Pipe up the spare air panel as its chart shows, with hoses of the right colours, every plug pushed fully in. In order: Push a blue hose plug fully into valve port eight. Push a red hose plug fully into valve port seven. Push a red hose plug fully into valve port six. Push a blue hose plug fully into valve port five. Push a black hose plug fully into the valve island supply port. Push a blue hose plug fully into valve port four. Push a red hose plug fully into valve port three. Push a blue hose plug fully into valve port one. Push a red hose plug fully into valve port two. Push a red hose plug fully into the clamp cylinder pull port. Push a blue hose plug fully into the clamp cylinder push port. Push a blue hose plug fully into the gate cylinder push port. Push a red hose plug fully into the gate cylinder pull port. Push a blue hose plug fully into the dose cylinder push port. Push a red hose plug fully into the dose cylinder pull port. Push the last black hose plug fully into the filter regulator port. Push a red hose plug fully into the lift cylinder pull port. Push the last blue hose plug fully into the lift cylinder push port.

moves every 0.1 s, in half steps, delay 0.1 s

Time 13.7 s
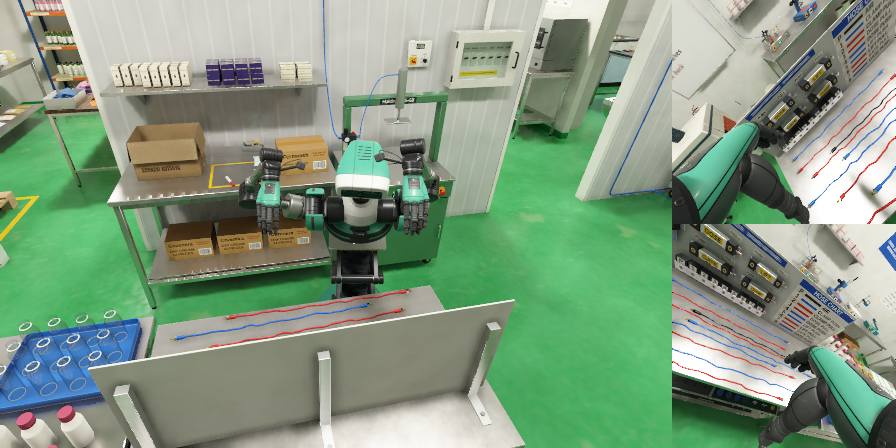C534 R453682522500600500501500400096t515488623i521606624m504606625r487607622l472604602e415696590 L558662495500600499499501600096t515512623i521394624m504394625r487393622l472396602e589674570

hold
Rm500498500
Ri498500500m500481499r500489501l500498501
Ri496500500m500456485r500458494l502476507
Ri495500500m502445462r502437467l506446496
Rm502460457r503450448l507440468
Ri498500500m502483470l505463455
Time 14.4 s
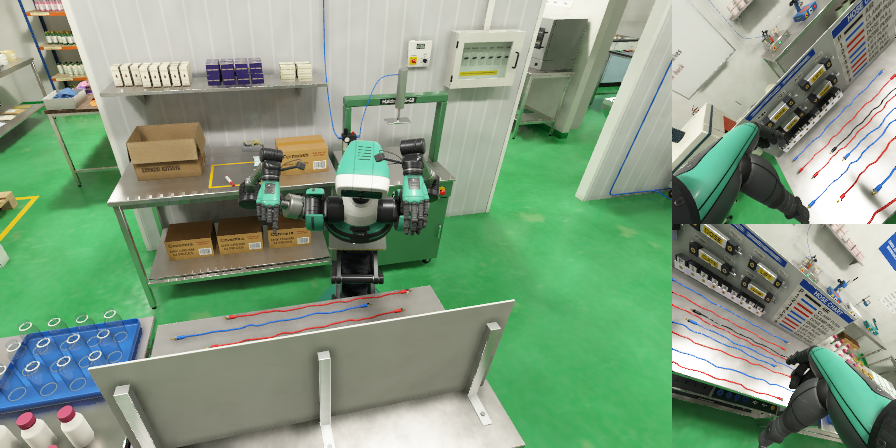C534 R453682522500600500501500400075t515488623i517605624m505552598r489549601l476561605e415696590 L558662495500600499499501600096t515512623i521394624m504394625r487393622l472396602e589674570

Rl501490465
Rm500499494l500500486
Ri500499500m500500495r500501495l500501494
R500506500t500506501i500494501
R501518502t500511501i500489501
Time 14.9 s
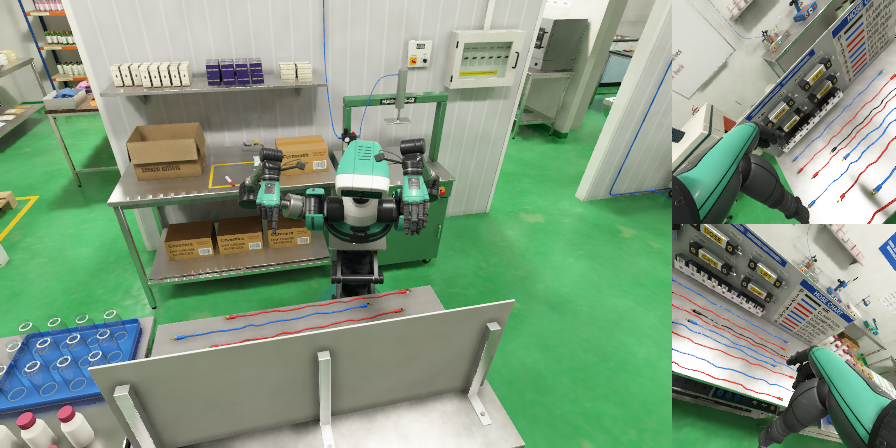C534 R453682522500600499501499400071t515488623i515604624m506543575r490540568l478539561e415696590 L558662495500600499499501600096t515512623i521394624m504394625r487393622l472396602e589674570

R501526502t500512501i500486498
R500528500t500511499i500486492
R498520501t500511493i500486484 L501498502
Rt500513485i500489486
Rt500510484i501490491
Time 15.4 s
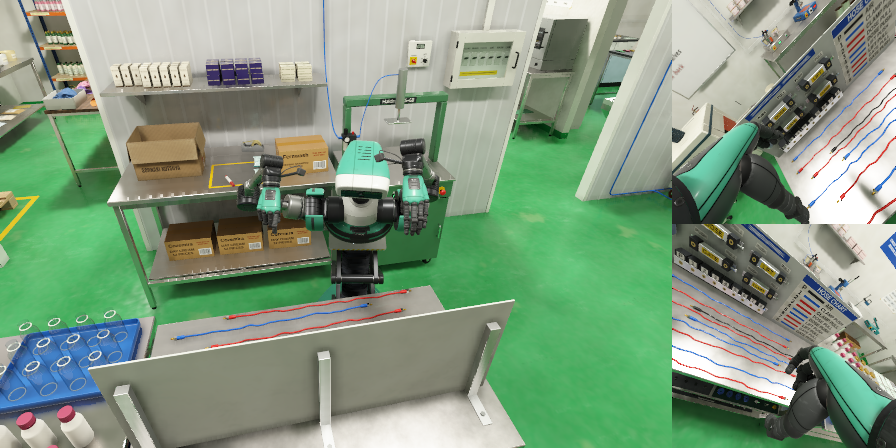C534 R453688522500600500501500400038t515508620i516580613m506543574r490540566l479539560e413700591 L558662495500600499499501600096t515512623i521394624m504394625r487393622l472396602e589674570

Rt501509489i502490497
Rt501511495i501490499
Rt501510498i500495500
Rt501510500i500495501
Ri501496500
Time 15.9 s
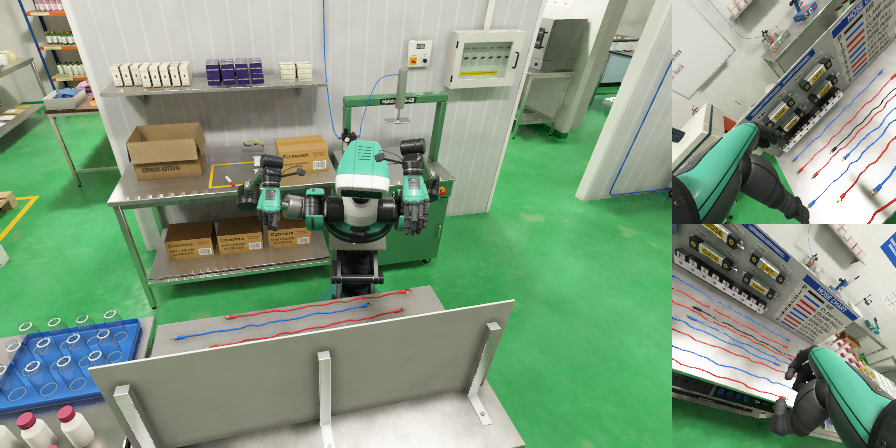C534 R453688522500600500501500400015t517525606i517567608m506543574r490540566l479539560e413700592 L558662495500600499499501600096t515512623i521394624m504394625r487393622l472396602e589674570

Rt501505500
Rt500499499i501495498r500500499
Rt501509495i502486494m500500498r500500497l500500498
Rt500501500i500500501m500501500r500501500l501500500
R501496502t501506498i501497499m500500499r500500499l500500499 L499494503
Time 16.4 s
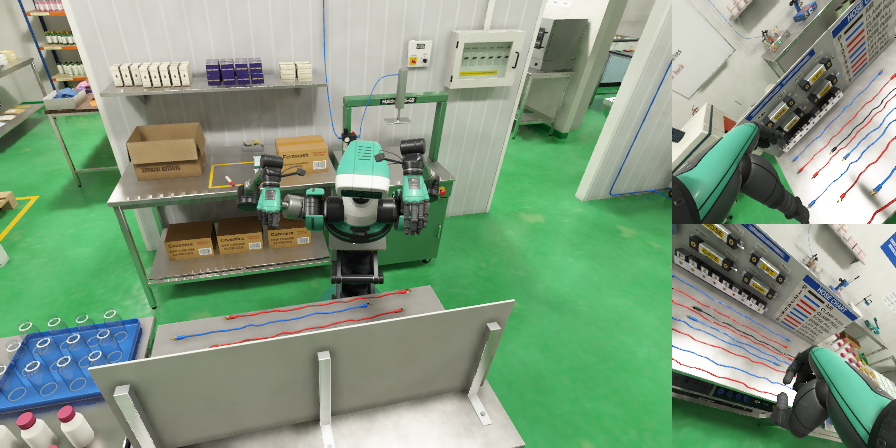C534 R453688522500600500501500400001t518533604i519556604m506543573r490540565l478539559e413700592 L558662495500600499499501600096t515512623i521394624m504394625r487393622l472396602e589674570

R502484504t500497502i499507503m500500502r500500501l500500501e502494495 L500484504e496492497
R501470506498500501500m500500501r500500501e501484493 L499470507498500501500e497482499
R501458506e503470496 L500456509e491466505
R501452506e504462495 L499450507e473458509
R500442504e507454496 L500440504499500498500e453446522
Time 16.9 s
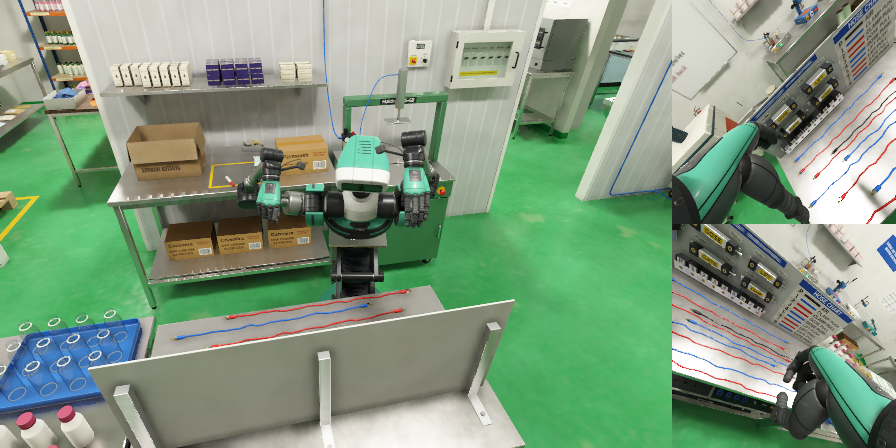C534 R453681523500600499501499400006t518532606i518562608m506544574r490540566l479539560e414697590 L558654497500600499499501600096t515512623i521394624m504394625r487393622l472396602e587670570

R498448501500500500500e507454501 L498446501499500498500e450444525
R500456500e505456504 L499454498e457448526
R502456499e505456504 L501454497e461446529
R502454499e505454504 L502448499498500501500e477446525
R500456500e504456507 L503448501e493450517
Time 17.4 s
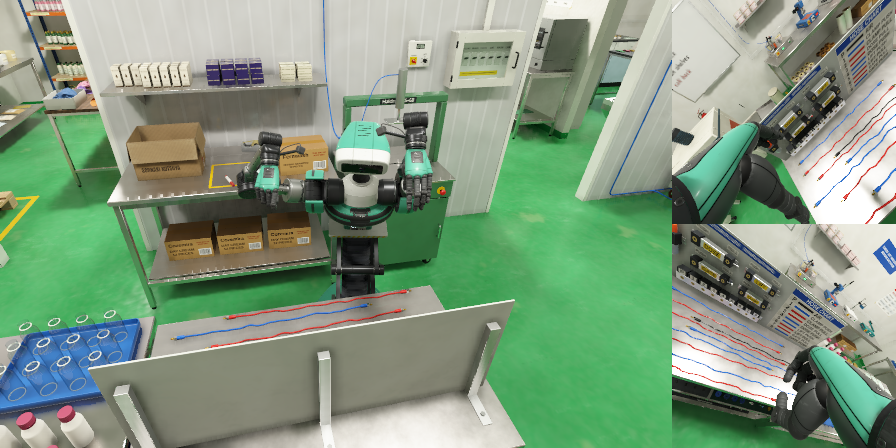C534 R453667524500600499501499400006t518532606i518563608m506544574r490540566l479539560e415684590 L558640497500600498499502600096t515512623i521394624m504394625r487393622l472396602e575656577

R500454500e504454507 L500444509499500498500e497450517
R501456497e504454507 L498434519499500498500e498446521
R501456497e505456504 L498424528497500499500e499442525
R500458500e505456504 L499420530496500500500e500442527
R500456500e505456504 L499420530496500500500e500442527
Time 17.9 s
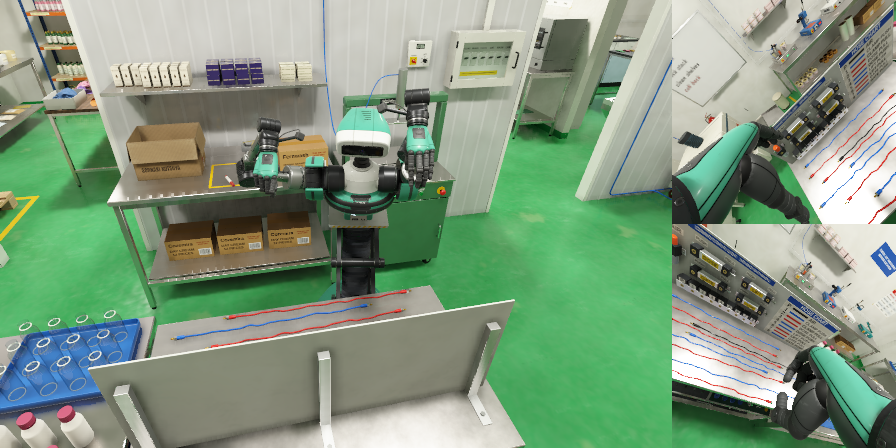C534 R453655523500600499501499400006t518532606i518563608m506544574r490540566l479539560e417672592 L558624502500600494499506600096t515512623i521394624m504394625r487393622l472396602e574641583

R499456498e506456504 L501422529496500500500e500442527
R501458497e505456502 L500426527497500499500e499444525
R501464497e504460503 L500436522497500499500e498446521
R501474497502500499500e502468504 L498454514e492454520
R500488496e502484499 L499474507e493472513
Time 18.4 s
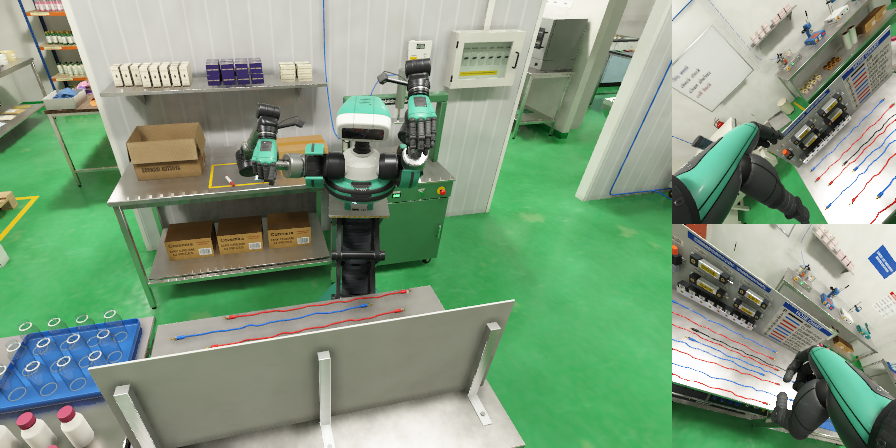C534 R453645523500600499501499400006t518532606i518563608m506544574r490540566l479539560e418660592 L558605509500599489499511599096t515512623i521394624m504394625r487393622l472396602e574625589

Re503498496 Le497492504
hold
hold
hold
hold
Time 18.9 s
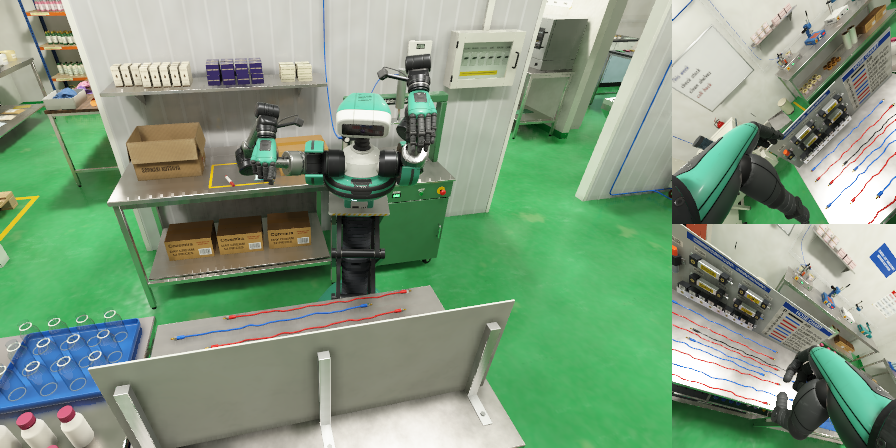C534 R453644522500600500501500400006t518532606i518563608m506544574r490540566l479539560e418658592 L558604509500599490499510599096t515512623i521394624m504394625r487393622l472396602e573622591

R499498503 B500500502
B501500508
B502499517
B504498527
B505497537
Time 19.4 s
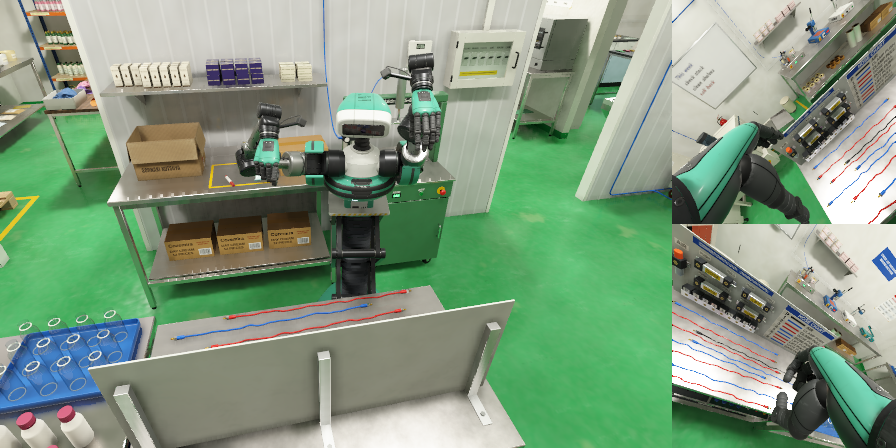C534 R457644519500600499505499400006t518532606i518563608m506544574r490540566l479539560e419659589 L562603510501599490496510599096t515512623i521394624m504394625r487393622l472396602e574622591

B506497546
B507497554
B509497562
B510496569
B510496574
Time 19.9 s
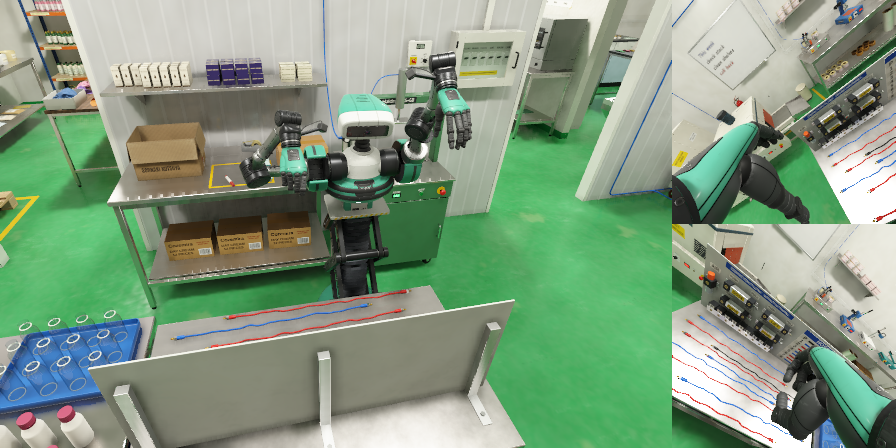C534 R480644504501600499524499403006t518532606i518563608m506544574r490540566l479539560e429658567 L585603515503599490477511597096t515512623i521394624m504394625r487393622l472396602e581622596

B510496578
B511496581
B511495583
B511496583
B511496582
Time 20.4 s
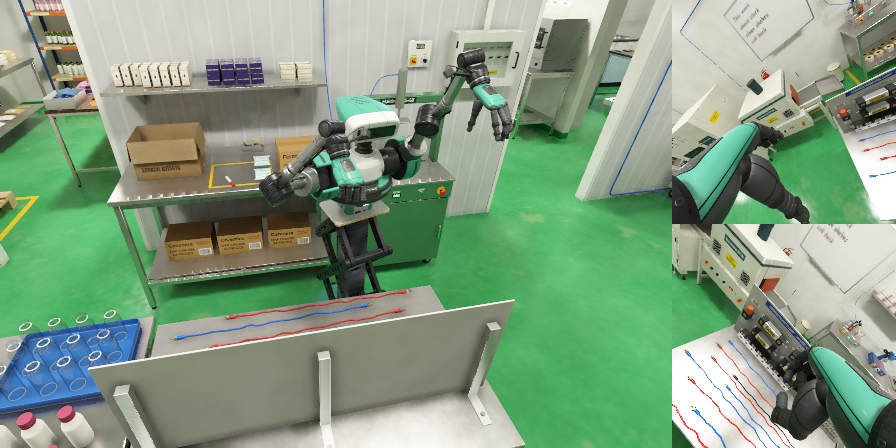C534 R521644489500600500551500414006t518532606i518563608m506544574r490540566l479539560e453658535 L618603530505599491450510586096t515512623i521394624m504394625r487393622l472396602e590622607

B512496580
R501498502 B511495578
B510496573
B509496567
B508497560
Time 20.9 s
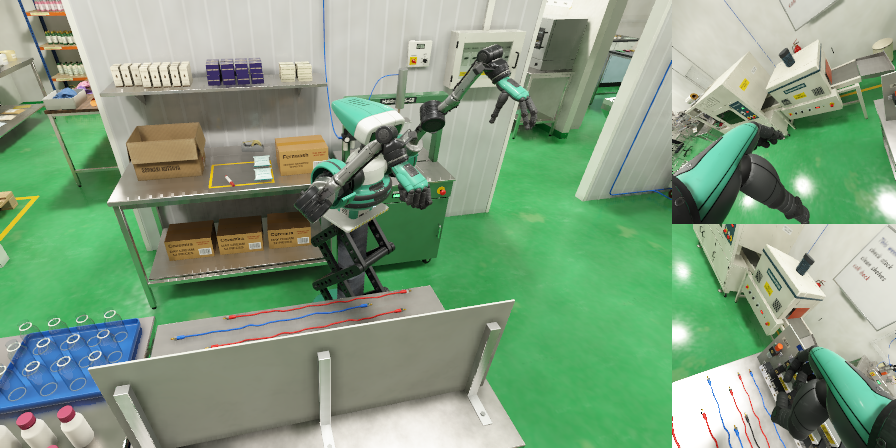C534 R563644486500600500573500432006t518532606i518563608m506544574r490540566l479539560e485658512 L645603553508599493428510568096t515512623i521394624m504394625r487393622l472396602e596622620

B507497553
B506497545
B505498536
B503499526
B502499516
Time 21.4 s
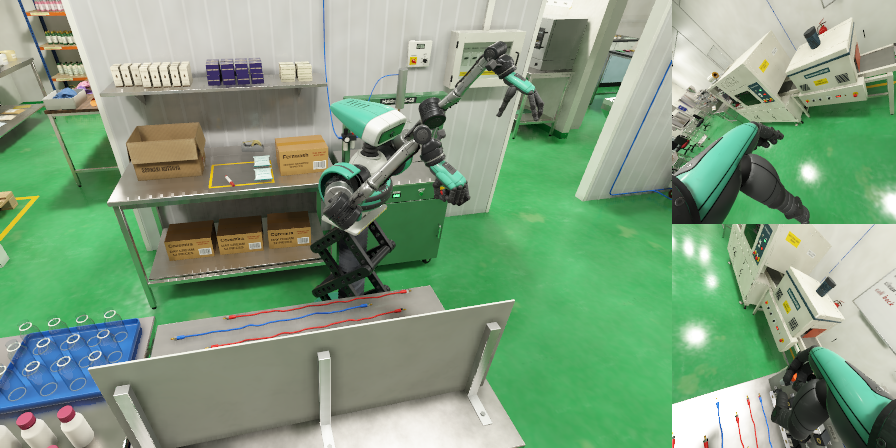C534 R587644491500600500583500445006t518532606i518563608m506544574r490540566l479539560e508658502 L657603571509599494417510555096t515512623i521394624m504394625r487393622l472396602e598622629

hold
hold
hold
hold
hold
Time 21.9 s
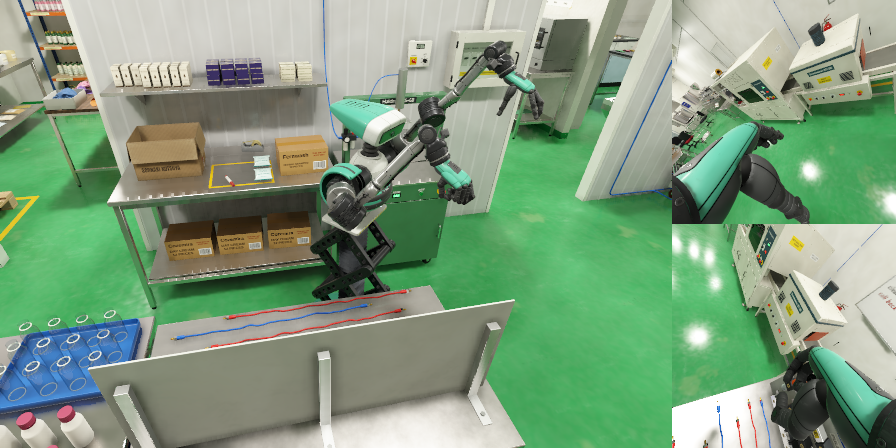C534 R590644492501600500584499447006t518532606i518563608m506544574r490540566l479539560e512658501 L658603573509599495416510553096t515512623i521394624m504394625r487393622l472396602e598622630

hold
hold
R504502503502500499500
R507504505506502495500
R514508511512504492500
R521510514515506490500
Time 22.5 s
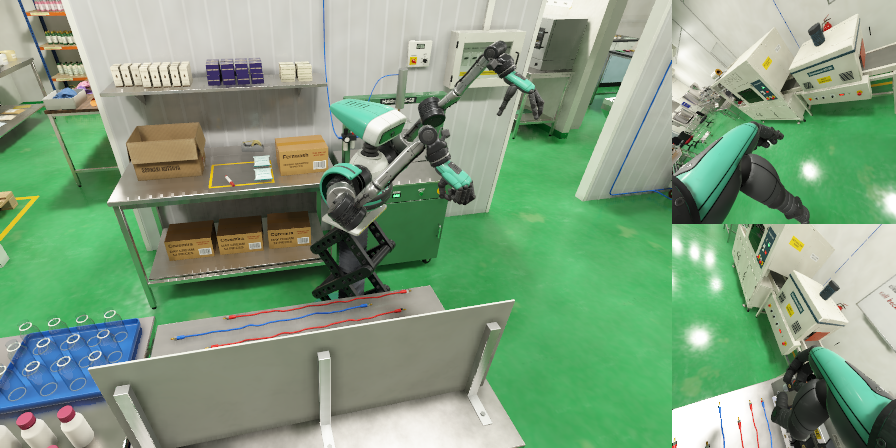C534 R590645493502600502584499446006t518532606i518563608m506544574r490540566l479539560e512659501 L658603573509599495416510554096t515512623i521394624m504394625r487393622l472396602e598622630

R527514518519506488500e496508497
R532516522525508483500e492510497
R535518525531510482500e491514496
R538518530537512481500e494516496
R541518537544514480500e494518496
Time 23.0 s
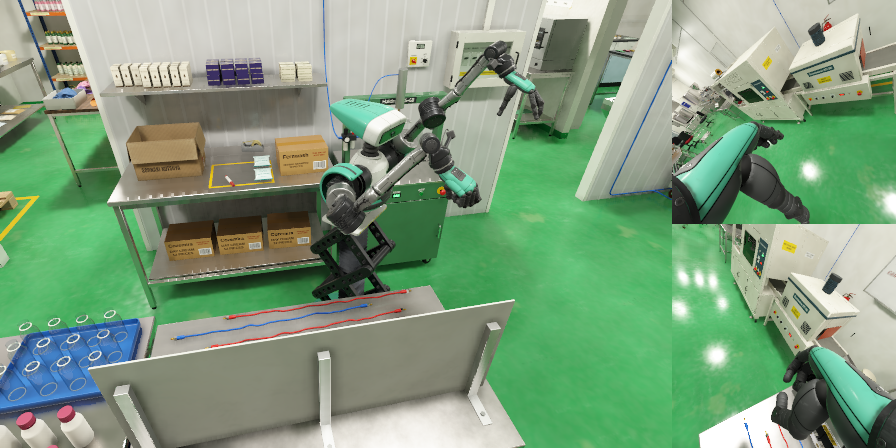C534 R598648498515597521580501441006t518532606i518563608m506544574r490540566l479539560e511662500 L658603573509599495416510553096t515512623i521394624m504394625r487393622l472396602e598622630

R542518542551518481500e491522496
R542516543558520482500e491522496
R541512544565520482500e489524497
R540510547571522484500e487526496
R538506543580526489500e485526497
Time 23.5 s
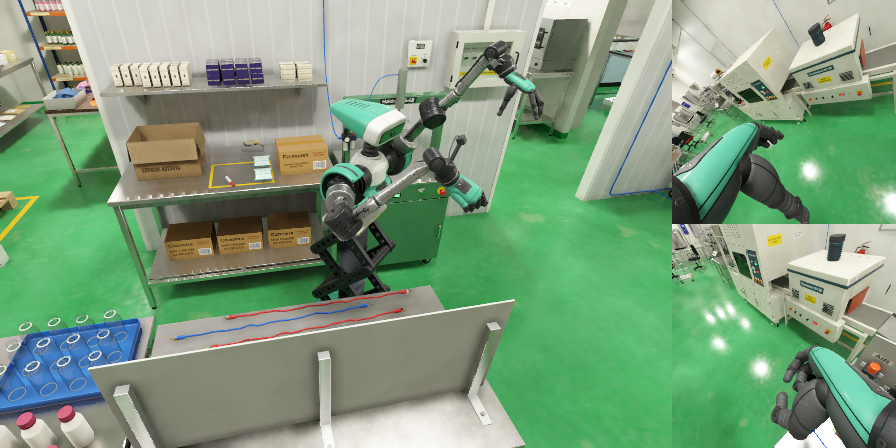C534 R610652511535572559572520433006t518532606i518563608m506544574r490540566l479539560e509667499 L658603573509599495416510554096t515512623i521394624m504394625r487393622l472396602e599622630

R537502542588528491500e485526497
R533498535595528496500e483526497
R530498527602528502500
R525498519609530507500
R523500506614530512500
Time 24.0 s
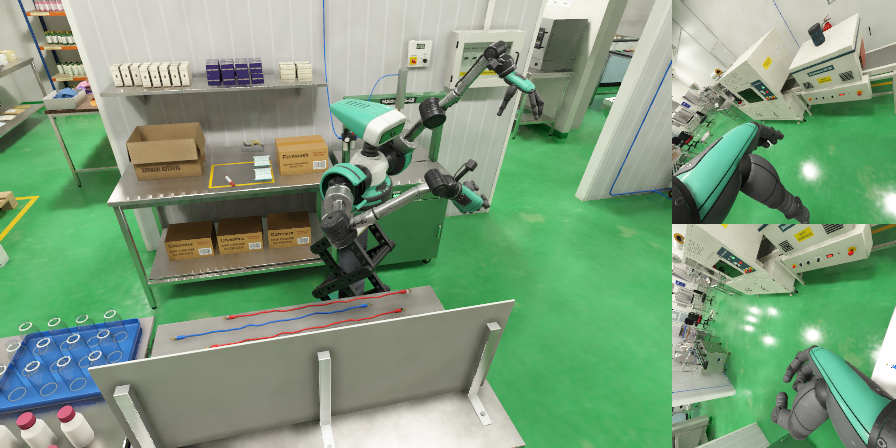C534 R620650522556509582558567453006t518532606i518563608m506544574r490540566l479539560e505674498 L658603573509599495416510554096t515512623i521394624m504394625r487393622l472396602e599622630

R521502494618530516500
R518510482623528520500
R517520471627528525500
R514530461631526527500
R509544457634526528500
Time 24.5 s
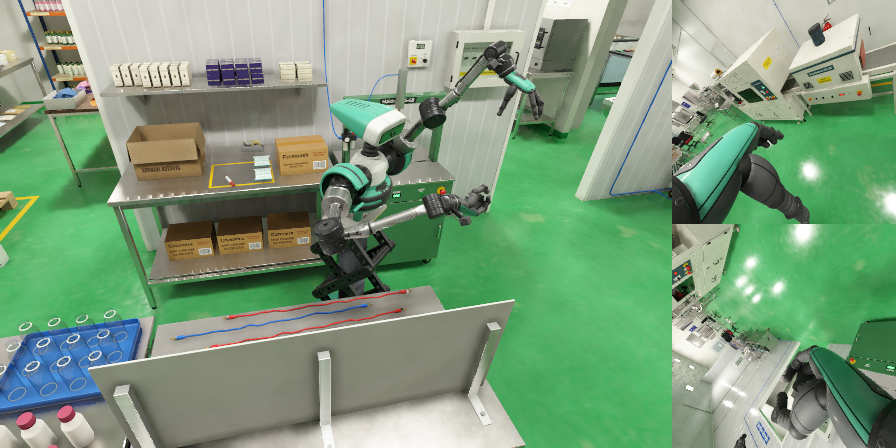C534 R627649518579451536539586532006t518532606i518563608m506544574r490540566l479539560e500681498 L658603573509599495416510554096t515512623i521394624m504394625r487393622l472396602e599622630

R507558452634524528500
R501570450634524528500
R497582450634526528500
R492590454633528527500
R485598458631530523500
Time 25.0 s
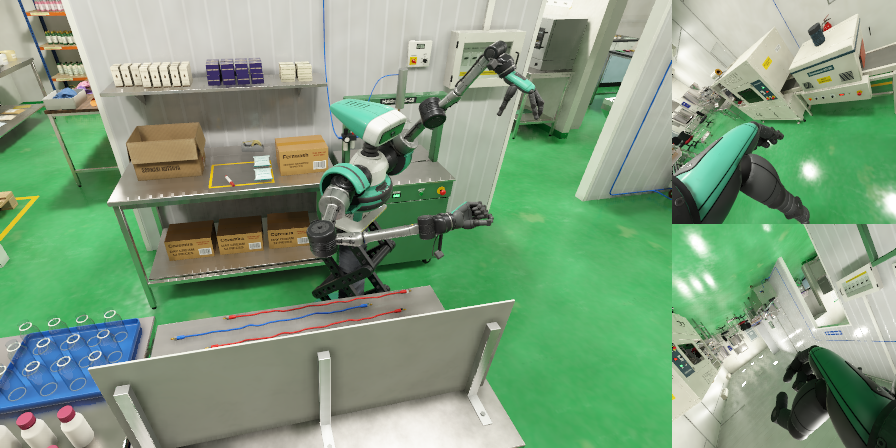C534 R629667502591479464539511591006t518532606i518563608m506544574r490540566l479539560e493684500 L658603573509599495416510554096t515512623i521394624m504394625r487393622l472396602e599622630

R479606464627532520500
R471608470624536518500e475510508
R465608475618538516500e475500508
R458604479610542513500
R454606485603546513500
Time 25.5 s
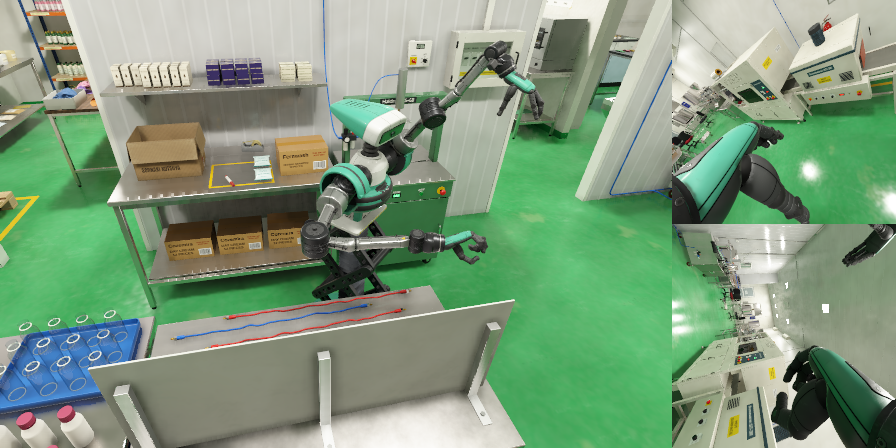C534 R622697492574550455567437539006t518531606i518563608m506544574r490540566l479539560e486687502 L658603573509599495416510554096t515512623i521394624m504394625r487393622l472396602e599622630

R449600488596550512500
R444594492588550509500
R441588494577552510500
R438580498568552510500
R439570500559550510500
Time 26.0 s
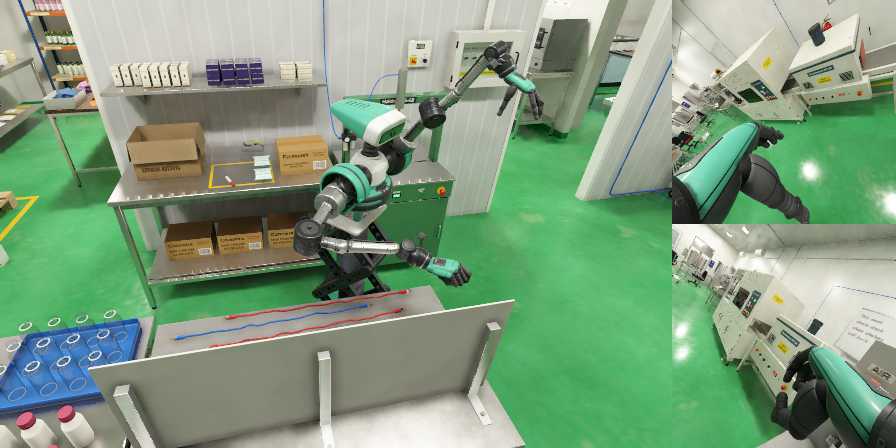C534 R608725490553584487571447452006t518531606i518563608m506544574r490540566l479539560e480686504 L658603573509599495416510554096t515512623i521394624m504394625r487393622l472396602e598622630

R440560501551548508500
R444552500542546508500
R447546502536542509500
R452538502529536508500
R459530503523530506500
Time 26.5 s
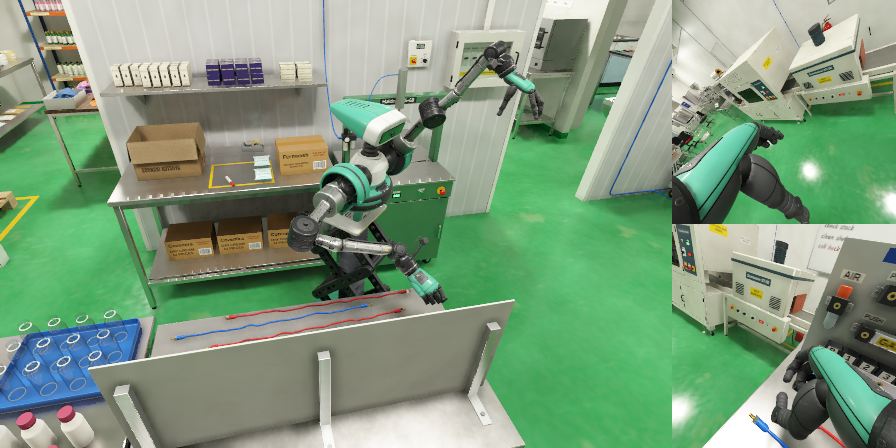C534 R592741491545589505542484411006t518531606i518563608m506544574r490540566l479539560e476683505 L658603573509599495416510554096t515512623i521394624m504394625r487393622l472396602e598622630

R465524502517524507500
R472518503512518505500
R483512502508514503500
R492506502
R498500501501502502500
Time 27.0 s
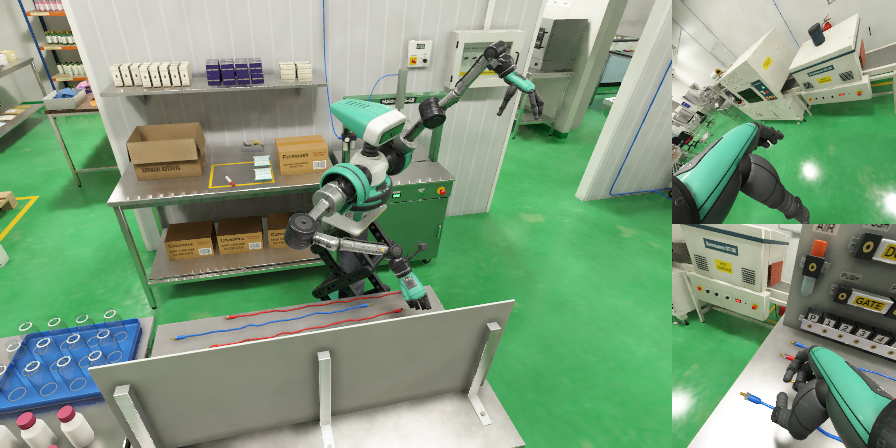C534 R583747491543590509523499403006t518531606i518563608m506544574r490540566l479539560e474682506 L658603573509599495416510554096t515512623i521394624m504394625r487393622l472396602e598622630

hold
R500498500
hold
R501502502
R505508502
R513516503
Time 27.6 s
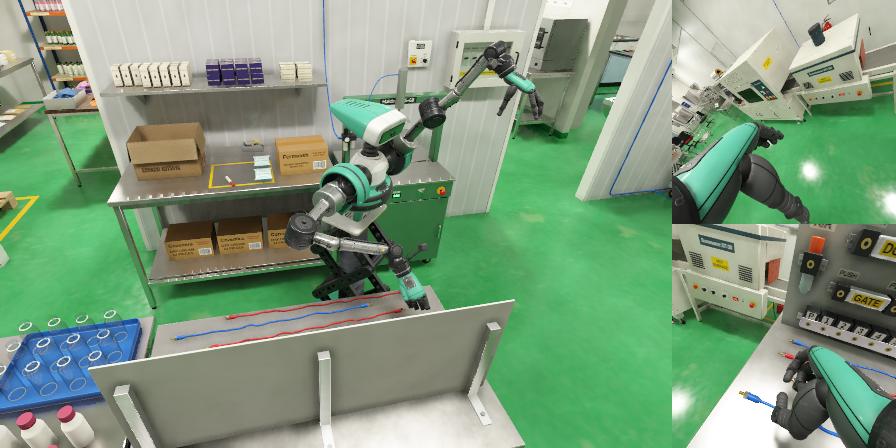C534 R583748492543590509522500402006t518531606i518563608m506544574r490540566l479539560e475682506 L658603573509599495416510554096t515512623i521394624m504394625r487393622l472396602e598622630

R521530505
R528540506
R533546508
R533548508
R531548509
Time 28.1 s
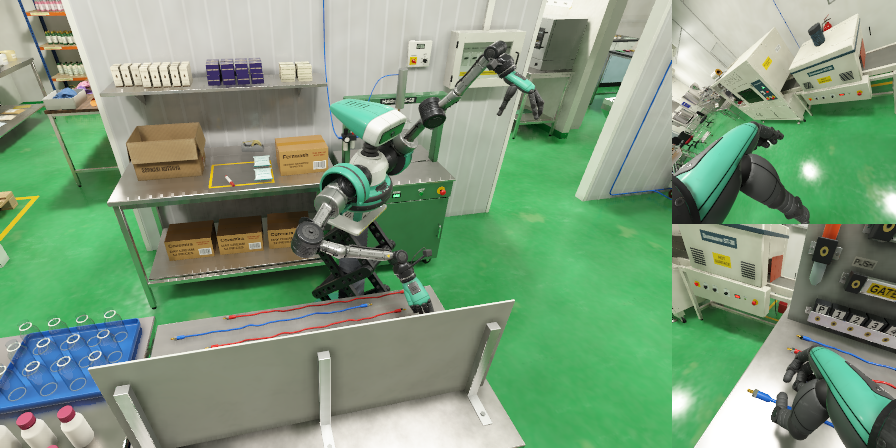C534 R589756493543590510522500402006t518531606i518563608m506544574r490540566l479539560e481690504 L658603573509599495416510554096t515512623i521394624m504394625r487393622l472396602e598622630

R529544508
R522536504
R515528503
R508522503
R504518503
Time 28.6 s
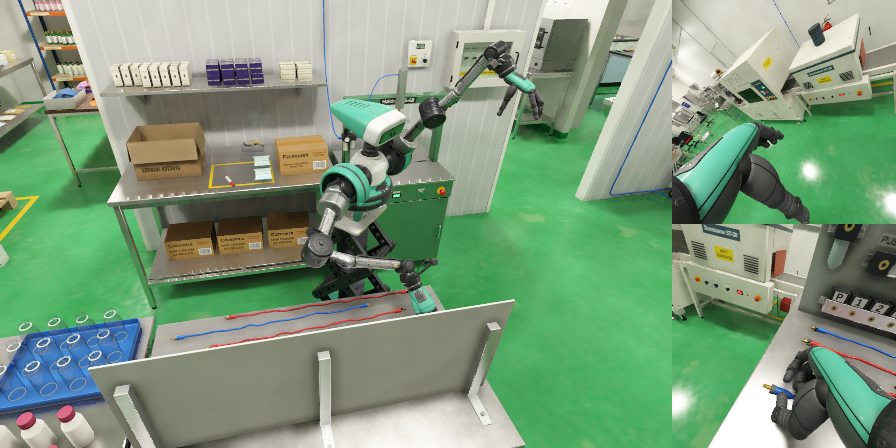C534 R596767494543590510522500402006t518531606i518563608m506544574r490540566l479539560e488699503 L658603573509599495416510554096t515512623i521394624m504394625r487393622l472396602e598622630

R503512501
R503506501
R500502500
R500502500502498499500
hold
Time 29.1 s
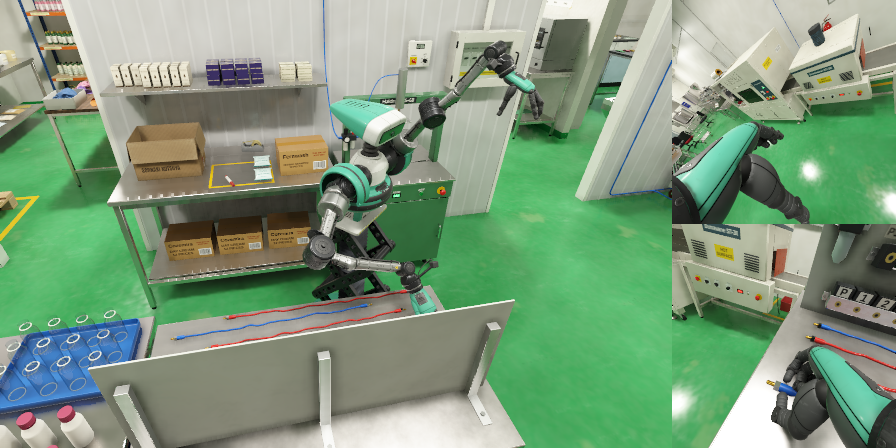C534 R596769495543590509522500402006t518532606i518563608m506544574r490540566l479539560e489701504 L658603573509599495416510554096t515512623i521394624m504394625r487393622l472396602e598622630

R500502500500500500500i499501500
Rt499499501
hold
Rt499503501i500497501
R500500500t500504500i501496500
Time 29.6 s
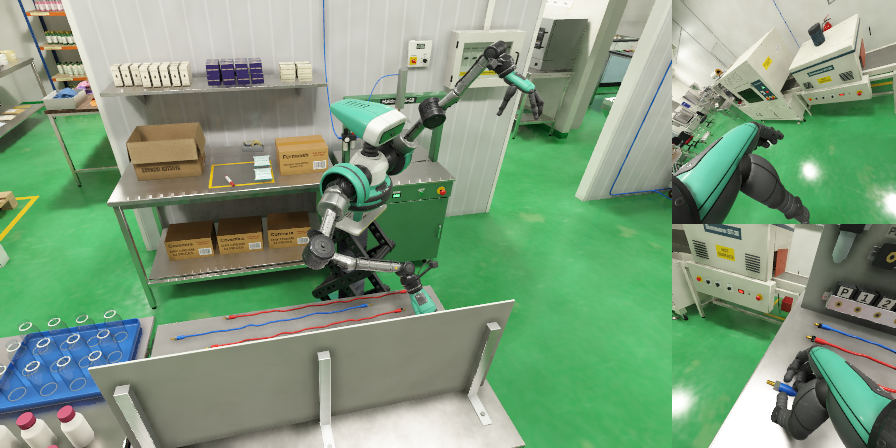C534 R597769495543590510522500403007t518532606i518563607m506544574r490540566l479539560e489701504 L658603573509599495416510554096t515512623i521394624m504394625r487393622l472396602e598622630

Rt500504500i501495500
R499500498t500503500i501495500
R499498498t500499499i500499499
R500494500t501511493i502489493m500500498r500500498l500500498
R500486500t503522486i504480485m500500497r500500497l501500497
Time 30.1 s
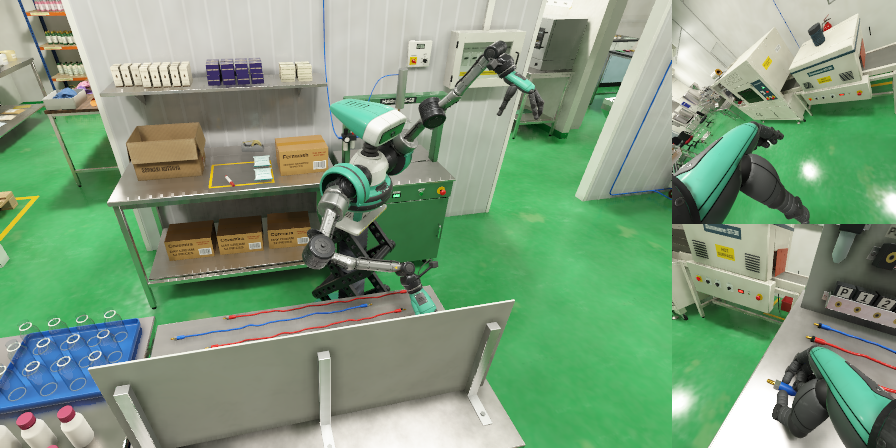C534 R596769495543590510522500403002t518534607i519559608m506544574r490540566l479539560e489701504 L658603573509599495416510554096t515512623i521394624m504394625r487393622l472396602e598622630

R497470499500502500500t503522486i504480486m500500497
R490456494500504500500t502518490i503482489m500500497r500500497l501501497
R474448484500512500500t502514493i503486492m500500497r500500497
R453448474500520500500t501511494i502488493m500500497r500500497l500500498
R432456463500528500500t502512494m500500497r500500497l500500498
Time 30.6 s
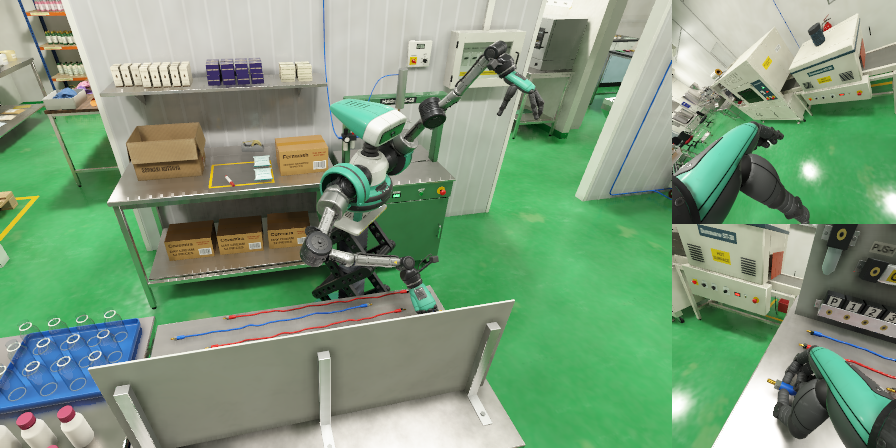C534 R594761493543590508518500402000t518536605i518557607m506544569r490540562l479540555e486696503 L658603573509599495416510554096t515512623i521394624m504394625r487393622l472396602e598622630

R416468453499534503500t502515491i503485490m500500497l500500498
R406482447499536503500t503518489i502482488m500500497r500501497l500501498
R402490445499538503500t503521486i502480485m500500497l500501498
R402494445499538503500t504523484i505478483
R402496445501538502500t504525482i506476481m500501498r499501499l500501499
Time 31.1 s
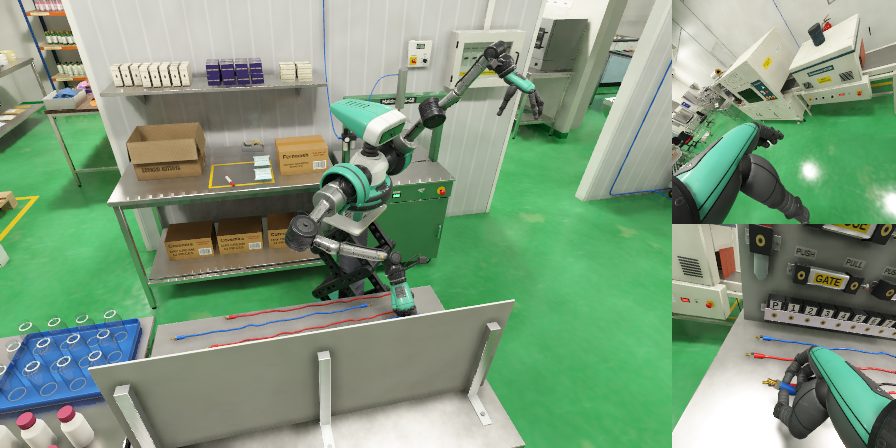C534 R572754480543590494488499401000t518536605i519557607m506544565r491541557l479541552e474682506 L658603573509599495416510554096t515512623i521394624m504394625r487393622l472396602e598622630

R399498444501540502500t504523484i505477483r499501499l500501499
R399496444499540503500t503520487i504481486m500501498r499501498l500501498e472466521
R402496445499538503500t503515491i504484490m500501498r500501498
R402496445499538503500t502511494i503488493l500501499
R400498445499540503500r500502500
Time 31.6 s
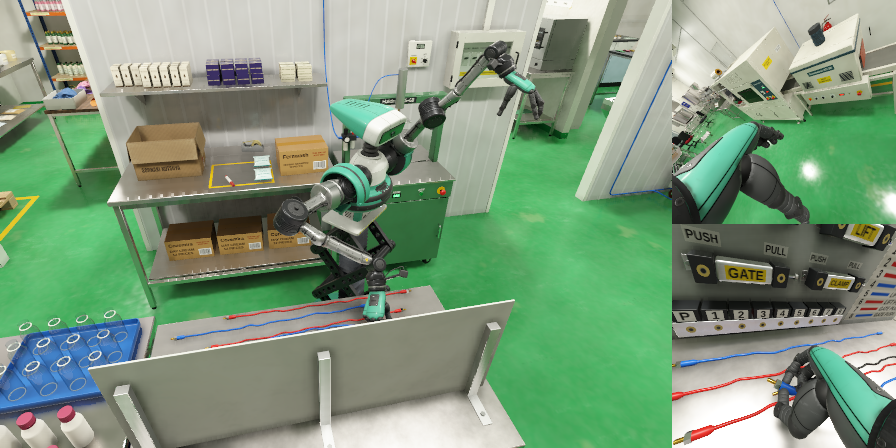C534 R546753464537591480454499411000t518537605i519557607m506545562r490542555l478542550e466671512 L658603573509599495416510553096t515512623i521394624m504394625r487393622l472396602e598622630

R402496445499540503500m500500501l500500501
R402496445499538503500
R402496445499538503500
R402496445499540503500
R402496445499540503500t501513493i503487492r500499500
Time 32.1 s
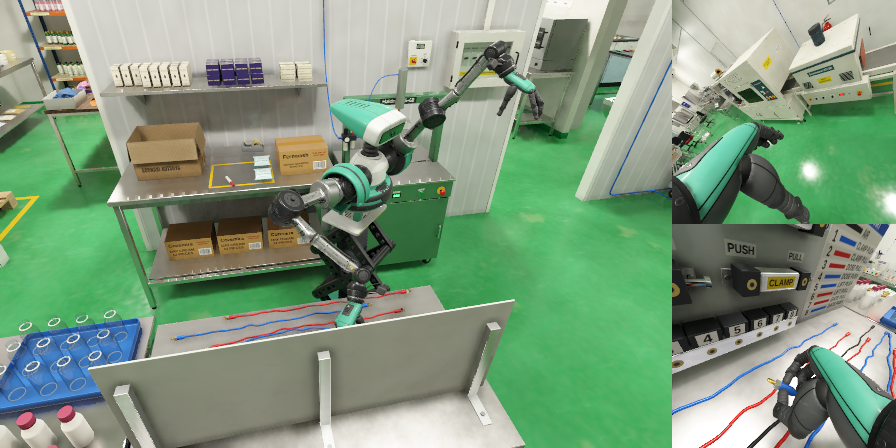C534 R520752448527591468426498432000t518536605i518557607m506546562r490544555l478543550e463665516 L658603573509599495416510554096t515512623i521394624m504394625r487393622l472396602e598622630

R402496445499538503500t501512494i502488493
R409498445499538503500i503488492l501499500
R424504444499536503500t502514492i501486490
R446512447499532503500i499486491
R470518450499526503500t503517490i503484489
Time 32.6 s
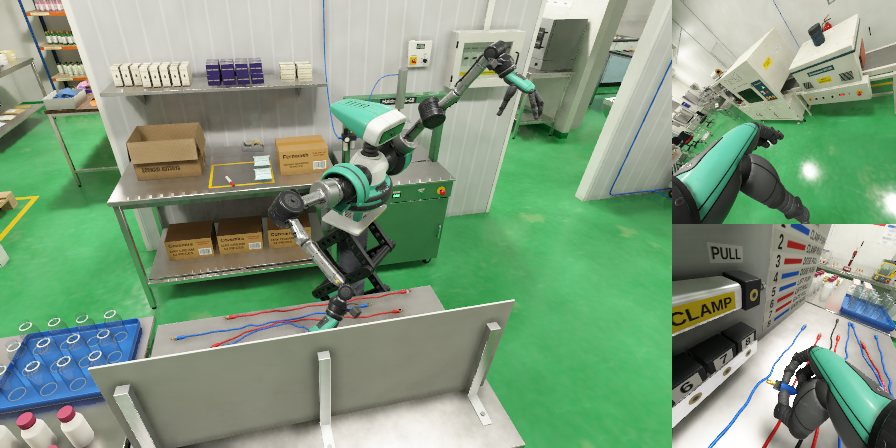C534 R495752433513591461408496462000t517536606i519557607m506546562r490543556l478542551e463666515 L658603573509599495416510554096t515512623i521394624m504394625r487393622l472396602e598622630

R490520458499522503500t503519488i504482487
R499516471498514501500t503522486i505479485
R503510485498508501500t504523484i505478483
R504504494t503519488i504481487r500501499l500501500
Rt502515491i503485490m500500499l500501499
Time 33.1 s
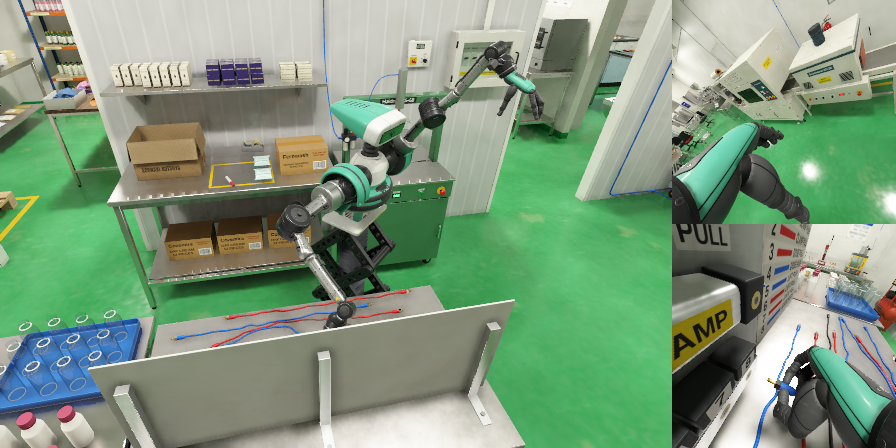C534 R491757423505591459402495478000t518536605i519557607m506546562r490543556l478542550e469676509 L658603573509599495416510554096t515512623i521394624m504394625r487393622l472396602e598622630

Rt501511494i502488493
Ri502488493
Ri500488492m500500501l500500501
hold
R500498500
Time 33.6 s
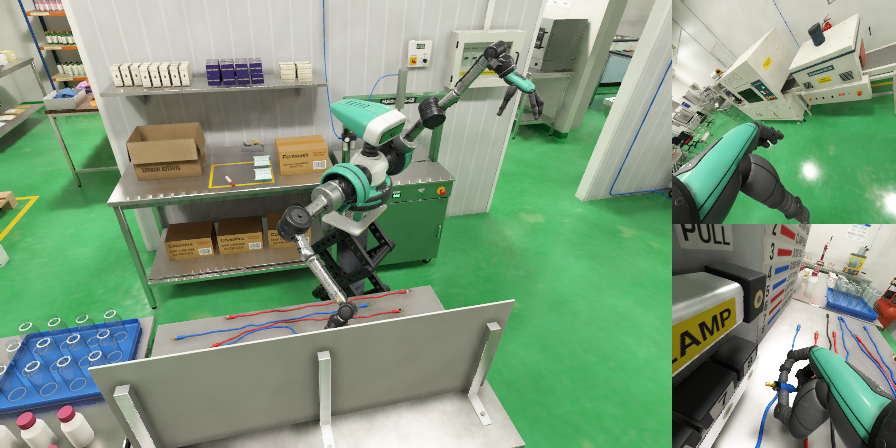C534 R491757423504591459402495479000t517536606i523556607m506546561r490544555l478543550e470676509 L658603573509599495416510554096t515512623i521394624m504394625r487393622l472396602e598622630

hold
hold
R502498495504500500500
R503498489510500502500
R506498481515500503500
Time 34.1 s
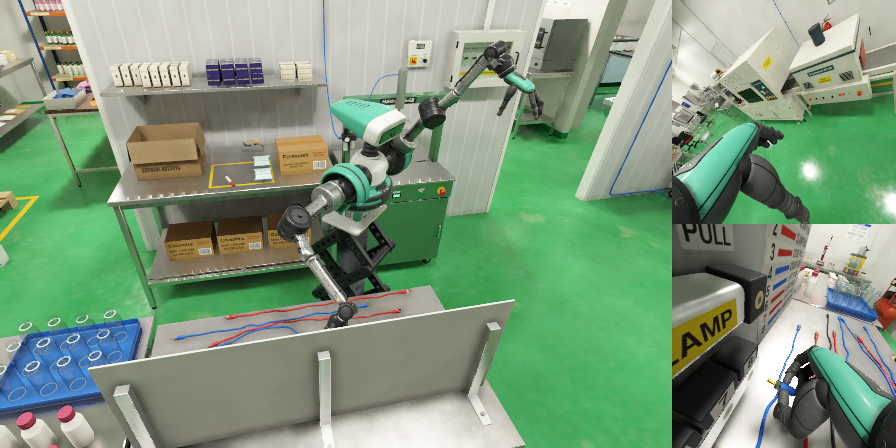C534 R492757422504592460402495479001t518536605i519557607m506546562r490544555l477543550e470677509 L658603573509599495416510554096t515512623i521394624m504394625r487393622l472396602e598622630

R506498477518500504500
R506498477515500503500
R505498479510500502500
R503498485
R503498487
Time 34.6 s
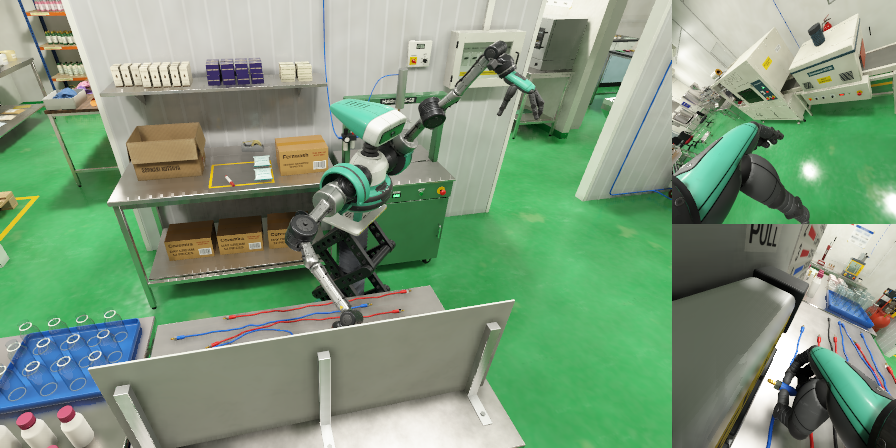C534 R493757417502596472403495478001t518536605i519557607m506546562r490544555l477543550e476683506 L658603573509599495416510554096t515512623i521394624m504394625r487393622l472396602e598622630

R502500490
hold
Rt504515492i503486491r500500501l501499500
Rt504518490i504484489
Rt504520488i504481487
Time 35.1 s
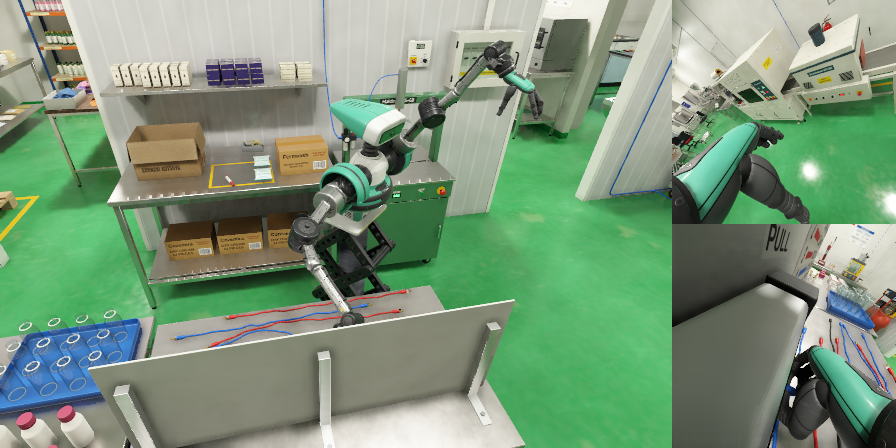C534 R493757416502596473403495478000t517536605i519557607m506546562r490544555l478542551e477685505 L657603573509599495416511554096t515512623i521394624m504394625r487393622l472396602e598622630

Rt504523486i505479485
R500498496t505526482i506476481
R504498494500502500500
R506498490500506500500t505527481i506475479
R510498488500508500500
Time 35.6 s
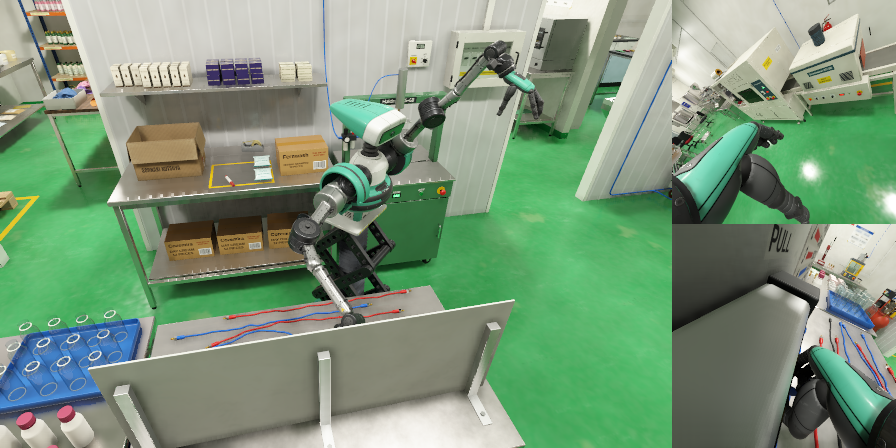C534 R494757415501596472402495479000t518536605i519557607m506546562r490544556l478542551e478685505 L658603573509599495416511554096t515512623i521394624m504394625r487393622l472396602e598622630

R510498488500508500500
R509498487498506501500
R507498483498504501500
R508498480
R510498479499502498500
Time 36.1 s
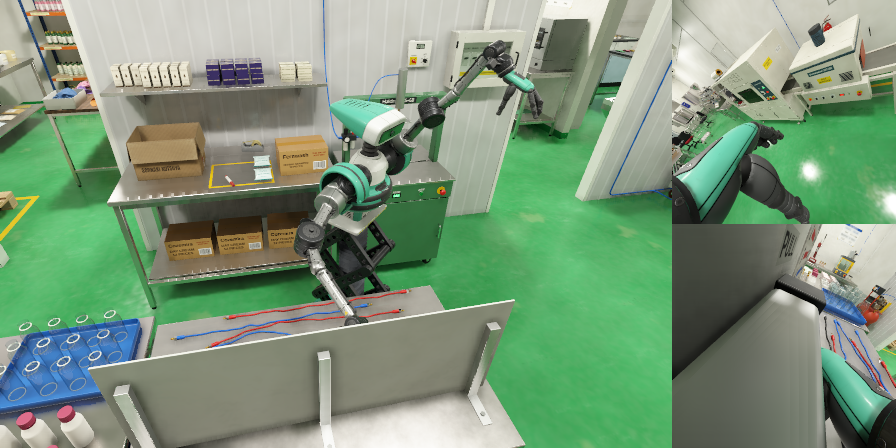C534 R494756414499596472401495485000t516537605i518558608m506546562r490544556l478542551e482689504 L657603574509599494416511554096t515512623i521394624m504394625r487393622l472396602e598622630

R511500481
R511500481
R511498481
hold
hold
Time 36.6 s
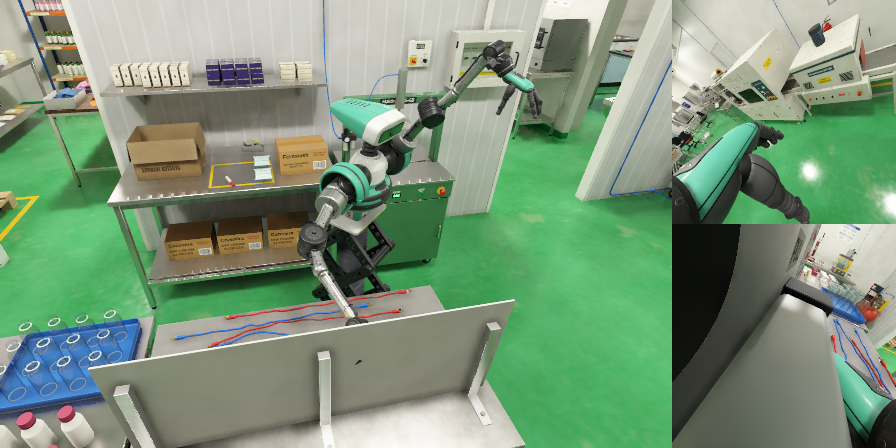C534 R495757413499596473401495486000t514538605i518559608m506546562r490544556l478542551e484691503 L657603574509599494416511554096t515512623i521394624m504394625r487393622l472396602e598622630

R505500488
R501502493
R496502497
R496502500
hold
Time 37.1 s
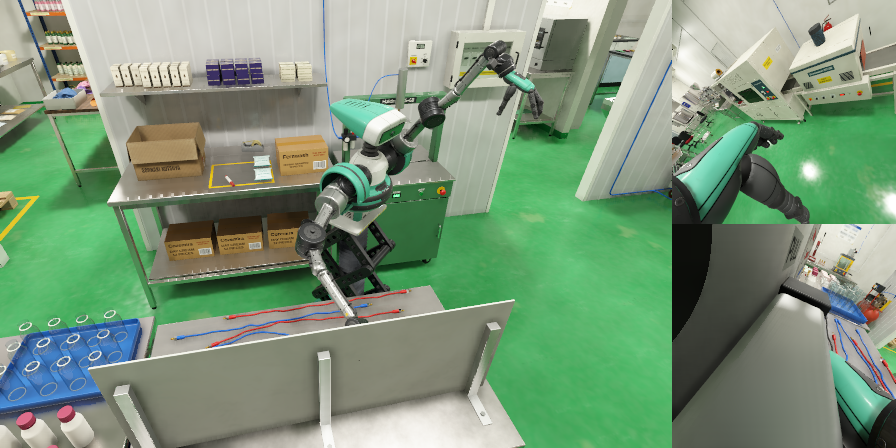C534 R495757413499596472401495486000t515538605i518558608m506546562r490544556l478542551e483689503 L658603574509599494416511553096t515512623i521394624m504394625r487393622l472396602e598622630

R496502497
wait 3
R497502499
R496502502
hold
hold
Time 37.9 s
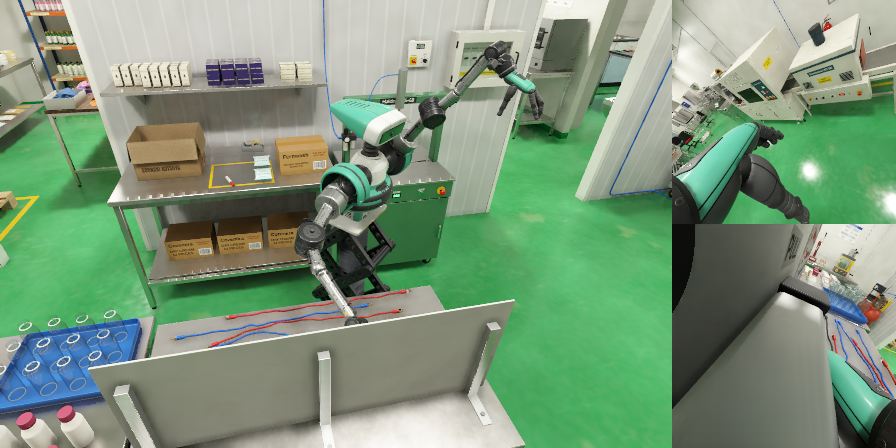C534 R495757413500596472401495485000t516538605i519558608m506546562r490544556l478542551e482689503 L658603573509599495416510553096t515512623i521394624m504394625r487393622l472396602e598622630

hold
R500500500500500500500t505525480i506473479
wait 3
R500500500
hold
hold
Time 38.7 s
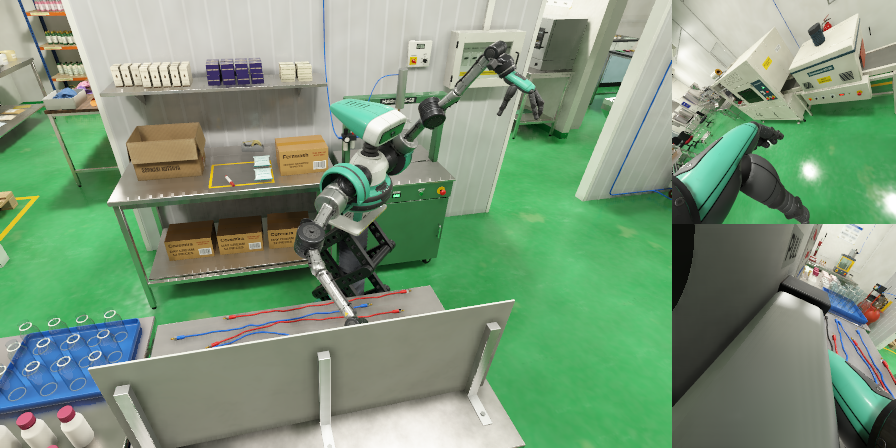C534 R495757413499596472401495485000t516538605i519558608m506546562r490544556l478542551e482689503 L658603573509599495416510554096t515512623i521394624m504394625r487393622l472396602e598622630

hold
Rt503519487i504479487
R498500501t501506497i501493497
R496502502t500499500i500501500
hold
R498502501t501499500i500502500
Rt500498500i500502500
Rt500496501i499504500
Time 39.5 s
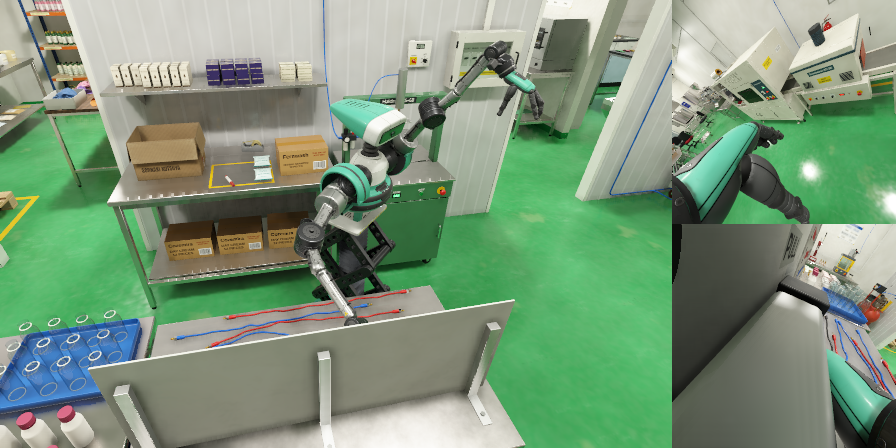C534 R494757413500596472401495485002t516536605i518560608m506546562r490544556l478542551e482689504 L658603573509599495416510553096t515512623i521394624m504394625r487393622l472396602e598622630

Rt500496500
Ri500501500
Rm500499504r500499502l500499501
Rt501500501m500498507r500498506l501498505
Rm500498507r500499504l500499504
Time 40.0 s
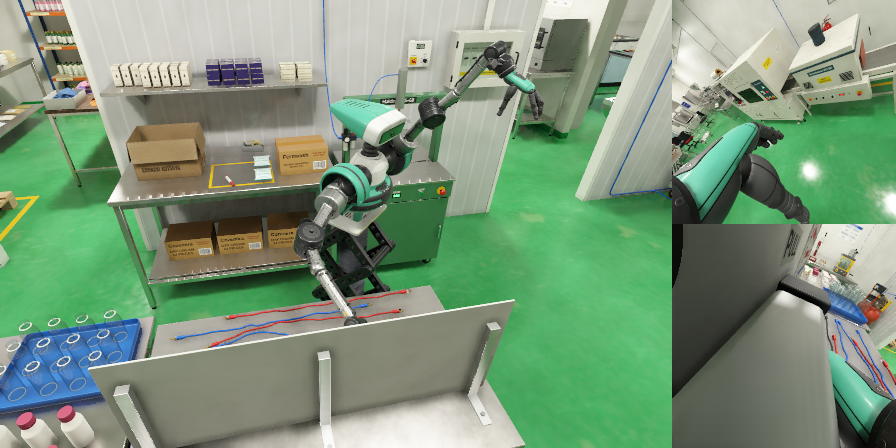C534 R494757413500596472401495485008t516531605i518563608m506545563r490543556l478541551e482689504 L658603573509599495416510554096t515512623i521394624m504394625r487393622l472396602e598622630

R499498503m500499507r500498506l500500504
R497498508t501500500m500500505l500499504
R497498517l501499504
R495496530r500500502
R491490540m500500501r500500502
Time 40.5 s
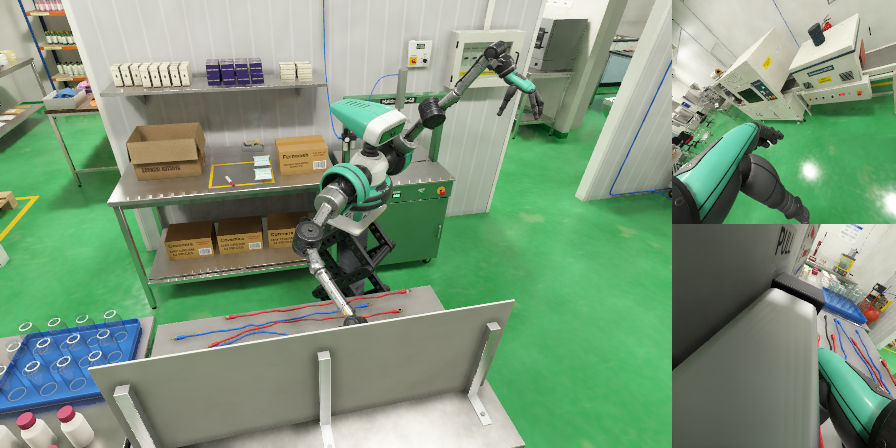C534 R494757415500596472401495485007t517531606i518563608m506543573r490540564l478539558e480687504 L658603573509599495416510554096t515512623i521394624m504394625r487393622l472396602e598622630

R488480551l500500501
R490470555
R500464554502494499500
R515462551501486497500
R532470544501478497500
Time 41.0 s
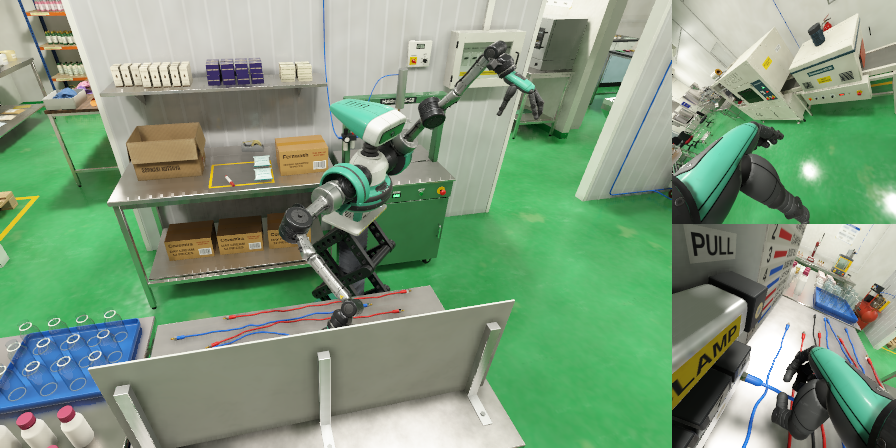C534 R492751428500596472401495484007t517531606i518563608m506543574r490540566l479539560e470676509 L658603573509599495416510554096t515512623i521394624m504394625r487393622l472396602e598622630

R546482537500472496500
R557494532500466496500
R560498530500462496500
R560500530500462496500
R560500530499462494500
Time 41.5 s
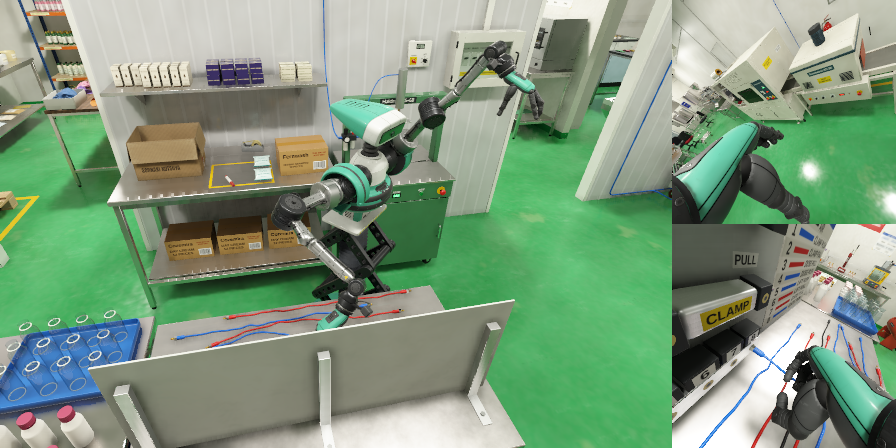C534 R504747438510596472409498458007t517531606i518563608m506543574r490540566l479539560e464667514 L658603573509599495416510554096t515512623i521394624m504394625r487393622l472396602e598622630

R563500531499462494500
R561500532497462495500
R563500531497462495500
R562500529500462496500
R562500529500462496500
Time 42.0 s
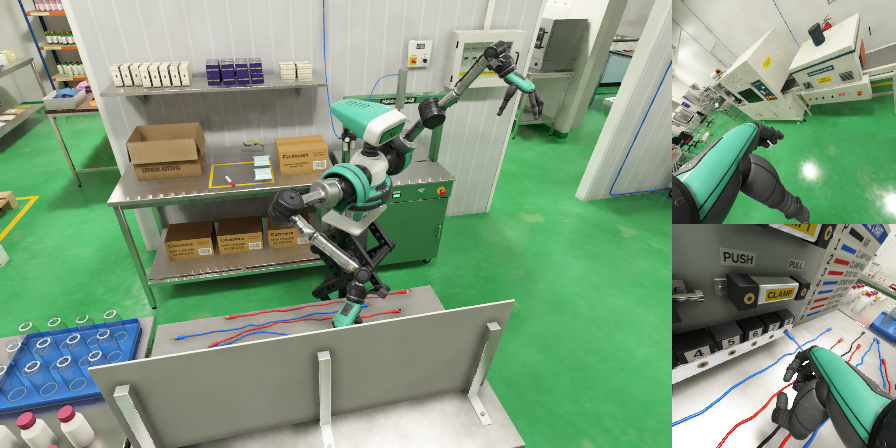C534 R521747446523594477429500430007t517531606i518563608m506543574r490540566l479539560e463664516 L658603573509599495416510554096t515512623i521394624m504394625r487393622l472396602e598622630

R560500530499462494500
R561500532497462495500
R563500531497462495500
R563500531499462494500
R562500529499462494500
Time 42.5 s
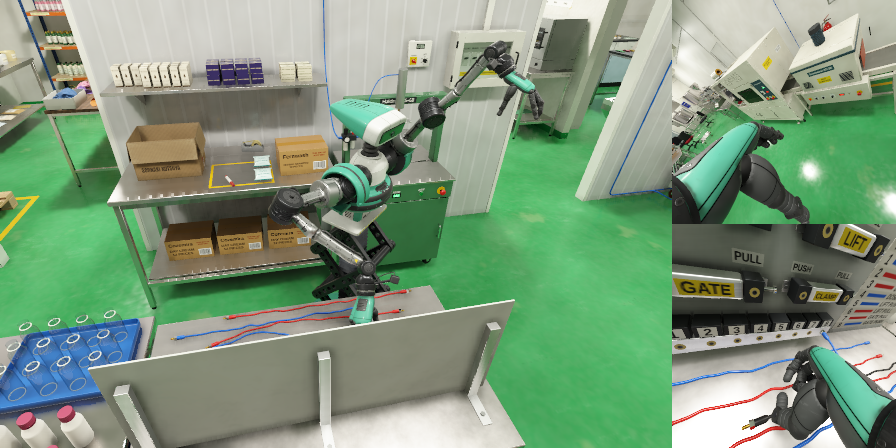C534 R538747455534593486457501410007t517531606i518563608m506543574r490540566l479539560e463664516 L658603573509599495416510554096t515512623i521394624m504394625r487393622l472396602e598622630

R562500529497462495500
R563500531498462496500
R563504531500462496500
R560510530499464494500
R557522527499466494500
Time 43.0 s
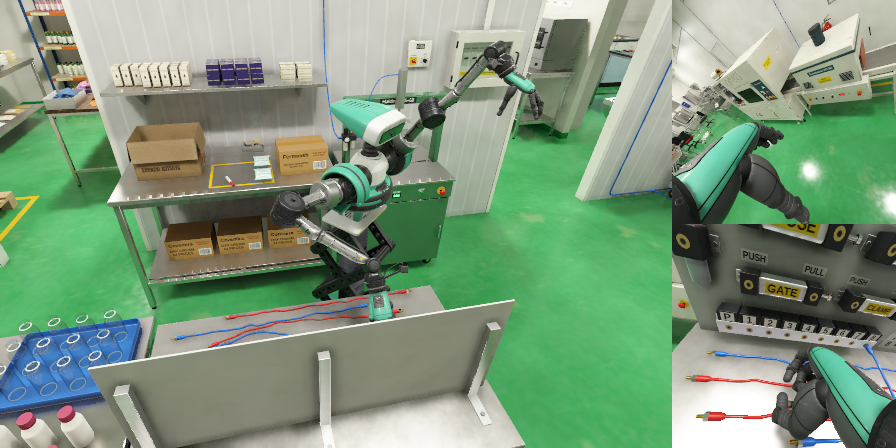C534 R555748464540592498491501400007t517531606i518563608m506543574r490540566l479539560e464666514 L658603573509599495416510554096t515512623i521394624m504394625r487393622l472396602e598622630

R551534525498468496500
R544544520498474496500
R535546516498480496500
R523536511501486497500
R513522509499490498500
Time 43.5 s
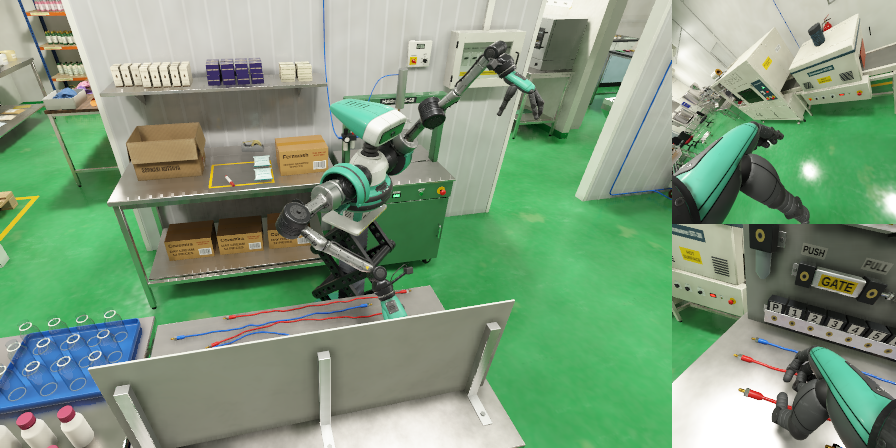C534 R567757470543590508517500402007t517531606i518563608m506543574r490540566l479539560e469674510 L658603573509599495416510554096t515512623i521394624m504394625r487393622l472396602e598622630

hold
R502502504
hold
R500500500
hold
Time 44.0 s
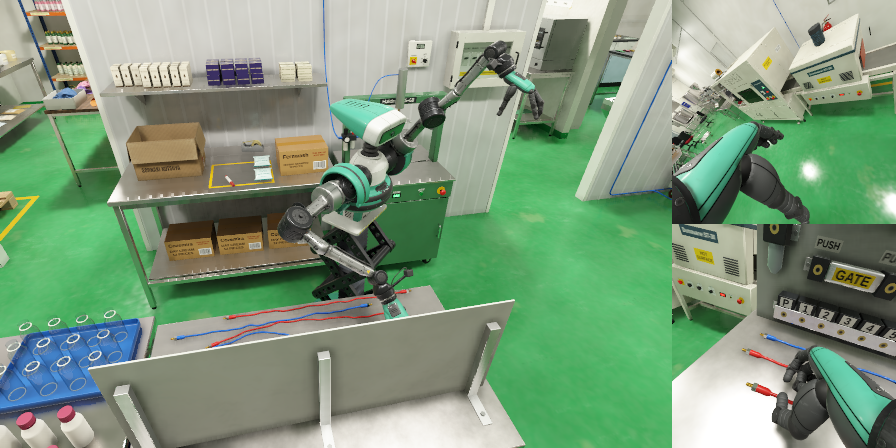C534 R569760471543590509522499402007t517531606i518563608m506543574r490540566l479539560e470676509 L658603573509599495416510554096t515512623i521394624m504394625r487393622l472396602e598622630

hold
hold
R497498499
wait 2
R501500502
R507504501
R515510503
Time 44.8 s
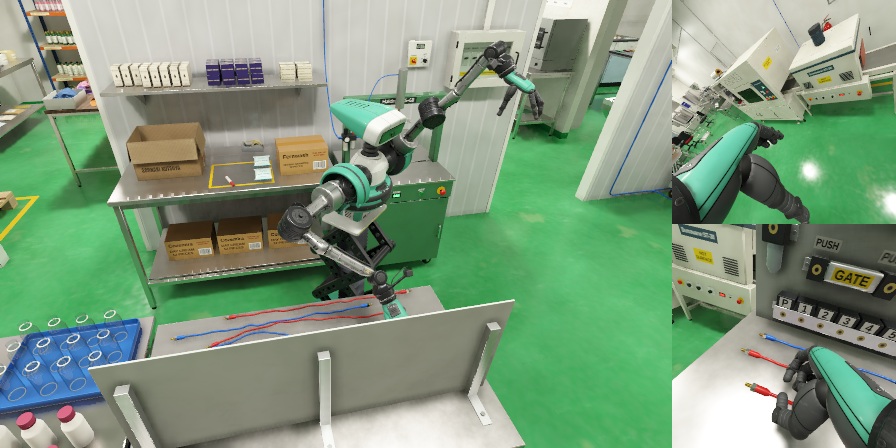C534 R569760471543590509522500402007t517531606i518563608m506543574r490540566l479539560e470676509 L658603573509599495416510554096t515512623i521394624m504394625r487393622l472396602e598622630

R525516505
R532522506503500501500
R534526505
R530526505500500500500
R518524504
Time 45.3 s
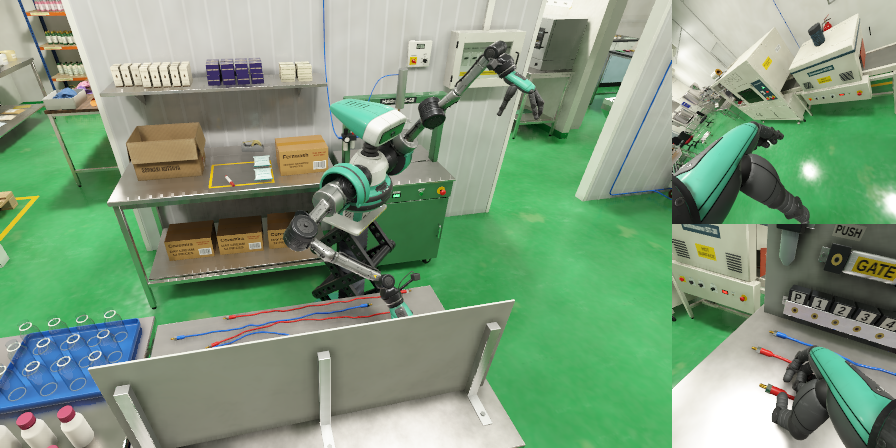C534 R576765473543590510522501402007t517531606i518563608m506543574r490540566l479539560e474683506 L658603573509599495416510553096t515512623i521394624m504394625r487393622l472396602e598622630

R510520502
R504514500
R503508501
hold
hold
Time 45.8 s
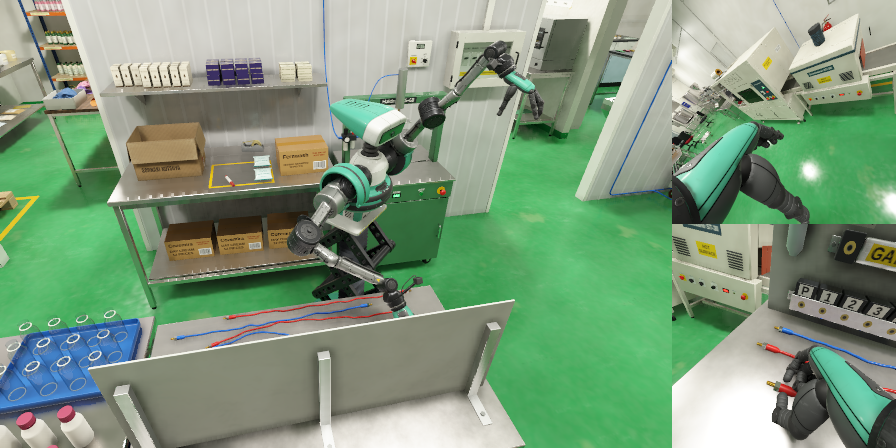C534 R579769473543590510522501402007t517531606i518563608m506543574r490540566l479539560e477688505 L658603573509599495416510554096t515512623i521394624m504394625r487393622l472396602e598622630

R500500500
hold
Rt500503500i500497500
Rt500505500i500495500
R500498500i500495500
Rt500498500i500495500
Rt501503498i501495497
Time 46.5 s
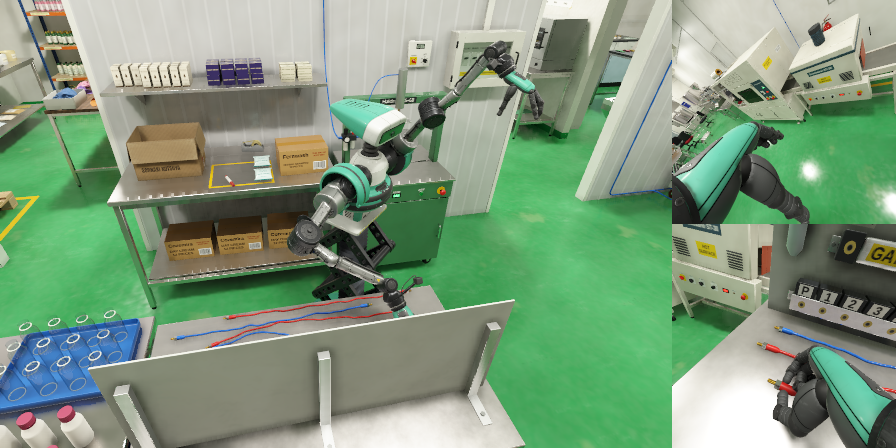C534 R579769473543590510522500402002t517535607i518559609m506543574r490540566l479539560e477688505 L658603573509599495416510554096t515512623i521394624m504394625r487393622l472396602e598622630

Rt502515491i503485490m500500497r500500498l500500498
Rt503526483i505479483r500500497l501500497
Rt504526481i505477481m500500497
Rt504525483i505476482m500500497r500500497l501501497
Rt503521487i504479486m500500497r500500497
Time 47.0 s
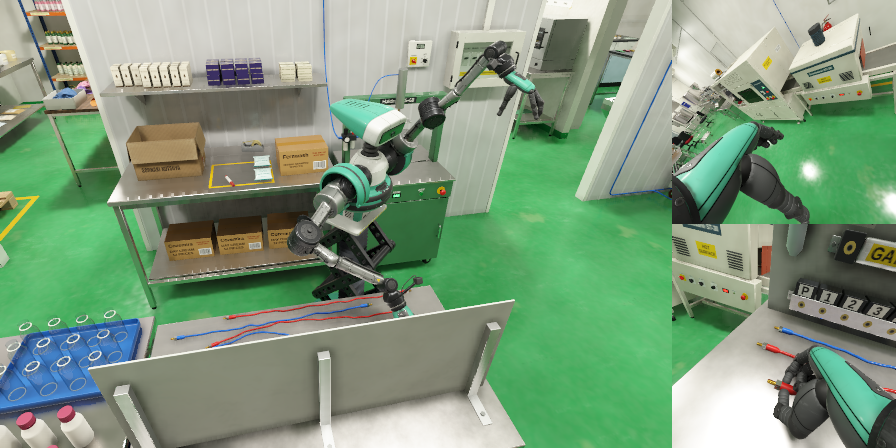C534 R579769473543590510522500402000t517536605i519557607m506543571r490540563l479539557e477688505 L658603573509599495416510554096t515512623i521394624m504394625r487393622l472396602e598622630

Rt503517490i504483489m500500497l500500498
R500494500t502513493i503486492m500500497r500500497l500500498
R498488501t502512493i503487492m500500497l500500498
R497474499m500500497r500501497l500501498
R495462498500502500500
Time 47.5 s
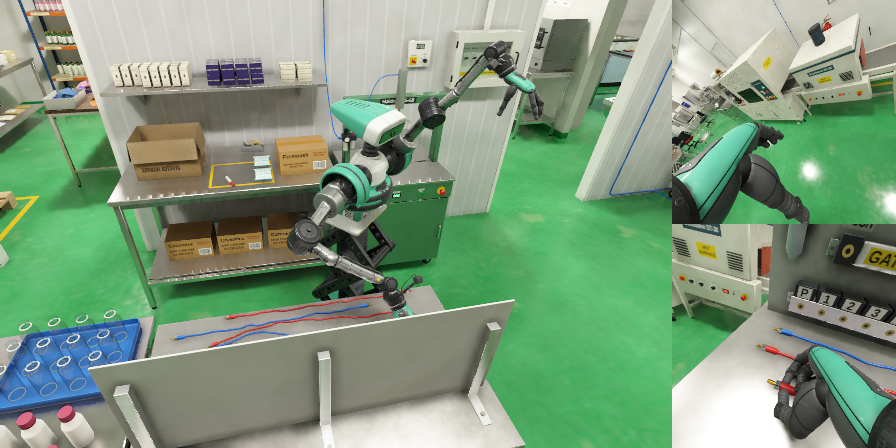C534 R578768473543590510522500402000t518536606i518557608m506543566r491540559l479540553e477687505 L658603573509599495416510554096t515512623i521394624m504394625r487393622l472396602e598622630

R485450492500510500500m500501498r499501498l500501498
R471446488500518500500
R456454480500526500500
R443466473499532503500t502514492i503486491m500501499r500502499l500501499
R434478468499536503500t502515491i503485490
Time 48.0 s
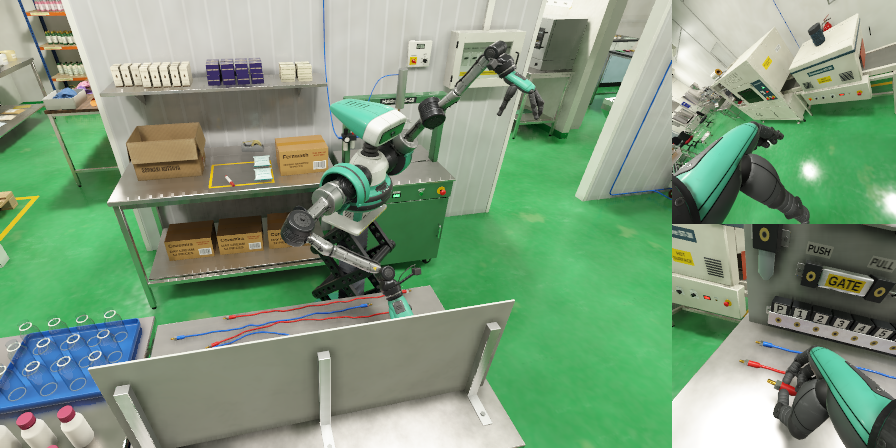C534 R571756469544590503507500400000t518536606i518557608m506544563r490541556l478541551e472679507 L658603573509599495416510554096t515512623i521394624m504394625r487393622l472396602e598622630

R429486467499538503500t502516490i503484489
R428492465499538503500t502518489i503482488
R428494465499538503500i503482488
R428494465501538502500t502516491i502484489e486488512
R429494467501540502500t502512493i502487492
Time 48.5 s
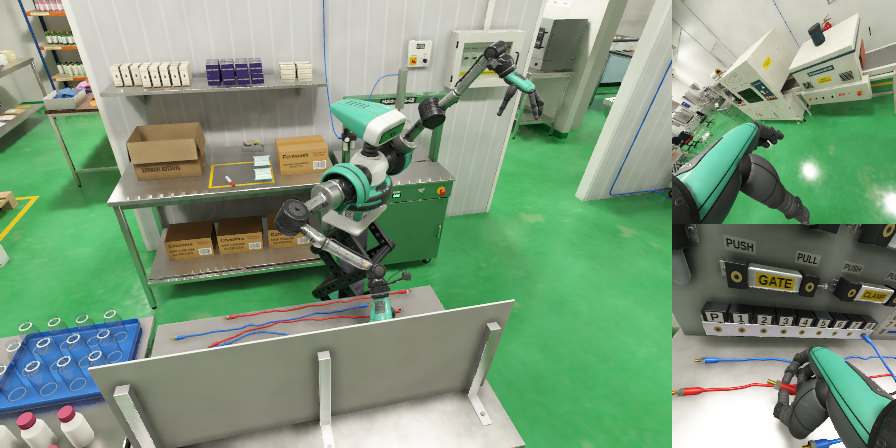C534 R553753459541591488472499404000t517536606i519557608m506545563r490543556l478542550e467672511 L658603573509599495416510554096t515512623i521394624m504394625r487393622l472396602e598622630

R429492467499540503500t502513492i502486491
R429494467499538503500
R428494465499538503500i502486491
R429496467499540503500t502514493
R429494467499540503500t502512494i501487492
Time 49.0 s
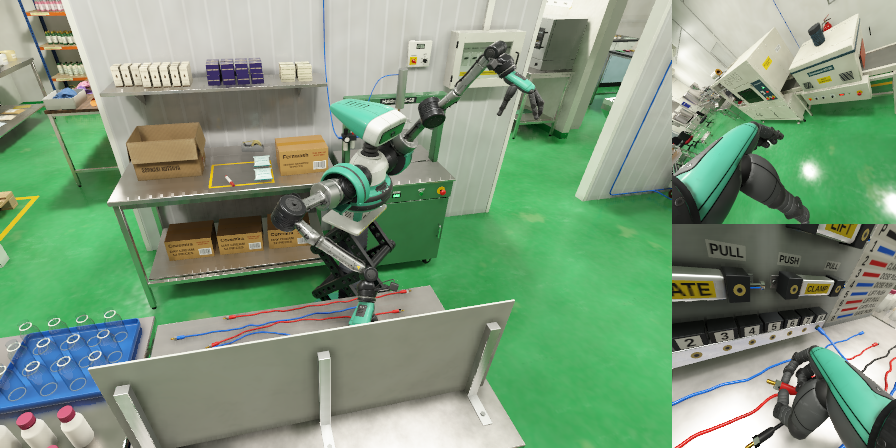C534 R534751449533591474440499420000t518536605i520557608m506545563r490543556l478542550e465669513 L658603573509599495416510554096t515512623i521394624m504394625r487393622l472396602e598622630

R428494465499538503500
R431494466499538503500
R431494466499538503500
R433496465499538503500
R435500466499538503500
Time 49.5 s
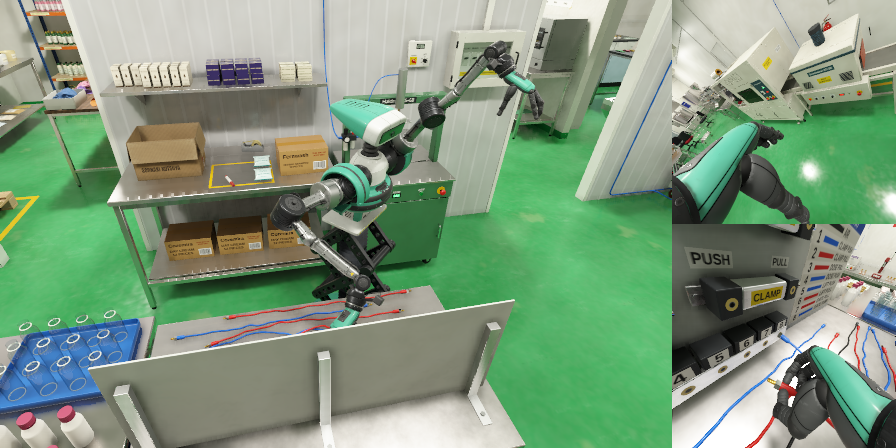C534 R515750439520591464416497446000t518536606i518557608m506545563r490543556l478542550e464668514 L658603573509599495416510554096t515512623i521394624m504394625r487393622l472396602e598622630

R446510465499536503500
R460518462499534503500
R479524459499528503500
R493526461501522502500
R503520471500514500500t501514493i503486492
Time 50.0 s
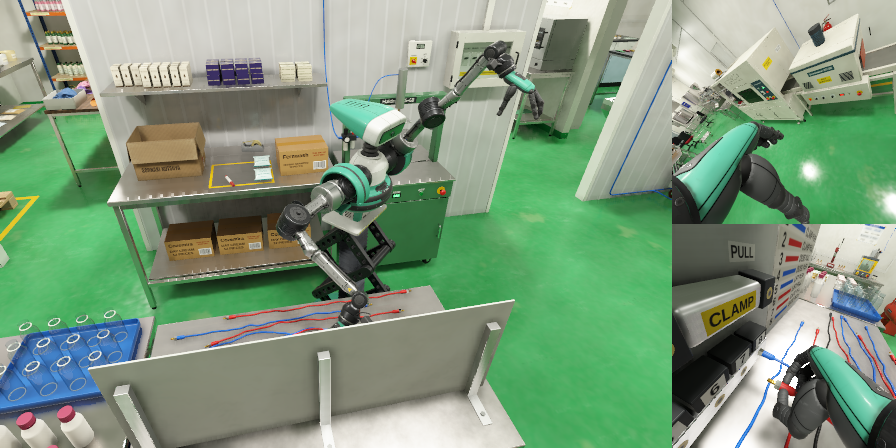C534 R503754429507591460404496473000t518536606i518557608m506545563r490543556l478542550e469675510 L658603573509599495416510554096t515512623i521394624m504394625r487393622l472396602e598622630

R504512482498508501500t502516491i504484489
R503504492498504501500t502518490i504482488
Rt502519489
hold
Rt501515492i503485490
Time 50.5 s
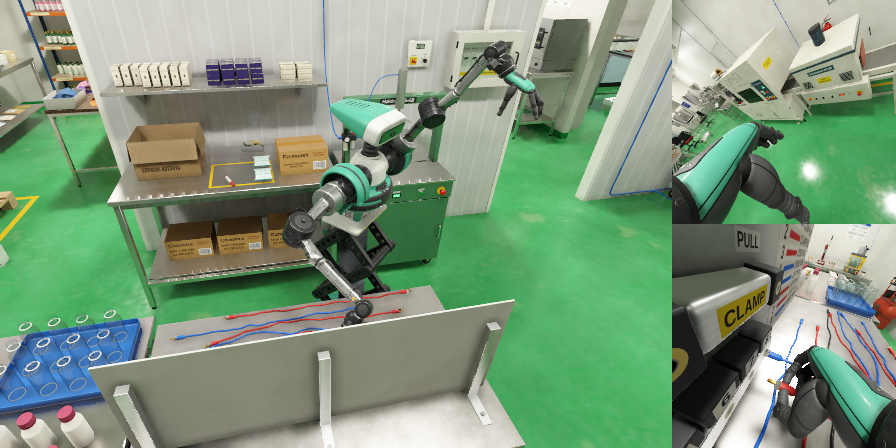C534 R504757425505591460402495478000t518536605i518557608m506545563r490543556l478542550e473681507 L658603573509599495416510554096t515512623i521394624m504394625r487393622l472396602e598622630

Rt501513494i503486492
hold
R498500501
hold
hold
hold
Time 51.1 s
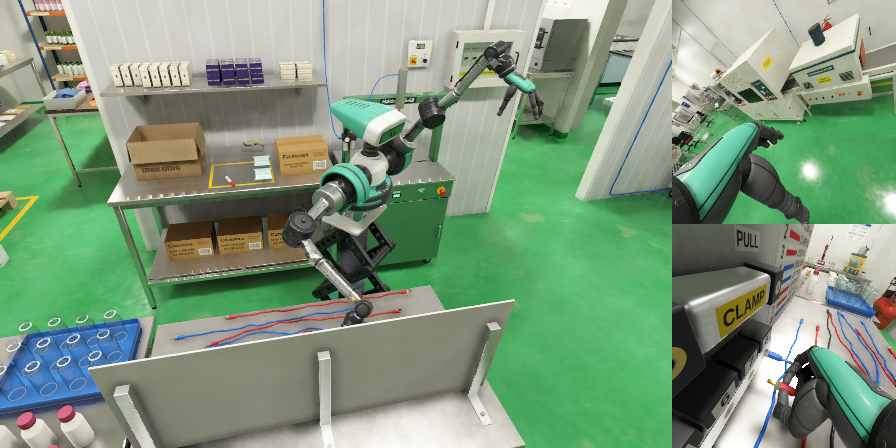C534 R504757425505591459403495478000t518536606i518557608m506545563r490543556l478542550e473681507 L658603573509599495416510554096t515512623i521394624m504394625r487393622l472396602e598622630

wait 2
R503498496503500501500
R503498489507502501500
R504498482511504503500
R506498477513504504500
R507498478511502503500
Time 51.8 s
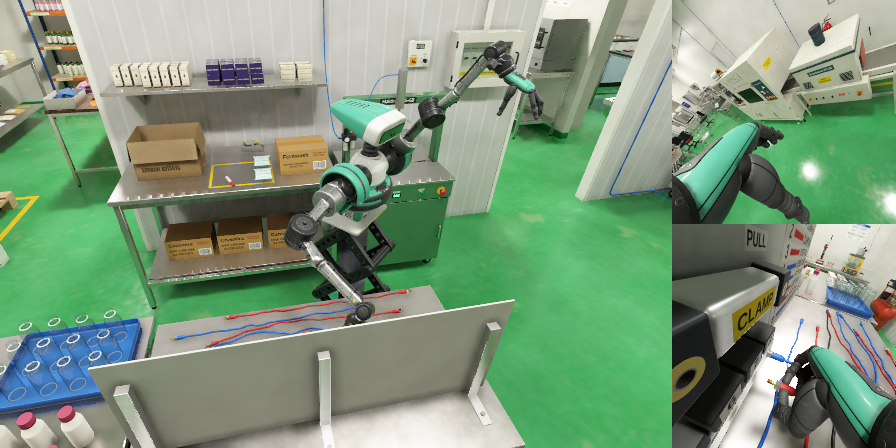C534 R504757423503593464402495479000t518536606i518557608m506545563r490543556l478542550e475683506 L658603573509599495416510554096t515512623i521394624m504394625r487393622l472396602e598622630

R506498481507502501500
R503498485
R503498487
R501500493
R501500493
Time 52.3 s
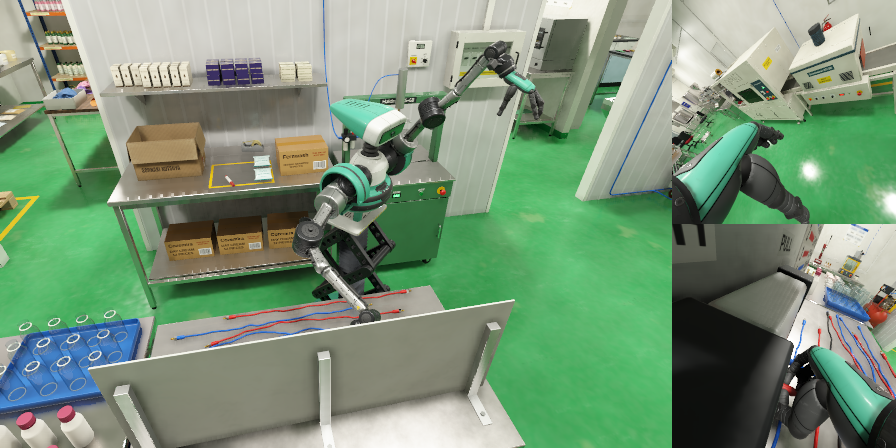C534 R506757419501595469402495481000t517536606i518557608m506545563r490543556l478542550e481688504 L658603573509599495416510554096t515512623i521394624m504394625r487393622l472396602e598622630

Rt503516491i504484489
Rt503519489i504482487
Rt504522487i505479485
Rt505524484i506477482
R501500497t506527480i507474478
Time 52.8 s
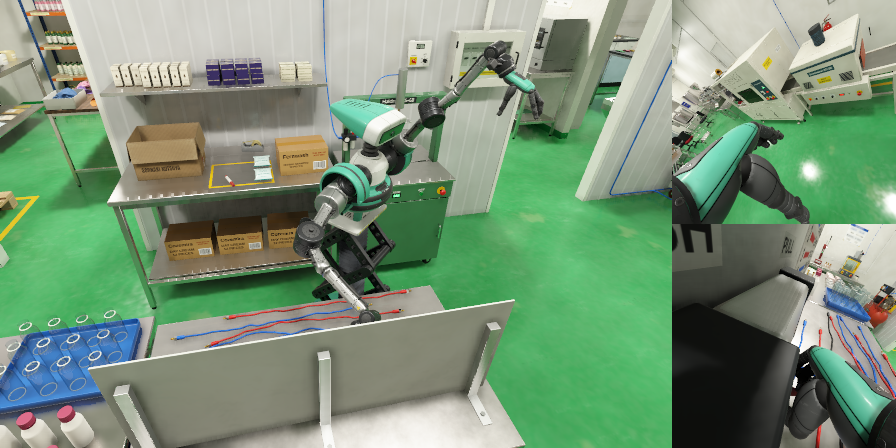C534 R506757418501595469402495481000t517536606i519557608m506545563r490543556l478542550e481688504 L658603573509599495416510554096t515512623i521394624m504394625r487393622l472396602e598622630

R504500495500502500500
R507500492500506500500
R510498488500508500500t505527481
R510498488500508500500
R509500487500506500500
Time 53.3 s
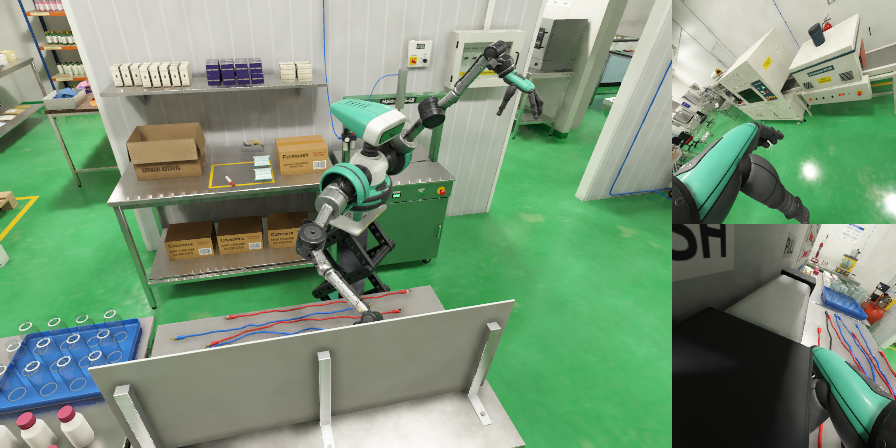C534 R506757418500595469401495484000t517537606i518557608m506545563r490543556l478542550e484690503 L657603573509599495416511554096t515512623i521394624m504394625r487393622l472396602e598622630

R508500485498504501500
R509498482497502499500
R508500480499502498500
R510500479
R511500481
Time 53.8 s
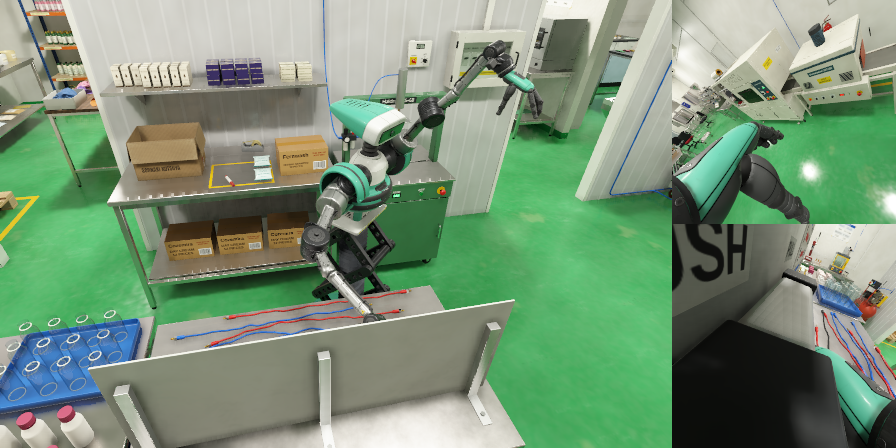C534 R507756416499595469401495489000t515538605i518558608m506545563r490543556l478542550e487692502 L657603574509599494416511554096t515512623i521394624m504394625r487393622l472396602e598622630

hold
R511500486
hold
hold
R506500490
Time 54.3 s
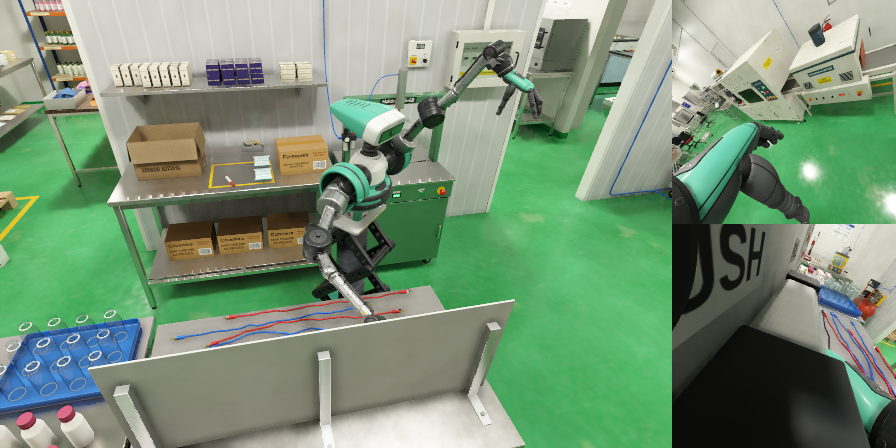C534 R507756415498595469401495489000t514539605i518559608m506545563r490543556l478542550e488693502 L657603574509599494416511554096t515512623i521394624m504394625r487393622l472396602e598622630

R501502493
R498502496
R496502500
hold
hold
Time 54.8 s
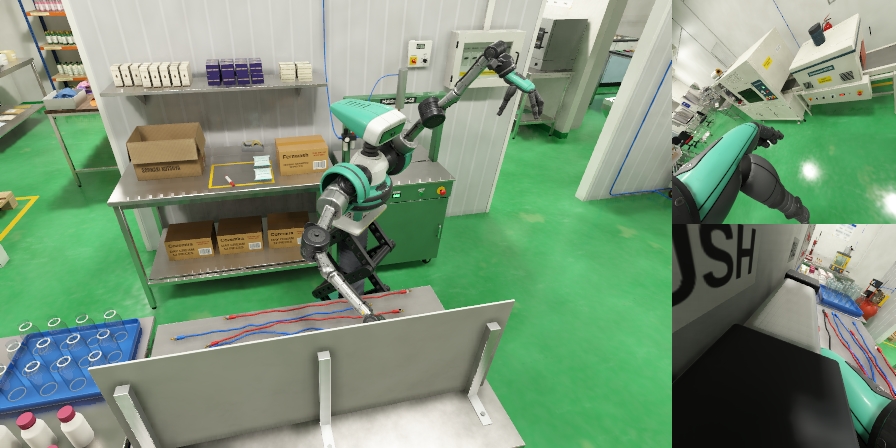C534 R507756416499595468401495488000t515538606i518559608m506545563r490543556l478542550e486692502 L658603573509599495416510553096t515512623i521394624m504394625r487393622l472396602e598622630

hold
R496500500
R495500503
Rt506525480i507473479
hold
hold
R498498501500500500500
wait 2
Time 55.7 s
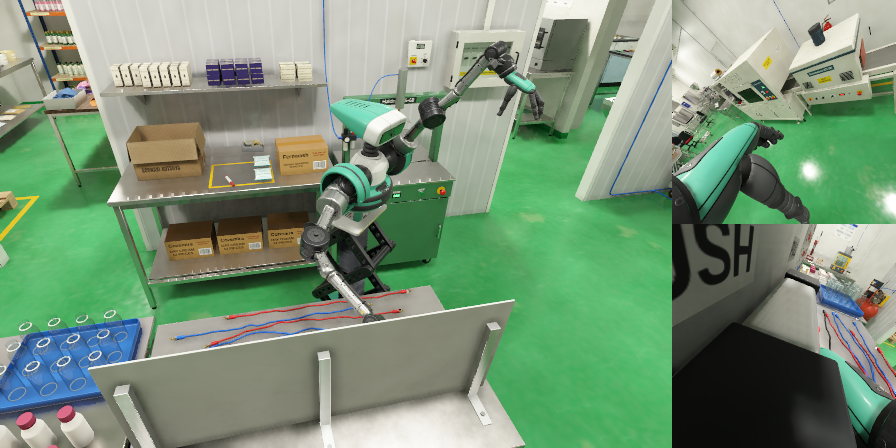C534 R507756416499595469401495488000t515538606i518558608m506545563r490543556l478542550e486691502 L658603573509599495416510553096t515512623i521394624m504394625r487393622l472396602e598622630

hold
R500498500500500500500
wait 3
Rt505524481i506474480
R496500502t502513492i503485492
R495500503500502500500t500499500i500499500
R495500503i500501500
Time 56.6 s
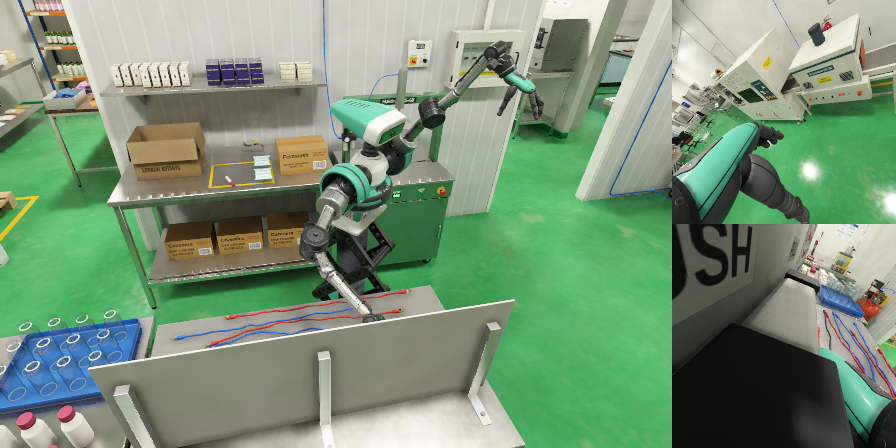C534 R507756416500595469401495487000t515538606i519558608m506545563r490543556l478542550e486691502 L658603573509599495416510554096t515512623i521394624m504394625r487393622l472396602e598622630

Rt500499500i499502500
Rt500499500i499502500
Rt500498500i500503500
Rt501496500i500504500m500499505r500499502l500499501
Rt502495500i500502499m500499506r500498506l501498505
Rm500500506r500499505l500498504
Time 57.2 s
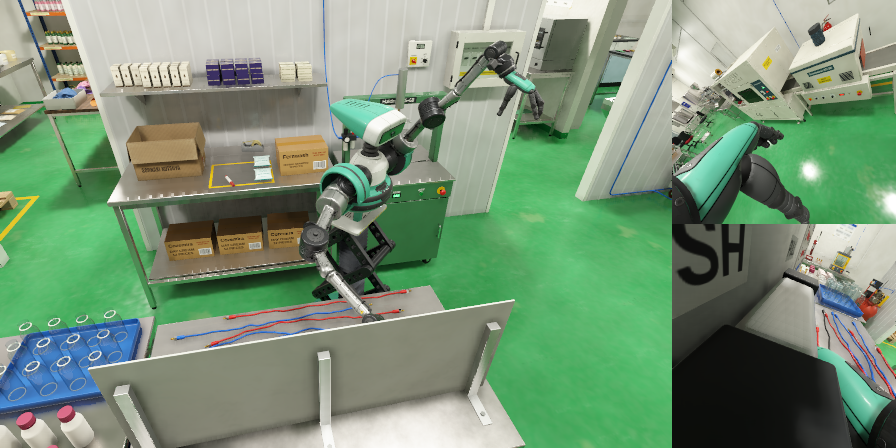C534 R506757416499595469401495488006t516533606i518563608m506545564r490543556l478542551e485691502 L658603573509599495416510554096t515512623i521394624m504394625r487393622l472396602e598622630

Rt501499500m500500506r500499503l501499506
Rt501501500m500499505r500498504l500499504
Rm500499504l501499504
R498498505t500501500l500500502
R496498513r500500502
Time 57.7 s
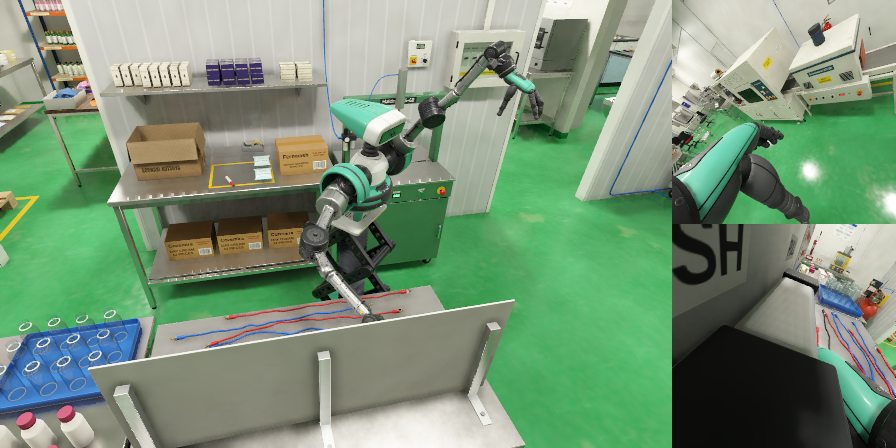C534 R506757416499595469401495488008t518530606i518563608m506543573r490539564l479539558e485691503 L658603573509599495416510554096t515512623i521394624m504394625r487393622l472396602e598622630

R495492525r500501501
R492484538r500501501
R494472546
R500462552500496500500
R514460549502488499500
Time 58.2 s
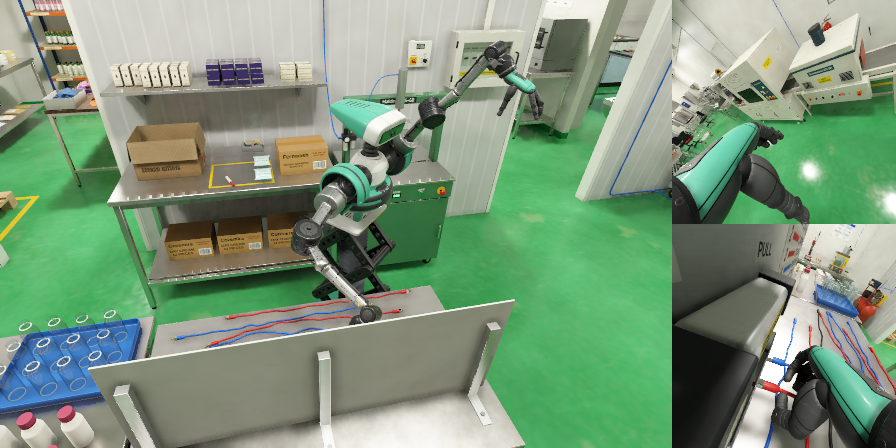C534 R505753424499595468401495488007t517531606i518563608m506543574r490540566l478539559e478685505 L658603573509599495416510554096t515512623i521394624m504394625r487393622l472396602e598622630

R527468540501478497500
R545482531500470496500
R557492525500464496500
R565498521500462496500
R565500521500462496500
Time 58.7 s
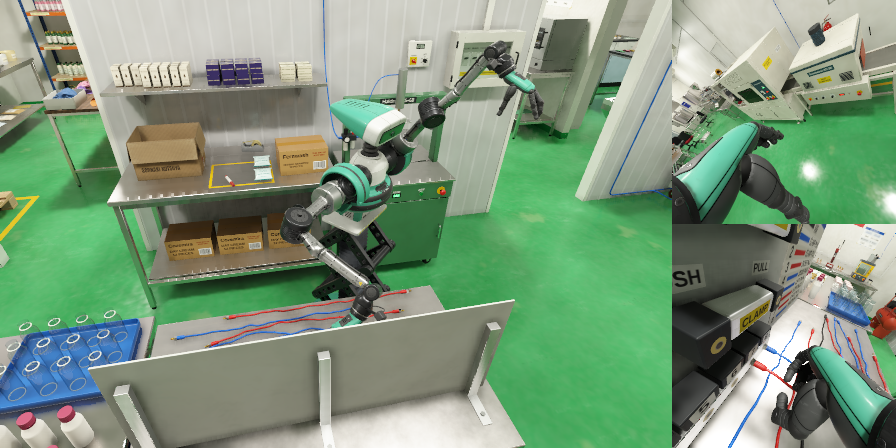C534 R514747434508595469406497467007t517531606i518563608m506543574r490540566l478539559e471677508 L658603573509599495416510553096t515512623i521394624m504394625r487393622l472396602e598622630

R565500521498460496500
R565500521498460496500
R565500521500460496500
R565500521500460496500
R565500521498460496500
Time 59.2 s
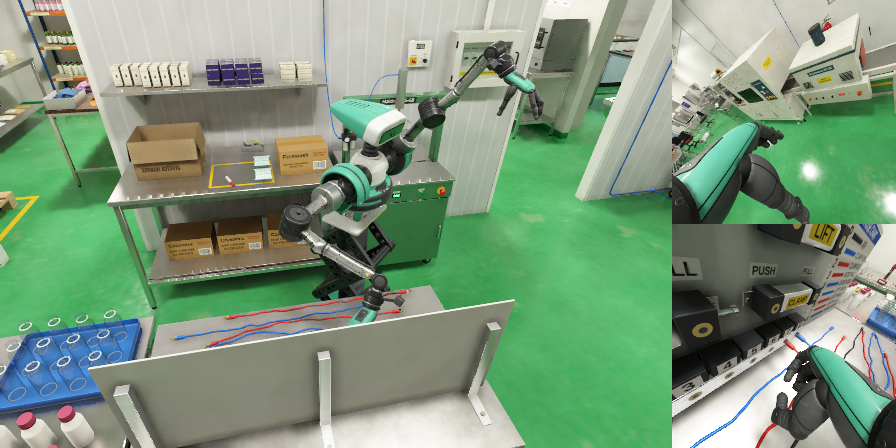C534 R531747440521594473423499436007t517531606i518563608m506543574r490540566l478539559e470676509 L658603573509599495416510554096t515512623i521394624m504394625r487393622l472396602e598622630

R565500521497462495500
R566500520499462494500
R566500520500460496500
R565500521500460496500
R565500521500460496500
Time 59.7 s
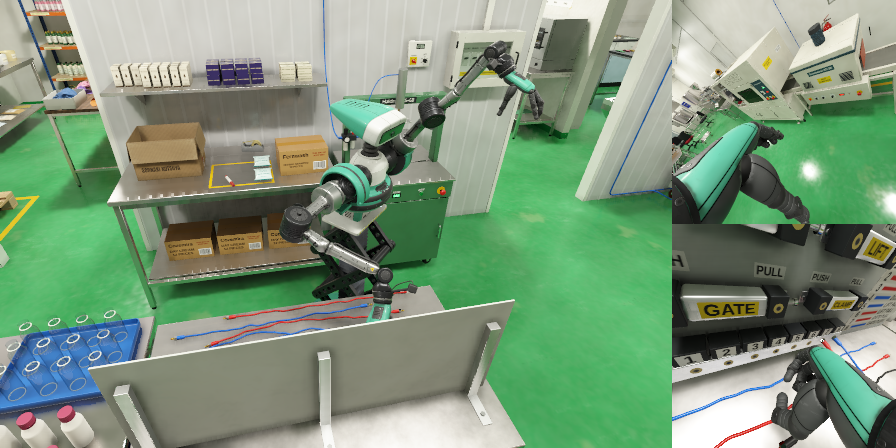C534 R549747445533593482451501413007t517531606i518563608m506543574r490540566l478539559e471676508 L658603573509599495416510554096t515512623i521394624m504394625r487393622l472396602e598622630

R565500521498460496500
R566500520497462495500
R566502520499462494500
R565504521500462496500
R562514520498462496500
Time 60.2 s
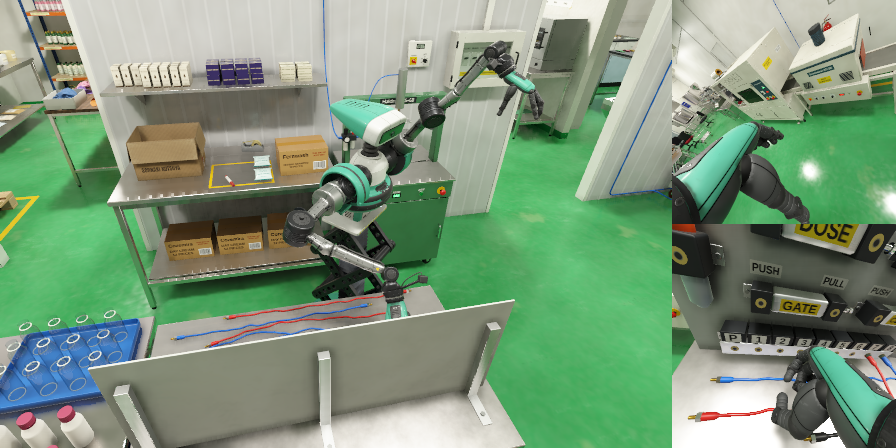C534 R567747452541591495485501401007t517531606i518563608m506543574r490540566l478539559e473680507 L658603573509599495416510553096t515512623i521394624m504394625r487393622l472396602e598622630

R559528519498464496500
R551540517500468496500
R543548514500474496500
R532544510498482496500
R522532507499488498500
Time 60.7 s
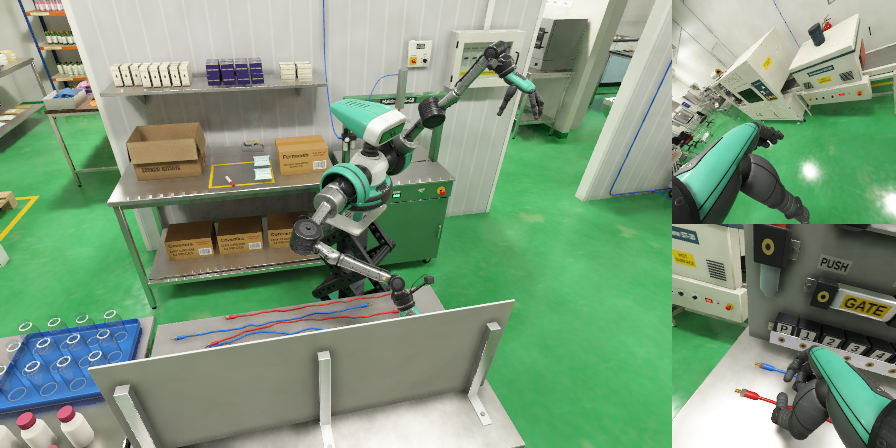C534 R581755457543590507515501401007t517531606i518563608m506543574r490540566l478539559e479687504 L658603573509599495416510554096t515512623i521394624m504394625r487393622l472396602e598622630

R511516503
hold
hold
R500500500
R505504502
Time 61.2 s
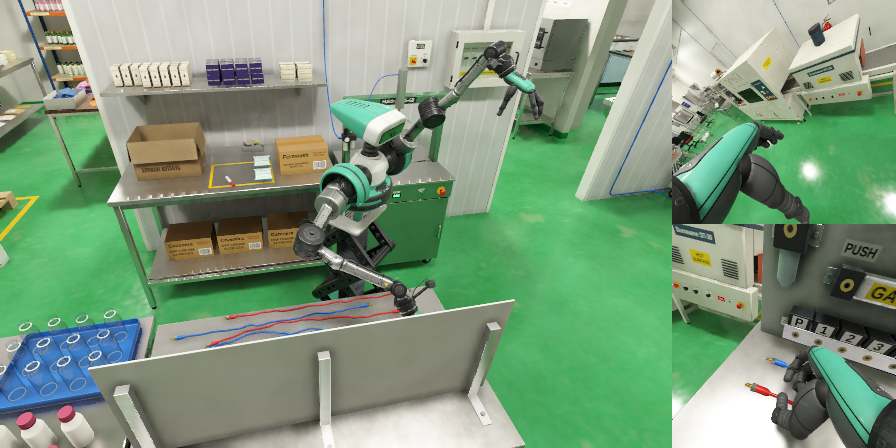C534 R585759458543590509521500402007t517531606i518563608m506543574r490540566l478539559e481690504 L658603573509599495416510554096t515512623i521394624m504394625r487393622l472396602e598622630

R513508503
R524516503500498500500
R534522505
R535526507
R530526505e527520495
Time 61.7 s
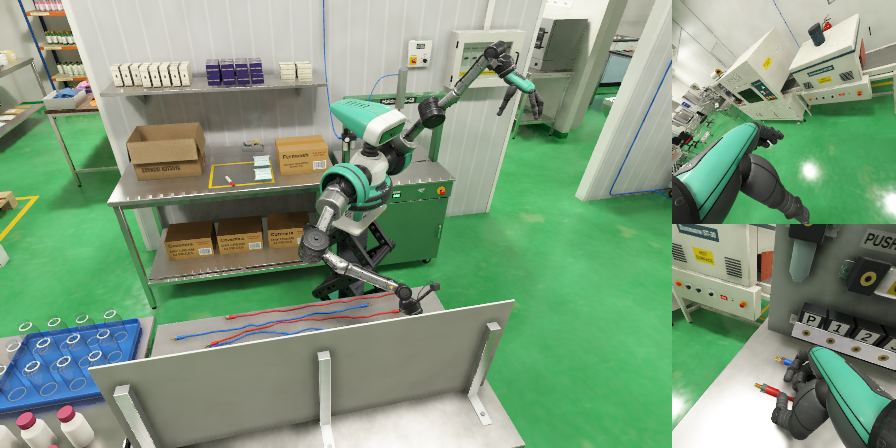C534 R590764459543590510522500402007t517531606i518563608m506543574r490540566l478539559e485695503 L658603573509599495416510553096t515512623i521394624m504394625r487393622l472396602e598622630

R520524503 Le497500499
R513518503
R504514503
R500508500
R500504500
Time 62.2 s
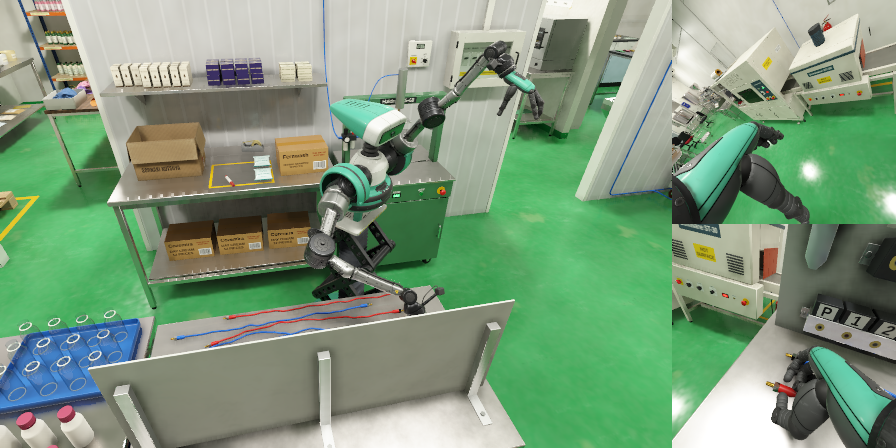C534 R594769460543590510521500402007t517531606i518563608m506543574r490540566l478539559e490699503 L658603573509599495416511554096t515512623i521394624m504394625r487393622l472396602e598622630

R501500502500498500500
hold
R500498500
Rt500502500i500497500
Rt500505500i500495500
hold
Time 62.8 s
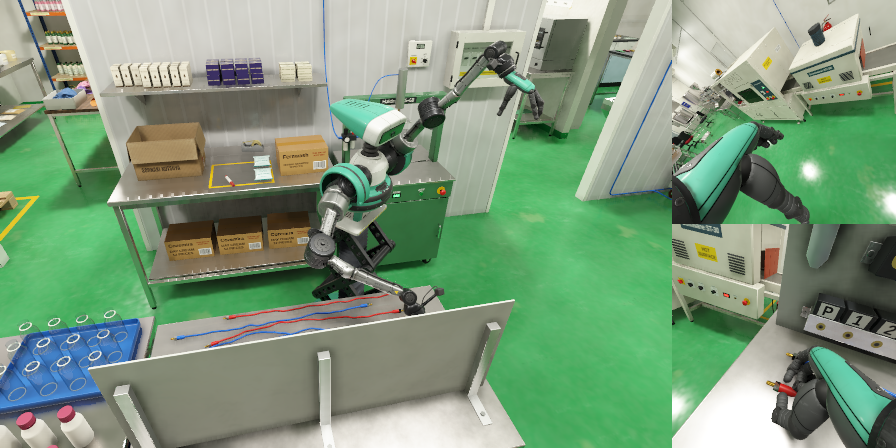C534 R594769460543590510522500403005t517532606i518562608m506543574r490540566l478539559e490699503 L658603573509599495416510554096t515512623i521394624m504394625r487393622l472396602e598622630

Ri501495500
Rt501502498i501496498
Rt502513492i503486491m500500498r500500498l501500498
Rt503523484i505478483m500500497r500500497
Rt504525482i506477481m500500497r500500497l501500497
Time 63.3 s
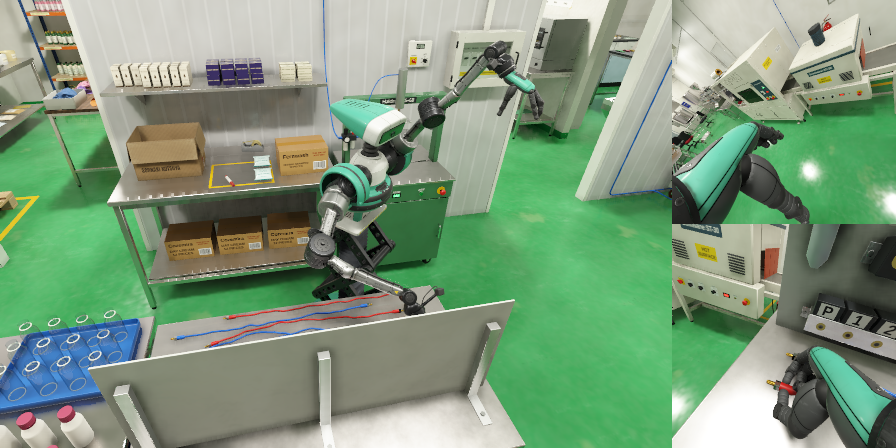C534 R594769460543590510522500403000t518536605i519558607m506543573r490540565l479539558e490699503 L658603573509599495416510554096t515512623i521394624m504394625r487393622l472396602e598622630

Rt504525482i506475481m500500497r500500497
Rt503523485i505477484m500500497r500500497l500500498
Rt502519488i504480487m500500497r500500497l500500498
R500494500t502515491i504483490m500500497r500500497l500500498
R500488500t501511493i502486492m500500497r500501497l500501498
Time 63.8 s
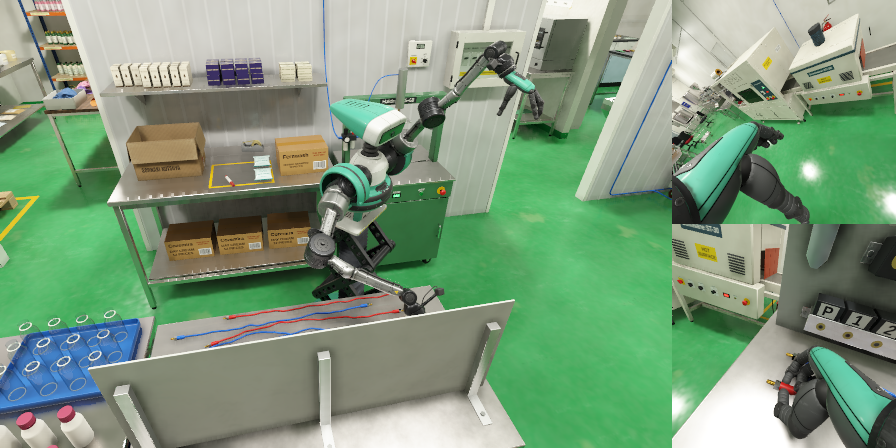C534 R594769460543590510522500403000t518537606i519558608m507543568r490540560l479540555e490699503 L658603573509599495416510554096t515512623i521394624m504394625r487393622l472396602e598622630

R499474498500502500500m500500497l500501498
R495460498500504500500
R482448496498510501500t502513492i499487491m500501498r499501498l500501498
R470446493500518500500
R451454487500526500500t503515491i499486491m500501498r500501499
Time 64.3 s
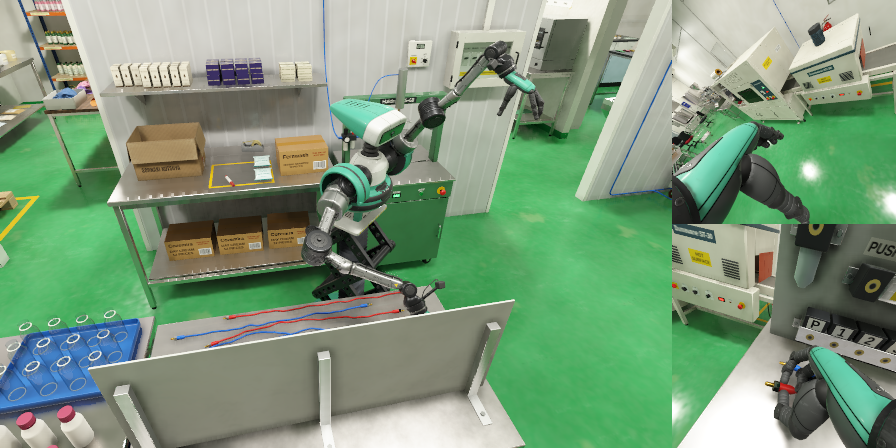C534 R592760459543590507517499401000t517535606i520557608m507544564r490541557l478541552e488695503 L658603573509599495416510554096t515512623i521394624m504394625r487393622l472396602e598622630

R438466484501532502500t504517490i503484489m500501499r500502499
R430478482499536503500t504520487i504482486
R427488481499538503500t504523485i504479484
R427492481499540503500t504525483i506478482
R426494482499540503500t504527480i506476479
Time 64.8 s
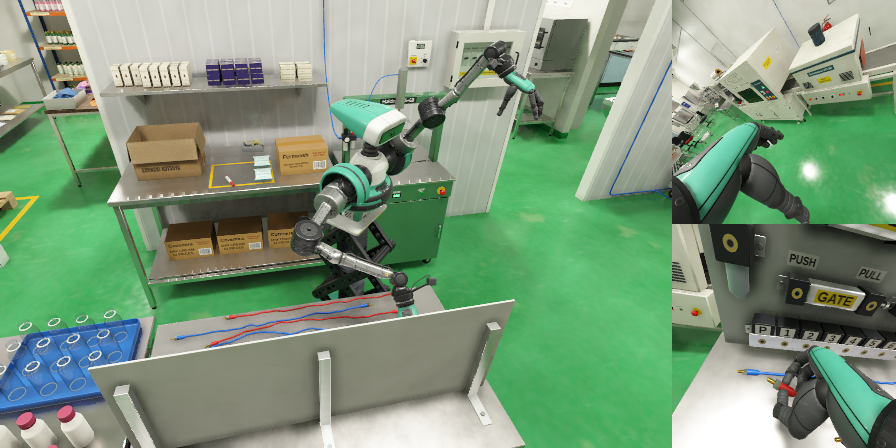C534 R575753454542590493486499401000t518536606i518557608m507545563r490543556l478541551e479687504 L658603573509599495416510554096t515512623i521394624m504394625r487393622l472396602e598622630

R425494480499538503500
R425496480501538502500
R426496479501540502500
R427496481499540503500t503523484i505478483m500500499l500501499
R426494482499540503500t503521485i505479484
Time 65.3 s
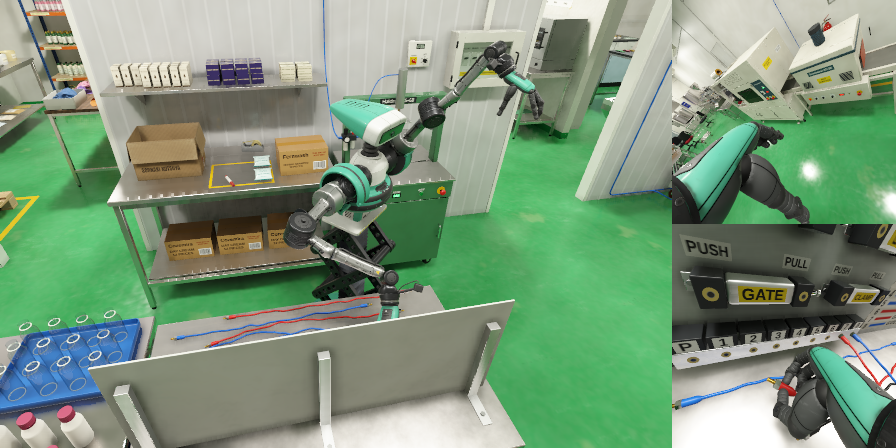C534 R555752448536591479451499413000t518536606i519557608m507545563r490543556l478541551e474681506 L658603573509599495416510554096t515512623i521394624m504394625r487393622l472396602e598622630

R426494482499538503500t502519488i504481486
R426494479499538503500t503520487i505480485
R427494481499540503500t503522485i505479483m500500501
R426494479499540503500
R427494481501538502500i505479484l500500501
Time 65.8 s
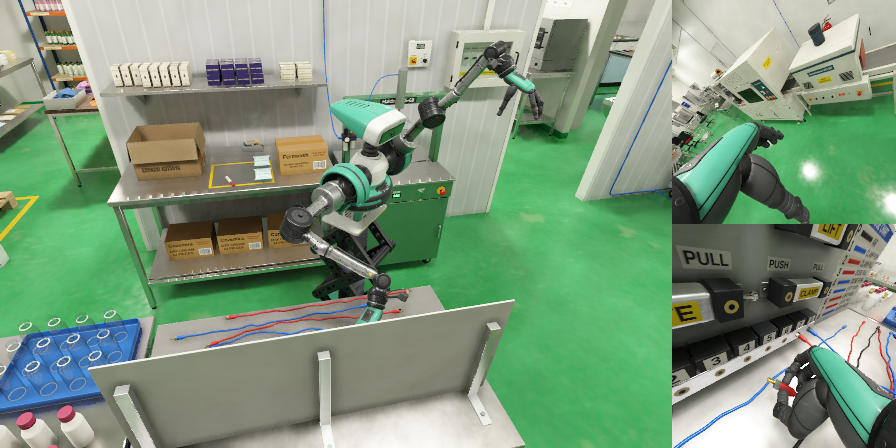C534 R535750442525591467424497435000t518536606i518557608m507545562r490543555l478542550e471677508 L658603573509599495416510554096t515512623i521394624m504394625r487393622l472396602e598622630

R429496480501538502500t503523484i505478482
R434500480499538503500
R445510476499536503500
R460520471499532503500i505478482
R480524465499526503500
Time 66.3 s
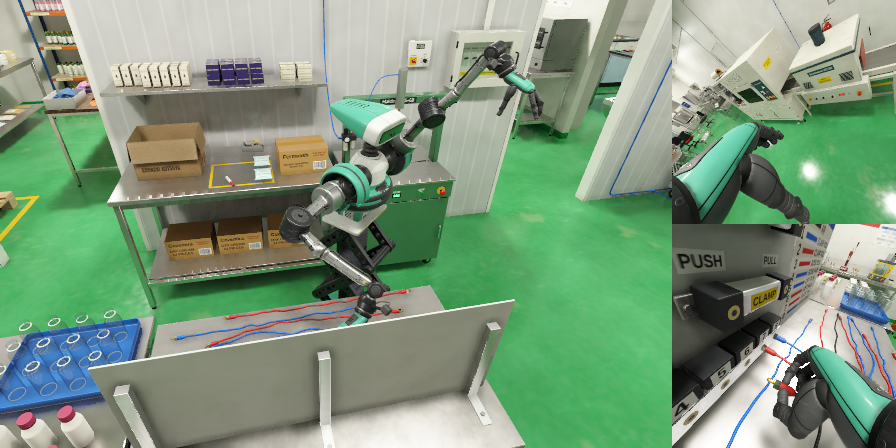C534 R518751435511591460407496464000t518536606i519557608m507545563r490543556l478542551e471677508 L658603573509599495416510553096t515512623i521394624m504394625r487393622l472396602e598622630

R493526465501522502500t503524483i505477481
R502520472501514502500t503525482i506476480
R504514482498508501500t503526480i506475478
R503504492498504501500
Rt503525482i506476480
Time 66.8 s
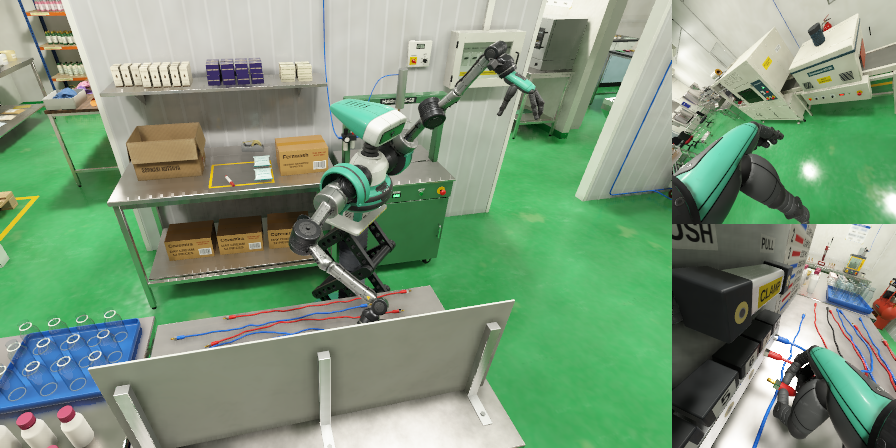C534 R516757428504591459403495478000t518536606i518557608m507545563r490543556l478542551e478686505 L658603573509599495416510554096t515512623i521394624m504394625r487393622l472396602e598622630

R500498500t503521486i505479483m500500499r500501499l501500499
Rt502517490i504482487m500501498r500501498l500500498
Rt501513492i503486490
Rt501512493i503487491r499500500
R499498498502498499500m500499501l501500501
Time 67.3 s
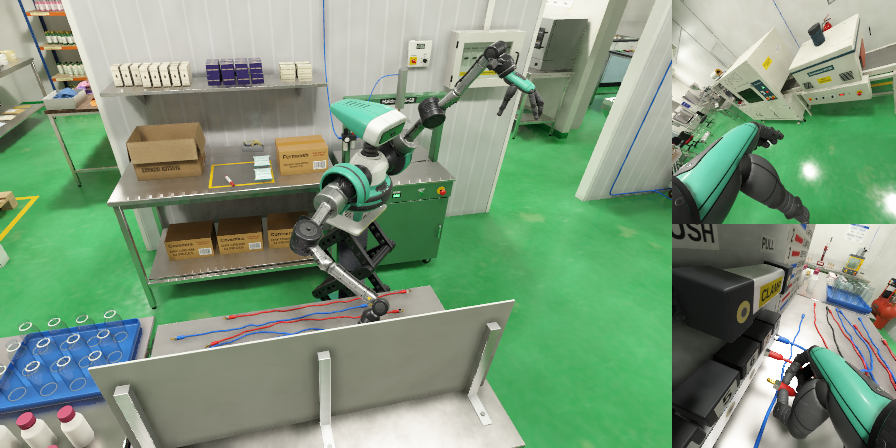C534 R516757428504591459402495479001t518536606i519557608m507546561r490544554l477542549e478687505 L658603573509599495416510554096t515512623i521394624m504394625r487393622l472396602e598622630

R499498494504496500500
R500496487510494502500
R503496480517492503500t501514493i503486490m500500501r500500501
R504496478517492503500t501514492l500499501
R505496479513494503500t501515492i503485489
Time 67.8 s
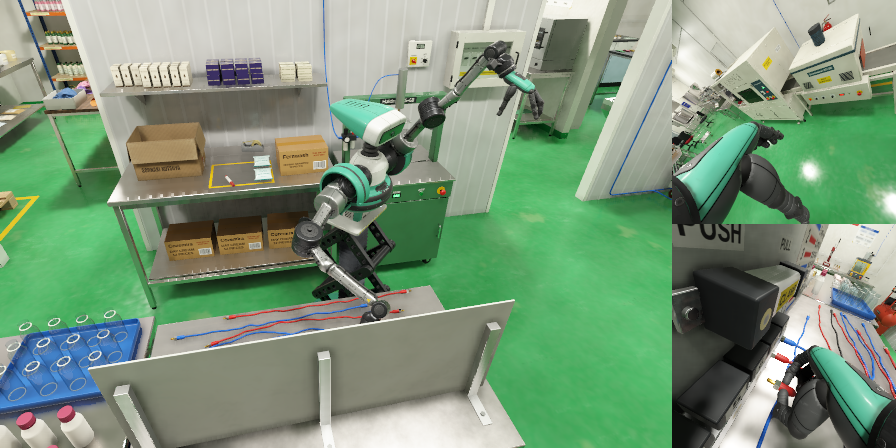C534 R517757425505595468404496473000t518536606i519557608m507545562r489544556l478542550e480688504 L658603573509599495416510554096t515512623i521394624m504394625r487393622l472396602e598622630

R503498485t502515491
R502498486t502516491i503484488
R503498489500498500500
R503498492
R502500495t502518489i504482486
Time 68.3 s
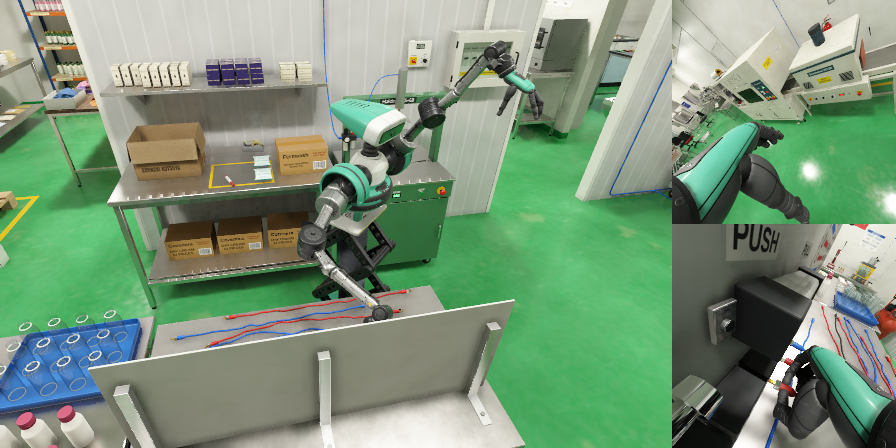C534 R518756422504596472404496471000t518536606i518557608m507545563r489544556l477542551e484691503 L658603573509599495416510554096t515512623i521394624m504394625r487393622l472396602e598622630

Rt503521487i505480484
Rt504524484i506478481
Rt504526482i506476479
Rt504526481i506475478
R503498496500502500500
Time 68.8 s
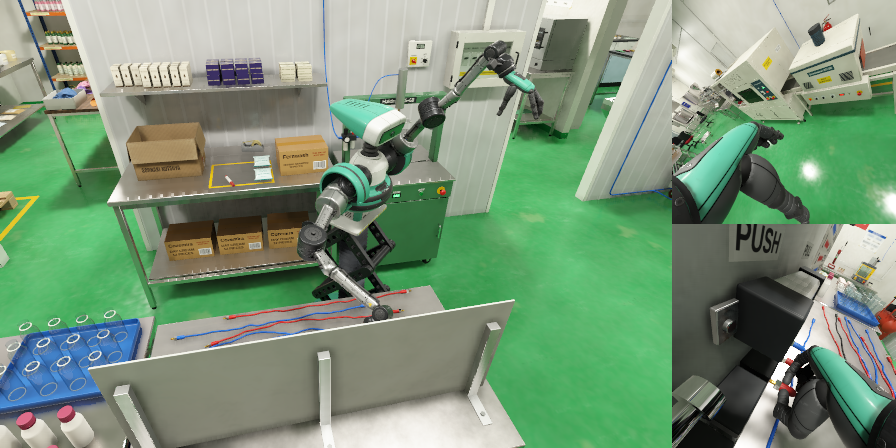C534 R518756421504596472404496471000t518536606i518557608m507545563r489544556l477542551e484691503 L658603573509599495416510554096t515512623i521394624m504394625r487393622l472396602e598622630

R508498494500504500500
R512498492500506500500
R512498489500506500500
R510498488497506499500
R511498486497506499500
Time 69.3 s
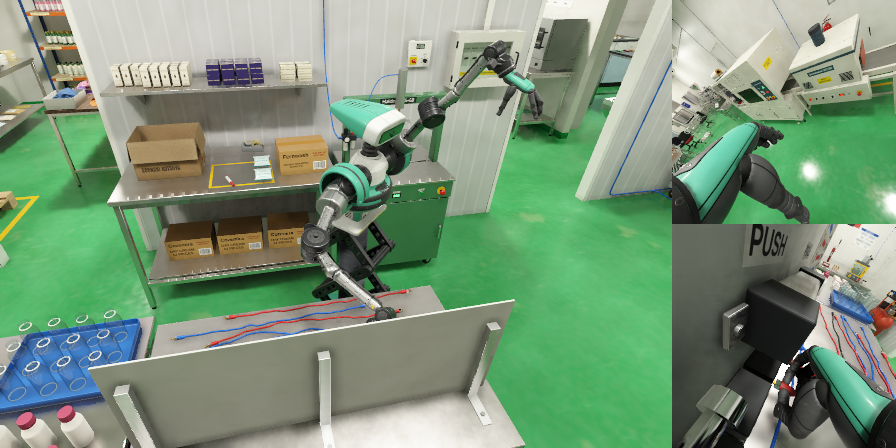C534 R518756420503596472403496475000t517537606i518558608m507545563r489544556l477542551e487693502 L657603573509599495416511554096t515512623i521394624m504394625r487393622l472396602e598622630

R511498486
R511498483500502500500
R511498481
R511498481
R513498482
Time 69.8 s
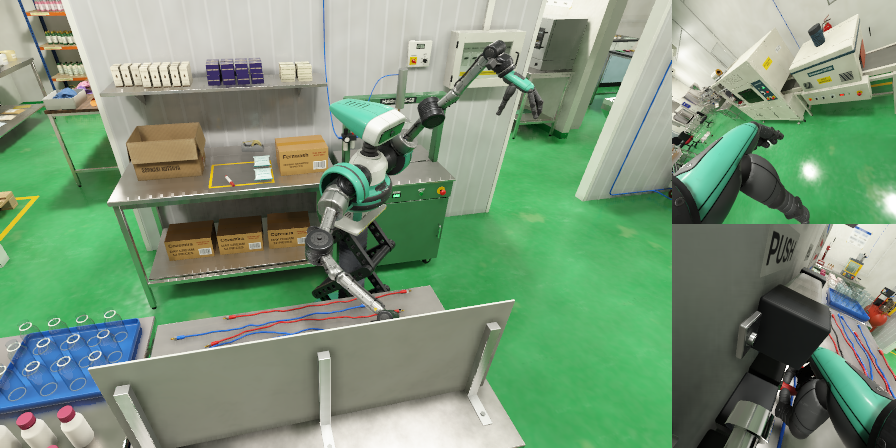C534 R519756419501596472402495479000t516537605i518558608m507545563r489544556l477542551e490695502 L657603574509599494416511554096t515512623i521394624m504394625r487393622l472396602e598622630

hold
hold
hold
R506498486
R502500490
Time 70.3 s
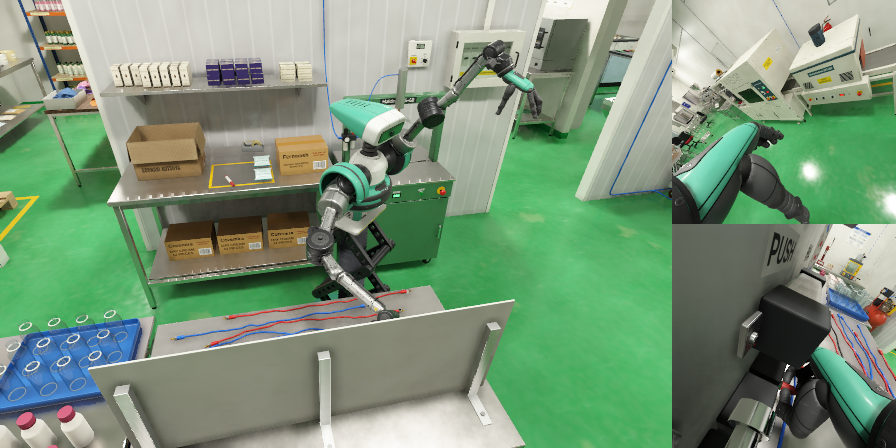C534 R519756419501596472402495479000t516538605i518559608m507545563r489544556l477542551e491695502 L657603574509599494416511554096t515512623i521394624m504394625r487393622l472396602e598622630

R498500496499500498500
R496502500
hold
hold
hold
R496500500
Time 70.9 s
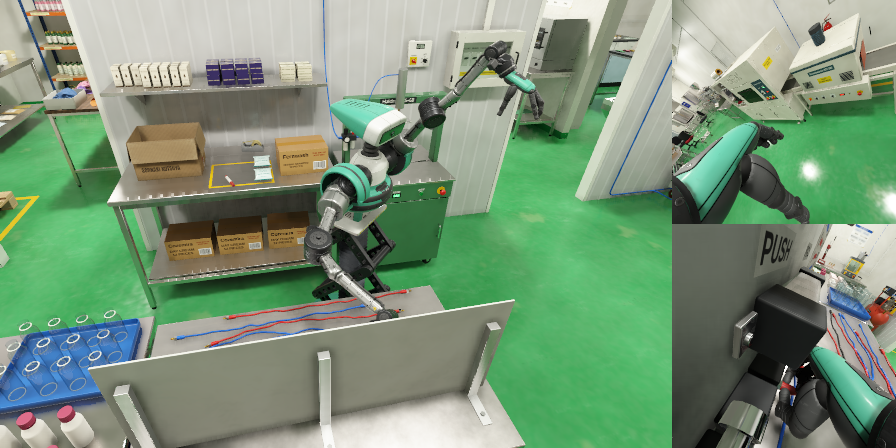C534 R519756419502596471402496479000t517538605i519558608m507545563r489544556l477542551e489694502 L658603573509599495416510553096t515512623i521394624m504394625r487393622l472396602e598622630

R495500503
hold
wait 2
R498498501500500500500
hold
hold
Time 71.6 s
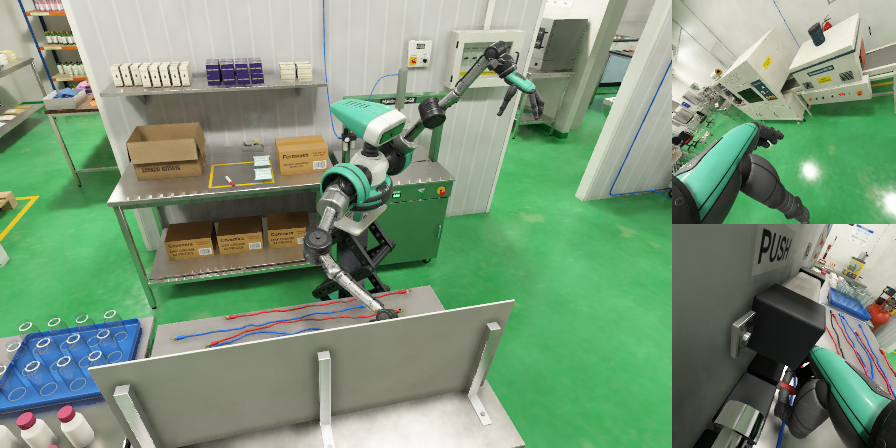C534 R519756419502596472402496478000t517538606i519558608m507545563r489544556l477542551e488694502 L658603573509599495416510553096t515512623i521394624m504394625r487393622l472396602e598622630

hold
R500498500
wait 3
Rt504524482i506475480
R496500502t502513492i503486492
R495500503t500499500i500499500
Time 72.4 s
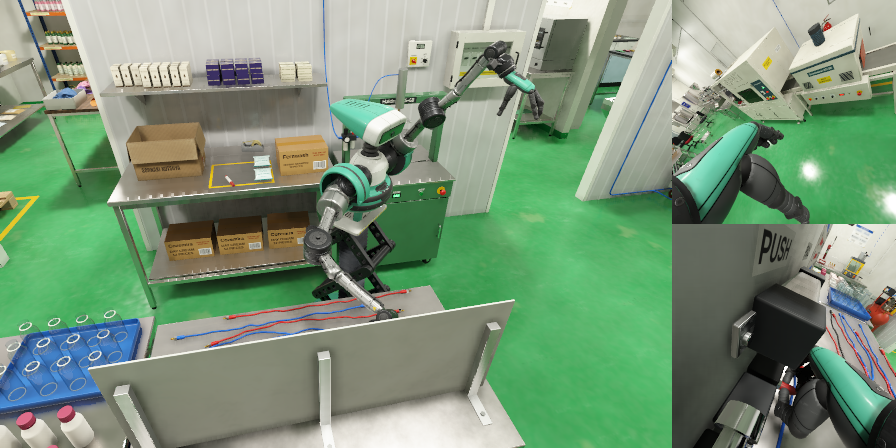C534 R519756419502596472402496478000t517538606i518558608m507545563r489544556l477542551e488694502 L658603573509599495416510554096t515512623i521394624m504394625r487393622l472396602e598622630

R495500503i500501500
Rt500499500i500502500
Rt500499500i500503500
R498502501t500498500i500504500
Rt500496500m500499505r500500503l500500501
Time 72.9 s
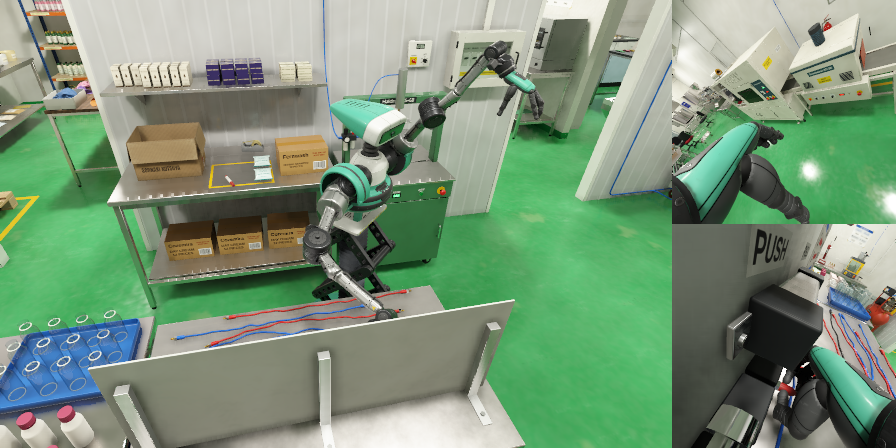C534 R518756419502596472402496478003t518535606i518560608m507545563r489544556l477542551e488694502 L658603573509599495416510553096t515512623i521394624m504394625r487393622l472396602e598622630

Rt500496500m500499506r500498505l501498505
Rt500496500m500500506r501497507l501499504
Rt500499500i500500499m500500506r500499504l501498505
Rt500501500m500499505r500500502l501499504
R500498500m500499504r500500502l501499503
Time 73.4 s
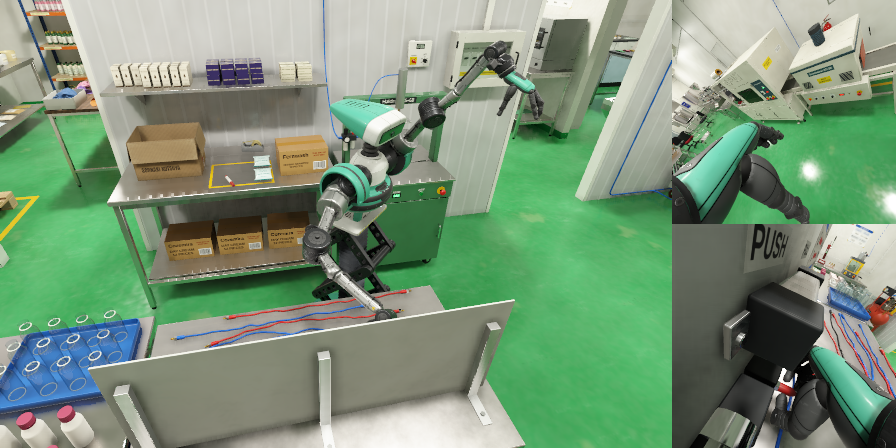C534 R518756419502596472402496478009t518529606i518563608m507544570r490541563l478540556e488694502 L658603573509599495416510554096t515512623i521394624m504394625r487393622l472396602e598622630

R498496505
R497494513l500500501
R496488522r500499501
R492480533
R491470543r500499501
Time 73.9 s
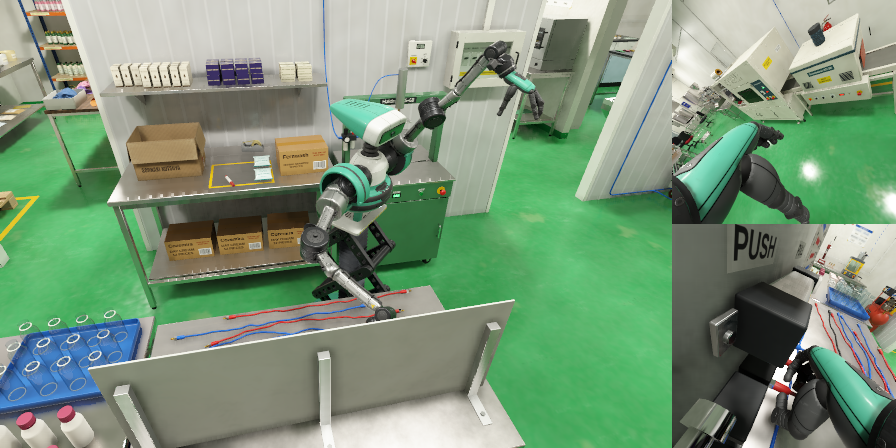C534 R517755422502596471402496478007t518531606i518563607m507543574r490541565l478539559e485692503 L658603573509599495416510554096t515512623i521394624m504394625r487393622l472396602e598622630

R489464548
R490464541
R495472530
R497484515
R498494505
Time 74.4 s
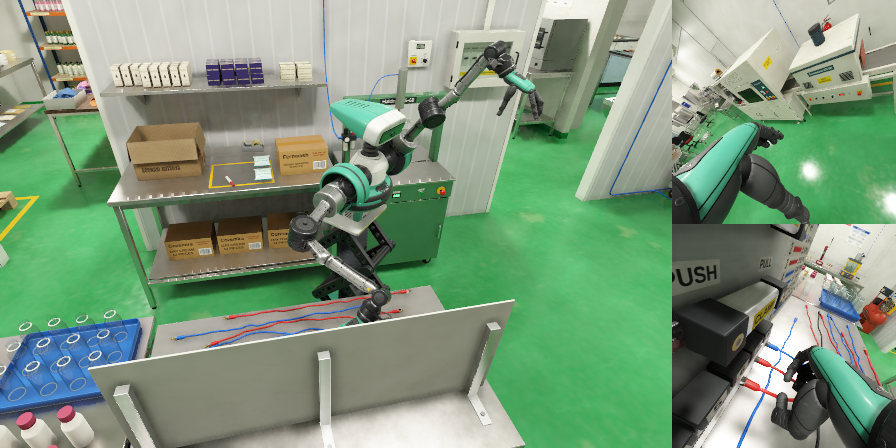C534 R515747432502596471402496478007t518531606i518563607m507543574r490540566l478539559e476683505 L658603573509599495416510554096t515512623i521394624m504394625r487393622l472396602e598622630

hold
hold
R503498501t500499500i500501500
R508498503500496500500t500493501i499506500
R515498503500490500500t499488501i498512500
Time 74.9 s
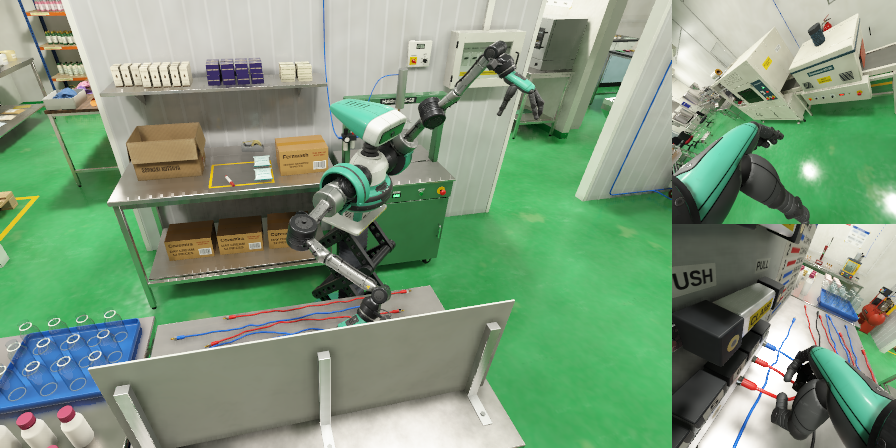C534 R515746433502596472403496478008t518530606i518564607m507543574r490540566l478539559e476682506 L658603573509599495416510554096t515512623i521394624m504394625r487393622l472396602e598622630

R528500506501482497500t498487502i497515503
R541500510500476496500t497484510i498517511
R554498513502468495500t498487514i499513514
R561498514502464495500t498491510
R564500515502462495500
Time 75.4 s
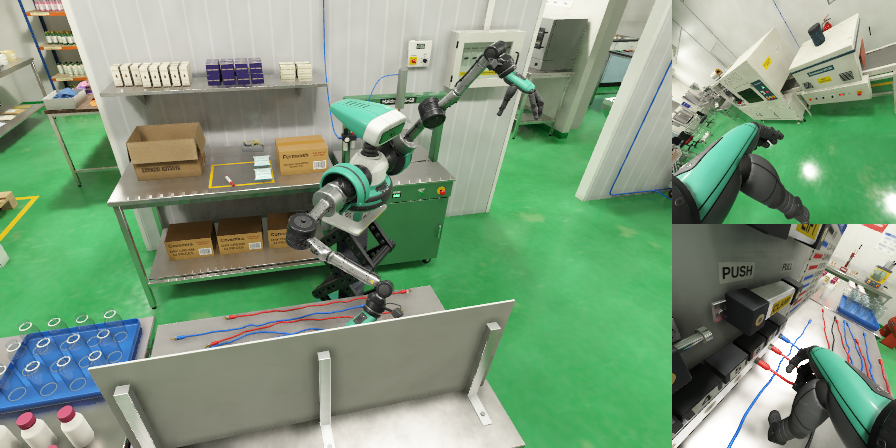C534 R526746436511596474409499458042t515508619i515588621m507543574r490540566l478539559e475681506 L658603573509599495416510554096t515512623i521394624m504394625r487393622l472396602e598622630

R565500516502462495500t500499501
R565500516502462495500t501499501
R564500515501462493500
R564500515501462493500
R564498515502462495500
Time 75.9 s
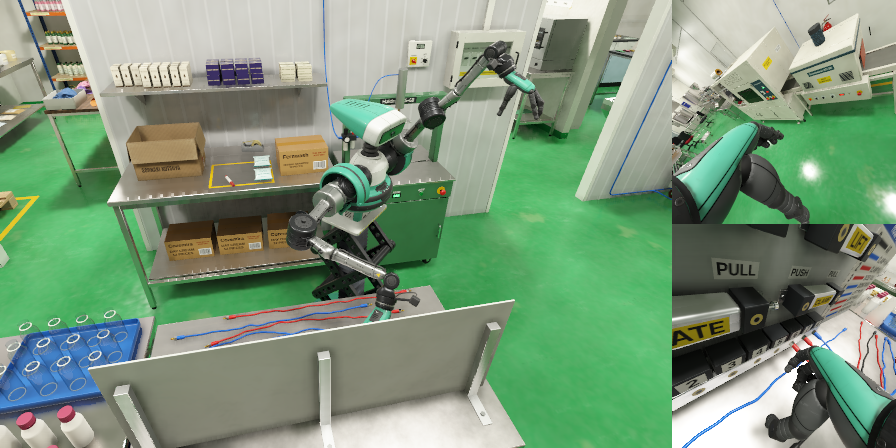C534 R543746440524595481429503430045t515506621i515588622m507543574r490540566l478539559e475682506 L658603573509599495416510554096t515512623i521394624m504394625r487393622l472396602e598622630

R564498515502462495500
R564498515501462493500
R564500515501462493500t499500500
R565500514502462495500
R565498514502462495500
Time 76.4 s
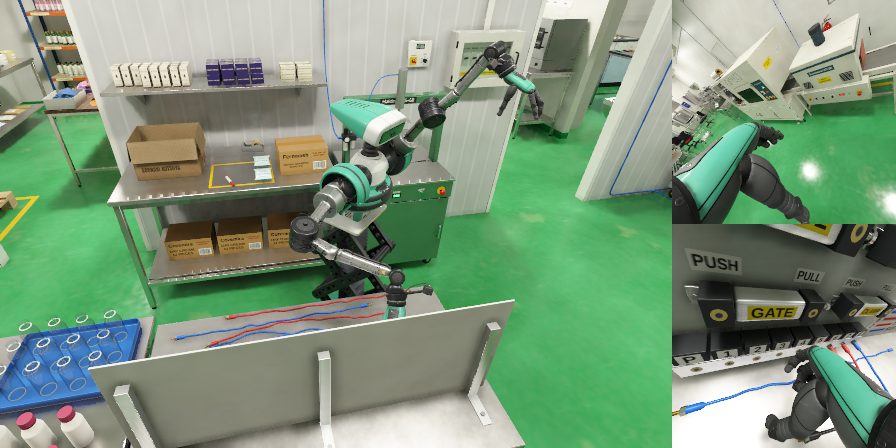C534 R560746445533594492458507410045t515506622i515588622m507543574r490540566l478539559e477684505 L658603573509599495416510554096t515512623i521394624m504394625r487393622l472396602e598622630

R564498515501462493500t499500500
R564500515501462493500
R565502516502462495500
R564508515500462496500
R564516515501464493500
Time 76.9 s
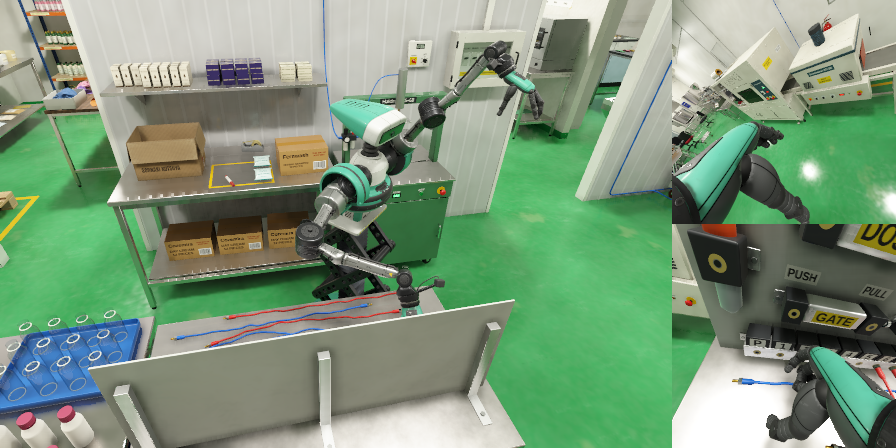C534 R578747449537593506492510401044t514506622i515588622m507543574r490540566l478539559e482689503 L658603573509599495416510554096t515512623i521394624m504394625r487393622l472396602e598622630

R558526513501468493500
R550530510500474496500
R536526509501482497500
R523516506501488497500
R511508503
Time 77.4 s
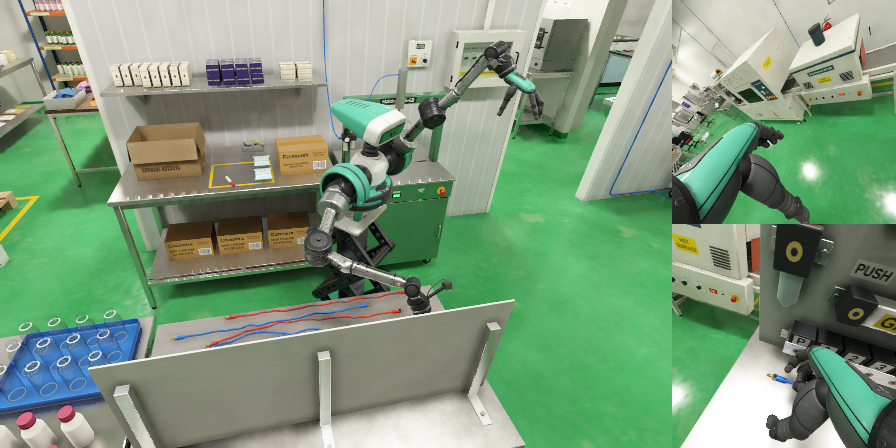C534 R591753453538591516517511402044t514506622i515588622m507543574r490540566l478539559e489696502 L658603573509599495416510554096t515512623i521394624m504394625r487393622l472396602e598622630

hold
hold
hold
R500508496
R500518491e508500498
R502530486 Le497500499
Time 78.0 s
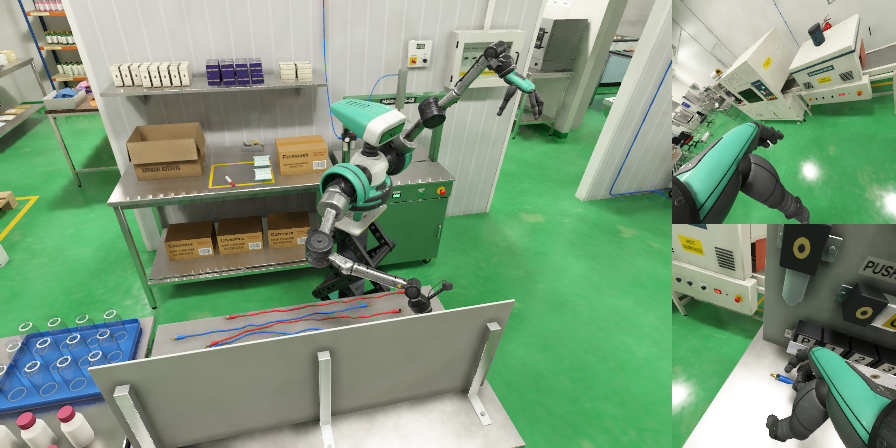C534 R592754452538591517518511402044t514506622i515588622m507543574r490540566l478539559e490697502 L658603573509599495416510554096t515512623i521394624m504394625r487393622l472396602e598622630

R502534481
R501538488
R501534497
R498526510
R494516519
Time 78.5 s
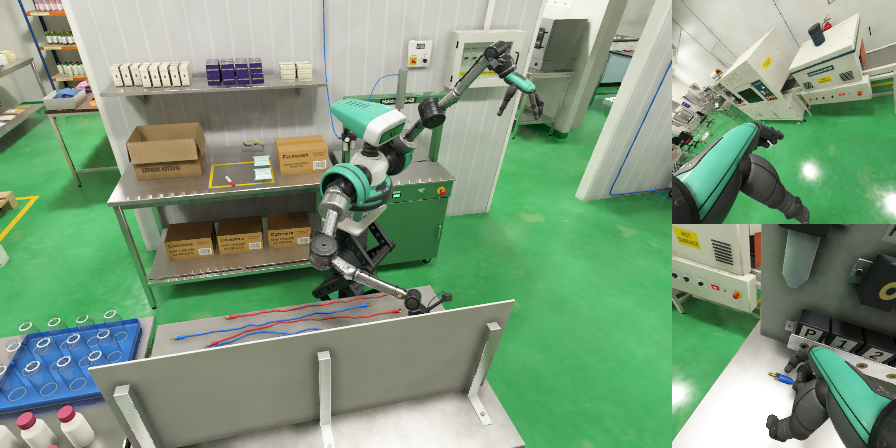C534 R592763450538591517518511402044t514506622i515588622m507543574r490540566l478539559e493700502 L658603573509599495416510553096t515512623i521394624m504394625r487393622l472396602e598622630

R492504529
R493498535500500500500
R494484528
R497468515
R499464507
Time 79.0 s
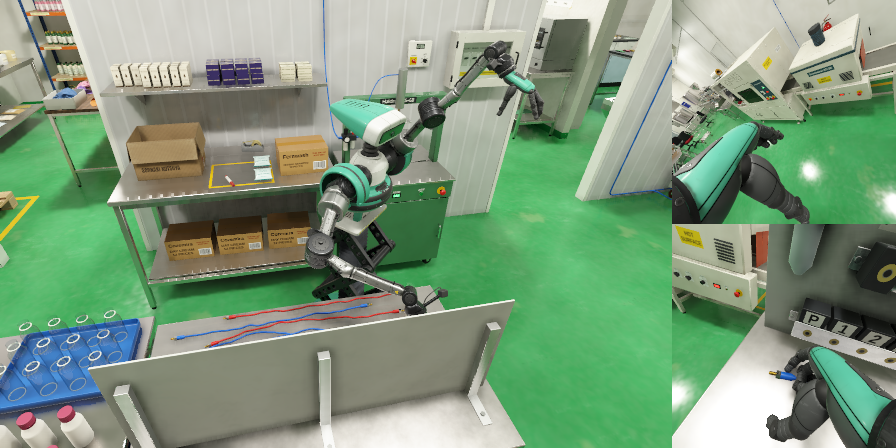C534 R590764456539591516518510402045t513506622i515588622m507543574r490540566l478539559e489698503 L658603573509599495416510554096t515512623i521394624m504394625r487393622l472396602e598622630

R499470503
R500482500
hold
hold
hold
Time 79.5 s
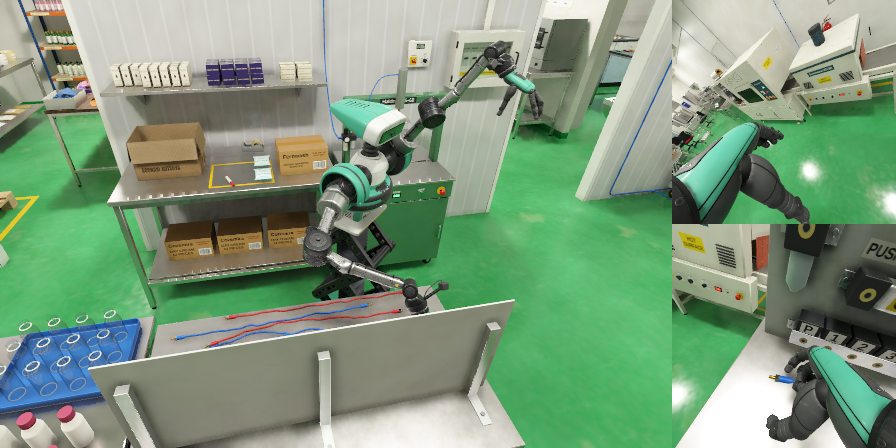C534 R590758457539591517518510402045t513506622i515588622m507543574r490540566l478539559e488696503 L658603573509599495416510554096t515512623i521394624m504394625r487393622l472396602e598622630

R498500496499498498500t502503496i500495492
R493502490496494497500t502508488i501489485
R485504479494488496500t502512486i501490487
R481506472493482495500t501510489i501490493
R479506468493480495500t501510495i501491498
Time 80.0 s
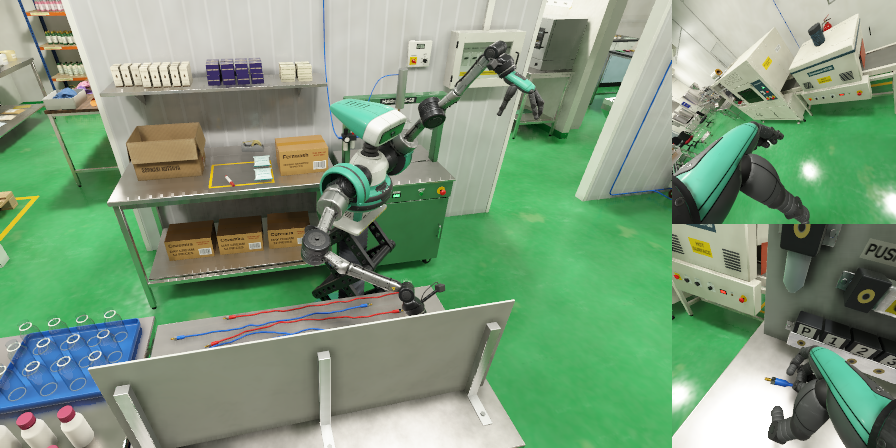C534 R588758453539590516524507403028t516517609i516576608m507543574r490540566l478539559e487695503 L658603573509599495416510554096t515512623i521394624m504394625r487393622l472396602e598622630

R479506468493480495500t501509499i501488500
R485504474493486495500t501510500i500495500
R491502482494492496500i501495500
hold
Rt500496499i501496499
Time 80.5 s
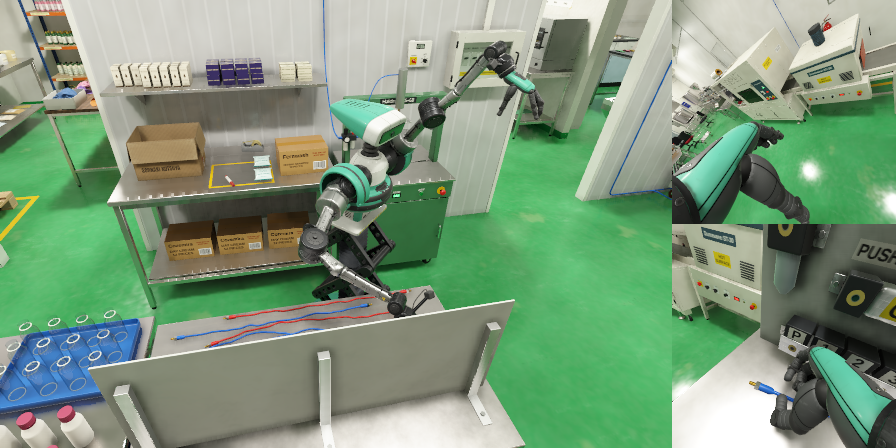C534 R585760447541590516537500407009t517530607i518564608m507543574r490540566l478539559e485694503 L658603573509599495416510554096t515512623i521394624m504394625r487393622l472396602e598622630

R498498501t501507495i502487494m500500498r500501498l501501498
Rt500501500i499500500m499500500r500500501l501500500
R500500500t500506499i500497499m500500499r500500499
R505504502t500498502i499507503m500500501r500500501
R513510504500498500500m500500501l500500501
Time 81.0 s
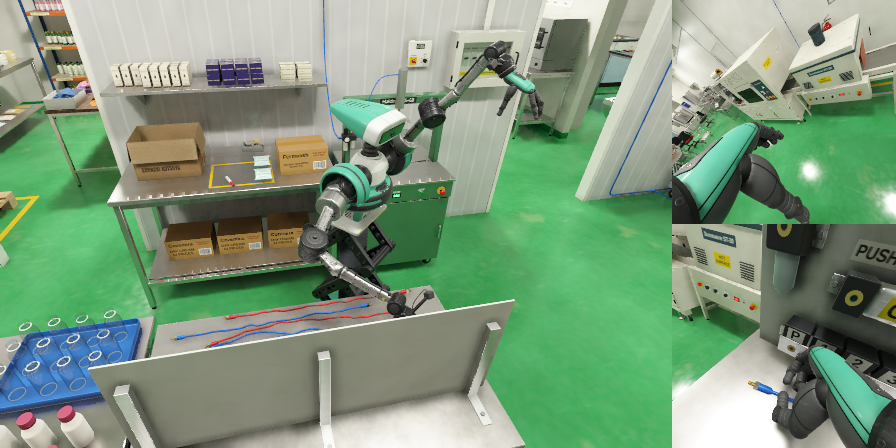C534 R585760447541590516537500407002t517534605i519558606m506543573r490540565l479539559e485694503 L658603573509599495416510554096t515512623i521394624m504394625r487393622l472396602e598622630

R523518506
R530524507
R530526507
R525526505
R516524505
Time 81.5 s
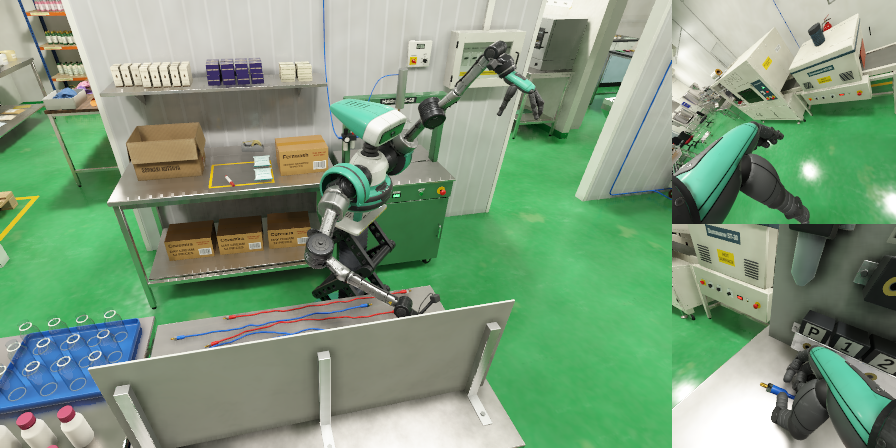C534 R591765448541590517538500407007t518531606i518563607m506543574r490540566l479539560e490699503 L658603573509599495416510554096t515512623i521394624m504394625r487393622l472396602e598622630

R508520503
R504514503
R503506501
hold
R500500500
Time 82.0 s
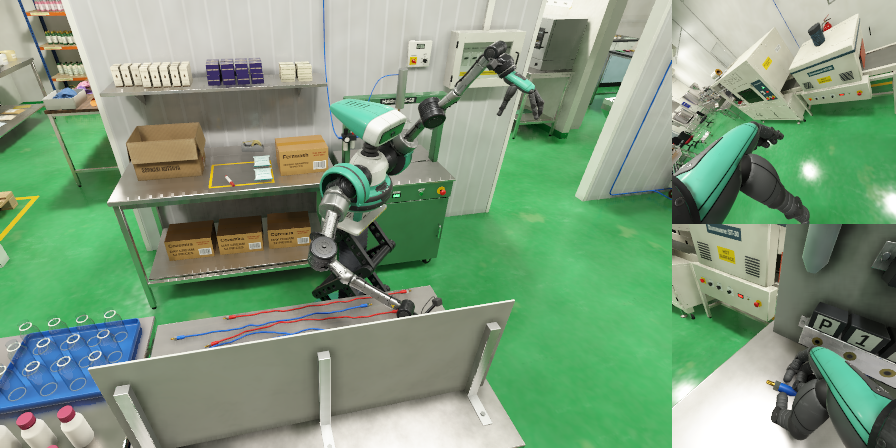C534 R593769449541590517538500407007t518531606i518563607m506543574r490540566l479539560e492702503 L658603573509599495416510554096t515512623i521394624m504394625r487393622l472396602e598622630

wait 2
Rt500505500i500495500
hold
Ri500495500
Rt500497500i500499500
Rt501508495i502490494m500500499r500500499l500500499
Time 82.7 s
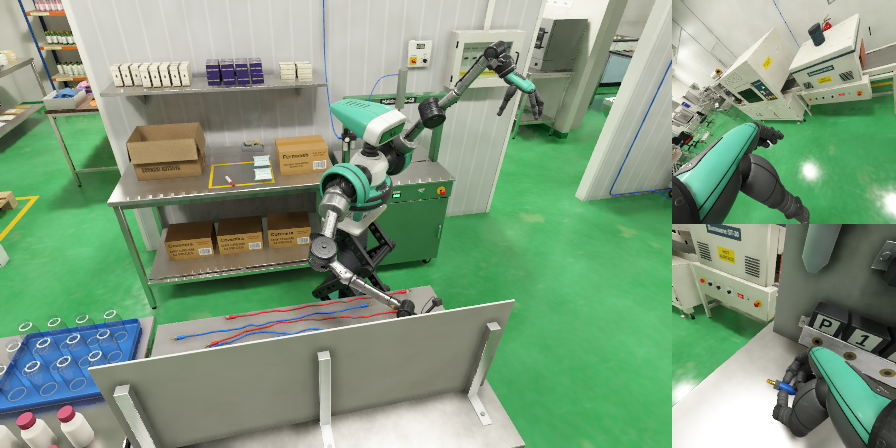C534 R593769449541590516538500407001t518535606i518559608m506543574r490540566l479539560e492702503 L658603573509599495416510554096t515512623i521394624m504394625r487393622l472396602e598622630

Rt502519488i504481487m500500497r500500497l500500497
Rt504527481i506477481m500500497l501500497
Rt504525482i506477482m500500497r500500497
Rt504526481i506475481m500500497r500500497l501501497
Rt503523485i505477484m500500497
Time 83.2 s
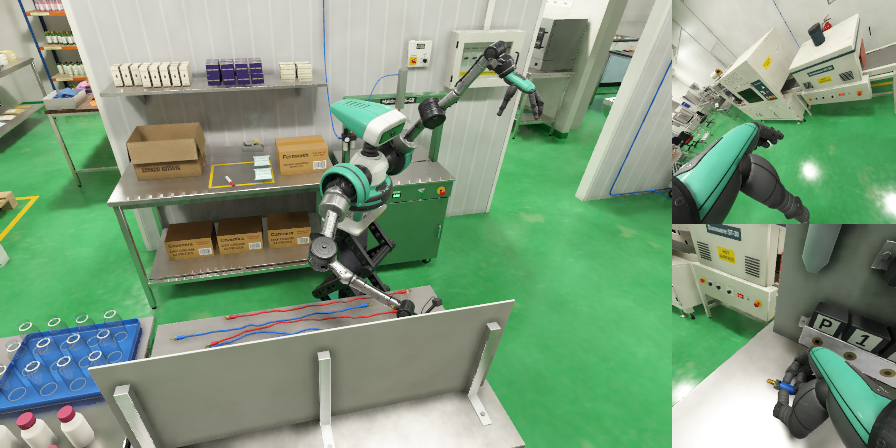C534 R593769449541590517538500407000t518537605i518558607m506543570r490540562l479539557e492702503 L658603573509599495416510554096t515512623i521394624m504394625r487393622l472396602e598622630

R500496500t502518488i504480487m500500497r500500497l500500498
R500492500t502514491i504484490m500500497r500500497l500500498
R499482503t501511493i502487492m500500497l500500498
R496468506502502499500i503487492m500500497r500501497l500501498
R488454508500506500500
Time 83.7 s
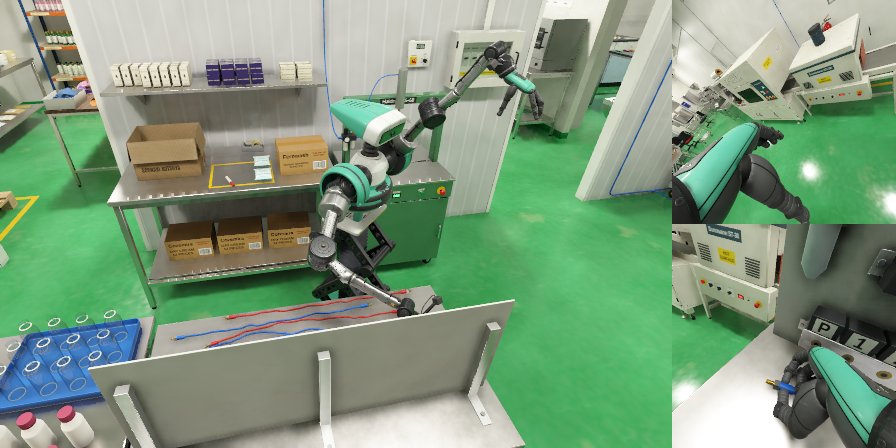C534 R593767449541590517537500407000t518536606i522557608m506543565r490540558l479540553e492701503 L658603573509599495416510554096t515512623i521394624m504394625r487393622l472396602e598622630

R480446508500514500500t502513492m500501498l500501499
R469450505500522500500t503514492i503486491r499501499l500501499
R458460501501530502500t503517490i504483489m500501499
R451472496501534502500t503519488i504481487r499502499
R446482492498538501500t503522485i505479484
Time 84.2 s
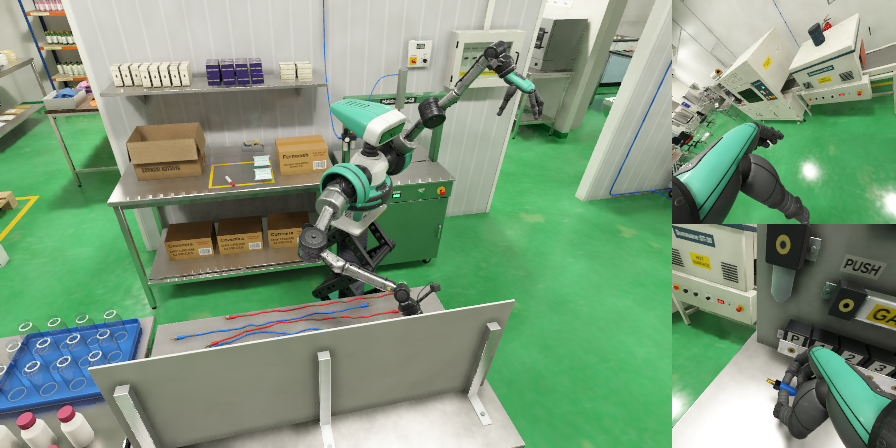C534 R585755450543590509519500402000t518536606i518557608m506545563r490542556l478541551e484694503 L658603573509599495416510554096t515512623i521394624m504394625r487393622l472396602e598622630

R444490492498538501500t504524483i506477482
R444494492501538502500t504526481i506475480
R444496492501540502500
R444494492499540503500
R444494492499538503500i506475479
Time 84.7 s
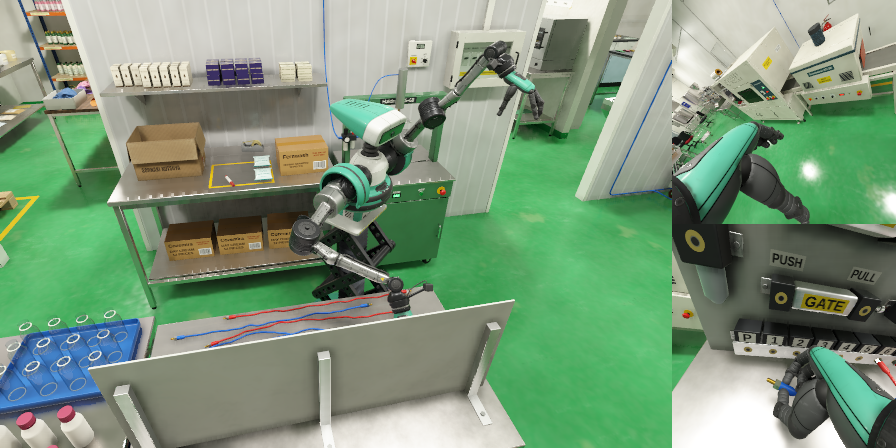C534 R571753447543590492484499401000t518537606i518557608m506545563r490543556l478541551e478687505 L658603573509599495416510554096t515512623i521394624m504394625r487393622l472396602e598622630

R444496492499538503500
R444496492499538503500
R444494492501540502500
R444494492501540502500
R444494492499538503500
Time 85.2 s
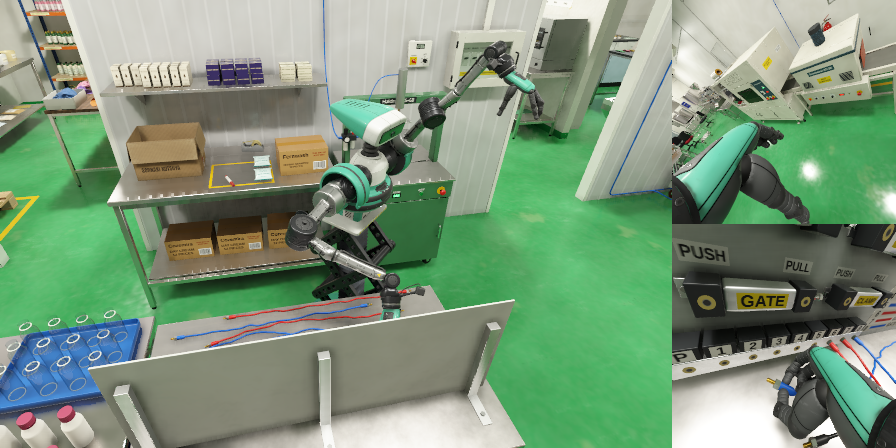C534 R555751444536591478450499413000t518537606i519557608m506545563r489543556l478541551e475683506 L658603573509599495416510554096t515512623i521394624m504394625r487393622l472396602e598622630

R446496492499538503500
R446496492499540503500
R446494492501540502500
R444494492501538502500
R446496492499538503500
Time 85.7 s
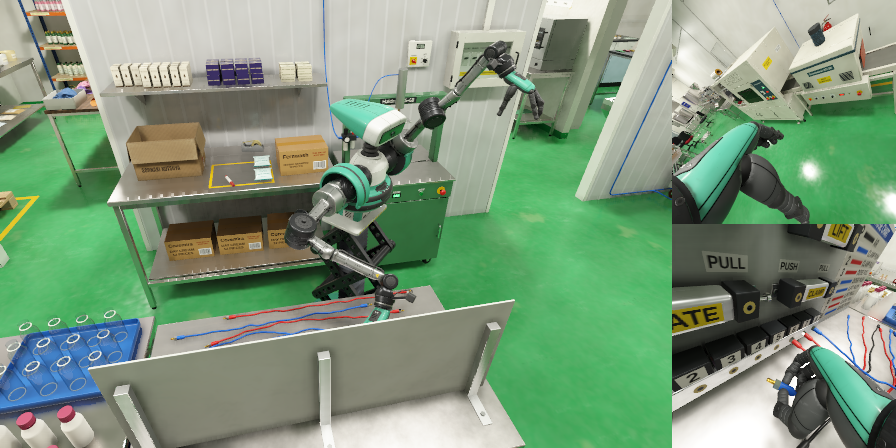C534 R541750441525591467423498436000t518537606i519557608m506545563r489543556l478541551e474681506 L658603573509599495416510554096t515512623i521394624m504394625r487393622l472396602e598622630

R446500492499540503500
R455506487499538503500
R465514480499536503500
R480522474499532503500
R493526468500526500500
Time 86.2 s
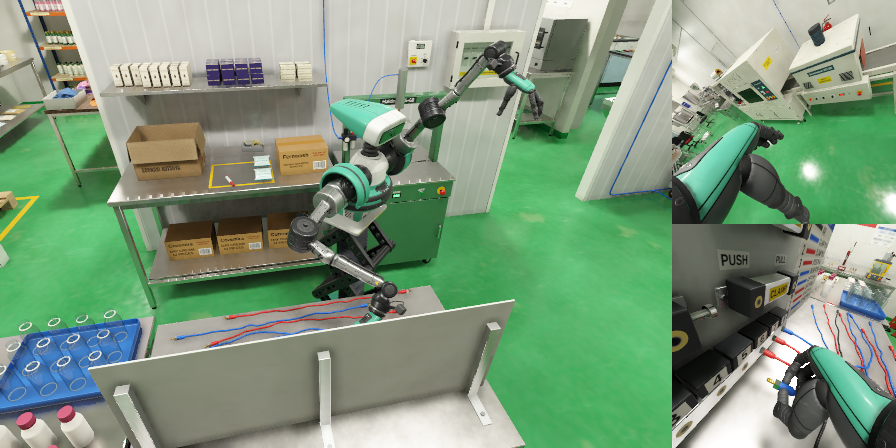C534 R528752437511591460406496466000t518536606i519557608m506545563r489543556l478541551e476684505 L658603573509599495416510554096t515512623i521394624m504394625r487393622l472396602e598622630

R501524470500518500500e536538491
R502518479498512501500e529526492 Le497500499
R503508487498506501500
R502504495
hold
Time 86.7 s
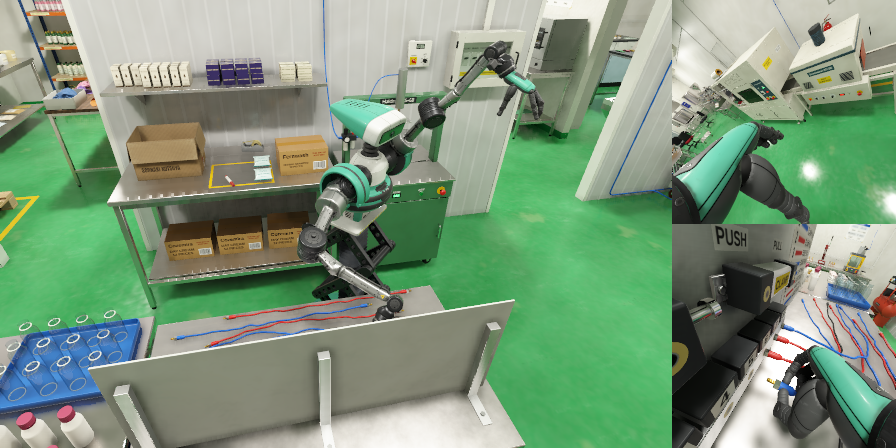C534 R528757431505591459402495478000t518536606i519557608m506545563r489543556l478541551e484693503 L658603573509599495416510553096t515512623i521394624m504394625r487393622l472396602e598622630

hold
hold
hold
R501498497503500501500
R503496492508498503500
R504494482513496503500
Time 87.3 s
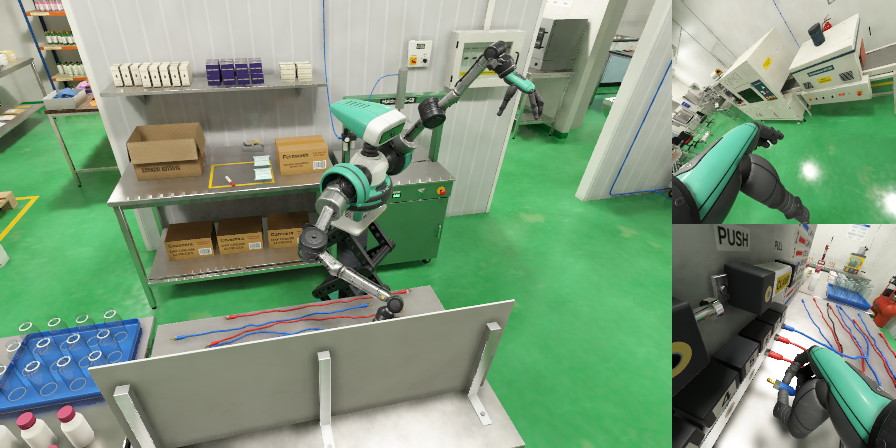C534 R528757431505591459403495478000t518536606i519557608m506545563r489543556l478541551e484694503 L658603573509599495416510554096t515512623i521394624m504394625r487393622l472396602e598622630

R504494478514496502500
R505496479513496503500
R505498484508498503500
R503498485
R503498487
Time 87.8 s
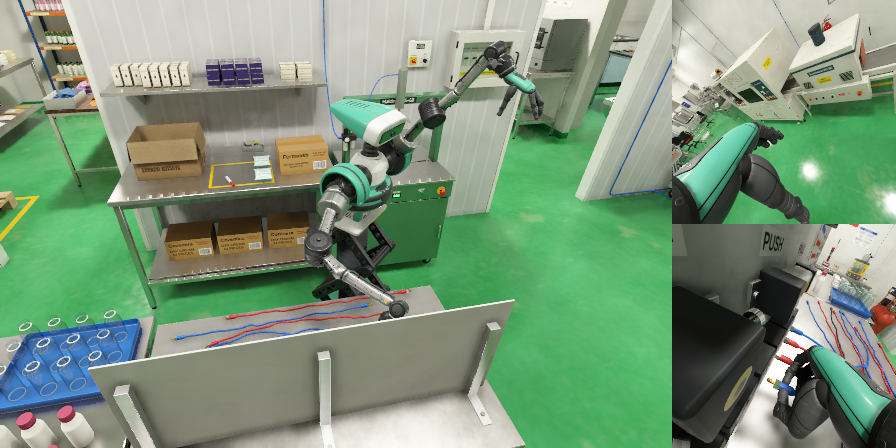C534 R530756426503595470403495475000t518536606i519557608m506545563r489543556l478541551e490696502 L658603573509599495416510554096t515512623i521394624m504394625r487393622l472396602e598622630

R503500492
R501498493
hold
hold
hold
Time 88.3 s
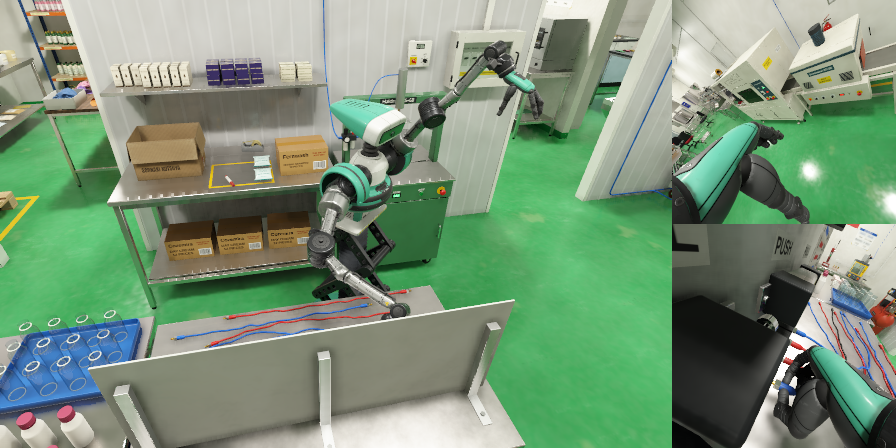C534 R530756424503595470403495475000t518537606i518557608m506545563r489543556l478541551e492697502 L658603573509599495416511554096t515512623i521394624m504394625r487393622l472396602e598622630

hold
R503498496
R508498494499504498500i506475477
R511500490499506498500
R510498488500506500500
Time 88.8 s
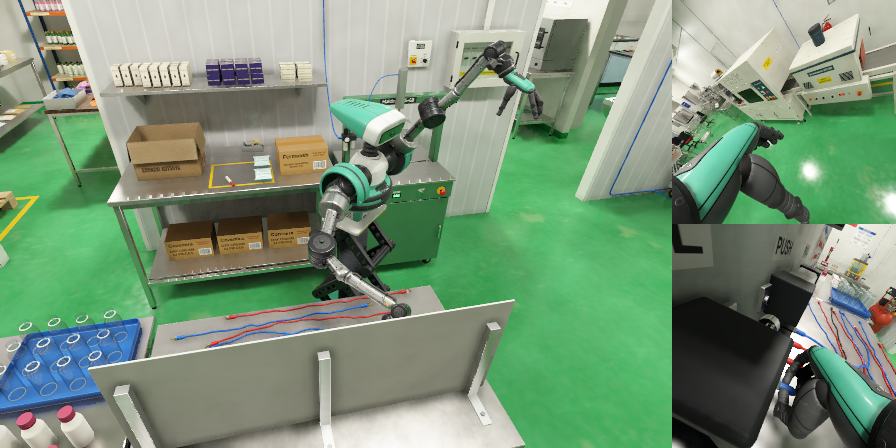C534 R530756424503595470403496477000t518537606i518558608m506545563r489543556l478541551e492698502 L657603573509599495416511554096t515512623i521394624m504394625r487393622l472396602e598622630

R510498488500506500500
R509498487497506499500
R508498485497504499500
R509498482t505524482i507474477
R510498479500502500500
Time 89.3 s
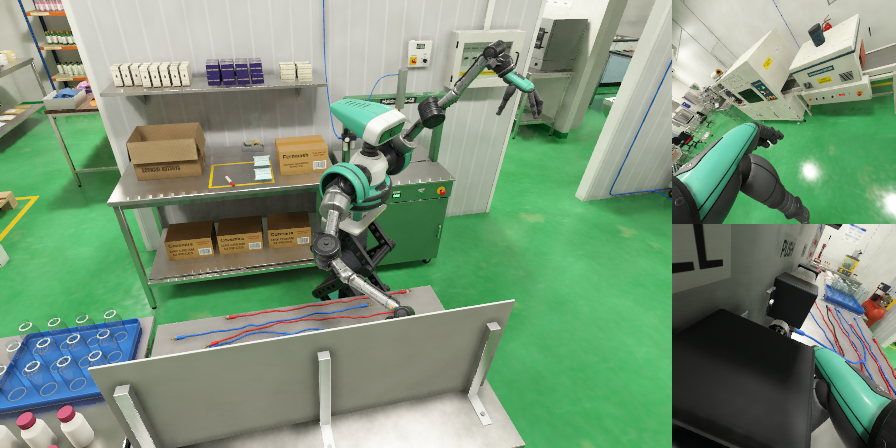C534 R531756423501595469402495482000t516538605i518558608m506545563r489543556l478541551e497700502 L657603574509599494416511554096t515512623i521394624m504394625r487393622l472396602e598622630

R510500479t505525481i506474479
R511498483
hold
hold
hold
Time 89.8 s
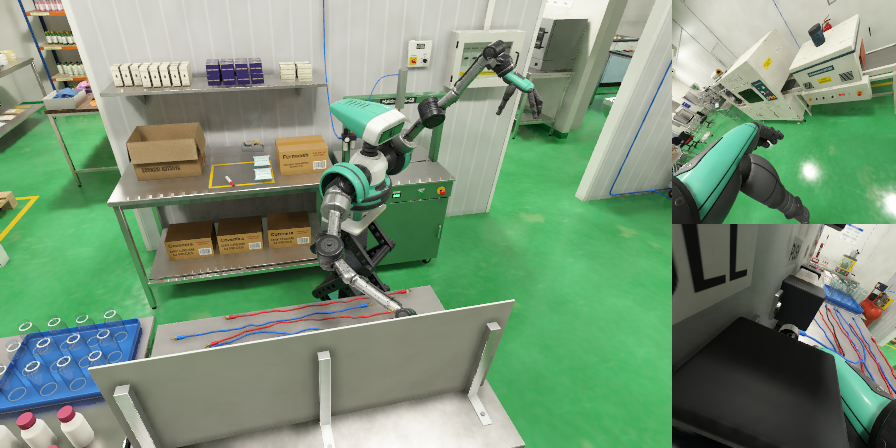C534 R531756421500595470402495483000t514539605i518559608m506545563r489543556l478541551e500700501 L657603574509599494416511554096t515512623i521394624m504394625r487393622l472396602e598622630

R506498490
R502500495
R499500498
R496500500
hold
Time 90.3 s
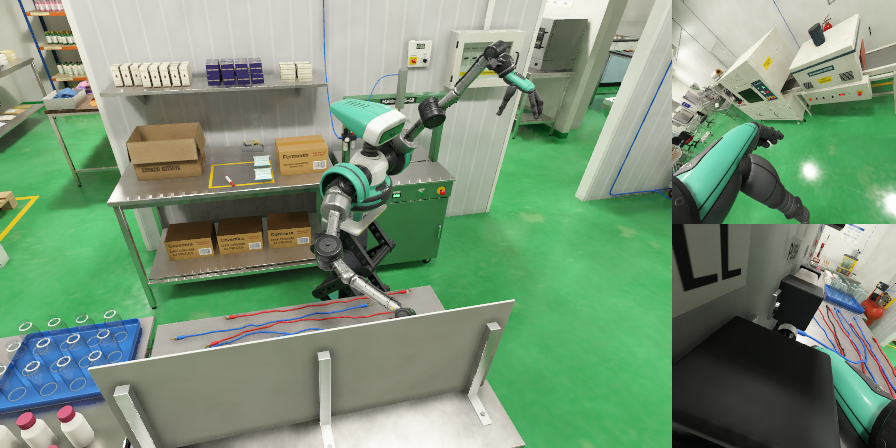C534 R531756421501595469402496483000t515538605i518559608m506545563r489543556l478541551e498700501 L658603573509599495416511553096t515512623i521394624m504394625r487393622l472396602e598622630

R497500499
hold
hold
R500500500
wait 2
R498500501
Rt504519487i504479485
Rt501507496i501492496
Rt500499500i500501500
Rt500499500
Rt500499500i500502500
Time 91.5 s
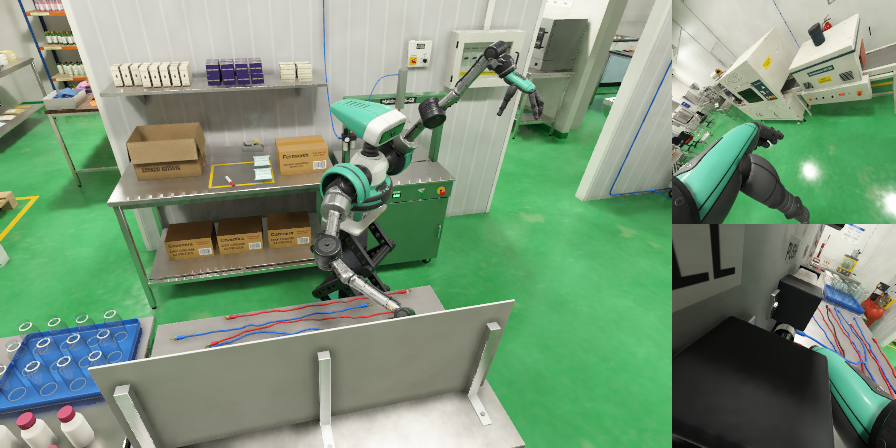C534 R531756422501595469402495483000t516537606i518559608m506545563r489543556l478541551e497700502 L658603573509599495416510554096t515512623i521394624m504394625r487393622l472396602e598622630

Rt500498500i500502500
Rt500495500i499504500m500500502r500499501l500499501
Rt501495500m500499506r500499502l501498503
Rt502497501i500501500r500498506l501498505
Rm500500506r500499504
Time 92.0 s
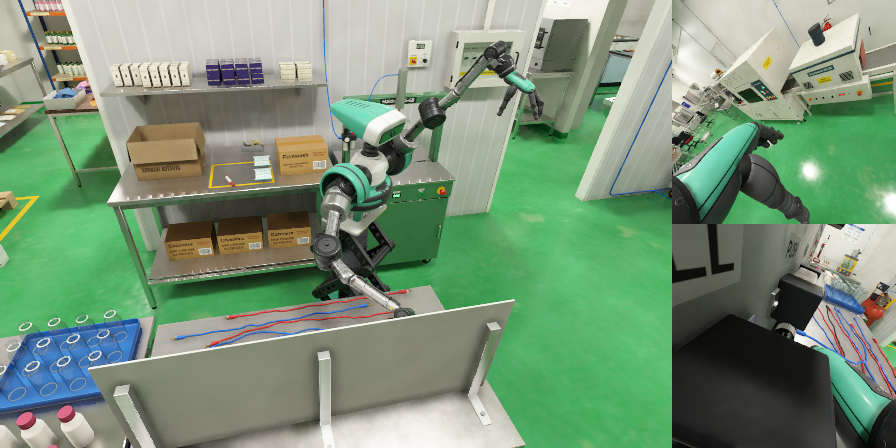C534 R531756422501595470402495483007t516531606i518564608m506544567r490542558l478540553e497700502 L658603573509599495416510554096t515512623i521394624m504394625r487393622l472396602e598622630

Ri500499499m500500506
Rr500498503l500500502
hold
R499498507r500499503l500500502
R497498513m500500501
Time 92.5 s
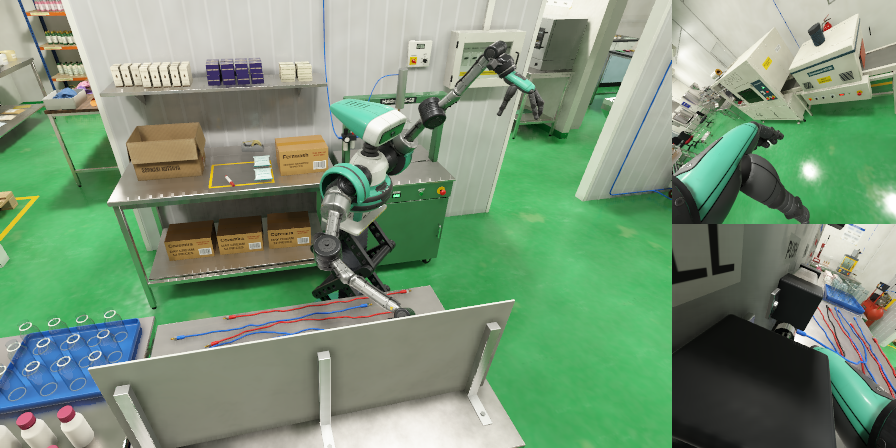C534 R531756422501595469402496482007t517531607i518563608m506543574r490539563l478539557e497700502 L658603573509599495416510554096t515512623i521394624m504394625r487393622l472396602e598622630

R494494523l501500502
R492486533r500501501
R490474546r500501501
R489466553r500501501
R488462556
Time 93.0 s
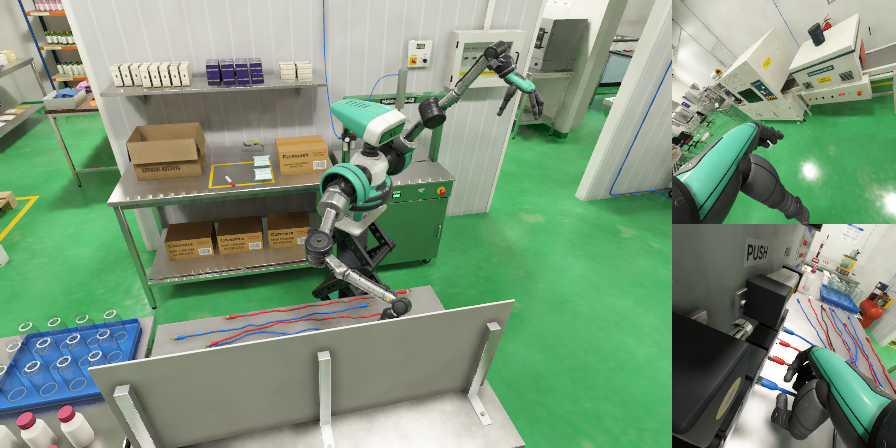C534 R529753430501595469402495482007t517531607i518563608m506543574r490540565l479539559e490696502 L658603573509599495416510554096t515512623i521394624m504394625r487393622l472396602e598622630

R490466550
R492478538
R495490525
R497496513
hold
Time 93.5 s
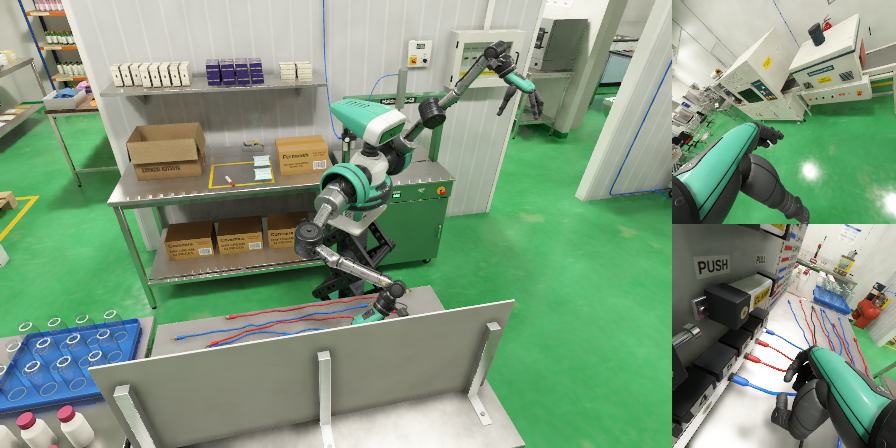C534 R527746440501595469402495482007t517531607i518563608m506543574r490540566l479539560e481689504 L658603573509599495416510554096t515512623i521394624m504394625r487393622l472396602e598622630

hold
hold
B502502498
B507508494
B514516488
B521523482
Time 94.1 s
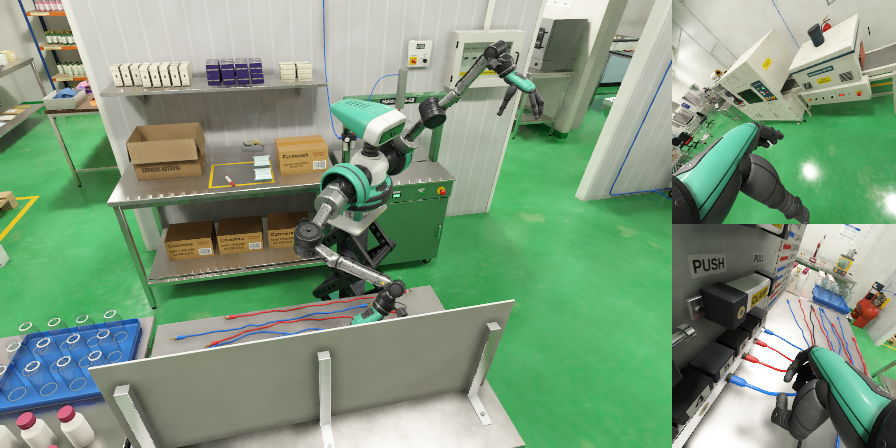C534 R526747441501595469402496483007t517531607i518563608m506543574r490540566l479539560e482689505 L658603572509599495417511554096t515512623i521394624m504394625r487393622l472396602e600622630

B527530477
B533536472
B537541468
B540543466
B541544466
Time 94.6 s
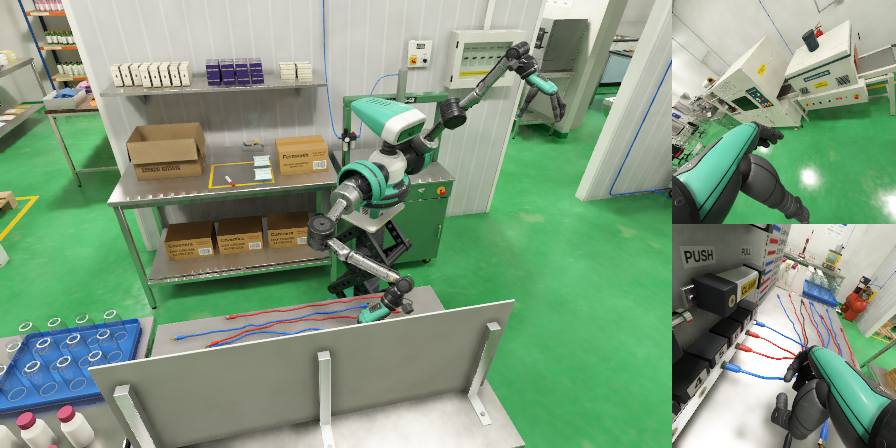C534 R532746447498595469400496492007t517531607i518563608m506543574r490540566l479539560e493689515 L675603567509599494422511561096t515512623i521394624m504394625r487393622l472396602e622622629

B540544466
B538542467
B535538470
B530533475
B523526480
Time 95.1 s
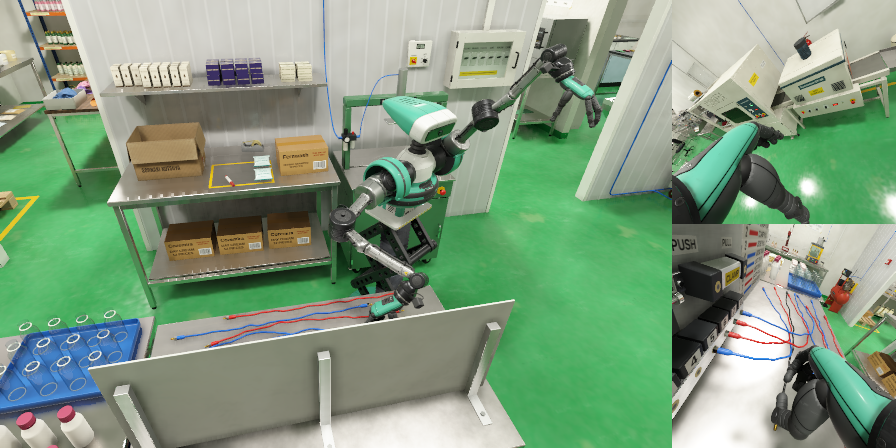C534 R541746455494595470400495504007t517531607i518563608m506543574r490540566l479539560e510689527 L698603557507599493430510570096t515512623i521394624m504394625r487393622l472396602e652622625

B516519486
B509511492
hold
hold
hold
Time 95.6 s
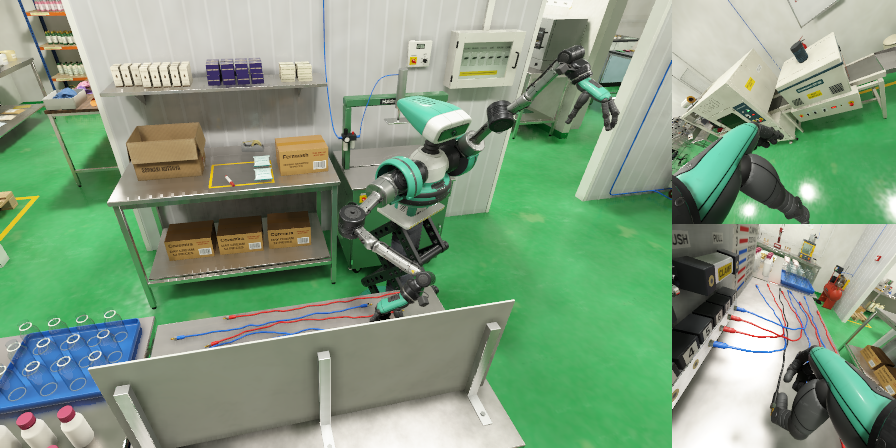C534 R545746458493595470400495509007t517531607i518563608m506543574r490540566l479539560e516689531 L706604552507599492433510574096t515512623i521394624m504394625r487393622l472396602e663622623

hold
hold
hold
hold
hold
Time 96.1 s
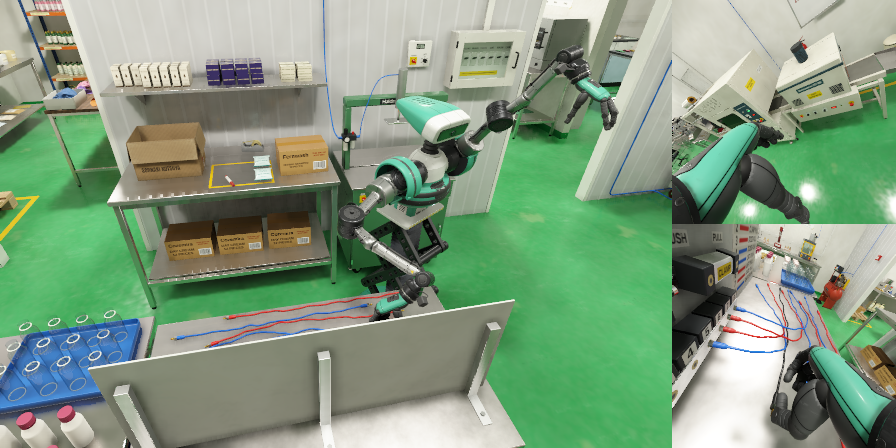C534 R545746458493595470400495509007t517531607i518563608m506543574r490540566l479539560e516689531 L706603552507599492433510573096t515512623i521394624m504394625r487393622l472396602e663622623

R498500501500496500500
R498502501499490498500
R494504501499482498500
R491506500499474498500
R489508501498466496500
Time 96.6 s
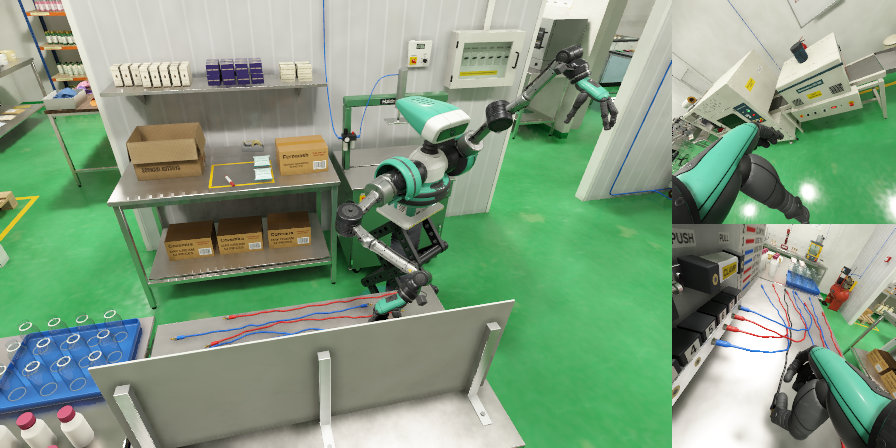C534 R544747458496595469400496502007t517531607i518563608m506543574r490540566l479539560e514686533 L705603552507599493433510573096t515512623i521394624m504394625r487393622l472396602e663622623

R487508502498464496500
R487508502498462496500
R489510501498460496500
R489510501500460496500
R489508501500462496500
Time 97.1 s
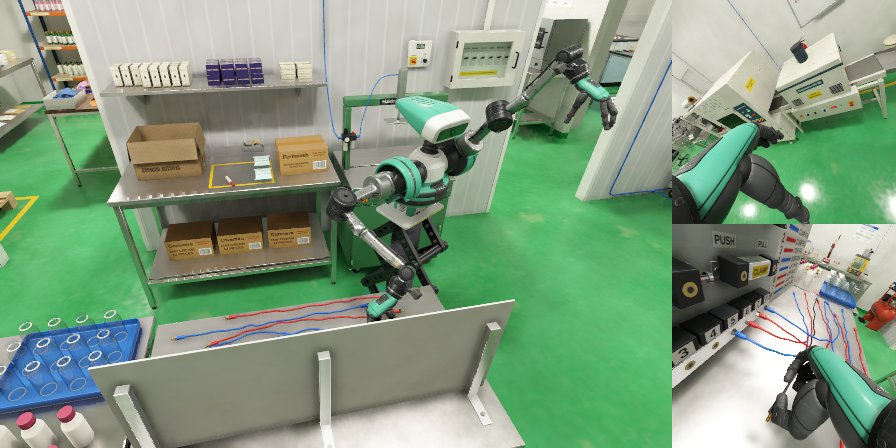C534 R542750458509595468405498469007t517531607i518563608m506543574r490540566l479539560e508673539 L705603552507599492433510573096t515512623i521394624m504394625r487393622l472396602e663622623

R487508502497462495500
R487508500497462495500
R489508501498462496500
R488508499498462496500
R488510499498462496500
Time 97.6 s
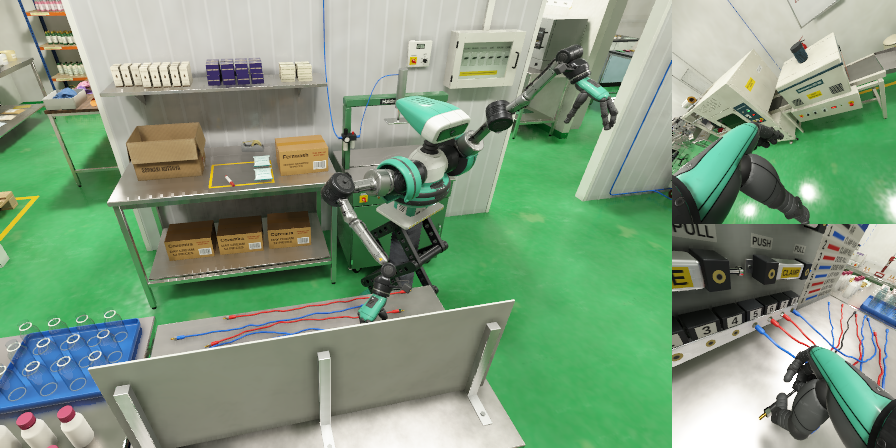C534 R539752458522594473422501438007t517531607i518563608m506543574r490540566l479539560e505663545 L705603552507599492433510573096t515512623i521394624m504394625r487393622l472396602e663622623

R488510499498462496500
R489510501498462496500
R489508501497460495500
R487508500497460495500
R488510499498462496500
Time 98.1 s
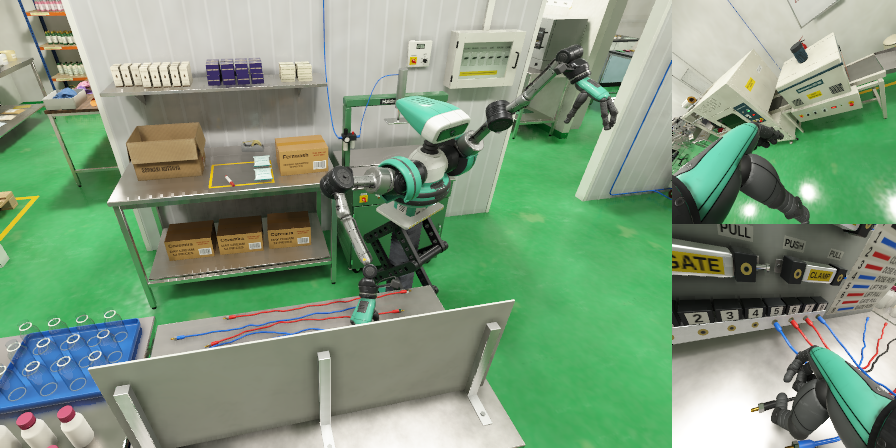C534 R537755458534592481448502414007t517531607i518563608m506543574r490540566l479539560e504658548 L705603552507599492433510573096t515512623i521394624m504394625r487393622l472396602e663622623

R488510499498462496500
R491508500498462496500
R491508500498462496500
R491508500498462496500
R493508499498466496500
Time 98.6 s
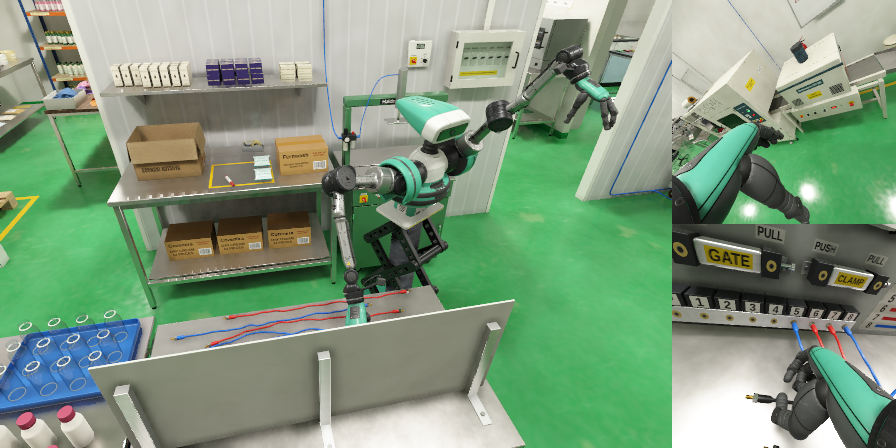C534 R534758459541591493482501402007t517531607i518563608m506543574r490540566l479539560e506657546 L705603552507599492433510573096t515512623i521394624m504394625r487393622l472396602e663622623

R493508499498470496500
R494506501498478496500
R496502500499486498500
hold
R500500500
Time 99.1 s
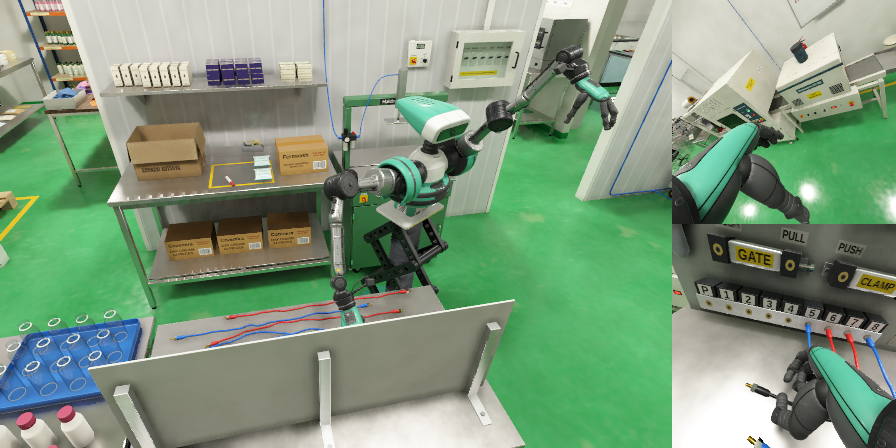C534 R533760459544590503506500400007t517531607i518563608m506543574r490540566l479539560e508660542 L705603552507599492433510573096t515512623i521394624m504394625r487393622l472396602e663622623

R500500500500500500500
hold
R502500499
R507502501
R514508502500502500500
R525516501
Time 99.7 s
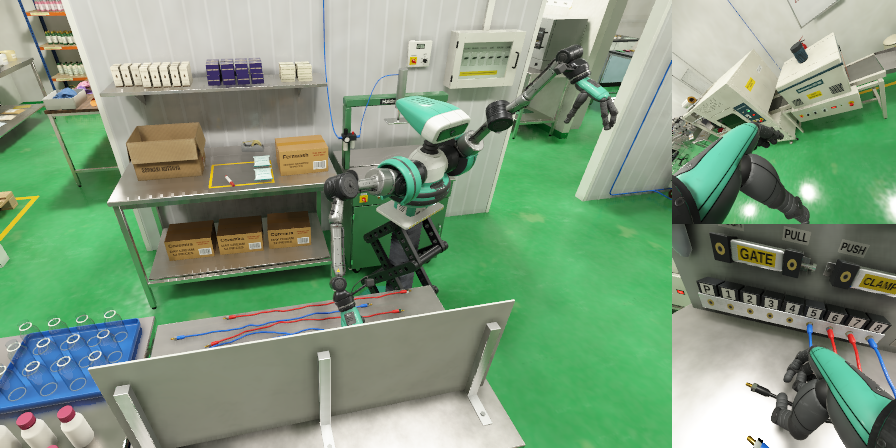C534 R533760459544590503506500400007t517531607i518563608m506543574r490540566l479539560e508660542 L705603552507599492433510573096t515512623i521394624m504394625r487393622l472396602e663622623

R536524500500504500500
R537528501500504500500
R530526501
R519524502
R512520501
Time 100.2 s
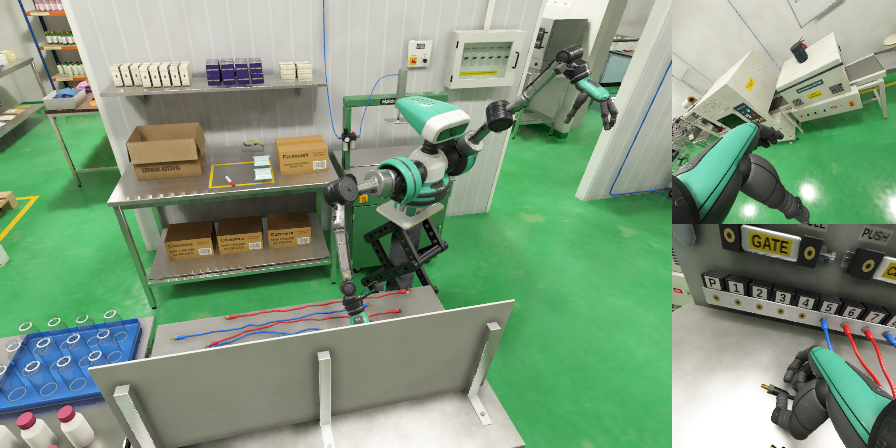C534 R541766459544590502504500400007t517531607i518563608m506543574r490540566l479539560e507665541 L705603552507599492433510573096t515512623i521394624m504394625r487393622l472396602e663622623

R507514501
R503508501500502500500
R500504500
hold
hold
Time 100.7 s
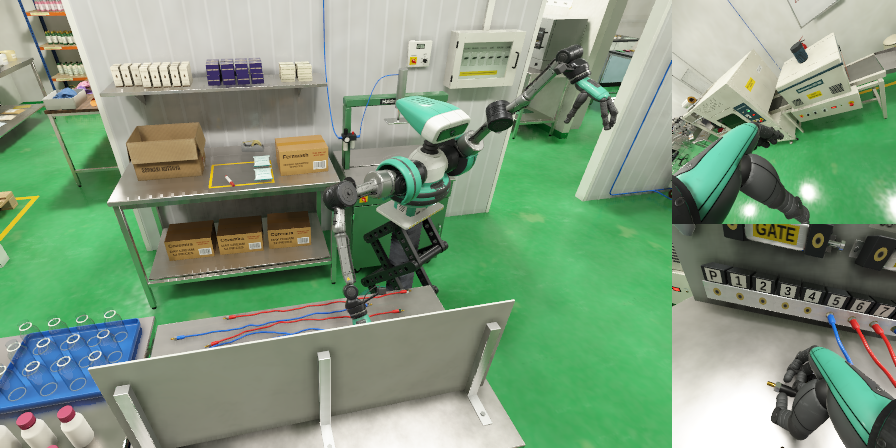C534 R543770459544590502503500400007t517531607i518563608m506543574r490540566l479539560e507668540 L705603552507599492433510573096t515512623i521394624m504394625r487393622l472396602e663622623

hold
hold
hold
R501500502
hold
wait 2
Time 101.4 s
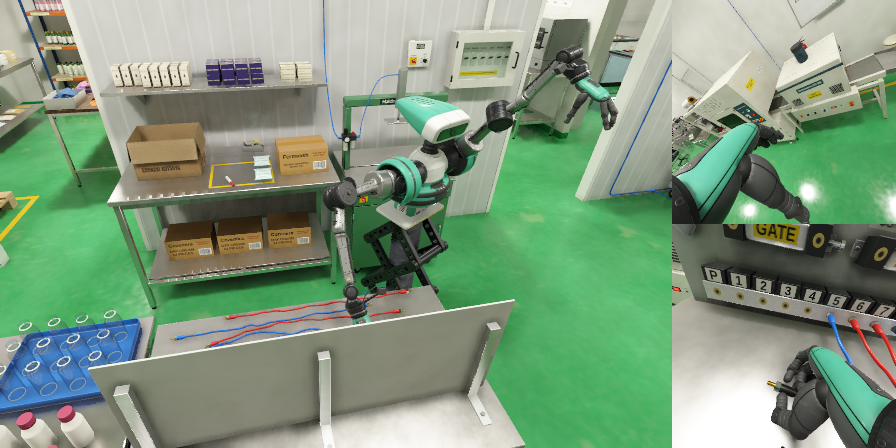C534 R543770459544590502503500400007t517531606i518563608m506543574r490540566l479539560e507668540 L705603552507599492433510573096t515512623i521394624m504394625r487393622l472396602e663622623

hold
Rt500505500i501495500
hold
R500498500i500495500
Rt500498500
Rt501508494i502490494m500500498r500500499l500500499
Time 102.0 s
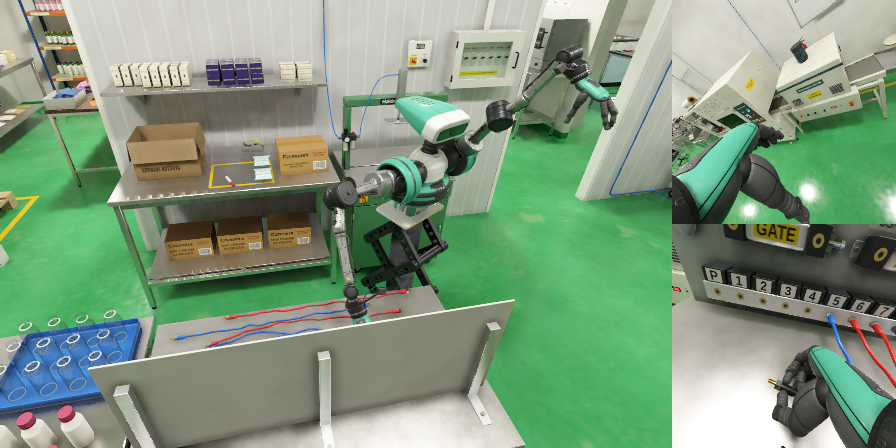C534 R543770459544590502503500400002t518534607i518559608m506543574r490540566l479539560e507668541 L705603552507599492433510573096t515512623i521394624m504394625r487393622l472396602e663622623

Rt502520487i504481487m500500497r500500497l500500497
Rt504527481i506477481m500500497
Rt504524484i505478483m500500497r500500497l501501497
Rt503522487i504480486m500500497r500500497l501501498
Rt503517491i504483490m500500497l501501498
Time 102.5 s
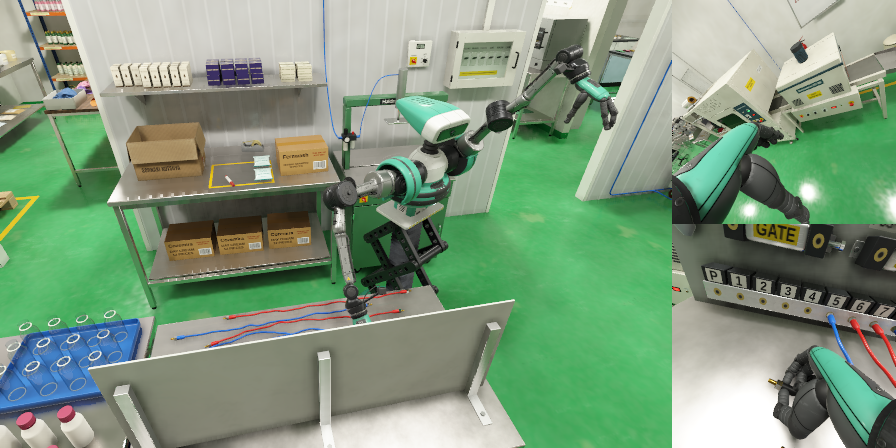C534 R543770459544590502503500400000t518536605i519557607m507544570r490540562l479540556e507668541 L705603552507599492433510573096t515512623i521394624m504394625r487393622l472396602e663622623

R501496502t502513493i503486492m500500497r500500497l500500498
R501492502t502512494i503487493m500500497l500500498
R502482499m500500497r500501497l500500498
R504466498
R509454500500506500500m500500497r500501498l500501498
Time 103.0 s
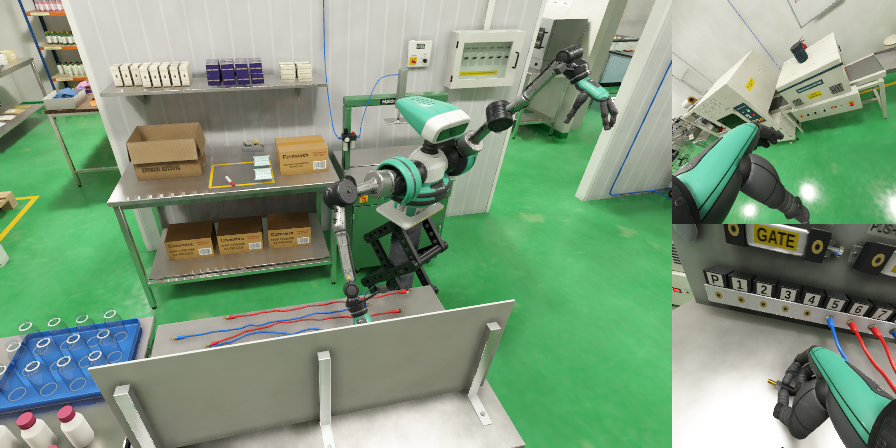C534 R543767459544590502503500400000t518536606i518557608m507544565r490541558l479540553e507666541 L705603552507599493433510573096t515512623i521394624m504394625r487393622l472396602e663622623

R521446501498514501500
R536448500498522501500
R554458500498528501500t502514492i503486491m500501499r500501499l500501499
R567474499499534503500t502517490i504484489
R575486498497536504500t503519488i505481487m500501500r499502499
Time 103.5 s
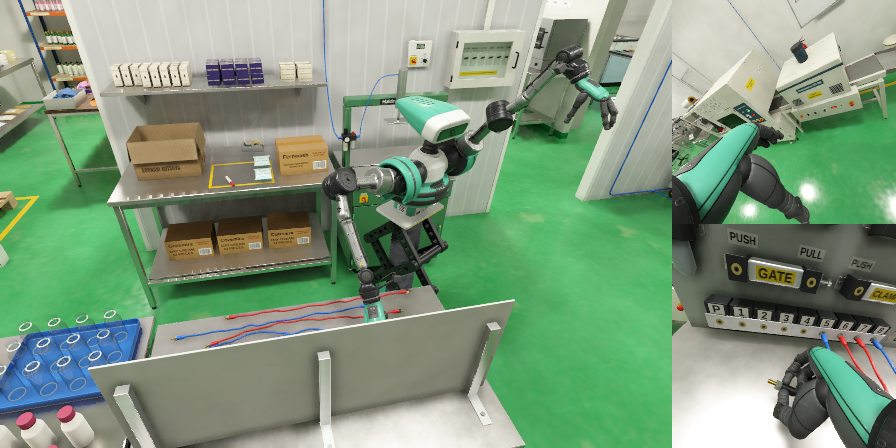C534 R552755459543590493485499401000t518536606i519557608m507544563r490542556l478542551e506658545 L705603552507599492433510573096t515512623i521394624m504394625r487393622l472396602e663622623

R578492498497538504500t503522485i505479484
R580494498497538504500t504524483i506477482
R580496498497540504500t504526481i506475480
R581496497496540505500
R581494497496538505500i506475479
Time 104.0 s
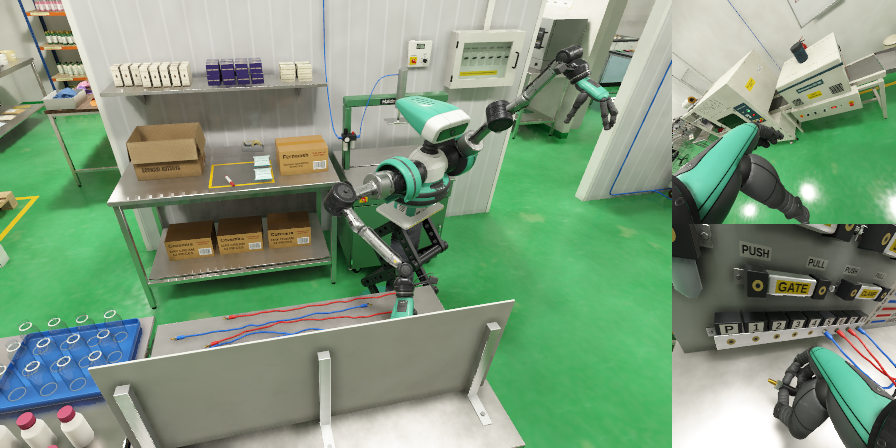C534 R572753458535591477452496412000t518536606i519557608m507545563r490543556l478542551e507671540 L705603552507599493433510573096t515512623i521394624m504394625r487393622l472396602e663622623

R580496498497538504500
R580496498497540504500
R580496499498540505500
R578496498498540505500
R572498497496538505500
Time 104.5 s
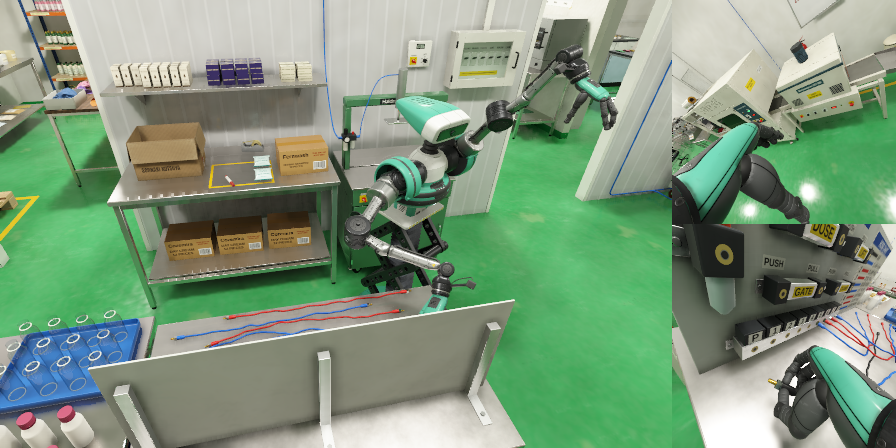C534 R593751457521591465424493435000t517537606i519557608m507545563r490543556l478542551e523698529 L705603552507599493433511573096t515512623i521394624m504394625r487393622l472396602e663622623

R554502491496538505500e600546476
R523506484497538504500
R487508475497538504500t504524483i506476481
R458516465499536503500t504520486i505479484m500501499r500501499
R447518462498530501500t503516490i504482488m500501498r500501498l500501499
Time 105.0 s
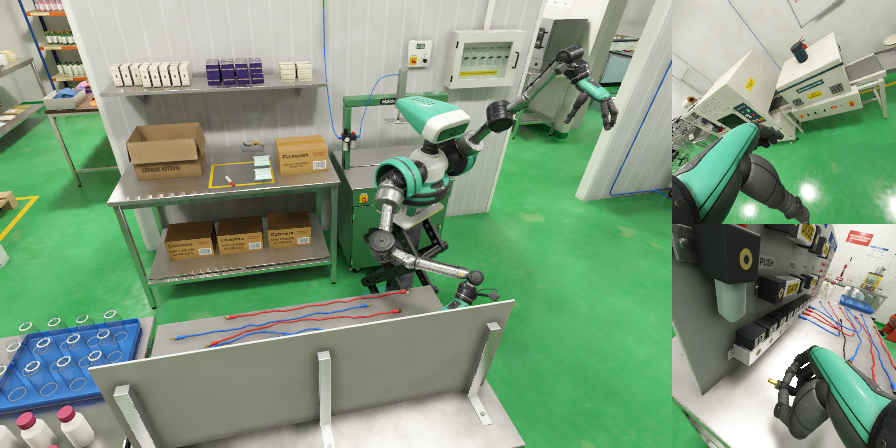C534 R599753453505591458407489465000t517536606i519557608m507545563r490543556l478542551e545710524 L705603552507599492433510573096t515512623i521394624m504394625r487393622l472396602e663622623

R454518463498522501500t502512493i503486491
R468514469500512500500t502514492i504485490
R485508479t502513493i503486491m500500501r500500501l501499500
R495502489l501499501
R498500496498500501500t502512494i503488492
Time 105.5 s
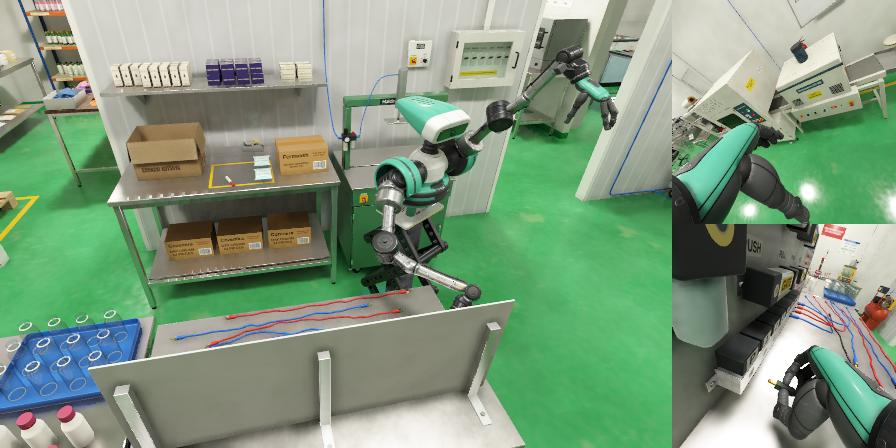C534 R590757445499591458403489478001t518535606i519556607m507546561r490544555l478543550e549710524 L705603552507599492433510573096t515512623i521394624m504394625r487393622l472396602e663622623

hold
R500500500
hold
R501498497503500501500
R502498495505502502500
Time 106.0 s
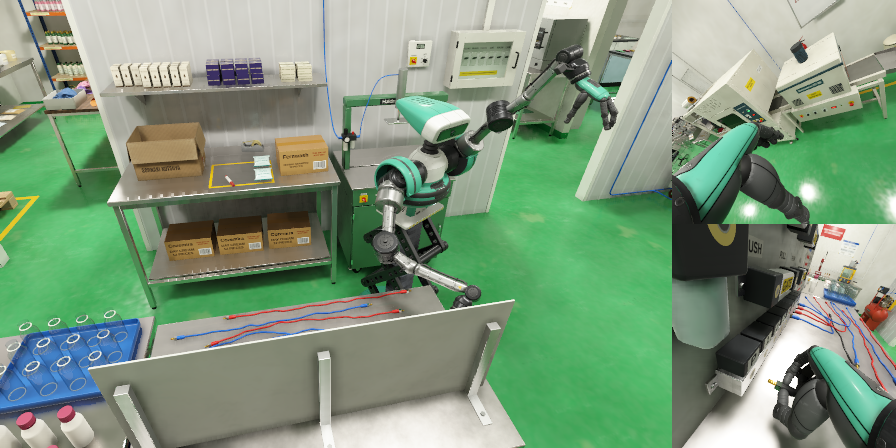C534 R589757444498591458403488478001t518535606i519556607m507546562r490544555l478542550e549711524 L705603552507599493433510573096t515512623i521394624m504394625r487393622l472396602e663622623

R503500487510502502500
R501498479513502503500
R502498477513502503500
R502498479510502502500
R504498482505500502500t501514493i503486491m500499501
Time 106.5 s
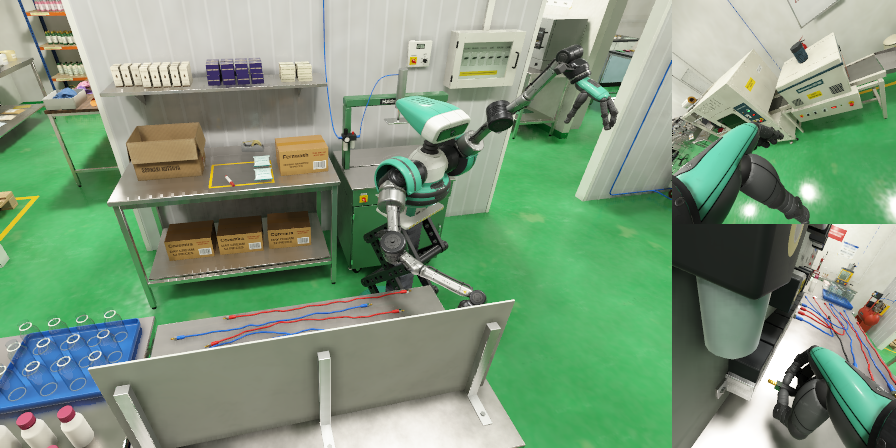C534 R590757440496594467403488479001t518535606i519556607m507546562r490544555l478542550e556709522 L705603552507599492433510573096t515512623i521394624m504394625r487393622l472396602e663622623

R502498486503500501500
R502498490t502512494i503488492
R502500495t502512494
R502498495
Rt502513493i503486491
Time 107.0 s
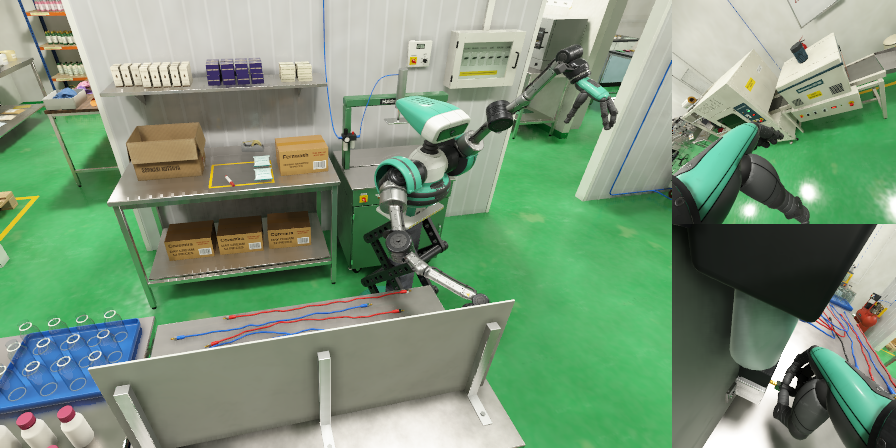C534 R591757437495595469403488479000t517535606i519556607m507545563r490544555l478542550e561708521 L705603552507599492433510573096t515512623i521394624m504394625r487393622l472396602e663622623

R501500497t503516491i504484488
Rt503519489i504481486
Rt504522487i505479484
Rt504524485i505477482
R503500496t505526482i506476479
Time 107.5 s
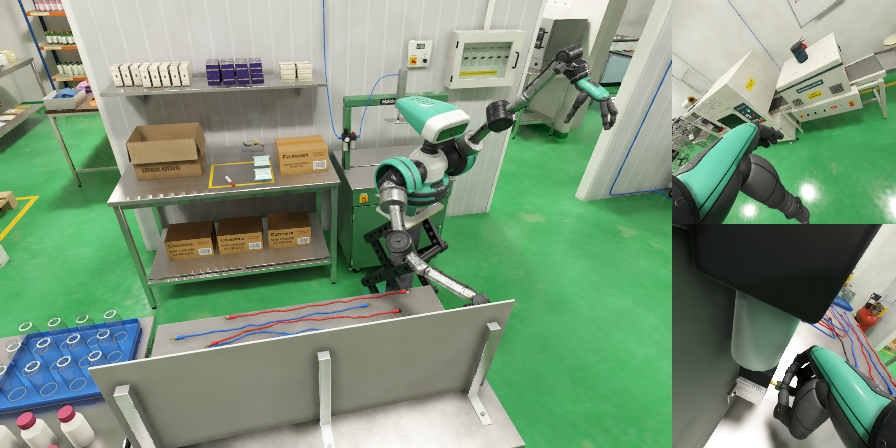C534 R591757437495595469403488479000t517536606i519556607m507545563r490544555l478542550e562708521 L705603552507599492433510573096t515512623i521394624m504394625r487393622l472396602e663622623

R506500495500504500500
R509498491500506500500
R510498488498506501500
R510500488497506499500
R509498487497506499500
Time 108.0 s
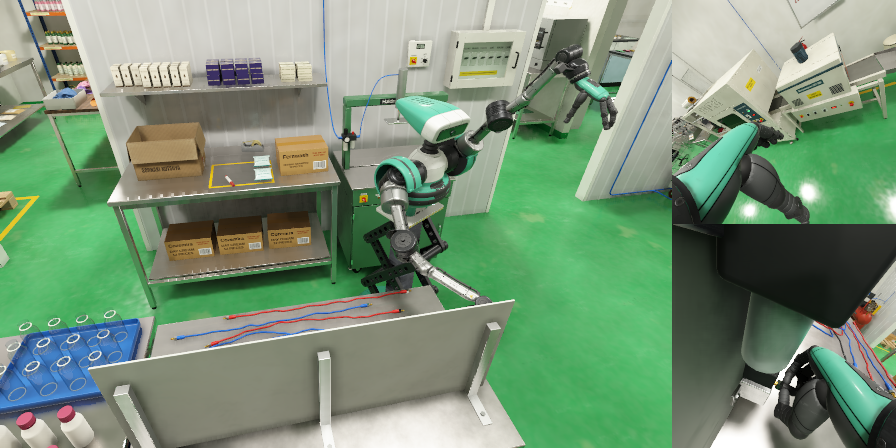C534 R591757436494595469402488483000t517537605i519557607m507545563r490544555l478542550e566707521 L705603552507599492433511573096t515512623i521394624m504394625r487393622l472396602e663622623

R510498484
R509498482500502500500
R510498479t505525481i506475480
R510500479
R511500481
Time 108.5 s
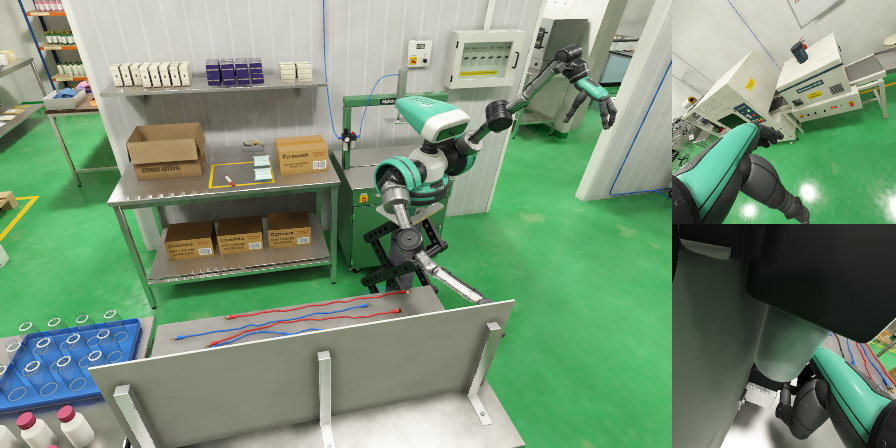C534 R592757434493595469402488487000t515537605i518558607m507545563r490544555l478542550e571706521 L705603553507599492433511573096t515512623i521394624m504394625r487393622l472396602e663622623

hold
hold
hold
R505500488499498498500
R501500493
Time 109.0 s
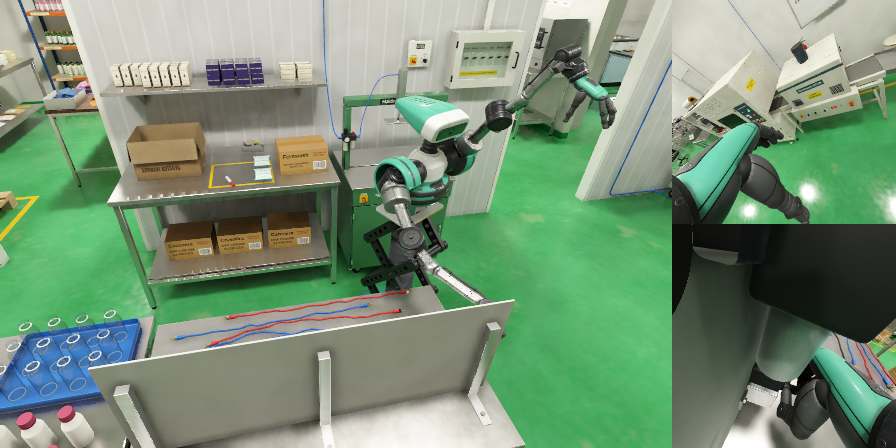C534 R592757434492595468402488487000t514538605i518558608m507545563r490544555l478542550e573705522 L705603553507599492433511573096t515512623i521394624m504394625r487393622l472396602e663622623

R499500498
R496500502
R496500502
hold
hold
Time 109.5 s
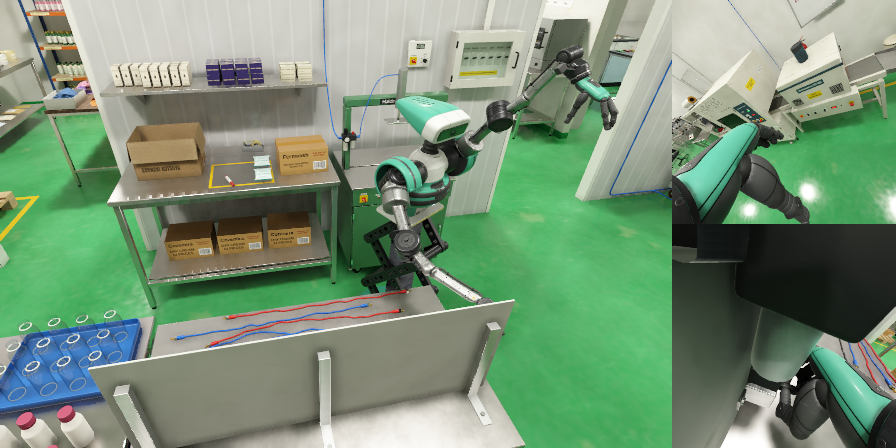C534 R592757434494594468402488486000t516538605i519558607m507545563r490544555l478542550e568707521 L705603552507599493433510573096t515512623i521394624m504394625r487393622l472396602e663622623

hold
R498500501t505521485i505477484m500501498r500500499l500500499
R499500503t504517488i504481487
Rt504516490i504482489
Rt503513492i503486492
Rt503516490i503484490m500500501l500500501
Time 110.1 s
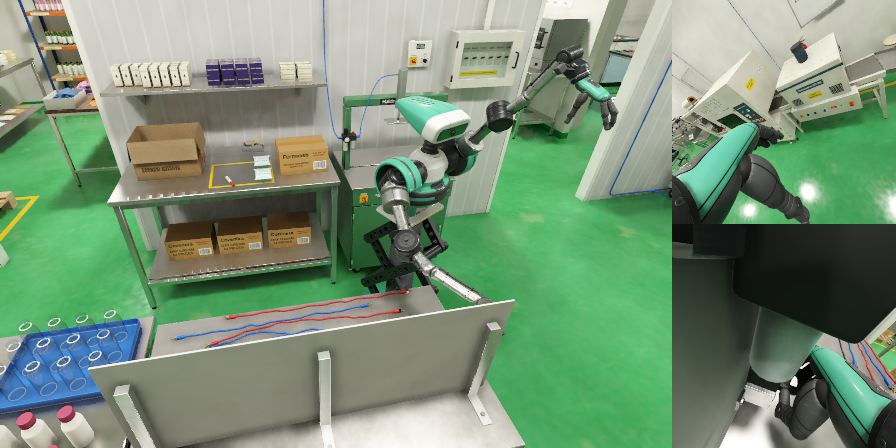C534 R592757435493594468402488486000t516537605i519557607m507546561r490544555l478542550e568707521 L705603552507599493433510573096t515512623i521394624m504394625r487393622l472396602e663622623

Rt503519488i504482488r500500501
Rt502516491i503485491
Rt501506497i501494497r500500499
Rt500499500i499500500m500500499r500500499l500500499
Rt500499500i499501500
Rt500498500i499502500
Rt500497500i500502500
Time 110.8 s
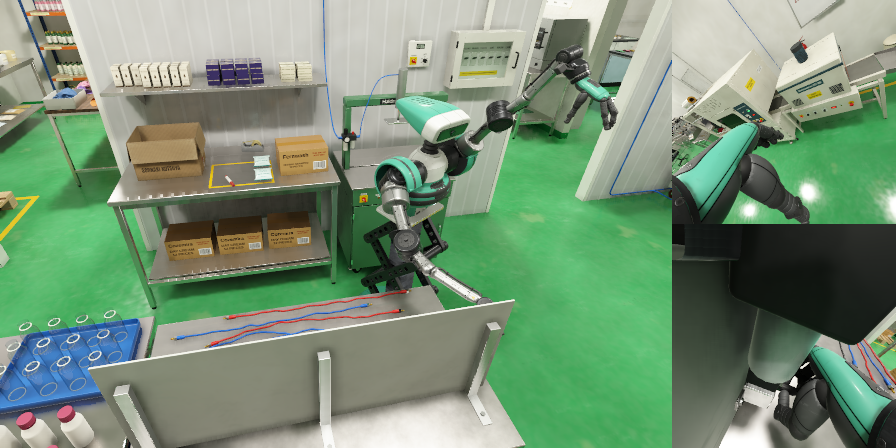C534 R591757435493595468402488486003t516535606i518559608m507546561r490543555l477542550e568707521 L705603552507599492433510573096t515512623i521394624m504394625r487393622l472396602e663622623

Rt500496500i500504499m500500501r500500501l501500501
R500498500
Rt500499500m500499504r500498502
Rt501500501i500500501m500498507r500497504l501497503
R501498502m500498507r500499504l501497506
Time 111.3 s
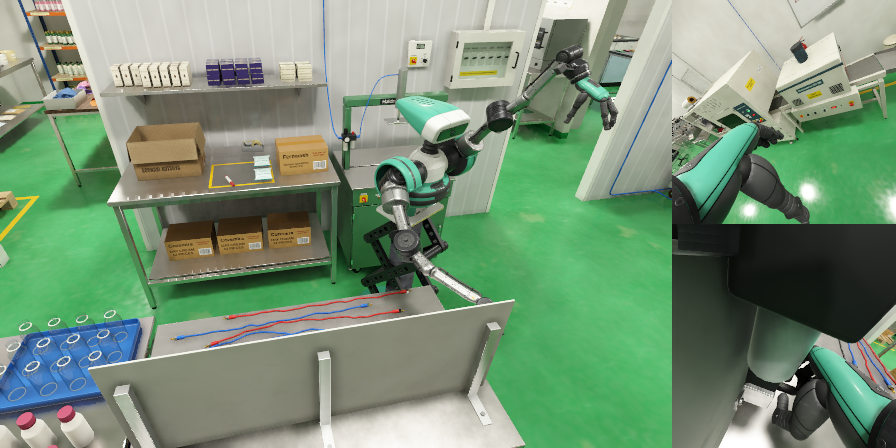C534 R591757435493595468402488486008t516531605i518563607m507545564r490542556l478542551e568707521 L705603552507599493433510573096t515512623i521394624m504394625r487393622l472396602e663622623

R499496507m500499507r500499504l500499504
R497494515m500500505r500499506l500500502
R494486528m500500504r500499505l500501503
R491478539r500500504e448502500
R484468548500498500500l500500502e433498501
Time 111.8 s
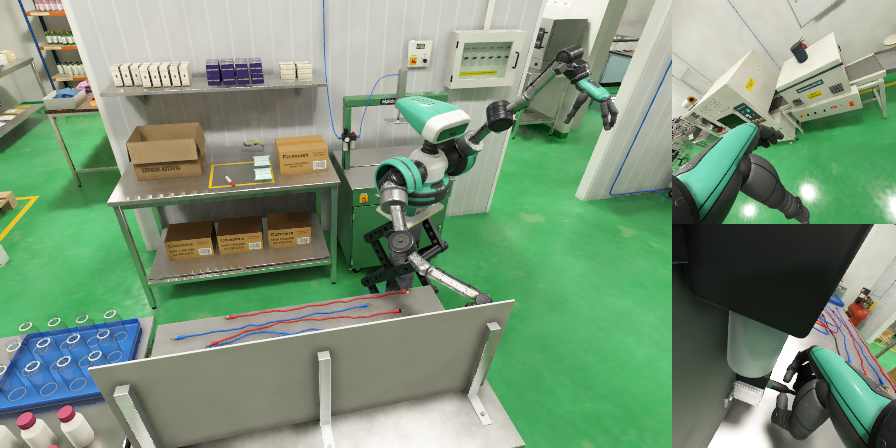C534 R591755439494594468402488486007t517531606i518562608m507543573r490540564l478540557e564708521 L705603552507599493433510573096t515512623i521394624m504394625r487393622l472396602e663622623

R478464554502492499500r500500501l500500501
R466468551502484499500
R455476543503478496500l501500501
R446488534502470495500l501499501
R439496529502464495500
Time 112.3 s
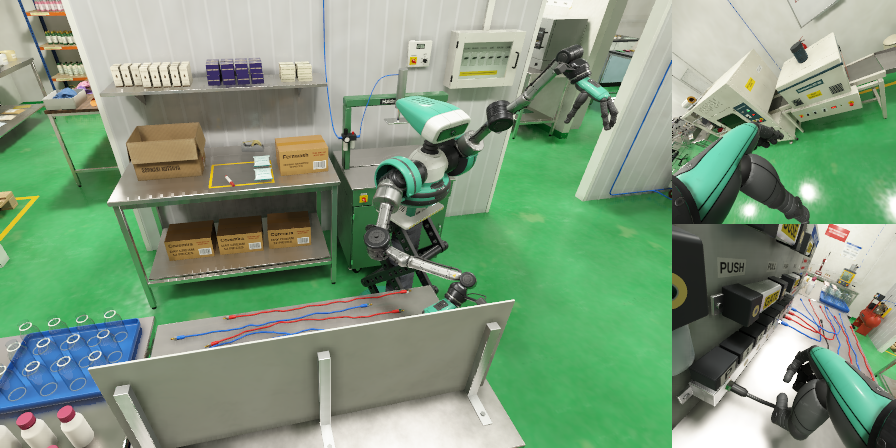C534 R583747451499594467404490473007t517531606i518562608m507543574r490540566l479540559e542706523 L705603552507599493433510573096t515512623i521394624m504394625r487393622l472396602e663622623

R436500528502462495500l500499501
R438498527502462495500
R439498529501462493500
R439498529499462494500
R439498529500462496500
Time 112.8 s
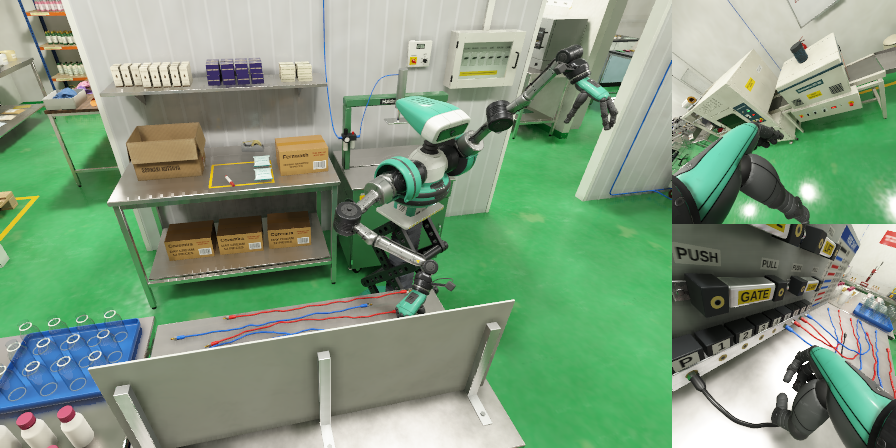C534 R567747459515594469419494442007t517531606i518562608m507543574r490540566l479539560e514686533 L705603552507599493433510573096t515512623i521394624m504394625r487393622l472396602e663622623

R438498527502462495500e466380556
R438498527502462495500
R437498526501464493500
R438498527501462493500
R438498527501462493500
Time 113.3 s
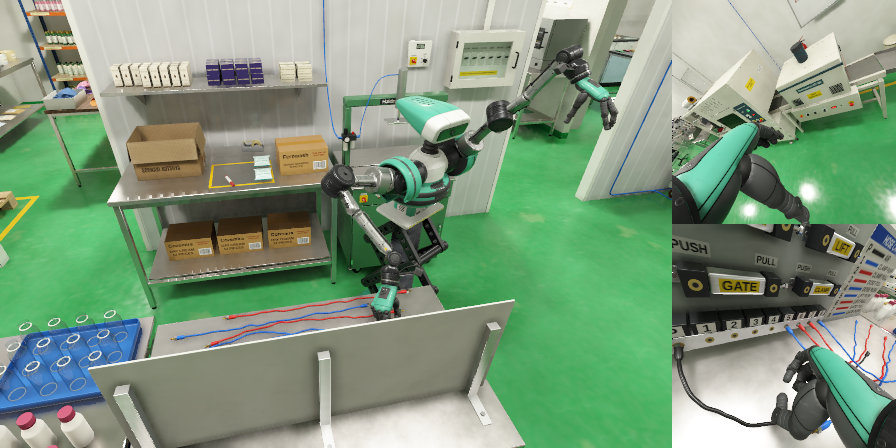C534 R551747466529593477443497418007t517531606i518562608m507543574r490540566l479539560e505657547 L705603552507599493433510573096t515512623i521394624m504394625r487393622l472396602e663622623

R439500529502462495500
R440500528500462496500
R440502528500462496500
R441508526501464493500
R444522526501466493500
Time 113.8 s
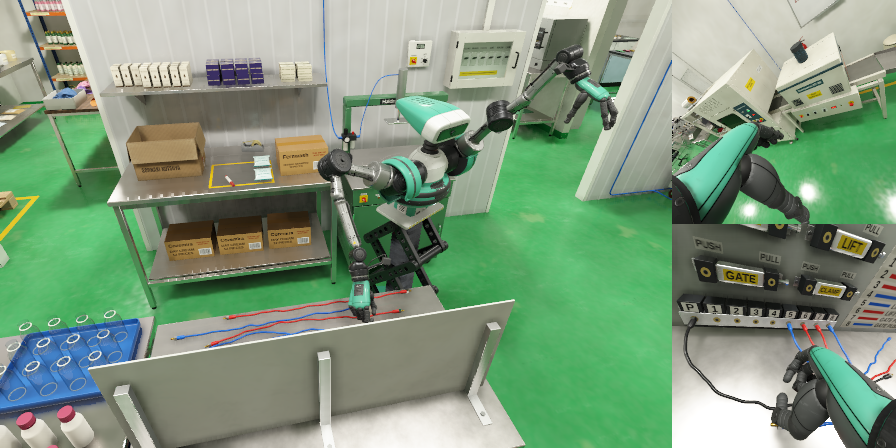C534 R535748473539592489474499403007t517531606i518562608m507543574r490540566l479539560e501647560 L705603552507599493433510573096t515512623i521394624m504394625r487393622l472396602e663622623

R447534525500470496500
R457544522501474497500
R466548517501480497500
R477538512499486498500
R486524507499492498500
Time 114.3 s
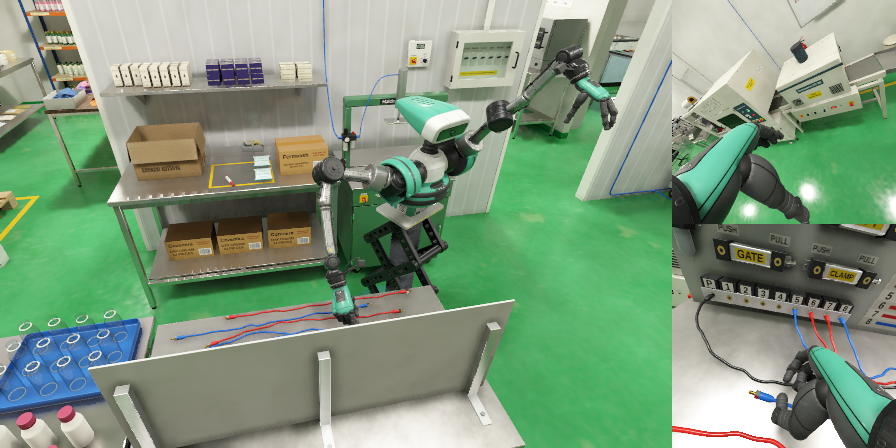C534 R524758479544590499498500400007t517531606i518562608m507543574r490540566l479539560e496656564 L705603552507599493433510573096t515512623i521394624m504394625r487393622l472396602e663622623

R493510504500496500500
hold
R500500500
hold
hold
R506502499
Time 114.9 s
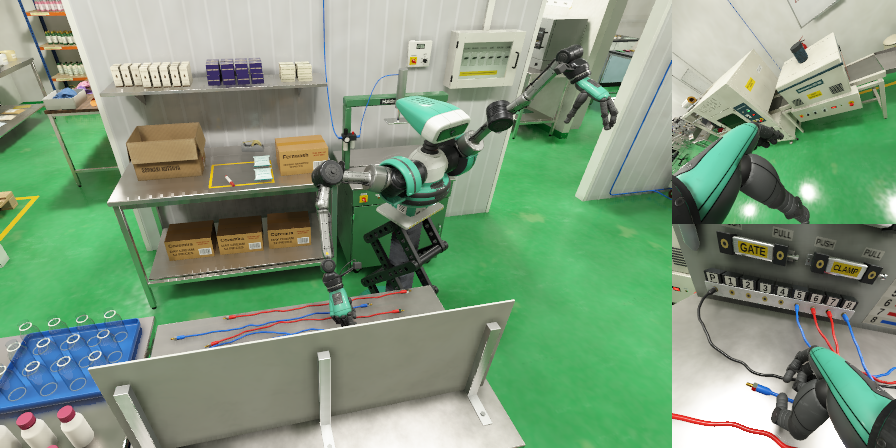C534 R522760480544590500501500400007t517531606i518562608m507543574r490540566l479539560e495659564 L705603552507599492433510573096t515512623i521394624m504394625r487393622l472396602e663622623

R513508500
R526516498500498500500
R532524497500496500500
R532528497500496500500
R528526497
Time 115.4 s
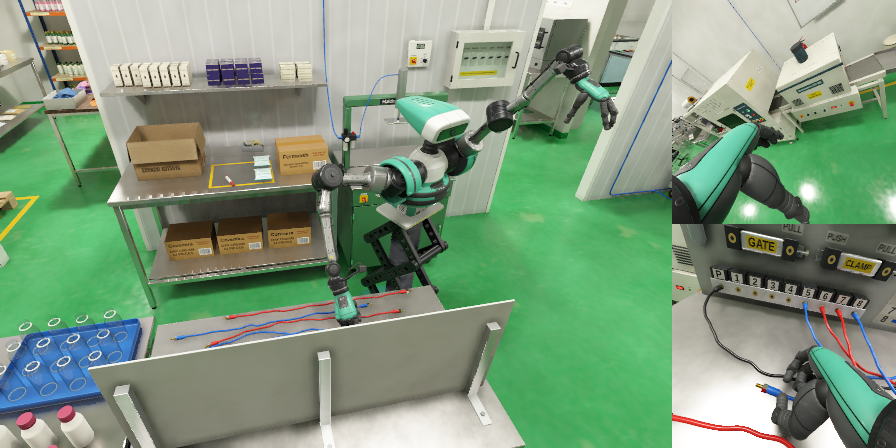C534 R528764479544590501502500400007t517531606i518562608m507543574r490540566l479539560e495662562 L705603552507599492433510573096t515512623i521394624m504394625r487393622l472396602e663622623

R520524499500498500500
R512520501
R504514500
R501508502
Ri499501500
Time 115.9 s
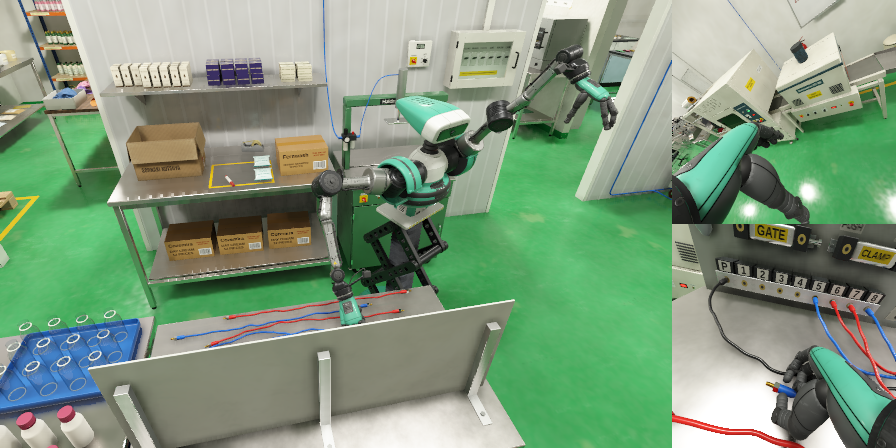C534 R532769479544590501504500400007t517531606i518562608m507543574r490540566l479539560e495667560 L705603552507599492433510573096t515512623i521394624m504394625r487393622l472396602e663622623

R501502502
hold
hold
Rt500503500i500498500
R498500501t500505500i500495500
hold
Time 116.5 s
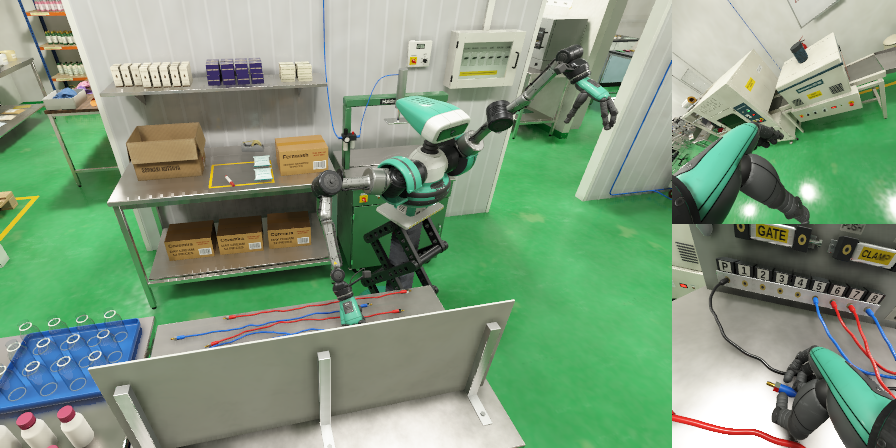C534 R532769479544590501504499400006t517532606i518562608m507543574r490540566l479539560e494667560 L705603552507599492433510573096t515512623i521394624m504394625r487393622l472396602e663622623

Rt500503500i500495500
R501496502t500499500i500499500
R501490502t501508494i502490494m500500499r500500499l500500499
R500476500500502500500t503520487i505480486m500500497r500500497l501500497
R503460496500504500500
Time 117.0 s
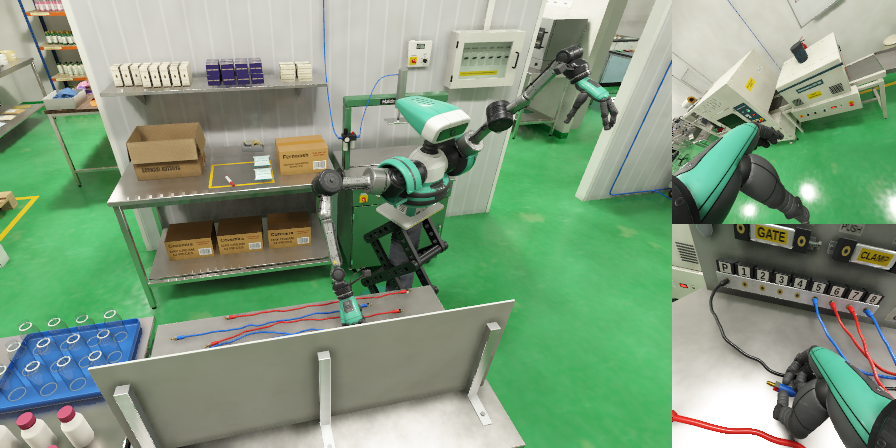C534 R532768479544590501503500400001t517535606i518558608m507543573r490540565l478539559e495666560 L705603552507599493433510573096t515512623i521394624m504394625r487393622l472396602e663622623

R507448492500510500500m500500497r500500497l501501497
R512444487500516500500t502517489i503484490m500500497r500500497l501501497
R518454477500524500500t501514491i502487493m500500497r500500497
R525466469501532502500m500500497r500500497l500500498
R529478465499536503500m500500497r500500497l500500498e513488482
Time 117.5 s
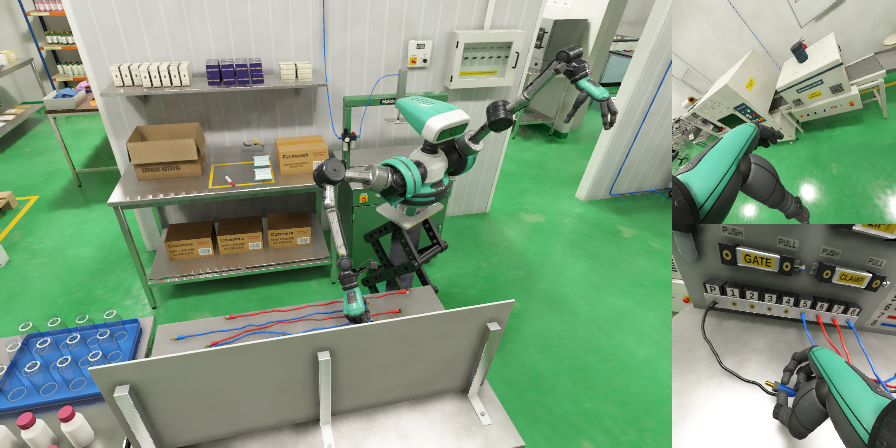C534 R535756475544590495488500401001t518535607i522557608m507543568r490540560l479540554e497656561 L705603552507599492433510573096t515512623i521394624m504394625r487393622l472396602e663622623

R530488462499538503500t502515491i498486490m500500497l500500498
R532494461498538501500t503518489i498483488m500500497r500501498l500501498
R532496461498538501500t503515491i499486490
R534494460499540503500t504518489i502483488m500501498
R534494460499540503500t505521486i504481486r499501499l500501499
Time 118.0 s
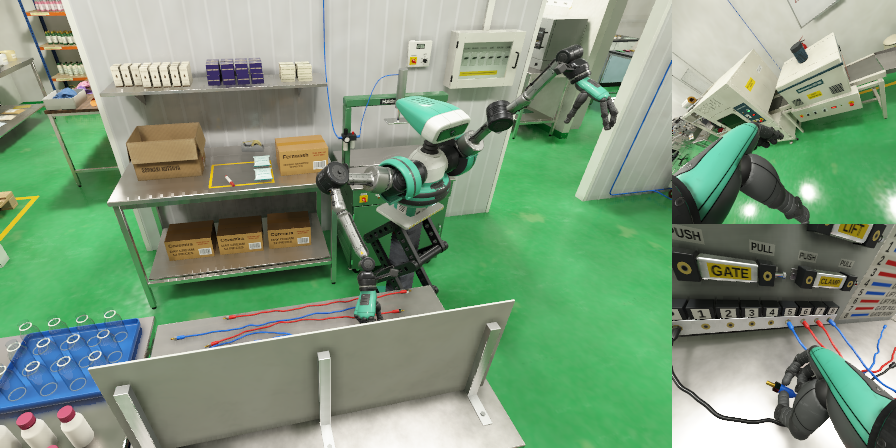C534 R542753465538590480455499411001t516534607i518557608m507544564r491541557l479541552e500657555 L705603552507599492433510573096t515512623i521394624m504394625r487393622l472396602e663622623

R534496460499538503500t504519488i504483488m500501499
R534496460499538503500t504518488m500501499r499501499
R534496460499540503500r500502499
R534496460499540503500t502516490i503486490
R529496460499540503500t502519488i504484488
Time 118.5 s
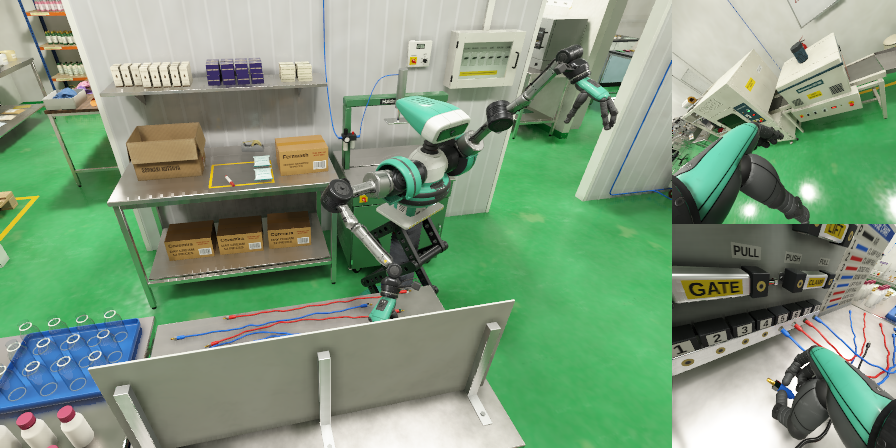C534 R551752454527591468426498432002t519534607i518557608m507545562r490542556l478542551e504669544 L705603552507599492433510573096t515512623i521394624m504394625r487393622l472396602e663622623

R521498462499538503500t502521486i504481486
R502502461499538503500t503524483i505479484
R482508460499538503500t503527481i506477482
R459514460499536503500t503526481
R445516458498534501500t502524483i505480485
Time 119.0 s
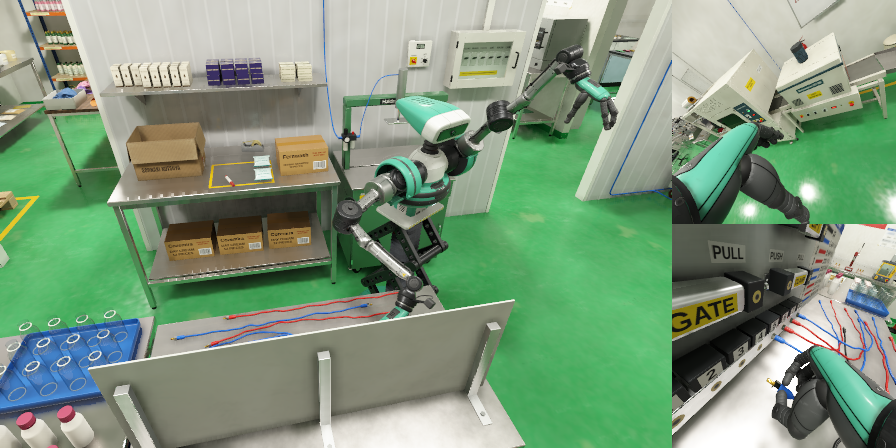C534 R551753443512591461408496462002t519534608i519556607m507545562r490543556l478542551e513685533 L705603552507599492433510573096t515512623i521394624m504394625r487393622l472396602e663622623

R449516461498526501500t502525480
R460516466498518501500t503528477i504481487
R476512474t503530474i505479485
R489506483
Rt503529476i504480487
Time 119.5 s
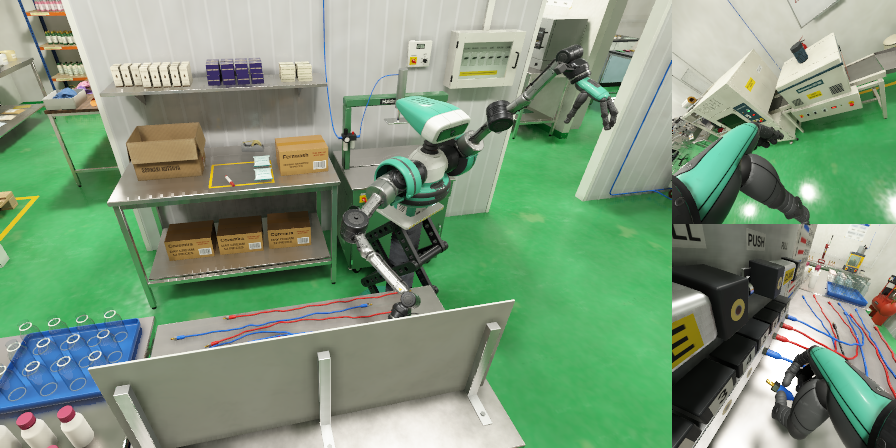C534 R541757434505591459402496478001t519533609i519554605m507545562r490543556l478542551e520692530 L705603552507599492433510573096t515512623i521394624m504394625r487393622l472396602e663622623

Rt502526479i503484490m500500499r500501499l500501499
R500498500t502522483i503487493m500501498r500501498
R500500500500502500500t501518487i502491496
Rt500516487i501492497m499500500r499500500
Rt500514490i500490496m500499501
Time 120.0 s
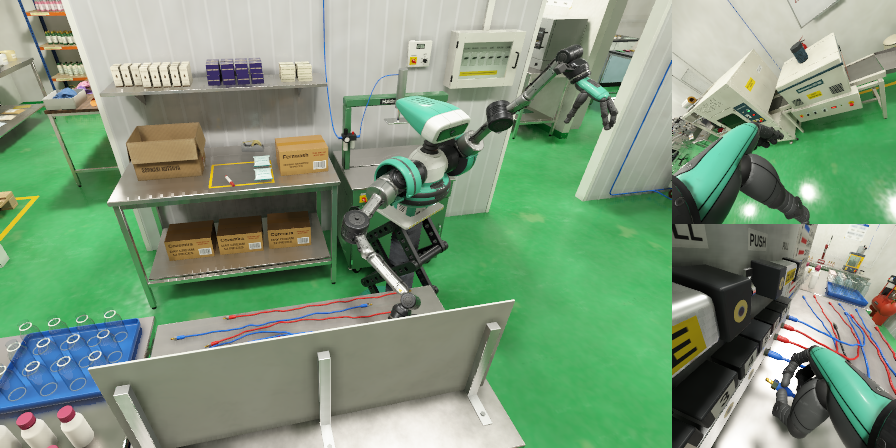C534 R541757433505591459402496479000t519541604i522551604m507546560r490544554l478543550e520692529 L705603552507599492433510573096t515512623i521394624m504394625r487393622l472396602e663622623

Rt501513493i499488494m500499502l500499501
Rt503516491i503485492r500500501
Rt503519488i503483489
Rt504522484i504480485
Rt505525480i505478481
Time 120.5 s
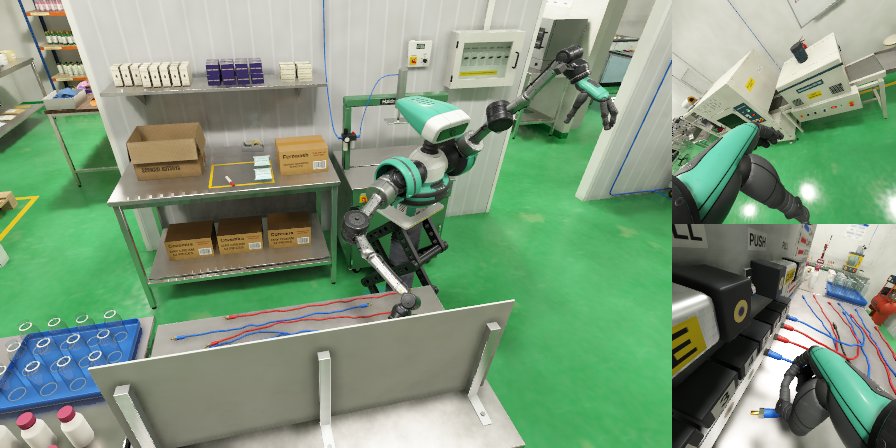C534 R541757433505591459402496479000t517541605i520550606m506545562r490543556l478542551e521692529 L705603552507599492433510573096t515512623i521394624m504394625r487393622l472396602e663622623

R499498503t505523481i505480482m500500501
R497496508t502512491i502491491m500500502r500500503l501498502
R497490520t501496498i500508499m500499506r501496506l501499504
R494482532t500488502i498515502m500499510r500497508l501498508
R491472543t500487503i498514503
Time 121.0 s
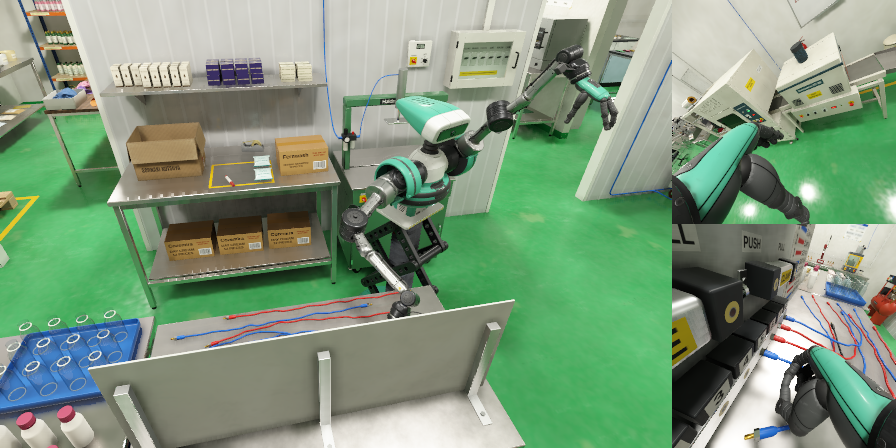C534 R540756436505591459402496479000t518540604i520554605m506544567r490541560l478540554e519691530 L705603552507599493433510573096t515512623i521394624m504394625r487393622l472396602e663622623

R489464548t500491502m500500506r500500504
R491462543t500498500i500502500
R494470532i500499500
R497480520r500500501
hold
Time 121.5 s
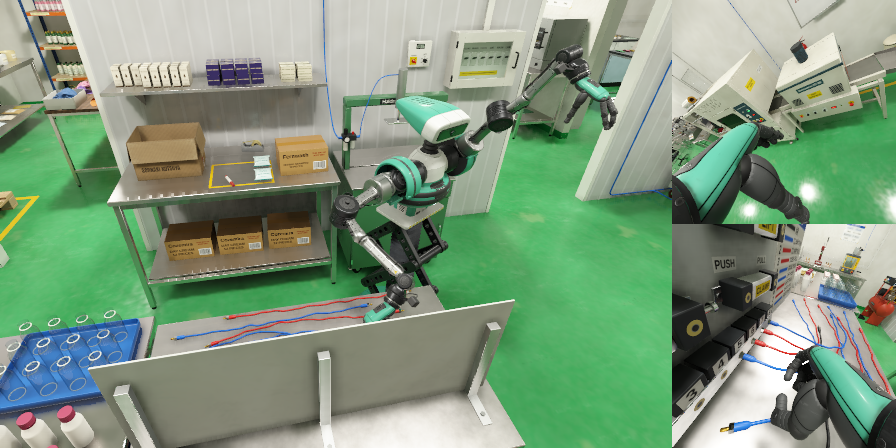C534 R538748446505591459402496479009t518530606i518564608m506544574r490540566l479539559e511681535 L705603552507599492433510573096t515512623i521394624m504394625r487393622l472396602e663622623

Rt500501500
hold
Rt500501500i500499500
R500500500500498500500
R502502499500494500500
R505508497500488500500
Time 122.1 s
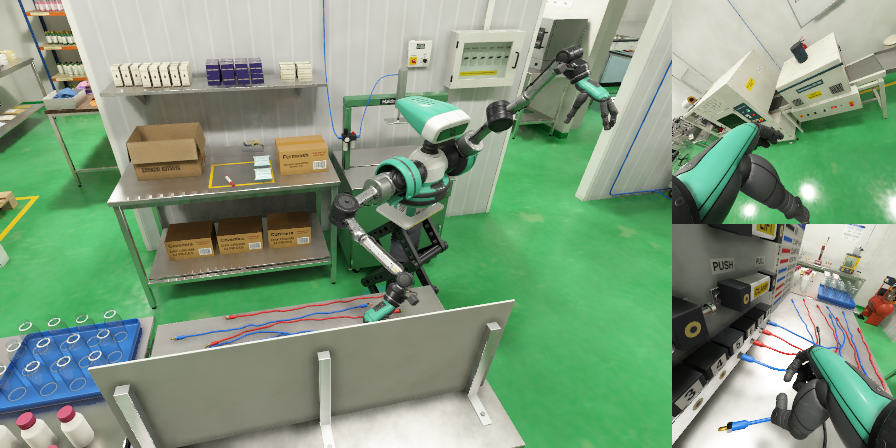C534 R538747447505591459402496478008t518531606i518563608m507544574r490540566l479539559e510680536 L705603552507599492433510573096t515512623i521394624m504394625r487393622l472396602e663622623

R509514495499482498500
R512522494500474496500
R516526492500468496500
R516528492500464496500
R517528489498464496500
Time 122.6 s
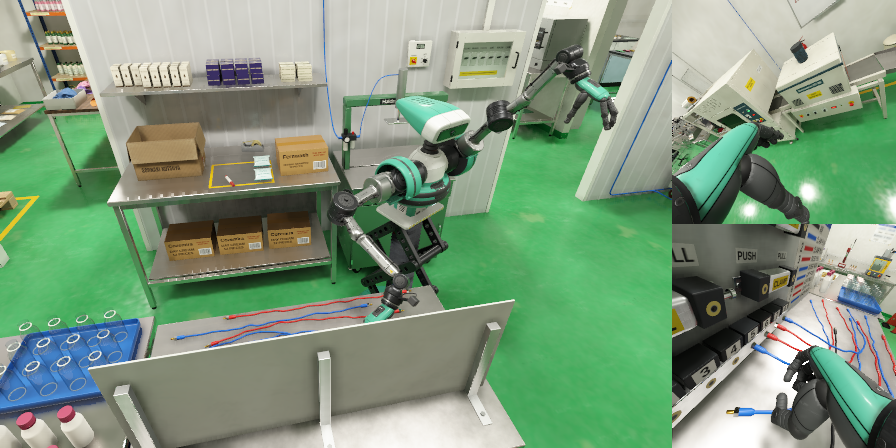C534 R541752445515591461408498460008t518531606i518563608m507544574r490540566l479539559e509678537 L705603552507599492433510573096t515512623i521394624m504394625r487393622l472396602e663622623

R515528490498466496500
R514524493500470496500
R511518495501476497500
R507512496499484498500
R505508497499490498500
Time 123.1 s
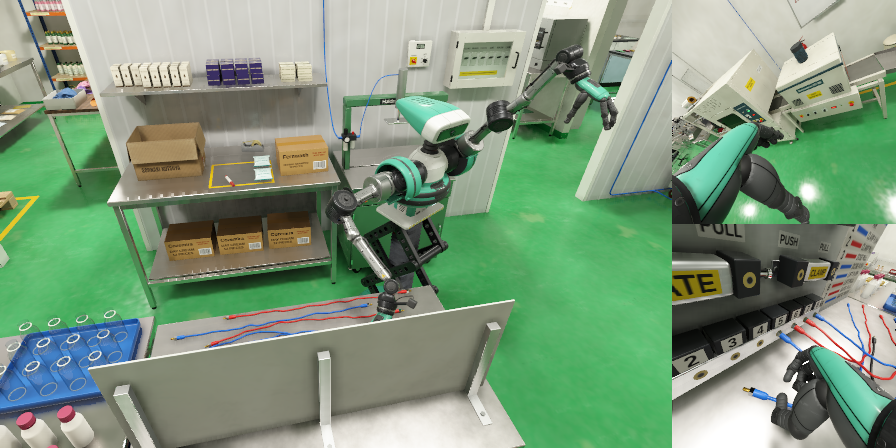C534 R545759443528590467423500436008t518531606i518563608m507544574r490540566l479539559e508677538 L705603552507599492433510573096t515512623i521394624m504394625r487393622l472396602e663622623

hold
hold
hold
R504502495
R511508490
R518518482
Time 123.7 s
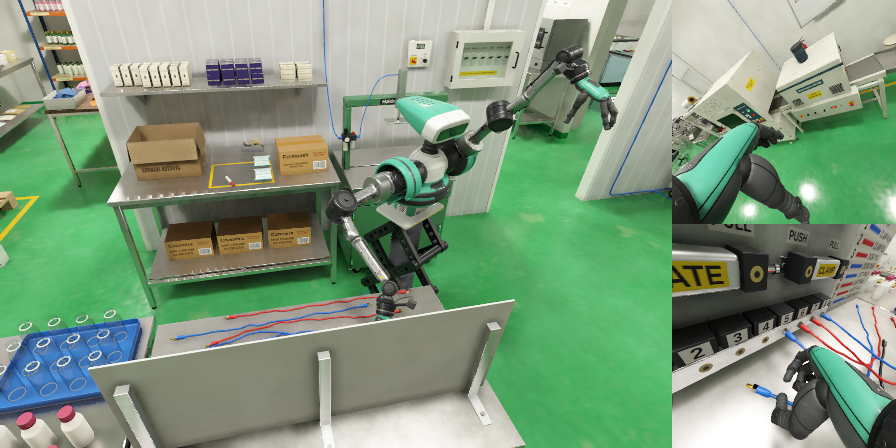C534 R546760443530590468426500433008t518531606i518563608m507544574r490540566l479539559e508678538 L705603552507599492433510573096t515512623i521394624m504394625r487393622l472396602e663622623

R523524475
R522528477
R518528482
R512524487
R505520493
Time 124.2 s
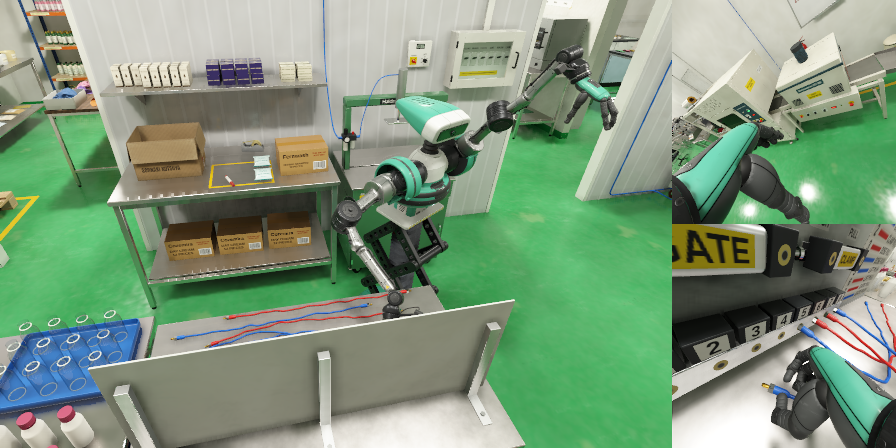C534 R551766437530590468426501433008t518531606i518563608m507544574r490540566l479539559e513686534 L705603552507599492433510573096t515512623i521394624m504394625r487393622l472396602e663622623

R504514498
R502508499
R500504500
hold
hold
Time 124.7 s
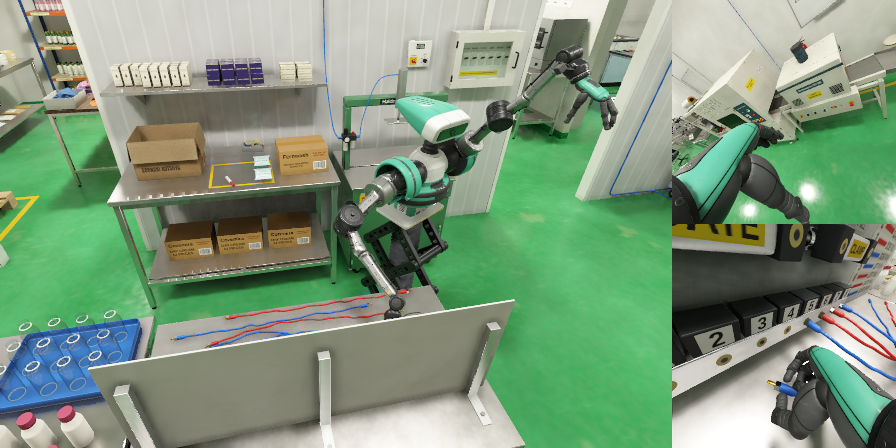C534 R552770436530590468426500433008t518531606i518563608m507544574r490540566l479539559e515689533 L705603552507599492433510573096t515512623i521394624m504394625r487393622l472396602e663622623

hold
Rm499500500
R500500500t500504500i500495500
R500498500
Rt500504500i500495500
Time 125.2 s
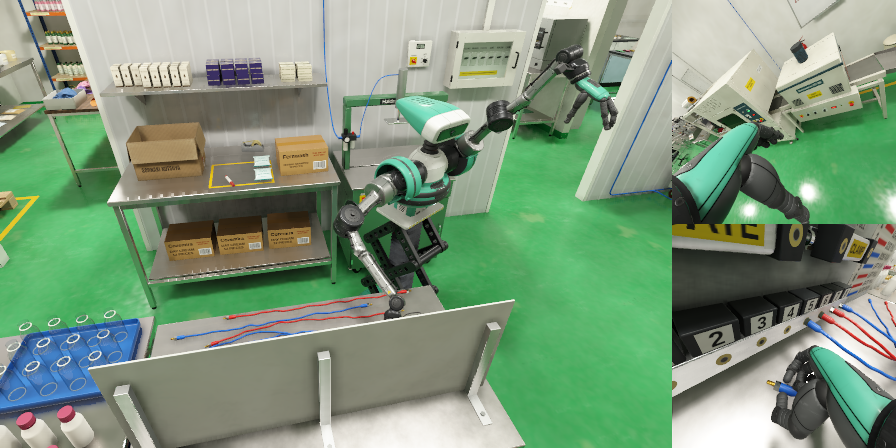C534 R552770436530590468426500433005t518533606i518561608m506544574r490540566l479539559e515689533 L705603552507599492433510573096t515512623i521394624m504394625r487393622l472396602e663622623

Rt500501500i501495500
R500496500t500503498i501495497r500500499
R500492500t502514491i503485490m501500497r500500497l500500498
R501482502t503524483i505478482l501500497
R498468505500502500500t504526482i505477481m500500497r500500497
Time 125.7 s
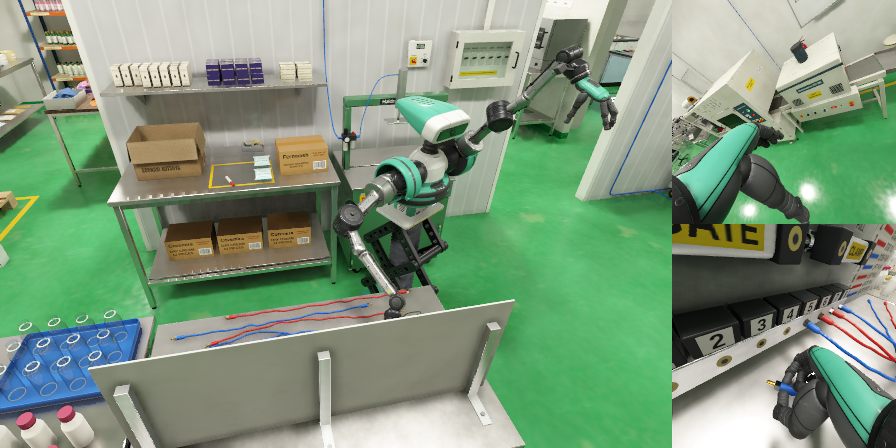C534 R552769436530590468426500433000t518535605i519557607m506544572r490540564l478539558e514689533 L705603552507599493433510573096t515512623i521394624m504394625r487393622l472396602e663622623

R496454509498504501500t504523485i505478484m500500497r500500497l501501497
R490442512498510501500t503519489i504481488m500500497r500500497
R484440513501516502500t502515492i503484491m500500497r500500497l500500498
R480444513501522502500t501514492m500500497r500500497l500500498
R476456510501528502500t502517489i504482488m500500497l500500498
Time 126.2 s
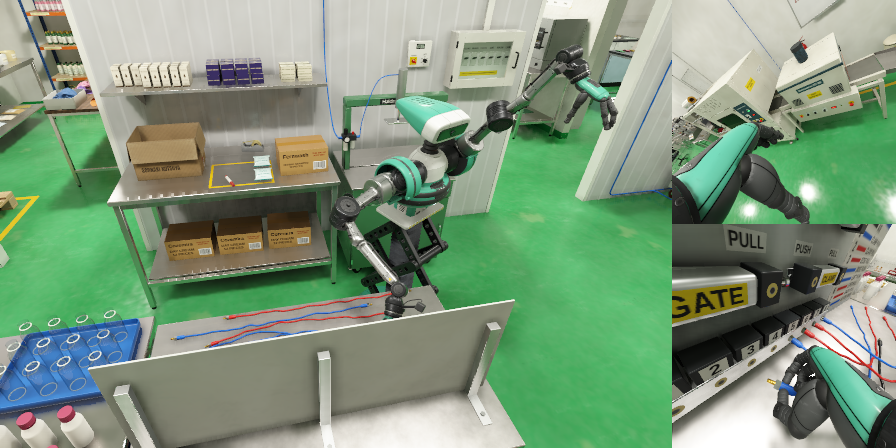C534 R550755439526590465420499440000t518536606i519557608m506544568r490540560l479540554e511682535 L705603552507599492433510573096t515512623i521394624m504394625r487393622l472396602e663622623

R471470508502532504500t502520487i504480485m500500497r500501497l500501498
R470484507502534504500t503523485i505478483m500500497
R471496506500534504500t504525482i506476480m500501498l500501499
R477508498500530504500t504526481i506475479m500501498r499501499l500501499
R485518488500526504500t503523484i505477482
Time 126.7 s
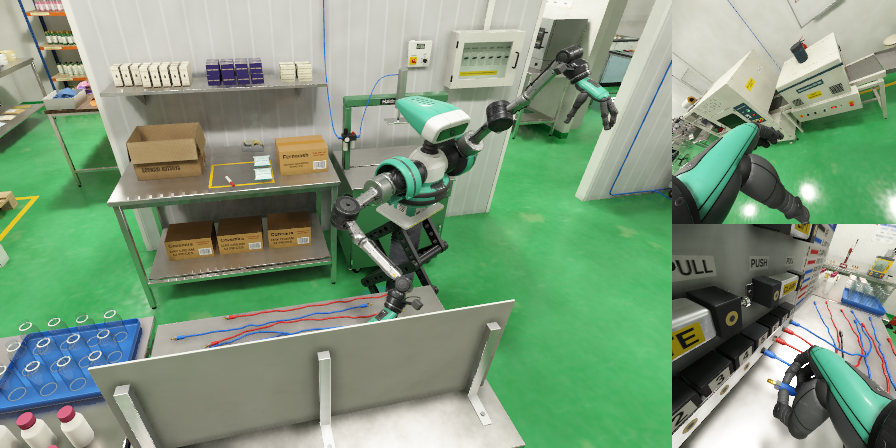C534 R541750440512591459406497465000t518536606i518557608m506544563r491541557l478541551e511682535 L705603552507599492433510573096t515512623i521394624m504394625r487393622l472396602e663622623

R494524479502520504500t502519488i504480486m500501498r500501498l500501498
R502526472501514502500t502515491i504484489m500501498r500501498
R504522473499508503500t501511493i502487492l500501499
R503516480m500500501r499502500
R502508490l500500501
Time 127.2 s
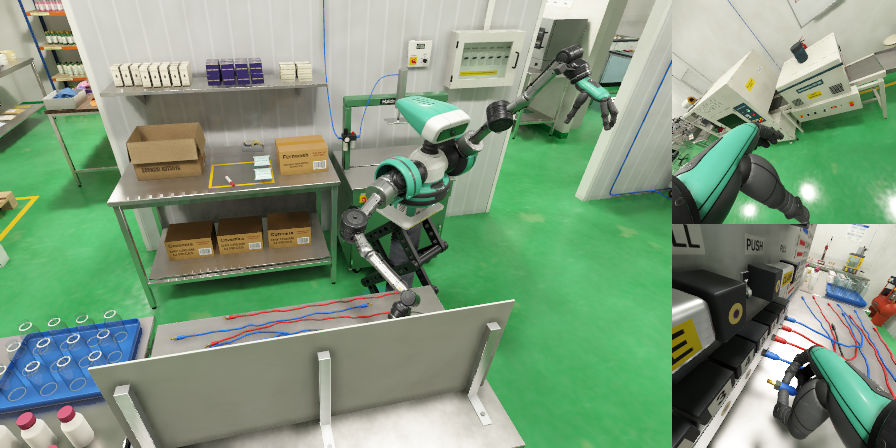C534 R540756434504591459402495478001t518536606i520557608m506546561r490542554l478542550e519692530 L705603552507599493433510573096t515512623i521394624m504394625r487393622l472396602e663622623

Rr500501501
R502498499
hold
hold
hold
R501500497502506499500t503513493
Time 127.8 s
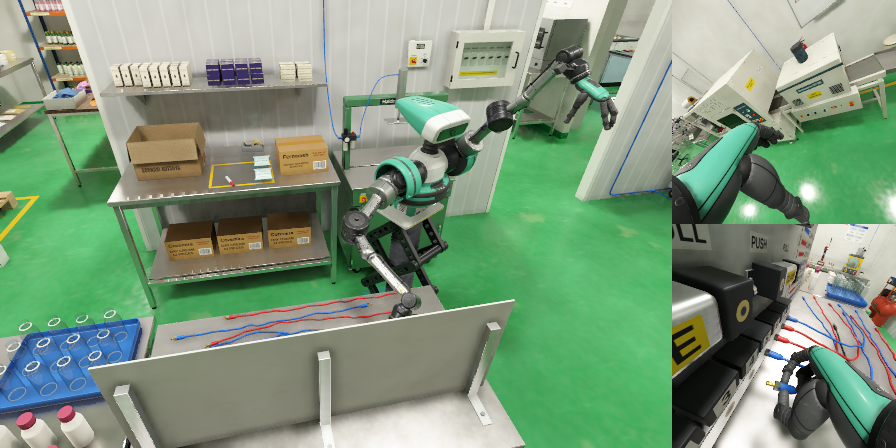C534 R541757433504591459402495478001t517535606i521556608m506546562r490543556l478542550e521693529 L705603552507599492433510573096t515512623i521394624m504394625r487393622l472396602e663622623

R501498493503510501500
R502498486505516502500e536514482
R504498482508518503500
R505498484506516504500
R503500492504512503500
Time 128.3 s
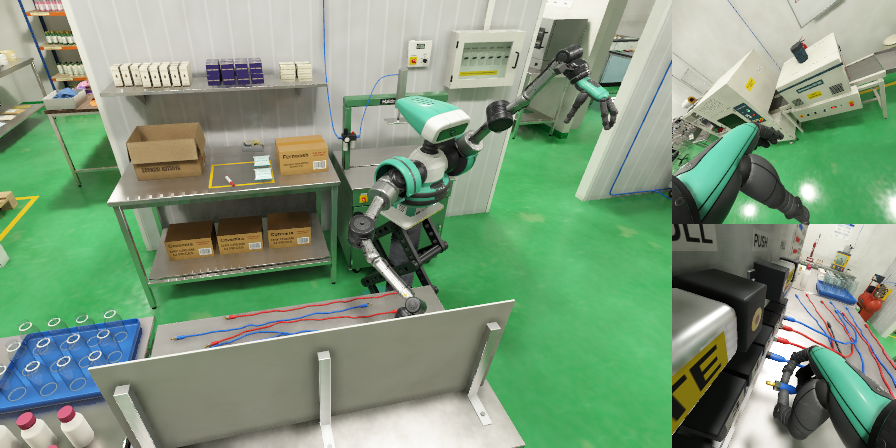C534 R541757431500592462401495488001t518535606i521556608m506546562r490543556l478542550e527696526 L705603552507599492433510573096t515512623i521394624m504394625r487393622l472396602e663622623

R501500497503508501500
hold
hold
hold
R501500497498498501500
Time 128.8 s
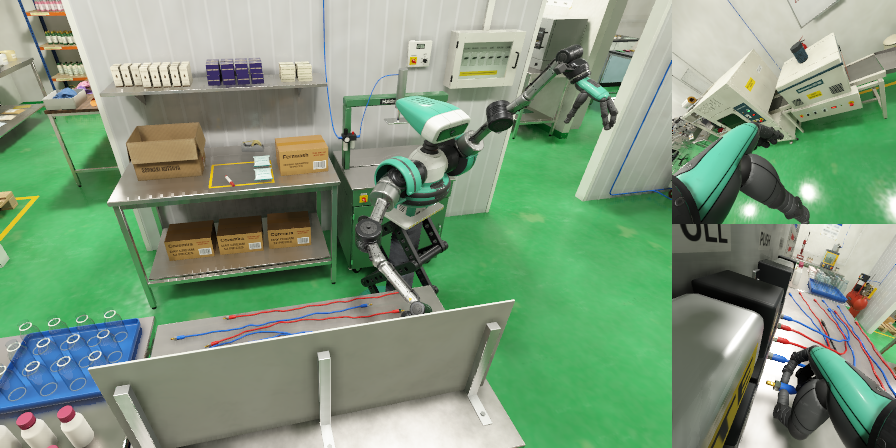C534 R541757430496593464400494494001t518535606i521556608m506546562r490543556l478542550e532698524 L705603552507599492433510573096t515512623i521394624m504394625r487393622l472396602e663622623

R503500496t504513493i500487492
R504498494
R503498489
R503500487i502488493
R503500489
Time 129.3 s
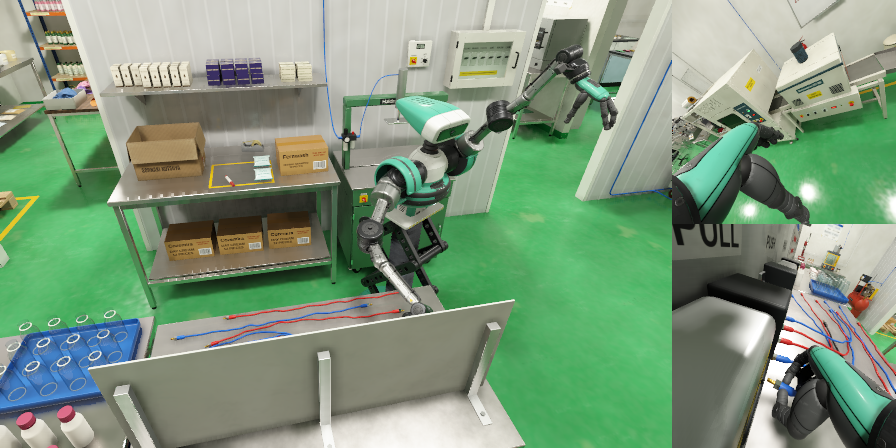C534 R542757428496593464400494494001t519535605i519556607m506546562r490543556l478542550e534698523 L705603552507599492433510573096t515512623i521394624m504394625r487393622l472396602e663622623

R503498492
R503498492t503516491i500484489
Rt503519489i499482486
Rt504522487i501480485
Rt506524484i505479484
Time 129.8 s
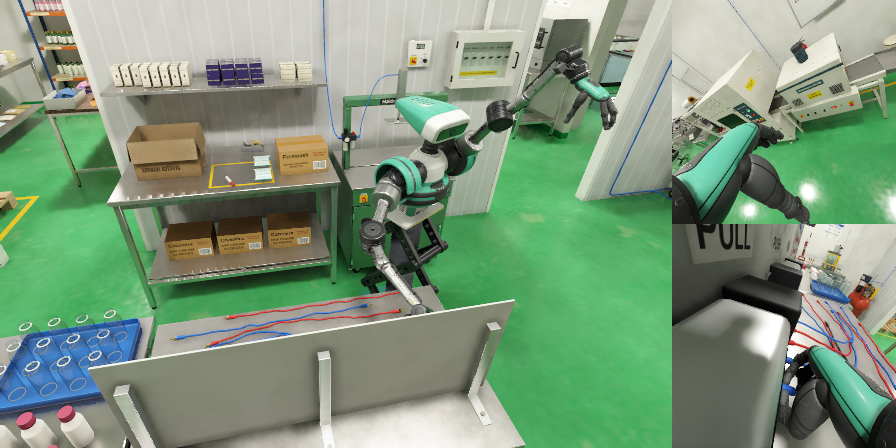C534 R543757426497593464400494493001t518535606i519556607m506546562r490543556l478542550e536699523 L705603552507599492433510573096t515512623i521394624m504394625r487393622l472396602e663622623

Rt506526482i506477482
R498498496t506527481i506476481
R500496496500502500500
R504494491500506500500
R505496488499508498500
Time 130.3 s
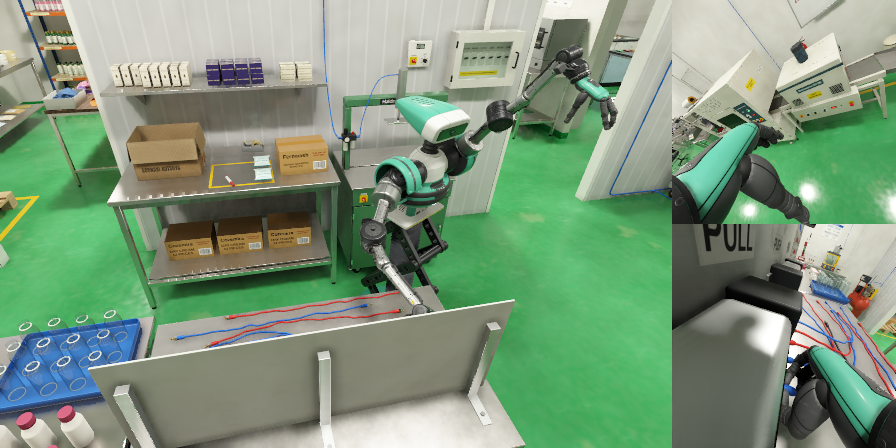C534 R543757426496593464400493494000t518536606i519556608m506546562r490543556l478542550e537699523 L705603552507599492433510573096t515512623i521394624m504394625r487393622l472396602e663622623

R506496486497508499500
R505498484
R507498483498504501500
R508498480500504500500t505526481i506475479
R509498478499504498500
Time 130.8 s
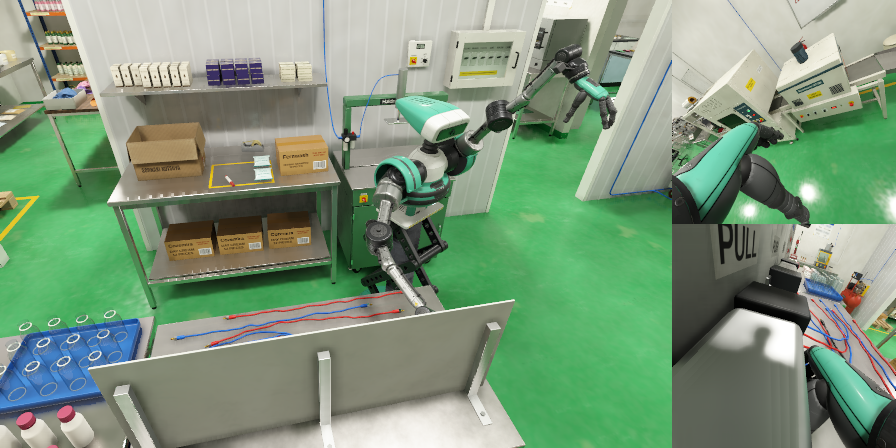C534 R543757425494593464400493500000t515536605i518557608m506546562r490543556l478542550e542700521 L705603553507599492433511573096t515512623i521394624m504394625r487393622l472396602e663622623

R511500477
R511500478
hold
R512500489
hold
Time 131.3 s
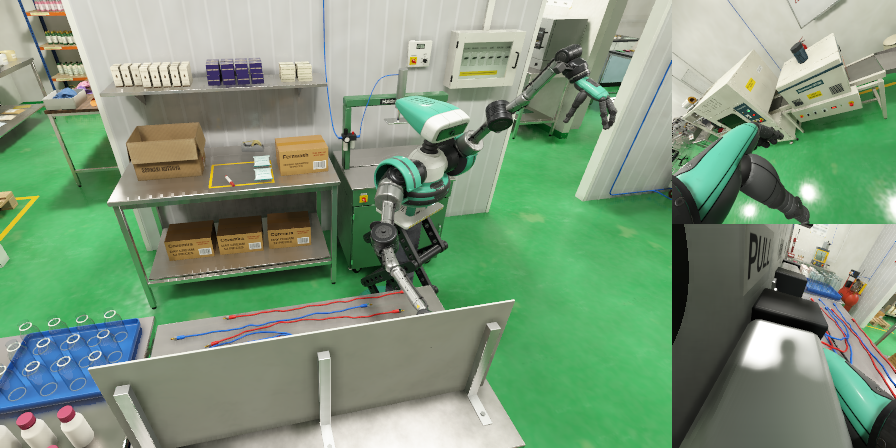C534 R543757423493593463400494502000t512538605i518558608m506546562r490543556l478542550e547700520 L705603553507599492433511573096t515512623i521394624m504394625r487393622l472396602e663622623

hold
R507500492
R503500496
R500500500
R497500504
hold
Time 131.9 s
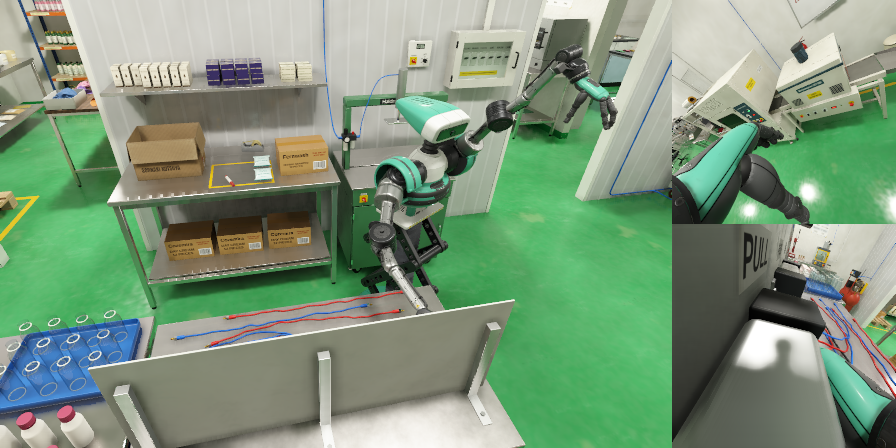C534 R543757423494593463400494501000t513538605i519558608m506546562r490543556l478542550e545700520 L705603552507599492433511573096t515512623i521394624m504394625r487393622l472396602e663622623

hold
Rt507522483i505476481
Rt507519487i505479485
Rt506515490i504482489m500500499r500501499l500500499
Rr500500499
R498500501t506518488i504481487l501500500
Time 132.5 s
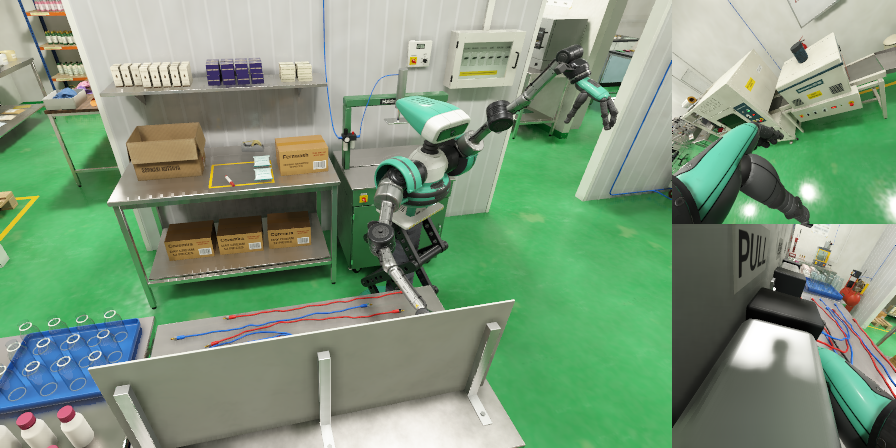C534 R543757423494593463400494501000t514536605i518557608m506546562r490544555l477542550e544700521 L705603552507599493433510573096t515512623i521394624m504394625r487393622l472396602e663622623

Rt506522485i505479484m500500501
R498500501t507524482i506477482r500500501
Rt507526480i506475480
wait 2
Rt504515491i503486491
Rt500499500i500499500
Ri500501500
R498500501t500498500i500501500
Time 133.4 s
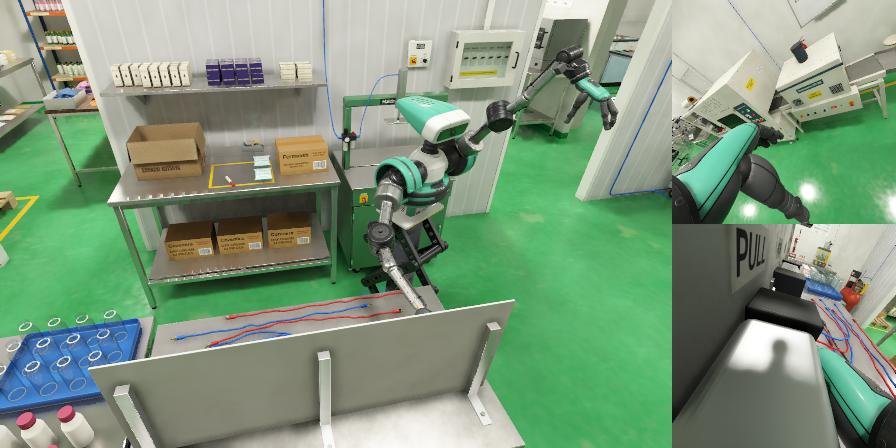C534 R543757423494593463400494501001t514535606i518557608m506546562r490544556l478542550e544700521 L705603552507599492433510573096t515512623i521394624m504394625r487393622l472396602e663622623

Rt500498500i500502500
Rt500497500i500502500
Rt502495500i499505499m500499504r500498503l500498503
Rt503496500m500499506r500499503
Rt503499501m500500506r500498506l501498505
Rm500500506r500499504l500499503
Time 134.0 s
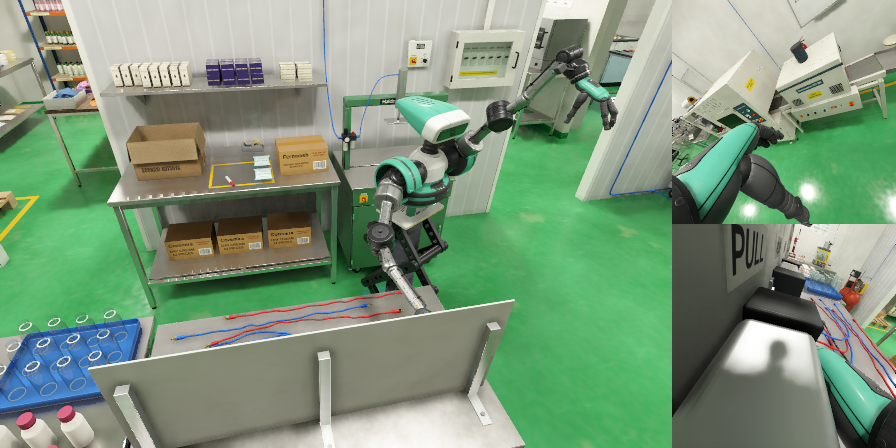C534 R542757424494593463400494501009t515530606i518563607m506545566r490542558l478541553e543700521 L705603552507599493433510573096t515512623i521394624m504394625r487393622l472396602e663622623

Rt501502500m500499505l501498503
Rm500500502r500500502l501499503
R500498504i500499500m500500502
R498498510m500500502r500500502
R495494521r500500502l500500501
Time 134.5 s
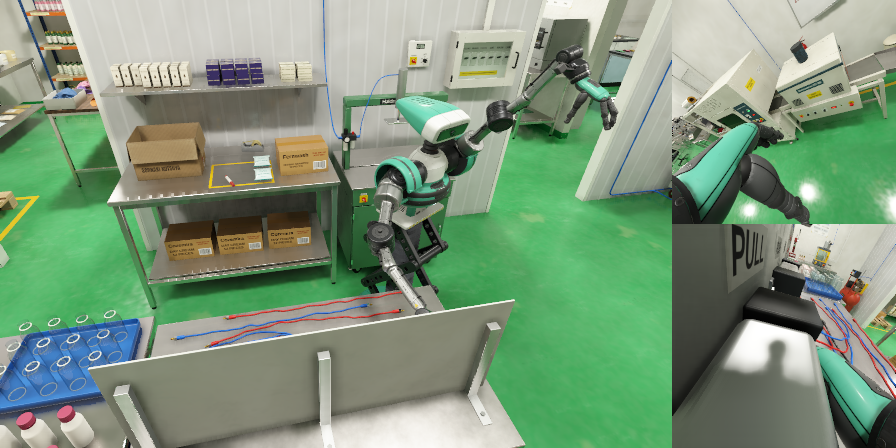C534 R543757424494593463400494501008t517531606i518564607m506544572r490541563l479538558e543700521 L705603552507599493433510573096t515512623i521394624m504394625r487393622l472396602e663622623

R493488535l500500501
R490476546500498500500
R489464553502496499500r500499501l500501501
R492462556502490499500
R498466553502482499500
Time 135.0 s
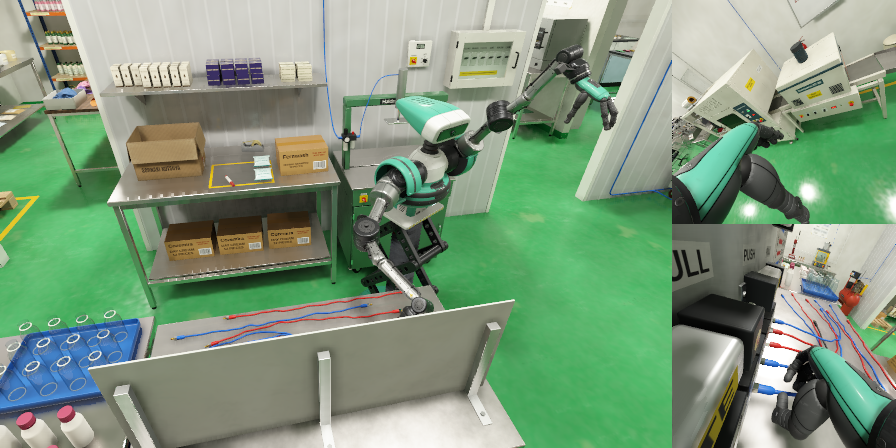C534 R541752433494593463400494500007t517531606i518563607m506544574r490541565l479539559e529696525 L705603552507599493433510573096t515512623i521394624m504394625r487393622l472396602e663622623

R500476549501474497500
R503488546501468497500
R508496546501464497500
R509500545503462496500
R508500546503462496500
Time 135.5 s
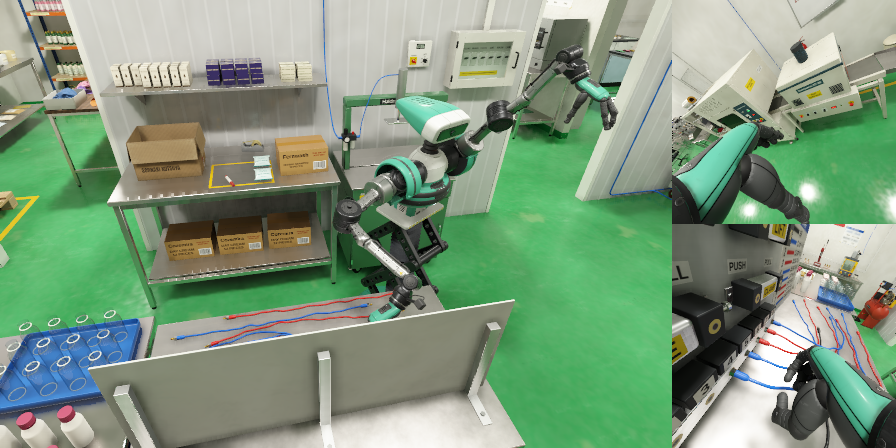C534 R541747446504592462403495476007t517531606i518563607m506544574r490540566l479539560e512682534 L705603552507599493433510573096t515512623i521394624m504394625r487393622l472396602e663622623

R507500544501462497500
R508500543501462497500
R508500543503460496500e474450542
R508500543503460496500
R508498543500462496500
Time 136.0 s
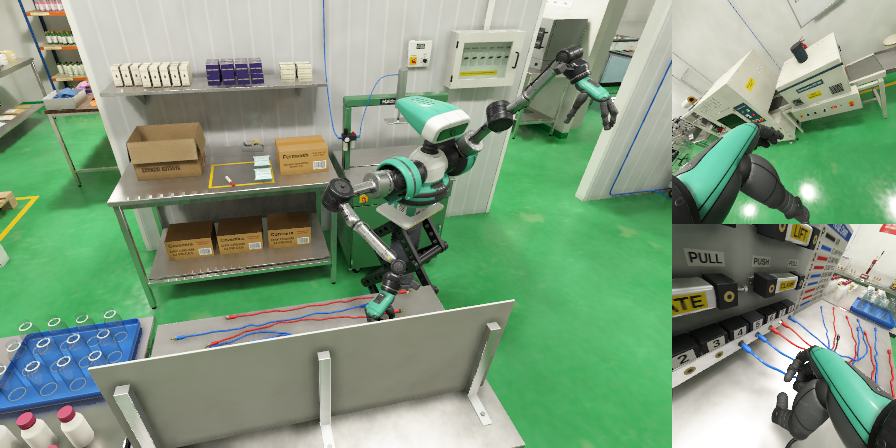C534 R544747458519593467417497444007t517531606i518563607m506544574r490540566l479539560e504667545 L705603552507599493433510573096t515512623i521394624m504394625r487393622l472396602e663622623

R507500544500462496500
R507500544501462497500
R508500543501462497500
R510500542501462497500
R508500543498462496500
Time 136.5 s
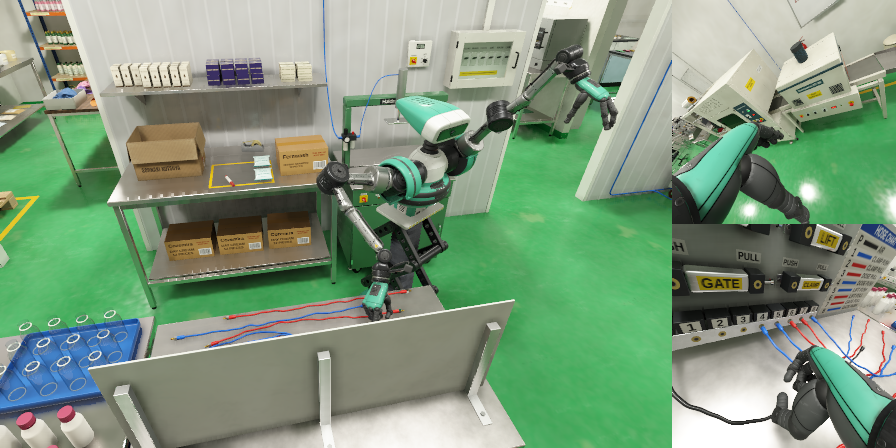C534 R547747469531592476442499419007t517531606i518563607m506544574r490540566l479539560e500656555 L705603552507599493433510573096t515512623i521394624m504394625r487393622l472396602e663622623

R508500543498462496500
R508500543501462497500
R510498542501462497500
R510500542501462497500
R510504542501462497500
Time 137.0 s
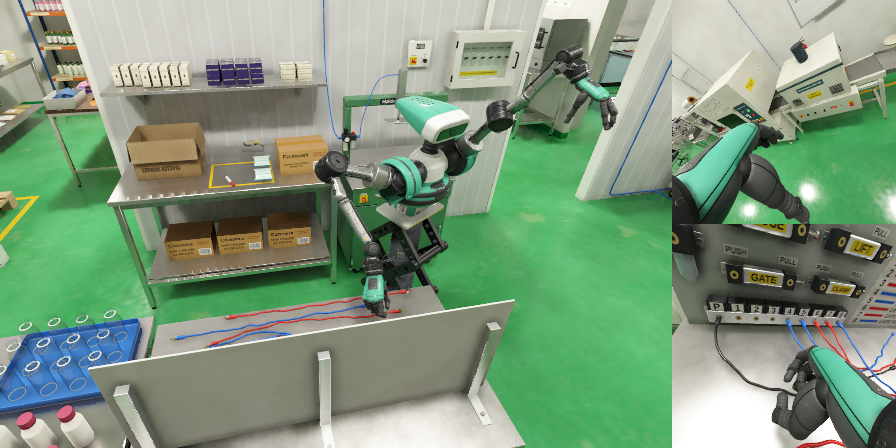C534 R549747481539591488473499404007t517531606i518563607m506544574r490540566l479539560e498650564 L705603552507599493433510573096t515512623i521394624m504394625r487393622l472396602e663622623

R508514543501462497500
R509528545501464497500
R508540543501470497500
R509548540501474497500
R507544532499480498500
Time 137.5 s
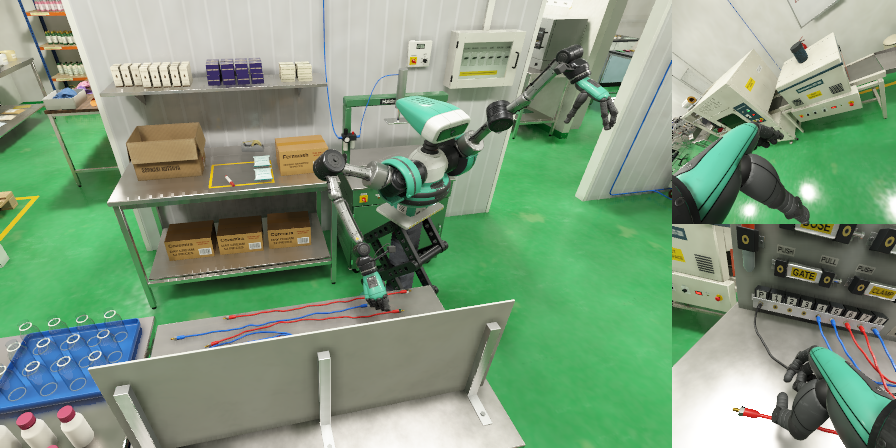C534 R552753493543590502506500400007t517531606i518563607m506544574r490540566l479539560e496652568 L705603552507599492433510573096t515512623i521394624m504394625r487393622l472396602e663622623

R506530521499486498500
R504516512
R501506506
hold
R500500500
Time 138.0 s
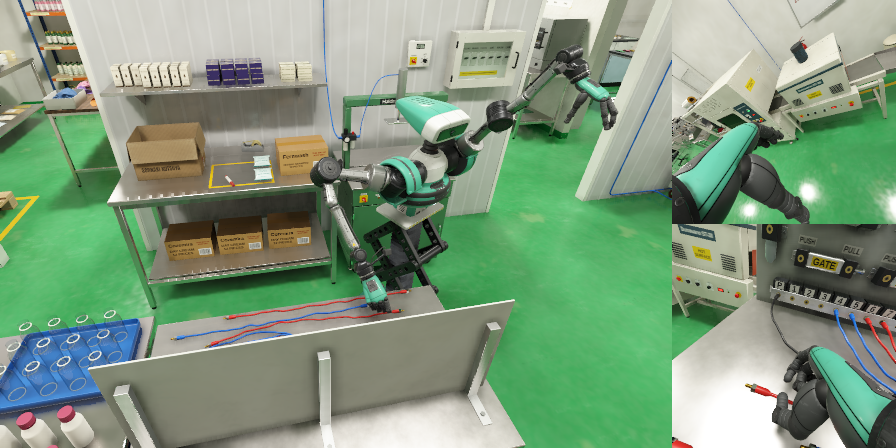C534 R553760498544590507516499401007t517531606i518563607m506544574r490540566l479539560e493659569 L705603552507599493433510573096t515512623i521394624m504394625r487393622l472396602e663622623

hold
R503502501
R509506500500498500500
R519512502
R529520503501498502500
R534524505501496502500
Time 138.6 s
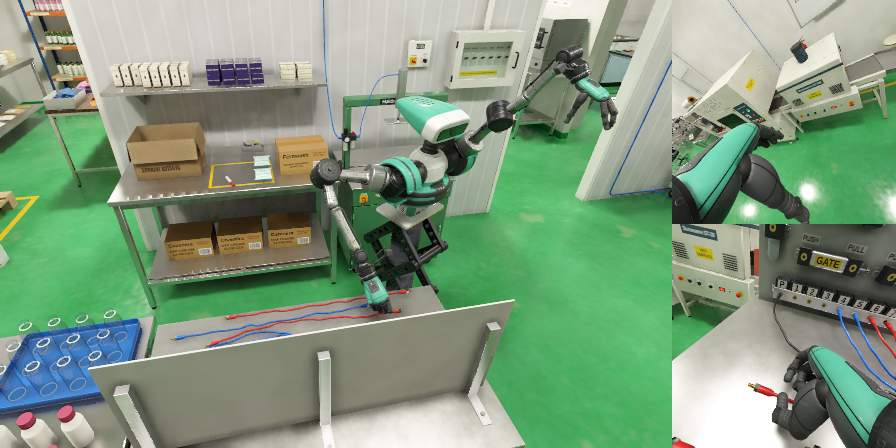C534 R555761499543590507517499401007t517531606i518563607m506544574r490540566l479539560e493661568 L705603552507599492433510573096t515512623i521394624m504394625r487393622l472396602e663622623

R531526504
R524524503
R514522502
R507516501
R503510501
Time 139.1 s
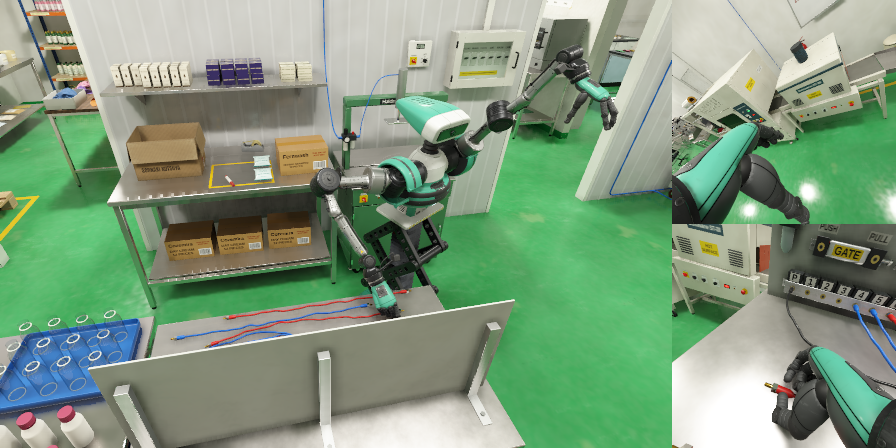C534 R562768500543590508519500402007t517531606i518563607m506544574r490540566l479539560e493668564 L705603552507599493433510573096t515512623i521394624m504394625r487393622l472396602e663622623

R503506501
hold
hold
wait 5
R500498500t500505500i500495500
hold
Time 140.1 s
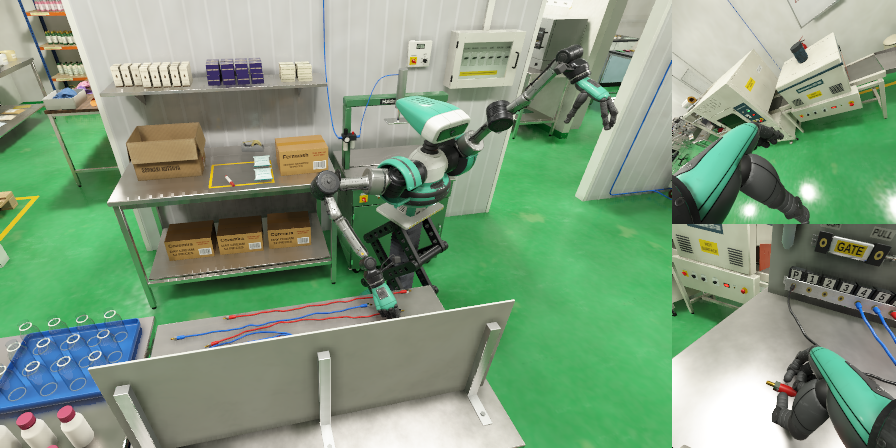C534 R563769500543590508519500402007t517531606i518563607m506544574r490540566l479539560e493670563 L705603552507599493433510573096t515512623i521394624m504394625r487393622l472396602e663622623

Ri500495500
Rt500498500i500499500
Rt501508495i502490494m500500499r500500499l500500499
Rt503519488i504481487m500500497r500500497l500500497
Rt504526481i506477481
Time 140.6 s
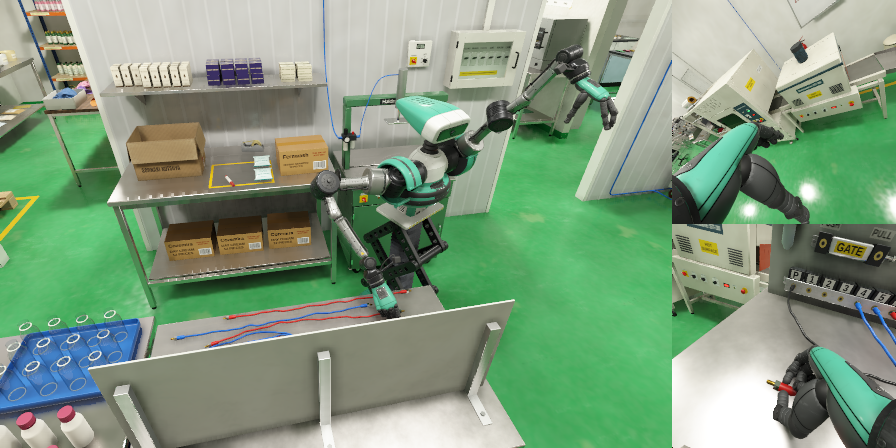C534 R563769500543590508519500402001t517535606i518558607m506544574r490540566l479539559e493669563 L705603552507599492433510573096t515512623i521394624m504394625r487393622l472396602e663622623

Rt504525482m500500497r500500497l501500497
Rt503523484i505477483m500500497r500500497l501501498
Rt503519488i505480487m500500497l501501498
R501496502t502515491i504484490m500500497r500500497l500500498
R501492502t502511493i503487492m500500497l500500498
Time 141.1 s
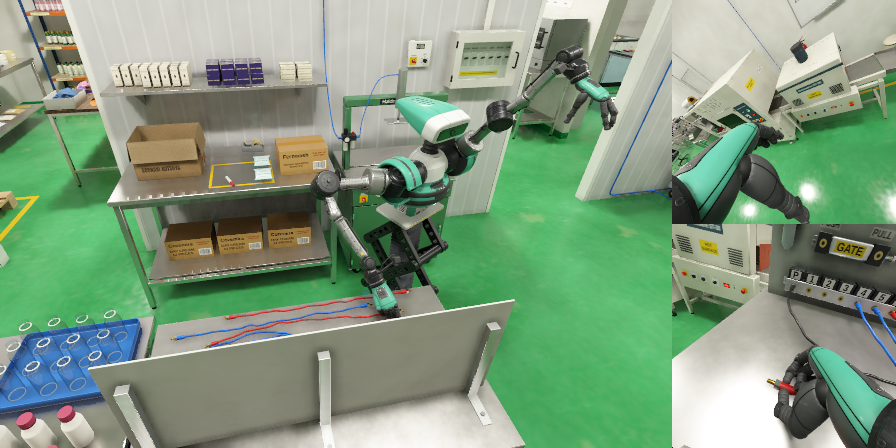C534 R563769500543590508519500402000t518537606i518558608m507544569r491540561l479540555e493669563 L705603552507599492433510573096t515512623i521394624m504394625r487393622l472396602e663622623

R500484500m500500497r500500497l500500498
R501470497
R501458493502504499500m500500497r499501498l500501498
R501450488500510500500
R502450479500518500500
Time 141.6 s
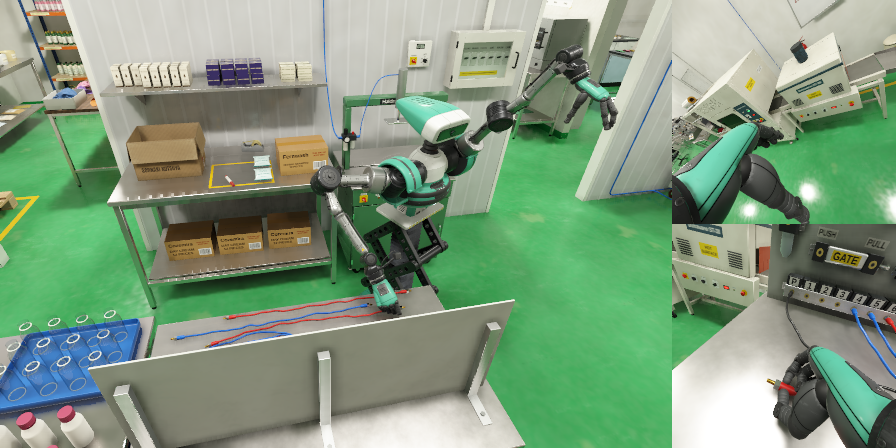C534 R563763499543590508518500402000t518536605i518558608m507544564r490540557l479540552e494664564 L705603552507599493433510573096t515512623i521394624m504394625r487393622l472396602e663622623

R504456469500526500500m500501499r500502499l500501499
R507468461498532501500e507490487
R508478453498536501500e506506481
R507484452498536501500t501515491i503485490
R506488450499536503500t502516491i504483489
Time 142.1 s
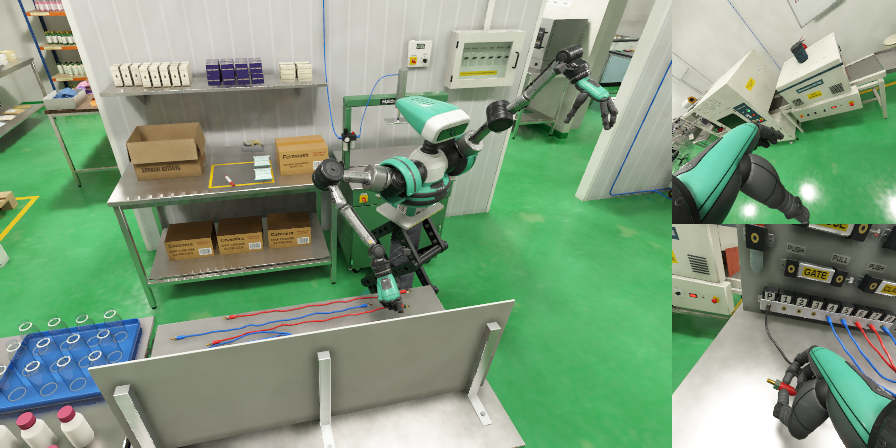C534 R564753490543590497493500400000t518536605i518558608m507545562r490542556l478542551e496659562 L705603552507599492433510573096t515512623i521394624m504394625r487393622l472396602e663622623

R508490449499538503500
R509490451499538503500t502517490i504482488
R509490451498536501500t503520487i505480485
R509492451498536501500t503523485i505478483
R509492451499536503500t503520487i505480485r500501500
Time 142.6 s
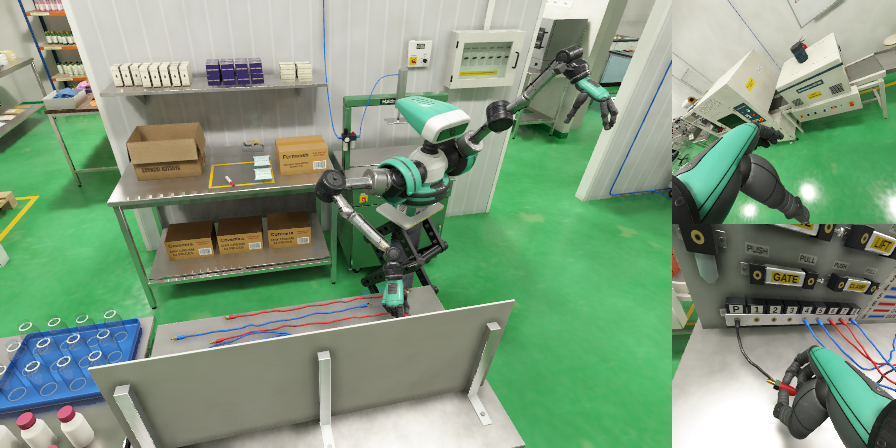C534 R566751476539591483461499408000t518536606i518557608m507545562r490542556l478542551e498666553 L705603552507599492433510573096t515512623i521394624m504394625r487393622l472396602e663622623

R509492451499536503500t502518489i504482487
R509494451499536503500i504482488r500501499
R509498451499536503500
R509500451497536504500
R509502451496536502500i504482487
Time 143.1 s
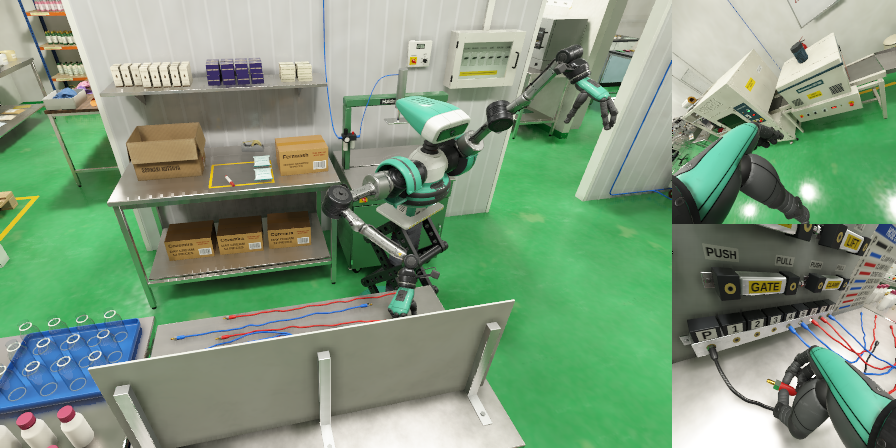C534 R568749463529591471433498426000t518536606i518557608m507545562r490543555l478542551e505676541 L705603552507599492433511573096t515512623i521394624m504394625r487393622l472396602e663622623

R505504453498536501500t503520487i505480485
R499506453499536503500t503523484i505478482
R486510455499536503500t503519488i505481486
R471512456498536501500t502517489i504482487
R454514458498536501500
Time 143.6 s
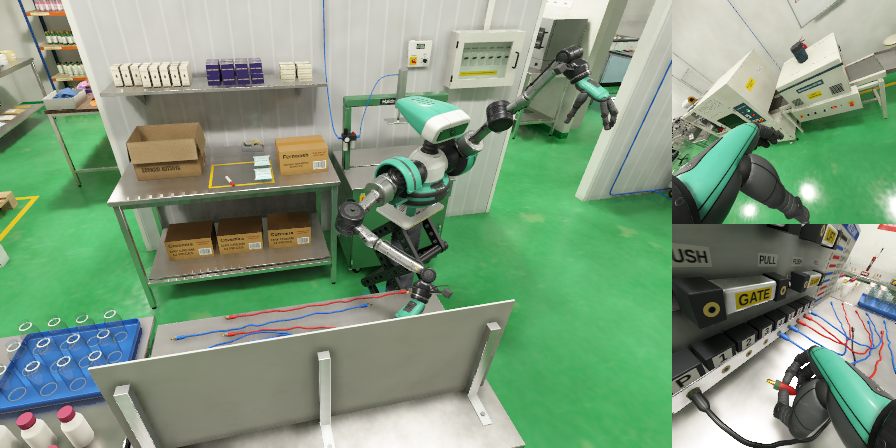C534 R567751450517591463413496452000t518536606i518557608m507545562r490543555l478542550e517686531 L705603552507599492433510573096t515512623i521394624m504394625r487393622l472396602e663622623

R446516460499532503500t502514492i504485490
R450518463498526501500t502512494i503487492
R460516466498518501500t502515491i504485489
R473512473500512500500t502518489i504482487
R486508482t503520487i505480485r499500500
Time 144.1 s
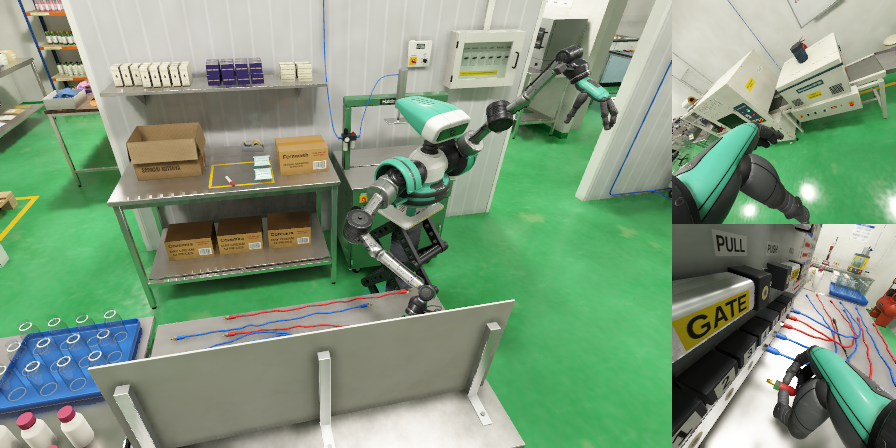C534 R555756439506591459403496476000t518536606i518557608m507545562r490543555l478542550e523691527 L705603552507599492433510573096t515512623i521394624m504394625r487393622l472396602e663622623

R495502489t503522486i505479484
Rt502518489i504482487
Rt501514492i503485490m500501499r500501499l500500499
Rt501512494i503487492
R500500500l501500500
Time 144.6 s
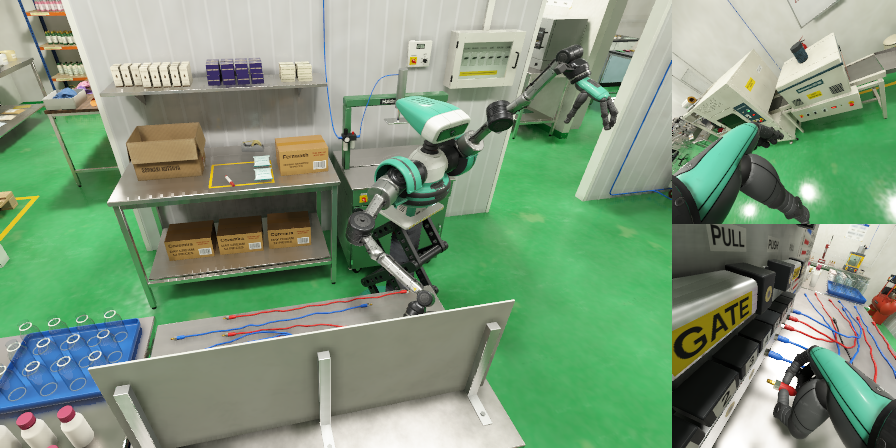C534 R553757436505591459402496478000t518536606i519557608m507545562r490543555l478542550e525692526 L705603552507599492433510573096t515512623i521394624m504394625r487393622l472396602e663622623

Rm500499501r500499501l500500501
hold
hold
hold
hold
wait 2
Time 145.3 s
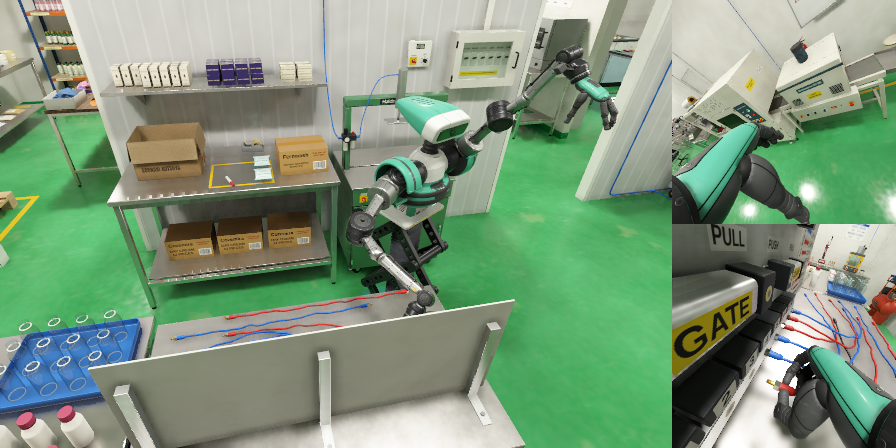C534 R553757436505591459402496478000t517536606i518557608m507545563r490543556l477542551e525692526 L705603552507599492433510573096t515512623i521394624m504394625r487393622l472396602e663622623

hold
Rt502513493i503487491l501500500
Rt502514492i503486491
Rt502516491i503484490
hold
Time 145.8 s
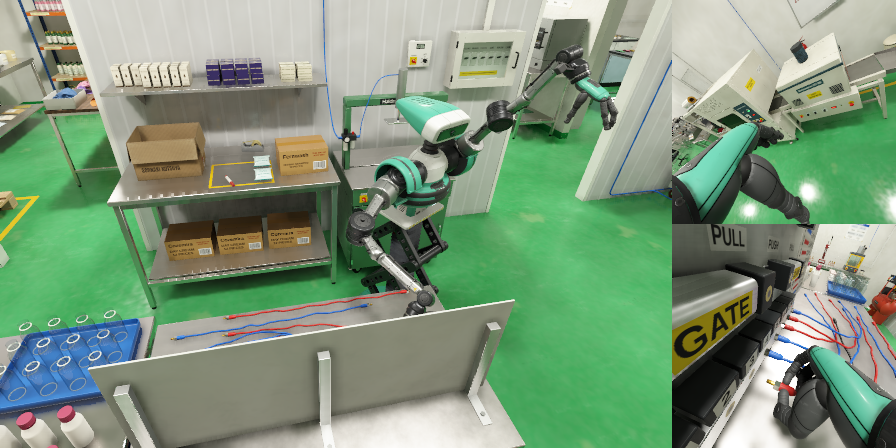C534 R553757436505591459402496478000t518536606i519557608m507545563r490543556l478542551e525692526 L705603552507599492433510573096t515512623i521394624m504394625r487393622l472396602e663622623

R501498497501500502500i503484489
R502498495505502502500
R503496487508504503500
R505494479513506503500
R506496477513504503500
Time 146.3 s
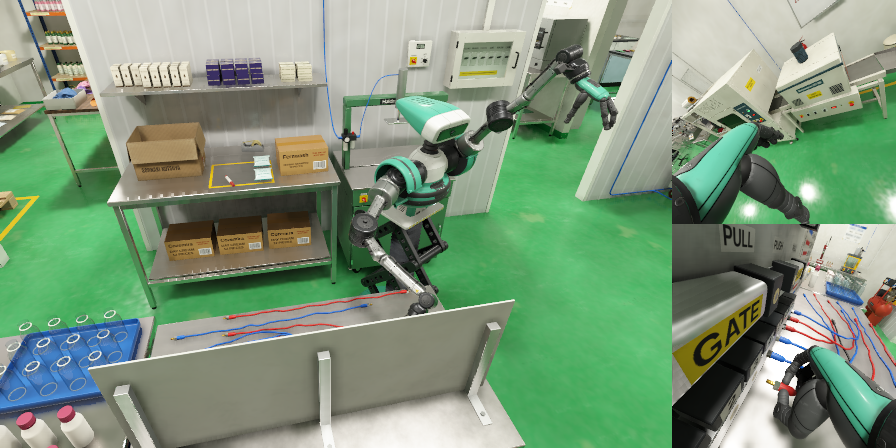C534 R553756434503593463402495480000t518536606i519557608m507545563r490543556l478542551e527693525 L705603552507599492433510573096t515512623i521394624m504394625r487393622l472396602e663622623

R507496478508504503500
R503498485504502503500t502514493i503486491
R503498487
R502498490500500500500
R501498493
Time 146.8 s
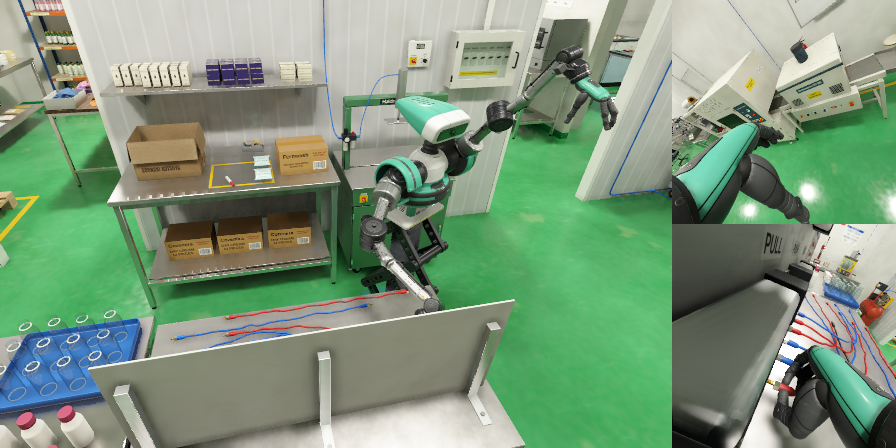C534 R554756430501595469402495482000t517536606i518557608m507545563r490543556l478542551e536695522 L705603552507599492433510573096t515512623i521394624m504394625r487393622l472396602e663622623

Rt502515491i503485490
Rt503518489i504483488
Rt504521487i505480485
Rt504523485i505478483
Rt504526482i506476480
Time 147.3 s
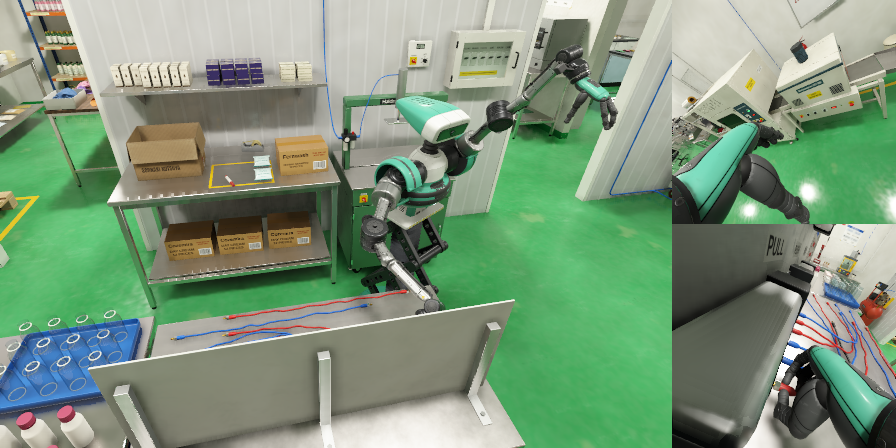C534 R555756429501595468402495482000t517536606i518557608m507545563r490543556l478542551e537696522 L705603552507599492433510573096t515512623i521394624m504394625r487393622l472396602e663622623

R501500497t505528479i507474477
R503498496500502500500
R505498493500504500500
R508496489500506500500
R509496487499506498500
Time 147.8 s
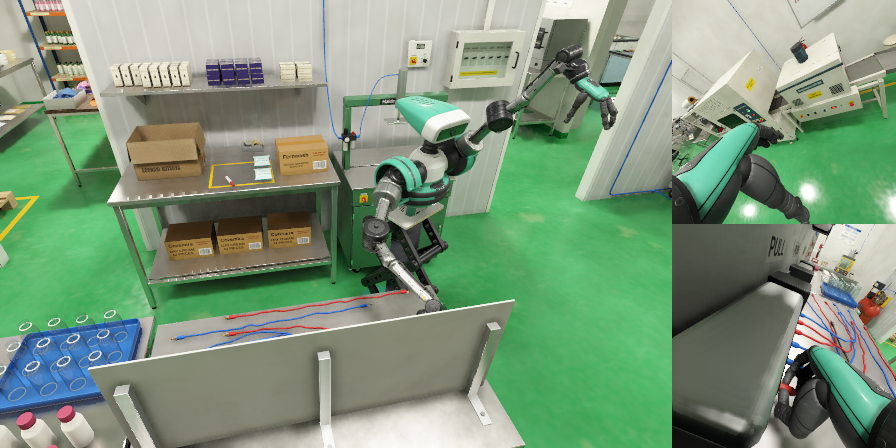C534 R555756429500595468401495484000t517536606i518557608m507545563r490543556l478542551e538696521 L705603552507599492433511573096t515512623i521394624m504394625r487393622l472396602e663622623

R509498487497506499500
R508498485498506501500
R510498484500504500500
R511498481499502498500
R511498478t507525481
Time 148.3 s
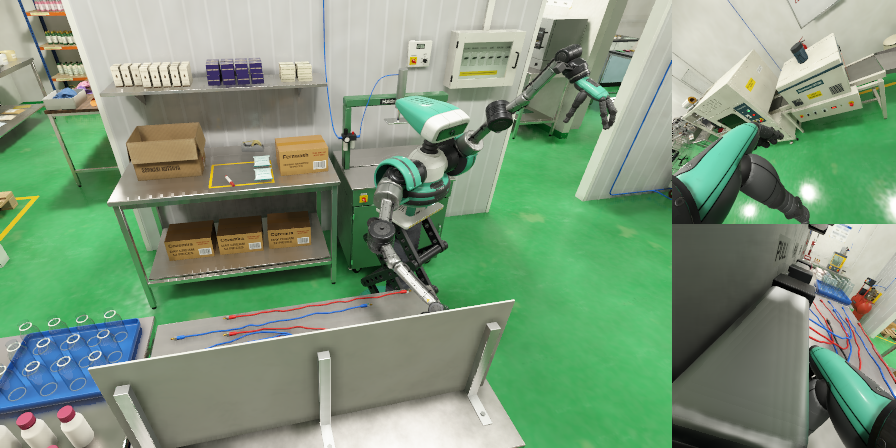C534 R556756428498595469401495489000t514538605i518558609m507545563r490543556l478542551e543697520 L705603553507599492433511573096t515512623i521394624m504394625r487393622l472396602e663622623

R513498478
R513498478
R511498483
hold
hold
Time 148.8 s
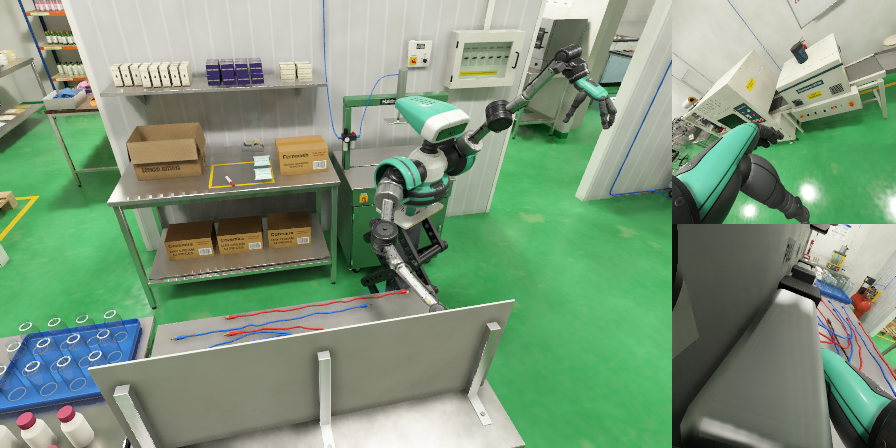C534 R556756426499595468401495490000t513539605i518559609m507545563r490543556l478542551e546697519 L705603553507599492433511573096t515512623i521394624m504394625r487393622l472396602e663622623

hold
R508498489
R502498495e495490498
R497500499
R495500503
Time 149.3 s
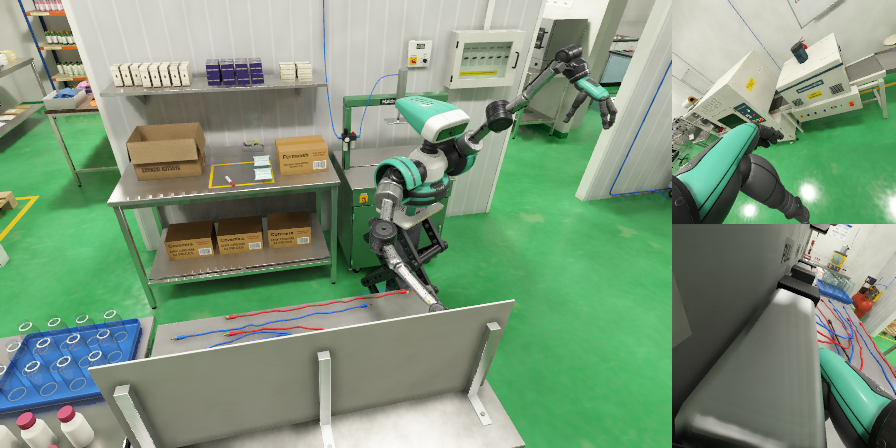C534 R556756426499595468401495489000t514539605i518559609m507545563r490543556l478542551e545697519 L705603553507599492433511573096t515512623i521394624m504394625r487393622l472396602e663622623

hold
R496500502
Rt507525480i507472477
hold
Rt505520486i505477484
Rt502507496i502491496
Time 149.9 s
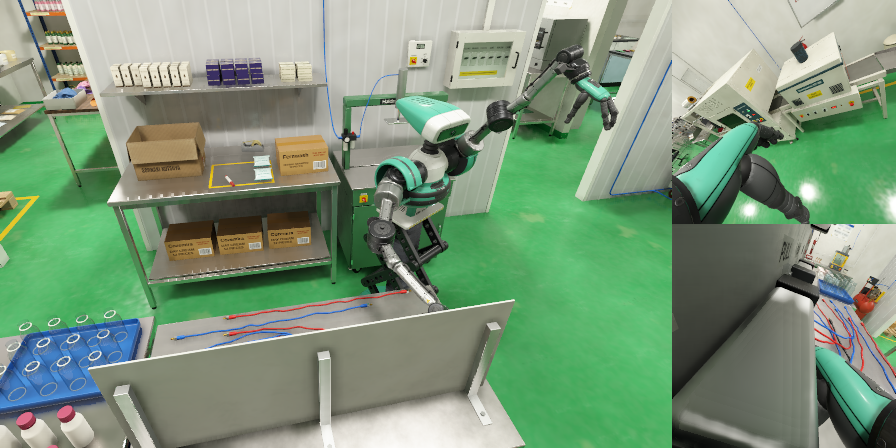C534 R556756427500595468401496488000t515538605i518559609m507545563r490543556l478542551e543696520 L705603552507599493433510573096t515512623i521394624m504394625r487393622l472396602e663622623

Rt500499500i500501500
hold
Rt500499499i499503500
Rt500498500i499503500
Rt500496500i499504500m500500502r500499501l500499501
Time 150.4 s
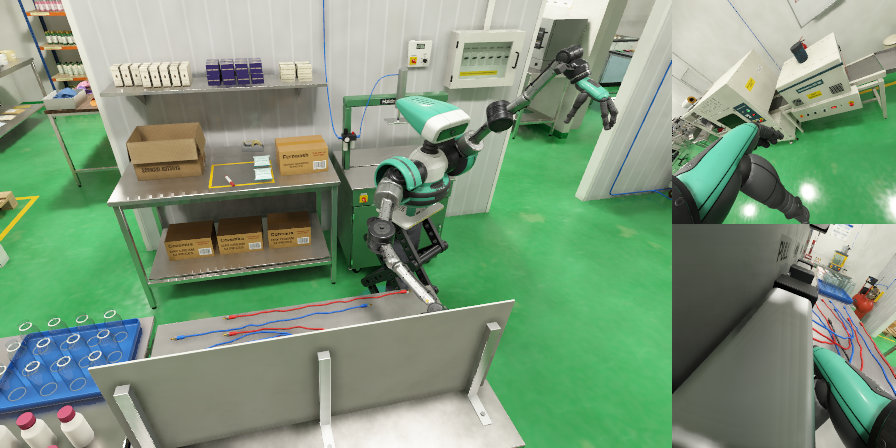C534 R555756427499595468401495489002t515536606i518560609m507545563r490543556l478542551e543696520 L705603552507599493433510573096t515512623i521394624m504394625r487393622l472396602e663622623

Rt502495500i500502499m500499506r500499502
Ri500501499m500498507r500498506l501498505
Rt502499500m500499507r500499504l501499504
Rm500500505l501499506
Rt501501501m500501504r500498503
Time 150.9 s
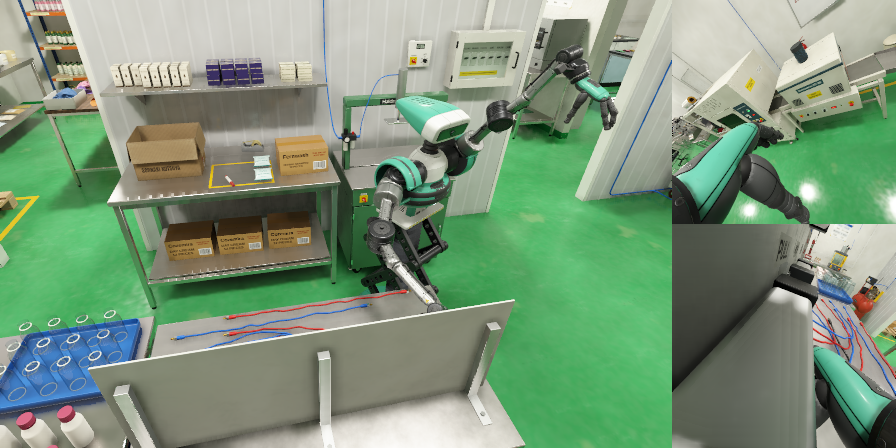C534 R555756427499595468401495489008t517530606i518563608m507543570r490541561l478540555e543696520 L705603552507599493433510573096t515512623i521394624m504394625r487393622l472396602e663622623

Rr500498503l501499503
R499500507r500499503l500500502
R496500518l500500501
R493494530r500501501
R492484542r500501501
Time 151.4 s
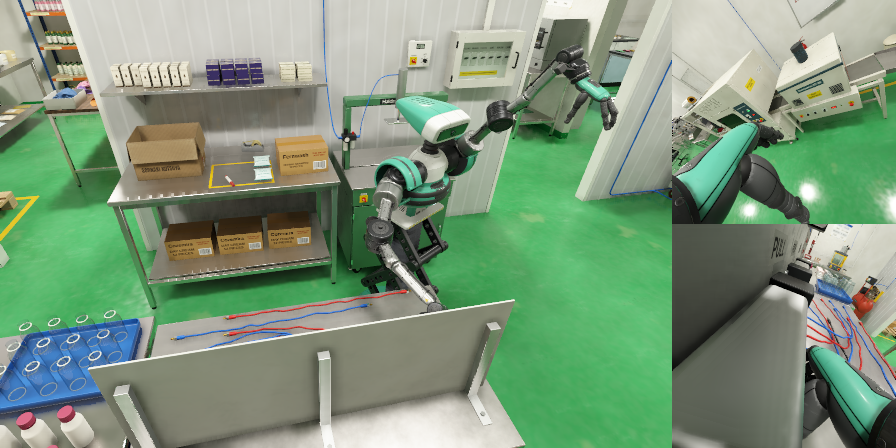C534 R555756429499595468401495489007t518531607i518563608m507544574r490539565l478539559e540696520 L705603552507599493433510573096t515512623i521394624m504394625r487393622l472396602e663622623

R488468556r500501501
R485456564
R486458565
R487468563
R490482550
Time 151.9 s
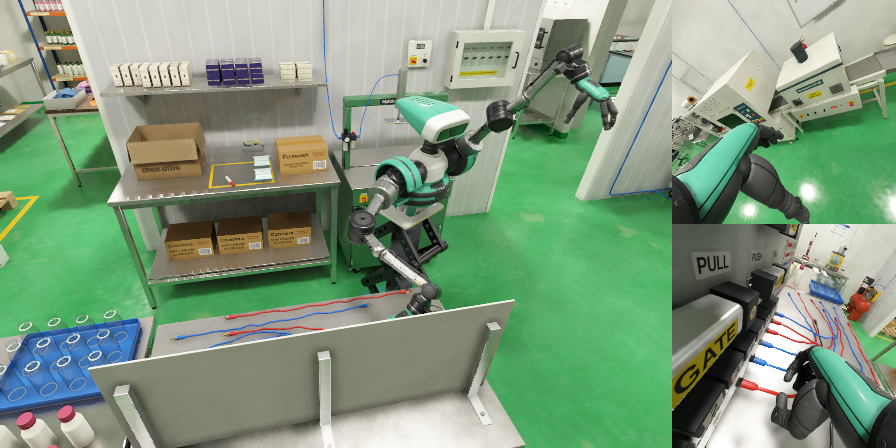C534 R551748443499594467401495489007t518531607i518563608m507544574r490540566l479539559e524690526 L705603552507599493433510573096t515512623i521394624m504394625r487393622l472396602e663622623

R492492533
R497498517
hold
R500500500
hold
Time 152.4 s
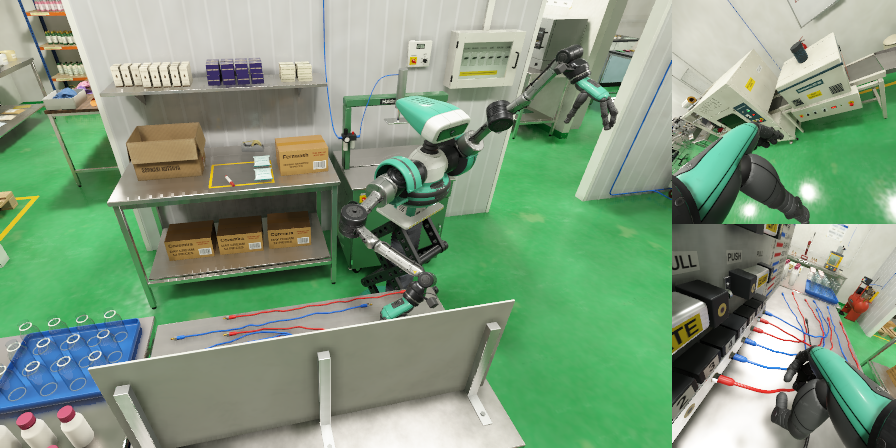C534 R550746451499595468401495489007t518531607i518563608m507544574r490540566l479539559e518686530 L705603552507599493433510573096t515512623i521394624m504394625r487393622l472396602e663622623

hold
hold
B496502500
B484506500
B470510500
B463512500
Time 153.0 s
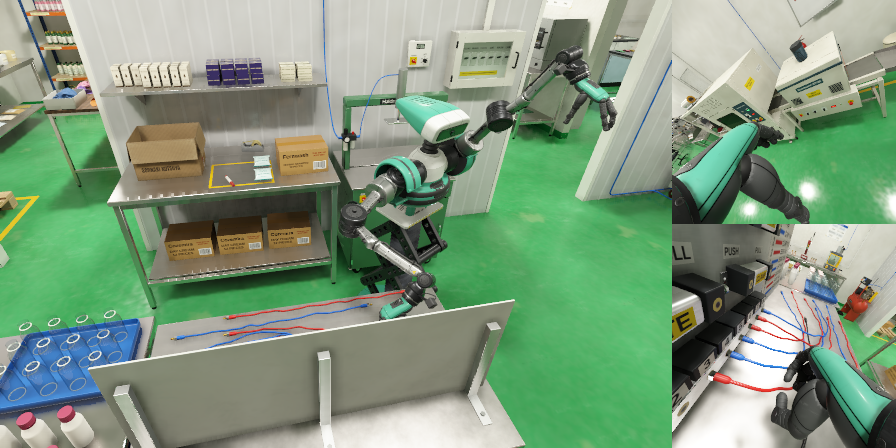C534 R549747453499595469401495489007t518531607i518563608m507544574r490540566l479539559e517686532 L705604554507600493433509574096t515512623i521394624m504394625r487393622l472396602e662622626

B466511500
B477507501
hold
hold
hold
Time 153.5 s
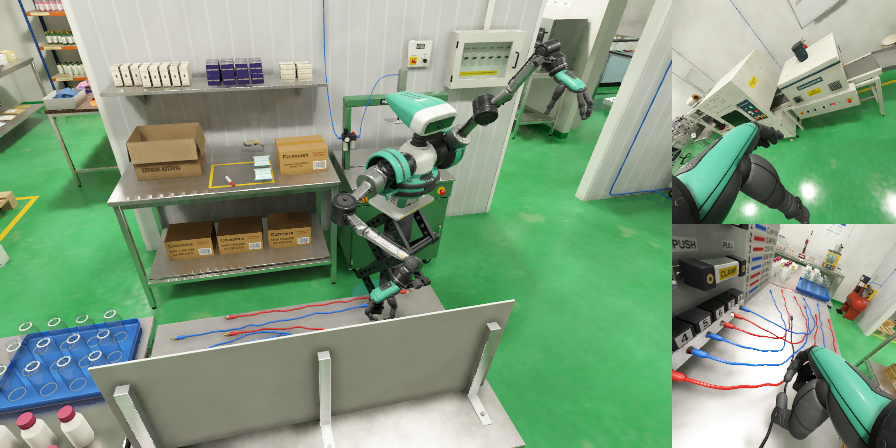C534 R542745467499594467401496489007t518531607i518563608m507544574r490540566l479539559e511686545 L697602570508599492433511573096t515512623i521394624m504394625r487393622l472396602e656622639

hold
hold
hold
hold
hold
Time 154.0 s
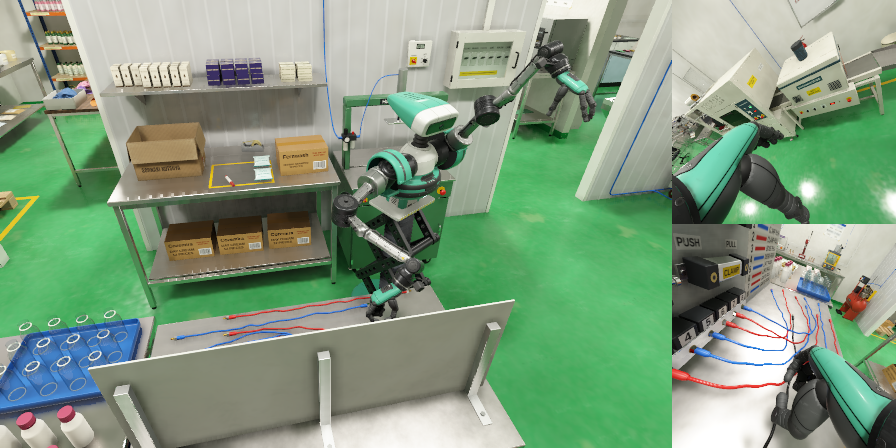C534 R543745467499595468401495489007t518531607i518563608m507544574r490540566l479539559e512686545 L698603569507599492433511573096t515512623i521394624m504394625r487393622l472396602e656622639

hold
hold
R496498506500496500500
R495496512499490498500
R492498515499482498500
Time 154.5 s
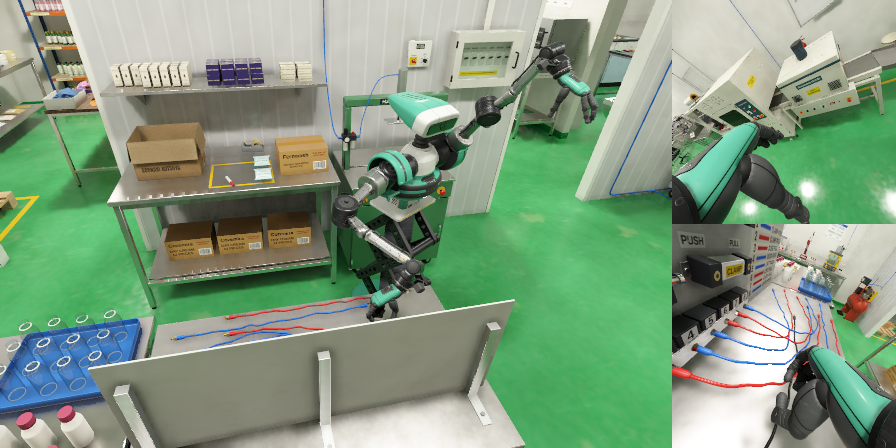C534 R543746466500595468401495487007t518531607i518563608m507544574r490540566l479539559e511686545 L698603568507599493433510573096t515512623i521394624m504394625r487393622l472396602e657622638

R490500516499474498500
R487502522500466496500
R485502528500462496500
R484500531500460496500
R485498528498460496500
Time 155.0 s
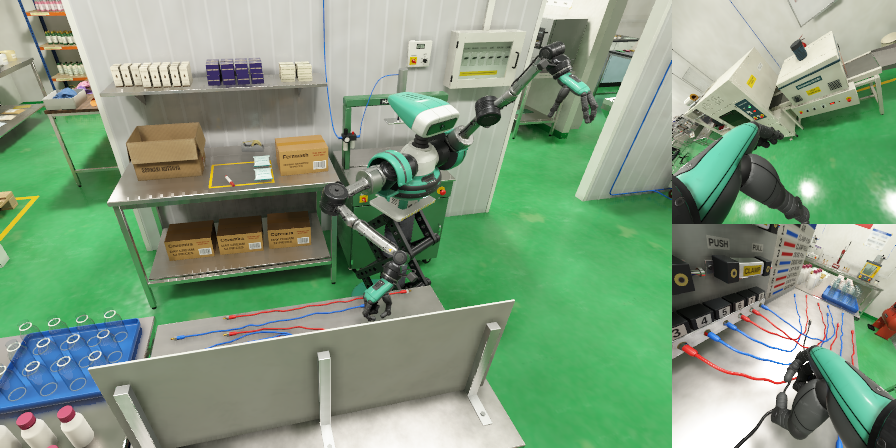C534 R540746472511594469408498460007t518531607i518563608m507544574r490540566l479539559e501678553 L698603568507599493433510573096t515512623i521394624m504394625r487393622l472396602e657622638

R484498526498462496500
R485502528500462496500
R485502528500460496500
R485500528500460496500
R483498529500462496500
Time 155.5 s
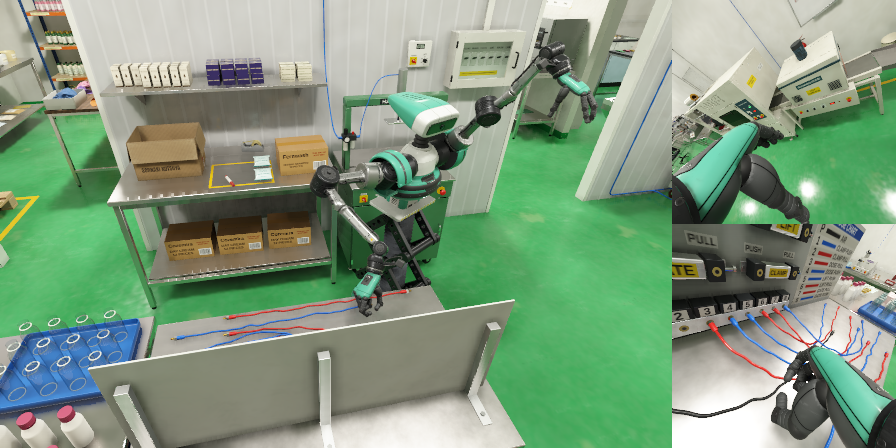C534 R537747479525593474428500430007t518531607i518563608m507544574r490540566l479539559e492667566 L698603568507599493433510573096t515512623i521394624m504394625r487393622l472396602e657622638

R485498528500462496500
R484500526498460496500
R486502525498460496500
R486500525500462496500
R485500528500462496500
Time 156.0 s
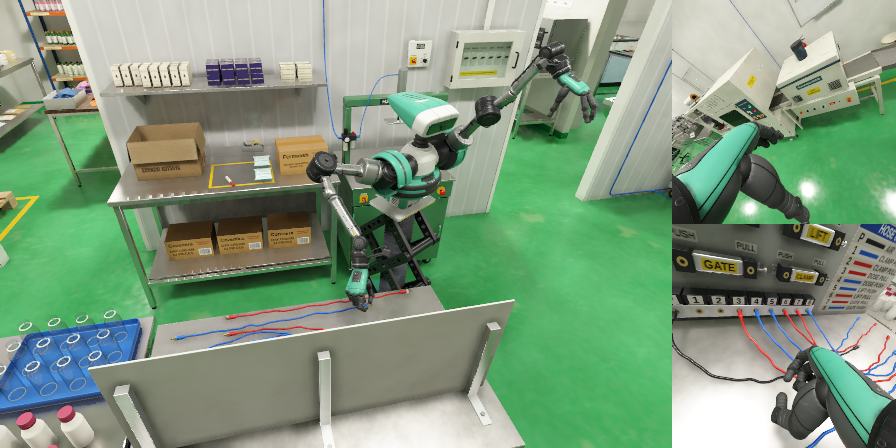C534 R533747487535592484458501409007t518531607i518563608m507544574r490540566l479539559e489658577 L698603568507599493433510573096t515512623i521394624m504394625r487393622l472396602e657622639

R485500528500460496500
R485500528499460494500
R486500525497462495500
R487506527498462496500
R486520530500464496500e527480468
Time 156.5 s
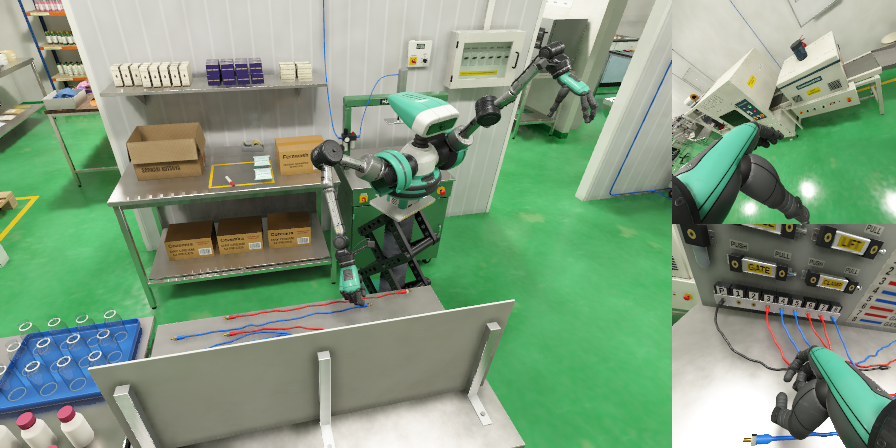C534 R530747494542591497492500400007t518531607i518563608m507544574r490540566l479539559e494646578 L698603568507599493433510573096t515512623i521394624m504394625r487393622l472396602e657622639

R484534535500466496500 Le497500499
R482544536501470497500
R484548535501476497500
R487538527499484498500
R493526517499490498500
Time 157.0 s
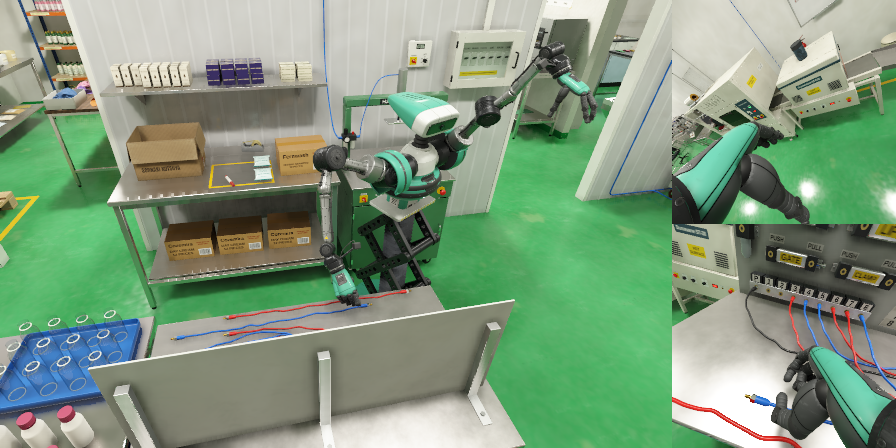C534 R525757503543590509519500402007t518531607i518563608m507544574r490540566l479539559e497647572 L698603568507599492433510573096t515512623i521394624m504394625r487393622l472396602e657622638

R497512508
hold
hold
hold
R505504502
R513510503500498500500
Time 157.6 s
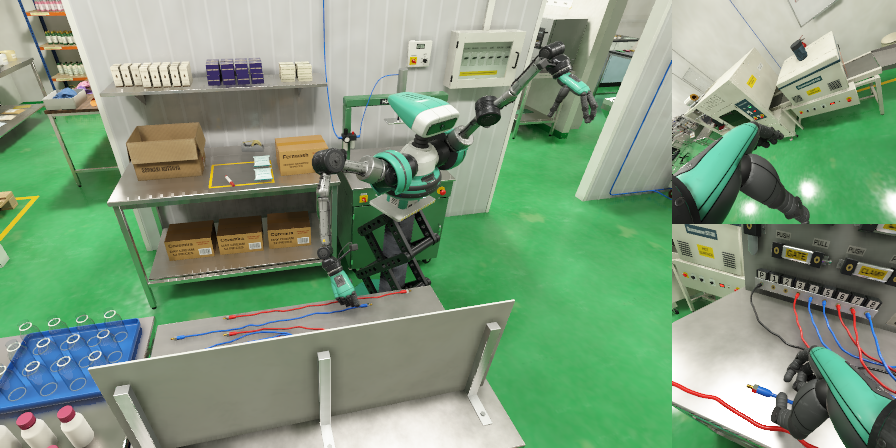C534 R525760505543590510522500402007t518531607i518563608m507544574r490540566l479539559e496649571 L698603568507599492433510573096t515512623i521394624m504394625r487393622l472396602e657622638

R524518503500496500500
R531524504
R532528506499498503500
R527528504
R518524504500498500500
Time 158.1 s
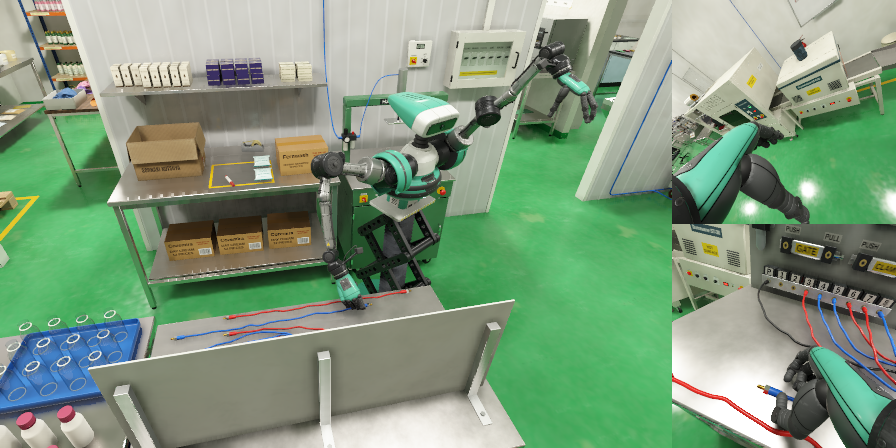C534 R531765506543590510524500403007t518531607i518563608m507544574r490540566l479539559e494654570 L698603568507599493433510573096t515512623i521394624m504394625r487393622l472396602e657622638

R509518504
R505512502
R502508499
R500504500
hold
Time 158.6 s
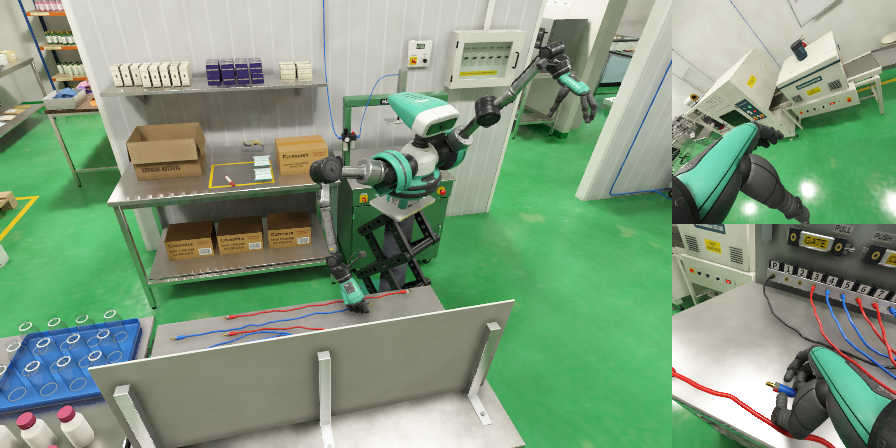C534 R534769507543590511525500403007t518531607i518563608m507544574r490540566l479539559e493658569 L698603568507599492433510573096t515512623i521394624m504394625r487393622l472396602e657622638

hold
Rt500505500i501495500
hold
Ri501495500
Rt500499500i500499500
Rt501508494i502490494m500500499r500500499l500500499
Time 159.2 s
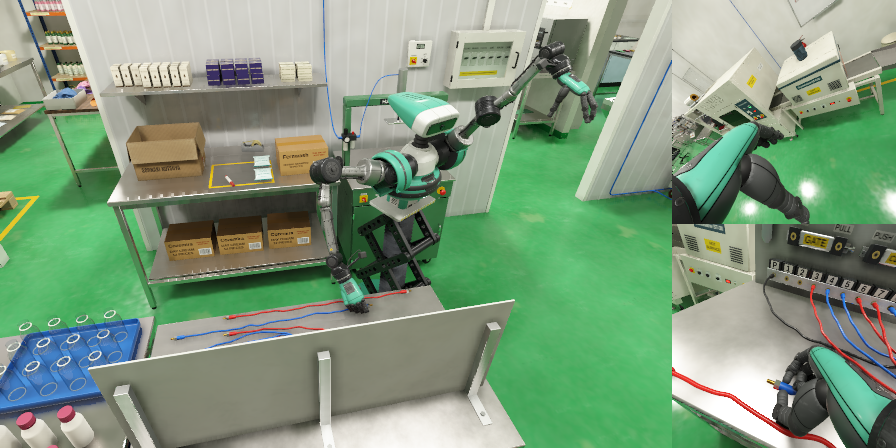C534 R533769507543590511524500403002t518535607i519559608m507544574r490540566l479539559e493658569 L698603568507599492433510573096t515512623i521394624m504394625r487393622l472396602e657622638

Rt502519487i504481486m500500497r500500497l501500497
Rt503526481i505476481
Rt504525482m500500497r500500497l501501497
Rt504526482i506475481m500500497r500500497l501500498
Rt503523484i505477483m500500497l500500498
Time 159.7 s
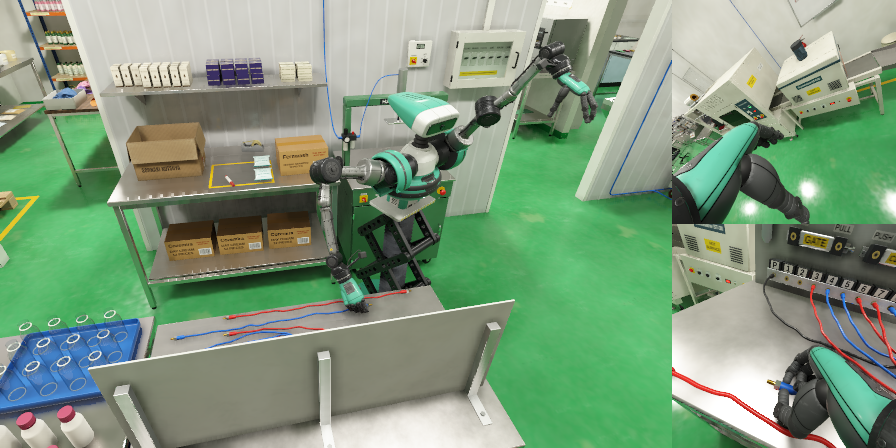C534 R533769507542590511524500403000t518536605i519558607m507544571r490540562l479540556e493658569 L698603568507599493433510573096t515512623i521394624m504394625r487393622l472396602e657622638

R500498500t503518488i505480486m500500497r500500497l500500498
R500494500t502514491i503483490m500500497l500500498
R500486500t502511493i503487492m500500497r500501497l500501498
R501476502m500500497r500501497l500501498
R501462502
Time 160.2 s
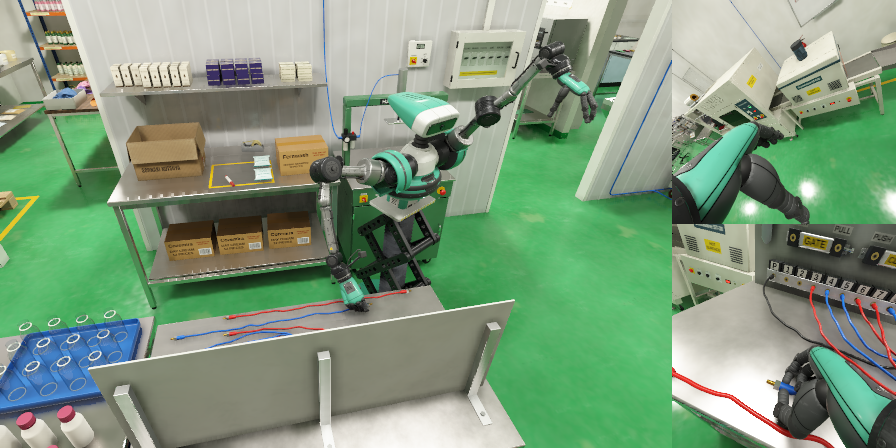C534 R533768506542590511525500403000t518536606i519557608m507544566r490540558l479540553e494657569 L698603568507599493433510573096t515512623i521394624m504394625r487393622l472396602e657622638

R500448500t501513493i503487492m500501498r499501499l500501498
R502440499
R502442499i503486491r500502499
R500452500t502515491i504484490
R500466500t502517490i504483489
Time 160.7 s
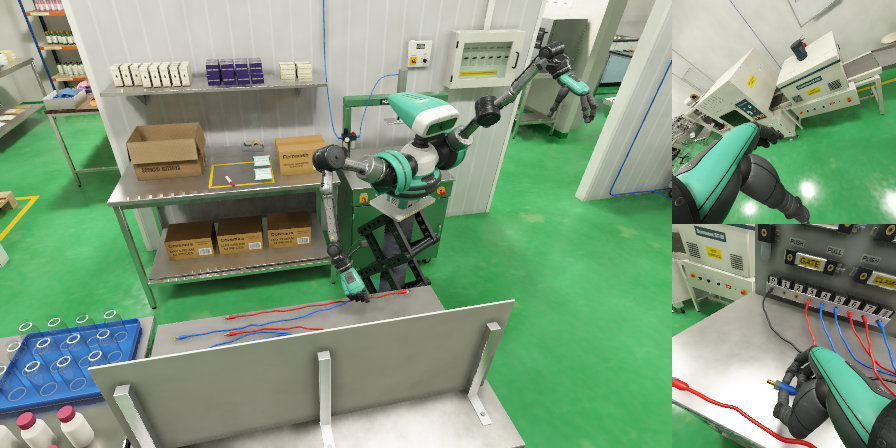C534 R534755507542590511524500403000t518536606i518557608m507545563r490542556l478542551e497646573 L698603568507599493433510573096t515512623i521394624m504394625r487393622l472396602e657622638

R500480500t502519489i504481488
hold
Ri504481487
hold
hold
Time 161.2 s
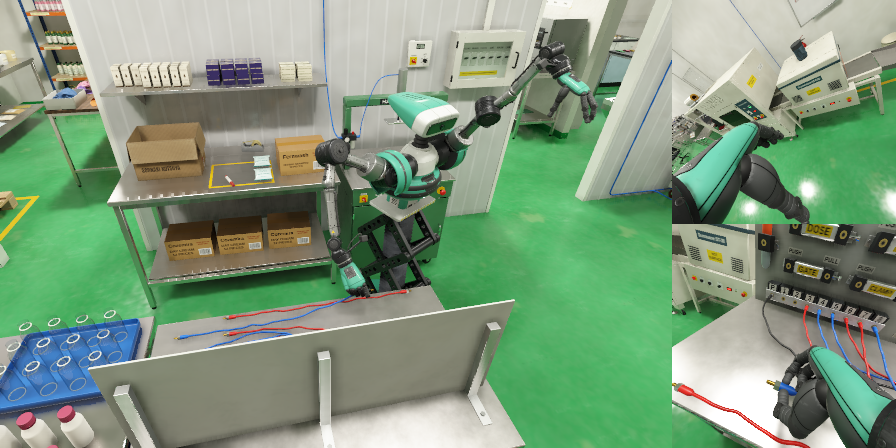C534 R534751507542590511525500403000t518536606i519557608m507545563r490543556l478542550e499642574 L698603568507599493433510573096t515512623i521394624m504394625r487393622l472396602e657622638

hold
B500500501
B502498510
B506495527
B511491544
B514489555
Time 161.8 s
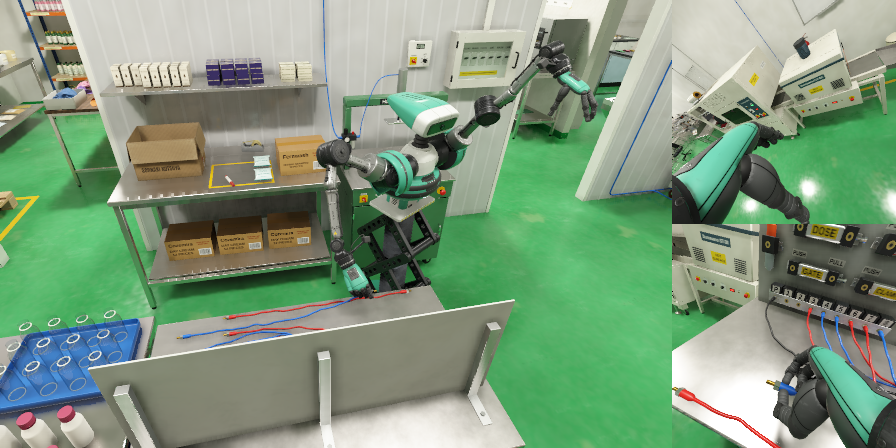C534 R538750504542590512528500404000t518536606i519557608m507545563r490543556l478542550e502642569 L701603571508599493430511571096t515512623i521394624m504394625r487393622l472396602e657622639

B515488560
B514489558
B512490549
B508493533
B503497515
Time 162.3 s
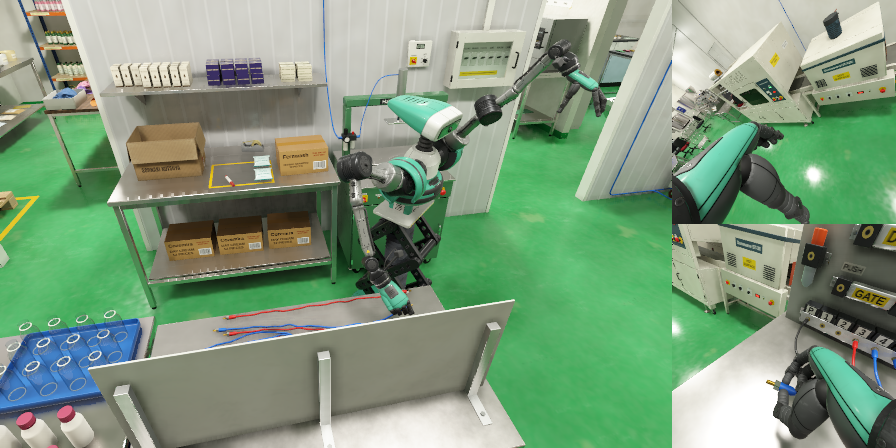C534 R570751487539590521547500411000t518536606i519557608m507545563r490543556l478542550e520642544 L716604584509599495418510556096t515512623i521394624m504394625r487393622l472396602e658622644

hold
hold
hold
hold
hold
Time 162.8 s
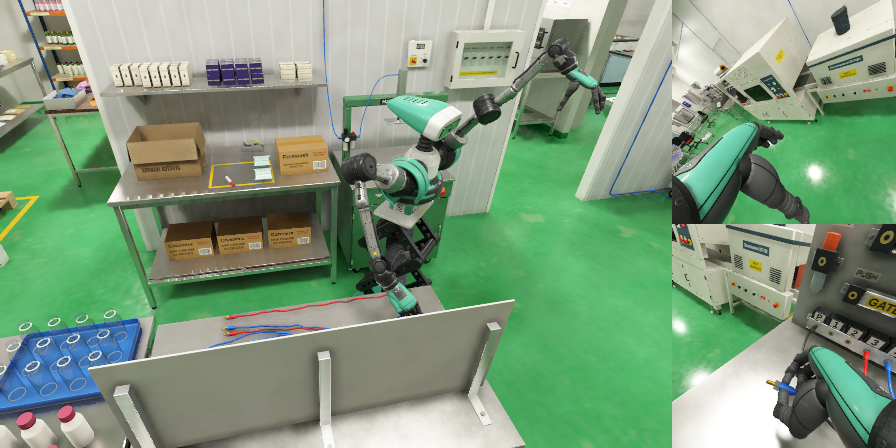C534 R573751486538590521549500413000t518536606i519557608m507545563r490543556l478542550e523642542 L717603588509599494416511553096t515512623i521394624m504394625r487393622l472396602e658622645

R501496497500504500500
R503490496502510499500
R507484492502518499500
R512482487502524499500
R512484480504532500500
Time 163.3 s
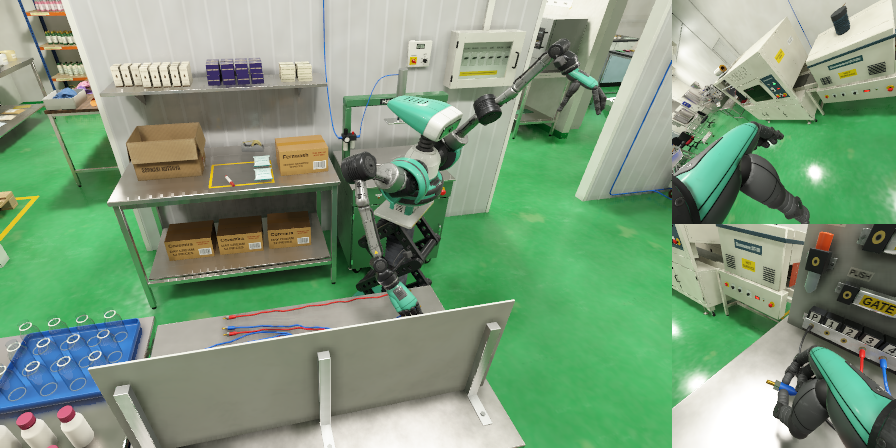C534 R574749484540590520542501409000t518536606i519557608m507545563r490543556l478542550e522641543 L717603587509599495416510554096t515512623i521394624m504394625r487393622l472396602e658622645

R515488477506536499500
R517494476504538500500t503520488i504480485
R519500475504538500500t503523485i505478482
R519504475506538499500t504525483i506476480
R519504475506538499500t504527480i506474477
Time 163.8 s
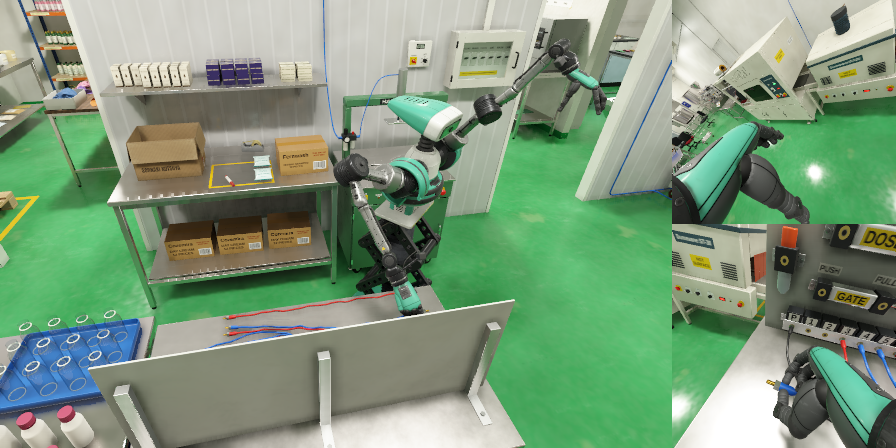C534 R579747478545589510512505401000t518536606i519557608m507545563r490543556l478542550e514647547 L717603587509599495416510554096t515512623i521394624m504394625r487393622l472396602e658622645

R519502475504538500500i507474477
R520502474504540500500e487556488
R520504474504540500500
R520502474504538500500
R519502475504538500500
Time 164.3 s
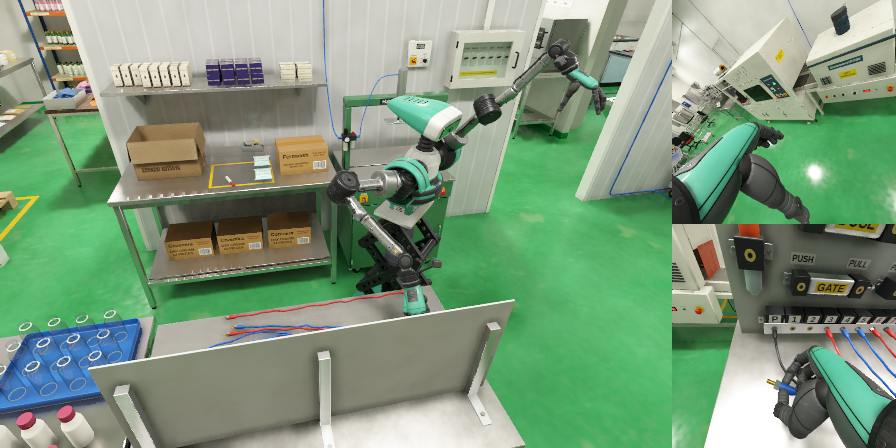C534 R584748471548588498476511403000t518536606i518557608m507545563r490543556l478542550e509663544 L717603587509599495416510553096t515512623i521394624m504394625r487393622l472396602e658622645

R519502475504538500500
R520502474504538500500
R520504474504538500500
R520504474506538499500
R519502475506538499500
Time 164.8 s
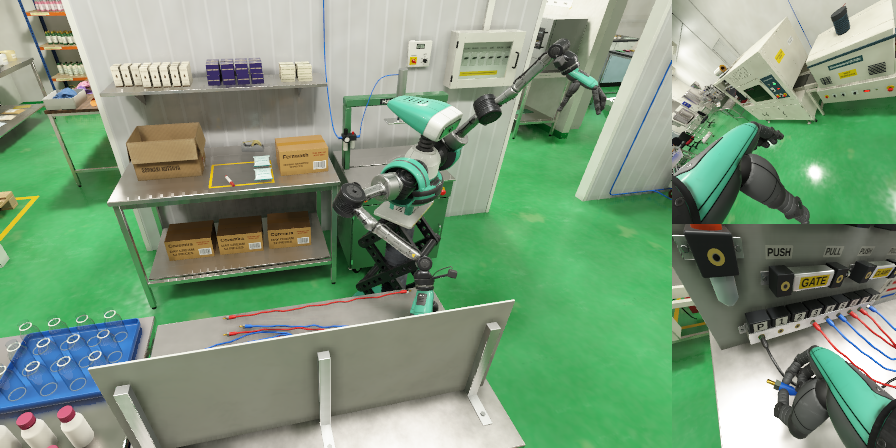C534 R589749463545588486445515418000t518536606i518557608m507545563r490543556l478542550e515670535 L717603587509599495416511553096t515512623i521394624m504394625r487393622l472396602e658622645

R519504475504538500500
R519504475504538500500
R512508476504538500500
R501510475504538498500
R480514474504536498500
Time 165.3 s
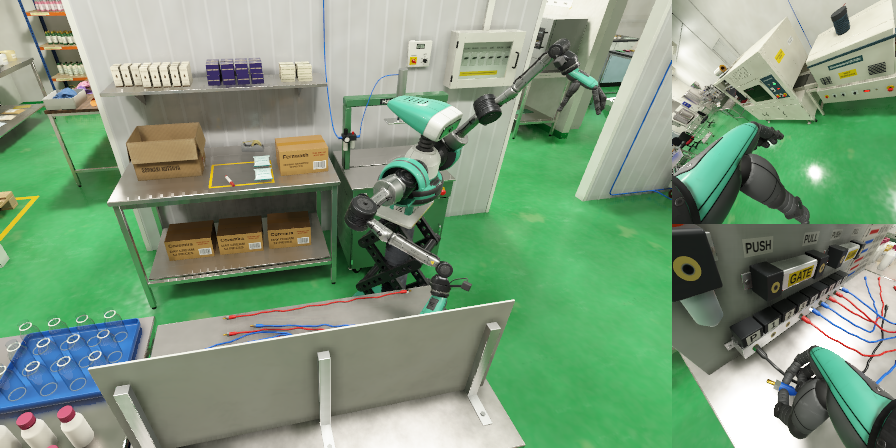C534 R593750456539589475420519443000t518536606i518557608m507545563r490543556l478542550e526677525 L717603587509599495416511554096t515512623i521394624m504394625r487393622l472396602e658622645

R463516472503536501500
R450516467503534501500
R446516465502532499500
R453516466500524500500
R466514468500516500500
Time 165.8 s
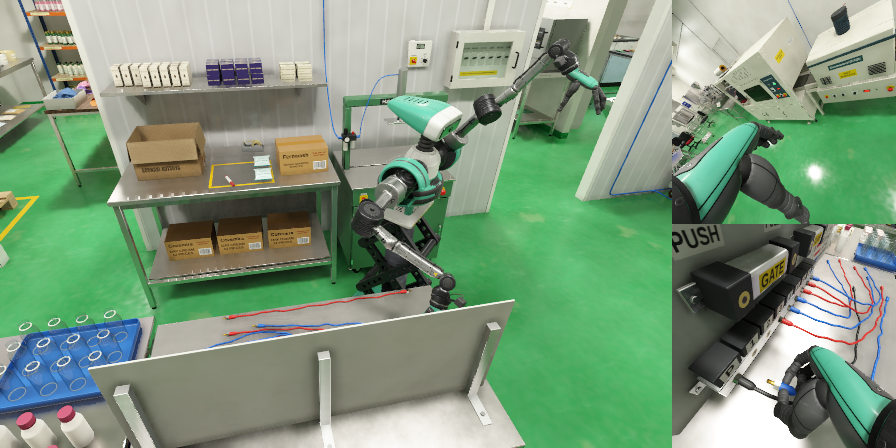C534 R583754448531589467407521471000t518536606i518557608m507545563r490543556l478542550e530680522 L717603587509599495416510554096t515512623i521394624m504394625r487393622l472396602e658622645

R481510476500508500500
R492506484
R498504492
R499500498
hold
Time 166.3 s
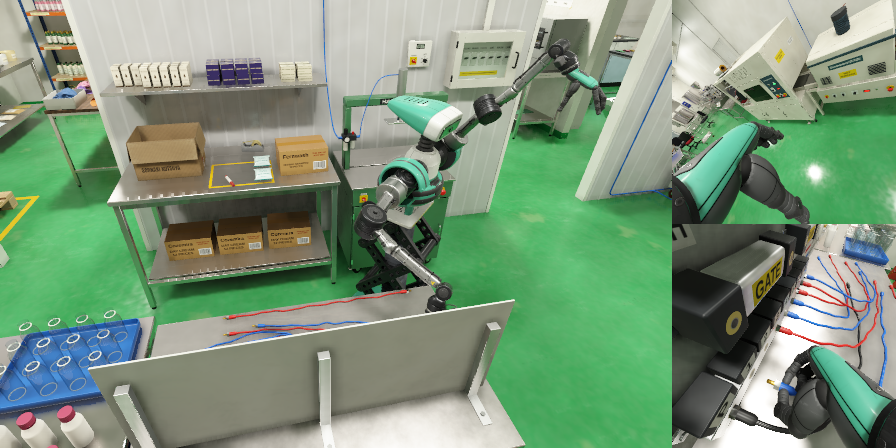C534 R578757442528589465405521479000t518536606i518557608m507545563r490543556l478542550e533681521 L717603587509599495416510554096t515512623i521394624m504394625r487393622l472396602e658622645

hold
R500498496503500501500
R502496490505500502500
R503494485510502502500
R503492480511502503500
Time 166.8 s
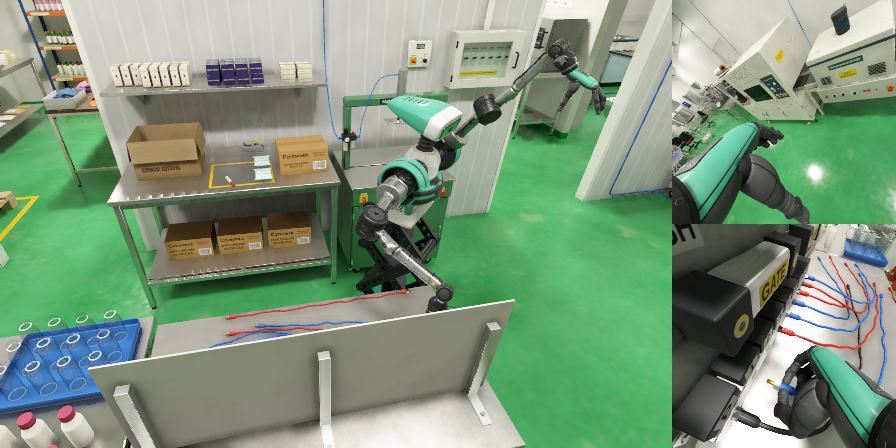C534 R578757440527590467405521479000t518536606i518557608m507545563r490543556l478542550e534682520 L717603587509599495416510554096t515512623i521394624m504394625r487393622l472396602e658622645

R505494479508500503500t504526481i507474476
R504496482505500502500
R503498485
R503498487
R500498491
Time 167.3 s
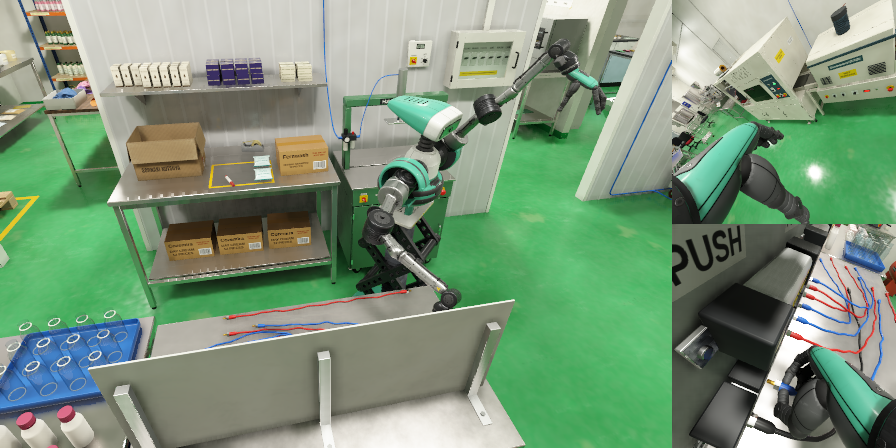C534 R579756436526593472404521481000t518536606i518557608m507545563r490543556l478542550e539684518 L717603587509599495416510554096t515512623i521394624m504394625r487393622l472396602e658622645

R502498495
hold
hold
hold
R504500494500502500500
R507500492500506500500
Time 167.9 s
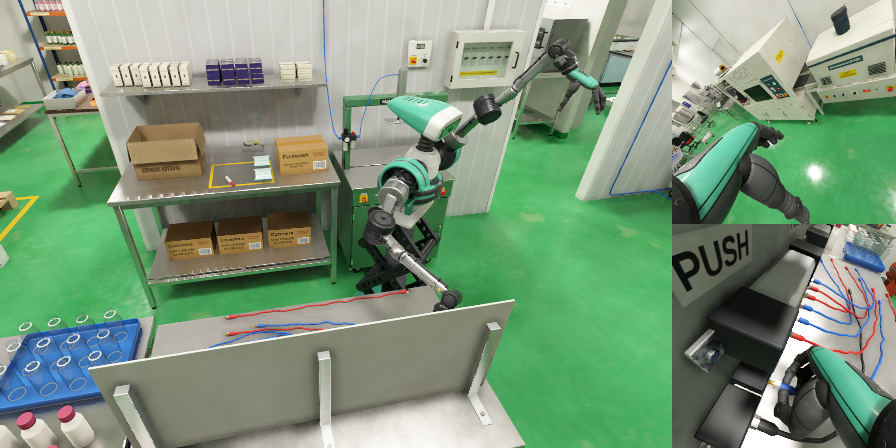C534 R580756435526593472404521481000t518537606i518557608m507545563r490543556l478542550e540685518 L717603587509599495416510554096t515512623i521394624m504394625r487393622l472396602e658622645

R508498489502508499500
R509498487502508499500
R509498487500506500500
R508498485500504500500
R509498482
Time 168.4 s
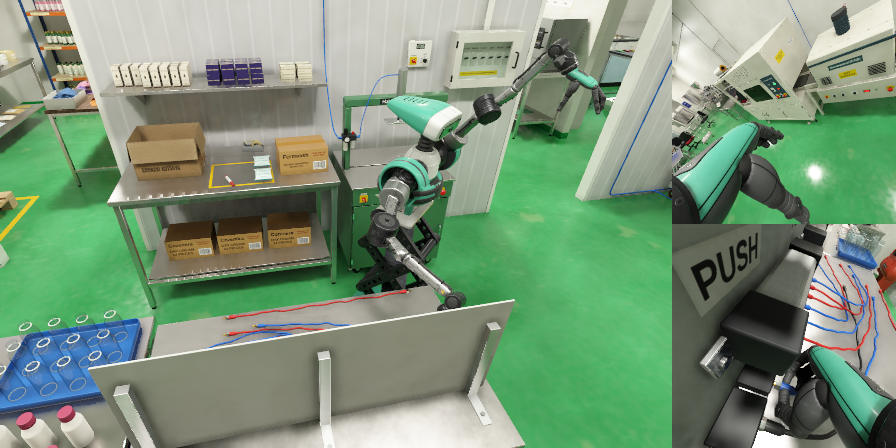C534 R580756434524593472403521487000t516537606i518558608m507545563r490543556l478542550e544687516 L717603588509599494416511554096t515512623i521394624m504394625r487393622l472396602e658622645

R508498480499502498500t506525483
R510498479t506525480i507473478
R511500478
hold
hold
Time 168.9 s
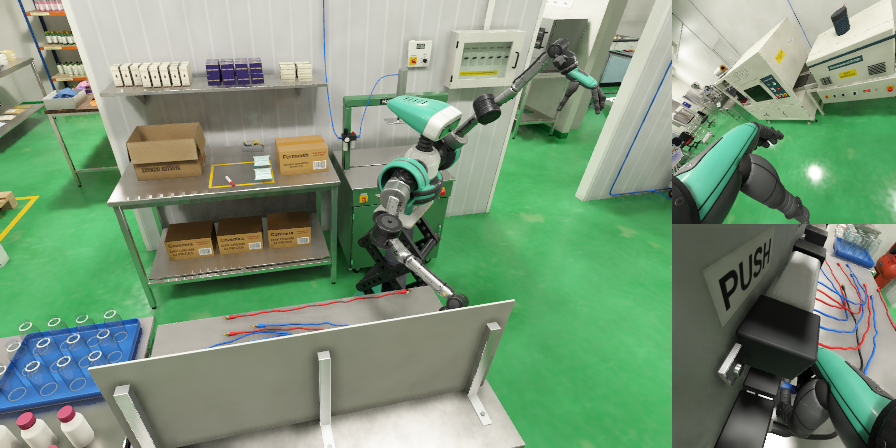C534 R581756432523593472403521489000t515539605i518559608m507545563r490543556l478542550e547688516 L717603588509599494416511554096t515512623i521394624m504394625r487393622l472396602e658622645

hold
hold
R503498489
R501498493
R498500496
R496500500
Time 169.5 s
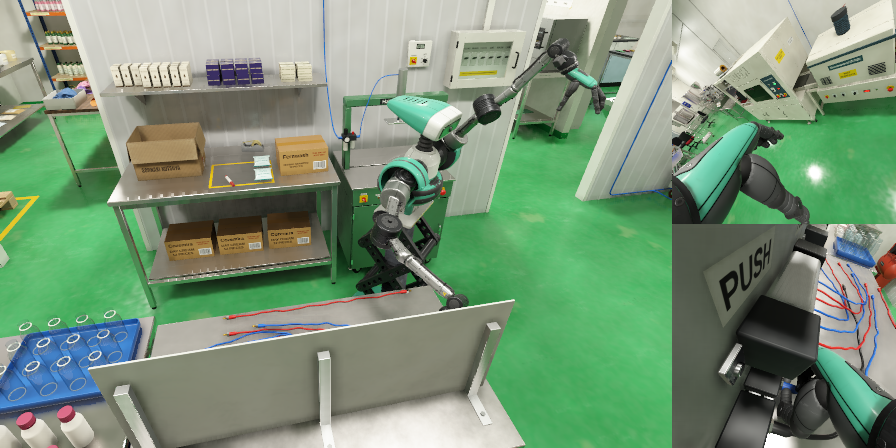C534 R581756432523593471403521489000t514539605i518559608m507545563r490543556l478542550e546687516 L717603588509599494416511553096t515512623i521394624m504394625r487393622l472396602e658622645

hold
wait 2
R497500499
R496500502
hold
hold
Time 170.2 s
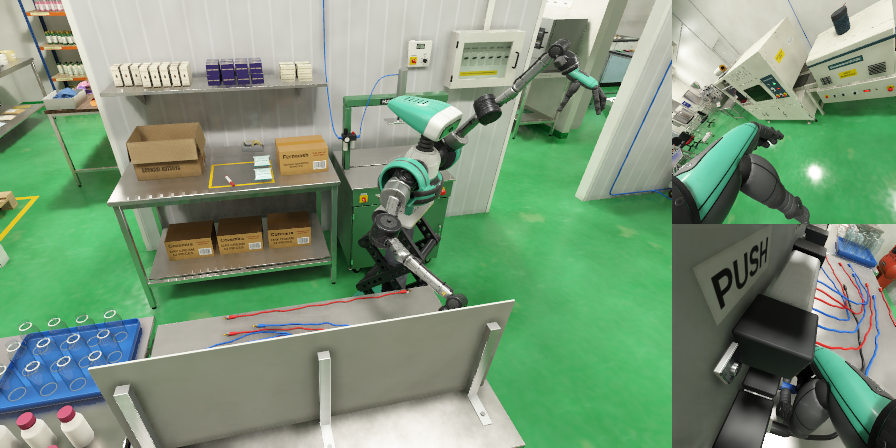C534 R581756432524593471403521488000t516538605i518559608m507545563r490543556l478542550e545687516 L717603587509599495416510553096t515512623i521394624m504394625r487393622l472396602e658622645

hold
Rt503514491i503484491
Rt499500500i500499500
Rt500499500i500501500
Rt500499499i499502500
Rt500499499i499503500
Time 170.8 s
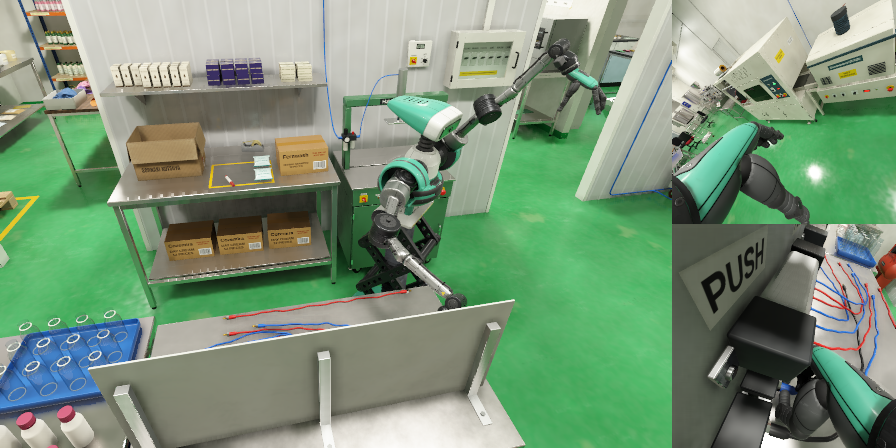C534 R580756432524593472403521488002t516535606i518560608m507545563r490543556l478542550e545687516 L717603587509599495416510554096t515512623i521394624m504394625r487393622l472396602e658622645

Rt500498500i499503500
Rt501495501i500504500m500499504r500499504l501498502
Rt502495501i500501500m500499506l500498505
Rt502498500i500500499m500500506r500498507l500499504
Rt501500500m499500506l500499506
Rm499499505r499501503
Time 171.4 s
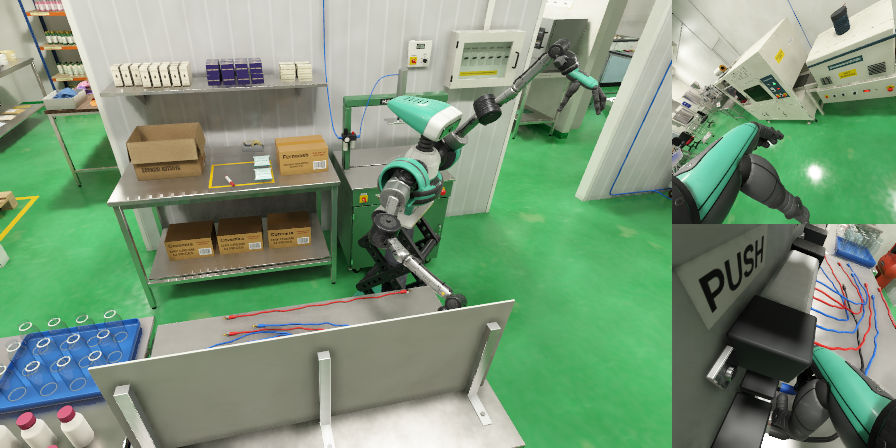C534 R580756432524593472403521489008t517530606i518563608m507544568r490541560l478540554e545687516 L717603587509599495416510554096t515512623i521394624m504394625r487393622l472396602e658622645

Rr500500502l501500504
R499496503m500500502r500500502
R497496508
R496492518r500499501
R494486528r500499501
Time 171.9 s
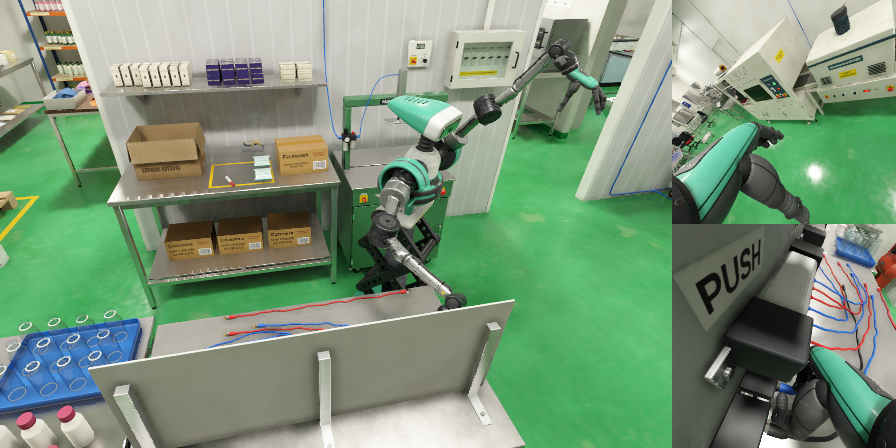C534 R580756433524593471403521489007t517531606i518563608m506543573r490541565l479539560e544686516 L717603587509599495416510554096t515512623i521394624m504394625r487393622l472396602e658622645

R491478540
R490470550
R488466556
R488466556
R491476545
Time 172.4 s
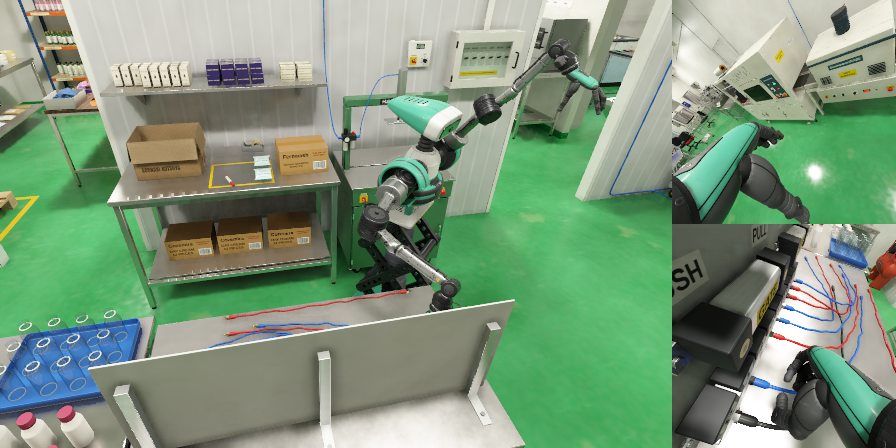C534 R578750444524593471403521488007t517531606i518563608m506543574r490540566l479539560e534681520 L717603587509599495416510554096t515512623i521394624m504394625r487393622l472396602e658622645

R494486532
R496496518
hold
hold
R500498500
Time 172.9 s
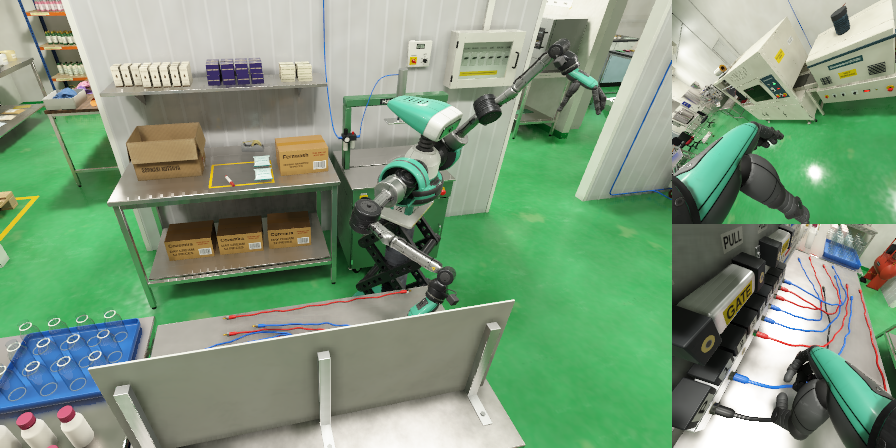C534 R576746451524593471403521488007t517531606i518563608m506543574r490540566l479539560e528678524 L717603587509599495416510554096t515512623i521394624m504394625r487393622l472396602e658622645

hold
B500503496
B501512482
B504523464
B506532449
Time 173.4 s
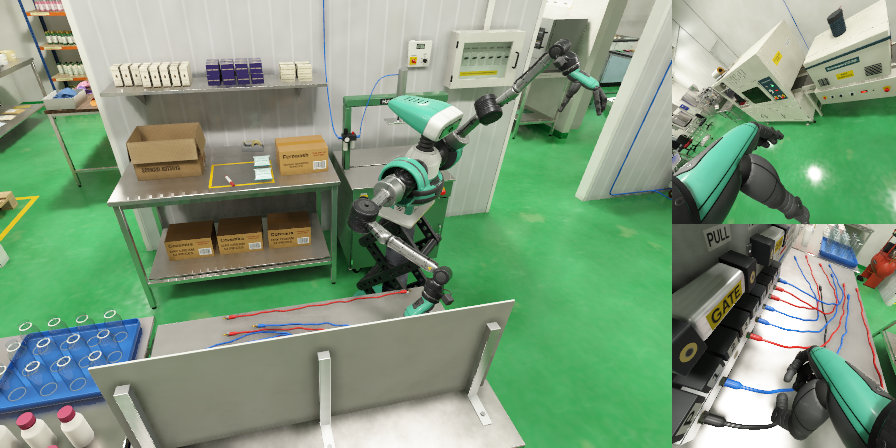C534 R571747454523593471403521492007t517531606i518563608m506543574r490540566l479539560e527678526 L716603584509599495418510557096t515512623i521394624m504394625r487393622l472396602e660622645

B506537441
R505496504 B506538440
B506533447
B504524461
B502512480
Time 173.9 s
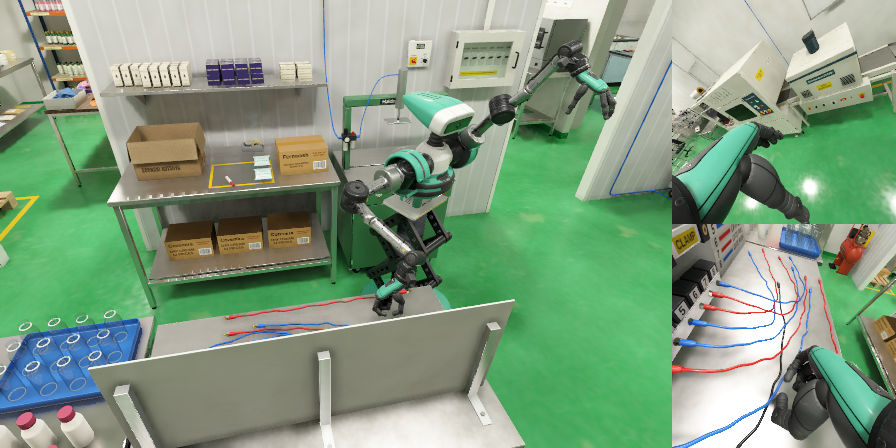C534 R549745475516593466403521511007t517531606i518563608m506543574r490540566l479539560e520678554 L718603575507599492431511571096t515512623i521394624m504394625r487393622l472396602e673622644

hold
hold
hold
hold
hold
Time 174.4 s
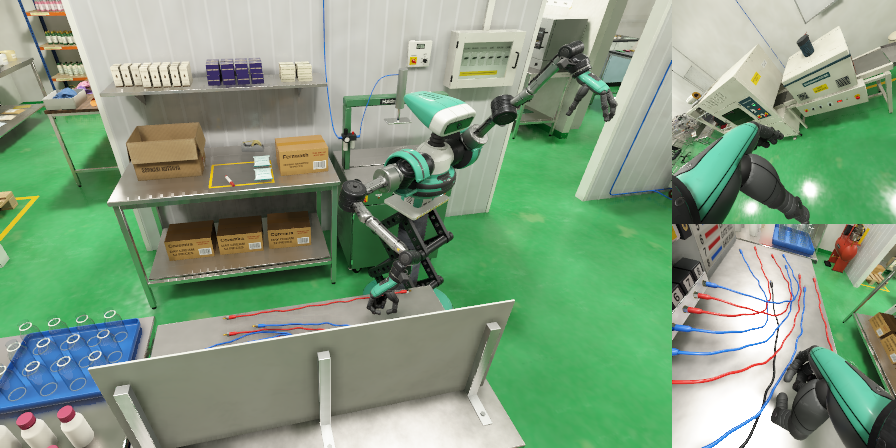C534 R546746477516593467403521513007t517531606i518563608m506543574r490540566l479539560e519678559 L717603572507599493432510573096t515512623i521394624m504394625r487393622l472396602e675622643

hold
hold
hold
R499500503500496500500
R502498508498490501500
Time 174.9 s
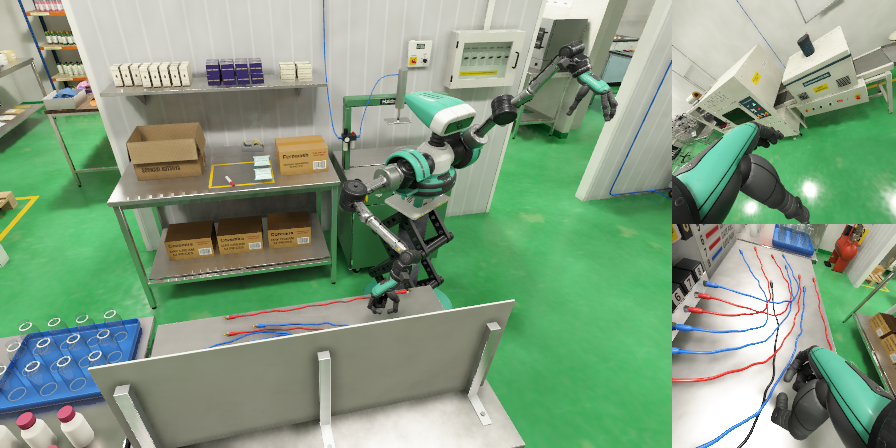C534 R547746477516593467403521513007t517531606i518563608m506543574r490540566l479539560e519678559 L717603573507599493432510573096t515512623i521394624m504394625r487393622l472396602e675622643

R506498515498482501500
R508500520496476500500
R508502525496470500500
R507500528496464500500
R508500529494462501500
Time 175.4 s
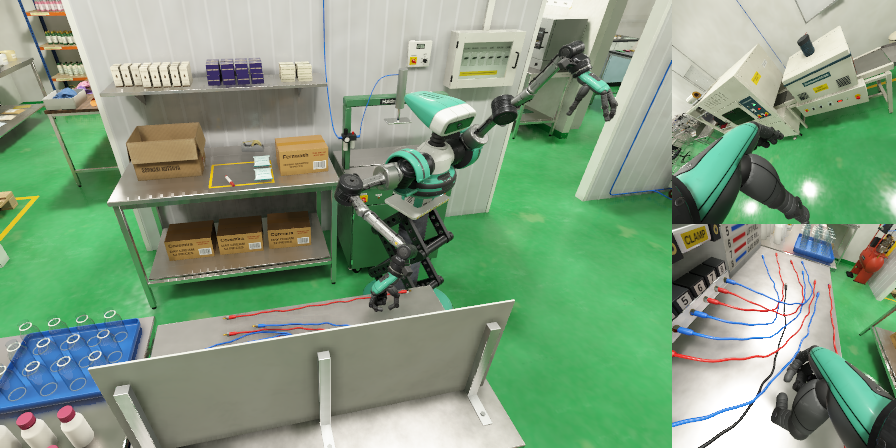C534 R549746482522592468402520492007t517531606i518563608m506543574r490540566l479539560e515674564 L717603573507599493432510573096t515512623i521394624m504394625r487393622l472396602e675622643

R509500531494462501500
R511500530496462500500
R510500529496462500500
R510500529494462501500
R509500527494464501500
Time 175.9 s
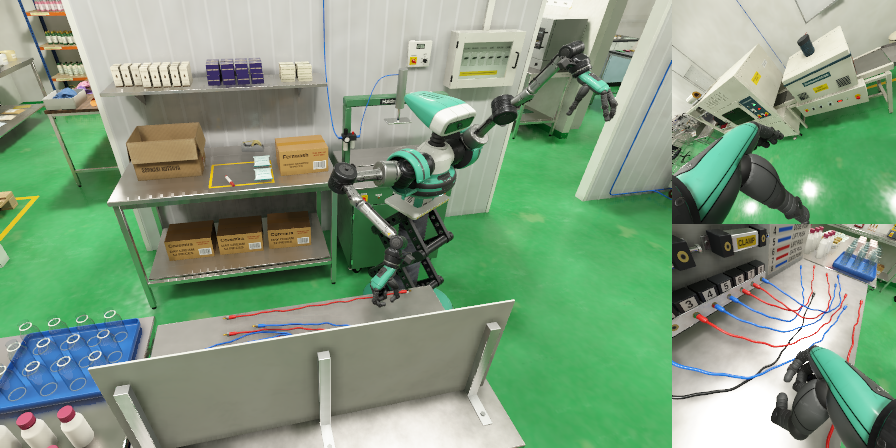C534 R552746489532591472411518458007t517531606i518563608m506543574r490540566l479539560e509667574 L717603573507599493432510573096t515512623i521394624m504394625r487393622l472396602e675622643

R510500529496464500500
R510500529496462500500
R508500529494462501500
R510500529493462499500e491486539
R510500529496462500500
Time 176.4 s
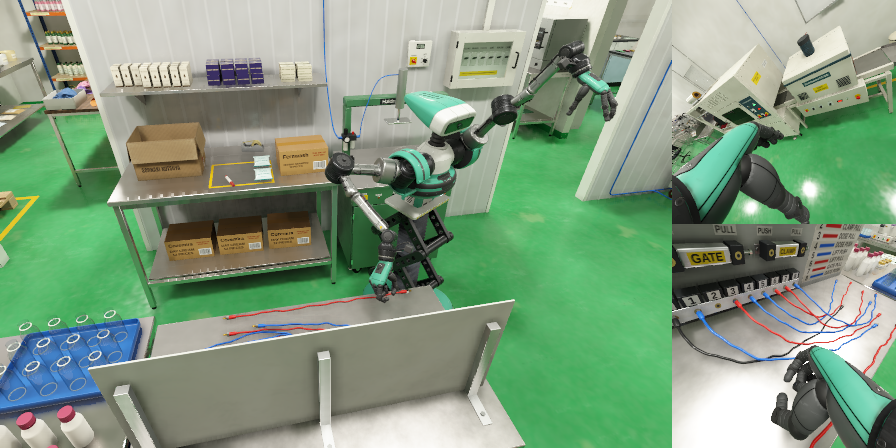C534 R554747497539590480431514429007t517531606i518563608m506543574r490540566l479539560e506662583 L717603573507599493432510573096t515512623i521394624m504394625r487393622l472396602e675622643

R510500529496462500500
R510500529494462501500
R510500529494464501500
R510500529496464500500
R509500527496462500500
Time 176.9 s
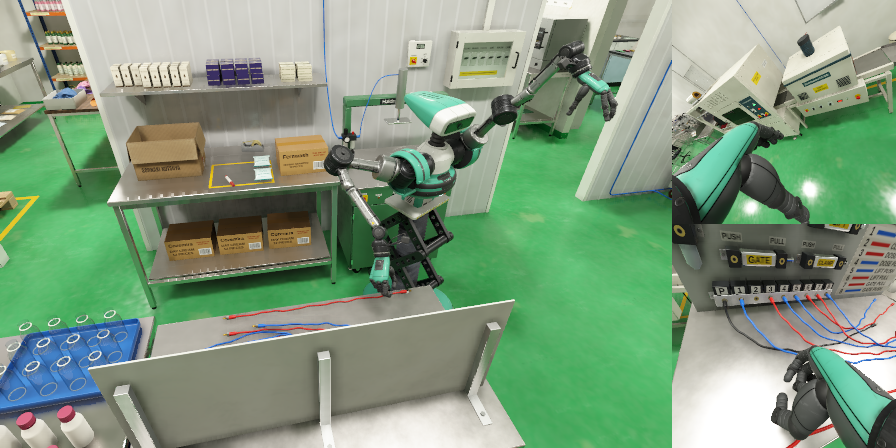C534 R557747505544589490459510410007t517531606i518563608m506543574r490540566l479539560e505657591 L717603573507599493432510573096t515512623i521394624m504394625r487393622l472396602e675622643

R511502526494462501500
R512500528494462501500
R511504530496462500500
R511508530496464500500
R513522534496466500500
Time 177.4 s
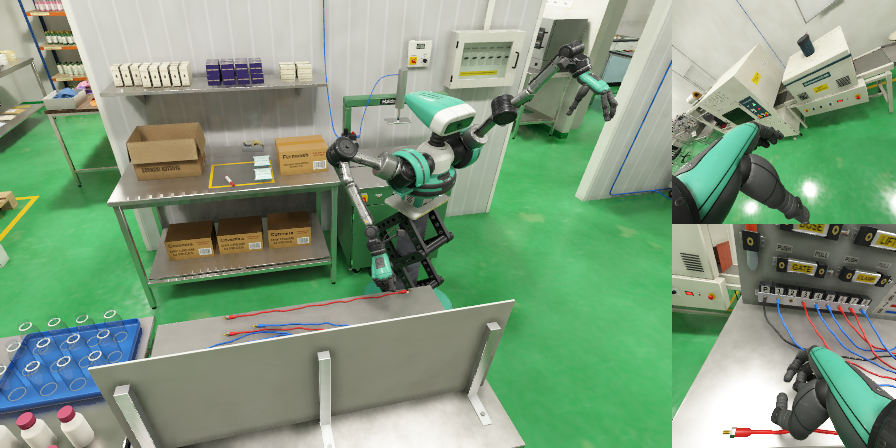C534 R560748513545589501492505400007t517531606i518563608m506543574r490540566l479539560e508649593 L717603573507599493432510573096t515512623i521394624m504394625r487393622l472396602e675622643

R514536536496466500500
R514544536496470500500
R512546532496476500500
R511536526497482499500
R508524516498490501500
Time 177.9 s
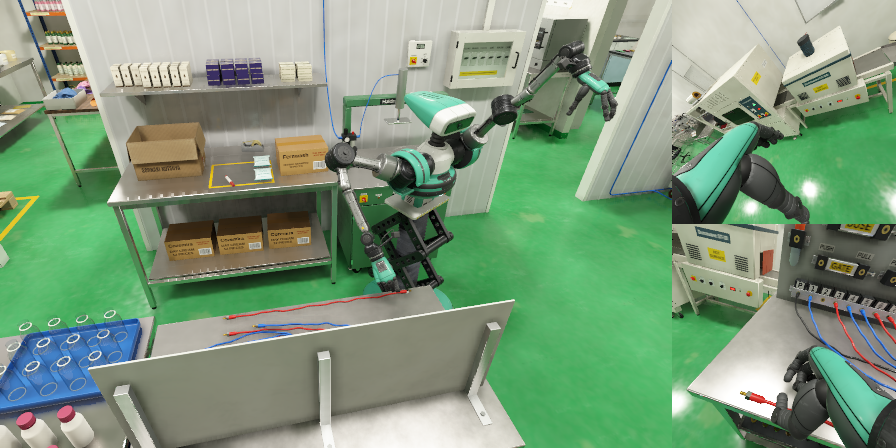C534 R563758522543590509519500402007t517531606i518563608m506543574r490540566l479539560e506654591 L717603573507599493432510573096t515512623i521394624m504394625r487393622l472396602e675622643

R504510507500496500500
hold
hold
R500500500
hold
R505504502
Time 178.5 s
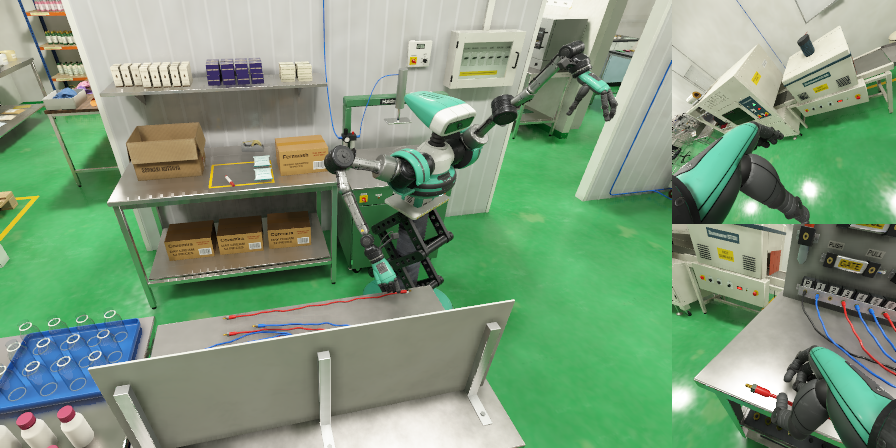C534 R564760524543590510522500402007t517531606i518563608m506543574r490540566l479539560e506656590 L717603573507599493432510573096t515512623i521394624m504394625r487393622l472396602e675622643

R513508503
R525516505
R533524508
R533528508
R528526506
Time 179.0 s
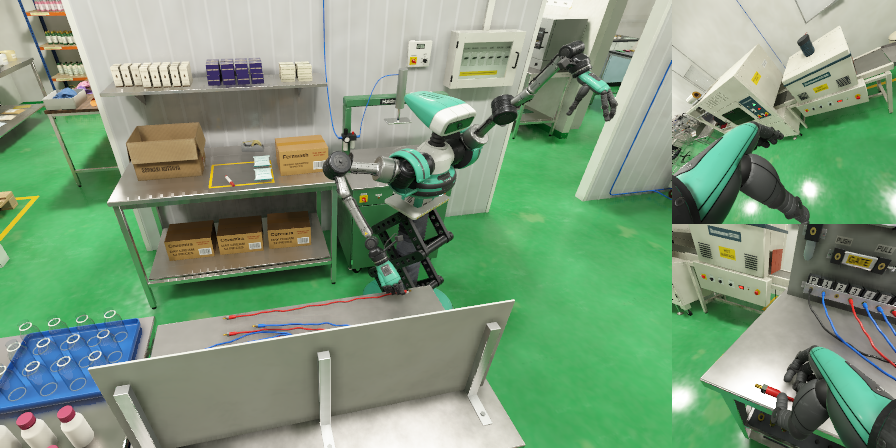C534 R570764525543590510522500402007t517531606i518563608m506543574r490540566l479539560e504663591 L717603573507599493432510573096t515512623i521394624m504394625r487393622l472396602e675622643

R521522505
R511518503
R504514503
R501508502
R500504500
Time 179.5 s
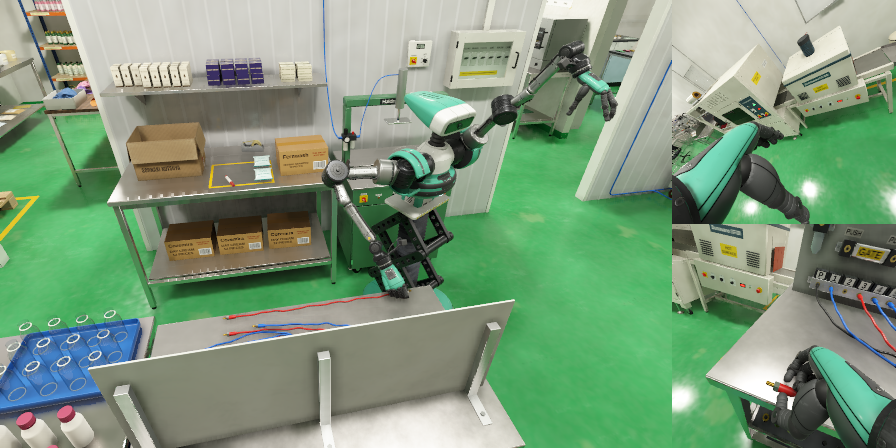C534 R573769526543590510522500402007t517531606i518563608m506543574r490540566l479539560e502672591 L717603573507599493432510573096t515512623i521394624m504394625r487393622l472396602e675622643

hold
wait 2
Rt500505500i500495500
R500498500
Ri501495500
Rt500499500
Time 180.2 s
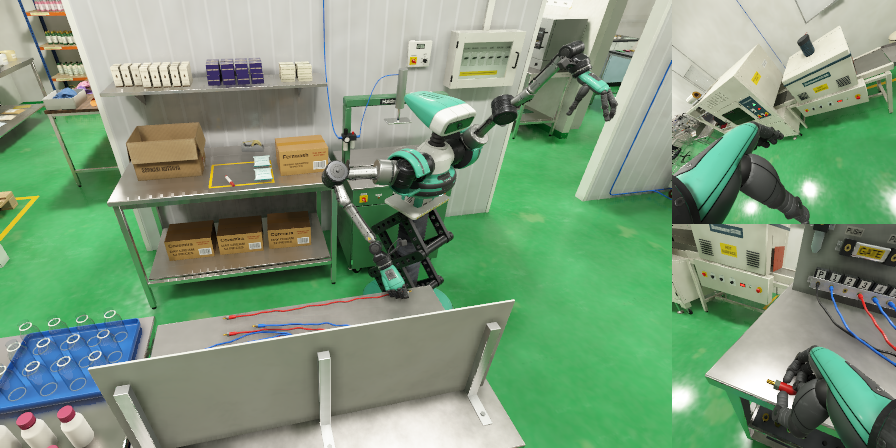C534 R573769526543590510522500402002t517534606i518560608m506543574r490540566l479539560e502672591 L717603573507599493432510573096t515512623i521394624m504394625r487393622l472396602e675622643

Rt501508495i502490494m500500499r500500499l500500499
Rt503519488i504481487m500500497r500500497l500500497
Rt504526481i505477481
Rt504525482m500500497r500500497l501500497
Rt504526481i506475481m500500497r500500497l501501498
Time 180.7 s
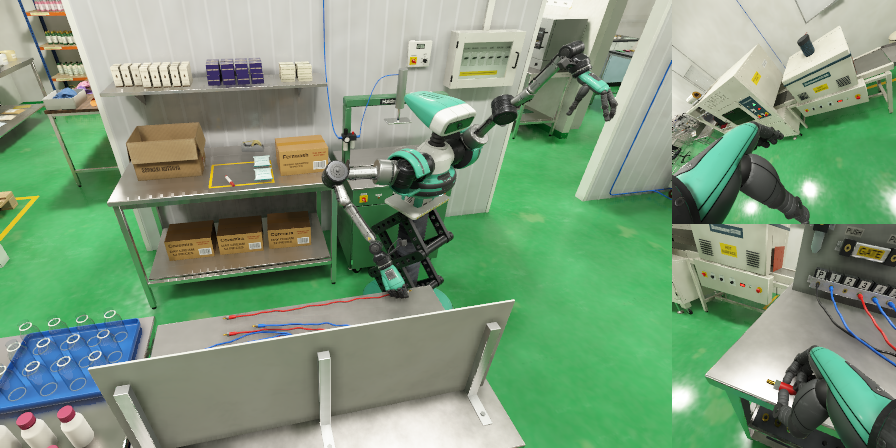C534 R573769526543590510522500402000t518536605i519557607m506544571r490540563l479539557e502672591 L717603573507599493432510573096t515512623i521394624m504394625r487393622l472396602e675622643

Rt503524483i505476482m500500497r500500497l501501498
R500496500t503520486i505479485m500500497r500500497l500500498
R501492502t502516489i504482488m500500497r500500497l500500498
R501480502t501512493i503486492m500500497l500500498
R500466500t501511493i503487492m500500497r500501497l500501498
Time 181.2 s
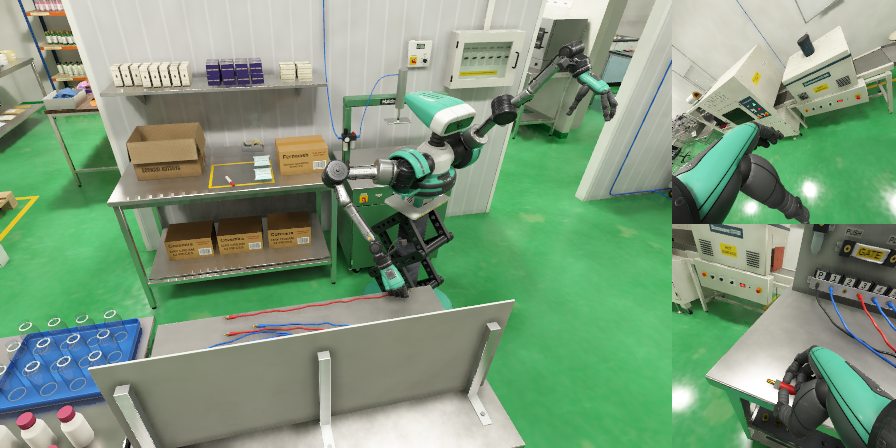C534 R573769526543590510522500402000t518537606i518558608m506544566r491540559l479540554e502672591 L717603573507599493432510573096t515512623i521394624m504394625r487393622l472396602e675622643

R500454500m500500497l500501498
R500444500
R500448500t502513493i503486492m500501499r499501499l500501499
R500460500t502515492i503485491r499502500
R500478500t502516490i504483489m500501500
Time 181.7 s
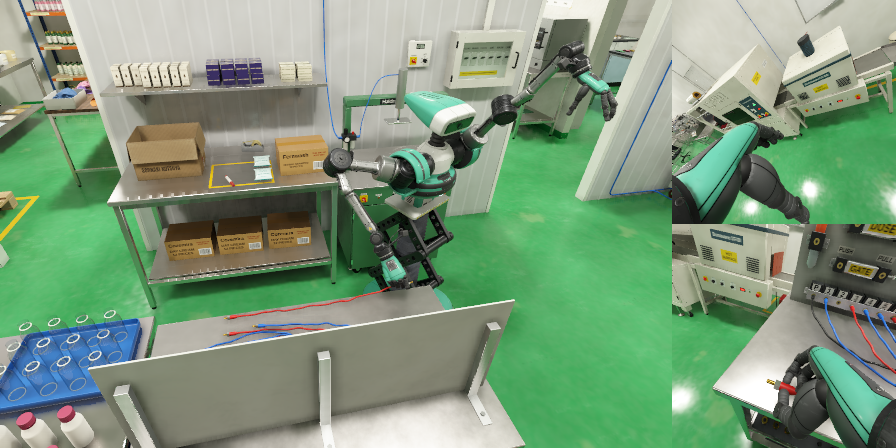C534 R573757526543590510522500402000t518536605i518557607m506544563r490541556l478541551e504659592 L717603573507599493432510573096t515512623i521394624m504394625r487393622l472396602e675622643

R500490500t502518489i504482488r500502500
R500498500t502519489
Ri504481488
hold
Ri504481487 B500498505
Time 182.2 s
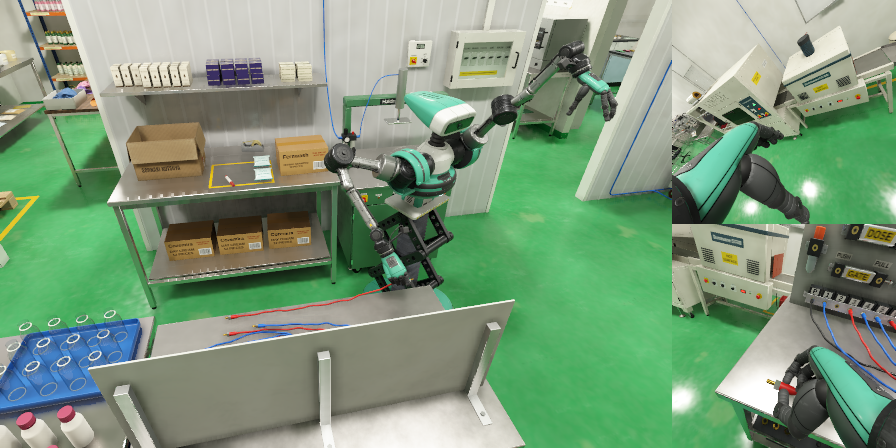C534 R573754526543590510522500402000t518536606i518557608m506545563r490543556l478542551e505655592 L717603573507599493432510573096t515512623i521394624m504394625r487393622l472396602e675622643

B501492518
B502483536
B503475550
B504471559
B504472560
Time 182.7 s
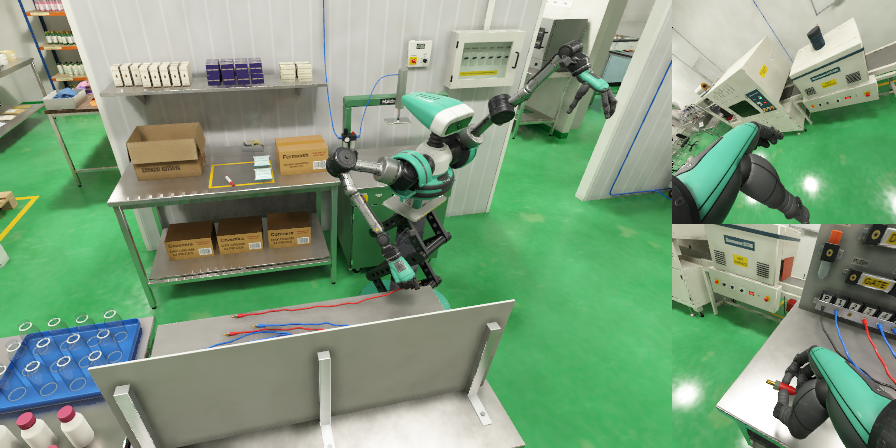C534 R581754519542590513531500405000t518536606i519557608m506545563r490543556l478542551e507655578 L721603580508599493426510566096t515512623i521394624m504394625r487393622l472396602e671622645

B503475554
B502481540
R503494505498500501500 B501490522
hold
hold
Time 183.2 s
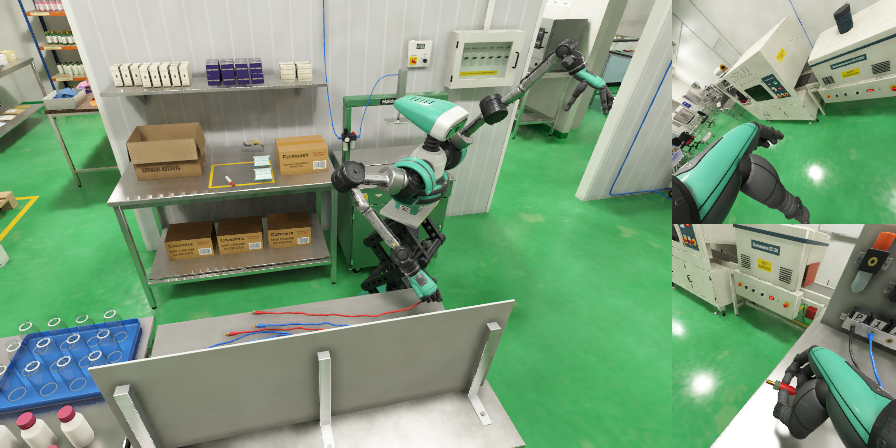C534 R596754507539590521546500411000t518536606i519557608m506545563r490543556l478542551e514655554 L724603588509599495416510553096t515512623i521394624m504394625r487393622l472396602e665622646

hold
hold
hold
hold
hold
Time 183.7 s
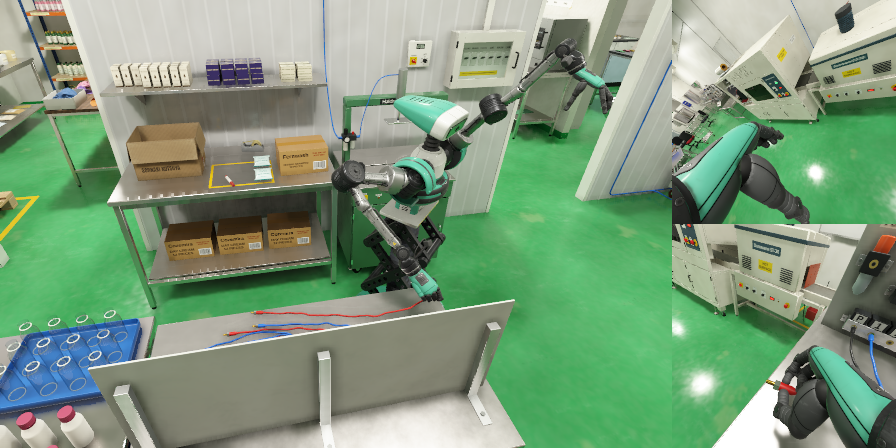C534 R596754507539590520546500411000t518536606i519557608m506545563r490543556l478542551e514655554 L724603589509599495416510553096t515512623i521394624m504394625r487393622l472396602e665622646

hold
R499494498500504500500
R497492490500510500500
R495486482500518500500
R492482475502524499500
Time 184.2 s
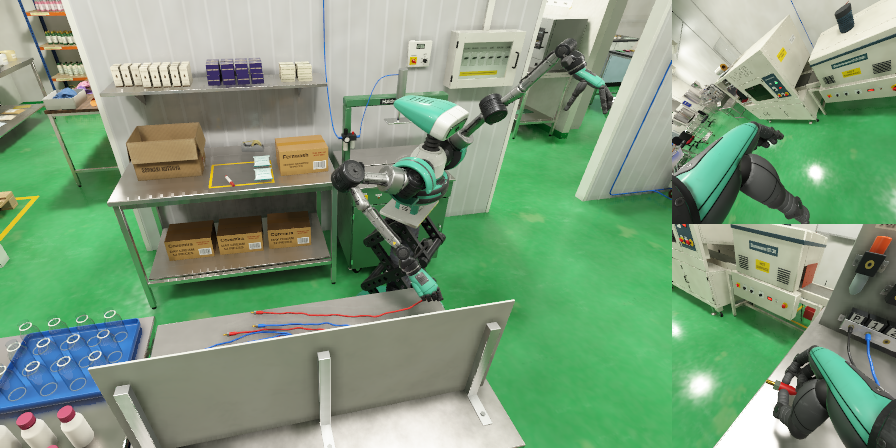C534 R596753506540590519543500410000t518536606i519557608m506545563r490543556l478542551e513656555 L724603589509599495416510553096t515512623i521394624m504394625r487393622l472396602e665622646

R490480467502530499500
R489484461501534502500
R487490457501538502500
R487496457501538502500
R486498455500536500500t503521487i504480485
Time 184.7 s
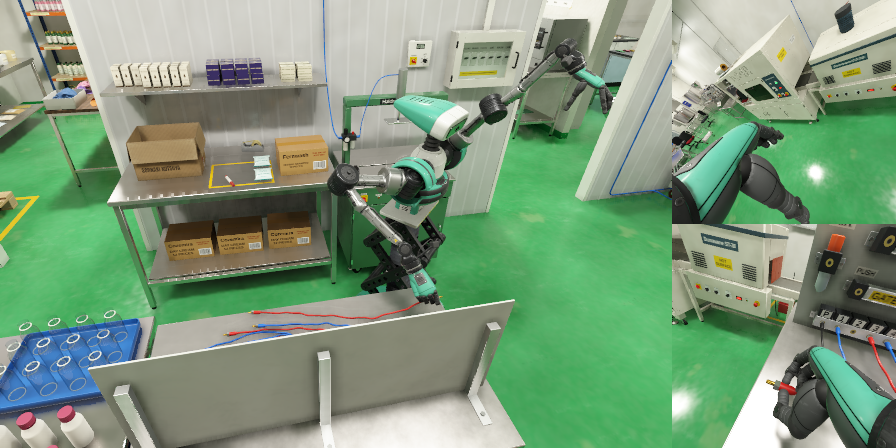C534 R594749497543590508516501401000t518536606i519557608m506545563r490543556l478542551e509663559 L724603589509599495416510553096t515512623i521394624m504394625r487393622l472396602e665622646

R486500455500536500500t504522486i505479484
R488500454503538501500
R488498454503538501500t503523485i505478483
R487498453501538502500
R487500453501538502500t503524484i506477482
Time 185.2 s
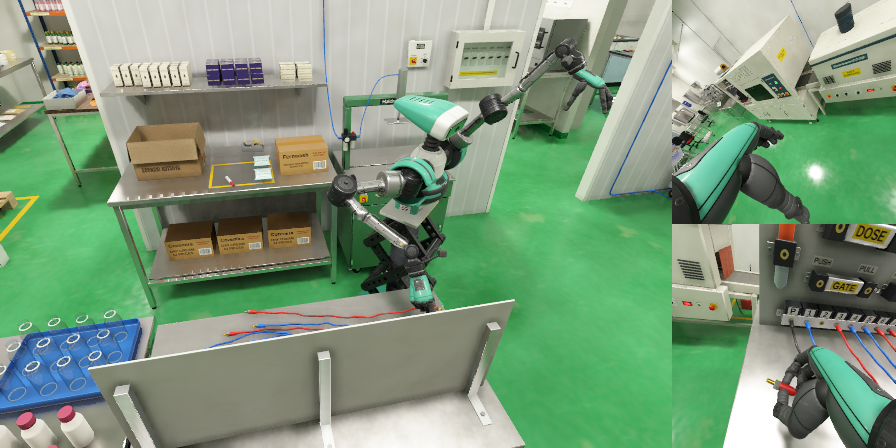C534 R590749484544590495482503402000t518536606i518557608m506545563r490543556l478542551e509671555 L724603589509599495416510553096t515512623i521394624m504394625r487393622l472396602e665622646

R488500454501538502500t504525482i506476480
R488498454500538500500
R488498454501538502500t504526481i507475479
R488500454501538502500t504527480i507474478
R487500453501538502500
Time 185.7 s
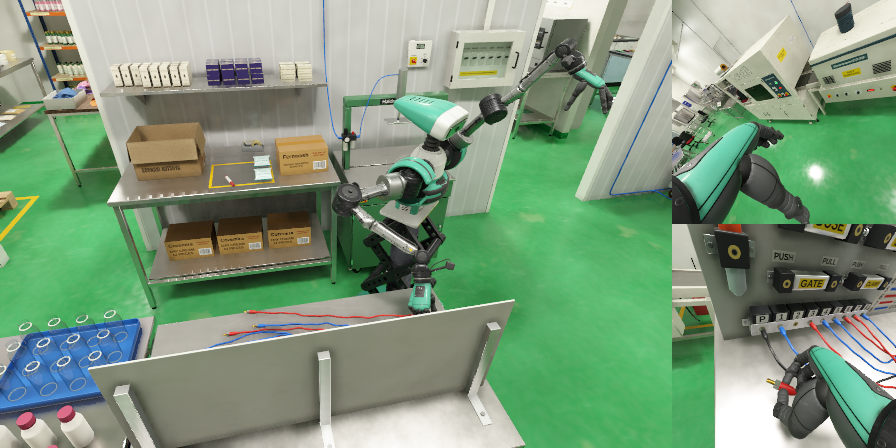C534 R587749471539590481450504414000t518536606i518557608m506545563r490543556l478542551e514676546 L724603589509599495416510553096t515512623i521394624m504394625r487393622l472396602e665622646

R487500453501540502500
R490500454501538502500
R488500454500538500500
R484502456500538500500
R477508460503538501500
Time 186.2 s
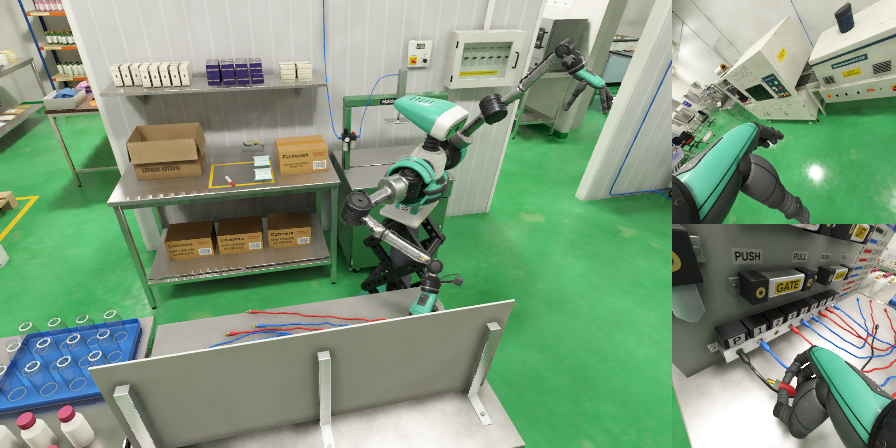C534 R583749458530590470423505436000t518537606i518557608m506545563r490543556l478542551e522679536 L724603589509599495416510553096t515512623i521394624m504394625r487393622l472396602e665622646

R467512461503536501500
R454516463501536502500
R445518463501536502500
R445518463500532500500
R453514466500524500500
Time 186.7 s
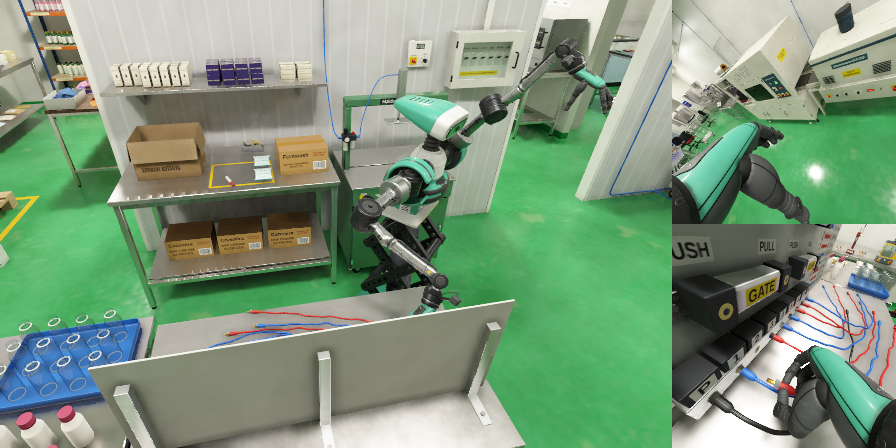C534 R573753447519591463406505466000t518537606i518557608m506545563r490543556l478542551e530680529 L724603589509599495416510553096t515512623i521394624m504394625r487393622l472396602e665622646

R466512468498516501500
R481510476498508501500
R490506485
R496502493
R499500498
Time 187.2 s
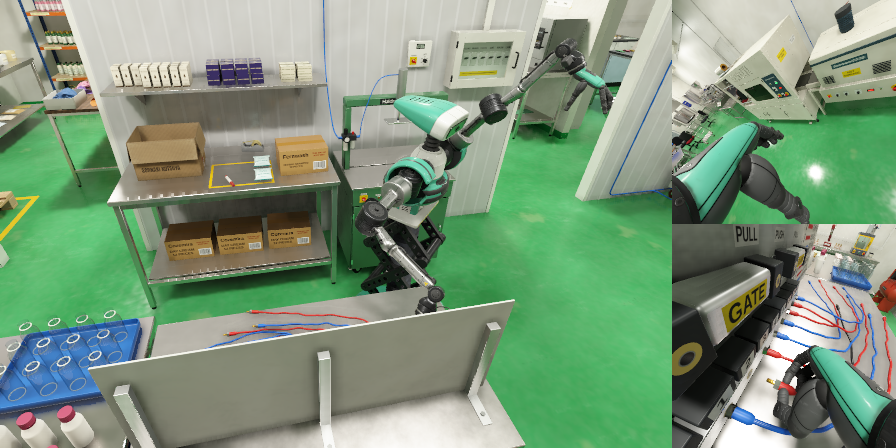C534 R565756439514591461403506478000t518537606i518557608m506545563r490543556l478542551e534681526 L724603589509599495416510553096t515512623i521394624m504394625r487393622l472396602e665622646

hold
hold
R503498496504500498500
R504498491507500496500
R505498484512500496500t504526481i507474477
R507498478513498495500
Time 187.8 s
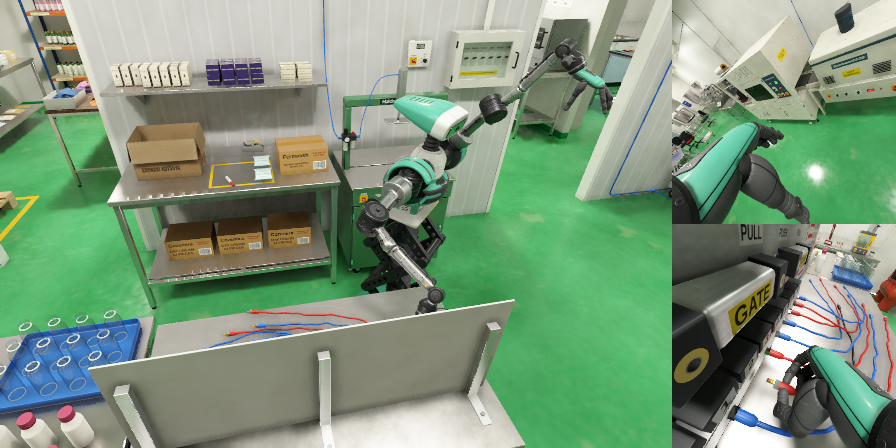C534 R566756438515592463403507478000t518537606i518557608m506545563r490543556l478542551e535681525 L724603589509599495416510553096t515512623i521394624m504394625r487393622l472396602e665622646

R507496478511498495500
R506496481506500495500
R503498485504500498500
R503498487
R500498491
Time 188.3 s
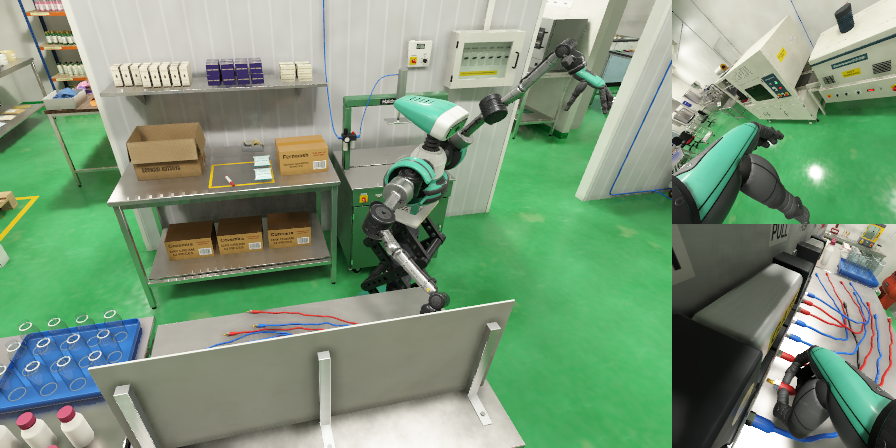C534 R567756434519594471403513478000t518537606i518557608m506545563r490543556l478542551e540682522 L724603589509599495416510553096t515512623i521394624m504394625r487393622l472396602e665622646

R502500495
hold
R501500497
hold
hold
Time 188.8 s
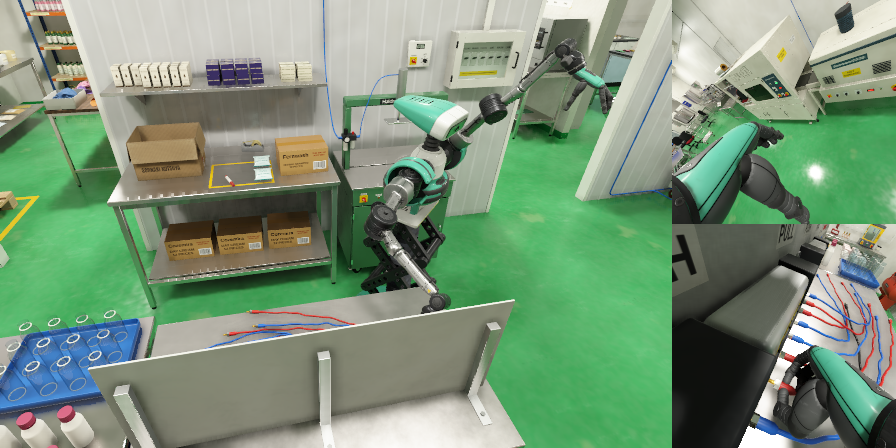C534 R567756432518594471403512478000t518537606i518557608m506545563r490543556l478542551e541682522 L724603589509599495416510553096t515512623i521394624m504394625r487393622l472396602e665622646

R503500496500502500500
R505500493500504500500
R509500491500506500500
R510500488500506500500
R510500488502506499500
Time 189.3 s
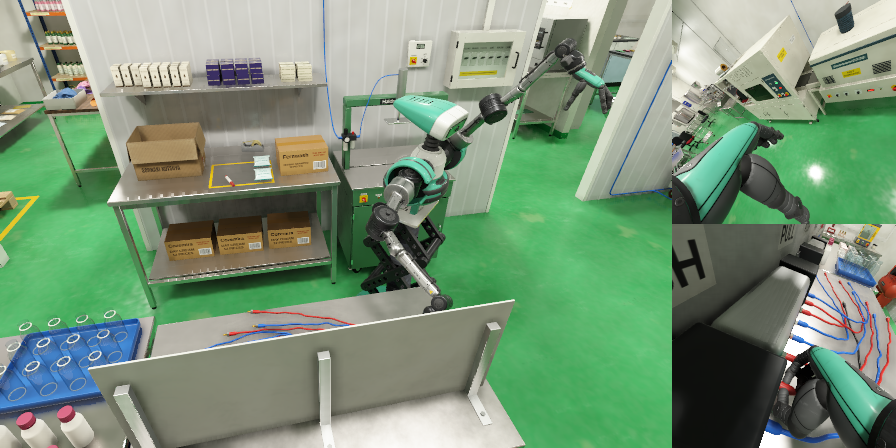C534 R568756432517594471402512482000t518537606i518557608m506545563r490543556l478542551e543683521 L724603590509599495416511553096t515512623i521394624m504394625r487393622l472396602e665622646

R511498486500506500500
R510498484500504500500
R511500481500502500500
R512500480t505525483
R515500477t506526481i507473479
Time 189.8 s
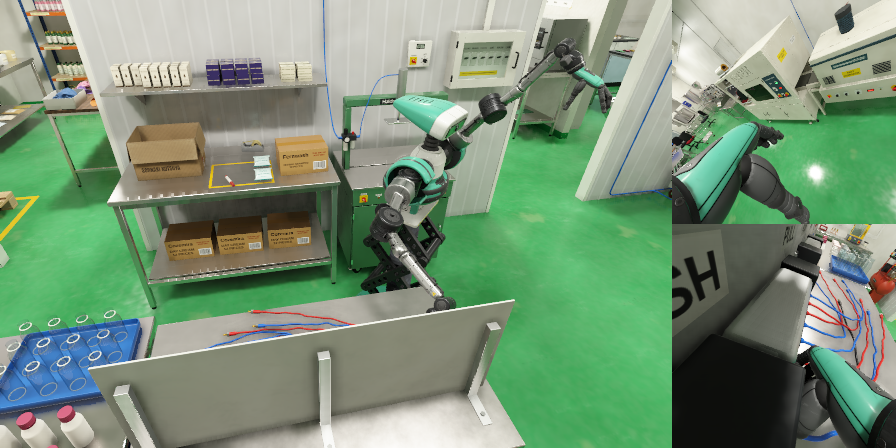C534 R568756430516594471402512486000t516538605i518558608m506545563r490543556l478542551e547683519 L723603590509599494416511553096t515512623i521394624m504394625r487393622l472396602e665622646

R515500481
hold
hold
hold
R509500491
R504502494
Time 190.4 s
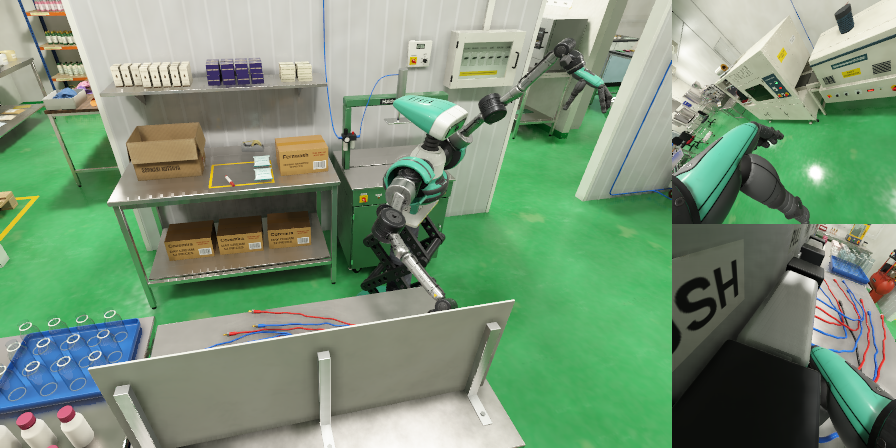C534 R569756429515594471402512487000t514539605i518559608m506545563r490543556l478542551e549684518 L723603590509599494416511553096t515512623i521394624m504394625r487393622l472396602e665622646

R499502498
R496502500
R497502499
hold
hold
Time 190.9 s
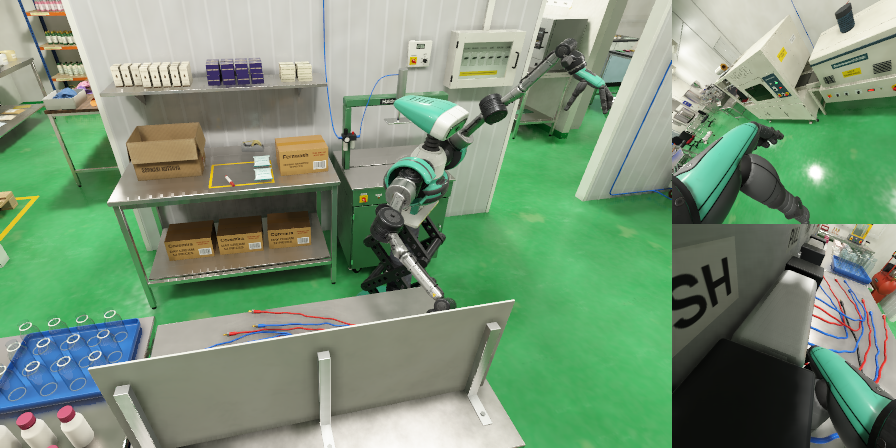C534 R568756429516594471402512485000t515538605i518559608m506545563r490543556l478542551e547683519 L724603590509599495416510553096t515512623i521394624m504394625r487393622l472396602e665622646

R496500500
R495500503
R495500503500502500500
hold
hold
R498498501500500500500t506525480
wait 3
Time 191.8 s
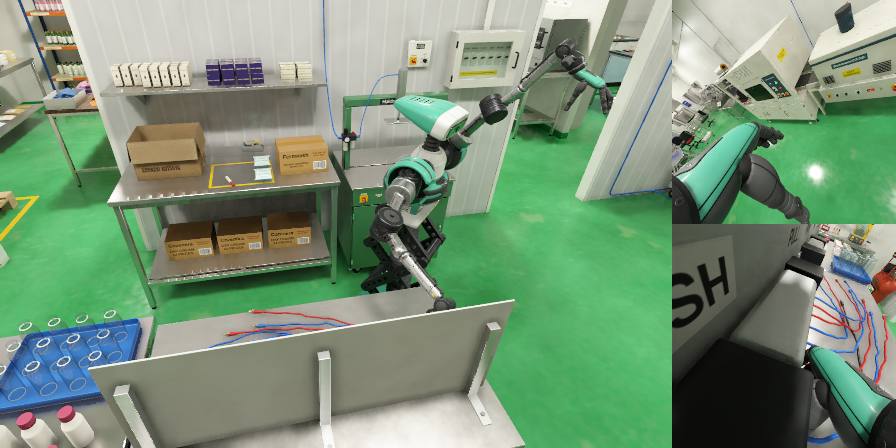C534 R568756430516594471402512485000t516538606i518558608m506545563r490543556l478542551e546683519 L724603589509599495416510553096t515512623i521394624m504394625r487393622l472396602e665622646

R500498500500500500500
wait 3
Rt505524481i506474480
R496500502t502513492i503486492
R495500503500502500500t500499500i500499500
R495500503i500501500
Rt501499500i500502500
Rt500499500i500502500
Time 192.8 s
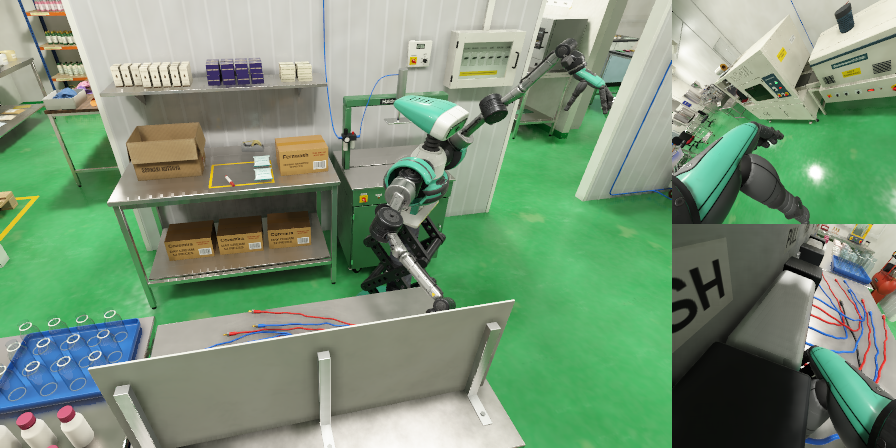C534 R568756430516594471402512486001t515536606i518559609m506545563r490543556l478542551e546683519 L724603589509599495416510553096t515512623i521394624m504394625r487393622l472396602e665622646

Rt500498500i500503500
Rt500496500i499504500m500499505r500500503l500499501
Rt501495500i499502499m500498507r500498506l501498505
Rt502496500i500500499m500499508r500499503l500498504
Rt501499500m500500506r500498505l501498504
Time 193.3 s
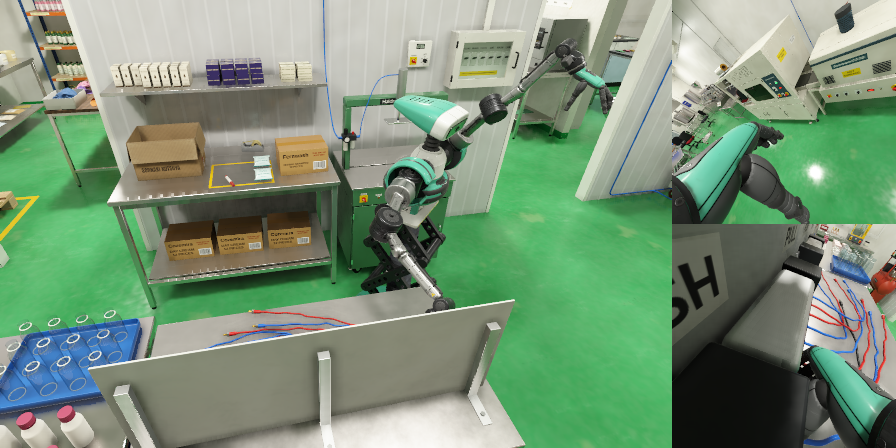C534 R568756430516594471402512486007t516531606i518563608m506543567r490543559l478541553e546683519 L724603589509599495416510553096t515512623i521394624m504394625r487393622l472396602e665622646

R498500505t501501500m500500502r500498503l501498503
R497500511m500500502r500498503
R494500523t500501500m500500502r500500502l500500502
R490498537r500500502
R488492547
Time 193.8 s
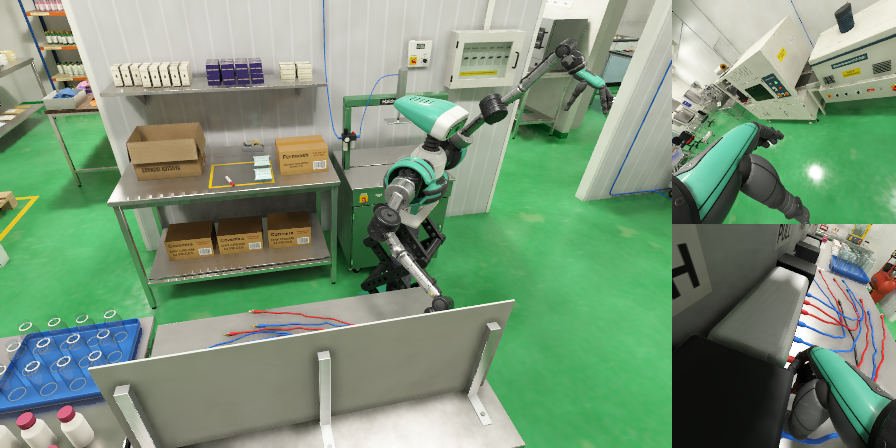C534 R567757432516594471402512486007t518531606i518563607m506543573r490540564l479538558e543683521 L724603589509599495416510553096t515512623i521394624m504394625r487393622l472396602e665622646

R486484556l500501501
R485470564500498500500
R485452568502494499500
R489438571499486498500
R492430572499478498500
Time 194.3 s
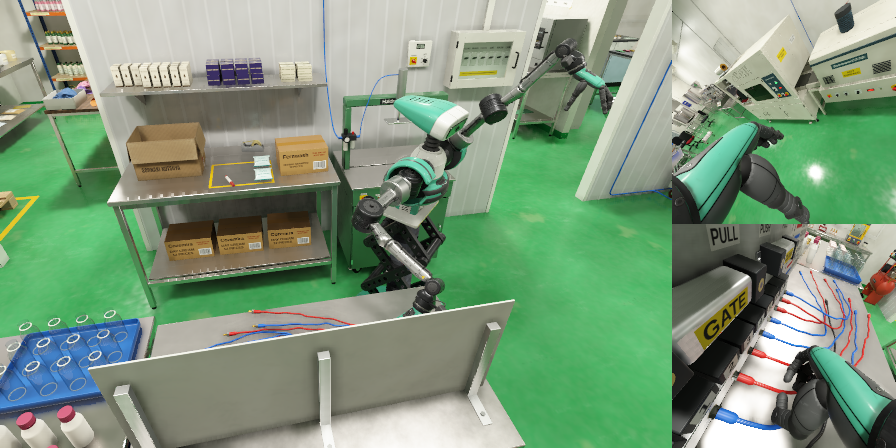C534 R563750447516594470402512484007t517531606i518563607m506543574r490540566l479539559e529679530 L724603589509599495416510553096t515512623i521394624m504394625r487393622l472396602e665622646

R501432567499472498500e440490567
R513442561499468498500e452494560
R530458550497464499500e466496547
R545472540497462499500
R554478535497462499500
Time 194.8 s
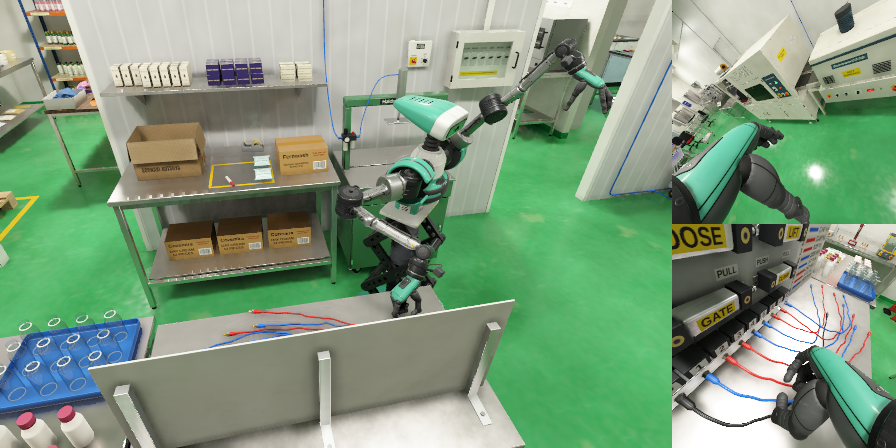C534 R565734464525593473409512459007t517531606i518563607m506543574r490540566l479539559e514676545 L724603590509599495416510553096t515512623i521394624m504394625r487393622l472396602e665622646

R558482533496462497500
R557482532496462497500
R555482533496462497500
R556482534496462497500
R558482533496462497500
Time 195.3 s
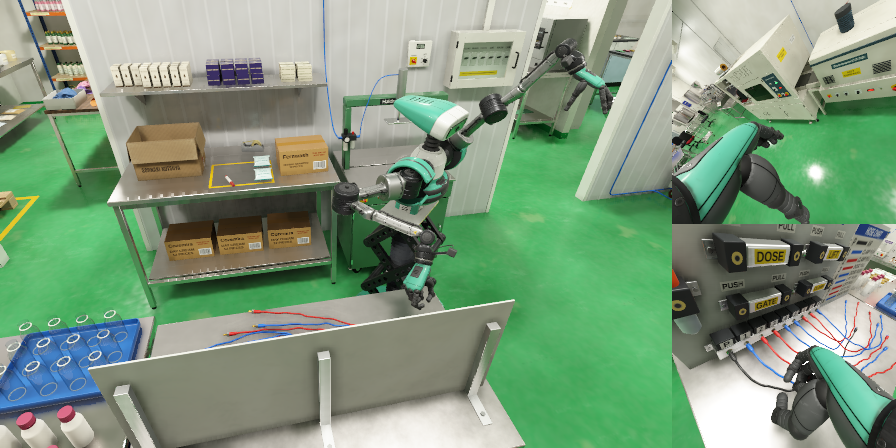C534 R580729474534592480429511431007t517531606i518563607m506543574r490540566l479539559e512675550 L724603589509599495416510553096t515512623i521394624m504394625r487393622l472396602e665622646

R558482531496462497500e496506506
R557484532495460498500e497508504
R557484532495462498500e499506503
R557482532496462497500
R558480533497462499500
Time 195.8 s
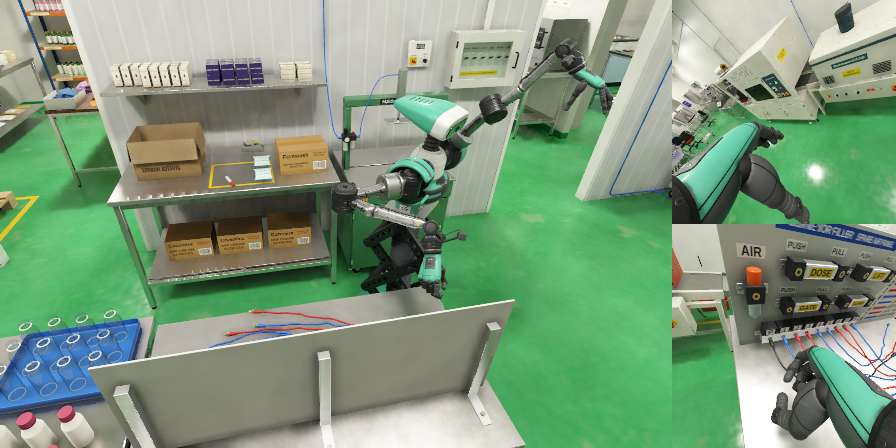C534 R595725483540591489457508410007t517531606i518563607m506543574r490540566l479539559e511676551 L724603589509599495416510553096t515512623i521394624m504394625r487393622l472396602e665622646

R558482533497462499500
R557482532496462497500
R557482532496462497500
R558482533496462497500
R559482533496462497500
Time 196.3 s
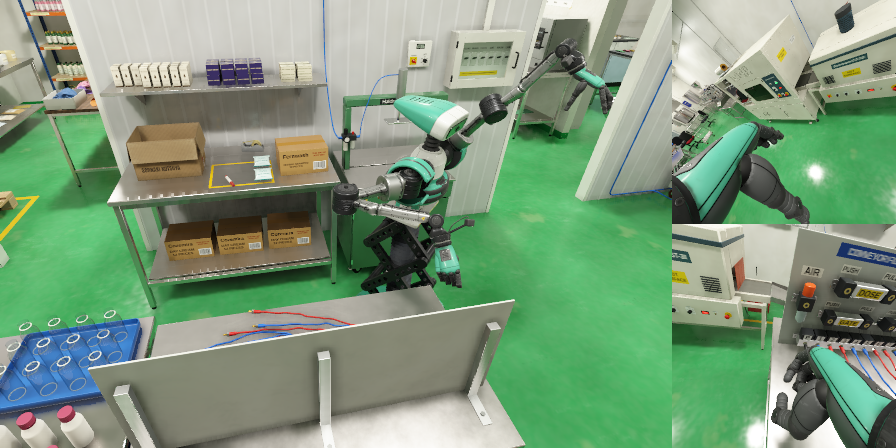C534 R610720492543590501491505401007t517531606i518563607m506543574r490540566l479539559e512676549 L724603589509599495416510553096t515512623i521394624m504394625r487393622l472396602e665622646

R558482531495462498500e513510478
R557482532495462498500
R554484531496464497500
R548486527497468499500
R538488521497476499500
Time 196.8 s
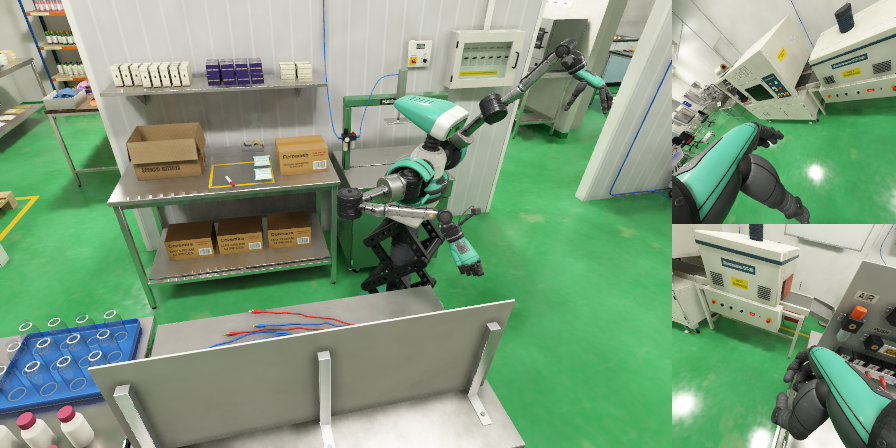C534 R625716501542590512525501403007t517531606i518563607m506543574r490540566l479539559e516677543 L724603589509599495416510553096t515512623i521394624m504394625r487393622l472396602e665622646

R525492514499484498500
R513494507499492498500
hold
hold
hold
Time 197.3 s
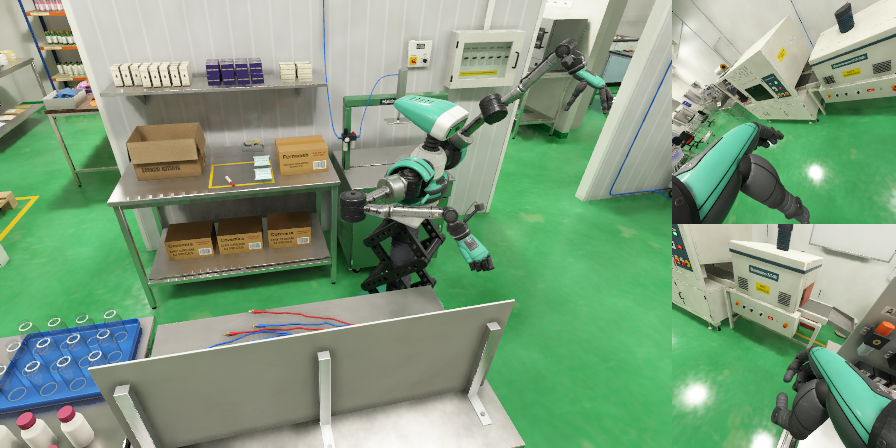C534 R631714505540590516538500407007t517531606i518563607m506543574r490540566l479539559e519677540 L724603589509599495416510553096t515512623i521394624m504394625r487393622l472396602e665622646

Lm500502500
Li498500500m500519499r500511501l500502501
Li496500500m500544485r500542494l502524507
Li495500500m502555462r502563467l506554496
Lm502540457r503550448l507560468
Li498500500m502516470l505537455
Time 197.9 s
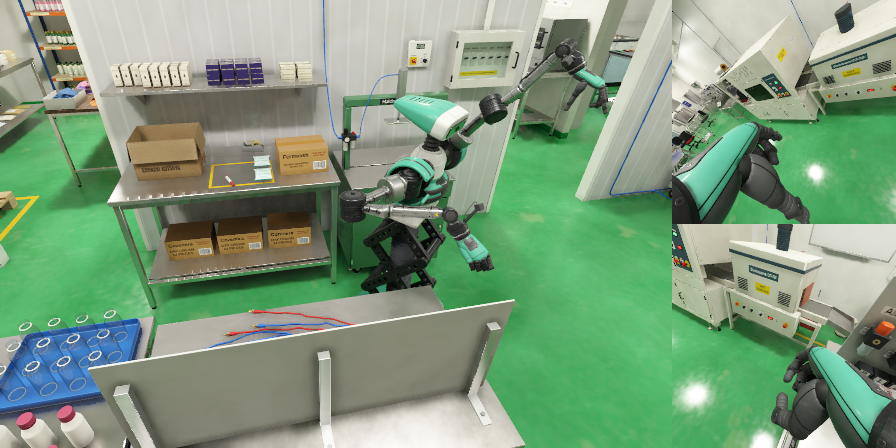C534 R631714505540590516537500407007t517531606i518563607m506543574r490540566l479539559e519677540 L724603589509599495416510553075t515512623i517395624m505448598r488451601l476439605e665622646

Lm501504488l501510465
Lm500501494l500500486
Lm500500495r500499495l500499494
B499499498
Lr500500498 B497495494
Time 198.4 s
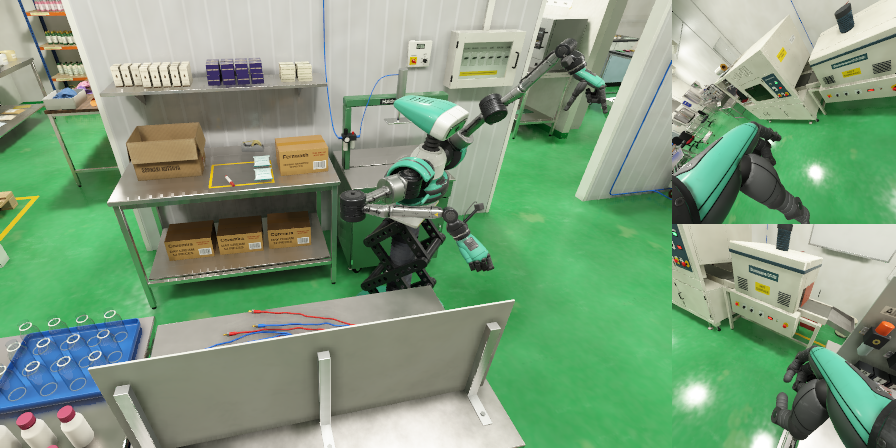C534 R631714505540590516537500407007t517531606i518563607m506543574r490540566l479539559e519677540 L724603589509599495416510553072t515512623i515394624m506456575r490460568l479461561e665622646

Lr500500499 B494490489
R495500498502498499500 B490485483
B486480477
R495500498 B484475471
B481472467
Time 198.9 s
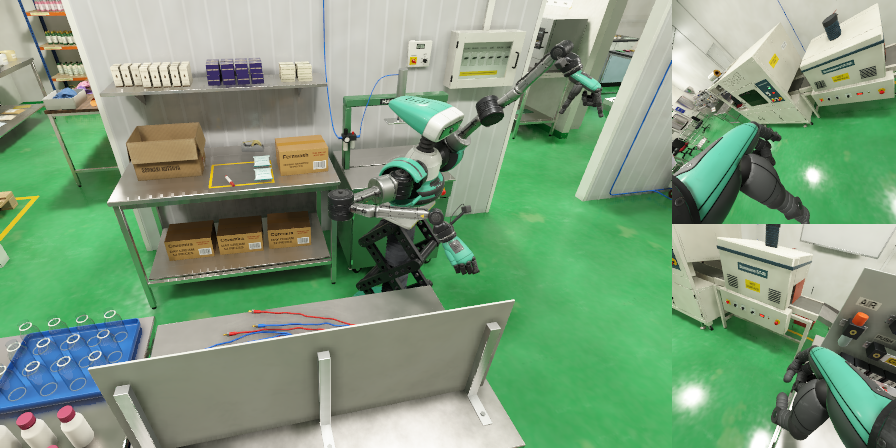C534 R615714500541590514533500405007t517531606i518563607m506543574r490540566l479539559e507677541 L713603578508599494419510558072t515512623i515394624m506456574r490460566l479461560e659622640

B479469463
B477466459
B475463456
B473462455
B473461454
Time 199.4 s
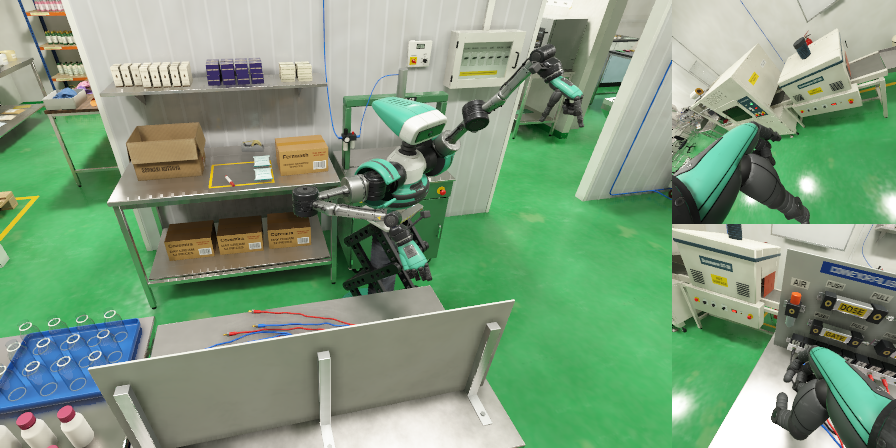C534 R575714491543590508518500402007t517531606i518563607m506543574r490540566l479539559e475677547 L683604554507599493429510569072t515512623i515394624m506456574r490460566l479461560e639622624

B473460453
B473461453
B474462455
B475464457
B477466460
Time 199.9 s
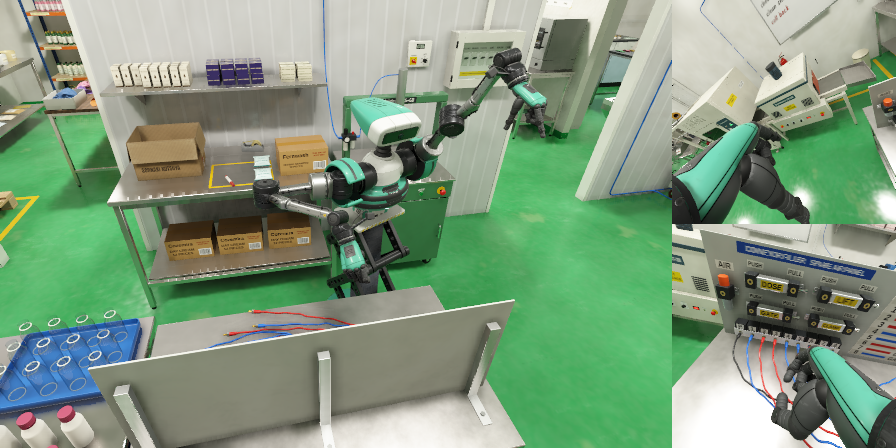C534 R527714488544590501502500400007t517531606i518563607m506543574r490540566l479539559e438677560 L644603532506599492441510580072t515512623i515394624m506456574r490460566l479461560e613622608

B479470464
B482473469
B485477473
B488481478
B491486484
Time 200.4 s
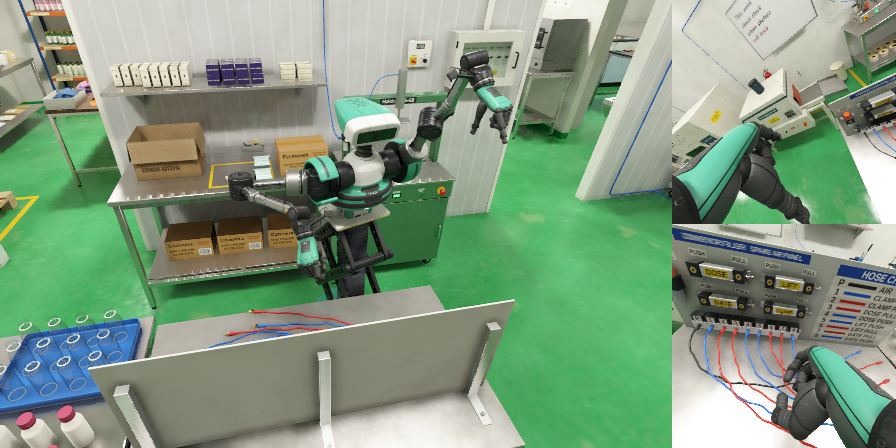C534 R493714491544590496490500401007t517531606i518563607m506543574r490540566l479539559e412677574 L614603521506599491451511587072t515512623i515394624m506456574r490460566l479461560e592622600

B494491490
B497496495
B499496495
B500490491
B500483484
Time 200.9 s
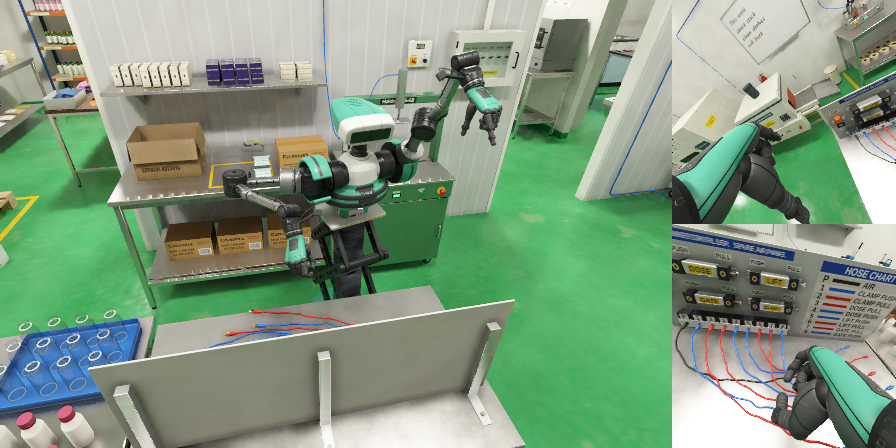C534 R485714492543590494486500401007t517531606i518563607m506543574r490540566l479539559e405677579 L608603519505599491454510588072t515512623i515394624m506456574r490460566l479461560e585622598

B499476477
B498469470
B498462464
B497458460
B496454456
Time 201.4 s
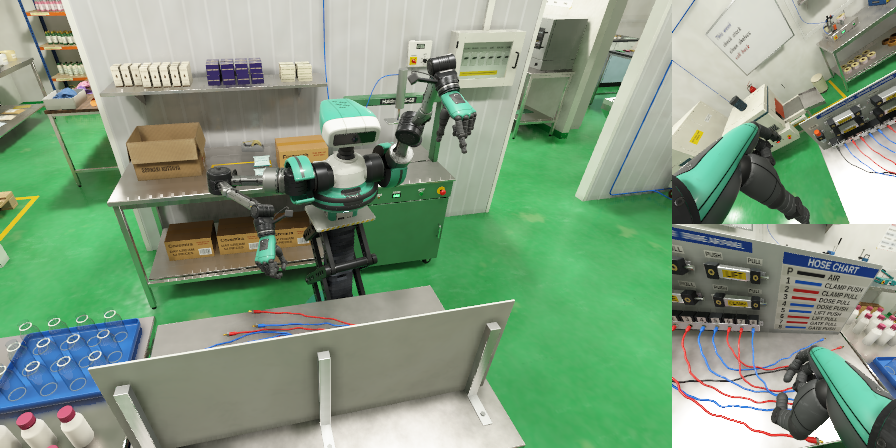C534 R456714491542590490476500403007t517531606i518563607m506543574r490540566l479539559e389677584 L581603504504599490464510593072t515512623i515394624m506456574r490460566l479461560e570622586

B496451452
B496449450
B496448450
B496448450
B496449450
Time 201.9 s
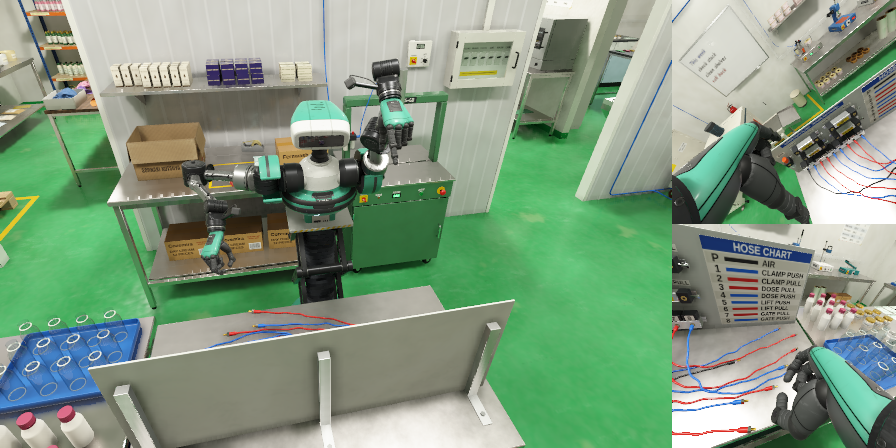C534 R409714495540590482459500409007t517531606i518563607m506543574r490540566l479539559e359677599 L534603486502599490481510598072t515512623i515394624m506456574r490460566l479461560e538622570

B496451452
B497454456
B497459461
B498464466
B498470471
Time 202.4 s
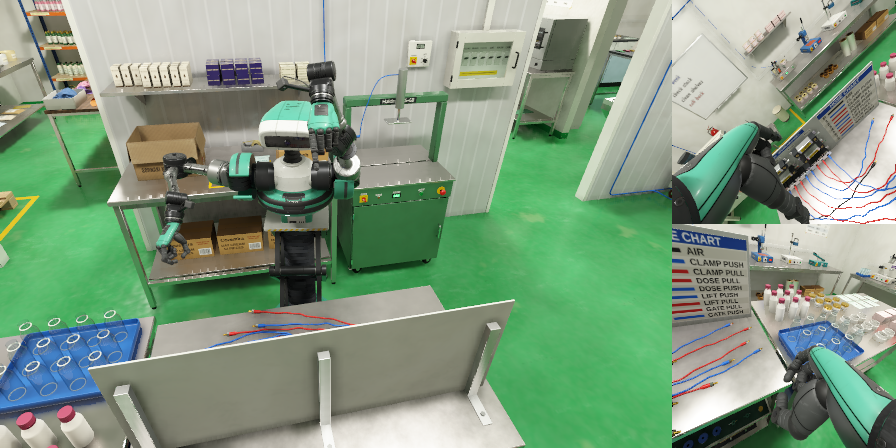C534 R366714507537590476445500416007t517531606i518563607m506543574r490540566l479539559e334677618 L488603477501599490497510599072t515512623i515394624m506456574r490460566l479461560e506622559

B499476477
B499484484
B500491491
hold
hold
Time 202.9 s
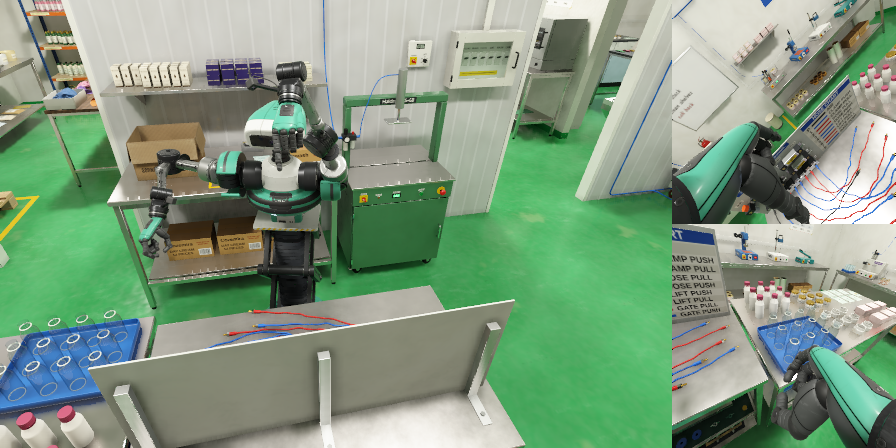C534 R351714513535590474440500420007t517531606i518563607m506543574r490540566l479539559e324677627 L470603476500599490503510599072t515512623i515394624m506456574r490460566l479461560e491622556

hold
hold
hold
L496506500t500497501i500502501e544518467
L499516503501500502500t500492502i500508502e572532447
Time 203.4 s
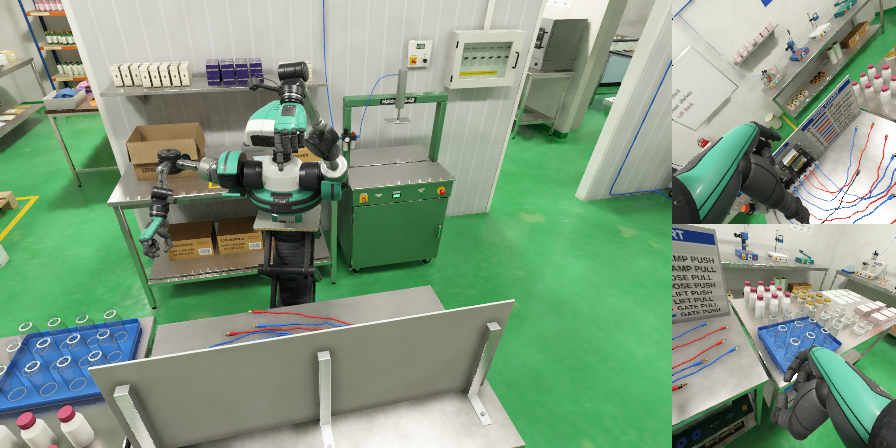C534 R351714513535590474440500420007t517531606i518563607m506543574r490540566l479539559e324677627 L471603476500599489503510599072t515512623i515394624m506456574r490460566l479461560e490622556

L504532503t500489501i500512501e577540449
L498550505501500506500t500488500i500511500e582546454
L491572509502500508500t500491498i500507498e590552456
L486592512504500507500t500491493i500508490e585566459
L482604514505500509500t500489485i500512482e580566468
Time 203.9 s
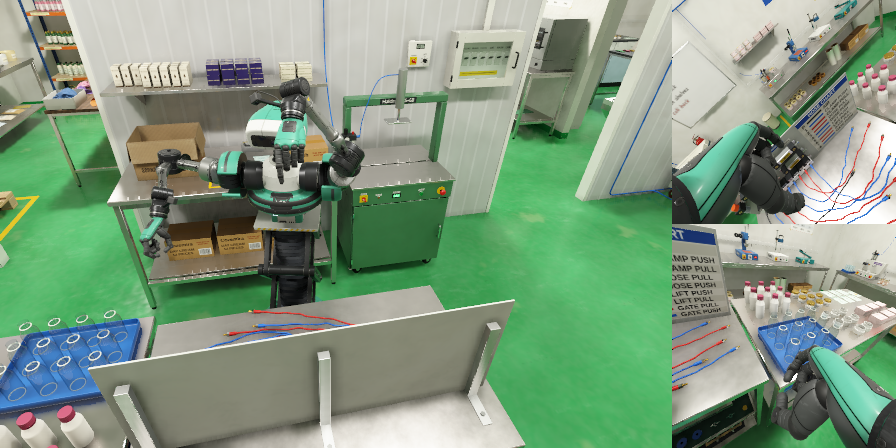C534 R352714513535590474440500420007t517531606i518563607m506543574r490540566l479539559e324677627 L469616477496599489502511599047t515496623i515411625m506456574r490460566l479461560e512633543

L482610514505500509500t501490485i501510485e575564480
L485612514505500509500t501491489i501509492e563564483
L484612513505500509500t501489495i501510498e550568483
L484610513504500512500t500490498i501511500e546566488
L484610513504500512500t501489500i501505500
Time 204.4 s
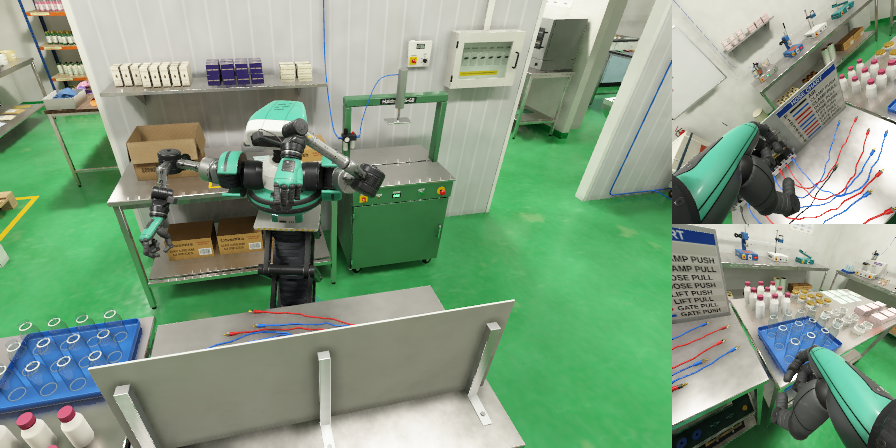C534 R351714513535590474440500420007t517531606i518563607m506543574r490540566l479539559e324677627 L464645481489599492501509600021t517479607i517430608m506456574r490460566l479461560e530651538

L484608513505500509500t501493500i501505500
L484608513505500509500i501504500
L481608512503500510500t500502500i500501500
L481608512503500510500t500497497i501509496m500500499r500500498l500500499e528554506
L483608511504500507500t500501500i500501500m500500501r499500500l501500500e523558506
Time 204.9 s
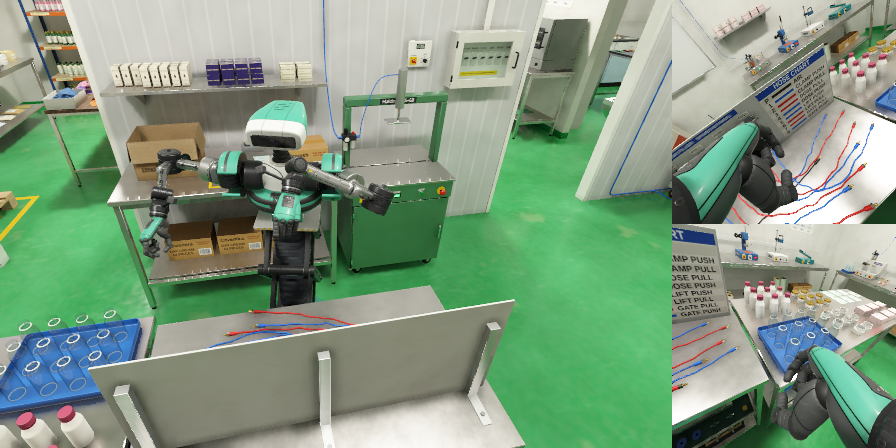C534 R351714513535590474440500420007t517531606i518563607m506543574r490540566l479539559e324677627 L459674484480598494501507600010t518471607i518436608m506456574r490460566l479461560e540668537

L484608513504500507500t500497499i500503499m500500501r499500500
L484610513503498510500t500500501i499497502m500500501r500500501l500500501
L484608513503498510500
L484610513503500510500
L481608512503500510500
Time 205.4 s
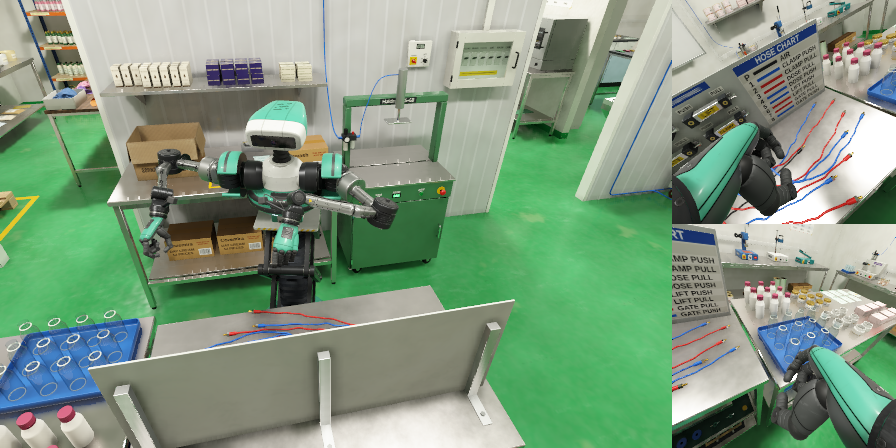C534 R351714513535590474440500420007t517531606i518563607m506543574r490540566l479539559e324677627 L455703487472596496499504600007t518469606i518438608m506456574r490460566l478461560e545684539

L483610511502500508500
L483608511500500509500e509546518
L482608514501500511500e506544517
L482606514503498510500e502546517
L480606514503498510500e497550515
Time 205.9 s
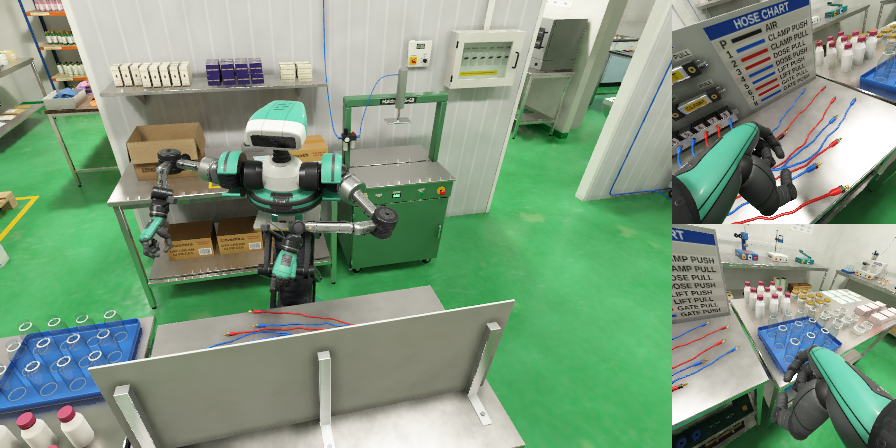C534 R351714513535590474440500420007t517531606i518563607m506543574r490540566l479539559e324677627 L449733491464593498499502600007t518469606i518437608m506456574r490460566l478461560e547697543

L475596517502500508500
L472590521502500508500
L471572522501498506500
L472558521501498506500
L479538515500500504500
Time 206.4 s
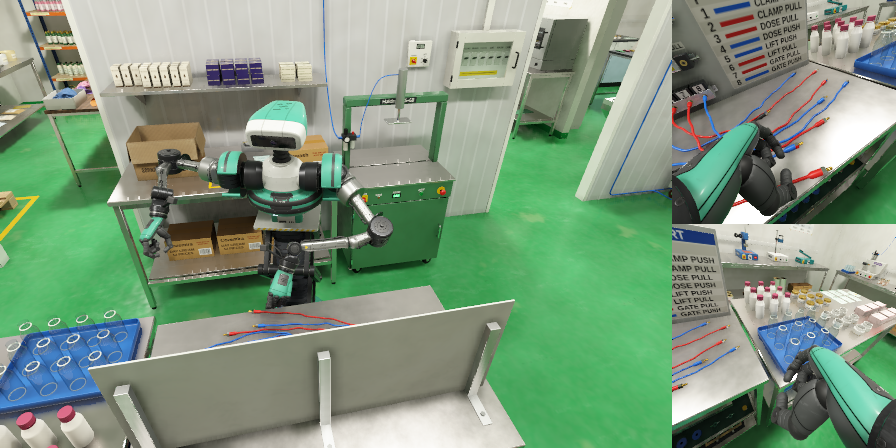C534 R351714513535590474440500420007t517531606i518563607m506543574r490540566l479539559e324677627 L442756496458591500499500600007t518469606i518437608m506456574r490460566l478461560e545710547

L487522509
L494508505
hold
hold
L493506499
L484512499501502502500
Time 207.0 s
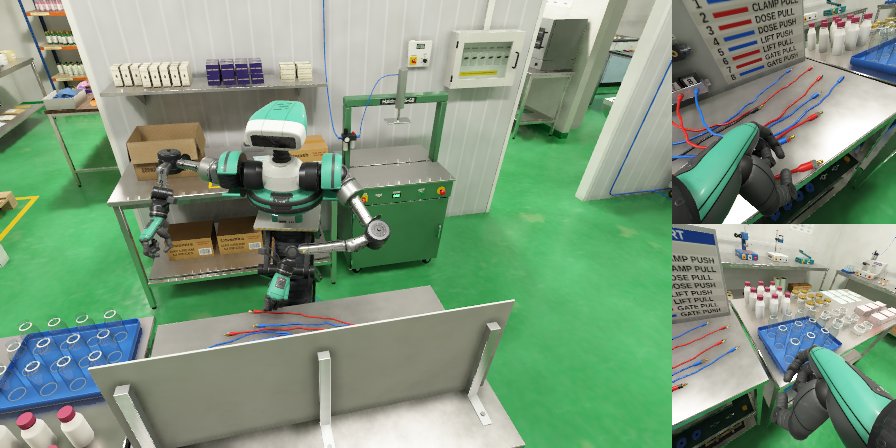C534 R351714513535590474440500420007t517531606i518563607m506543574r490540566l479539559e324677627 L440760497457590500499500600007t518469606i518437608m506456574r490460566l478461560e542713547

L470522499501506502500e478508491
L463530499500506500500e469510489
L466530499498506501500e470514490
L474530502500504500500e478514496
L485524501
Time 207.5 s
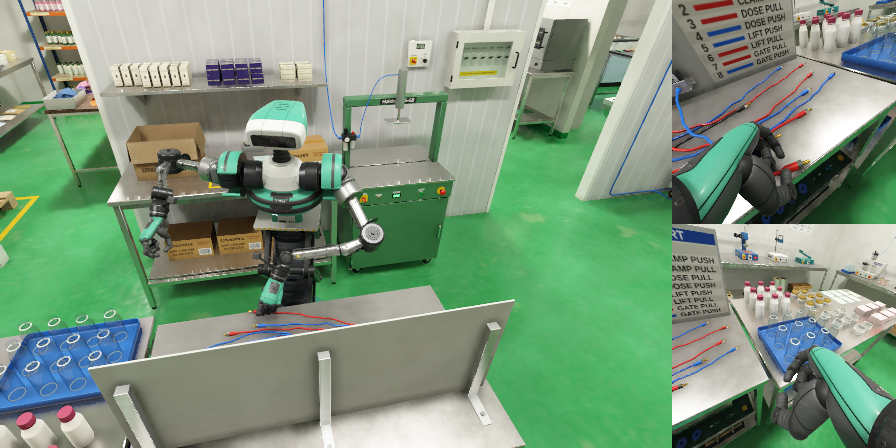C534 R351714513535590474440500420007t517531606i518563607m506543574r490540566l479539559e324677627 L432766497456590502503500600007t518469606i518437608m506456574r490460566l478461560e537716545

L491518500
L496514500
L498508501
hold
hold
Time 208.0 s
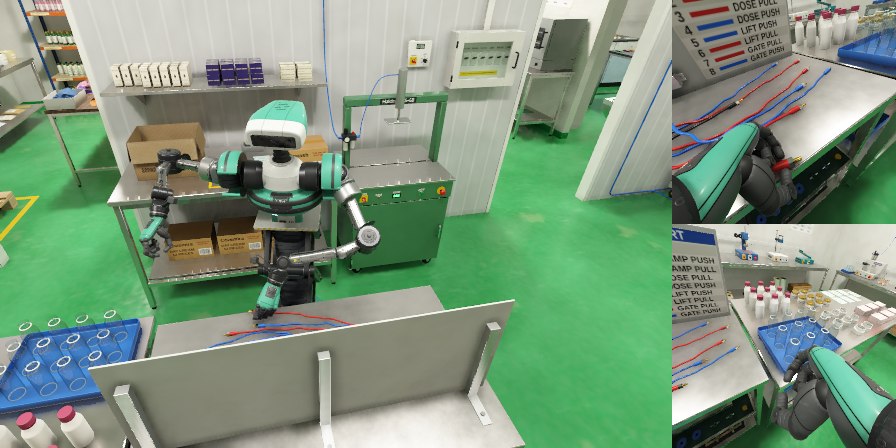C534 R351714513535590474440500420007t517531606i518563607m506543574r490540566l479539559e324677627 L430770497456590502504500600007t518469606i518438608m506456574r490460566l478461560e534718545

Lt500495500i501505500
L500502500
hold
L501500502t500502500i499500500
L501496502t501491495i502510495m500500498r500500498l501500498
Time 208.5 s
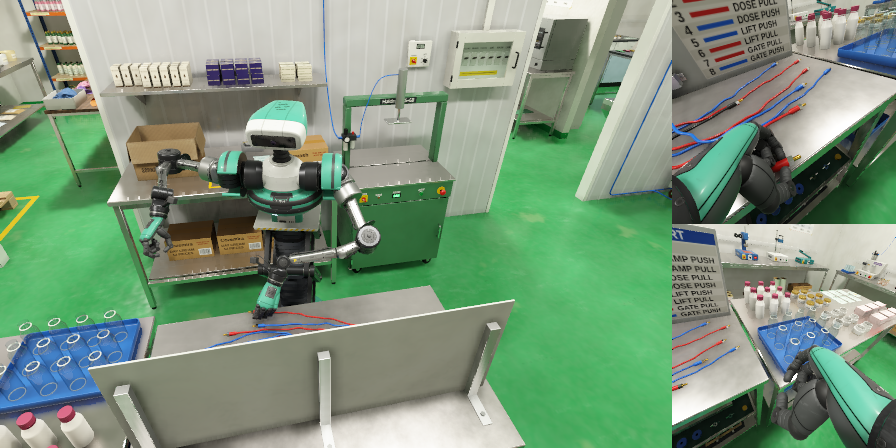C534 R351714513535590474440500420007t517531606i518563607m506543574r490540566l479539559e324677627 L430770497456590502504500600002t518466607i519441608m506456574r490460566l478461560e534718545

L502490499t502480488i504519487m500500497r500500497
L504476498t503477485i505521484m500500497r500500497l501500497
L508466498t502482489i503517488m500500497r500500497l501500497
L521458494t502485492i503516491m500500497r500500497
L537458488t501489494i502513493m500500497r500500497l500500498
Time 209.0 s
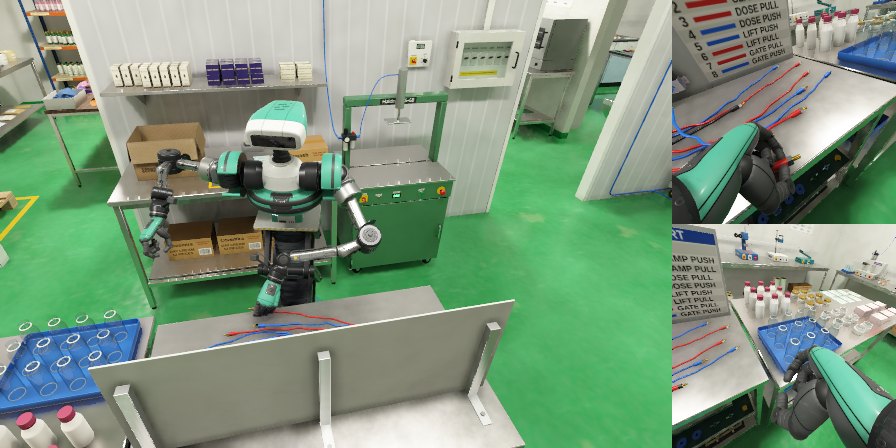C534 R351714513535590474440500420007t517531606i518563607m506543574r490540566l479539559e324677627 L431766497456590502503500600000t518464605i519443607m506456571r490460563l479461557e535717545

L560466481m500500497r500500497l500500498e550466510
L578474473i501513492m500500497l500500498e561462518
L590482470t503486492i499513492m500500497r500499497l500499498e566462529
L595486470t503487493i498512493m500500497l500499498e563462535
L595486470i501512493m500500497l500499498
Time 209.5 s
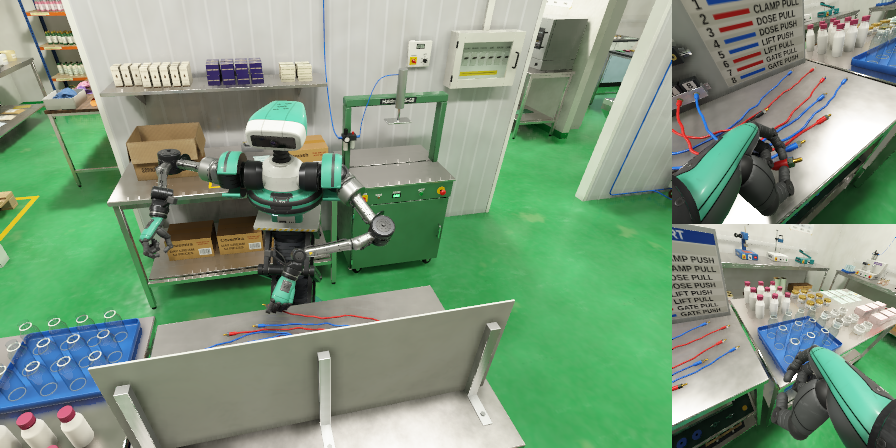C534 R351714513535590474440500420007t517531606i518563607m506543574r490540566l479539559e324677627 L447758492456590502503500600000t517465606i520444607m506456566r490460559l479460553e548709549

L596486469m500499498r500499499
L596486469i499512492l500499499
L595486467
L595488467t503487493r499499499
L596488469
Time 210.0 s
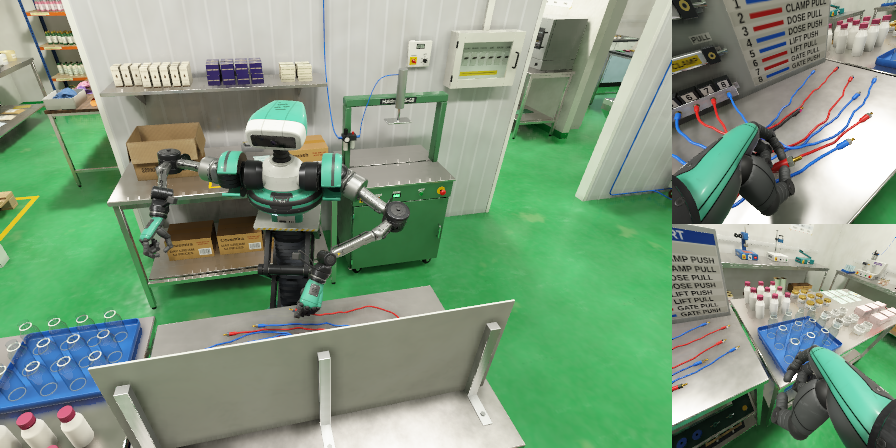C534 R351714513535590474440500420007t517531606i518563607m506543574r490540566l479539559e324677627 L473755484456590502503500600000t518465606i519444608m506455563r490459557l478459551e562699560

L596486469e526468529
L596486469e523468527
L596486469
L595488470
L585488472
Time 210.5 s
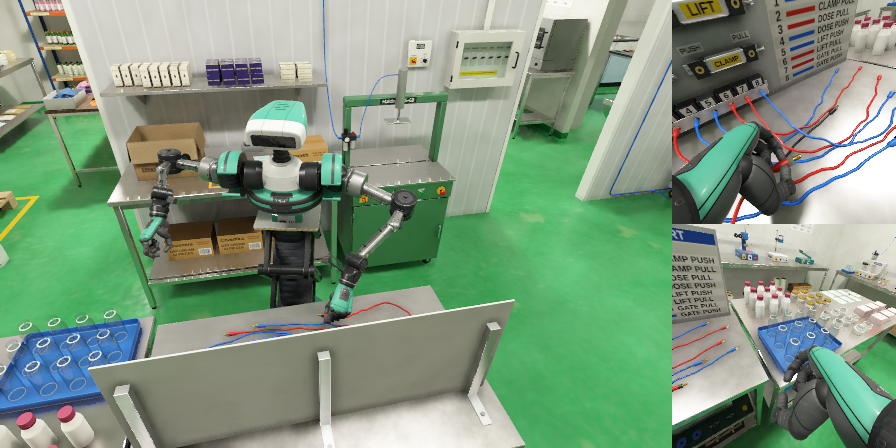C534 R351714513535590474440500420007t517531606i518563607m506543574r490540566l479539559e324677627 L498751476456590502503500600000t519465606i519444608m506455563r490458556l478459551e569692568

L571488477
L552492483
L532496488
L515498494
hold
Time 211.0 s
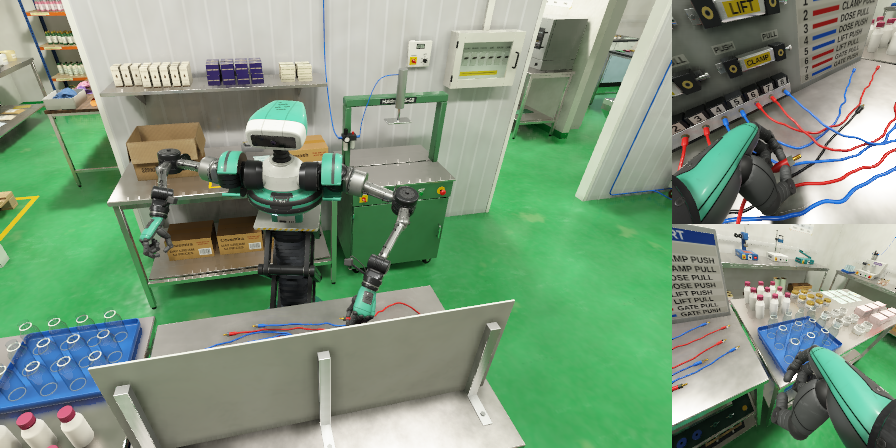C534 R351714513535590474440500420007t517531606i518563607m506543574r490540566l479539559e324677627 L515749470456590502503500600000t519465606i519444608m506455563r490458556l478459551e570690571

hold
hold
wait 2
B500500496
B502499486
B504497472
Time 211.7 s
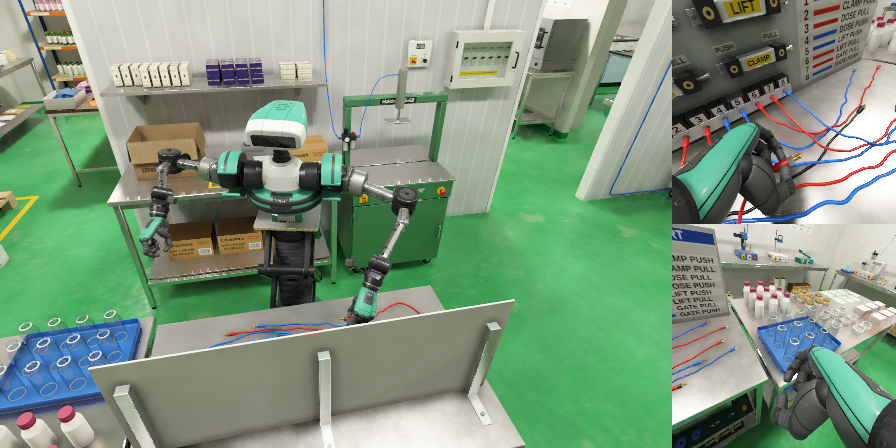C534 R351714514535590474439500421007t517531606i518563607m506543574r490540566l479539559e324677628 L515749470456590502504500600000t519465606i519444608m506455563r490458556l478459551e570690570

B505495459
B506494446
B507493436
B508493429
B509492426
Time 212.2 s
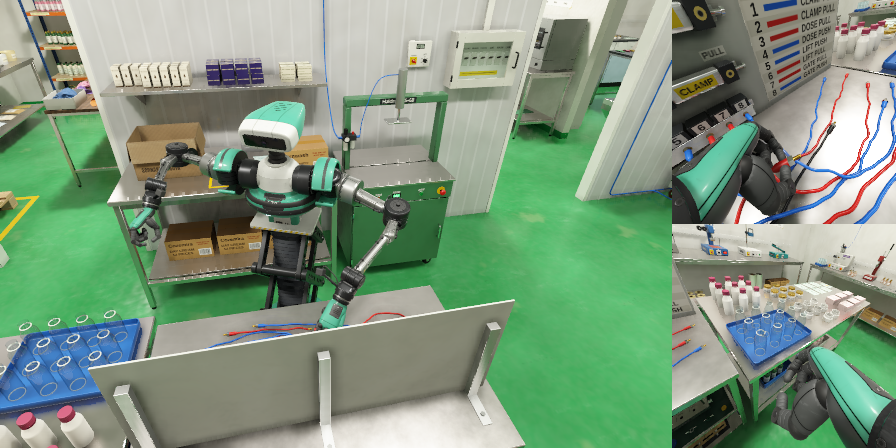C534 R331714530529590468426500433007t517531606i518563607m506543574r490540566l479539559e326677645 L484749457457590510522500597000t519465606i519444608m506455563r490458556l478459551e559690548

B509492425
B508492429
B507493435
B507494444
B505496455
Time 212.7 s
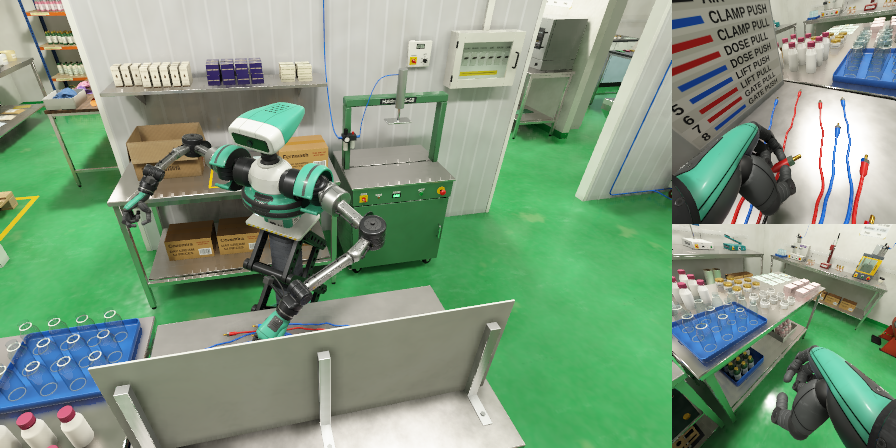C534 R311714559520590461411500454007t517531606i518563607m506543574r490540566l479539559e335677672 L440749449462590521546499589000t519465606i519444608m506455563r490458556l478459551e535690518

B503497469
B502498484
L503498501
hold
hold
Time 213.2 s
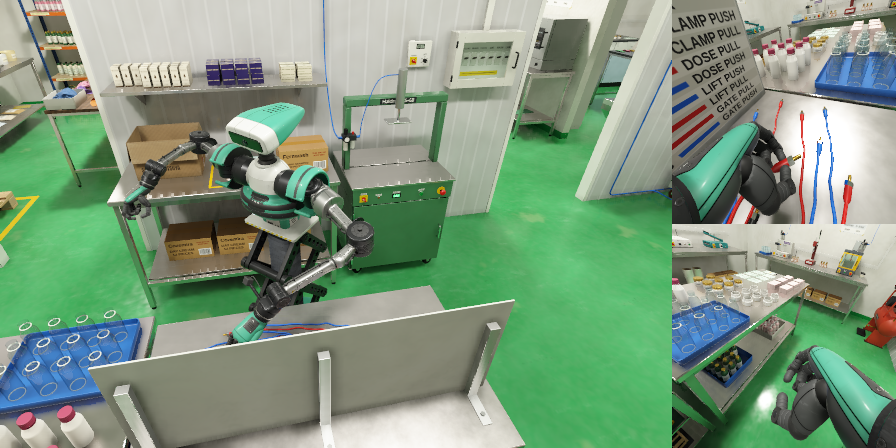C534 R306714568517590460408500461007t517531606i518563607m506543574r490540566l479539559e340677681 L427749449463590524553499585000t519465606i519444608m506455563r490458556l478459551e524690508

Lt501488494r500499500
hold
hold
L504494498500496500500
L510490497500490500500
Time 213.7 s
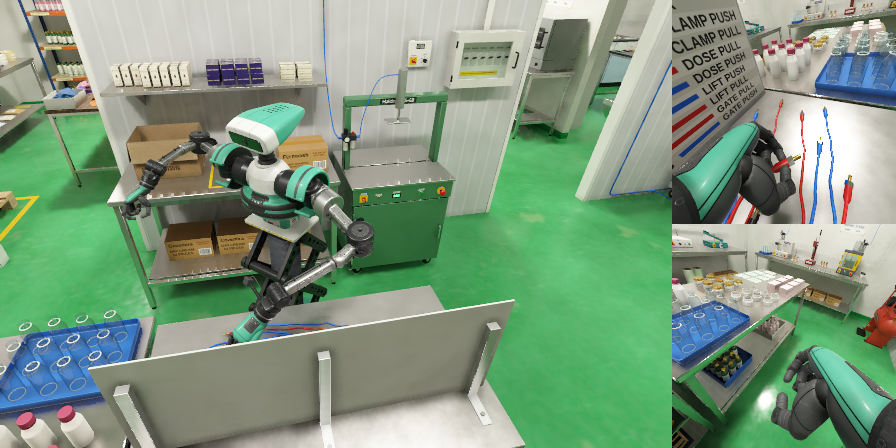C534 R306714568517590460408500461007t517531606i518563607m506543574r490540566l479539559e340677681 L427749449463590523553500585000t519465606i519444608m506455563r490457556l478459551e524690508

L516480496499482498500
L522474495499476498500
L529470492499470498500t501486493i503513491
L534472492499464498500t501483491i503516489
L536476491499462498500t502481488i504518486
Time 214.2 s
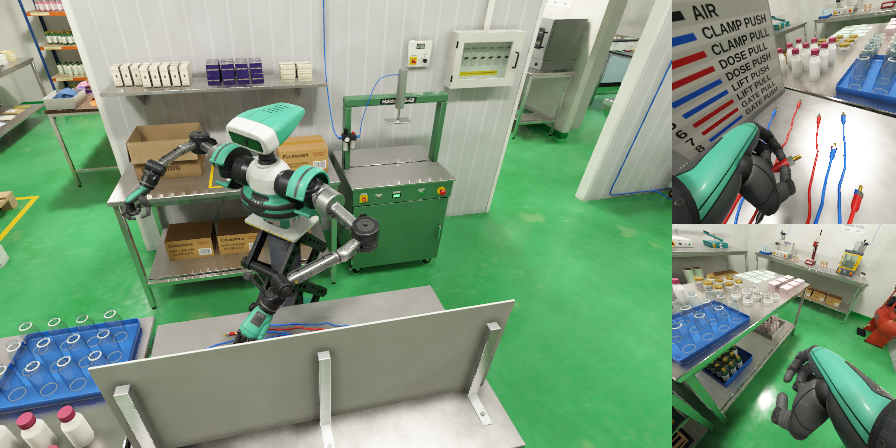C534 R306714568517590460408500461007t517531606i518563607m506543574r490540566l479539559e340677681 L432743447460590515534500594000t518465606i519444608m506455563r490457556l478459551e528687511

L535482489499462498500t503478486i505520484
L535486489500462500500t503476484i505523482
L535486489500462500500t504474482i506524479
L536486491501462497500
L537486490499462498500t503477485i505522482m500499499r500499499l500499499
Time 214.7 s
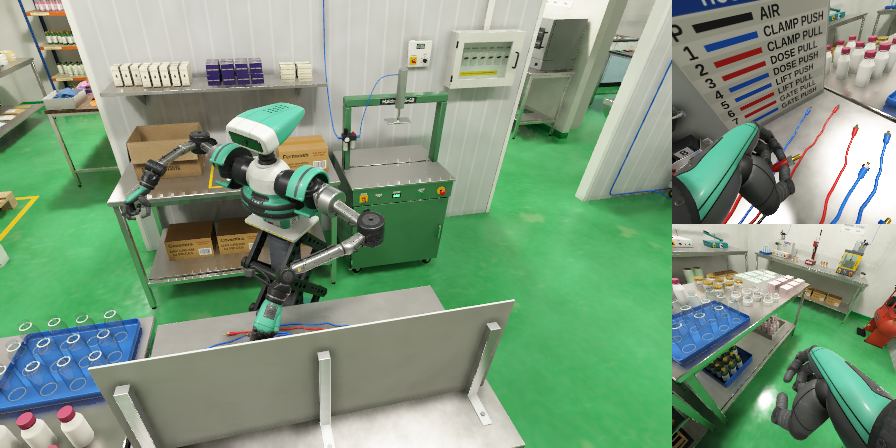C534 R306714568517590460408500461007t517531606i518563607m506543574r490540566l479539559e340677681 L442738444458591500499500600000t518464605i519444607m506455563r490457556l478459551e533685515

L536486491499462498500t503479487i505521484
L535488489499464498500t504477484i506523481
L535488489499464498500t504474482i506524479
L536488491499462498500t504476483i506523480
L536488491501462497500t503479487i505520484
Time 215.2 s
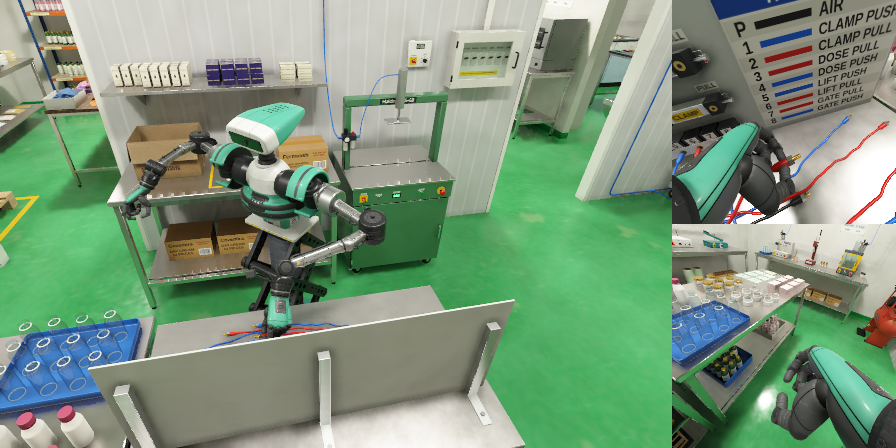C534 R306714568517590460408500461007t517531606i518563607m506543574r490540566l479539559e340677681 L452735441461591485466501594000t518464605i519444607m506454562r490457555l478458550e534684516

L533486490501462497500t503478486i505522483
L533486490499462498500
L533486490499462498500t502482489i504518486
L536488491501464497500t502483491i504517488
L536488491501464497500t501487494i503514491
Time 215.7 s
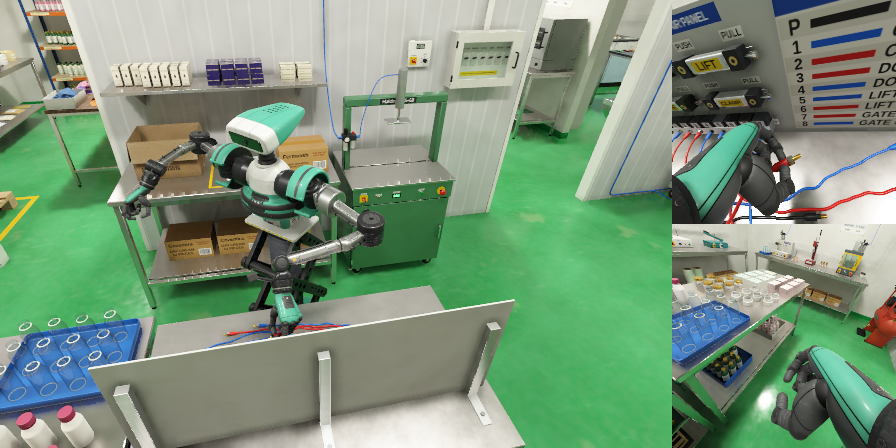C534 R306714568517590460408500461007t517531606i518563607m506543574r490540566l479539559e340677681 L461731438470591472436502576000t518464606i519444607m506454562r490457555l478458550e533684515

L533486490499462498500t501488494
L533486490499462498500t502485492i504515489
L535488489499462498500t502488494i503512492e484498486
L535488489499462498500
L535486489499462498500t501488494
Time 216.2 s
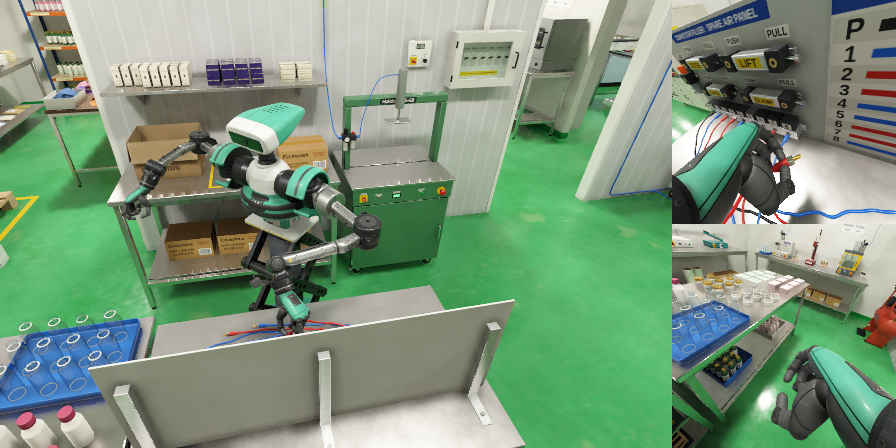C534 R306714568517590460408500461007t517531606i518563607m506543574r490540566l479539559e340677681 L471728435482591463413503550001t518465606i519444608m506454562r490457555l478458550e529685512

L533488490501462497500
L533486490501462497500
L532486488499464498500l501501501
L532488488499464498500
L532490488499462498500
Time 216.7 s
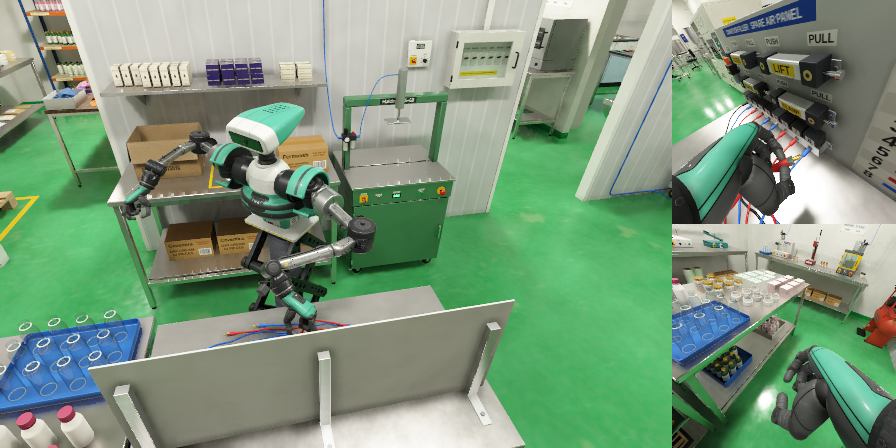C534 R306714568517590460408500461007t517531606i518563607m506543574r490540566l479539559e340677681 L480725432496591459402504518001t518465606i519444608m506454562r490457555l478458551e524686508

L528498481499462498500
L524506472499464498500
L518514469501468497500
L512518467499474498500
L507516474499482498500t501487493i503514490
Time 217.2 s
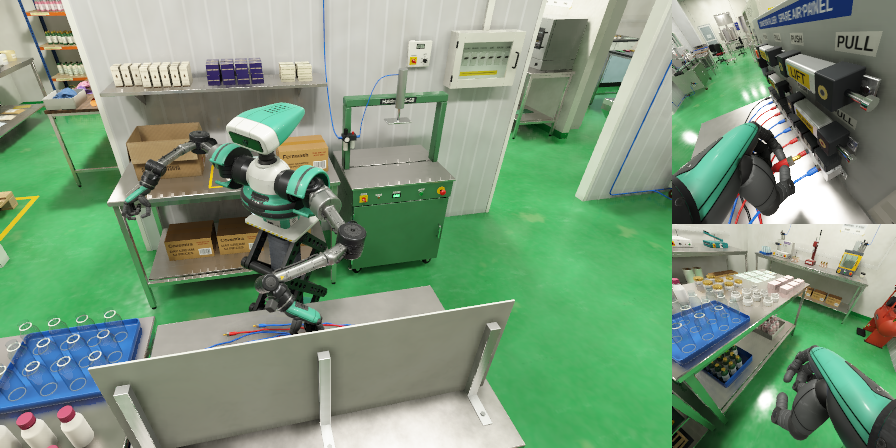C534 R306714568517590460408500461007t517531606i518563607m506543574r490540566l479539559e340677681 L488726425511591461401506486001t518465606i519444608m506454562r490457556l478458551e516688503

L503512485500488500500t502487493
L502504495
L501500497t501488494i502513491
hold
L500500500
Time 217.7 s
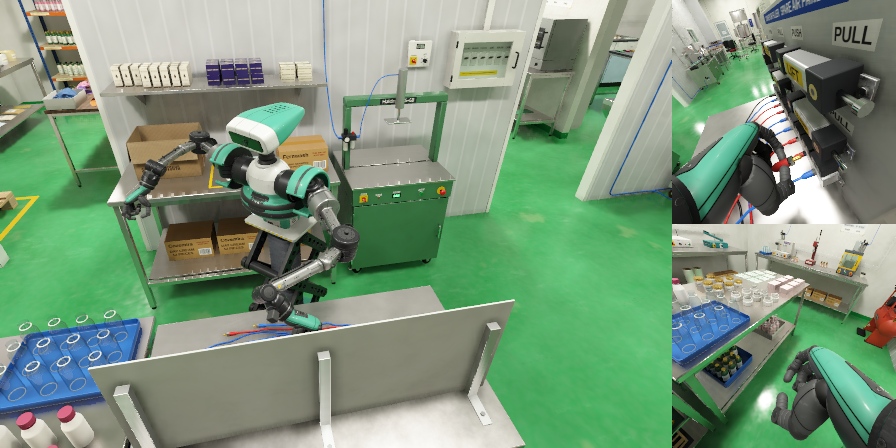C534 R306714568517590460408500461007t517531606i518563607m506543574r490540566l479539559e340677681 L488728422514591461402506479001t518465606i520444608m506454562r490457556l478458551e510689500

hold
hold
hold
L503500496503500501500
L506500490507498501500
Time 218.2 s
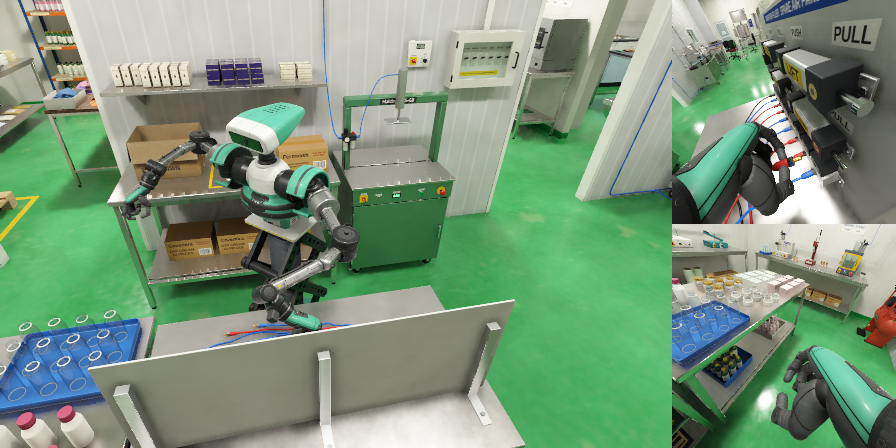C534 R306714568517590460408500461007t517531606i518563607m506543574r490540566l479539559e340677681 L488728422514591461402506479001t517465606i521444607m506454562r490457556l478458551e510689500

L511500481510498502500
L513502478513498503500t503488494
L513500478513498503500
L509500482
L506500486503500501500
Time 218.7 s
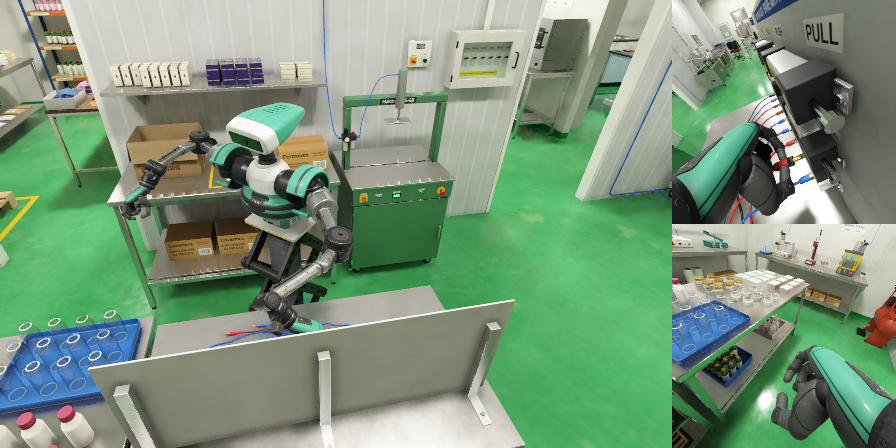C534 R306714568517590460408500461007t517531606i518563607m506543574r490540566l479539559e340677681 L491729418512595471403506477001t518465606i521444607m506454562r490457556l478458551e505689498

L503498487
L502498490
L501500493t503486493i501514490
Lt504484491i502516488m500501501
Lt504481489i503518486
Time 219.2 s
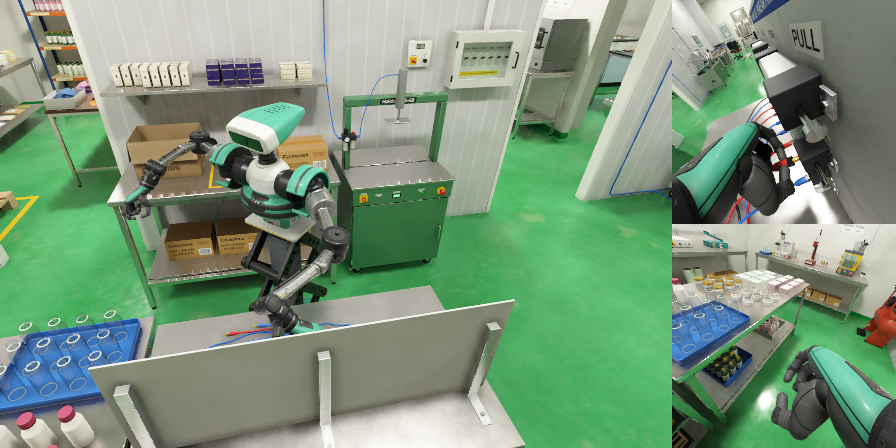C534 R306714569517590460408500461007t517531606i518563607m506543574r490540566l479539559e340677681 L492728415512595471403506478001t517465606i520444607m506454562r490457556l478458551e502688497

Lt504478487i504520484
L504500498t505476484i506522482
Lt505474482i506524479
hold
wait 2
L502500495500498500500
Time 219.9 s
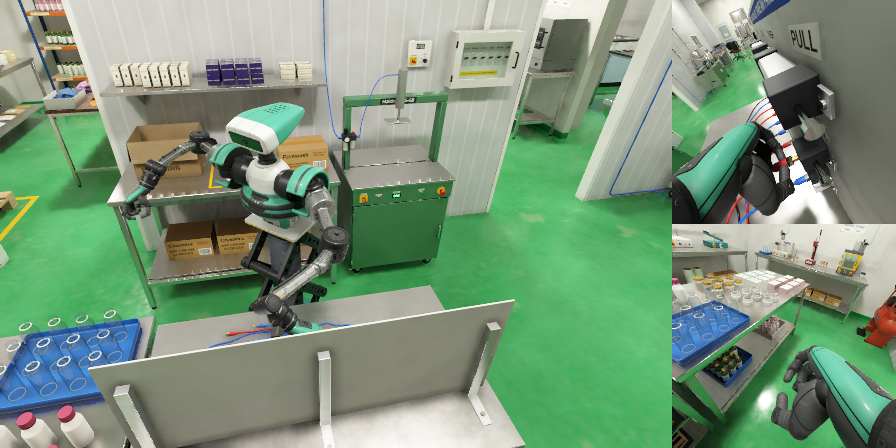C534 R306714568517590460408500461007t517531606i518563607m506543574r490540566l479539559e340677681 L492728415512595471403506478000t518464605i519444607m506455563r490457556l478458551e502688497

L499498489500494500500
L498498487500492500500
L498500487500492500500
L500500487498494501500
L503500483498496501500
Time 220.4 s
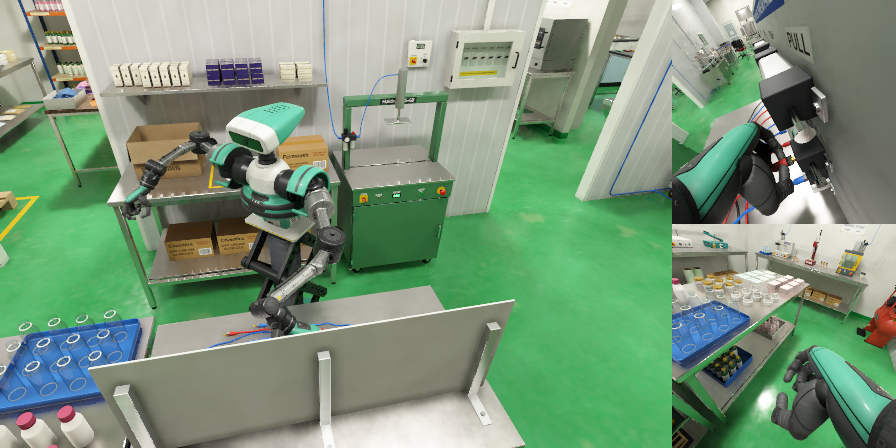C534 R306714569517590460408500461007t517531606i518563607m506543574r490540566l479539559e340677681 L491728414514595472404506473000t517464605i519443607m506455563r490457556l478458551e498688496

L503500480500496500500
L503502480
L502502479t505475481i506525480
L501502479
L500502482498500501500
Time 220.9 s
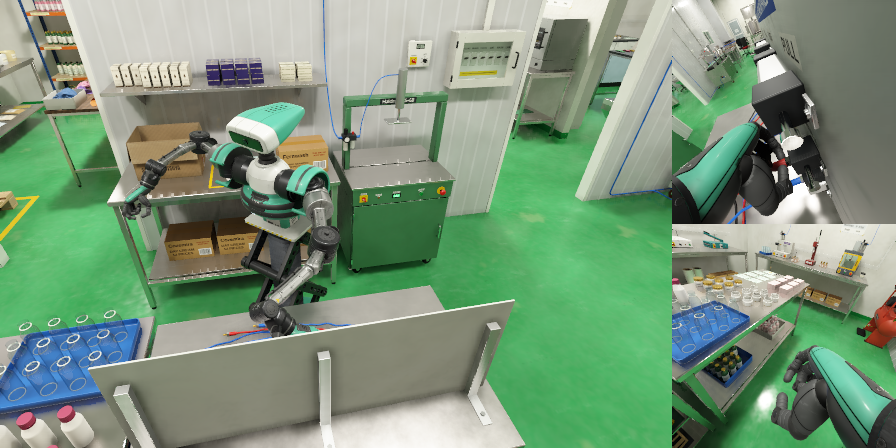C534 R306714569517590460408500461007t517531606i518563607m506543574r490540566l479539559e340677681 L492728412515595472405506470000t515463605i519443607m506455563r490457556l478458551e494687495

L501504484
hold
hold
L502502490
L504502494
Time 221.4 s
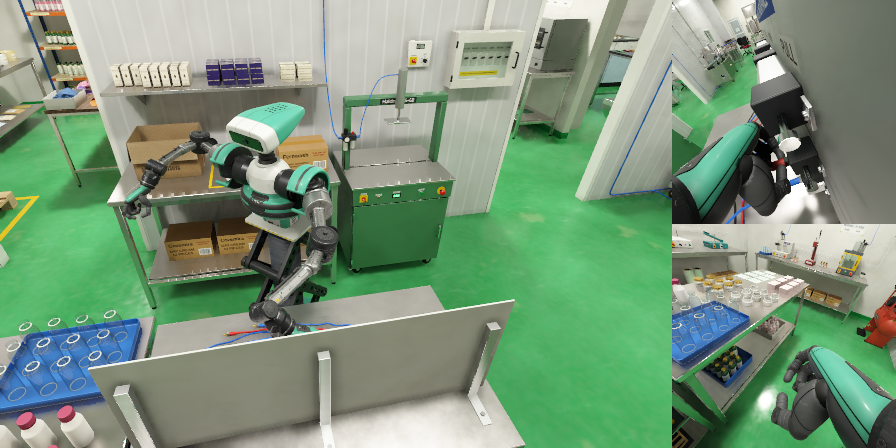C534 R306714569517590459408500461007t517531606i518563607m506543574r490540566l479539559e340677681 L492728412515595472405506470000t514462604i518442607m506455563r490457556l478458551e493687495

L504502500e513492498
L505500502
L505500502
hold
hold
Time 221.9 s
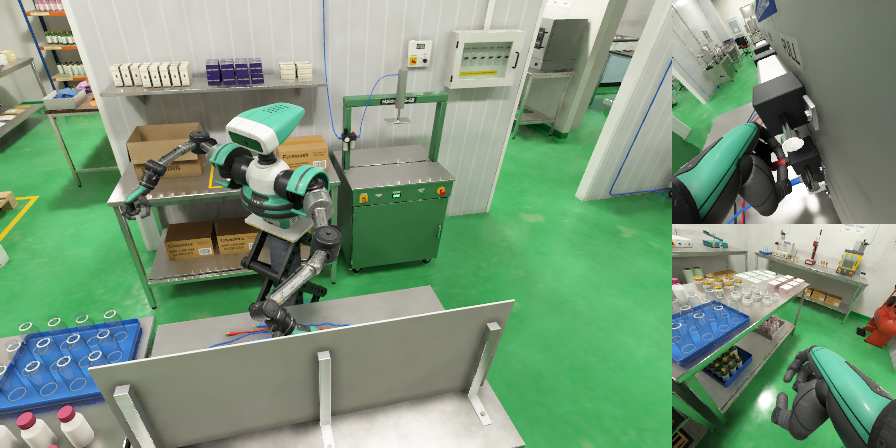C534 R306714568517590460408500461007t517531606i518563607m506543574r490540566l479539559e340677681 L492728412514595472405506471000t515463605i519443607m506455563r490457556l478458551e496686495

L503500501
L501500502
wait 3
Lt503486492i503515492
Lt499500500i500501500
Lt500501500i500499500
L501502502t500501500i500498500
Lt500501499i500498499
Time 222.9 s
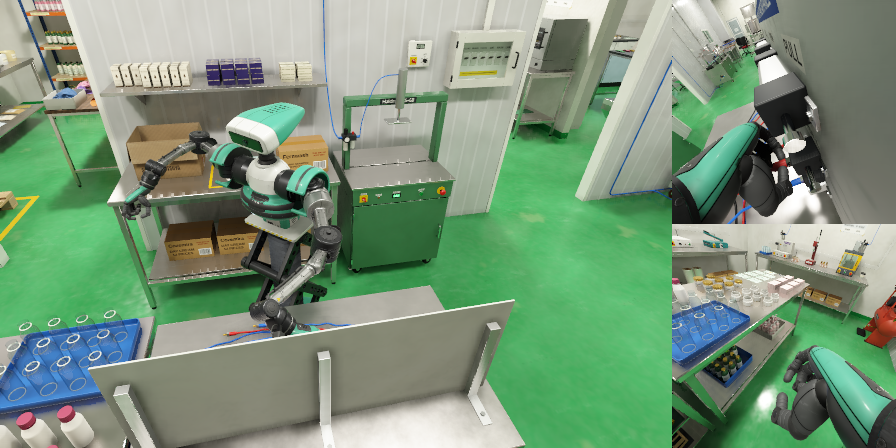C534 R306714568517590460408500461007t517531606i518563607m506543574r490540566l479539559e340677681 L492728412514595472405506471001t515465606i518442608m506455563r490457556l478458551e496686495

Lt500502499i500498499
Lt501505501i500496500m500501504r500502504l500500502
Li499497500m500502507l500501503
Lt502503501m500501507r500502507l501502506
Lt501500500m500500506r500500504l501502505
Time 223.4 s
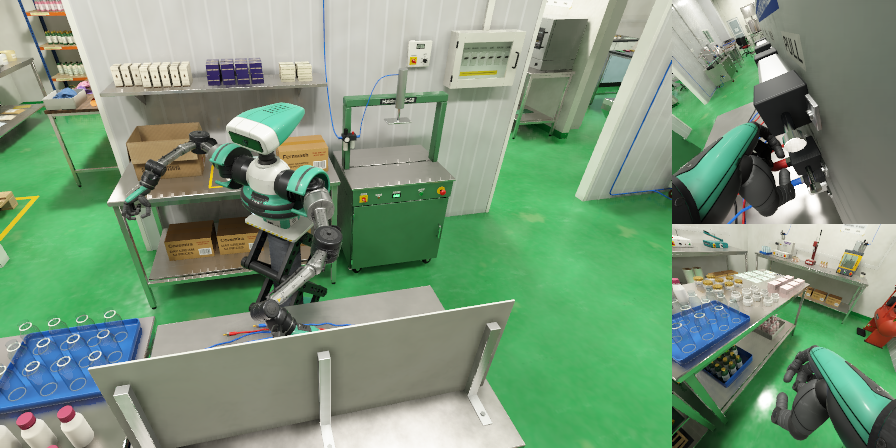C534 R306714568517590460408500461007t517531606i518563607m506543574r490540566l479539559e340677681 L492728413514595472405506470007t516469606i518437608m506457567r490458559l478459553e496687495

L499498503t501499500m500499504r500500504l500500503
L498498505m500500502r500500502l500500502
L497496513m500500502r500500502l500500502
L498494521
L494486532r500501501e532492506
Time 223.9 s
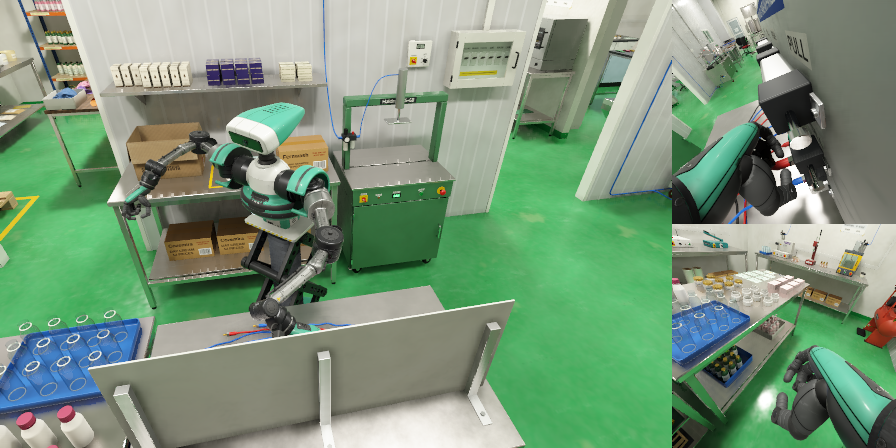C534 R306714568517590460408500461007t517531606i518563607m506543574r490540566l479539559e340677681 L491728414514595472405506470007t518469606i518436607m506457573r490459564l478461558e498687496

L490474541r500501501e537466506
L491466543e539440509
L491462540e529436508
L496468531e520450508
L497476520e509466504
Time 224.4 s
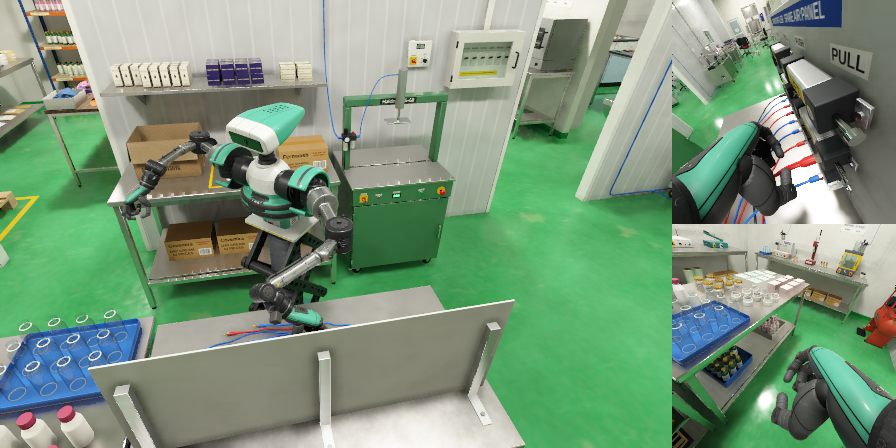C534 R306714568517590460408500461007t517531606i518563607m506543574r490540566l479539559e340677681 L489721424514595471405506471007t518469606i518436607m506457574r490460566l478461559e507677498

L498486510e504480503
L500494504502500499500e501490502
hold
hold
hold
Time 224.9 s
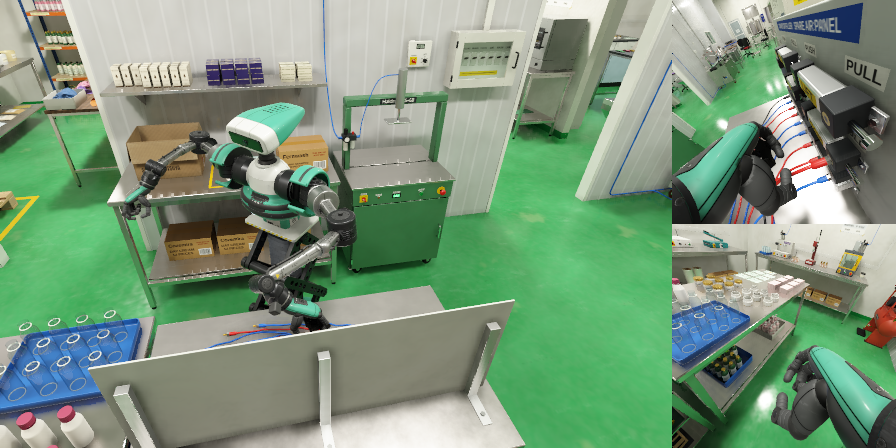C534 R306714568517590460408500461007t517531606i518563607m506543574r490540566l479539559e340677681 L489718427515595472405506470007t518469606i518436607m506457574r490460566l478461559e508672499

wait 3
L497498499
hold
L500500500
hold
B499500499
B490499499
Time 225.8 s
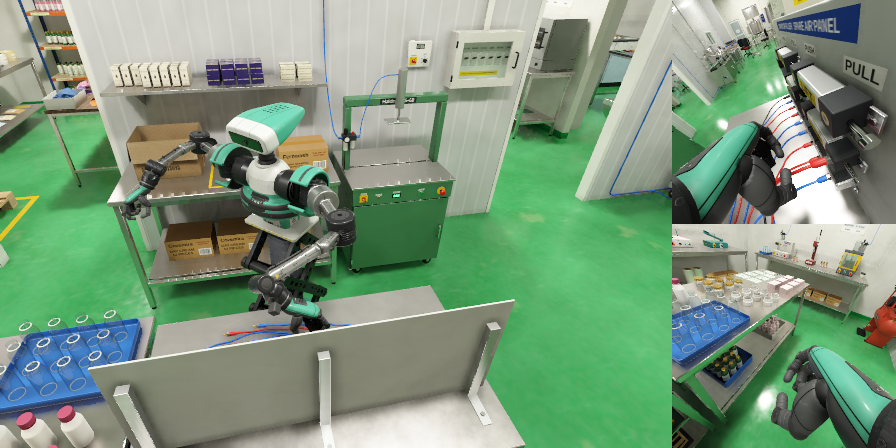C534 R306714568517590460408500461007t517531606i518563607m506543574r490540566l479539559e340677681 L489718426515595472405506470007t518469606i518436607m506457574r490460566l478461559e508672499

B476498498
B462498498
B455498497
B458497498
B469498498
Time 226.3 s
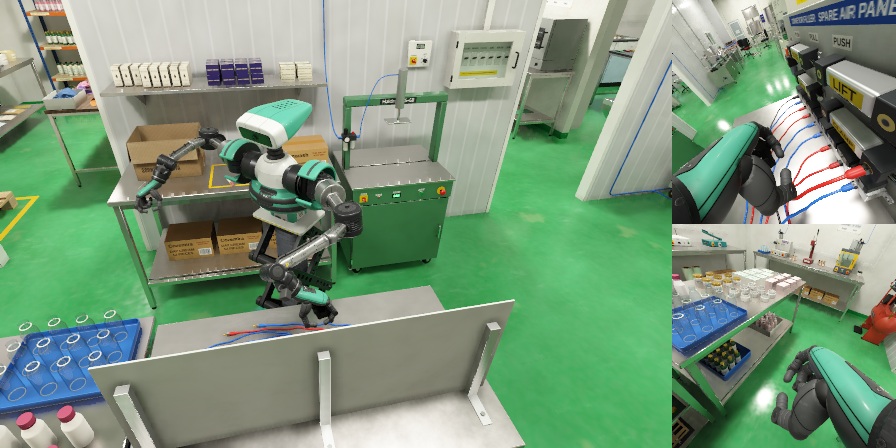C534 R314714584517590460408500462007t517531606i518563607m506543574r490540566l479539559e347677694 L495718441514595472404506471007t518469606i518436607m506457574r490460566l478461559e514672511

B486499499
hold
hold
hold
hold
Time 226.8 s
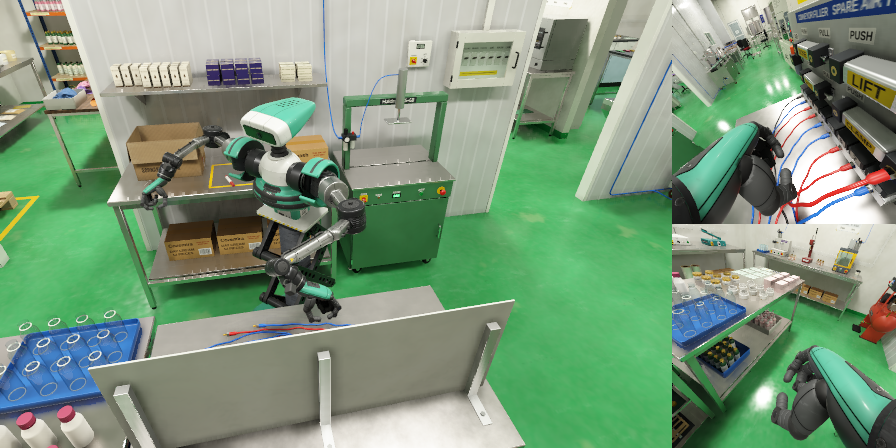C534 R315715588517590460408501462007t517531606i518563607m506543574r490540566l479539559e351677701 L496719444515595472404506472007t518469606i518436607m506457574r490460566l478461559e517672517

hold
hold
hold
hold
hold
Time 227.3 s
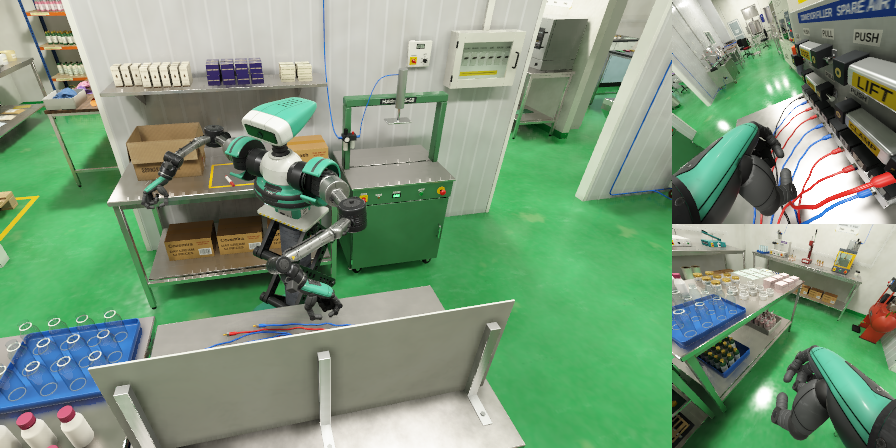C534 R316714589517590460408500462007t517531606i518563607m506543574r490540566l479539559e351677702 L497718445514595472404506471007t518469606i518436607m506457574r490460566l478461559e518672518

hold
L496498506500504500500
L491500509500510500500
L480502514500518500500
L472504521501526502500
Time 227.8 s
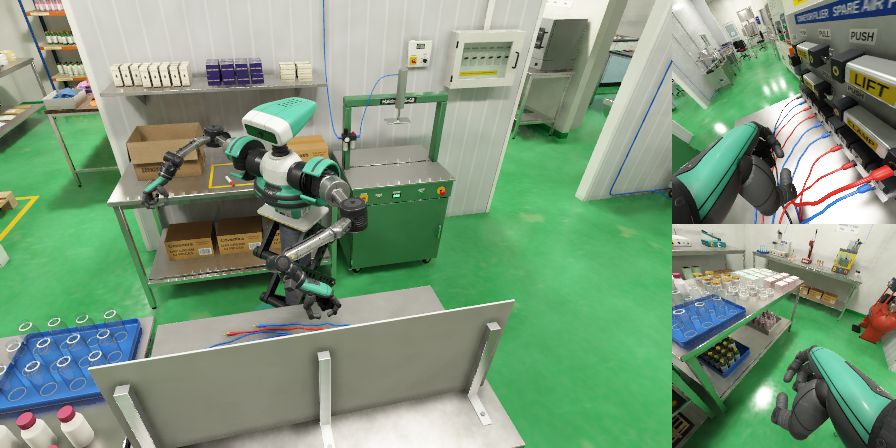C534 R316714589517590460408500462007t517531606i518563607m506543574r490540566l479539559e351677701 L496718446513595471403506476007t518469606i518436607m506457574r490460566l478461559e518672518

L467504528501532502500
L465502532499536503500
L462504531499538503500
L462504531501538502500
L460506532501538502500
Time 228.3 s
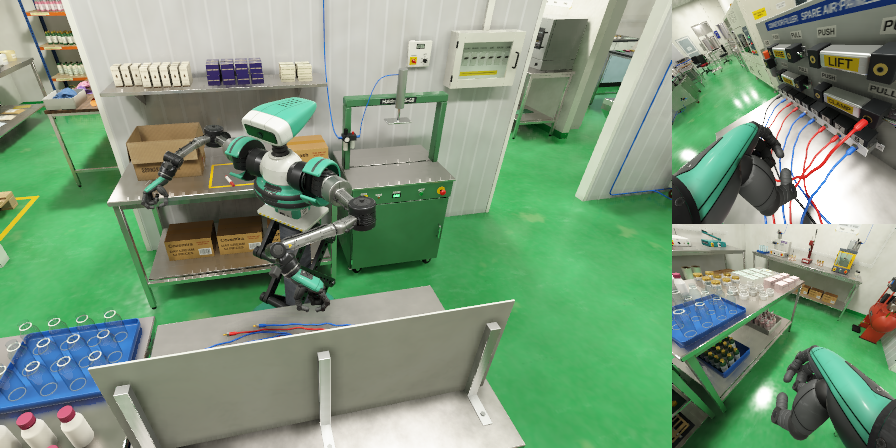C534 R316714589517590460408500462007t517531606i518563607m506543574r490540566l479539559e351677701 L486720454502595469400505507007t518469606i518436607m506457574r490460566l478461559e526673521

L460506532501540502500
L464510530501540502500
L464516527501538502500
L468524525501538502500e522502513
L472530524501538502500
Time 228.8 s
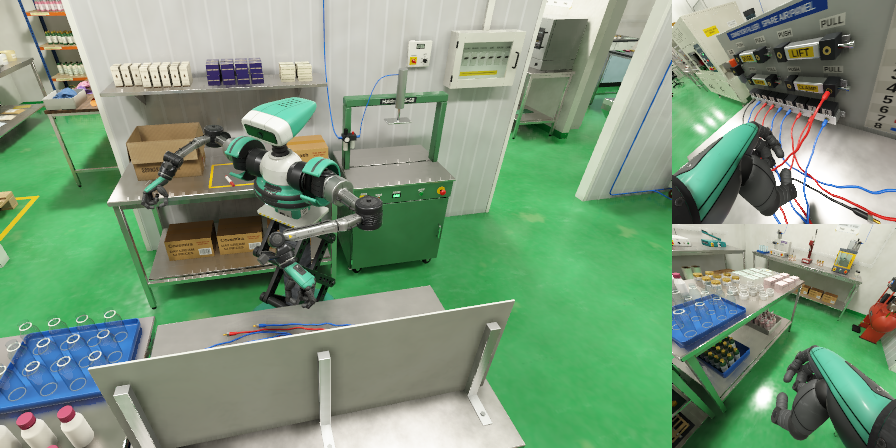C534 R316714589517590460408500462007t517531606i518563607m506543574r490540566l479539559e351677701 L475723461490595471409503542007t518469606i518436607m506457574r490460566l478461559e531675524

L472534521500538504500
L472536521500538504500
L472536521499538503500
L473536523501538502500
L472538521501538502500
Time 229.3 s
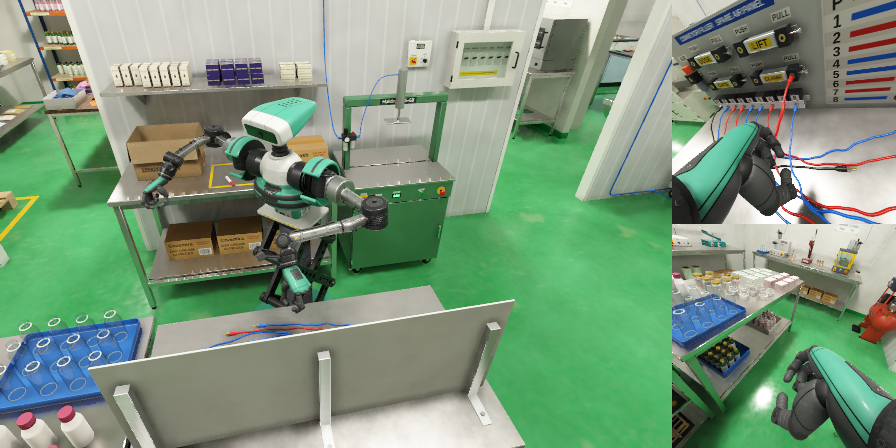C534 R316714589517590460408500462007t517531606i518563607m506543574r490540566l479539559e351677701 L467732467479595476429502571007t518469606i518436607m506457574r490460566l478461559e537677528

L472538521501538502500
L472536521499538503500
L472536521499538503500
L472538521499538503500
L472540521502538504500
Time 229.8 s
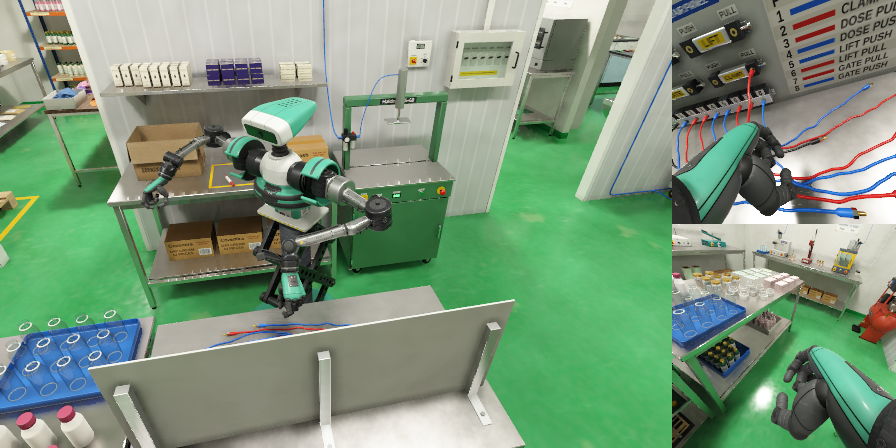C534 R316714589517590460408500462007t517531606i518563607m506543574r490540566l479539559e351677701 L459742473471595485458501591007t518469606i518436607m506457574r490460566l478461559e541680532

L469546523502536504500
L467552524499534503500
L468556525499530503500
L471550522501524502500e486500487
L479538515501516502500e485500488
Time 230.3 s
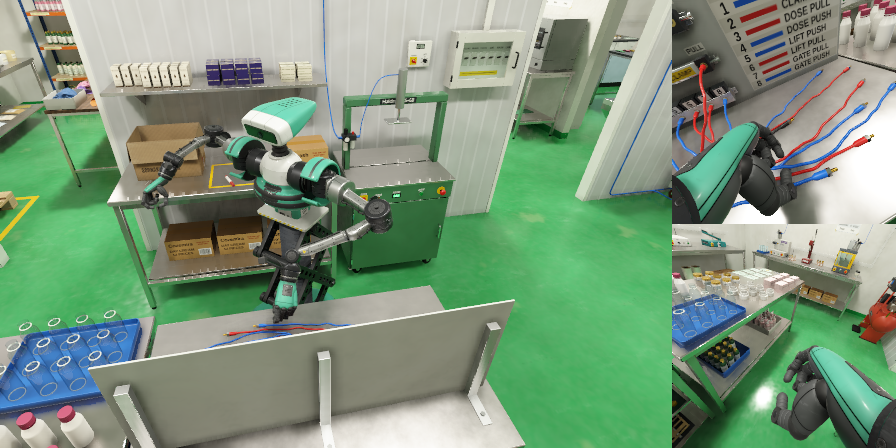C534 R316714589517590460408500462007t517531606i518563607m506543574r490540566l479539559e351677701 L451755480466594496487500599007t518469606i518436607m506457574r490460566l478461559e541682532

L485522510498510501500
L495512507
L499504503500502500500
hold
hold
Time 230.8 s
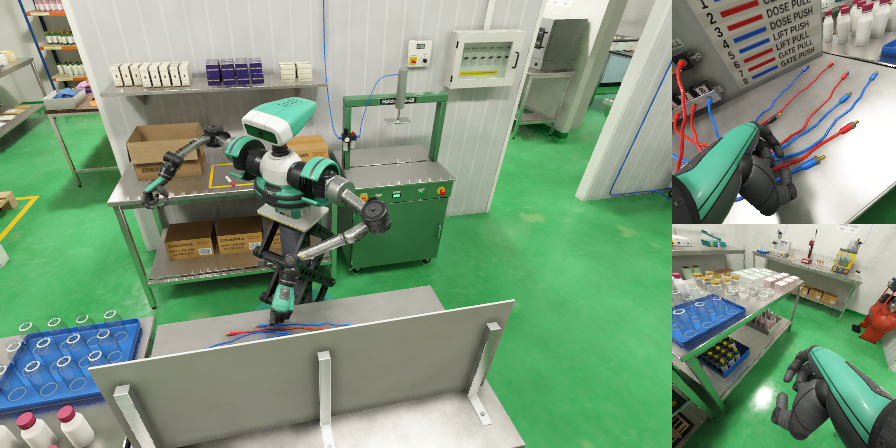C534 R316714589517590460408500462007t517531606i518563607m506543574r490540566l479539559e351677701 L448760482466594498494500600007t518469606i518436607m506457574r490460566l478461559e539682530

hold
hold
hold
L502498499
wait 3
L496500502503500501500t499506500i499494500
L491500505t499512501i499489500
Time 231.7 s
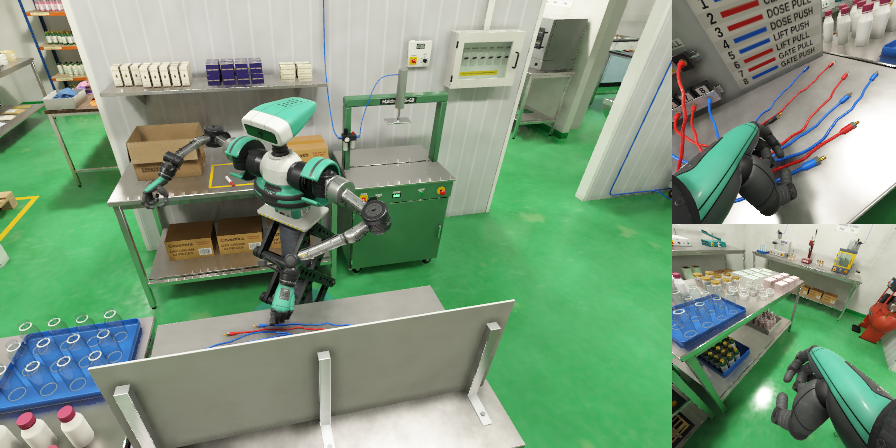C534 R316714589517590460408500462007t517531606i518563607m506543574r490540566l479539559e351677701 L448760482466594498494500600007t518469606i518436607m506457574r490460566l478461559e539682530

L485500506504498500500t498516504i498485503
L480500508506498499500t497517510i498484511
L477500507507500501500t498513513i499487514
L477498507507500501500
L478498509507500501500t499503504i500497503
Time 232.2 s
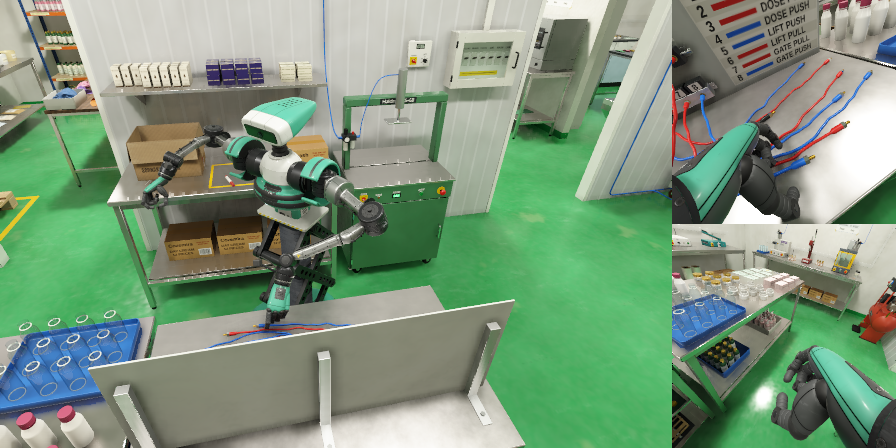C534 R316714589517590460408500462007t517531606i518563607m506543574r490540566l479539559e351677701 L443760483465594503493495600042t514492618i515413621m506457574r490460566l478461559e536682527

L478498509507500501500t500501501
L478500509507498501500t501501501
L478500509507498501500
L477500507506500499500
L477500507506500499500
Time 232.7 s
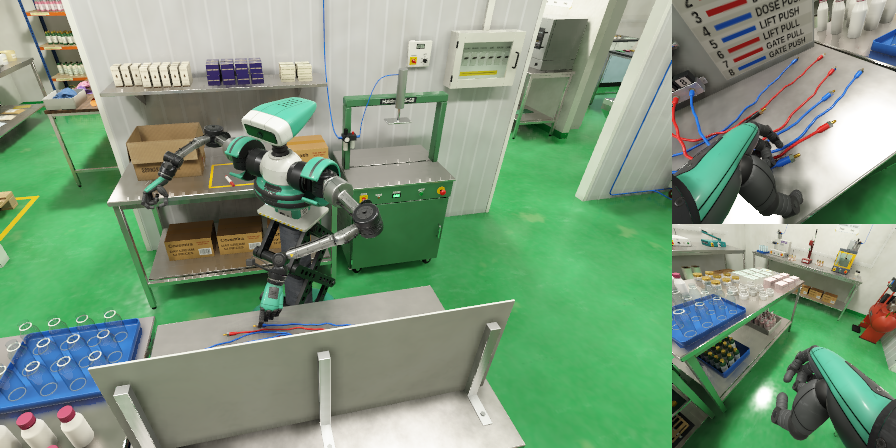C534 R316714589517590460408500462007t517531606i518563607m506543574r490540566l479539559e351677701 L437760486464593508492488599045t515494621i515412622m506457574r490460566l478461559e531682524

L478498509507500501500
L478498509507500501500
L478500509507500501500
L478500509507498501500
L481504507505498502500e479496490
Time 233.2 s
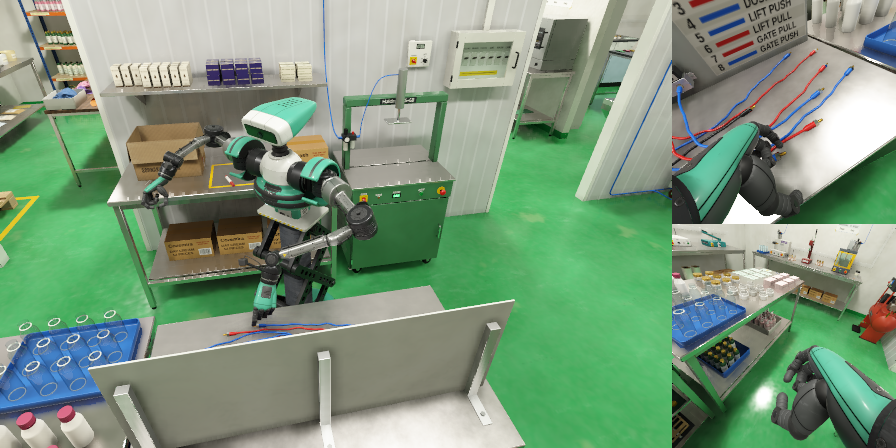C534 R316714589517590460408500462007t517531606i518563607m506543574r490540566l479539559e351677701 L431760488464592514492482598045t515494621i515412622m506457574r490460566l478461559e526682521

L485510506504500500500
L489518501
L496526497
L501520488
L503512480
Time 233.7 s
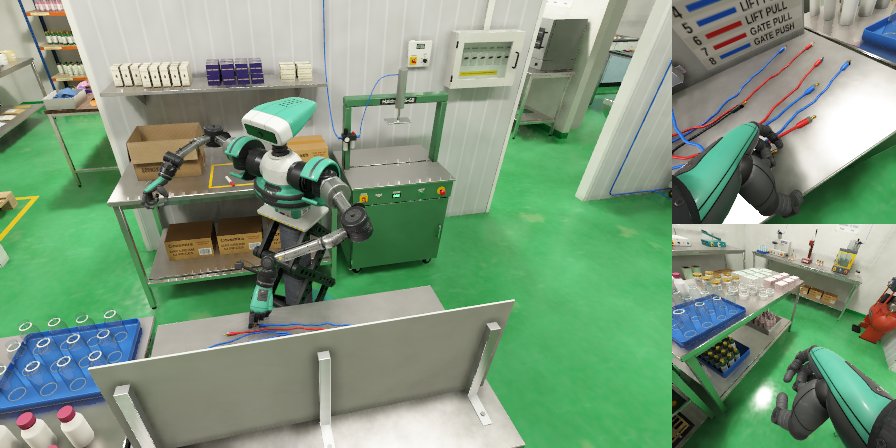C534 R316714589517590460408500462007t517531606i518563607m506543574r490540566l479539559e351677701 L428764488464592517492479598045t515494621i515412622m506457574r490460566l478461559e522682519

L502504474
L503502471i500498501
L503494471i500497501
L502484477i500496501
L500478487
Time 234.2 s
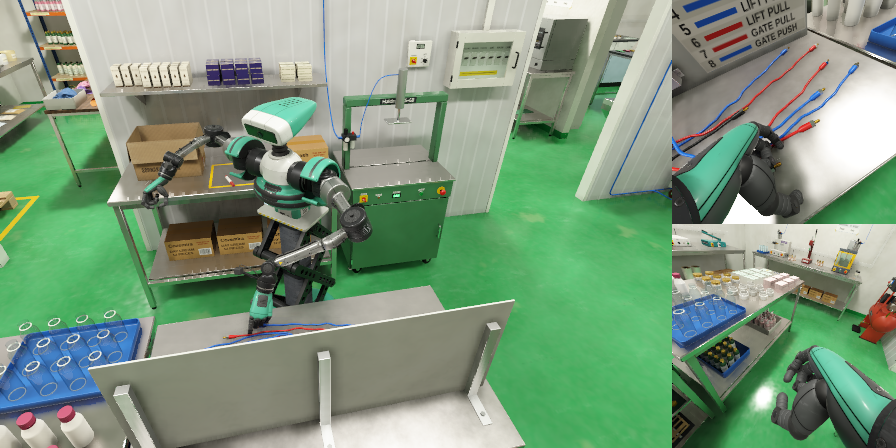C534 R316714589517590460408500462007t517531606i518563607m506543574r490540566l479539559e351677701 L429764482464592516492479598044t515494621i515412622m506457574r490460566l478461559e521683519

L500478496i500500499
L500484500
Li500501500
Lt499500500
Lt498500500
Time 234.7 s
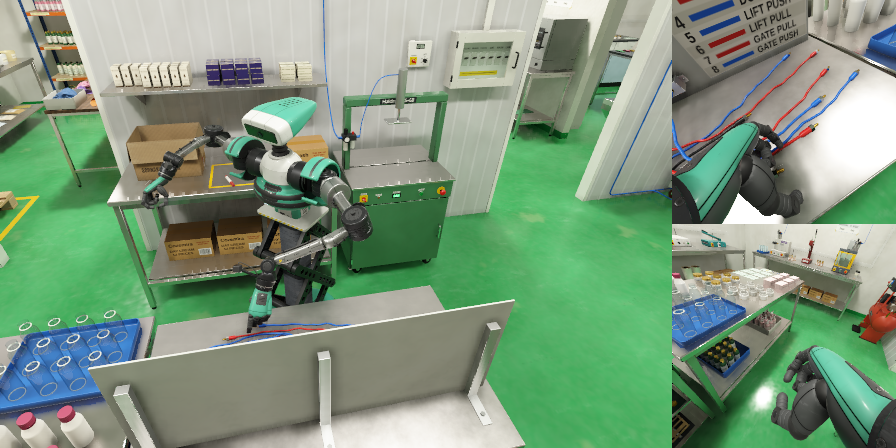C534 R316714589517590460408500462007t517531606i518563607m506543574r490540566l479539559e351677701 L429760481464592516492479598044t515494621i515412622m506457574r490460566l478461559e522682519

Lt500499498i500503496
L504500500t501494491i500508487
L509500500498500501500t502488485i501511486
L514500502496500500500t501489488i501510491
L521502502493500499500t501490493i501510497
L528502502490500498500t501492498i501511499
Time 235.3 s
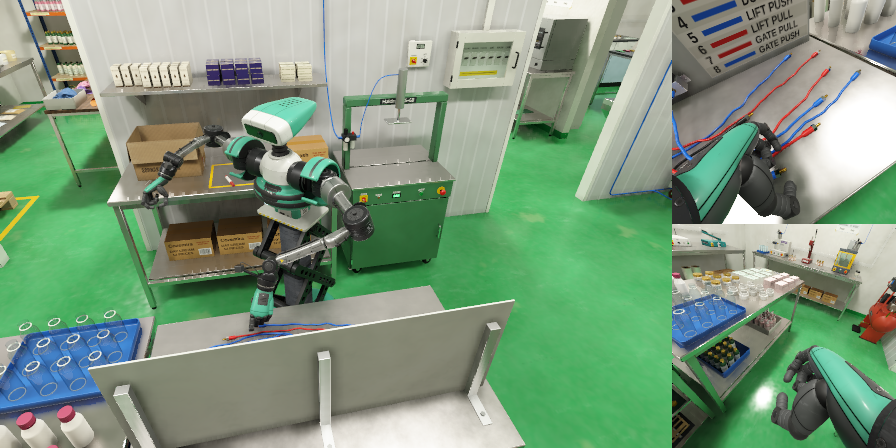C534 R316714589517590460408500462007t517531606i518563607m506543574r490540566l479539559e351677701 L431760481464592515492481598027t516483608i516424608m506457574r490460566l478461559e523682520

L530502502488500499500t502490500i501505500
L530502502488500499500t501493500i501505500
L532504502488498499500t500495500i500504500
L532504502488500499500t499501499i500503499
L532502502489500501500t500493496i502512494m500500498r500500498l501500499
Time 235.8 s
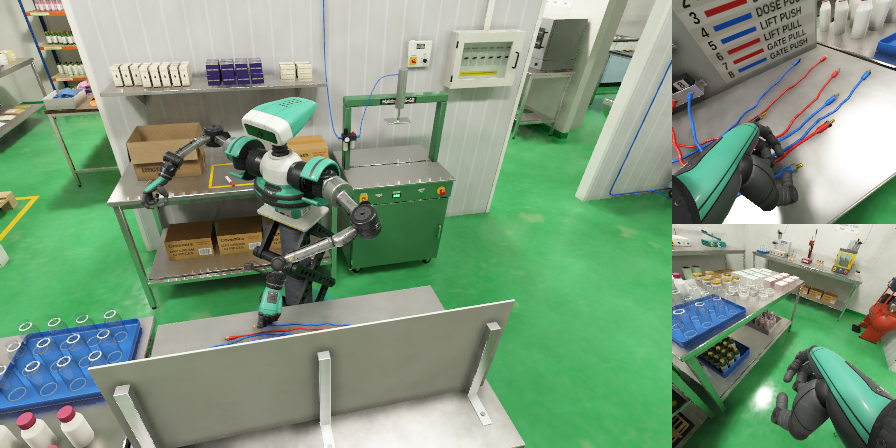C534 R316714589517590460408500462007t517531606i518563607m506543574r490540566l479539559e351677701 L438761481465593506491491599009t517471606i518435608m506457574r490460566l478461559e530683523

L528502502491500500500t501500500i500501500m500499500r500500501l501500500
L524502503493500499500t501496499i501504499r499500500
L519502502495500498500t500502502i499495503m500500501r500500501
L512500501496500500500
hold
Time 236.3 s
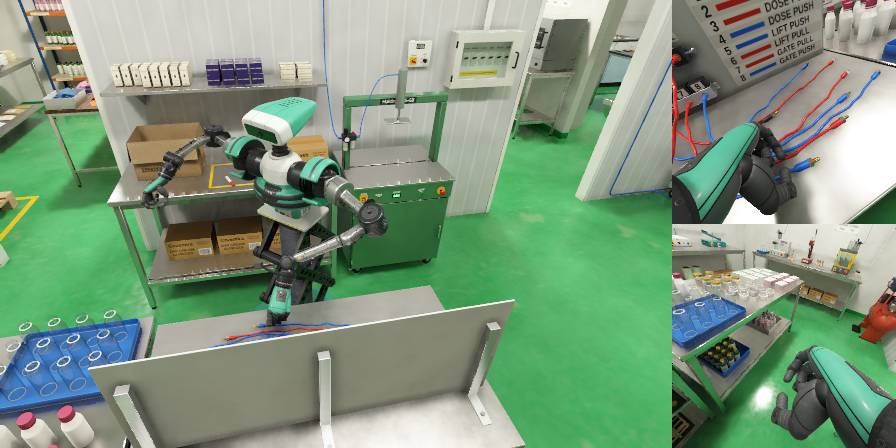C534 R316714589517590460408500462007t517531606i518563607m506543574r490540566l479539559e351677701 L445762481465594498492499600004t518467605i519441606m506456574r490460566l479461559e536683528

hold
hold
L491506500
L481512498e476500483
L472520498e466502477
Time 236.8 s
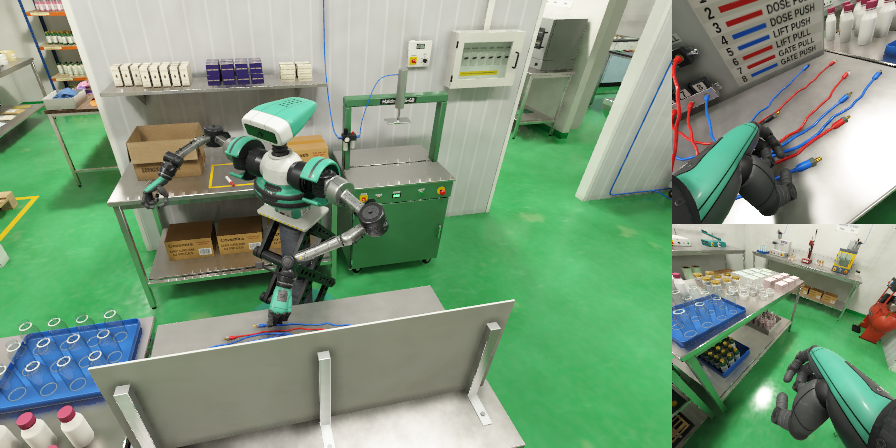C534 R316714589517590460408500462007t517531606i518563607m506543574r490540566l479539559e351677701 L445762481465594497492500600007t517469606i518437608m506457574r490460566l479461559e536684528

L465524498499500498500e460504474
L472528498
L482524500
L493518499
L497512499
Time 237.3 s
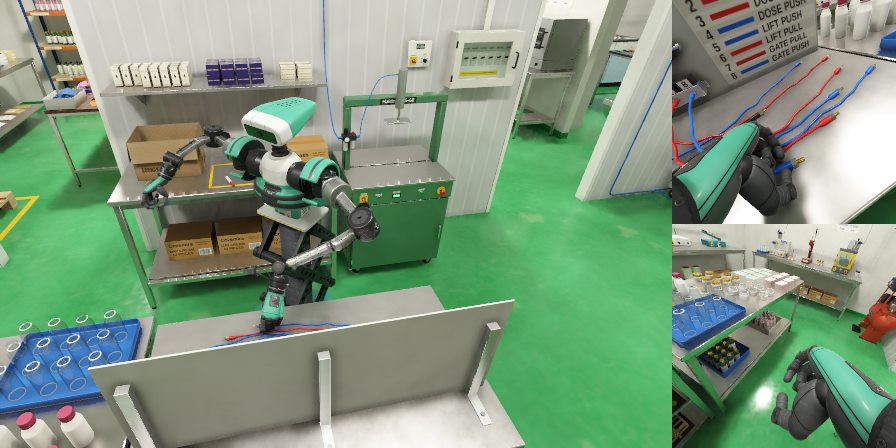C534 R316714589517590460408500462007t517531606i518563607m506543574r490540566l479539559e351677701 L438768481466594497492500600007t517469606i518437608m506457574r490460566l479461559e528685522

hold
hold
hold
hold
Lt500497500i500502501
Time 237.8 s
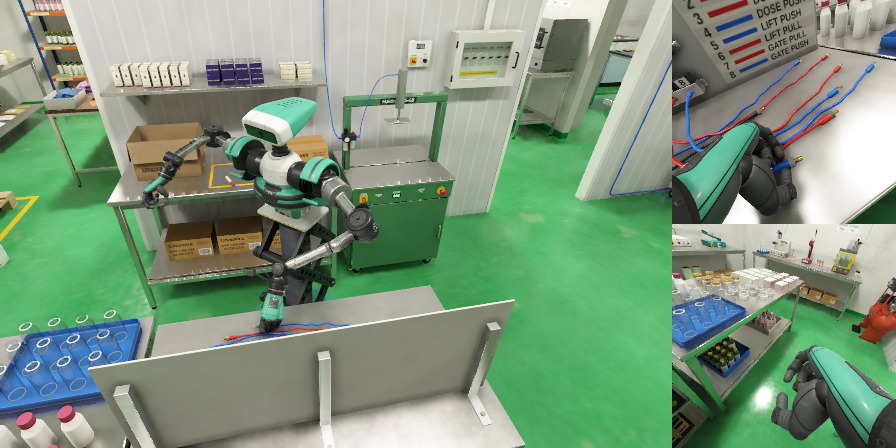C534 R316714589517590460408500462007t517531606i518563607m506543574r490540566l479539559e351677701 L438770480466594497491500600007t517469606i518438607m506457574r490460566l479461559e527686522

L498500501t500495500i500504501
Li500505500
Lt500497500i501505500
L501498502t500501500i500501500
L501492502t501492495i502511494m500500499r500500499l500500499
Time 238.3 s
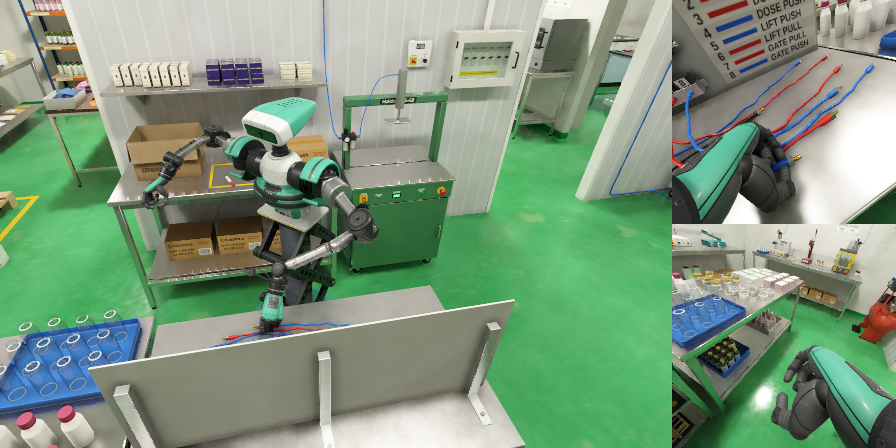C534 R316714589517590460408500462007t517531606i518563607m506543574r490540566l479539559e351677701 L438769480466594497491500600001t517465607i518441608m506457574r490460566l479461559e527686522

L501482502t503480487i505520486m500500497r500500497l500500497
L504468498t503478485i505521484
L514456497t503476484i505522484m500500497r500500497l501500497
L527448495t502479487i504519488m500500497r500500497
L541446492t502483489i503515491m500500497l501499498
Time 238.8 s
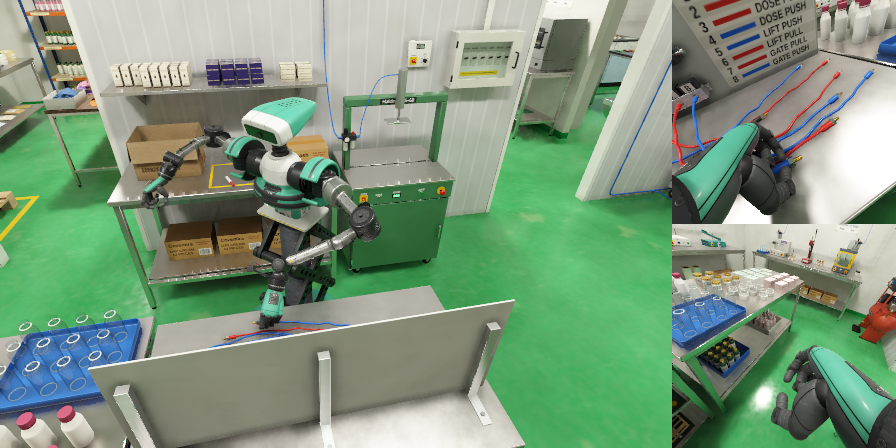C534 R316714589517590460408500462007t517531606i518563607m506543574r490540566l479539559e351677701 L439763480466594497491500600001t518466607i519443608m507457571r490460563l479461556e530684523

L557446489t501485490i502513492m500500497r500500497l500500498
L570450487m500500497l500500498
L573454485t501484489i502514491m500500497r500499497l500500498
L567460486t501481487i501517488m500500497l500499498
L555466490t501485491i501514491m500500497r500499498
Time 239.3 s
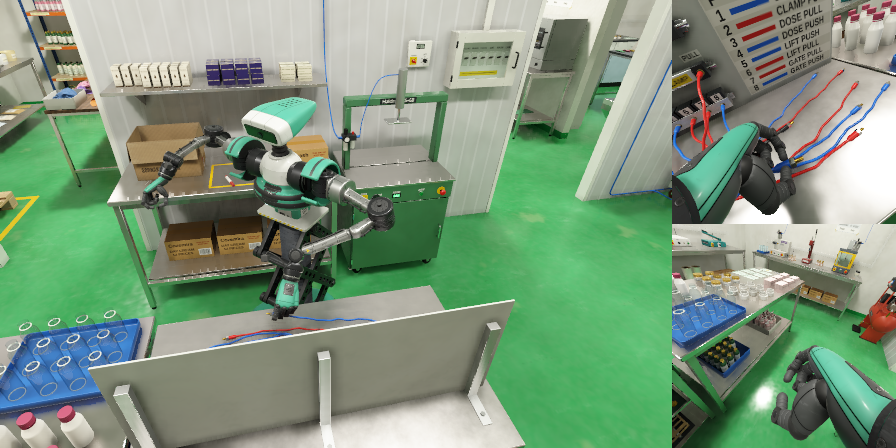C534 R316714589517590460408500462007t517531606i518563607m506543574r490540566l479539559e351677701 L454750478466594497491500600000t518465607i521443608m507457566r490460559l479460553e545681535

L539476493t501486491i502513491m500499498r499499498l500499499
L524484494l500499499
L512492496500500500500m500499499r499499499
hold
hold
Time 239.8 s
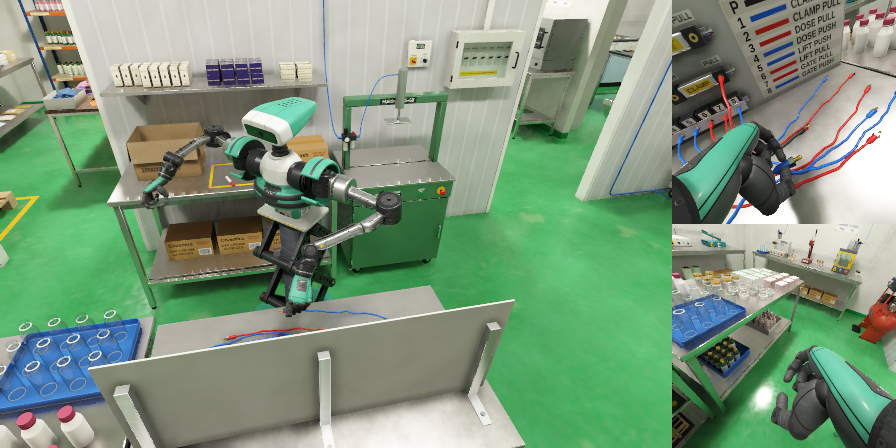C534 R316714589517590460408500462007t517531606i518563607m506543574r490540566l479539559e351677701 L464744476466594497492500600001t518466607i518443608m507456563r490458556l478458551e551682543

hold
B502500500
B509498500
B518496500
B527495499
L493504495 B534494499
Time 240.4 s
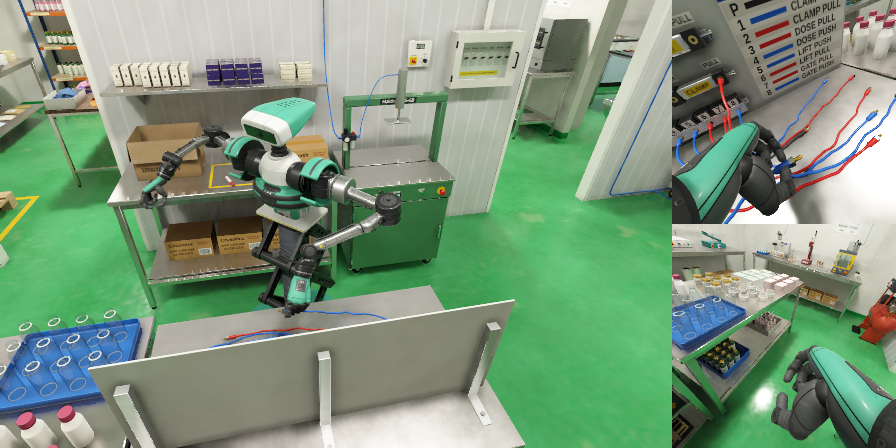C534 R314713587516590459408500462007t517531606i518563607m506543574r490540566l479539559e348677699 L462744474465594497491500600001t518466607i519443608m507455562r490458556l478458551e549682541

B539493499
B539493500
B537493500
B533494500
B527495499
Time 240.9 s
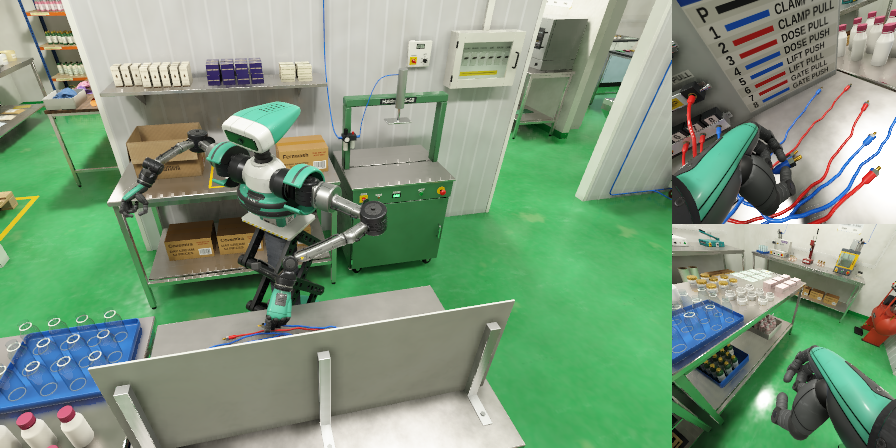C534 R300714572517590460407500462007t517531606i518563607m506543574r490540566l479539559e335677685 L447745458466594497492500600001t518466607i519443608m507455562r490458556l478458551e535682526

B517497499
B508498500
hold
hold
hold
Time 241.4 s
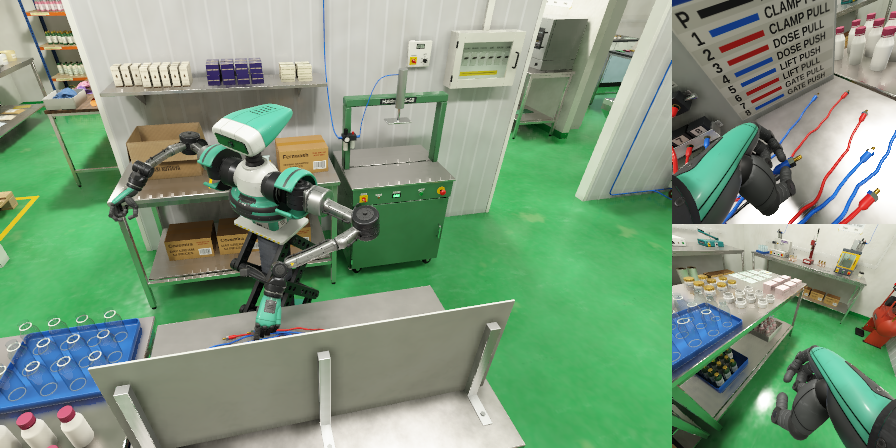C534 R294714566517590460407500462007t517531606i518563607m506543574r490540566l479539559e330677679 L442744453466594497492500600001t518466607i519443608m507455562r490458556l478458551e529682520

hold
hold
hold
hold
L507494501500496500500
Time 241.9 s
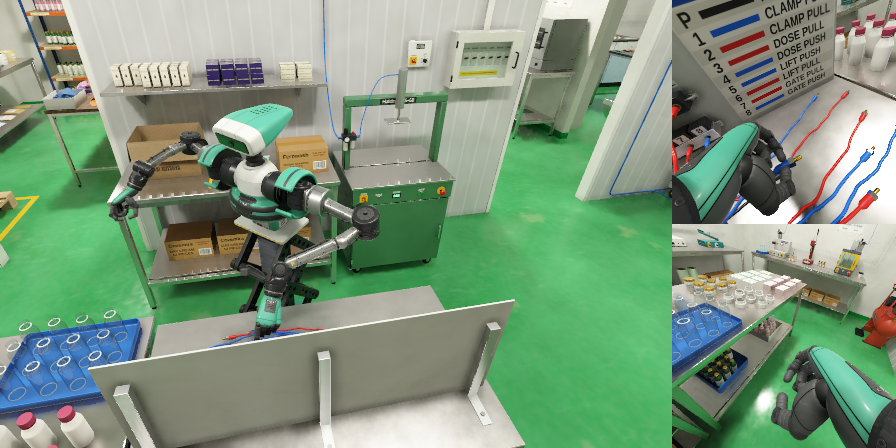C534 R294714566517590460407500462007t517531606i518563607m506543574r490540566l479539559e330677679 L442744453466594497492500600001t518466607i519443608m507455562r490458556l478458551e530682520

L514486497500490500500
L527476495498484501500
L537468493497476499500
L547460492499470498500
L552452491500466500500t502484490i503514490r500499500
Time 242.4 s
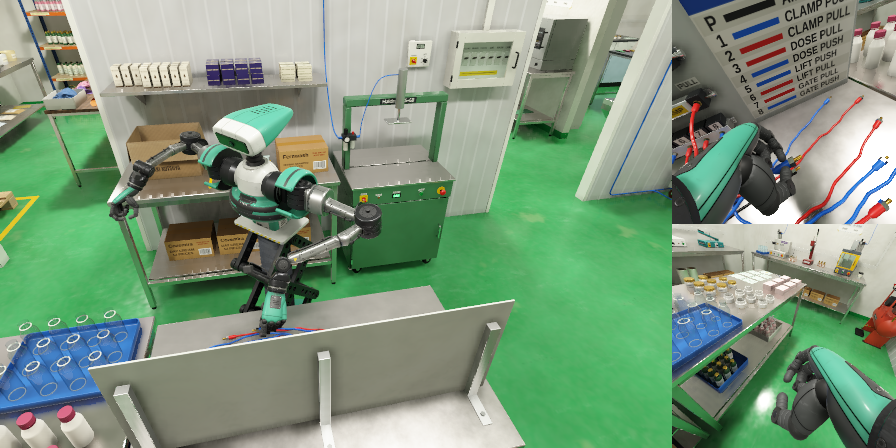C534 R294714566517590460407500462007t517531606i518563607m506543574r490540566l479539559e330677679 L447740452466594492480501598001t518466607i519443608m507455562r490458556l478458551e532682523

L552450491498464501500t502481488i504517488
L550452492497462499500t502478485i504519486
L551452490497462499500t503475483i505521484
L551454490499462498500t504473480i506523481
L555464490499464498500t504471477i506525478
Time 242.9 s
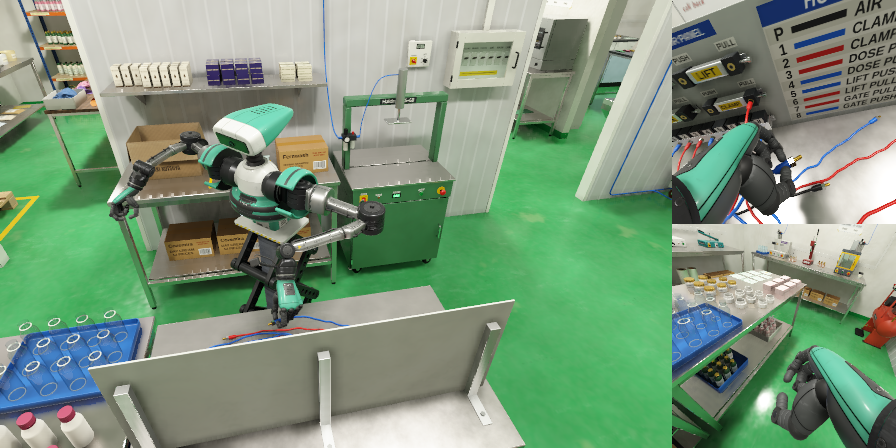C534 R295714567517590460407500462007t517531606i518563607m506543574r490540566l479539559e330677679 L461727449470593480450503586001t518466607i519444608m507455562r490458556l478458551e534682528

L557472489497464499500i506525479
L562484486497462499500t504472478i506524481
L565492487497462499500
L567498486500462500500
L569498485500462500500t503476482i505521484m500499499r500499499l500499499e503506505
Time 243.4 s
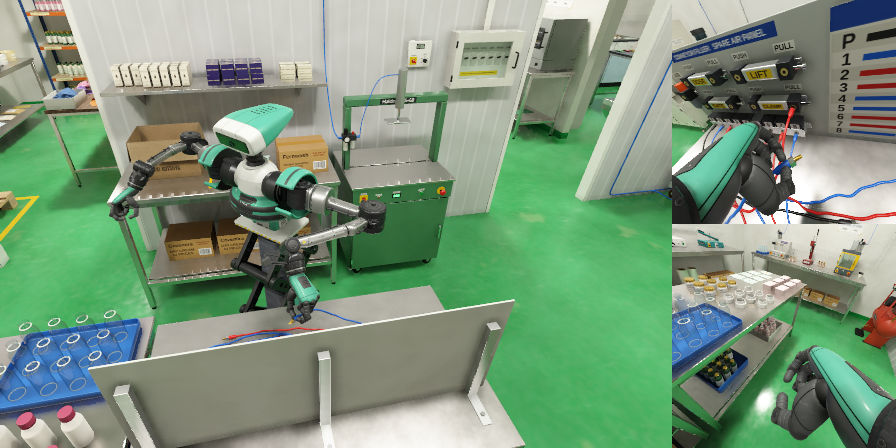C534 R295714567517590460407500462007t517531606i518563607m506543574r490540566l479539559e330677679 L477721446479593469424504564001t518466608i519444608m507455562r490457556l478458551e535681530

L570500487497464499500t502480486i504517488m500499498r500499498e502506504
L568500488497464499500t501484489i503513491l500499499e501504502
L567498486497462499500t501485490i503512492m500500501e499498498
L567502486497462499500r500500501e497498495
L567504486497464499500e497500495
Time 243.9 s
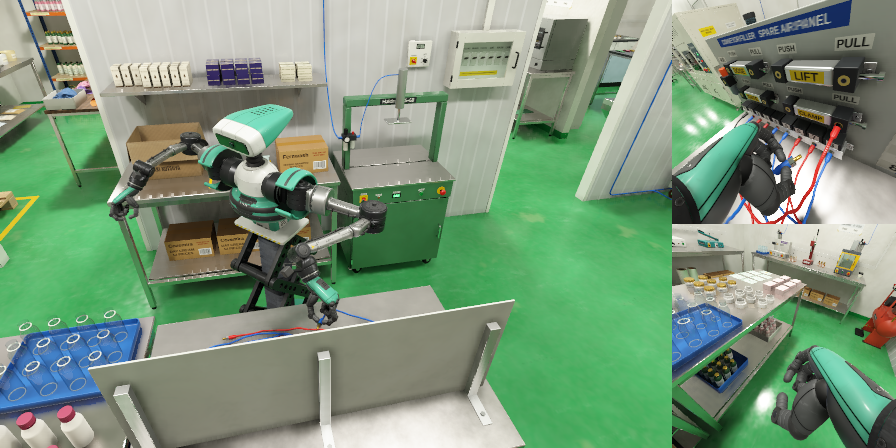C534 R295714567517590460407500462007t517531606i518563607m506543574r490540566l479539559e330677679 L496721442491592463406505535002t518466608i518444608m507454561r490457554l478457550e536682530

L567504486499464498500l501501501e496500493
L564506485499464498500e495498489
L562508484497464499500e493496486
L554512479497466499500e487496480
L544518473497468499500
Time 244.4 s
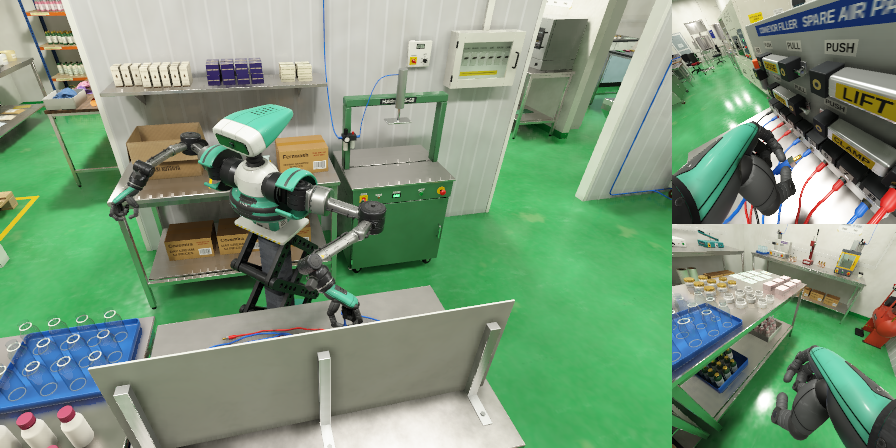C534 R295714567517590460407500462007t517531606i518563607m506543574r490540566l479539559e330678679 L514722438504592460400505502002t518466607i518444608m507454562r490457556l478458550e535682528

L530522467498472501500t501483490i503514491
L518522466500478500500t502481488i504516489
L509518473499486498500t502478485i504519487
L505512484499492498500t503475482i505521484
L504504494t502479485i504518487
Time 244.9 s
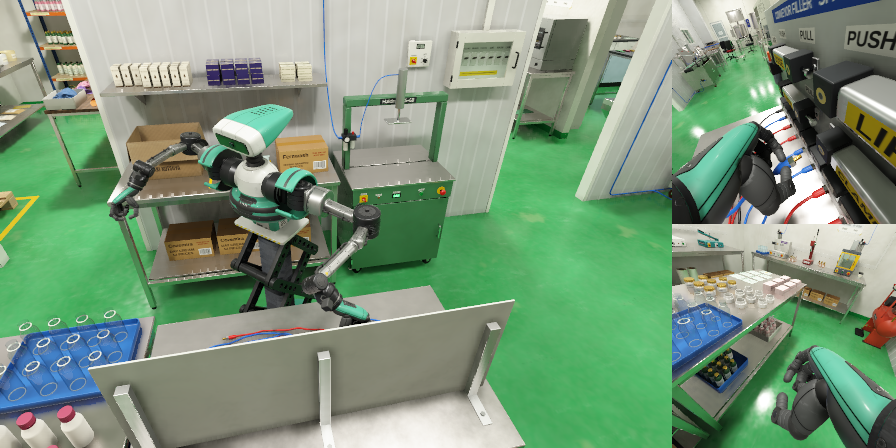C534 R294714566517590460407500462007t517531606i518563607m506543574r490540566l479539559e330677679 L522728431513591461402505480002t518466608i519444608m507454562r490457556l478458550e529681520

Lt501483489i503514490m500500499r500499499l500500499
Lt501485491i502513492
Lm500501500l500499500
L499500498m500500501l500500501
hold
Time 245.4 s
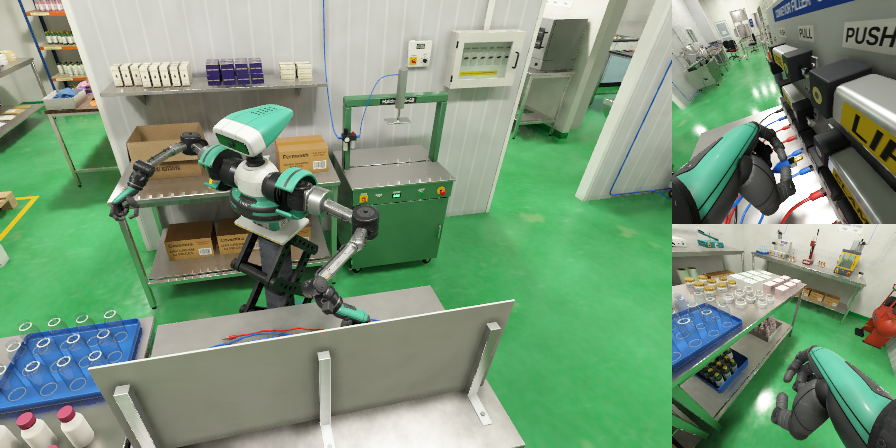C534 R295714567517590460407500462007t517531606i518563607m506543574r490540566l479539559e330677679 L522728430514591461403506478001t518466607i521444608m507455561r490456555l478458550e528681519

hold
L501498497503498501500
L500496491508496503500
L500494482513496504500
L502494477517496503500i500513491r500501501e471488465
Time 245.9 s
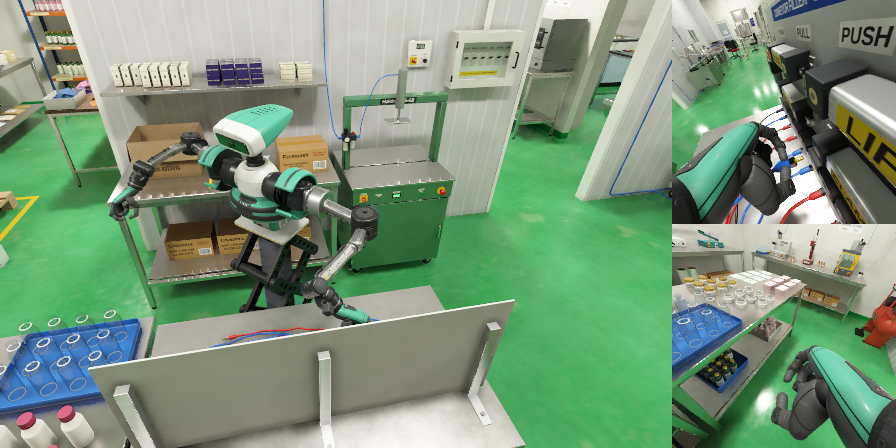C534 R295714567517590460407500462007t517531606i518563607m506543574r490540566l479539559e330677679 L522728429514592464403505477001t518466607i522444608m507454562r490456555l478458551e527681517

L503494476514496502500e472486467
L502496479508496503500
L503500485t502484490i503514491
L503498489t502485491i503513492
L503498492
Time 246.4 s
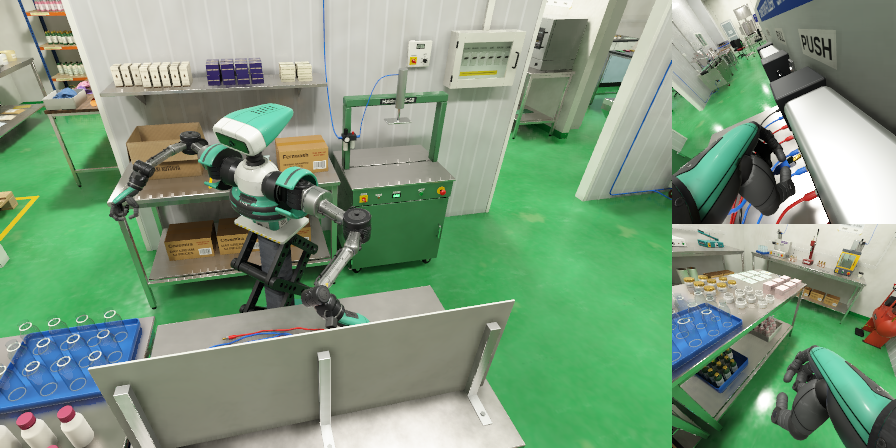C534 R295714566517590460407500462007t517531606i518563607m506543574r490540566l479539559e330677679 L523727424512596473403505475002t518466607i518443608m507454562r490457556l478458551e521678510

L503498492t503484490i503514491
Lt503481487i504517488
Lt504478485i505519486
Lt504475483i505521484
Lt505473480i506523481
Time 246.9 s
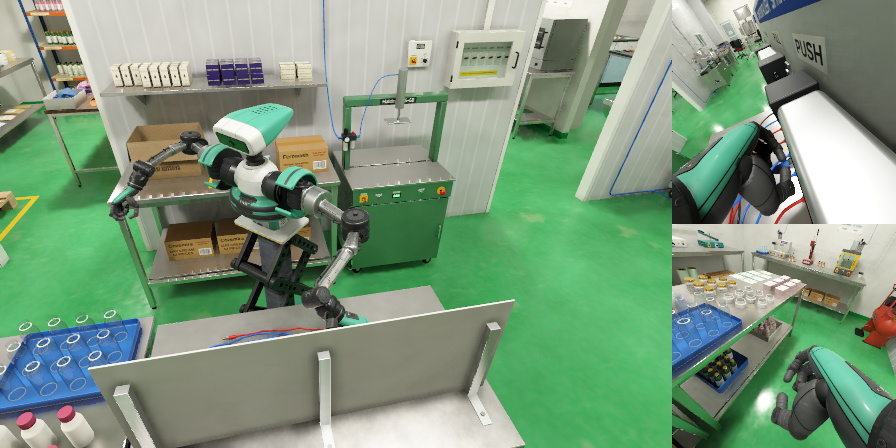C534 R294714567517590460407500462007t517531606i518563607m506543574r490540566l479539559e330677679 L523727423512596473403505475002t517466607i518443608m507454562r490457556l478458551e520678509

Lt505471477i506525478
hold
L499498494500498500500
L496498488500494500500
L496498484499492498500
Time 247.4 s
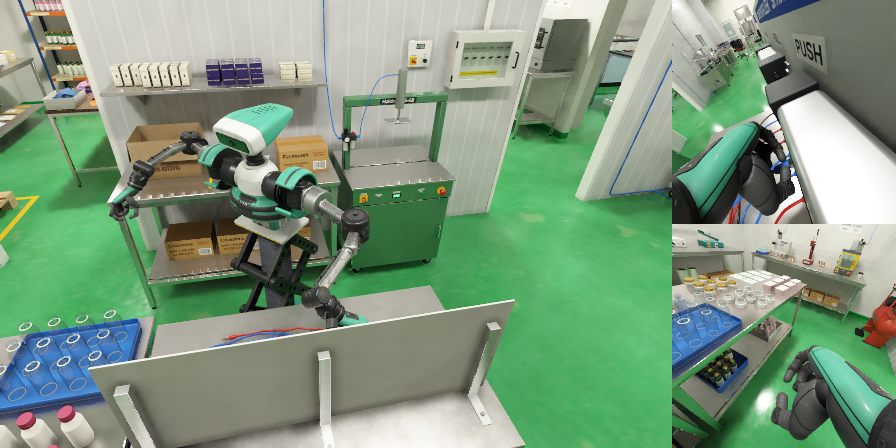C534 R294714567517590459407500462007t517531606i518563607m506543574r490540566l479539559e330677679 L523727423512596474403506474001t518465608i519443608m507454562r490457556l478458551e520678509

L497498486499492498500
L497498481498494501500
L498500479498496501500
L499500476498496501500
L500500473
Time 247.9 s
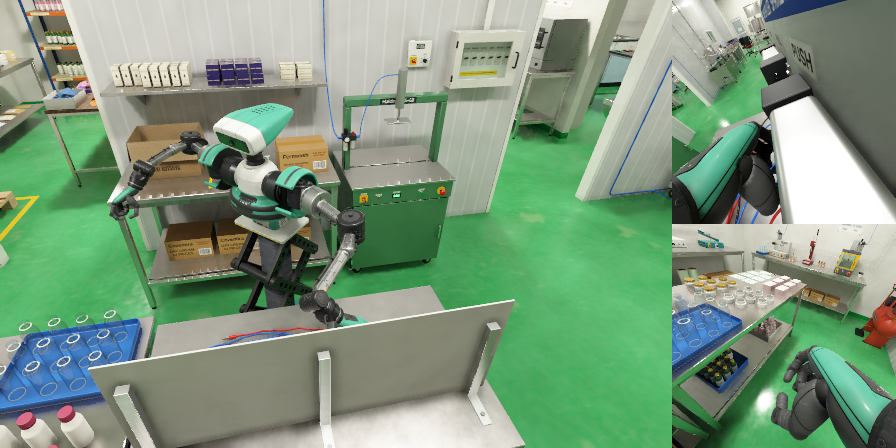C534 R294714567517590459407500462007t517531606i518563607m506543574r490540566l479539559e330677679 L523727421515596474405506468001t516464607i519443608m507454562r490457556l478458551e516678506

L500500469
L501506493500500500500
hold
hold
Lt506475481
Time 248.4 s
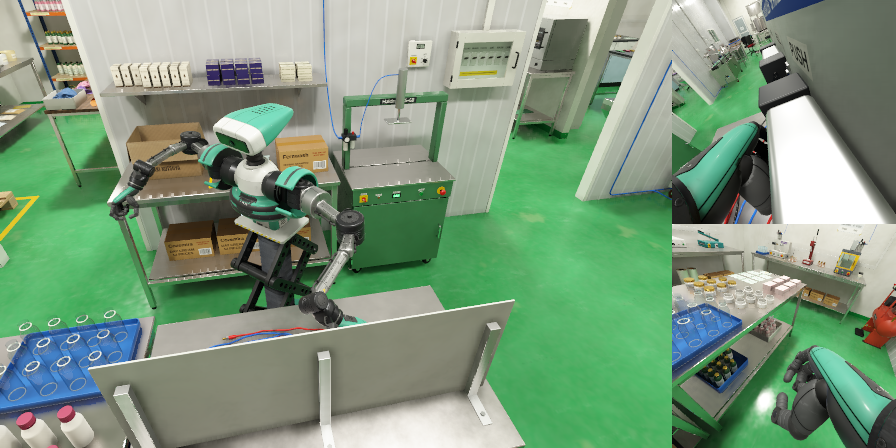C534 R295714567517590459407500462007t517531606i518563607m506543574r490540566l479539559e330677679 L523728421515596475406506467000t515462605i519441609m507454562r490457556l478458551e515678505

hold
L501500493
hold
hold
L501500493
L502498490
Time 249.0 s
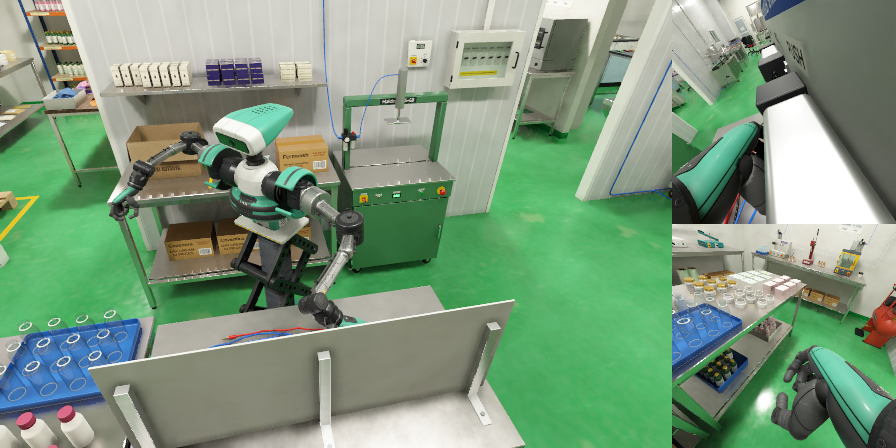C534 R294714567517590459407500462007t517531606i518563607m506543574r490540566l479539559e330677679 L523727421515596475406506467000t515462605i519441609m507454562r490457556l478458551e515678505

L502496486500498500500i506528476
L499496485
L496498484500496500500
L496500484500496500500
L496502484
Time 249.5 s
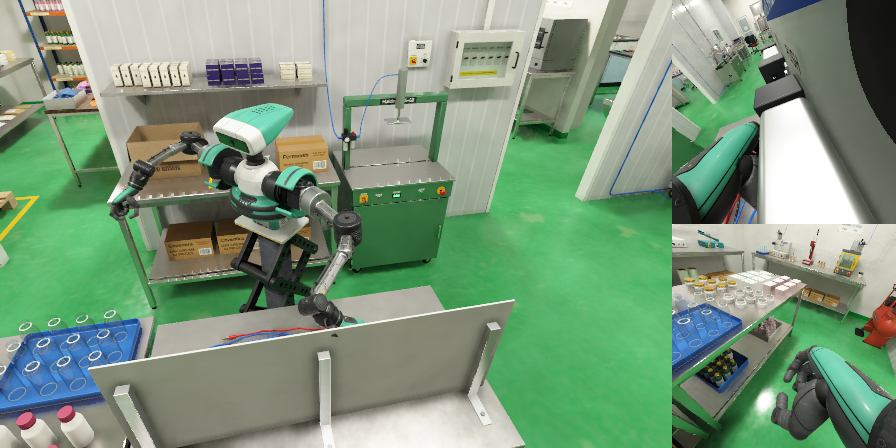C534 R295714567517590459407500462007t517531606i518563607m506543574r490540566l479539559e330677679 L523727420516596476407507464000t514461605i518441609m507454562r490457556l478458551e513678504

L496504484
L499502485498504501500
L502502486498508501500
L504500487500514500500
L504498487500520500500
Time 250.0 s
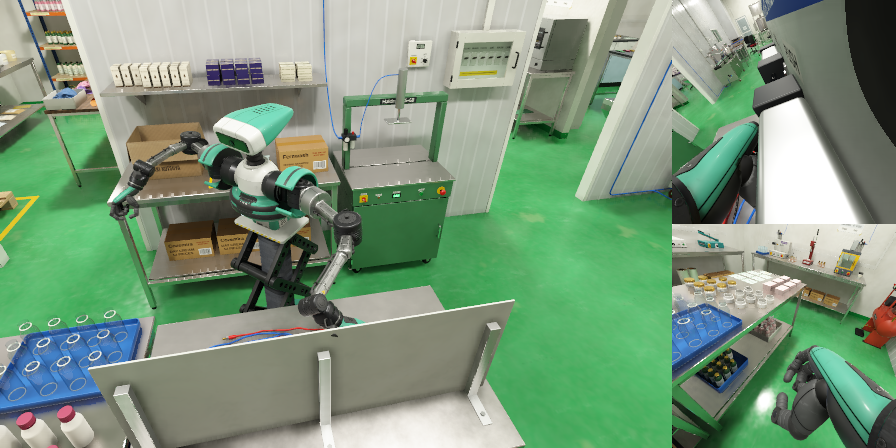C534 R294714567517590459407500462007t517531606i518563607m506543574r490540566l479539559e330677679 L523727420516596475406507466000t513461605i518440609m507454562r490457556l478458551e513678504

L503500487501518502500
L502502490501512502500
L499504489500498500500
L496504488500486500500
L495504489500486500500
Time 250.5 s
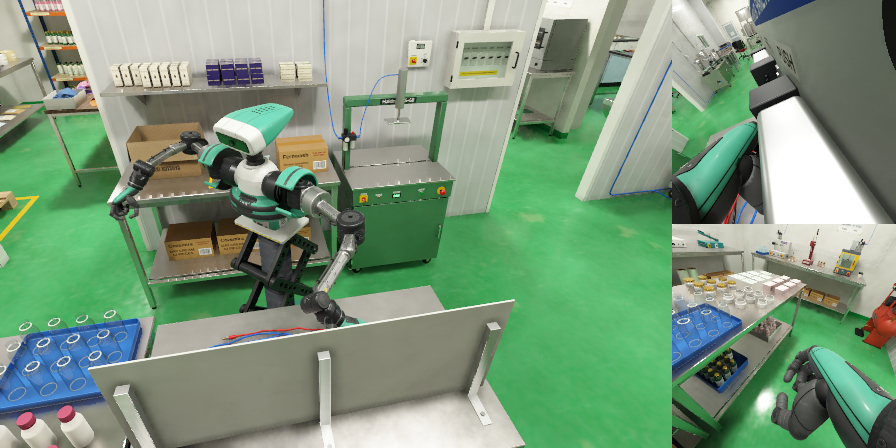C534 R294714567517590459407500462007t517531606i518563607m506543574r490540566l479539559e330677679 L524727419514596474404506472000t514461605i519440609m507454562r490457556l478458551e516678506

L496502488500492500500
L497500490
hold
hold
L501500497
L504500503
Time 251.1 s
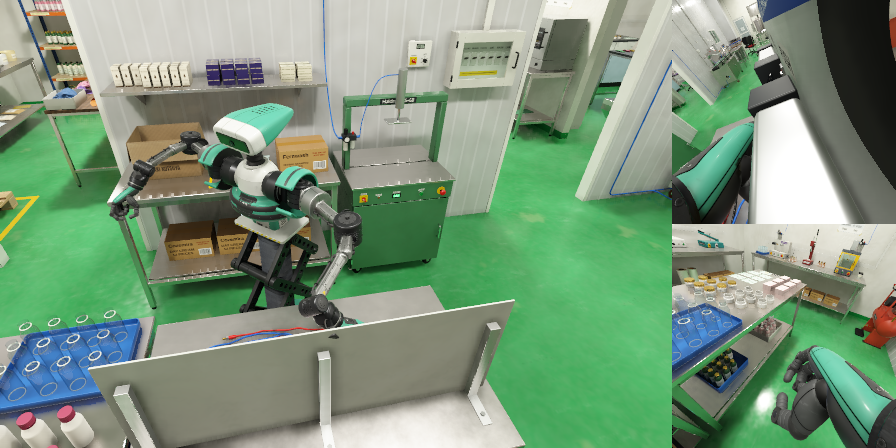C534 R295714567517590459407500462007t517531606i518563607m506543574r490540566l479539559e330677679 L523727419515596475406506466000t513461605i519440609m507454562r490457556l478458551e513678504

L504500503
hold
hold
L502500504t507478483i506527478
Lt507476481i506528476
hold
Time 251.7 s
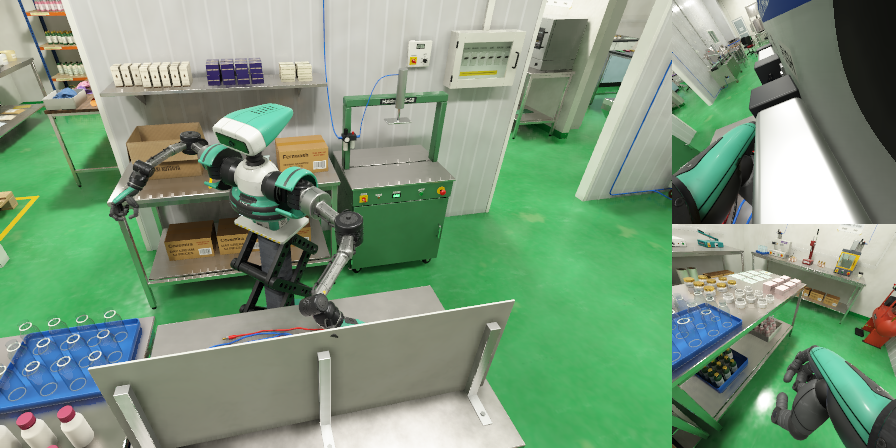C534 R294714567517590460407500462007t517531606i518563607m506543574r490540566l479539559e330677679 L523727419515596475406506467000t515462605i519441609m507454562r490457556l478458551e515678505

Li506528477
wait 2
Lt503486492i503516490
Lt499500500i500501500
Lt500501500i500499500
Lt500501499i500498500
Lt500502499i500497500
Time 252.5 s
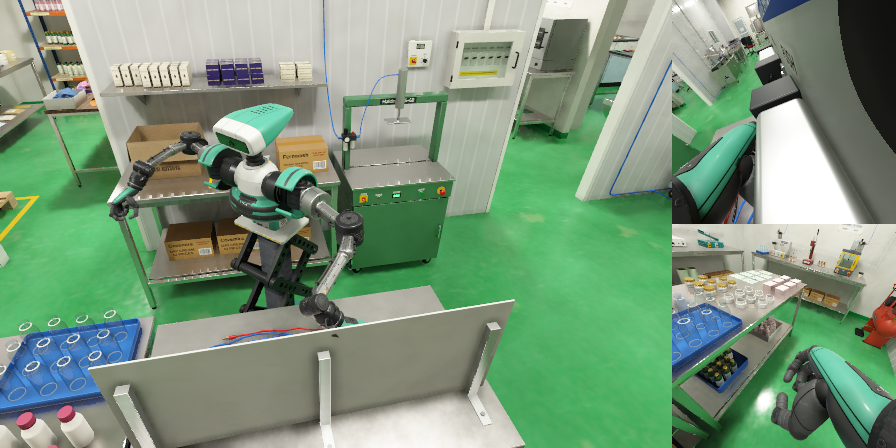C534 R295714566517590460407500462007t517531606i518563607m506543574r490540566l479539559e330677679 L524727419515596475406506467001t514463606i518441609m507454562r490457556l478458551e515678505

Lt500502500i500497500
Lt502505501i500497499m500501504r500502503l501501503
Lm500501506r500503504
Lt502503501i499500499m500500506r500502506l501502506
Lm500500506l500501503
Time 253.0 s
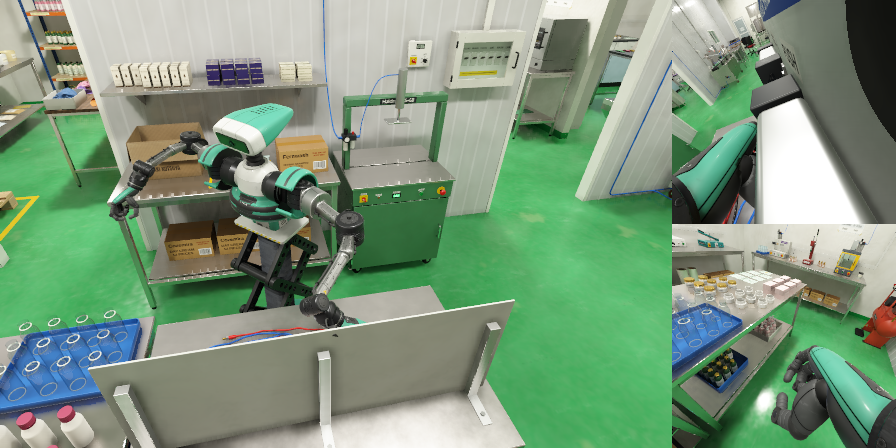C534 R295714566517590460407500462007t517531606i518563607m506543574r490540566l479539559e330677679 L524727420515596475406506467007t516468606i518436608m507456566r490459559l478459553e515678505

Lm500501505l500500503
Lt501500500m500500502r500500502l500500502
L498498505m500500502r500500502
L497498513r500500502
L494492523r500500502l500500501
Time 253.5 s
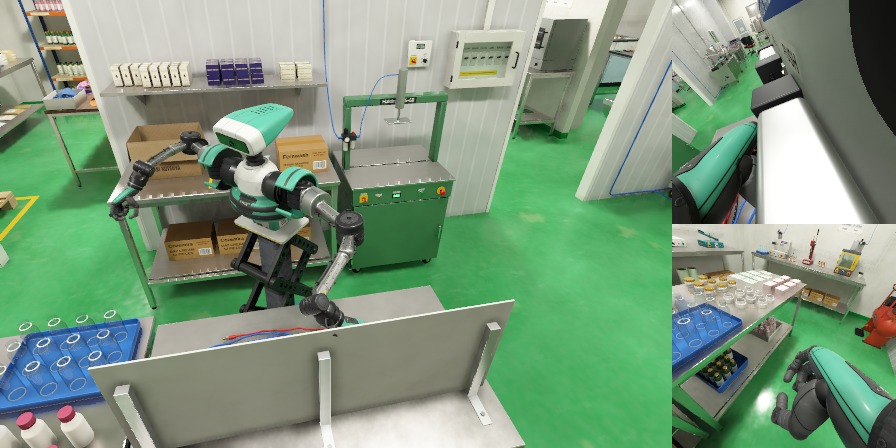C534 R295714566517590460407500462007t517531606i518563607m506543574r490540566l479539559e330677679 L524727420515596475406506467008t517469606i518437608m507456572r490460564l478460558e515678505

L491484536m500500501
L488474547
L479466551501502502500l501501501
L461464547501508502500
L438470536500516500500
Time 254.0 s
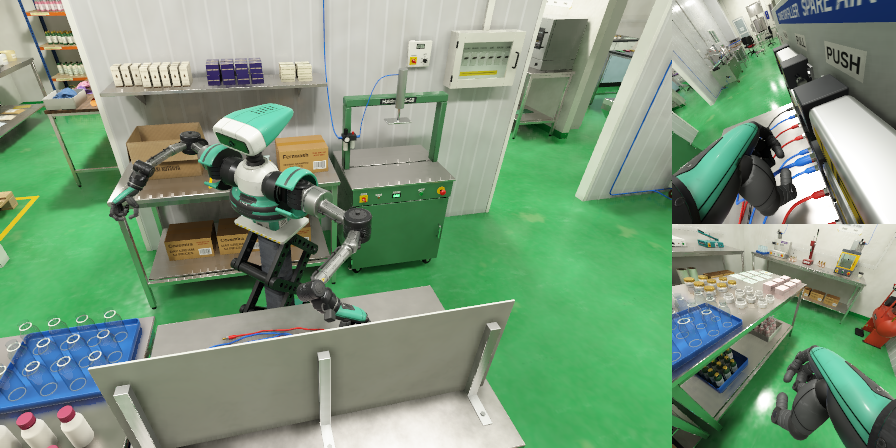C534 R295714567517590460407500462007t517531606i518563607m506543574r490540566l479539559e330677679 L520723430515596474406506468007t518469606i518437608m507456574r490460566l478460559e522678511

L417482527498522501500
L401496517499526503500
L390506514499528503500
L386508511497530504500
L387508513497530504500e476490474
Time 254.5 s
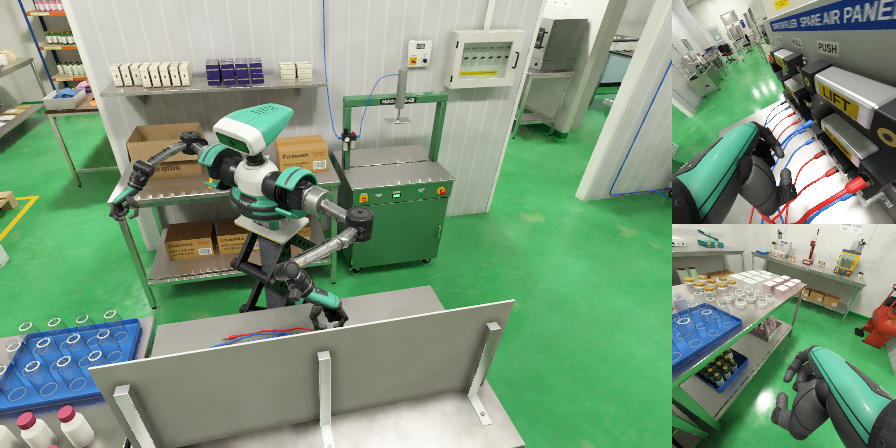C534 R295714567517590460407500462007t517531606i518563607m506543574r490540566l479539559e330677679 L498719436508595471401504487007t518469606i518437608m507456574r490460566l479461560e522678511

L389508512497530504500
L389512512497530504500
L391520511497530504500
L393524510498530505500
L394528512498530505500e459496472
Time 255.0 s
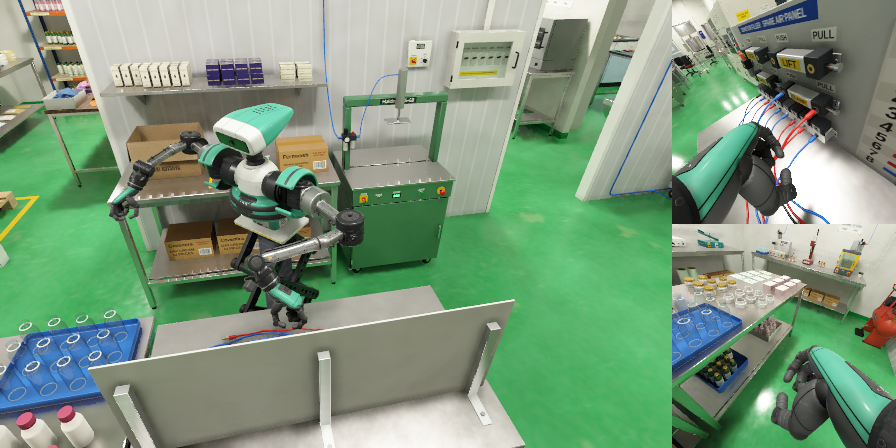C534 R295714567517590460407500462007t517531606i518563607m506543574r490540566l479539559e330676679 L468722438497594467401502514007t518469606i518437608m507456574r490460566l479461560e514677504

L394534512497530504500
L395534511497530504500
L395534511497530504500
L394536512497530504500
L394536512497530504500e441506476
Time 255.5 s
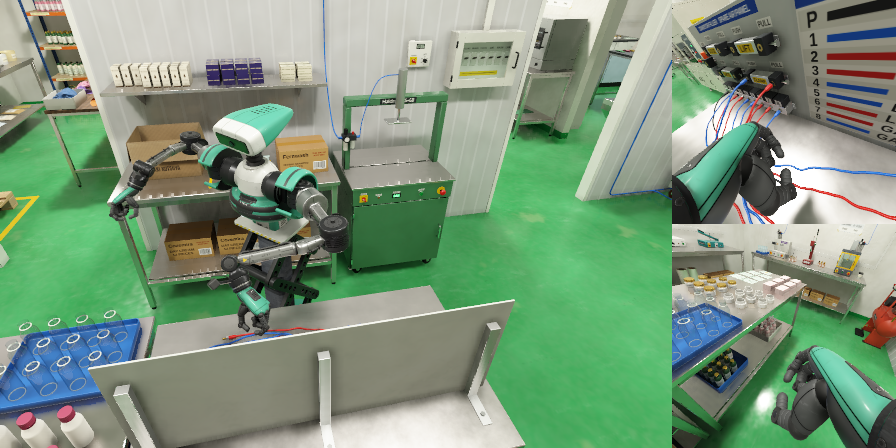C534 R294714567517590460407500462007t517531606i518563607m506543574r490540566l479539559e330677679 L439731441486593468408500540007t518469606i518437608m507456574r490460566l479461560e501677496

L395536511497530504500e435506479
L395534511496530505500e437510483
L395534511496530505500e436512485
L397538510496530505500e435516488
L397538510497530504500e436518493
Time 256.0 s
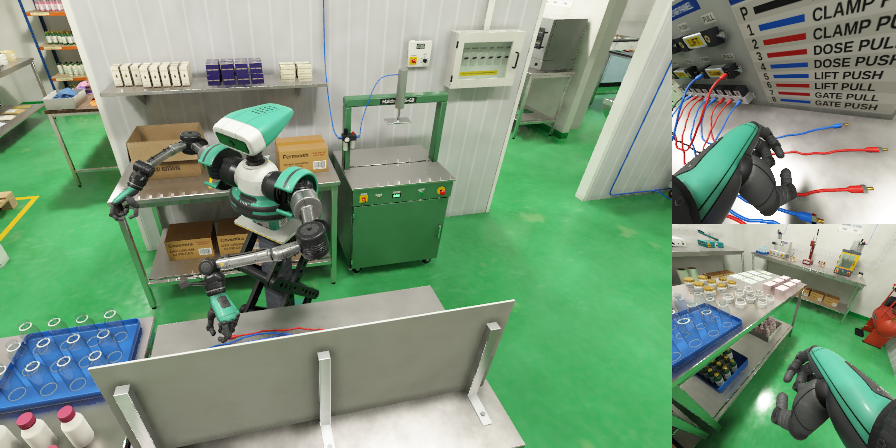C534 R295714567517590460407500462007t517531606i518563607m506543574r490540566l479539559e330677679 L410740443475592470423499563007t518469606i518437608m507456574r490460566l479461560e484680491

L403542509497528504500e437520496
L414548508497528504500e444522500
L431554506497526504500e458526501
L448552504497522504500e468526503
L466546504497516504500e477522503
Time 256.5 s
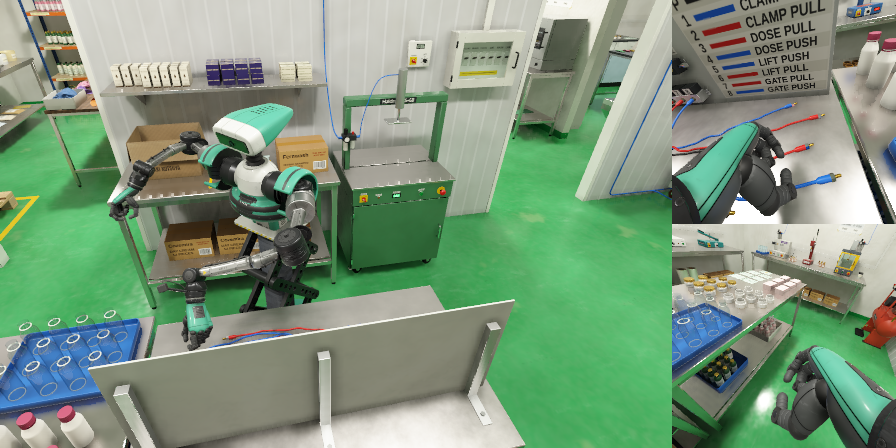C534 R294714567517590460407500462007t517531606i518563607m506543574r490540566l479539559e330677679 L386753446466591476442499581007t518469606i518437608m507456574r490460566l479461560e468685490

L479532502497510504500
L490518498498506501500
hold
hold
hold
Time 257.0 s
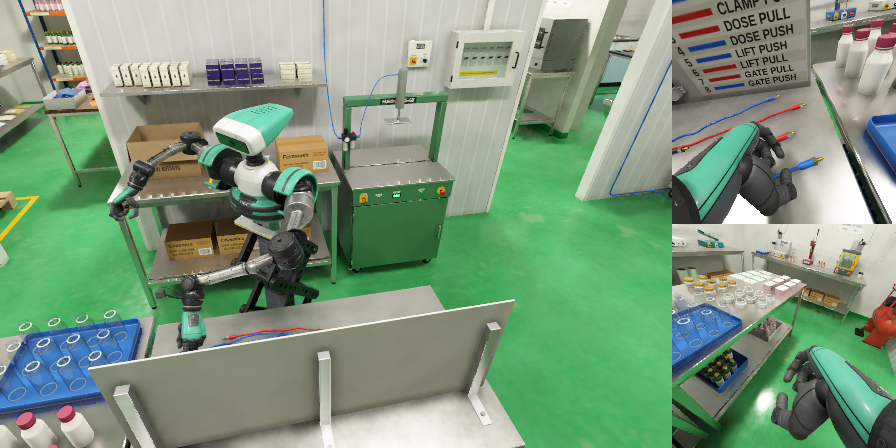C534 R294714567517590460407500462007t517531606i518563607m506543574r490540566l479539559e330677679 L380760446462590478449500586007t518469606i518437608m507456574r490460566l479461560e464689490

hold
hold
hold
L503500501
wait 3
L494504496
L487508491
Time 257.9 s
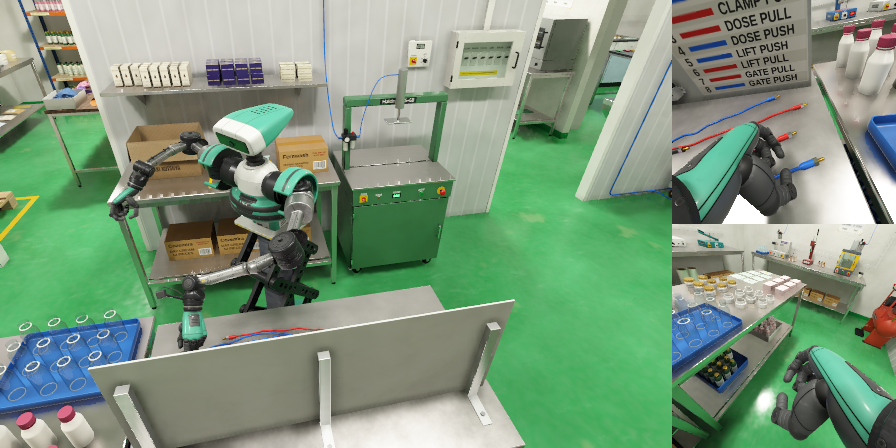C534 R294714567517590460407500462007t517531606i518563607m506543574r490540566l479539559e330677679 L381760446462590478449500586007t518469606i518437608m507456574r490460566l479461560e465689490

L477516485498502501500
L470524481
L469528482
L474526484501502502500
L483524489
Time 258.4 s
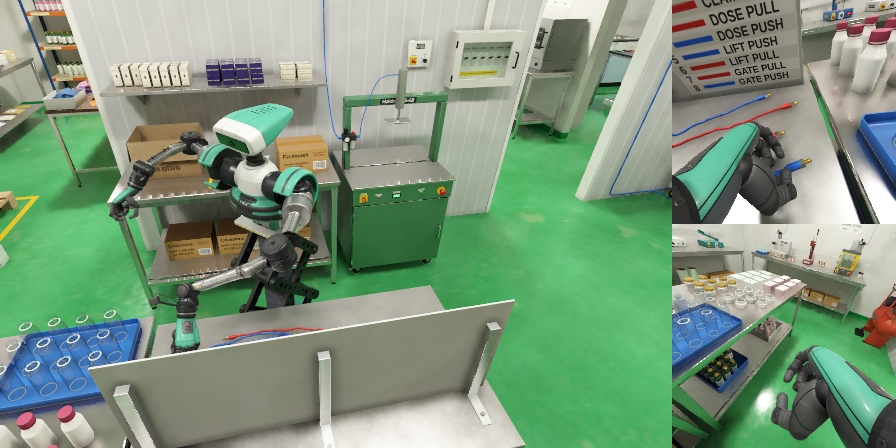C534 R294714567517590460407500462007t517531606i518563607m506543574r490540566l479539559e330677679 L374765442462590478450500587007t518469606i518437608m507456574r490460566l479461560e458693492

L490520494
L496514497
L497508499
hold
hold
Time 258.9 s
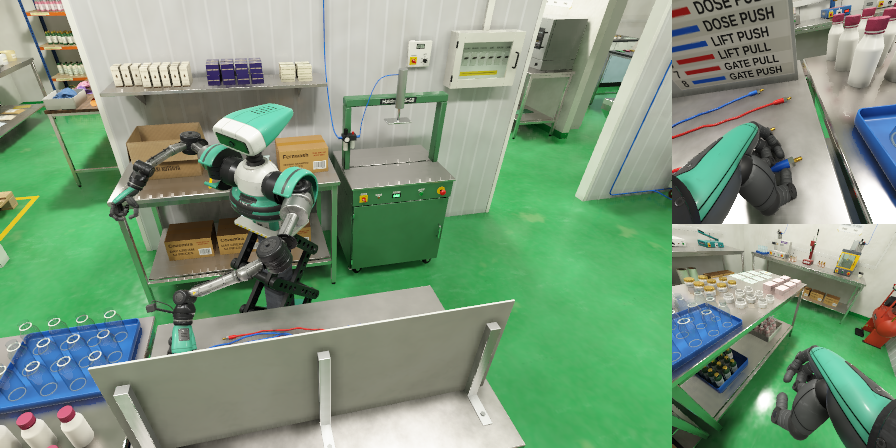C534 R295714566517590460407500462007t517531606i518563607m506543574r490540566l479539559e330677679 L372770440461590478451500587007t518469606i518437608m507456574r490460566l479461560e454696493

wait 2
Lt500497500i500503500
L500502500t500495500i501505500
Li501505500
L501502502i501505500
Lt500498498i500505498
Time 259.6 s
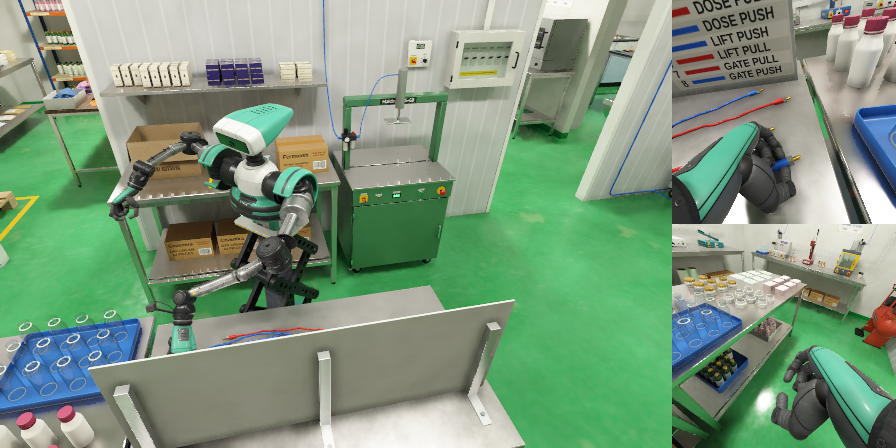C534 R295714567517590460407500462007t517531606i518563607m506543574r490540566l479539559e330677679 L372770440461590478451500587002t518466606i518441608m507456574r490460566l479461560e454696493

Lt502486491i503514490m500500498r500500498l500500498
L500502500t503476484i505522483m500500497r500500497
Lt504475482i506523482m500500497r500500497l501500497
Lt503477485i505522485m500500497r500500497
Lt502481488i504519488m500500497r500500497l501499497
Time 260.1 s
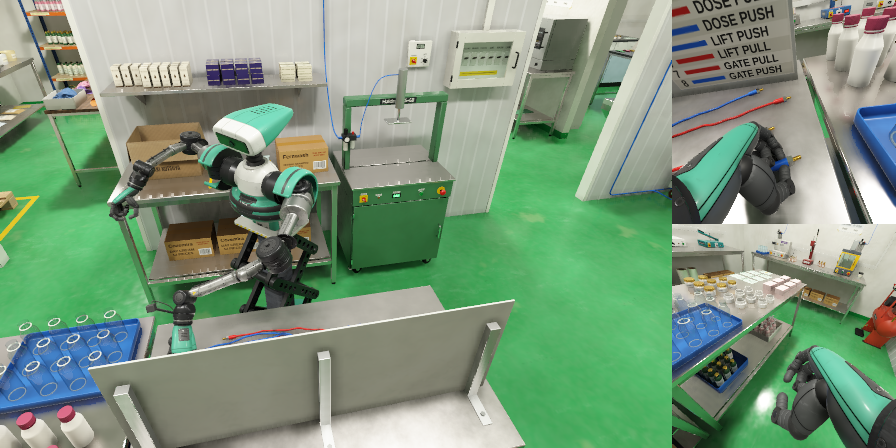C534 R294714567517590460407500462007t517531606i518563607m506543574r490540566l479539559e330677679 L372770440461590478451500587000t518464605i519443607m507456571r490460563l479461557e454696493

L500500500t501485492i503515491m500500497r500500497
L500496500t502484491i504516490m500500497r500500497l500500498
L500490500t502481488i504519487m500500497r500499497l500500498
L502474499t502485491i504516490m500500497l500500498e504482495
L506460499500498500500t501489494i502513493m500500497r500499497l500499498e510474493
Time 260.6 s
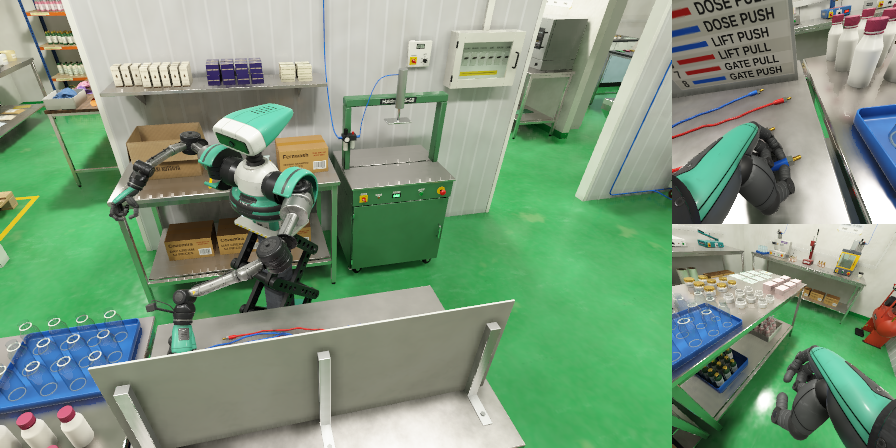C534 R294714566517590460407500462007t517531606i518563607m506543574r490540566l479539559e330677679 L372769440461590478451500587000t518464606i518443608m507456566r491460559l479460554e454695493

L519444497499494498500m500500497r499499498e522468491
L534434496499492498500i501513492m500499498l500499499e537466488
L553426493500488500500t503486491i497512491r499498499l500499499e552462487
L571428490502482499500t505483489i498515490e560464490
L584434489501480497500t505480487i503518487e566468493
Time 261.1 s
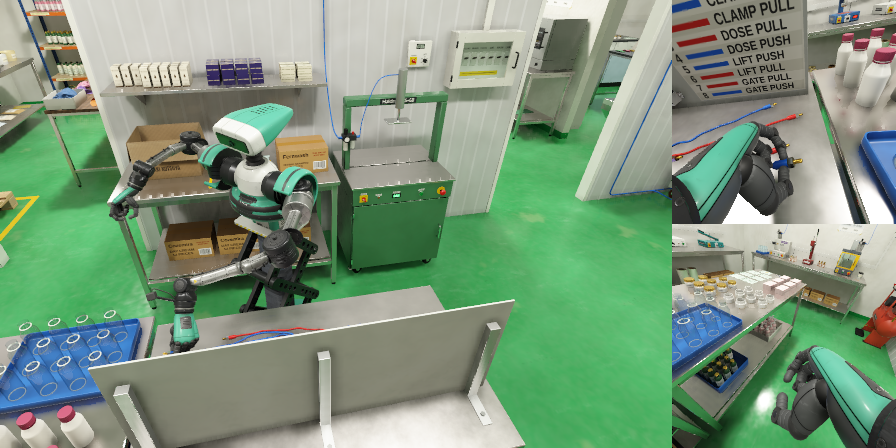C534 R294714566517590460407500462007t517531606i518563607m506543574r490540566l479539559e330677679 L378755440463590476446500584000t516464606i520444607m507455562r490458556l478459551e462687490

L590438488501480497500t504478486i505520486e568470497
L593442488501478497500t504476483i505522483e568476501
L595444488501478497500t504474481i506524481e568476506
L596448487501478497500e565478509
L598448486499478498500e567480513
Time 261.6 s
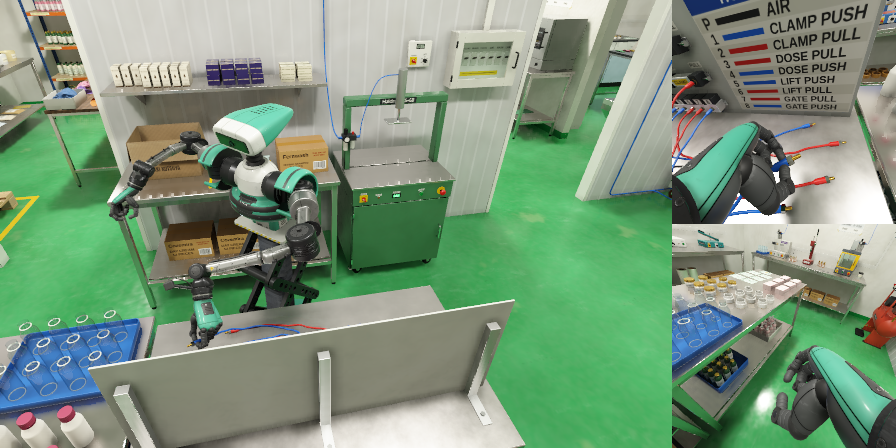C534 R294714567517590460407500462007t517531606i518563607m506543574r490540566l479539559e330677679 L402738437469590470431501572000t518464605i519443607m507455562r490457556l478459551e480680490

L598446486499476498500e569482516
L599448487502476499500e564486519
L596448487502478499500e560488521
L596446487501478497500e554486522
L597450488501478497500e553492525
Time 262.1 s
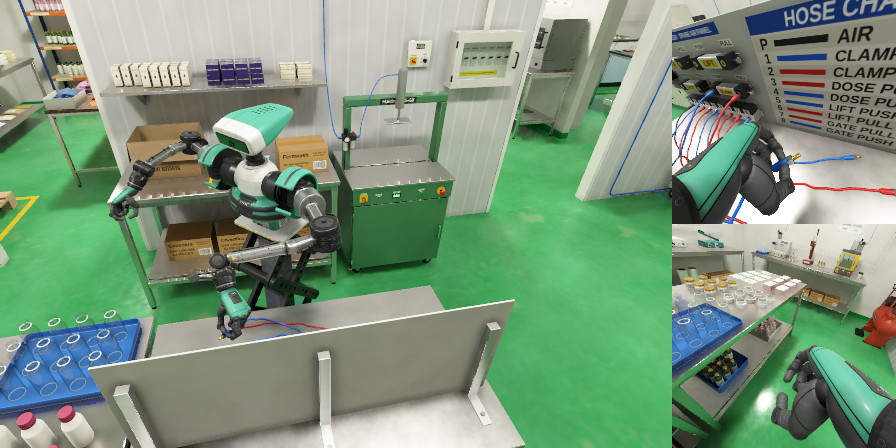C534 R294714566517590459407500462007t517531606i518563607m506543574r490540566l479539559e330677679 L428724433476590464417501556000t518463605i519443607m507455562r490457556l478459551e497675495

L596444487501478497500e552492527
L597448488501478497500t504476483i506523482e544492525
L596450489501478497500i506523481
L596454489501478497500t503478485i505521484
L597460491499478498500t503480488i505519486l500499500
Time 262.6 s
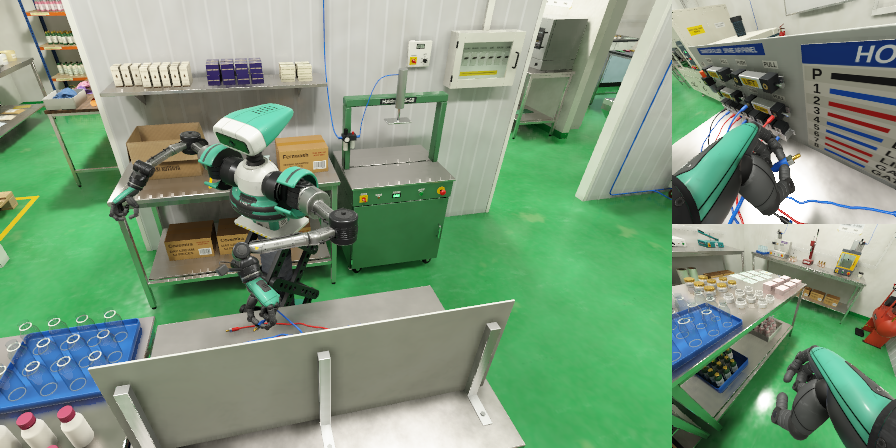C534 R295714567517590460407500462007t517531606i518563607m506543574r490540566l479539559e330677679 L454711431485591461408502539000t518464605i519443607m507455562r490457556l478459551e511673502

L600476498499480498500t503481488
L605492507499484498500t502483490i504517488
L606506513499486498500t502488493i503513491m500500499r500499499l500500499
L606514518501486497500t502489494i503512492
L607518520502486499500m499500500
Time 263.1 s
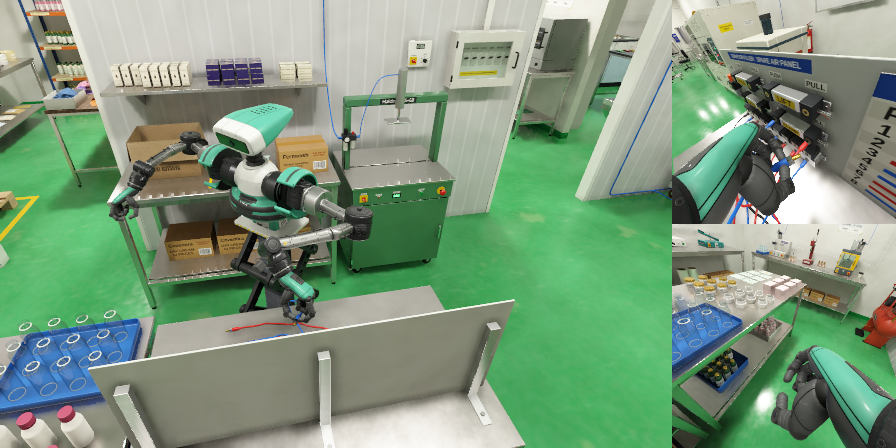C534 R295714566517590460407500462007t517531606i518563607m506543574r490540566l479539559e330677679 L481706431493591459403503523000t518464605i519443607m507455562r490457555l478458551e523676512

L607518520500486500500t501488494m500500501l501500501
L608518519499486498500
L606518518501486497500
Re500498500 L606518518501486497500e529522553
L606518518499486498500
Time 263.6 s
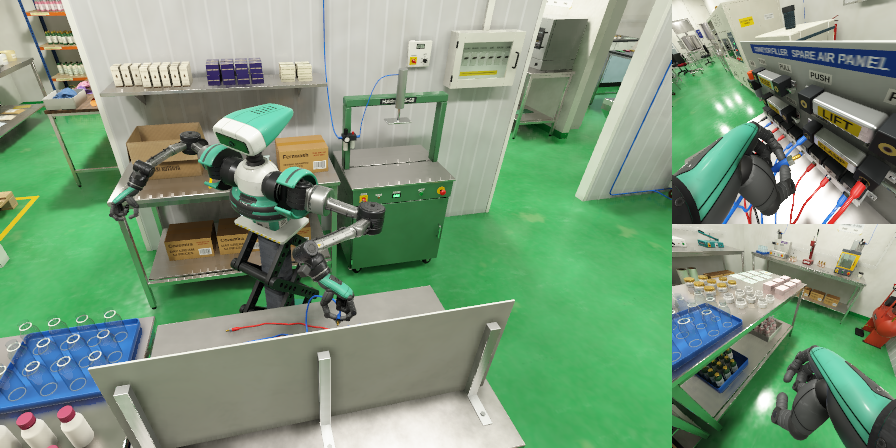C534 R295714567517590460407500462007t517531606i518563607m506543574r490540566l479539559e330677679 L510711437499591459401504511000t519465605i519444607m507455562r490456555l478458551e534681528

L607520520500486500500
L607520520500486500500
L607518520499486498500
L608516519499486498500
L607518520501486497500e507514537
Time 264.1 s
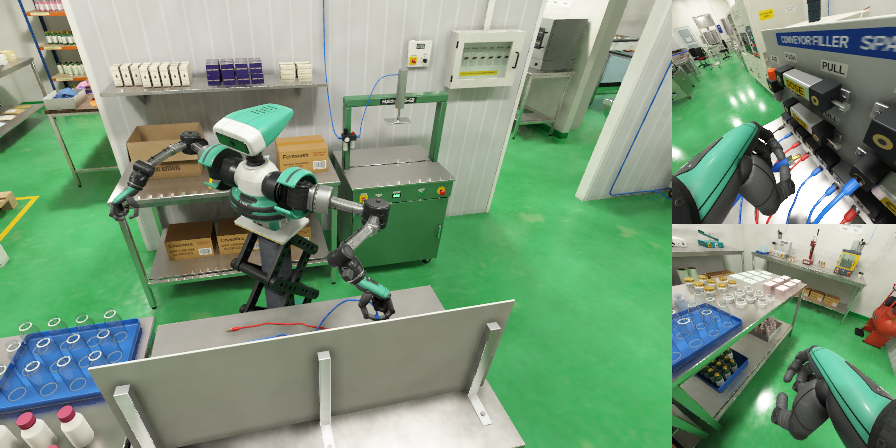C534 R295714567517590460407500462007t517531606i518563607m506543574r490540566l479539559e330676679 L538716442504591459400504499000t518464605i519443607m507455562r490456555l478458551e540685541

L606518518501486497500t501486493i503513491r500501501
L605520516499486498500t502484491i504516489
L602520515499488498500t502481489i504518487
L589522506499488498500t503478487i505520485
L571524493500488500500t503476484i505522482
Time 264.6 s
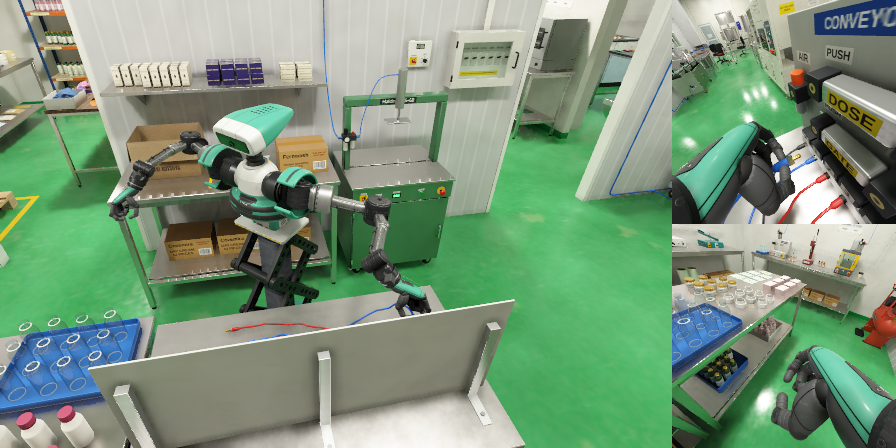C534 R295714567517590460407500462007t517531606i518563607m506543574r490540566l479539559e330676679 L566722447510591460401505487000t518464605i519444607m507455562r490457556l478458551e541687548

L545526479500490500500t503474482i506524480
L526524471499492498500
L511518474
L504512482499496498500
Lt504476484i506523481
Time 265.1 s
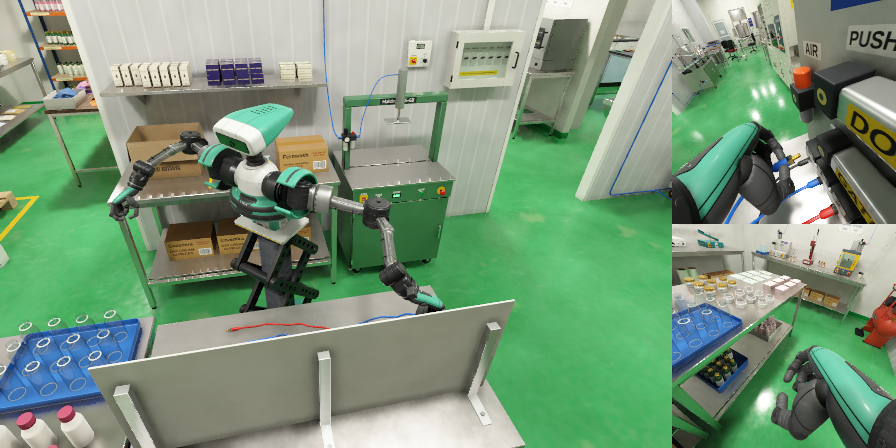C534 R295714566517590460407500462007t517531606i518563607m506543574r490540566l479539559e330676679 L578728443513591461402505479000t518464605i519443607m507455562r490457556l478458551e540686542

L498500496t503480488i505520485m500500499r500499499l500500499
Lt502484491i504517488m500499498r500499498l500499498
Lt501488494i503513491
Lt501489494i503512492
Lm500501501r500500501l500501501
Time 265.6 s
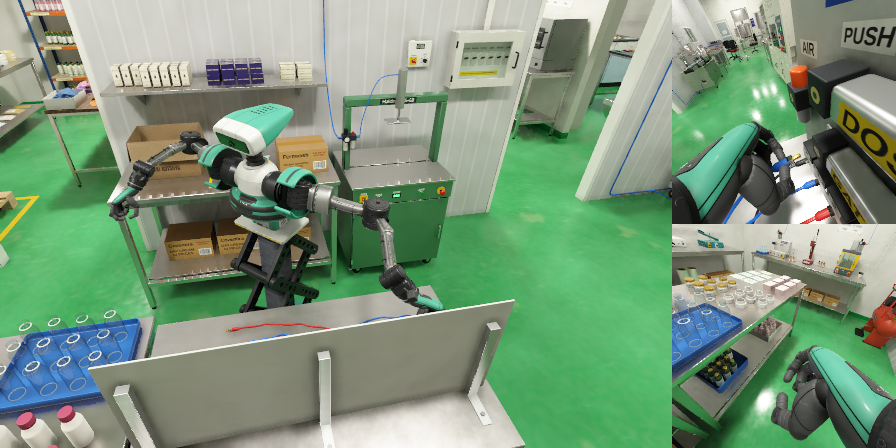C534 R295714567517590460407500462007t517531606i518563607m506543574r490540566l479539559e330676679 L578729442514591461403506478000t518464606i519443607m507454561r490456554l478457549e539686540

L499500503
hold
L499500503
hold
hold
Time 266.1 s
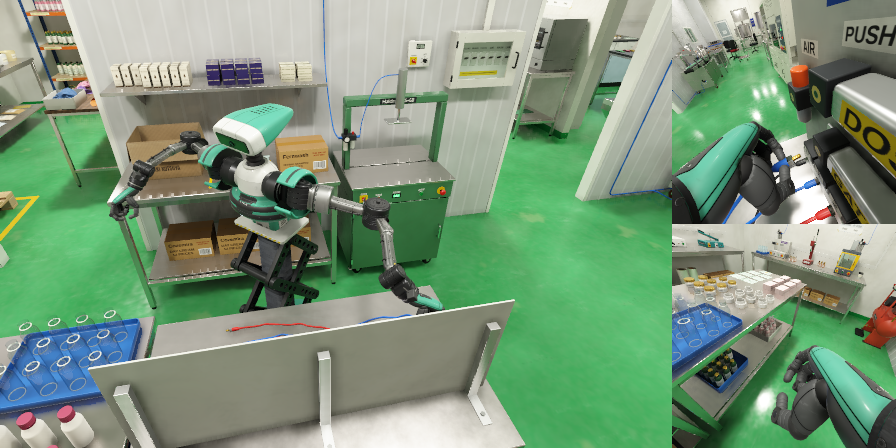C534 R295714567517590460407500462007t517531606i518563607m506543574r490540566l479539559e330676679 L578729442514591461403506478000t518464605i519443607m507455562r490456555l477458550e540686541

hold
L500500496505500502500
L501500488510500502500
L503500480513500503500
L503500476515500503500
L503500476515500503500
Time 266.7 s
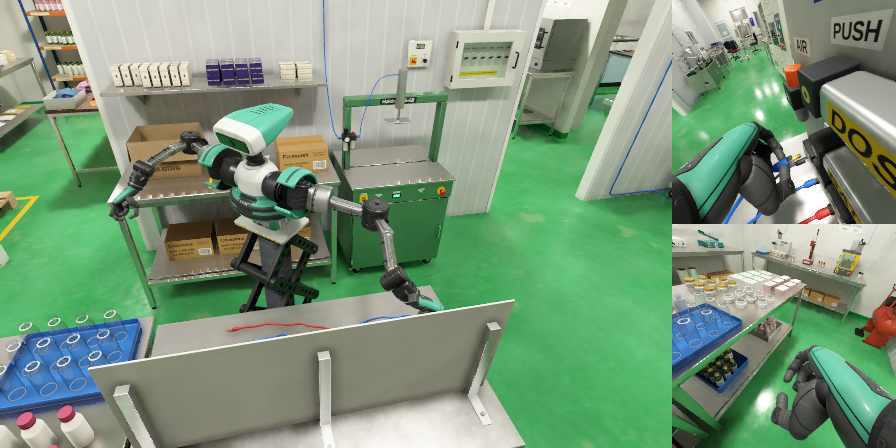C534 R295714567517590460407500462007t517531606i518563607m506543574r490540566l479539559e330676679 L579729440513593466403506478000t518464605i519443607m507455562r490456555l477458550e538684536

L502498479510500502500
L503498483
L503498487
L503500492
L502500495t502487494i503514491m500500501l501500500
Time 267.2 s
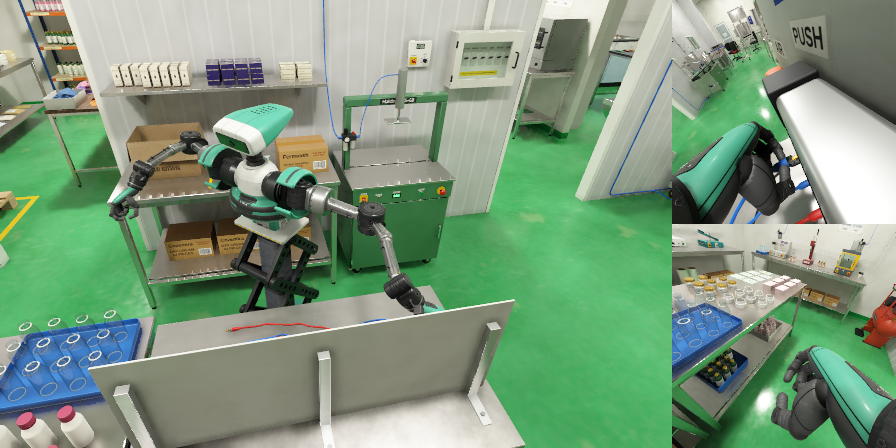C534 R295714566517590460407500462007t517531606i518563607m506543574r490540566l479539559e330676679 L579729435511596473402505478000t518464605i519443607m507455562r490456555l477458550e534682527

Lt502484492i504516489
L500500496t503481490i505518487
Lt503479487i505520484
Lt504476485i506522482
Lt504474483i506524479
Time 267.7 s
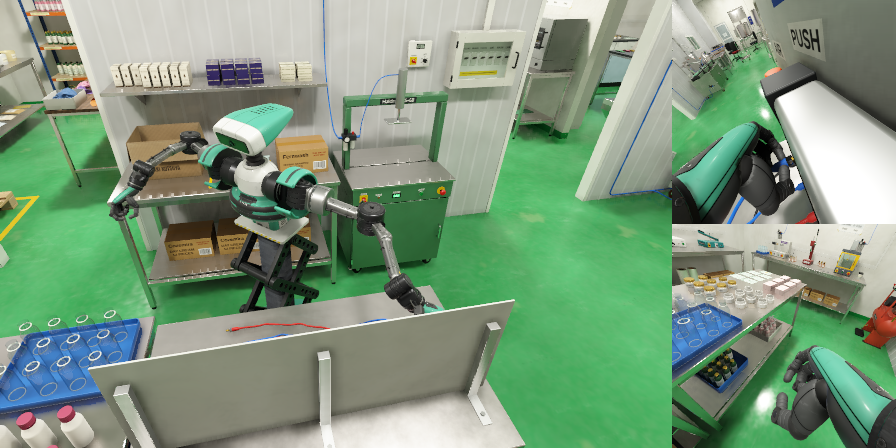C534 R294714567517590460407500462007t517531606i518563607m506543574r490540566l479539559e330676679 L580729435511596473403506478000t518464605i519443607m507455563r490456555l478458550e534682527

L498498492500498500500
L496498488500496500500
L494498485500494500500
L494498483500494500500
L494498483500494500500
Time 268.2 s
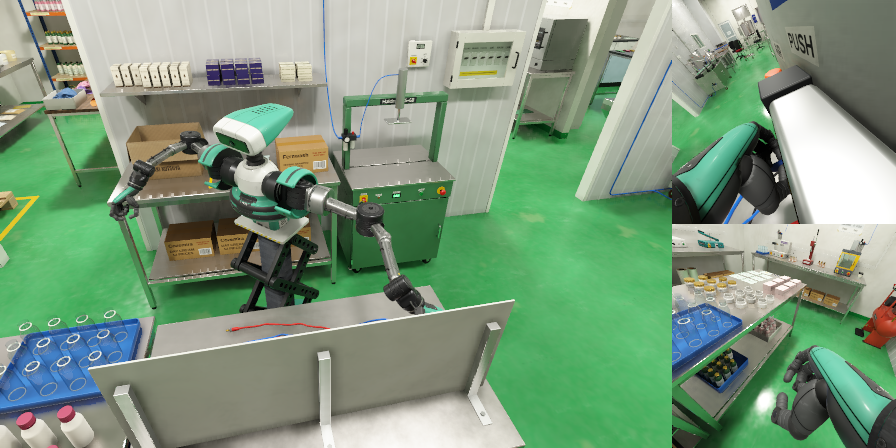C534 R295714567517590459407500462007t517531606i518563607m506543574r490540566l479539559e330676679 L579729434512596474403506475000t517463605i519443607m507455563r490456555l478458550e533682525

L494498480500496500500
L494500476500496500500
L495500473
L494500471t506475482i506525480
L493502470
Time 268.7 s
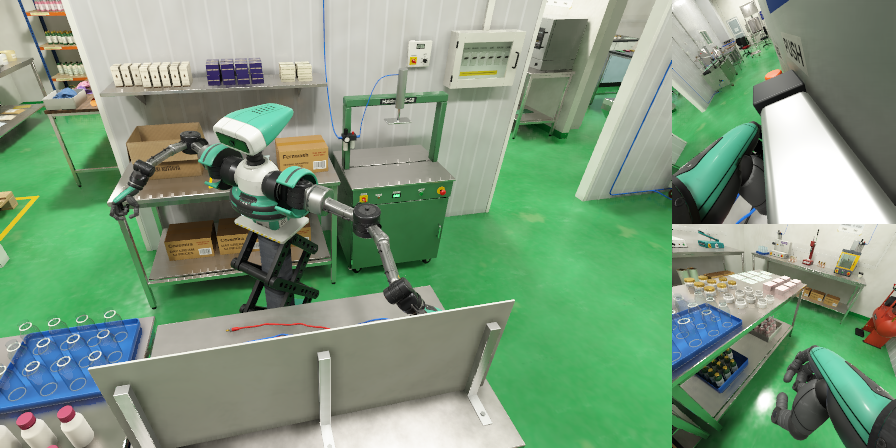C534 R295714567517590459407500462007t517531606i518563607m506543574r490540566l479539559e330676679 L580728432514596474405506470000t515462605i518442608m507455563r490456555l478458550e530681520

L491502473
hold
hold
hold
L494502480
L496502484
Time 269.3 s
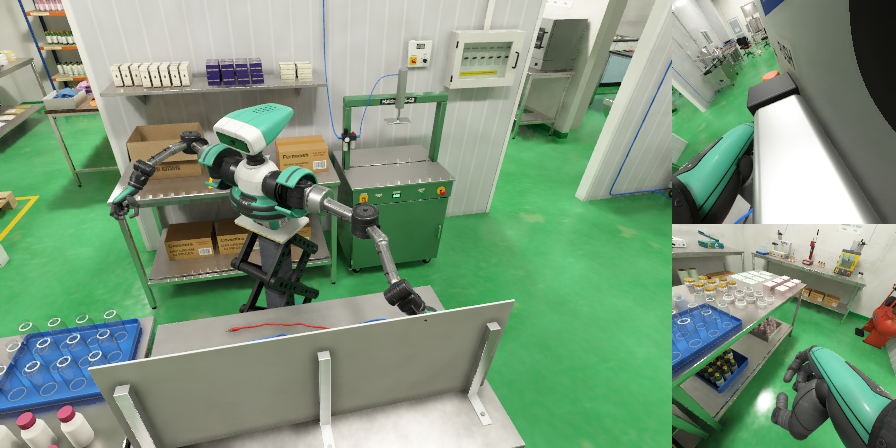C534 R295714567517590459407500462007t517531606i518563607m506543574r490540566l479539559e330676679 L580728432514596474405506470000t513461604i518441608m507455563r490456555l478458550e528680518

L499502489
L501502493500502500500
L503502496
L504502498
L504502498
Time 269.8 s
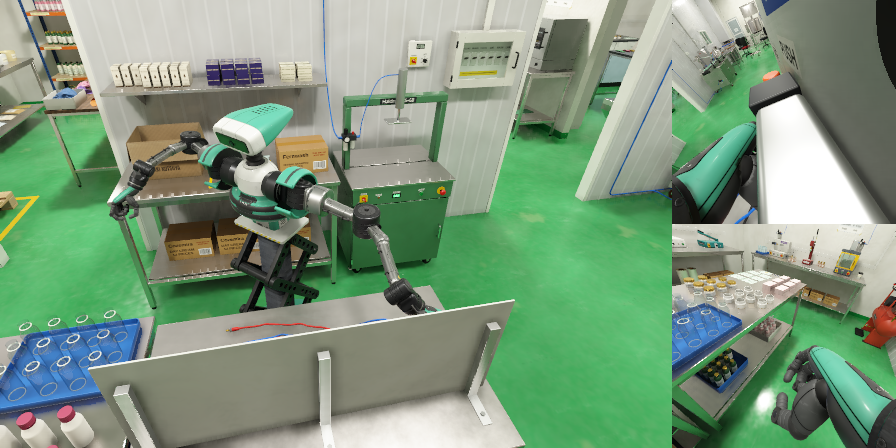C534 R294714567517590459407500462007t517531606i518563607m506543574r490540566l479539559e330676679 L580728432514595474405506470000t514462605i518442608m507455563r490456555l478458550e530681520

L504502498
hold
hold
L503502501
L504502503
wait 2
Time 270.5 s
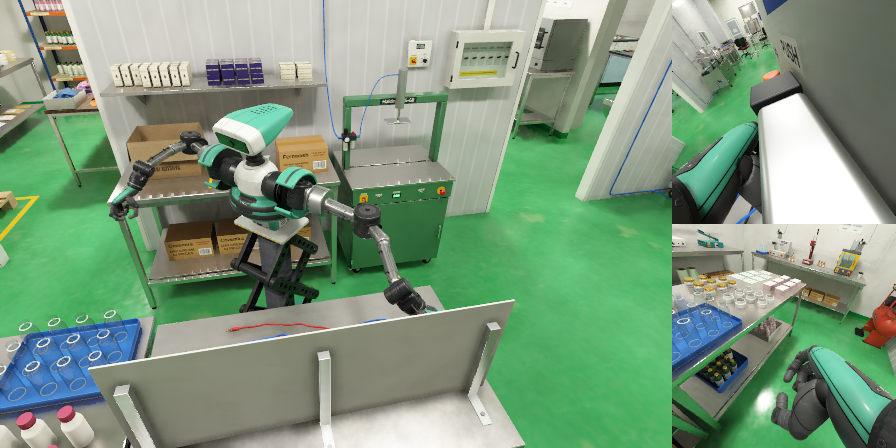C534 R294714567517590460407500462007t517531606i518563607m506543574r490540566l479539559e330676679 L580728432514596474404506471000t515462605i519442608m507455563r490456555l478458550e530681521

L500500500
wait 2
L503500501
Lt505479485i505523483
L504500503t502490494i502511494
L505502506t500501500i500501500
Li500499500
Lt500501500i500498500
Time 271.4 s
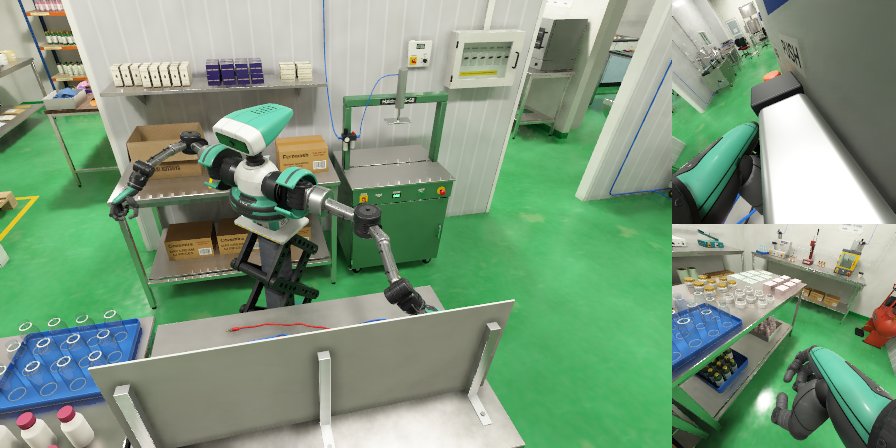C534 R294714566517590460407500462007t517531606i518563607m506543574r490540566l479539559e330676679 L580728432514596474404506471000t515464605i519442608m507455563r490456555l478458550e530681521

Lt500501500i500498500
Lt500503501i500496500
Lt499503500
L503500501
Lt500502499i499500500
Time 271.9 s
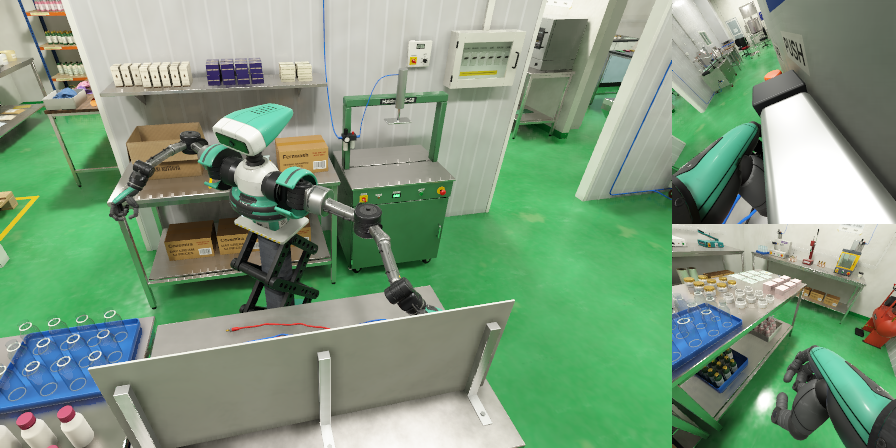C534 R294714566517590460407500462007t517531606i518563607m506543574r490540566l479539559e330676679 L580729433514596474405506471006t515467606i519437608m507455563r490456555l478458550e531681522

Lt500501499
hold
L500498500t500499500
L498496505
L497494513
L495488525t500499500
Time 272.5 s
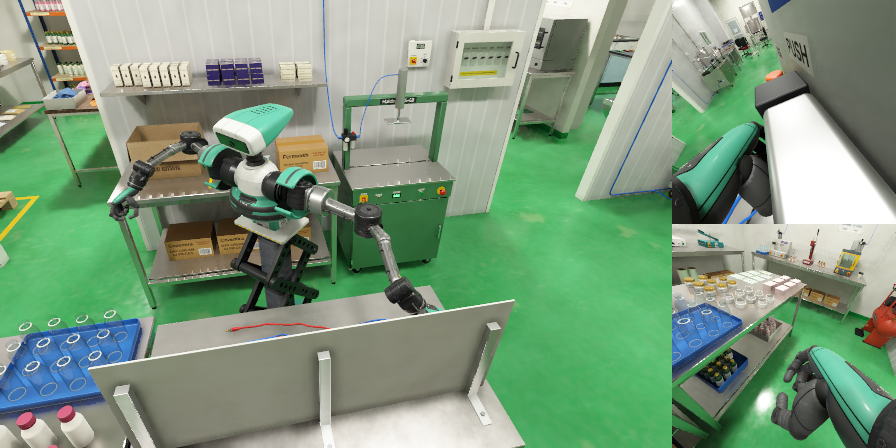C534 R295714566517590460407500462007t517531606i518563607m506543574r490540566l479539559e330676679 L580728434514596474405506471007t515468605i518437608m507455563r490456555l478458550e531681522

L492480538
L483470547500502500500t501500501m500501504r500501502l500501501
L473464548500504500500m500502507r500503504l501502505
L455466539500506500500t502501501m500502508r500503507l500502504
L434474525499510503500m499500506r500501504l501502505
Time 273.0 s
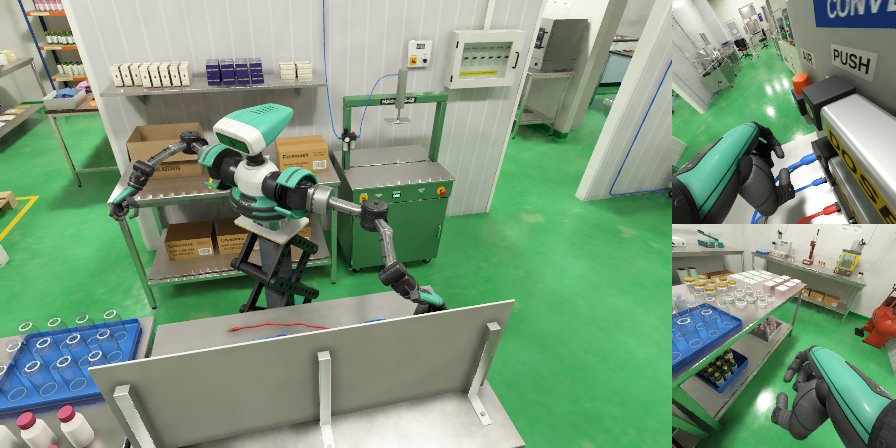C534 R295714567517590460407500462007t517531606i518563607m506543574r490540566l479539559e330676679 L576721444514595473404506472006t516468606i518437608m507457568r490459559l478460553e537683534

L412488509499516503500m499499504r500500502l500500503
L396498499499520503500m500500502r500500502l500500503
L389502494499522503500m500500502l500500502e501506502
L389504494499520503500r500500502e497506495
L389504494499520503500r500500502l501500501e495502489
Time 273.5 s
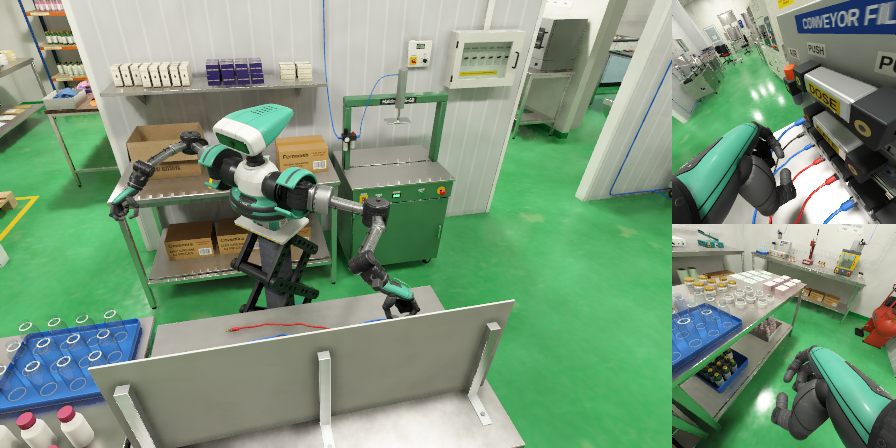C534 R295714567517590460407500462007t517531606i518563607m506543574r490540566l479539559e330677679 L551719445508595469401504488006t517469606i518437608m506457573r490459563l478461558e539684540

L388502492499522503500r500500502l501500501e492496484
L388504492499522503500e491496478
L389504494500522504500e489496474
L389504494500522504500e486496469
L391504493497520504500
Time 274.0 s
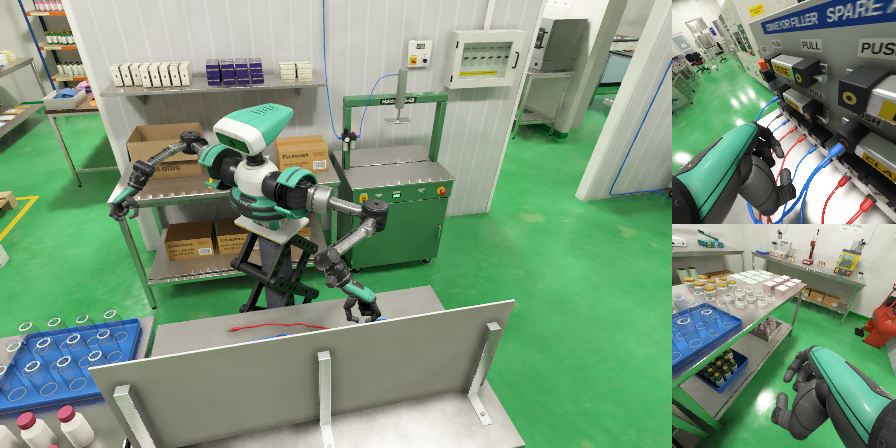C534 R295714567517590460407500462007t517531606i518563607m506543574r490540566l479539559e330676679 L521720443500595468400502506007t517469606i518437608m506457574r490459565l479461559e538684535

L391504493497520504500
L391502493499522503500
L389502494499522503500
L390504496496520502500
L392506495497520504500
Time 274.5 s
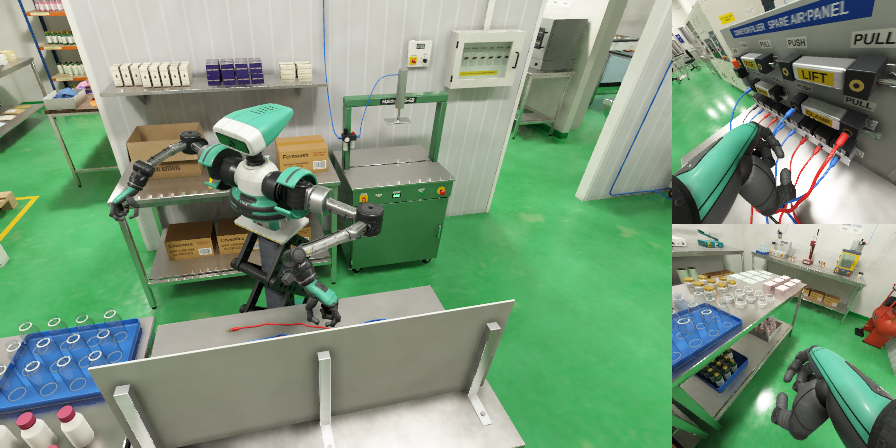C534 R295714567517590460407500462007t517531606i518563607m506543574r490540566l479539559e330676679 L492721441492594466403501525007t517469606i518437608m506457574r490459565l479461559e532681524

L394510494499522503500
L394516494499522503500
L394524494497520504500
L395532493497520504500
L398536494496522502500e444492452
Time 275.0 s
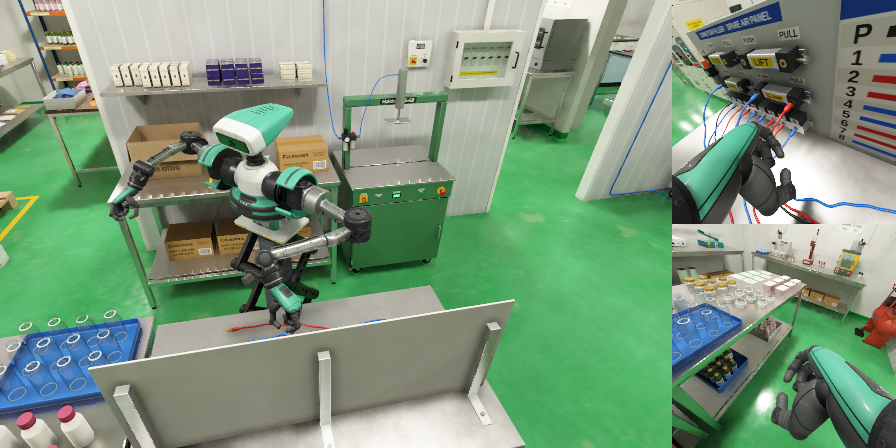C534 R295714567517590460407500462007t517531606i518563607m506543574r490540566l479539559e330676679 L463725439484593467409500542007t517469606i518437608m506457574r490459565l479461559e522678511

L398538494496522502500
L398538494497520504500
L399540496499520503500
L396538495499522503500
L396538495497522504500
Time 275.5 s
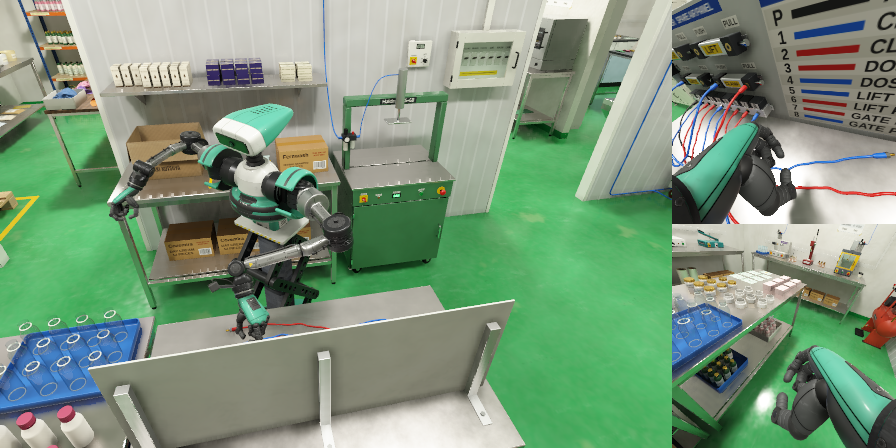C534 R295714566517590460407500462007t517531606i518563607m506543574r490540566l479539559e330677679 L435736437477592469419499559007t517469606i518437608m506457574r490459565l479461559e506678499

L398538494497520504500e427506472
L401540495497520504500e427508476
L402542494496522502500e427512481
L412550495496522502500
L423552494497520504500
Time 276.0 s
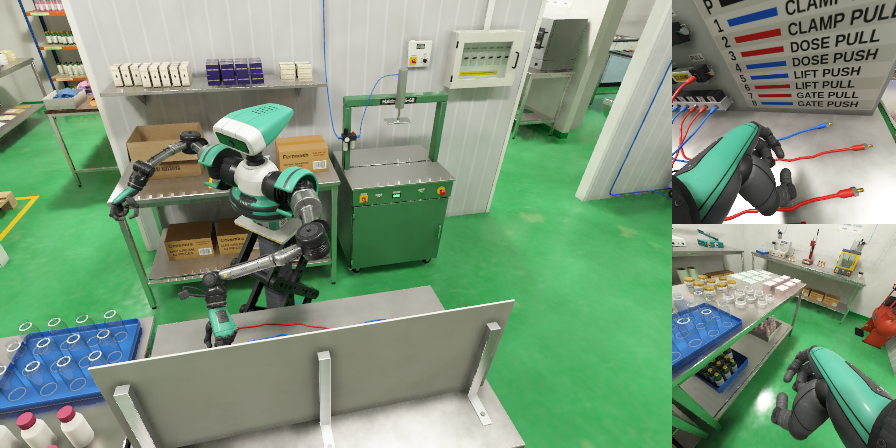C534 R295714567517590460407500462007t517531606i518563607m506543574r490540566l479539559e330676679 L408747435469591472432500573007t517469606i518437608m506457574r490459565l479461559e486680491

L439554495497518504500
L454552499497518504500
L472540498498514501500
L483526497498508501500
L492512497
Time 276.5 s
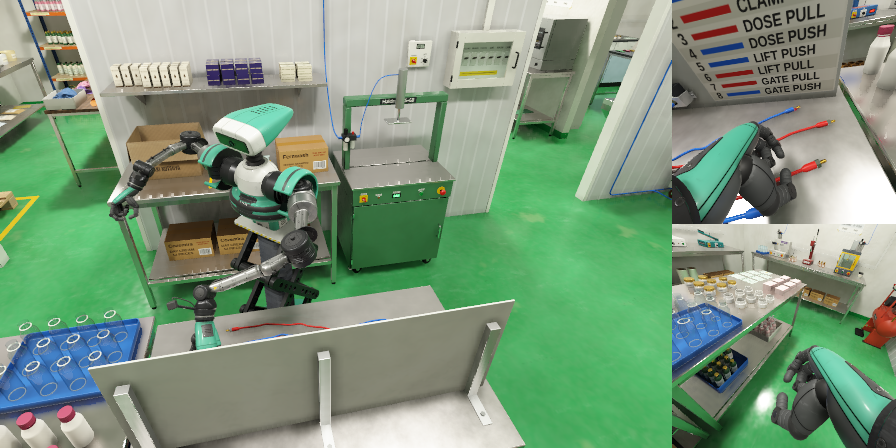C534 R294714566517590460407500462007t517531606i518563607m506543574r490540566l479539559e330676679 L395759434464590476444500583007t517469606i518437608m506457574r490459565l479461559e475687490

hold
hold
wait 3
L501498497
hold
hold
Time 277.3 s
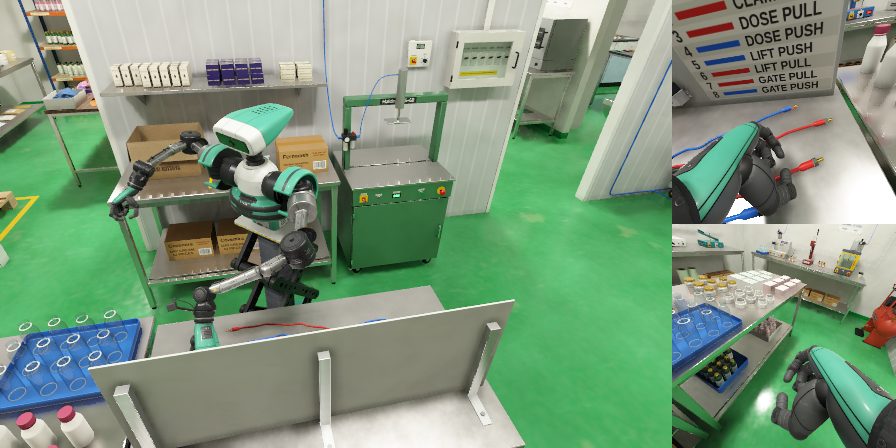C534 R294714567517590460407500462007t517531606i518563607m506543574r490540566l479539559e330676679 L394760434463590476444500583007t517469606i518437608m506457574r490459565l479461559e474688490

L500500500
hold
L497502499
L494504496
L485510492e479500499
L476518483
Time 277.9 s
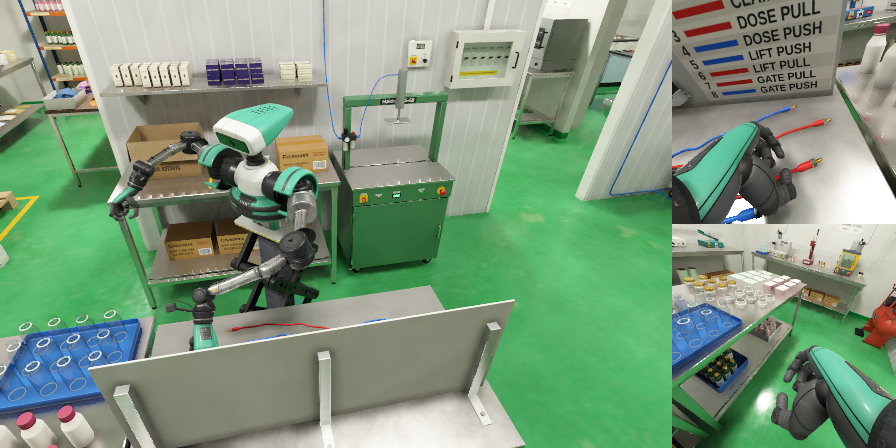C534 R295714567517590460407500462007t517531606i518563607m506543574r490540566l479539559e330676679 L393761433463590476444500583007t517469606i518437608m506457574r490459565l479461559e473688490

L468524481
L470528481
L478526487
L487522491
L493516495
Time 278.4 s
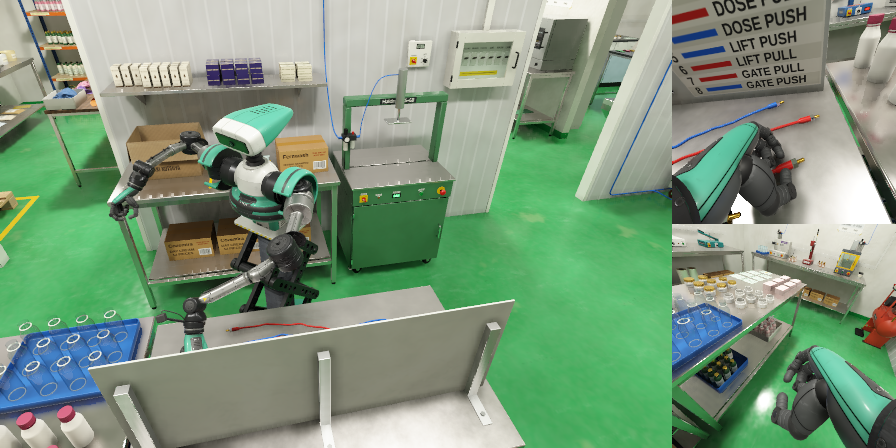C534 R294714566517590460407500462007t517531606i518563607m506543574r490540566l479539559e330676679 L386768428463590476444500583007t517469606i518437608m506457574r490459565l479461559e463692491

L497512499
L499508498
hold
hold
hold
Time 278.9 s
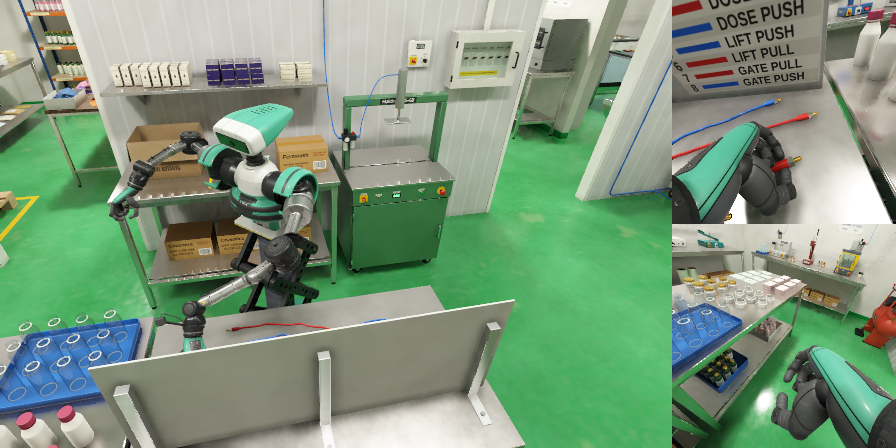C534 R295714567517590460407500462007t517531606i518563607m506543574r490540566l479539559e330676679 L386770428463590475444500583007t517469606i518437608m506457574r490459565l479461559e461694491

hold
hold
L499502503
hold
hold
L500502500
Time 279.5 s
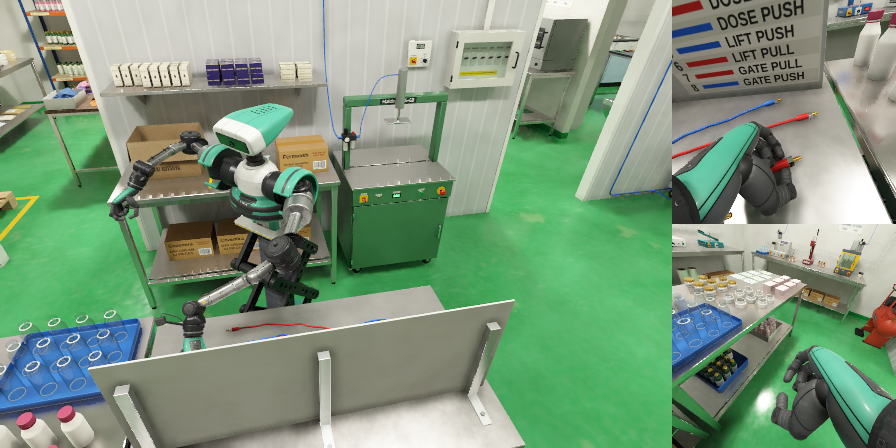C534 R295714567517590460407500462007t517531606i518563607m506543574r490540566l479539559e330676679 L386770428463590475444500583007t517469606i518437608m506457574r490459565l479461559e461694491

hold
Lt500496500i500504500
Lt500495500i500505500
Li501505500
Lt500502500
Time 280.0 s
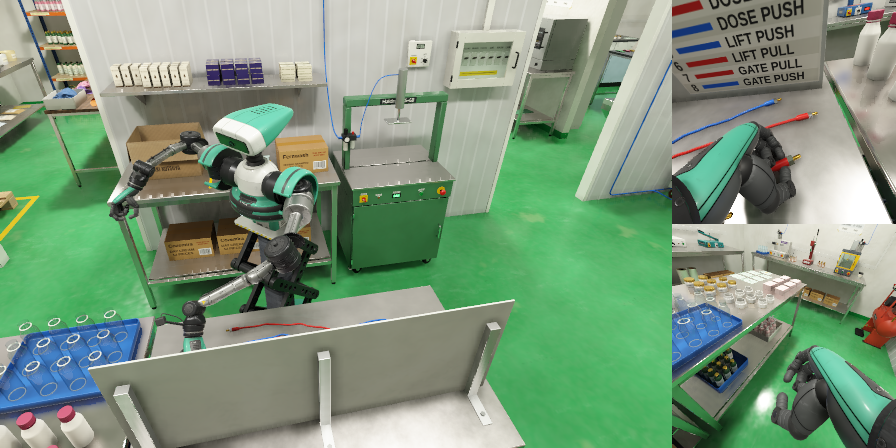C534 R295714567517590460407500462007t517531606i518563607m506543574r490540566l479539559e330676679 L386770428463590475444500583002t518466606i518440608m506457574r490459565l479461559e461694491

Lt501494496i502508496m500500499l500500499
Lt502483489i503517488m500500497r500500497l500500498
L500500500t504473481i505523481m500500497l500500497
Lt503477485i504521484m500500497r500500497
Lt503480488i504519487m500500497r500500497l501499498
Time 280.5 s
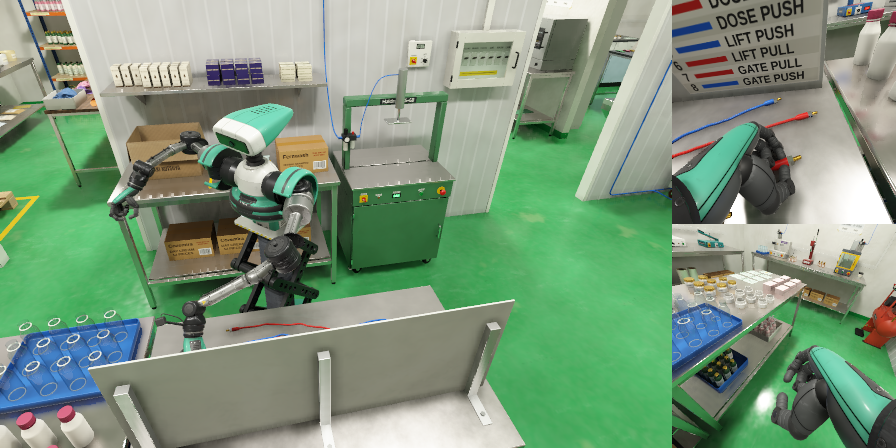C534 R294714567517590460407500462007t517531606i518563607m506543574r490540566l479539559e330676679 L386770428463590475444500583000t518464605i519442607m506457571r490459563l479461557e461694491

Lt502484491i503516490m500500497l501499498
L500498500t502489494i503512493m500500497r500500497l501499498
L500494500m500500497l500500498
L500484500m500500497r500499497l500500498
L503468501
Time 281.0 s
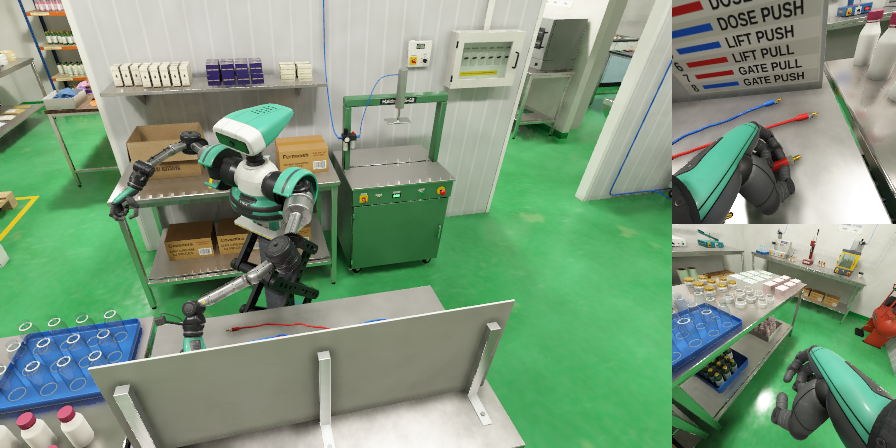C534 R294714566517590460407500462007t517531606i518563607m506543574r490540566l479539559e330676679 L386769428463590475444500583000t518464605i518443607m506457566r490459559l479460554e461694491

L509452500500498500500m500499498r500499498l500499498e517470494
L522436500500492500500e525462492
L538424499499488498500t502487493i503513492m500499498r499499499e537460493
L555420499501484497500m500499499r499499499l500499499e549462495
L571420498502480499500t502484491i504516490e557464498
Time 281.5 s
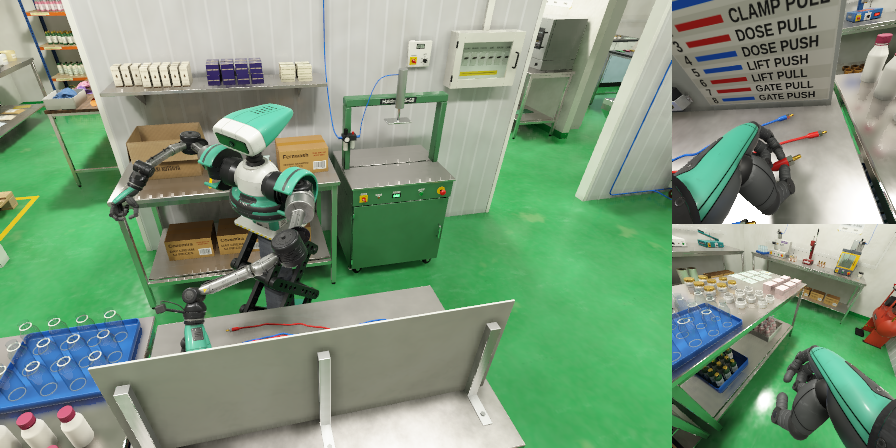C534 R294714566517590460407500462007t517531606i518563607m506543574r490540566l479539559e330676679 L392754428465590473439501579000t518464605i518443607m506455563r490458557l478459551e467686490

L582424498502476499500t502481489i504518488r500499499e559466501
L587430498501474497500t503479486i505521485e561472505
L590432497501474497500t503477484i505523483e560474508
L593436497501474497500t504475482i506524481e560474512
L593434497501474497500
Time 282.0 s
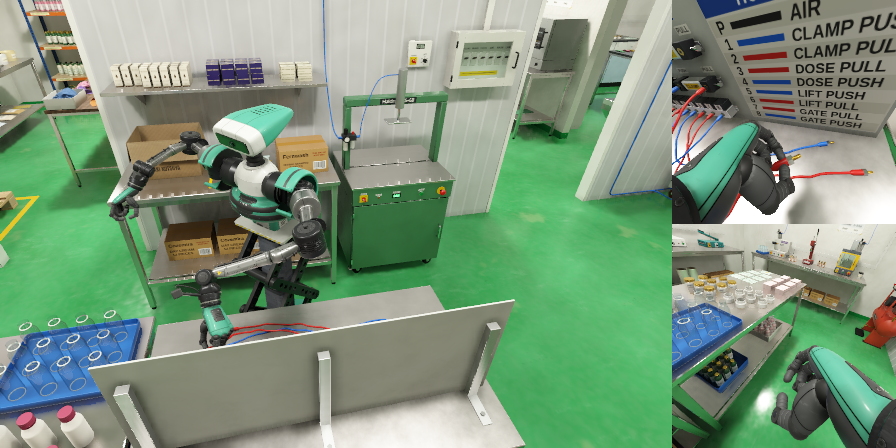C534 R294714567517590460407500462007t517531606i518563607m506543574r490540566l479539559e330677679 L414735428473590466423501564000t518463605i519443607m506455563r490457556l478458551e483678491

L593434497501474497500
L594438499501474497500
L593434497501474497500
L592434496501472497500
L593436497501472497500
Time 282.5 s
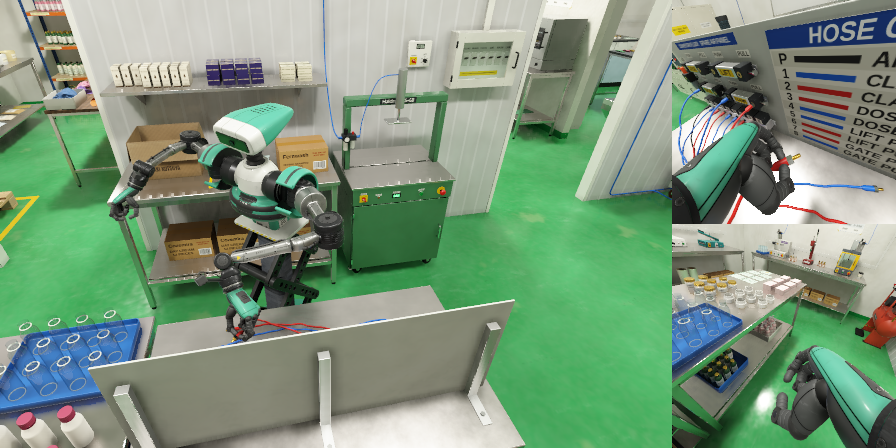C534 R295714566517590460407500462007t517531606i518563607m506543574r490540566l479539559e330676679 L438718427482591461411502545000t518463605i518443607m506455563r490457556l478458551e498673495

L594442499501474497500
L596452503502476499500
L599470505502478499500
L601490509501480497500t504476483
L604508514501482497500t503478485i505522483
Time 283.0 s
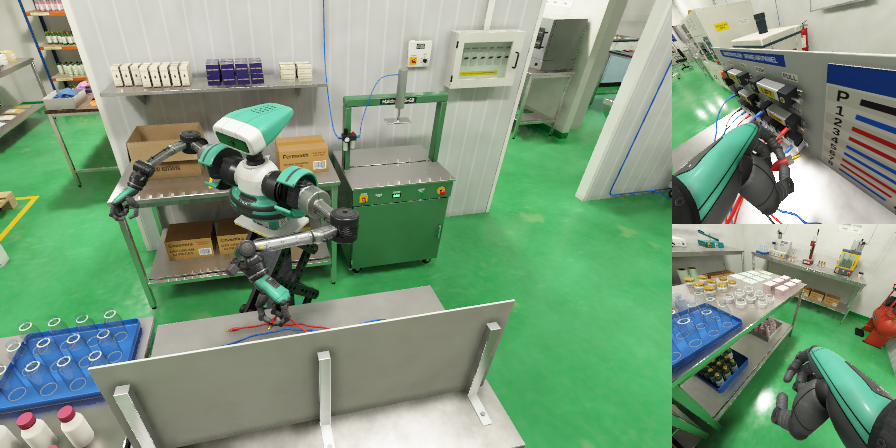C534 R294714567517590460407500462007t517531606i518563607m506543574r490540566l479539559e330676679 L464706428492591459403502524000t518463605i518443607m506455563r490457556l478458551e510672502

L607518517499482498500t502482489i504519487m500500499r500499499l500500499
L607524517499482498500t502486492i504515490m500499498r500499498
L607524517499484498500t501489494i502512492r500499499
L607524517502484499500m501500500
L607524520502484499500e543522552
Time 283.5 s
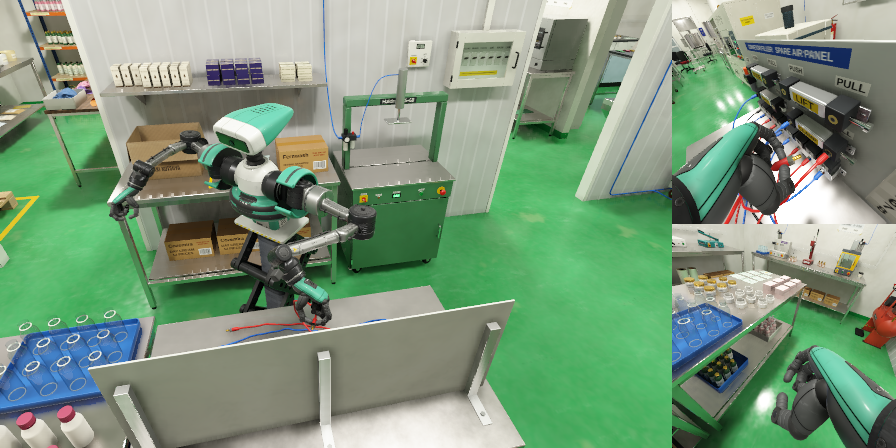C534 R295714567517590460407500462007t517531606i518563607m506543574r490540566l479539559e330676679 L492711433499591458400503509000t518464606i523443608m506454561r490456554l478458550e525677514

L607524520501484497500e536524553
Re500504500 L606524518501484497500t504488493i495511493m499500501r500501501l500500501e533524551
L607522517499482498500e529518553
L607524517499484498500e525516548
L606526518499484498500
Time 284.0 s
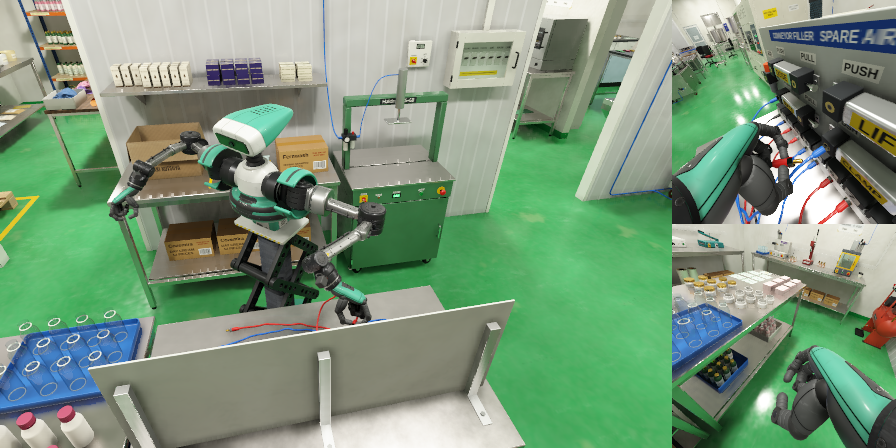C534 R294714566517590460407500462007t517531606i518563607m506543574r490540566l479539559e330677679 L521718438506591459400504494000t516464605i524444607m506454562r490457555l478458551e534683528

L599524513500484500500
L584526502502486499500t505488494l501500500
L566528489501488497500t505487493i498513492
L543530478499490498500t505484490i499516489
L522524473499492498500t505481488i501518487
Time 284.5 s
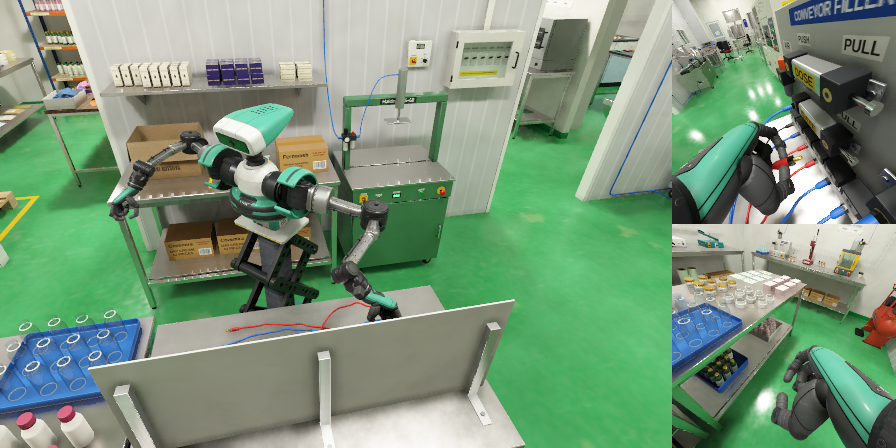C534 R295714567517590460407500462007t517531606i518563607m506543574r490540566l479539559e330676679 L544725439512591461402505482000t518464606i521443607m506454562r490457556l478458551e538684535

L510516475t504478486i504520486
L503510485500498500500
L502504495500498500500t502482490i504517489m500500499r499499499
L500500500t501487493i503513492l500500499
Lt501489495i502512493
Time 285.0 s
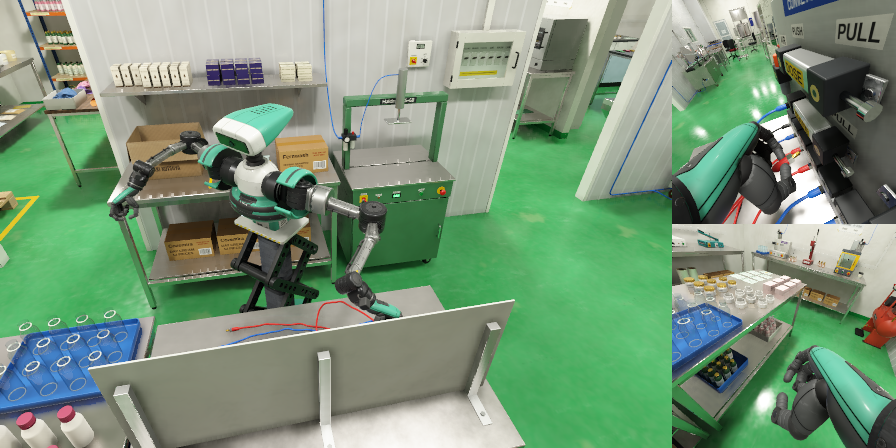C534 R295714566517590460407500462007t517531606i518563607m506543574r490540566l479539559e330676679 L546729435514591461403505478000t520463605i518443607m506454562r490457555l478458551e536683530

hold
hold
Lt502487493i495513490m500500501r500500501l501500501
L499498498
hold
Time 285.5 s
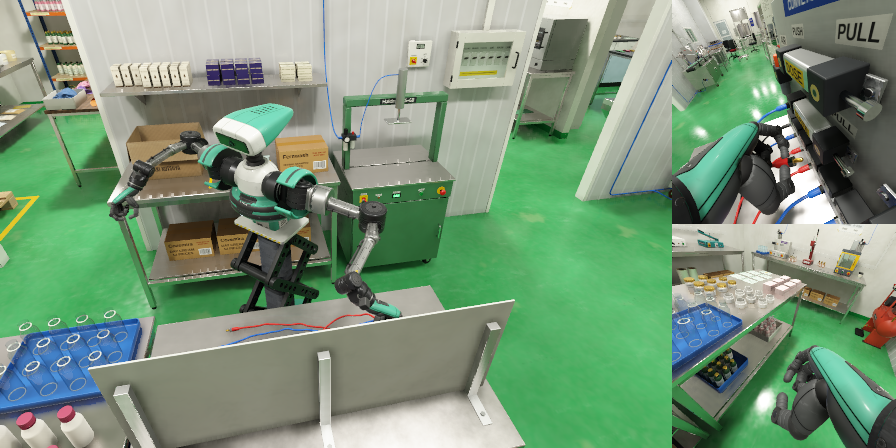C534 R295714566517590460407500462007t517531606i518563607m506543574r490540566l479539559e330676679 L546729435514591461403505478000t518464606i522443607m506454562r490456555l478458550e536683530

Lt504488493i501512492
Li502511493
hold
hold
hold
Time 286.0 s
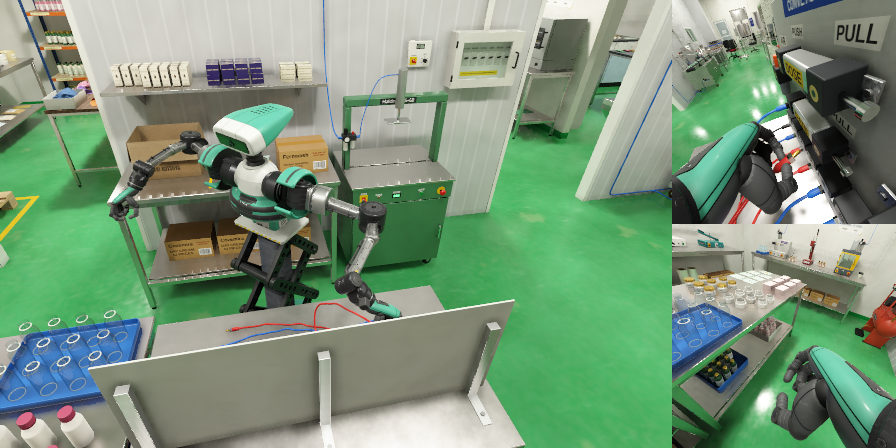C534 R295714567517590460407500462007t517531606i518563607m506543574r490540566l479539559e330676679 L546729435514591461403505478000t522464605i519443607m506454562r490456556l478458551e535683530

Lt500488495i502512493
hold
hold
hold
hold
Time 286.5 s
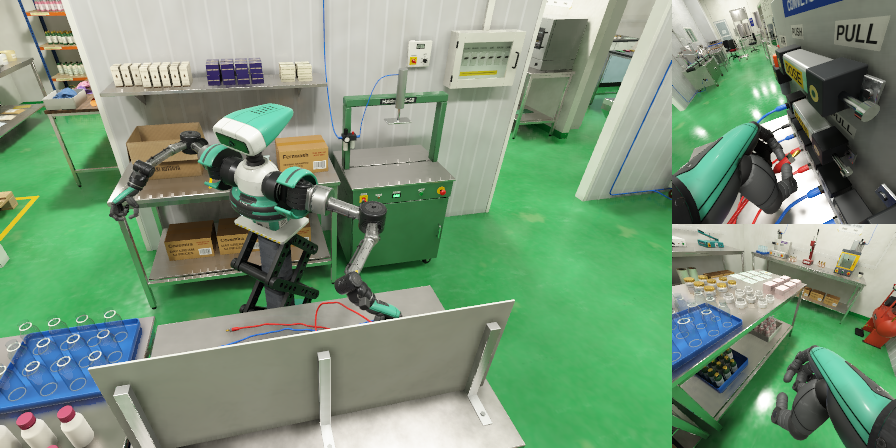C534 R295714567517590460407500462007t517531606i518563607m506543574r490540566l479539559e330676679 L546729435514591461403505478000t522464606i518443608m506454562r490456556l478458551e535683530

hold
L499500498503502501500t499488494
L500500496508506503500
L501498493513510504500
L503498492519512506500
L502498490523514506500
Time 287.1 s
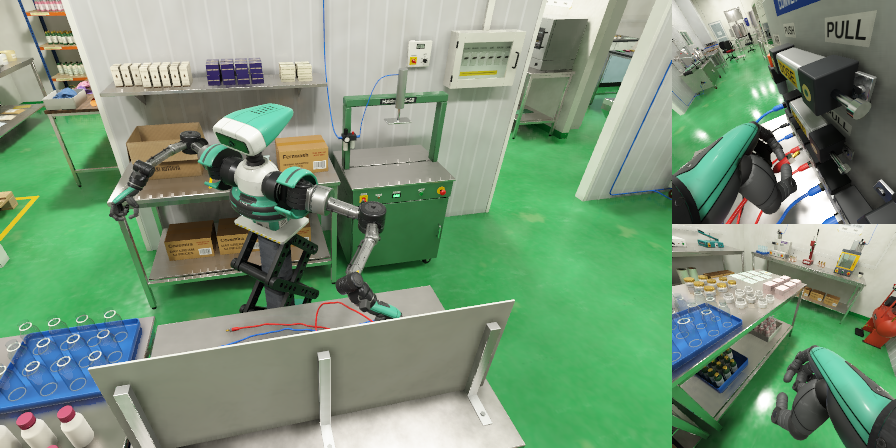C534 R295714567517590460407500462007t517531606i518563607m506543574r490540566l479539559e330676679 L546729434510593466402505482000t520464606i518443608m506454562r490456556l478458551e535683529

L502498490523514506500
L501498493518510504500
L502498495511506503500
hold
hold
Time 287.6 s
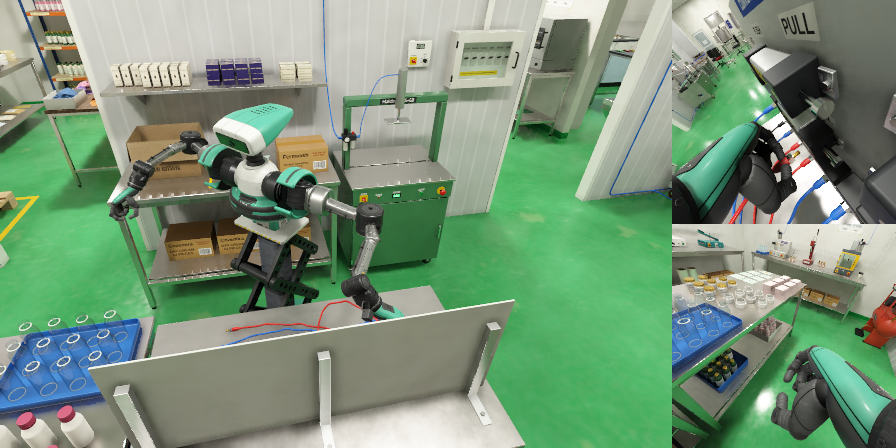C534 R295714566517590460407500462007t517531606i518563607m506543574r490540566l479539559e330676679 L546729432503598482400502493000t520464606i518443608m506454562r490456556l478458551e532681524

hold
hold
hold
L501500502502500499500
hold
hold
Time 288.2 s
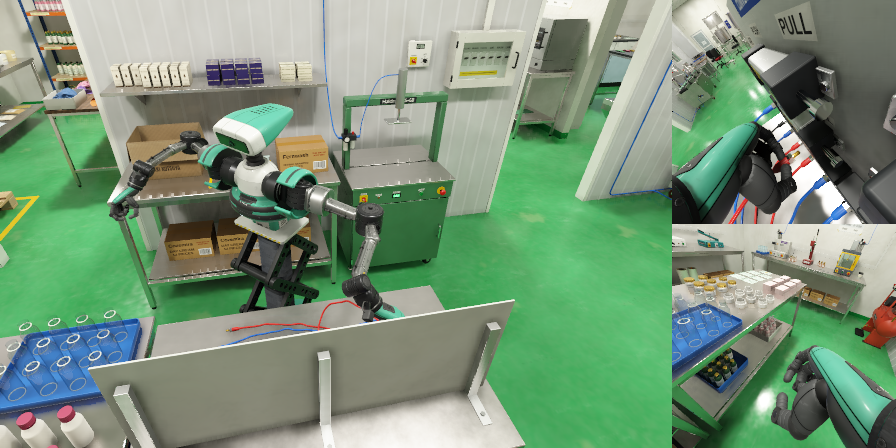C534 R295714567517590460407500462007t517531606i518563607m506543574r490540566l479539559e330676679 L546729433503598483400502493000t520464606i518443608m506454562r490456556l478458551e532681524

Lt499489494i503513492
hold
hold
L500498496
L503498492
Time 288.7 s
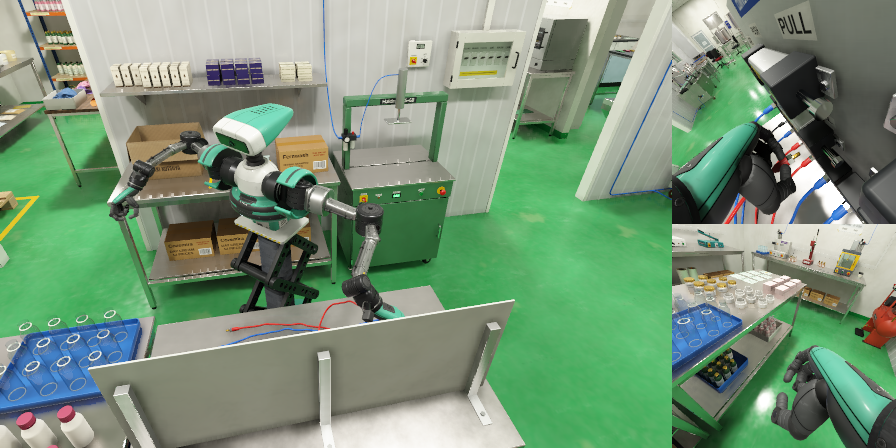C534 R295714567517590460407500462007t517531606i518563607m506543574r490540566l479539559e330676679 L546729433503598483400502493000t519464606i518443608m506454562r490456556l478458551e532681524

L503498487
L502498486
L502498486
L503498487
L503500492
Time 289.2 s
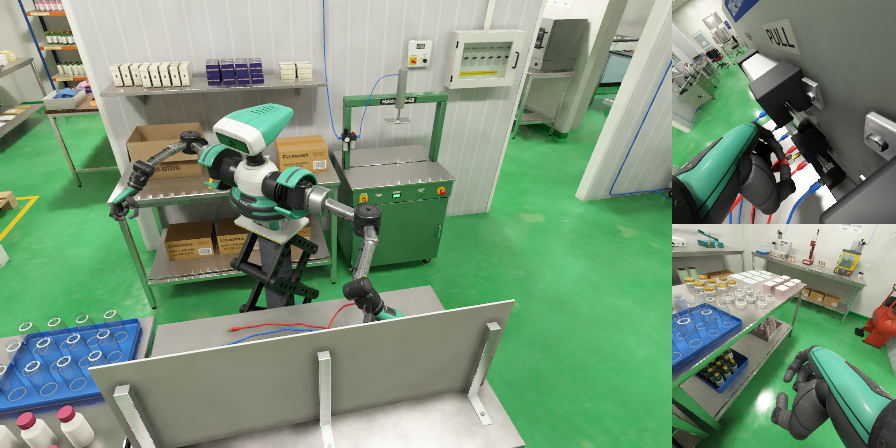C534 R295714566517590460407500462007t517531606i518563607m506543574r490540566l479539559e330676679 L547728429503598483400502493000t519464606i518443608m506454562r490456556l478458551e530680521

L501500493
L500500496t500487493i503514490
Lt501485491i504516488
Lt502482489i505519486
L498500496500502500500t502479487i505521484
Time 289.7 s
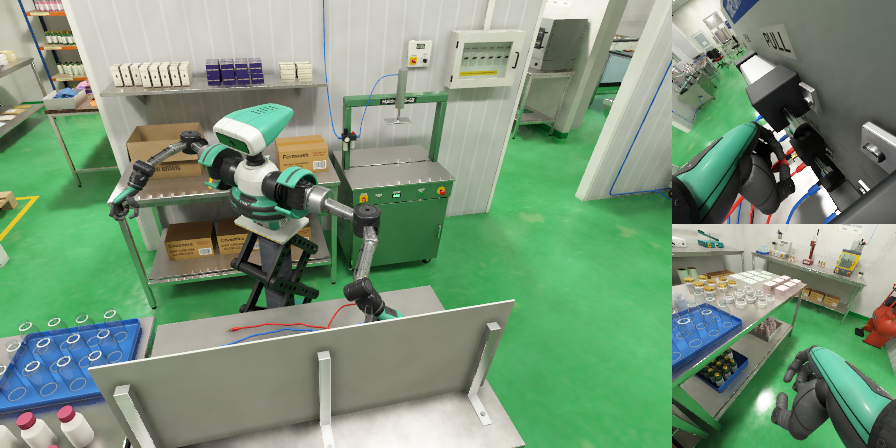C534 R295714567517590460407500462007t517531606i518563607m506543574r490540566l479539559e330676679 L547728428503598483400502493000t518464605i518443607m506454562r490456556l478458551e530680520

Lt503477485i506523482
Lt503475483i506525480
Li506525479
L495500494500498500500
L493502490500496500500
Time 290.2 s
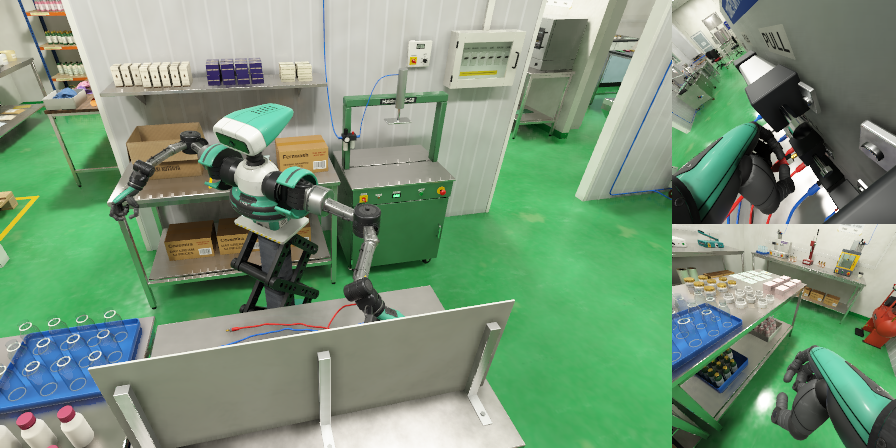C534 R295714567517590460407500462007t517531606i518563607m506543574r490540566l479539559e330676679 L547728428503598483400502493000t518463605i519443607m506454562r490456556l478458551e530680520

L491502487500496500500
L490500485500496500500
L491500482500494500500
L493500481500494500500
L494500479
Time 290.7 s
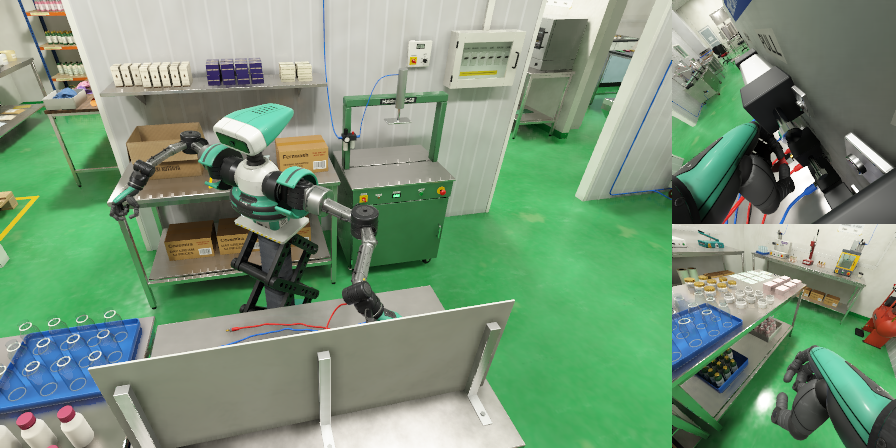C534 R295714567517590459407500462007t517531606i518563607m506543574r490540566l479539559e330676679 L547728427504598483401502487000t518462605i518442607m506454562r490456556l478458551e527680517

L493502477500500500500
L493502472500500500500
L492502471t504476482i506525480
L491502473
hold
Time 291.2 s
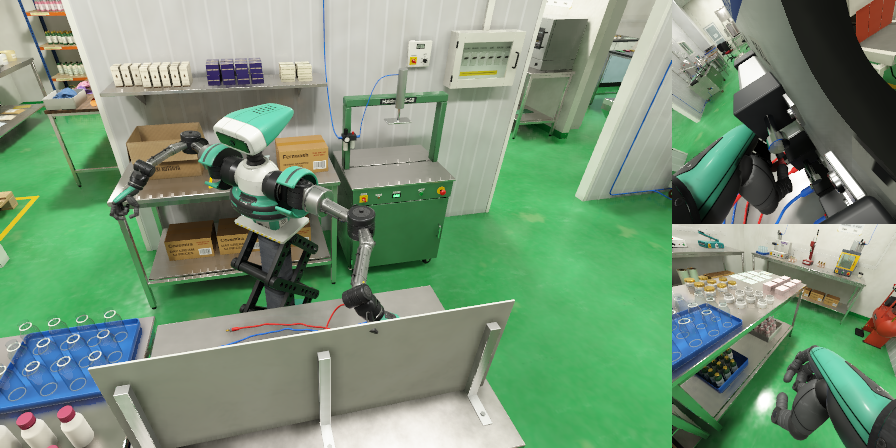C534 R295714567517590459407500462007t517531606i518563607m506543574r490540566l479539559e330676679 L547728425505598483401502484000t516461605i518441607m506454562r490456556l478458551e525679514

hold
hold
L494502485
L498502492
L503502496
L504502500
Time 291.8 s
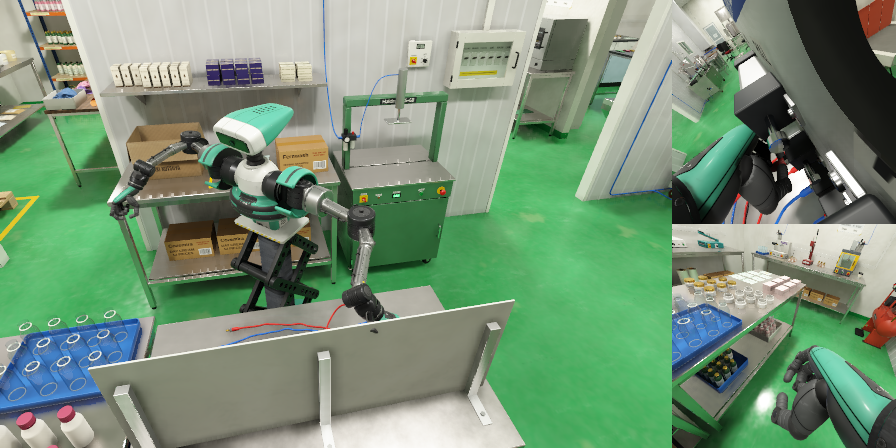C534 R295714567517590459407500462007t517531606i518563607m506543574r490540566l479539559e330676679 L547728425505598482401502484000t516461605i518441607m506454562r490456556l478458551e525679514

L504502500
hold
hold
hold
hold
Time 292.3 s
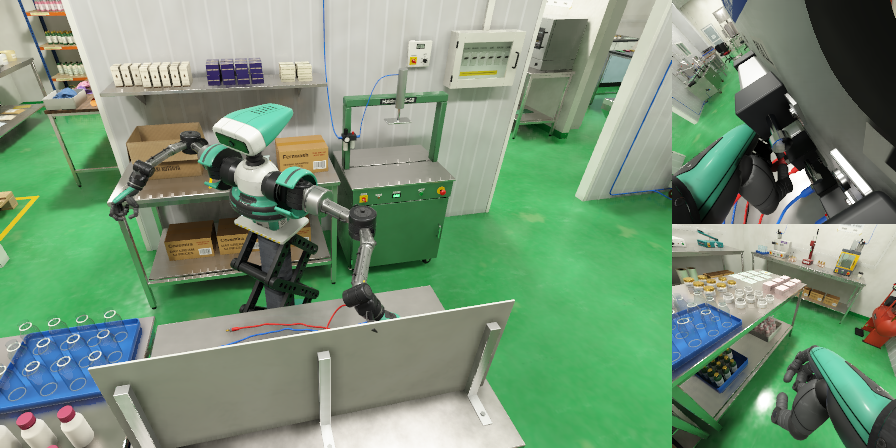C534 R294714567517590459407500462007t517531606i518563607m506543574r490540566l479539559e330676679 L547728425504598482401502485000t516462605i518441607m506454562r490456556l478458551e526679515

L503500501
L505500504
hold
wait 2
Lt502487492i503515492
Lt499500500i500501500
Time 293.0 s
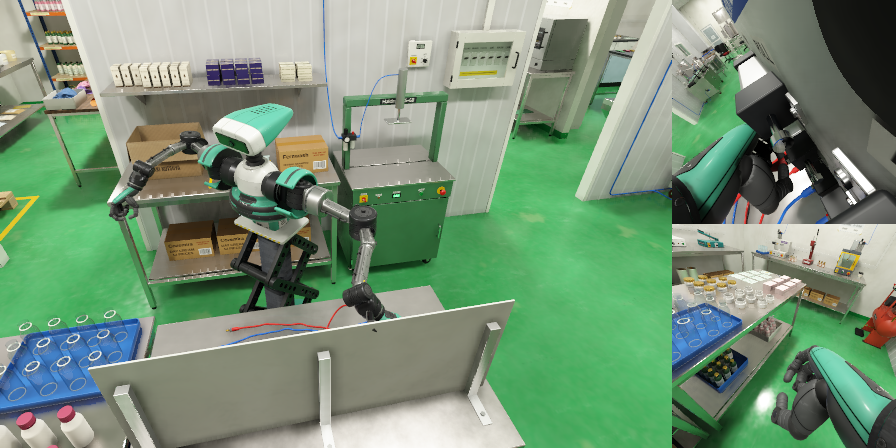C534 R294714566517590460407500462007t517531606i518563607m506543574r490540566l479539559e330676679 L547728425504598483401502486000t517462605i519442607m506454562r490456556l478458551e526679516

Lt500501500i500499500
Lt500501500i500498500
Lt500501499i500498499
Lt500501500i500498500
Lt500502500i500497500
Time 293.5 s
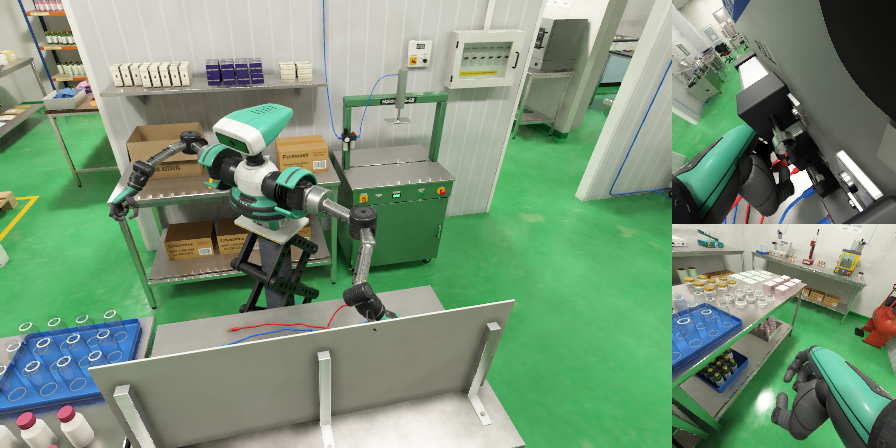C534 R294714566517590460407500462007t517531606i518563607m506543574r490540566l479539559e330676679 L548728426504598483401502486003t517465605i518439607m506454562r490456556l478458551e526679516

Li500498500
hold
Lt500501499
L499500503
L498498505
L497496513t499500500
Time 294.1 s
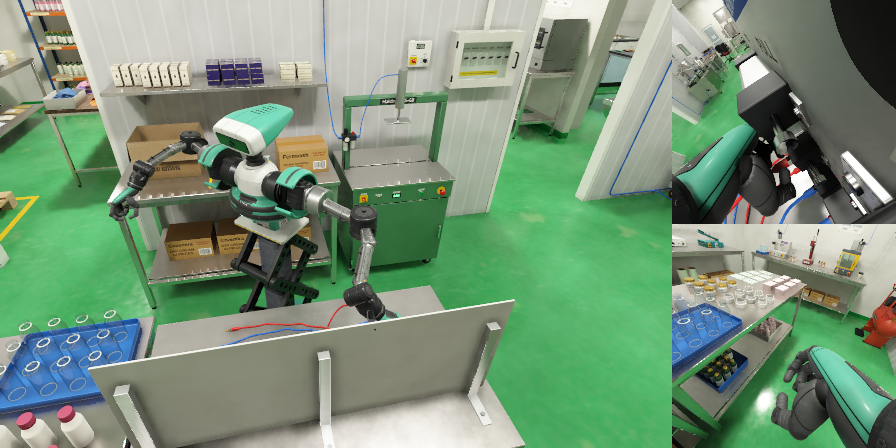C534 R295714566517590460407500462007t517531606i518563607m506543574r490540566l479539559e330676679 L548728426504598483401502485007t517468604i518437607m506454562r490456556l478458551e527679516

L496494522t500499500
L494486532t500500501m500501502r500501502l500501501
L491474540m500501504r500502503l500502503
L491468543m500500506r500501503l500501503
L493464539t501501501m500500506r500503504l501502505
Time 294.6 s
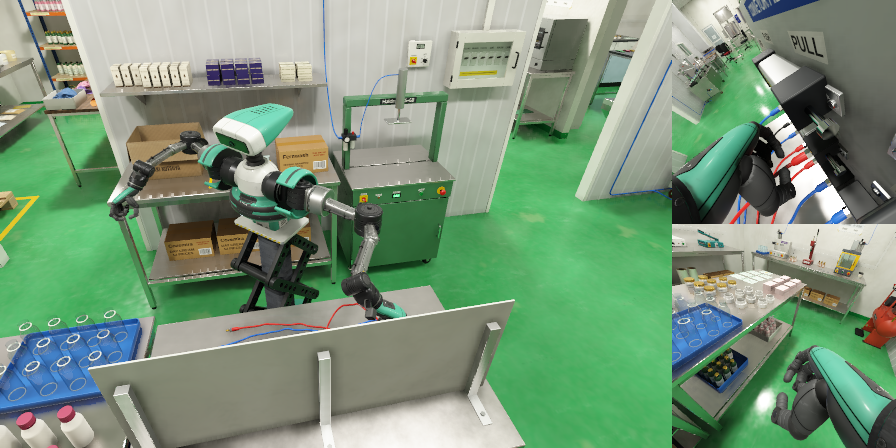C534 R295714566517590460407500462007t517531606i518563607m506543574r490540566l479539559e330676679 L546724434504598482401502486006t517468605i518437607m506455565r490458558l478459553e531680522

L495468530m500500506r501503504l501501504e511510521
L496476518m500501505r500502504l500500503e505510513
L496488509m500500502r500500502l500500502
Lm500500502r500500502
L501500502m500500501r500500502l501500501
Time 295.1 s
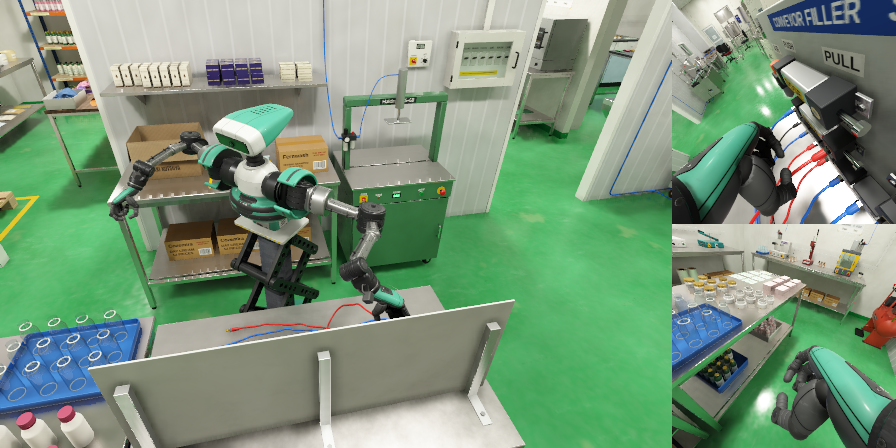C534 R294714566517590460407500462007t517531606i518563607m506543574r490540566l479539559e330676679 L545718440504598482401502486007t518469606i518437607m506456573r490461563l478460558e534682528

Ll501500501
Lr500499501
Lr500499501 B498502500
Ll500500501 B492507500
B484515500
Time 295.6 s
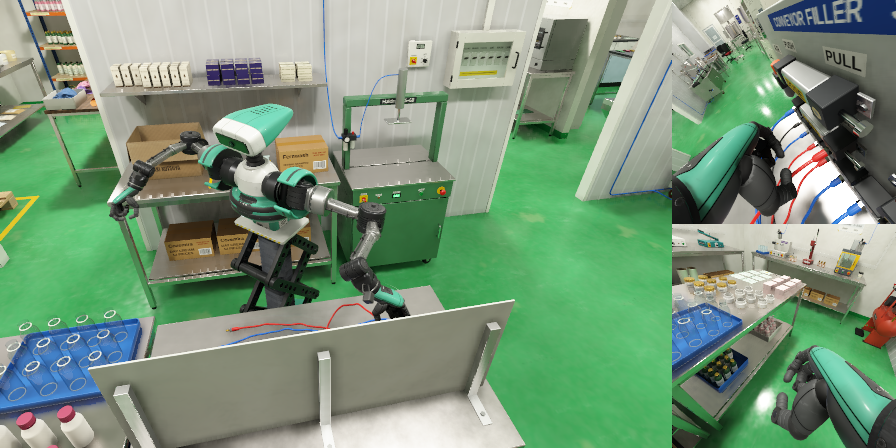C534 R295714567517590460407500462007t517531606i518563607m506543574r490540566l479539559e330676679 L545718440504598483401502485007t518469606i518437607m506456574r490460566l479461559e535682528

B477522501
B472526501
B470527501
B471526501
B475523501
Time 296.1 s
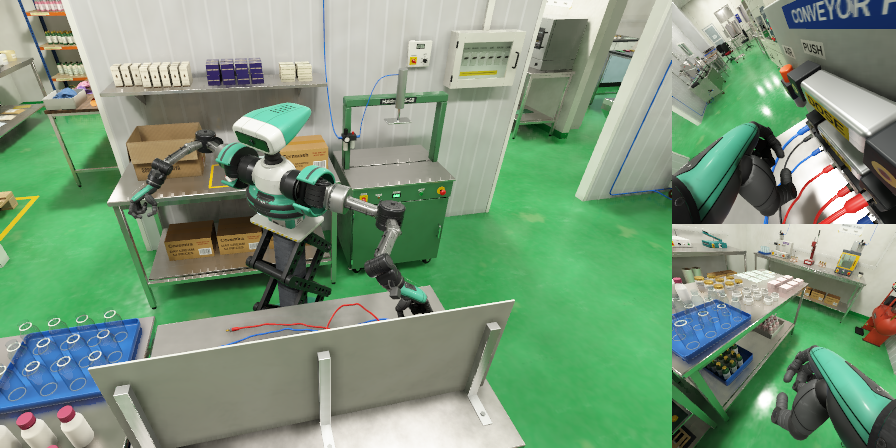C534 R314714571517590460408500462007t517531606i518563607m506543574r490540566l479539559e346676683 L564719445504598483401501485007t518469606i518437607m506456574r490460566l479461560e551682532

B482517500
B490509500
hold
hold
hold
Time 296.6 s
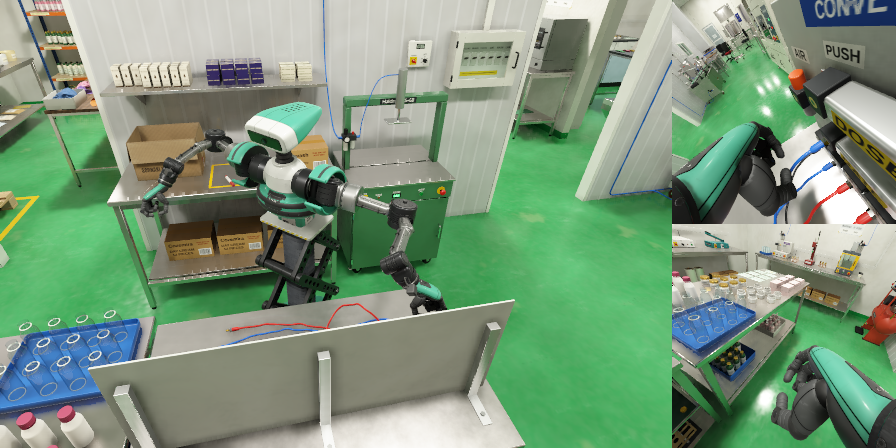C534 R322714573517590460408500462007t517531606i518563607m506543574r490540566l479539559e356676686 L573719447504598483401501485007t518469606i518437607m506456574r490460566l479461560e561682535

hold
hold
L492502502500502500500
L472500503498506501500
L446500505498510501500
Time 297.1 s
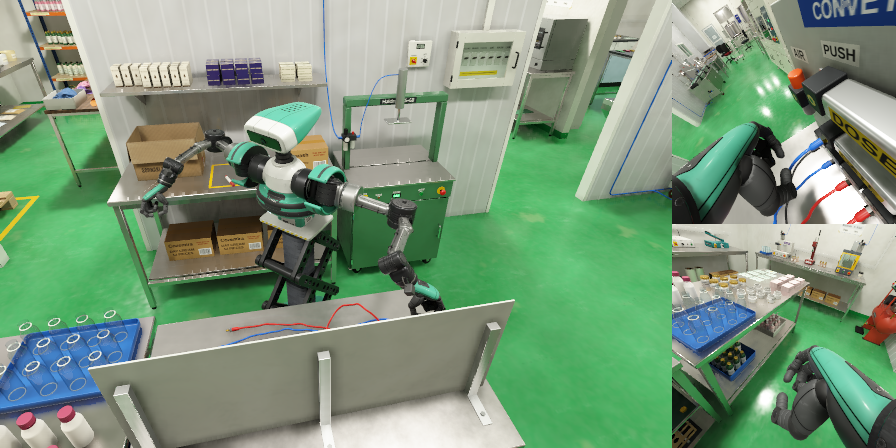C534 R322714573517590460408500462007t517531606i518563607m506543574r490540566l479539559e356676686 L571719448504598482401502486007t518469606i518437607m506456574r490460566l479461560e561682535

L426500509496514502500
L409502511496518502500
L400502511497520504500
L393502510496522505500
L391502511496522505500
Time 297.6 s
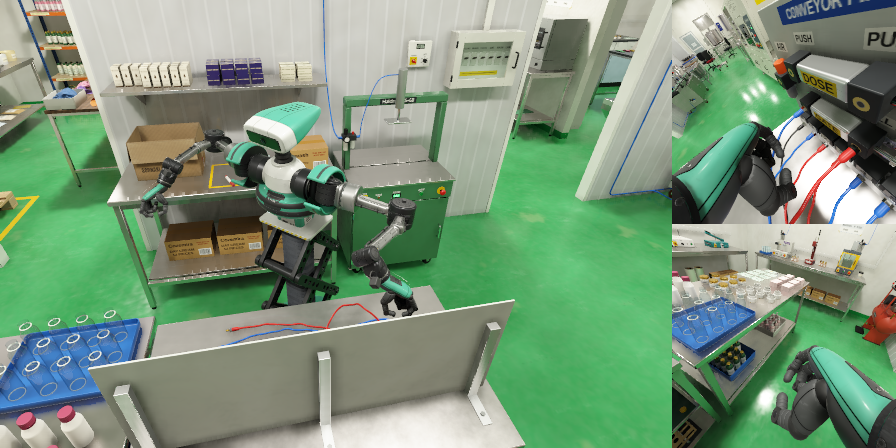C534 R321714573517590460408500462007t517531606i518563607m506543574r490540566l479539559e356676686 L549719449500598479400500501007t518469606i518437607m506456574r490460566l479461560e561682536

L391504511497522504500
L391502511497522504500
L391502511496522505500
L391504511495522503500
L391504511495524503500
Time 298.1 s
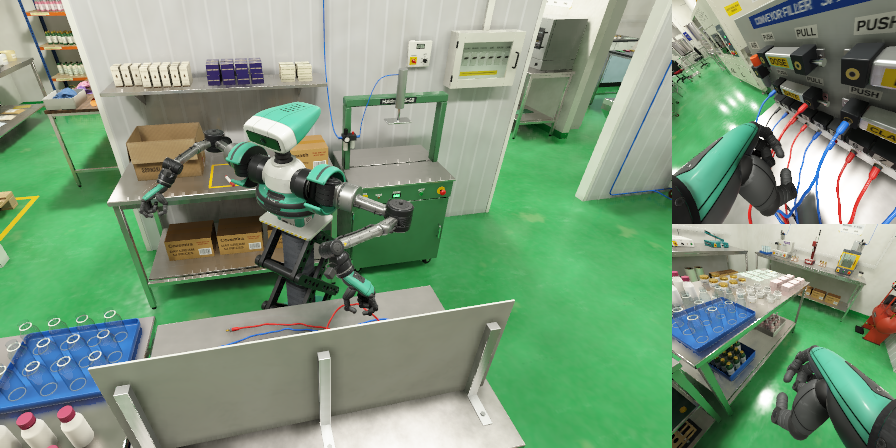C534 R321714573517590460408500462007t517531606i518563607m506543574r490540566l479539559e356676686 L519720452492597475402498521007t518469606i518437607m506456574r490460566l479461560e558680530

L391504511496524505500
L392502513497522504500
L394502512497522504500
L393504510496522505500e457482455
L393506510496522505500e452478455
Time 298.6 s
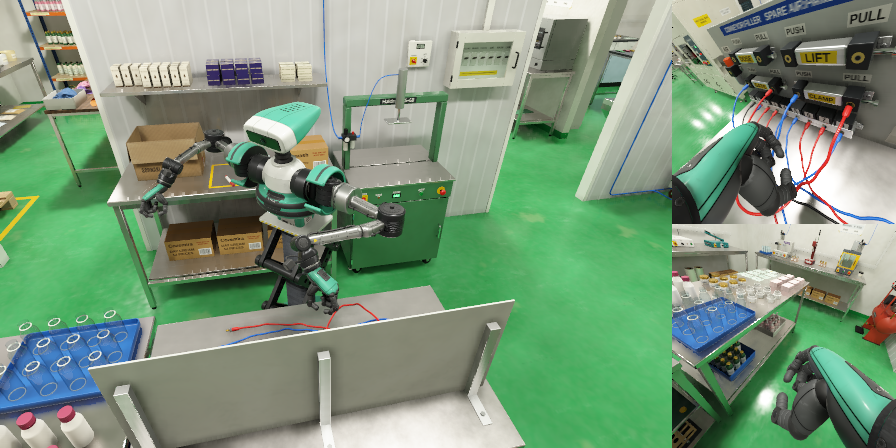C534 R321714573517590460408500462007t517531606i518563607m506543574r490540566l479539559e356676686 L490721454485595474409497541007t518469606i518437607m506456574r490460566l479461560e550678519

L395510511495522503500
L400520511495520503500
L403528509496520505500
L406540510497522504500
L406548510496522505500e439502468
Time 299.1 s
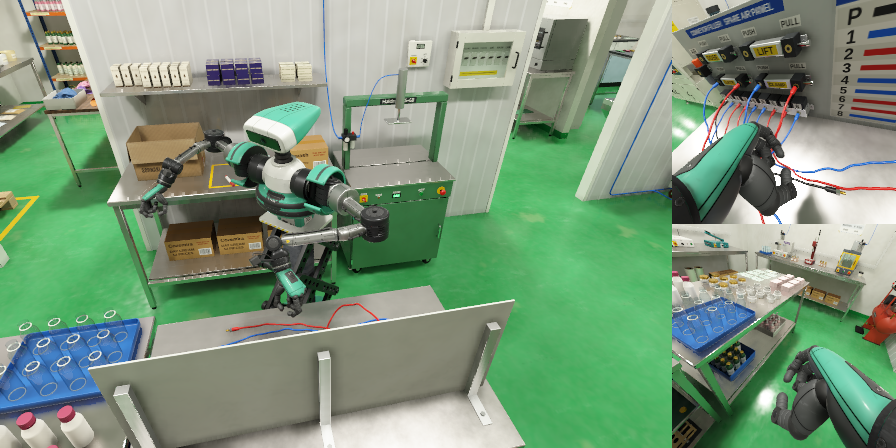C534 R321714573517590460408500462007t517531606i518563607m506543574r490540566l479539559e356676686 L463726456478594473418497557007t518469606i518437607m506456574r490460566l479461560e535675508

L406552510496522505500e435504470
L406554510496522505500e434510473
L407556512495522503500e434518476
L410554508493522504500e434518480
L412556509496522505500e434520484
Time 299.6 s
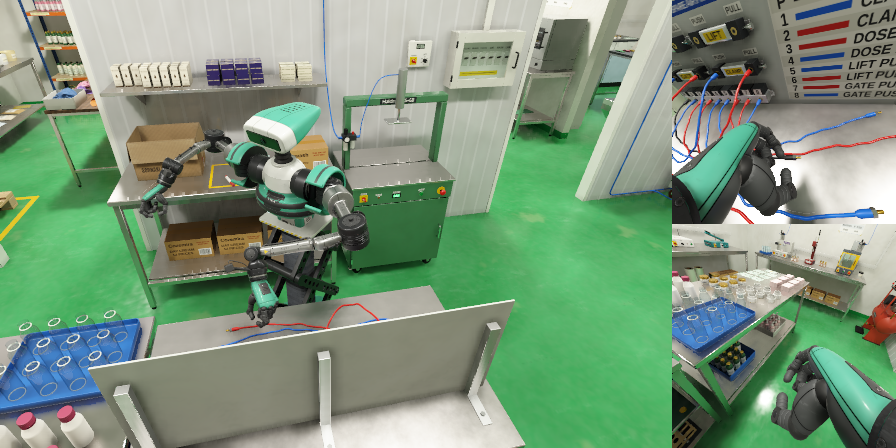C534 R321714573517590460408500462007t517531606i518563607m506543574r490540566l479539559e356677685 L438740459470592475431498572007t518469606i518437607m506456574r490460566l479461560e518677500

L420558507496522505500e438524489
L431560506496520505500e447526493
L446560505495518503500
L459552503495516503500
L474538502496512502500
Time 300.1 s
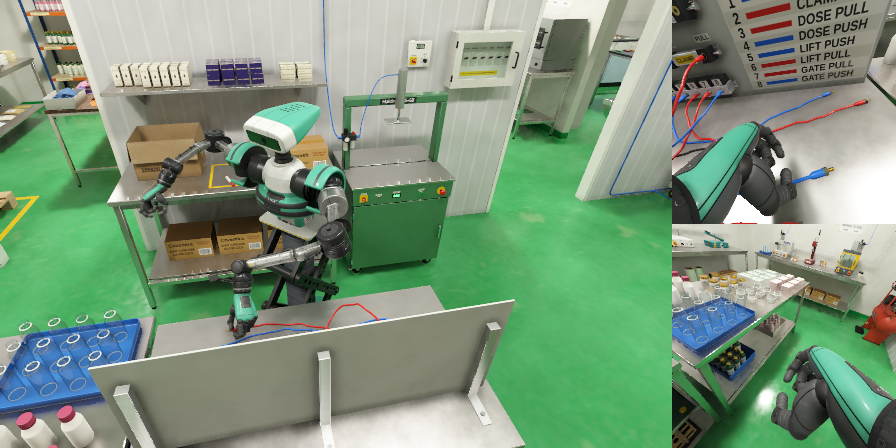C534 R321714573517590460408500462007t517531606i518563607m506543574r490540566l479539559e356676686 L419756461464590477445499584007t518469606i518437607m506456574r490460566l479461560e503683497

L485522501
L493510499
L499504498501502502500
L502500499
hold
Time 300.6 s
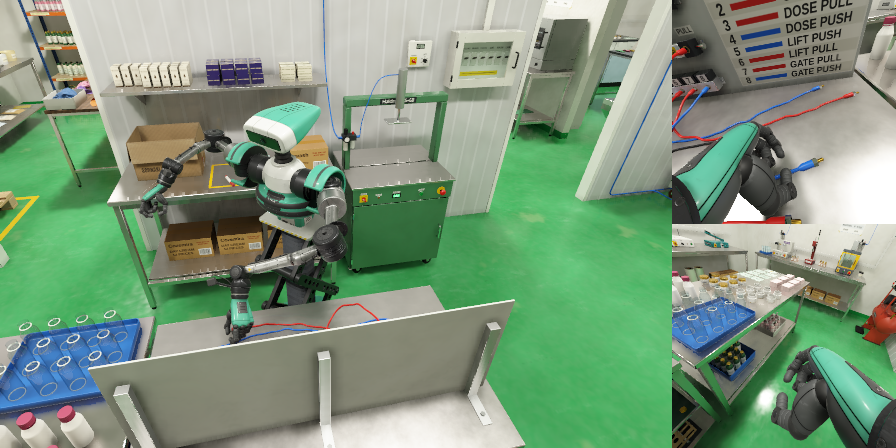C534 R321714573517590460408500462007t517531606i518563607m506543574r490540566l479539559e356676686 L415760461462590478449499586007t518469606i518437607m506456574r490460566l479461560e499686497

hold
hold
L494504496
L487508493
L478516487497498499500
L470522481
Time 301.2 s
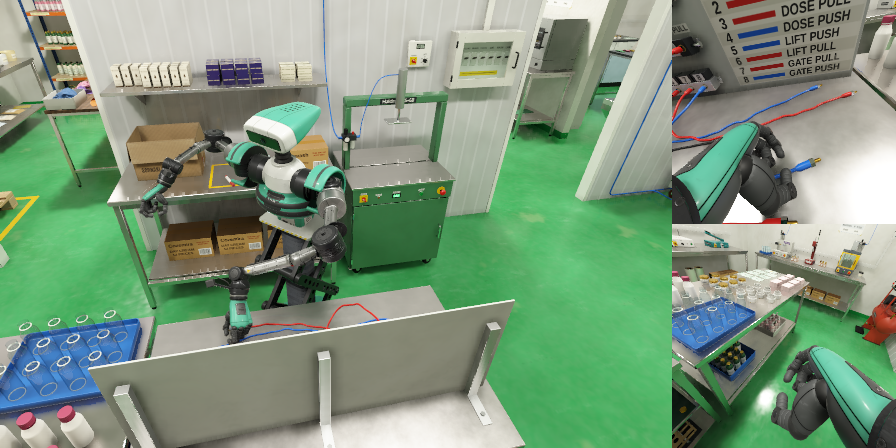C534 R321714573517590460408500462007t517531606i518563607m506543574r490540566l479539559e356676686 L414761459462590478449499586007t518469606i518437607m506456574r490460566l479461560e498687497

L469526482e459512503
L474526484
L484522490
L491518496
L495512498
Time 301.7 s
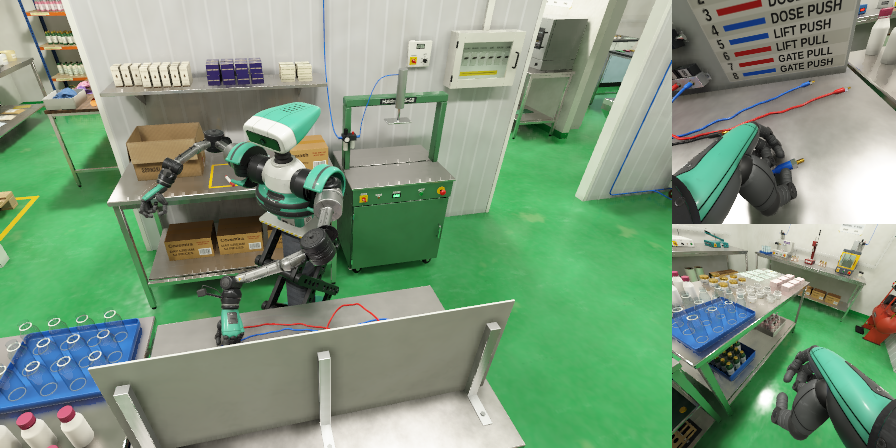C534 R321714573517590460408500462007t517531606i518563607m506543574r490540566l479539559e356677685 L407768455462590477449500586007t518469606i518437607m506456574r490460566l479461560e490691498

L497508499
L499504498
hold
hold
hold
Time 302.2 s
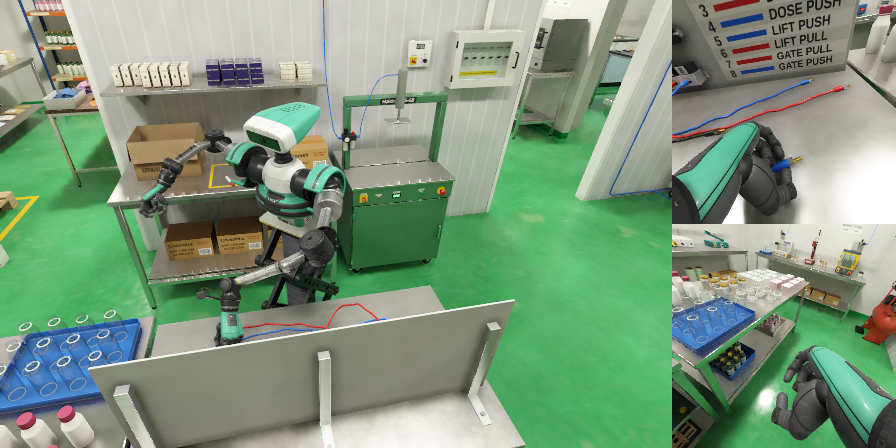C534 R321714573517590460408500462007t517531606i518563607m506543574r490540566l479539559e356677686 L407770455462590477449500586007t518469606i518437607m506456574r490460566l479461560e488692498

Lt500495500i500504500
hold
Li500505500
Lt499500500i501505500
Lt501493495i502509495m500500499r500500499l500500499
Lt503482488i504518488m500500497r500500497l500500497
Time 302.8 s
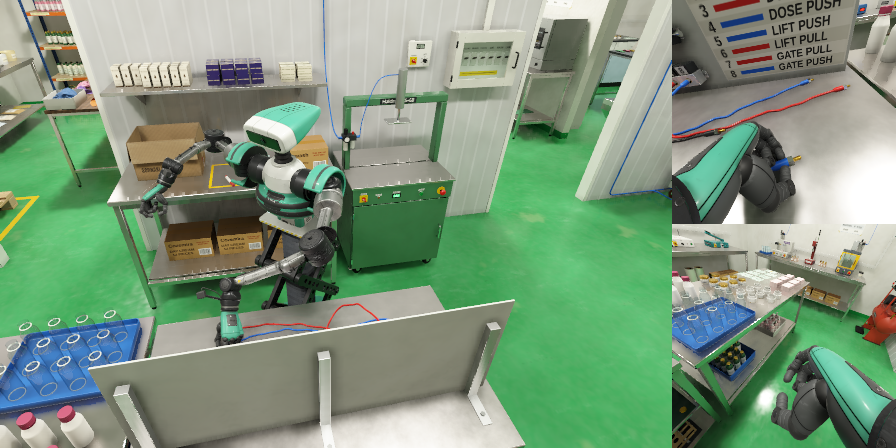C534 R321714573517590460408500462007t517531606i518563607m506543574r490540566l479539559e356677686 L407770455462590477449500586001t518465607i518441608m506456574r490460566l479461560e488692498

Lt504474481i505523481
Lm500500497r500500497l501500497
Lt504474482i506524482m500500497r500500497l501499498
Lt503478485i505521485m500500497l501499498
L501496502t502482489i504518488m500500497r500500497l500500498
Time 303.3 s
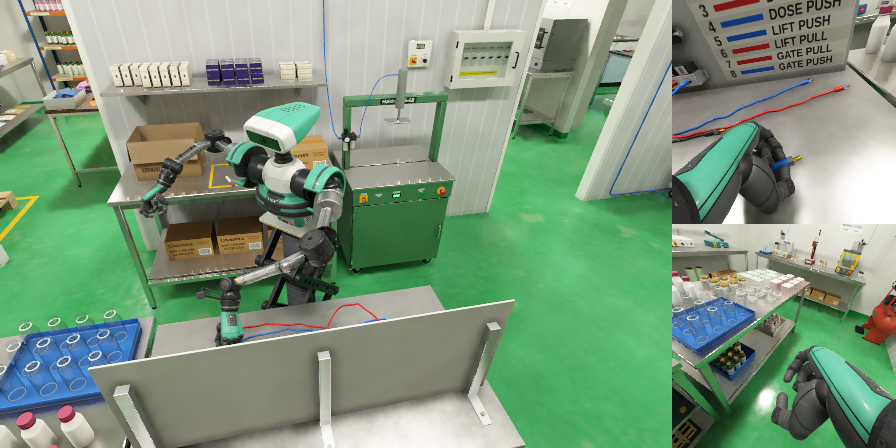C534 R321714573517590460408500462007t517531606i518563607m506543574r490540566l479539559e356677686 L407770455462590477449500586000t518464606i518442608m506456569r490460562l479460556e488692498

L501492502t501486492i503514491m500500497l500500498
L502482499t502488493i503513492m500500497r500499497l500500498
L504466498500498500500m500500497r500499497l500499498
L512448496500496500500e515472494
L524434494500492500500t501487493m500499498r499499498l500499498e526464494
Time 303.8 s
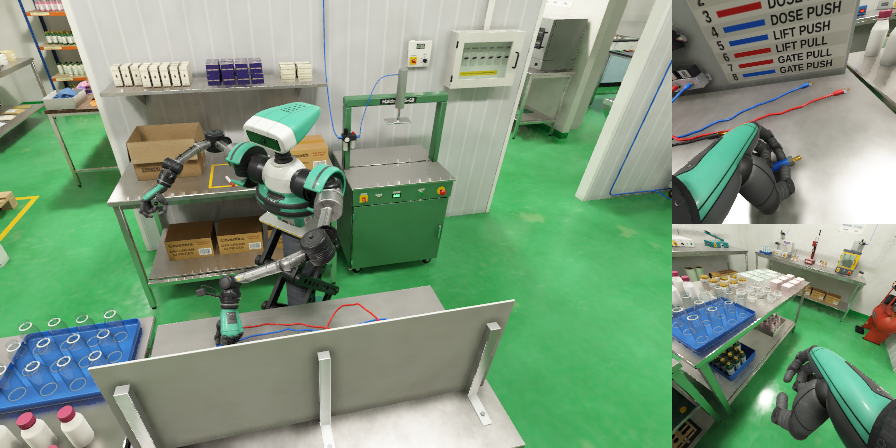C534 R321714573517590460408500462007t517531606i518563607m506543574r490540566l479539559e356677686 L407766455462590477448501586000t518464606i518442608m506456565r490459558l479459553e490690498

L540426491501488497500t501486492i503514491e538462494
L555424485501484497500t502483490i504517489r500498499e547464496
L569424481502480499500t503480487i505519486e558464499
L579428478502478499500t503478485i505521484e557468502
L584430475499478498500t504475482i506523481e559470506
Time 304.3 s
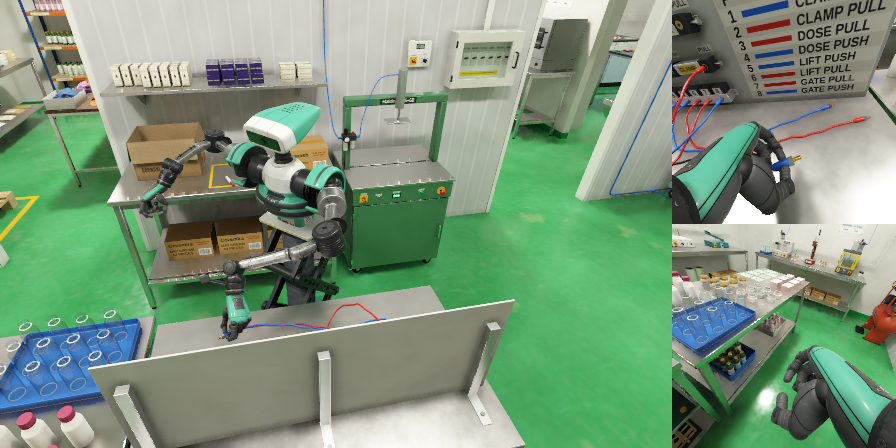C534 R321714573517590460408500462007t517531606i518563607m506543574r490540566l479539559e356677686 L419747452466590473438500579000t518464606i518442608m506455563r490457556l478458551e500681497

L587434473499476498500t504473480i507525479
L590434474501476497500
L592438473501476497500
L590436474501476497500
L590436474501474497500e549478517
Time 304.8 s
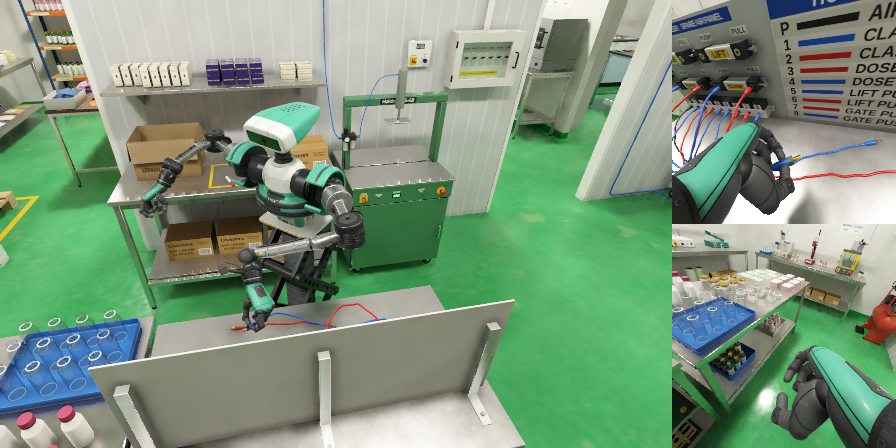C534 R321714573517590460408500462007t517531606i518563607m506543574r490540566l479539559e356676686 L442729446473590466423501564000t518463606i518442608m506455563r490457556l478458551e517675499

L590436474501476497500
L590436474501476497500
L588436475502476499500
L587436473500476500500
L588438475499476498500
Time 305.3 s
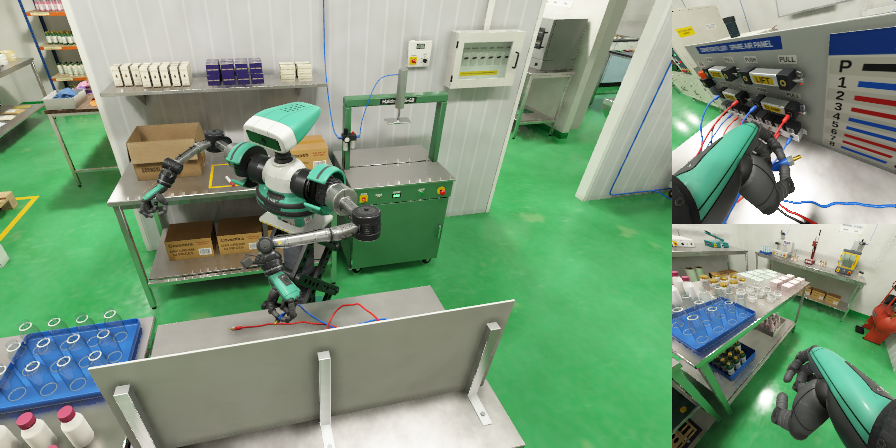C534 R321714573517590460408500462007t517531606i518563607m506543574r490540566l479539559e356676686 L467713439482591462411502546000t518463606i518442608m506455563r490457556l478458551e529671505

L590444479501476497500t503476483i506524481
L594452486501478497500t504474480i507526478e532490522
L600466494501478497500t503475481i506525479
L604478505499480498500t503478484i506523482
L607490512499482498500t502481488i504520486m500500499r499499499
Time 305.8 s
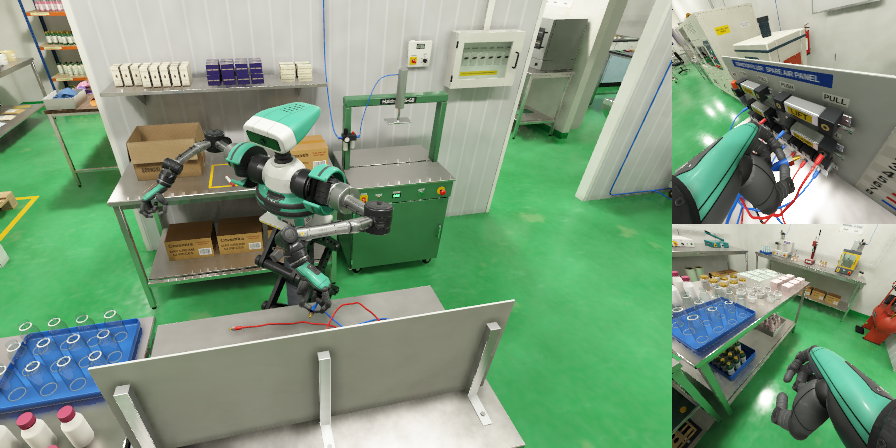C534 R321714573517590460408500462007t517531606i518563607m506543574r490540566l479539559e356677685 L492699435491591460404503526000t518463606i518442608m506455563r490457556l478458551e539670511

L610496518499482498500t502483489i504518487
L610500518499482498500t501487492i503515490l500499499
L611500520501484497500t501488493i502514491
L611500520501484497500
L610500518500482500500r500500501l500500501
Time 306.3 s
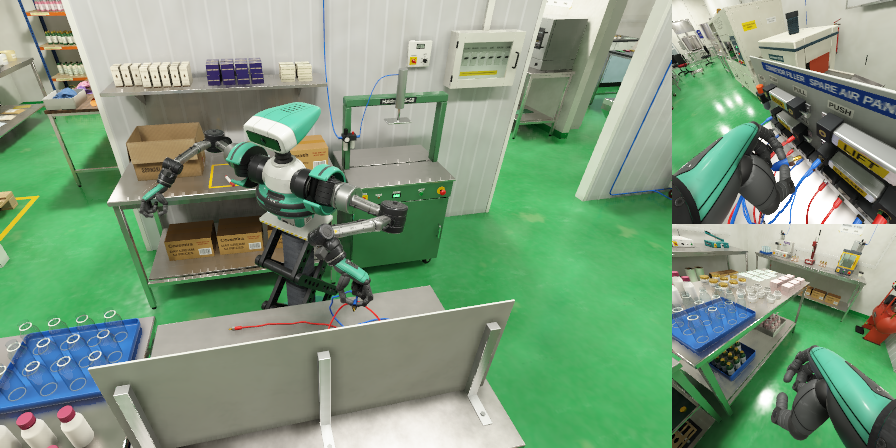C534 R321714573517590460408500462007t517531606i518563607m506543574r490540566l479539559e356677686 L521698439499591459401504511000t518464606i520442608m506455562r490456555l478458550e552676522

L610500518500482500500t502486492i500515490m500500501
L610498518501484497500
L609500520501484497500
L608500519499482498500i503514490
L608500519499482498500e515522533
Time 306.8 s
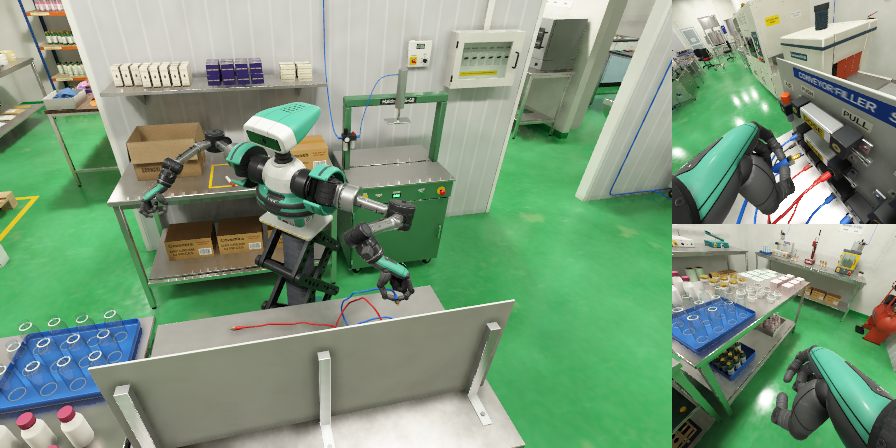C534 R321714573517590460408500462007t517531606i518563607m506543574r490540566l479539559e356677686 L550698445505591459400504496000t518464606i518443608m506455563r490457556l477458551e561682534

L600504512501484497500e510520524
L585510499501486497500t502484491i504515489
L562516486499488498500t502482489i504518487
L539520476499490498500t503479486i505520484
L519520472500492500500t503477484i505522482
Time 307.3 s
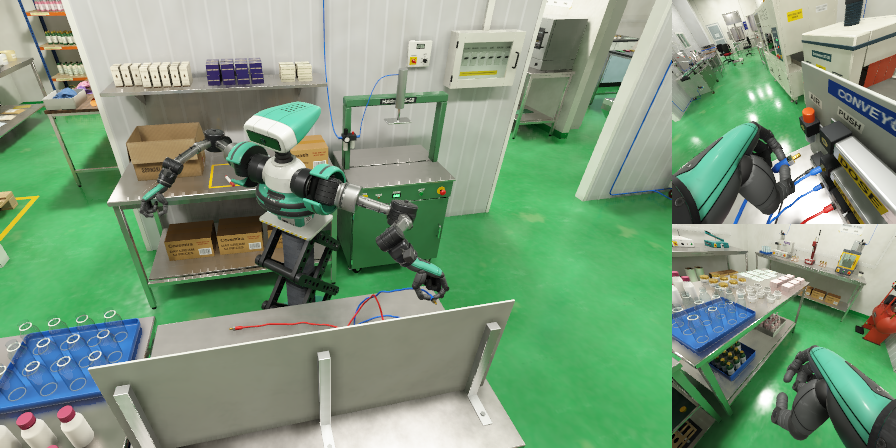C534 R321714573517590460408500462007t517531606i518563607m506543574r490540566l479539559e356676686 L575700447512591461402505482000t518464606i518443608m506455563r490457556l477458551e563685539

L509516478t504474481i506524479
L503508487499498498500t503478485i505522483m500500499r500500499
L500502496t502482488i504518486m500499498r500499498l500500499
Lt502486492i503515490
Lt502488493i503513491r500500499l501500499
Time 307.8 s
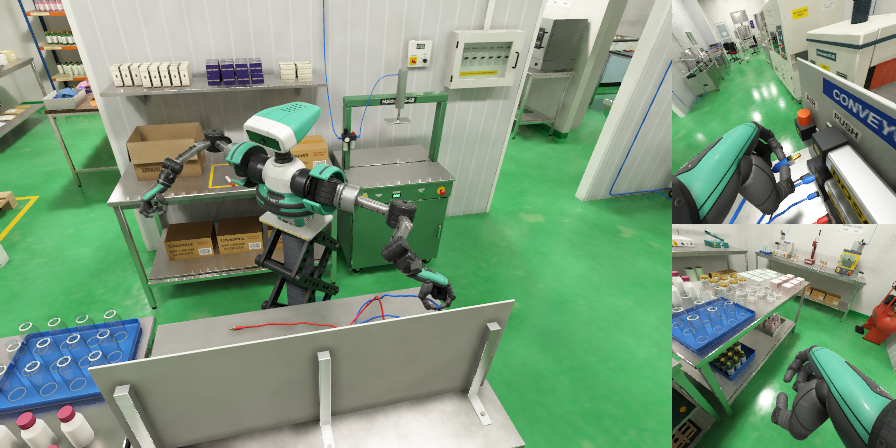C534 R321714573517590460408500462007t517531606i518563607m506543574r490540566l479539559e356676686 L578704442514591461403506478000t518464606i519443608m506455562r490456555l477458551e562684536

Lm500501501l501500500
L501498497503500501500
L501498493508502503500t501487493r500500501
L503496487513506504500
L505496479518508504500
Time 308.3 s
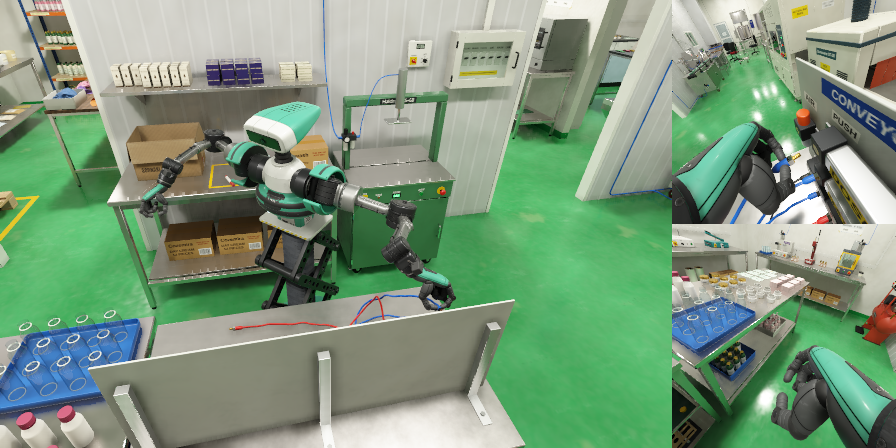C534 R321714573517590460408500462007t517531606i518563607m506543574r490540566l479539559e356676686 L578704441513592463402505479000t518464606i518443608m506455562r490456555l478457550e561683535

L506496477518508504500
L504496478515506503500
L503498483510504502500
L503498485
L503498489
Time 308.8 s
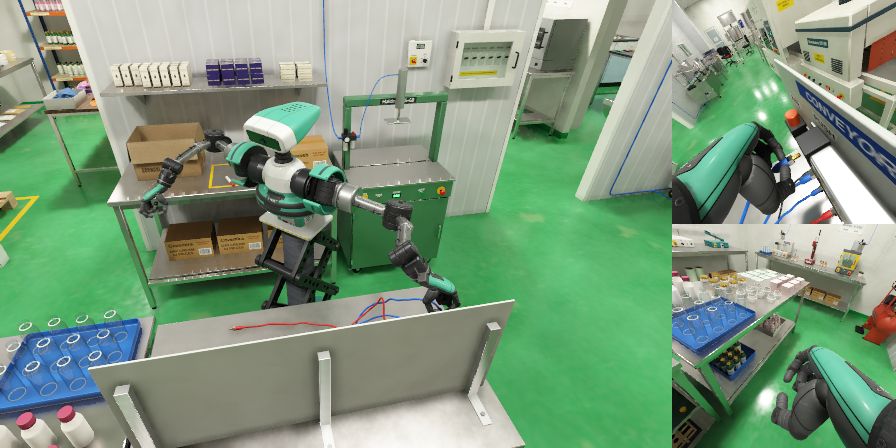C534 R321714573517590460408500462007t517531606i518563607m506543574r490540566l479539559e356676686 L579703436508597476401504485000t518464606i518443608m506455562r490456555l478457550e556679527

L503498492
Lt501486492i503514490m500500501l501501501
L500500496t502483490i504517488
Lt503480488i505519486
Lt503478486i505521483
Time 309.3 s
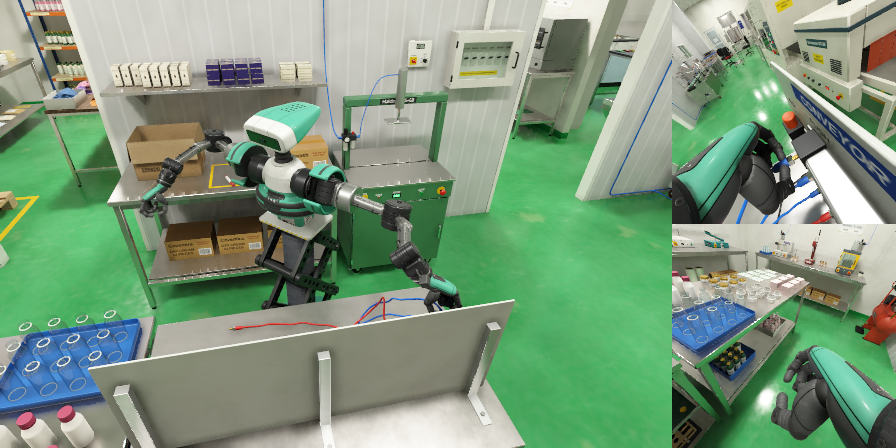C534 R321714573517590460408500462007t517531606i518563607m506543574r490540566l479539559e356676686 L580703435508597476401504485000t518464606i519443608m506455563r490456556l478458551e555678526

Lt504475483i506523481
Lt504473481i506525478
L499500494500498500500
L497500490500496500500
L495500487500494500500
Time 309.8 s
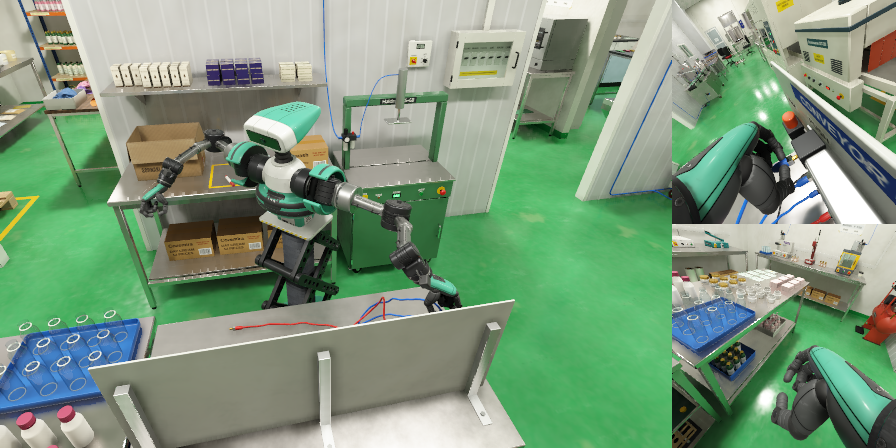C534 R321714573517590460408500462007t517531606i518563607m506543574r490540566l479539559e356676686 L579703435508597476401504484000t518463606i519442608m506455563r490456556l478458551e555678526

L494500483500494500500
L494500483499494498500
L495500482499494498500
L496500479
L497500477500498500500
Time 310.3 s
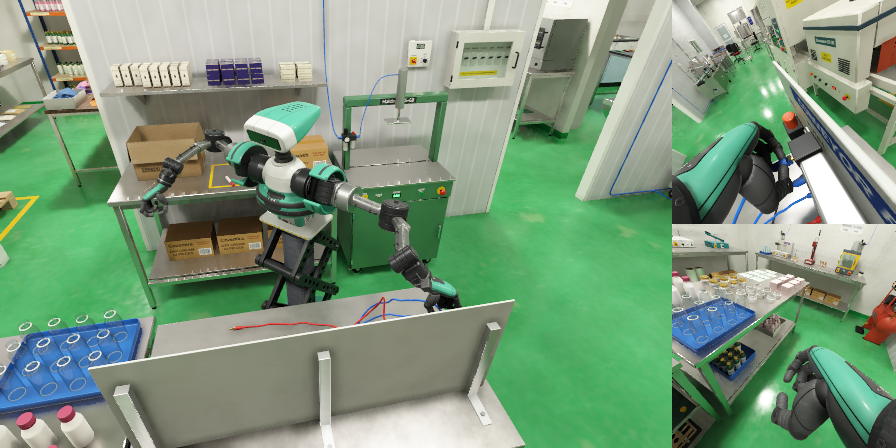C534 R321714574517590459408500462007t517531606i518563607m506543574r490540566l479539559e356676685 L579703433510597476403505478000t516462606i518442608m506455563r490456556l478458551e552676522

L495500473t505475480i506526479
L494502474
L494500476
L494500476
hold
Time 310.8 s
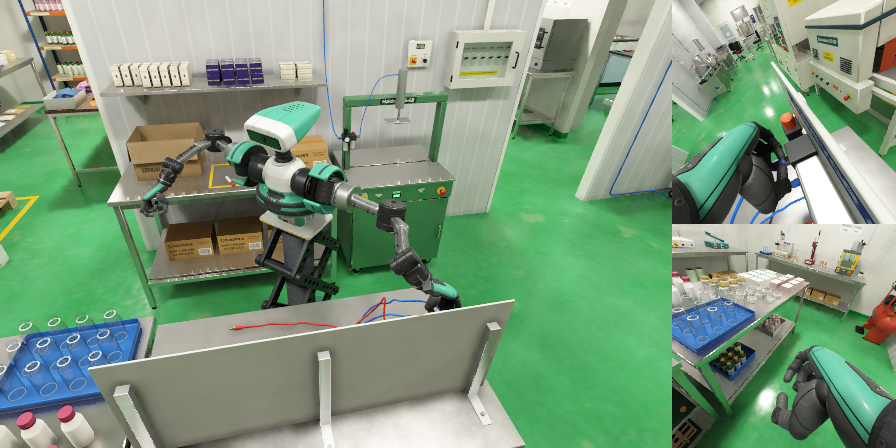C534 R321714574517590459408500462007t517531606i518563607m506543574r490540566l479539559e356676685 L579703432510597477403505476000t515461605i518441609m506455563r490456556l478458551e550675520

hold
L497502486
L501502493
L504502498
L505502502
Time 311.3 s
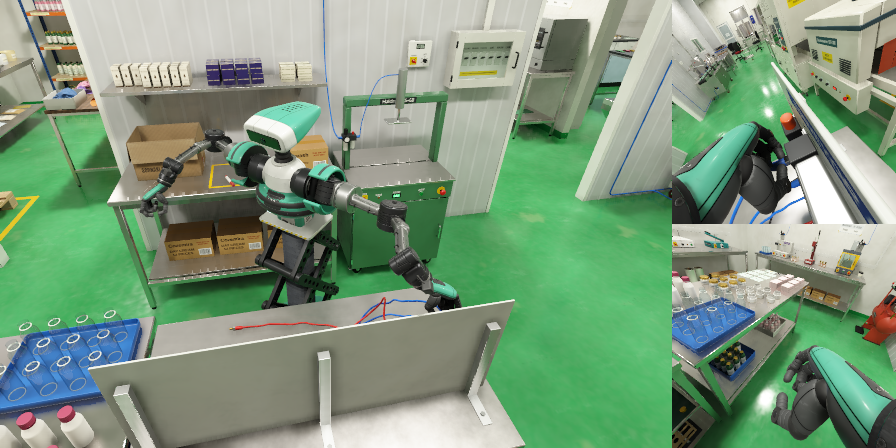C534 R321714574517590459408500462007t517531606i518563607m506543574r490540566l479539559e356676686 L579703432510597476403505477000t515461605i518441609m506455563r490456556l478458551e551675520

L505502502
hold
hold
L503502501
L504502503
hold
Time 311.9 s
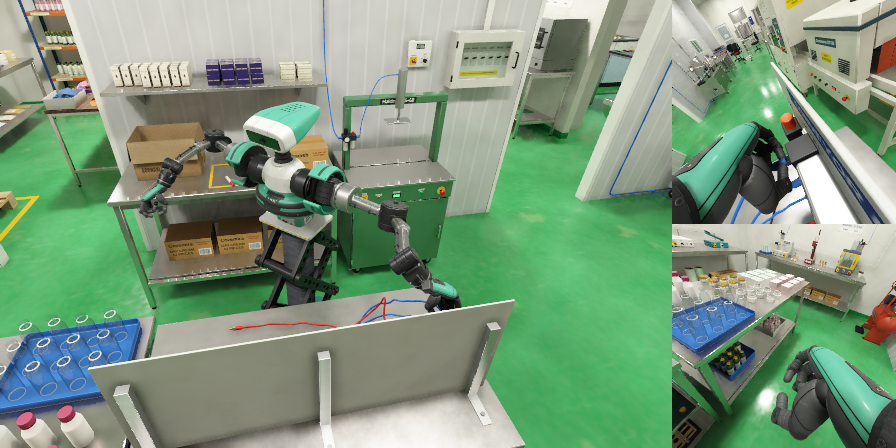C534 R321714573517590460408500462007t517531606i518563607m506543574r490540566l479539559e356676686 L580703432510597476403505478000t516461606i518441608m506455563r490456556l478458551e552676522

hold
hold
L503500501500500500500
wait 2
L503500501
Lt504478484i505524482
L504500503t502490494i502511494
L505502504t500501500i500501500
L505502504501498502500t500501500i500499500
Lt500501500i500498500
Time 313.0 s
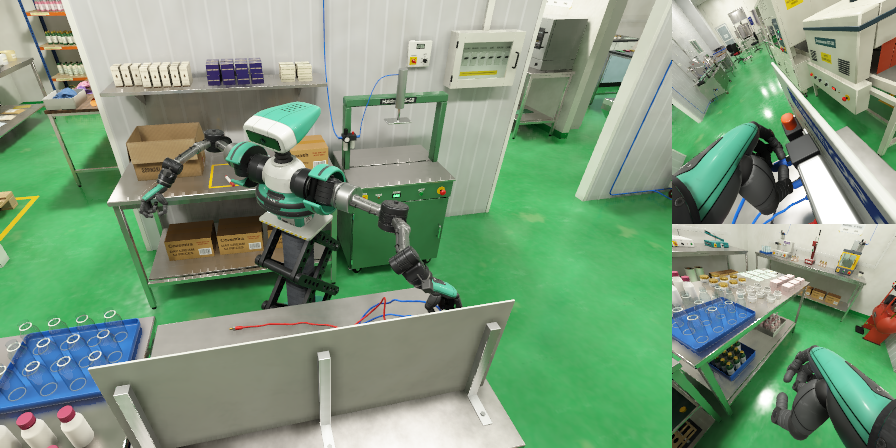C534 R321714573517590460408500462007t517531606i518563607m506543574r490540566l479539559e356676686 L580703433510597476403505478001t516464606i519441609m506455563r490456556l478458551e552676522

Lt500501500i500497500
Lt499504500i499495500
Lt500505500i499497500m500501505r500501502l500501501
L503500501t501505500i499499499m500502507r500501505l501502505
Lt502502500m500502508r500502505l500501504
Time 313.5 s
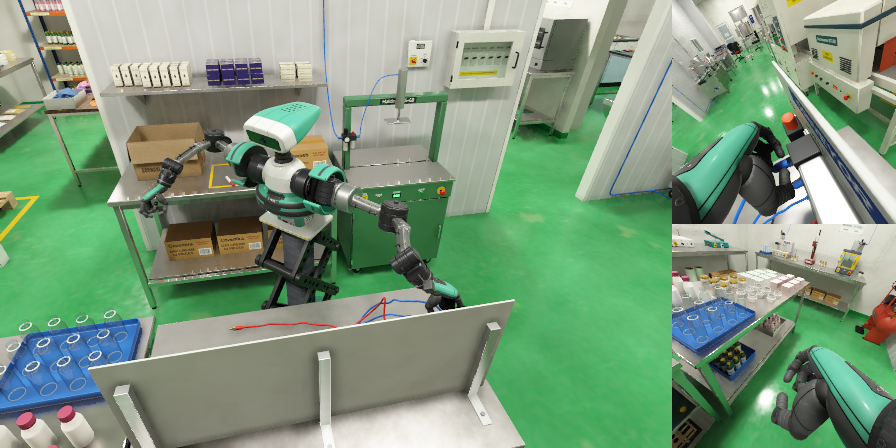C534 R321714573517590460408500462007t517531606i518563607m506543574r490540566l479539559e356676686 L580703433510597477403504477007t516469606i518436609m506456566r490457557l478459552e552676522

Lt501500500m500500506r500503504l500501503
Lm500499504r500502504l501502503
Lm500500502r500501505
L498496505m500500501r500499503l501501502
L497494513m500500501r500500502
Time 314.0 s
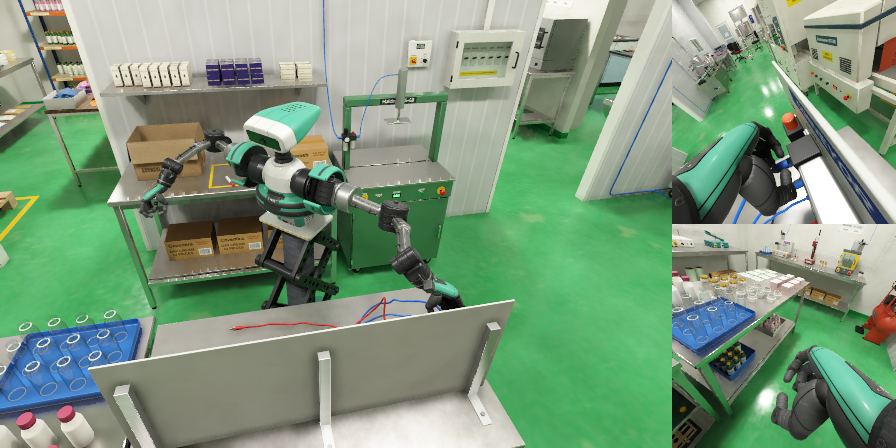C534 R321714573517590460408500462007t517531606i518563607m506543574r490540566l479539559e356676686 L580703433510597477403504477007t517469606i518437608m506457573r490460565l479462558e552676522

L495488525r500500501l500499501
L492480538
L484470548498502501500l500499501
L475466551498504501500
L457474549500510500500
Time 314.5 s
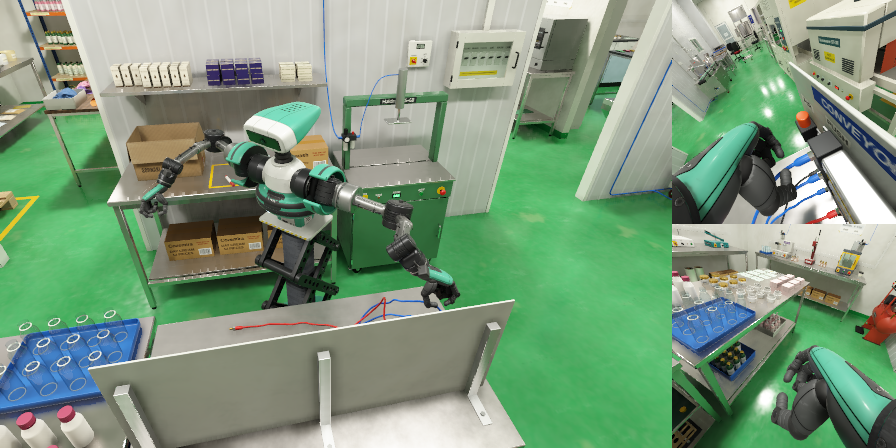C534 R321714573517590460408500462007t517531606i518563607m506543574r490540566l479539559e356676686 L577698442509596475402504478007t517469606i518437608m506457574r490460566l479461559e557679528

L440486542501516502500
L422504533499522503500
L408522527499526503500
L403532525500530504500
L400536524500532504500e506516517
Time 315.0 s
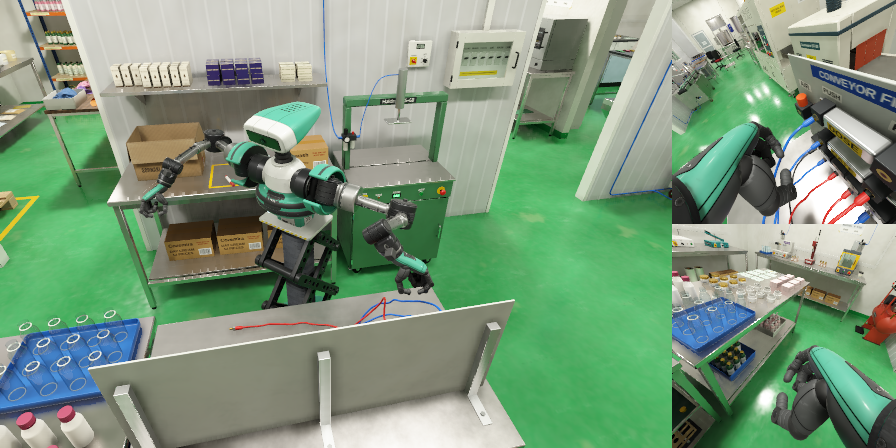C534 R321714573517590460408500462007t517531606i518563607m506543574r490540566l479539559e356676686 L558698451504596473400503496008t517469606i518437608m506457574r490460566l479461559e562682536

L397538523498532505500e504518512
L397538523498530505500
L397538523498530505500
L397540523498532505500
L397540523498532505500
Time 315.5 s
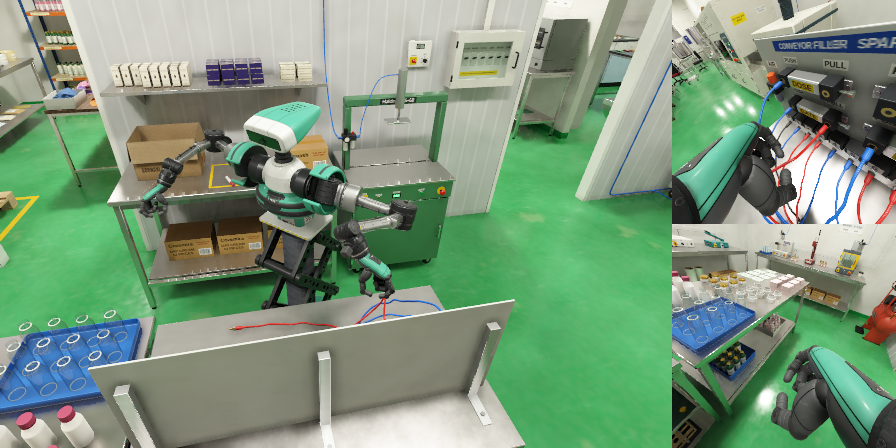C534 R321714573517590460408500462007t517531606i518563607m506543574r490540566l479539559e356676686 L531708457493595471403500523008t517469606i518437608m506457574r490460566l479461559e563685539

L397538523497532504500
L397540523497532504500
L399540522498532505500
L399538522500532504500
L400538524498530505500
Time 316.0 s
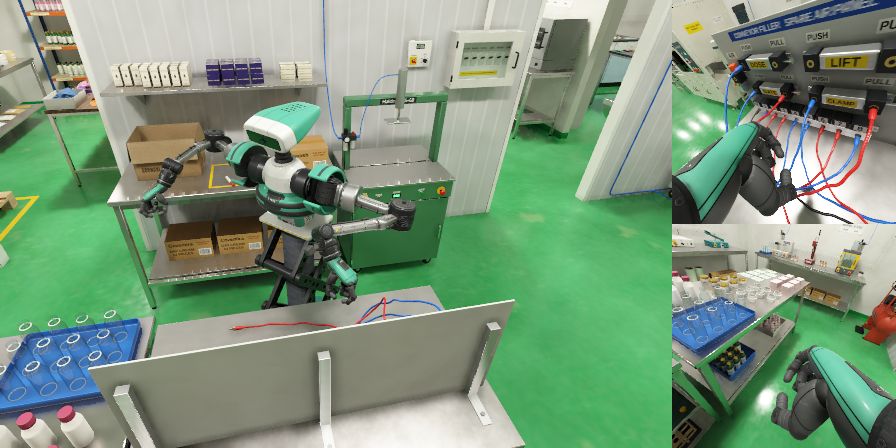C534 R321714573517590460408500462007t517531606i518563607m506543574r490540566l479539559e356676686 L504718463482594472413498550008t517469606i518437608m506457574r490460566l479461559e561683536

L400538524497530504500
L402540523497530504500
L401542521497532504500
L402544523498532505500
L404544522498530505500
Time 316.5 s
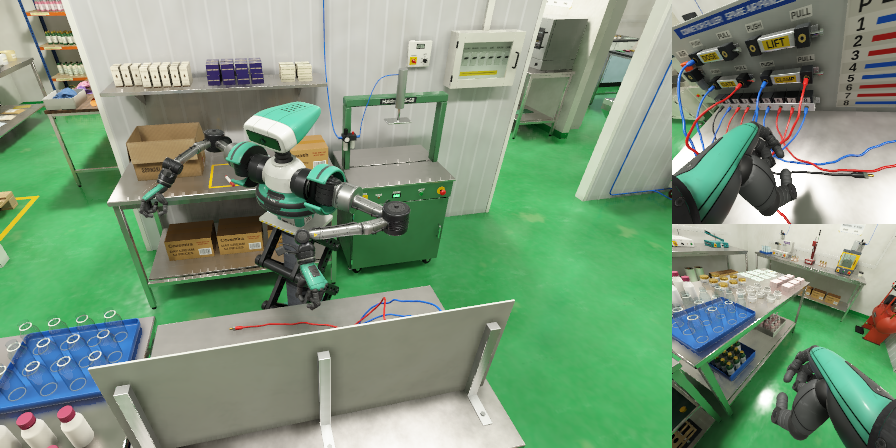C534 R321714573517590460408500462007t517531606i518563607m506543574r490540566l479539559e356676686 L477729468472593476431498572008t517469606i518437608m506457574r490460566l479461559e555680525

L404544522497530504500e450486447
L403544521497530504500e441484447
L404542520496530505500e441488451
L407546521498530505500e437498456
L409546520498530505500e434502459
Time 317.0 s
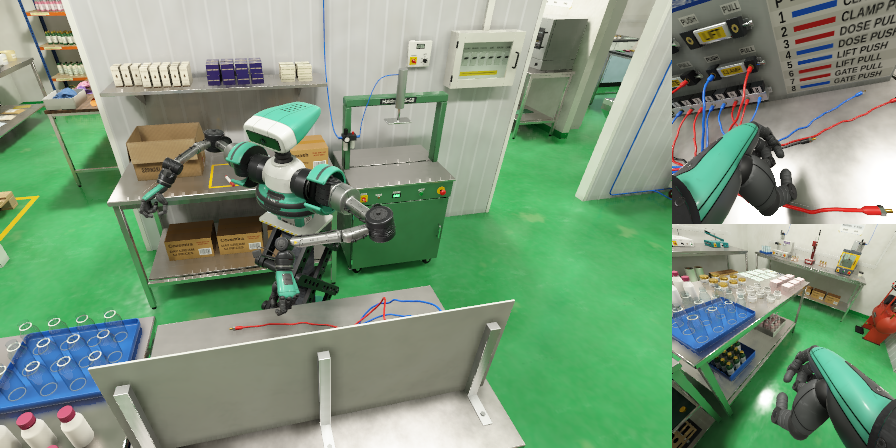C534 R321714573517590460408500462007t517531606i518563607m506543574r490540566l479539559e356676686 L451741474464592483453498588008t517469606i518437608m506457574r490460566l479461559e540677511

L415550519497530504500e434506464
L426554518496528505500
L441556512497524504500
L455554509497522504500
L471540504497516504500
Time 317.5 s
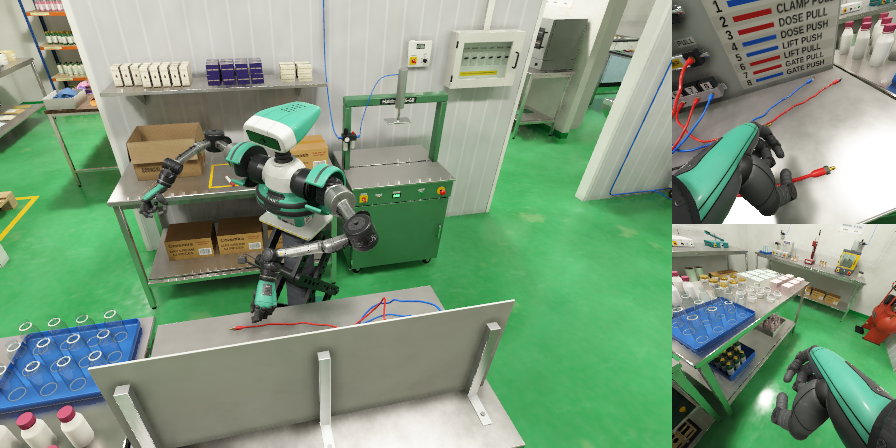C534 R321714573517590460408500462007t517531606i518563607m506543574r490540566l479539559e356676686 L431755479458590491476498597008t517469606i518437608m506457574r490460566l479461559e524679502

L483526502499510503500
L491512500498506501500
hold
hold
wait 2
L495504498
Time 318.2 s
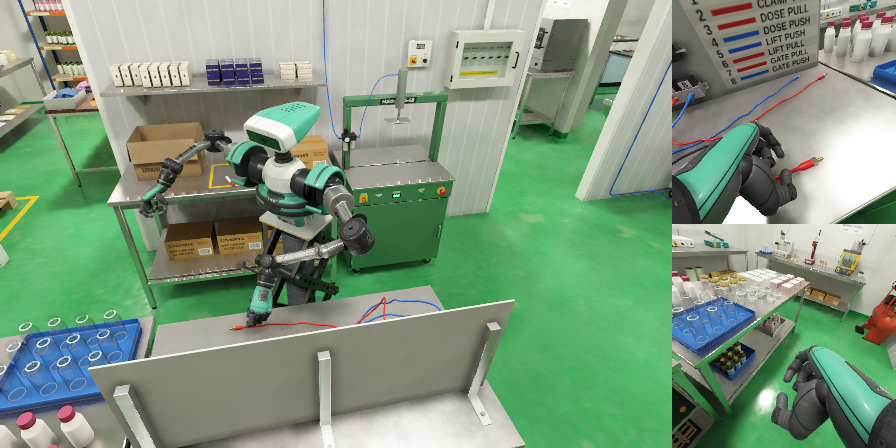C534 R321714573517590460408500462007t517531606i518563607m506543574r490540566l479539559e356676686 L427760480457590493483500599008t517469606i518437608m506457574r490460566l479461559e521682501

L485508497
L473516496500498500500e468504490
L465522493e453506488
L465526493500498500500e454510490
L470526495e465512493
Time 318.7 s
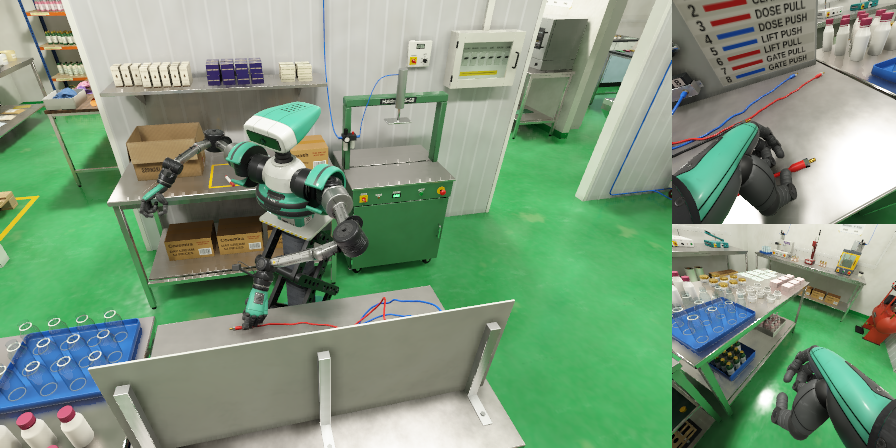C534 R321714573517590460408500462007t517531606i518563607m506543574r490540566l479539559e356676686 L423764478457590493482500598008t517469606i518437608m506457574r490460566l479461559e514683499

L480522497e476514497
L490518498e481510498
L497514499
L497510499
hold
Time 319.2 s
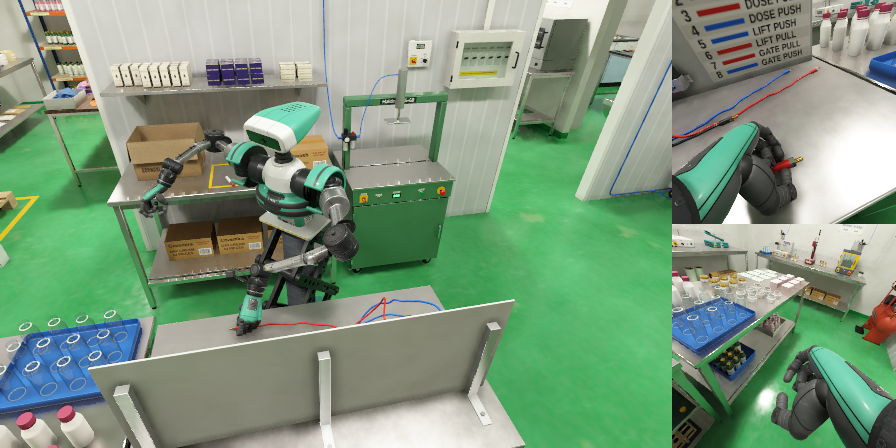C534 R321714573517590460408500462007t517531606i518563607m506543574r490540566l479539559e356676686 L418769477457590493482499598008t517469606i518437608m506457574r490460566l479461559e508686498

L500500500
hold
hold
Lt500495500i501505500
L500498500
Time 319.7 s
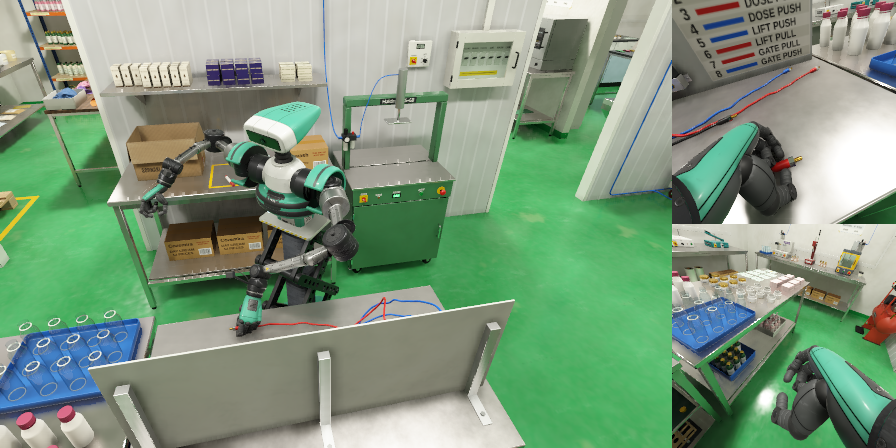C534 R321714573517590460408500462007t517531606i518563607m506543574r490540566l479539559e356676686 L418770477457590492482500598007t517469606i518437608m506457574r490460566l479461559e508686498

Li500505500
Lt500498500i500505500
Lt501493495i502510494m500500499r500500499l500500499
Lt502482488i504518486m500500497r500500497l500500498
Lt504474481i506523480l501500497
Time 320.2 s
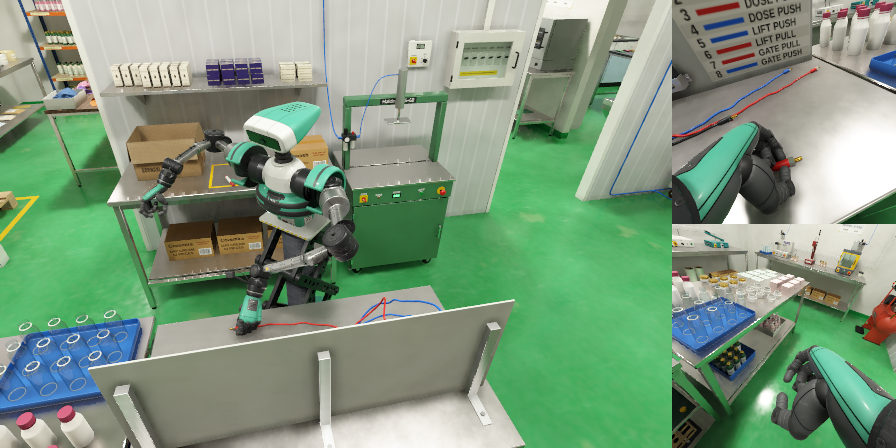C534 R321714573517590460408500462007t517531606i518563607m506543574r490540566l479539559e356676686 L418770477457590492482500598000t518465606i519443607m506457573r490460566l479461559e508686498

Lt504475482m500500497r500500497
Lt504474483i506524482m500500497r500500497l501499497
Lt503479486i505521485m500500497r500500497
L500496500t502483489i504518488m500500497r500500497l500500498
L500492500t501487492i503514491m500500497r500500497l500500498
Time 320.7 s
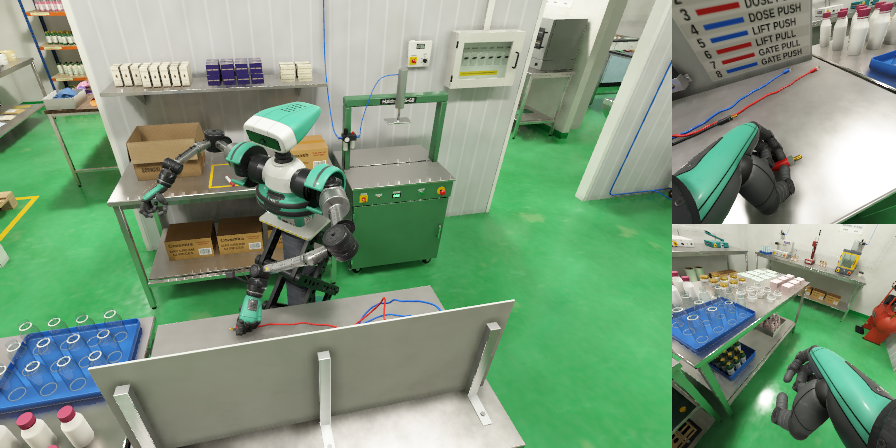C534 R321714573517590460408500462007t517531606i518563607m506543574r490540566l479539559e356676686 L418770477457590492482500598000t518464606i518443608m507457568r490460561l479460554e508686498

L502482499t501488493i503513492m500500497l500500498
L504466500500498500500m500500497r500499497l500499498
L514450497500494500500
L528438493500490500500t502487493i503514492m500499498l500499499e534470505
L547432487500484500500t502485491i503515490r499499499l500499499e543466509
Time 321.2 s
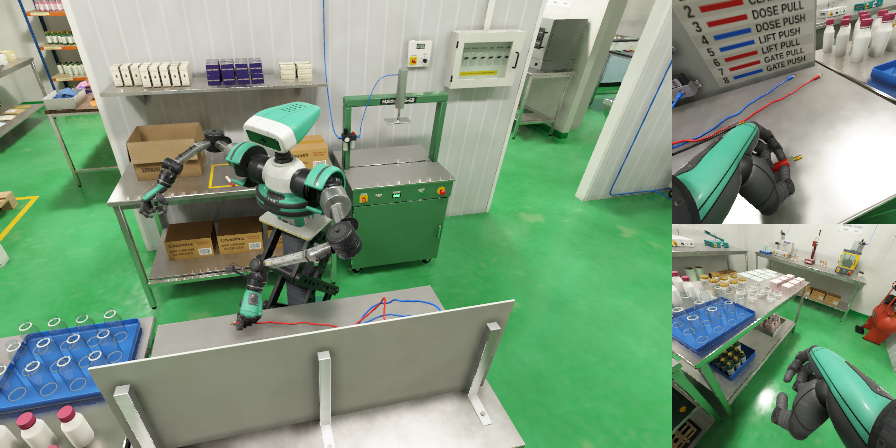C534 R321714573517590460408500462007t517531606i518563607m506543574r490540566l479539559e356676686 L420761477457590491479500598000t517464606i518443608m507457564r491459557l479459552e511684498

L565430482499476498500t502483489i504517488m500499499r499498499
L579434478499470498500t503480487i505520486
L587436476501468497500t503477484i505522483
L592440473501468497500t504475482i506524481r500499500
L594442472501466497500t504474480i506525479e561486532
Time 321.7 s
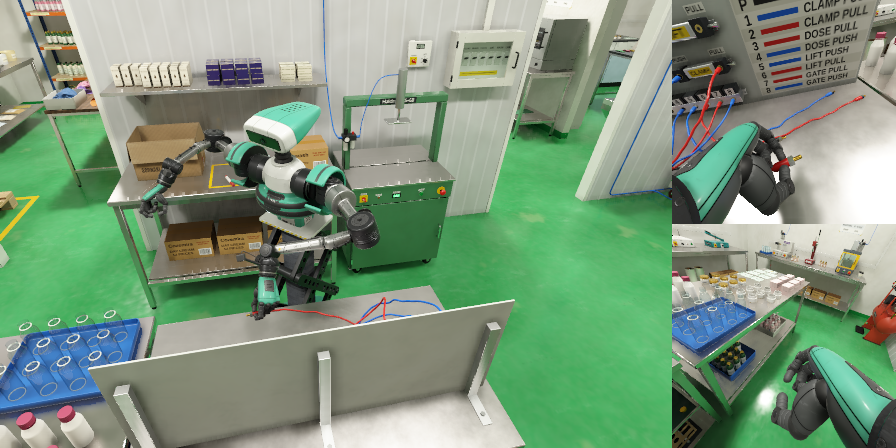C534 R321714573517590460408500462007t517531606i518563607m506543574r490540566l479539559e356676686 L439744472461590481456500590000t518464606i518443608m507455563r490458556l478458551e526677503

L595444474501466497500
L593442475499466498500
L593442475499466498500
L594442472501466497500
L595446471501466497500
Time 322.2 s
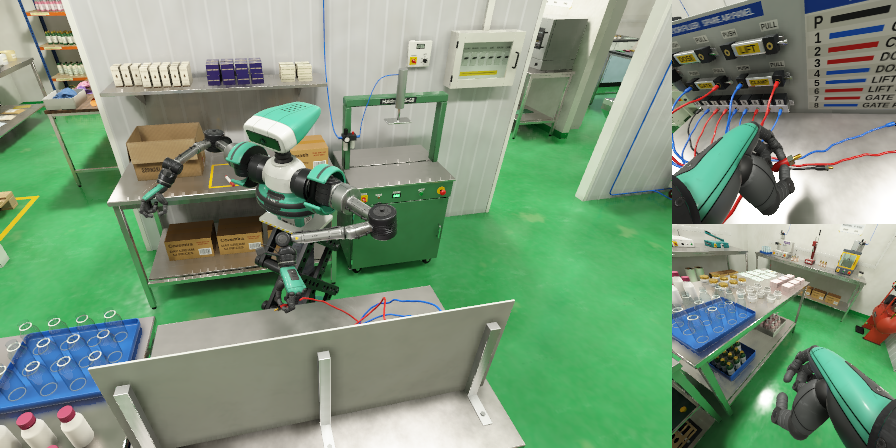C534 R321714573517590460408500462007t517531606i518563607m506543574r490540566l479539559e356676686 L464728465469590470431501573000t518464606i519443608m507455563r490457556l478458551e542676513

L597450471500464496500
L598454472500464496500
L600460471499466498500
L602462470499466498500
L602464470501466497500
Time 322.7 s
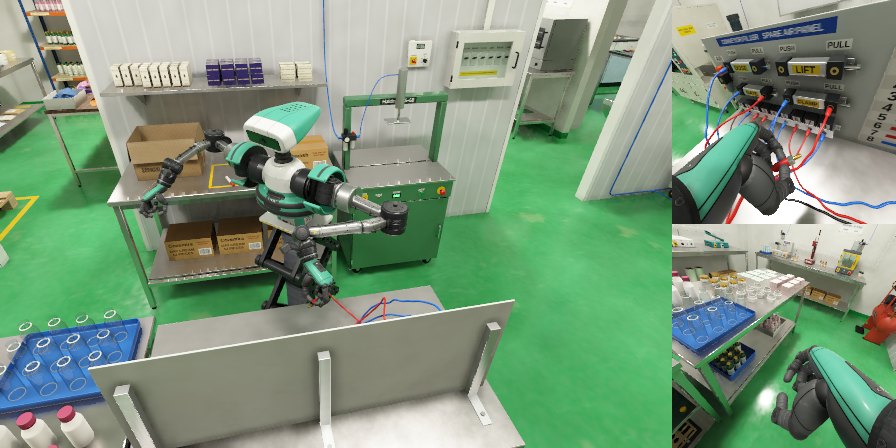C534 R321714573517590460408500462007t517531606i518563607m506543574r490540566l479539559e356676686 L490716457481591462412502548000t518463606i519443608m507455563r490457556l478458551e553678523

L602466470501466497500t503477483i506524481
L601466469499466498500t503475481i506526478
L601464469498466496500
L600464471500466496500
L600466471501466497500
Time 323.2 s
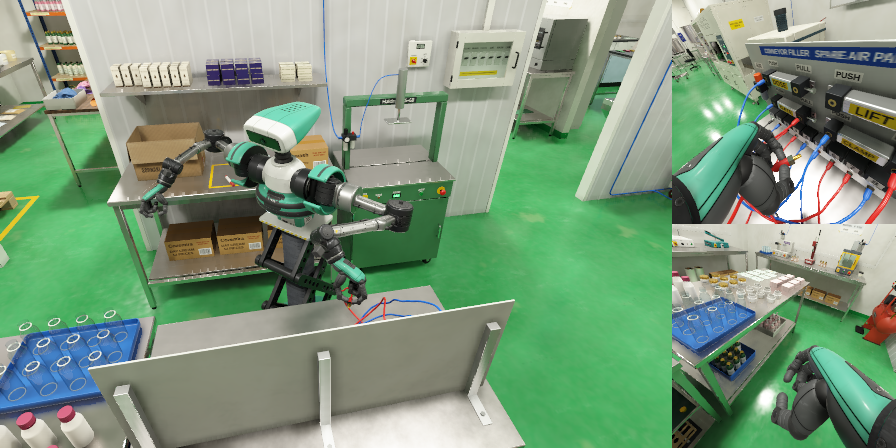C534 R321714573517590460408500462007t517531606i518563607m506543574r490540566l479539559e356676686 L518707450495591459402503519000t518463606i519443608m507455563r490457556l478458551e558680529

L599466470499466498500
L591472467499466498500
L576484464498468496500
L557498462498472496500
L535510459499478498500
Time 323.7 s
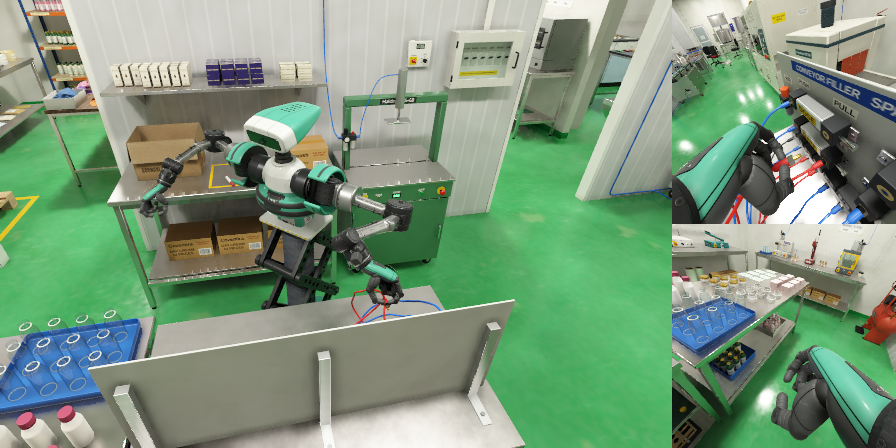C534 R321714573517590460408500462007t517531606i518563607m506543574r490540566l479539559e356676686 L542700441508591460401504490000t518463606i519443608m507455563r490457556l478458551e557679528

L518514466499482498500
L508514476499488498500
L502508486499494498500t503476482i506525479
Lt503478485i506523482
L500500500t502482489i504519486m500499498r500499498l500499499
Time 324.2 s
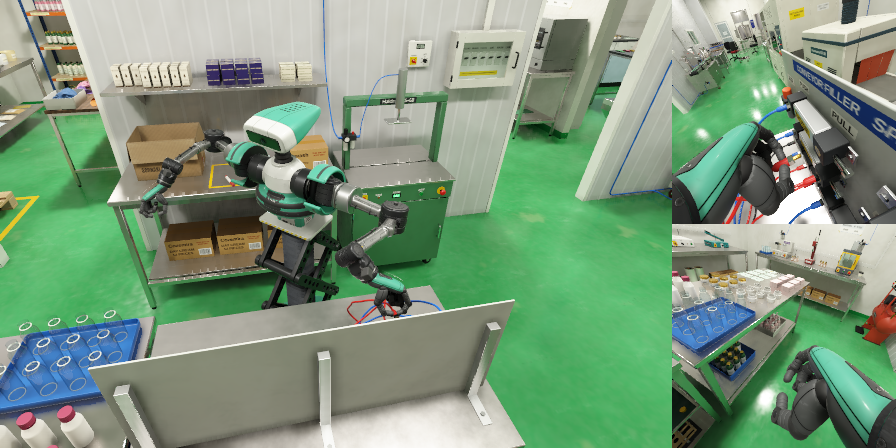C534 R321714573517590460408500462007t517531606i518563607m506543574r490540566l479539559e356676686 L546703435514591461403505478000t518464606i518443608m507455563r490457556l478458551e552677522

Lt501486492i503516489
Lt501489494i503514491
Lr499500500
hold
Lt501488493m500500501r500500501l500501501
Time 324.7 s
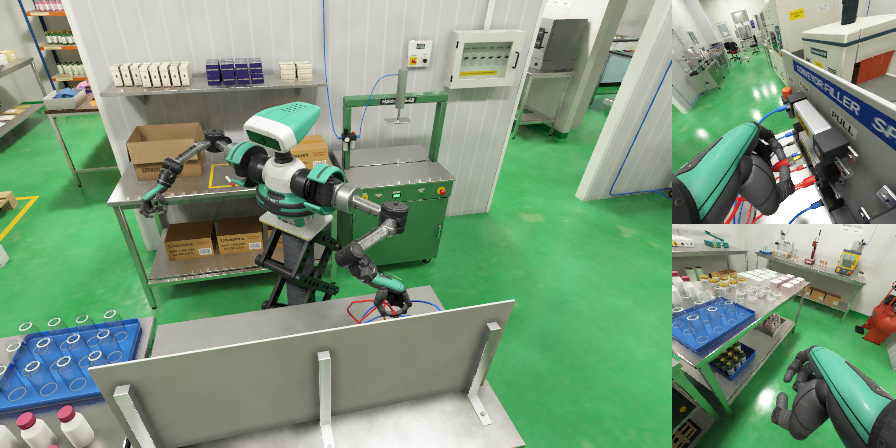C534 R321714573517590460408500462007t517531606i518563607m506543574r490540566l479539559e356676686 L546703435514591461403505478001t518465606i519443608m507454561r490456555l478457550e552677522

hold
hold
Lt501486493i503514491
Lt501486492i503514490l501500500
Lt501485492i503515490
Lt502485491
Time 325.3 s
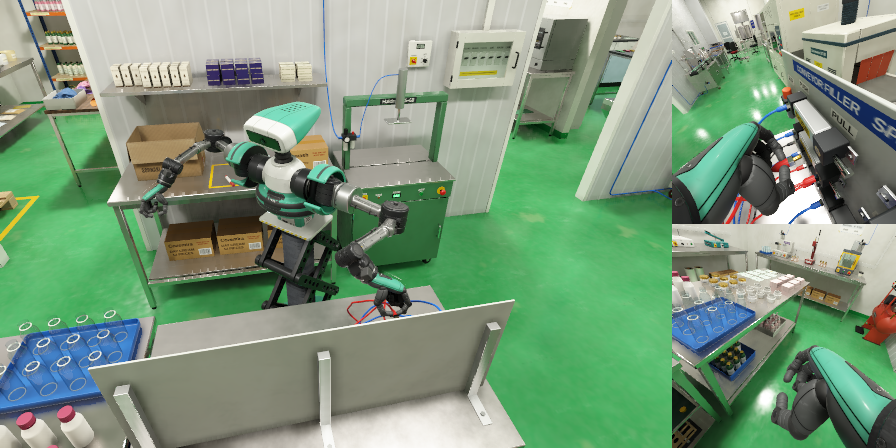C534 R321714573517590460408500462007t517531606i518563607m506543574r490540566l479539559e356676686 L546703435514591461403505478001t517465606i519444608m507454562r490456556l478458551e552677522

hold
Li503515489
hold
hold
hold
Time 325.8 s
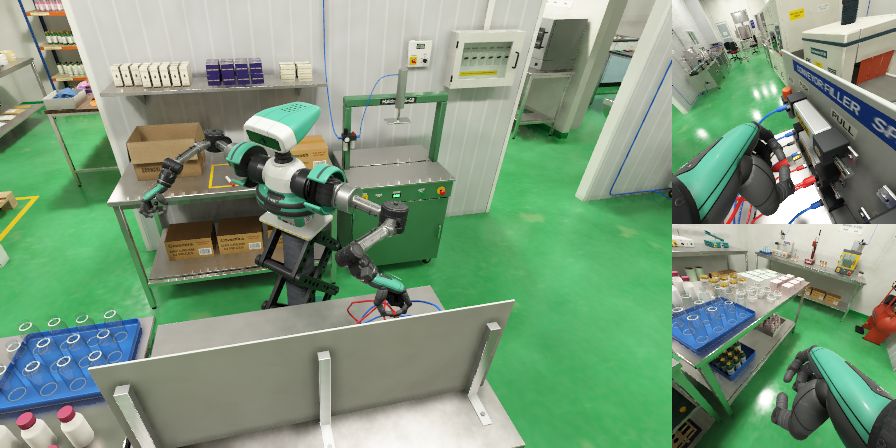C534 R321714573517590460408500462007t517531606i518563607m506543574r490540566l479539559e356676686 L546703435514591461403505478001t518465606i519444608m507454562r490456556l478458550e552677522

L500500496503498501500
L502498490507498501500
L502498481513498503500
L502496477515496503500
L502496477513496503500
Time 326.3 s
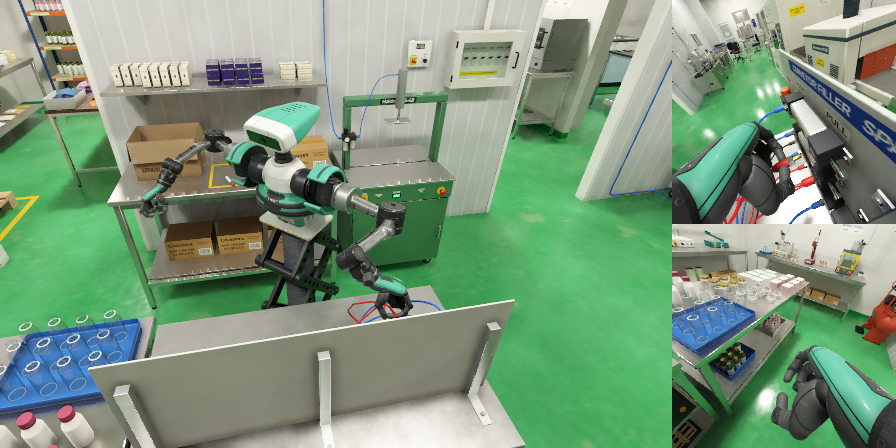C534 R321714573517590460408500462007t517531606i518563607m506543574r490540566l479539559e356676686 L547703432513593467403505477001t518465606i519443608m507454562r490456556l478458550e550676519

L502498481509498500500t502483490i504517488
L503498485504500500500t502482489i504518487
L503498489
L503498492
L501500493t502481488i504519486
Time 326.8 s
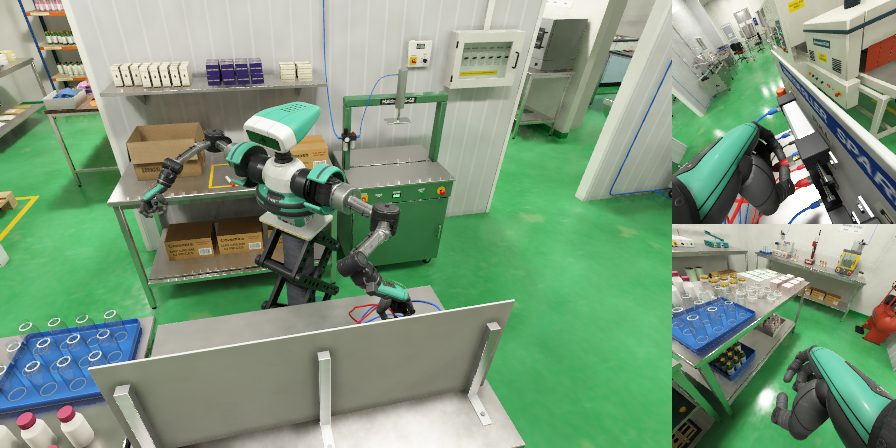C534 R321714573517590460408500462007t517531606i518563607m506543574r490540566l479539559e356676686 L547703428513595473403506475001t517465606i519443608m507454562r490456556l478458550e544674514

L502500495t503478486i505521484
Lt504476484i506523481
Lt504474481i506525478
hold
hold
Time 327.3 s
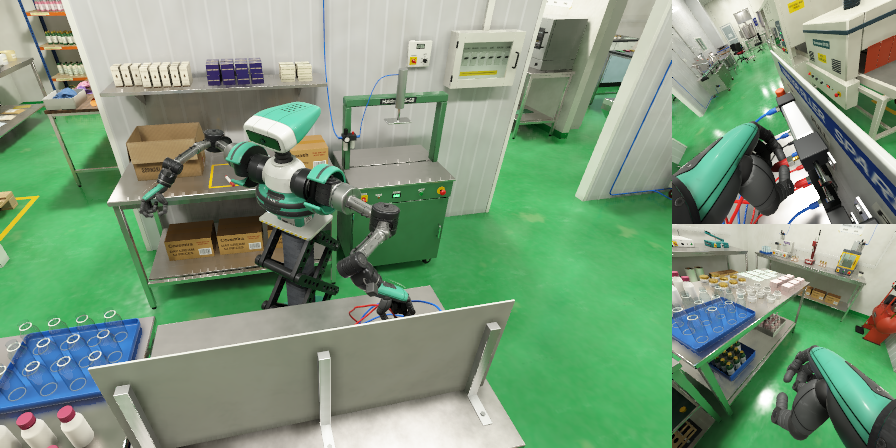C534 R321714573517590460408500462007t517531606i518563607m506543574r490540566l479539559e356676686 L547703428513595473403506476000t517464606i519443608m507454562r490456556l478458550e544674514

L499498494498496501500
L496498488498494501500
L494500485500494500500
L496500484500494500500
L496498484497494499500
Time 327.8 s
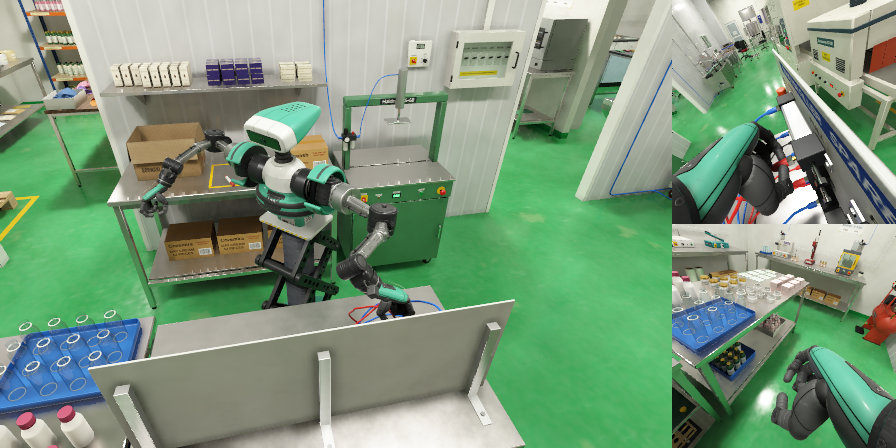C534 R321714573517590460408500462007t517531606i518563607m506543574r490540566l479539559e356676686 L547703427514595473404506471000t516463605i518443608m507454562r490456556l478458550e541674512

L497500481497494499500
L498500479
L499502476500500500500
L498502474500500500500
L498502474
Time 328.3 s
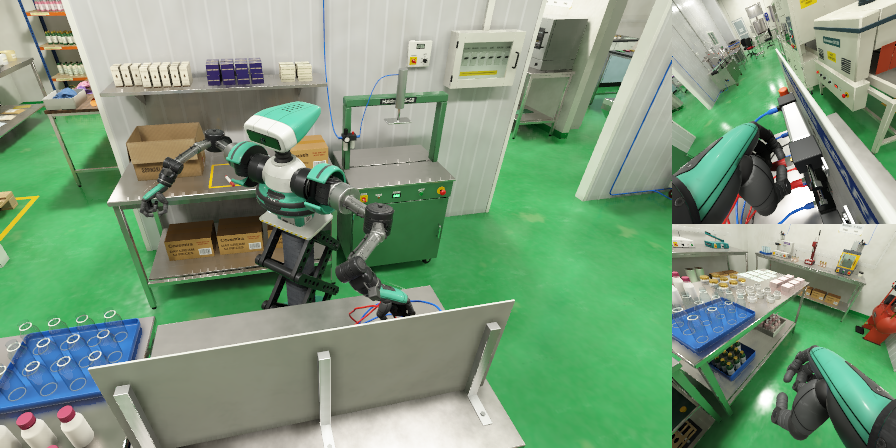C534 R321714574517590459408500462007t517531606i518563607m506543574r490540566l479539559e356676686 L547703425515595473406506467000t514462605i518442608m507454562r490456556l478458550e538673510

L497502477
L495502482
hold
hold
L498502487
L501502493
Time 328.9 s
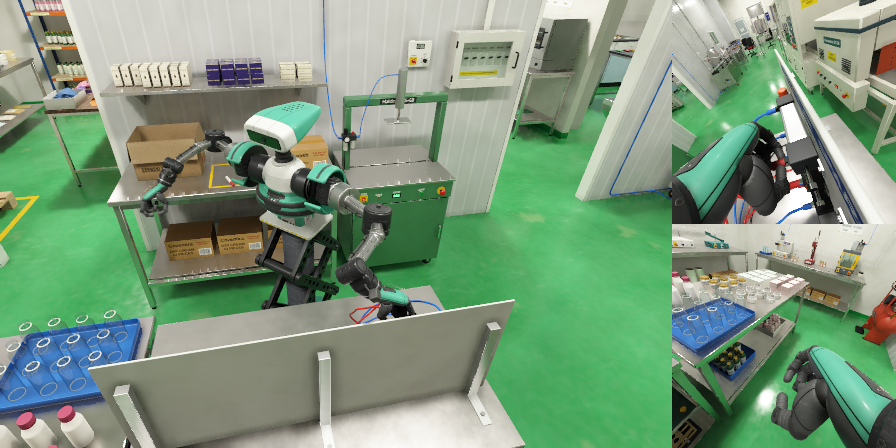C534 R321714574517590459408500462007t517531606i518563607m506543574r490540566l479539559e356676686 L547703424516595473406506467000t513462605i518441608m507454562r490456556l478458550e537673509

L504500498
L505500502
hold
hold
hold
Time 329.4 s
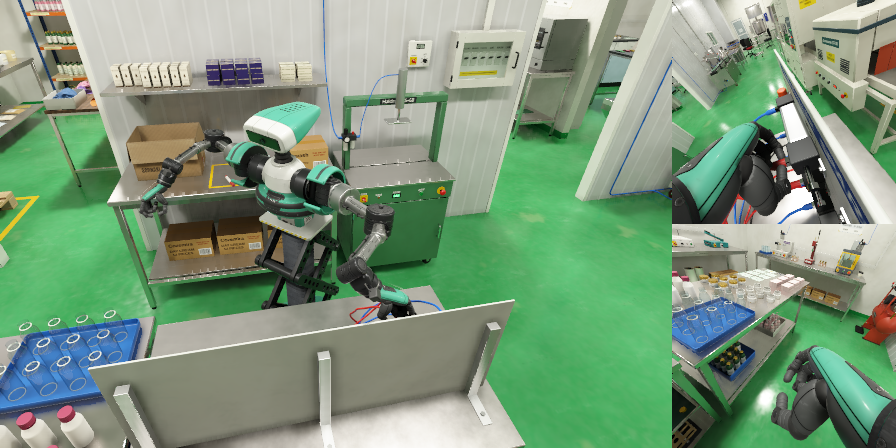C534 R321714573517590460408500462007t517531606i518563607m506543574r490540566l479539559e356676686 L548703425515595473405506468000t514462605i519442608m507454562r490456556l478458550e539673510

L503500501
L504500503
hold
L504500503
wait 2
Lt503486492i503515491
Lt499500500i500501500
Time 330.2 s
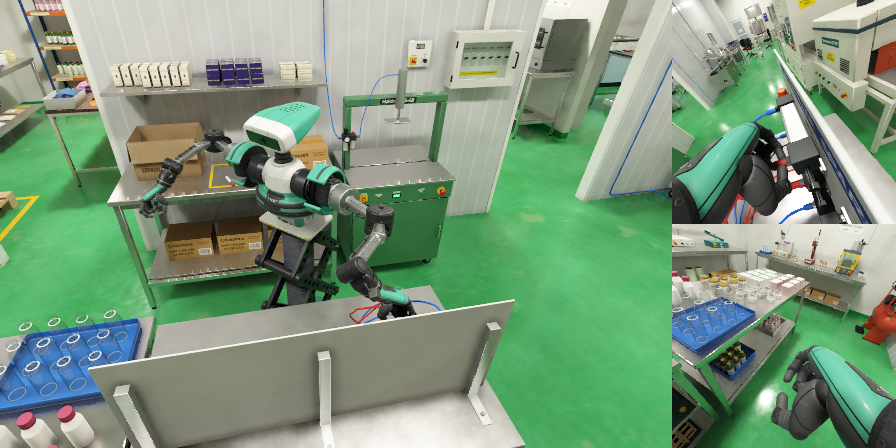C534 R321714573517590460408500462007t517531606i518563607m506543574r490540566l479539559e356676686 L548703425515595473405506468000t515462605i519442608m507454562r490456556l478458550e539673510

Lt500501500i500499500
Lt500501500i500498500
Lt501501500i500498500
Lt500502500i500497500
Lt501505501i499496500m500501504r500502504l500501503
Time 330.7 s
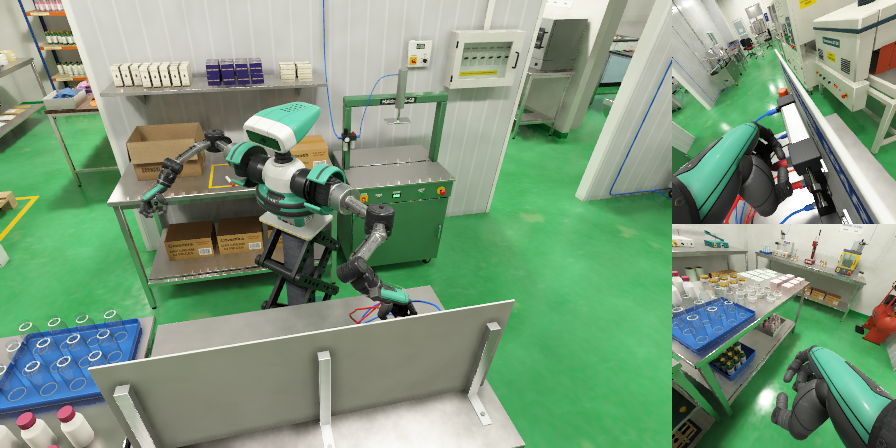C534 R321714573517590460408500462007t517531606i518563607m506543574r490540566l479539559e356676686 L548703425515595473406506468003t515465606i518440608m507454562r490456556l478458550e539673511

Lt502505500m500501506r500501504
Lt503504500i500499499m500501506r500501504l501502506
Lt502500500m500500506r500503504l501501503
Lm500500505r500502504
L498498501m500501505r500501505l500500502
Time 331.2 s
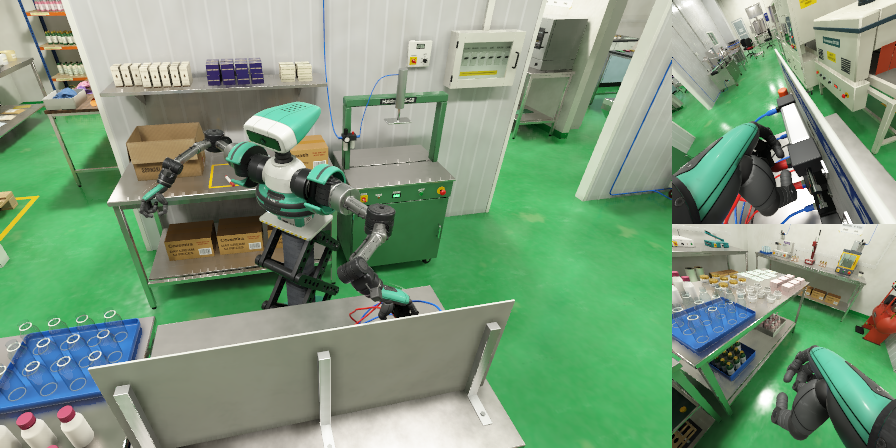C534 R321714573517590460408500462007t517531606i518563607m506543574r490540566l479539559e356676686 L548703425515595473406506468009t517470606i518437607m507456570r490460562l479460556e539673511

L498496505
L497494513
L498492521l500500502
L496486527
Re501500502 L494480528e520484517
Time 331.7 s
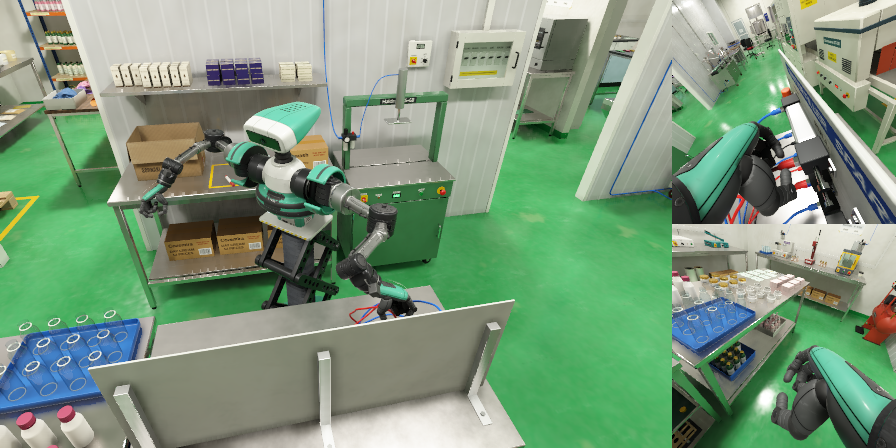C534 R321714573517590460408500462007t517531606i518563607m506543574r490540566l479539559e356676686 L548702428515595473406506468007t517469606i518437607m507457574r490460566l478461559e541674512

Re502500499 L492480529e519468520
L492478529e516458523
L495478530e516464523
L496472527e514462522
L499482521e508472516
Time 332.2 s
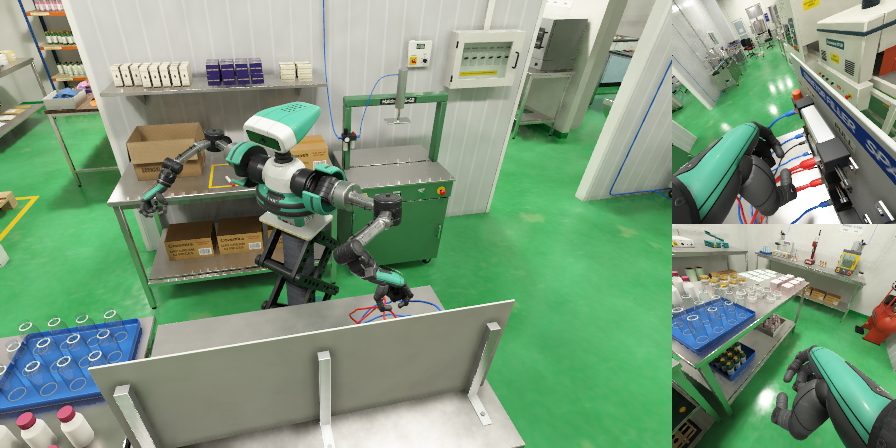C534 R321714573517590460408500462007t517531606i518563607m506543574r490540566l479539559e356676686 L545696436515595473405506468007t518469606i518437607m507457574r490460566l478461559e546667517

L501490511e503482510
L500496504
hold
hold
hold
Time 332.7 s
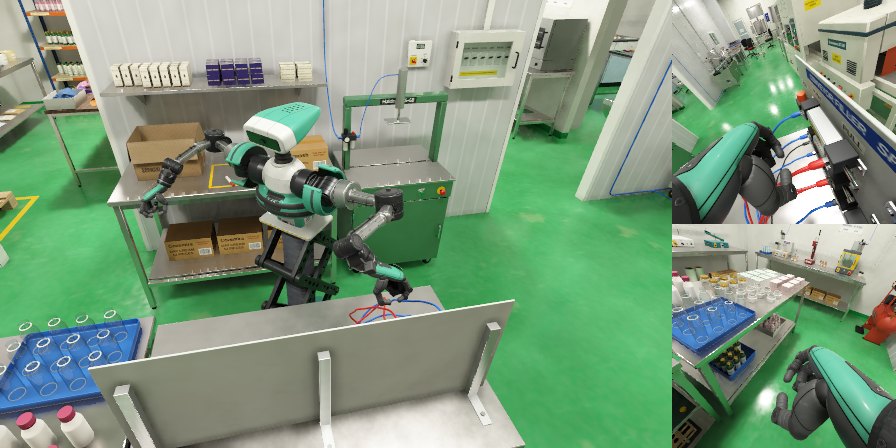C534 R321714573517590460408500462007t517531606i518563607m506543574r490540566l479539559e356676686 L545694438515595473406506468007t518469606i518437607m507457574r490460566l478461559e547663520

L489502501500504500500
L473504505500510500500
L450506508500520500500
L431508510499526503500
L414514512499532503500e504516498
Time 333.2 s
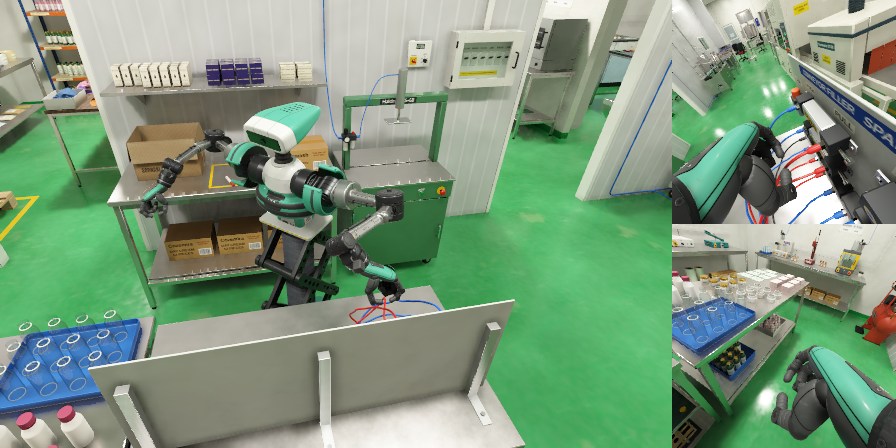C534 R321714573517590460408500462007t517531606i518563607m506543574r490540566l479539559e356676686 L537695439512595471403506478007t518469606i518437607m507457574r490460566l478461559e548663520

L406522514499536503500e502524495
L404530515501540502500e498522492
L406536514502540504500e499520494
L405540512500540504500e493512490
L404542513500540504500e491502491
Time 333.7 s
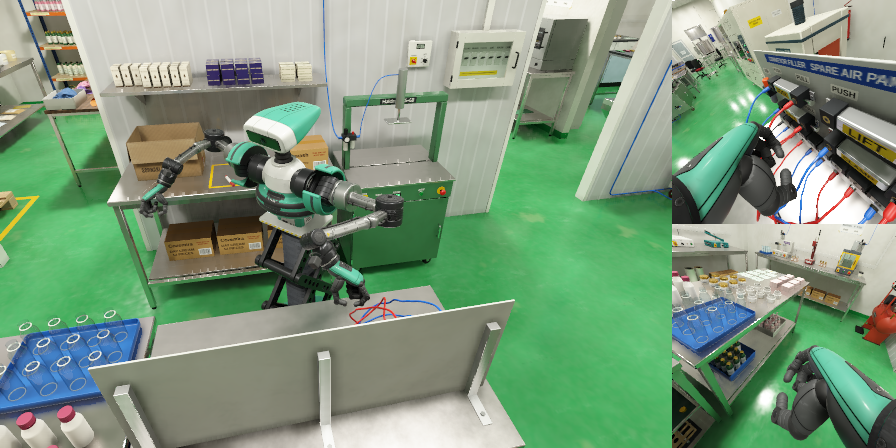C534 R321714573517590460408500462007t517531606i518563607m506543574r490540566l479539559e356676686 L512703442500595469401504511007t518469606i518437607m507457574r490460566l478461559e548668518

L402542514499540503500
L404542515499540503500
L404544513500540504500
L405546512502540504500
L412550512501542502500
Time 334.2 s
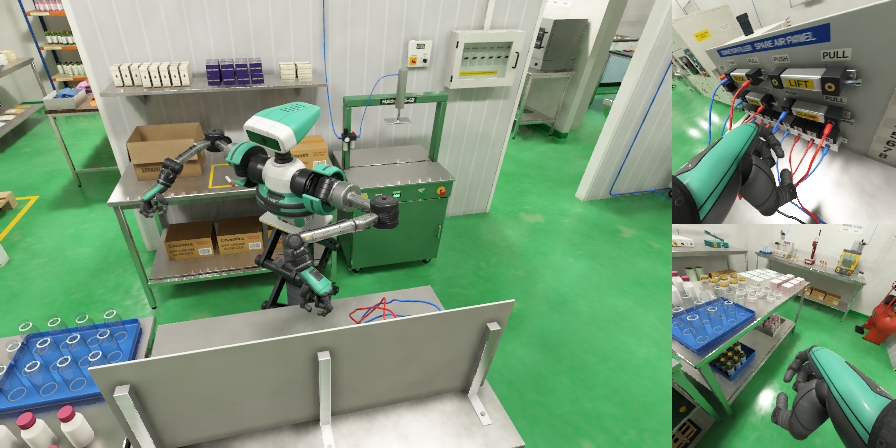C534 R321714573517590460408500462007t517531606i518563607m506543574r490540566l479539559e356676685 L486714445487595471411502545007t518469606i518437607m507457574r490460566l478461559e543667515

L420556511499542503500e483514484
L439568509500540504500e495528491
L455582505500540504500
L471592501500540504500
L480598501499538503500
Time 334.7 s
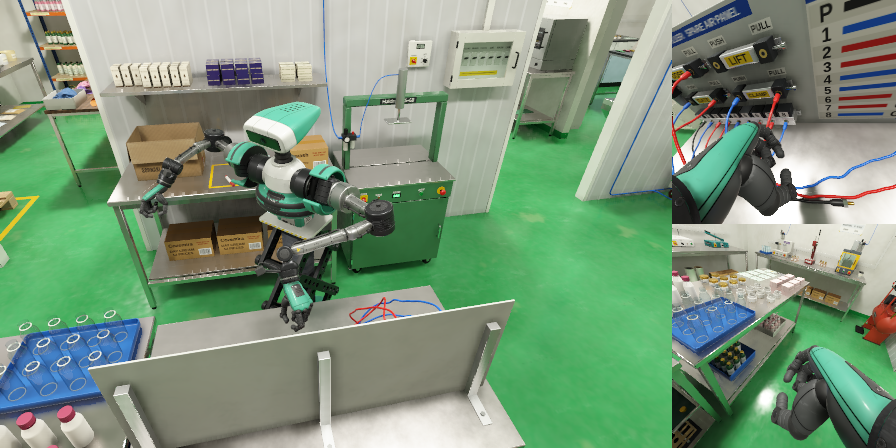C534 R321714573517590460408500462007t517531606i518563607m506543574r490540566l479539559e356676686 L469732448476595478433500574007t518469606i518437607m507457574r490460566l478461559e540671511

L479596502497536504500
L472590503497534504500e493530495
L466576504499528503500e486530489
L466564504499522503500
L472544503499516503500
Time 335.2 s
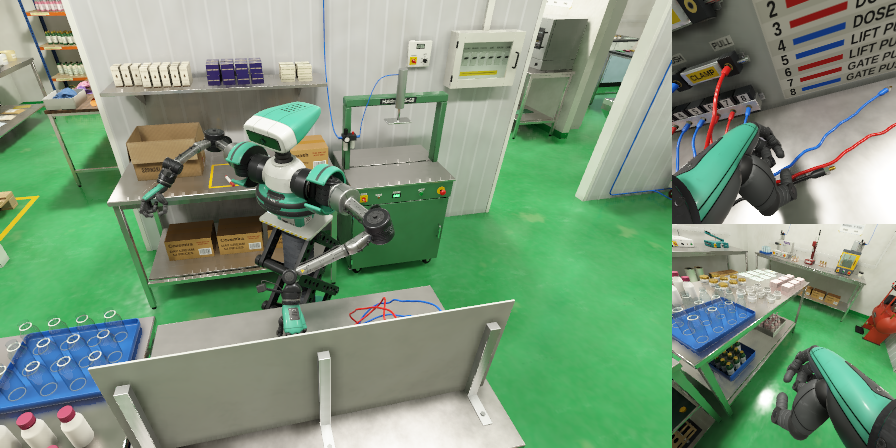C534 R321714573517590460408500462007t517531606i518563607m506543574r490540566l479539559e356676686 L461755449469594486458500591007t518469606i518437607m507457574r490460566l478461559e539678510

L483528502500510500500
L493512499500504500500
hold
hold
hold
L496500500t500506501i499494500
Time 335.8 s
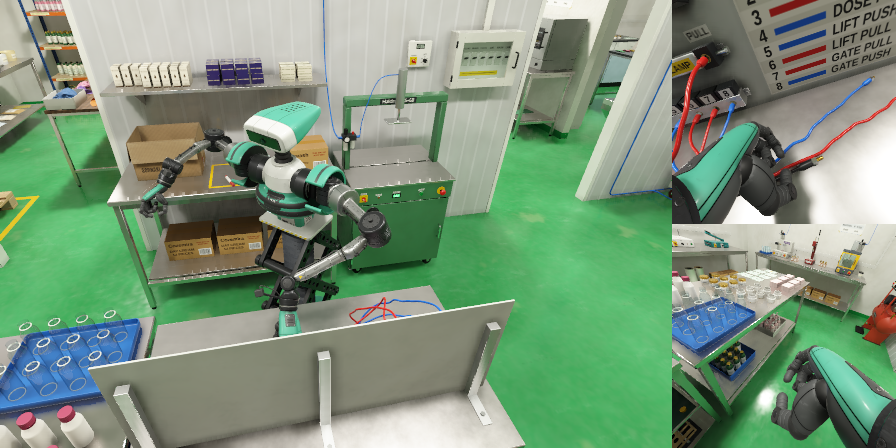C534 R321714573517590460408500462007t517531606i518563607m506543574r490540566l479539559e356676686 L458760449468594488463500593007t518469606i518437607m507457574r490460566l478461559e536680508

L491500500503500501500t499512500i498488500
L486498503504500503500t498516503i497484503
L481498503505500502500t498516510i498483511
L478498505505500502500t499513513i499487513
L477498503506500504500t499507510i500493509
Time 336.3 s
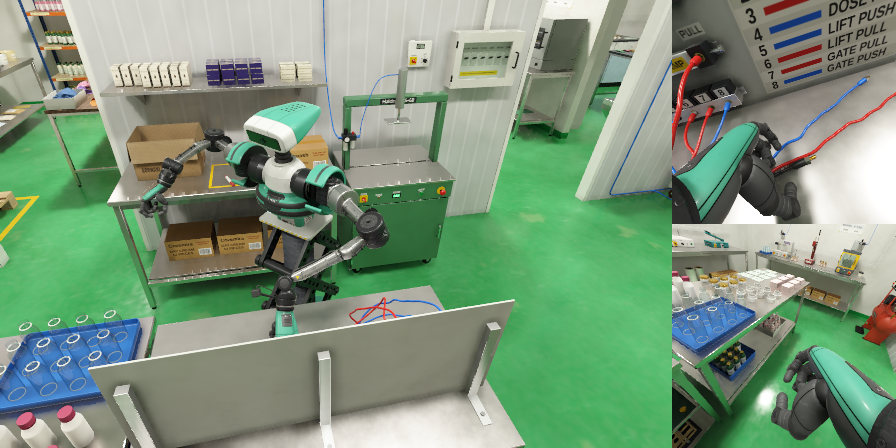C534 R321714573517590460408500462007t517531606i518563607m506543574r490540566l479539559e356676686 L454760450467594491463496593036t516488614i515416616m507457574r490460566l478461559e534680507

L479500502506500504500i500498504
L477500503505500502500t498500501
L478498505505498502500t500501501
L479498504505498502500
L479500504508500503500
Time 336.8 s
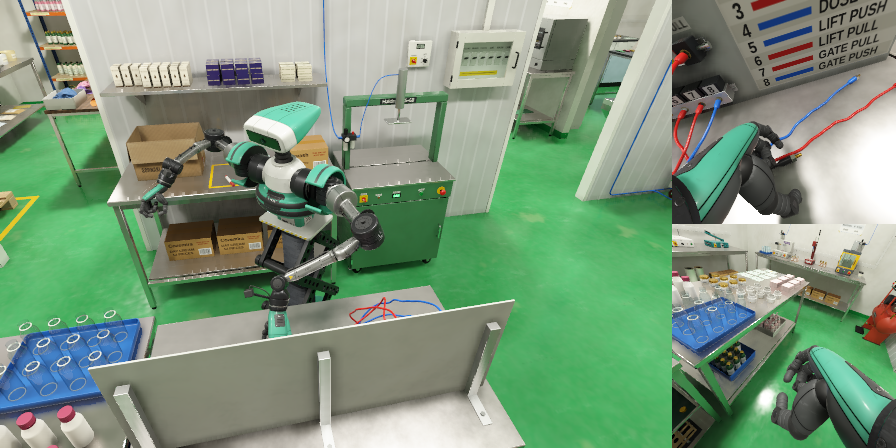C534 R321714573517590460408500462007t517531606i518563607m506543574r490540566l479539559e356676686 L448760451464593495463491592044t514493621i515412622m507457574r490460566l478461559e530680504

L479498502t500501500e482492491
L477498503505500502500
L477498503506500504500
L477498503506500504500
L479500504505500502500
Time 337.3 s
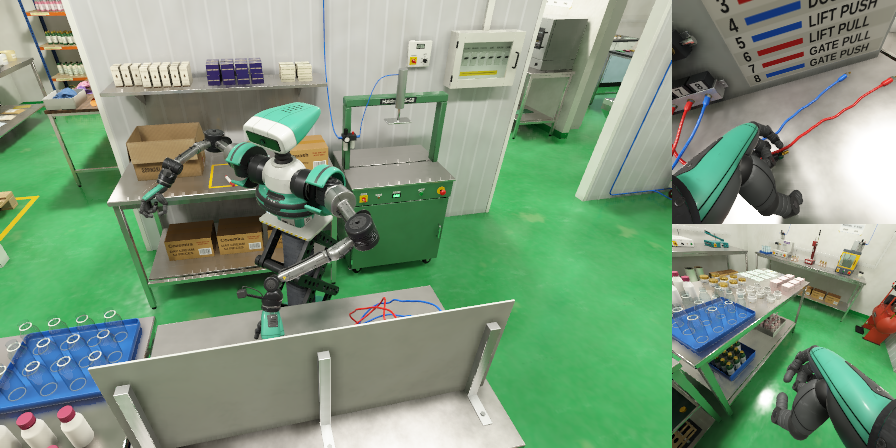C534 R321714573517590460408500462007t517531606i518563607m506543574r490540566l479539559e356676686 L442760451462592501463484592045t515494621i515412622m507457574r490460566l478461559e525679502

L479500504505500502500
L481502503505500502500
L487512502
L491520500503500501500
L498522496
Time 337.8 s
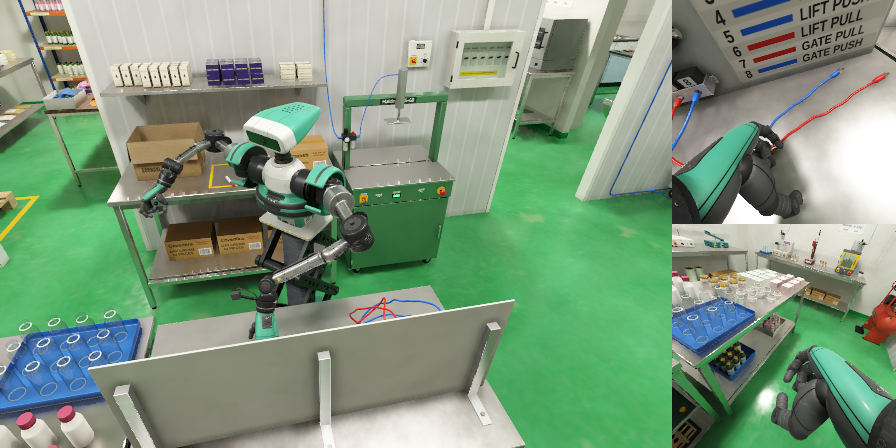C534 R321714573517590460408500462007t517531606i518563607m506543574r490540566l479539559e356676686 L437761452461592504463480591045t515494621i515412622m507457574r490460566l478461559e521679501

L503520489
L508512480
L510504475
L512502471i500497500
L512500471e497494499
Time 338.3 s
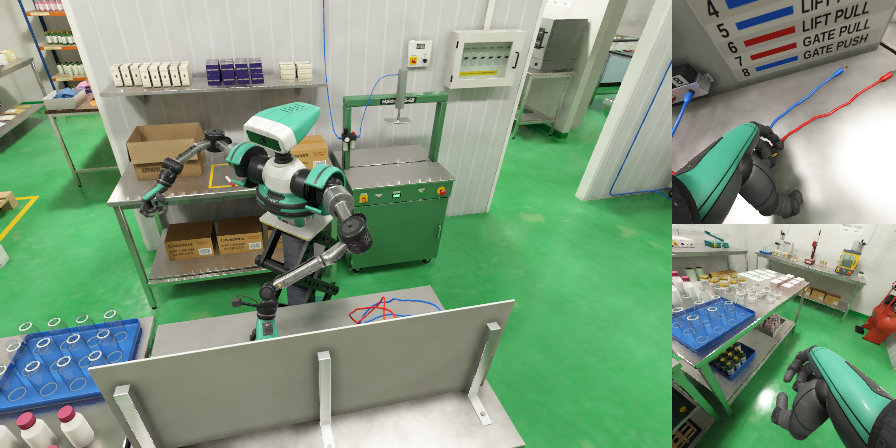C534 R321714573517590460408500462007t517531606i518563607m506543574r490540566l479539559e356676686 L438764448461592505463480591044t515494621i515414622m507457574r490460566l478461559e520681500

L511492474i500496500
L508484480
L503478489i500499500
L501478497
L500486500i500501500
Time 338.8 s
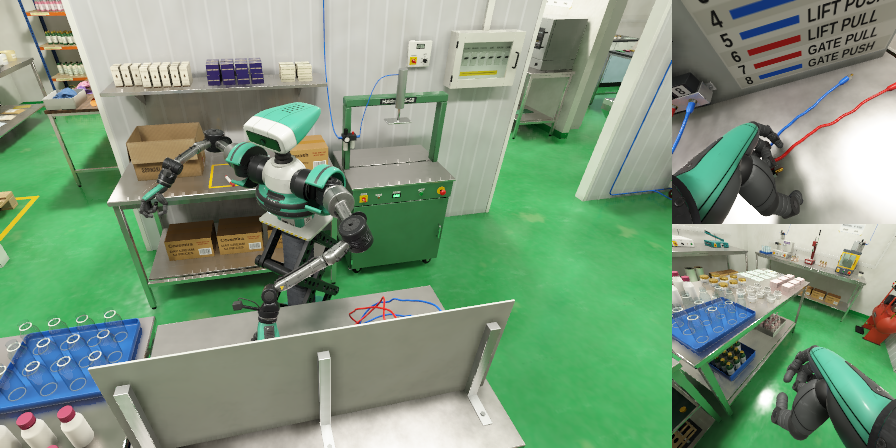C534 R321714573517590460408500462007t517531606i518563607m506543574r490540566l479539559e356676686 L441761443461592505463480591045t515494621i515411622m507457574r490460566l478461559e520679500

L500494500
hold
Lt499500500
hold
Lt500498498i500503496
L504500503t501493491i500509487
L508500503497500499500t502488486i501512487
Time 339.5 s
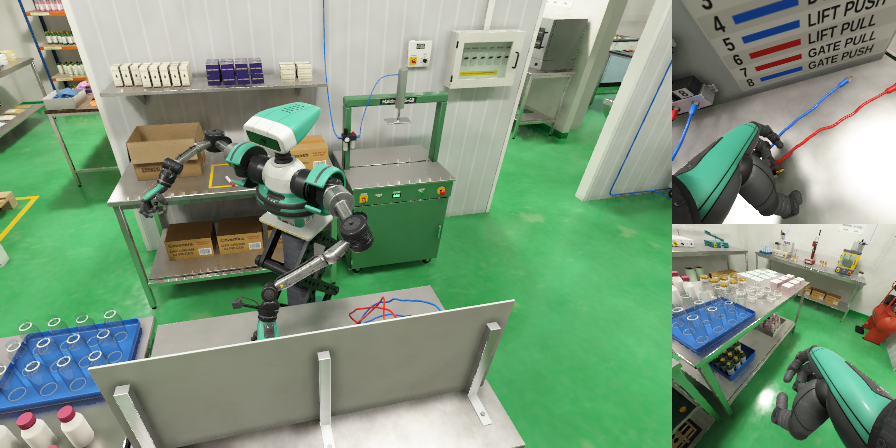C534 R321714573517590460408500462007t517531606i518563607m506543574r490540566l479539559e356676686 L441760443461592505463480591044t514494621i515413621m507457574r490460566l478461559e520679500

L513500504495500498500t501489488i501510491
L520500508492500497500t501491493i501510497
L525502510492500497500t501492498i501510499
L530502510491498496500t502490500i501505500
L531502511489500497500i500505500
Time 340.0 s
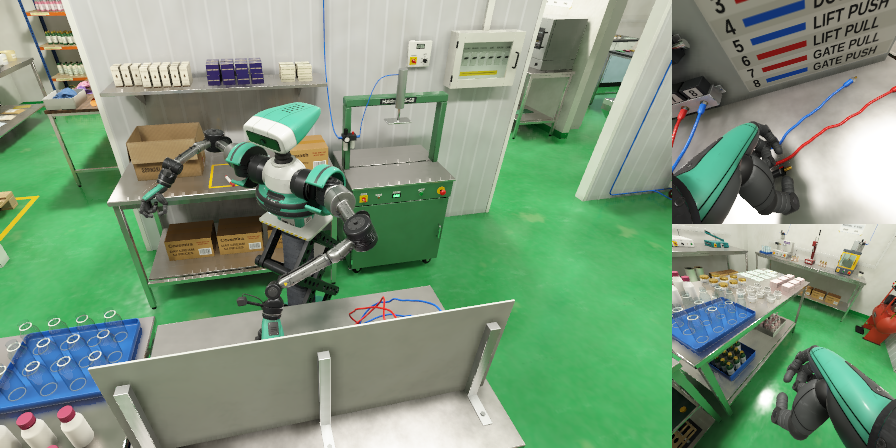C534 R321714573517590460408500462007t517531606i518563607m506543574r490540566l479539559e356676685 L445760444462593500463485592019t516478606i517431608m507457574r490460566l478461559e525679502

L531502513489500497500t501495500i501504500
L531504513489500497500t500501499i501503499
L529504512489500497500t500493496i502512495m500500498r500500498l501500498
L525502510491500496500t499500500i500501500m499500500r500500501l501500500
L522502509493500495500t500496499i500504499r500500499
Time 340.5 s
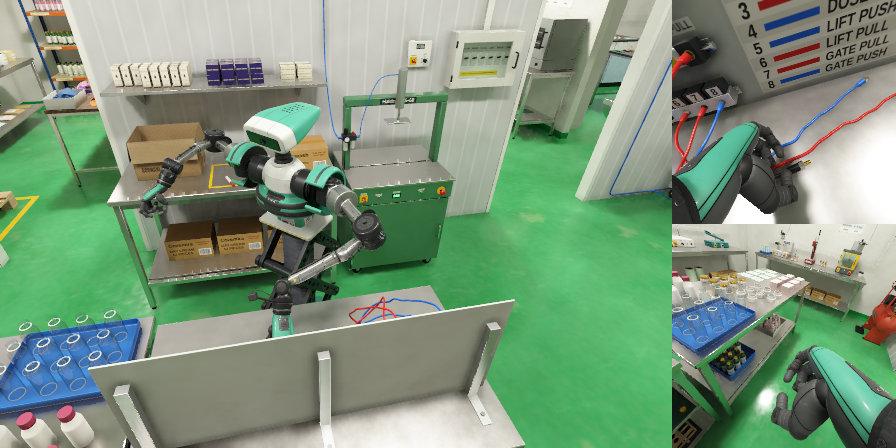C534 R321714573517590460408500462007t517531606i518563607m506543574r490540566l479539559e356676686 L453761447465593491462495593007t518470605i518439606m507457574r490460566l478461559e532680505

L516502505t500502502i499495503m500500501r500500501
L511502503497500499500e504496503
hold
L501498502
hold
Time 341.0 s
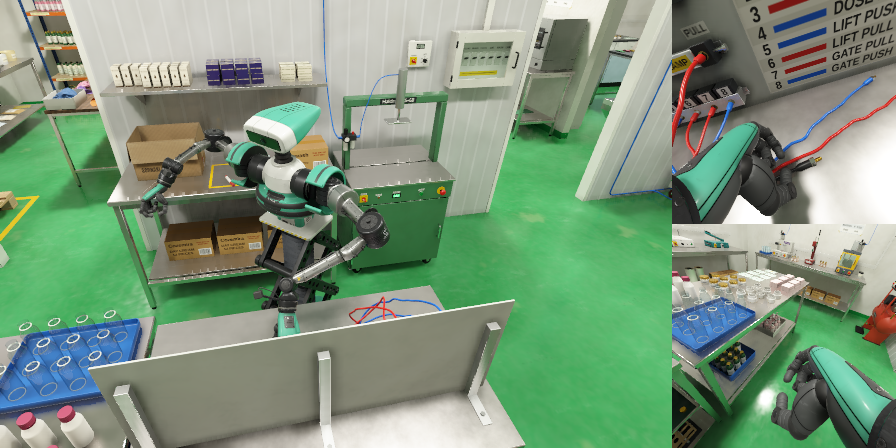C534 R321714573517590460408500462007t517531606i518563607m506543574r490540566l479539559e356676686 L457761449468594487462500593006t518469606i518438608m506457574r490460566l479461559e534680507

hold
L492506497
L481512494
L472520490499498498500
L468526490
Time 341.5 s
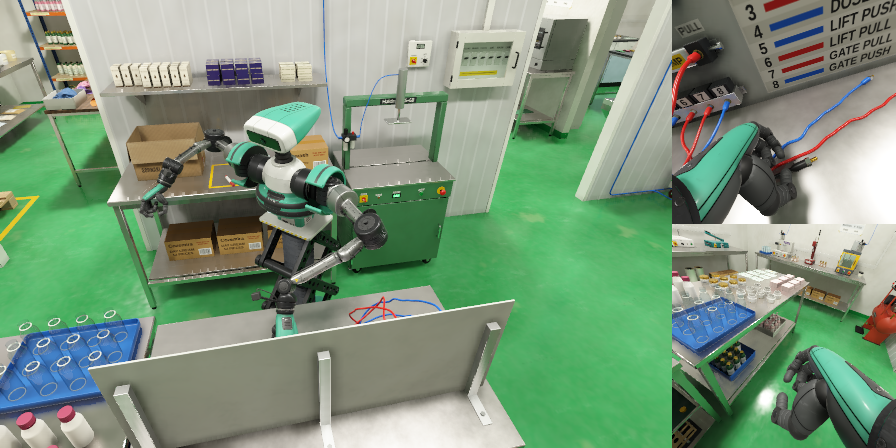C534 R321714573517590460408500462007t517531606i518563607m506543574r490540566l479539559e356676686 L454763448468594487462500593007t518469607i518437608m506457574r490460566l479461559e532680506

L473528491
L484524495
L494518496
L499510498
L500506500i500499500
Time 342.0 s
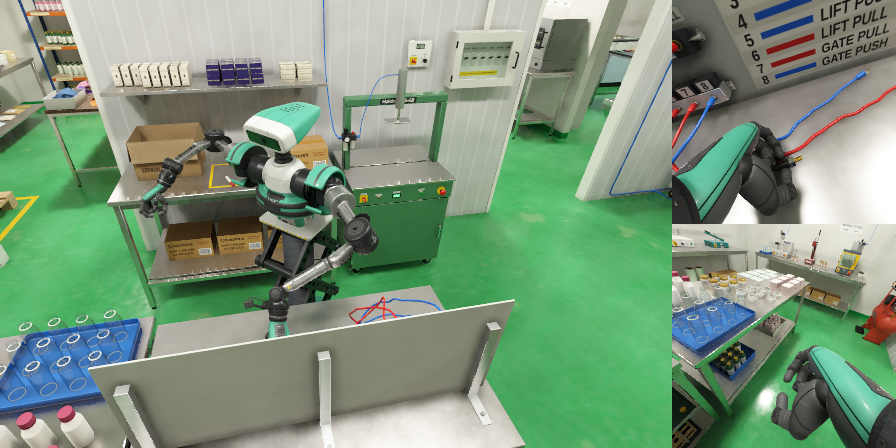C534 R321714573517590460408500462007t517531606i518563607m506543574r490540566l479539559e356676685 L450769446469594486461501592006t518469607i518438607m506457574r490460566l479461559e524683502

hold
hold
hold
Li499498502
Lt500495500i500503502
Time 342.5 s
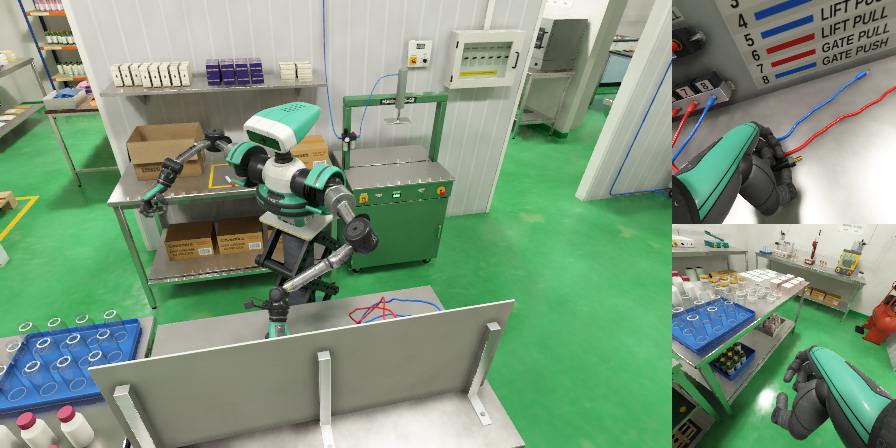C534 R321714573517590460408500462007t517531606i518563607m506543574r490540566l479539559e356676686 L450769446469594486461501592006t518469607i518438606m506457574r490460566l479461559e524683502

L498502501
Li500504501
L499502503i500505500
Li500502500
Lt501491494i502510494m500500499r500500499l500500499
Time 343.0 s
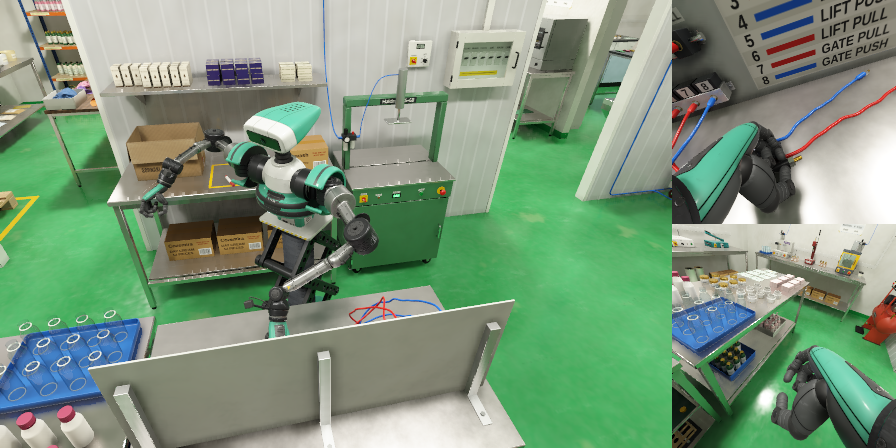C534 R321714573517590460408500462007t517531606i518563607m506543574r490540566l479539559e356676686 L450769446469594486461501592001t517465607i518442608m506457574r490460566l479461559e524683502

Lt503480486i505520486m500500497r500500497l500500497
Lt504472478i506526479
Li506525480m500500497r500500497l501500497
Lm500500497r500500497
L500502500t504471477i506526480m500500497r500500497l501499498
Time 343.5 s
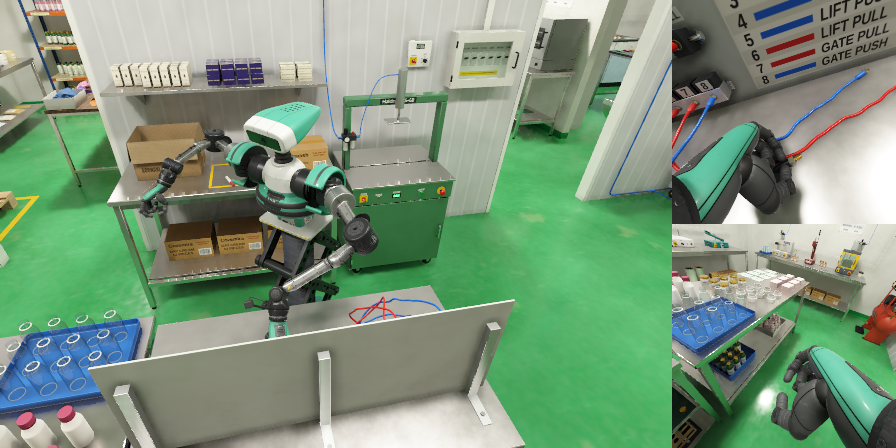C534 R321714573517590460408500462007t517531606i518563607m506543574r490540566l479539559e356676686 L450769446469594486461501592000t518465607i519443607m506457570r490460562l479460556e524683502

Lm500500497r500500497l500500498
hold
Lt504471476i506527479m500500497r500499497l500500498
hold
L500500500
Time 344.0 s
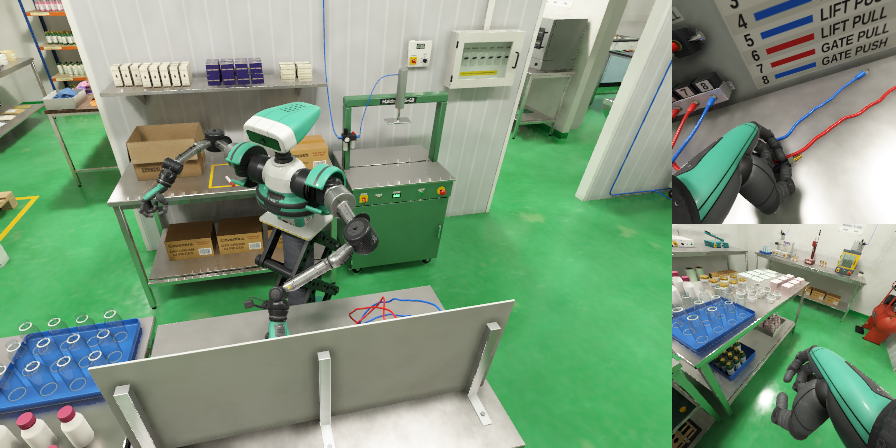C534 R321714573517590460408500462007t517531606i518563607m506543574r490540566l479539559e356676686 L449769446469594486462501592000t518464608i519442607m507457566r490460558l479460553e524683502

L500496500m500499498r499499499l500499499
L500484500
L501468502501498502500
L506458512501492502500m500499499r500499499l500499499e517482507
L514458527504486503500e521484510
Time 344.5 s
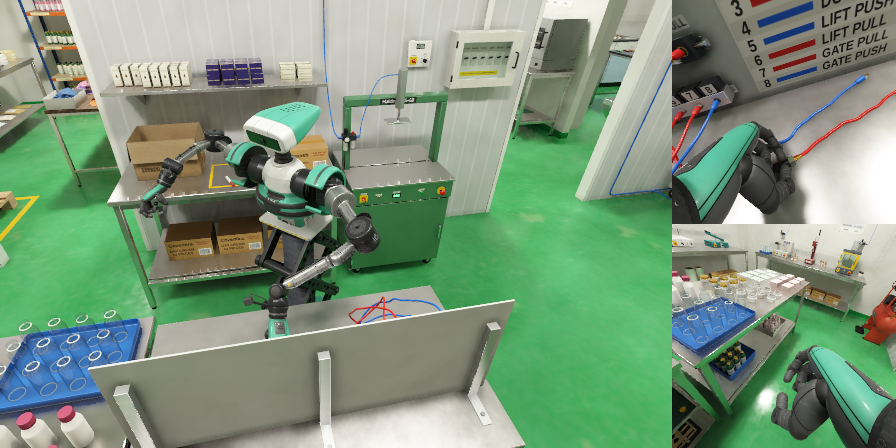C534 R321714573517590460408500462007t517531606i518563607m506543574r490540566l479539559e356676686 L450765446468594486460500592000t518464608i519442608m507456563r490459557l478459552e526682503

L523468540506480504500e526488511
L532482553510472506500e530494514
L535492565511466508500
L537492569511464508500
L536498567513466507500
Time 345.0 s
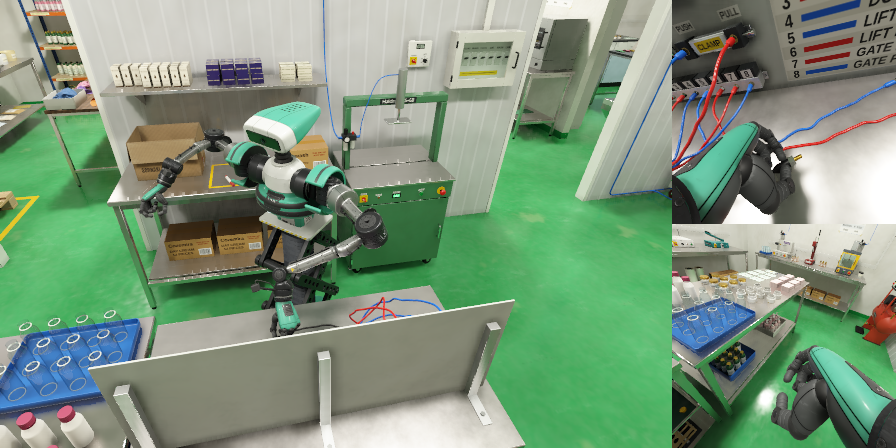C534 R321714573517590460408500462007t517531606i518563607m506543574r490540566l479539559e356676686 L456759460466593485440491580000t518464608i519442608m507455563r490458556l478458551e533679506

L534498561510468506500
L527498549509474504500
L519498533506482504500
L509500518504490503500
hold
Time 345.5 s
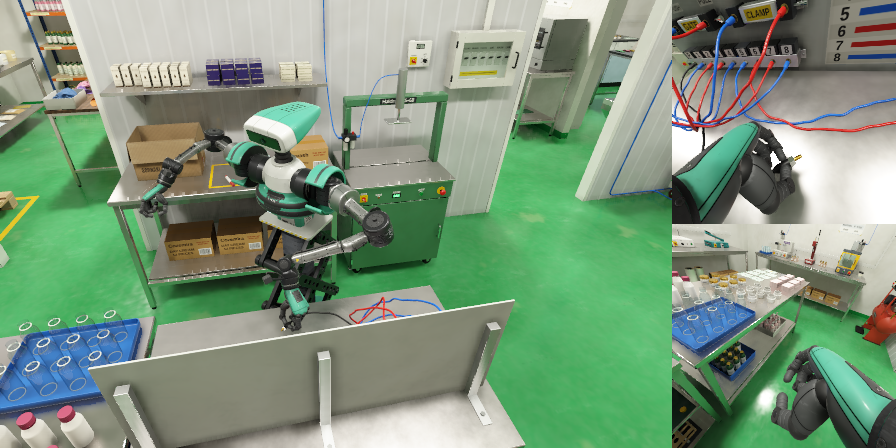C534 R321714573517590460408500462007t517531606i518563607m506543574r490540566l479539559e356676686 L463758472465592483424483563000t518464608i519442608m507455563r490458556l478458551e539681510

L501500502502500499500
hold
hold
B498502500
B492506500
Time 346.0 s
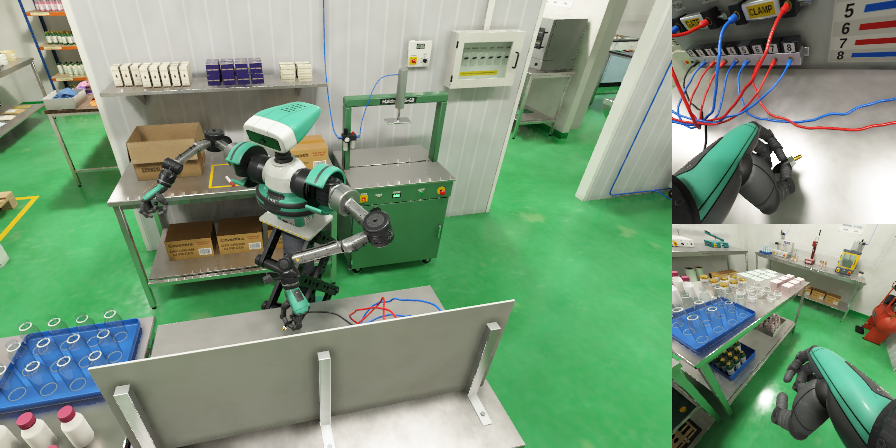C534 R321714573517590460408500462007t517531606i518563607m506543574r490540566l479539559e356676686 L464758473465592484424482562000t518464608i519442608m507455563r490458556l478458551e539681510

B483512500
B475518500
B468523500
B463527500
B459529500
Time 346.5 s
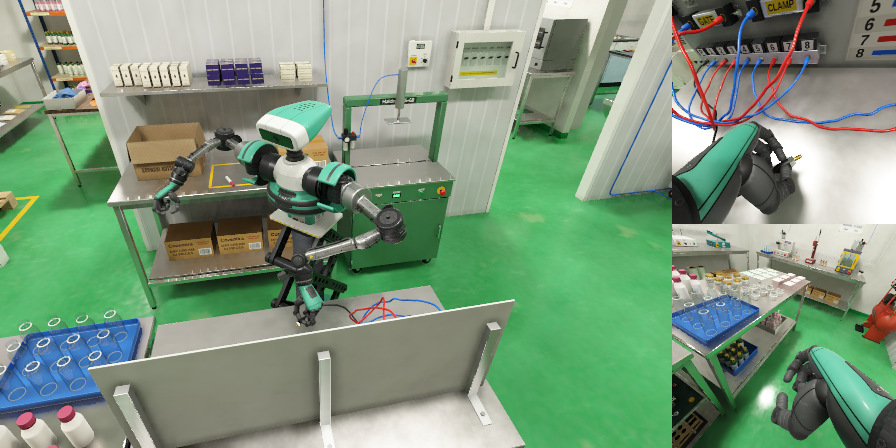C534 R335714578517590460408500462007t517531606i518563607m506543574r490540566l479539559e368676690 L477758478465592484424482562000t518464608i519442608m507455563r490458556l478458551e550681514

B459529500
B460528500
B463526500
B468523500
B476518500
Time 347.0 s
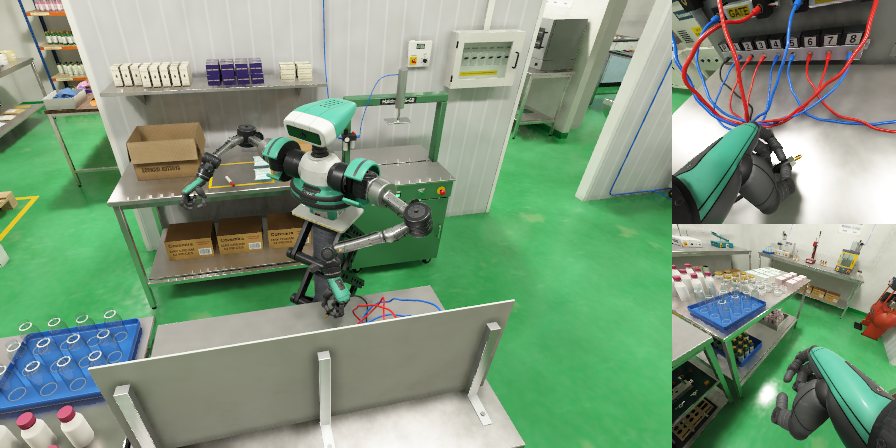C534 R359714588517590460408500462007t517531606i518563607m506543574r490540566l479539559e391676700 L501758488465592484424482562000t518464608i519442608m507455563r490458556l478458551e574681524

B485511500
B493505500
hold
hold
hold
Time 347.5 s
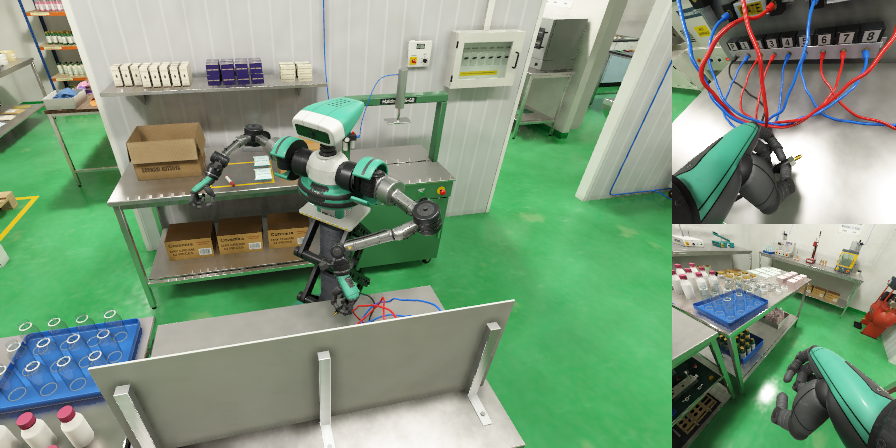C534 R365714590517590460408500462007t517531606i518563607m506543574r490540566l479539559e400676703 L507758490465592484424482563000t518464608i519442608m507455563r490458556l478458551e583681527

hold
hold
hold
hold
L510498502500496500500
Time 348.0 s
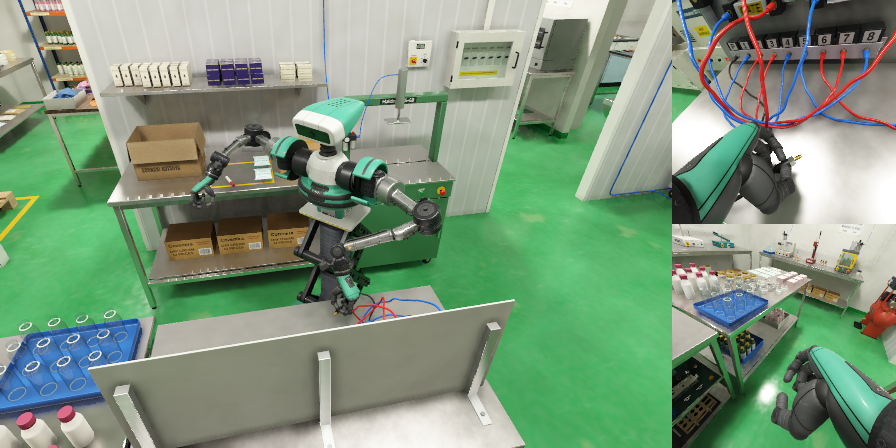C534 R365714590517590460408500462007t517531606i518563607m506543574r490540566l479539559e400676703 L507758490465592484424482562000t518464608i519442608m507455563r490458556l478458551e582681527

L526496507502490499500
L548492514504482498500
L567490517504474498500
L582488521504468498500
L593486524505464497500
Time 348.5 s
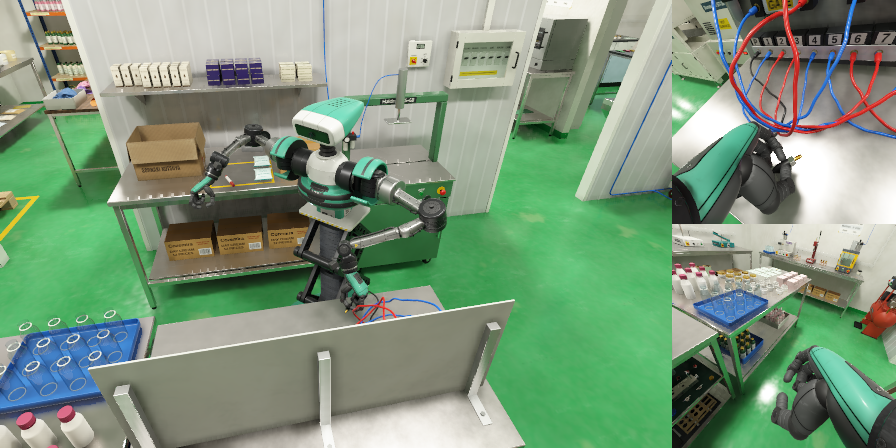C534 R365714590517590460408500462007t517531606i518563607m506543574r490540566l479539559e400676703 L518756493469593481415482550000t518464608i519442608m507455563r490458556l478458551e588681532

L597484522505464497500
L599482517505464497500
L598476511504466495500
L599470505503468496500
L598468499502470499500e541512580
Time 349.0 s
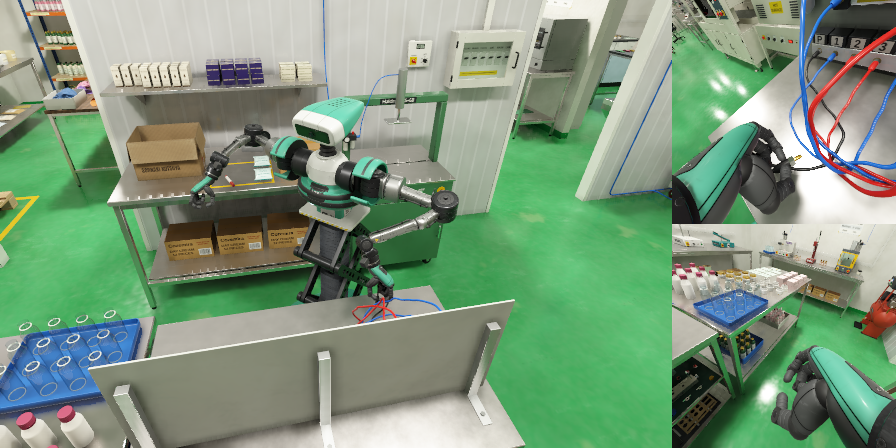C534 R365714590517590460408500462007t517531606i518563607m506543574r490540566l479539559e400676703 L544751498478595476404482519000t518464608i519442608m507455563r490458556l478458551e602682549

L598464495500470500500e534516575
L594460490499472498500e526512563
L590456483496474497500e517508552
L580448472493478499500e510508537
L573440463490482498500e506508524
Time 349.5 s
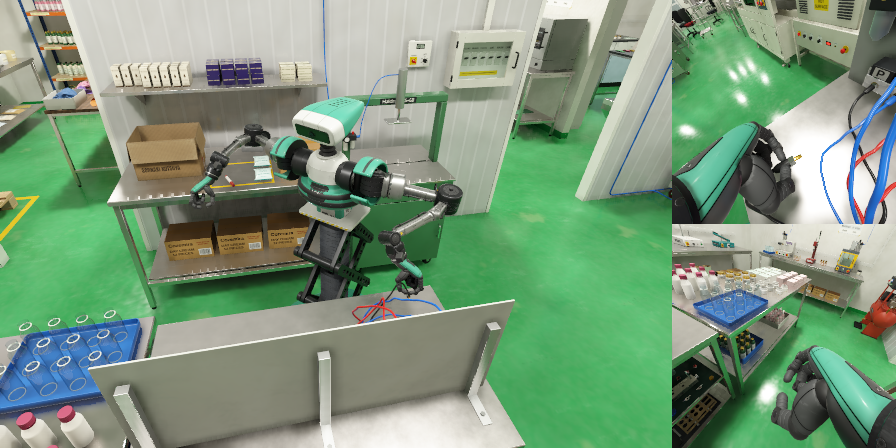C534 R365714591517590460408500462007t517531606i518563607m506543574r490540566l479539559e400676703 L570740495484594470402482495000t518464608i519442608m507455563r490458556l478458551e610685567

L567434455489484497500
L562428450489486497500
L559428449487486497500
L559432448487486497500
L553442441489488497500
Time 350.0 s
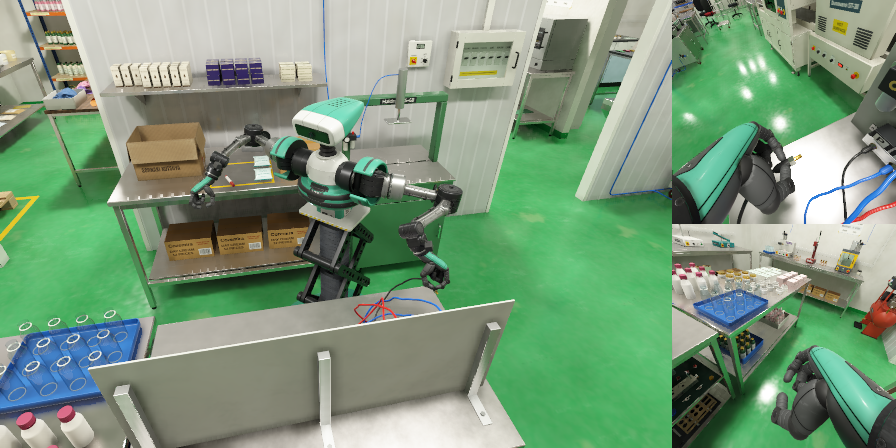C534 R365714590517590460408500462007t517531606i518563607m506543574r490540566l479539559e400676703 L587723483491591459403482483000t518464608i519442608m507455563r490458556l478458551e611686570

L544452433494492496500
L534470422i507528477r500499499
L525484413500498496500
L520498411
L514506414501500497500
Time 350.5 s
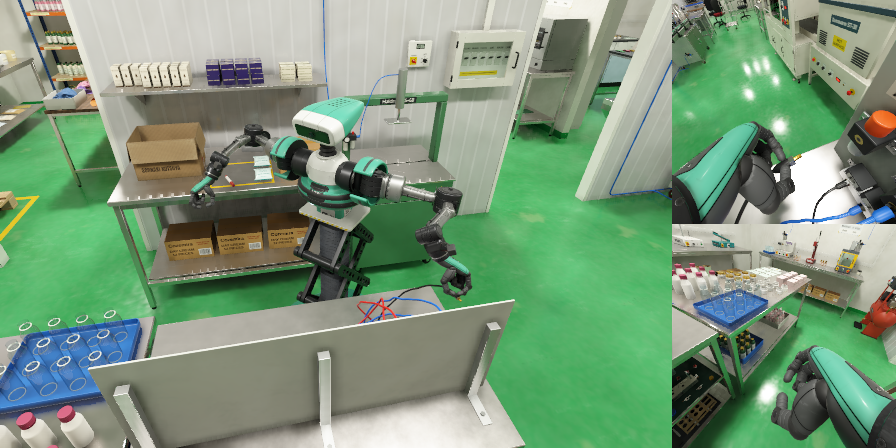C534 R365714590517590460408500462007t517531606i518563607m506543574r490540566l479539559e400676703 L598713463495590456404484478000t518464608i518442608m507455563r490457556l478458551e607682558

L510514427501500497500
L507516443501500497500
L505514461
L502512479
L500506491
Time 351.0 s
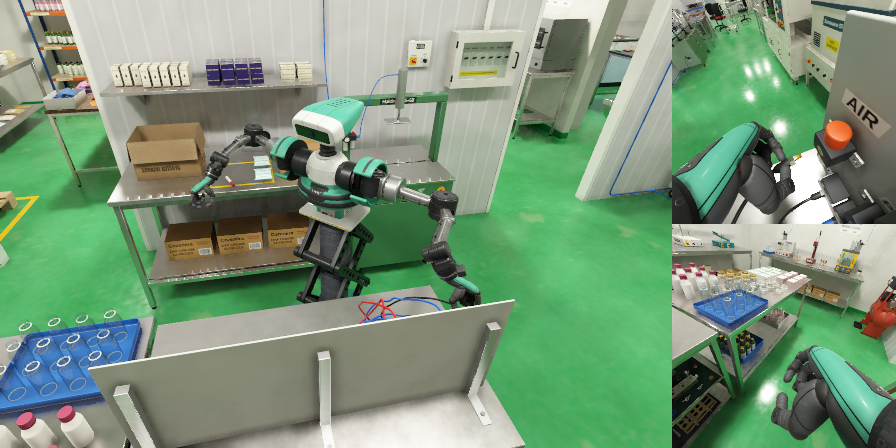C534 R365714590517590460408500462007t517531606i518563607m506543574r490540566l479539559e400676703 L601717448496591458404486478000t518464608i518442608m507455563r490457555l478458551e600679544

hold
L500500500
hold
hold
hold
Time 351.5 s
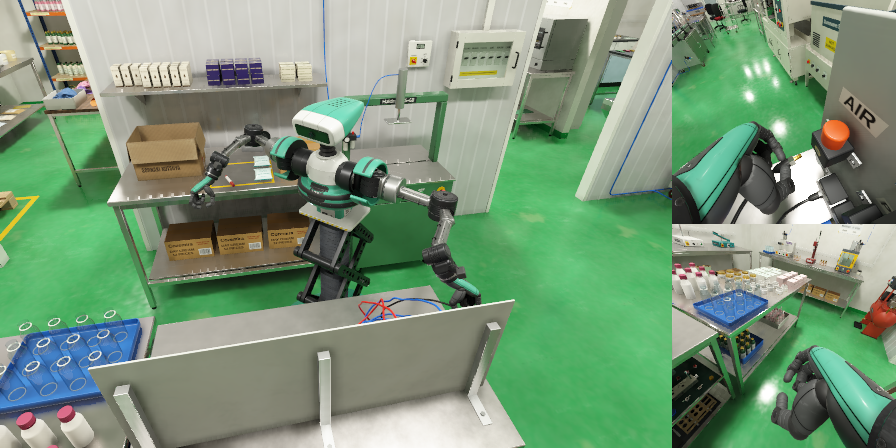C534 R365714590517590460408500462007t517531606i518563607m506543574r490540566l479539559e400676703 L601717447497590457403486478000t518464608i518442608m507455563r490457555l478458551e599679544

hold
hold
hold
hold
hold
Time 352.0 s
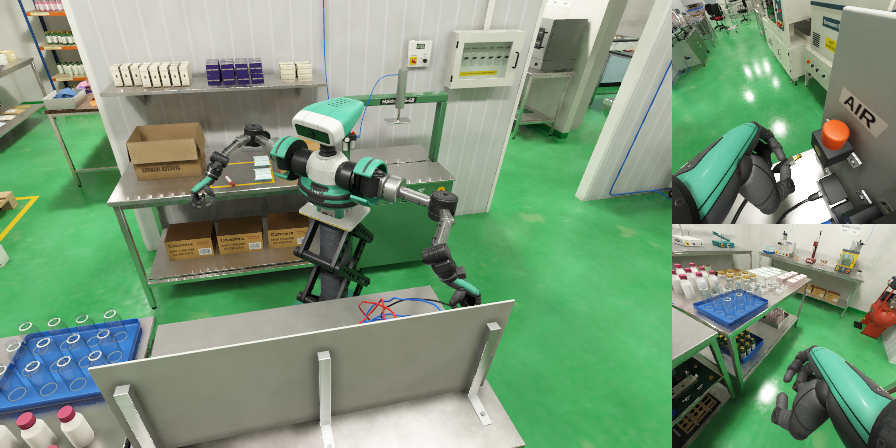C534 R365714590517590460408500462007t517531606i518563607m506543574r490540566l479539559e400676703 L601717447497590457403486478000t518464608i518442608m507455563r490457555l478458551e599679544

hold
hold
hold
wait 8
L500498496504502500500
L500496491510506502500
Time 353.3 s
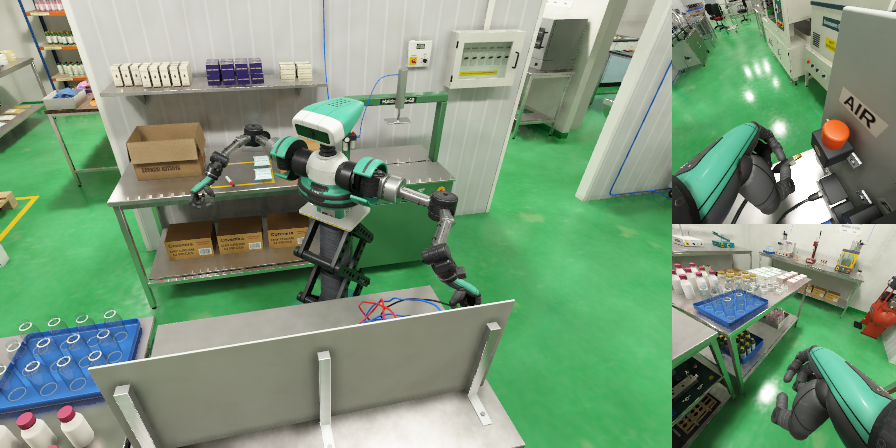C534 R365714590517590460408500462007t517531606i518563607m506543574r490540566l479539559e400676703 L601717447497590458403486478000t518464608i518442608m507455563r490457555l478458551e599679544

L503492485516510505500
L505492479519512506500
L504494478518510504500
L503494480513506503500
L503496485
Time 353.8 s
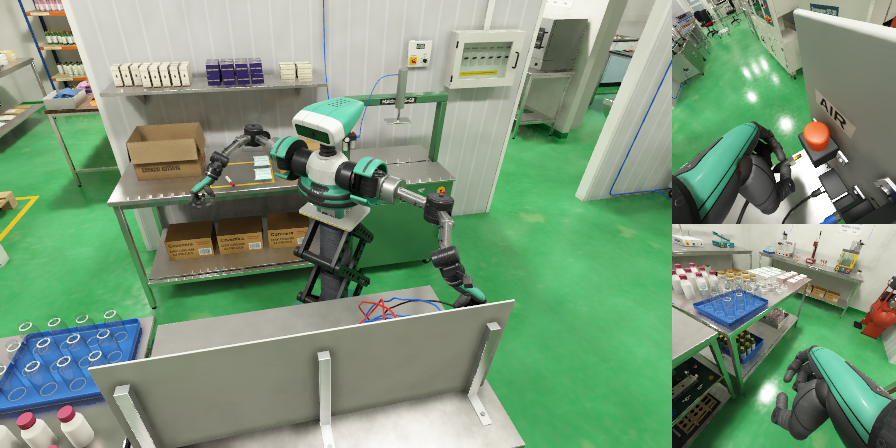C534 R365714590517590460408500462007t517531606i518563607m506543574r490540566l479539559e400676703 L601716443490595472402485484000t518464608i518442608m507455563r490457555l478458551e594677537

L503498489502502499500
L503500492
L504500494
L502500495
hold
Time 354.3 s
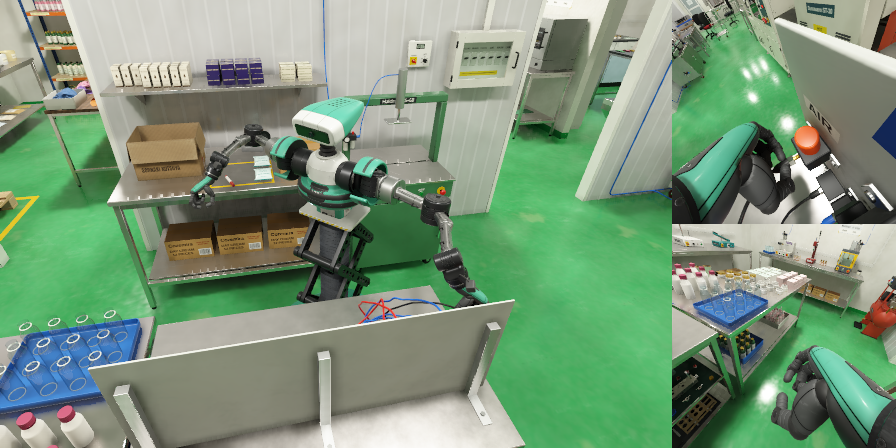C534 R365714591517590460408500462007t517531606i518563607m506543574r490540566l479539559e400676703 L602716440490596473402485485000t518464607i518442608m507455563r490457555l478458551e590676534

hold
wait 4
L500500496500498500500
L498502492500496500500
L496502488500494500500
L495502487500494500500t503472477
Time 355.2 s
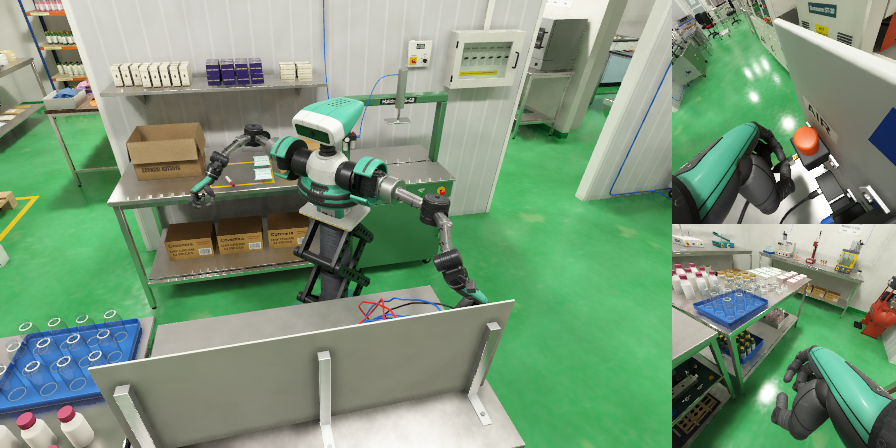C534 R365714591517590460408500462007t517531606i518563607m506543574r490540566l479539559e400676703 L602716440490596473403485483000t518464607i518442608m507455563r490457555l478458551e590676533

L496502484501494502500
L496500484501494502500
L498500483500496500500
L497502481500498500500t505474480i507529475
L498502479
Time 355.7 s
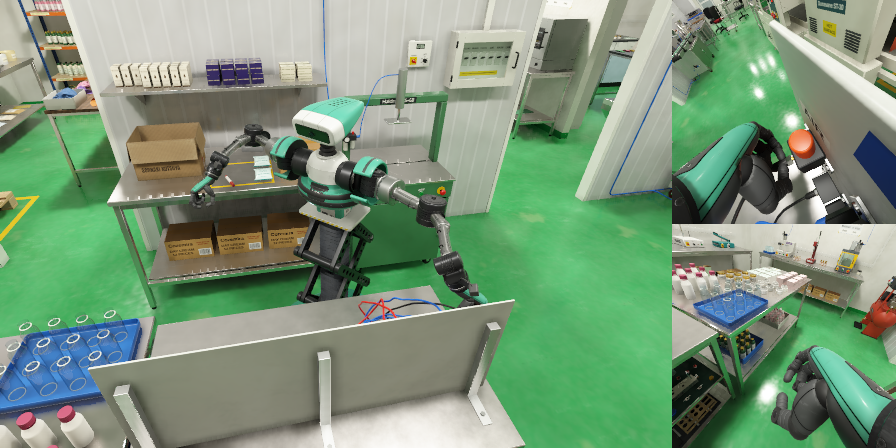C534 R365714591517590459408500462007t517531606i518563607m506543574r490540566l479539559e400676703 L602716438491596473404485477000t516462606i518441609m507455563r490457555l478458551e586676530

L497502477500500500500
L496502475t507474479i507529476
L496502475e479490486
L495502478
hold
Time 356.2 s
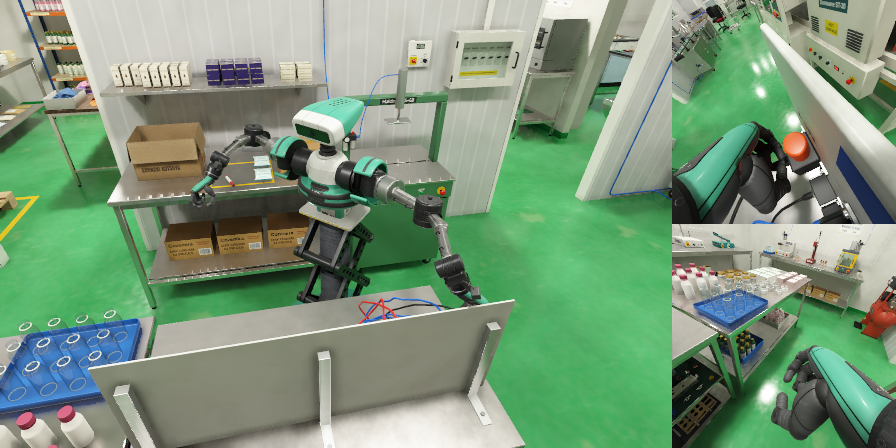C534 R365714591517590459408500462007t517531606i518563607m506543574r490540566l479539559e400676703 L602716437492596474404485476000t514461606i518440609m507455563r490457555l478458551e582675527

hold
hold
L499500485
L502500490
L504502498
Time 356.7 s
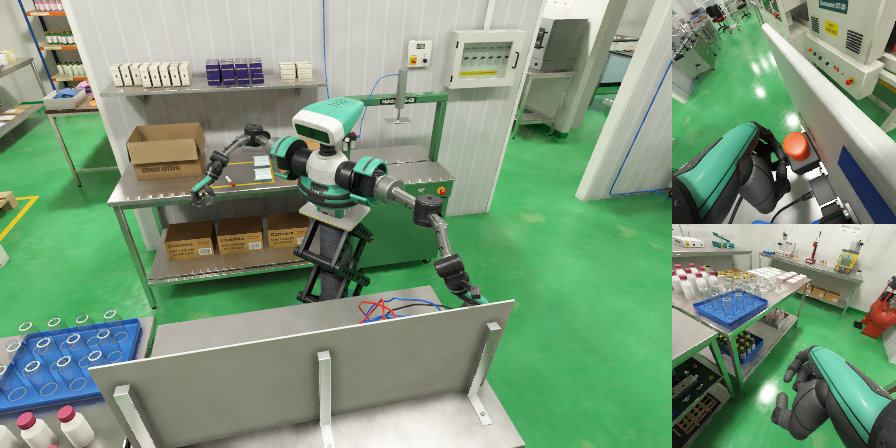C534 R365714591517590459408500462007t517531606i518563607m506543574r490540566l479539559e400676703 L602716437492596473404485476000t514461606i518440609m507455563r490457555l478458551e582675527

L505500502
L505500502
hold
hold
L503500501
hold
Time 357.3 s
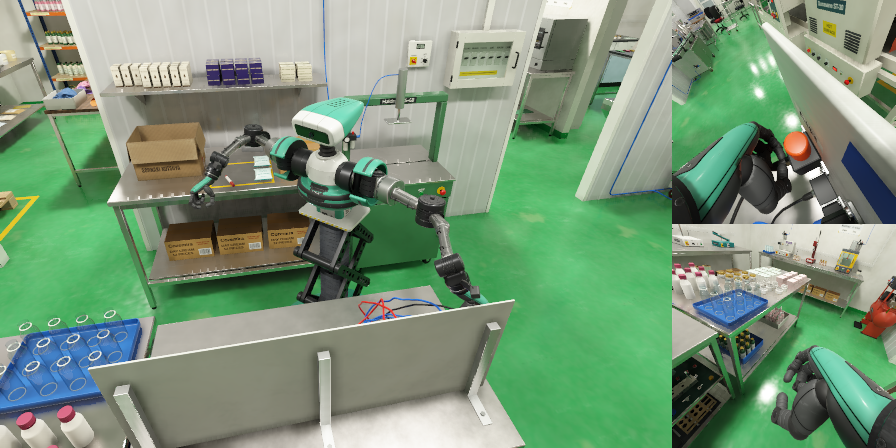C534 R365714591517590460408500462007t517531606i518563607m506543574r490540566l479539559e400676703 L602716437491596473404485477000t515461606i518441609m507455563r490457555l478458551e585675529

hold
L504500503
hold
L504500503
L501500502500500500500
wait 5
Le497510499
Le498518496
hold
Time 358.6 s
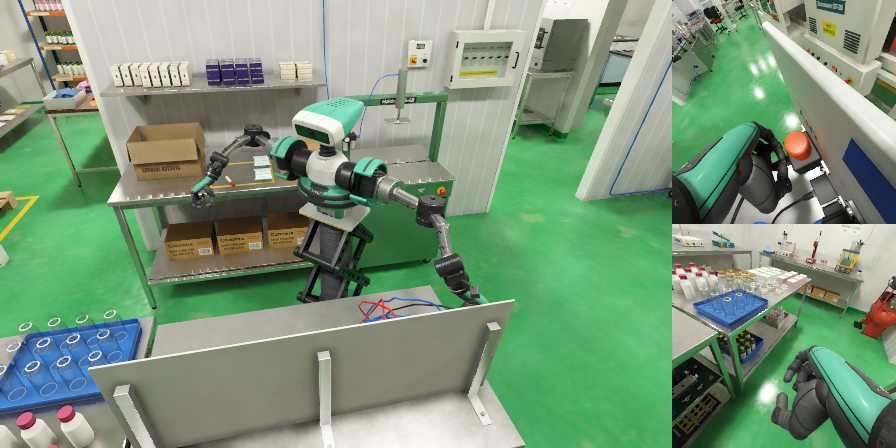C534 R365714590517590460408500462007t517531606i518563607m506543574r490540566l479539559e400676703 L602716437491596473404485477000t515461606i518441609m507455563r490457555l478458551e585675529

Le497522499
hold
Le495520496
hold
Le495518496
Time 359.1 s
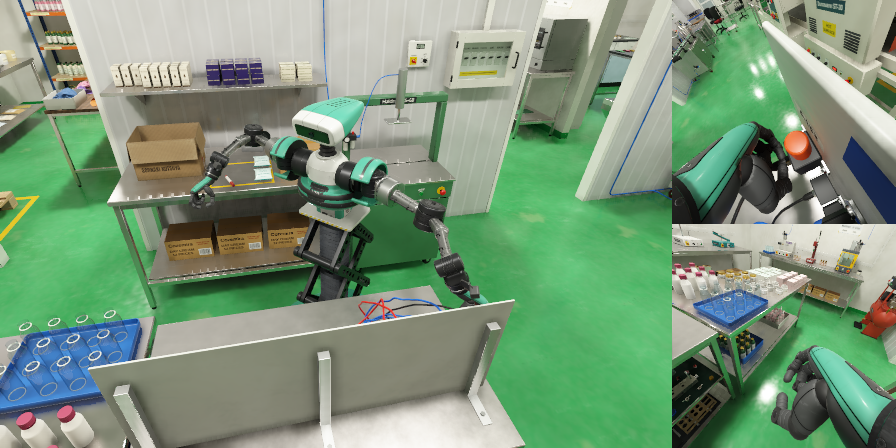C534 R365714590517590460408500462007t517531606i518563607m506543574r490540566l479539559e400676703 L602716437491596474404485478000t516461606i518441609m507455563r490457555l478458551e584680529

Le494524496
hold
L503500501e492522497
Le487524493
Le486526494
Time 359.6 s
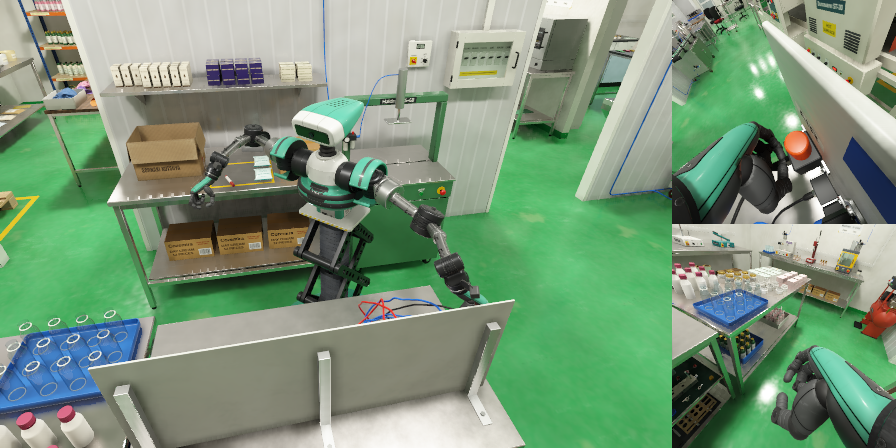C534 R365714590517590460408500462007t517531606i518563607m506543574r490540566l479539559e400676703 L602716437491596473404485478000t516461606i518441609m507455563r490457555l478458551e583685528

Le486524494
Le485522492
L503500501t503482487i504521486e486518494
L505500502t501495498i501506498e492512497
L505502502t500501500i500499500e498506501
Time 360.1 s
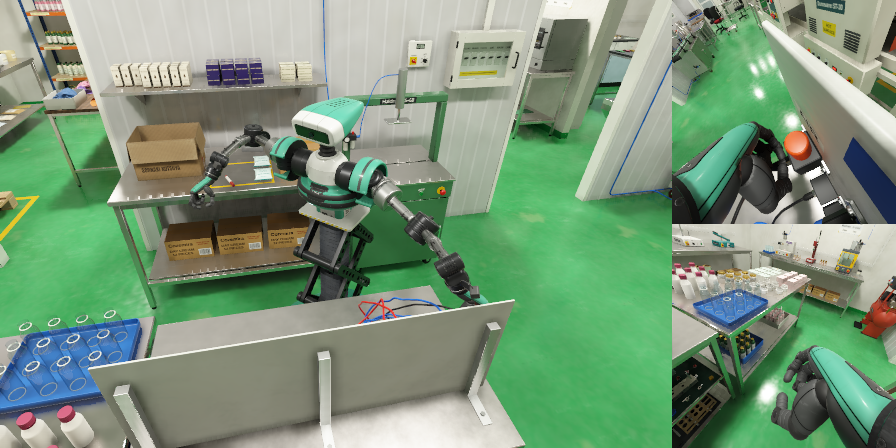C534 R365714590517590460408500462007t517531606i518563607m506543574r490540566l479539559e400676703 L602716437491596473404485478000t516462606i519441609m507455563r490457555l478458551e579691526

Li500498500
Lt500501499i499496500
L502502499t500501499
Lt500505501i499496500m500501503r500501502l500501501
Lt501505501i500498499m500501506r500502506l501503503
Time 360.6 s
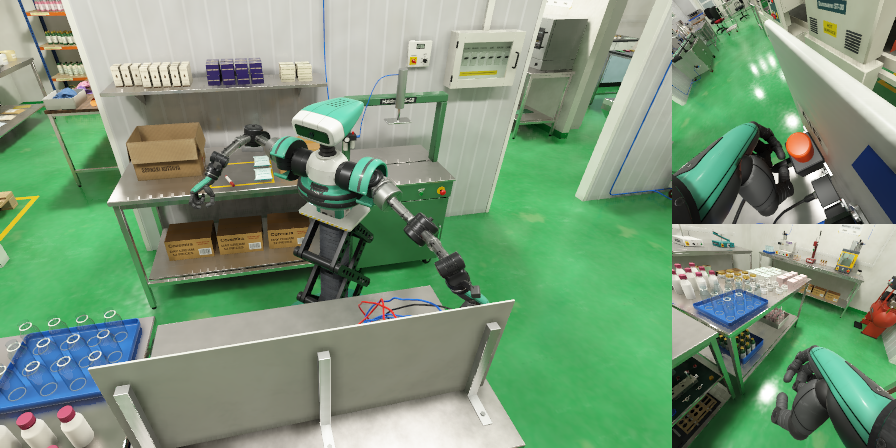C534 R365714590517590460408500462007t517531606i518563607m506543574r490540566l479539559e400676703 L603716438492596473404486477004t516465606i518439609m507455563r490457555l478458551e579692526

Lr500501504l500501504
Lt502502500m500500506r500503504l500501503
Lt501500500m500500505r500501505l500501505
Lt501499500m500500505
L498498501r500499503l501500504
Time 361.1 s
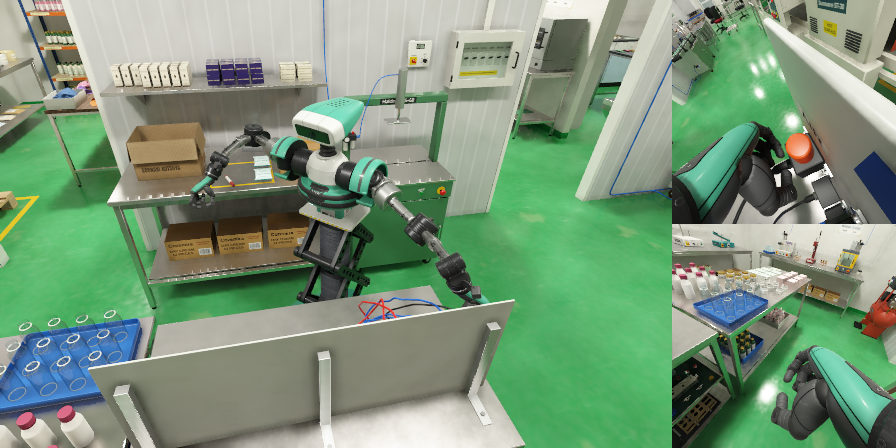C534 R365714590517590460408500462007t517531606i518563607m506543574r490540566l479539559e400676703 L603716437492596473404485477009t517471607i518437608m507456571r490461562l478461556e579692526

L496496506r500500502
L497496515r500500501
L497492524
L494484537501498502500
L491470547
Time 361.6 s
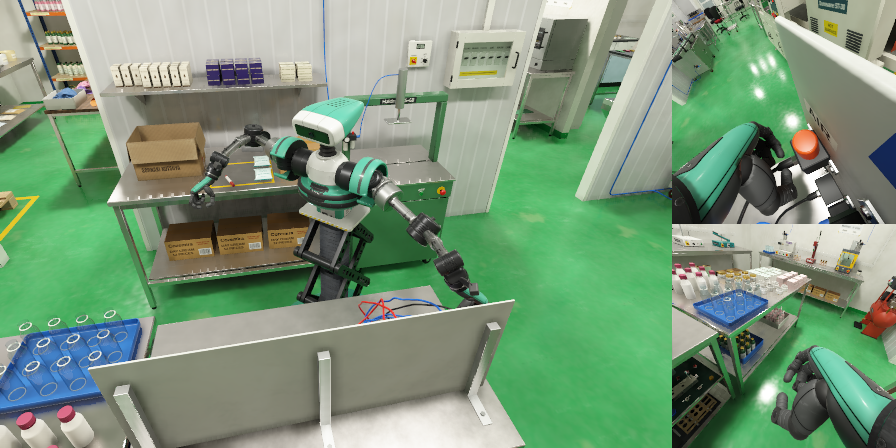C534 R365714590517590460408500462007t517531606i518563607m506543574r490540566l479539559e400676703 L602716440492596473404485477008t518469607i518437608m507456574r490460566l479461560e582693529

L490456555e548482536
L489440557e556454543
L489432557e559422549
L489436553500502500500e555386555
L490448546e539386554
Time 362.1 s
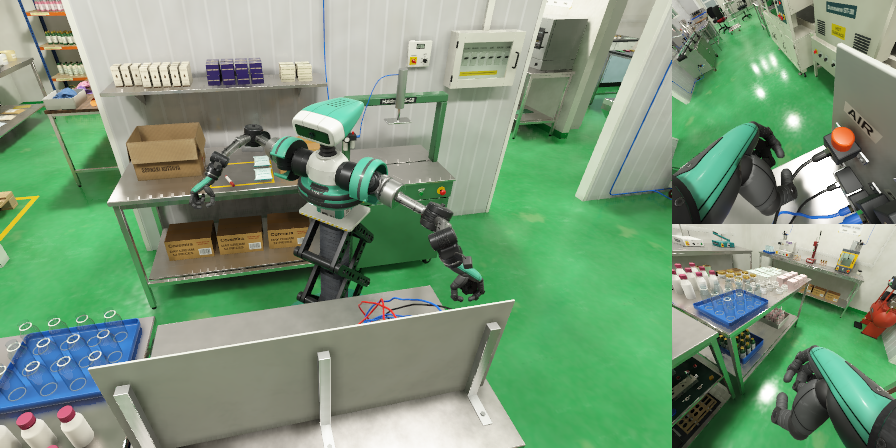C534 R365714590517590460408500462007t517531606i518563607m506543574r490540566l479539559e400676703 L599704454492596473404485477008t518469607i518437608m507456574r490460566l479461560e595684539

L492464533e519422537
L497478520502500504500e507464519
L499488507e503486505
Le500496500
hold
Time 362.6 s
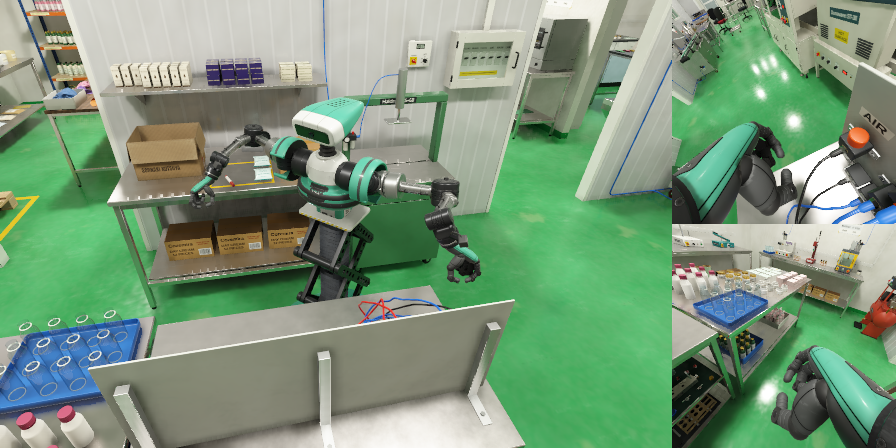C534 R365714591517590460408500462007t517531606i518563607m506543574r490540566l479539559e400676703 L597695461491596473404485477008t518469607i518437608m507456574r490460566l479461560e600667547

hold
B501500500
B504497500
L500500500 B508492500
B513487500
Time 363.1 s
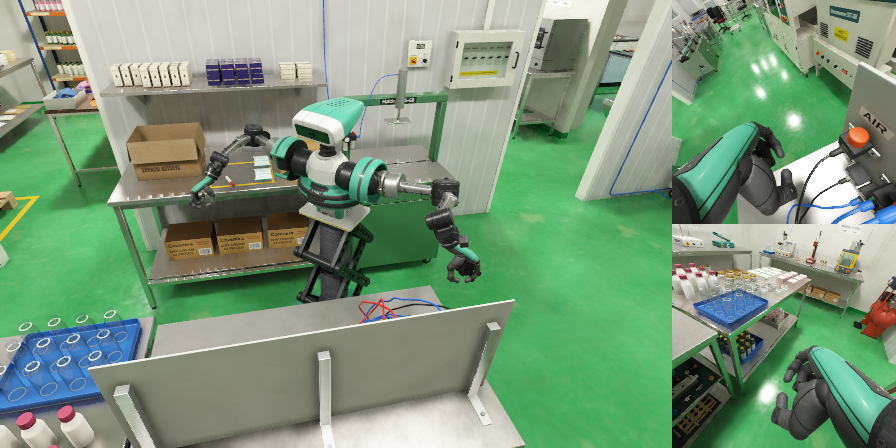C534 R365714590517590460408500462007t517531606i518563607m506543574r490540566l479539559e399676703 L597695461491596473404484477008t518469607i518437608m507456574r490460566l479461560e600667547

B519483500
B525479500
B529475500
B533471500
B537467500
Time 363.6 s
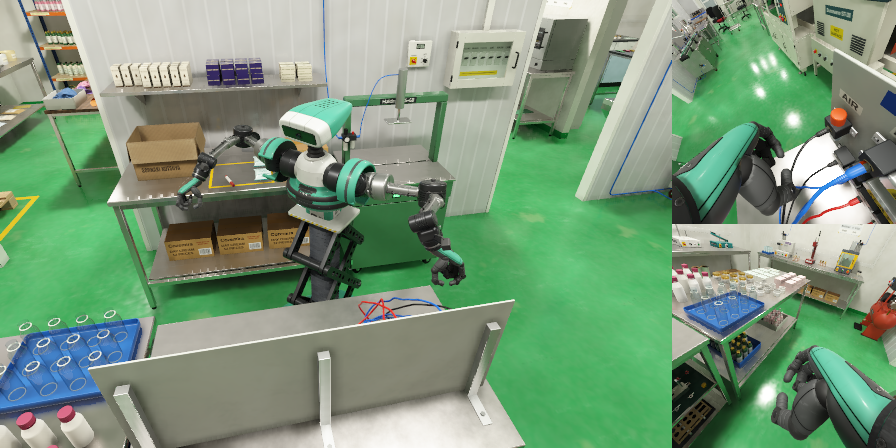C534 R350714586517590460408500462007t517531606i518563607m506543574r490540566l479539559e385676699 L583695457491596473404484477008t518469607i518437608m507456574r490460566l479461560e586667543

B541464500
B543461500
B545460500
B547459501
B548458501
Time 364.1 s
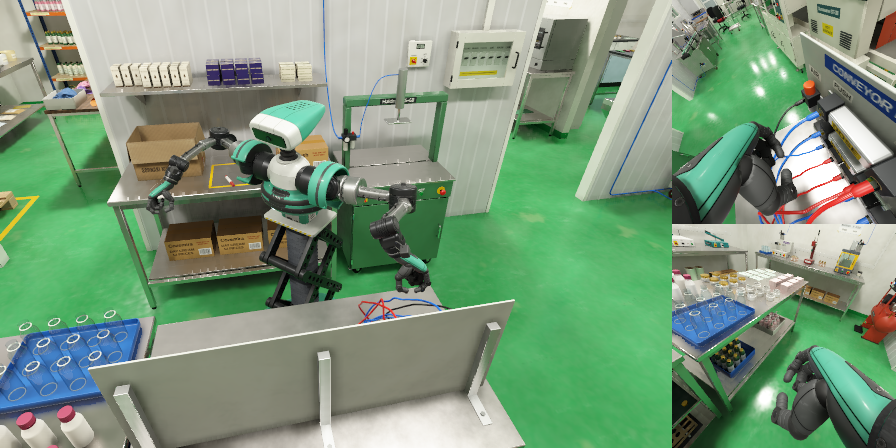C534 R322714578517590460408500462007t517531606i518563607m506543574r490540566l479539559e357676691 L555695449491596473404484477008t518469607i518437608m507456574r490460566l479461560e558667535

B548457500
B548457500
B547458500
B545460500
B542463500
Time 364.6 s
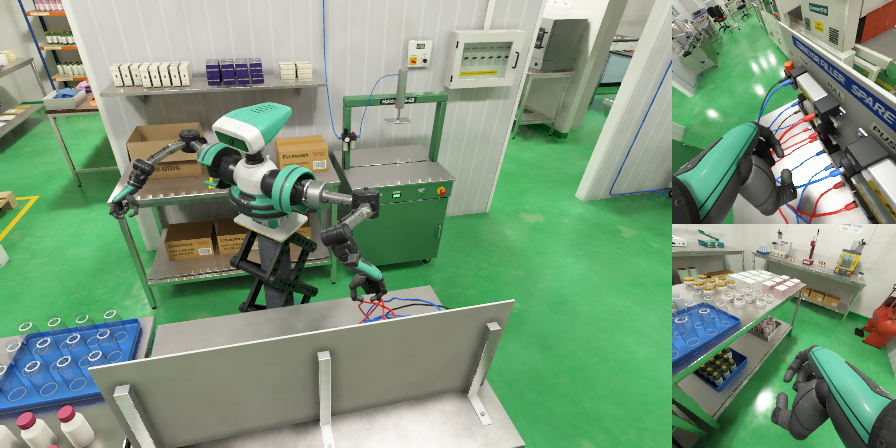C534 R290714569517590460408500462007t517531606i518563607m506543574r490540566l479539559e325676681 L522695440491596473404485477008t518469607i518437608m507456574r490460566l479461560e526667526

B540465500
B536468500
B533471500
B528475500
B524479500
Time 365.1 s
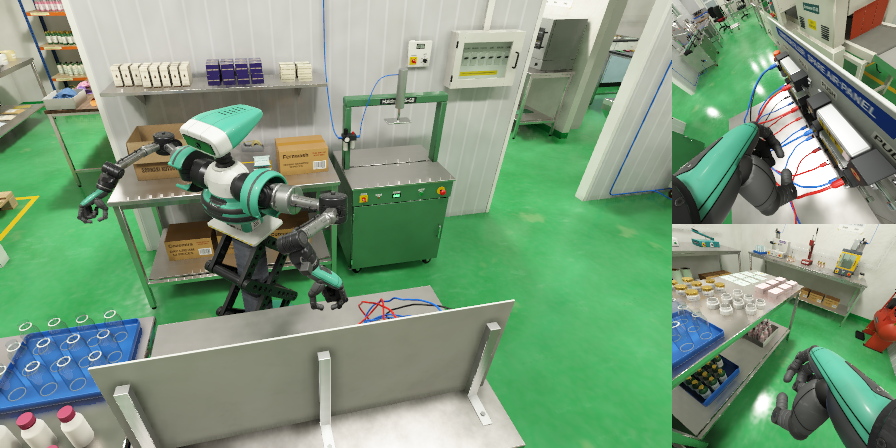C534 R264714561517590460408500462007t517531606i518563607m506543574r490540566l479539559e299676674 L496695432491596473404485477008t518469607i518437608m507456574r490460566l479461560e500667519

B518484500
B513488500
B507493500
hold
hold
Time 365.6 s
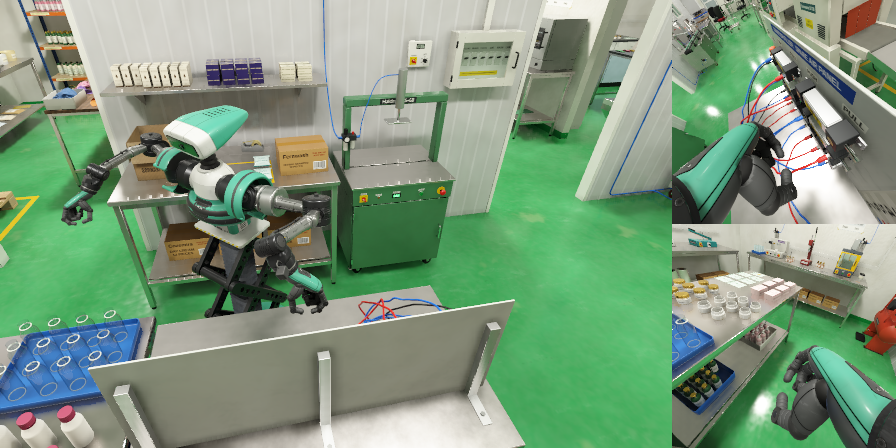C534 R252714558517590460408500462007t517531606i518563607m506543574r490540566l479539559e287676671 L485695429491596473404485477008t518469607i518437608m507456574r490460566l479461560e488667515

hold
hold
hold
hold
hold
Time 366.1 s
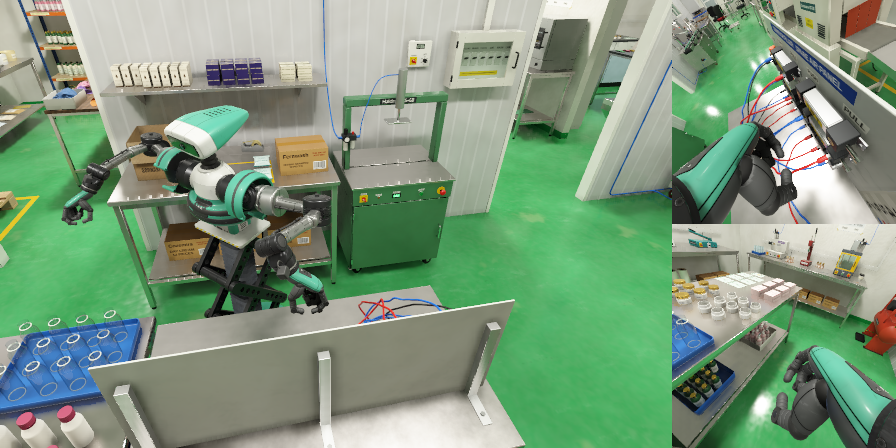C534 R253714558517590460408500462007t517531606i518563607m506543574r490540566l479539559e287676671 L485695429491596473404484477008t518469607i518437608m507456574r490460566l479461560e488667515

hold
hold
L494506496499502498500
L477526489500510496500
L447556480499524489500e496526488
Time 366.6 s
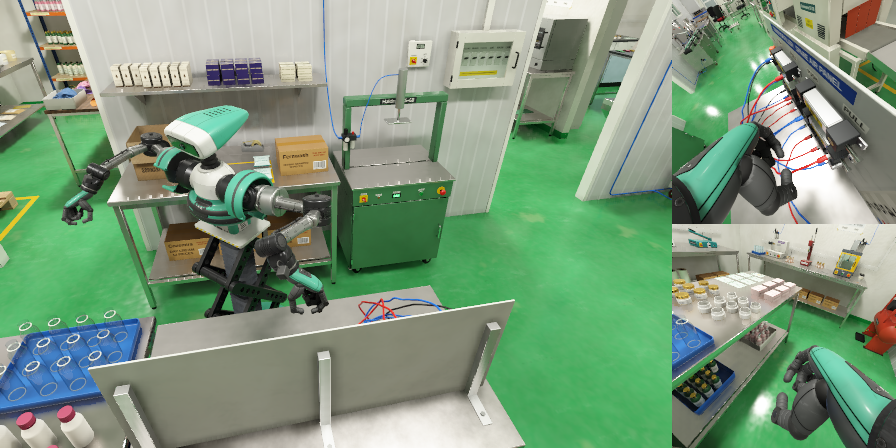C534 R253714558517590460408500462007t517531606i518563607m506543574r490540566l479539559e287676671 L485696429491596473404485478008t518469607i518437608m507456574r490460566l479461560e488667515

L412586473497540486500e494548480
L371608472494556485500
L326618481491568487500
L290622506488578490500
L265606533486586498500e469568471
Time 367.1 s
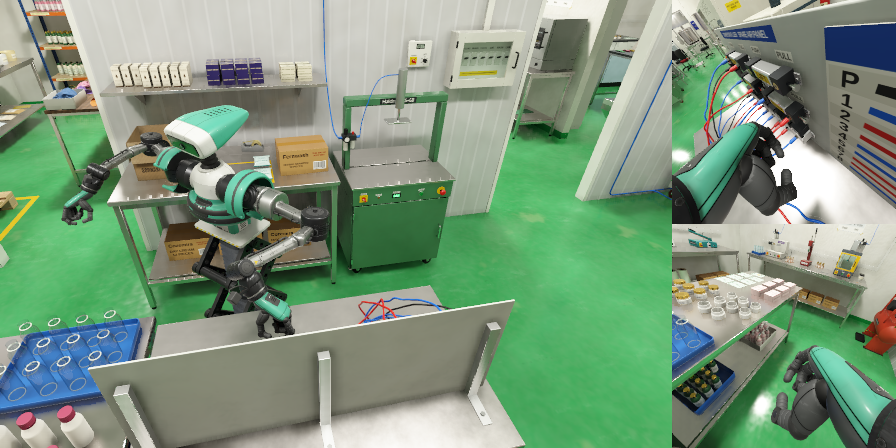C534 R253714558517590460408500462007t517531606i518563607m506543574r490540566l479539559e287676671 L458719423492596473402497518008t518469607i518437608m507456574r490460566l479461560e485679510

L260586562485586506500e467562474
L276560585486580512500e466550477
L314538593489566514500e470536481
L363518579491550513500
L421508552494530510500
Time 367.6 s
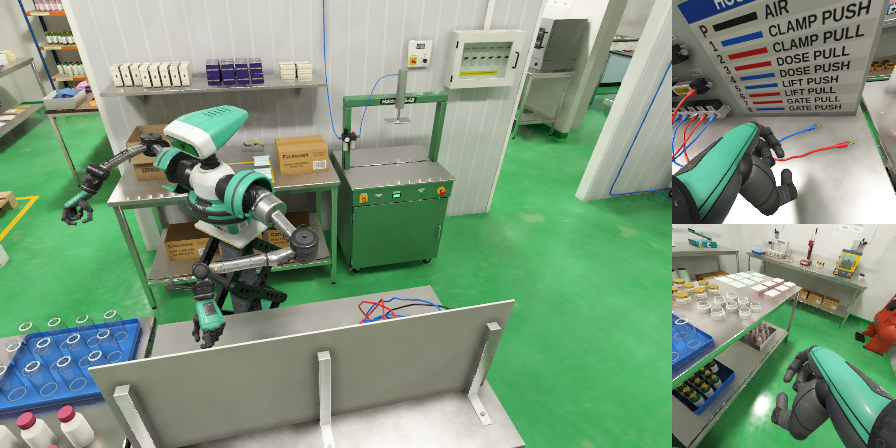C534 R253714558517590460408500462007t517531606i518563607m506543574r490540566l479539559e287676671 L399739438470592475437501578008t518469607i518437608m507456574r490460566l479461560e477695503

L469504523498514505500
hold
hold
hold
hold
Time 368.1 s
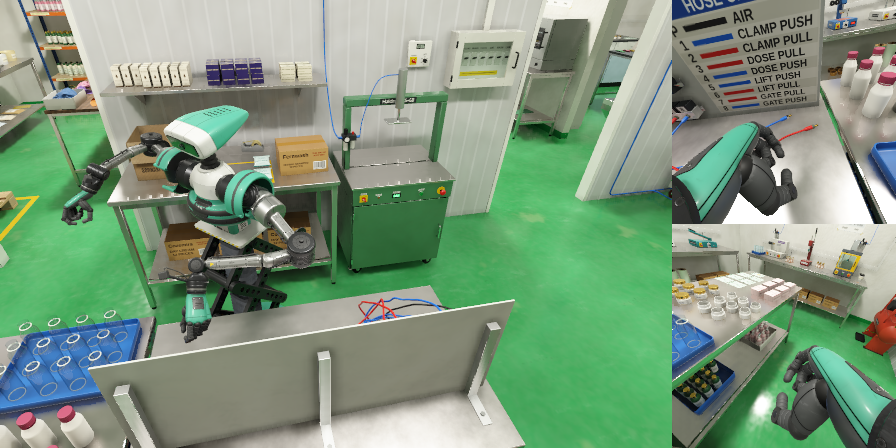C534 R253714558517590460408500462007t517531606i518563607m506543574r490540566l479539559e287676671 L388740445463590477449500586008t518469607i518437608m507456574r490460566l479461560e475697502

L501502488
L503506471
L504514446
L504520424
L506526407
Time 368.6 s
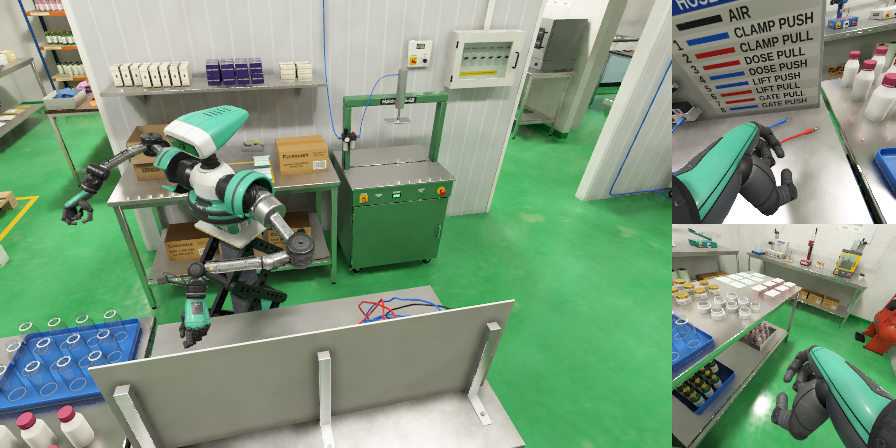C534 R253714558517590460408500462007t517531606i518563607m506543574r490540566l479539559e287676671 L388741439463590478449500586008t518469607i518437608m507456574r490460566l479461560e474699501

L507530400
L507540404
L506548416498498501500
L505552435e467520488
L502550452
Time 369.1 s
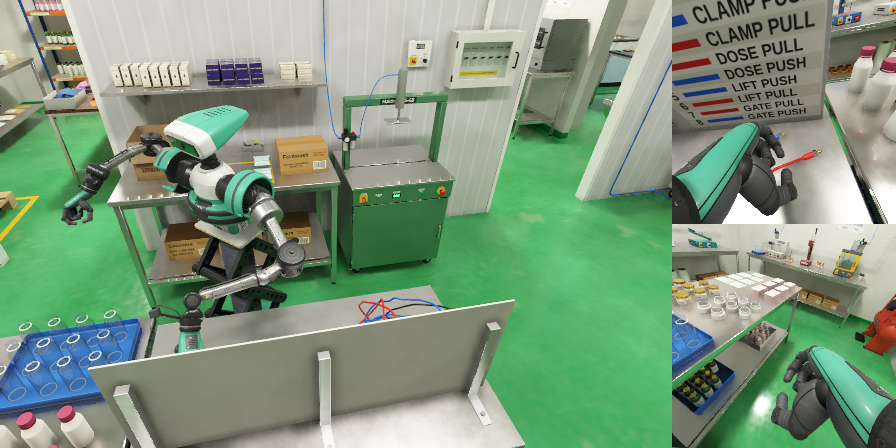C534 R253714558517590460408500462007t517531606i518563607m506543574r490540566l479539559e287676671 L390751415462590478449500586008t518469607i518437608m507456574r490460566l479461560e465706498

L502540470498500501500
L502526481
L503512492
L501504497
hold
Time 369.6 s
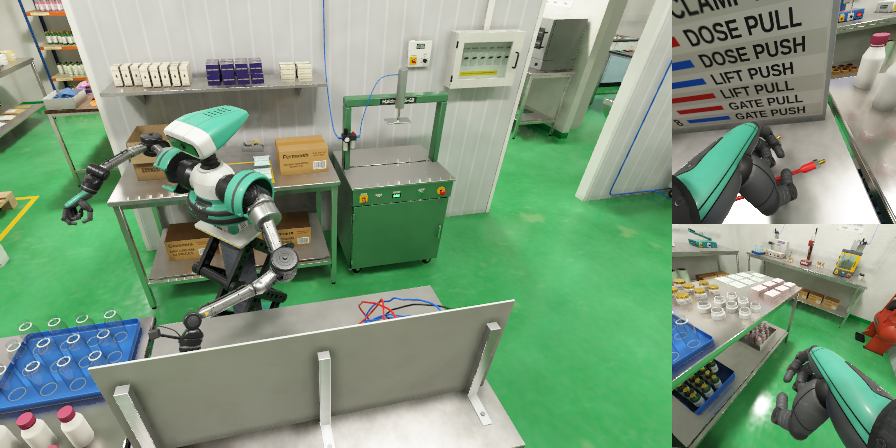C534 R253714558517590460408500462007t517531606i518563607m506543574r490540566l479539559e287676671 L391760407462590478449500586008t518469607i518437608m507456574r490460566l479461560e460709496

hold
L494504496
L486508494
L474516489
L468524485
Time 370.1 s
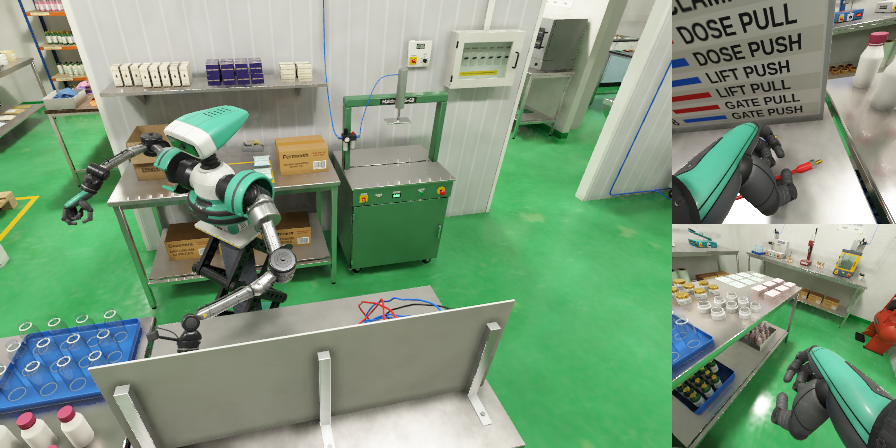C534 R253714558517590460408500462007t517531606i518563607m506543574r490540566l479539559e287676671 L389761406462590477449500586008t518469607i518437608m507456574r490460566l479461560e459710496

L467528483
L472526485
L481524489
L491522496
L495514498
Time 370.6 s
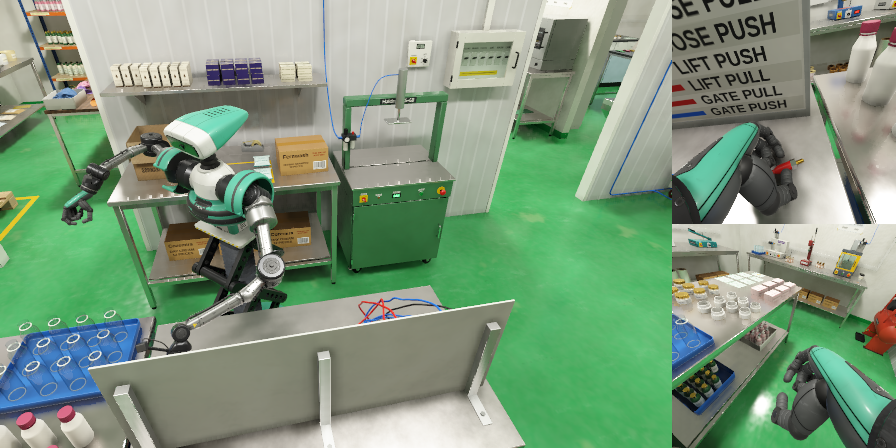C534 R253714558517590460408500462007t517531606i518563607m506543574r490540566l479539559e287676671 L382768402462590478449500586008t518469607i518437608m507456574r490460566l479461560e449714494

L497508499
hold
hold
hold
Lt499495500i500505500
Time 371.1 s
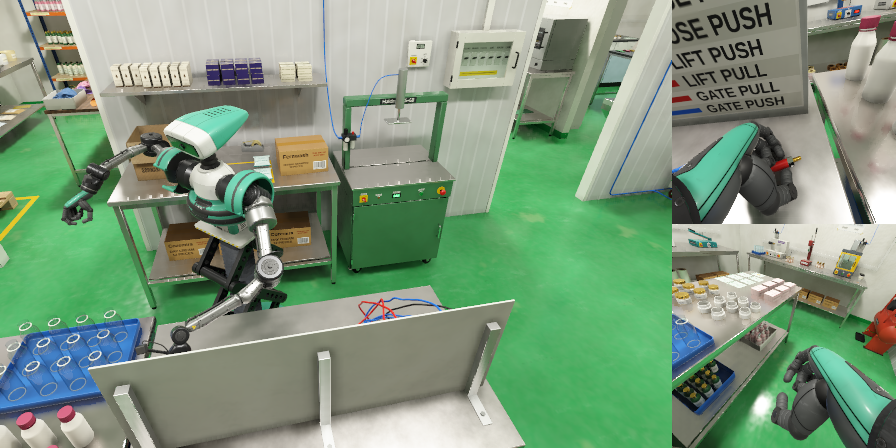C534 R253714558517590460408500462007t517531606i518563607m506543574r490540566l479539559e287676671 L381770402462590477449500586008t518469607i518437608m507456574r490460566l479461560e447715494

hold
Li501505500
Lt500499500i500503500
Lt501492494i502510494m500500499r500500499l500500499
L500502500t503482487i504519486m500500497r500500497l500500497
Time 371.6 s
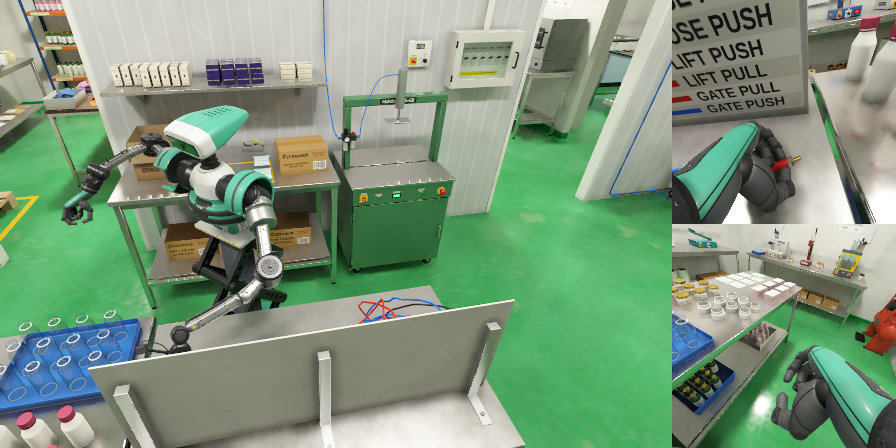C534 R253714558517590460408500462007t517531606i518563607m506543574r490540566l479539559e287676671 L381770402462590477449500586002t517466607i518441608m507456574r490460566l479461560e448715494

Lt504474481i506524480
Lt504477484i505522483m500500497r500500497l501500497
Lt503479487i505521486m500500497r500500497l501499497
Lt502484490i504518489m500500497r500500497
L500496500t501488493i503514492m500500497r500500497l500500498
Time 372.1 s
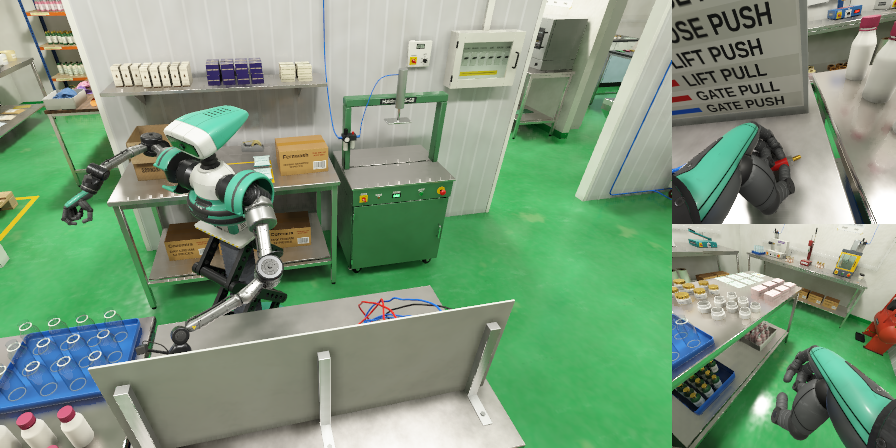C534 R253714558517590460408500462007t517531606i518563607m506543574r490540566l479539559e287676671 L381770402462590477449500586000t518463605i518442607m507456569r490460561l479460555e447715494

L500492500t501489494i503513493m500500497r500499497l500500498
L501482502m500500497l500500498
L501468506
L508452512499498498500m500500497r499499498l500499498
L522440516499492498500
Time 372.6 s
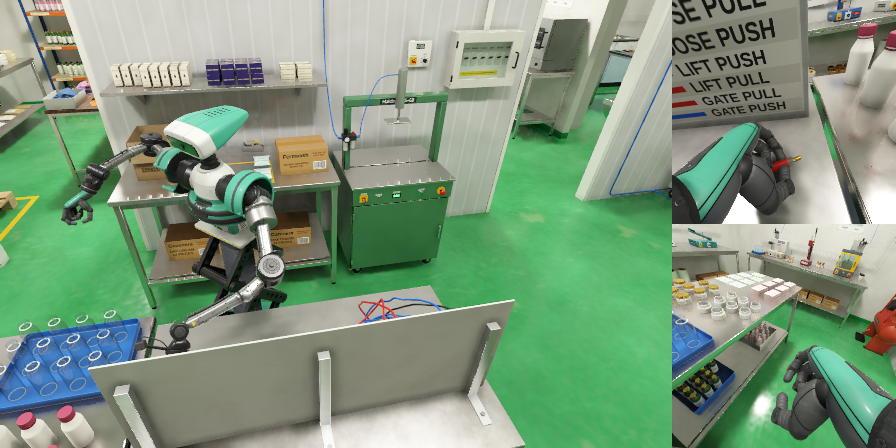C534 R253714558517590460408500462007t517531606i518563607m506543574r490540566l479539559e287676671 L382765403462590477449500586000t518464606i518443608m507456565r490459558l479460552e449714494

L537434519500486500500t502487492i503514491m500499498r500499499e540470500
L555432519502482499500t502484490i504516489r500498499l500499500
L571434520502478499500t502481488i504519487
L582438521502474499500t503479486i505521485
L590444522501472497500t503476484i505523482
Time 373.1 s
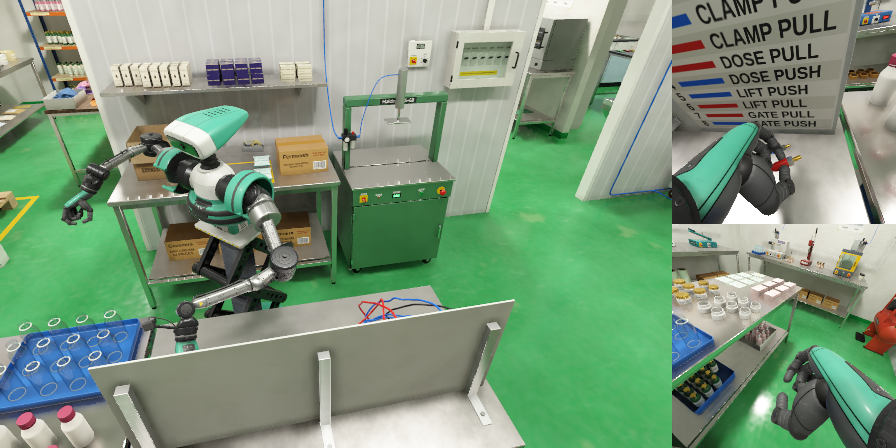C534 R253714558517590460408500462007t517531606i518563607m506543574r490540566l479539559e287676671 L395748408467590471436501577000t518464606i519443608m507455563r490457556l478458551e460707495

L592446522501470497500t504474481i506525479
L594448522502470499500
L594450522502470499500
L594450522501470497500
L595448523501470497500
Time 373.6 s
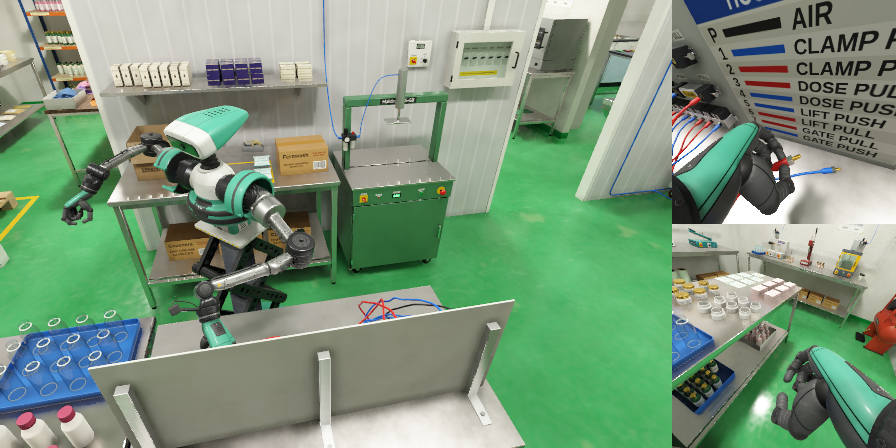C534 R253714558517590460408500462007t517531606i518563607m506543574r490540566l479539559e287676671 L419734414477590464418502557000t518463605i519443608m507455563r490457556l478458551e474696501

L595448523502470499500
L592450522504470498500
L594448522503470496500
L594448522501470497500
L594448522501470497500
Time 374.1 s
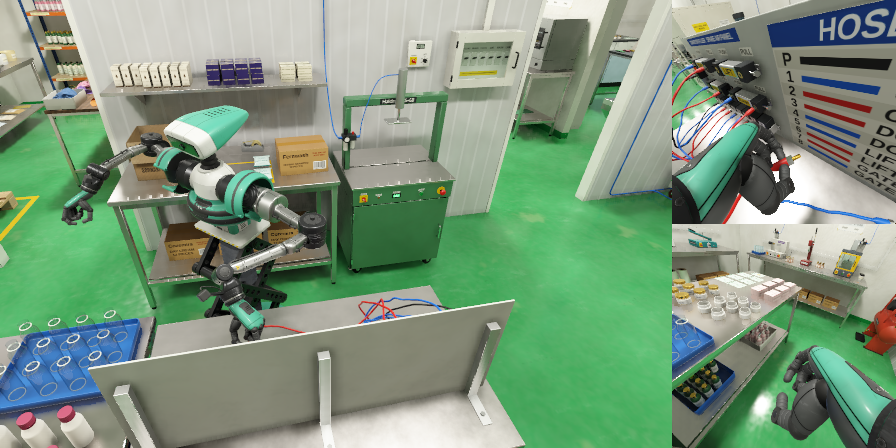C534 R253714558517590460408500462007t517531606i518563607m506543574r490540566l479539559e287676671 L444721420489591460406503533000t518463605i519443608m507455563r490457556l478458551e484682508

L592450522502470499500
L592448522502472499500
L592450522501472497500t503477483i506524480e518464536
L591450521501470497500t502480487i505521484m500500499r500499499l500500499e513470529
L591452519502470499500t502484491i504518488m500499498r500499498l500499498e512476528
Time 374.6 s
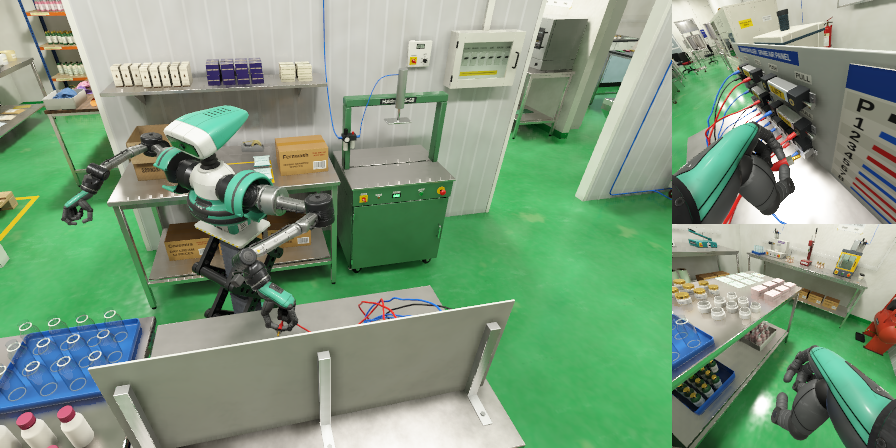C534 R253714558517590460408500462007t517531606i518563607m506543574r490540566l479539559e287676671 L469708426501591458400504507000t518463605i518443608m507455563r490457556l478458551e490668518

L582462512501472497500t501488494i503514491
L567474499501474497500t501489495i503513492m499500500r499500500l501500500
L549492486501478497500t501487493i503514491m500501501
L532508475502482499500r500500501
L518514473499486498500t502484491i504516489m500500501
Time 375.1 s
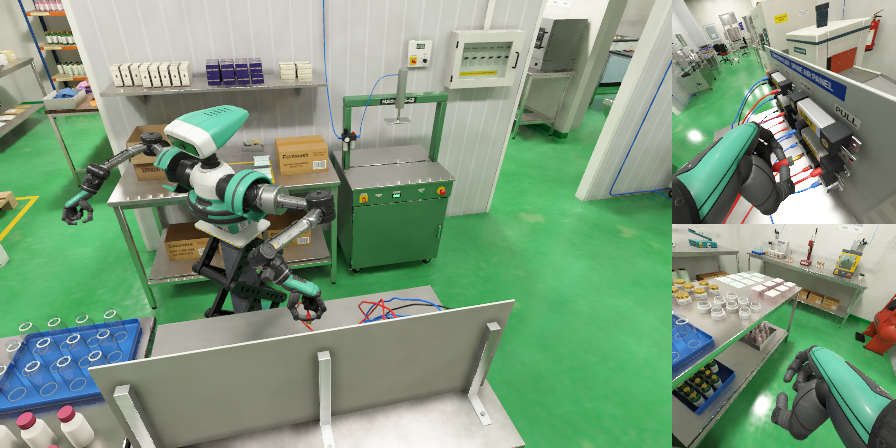C534 R253714558517590460408500462007t517531606i518563607m506543574r490540566l479539559e287676671 L488701427511591460401505484000t518464606i519443608m506455562r489456555l478458550e491666520

L507514478499490498500t501487493i503514491
L503508489t501489494i503513492
hold
L500500500l500500501
hold
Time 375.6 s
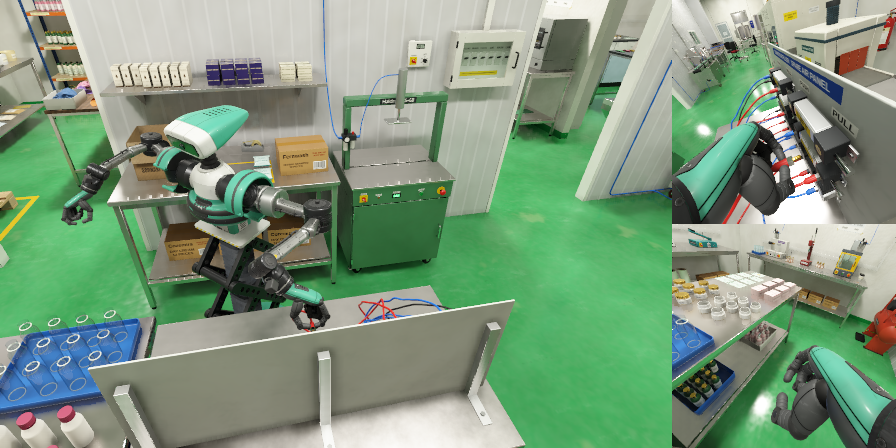C534 R253714558517590460408500462007t517531606i518563607m506543574r490540566l479539559e287676671 L490703423514591461403506478000t518464606i518443608m506455562r490456555l478458550e489672515

hold
L502498495504498500500
L503498489510498502500
L503498480515496503500
L505500475517494503500
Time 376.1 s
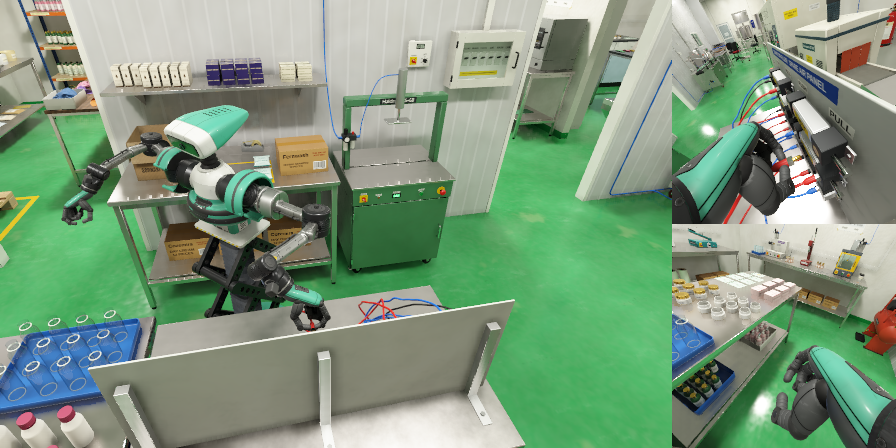C534 R253714558517590460408500462007t517531606i518563607m506543574r490540566l479539559e287676671 L490703421514593465403506478000t518464606i519443608m506455562r490456555l478458551e487675512

L505502475515494503500t501487493i503514490
L502500479510498502500t502484491i504516488
L501498484504500500500t502481489i504519486
L501498488t502482489
L503498492t501486493i503515490m500500499l500500499
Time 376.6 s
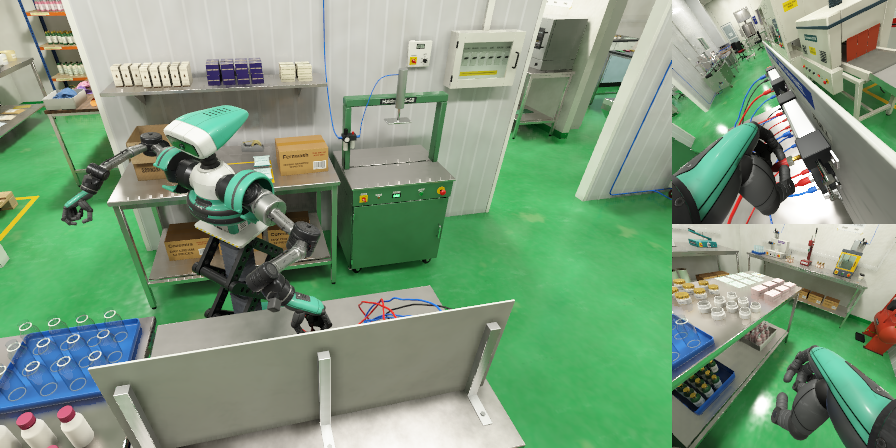C534 R253714558517590460408500462007t517531606i518563607m506543574r490540566l479539559e287676671 L491703416512596475403506475000t518464606i519443607m506455562r490456555l478458551e477686501

L501500493499500498500t501489495i502513492
L502500495
Lt502486492i502515489m500500501l501500500
Lt503483490i502518487l501500501
Lt504480488i503520485
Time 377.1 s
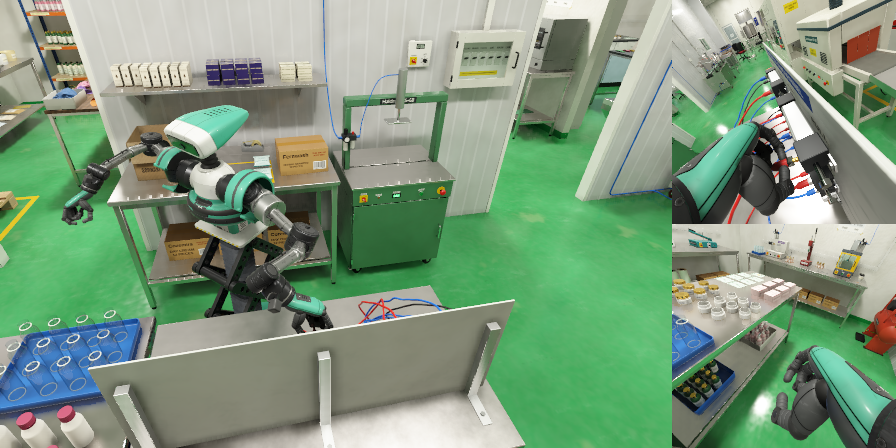C534 R253714558517590460408500462007t517531606i518563607m506543574r490540566l479539559e287676671 L492703415513596475403506475000t517464606i520444607m506455562r490456555l478458550e476686500

Lt504477486i504522483
Lt505475483i506523480
Lt505474482i506524479
hold
L497502495500498500500
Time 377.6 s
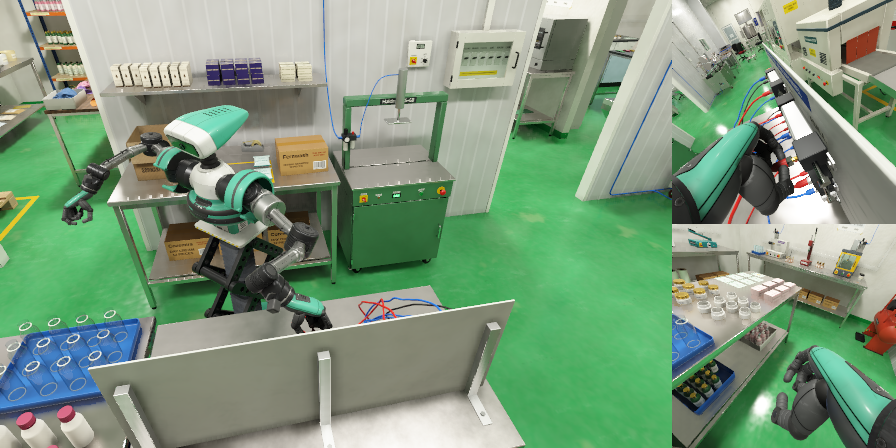C534 R253714558517590460408500462007t517531606i518563607m506543574r490540566l479539559e287676671 L491703415513596475403507475000t517464605i519443607m506455563r490456556l478458551e476686500

L495502491500496500500
L494502488500494500500
L494502485500492500500
L494502483500494500500
L495500482500496500500
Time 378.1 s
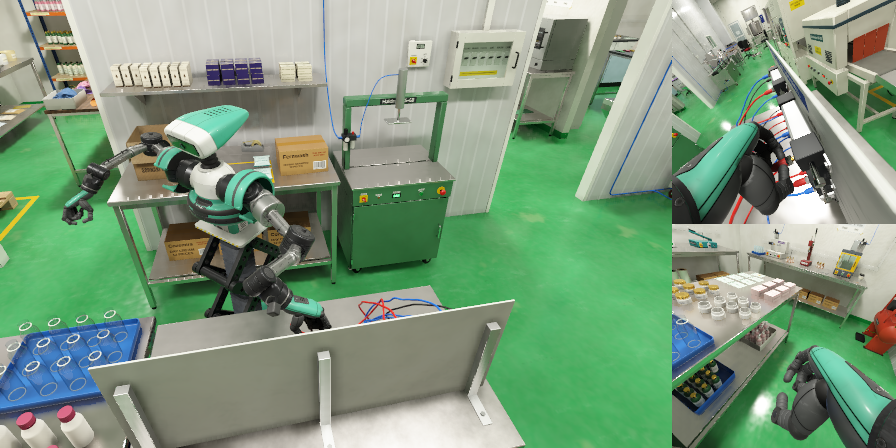C534 R253714558517590460408500462007t517531606i518563607m506543574r490540566l479539559e287676671 L491703414514596476405507470000t517463605i519443607m506455563r490456556l478458551e472687497

L496502479500496500500
L497504477t506476484
L498504474t505476482i506526480
L497506472
L497506472
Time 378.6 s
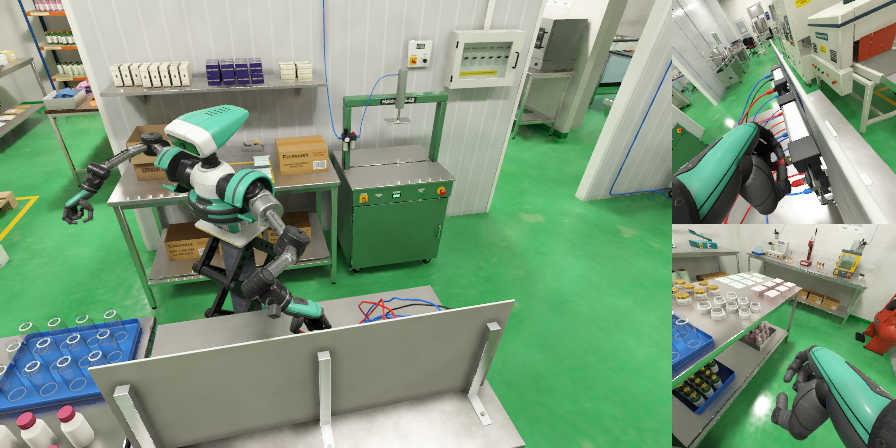C534 R253714559517590459408500462007t517531606i518563607m506543574r490540566l479539559e287676671 L491703413515596476406506467000t514462605i518441608m506455563r490456556l478458551e468687495

L494506476500502500500
hold
hold
hold
hold
L498504487
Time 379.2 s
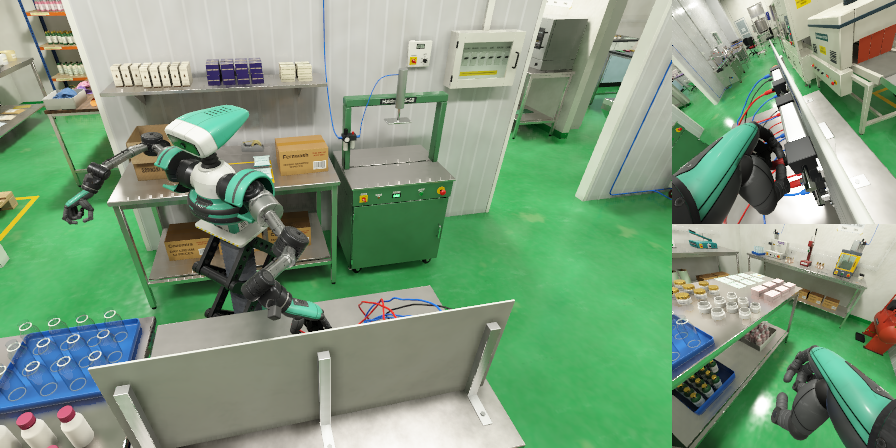C534 R253714559517590459408500462007t517531606i518563607m506543574r490540566l479539559e287676671 L491703412515596475406506466000t514461605i518441608m506455563r490456556l478458551e467687494

L501504493
L504504498
L505502502
L505502502
hold
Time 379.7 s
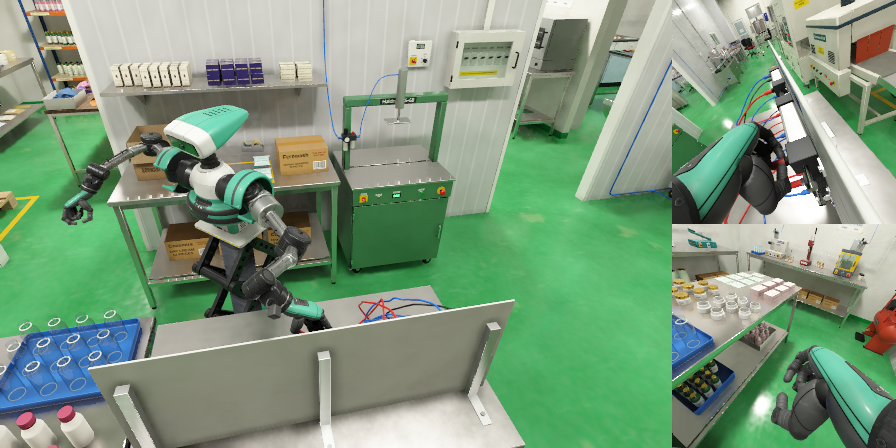C534 R252714558517590460408500462007t517531606i518563607m506543574r490540566l479539559e287676671 L491703412515596475406506468000t515462605i519441608m506455563r490456556l478458551e469687495

hold
L503502501
L502500504
hold
hold
L504500503
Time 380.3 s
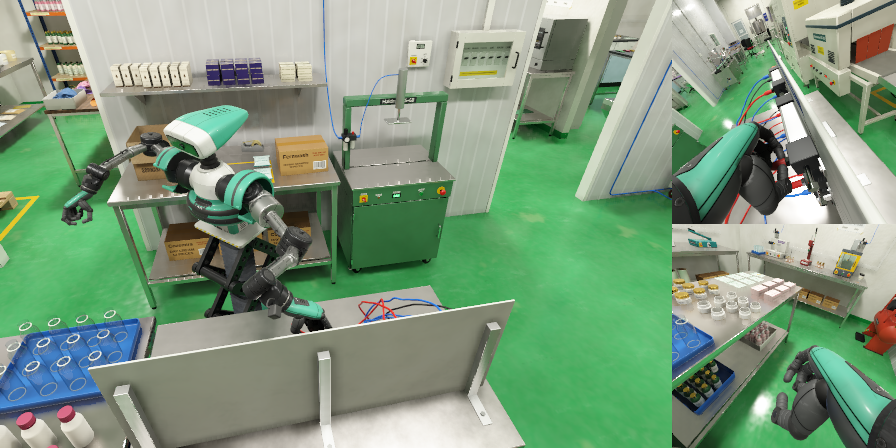C534 R252714558517590460408500462007t517531606i518563607m506543574r490540566l479539559e287676671 L491703412515596476405507468000t515462605i519442608m506455563r490456556l478458551e470687496

hold
L501498502500500500500
Lt506476481
hold
hold
L501498502
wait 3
Lt505476482i505525481
L501500502t502488492i502513492
L504500503t500501500i500501500
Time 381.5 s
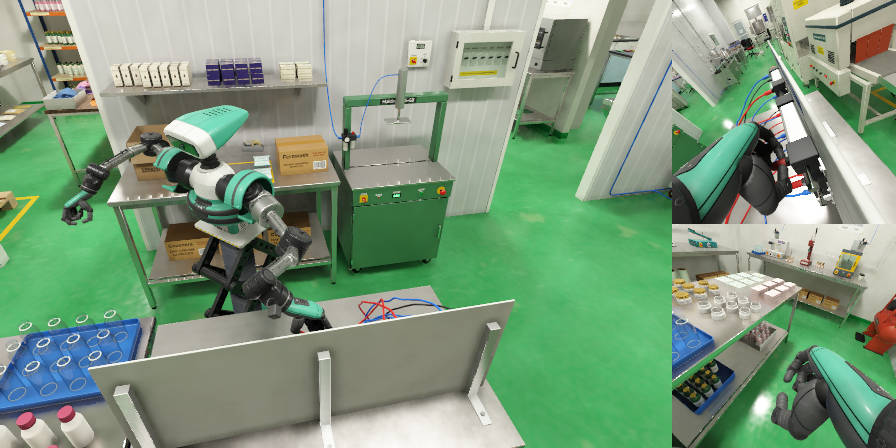C534 R253714558517590460408500462007t517531606i518563607m506543574r490540566l479539559e287676671 L491703412515596476405507468000t516462605i519442608m506455563r490456556l478458551e470687496

Li499499500
Lt500501500i497498500
L500502500t500501499i499498499
Lt500503500i499497500
Lt501505501i499496500m500501505r500501502l500501501
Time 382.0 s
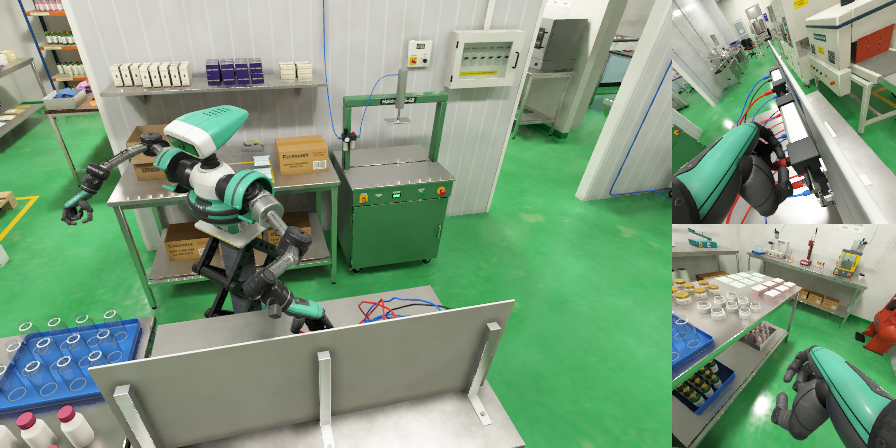C534 R253714558517590460408500462007t517531606i518563607m506543574r490540566l479539559e287676671 L492703413515596476405507468003t516465605i519440608m506455563r490456556l478458551e470687496

Lt502505501m500501506r500503504l501502505
Lt502502501i500499500m500500506r500503507l500502503
Lm500500506r500501503l501502505
L497494504t500499500m500501505r500500502l500501504e508486503
L497492508m500501504r500500502e519474511
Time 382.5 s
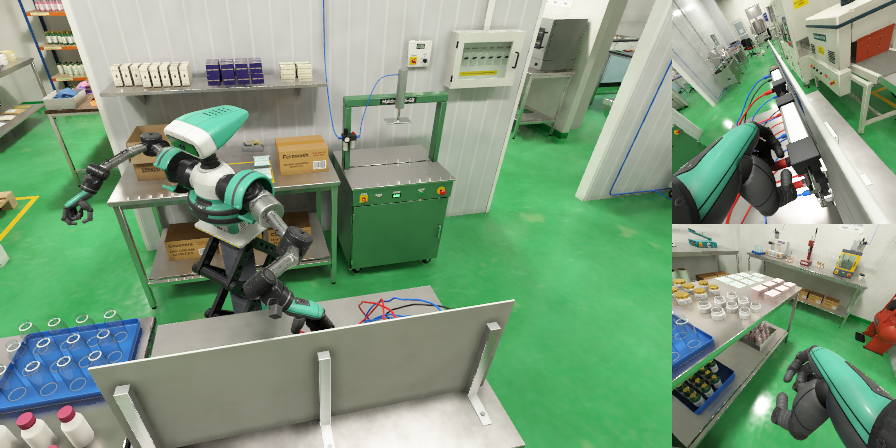C534 R253714558517590460408500462007t517531606i518563607m506543574r490540566l479539559e287676671 L492703413515596476405507468009t518470607i518436608m506456571r490459561l479461556e470687496

L497488515l500500502e527464518
L496486522r500500502l501500502e532460522
L496486527r500500502e532462524
Re501500502 L495488525r500500502e524468521
Re502500499 L494490519e518474518
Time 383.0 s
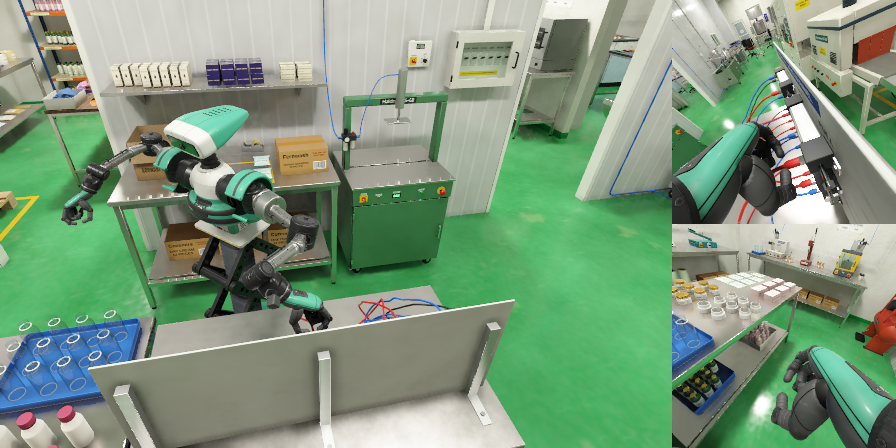C534 R253714558517590460408500462007t517531606i518563607m506543574r490540566l479539559e287676671 L490700418515596475405507468007t517469606i518437608m506457574r490459565l479461560e477679501

Re502500499 L492490515e514476513
L494488514500502500500e511480512
Re501502502 L494486514e508486512
Re502504499 L495488516e509476513
Re502506499 L490490516500502500500e509478513
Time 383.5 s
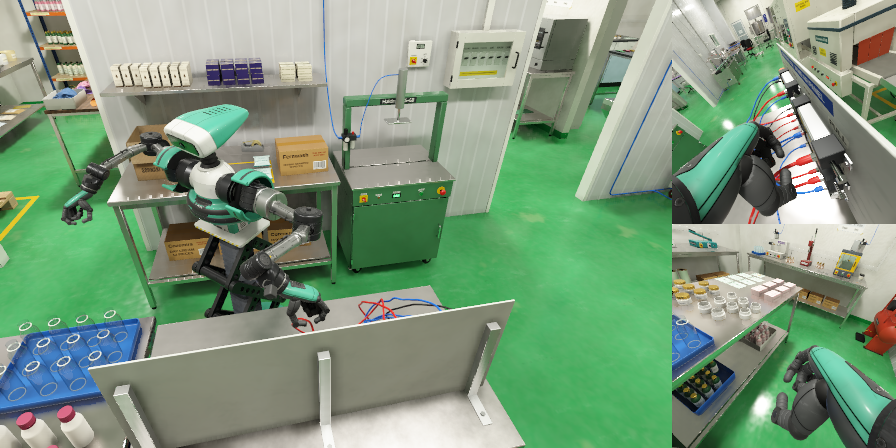C534 R253714558517590460408500462007t517531606i518563607m506543574r490540566l479539559e287675671 L488697422515596475405506469007t517469606i518437608m506457574r490459565l479461560e481673505

L468484512498510501500e507476514
L446488508498518501500e505484509
L427502493496526502500e499494498
L419528478496532500500e492502488
L418548472496534500500e495514489
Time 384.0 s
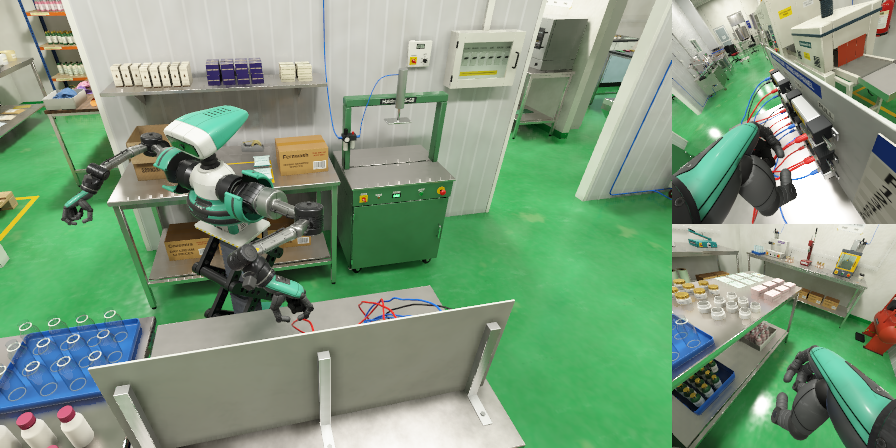C534 R253714558517590460408500462007t517531606i518563607m506543574r490540566l479539559e287676671 L475697422510595471402505483007t517469606i518437608m506457574r490459565l479461560e482669507

L420560471496536502500e495520489
L425570471495536503500e495518491
L427572472494536501500e496514493
L428574474494536501500
L428574474495538503500
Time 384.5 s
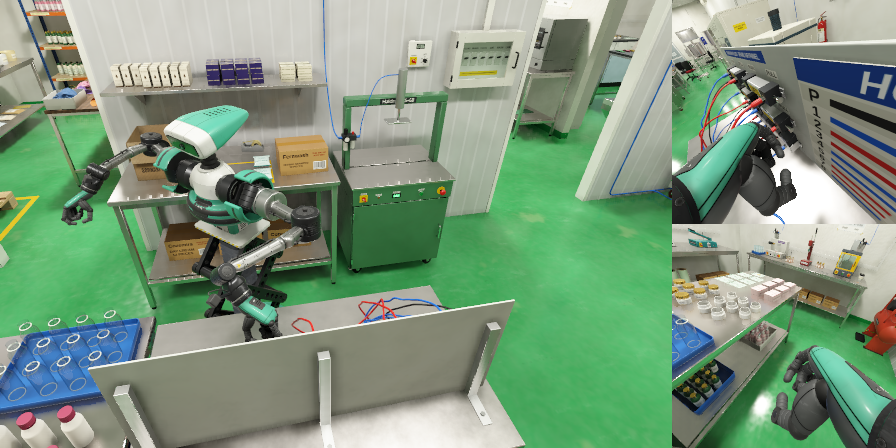C534 R253714558517590460408500462007t517531606i518563607m506543574r490540566l479539559e287676671 L455714414500594465401506515007t517469606i518437608m506457574r490459565l479461560e480672504

L427574472493538504500
L427576472492536502500
Re500498500 L427576472492536502500e478514480
L427576472494536501500e474516480
L428576474494536501500
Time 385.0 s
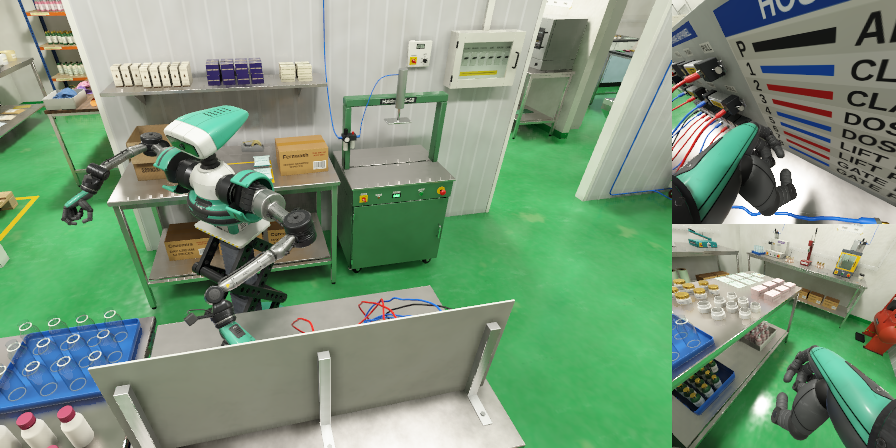C534 R253714558517590460408500462007t517531606i518563607m506543574r490540566l479539559e287676671 L435734407487592463411506546007t517469606i518437608m506457574r490459565l479461560e475674499

L431574475494534501500
L436574476495530503500
L443570477495528503500
L452562482495522503500
L463552485496516500500e472526485
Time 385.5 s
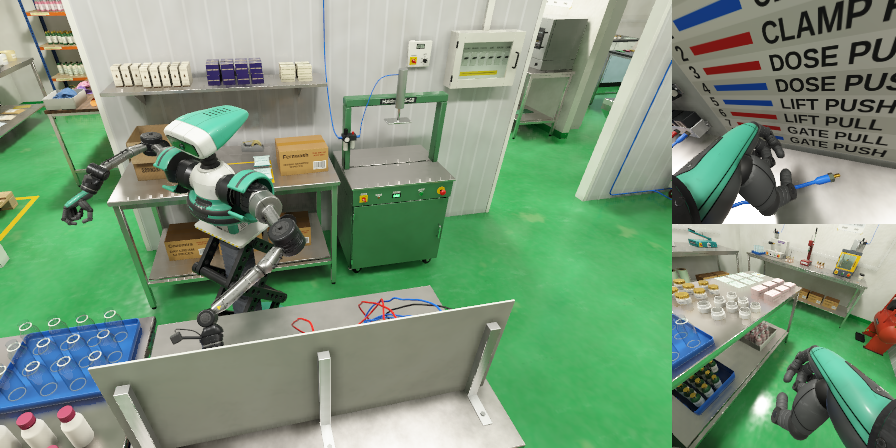C534 R253714558517590460408500462007t517531606i518563607m506543574r490540566l479539559e287675671 L418753400476590464427508568007t517469606i518437608m506457574r490459565l479461560e466678492

L475536490497512499500e478522489
L487522496498506501500
L494508496
hold
hold
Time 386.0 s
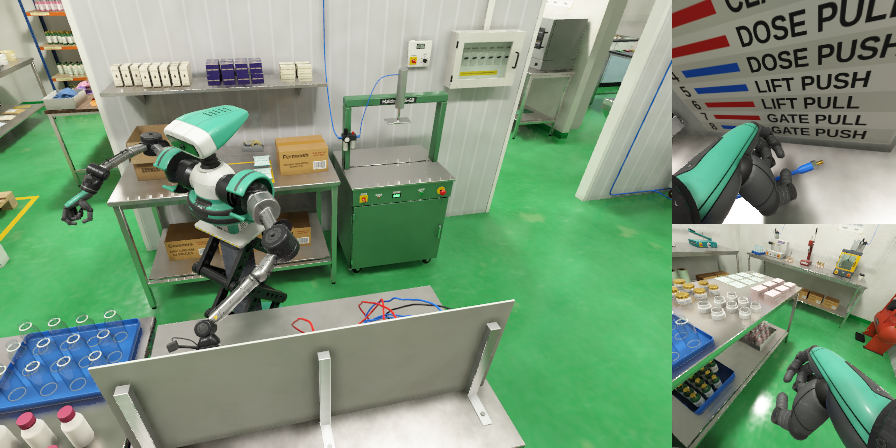C534 R253714558517590460408500462007t517531606i518563607m506543574r490540566l479539559e287675671 L412760398473590464432508573007t517469606i518437608m506457574r490459565l479461560e461682490

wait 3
L503498501
hold
hold
L499500498
L495504496499502498500
L491510491496502497500
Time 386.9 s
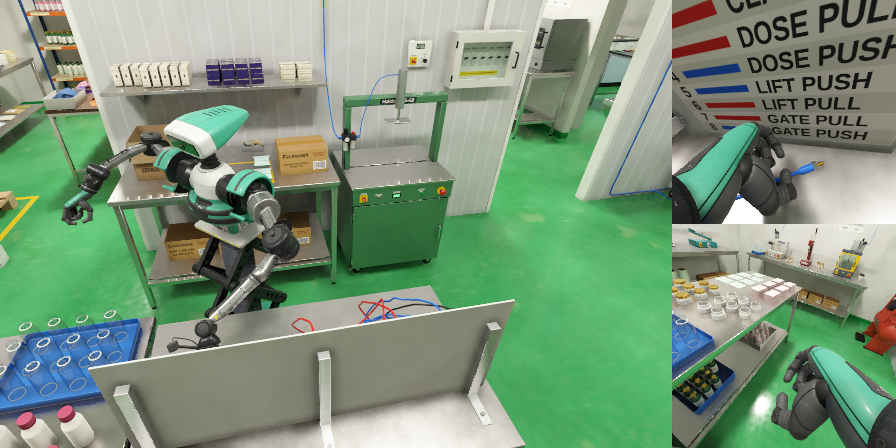C534 R253714558517590460408500462007t517531606i518563607m506543574r490540566l479539559e287675671 L413760398473589464432509573007t517469606i518437608m506457574r490459565l479461560e461682490

L483518484493504495500
L475526477492504493500
L475528477493504495500
L479528481495502496500
L487524488496502497500
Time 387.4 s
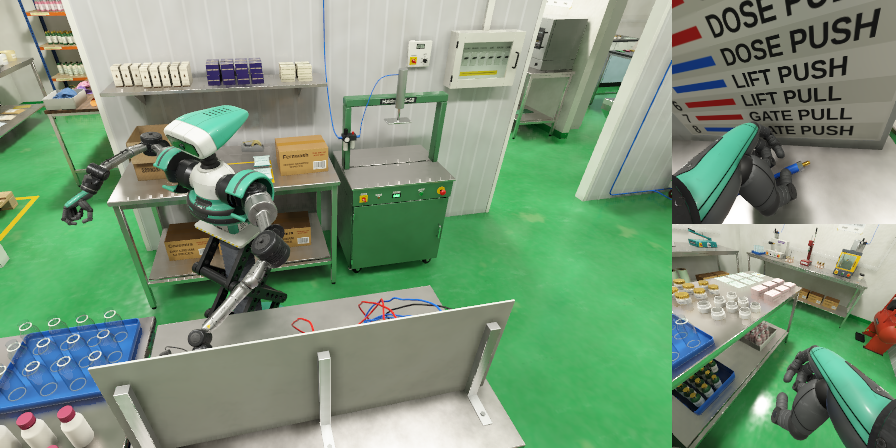C534 R253714558517590460408500462007t517531606i518563607m506543574r490540566l479539559e287675671 L408766393476589461435516575007t517469606i518437608m506457574r490459565l479461560e453685487

L492518493
L496512497
L497508499
hold
hold
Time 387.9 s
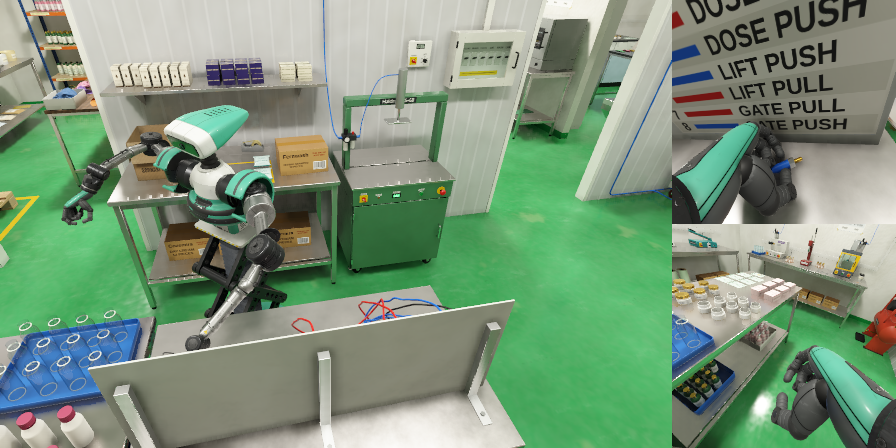C534 R253714558517590460408500462007t517531606i518563607m506543574r490540566l479539559e287675671 L406769392476588460436517575007t517469606i518437608m506457574r490459565l479461560e449688485

hold
Lt500498501i500503500
L500502500t500496501i500505500
L502500499499498498500i500505500
Lt500497500i501505500
Li501506500
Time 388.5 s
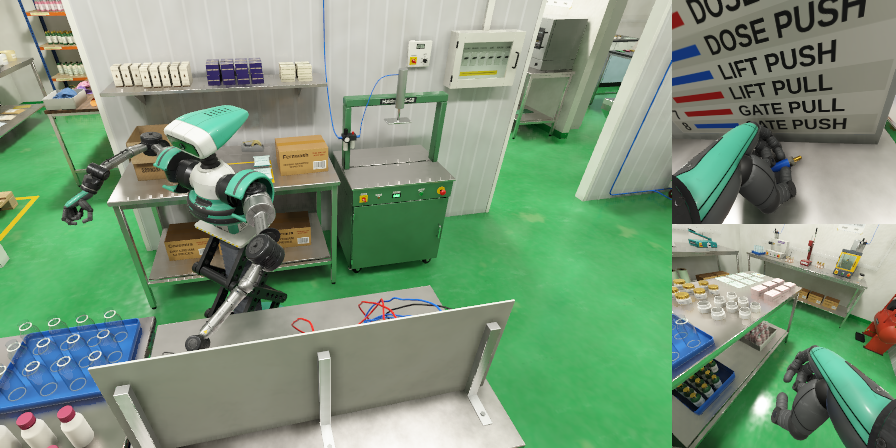C534 R253714558517590460408500462007t517531606i518563607m506543574r490540566l479539559e287675671 L406769392477588460436517575002t518466607i518441608m506457574r490459565l479461560e448688485

L500502500t500497498i501505497l500500499
Lt502486491i503515489m500500497r500500498l500500498
Lt503477484i505521482r500500497l500500497
Lt503476483i505522482m500500497l501500497
Lt502481487i504519486m500500497r500500497
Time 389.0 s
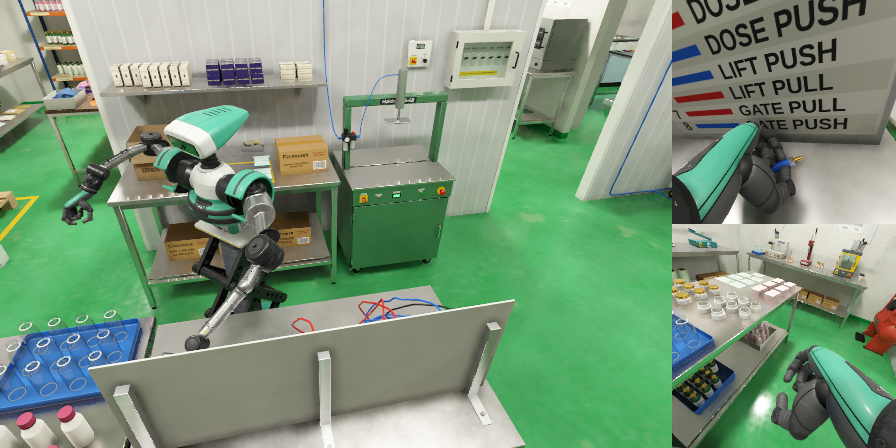C534 R253714558517590460408500462007t517531606i518563607m506543574r490540566l479539559e287675671 L406769392477588459435518574000t518465606i519443608m506457572r490459564l479461558e448688485

Lt501485490i503515489m500500497r500500497l501499498
Lt501489493i502512492m500500497l500500498
Lm500500497r500500497l500500498
L500494500m500500497l500500498
L501490502
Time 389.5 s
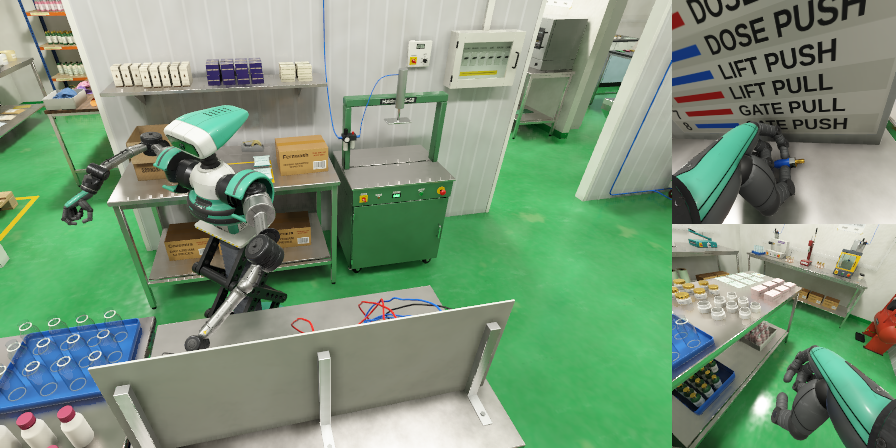C534 R253714558517590460408500462007t517531606i518563607m506543574r490540566l479539559e287675671 L406769392477588459435518574000t517465606i527444608m506456567r490460560l479461554e448688485

L501476506t504488493m500500497r500499498l500499498e512482501
L501462515
L505448531500496500500
L514444549501492502500t506486492i494512491m500498499r499499499l500499499
L524446569501488502500t506483489i495515489
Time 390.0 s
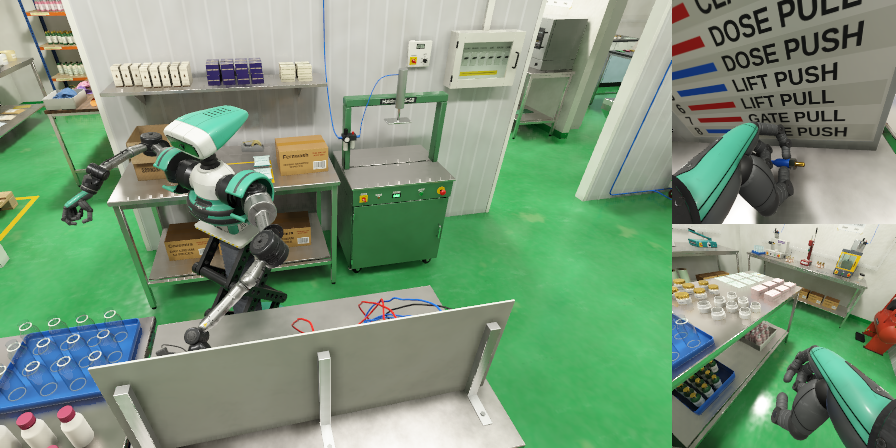C534 R253714558517590460408500462007t517531606i518563607m506543574r490540566l479539559e287675671 L407762395478588459435518573000t516465606i527445607m506456563r491459557l479460552e453684487

L533452582501486502500t507481487i498518486m500499500r499499499
L543454584501482502500t505478485i502520485r500499499e569484539
L551454582503480501500t505476484i505521484e567486542
L558452578504478503500t504474481i506523482
L566454576504476503500
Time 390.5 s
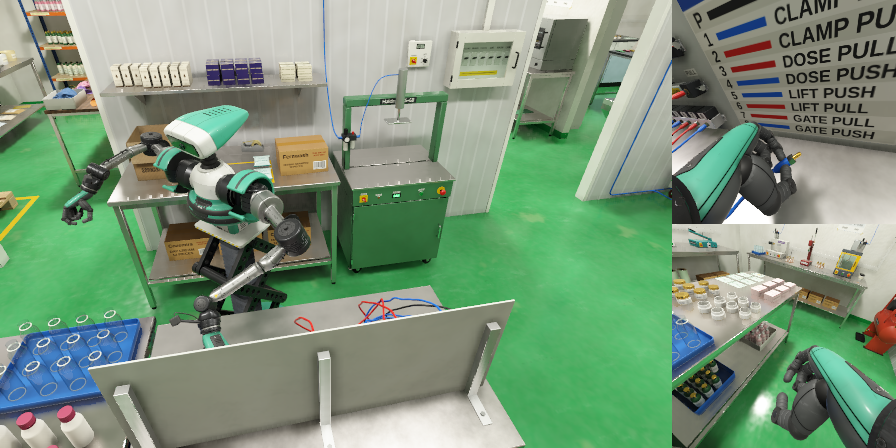C534 R253714558517590460408500462007t517531606i518563607m506543574r490540566l479539559e287675671 L416749415482588456424516564000t520465606i519443607m506455563r490457556l478459551e471679496

L570452572503474501500
L572452571503476501500i506523481
L571450569504476503500
L572450571504474503500
L572450571503474501500
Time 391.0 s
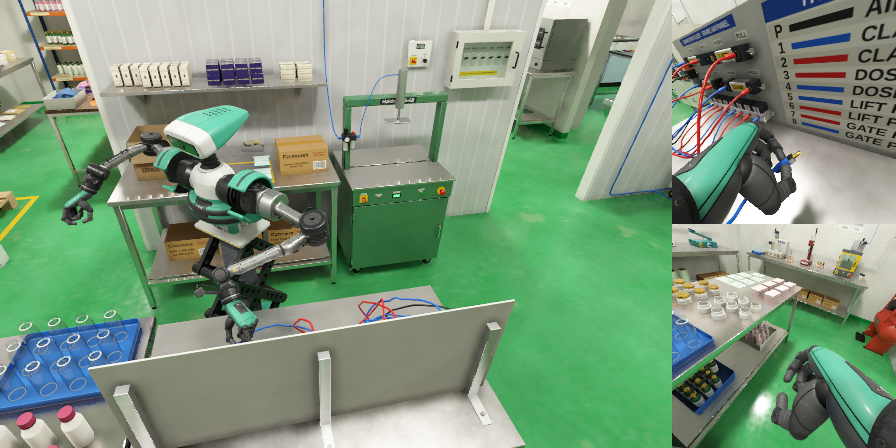C534 R253714558517590460408500462007t517531606i518563607m506543574r490540566l479539559e287675671 L434736435489589455412513546000t520464606i519443608m506455563r490457556l478459551e487681512

L571450569503476501500e537526573
L573450568503476501500
L573452568504474503500
L577452562503474501500
L578452552503474501500
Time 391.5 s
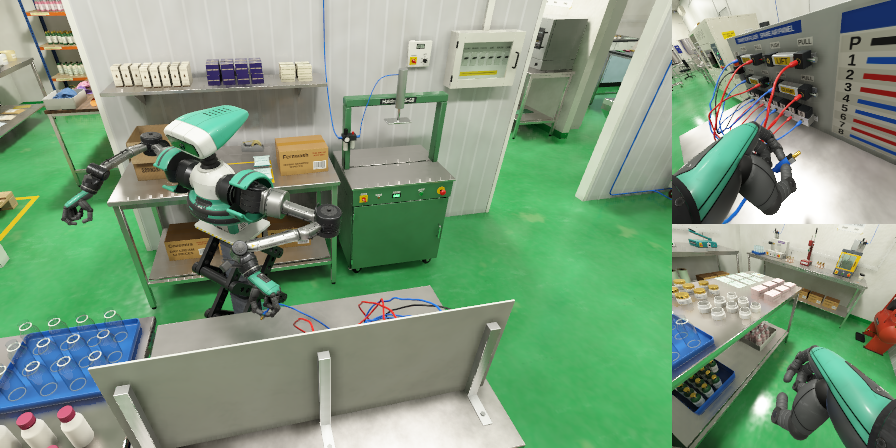C534 R253714558517590460408500462007t517531606i518563607m506543574r490540566l479539559e287675671 L452723453497589455404510526000t520464605i519443607m506455563r490457556l478459551e497687532

L584452536503476501500e515494560
Re501498502 L591452521504476503500t502476482e513472556
L597452509504476503500t502477483i506522482e511458548
Re500504500 L596452503503476501500t502481487i505519486m500500499r500499499l500499499e508454538
L594454495501478502500t501485490i504516489m500499498r500499498e505448531
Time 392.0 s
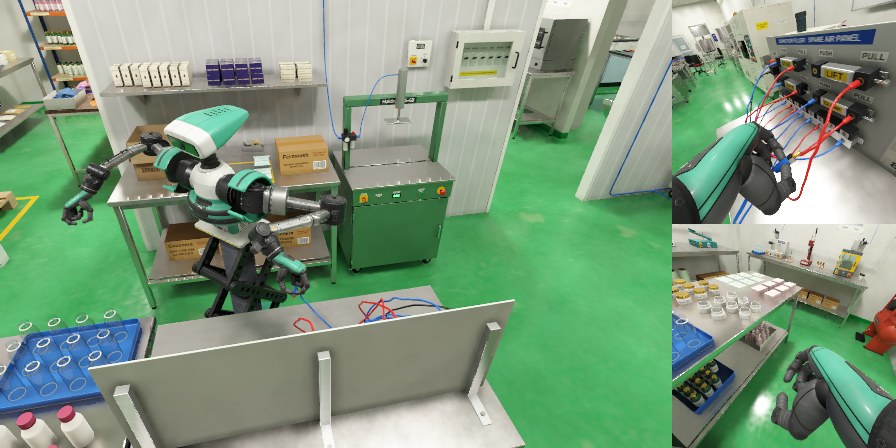C534 R253714558517590460408500462007t517531606i518563607m506543574r490540566l479539559e287675671 L475710462505590457400507504000t520464605i519443607m506455563r490457556l478459551e501685548

L590462488501480502500t500489493i502512492l500499499e499444521
L584466471500482500500t500490494i502511493r500499500e498450501
L578476455500486500500t500488493i501513491m500501501r500500501
L574484442500488500500t501487493l500501501
L570492435500490500500t503484491i497515489
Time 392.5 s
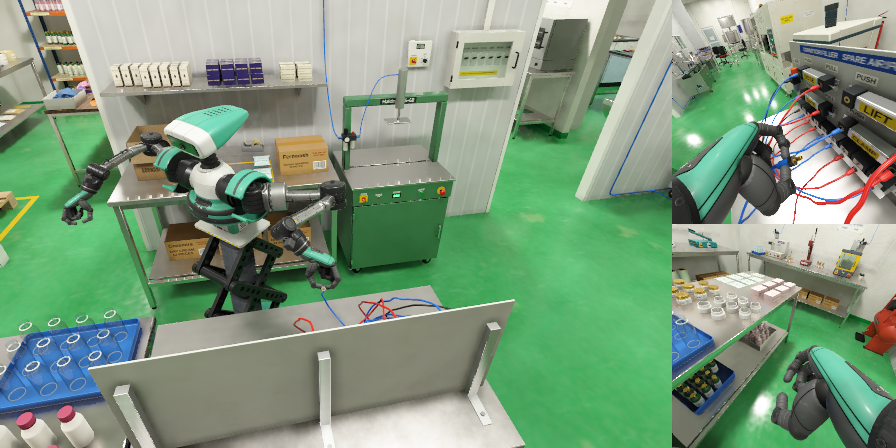C534 R253714558517590460408500462007t517531606i518563607m506543574r490540566l479539559e287675671 L499701457510591459401506487001t518465606i525444607m506454561r490456555l478457550e501673551

L566496431500492500500t504482489i501518487
L563498430500492500500t504479486i503520485l501500500
L553502432499494498500t504477484i505521483
L542510438499496498500t503474482i506523482
L531516446
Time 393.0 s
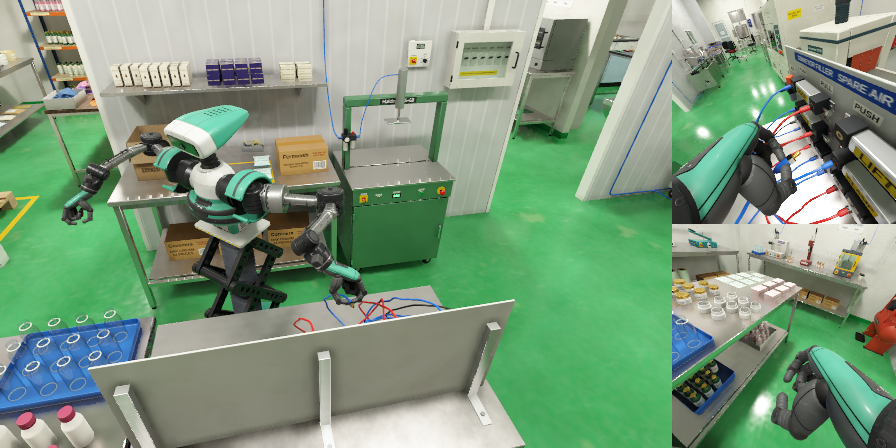C534 R253714558517590460408500462007t517531606i518563607m506543574r490540566l479539559e287675671 L516700440512591461402505480000t520465605i519444607m506455562r490457555l478458550e499673537

L520518456
L510516468i506523481
L505510479
L503504492t502477483i505522482
Lt502480487i505519486m500499499
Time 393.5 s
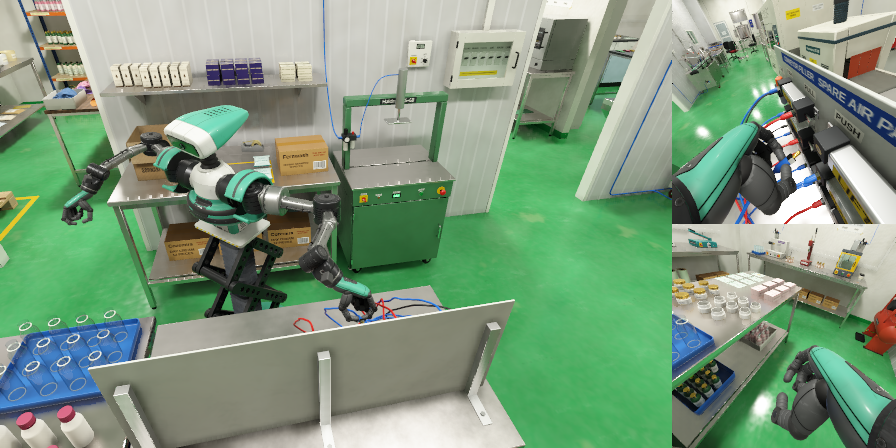C534 R253714558517590460408500462007t517531606i518563607m506543574r490540566l479539559e287675671 L522703430513591461402505479000t520464606i519444608m506455562r490457555l478458550e496674528

L500500500t501484490i504516489m500499498r499499498l500499499
Lt501489493i503512492
Lt500490494i502511493m500501500r500500499
Lm500501501r500500501l500501501
hold
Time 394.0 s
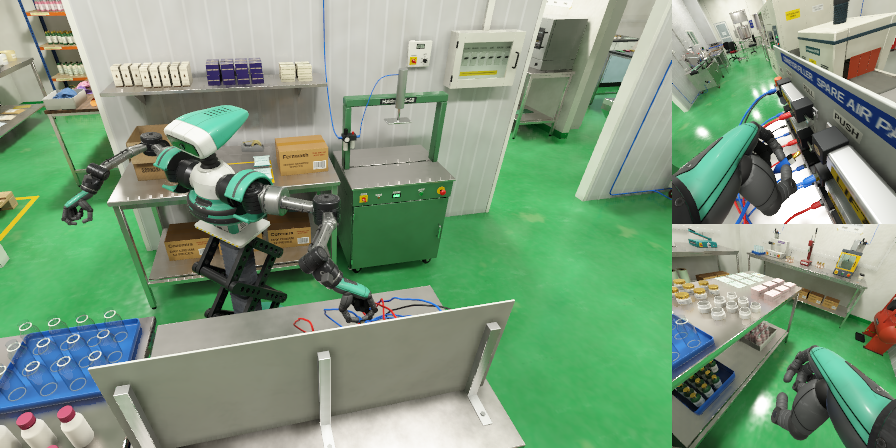C534 R253714558517590460408500462007t517531606i518563607m506543574r490540566l479539559e287675671 L522704430513591461402505479001t520465606i519444607m506455561r490456554l478457549e496674527

hold
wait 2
L499498498503500501500
L500498496508504503500
L503498492513508504500
L503498489519512506500
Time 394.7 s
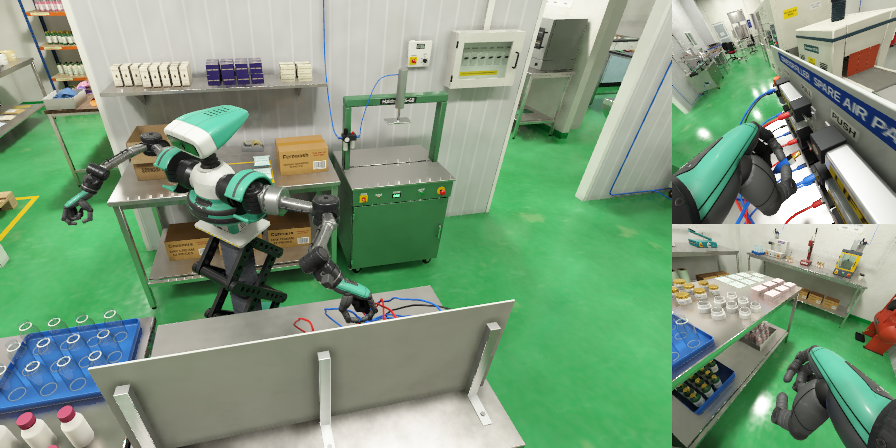C534 R253714558517590460408500462007t517531606i518563607m506543574r490540566l479539559e287675671 L522704429512593464402505481001t520465606i519444607m506455561r490456555l477458550e495674526

L502496486523514506500
L502496486522514504500
L502498490515510503500
L502498495510506502500
hold
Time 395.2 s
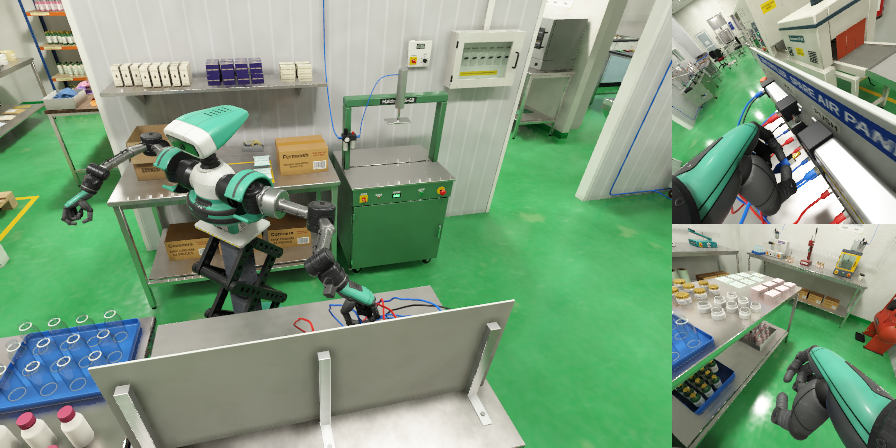C534 R253714558517590460408500462007t517531606i518563607m506543574r490540566l479539559e287675671 L522703427504598480400502492001t520465606i519444607m506455561r490456555l477458550e491675518

hold
L500498500500500500500
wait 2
L502500499
L503500496
L503502492
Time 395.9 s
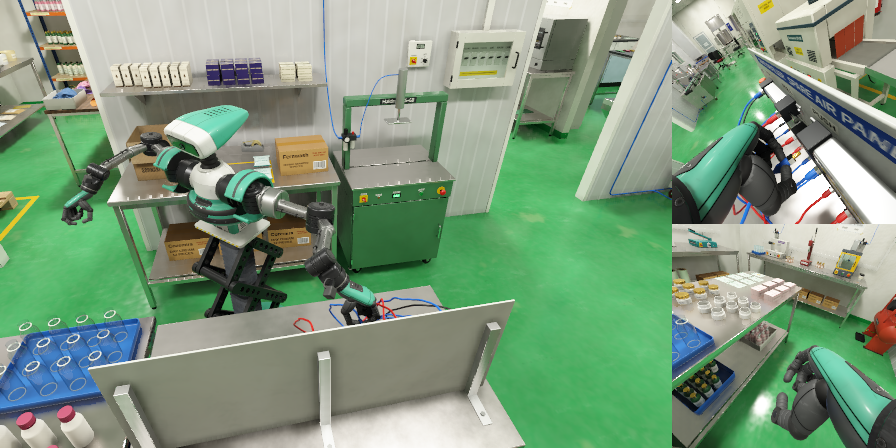C534 R253714558517590460408500462007t517531606i518563607m506543574r490540566l479539559e287675671 L523703426504598481400502493001t520465606i519444607m506455561r490456555l477458550e490675517

L503502489
L503500489
L501500488
L501498493
L502498495t499489494m500500501r500501500l501500500
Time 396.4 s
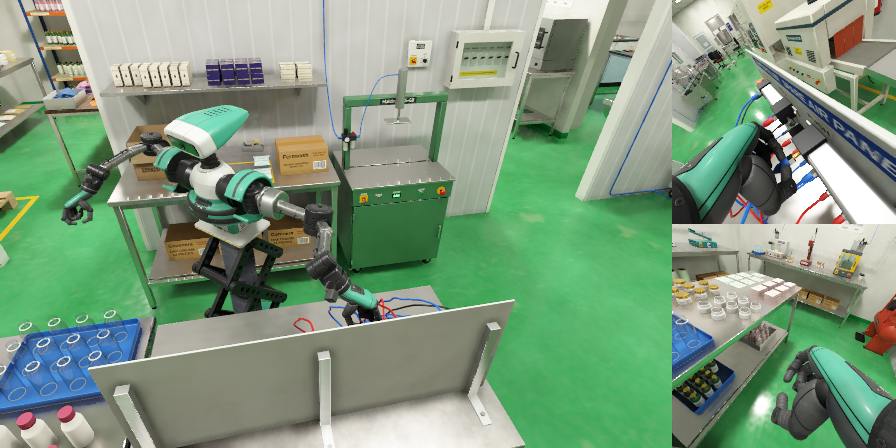C534 R253714558517590460408500462007t517531606i518563607m506543574r490540566l479539559e287675671 L523703424504598482400502493001t520465606i519444607m506455561r490456555l477458550e489676514

Lt499487493i503512491
hold
Lt501485491i504515489
Lt501482489i504517487
Lt502480487i505520485
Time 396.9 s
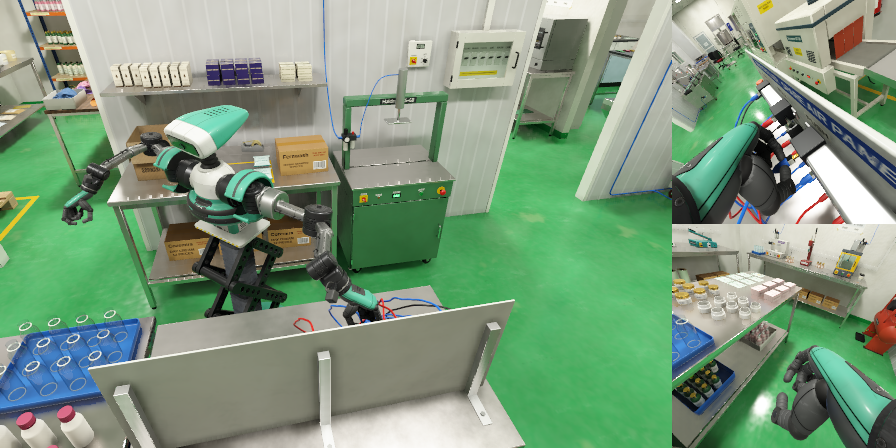C534 R253714558517590460408500462007t517531606i518563607m506543574r490540566l479539559e287675671 L524703423504598481400502492001t519465605i519444607m506455562r490457555l478458550e488676514

Lt502477485i505522483
Lt503475482i506523480
L498500496
L495500494t503473481i506526479
L493498490501498502500
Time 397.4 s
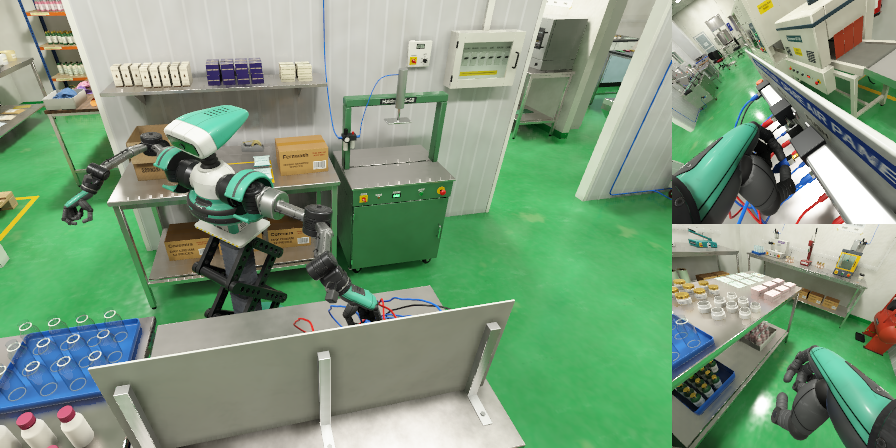C534 R253714558517590460408500462007t517531606i518563607m506543574r490540566l479539559e287675671 L524703423504598481400502492000t519464605i519443607m506455562r490457555l478458550e488676514

L492498488501496502500
L491500487500496500500
L491500482500494500500i507527477
L494500483500494500500
L493500481
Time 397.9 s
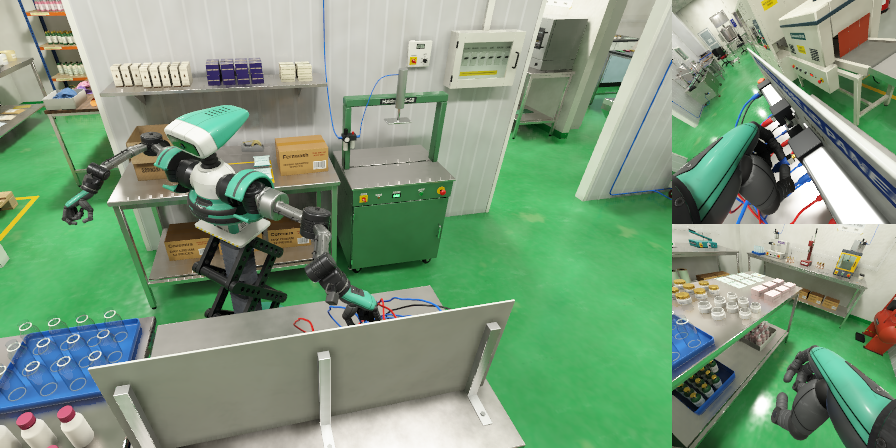C534 R253714558517590460408500462007t517531606i518563607m506543574r490540566l479539559e287675671 L523703422504598482401502488000t518463606i518443608m506455562r490457555l478458550e486677510

L494502479500498500500
L493502477
L494504474
L493504472
L491504473
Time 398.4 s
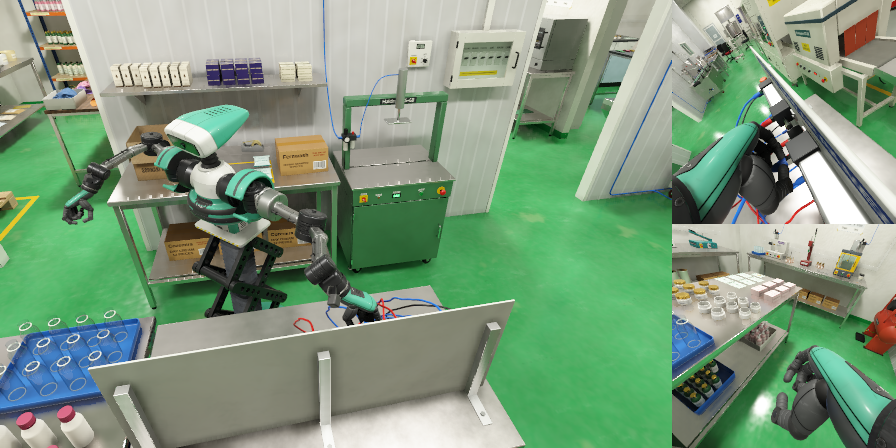C534 R253714559517590459408500462007t517531606i518563607m506543574r490540566l479539559e287675671 L523703420504598481401501484000t517462606i518442608m506455562r490457555l478458550e483677506

L491502473
hold
hold
L490504476
hold
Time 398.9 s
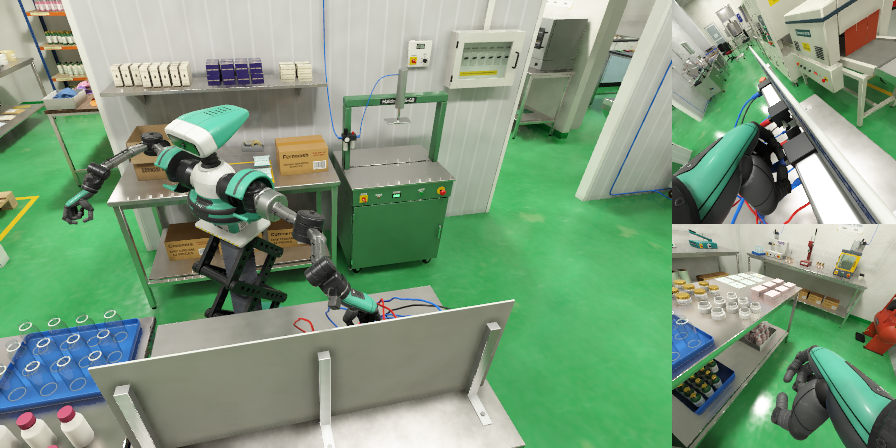C534 R253714559517590459408500462007t517531606i518563607m506543574r490540566l479539559e287675671 L523703420504598482401501484000t514462605i518441608m506455562r490457555l478458550e481677505

hold
L493502481
L494502485
L497502490
L499502494
L501502497502502499500
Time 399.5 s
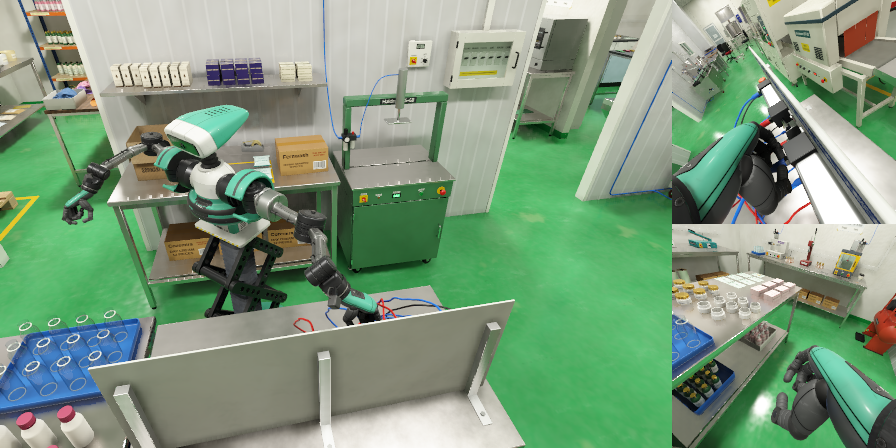C534 R253714559517590459408500462007t517531606i518563607m506543574r490540566l479539559e287675671 L524703420504598481401501484000t515462605i518442608m506455562r490457555l478458550e482677506

L503502501
hold
hold
hold
L503502501
L505500504
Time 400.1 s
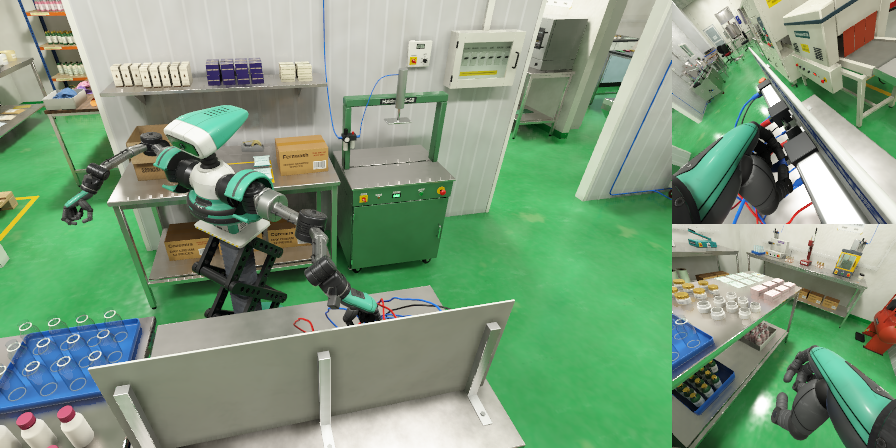C534 R252714558517590460408500462007t517531606i518563607m506543574r490540566l479539559e287675671 L524703420505598482401502485000t516462605i518442608m506455562r490457555l478458550e483677507

hold
L505500504500500500500
hold
hold
L501500502500500500500
hold
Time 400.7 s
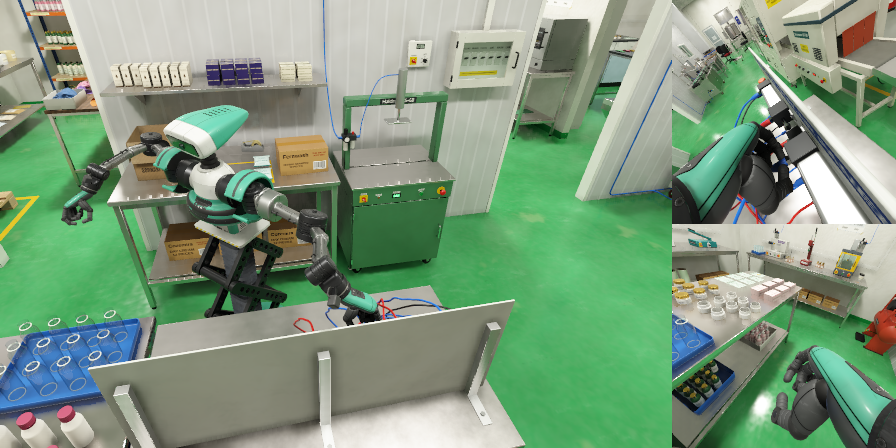C534 R253714558517590460408500462007t517531606i518563607m506543574r490540566l479539559e287675671 L524703420505598481401502486000t517462605i518442608m506455562r490457555l478458550e484677508

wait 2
Lt504478484i506524482
L505500504t501490494i502512494
L505500506t500501500i500501500
L505500506t500501500i500499500
Lt500501500i500498500
Lt500501500i500497500
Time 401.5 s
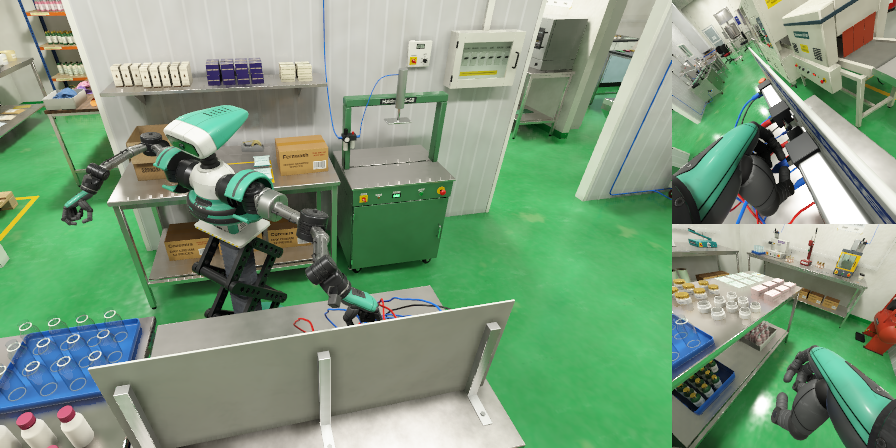C534 R252714558517590460408500462007t517531606i518563607m506543574r490540566l479539559e287675671 L524703421504598481401502486002t517465606i518441608m506455562r490457555l478458550e484677509

Lt499503500i499495500m500500501r500500501
Lt500507500i499494500m500501505r500501502l500501501
Lt500507500m500501506r500502506l501502505
Lm500500506r500501504l501503505
Lt500501500m500500506r500501506l501501506
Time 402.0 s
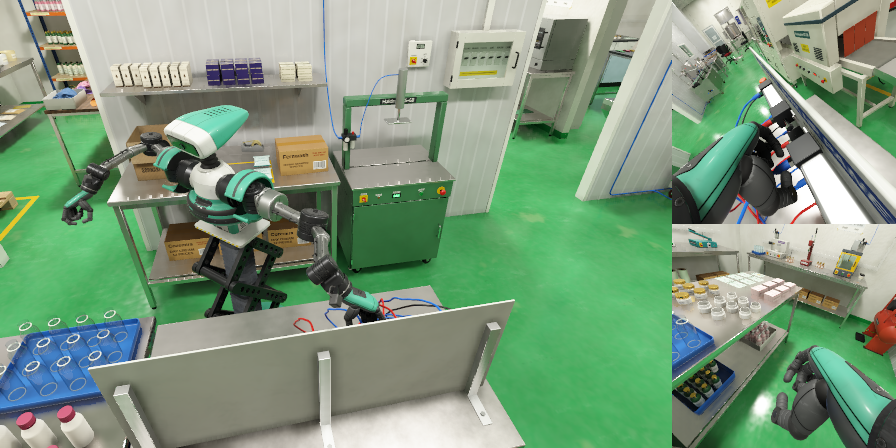C534 R253714558517590460408500462007t517531606i518563607m506543574r490540566l479539559e287675671 L525703421505598481401502485012t517473606i517435608m506456568r490459560l478460554e485677509

Lt500499500m500500505r500501505
Lt500498500m500501504l500499503
L500498504m500500502r500500502l500500502
L497496513r500500501
L496488522
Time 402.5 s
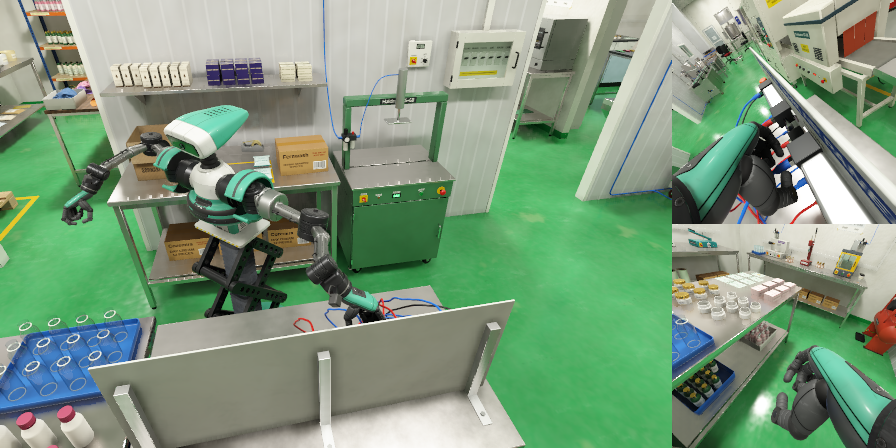C534 R253714558517590460408500462007t517531606i518563607m506543574r490540566l479539559e287675671 L524703422505598481401502485011t517472606i517434608m506457574r490460565l478461559e485677509

L493480535498500501500
L491470549496500505500
L489462562494502505500
L485458573490504507500
L483462581487506509500
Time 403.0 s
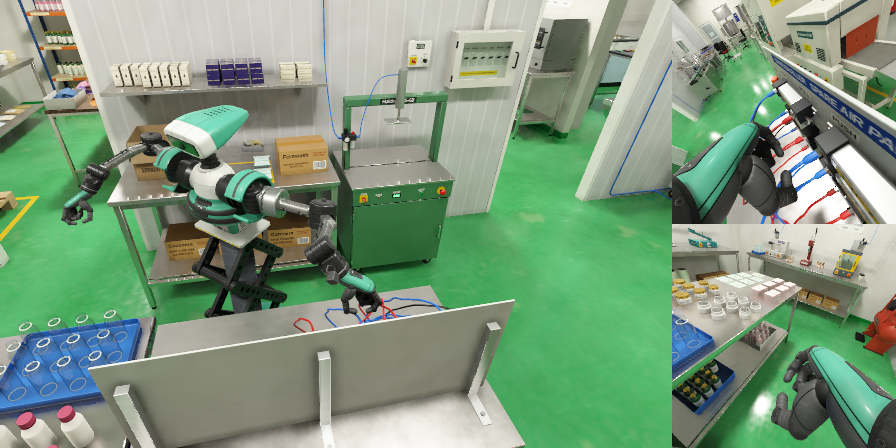C534 R253714558517590460408500462007t517531606i518563607m506543574r490540566l479539559e287675671 L522696433503597478401499486011t517472606i517434608m506456574r490460566l478461559e492674521

L483470590483506511500
L481476595481506512500
L483482590483506511500e521518606
L484486578488506511500e512528588
L489492557491506509500e504520561
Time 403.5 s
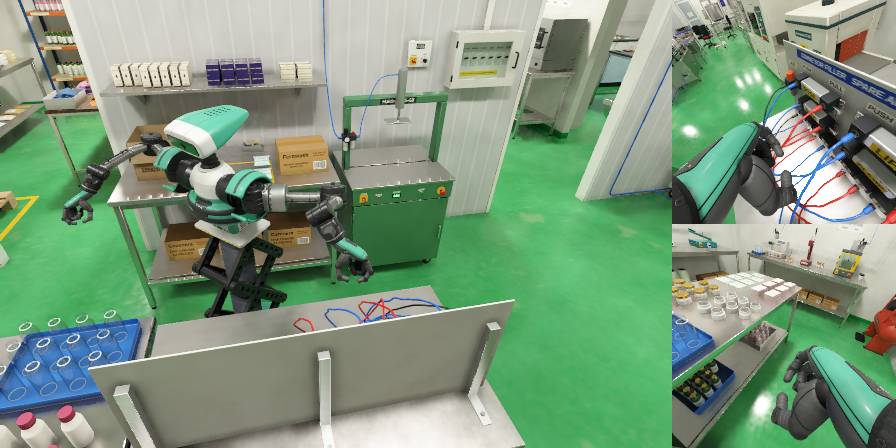C534 R253714558517590460408500462007t517531606i518563607m506543574r490540566l479539559e287675671 L516689456494592462401490492011t517472606i517434608m506456574r490460566l478461559e501674548

L492494538494504505500
L496496518497502504500
hold
L500500500
hold
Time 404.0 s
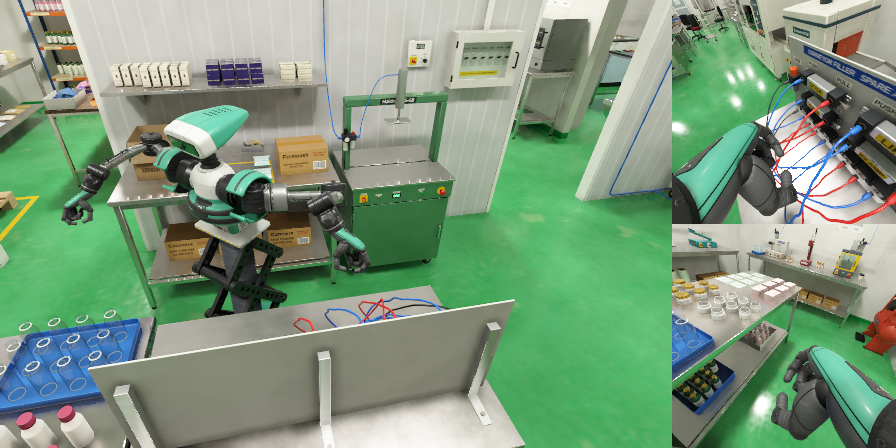C534 R253714558517590460408500462007t517531606i518563607m506543574r490540566l479539559e287675671 L514688462489591459401486495011t517472606i517434608m506456574r490460566l478461559e501677558

hold
hold
hold
hold
hold
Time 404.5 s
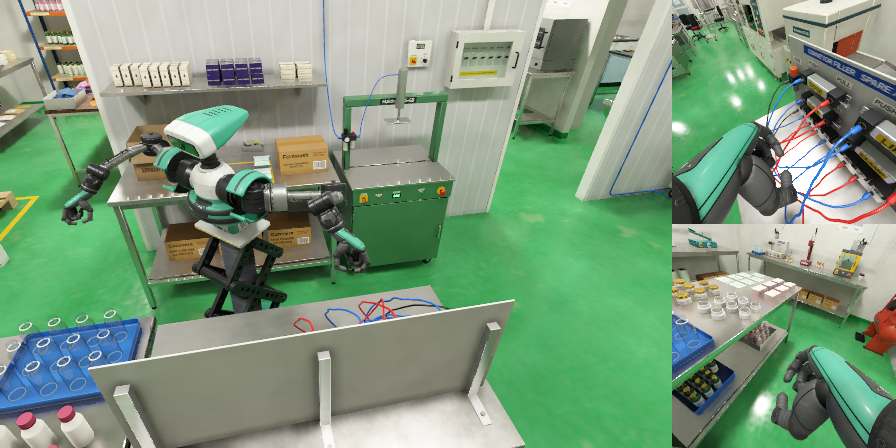C534 R253714558517590460408500462007t517531606i518563607m506543574r490540566l479539559e287675671 L514688462489591459401486495011t517472606i517434608m506456574r490460566l478461559e501677558

hold
hold
hold
hold
hold
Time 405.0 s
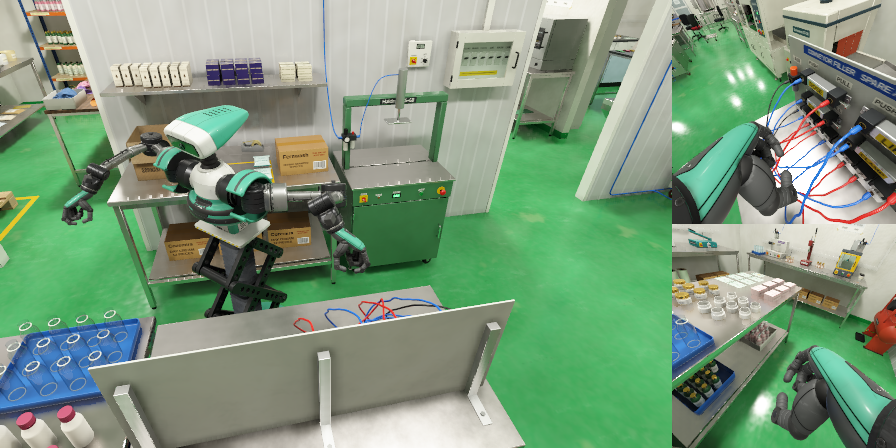C534 R253714558517590460408500462007t517531606i518563607m506543574r490540566l479539559e287675671 L514688462489591459401486495011t517472606i517434608m506456574r490460566l478461559e501677558

done
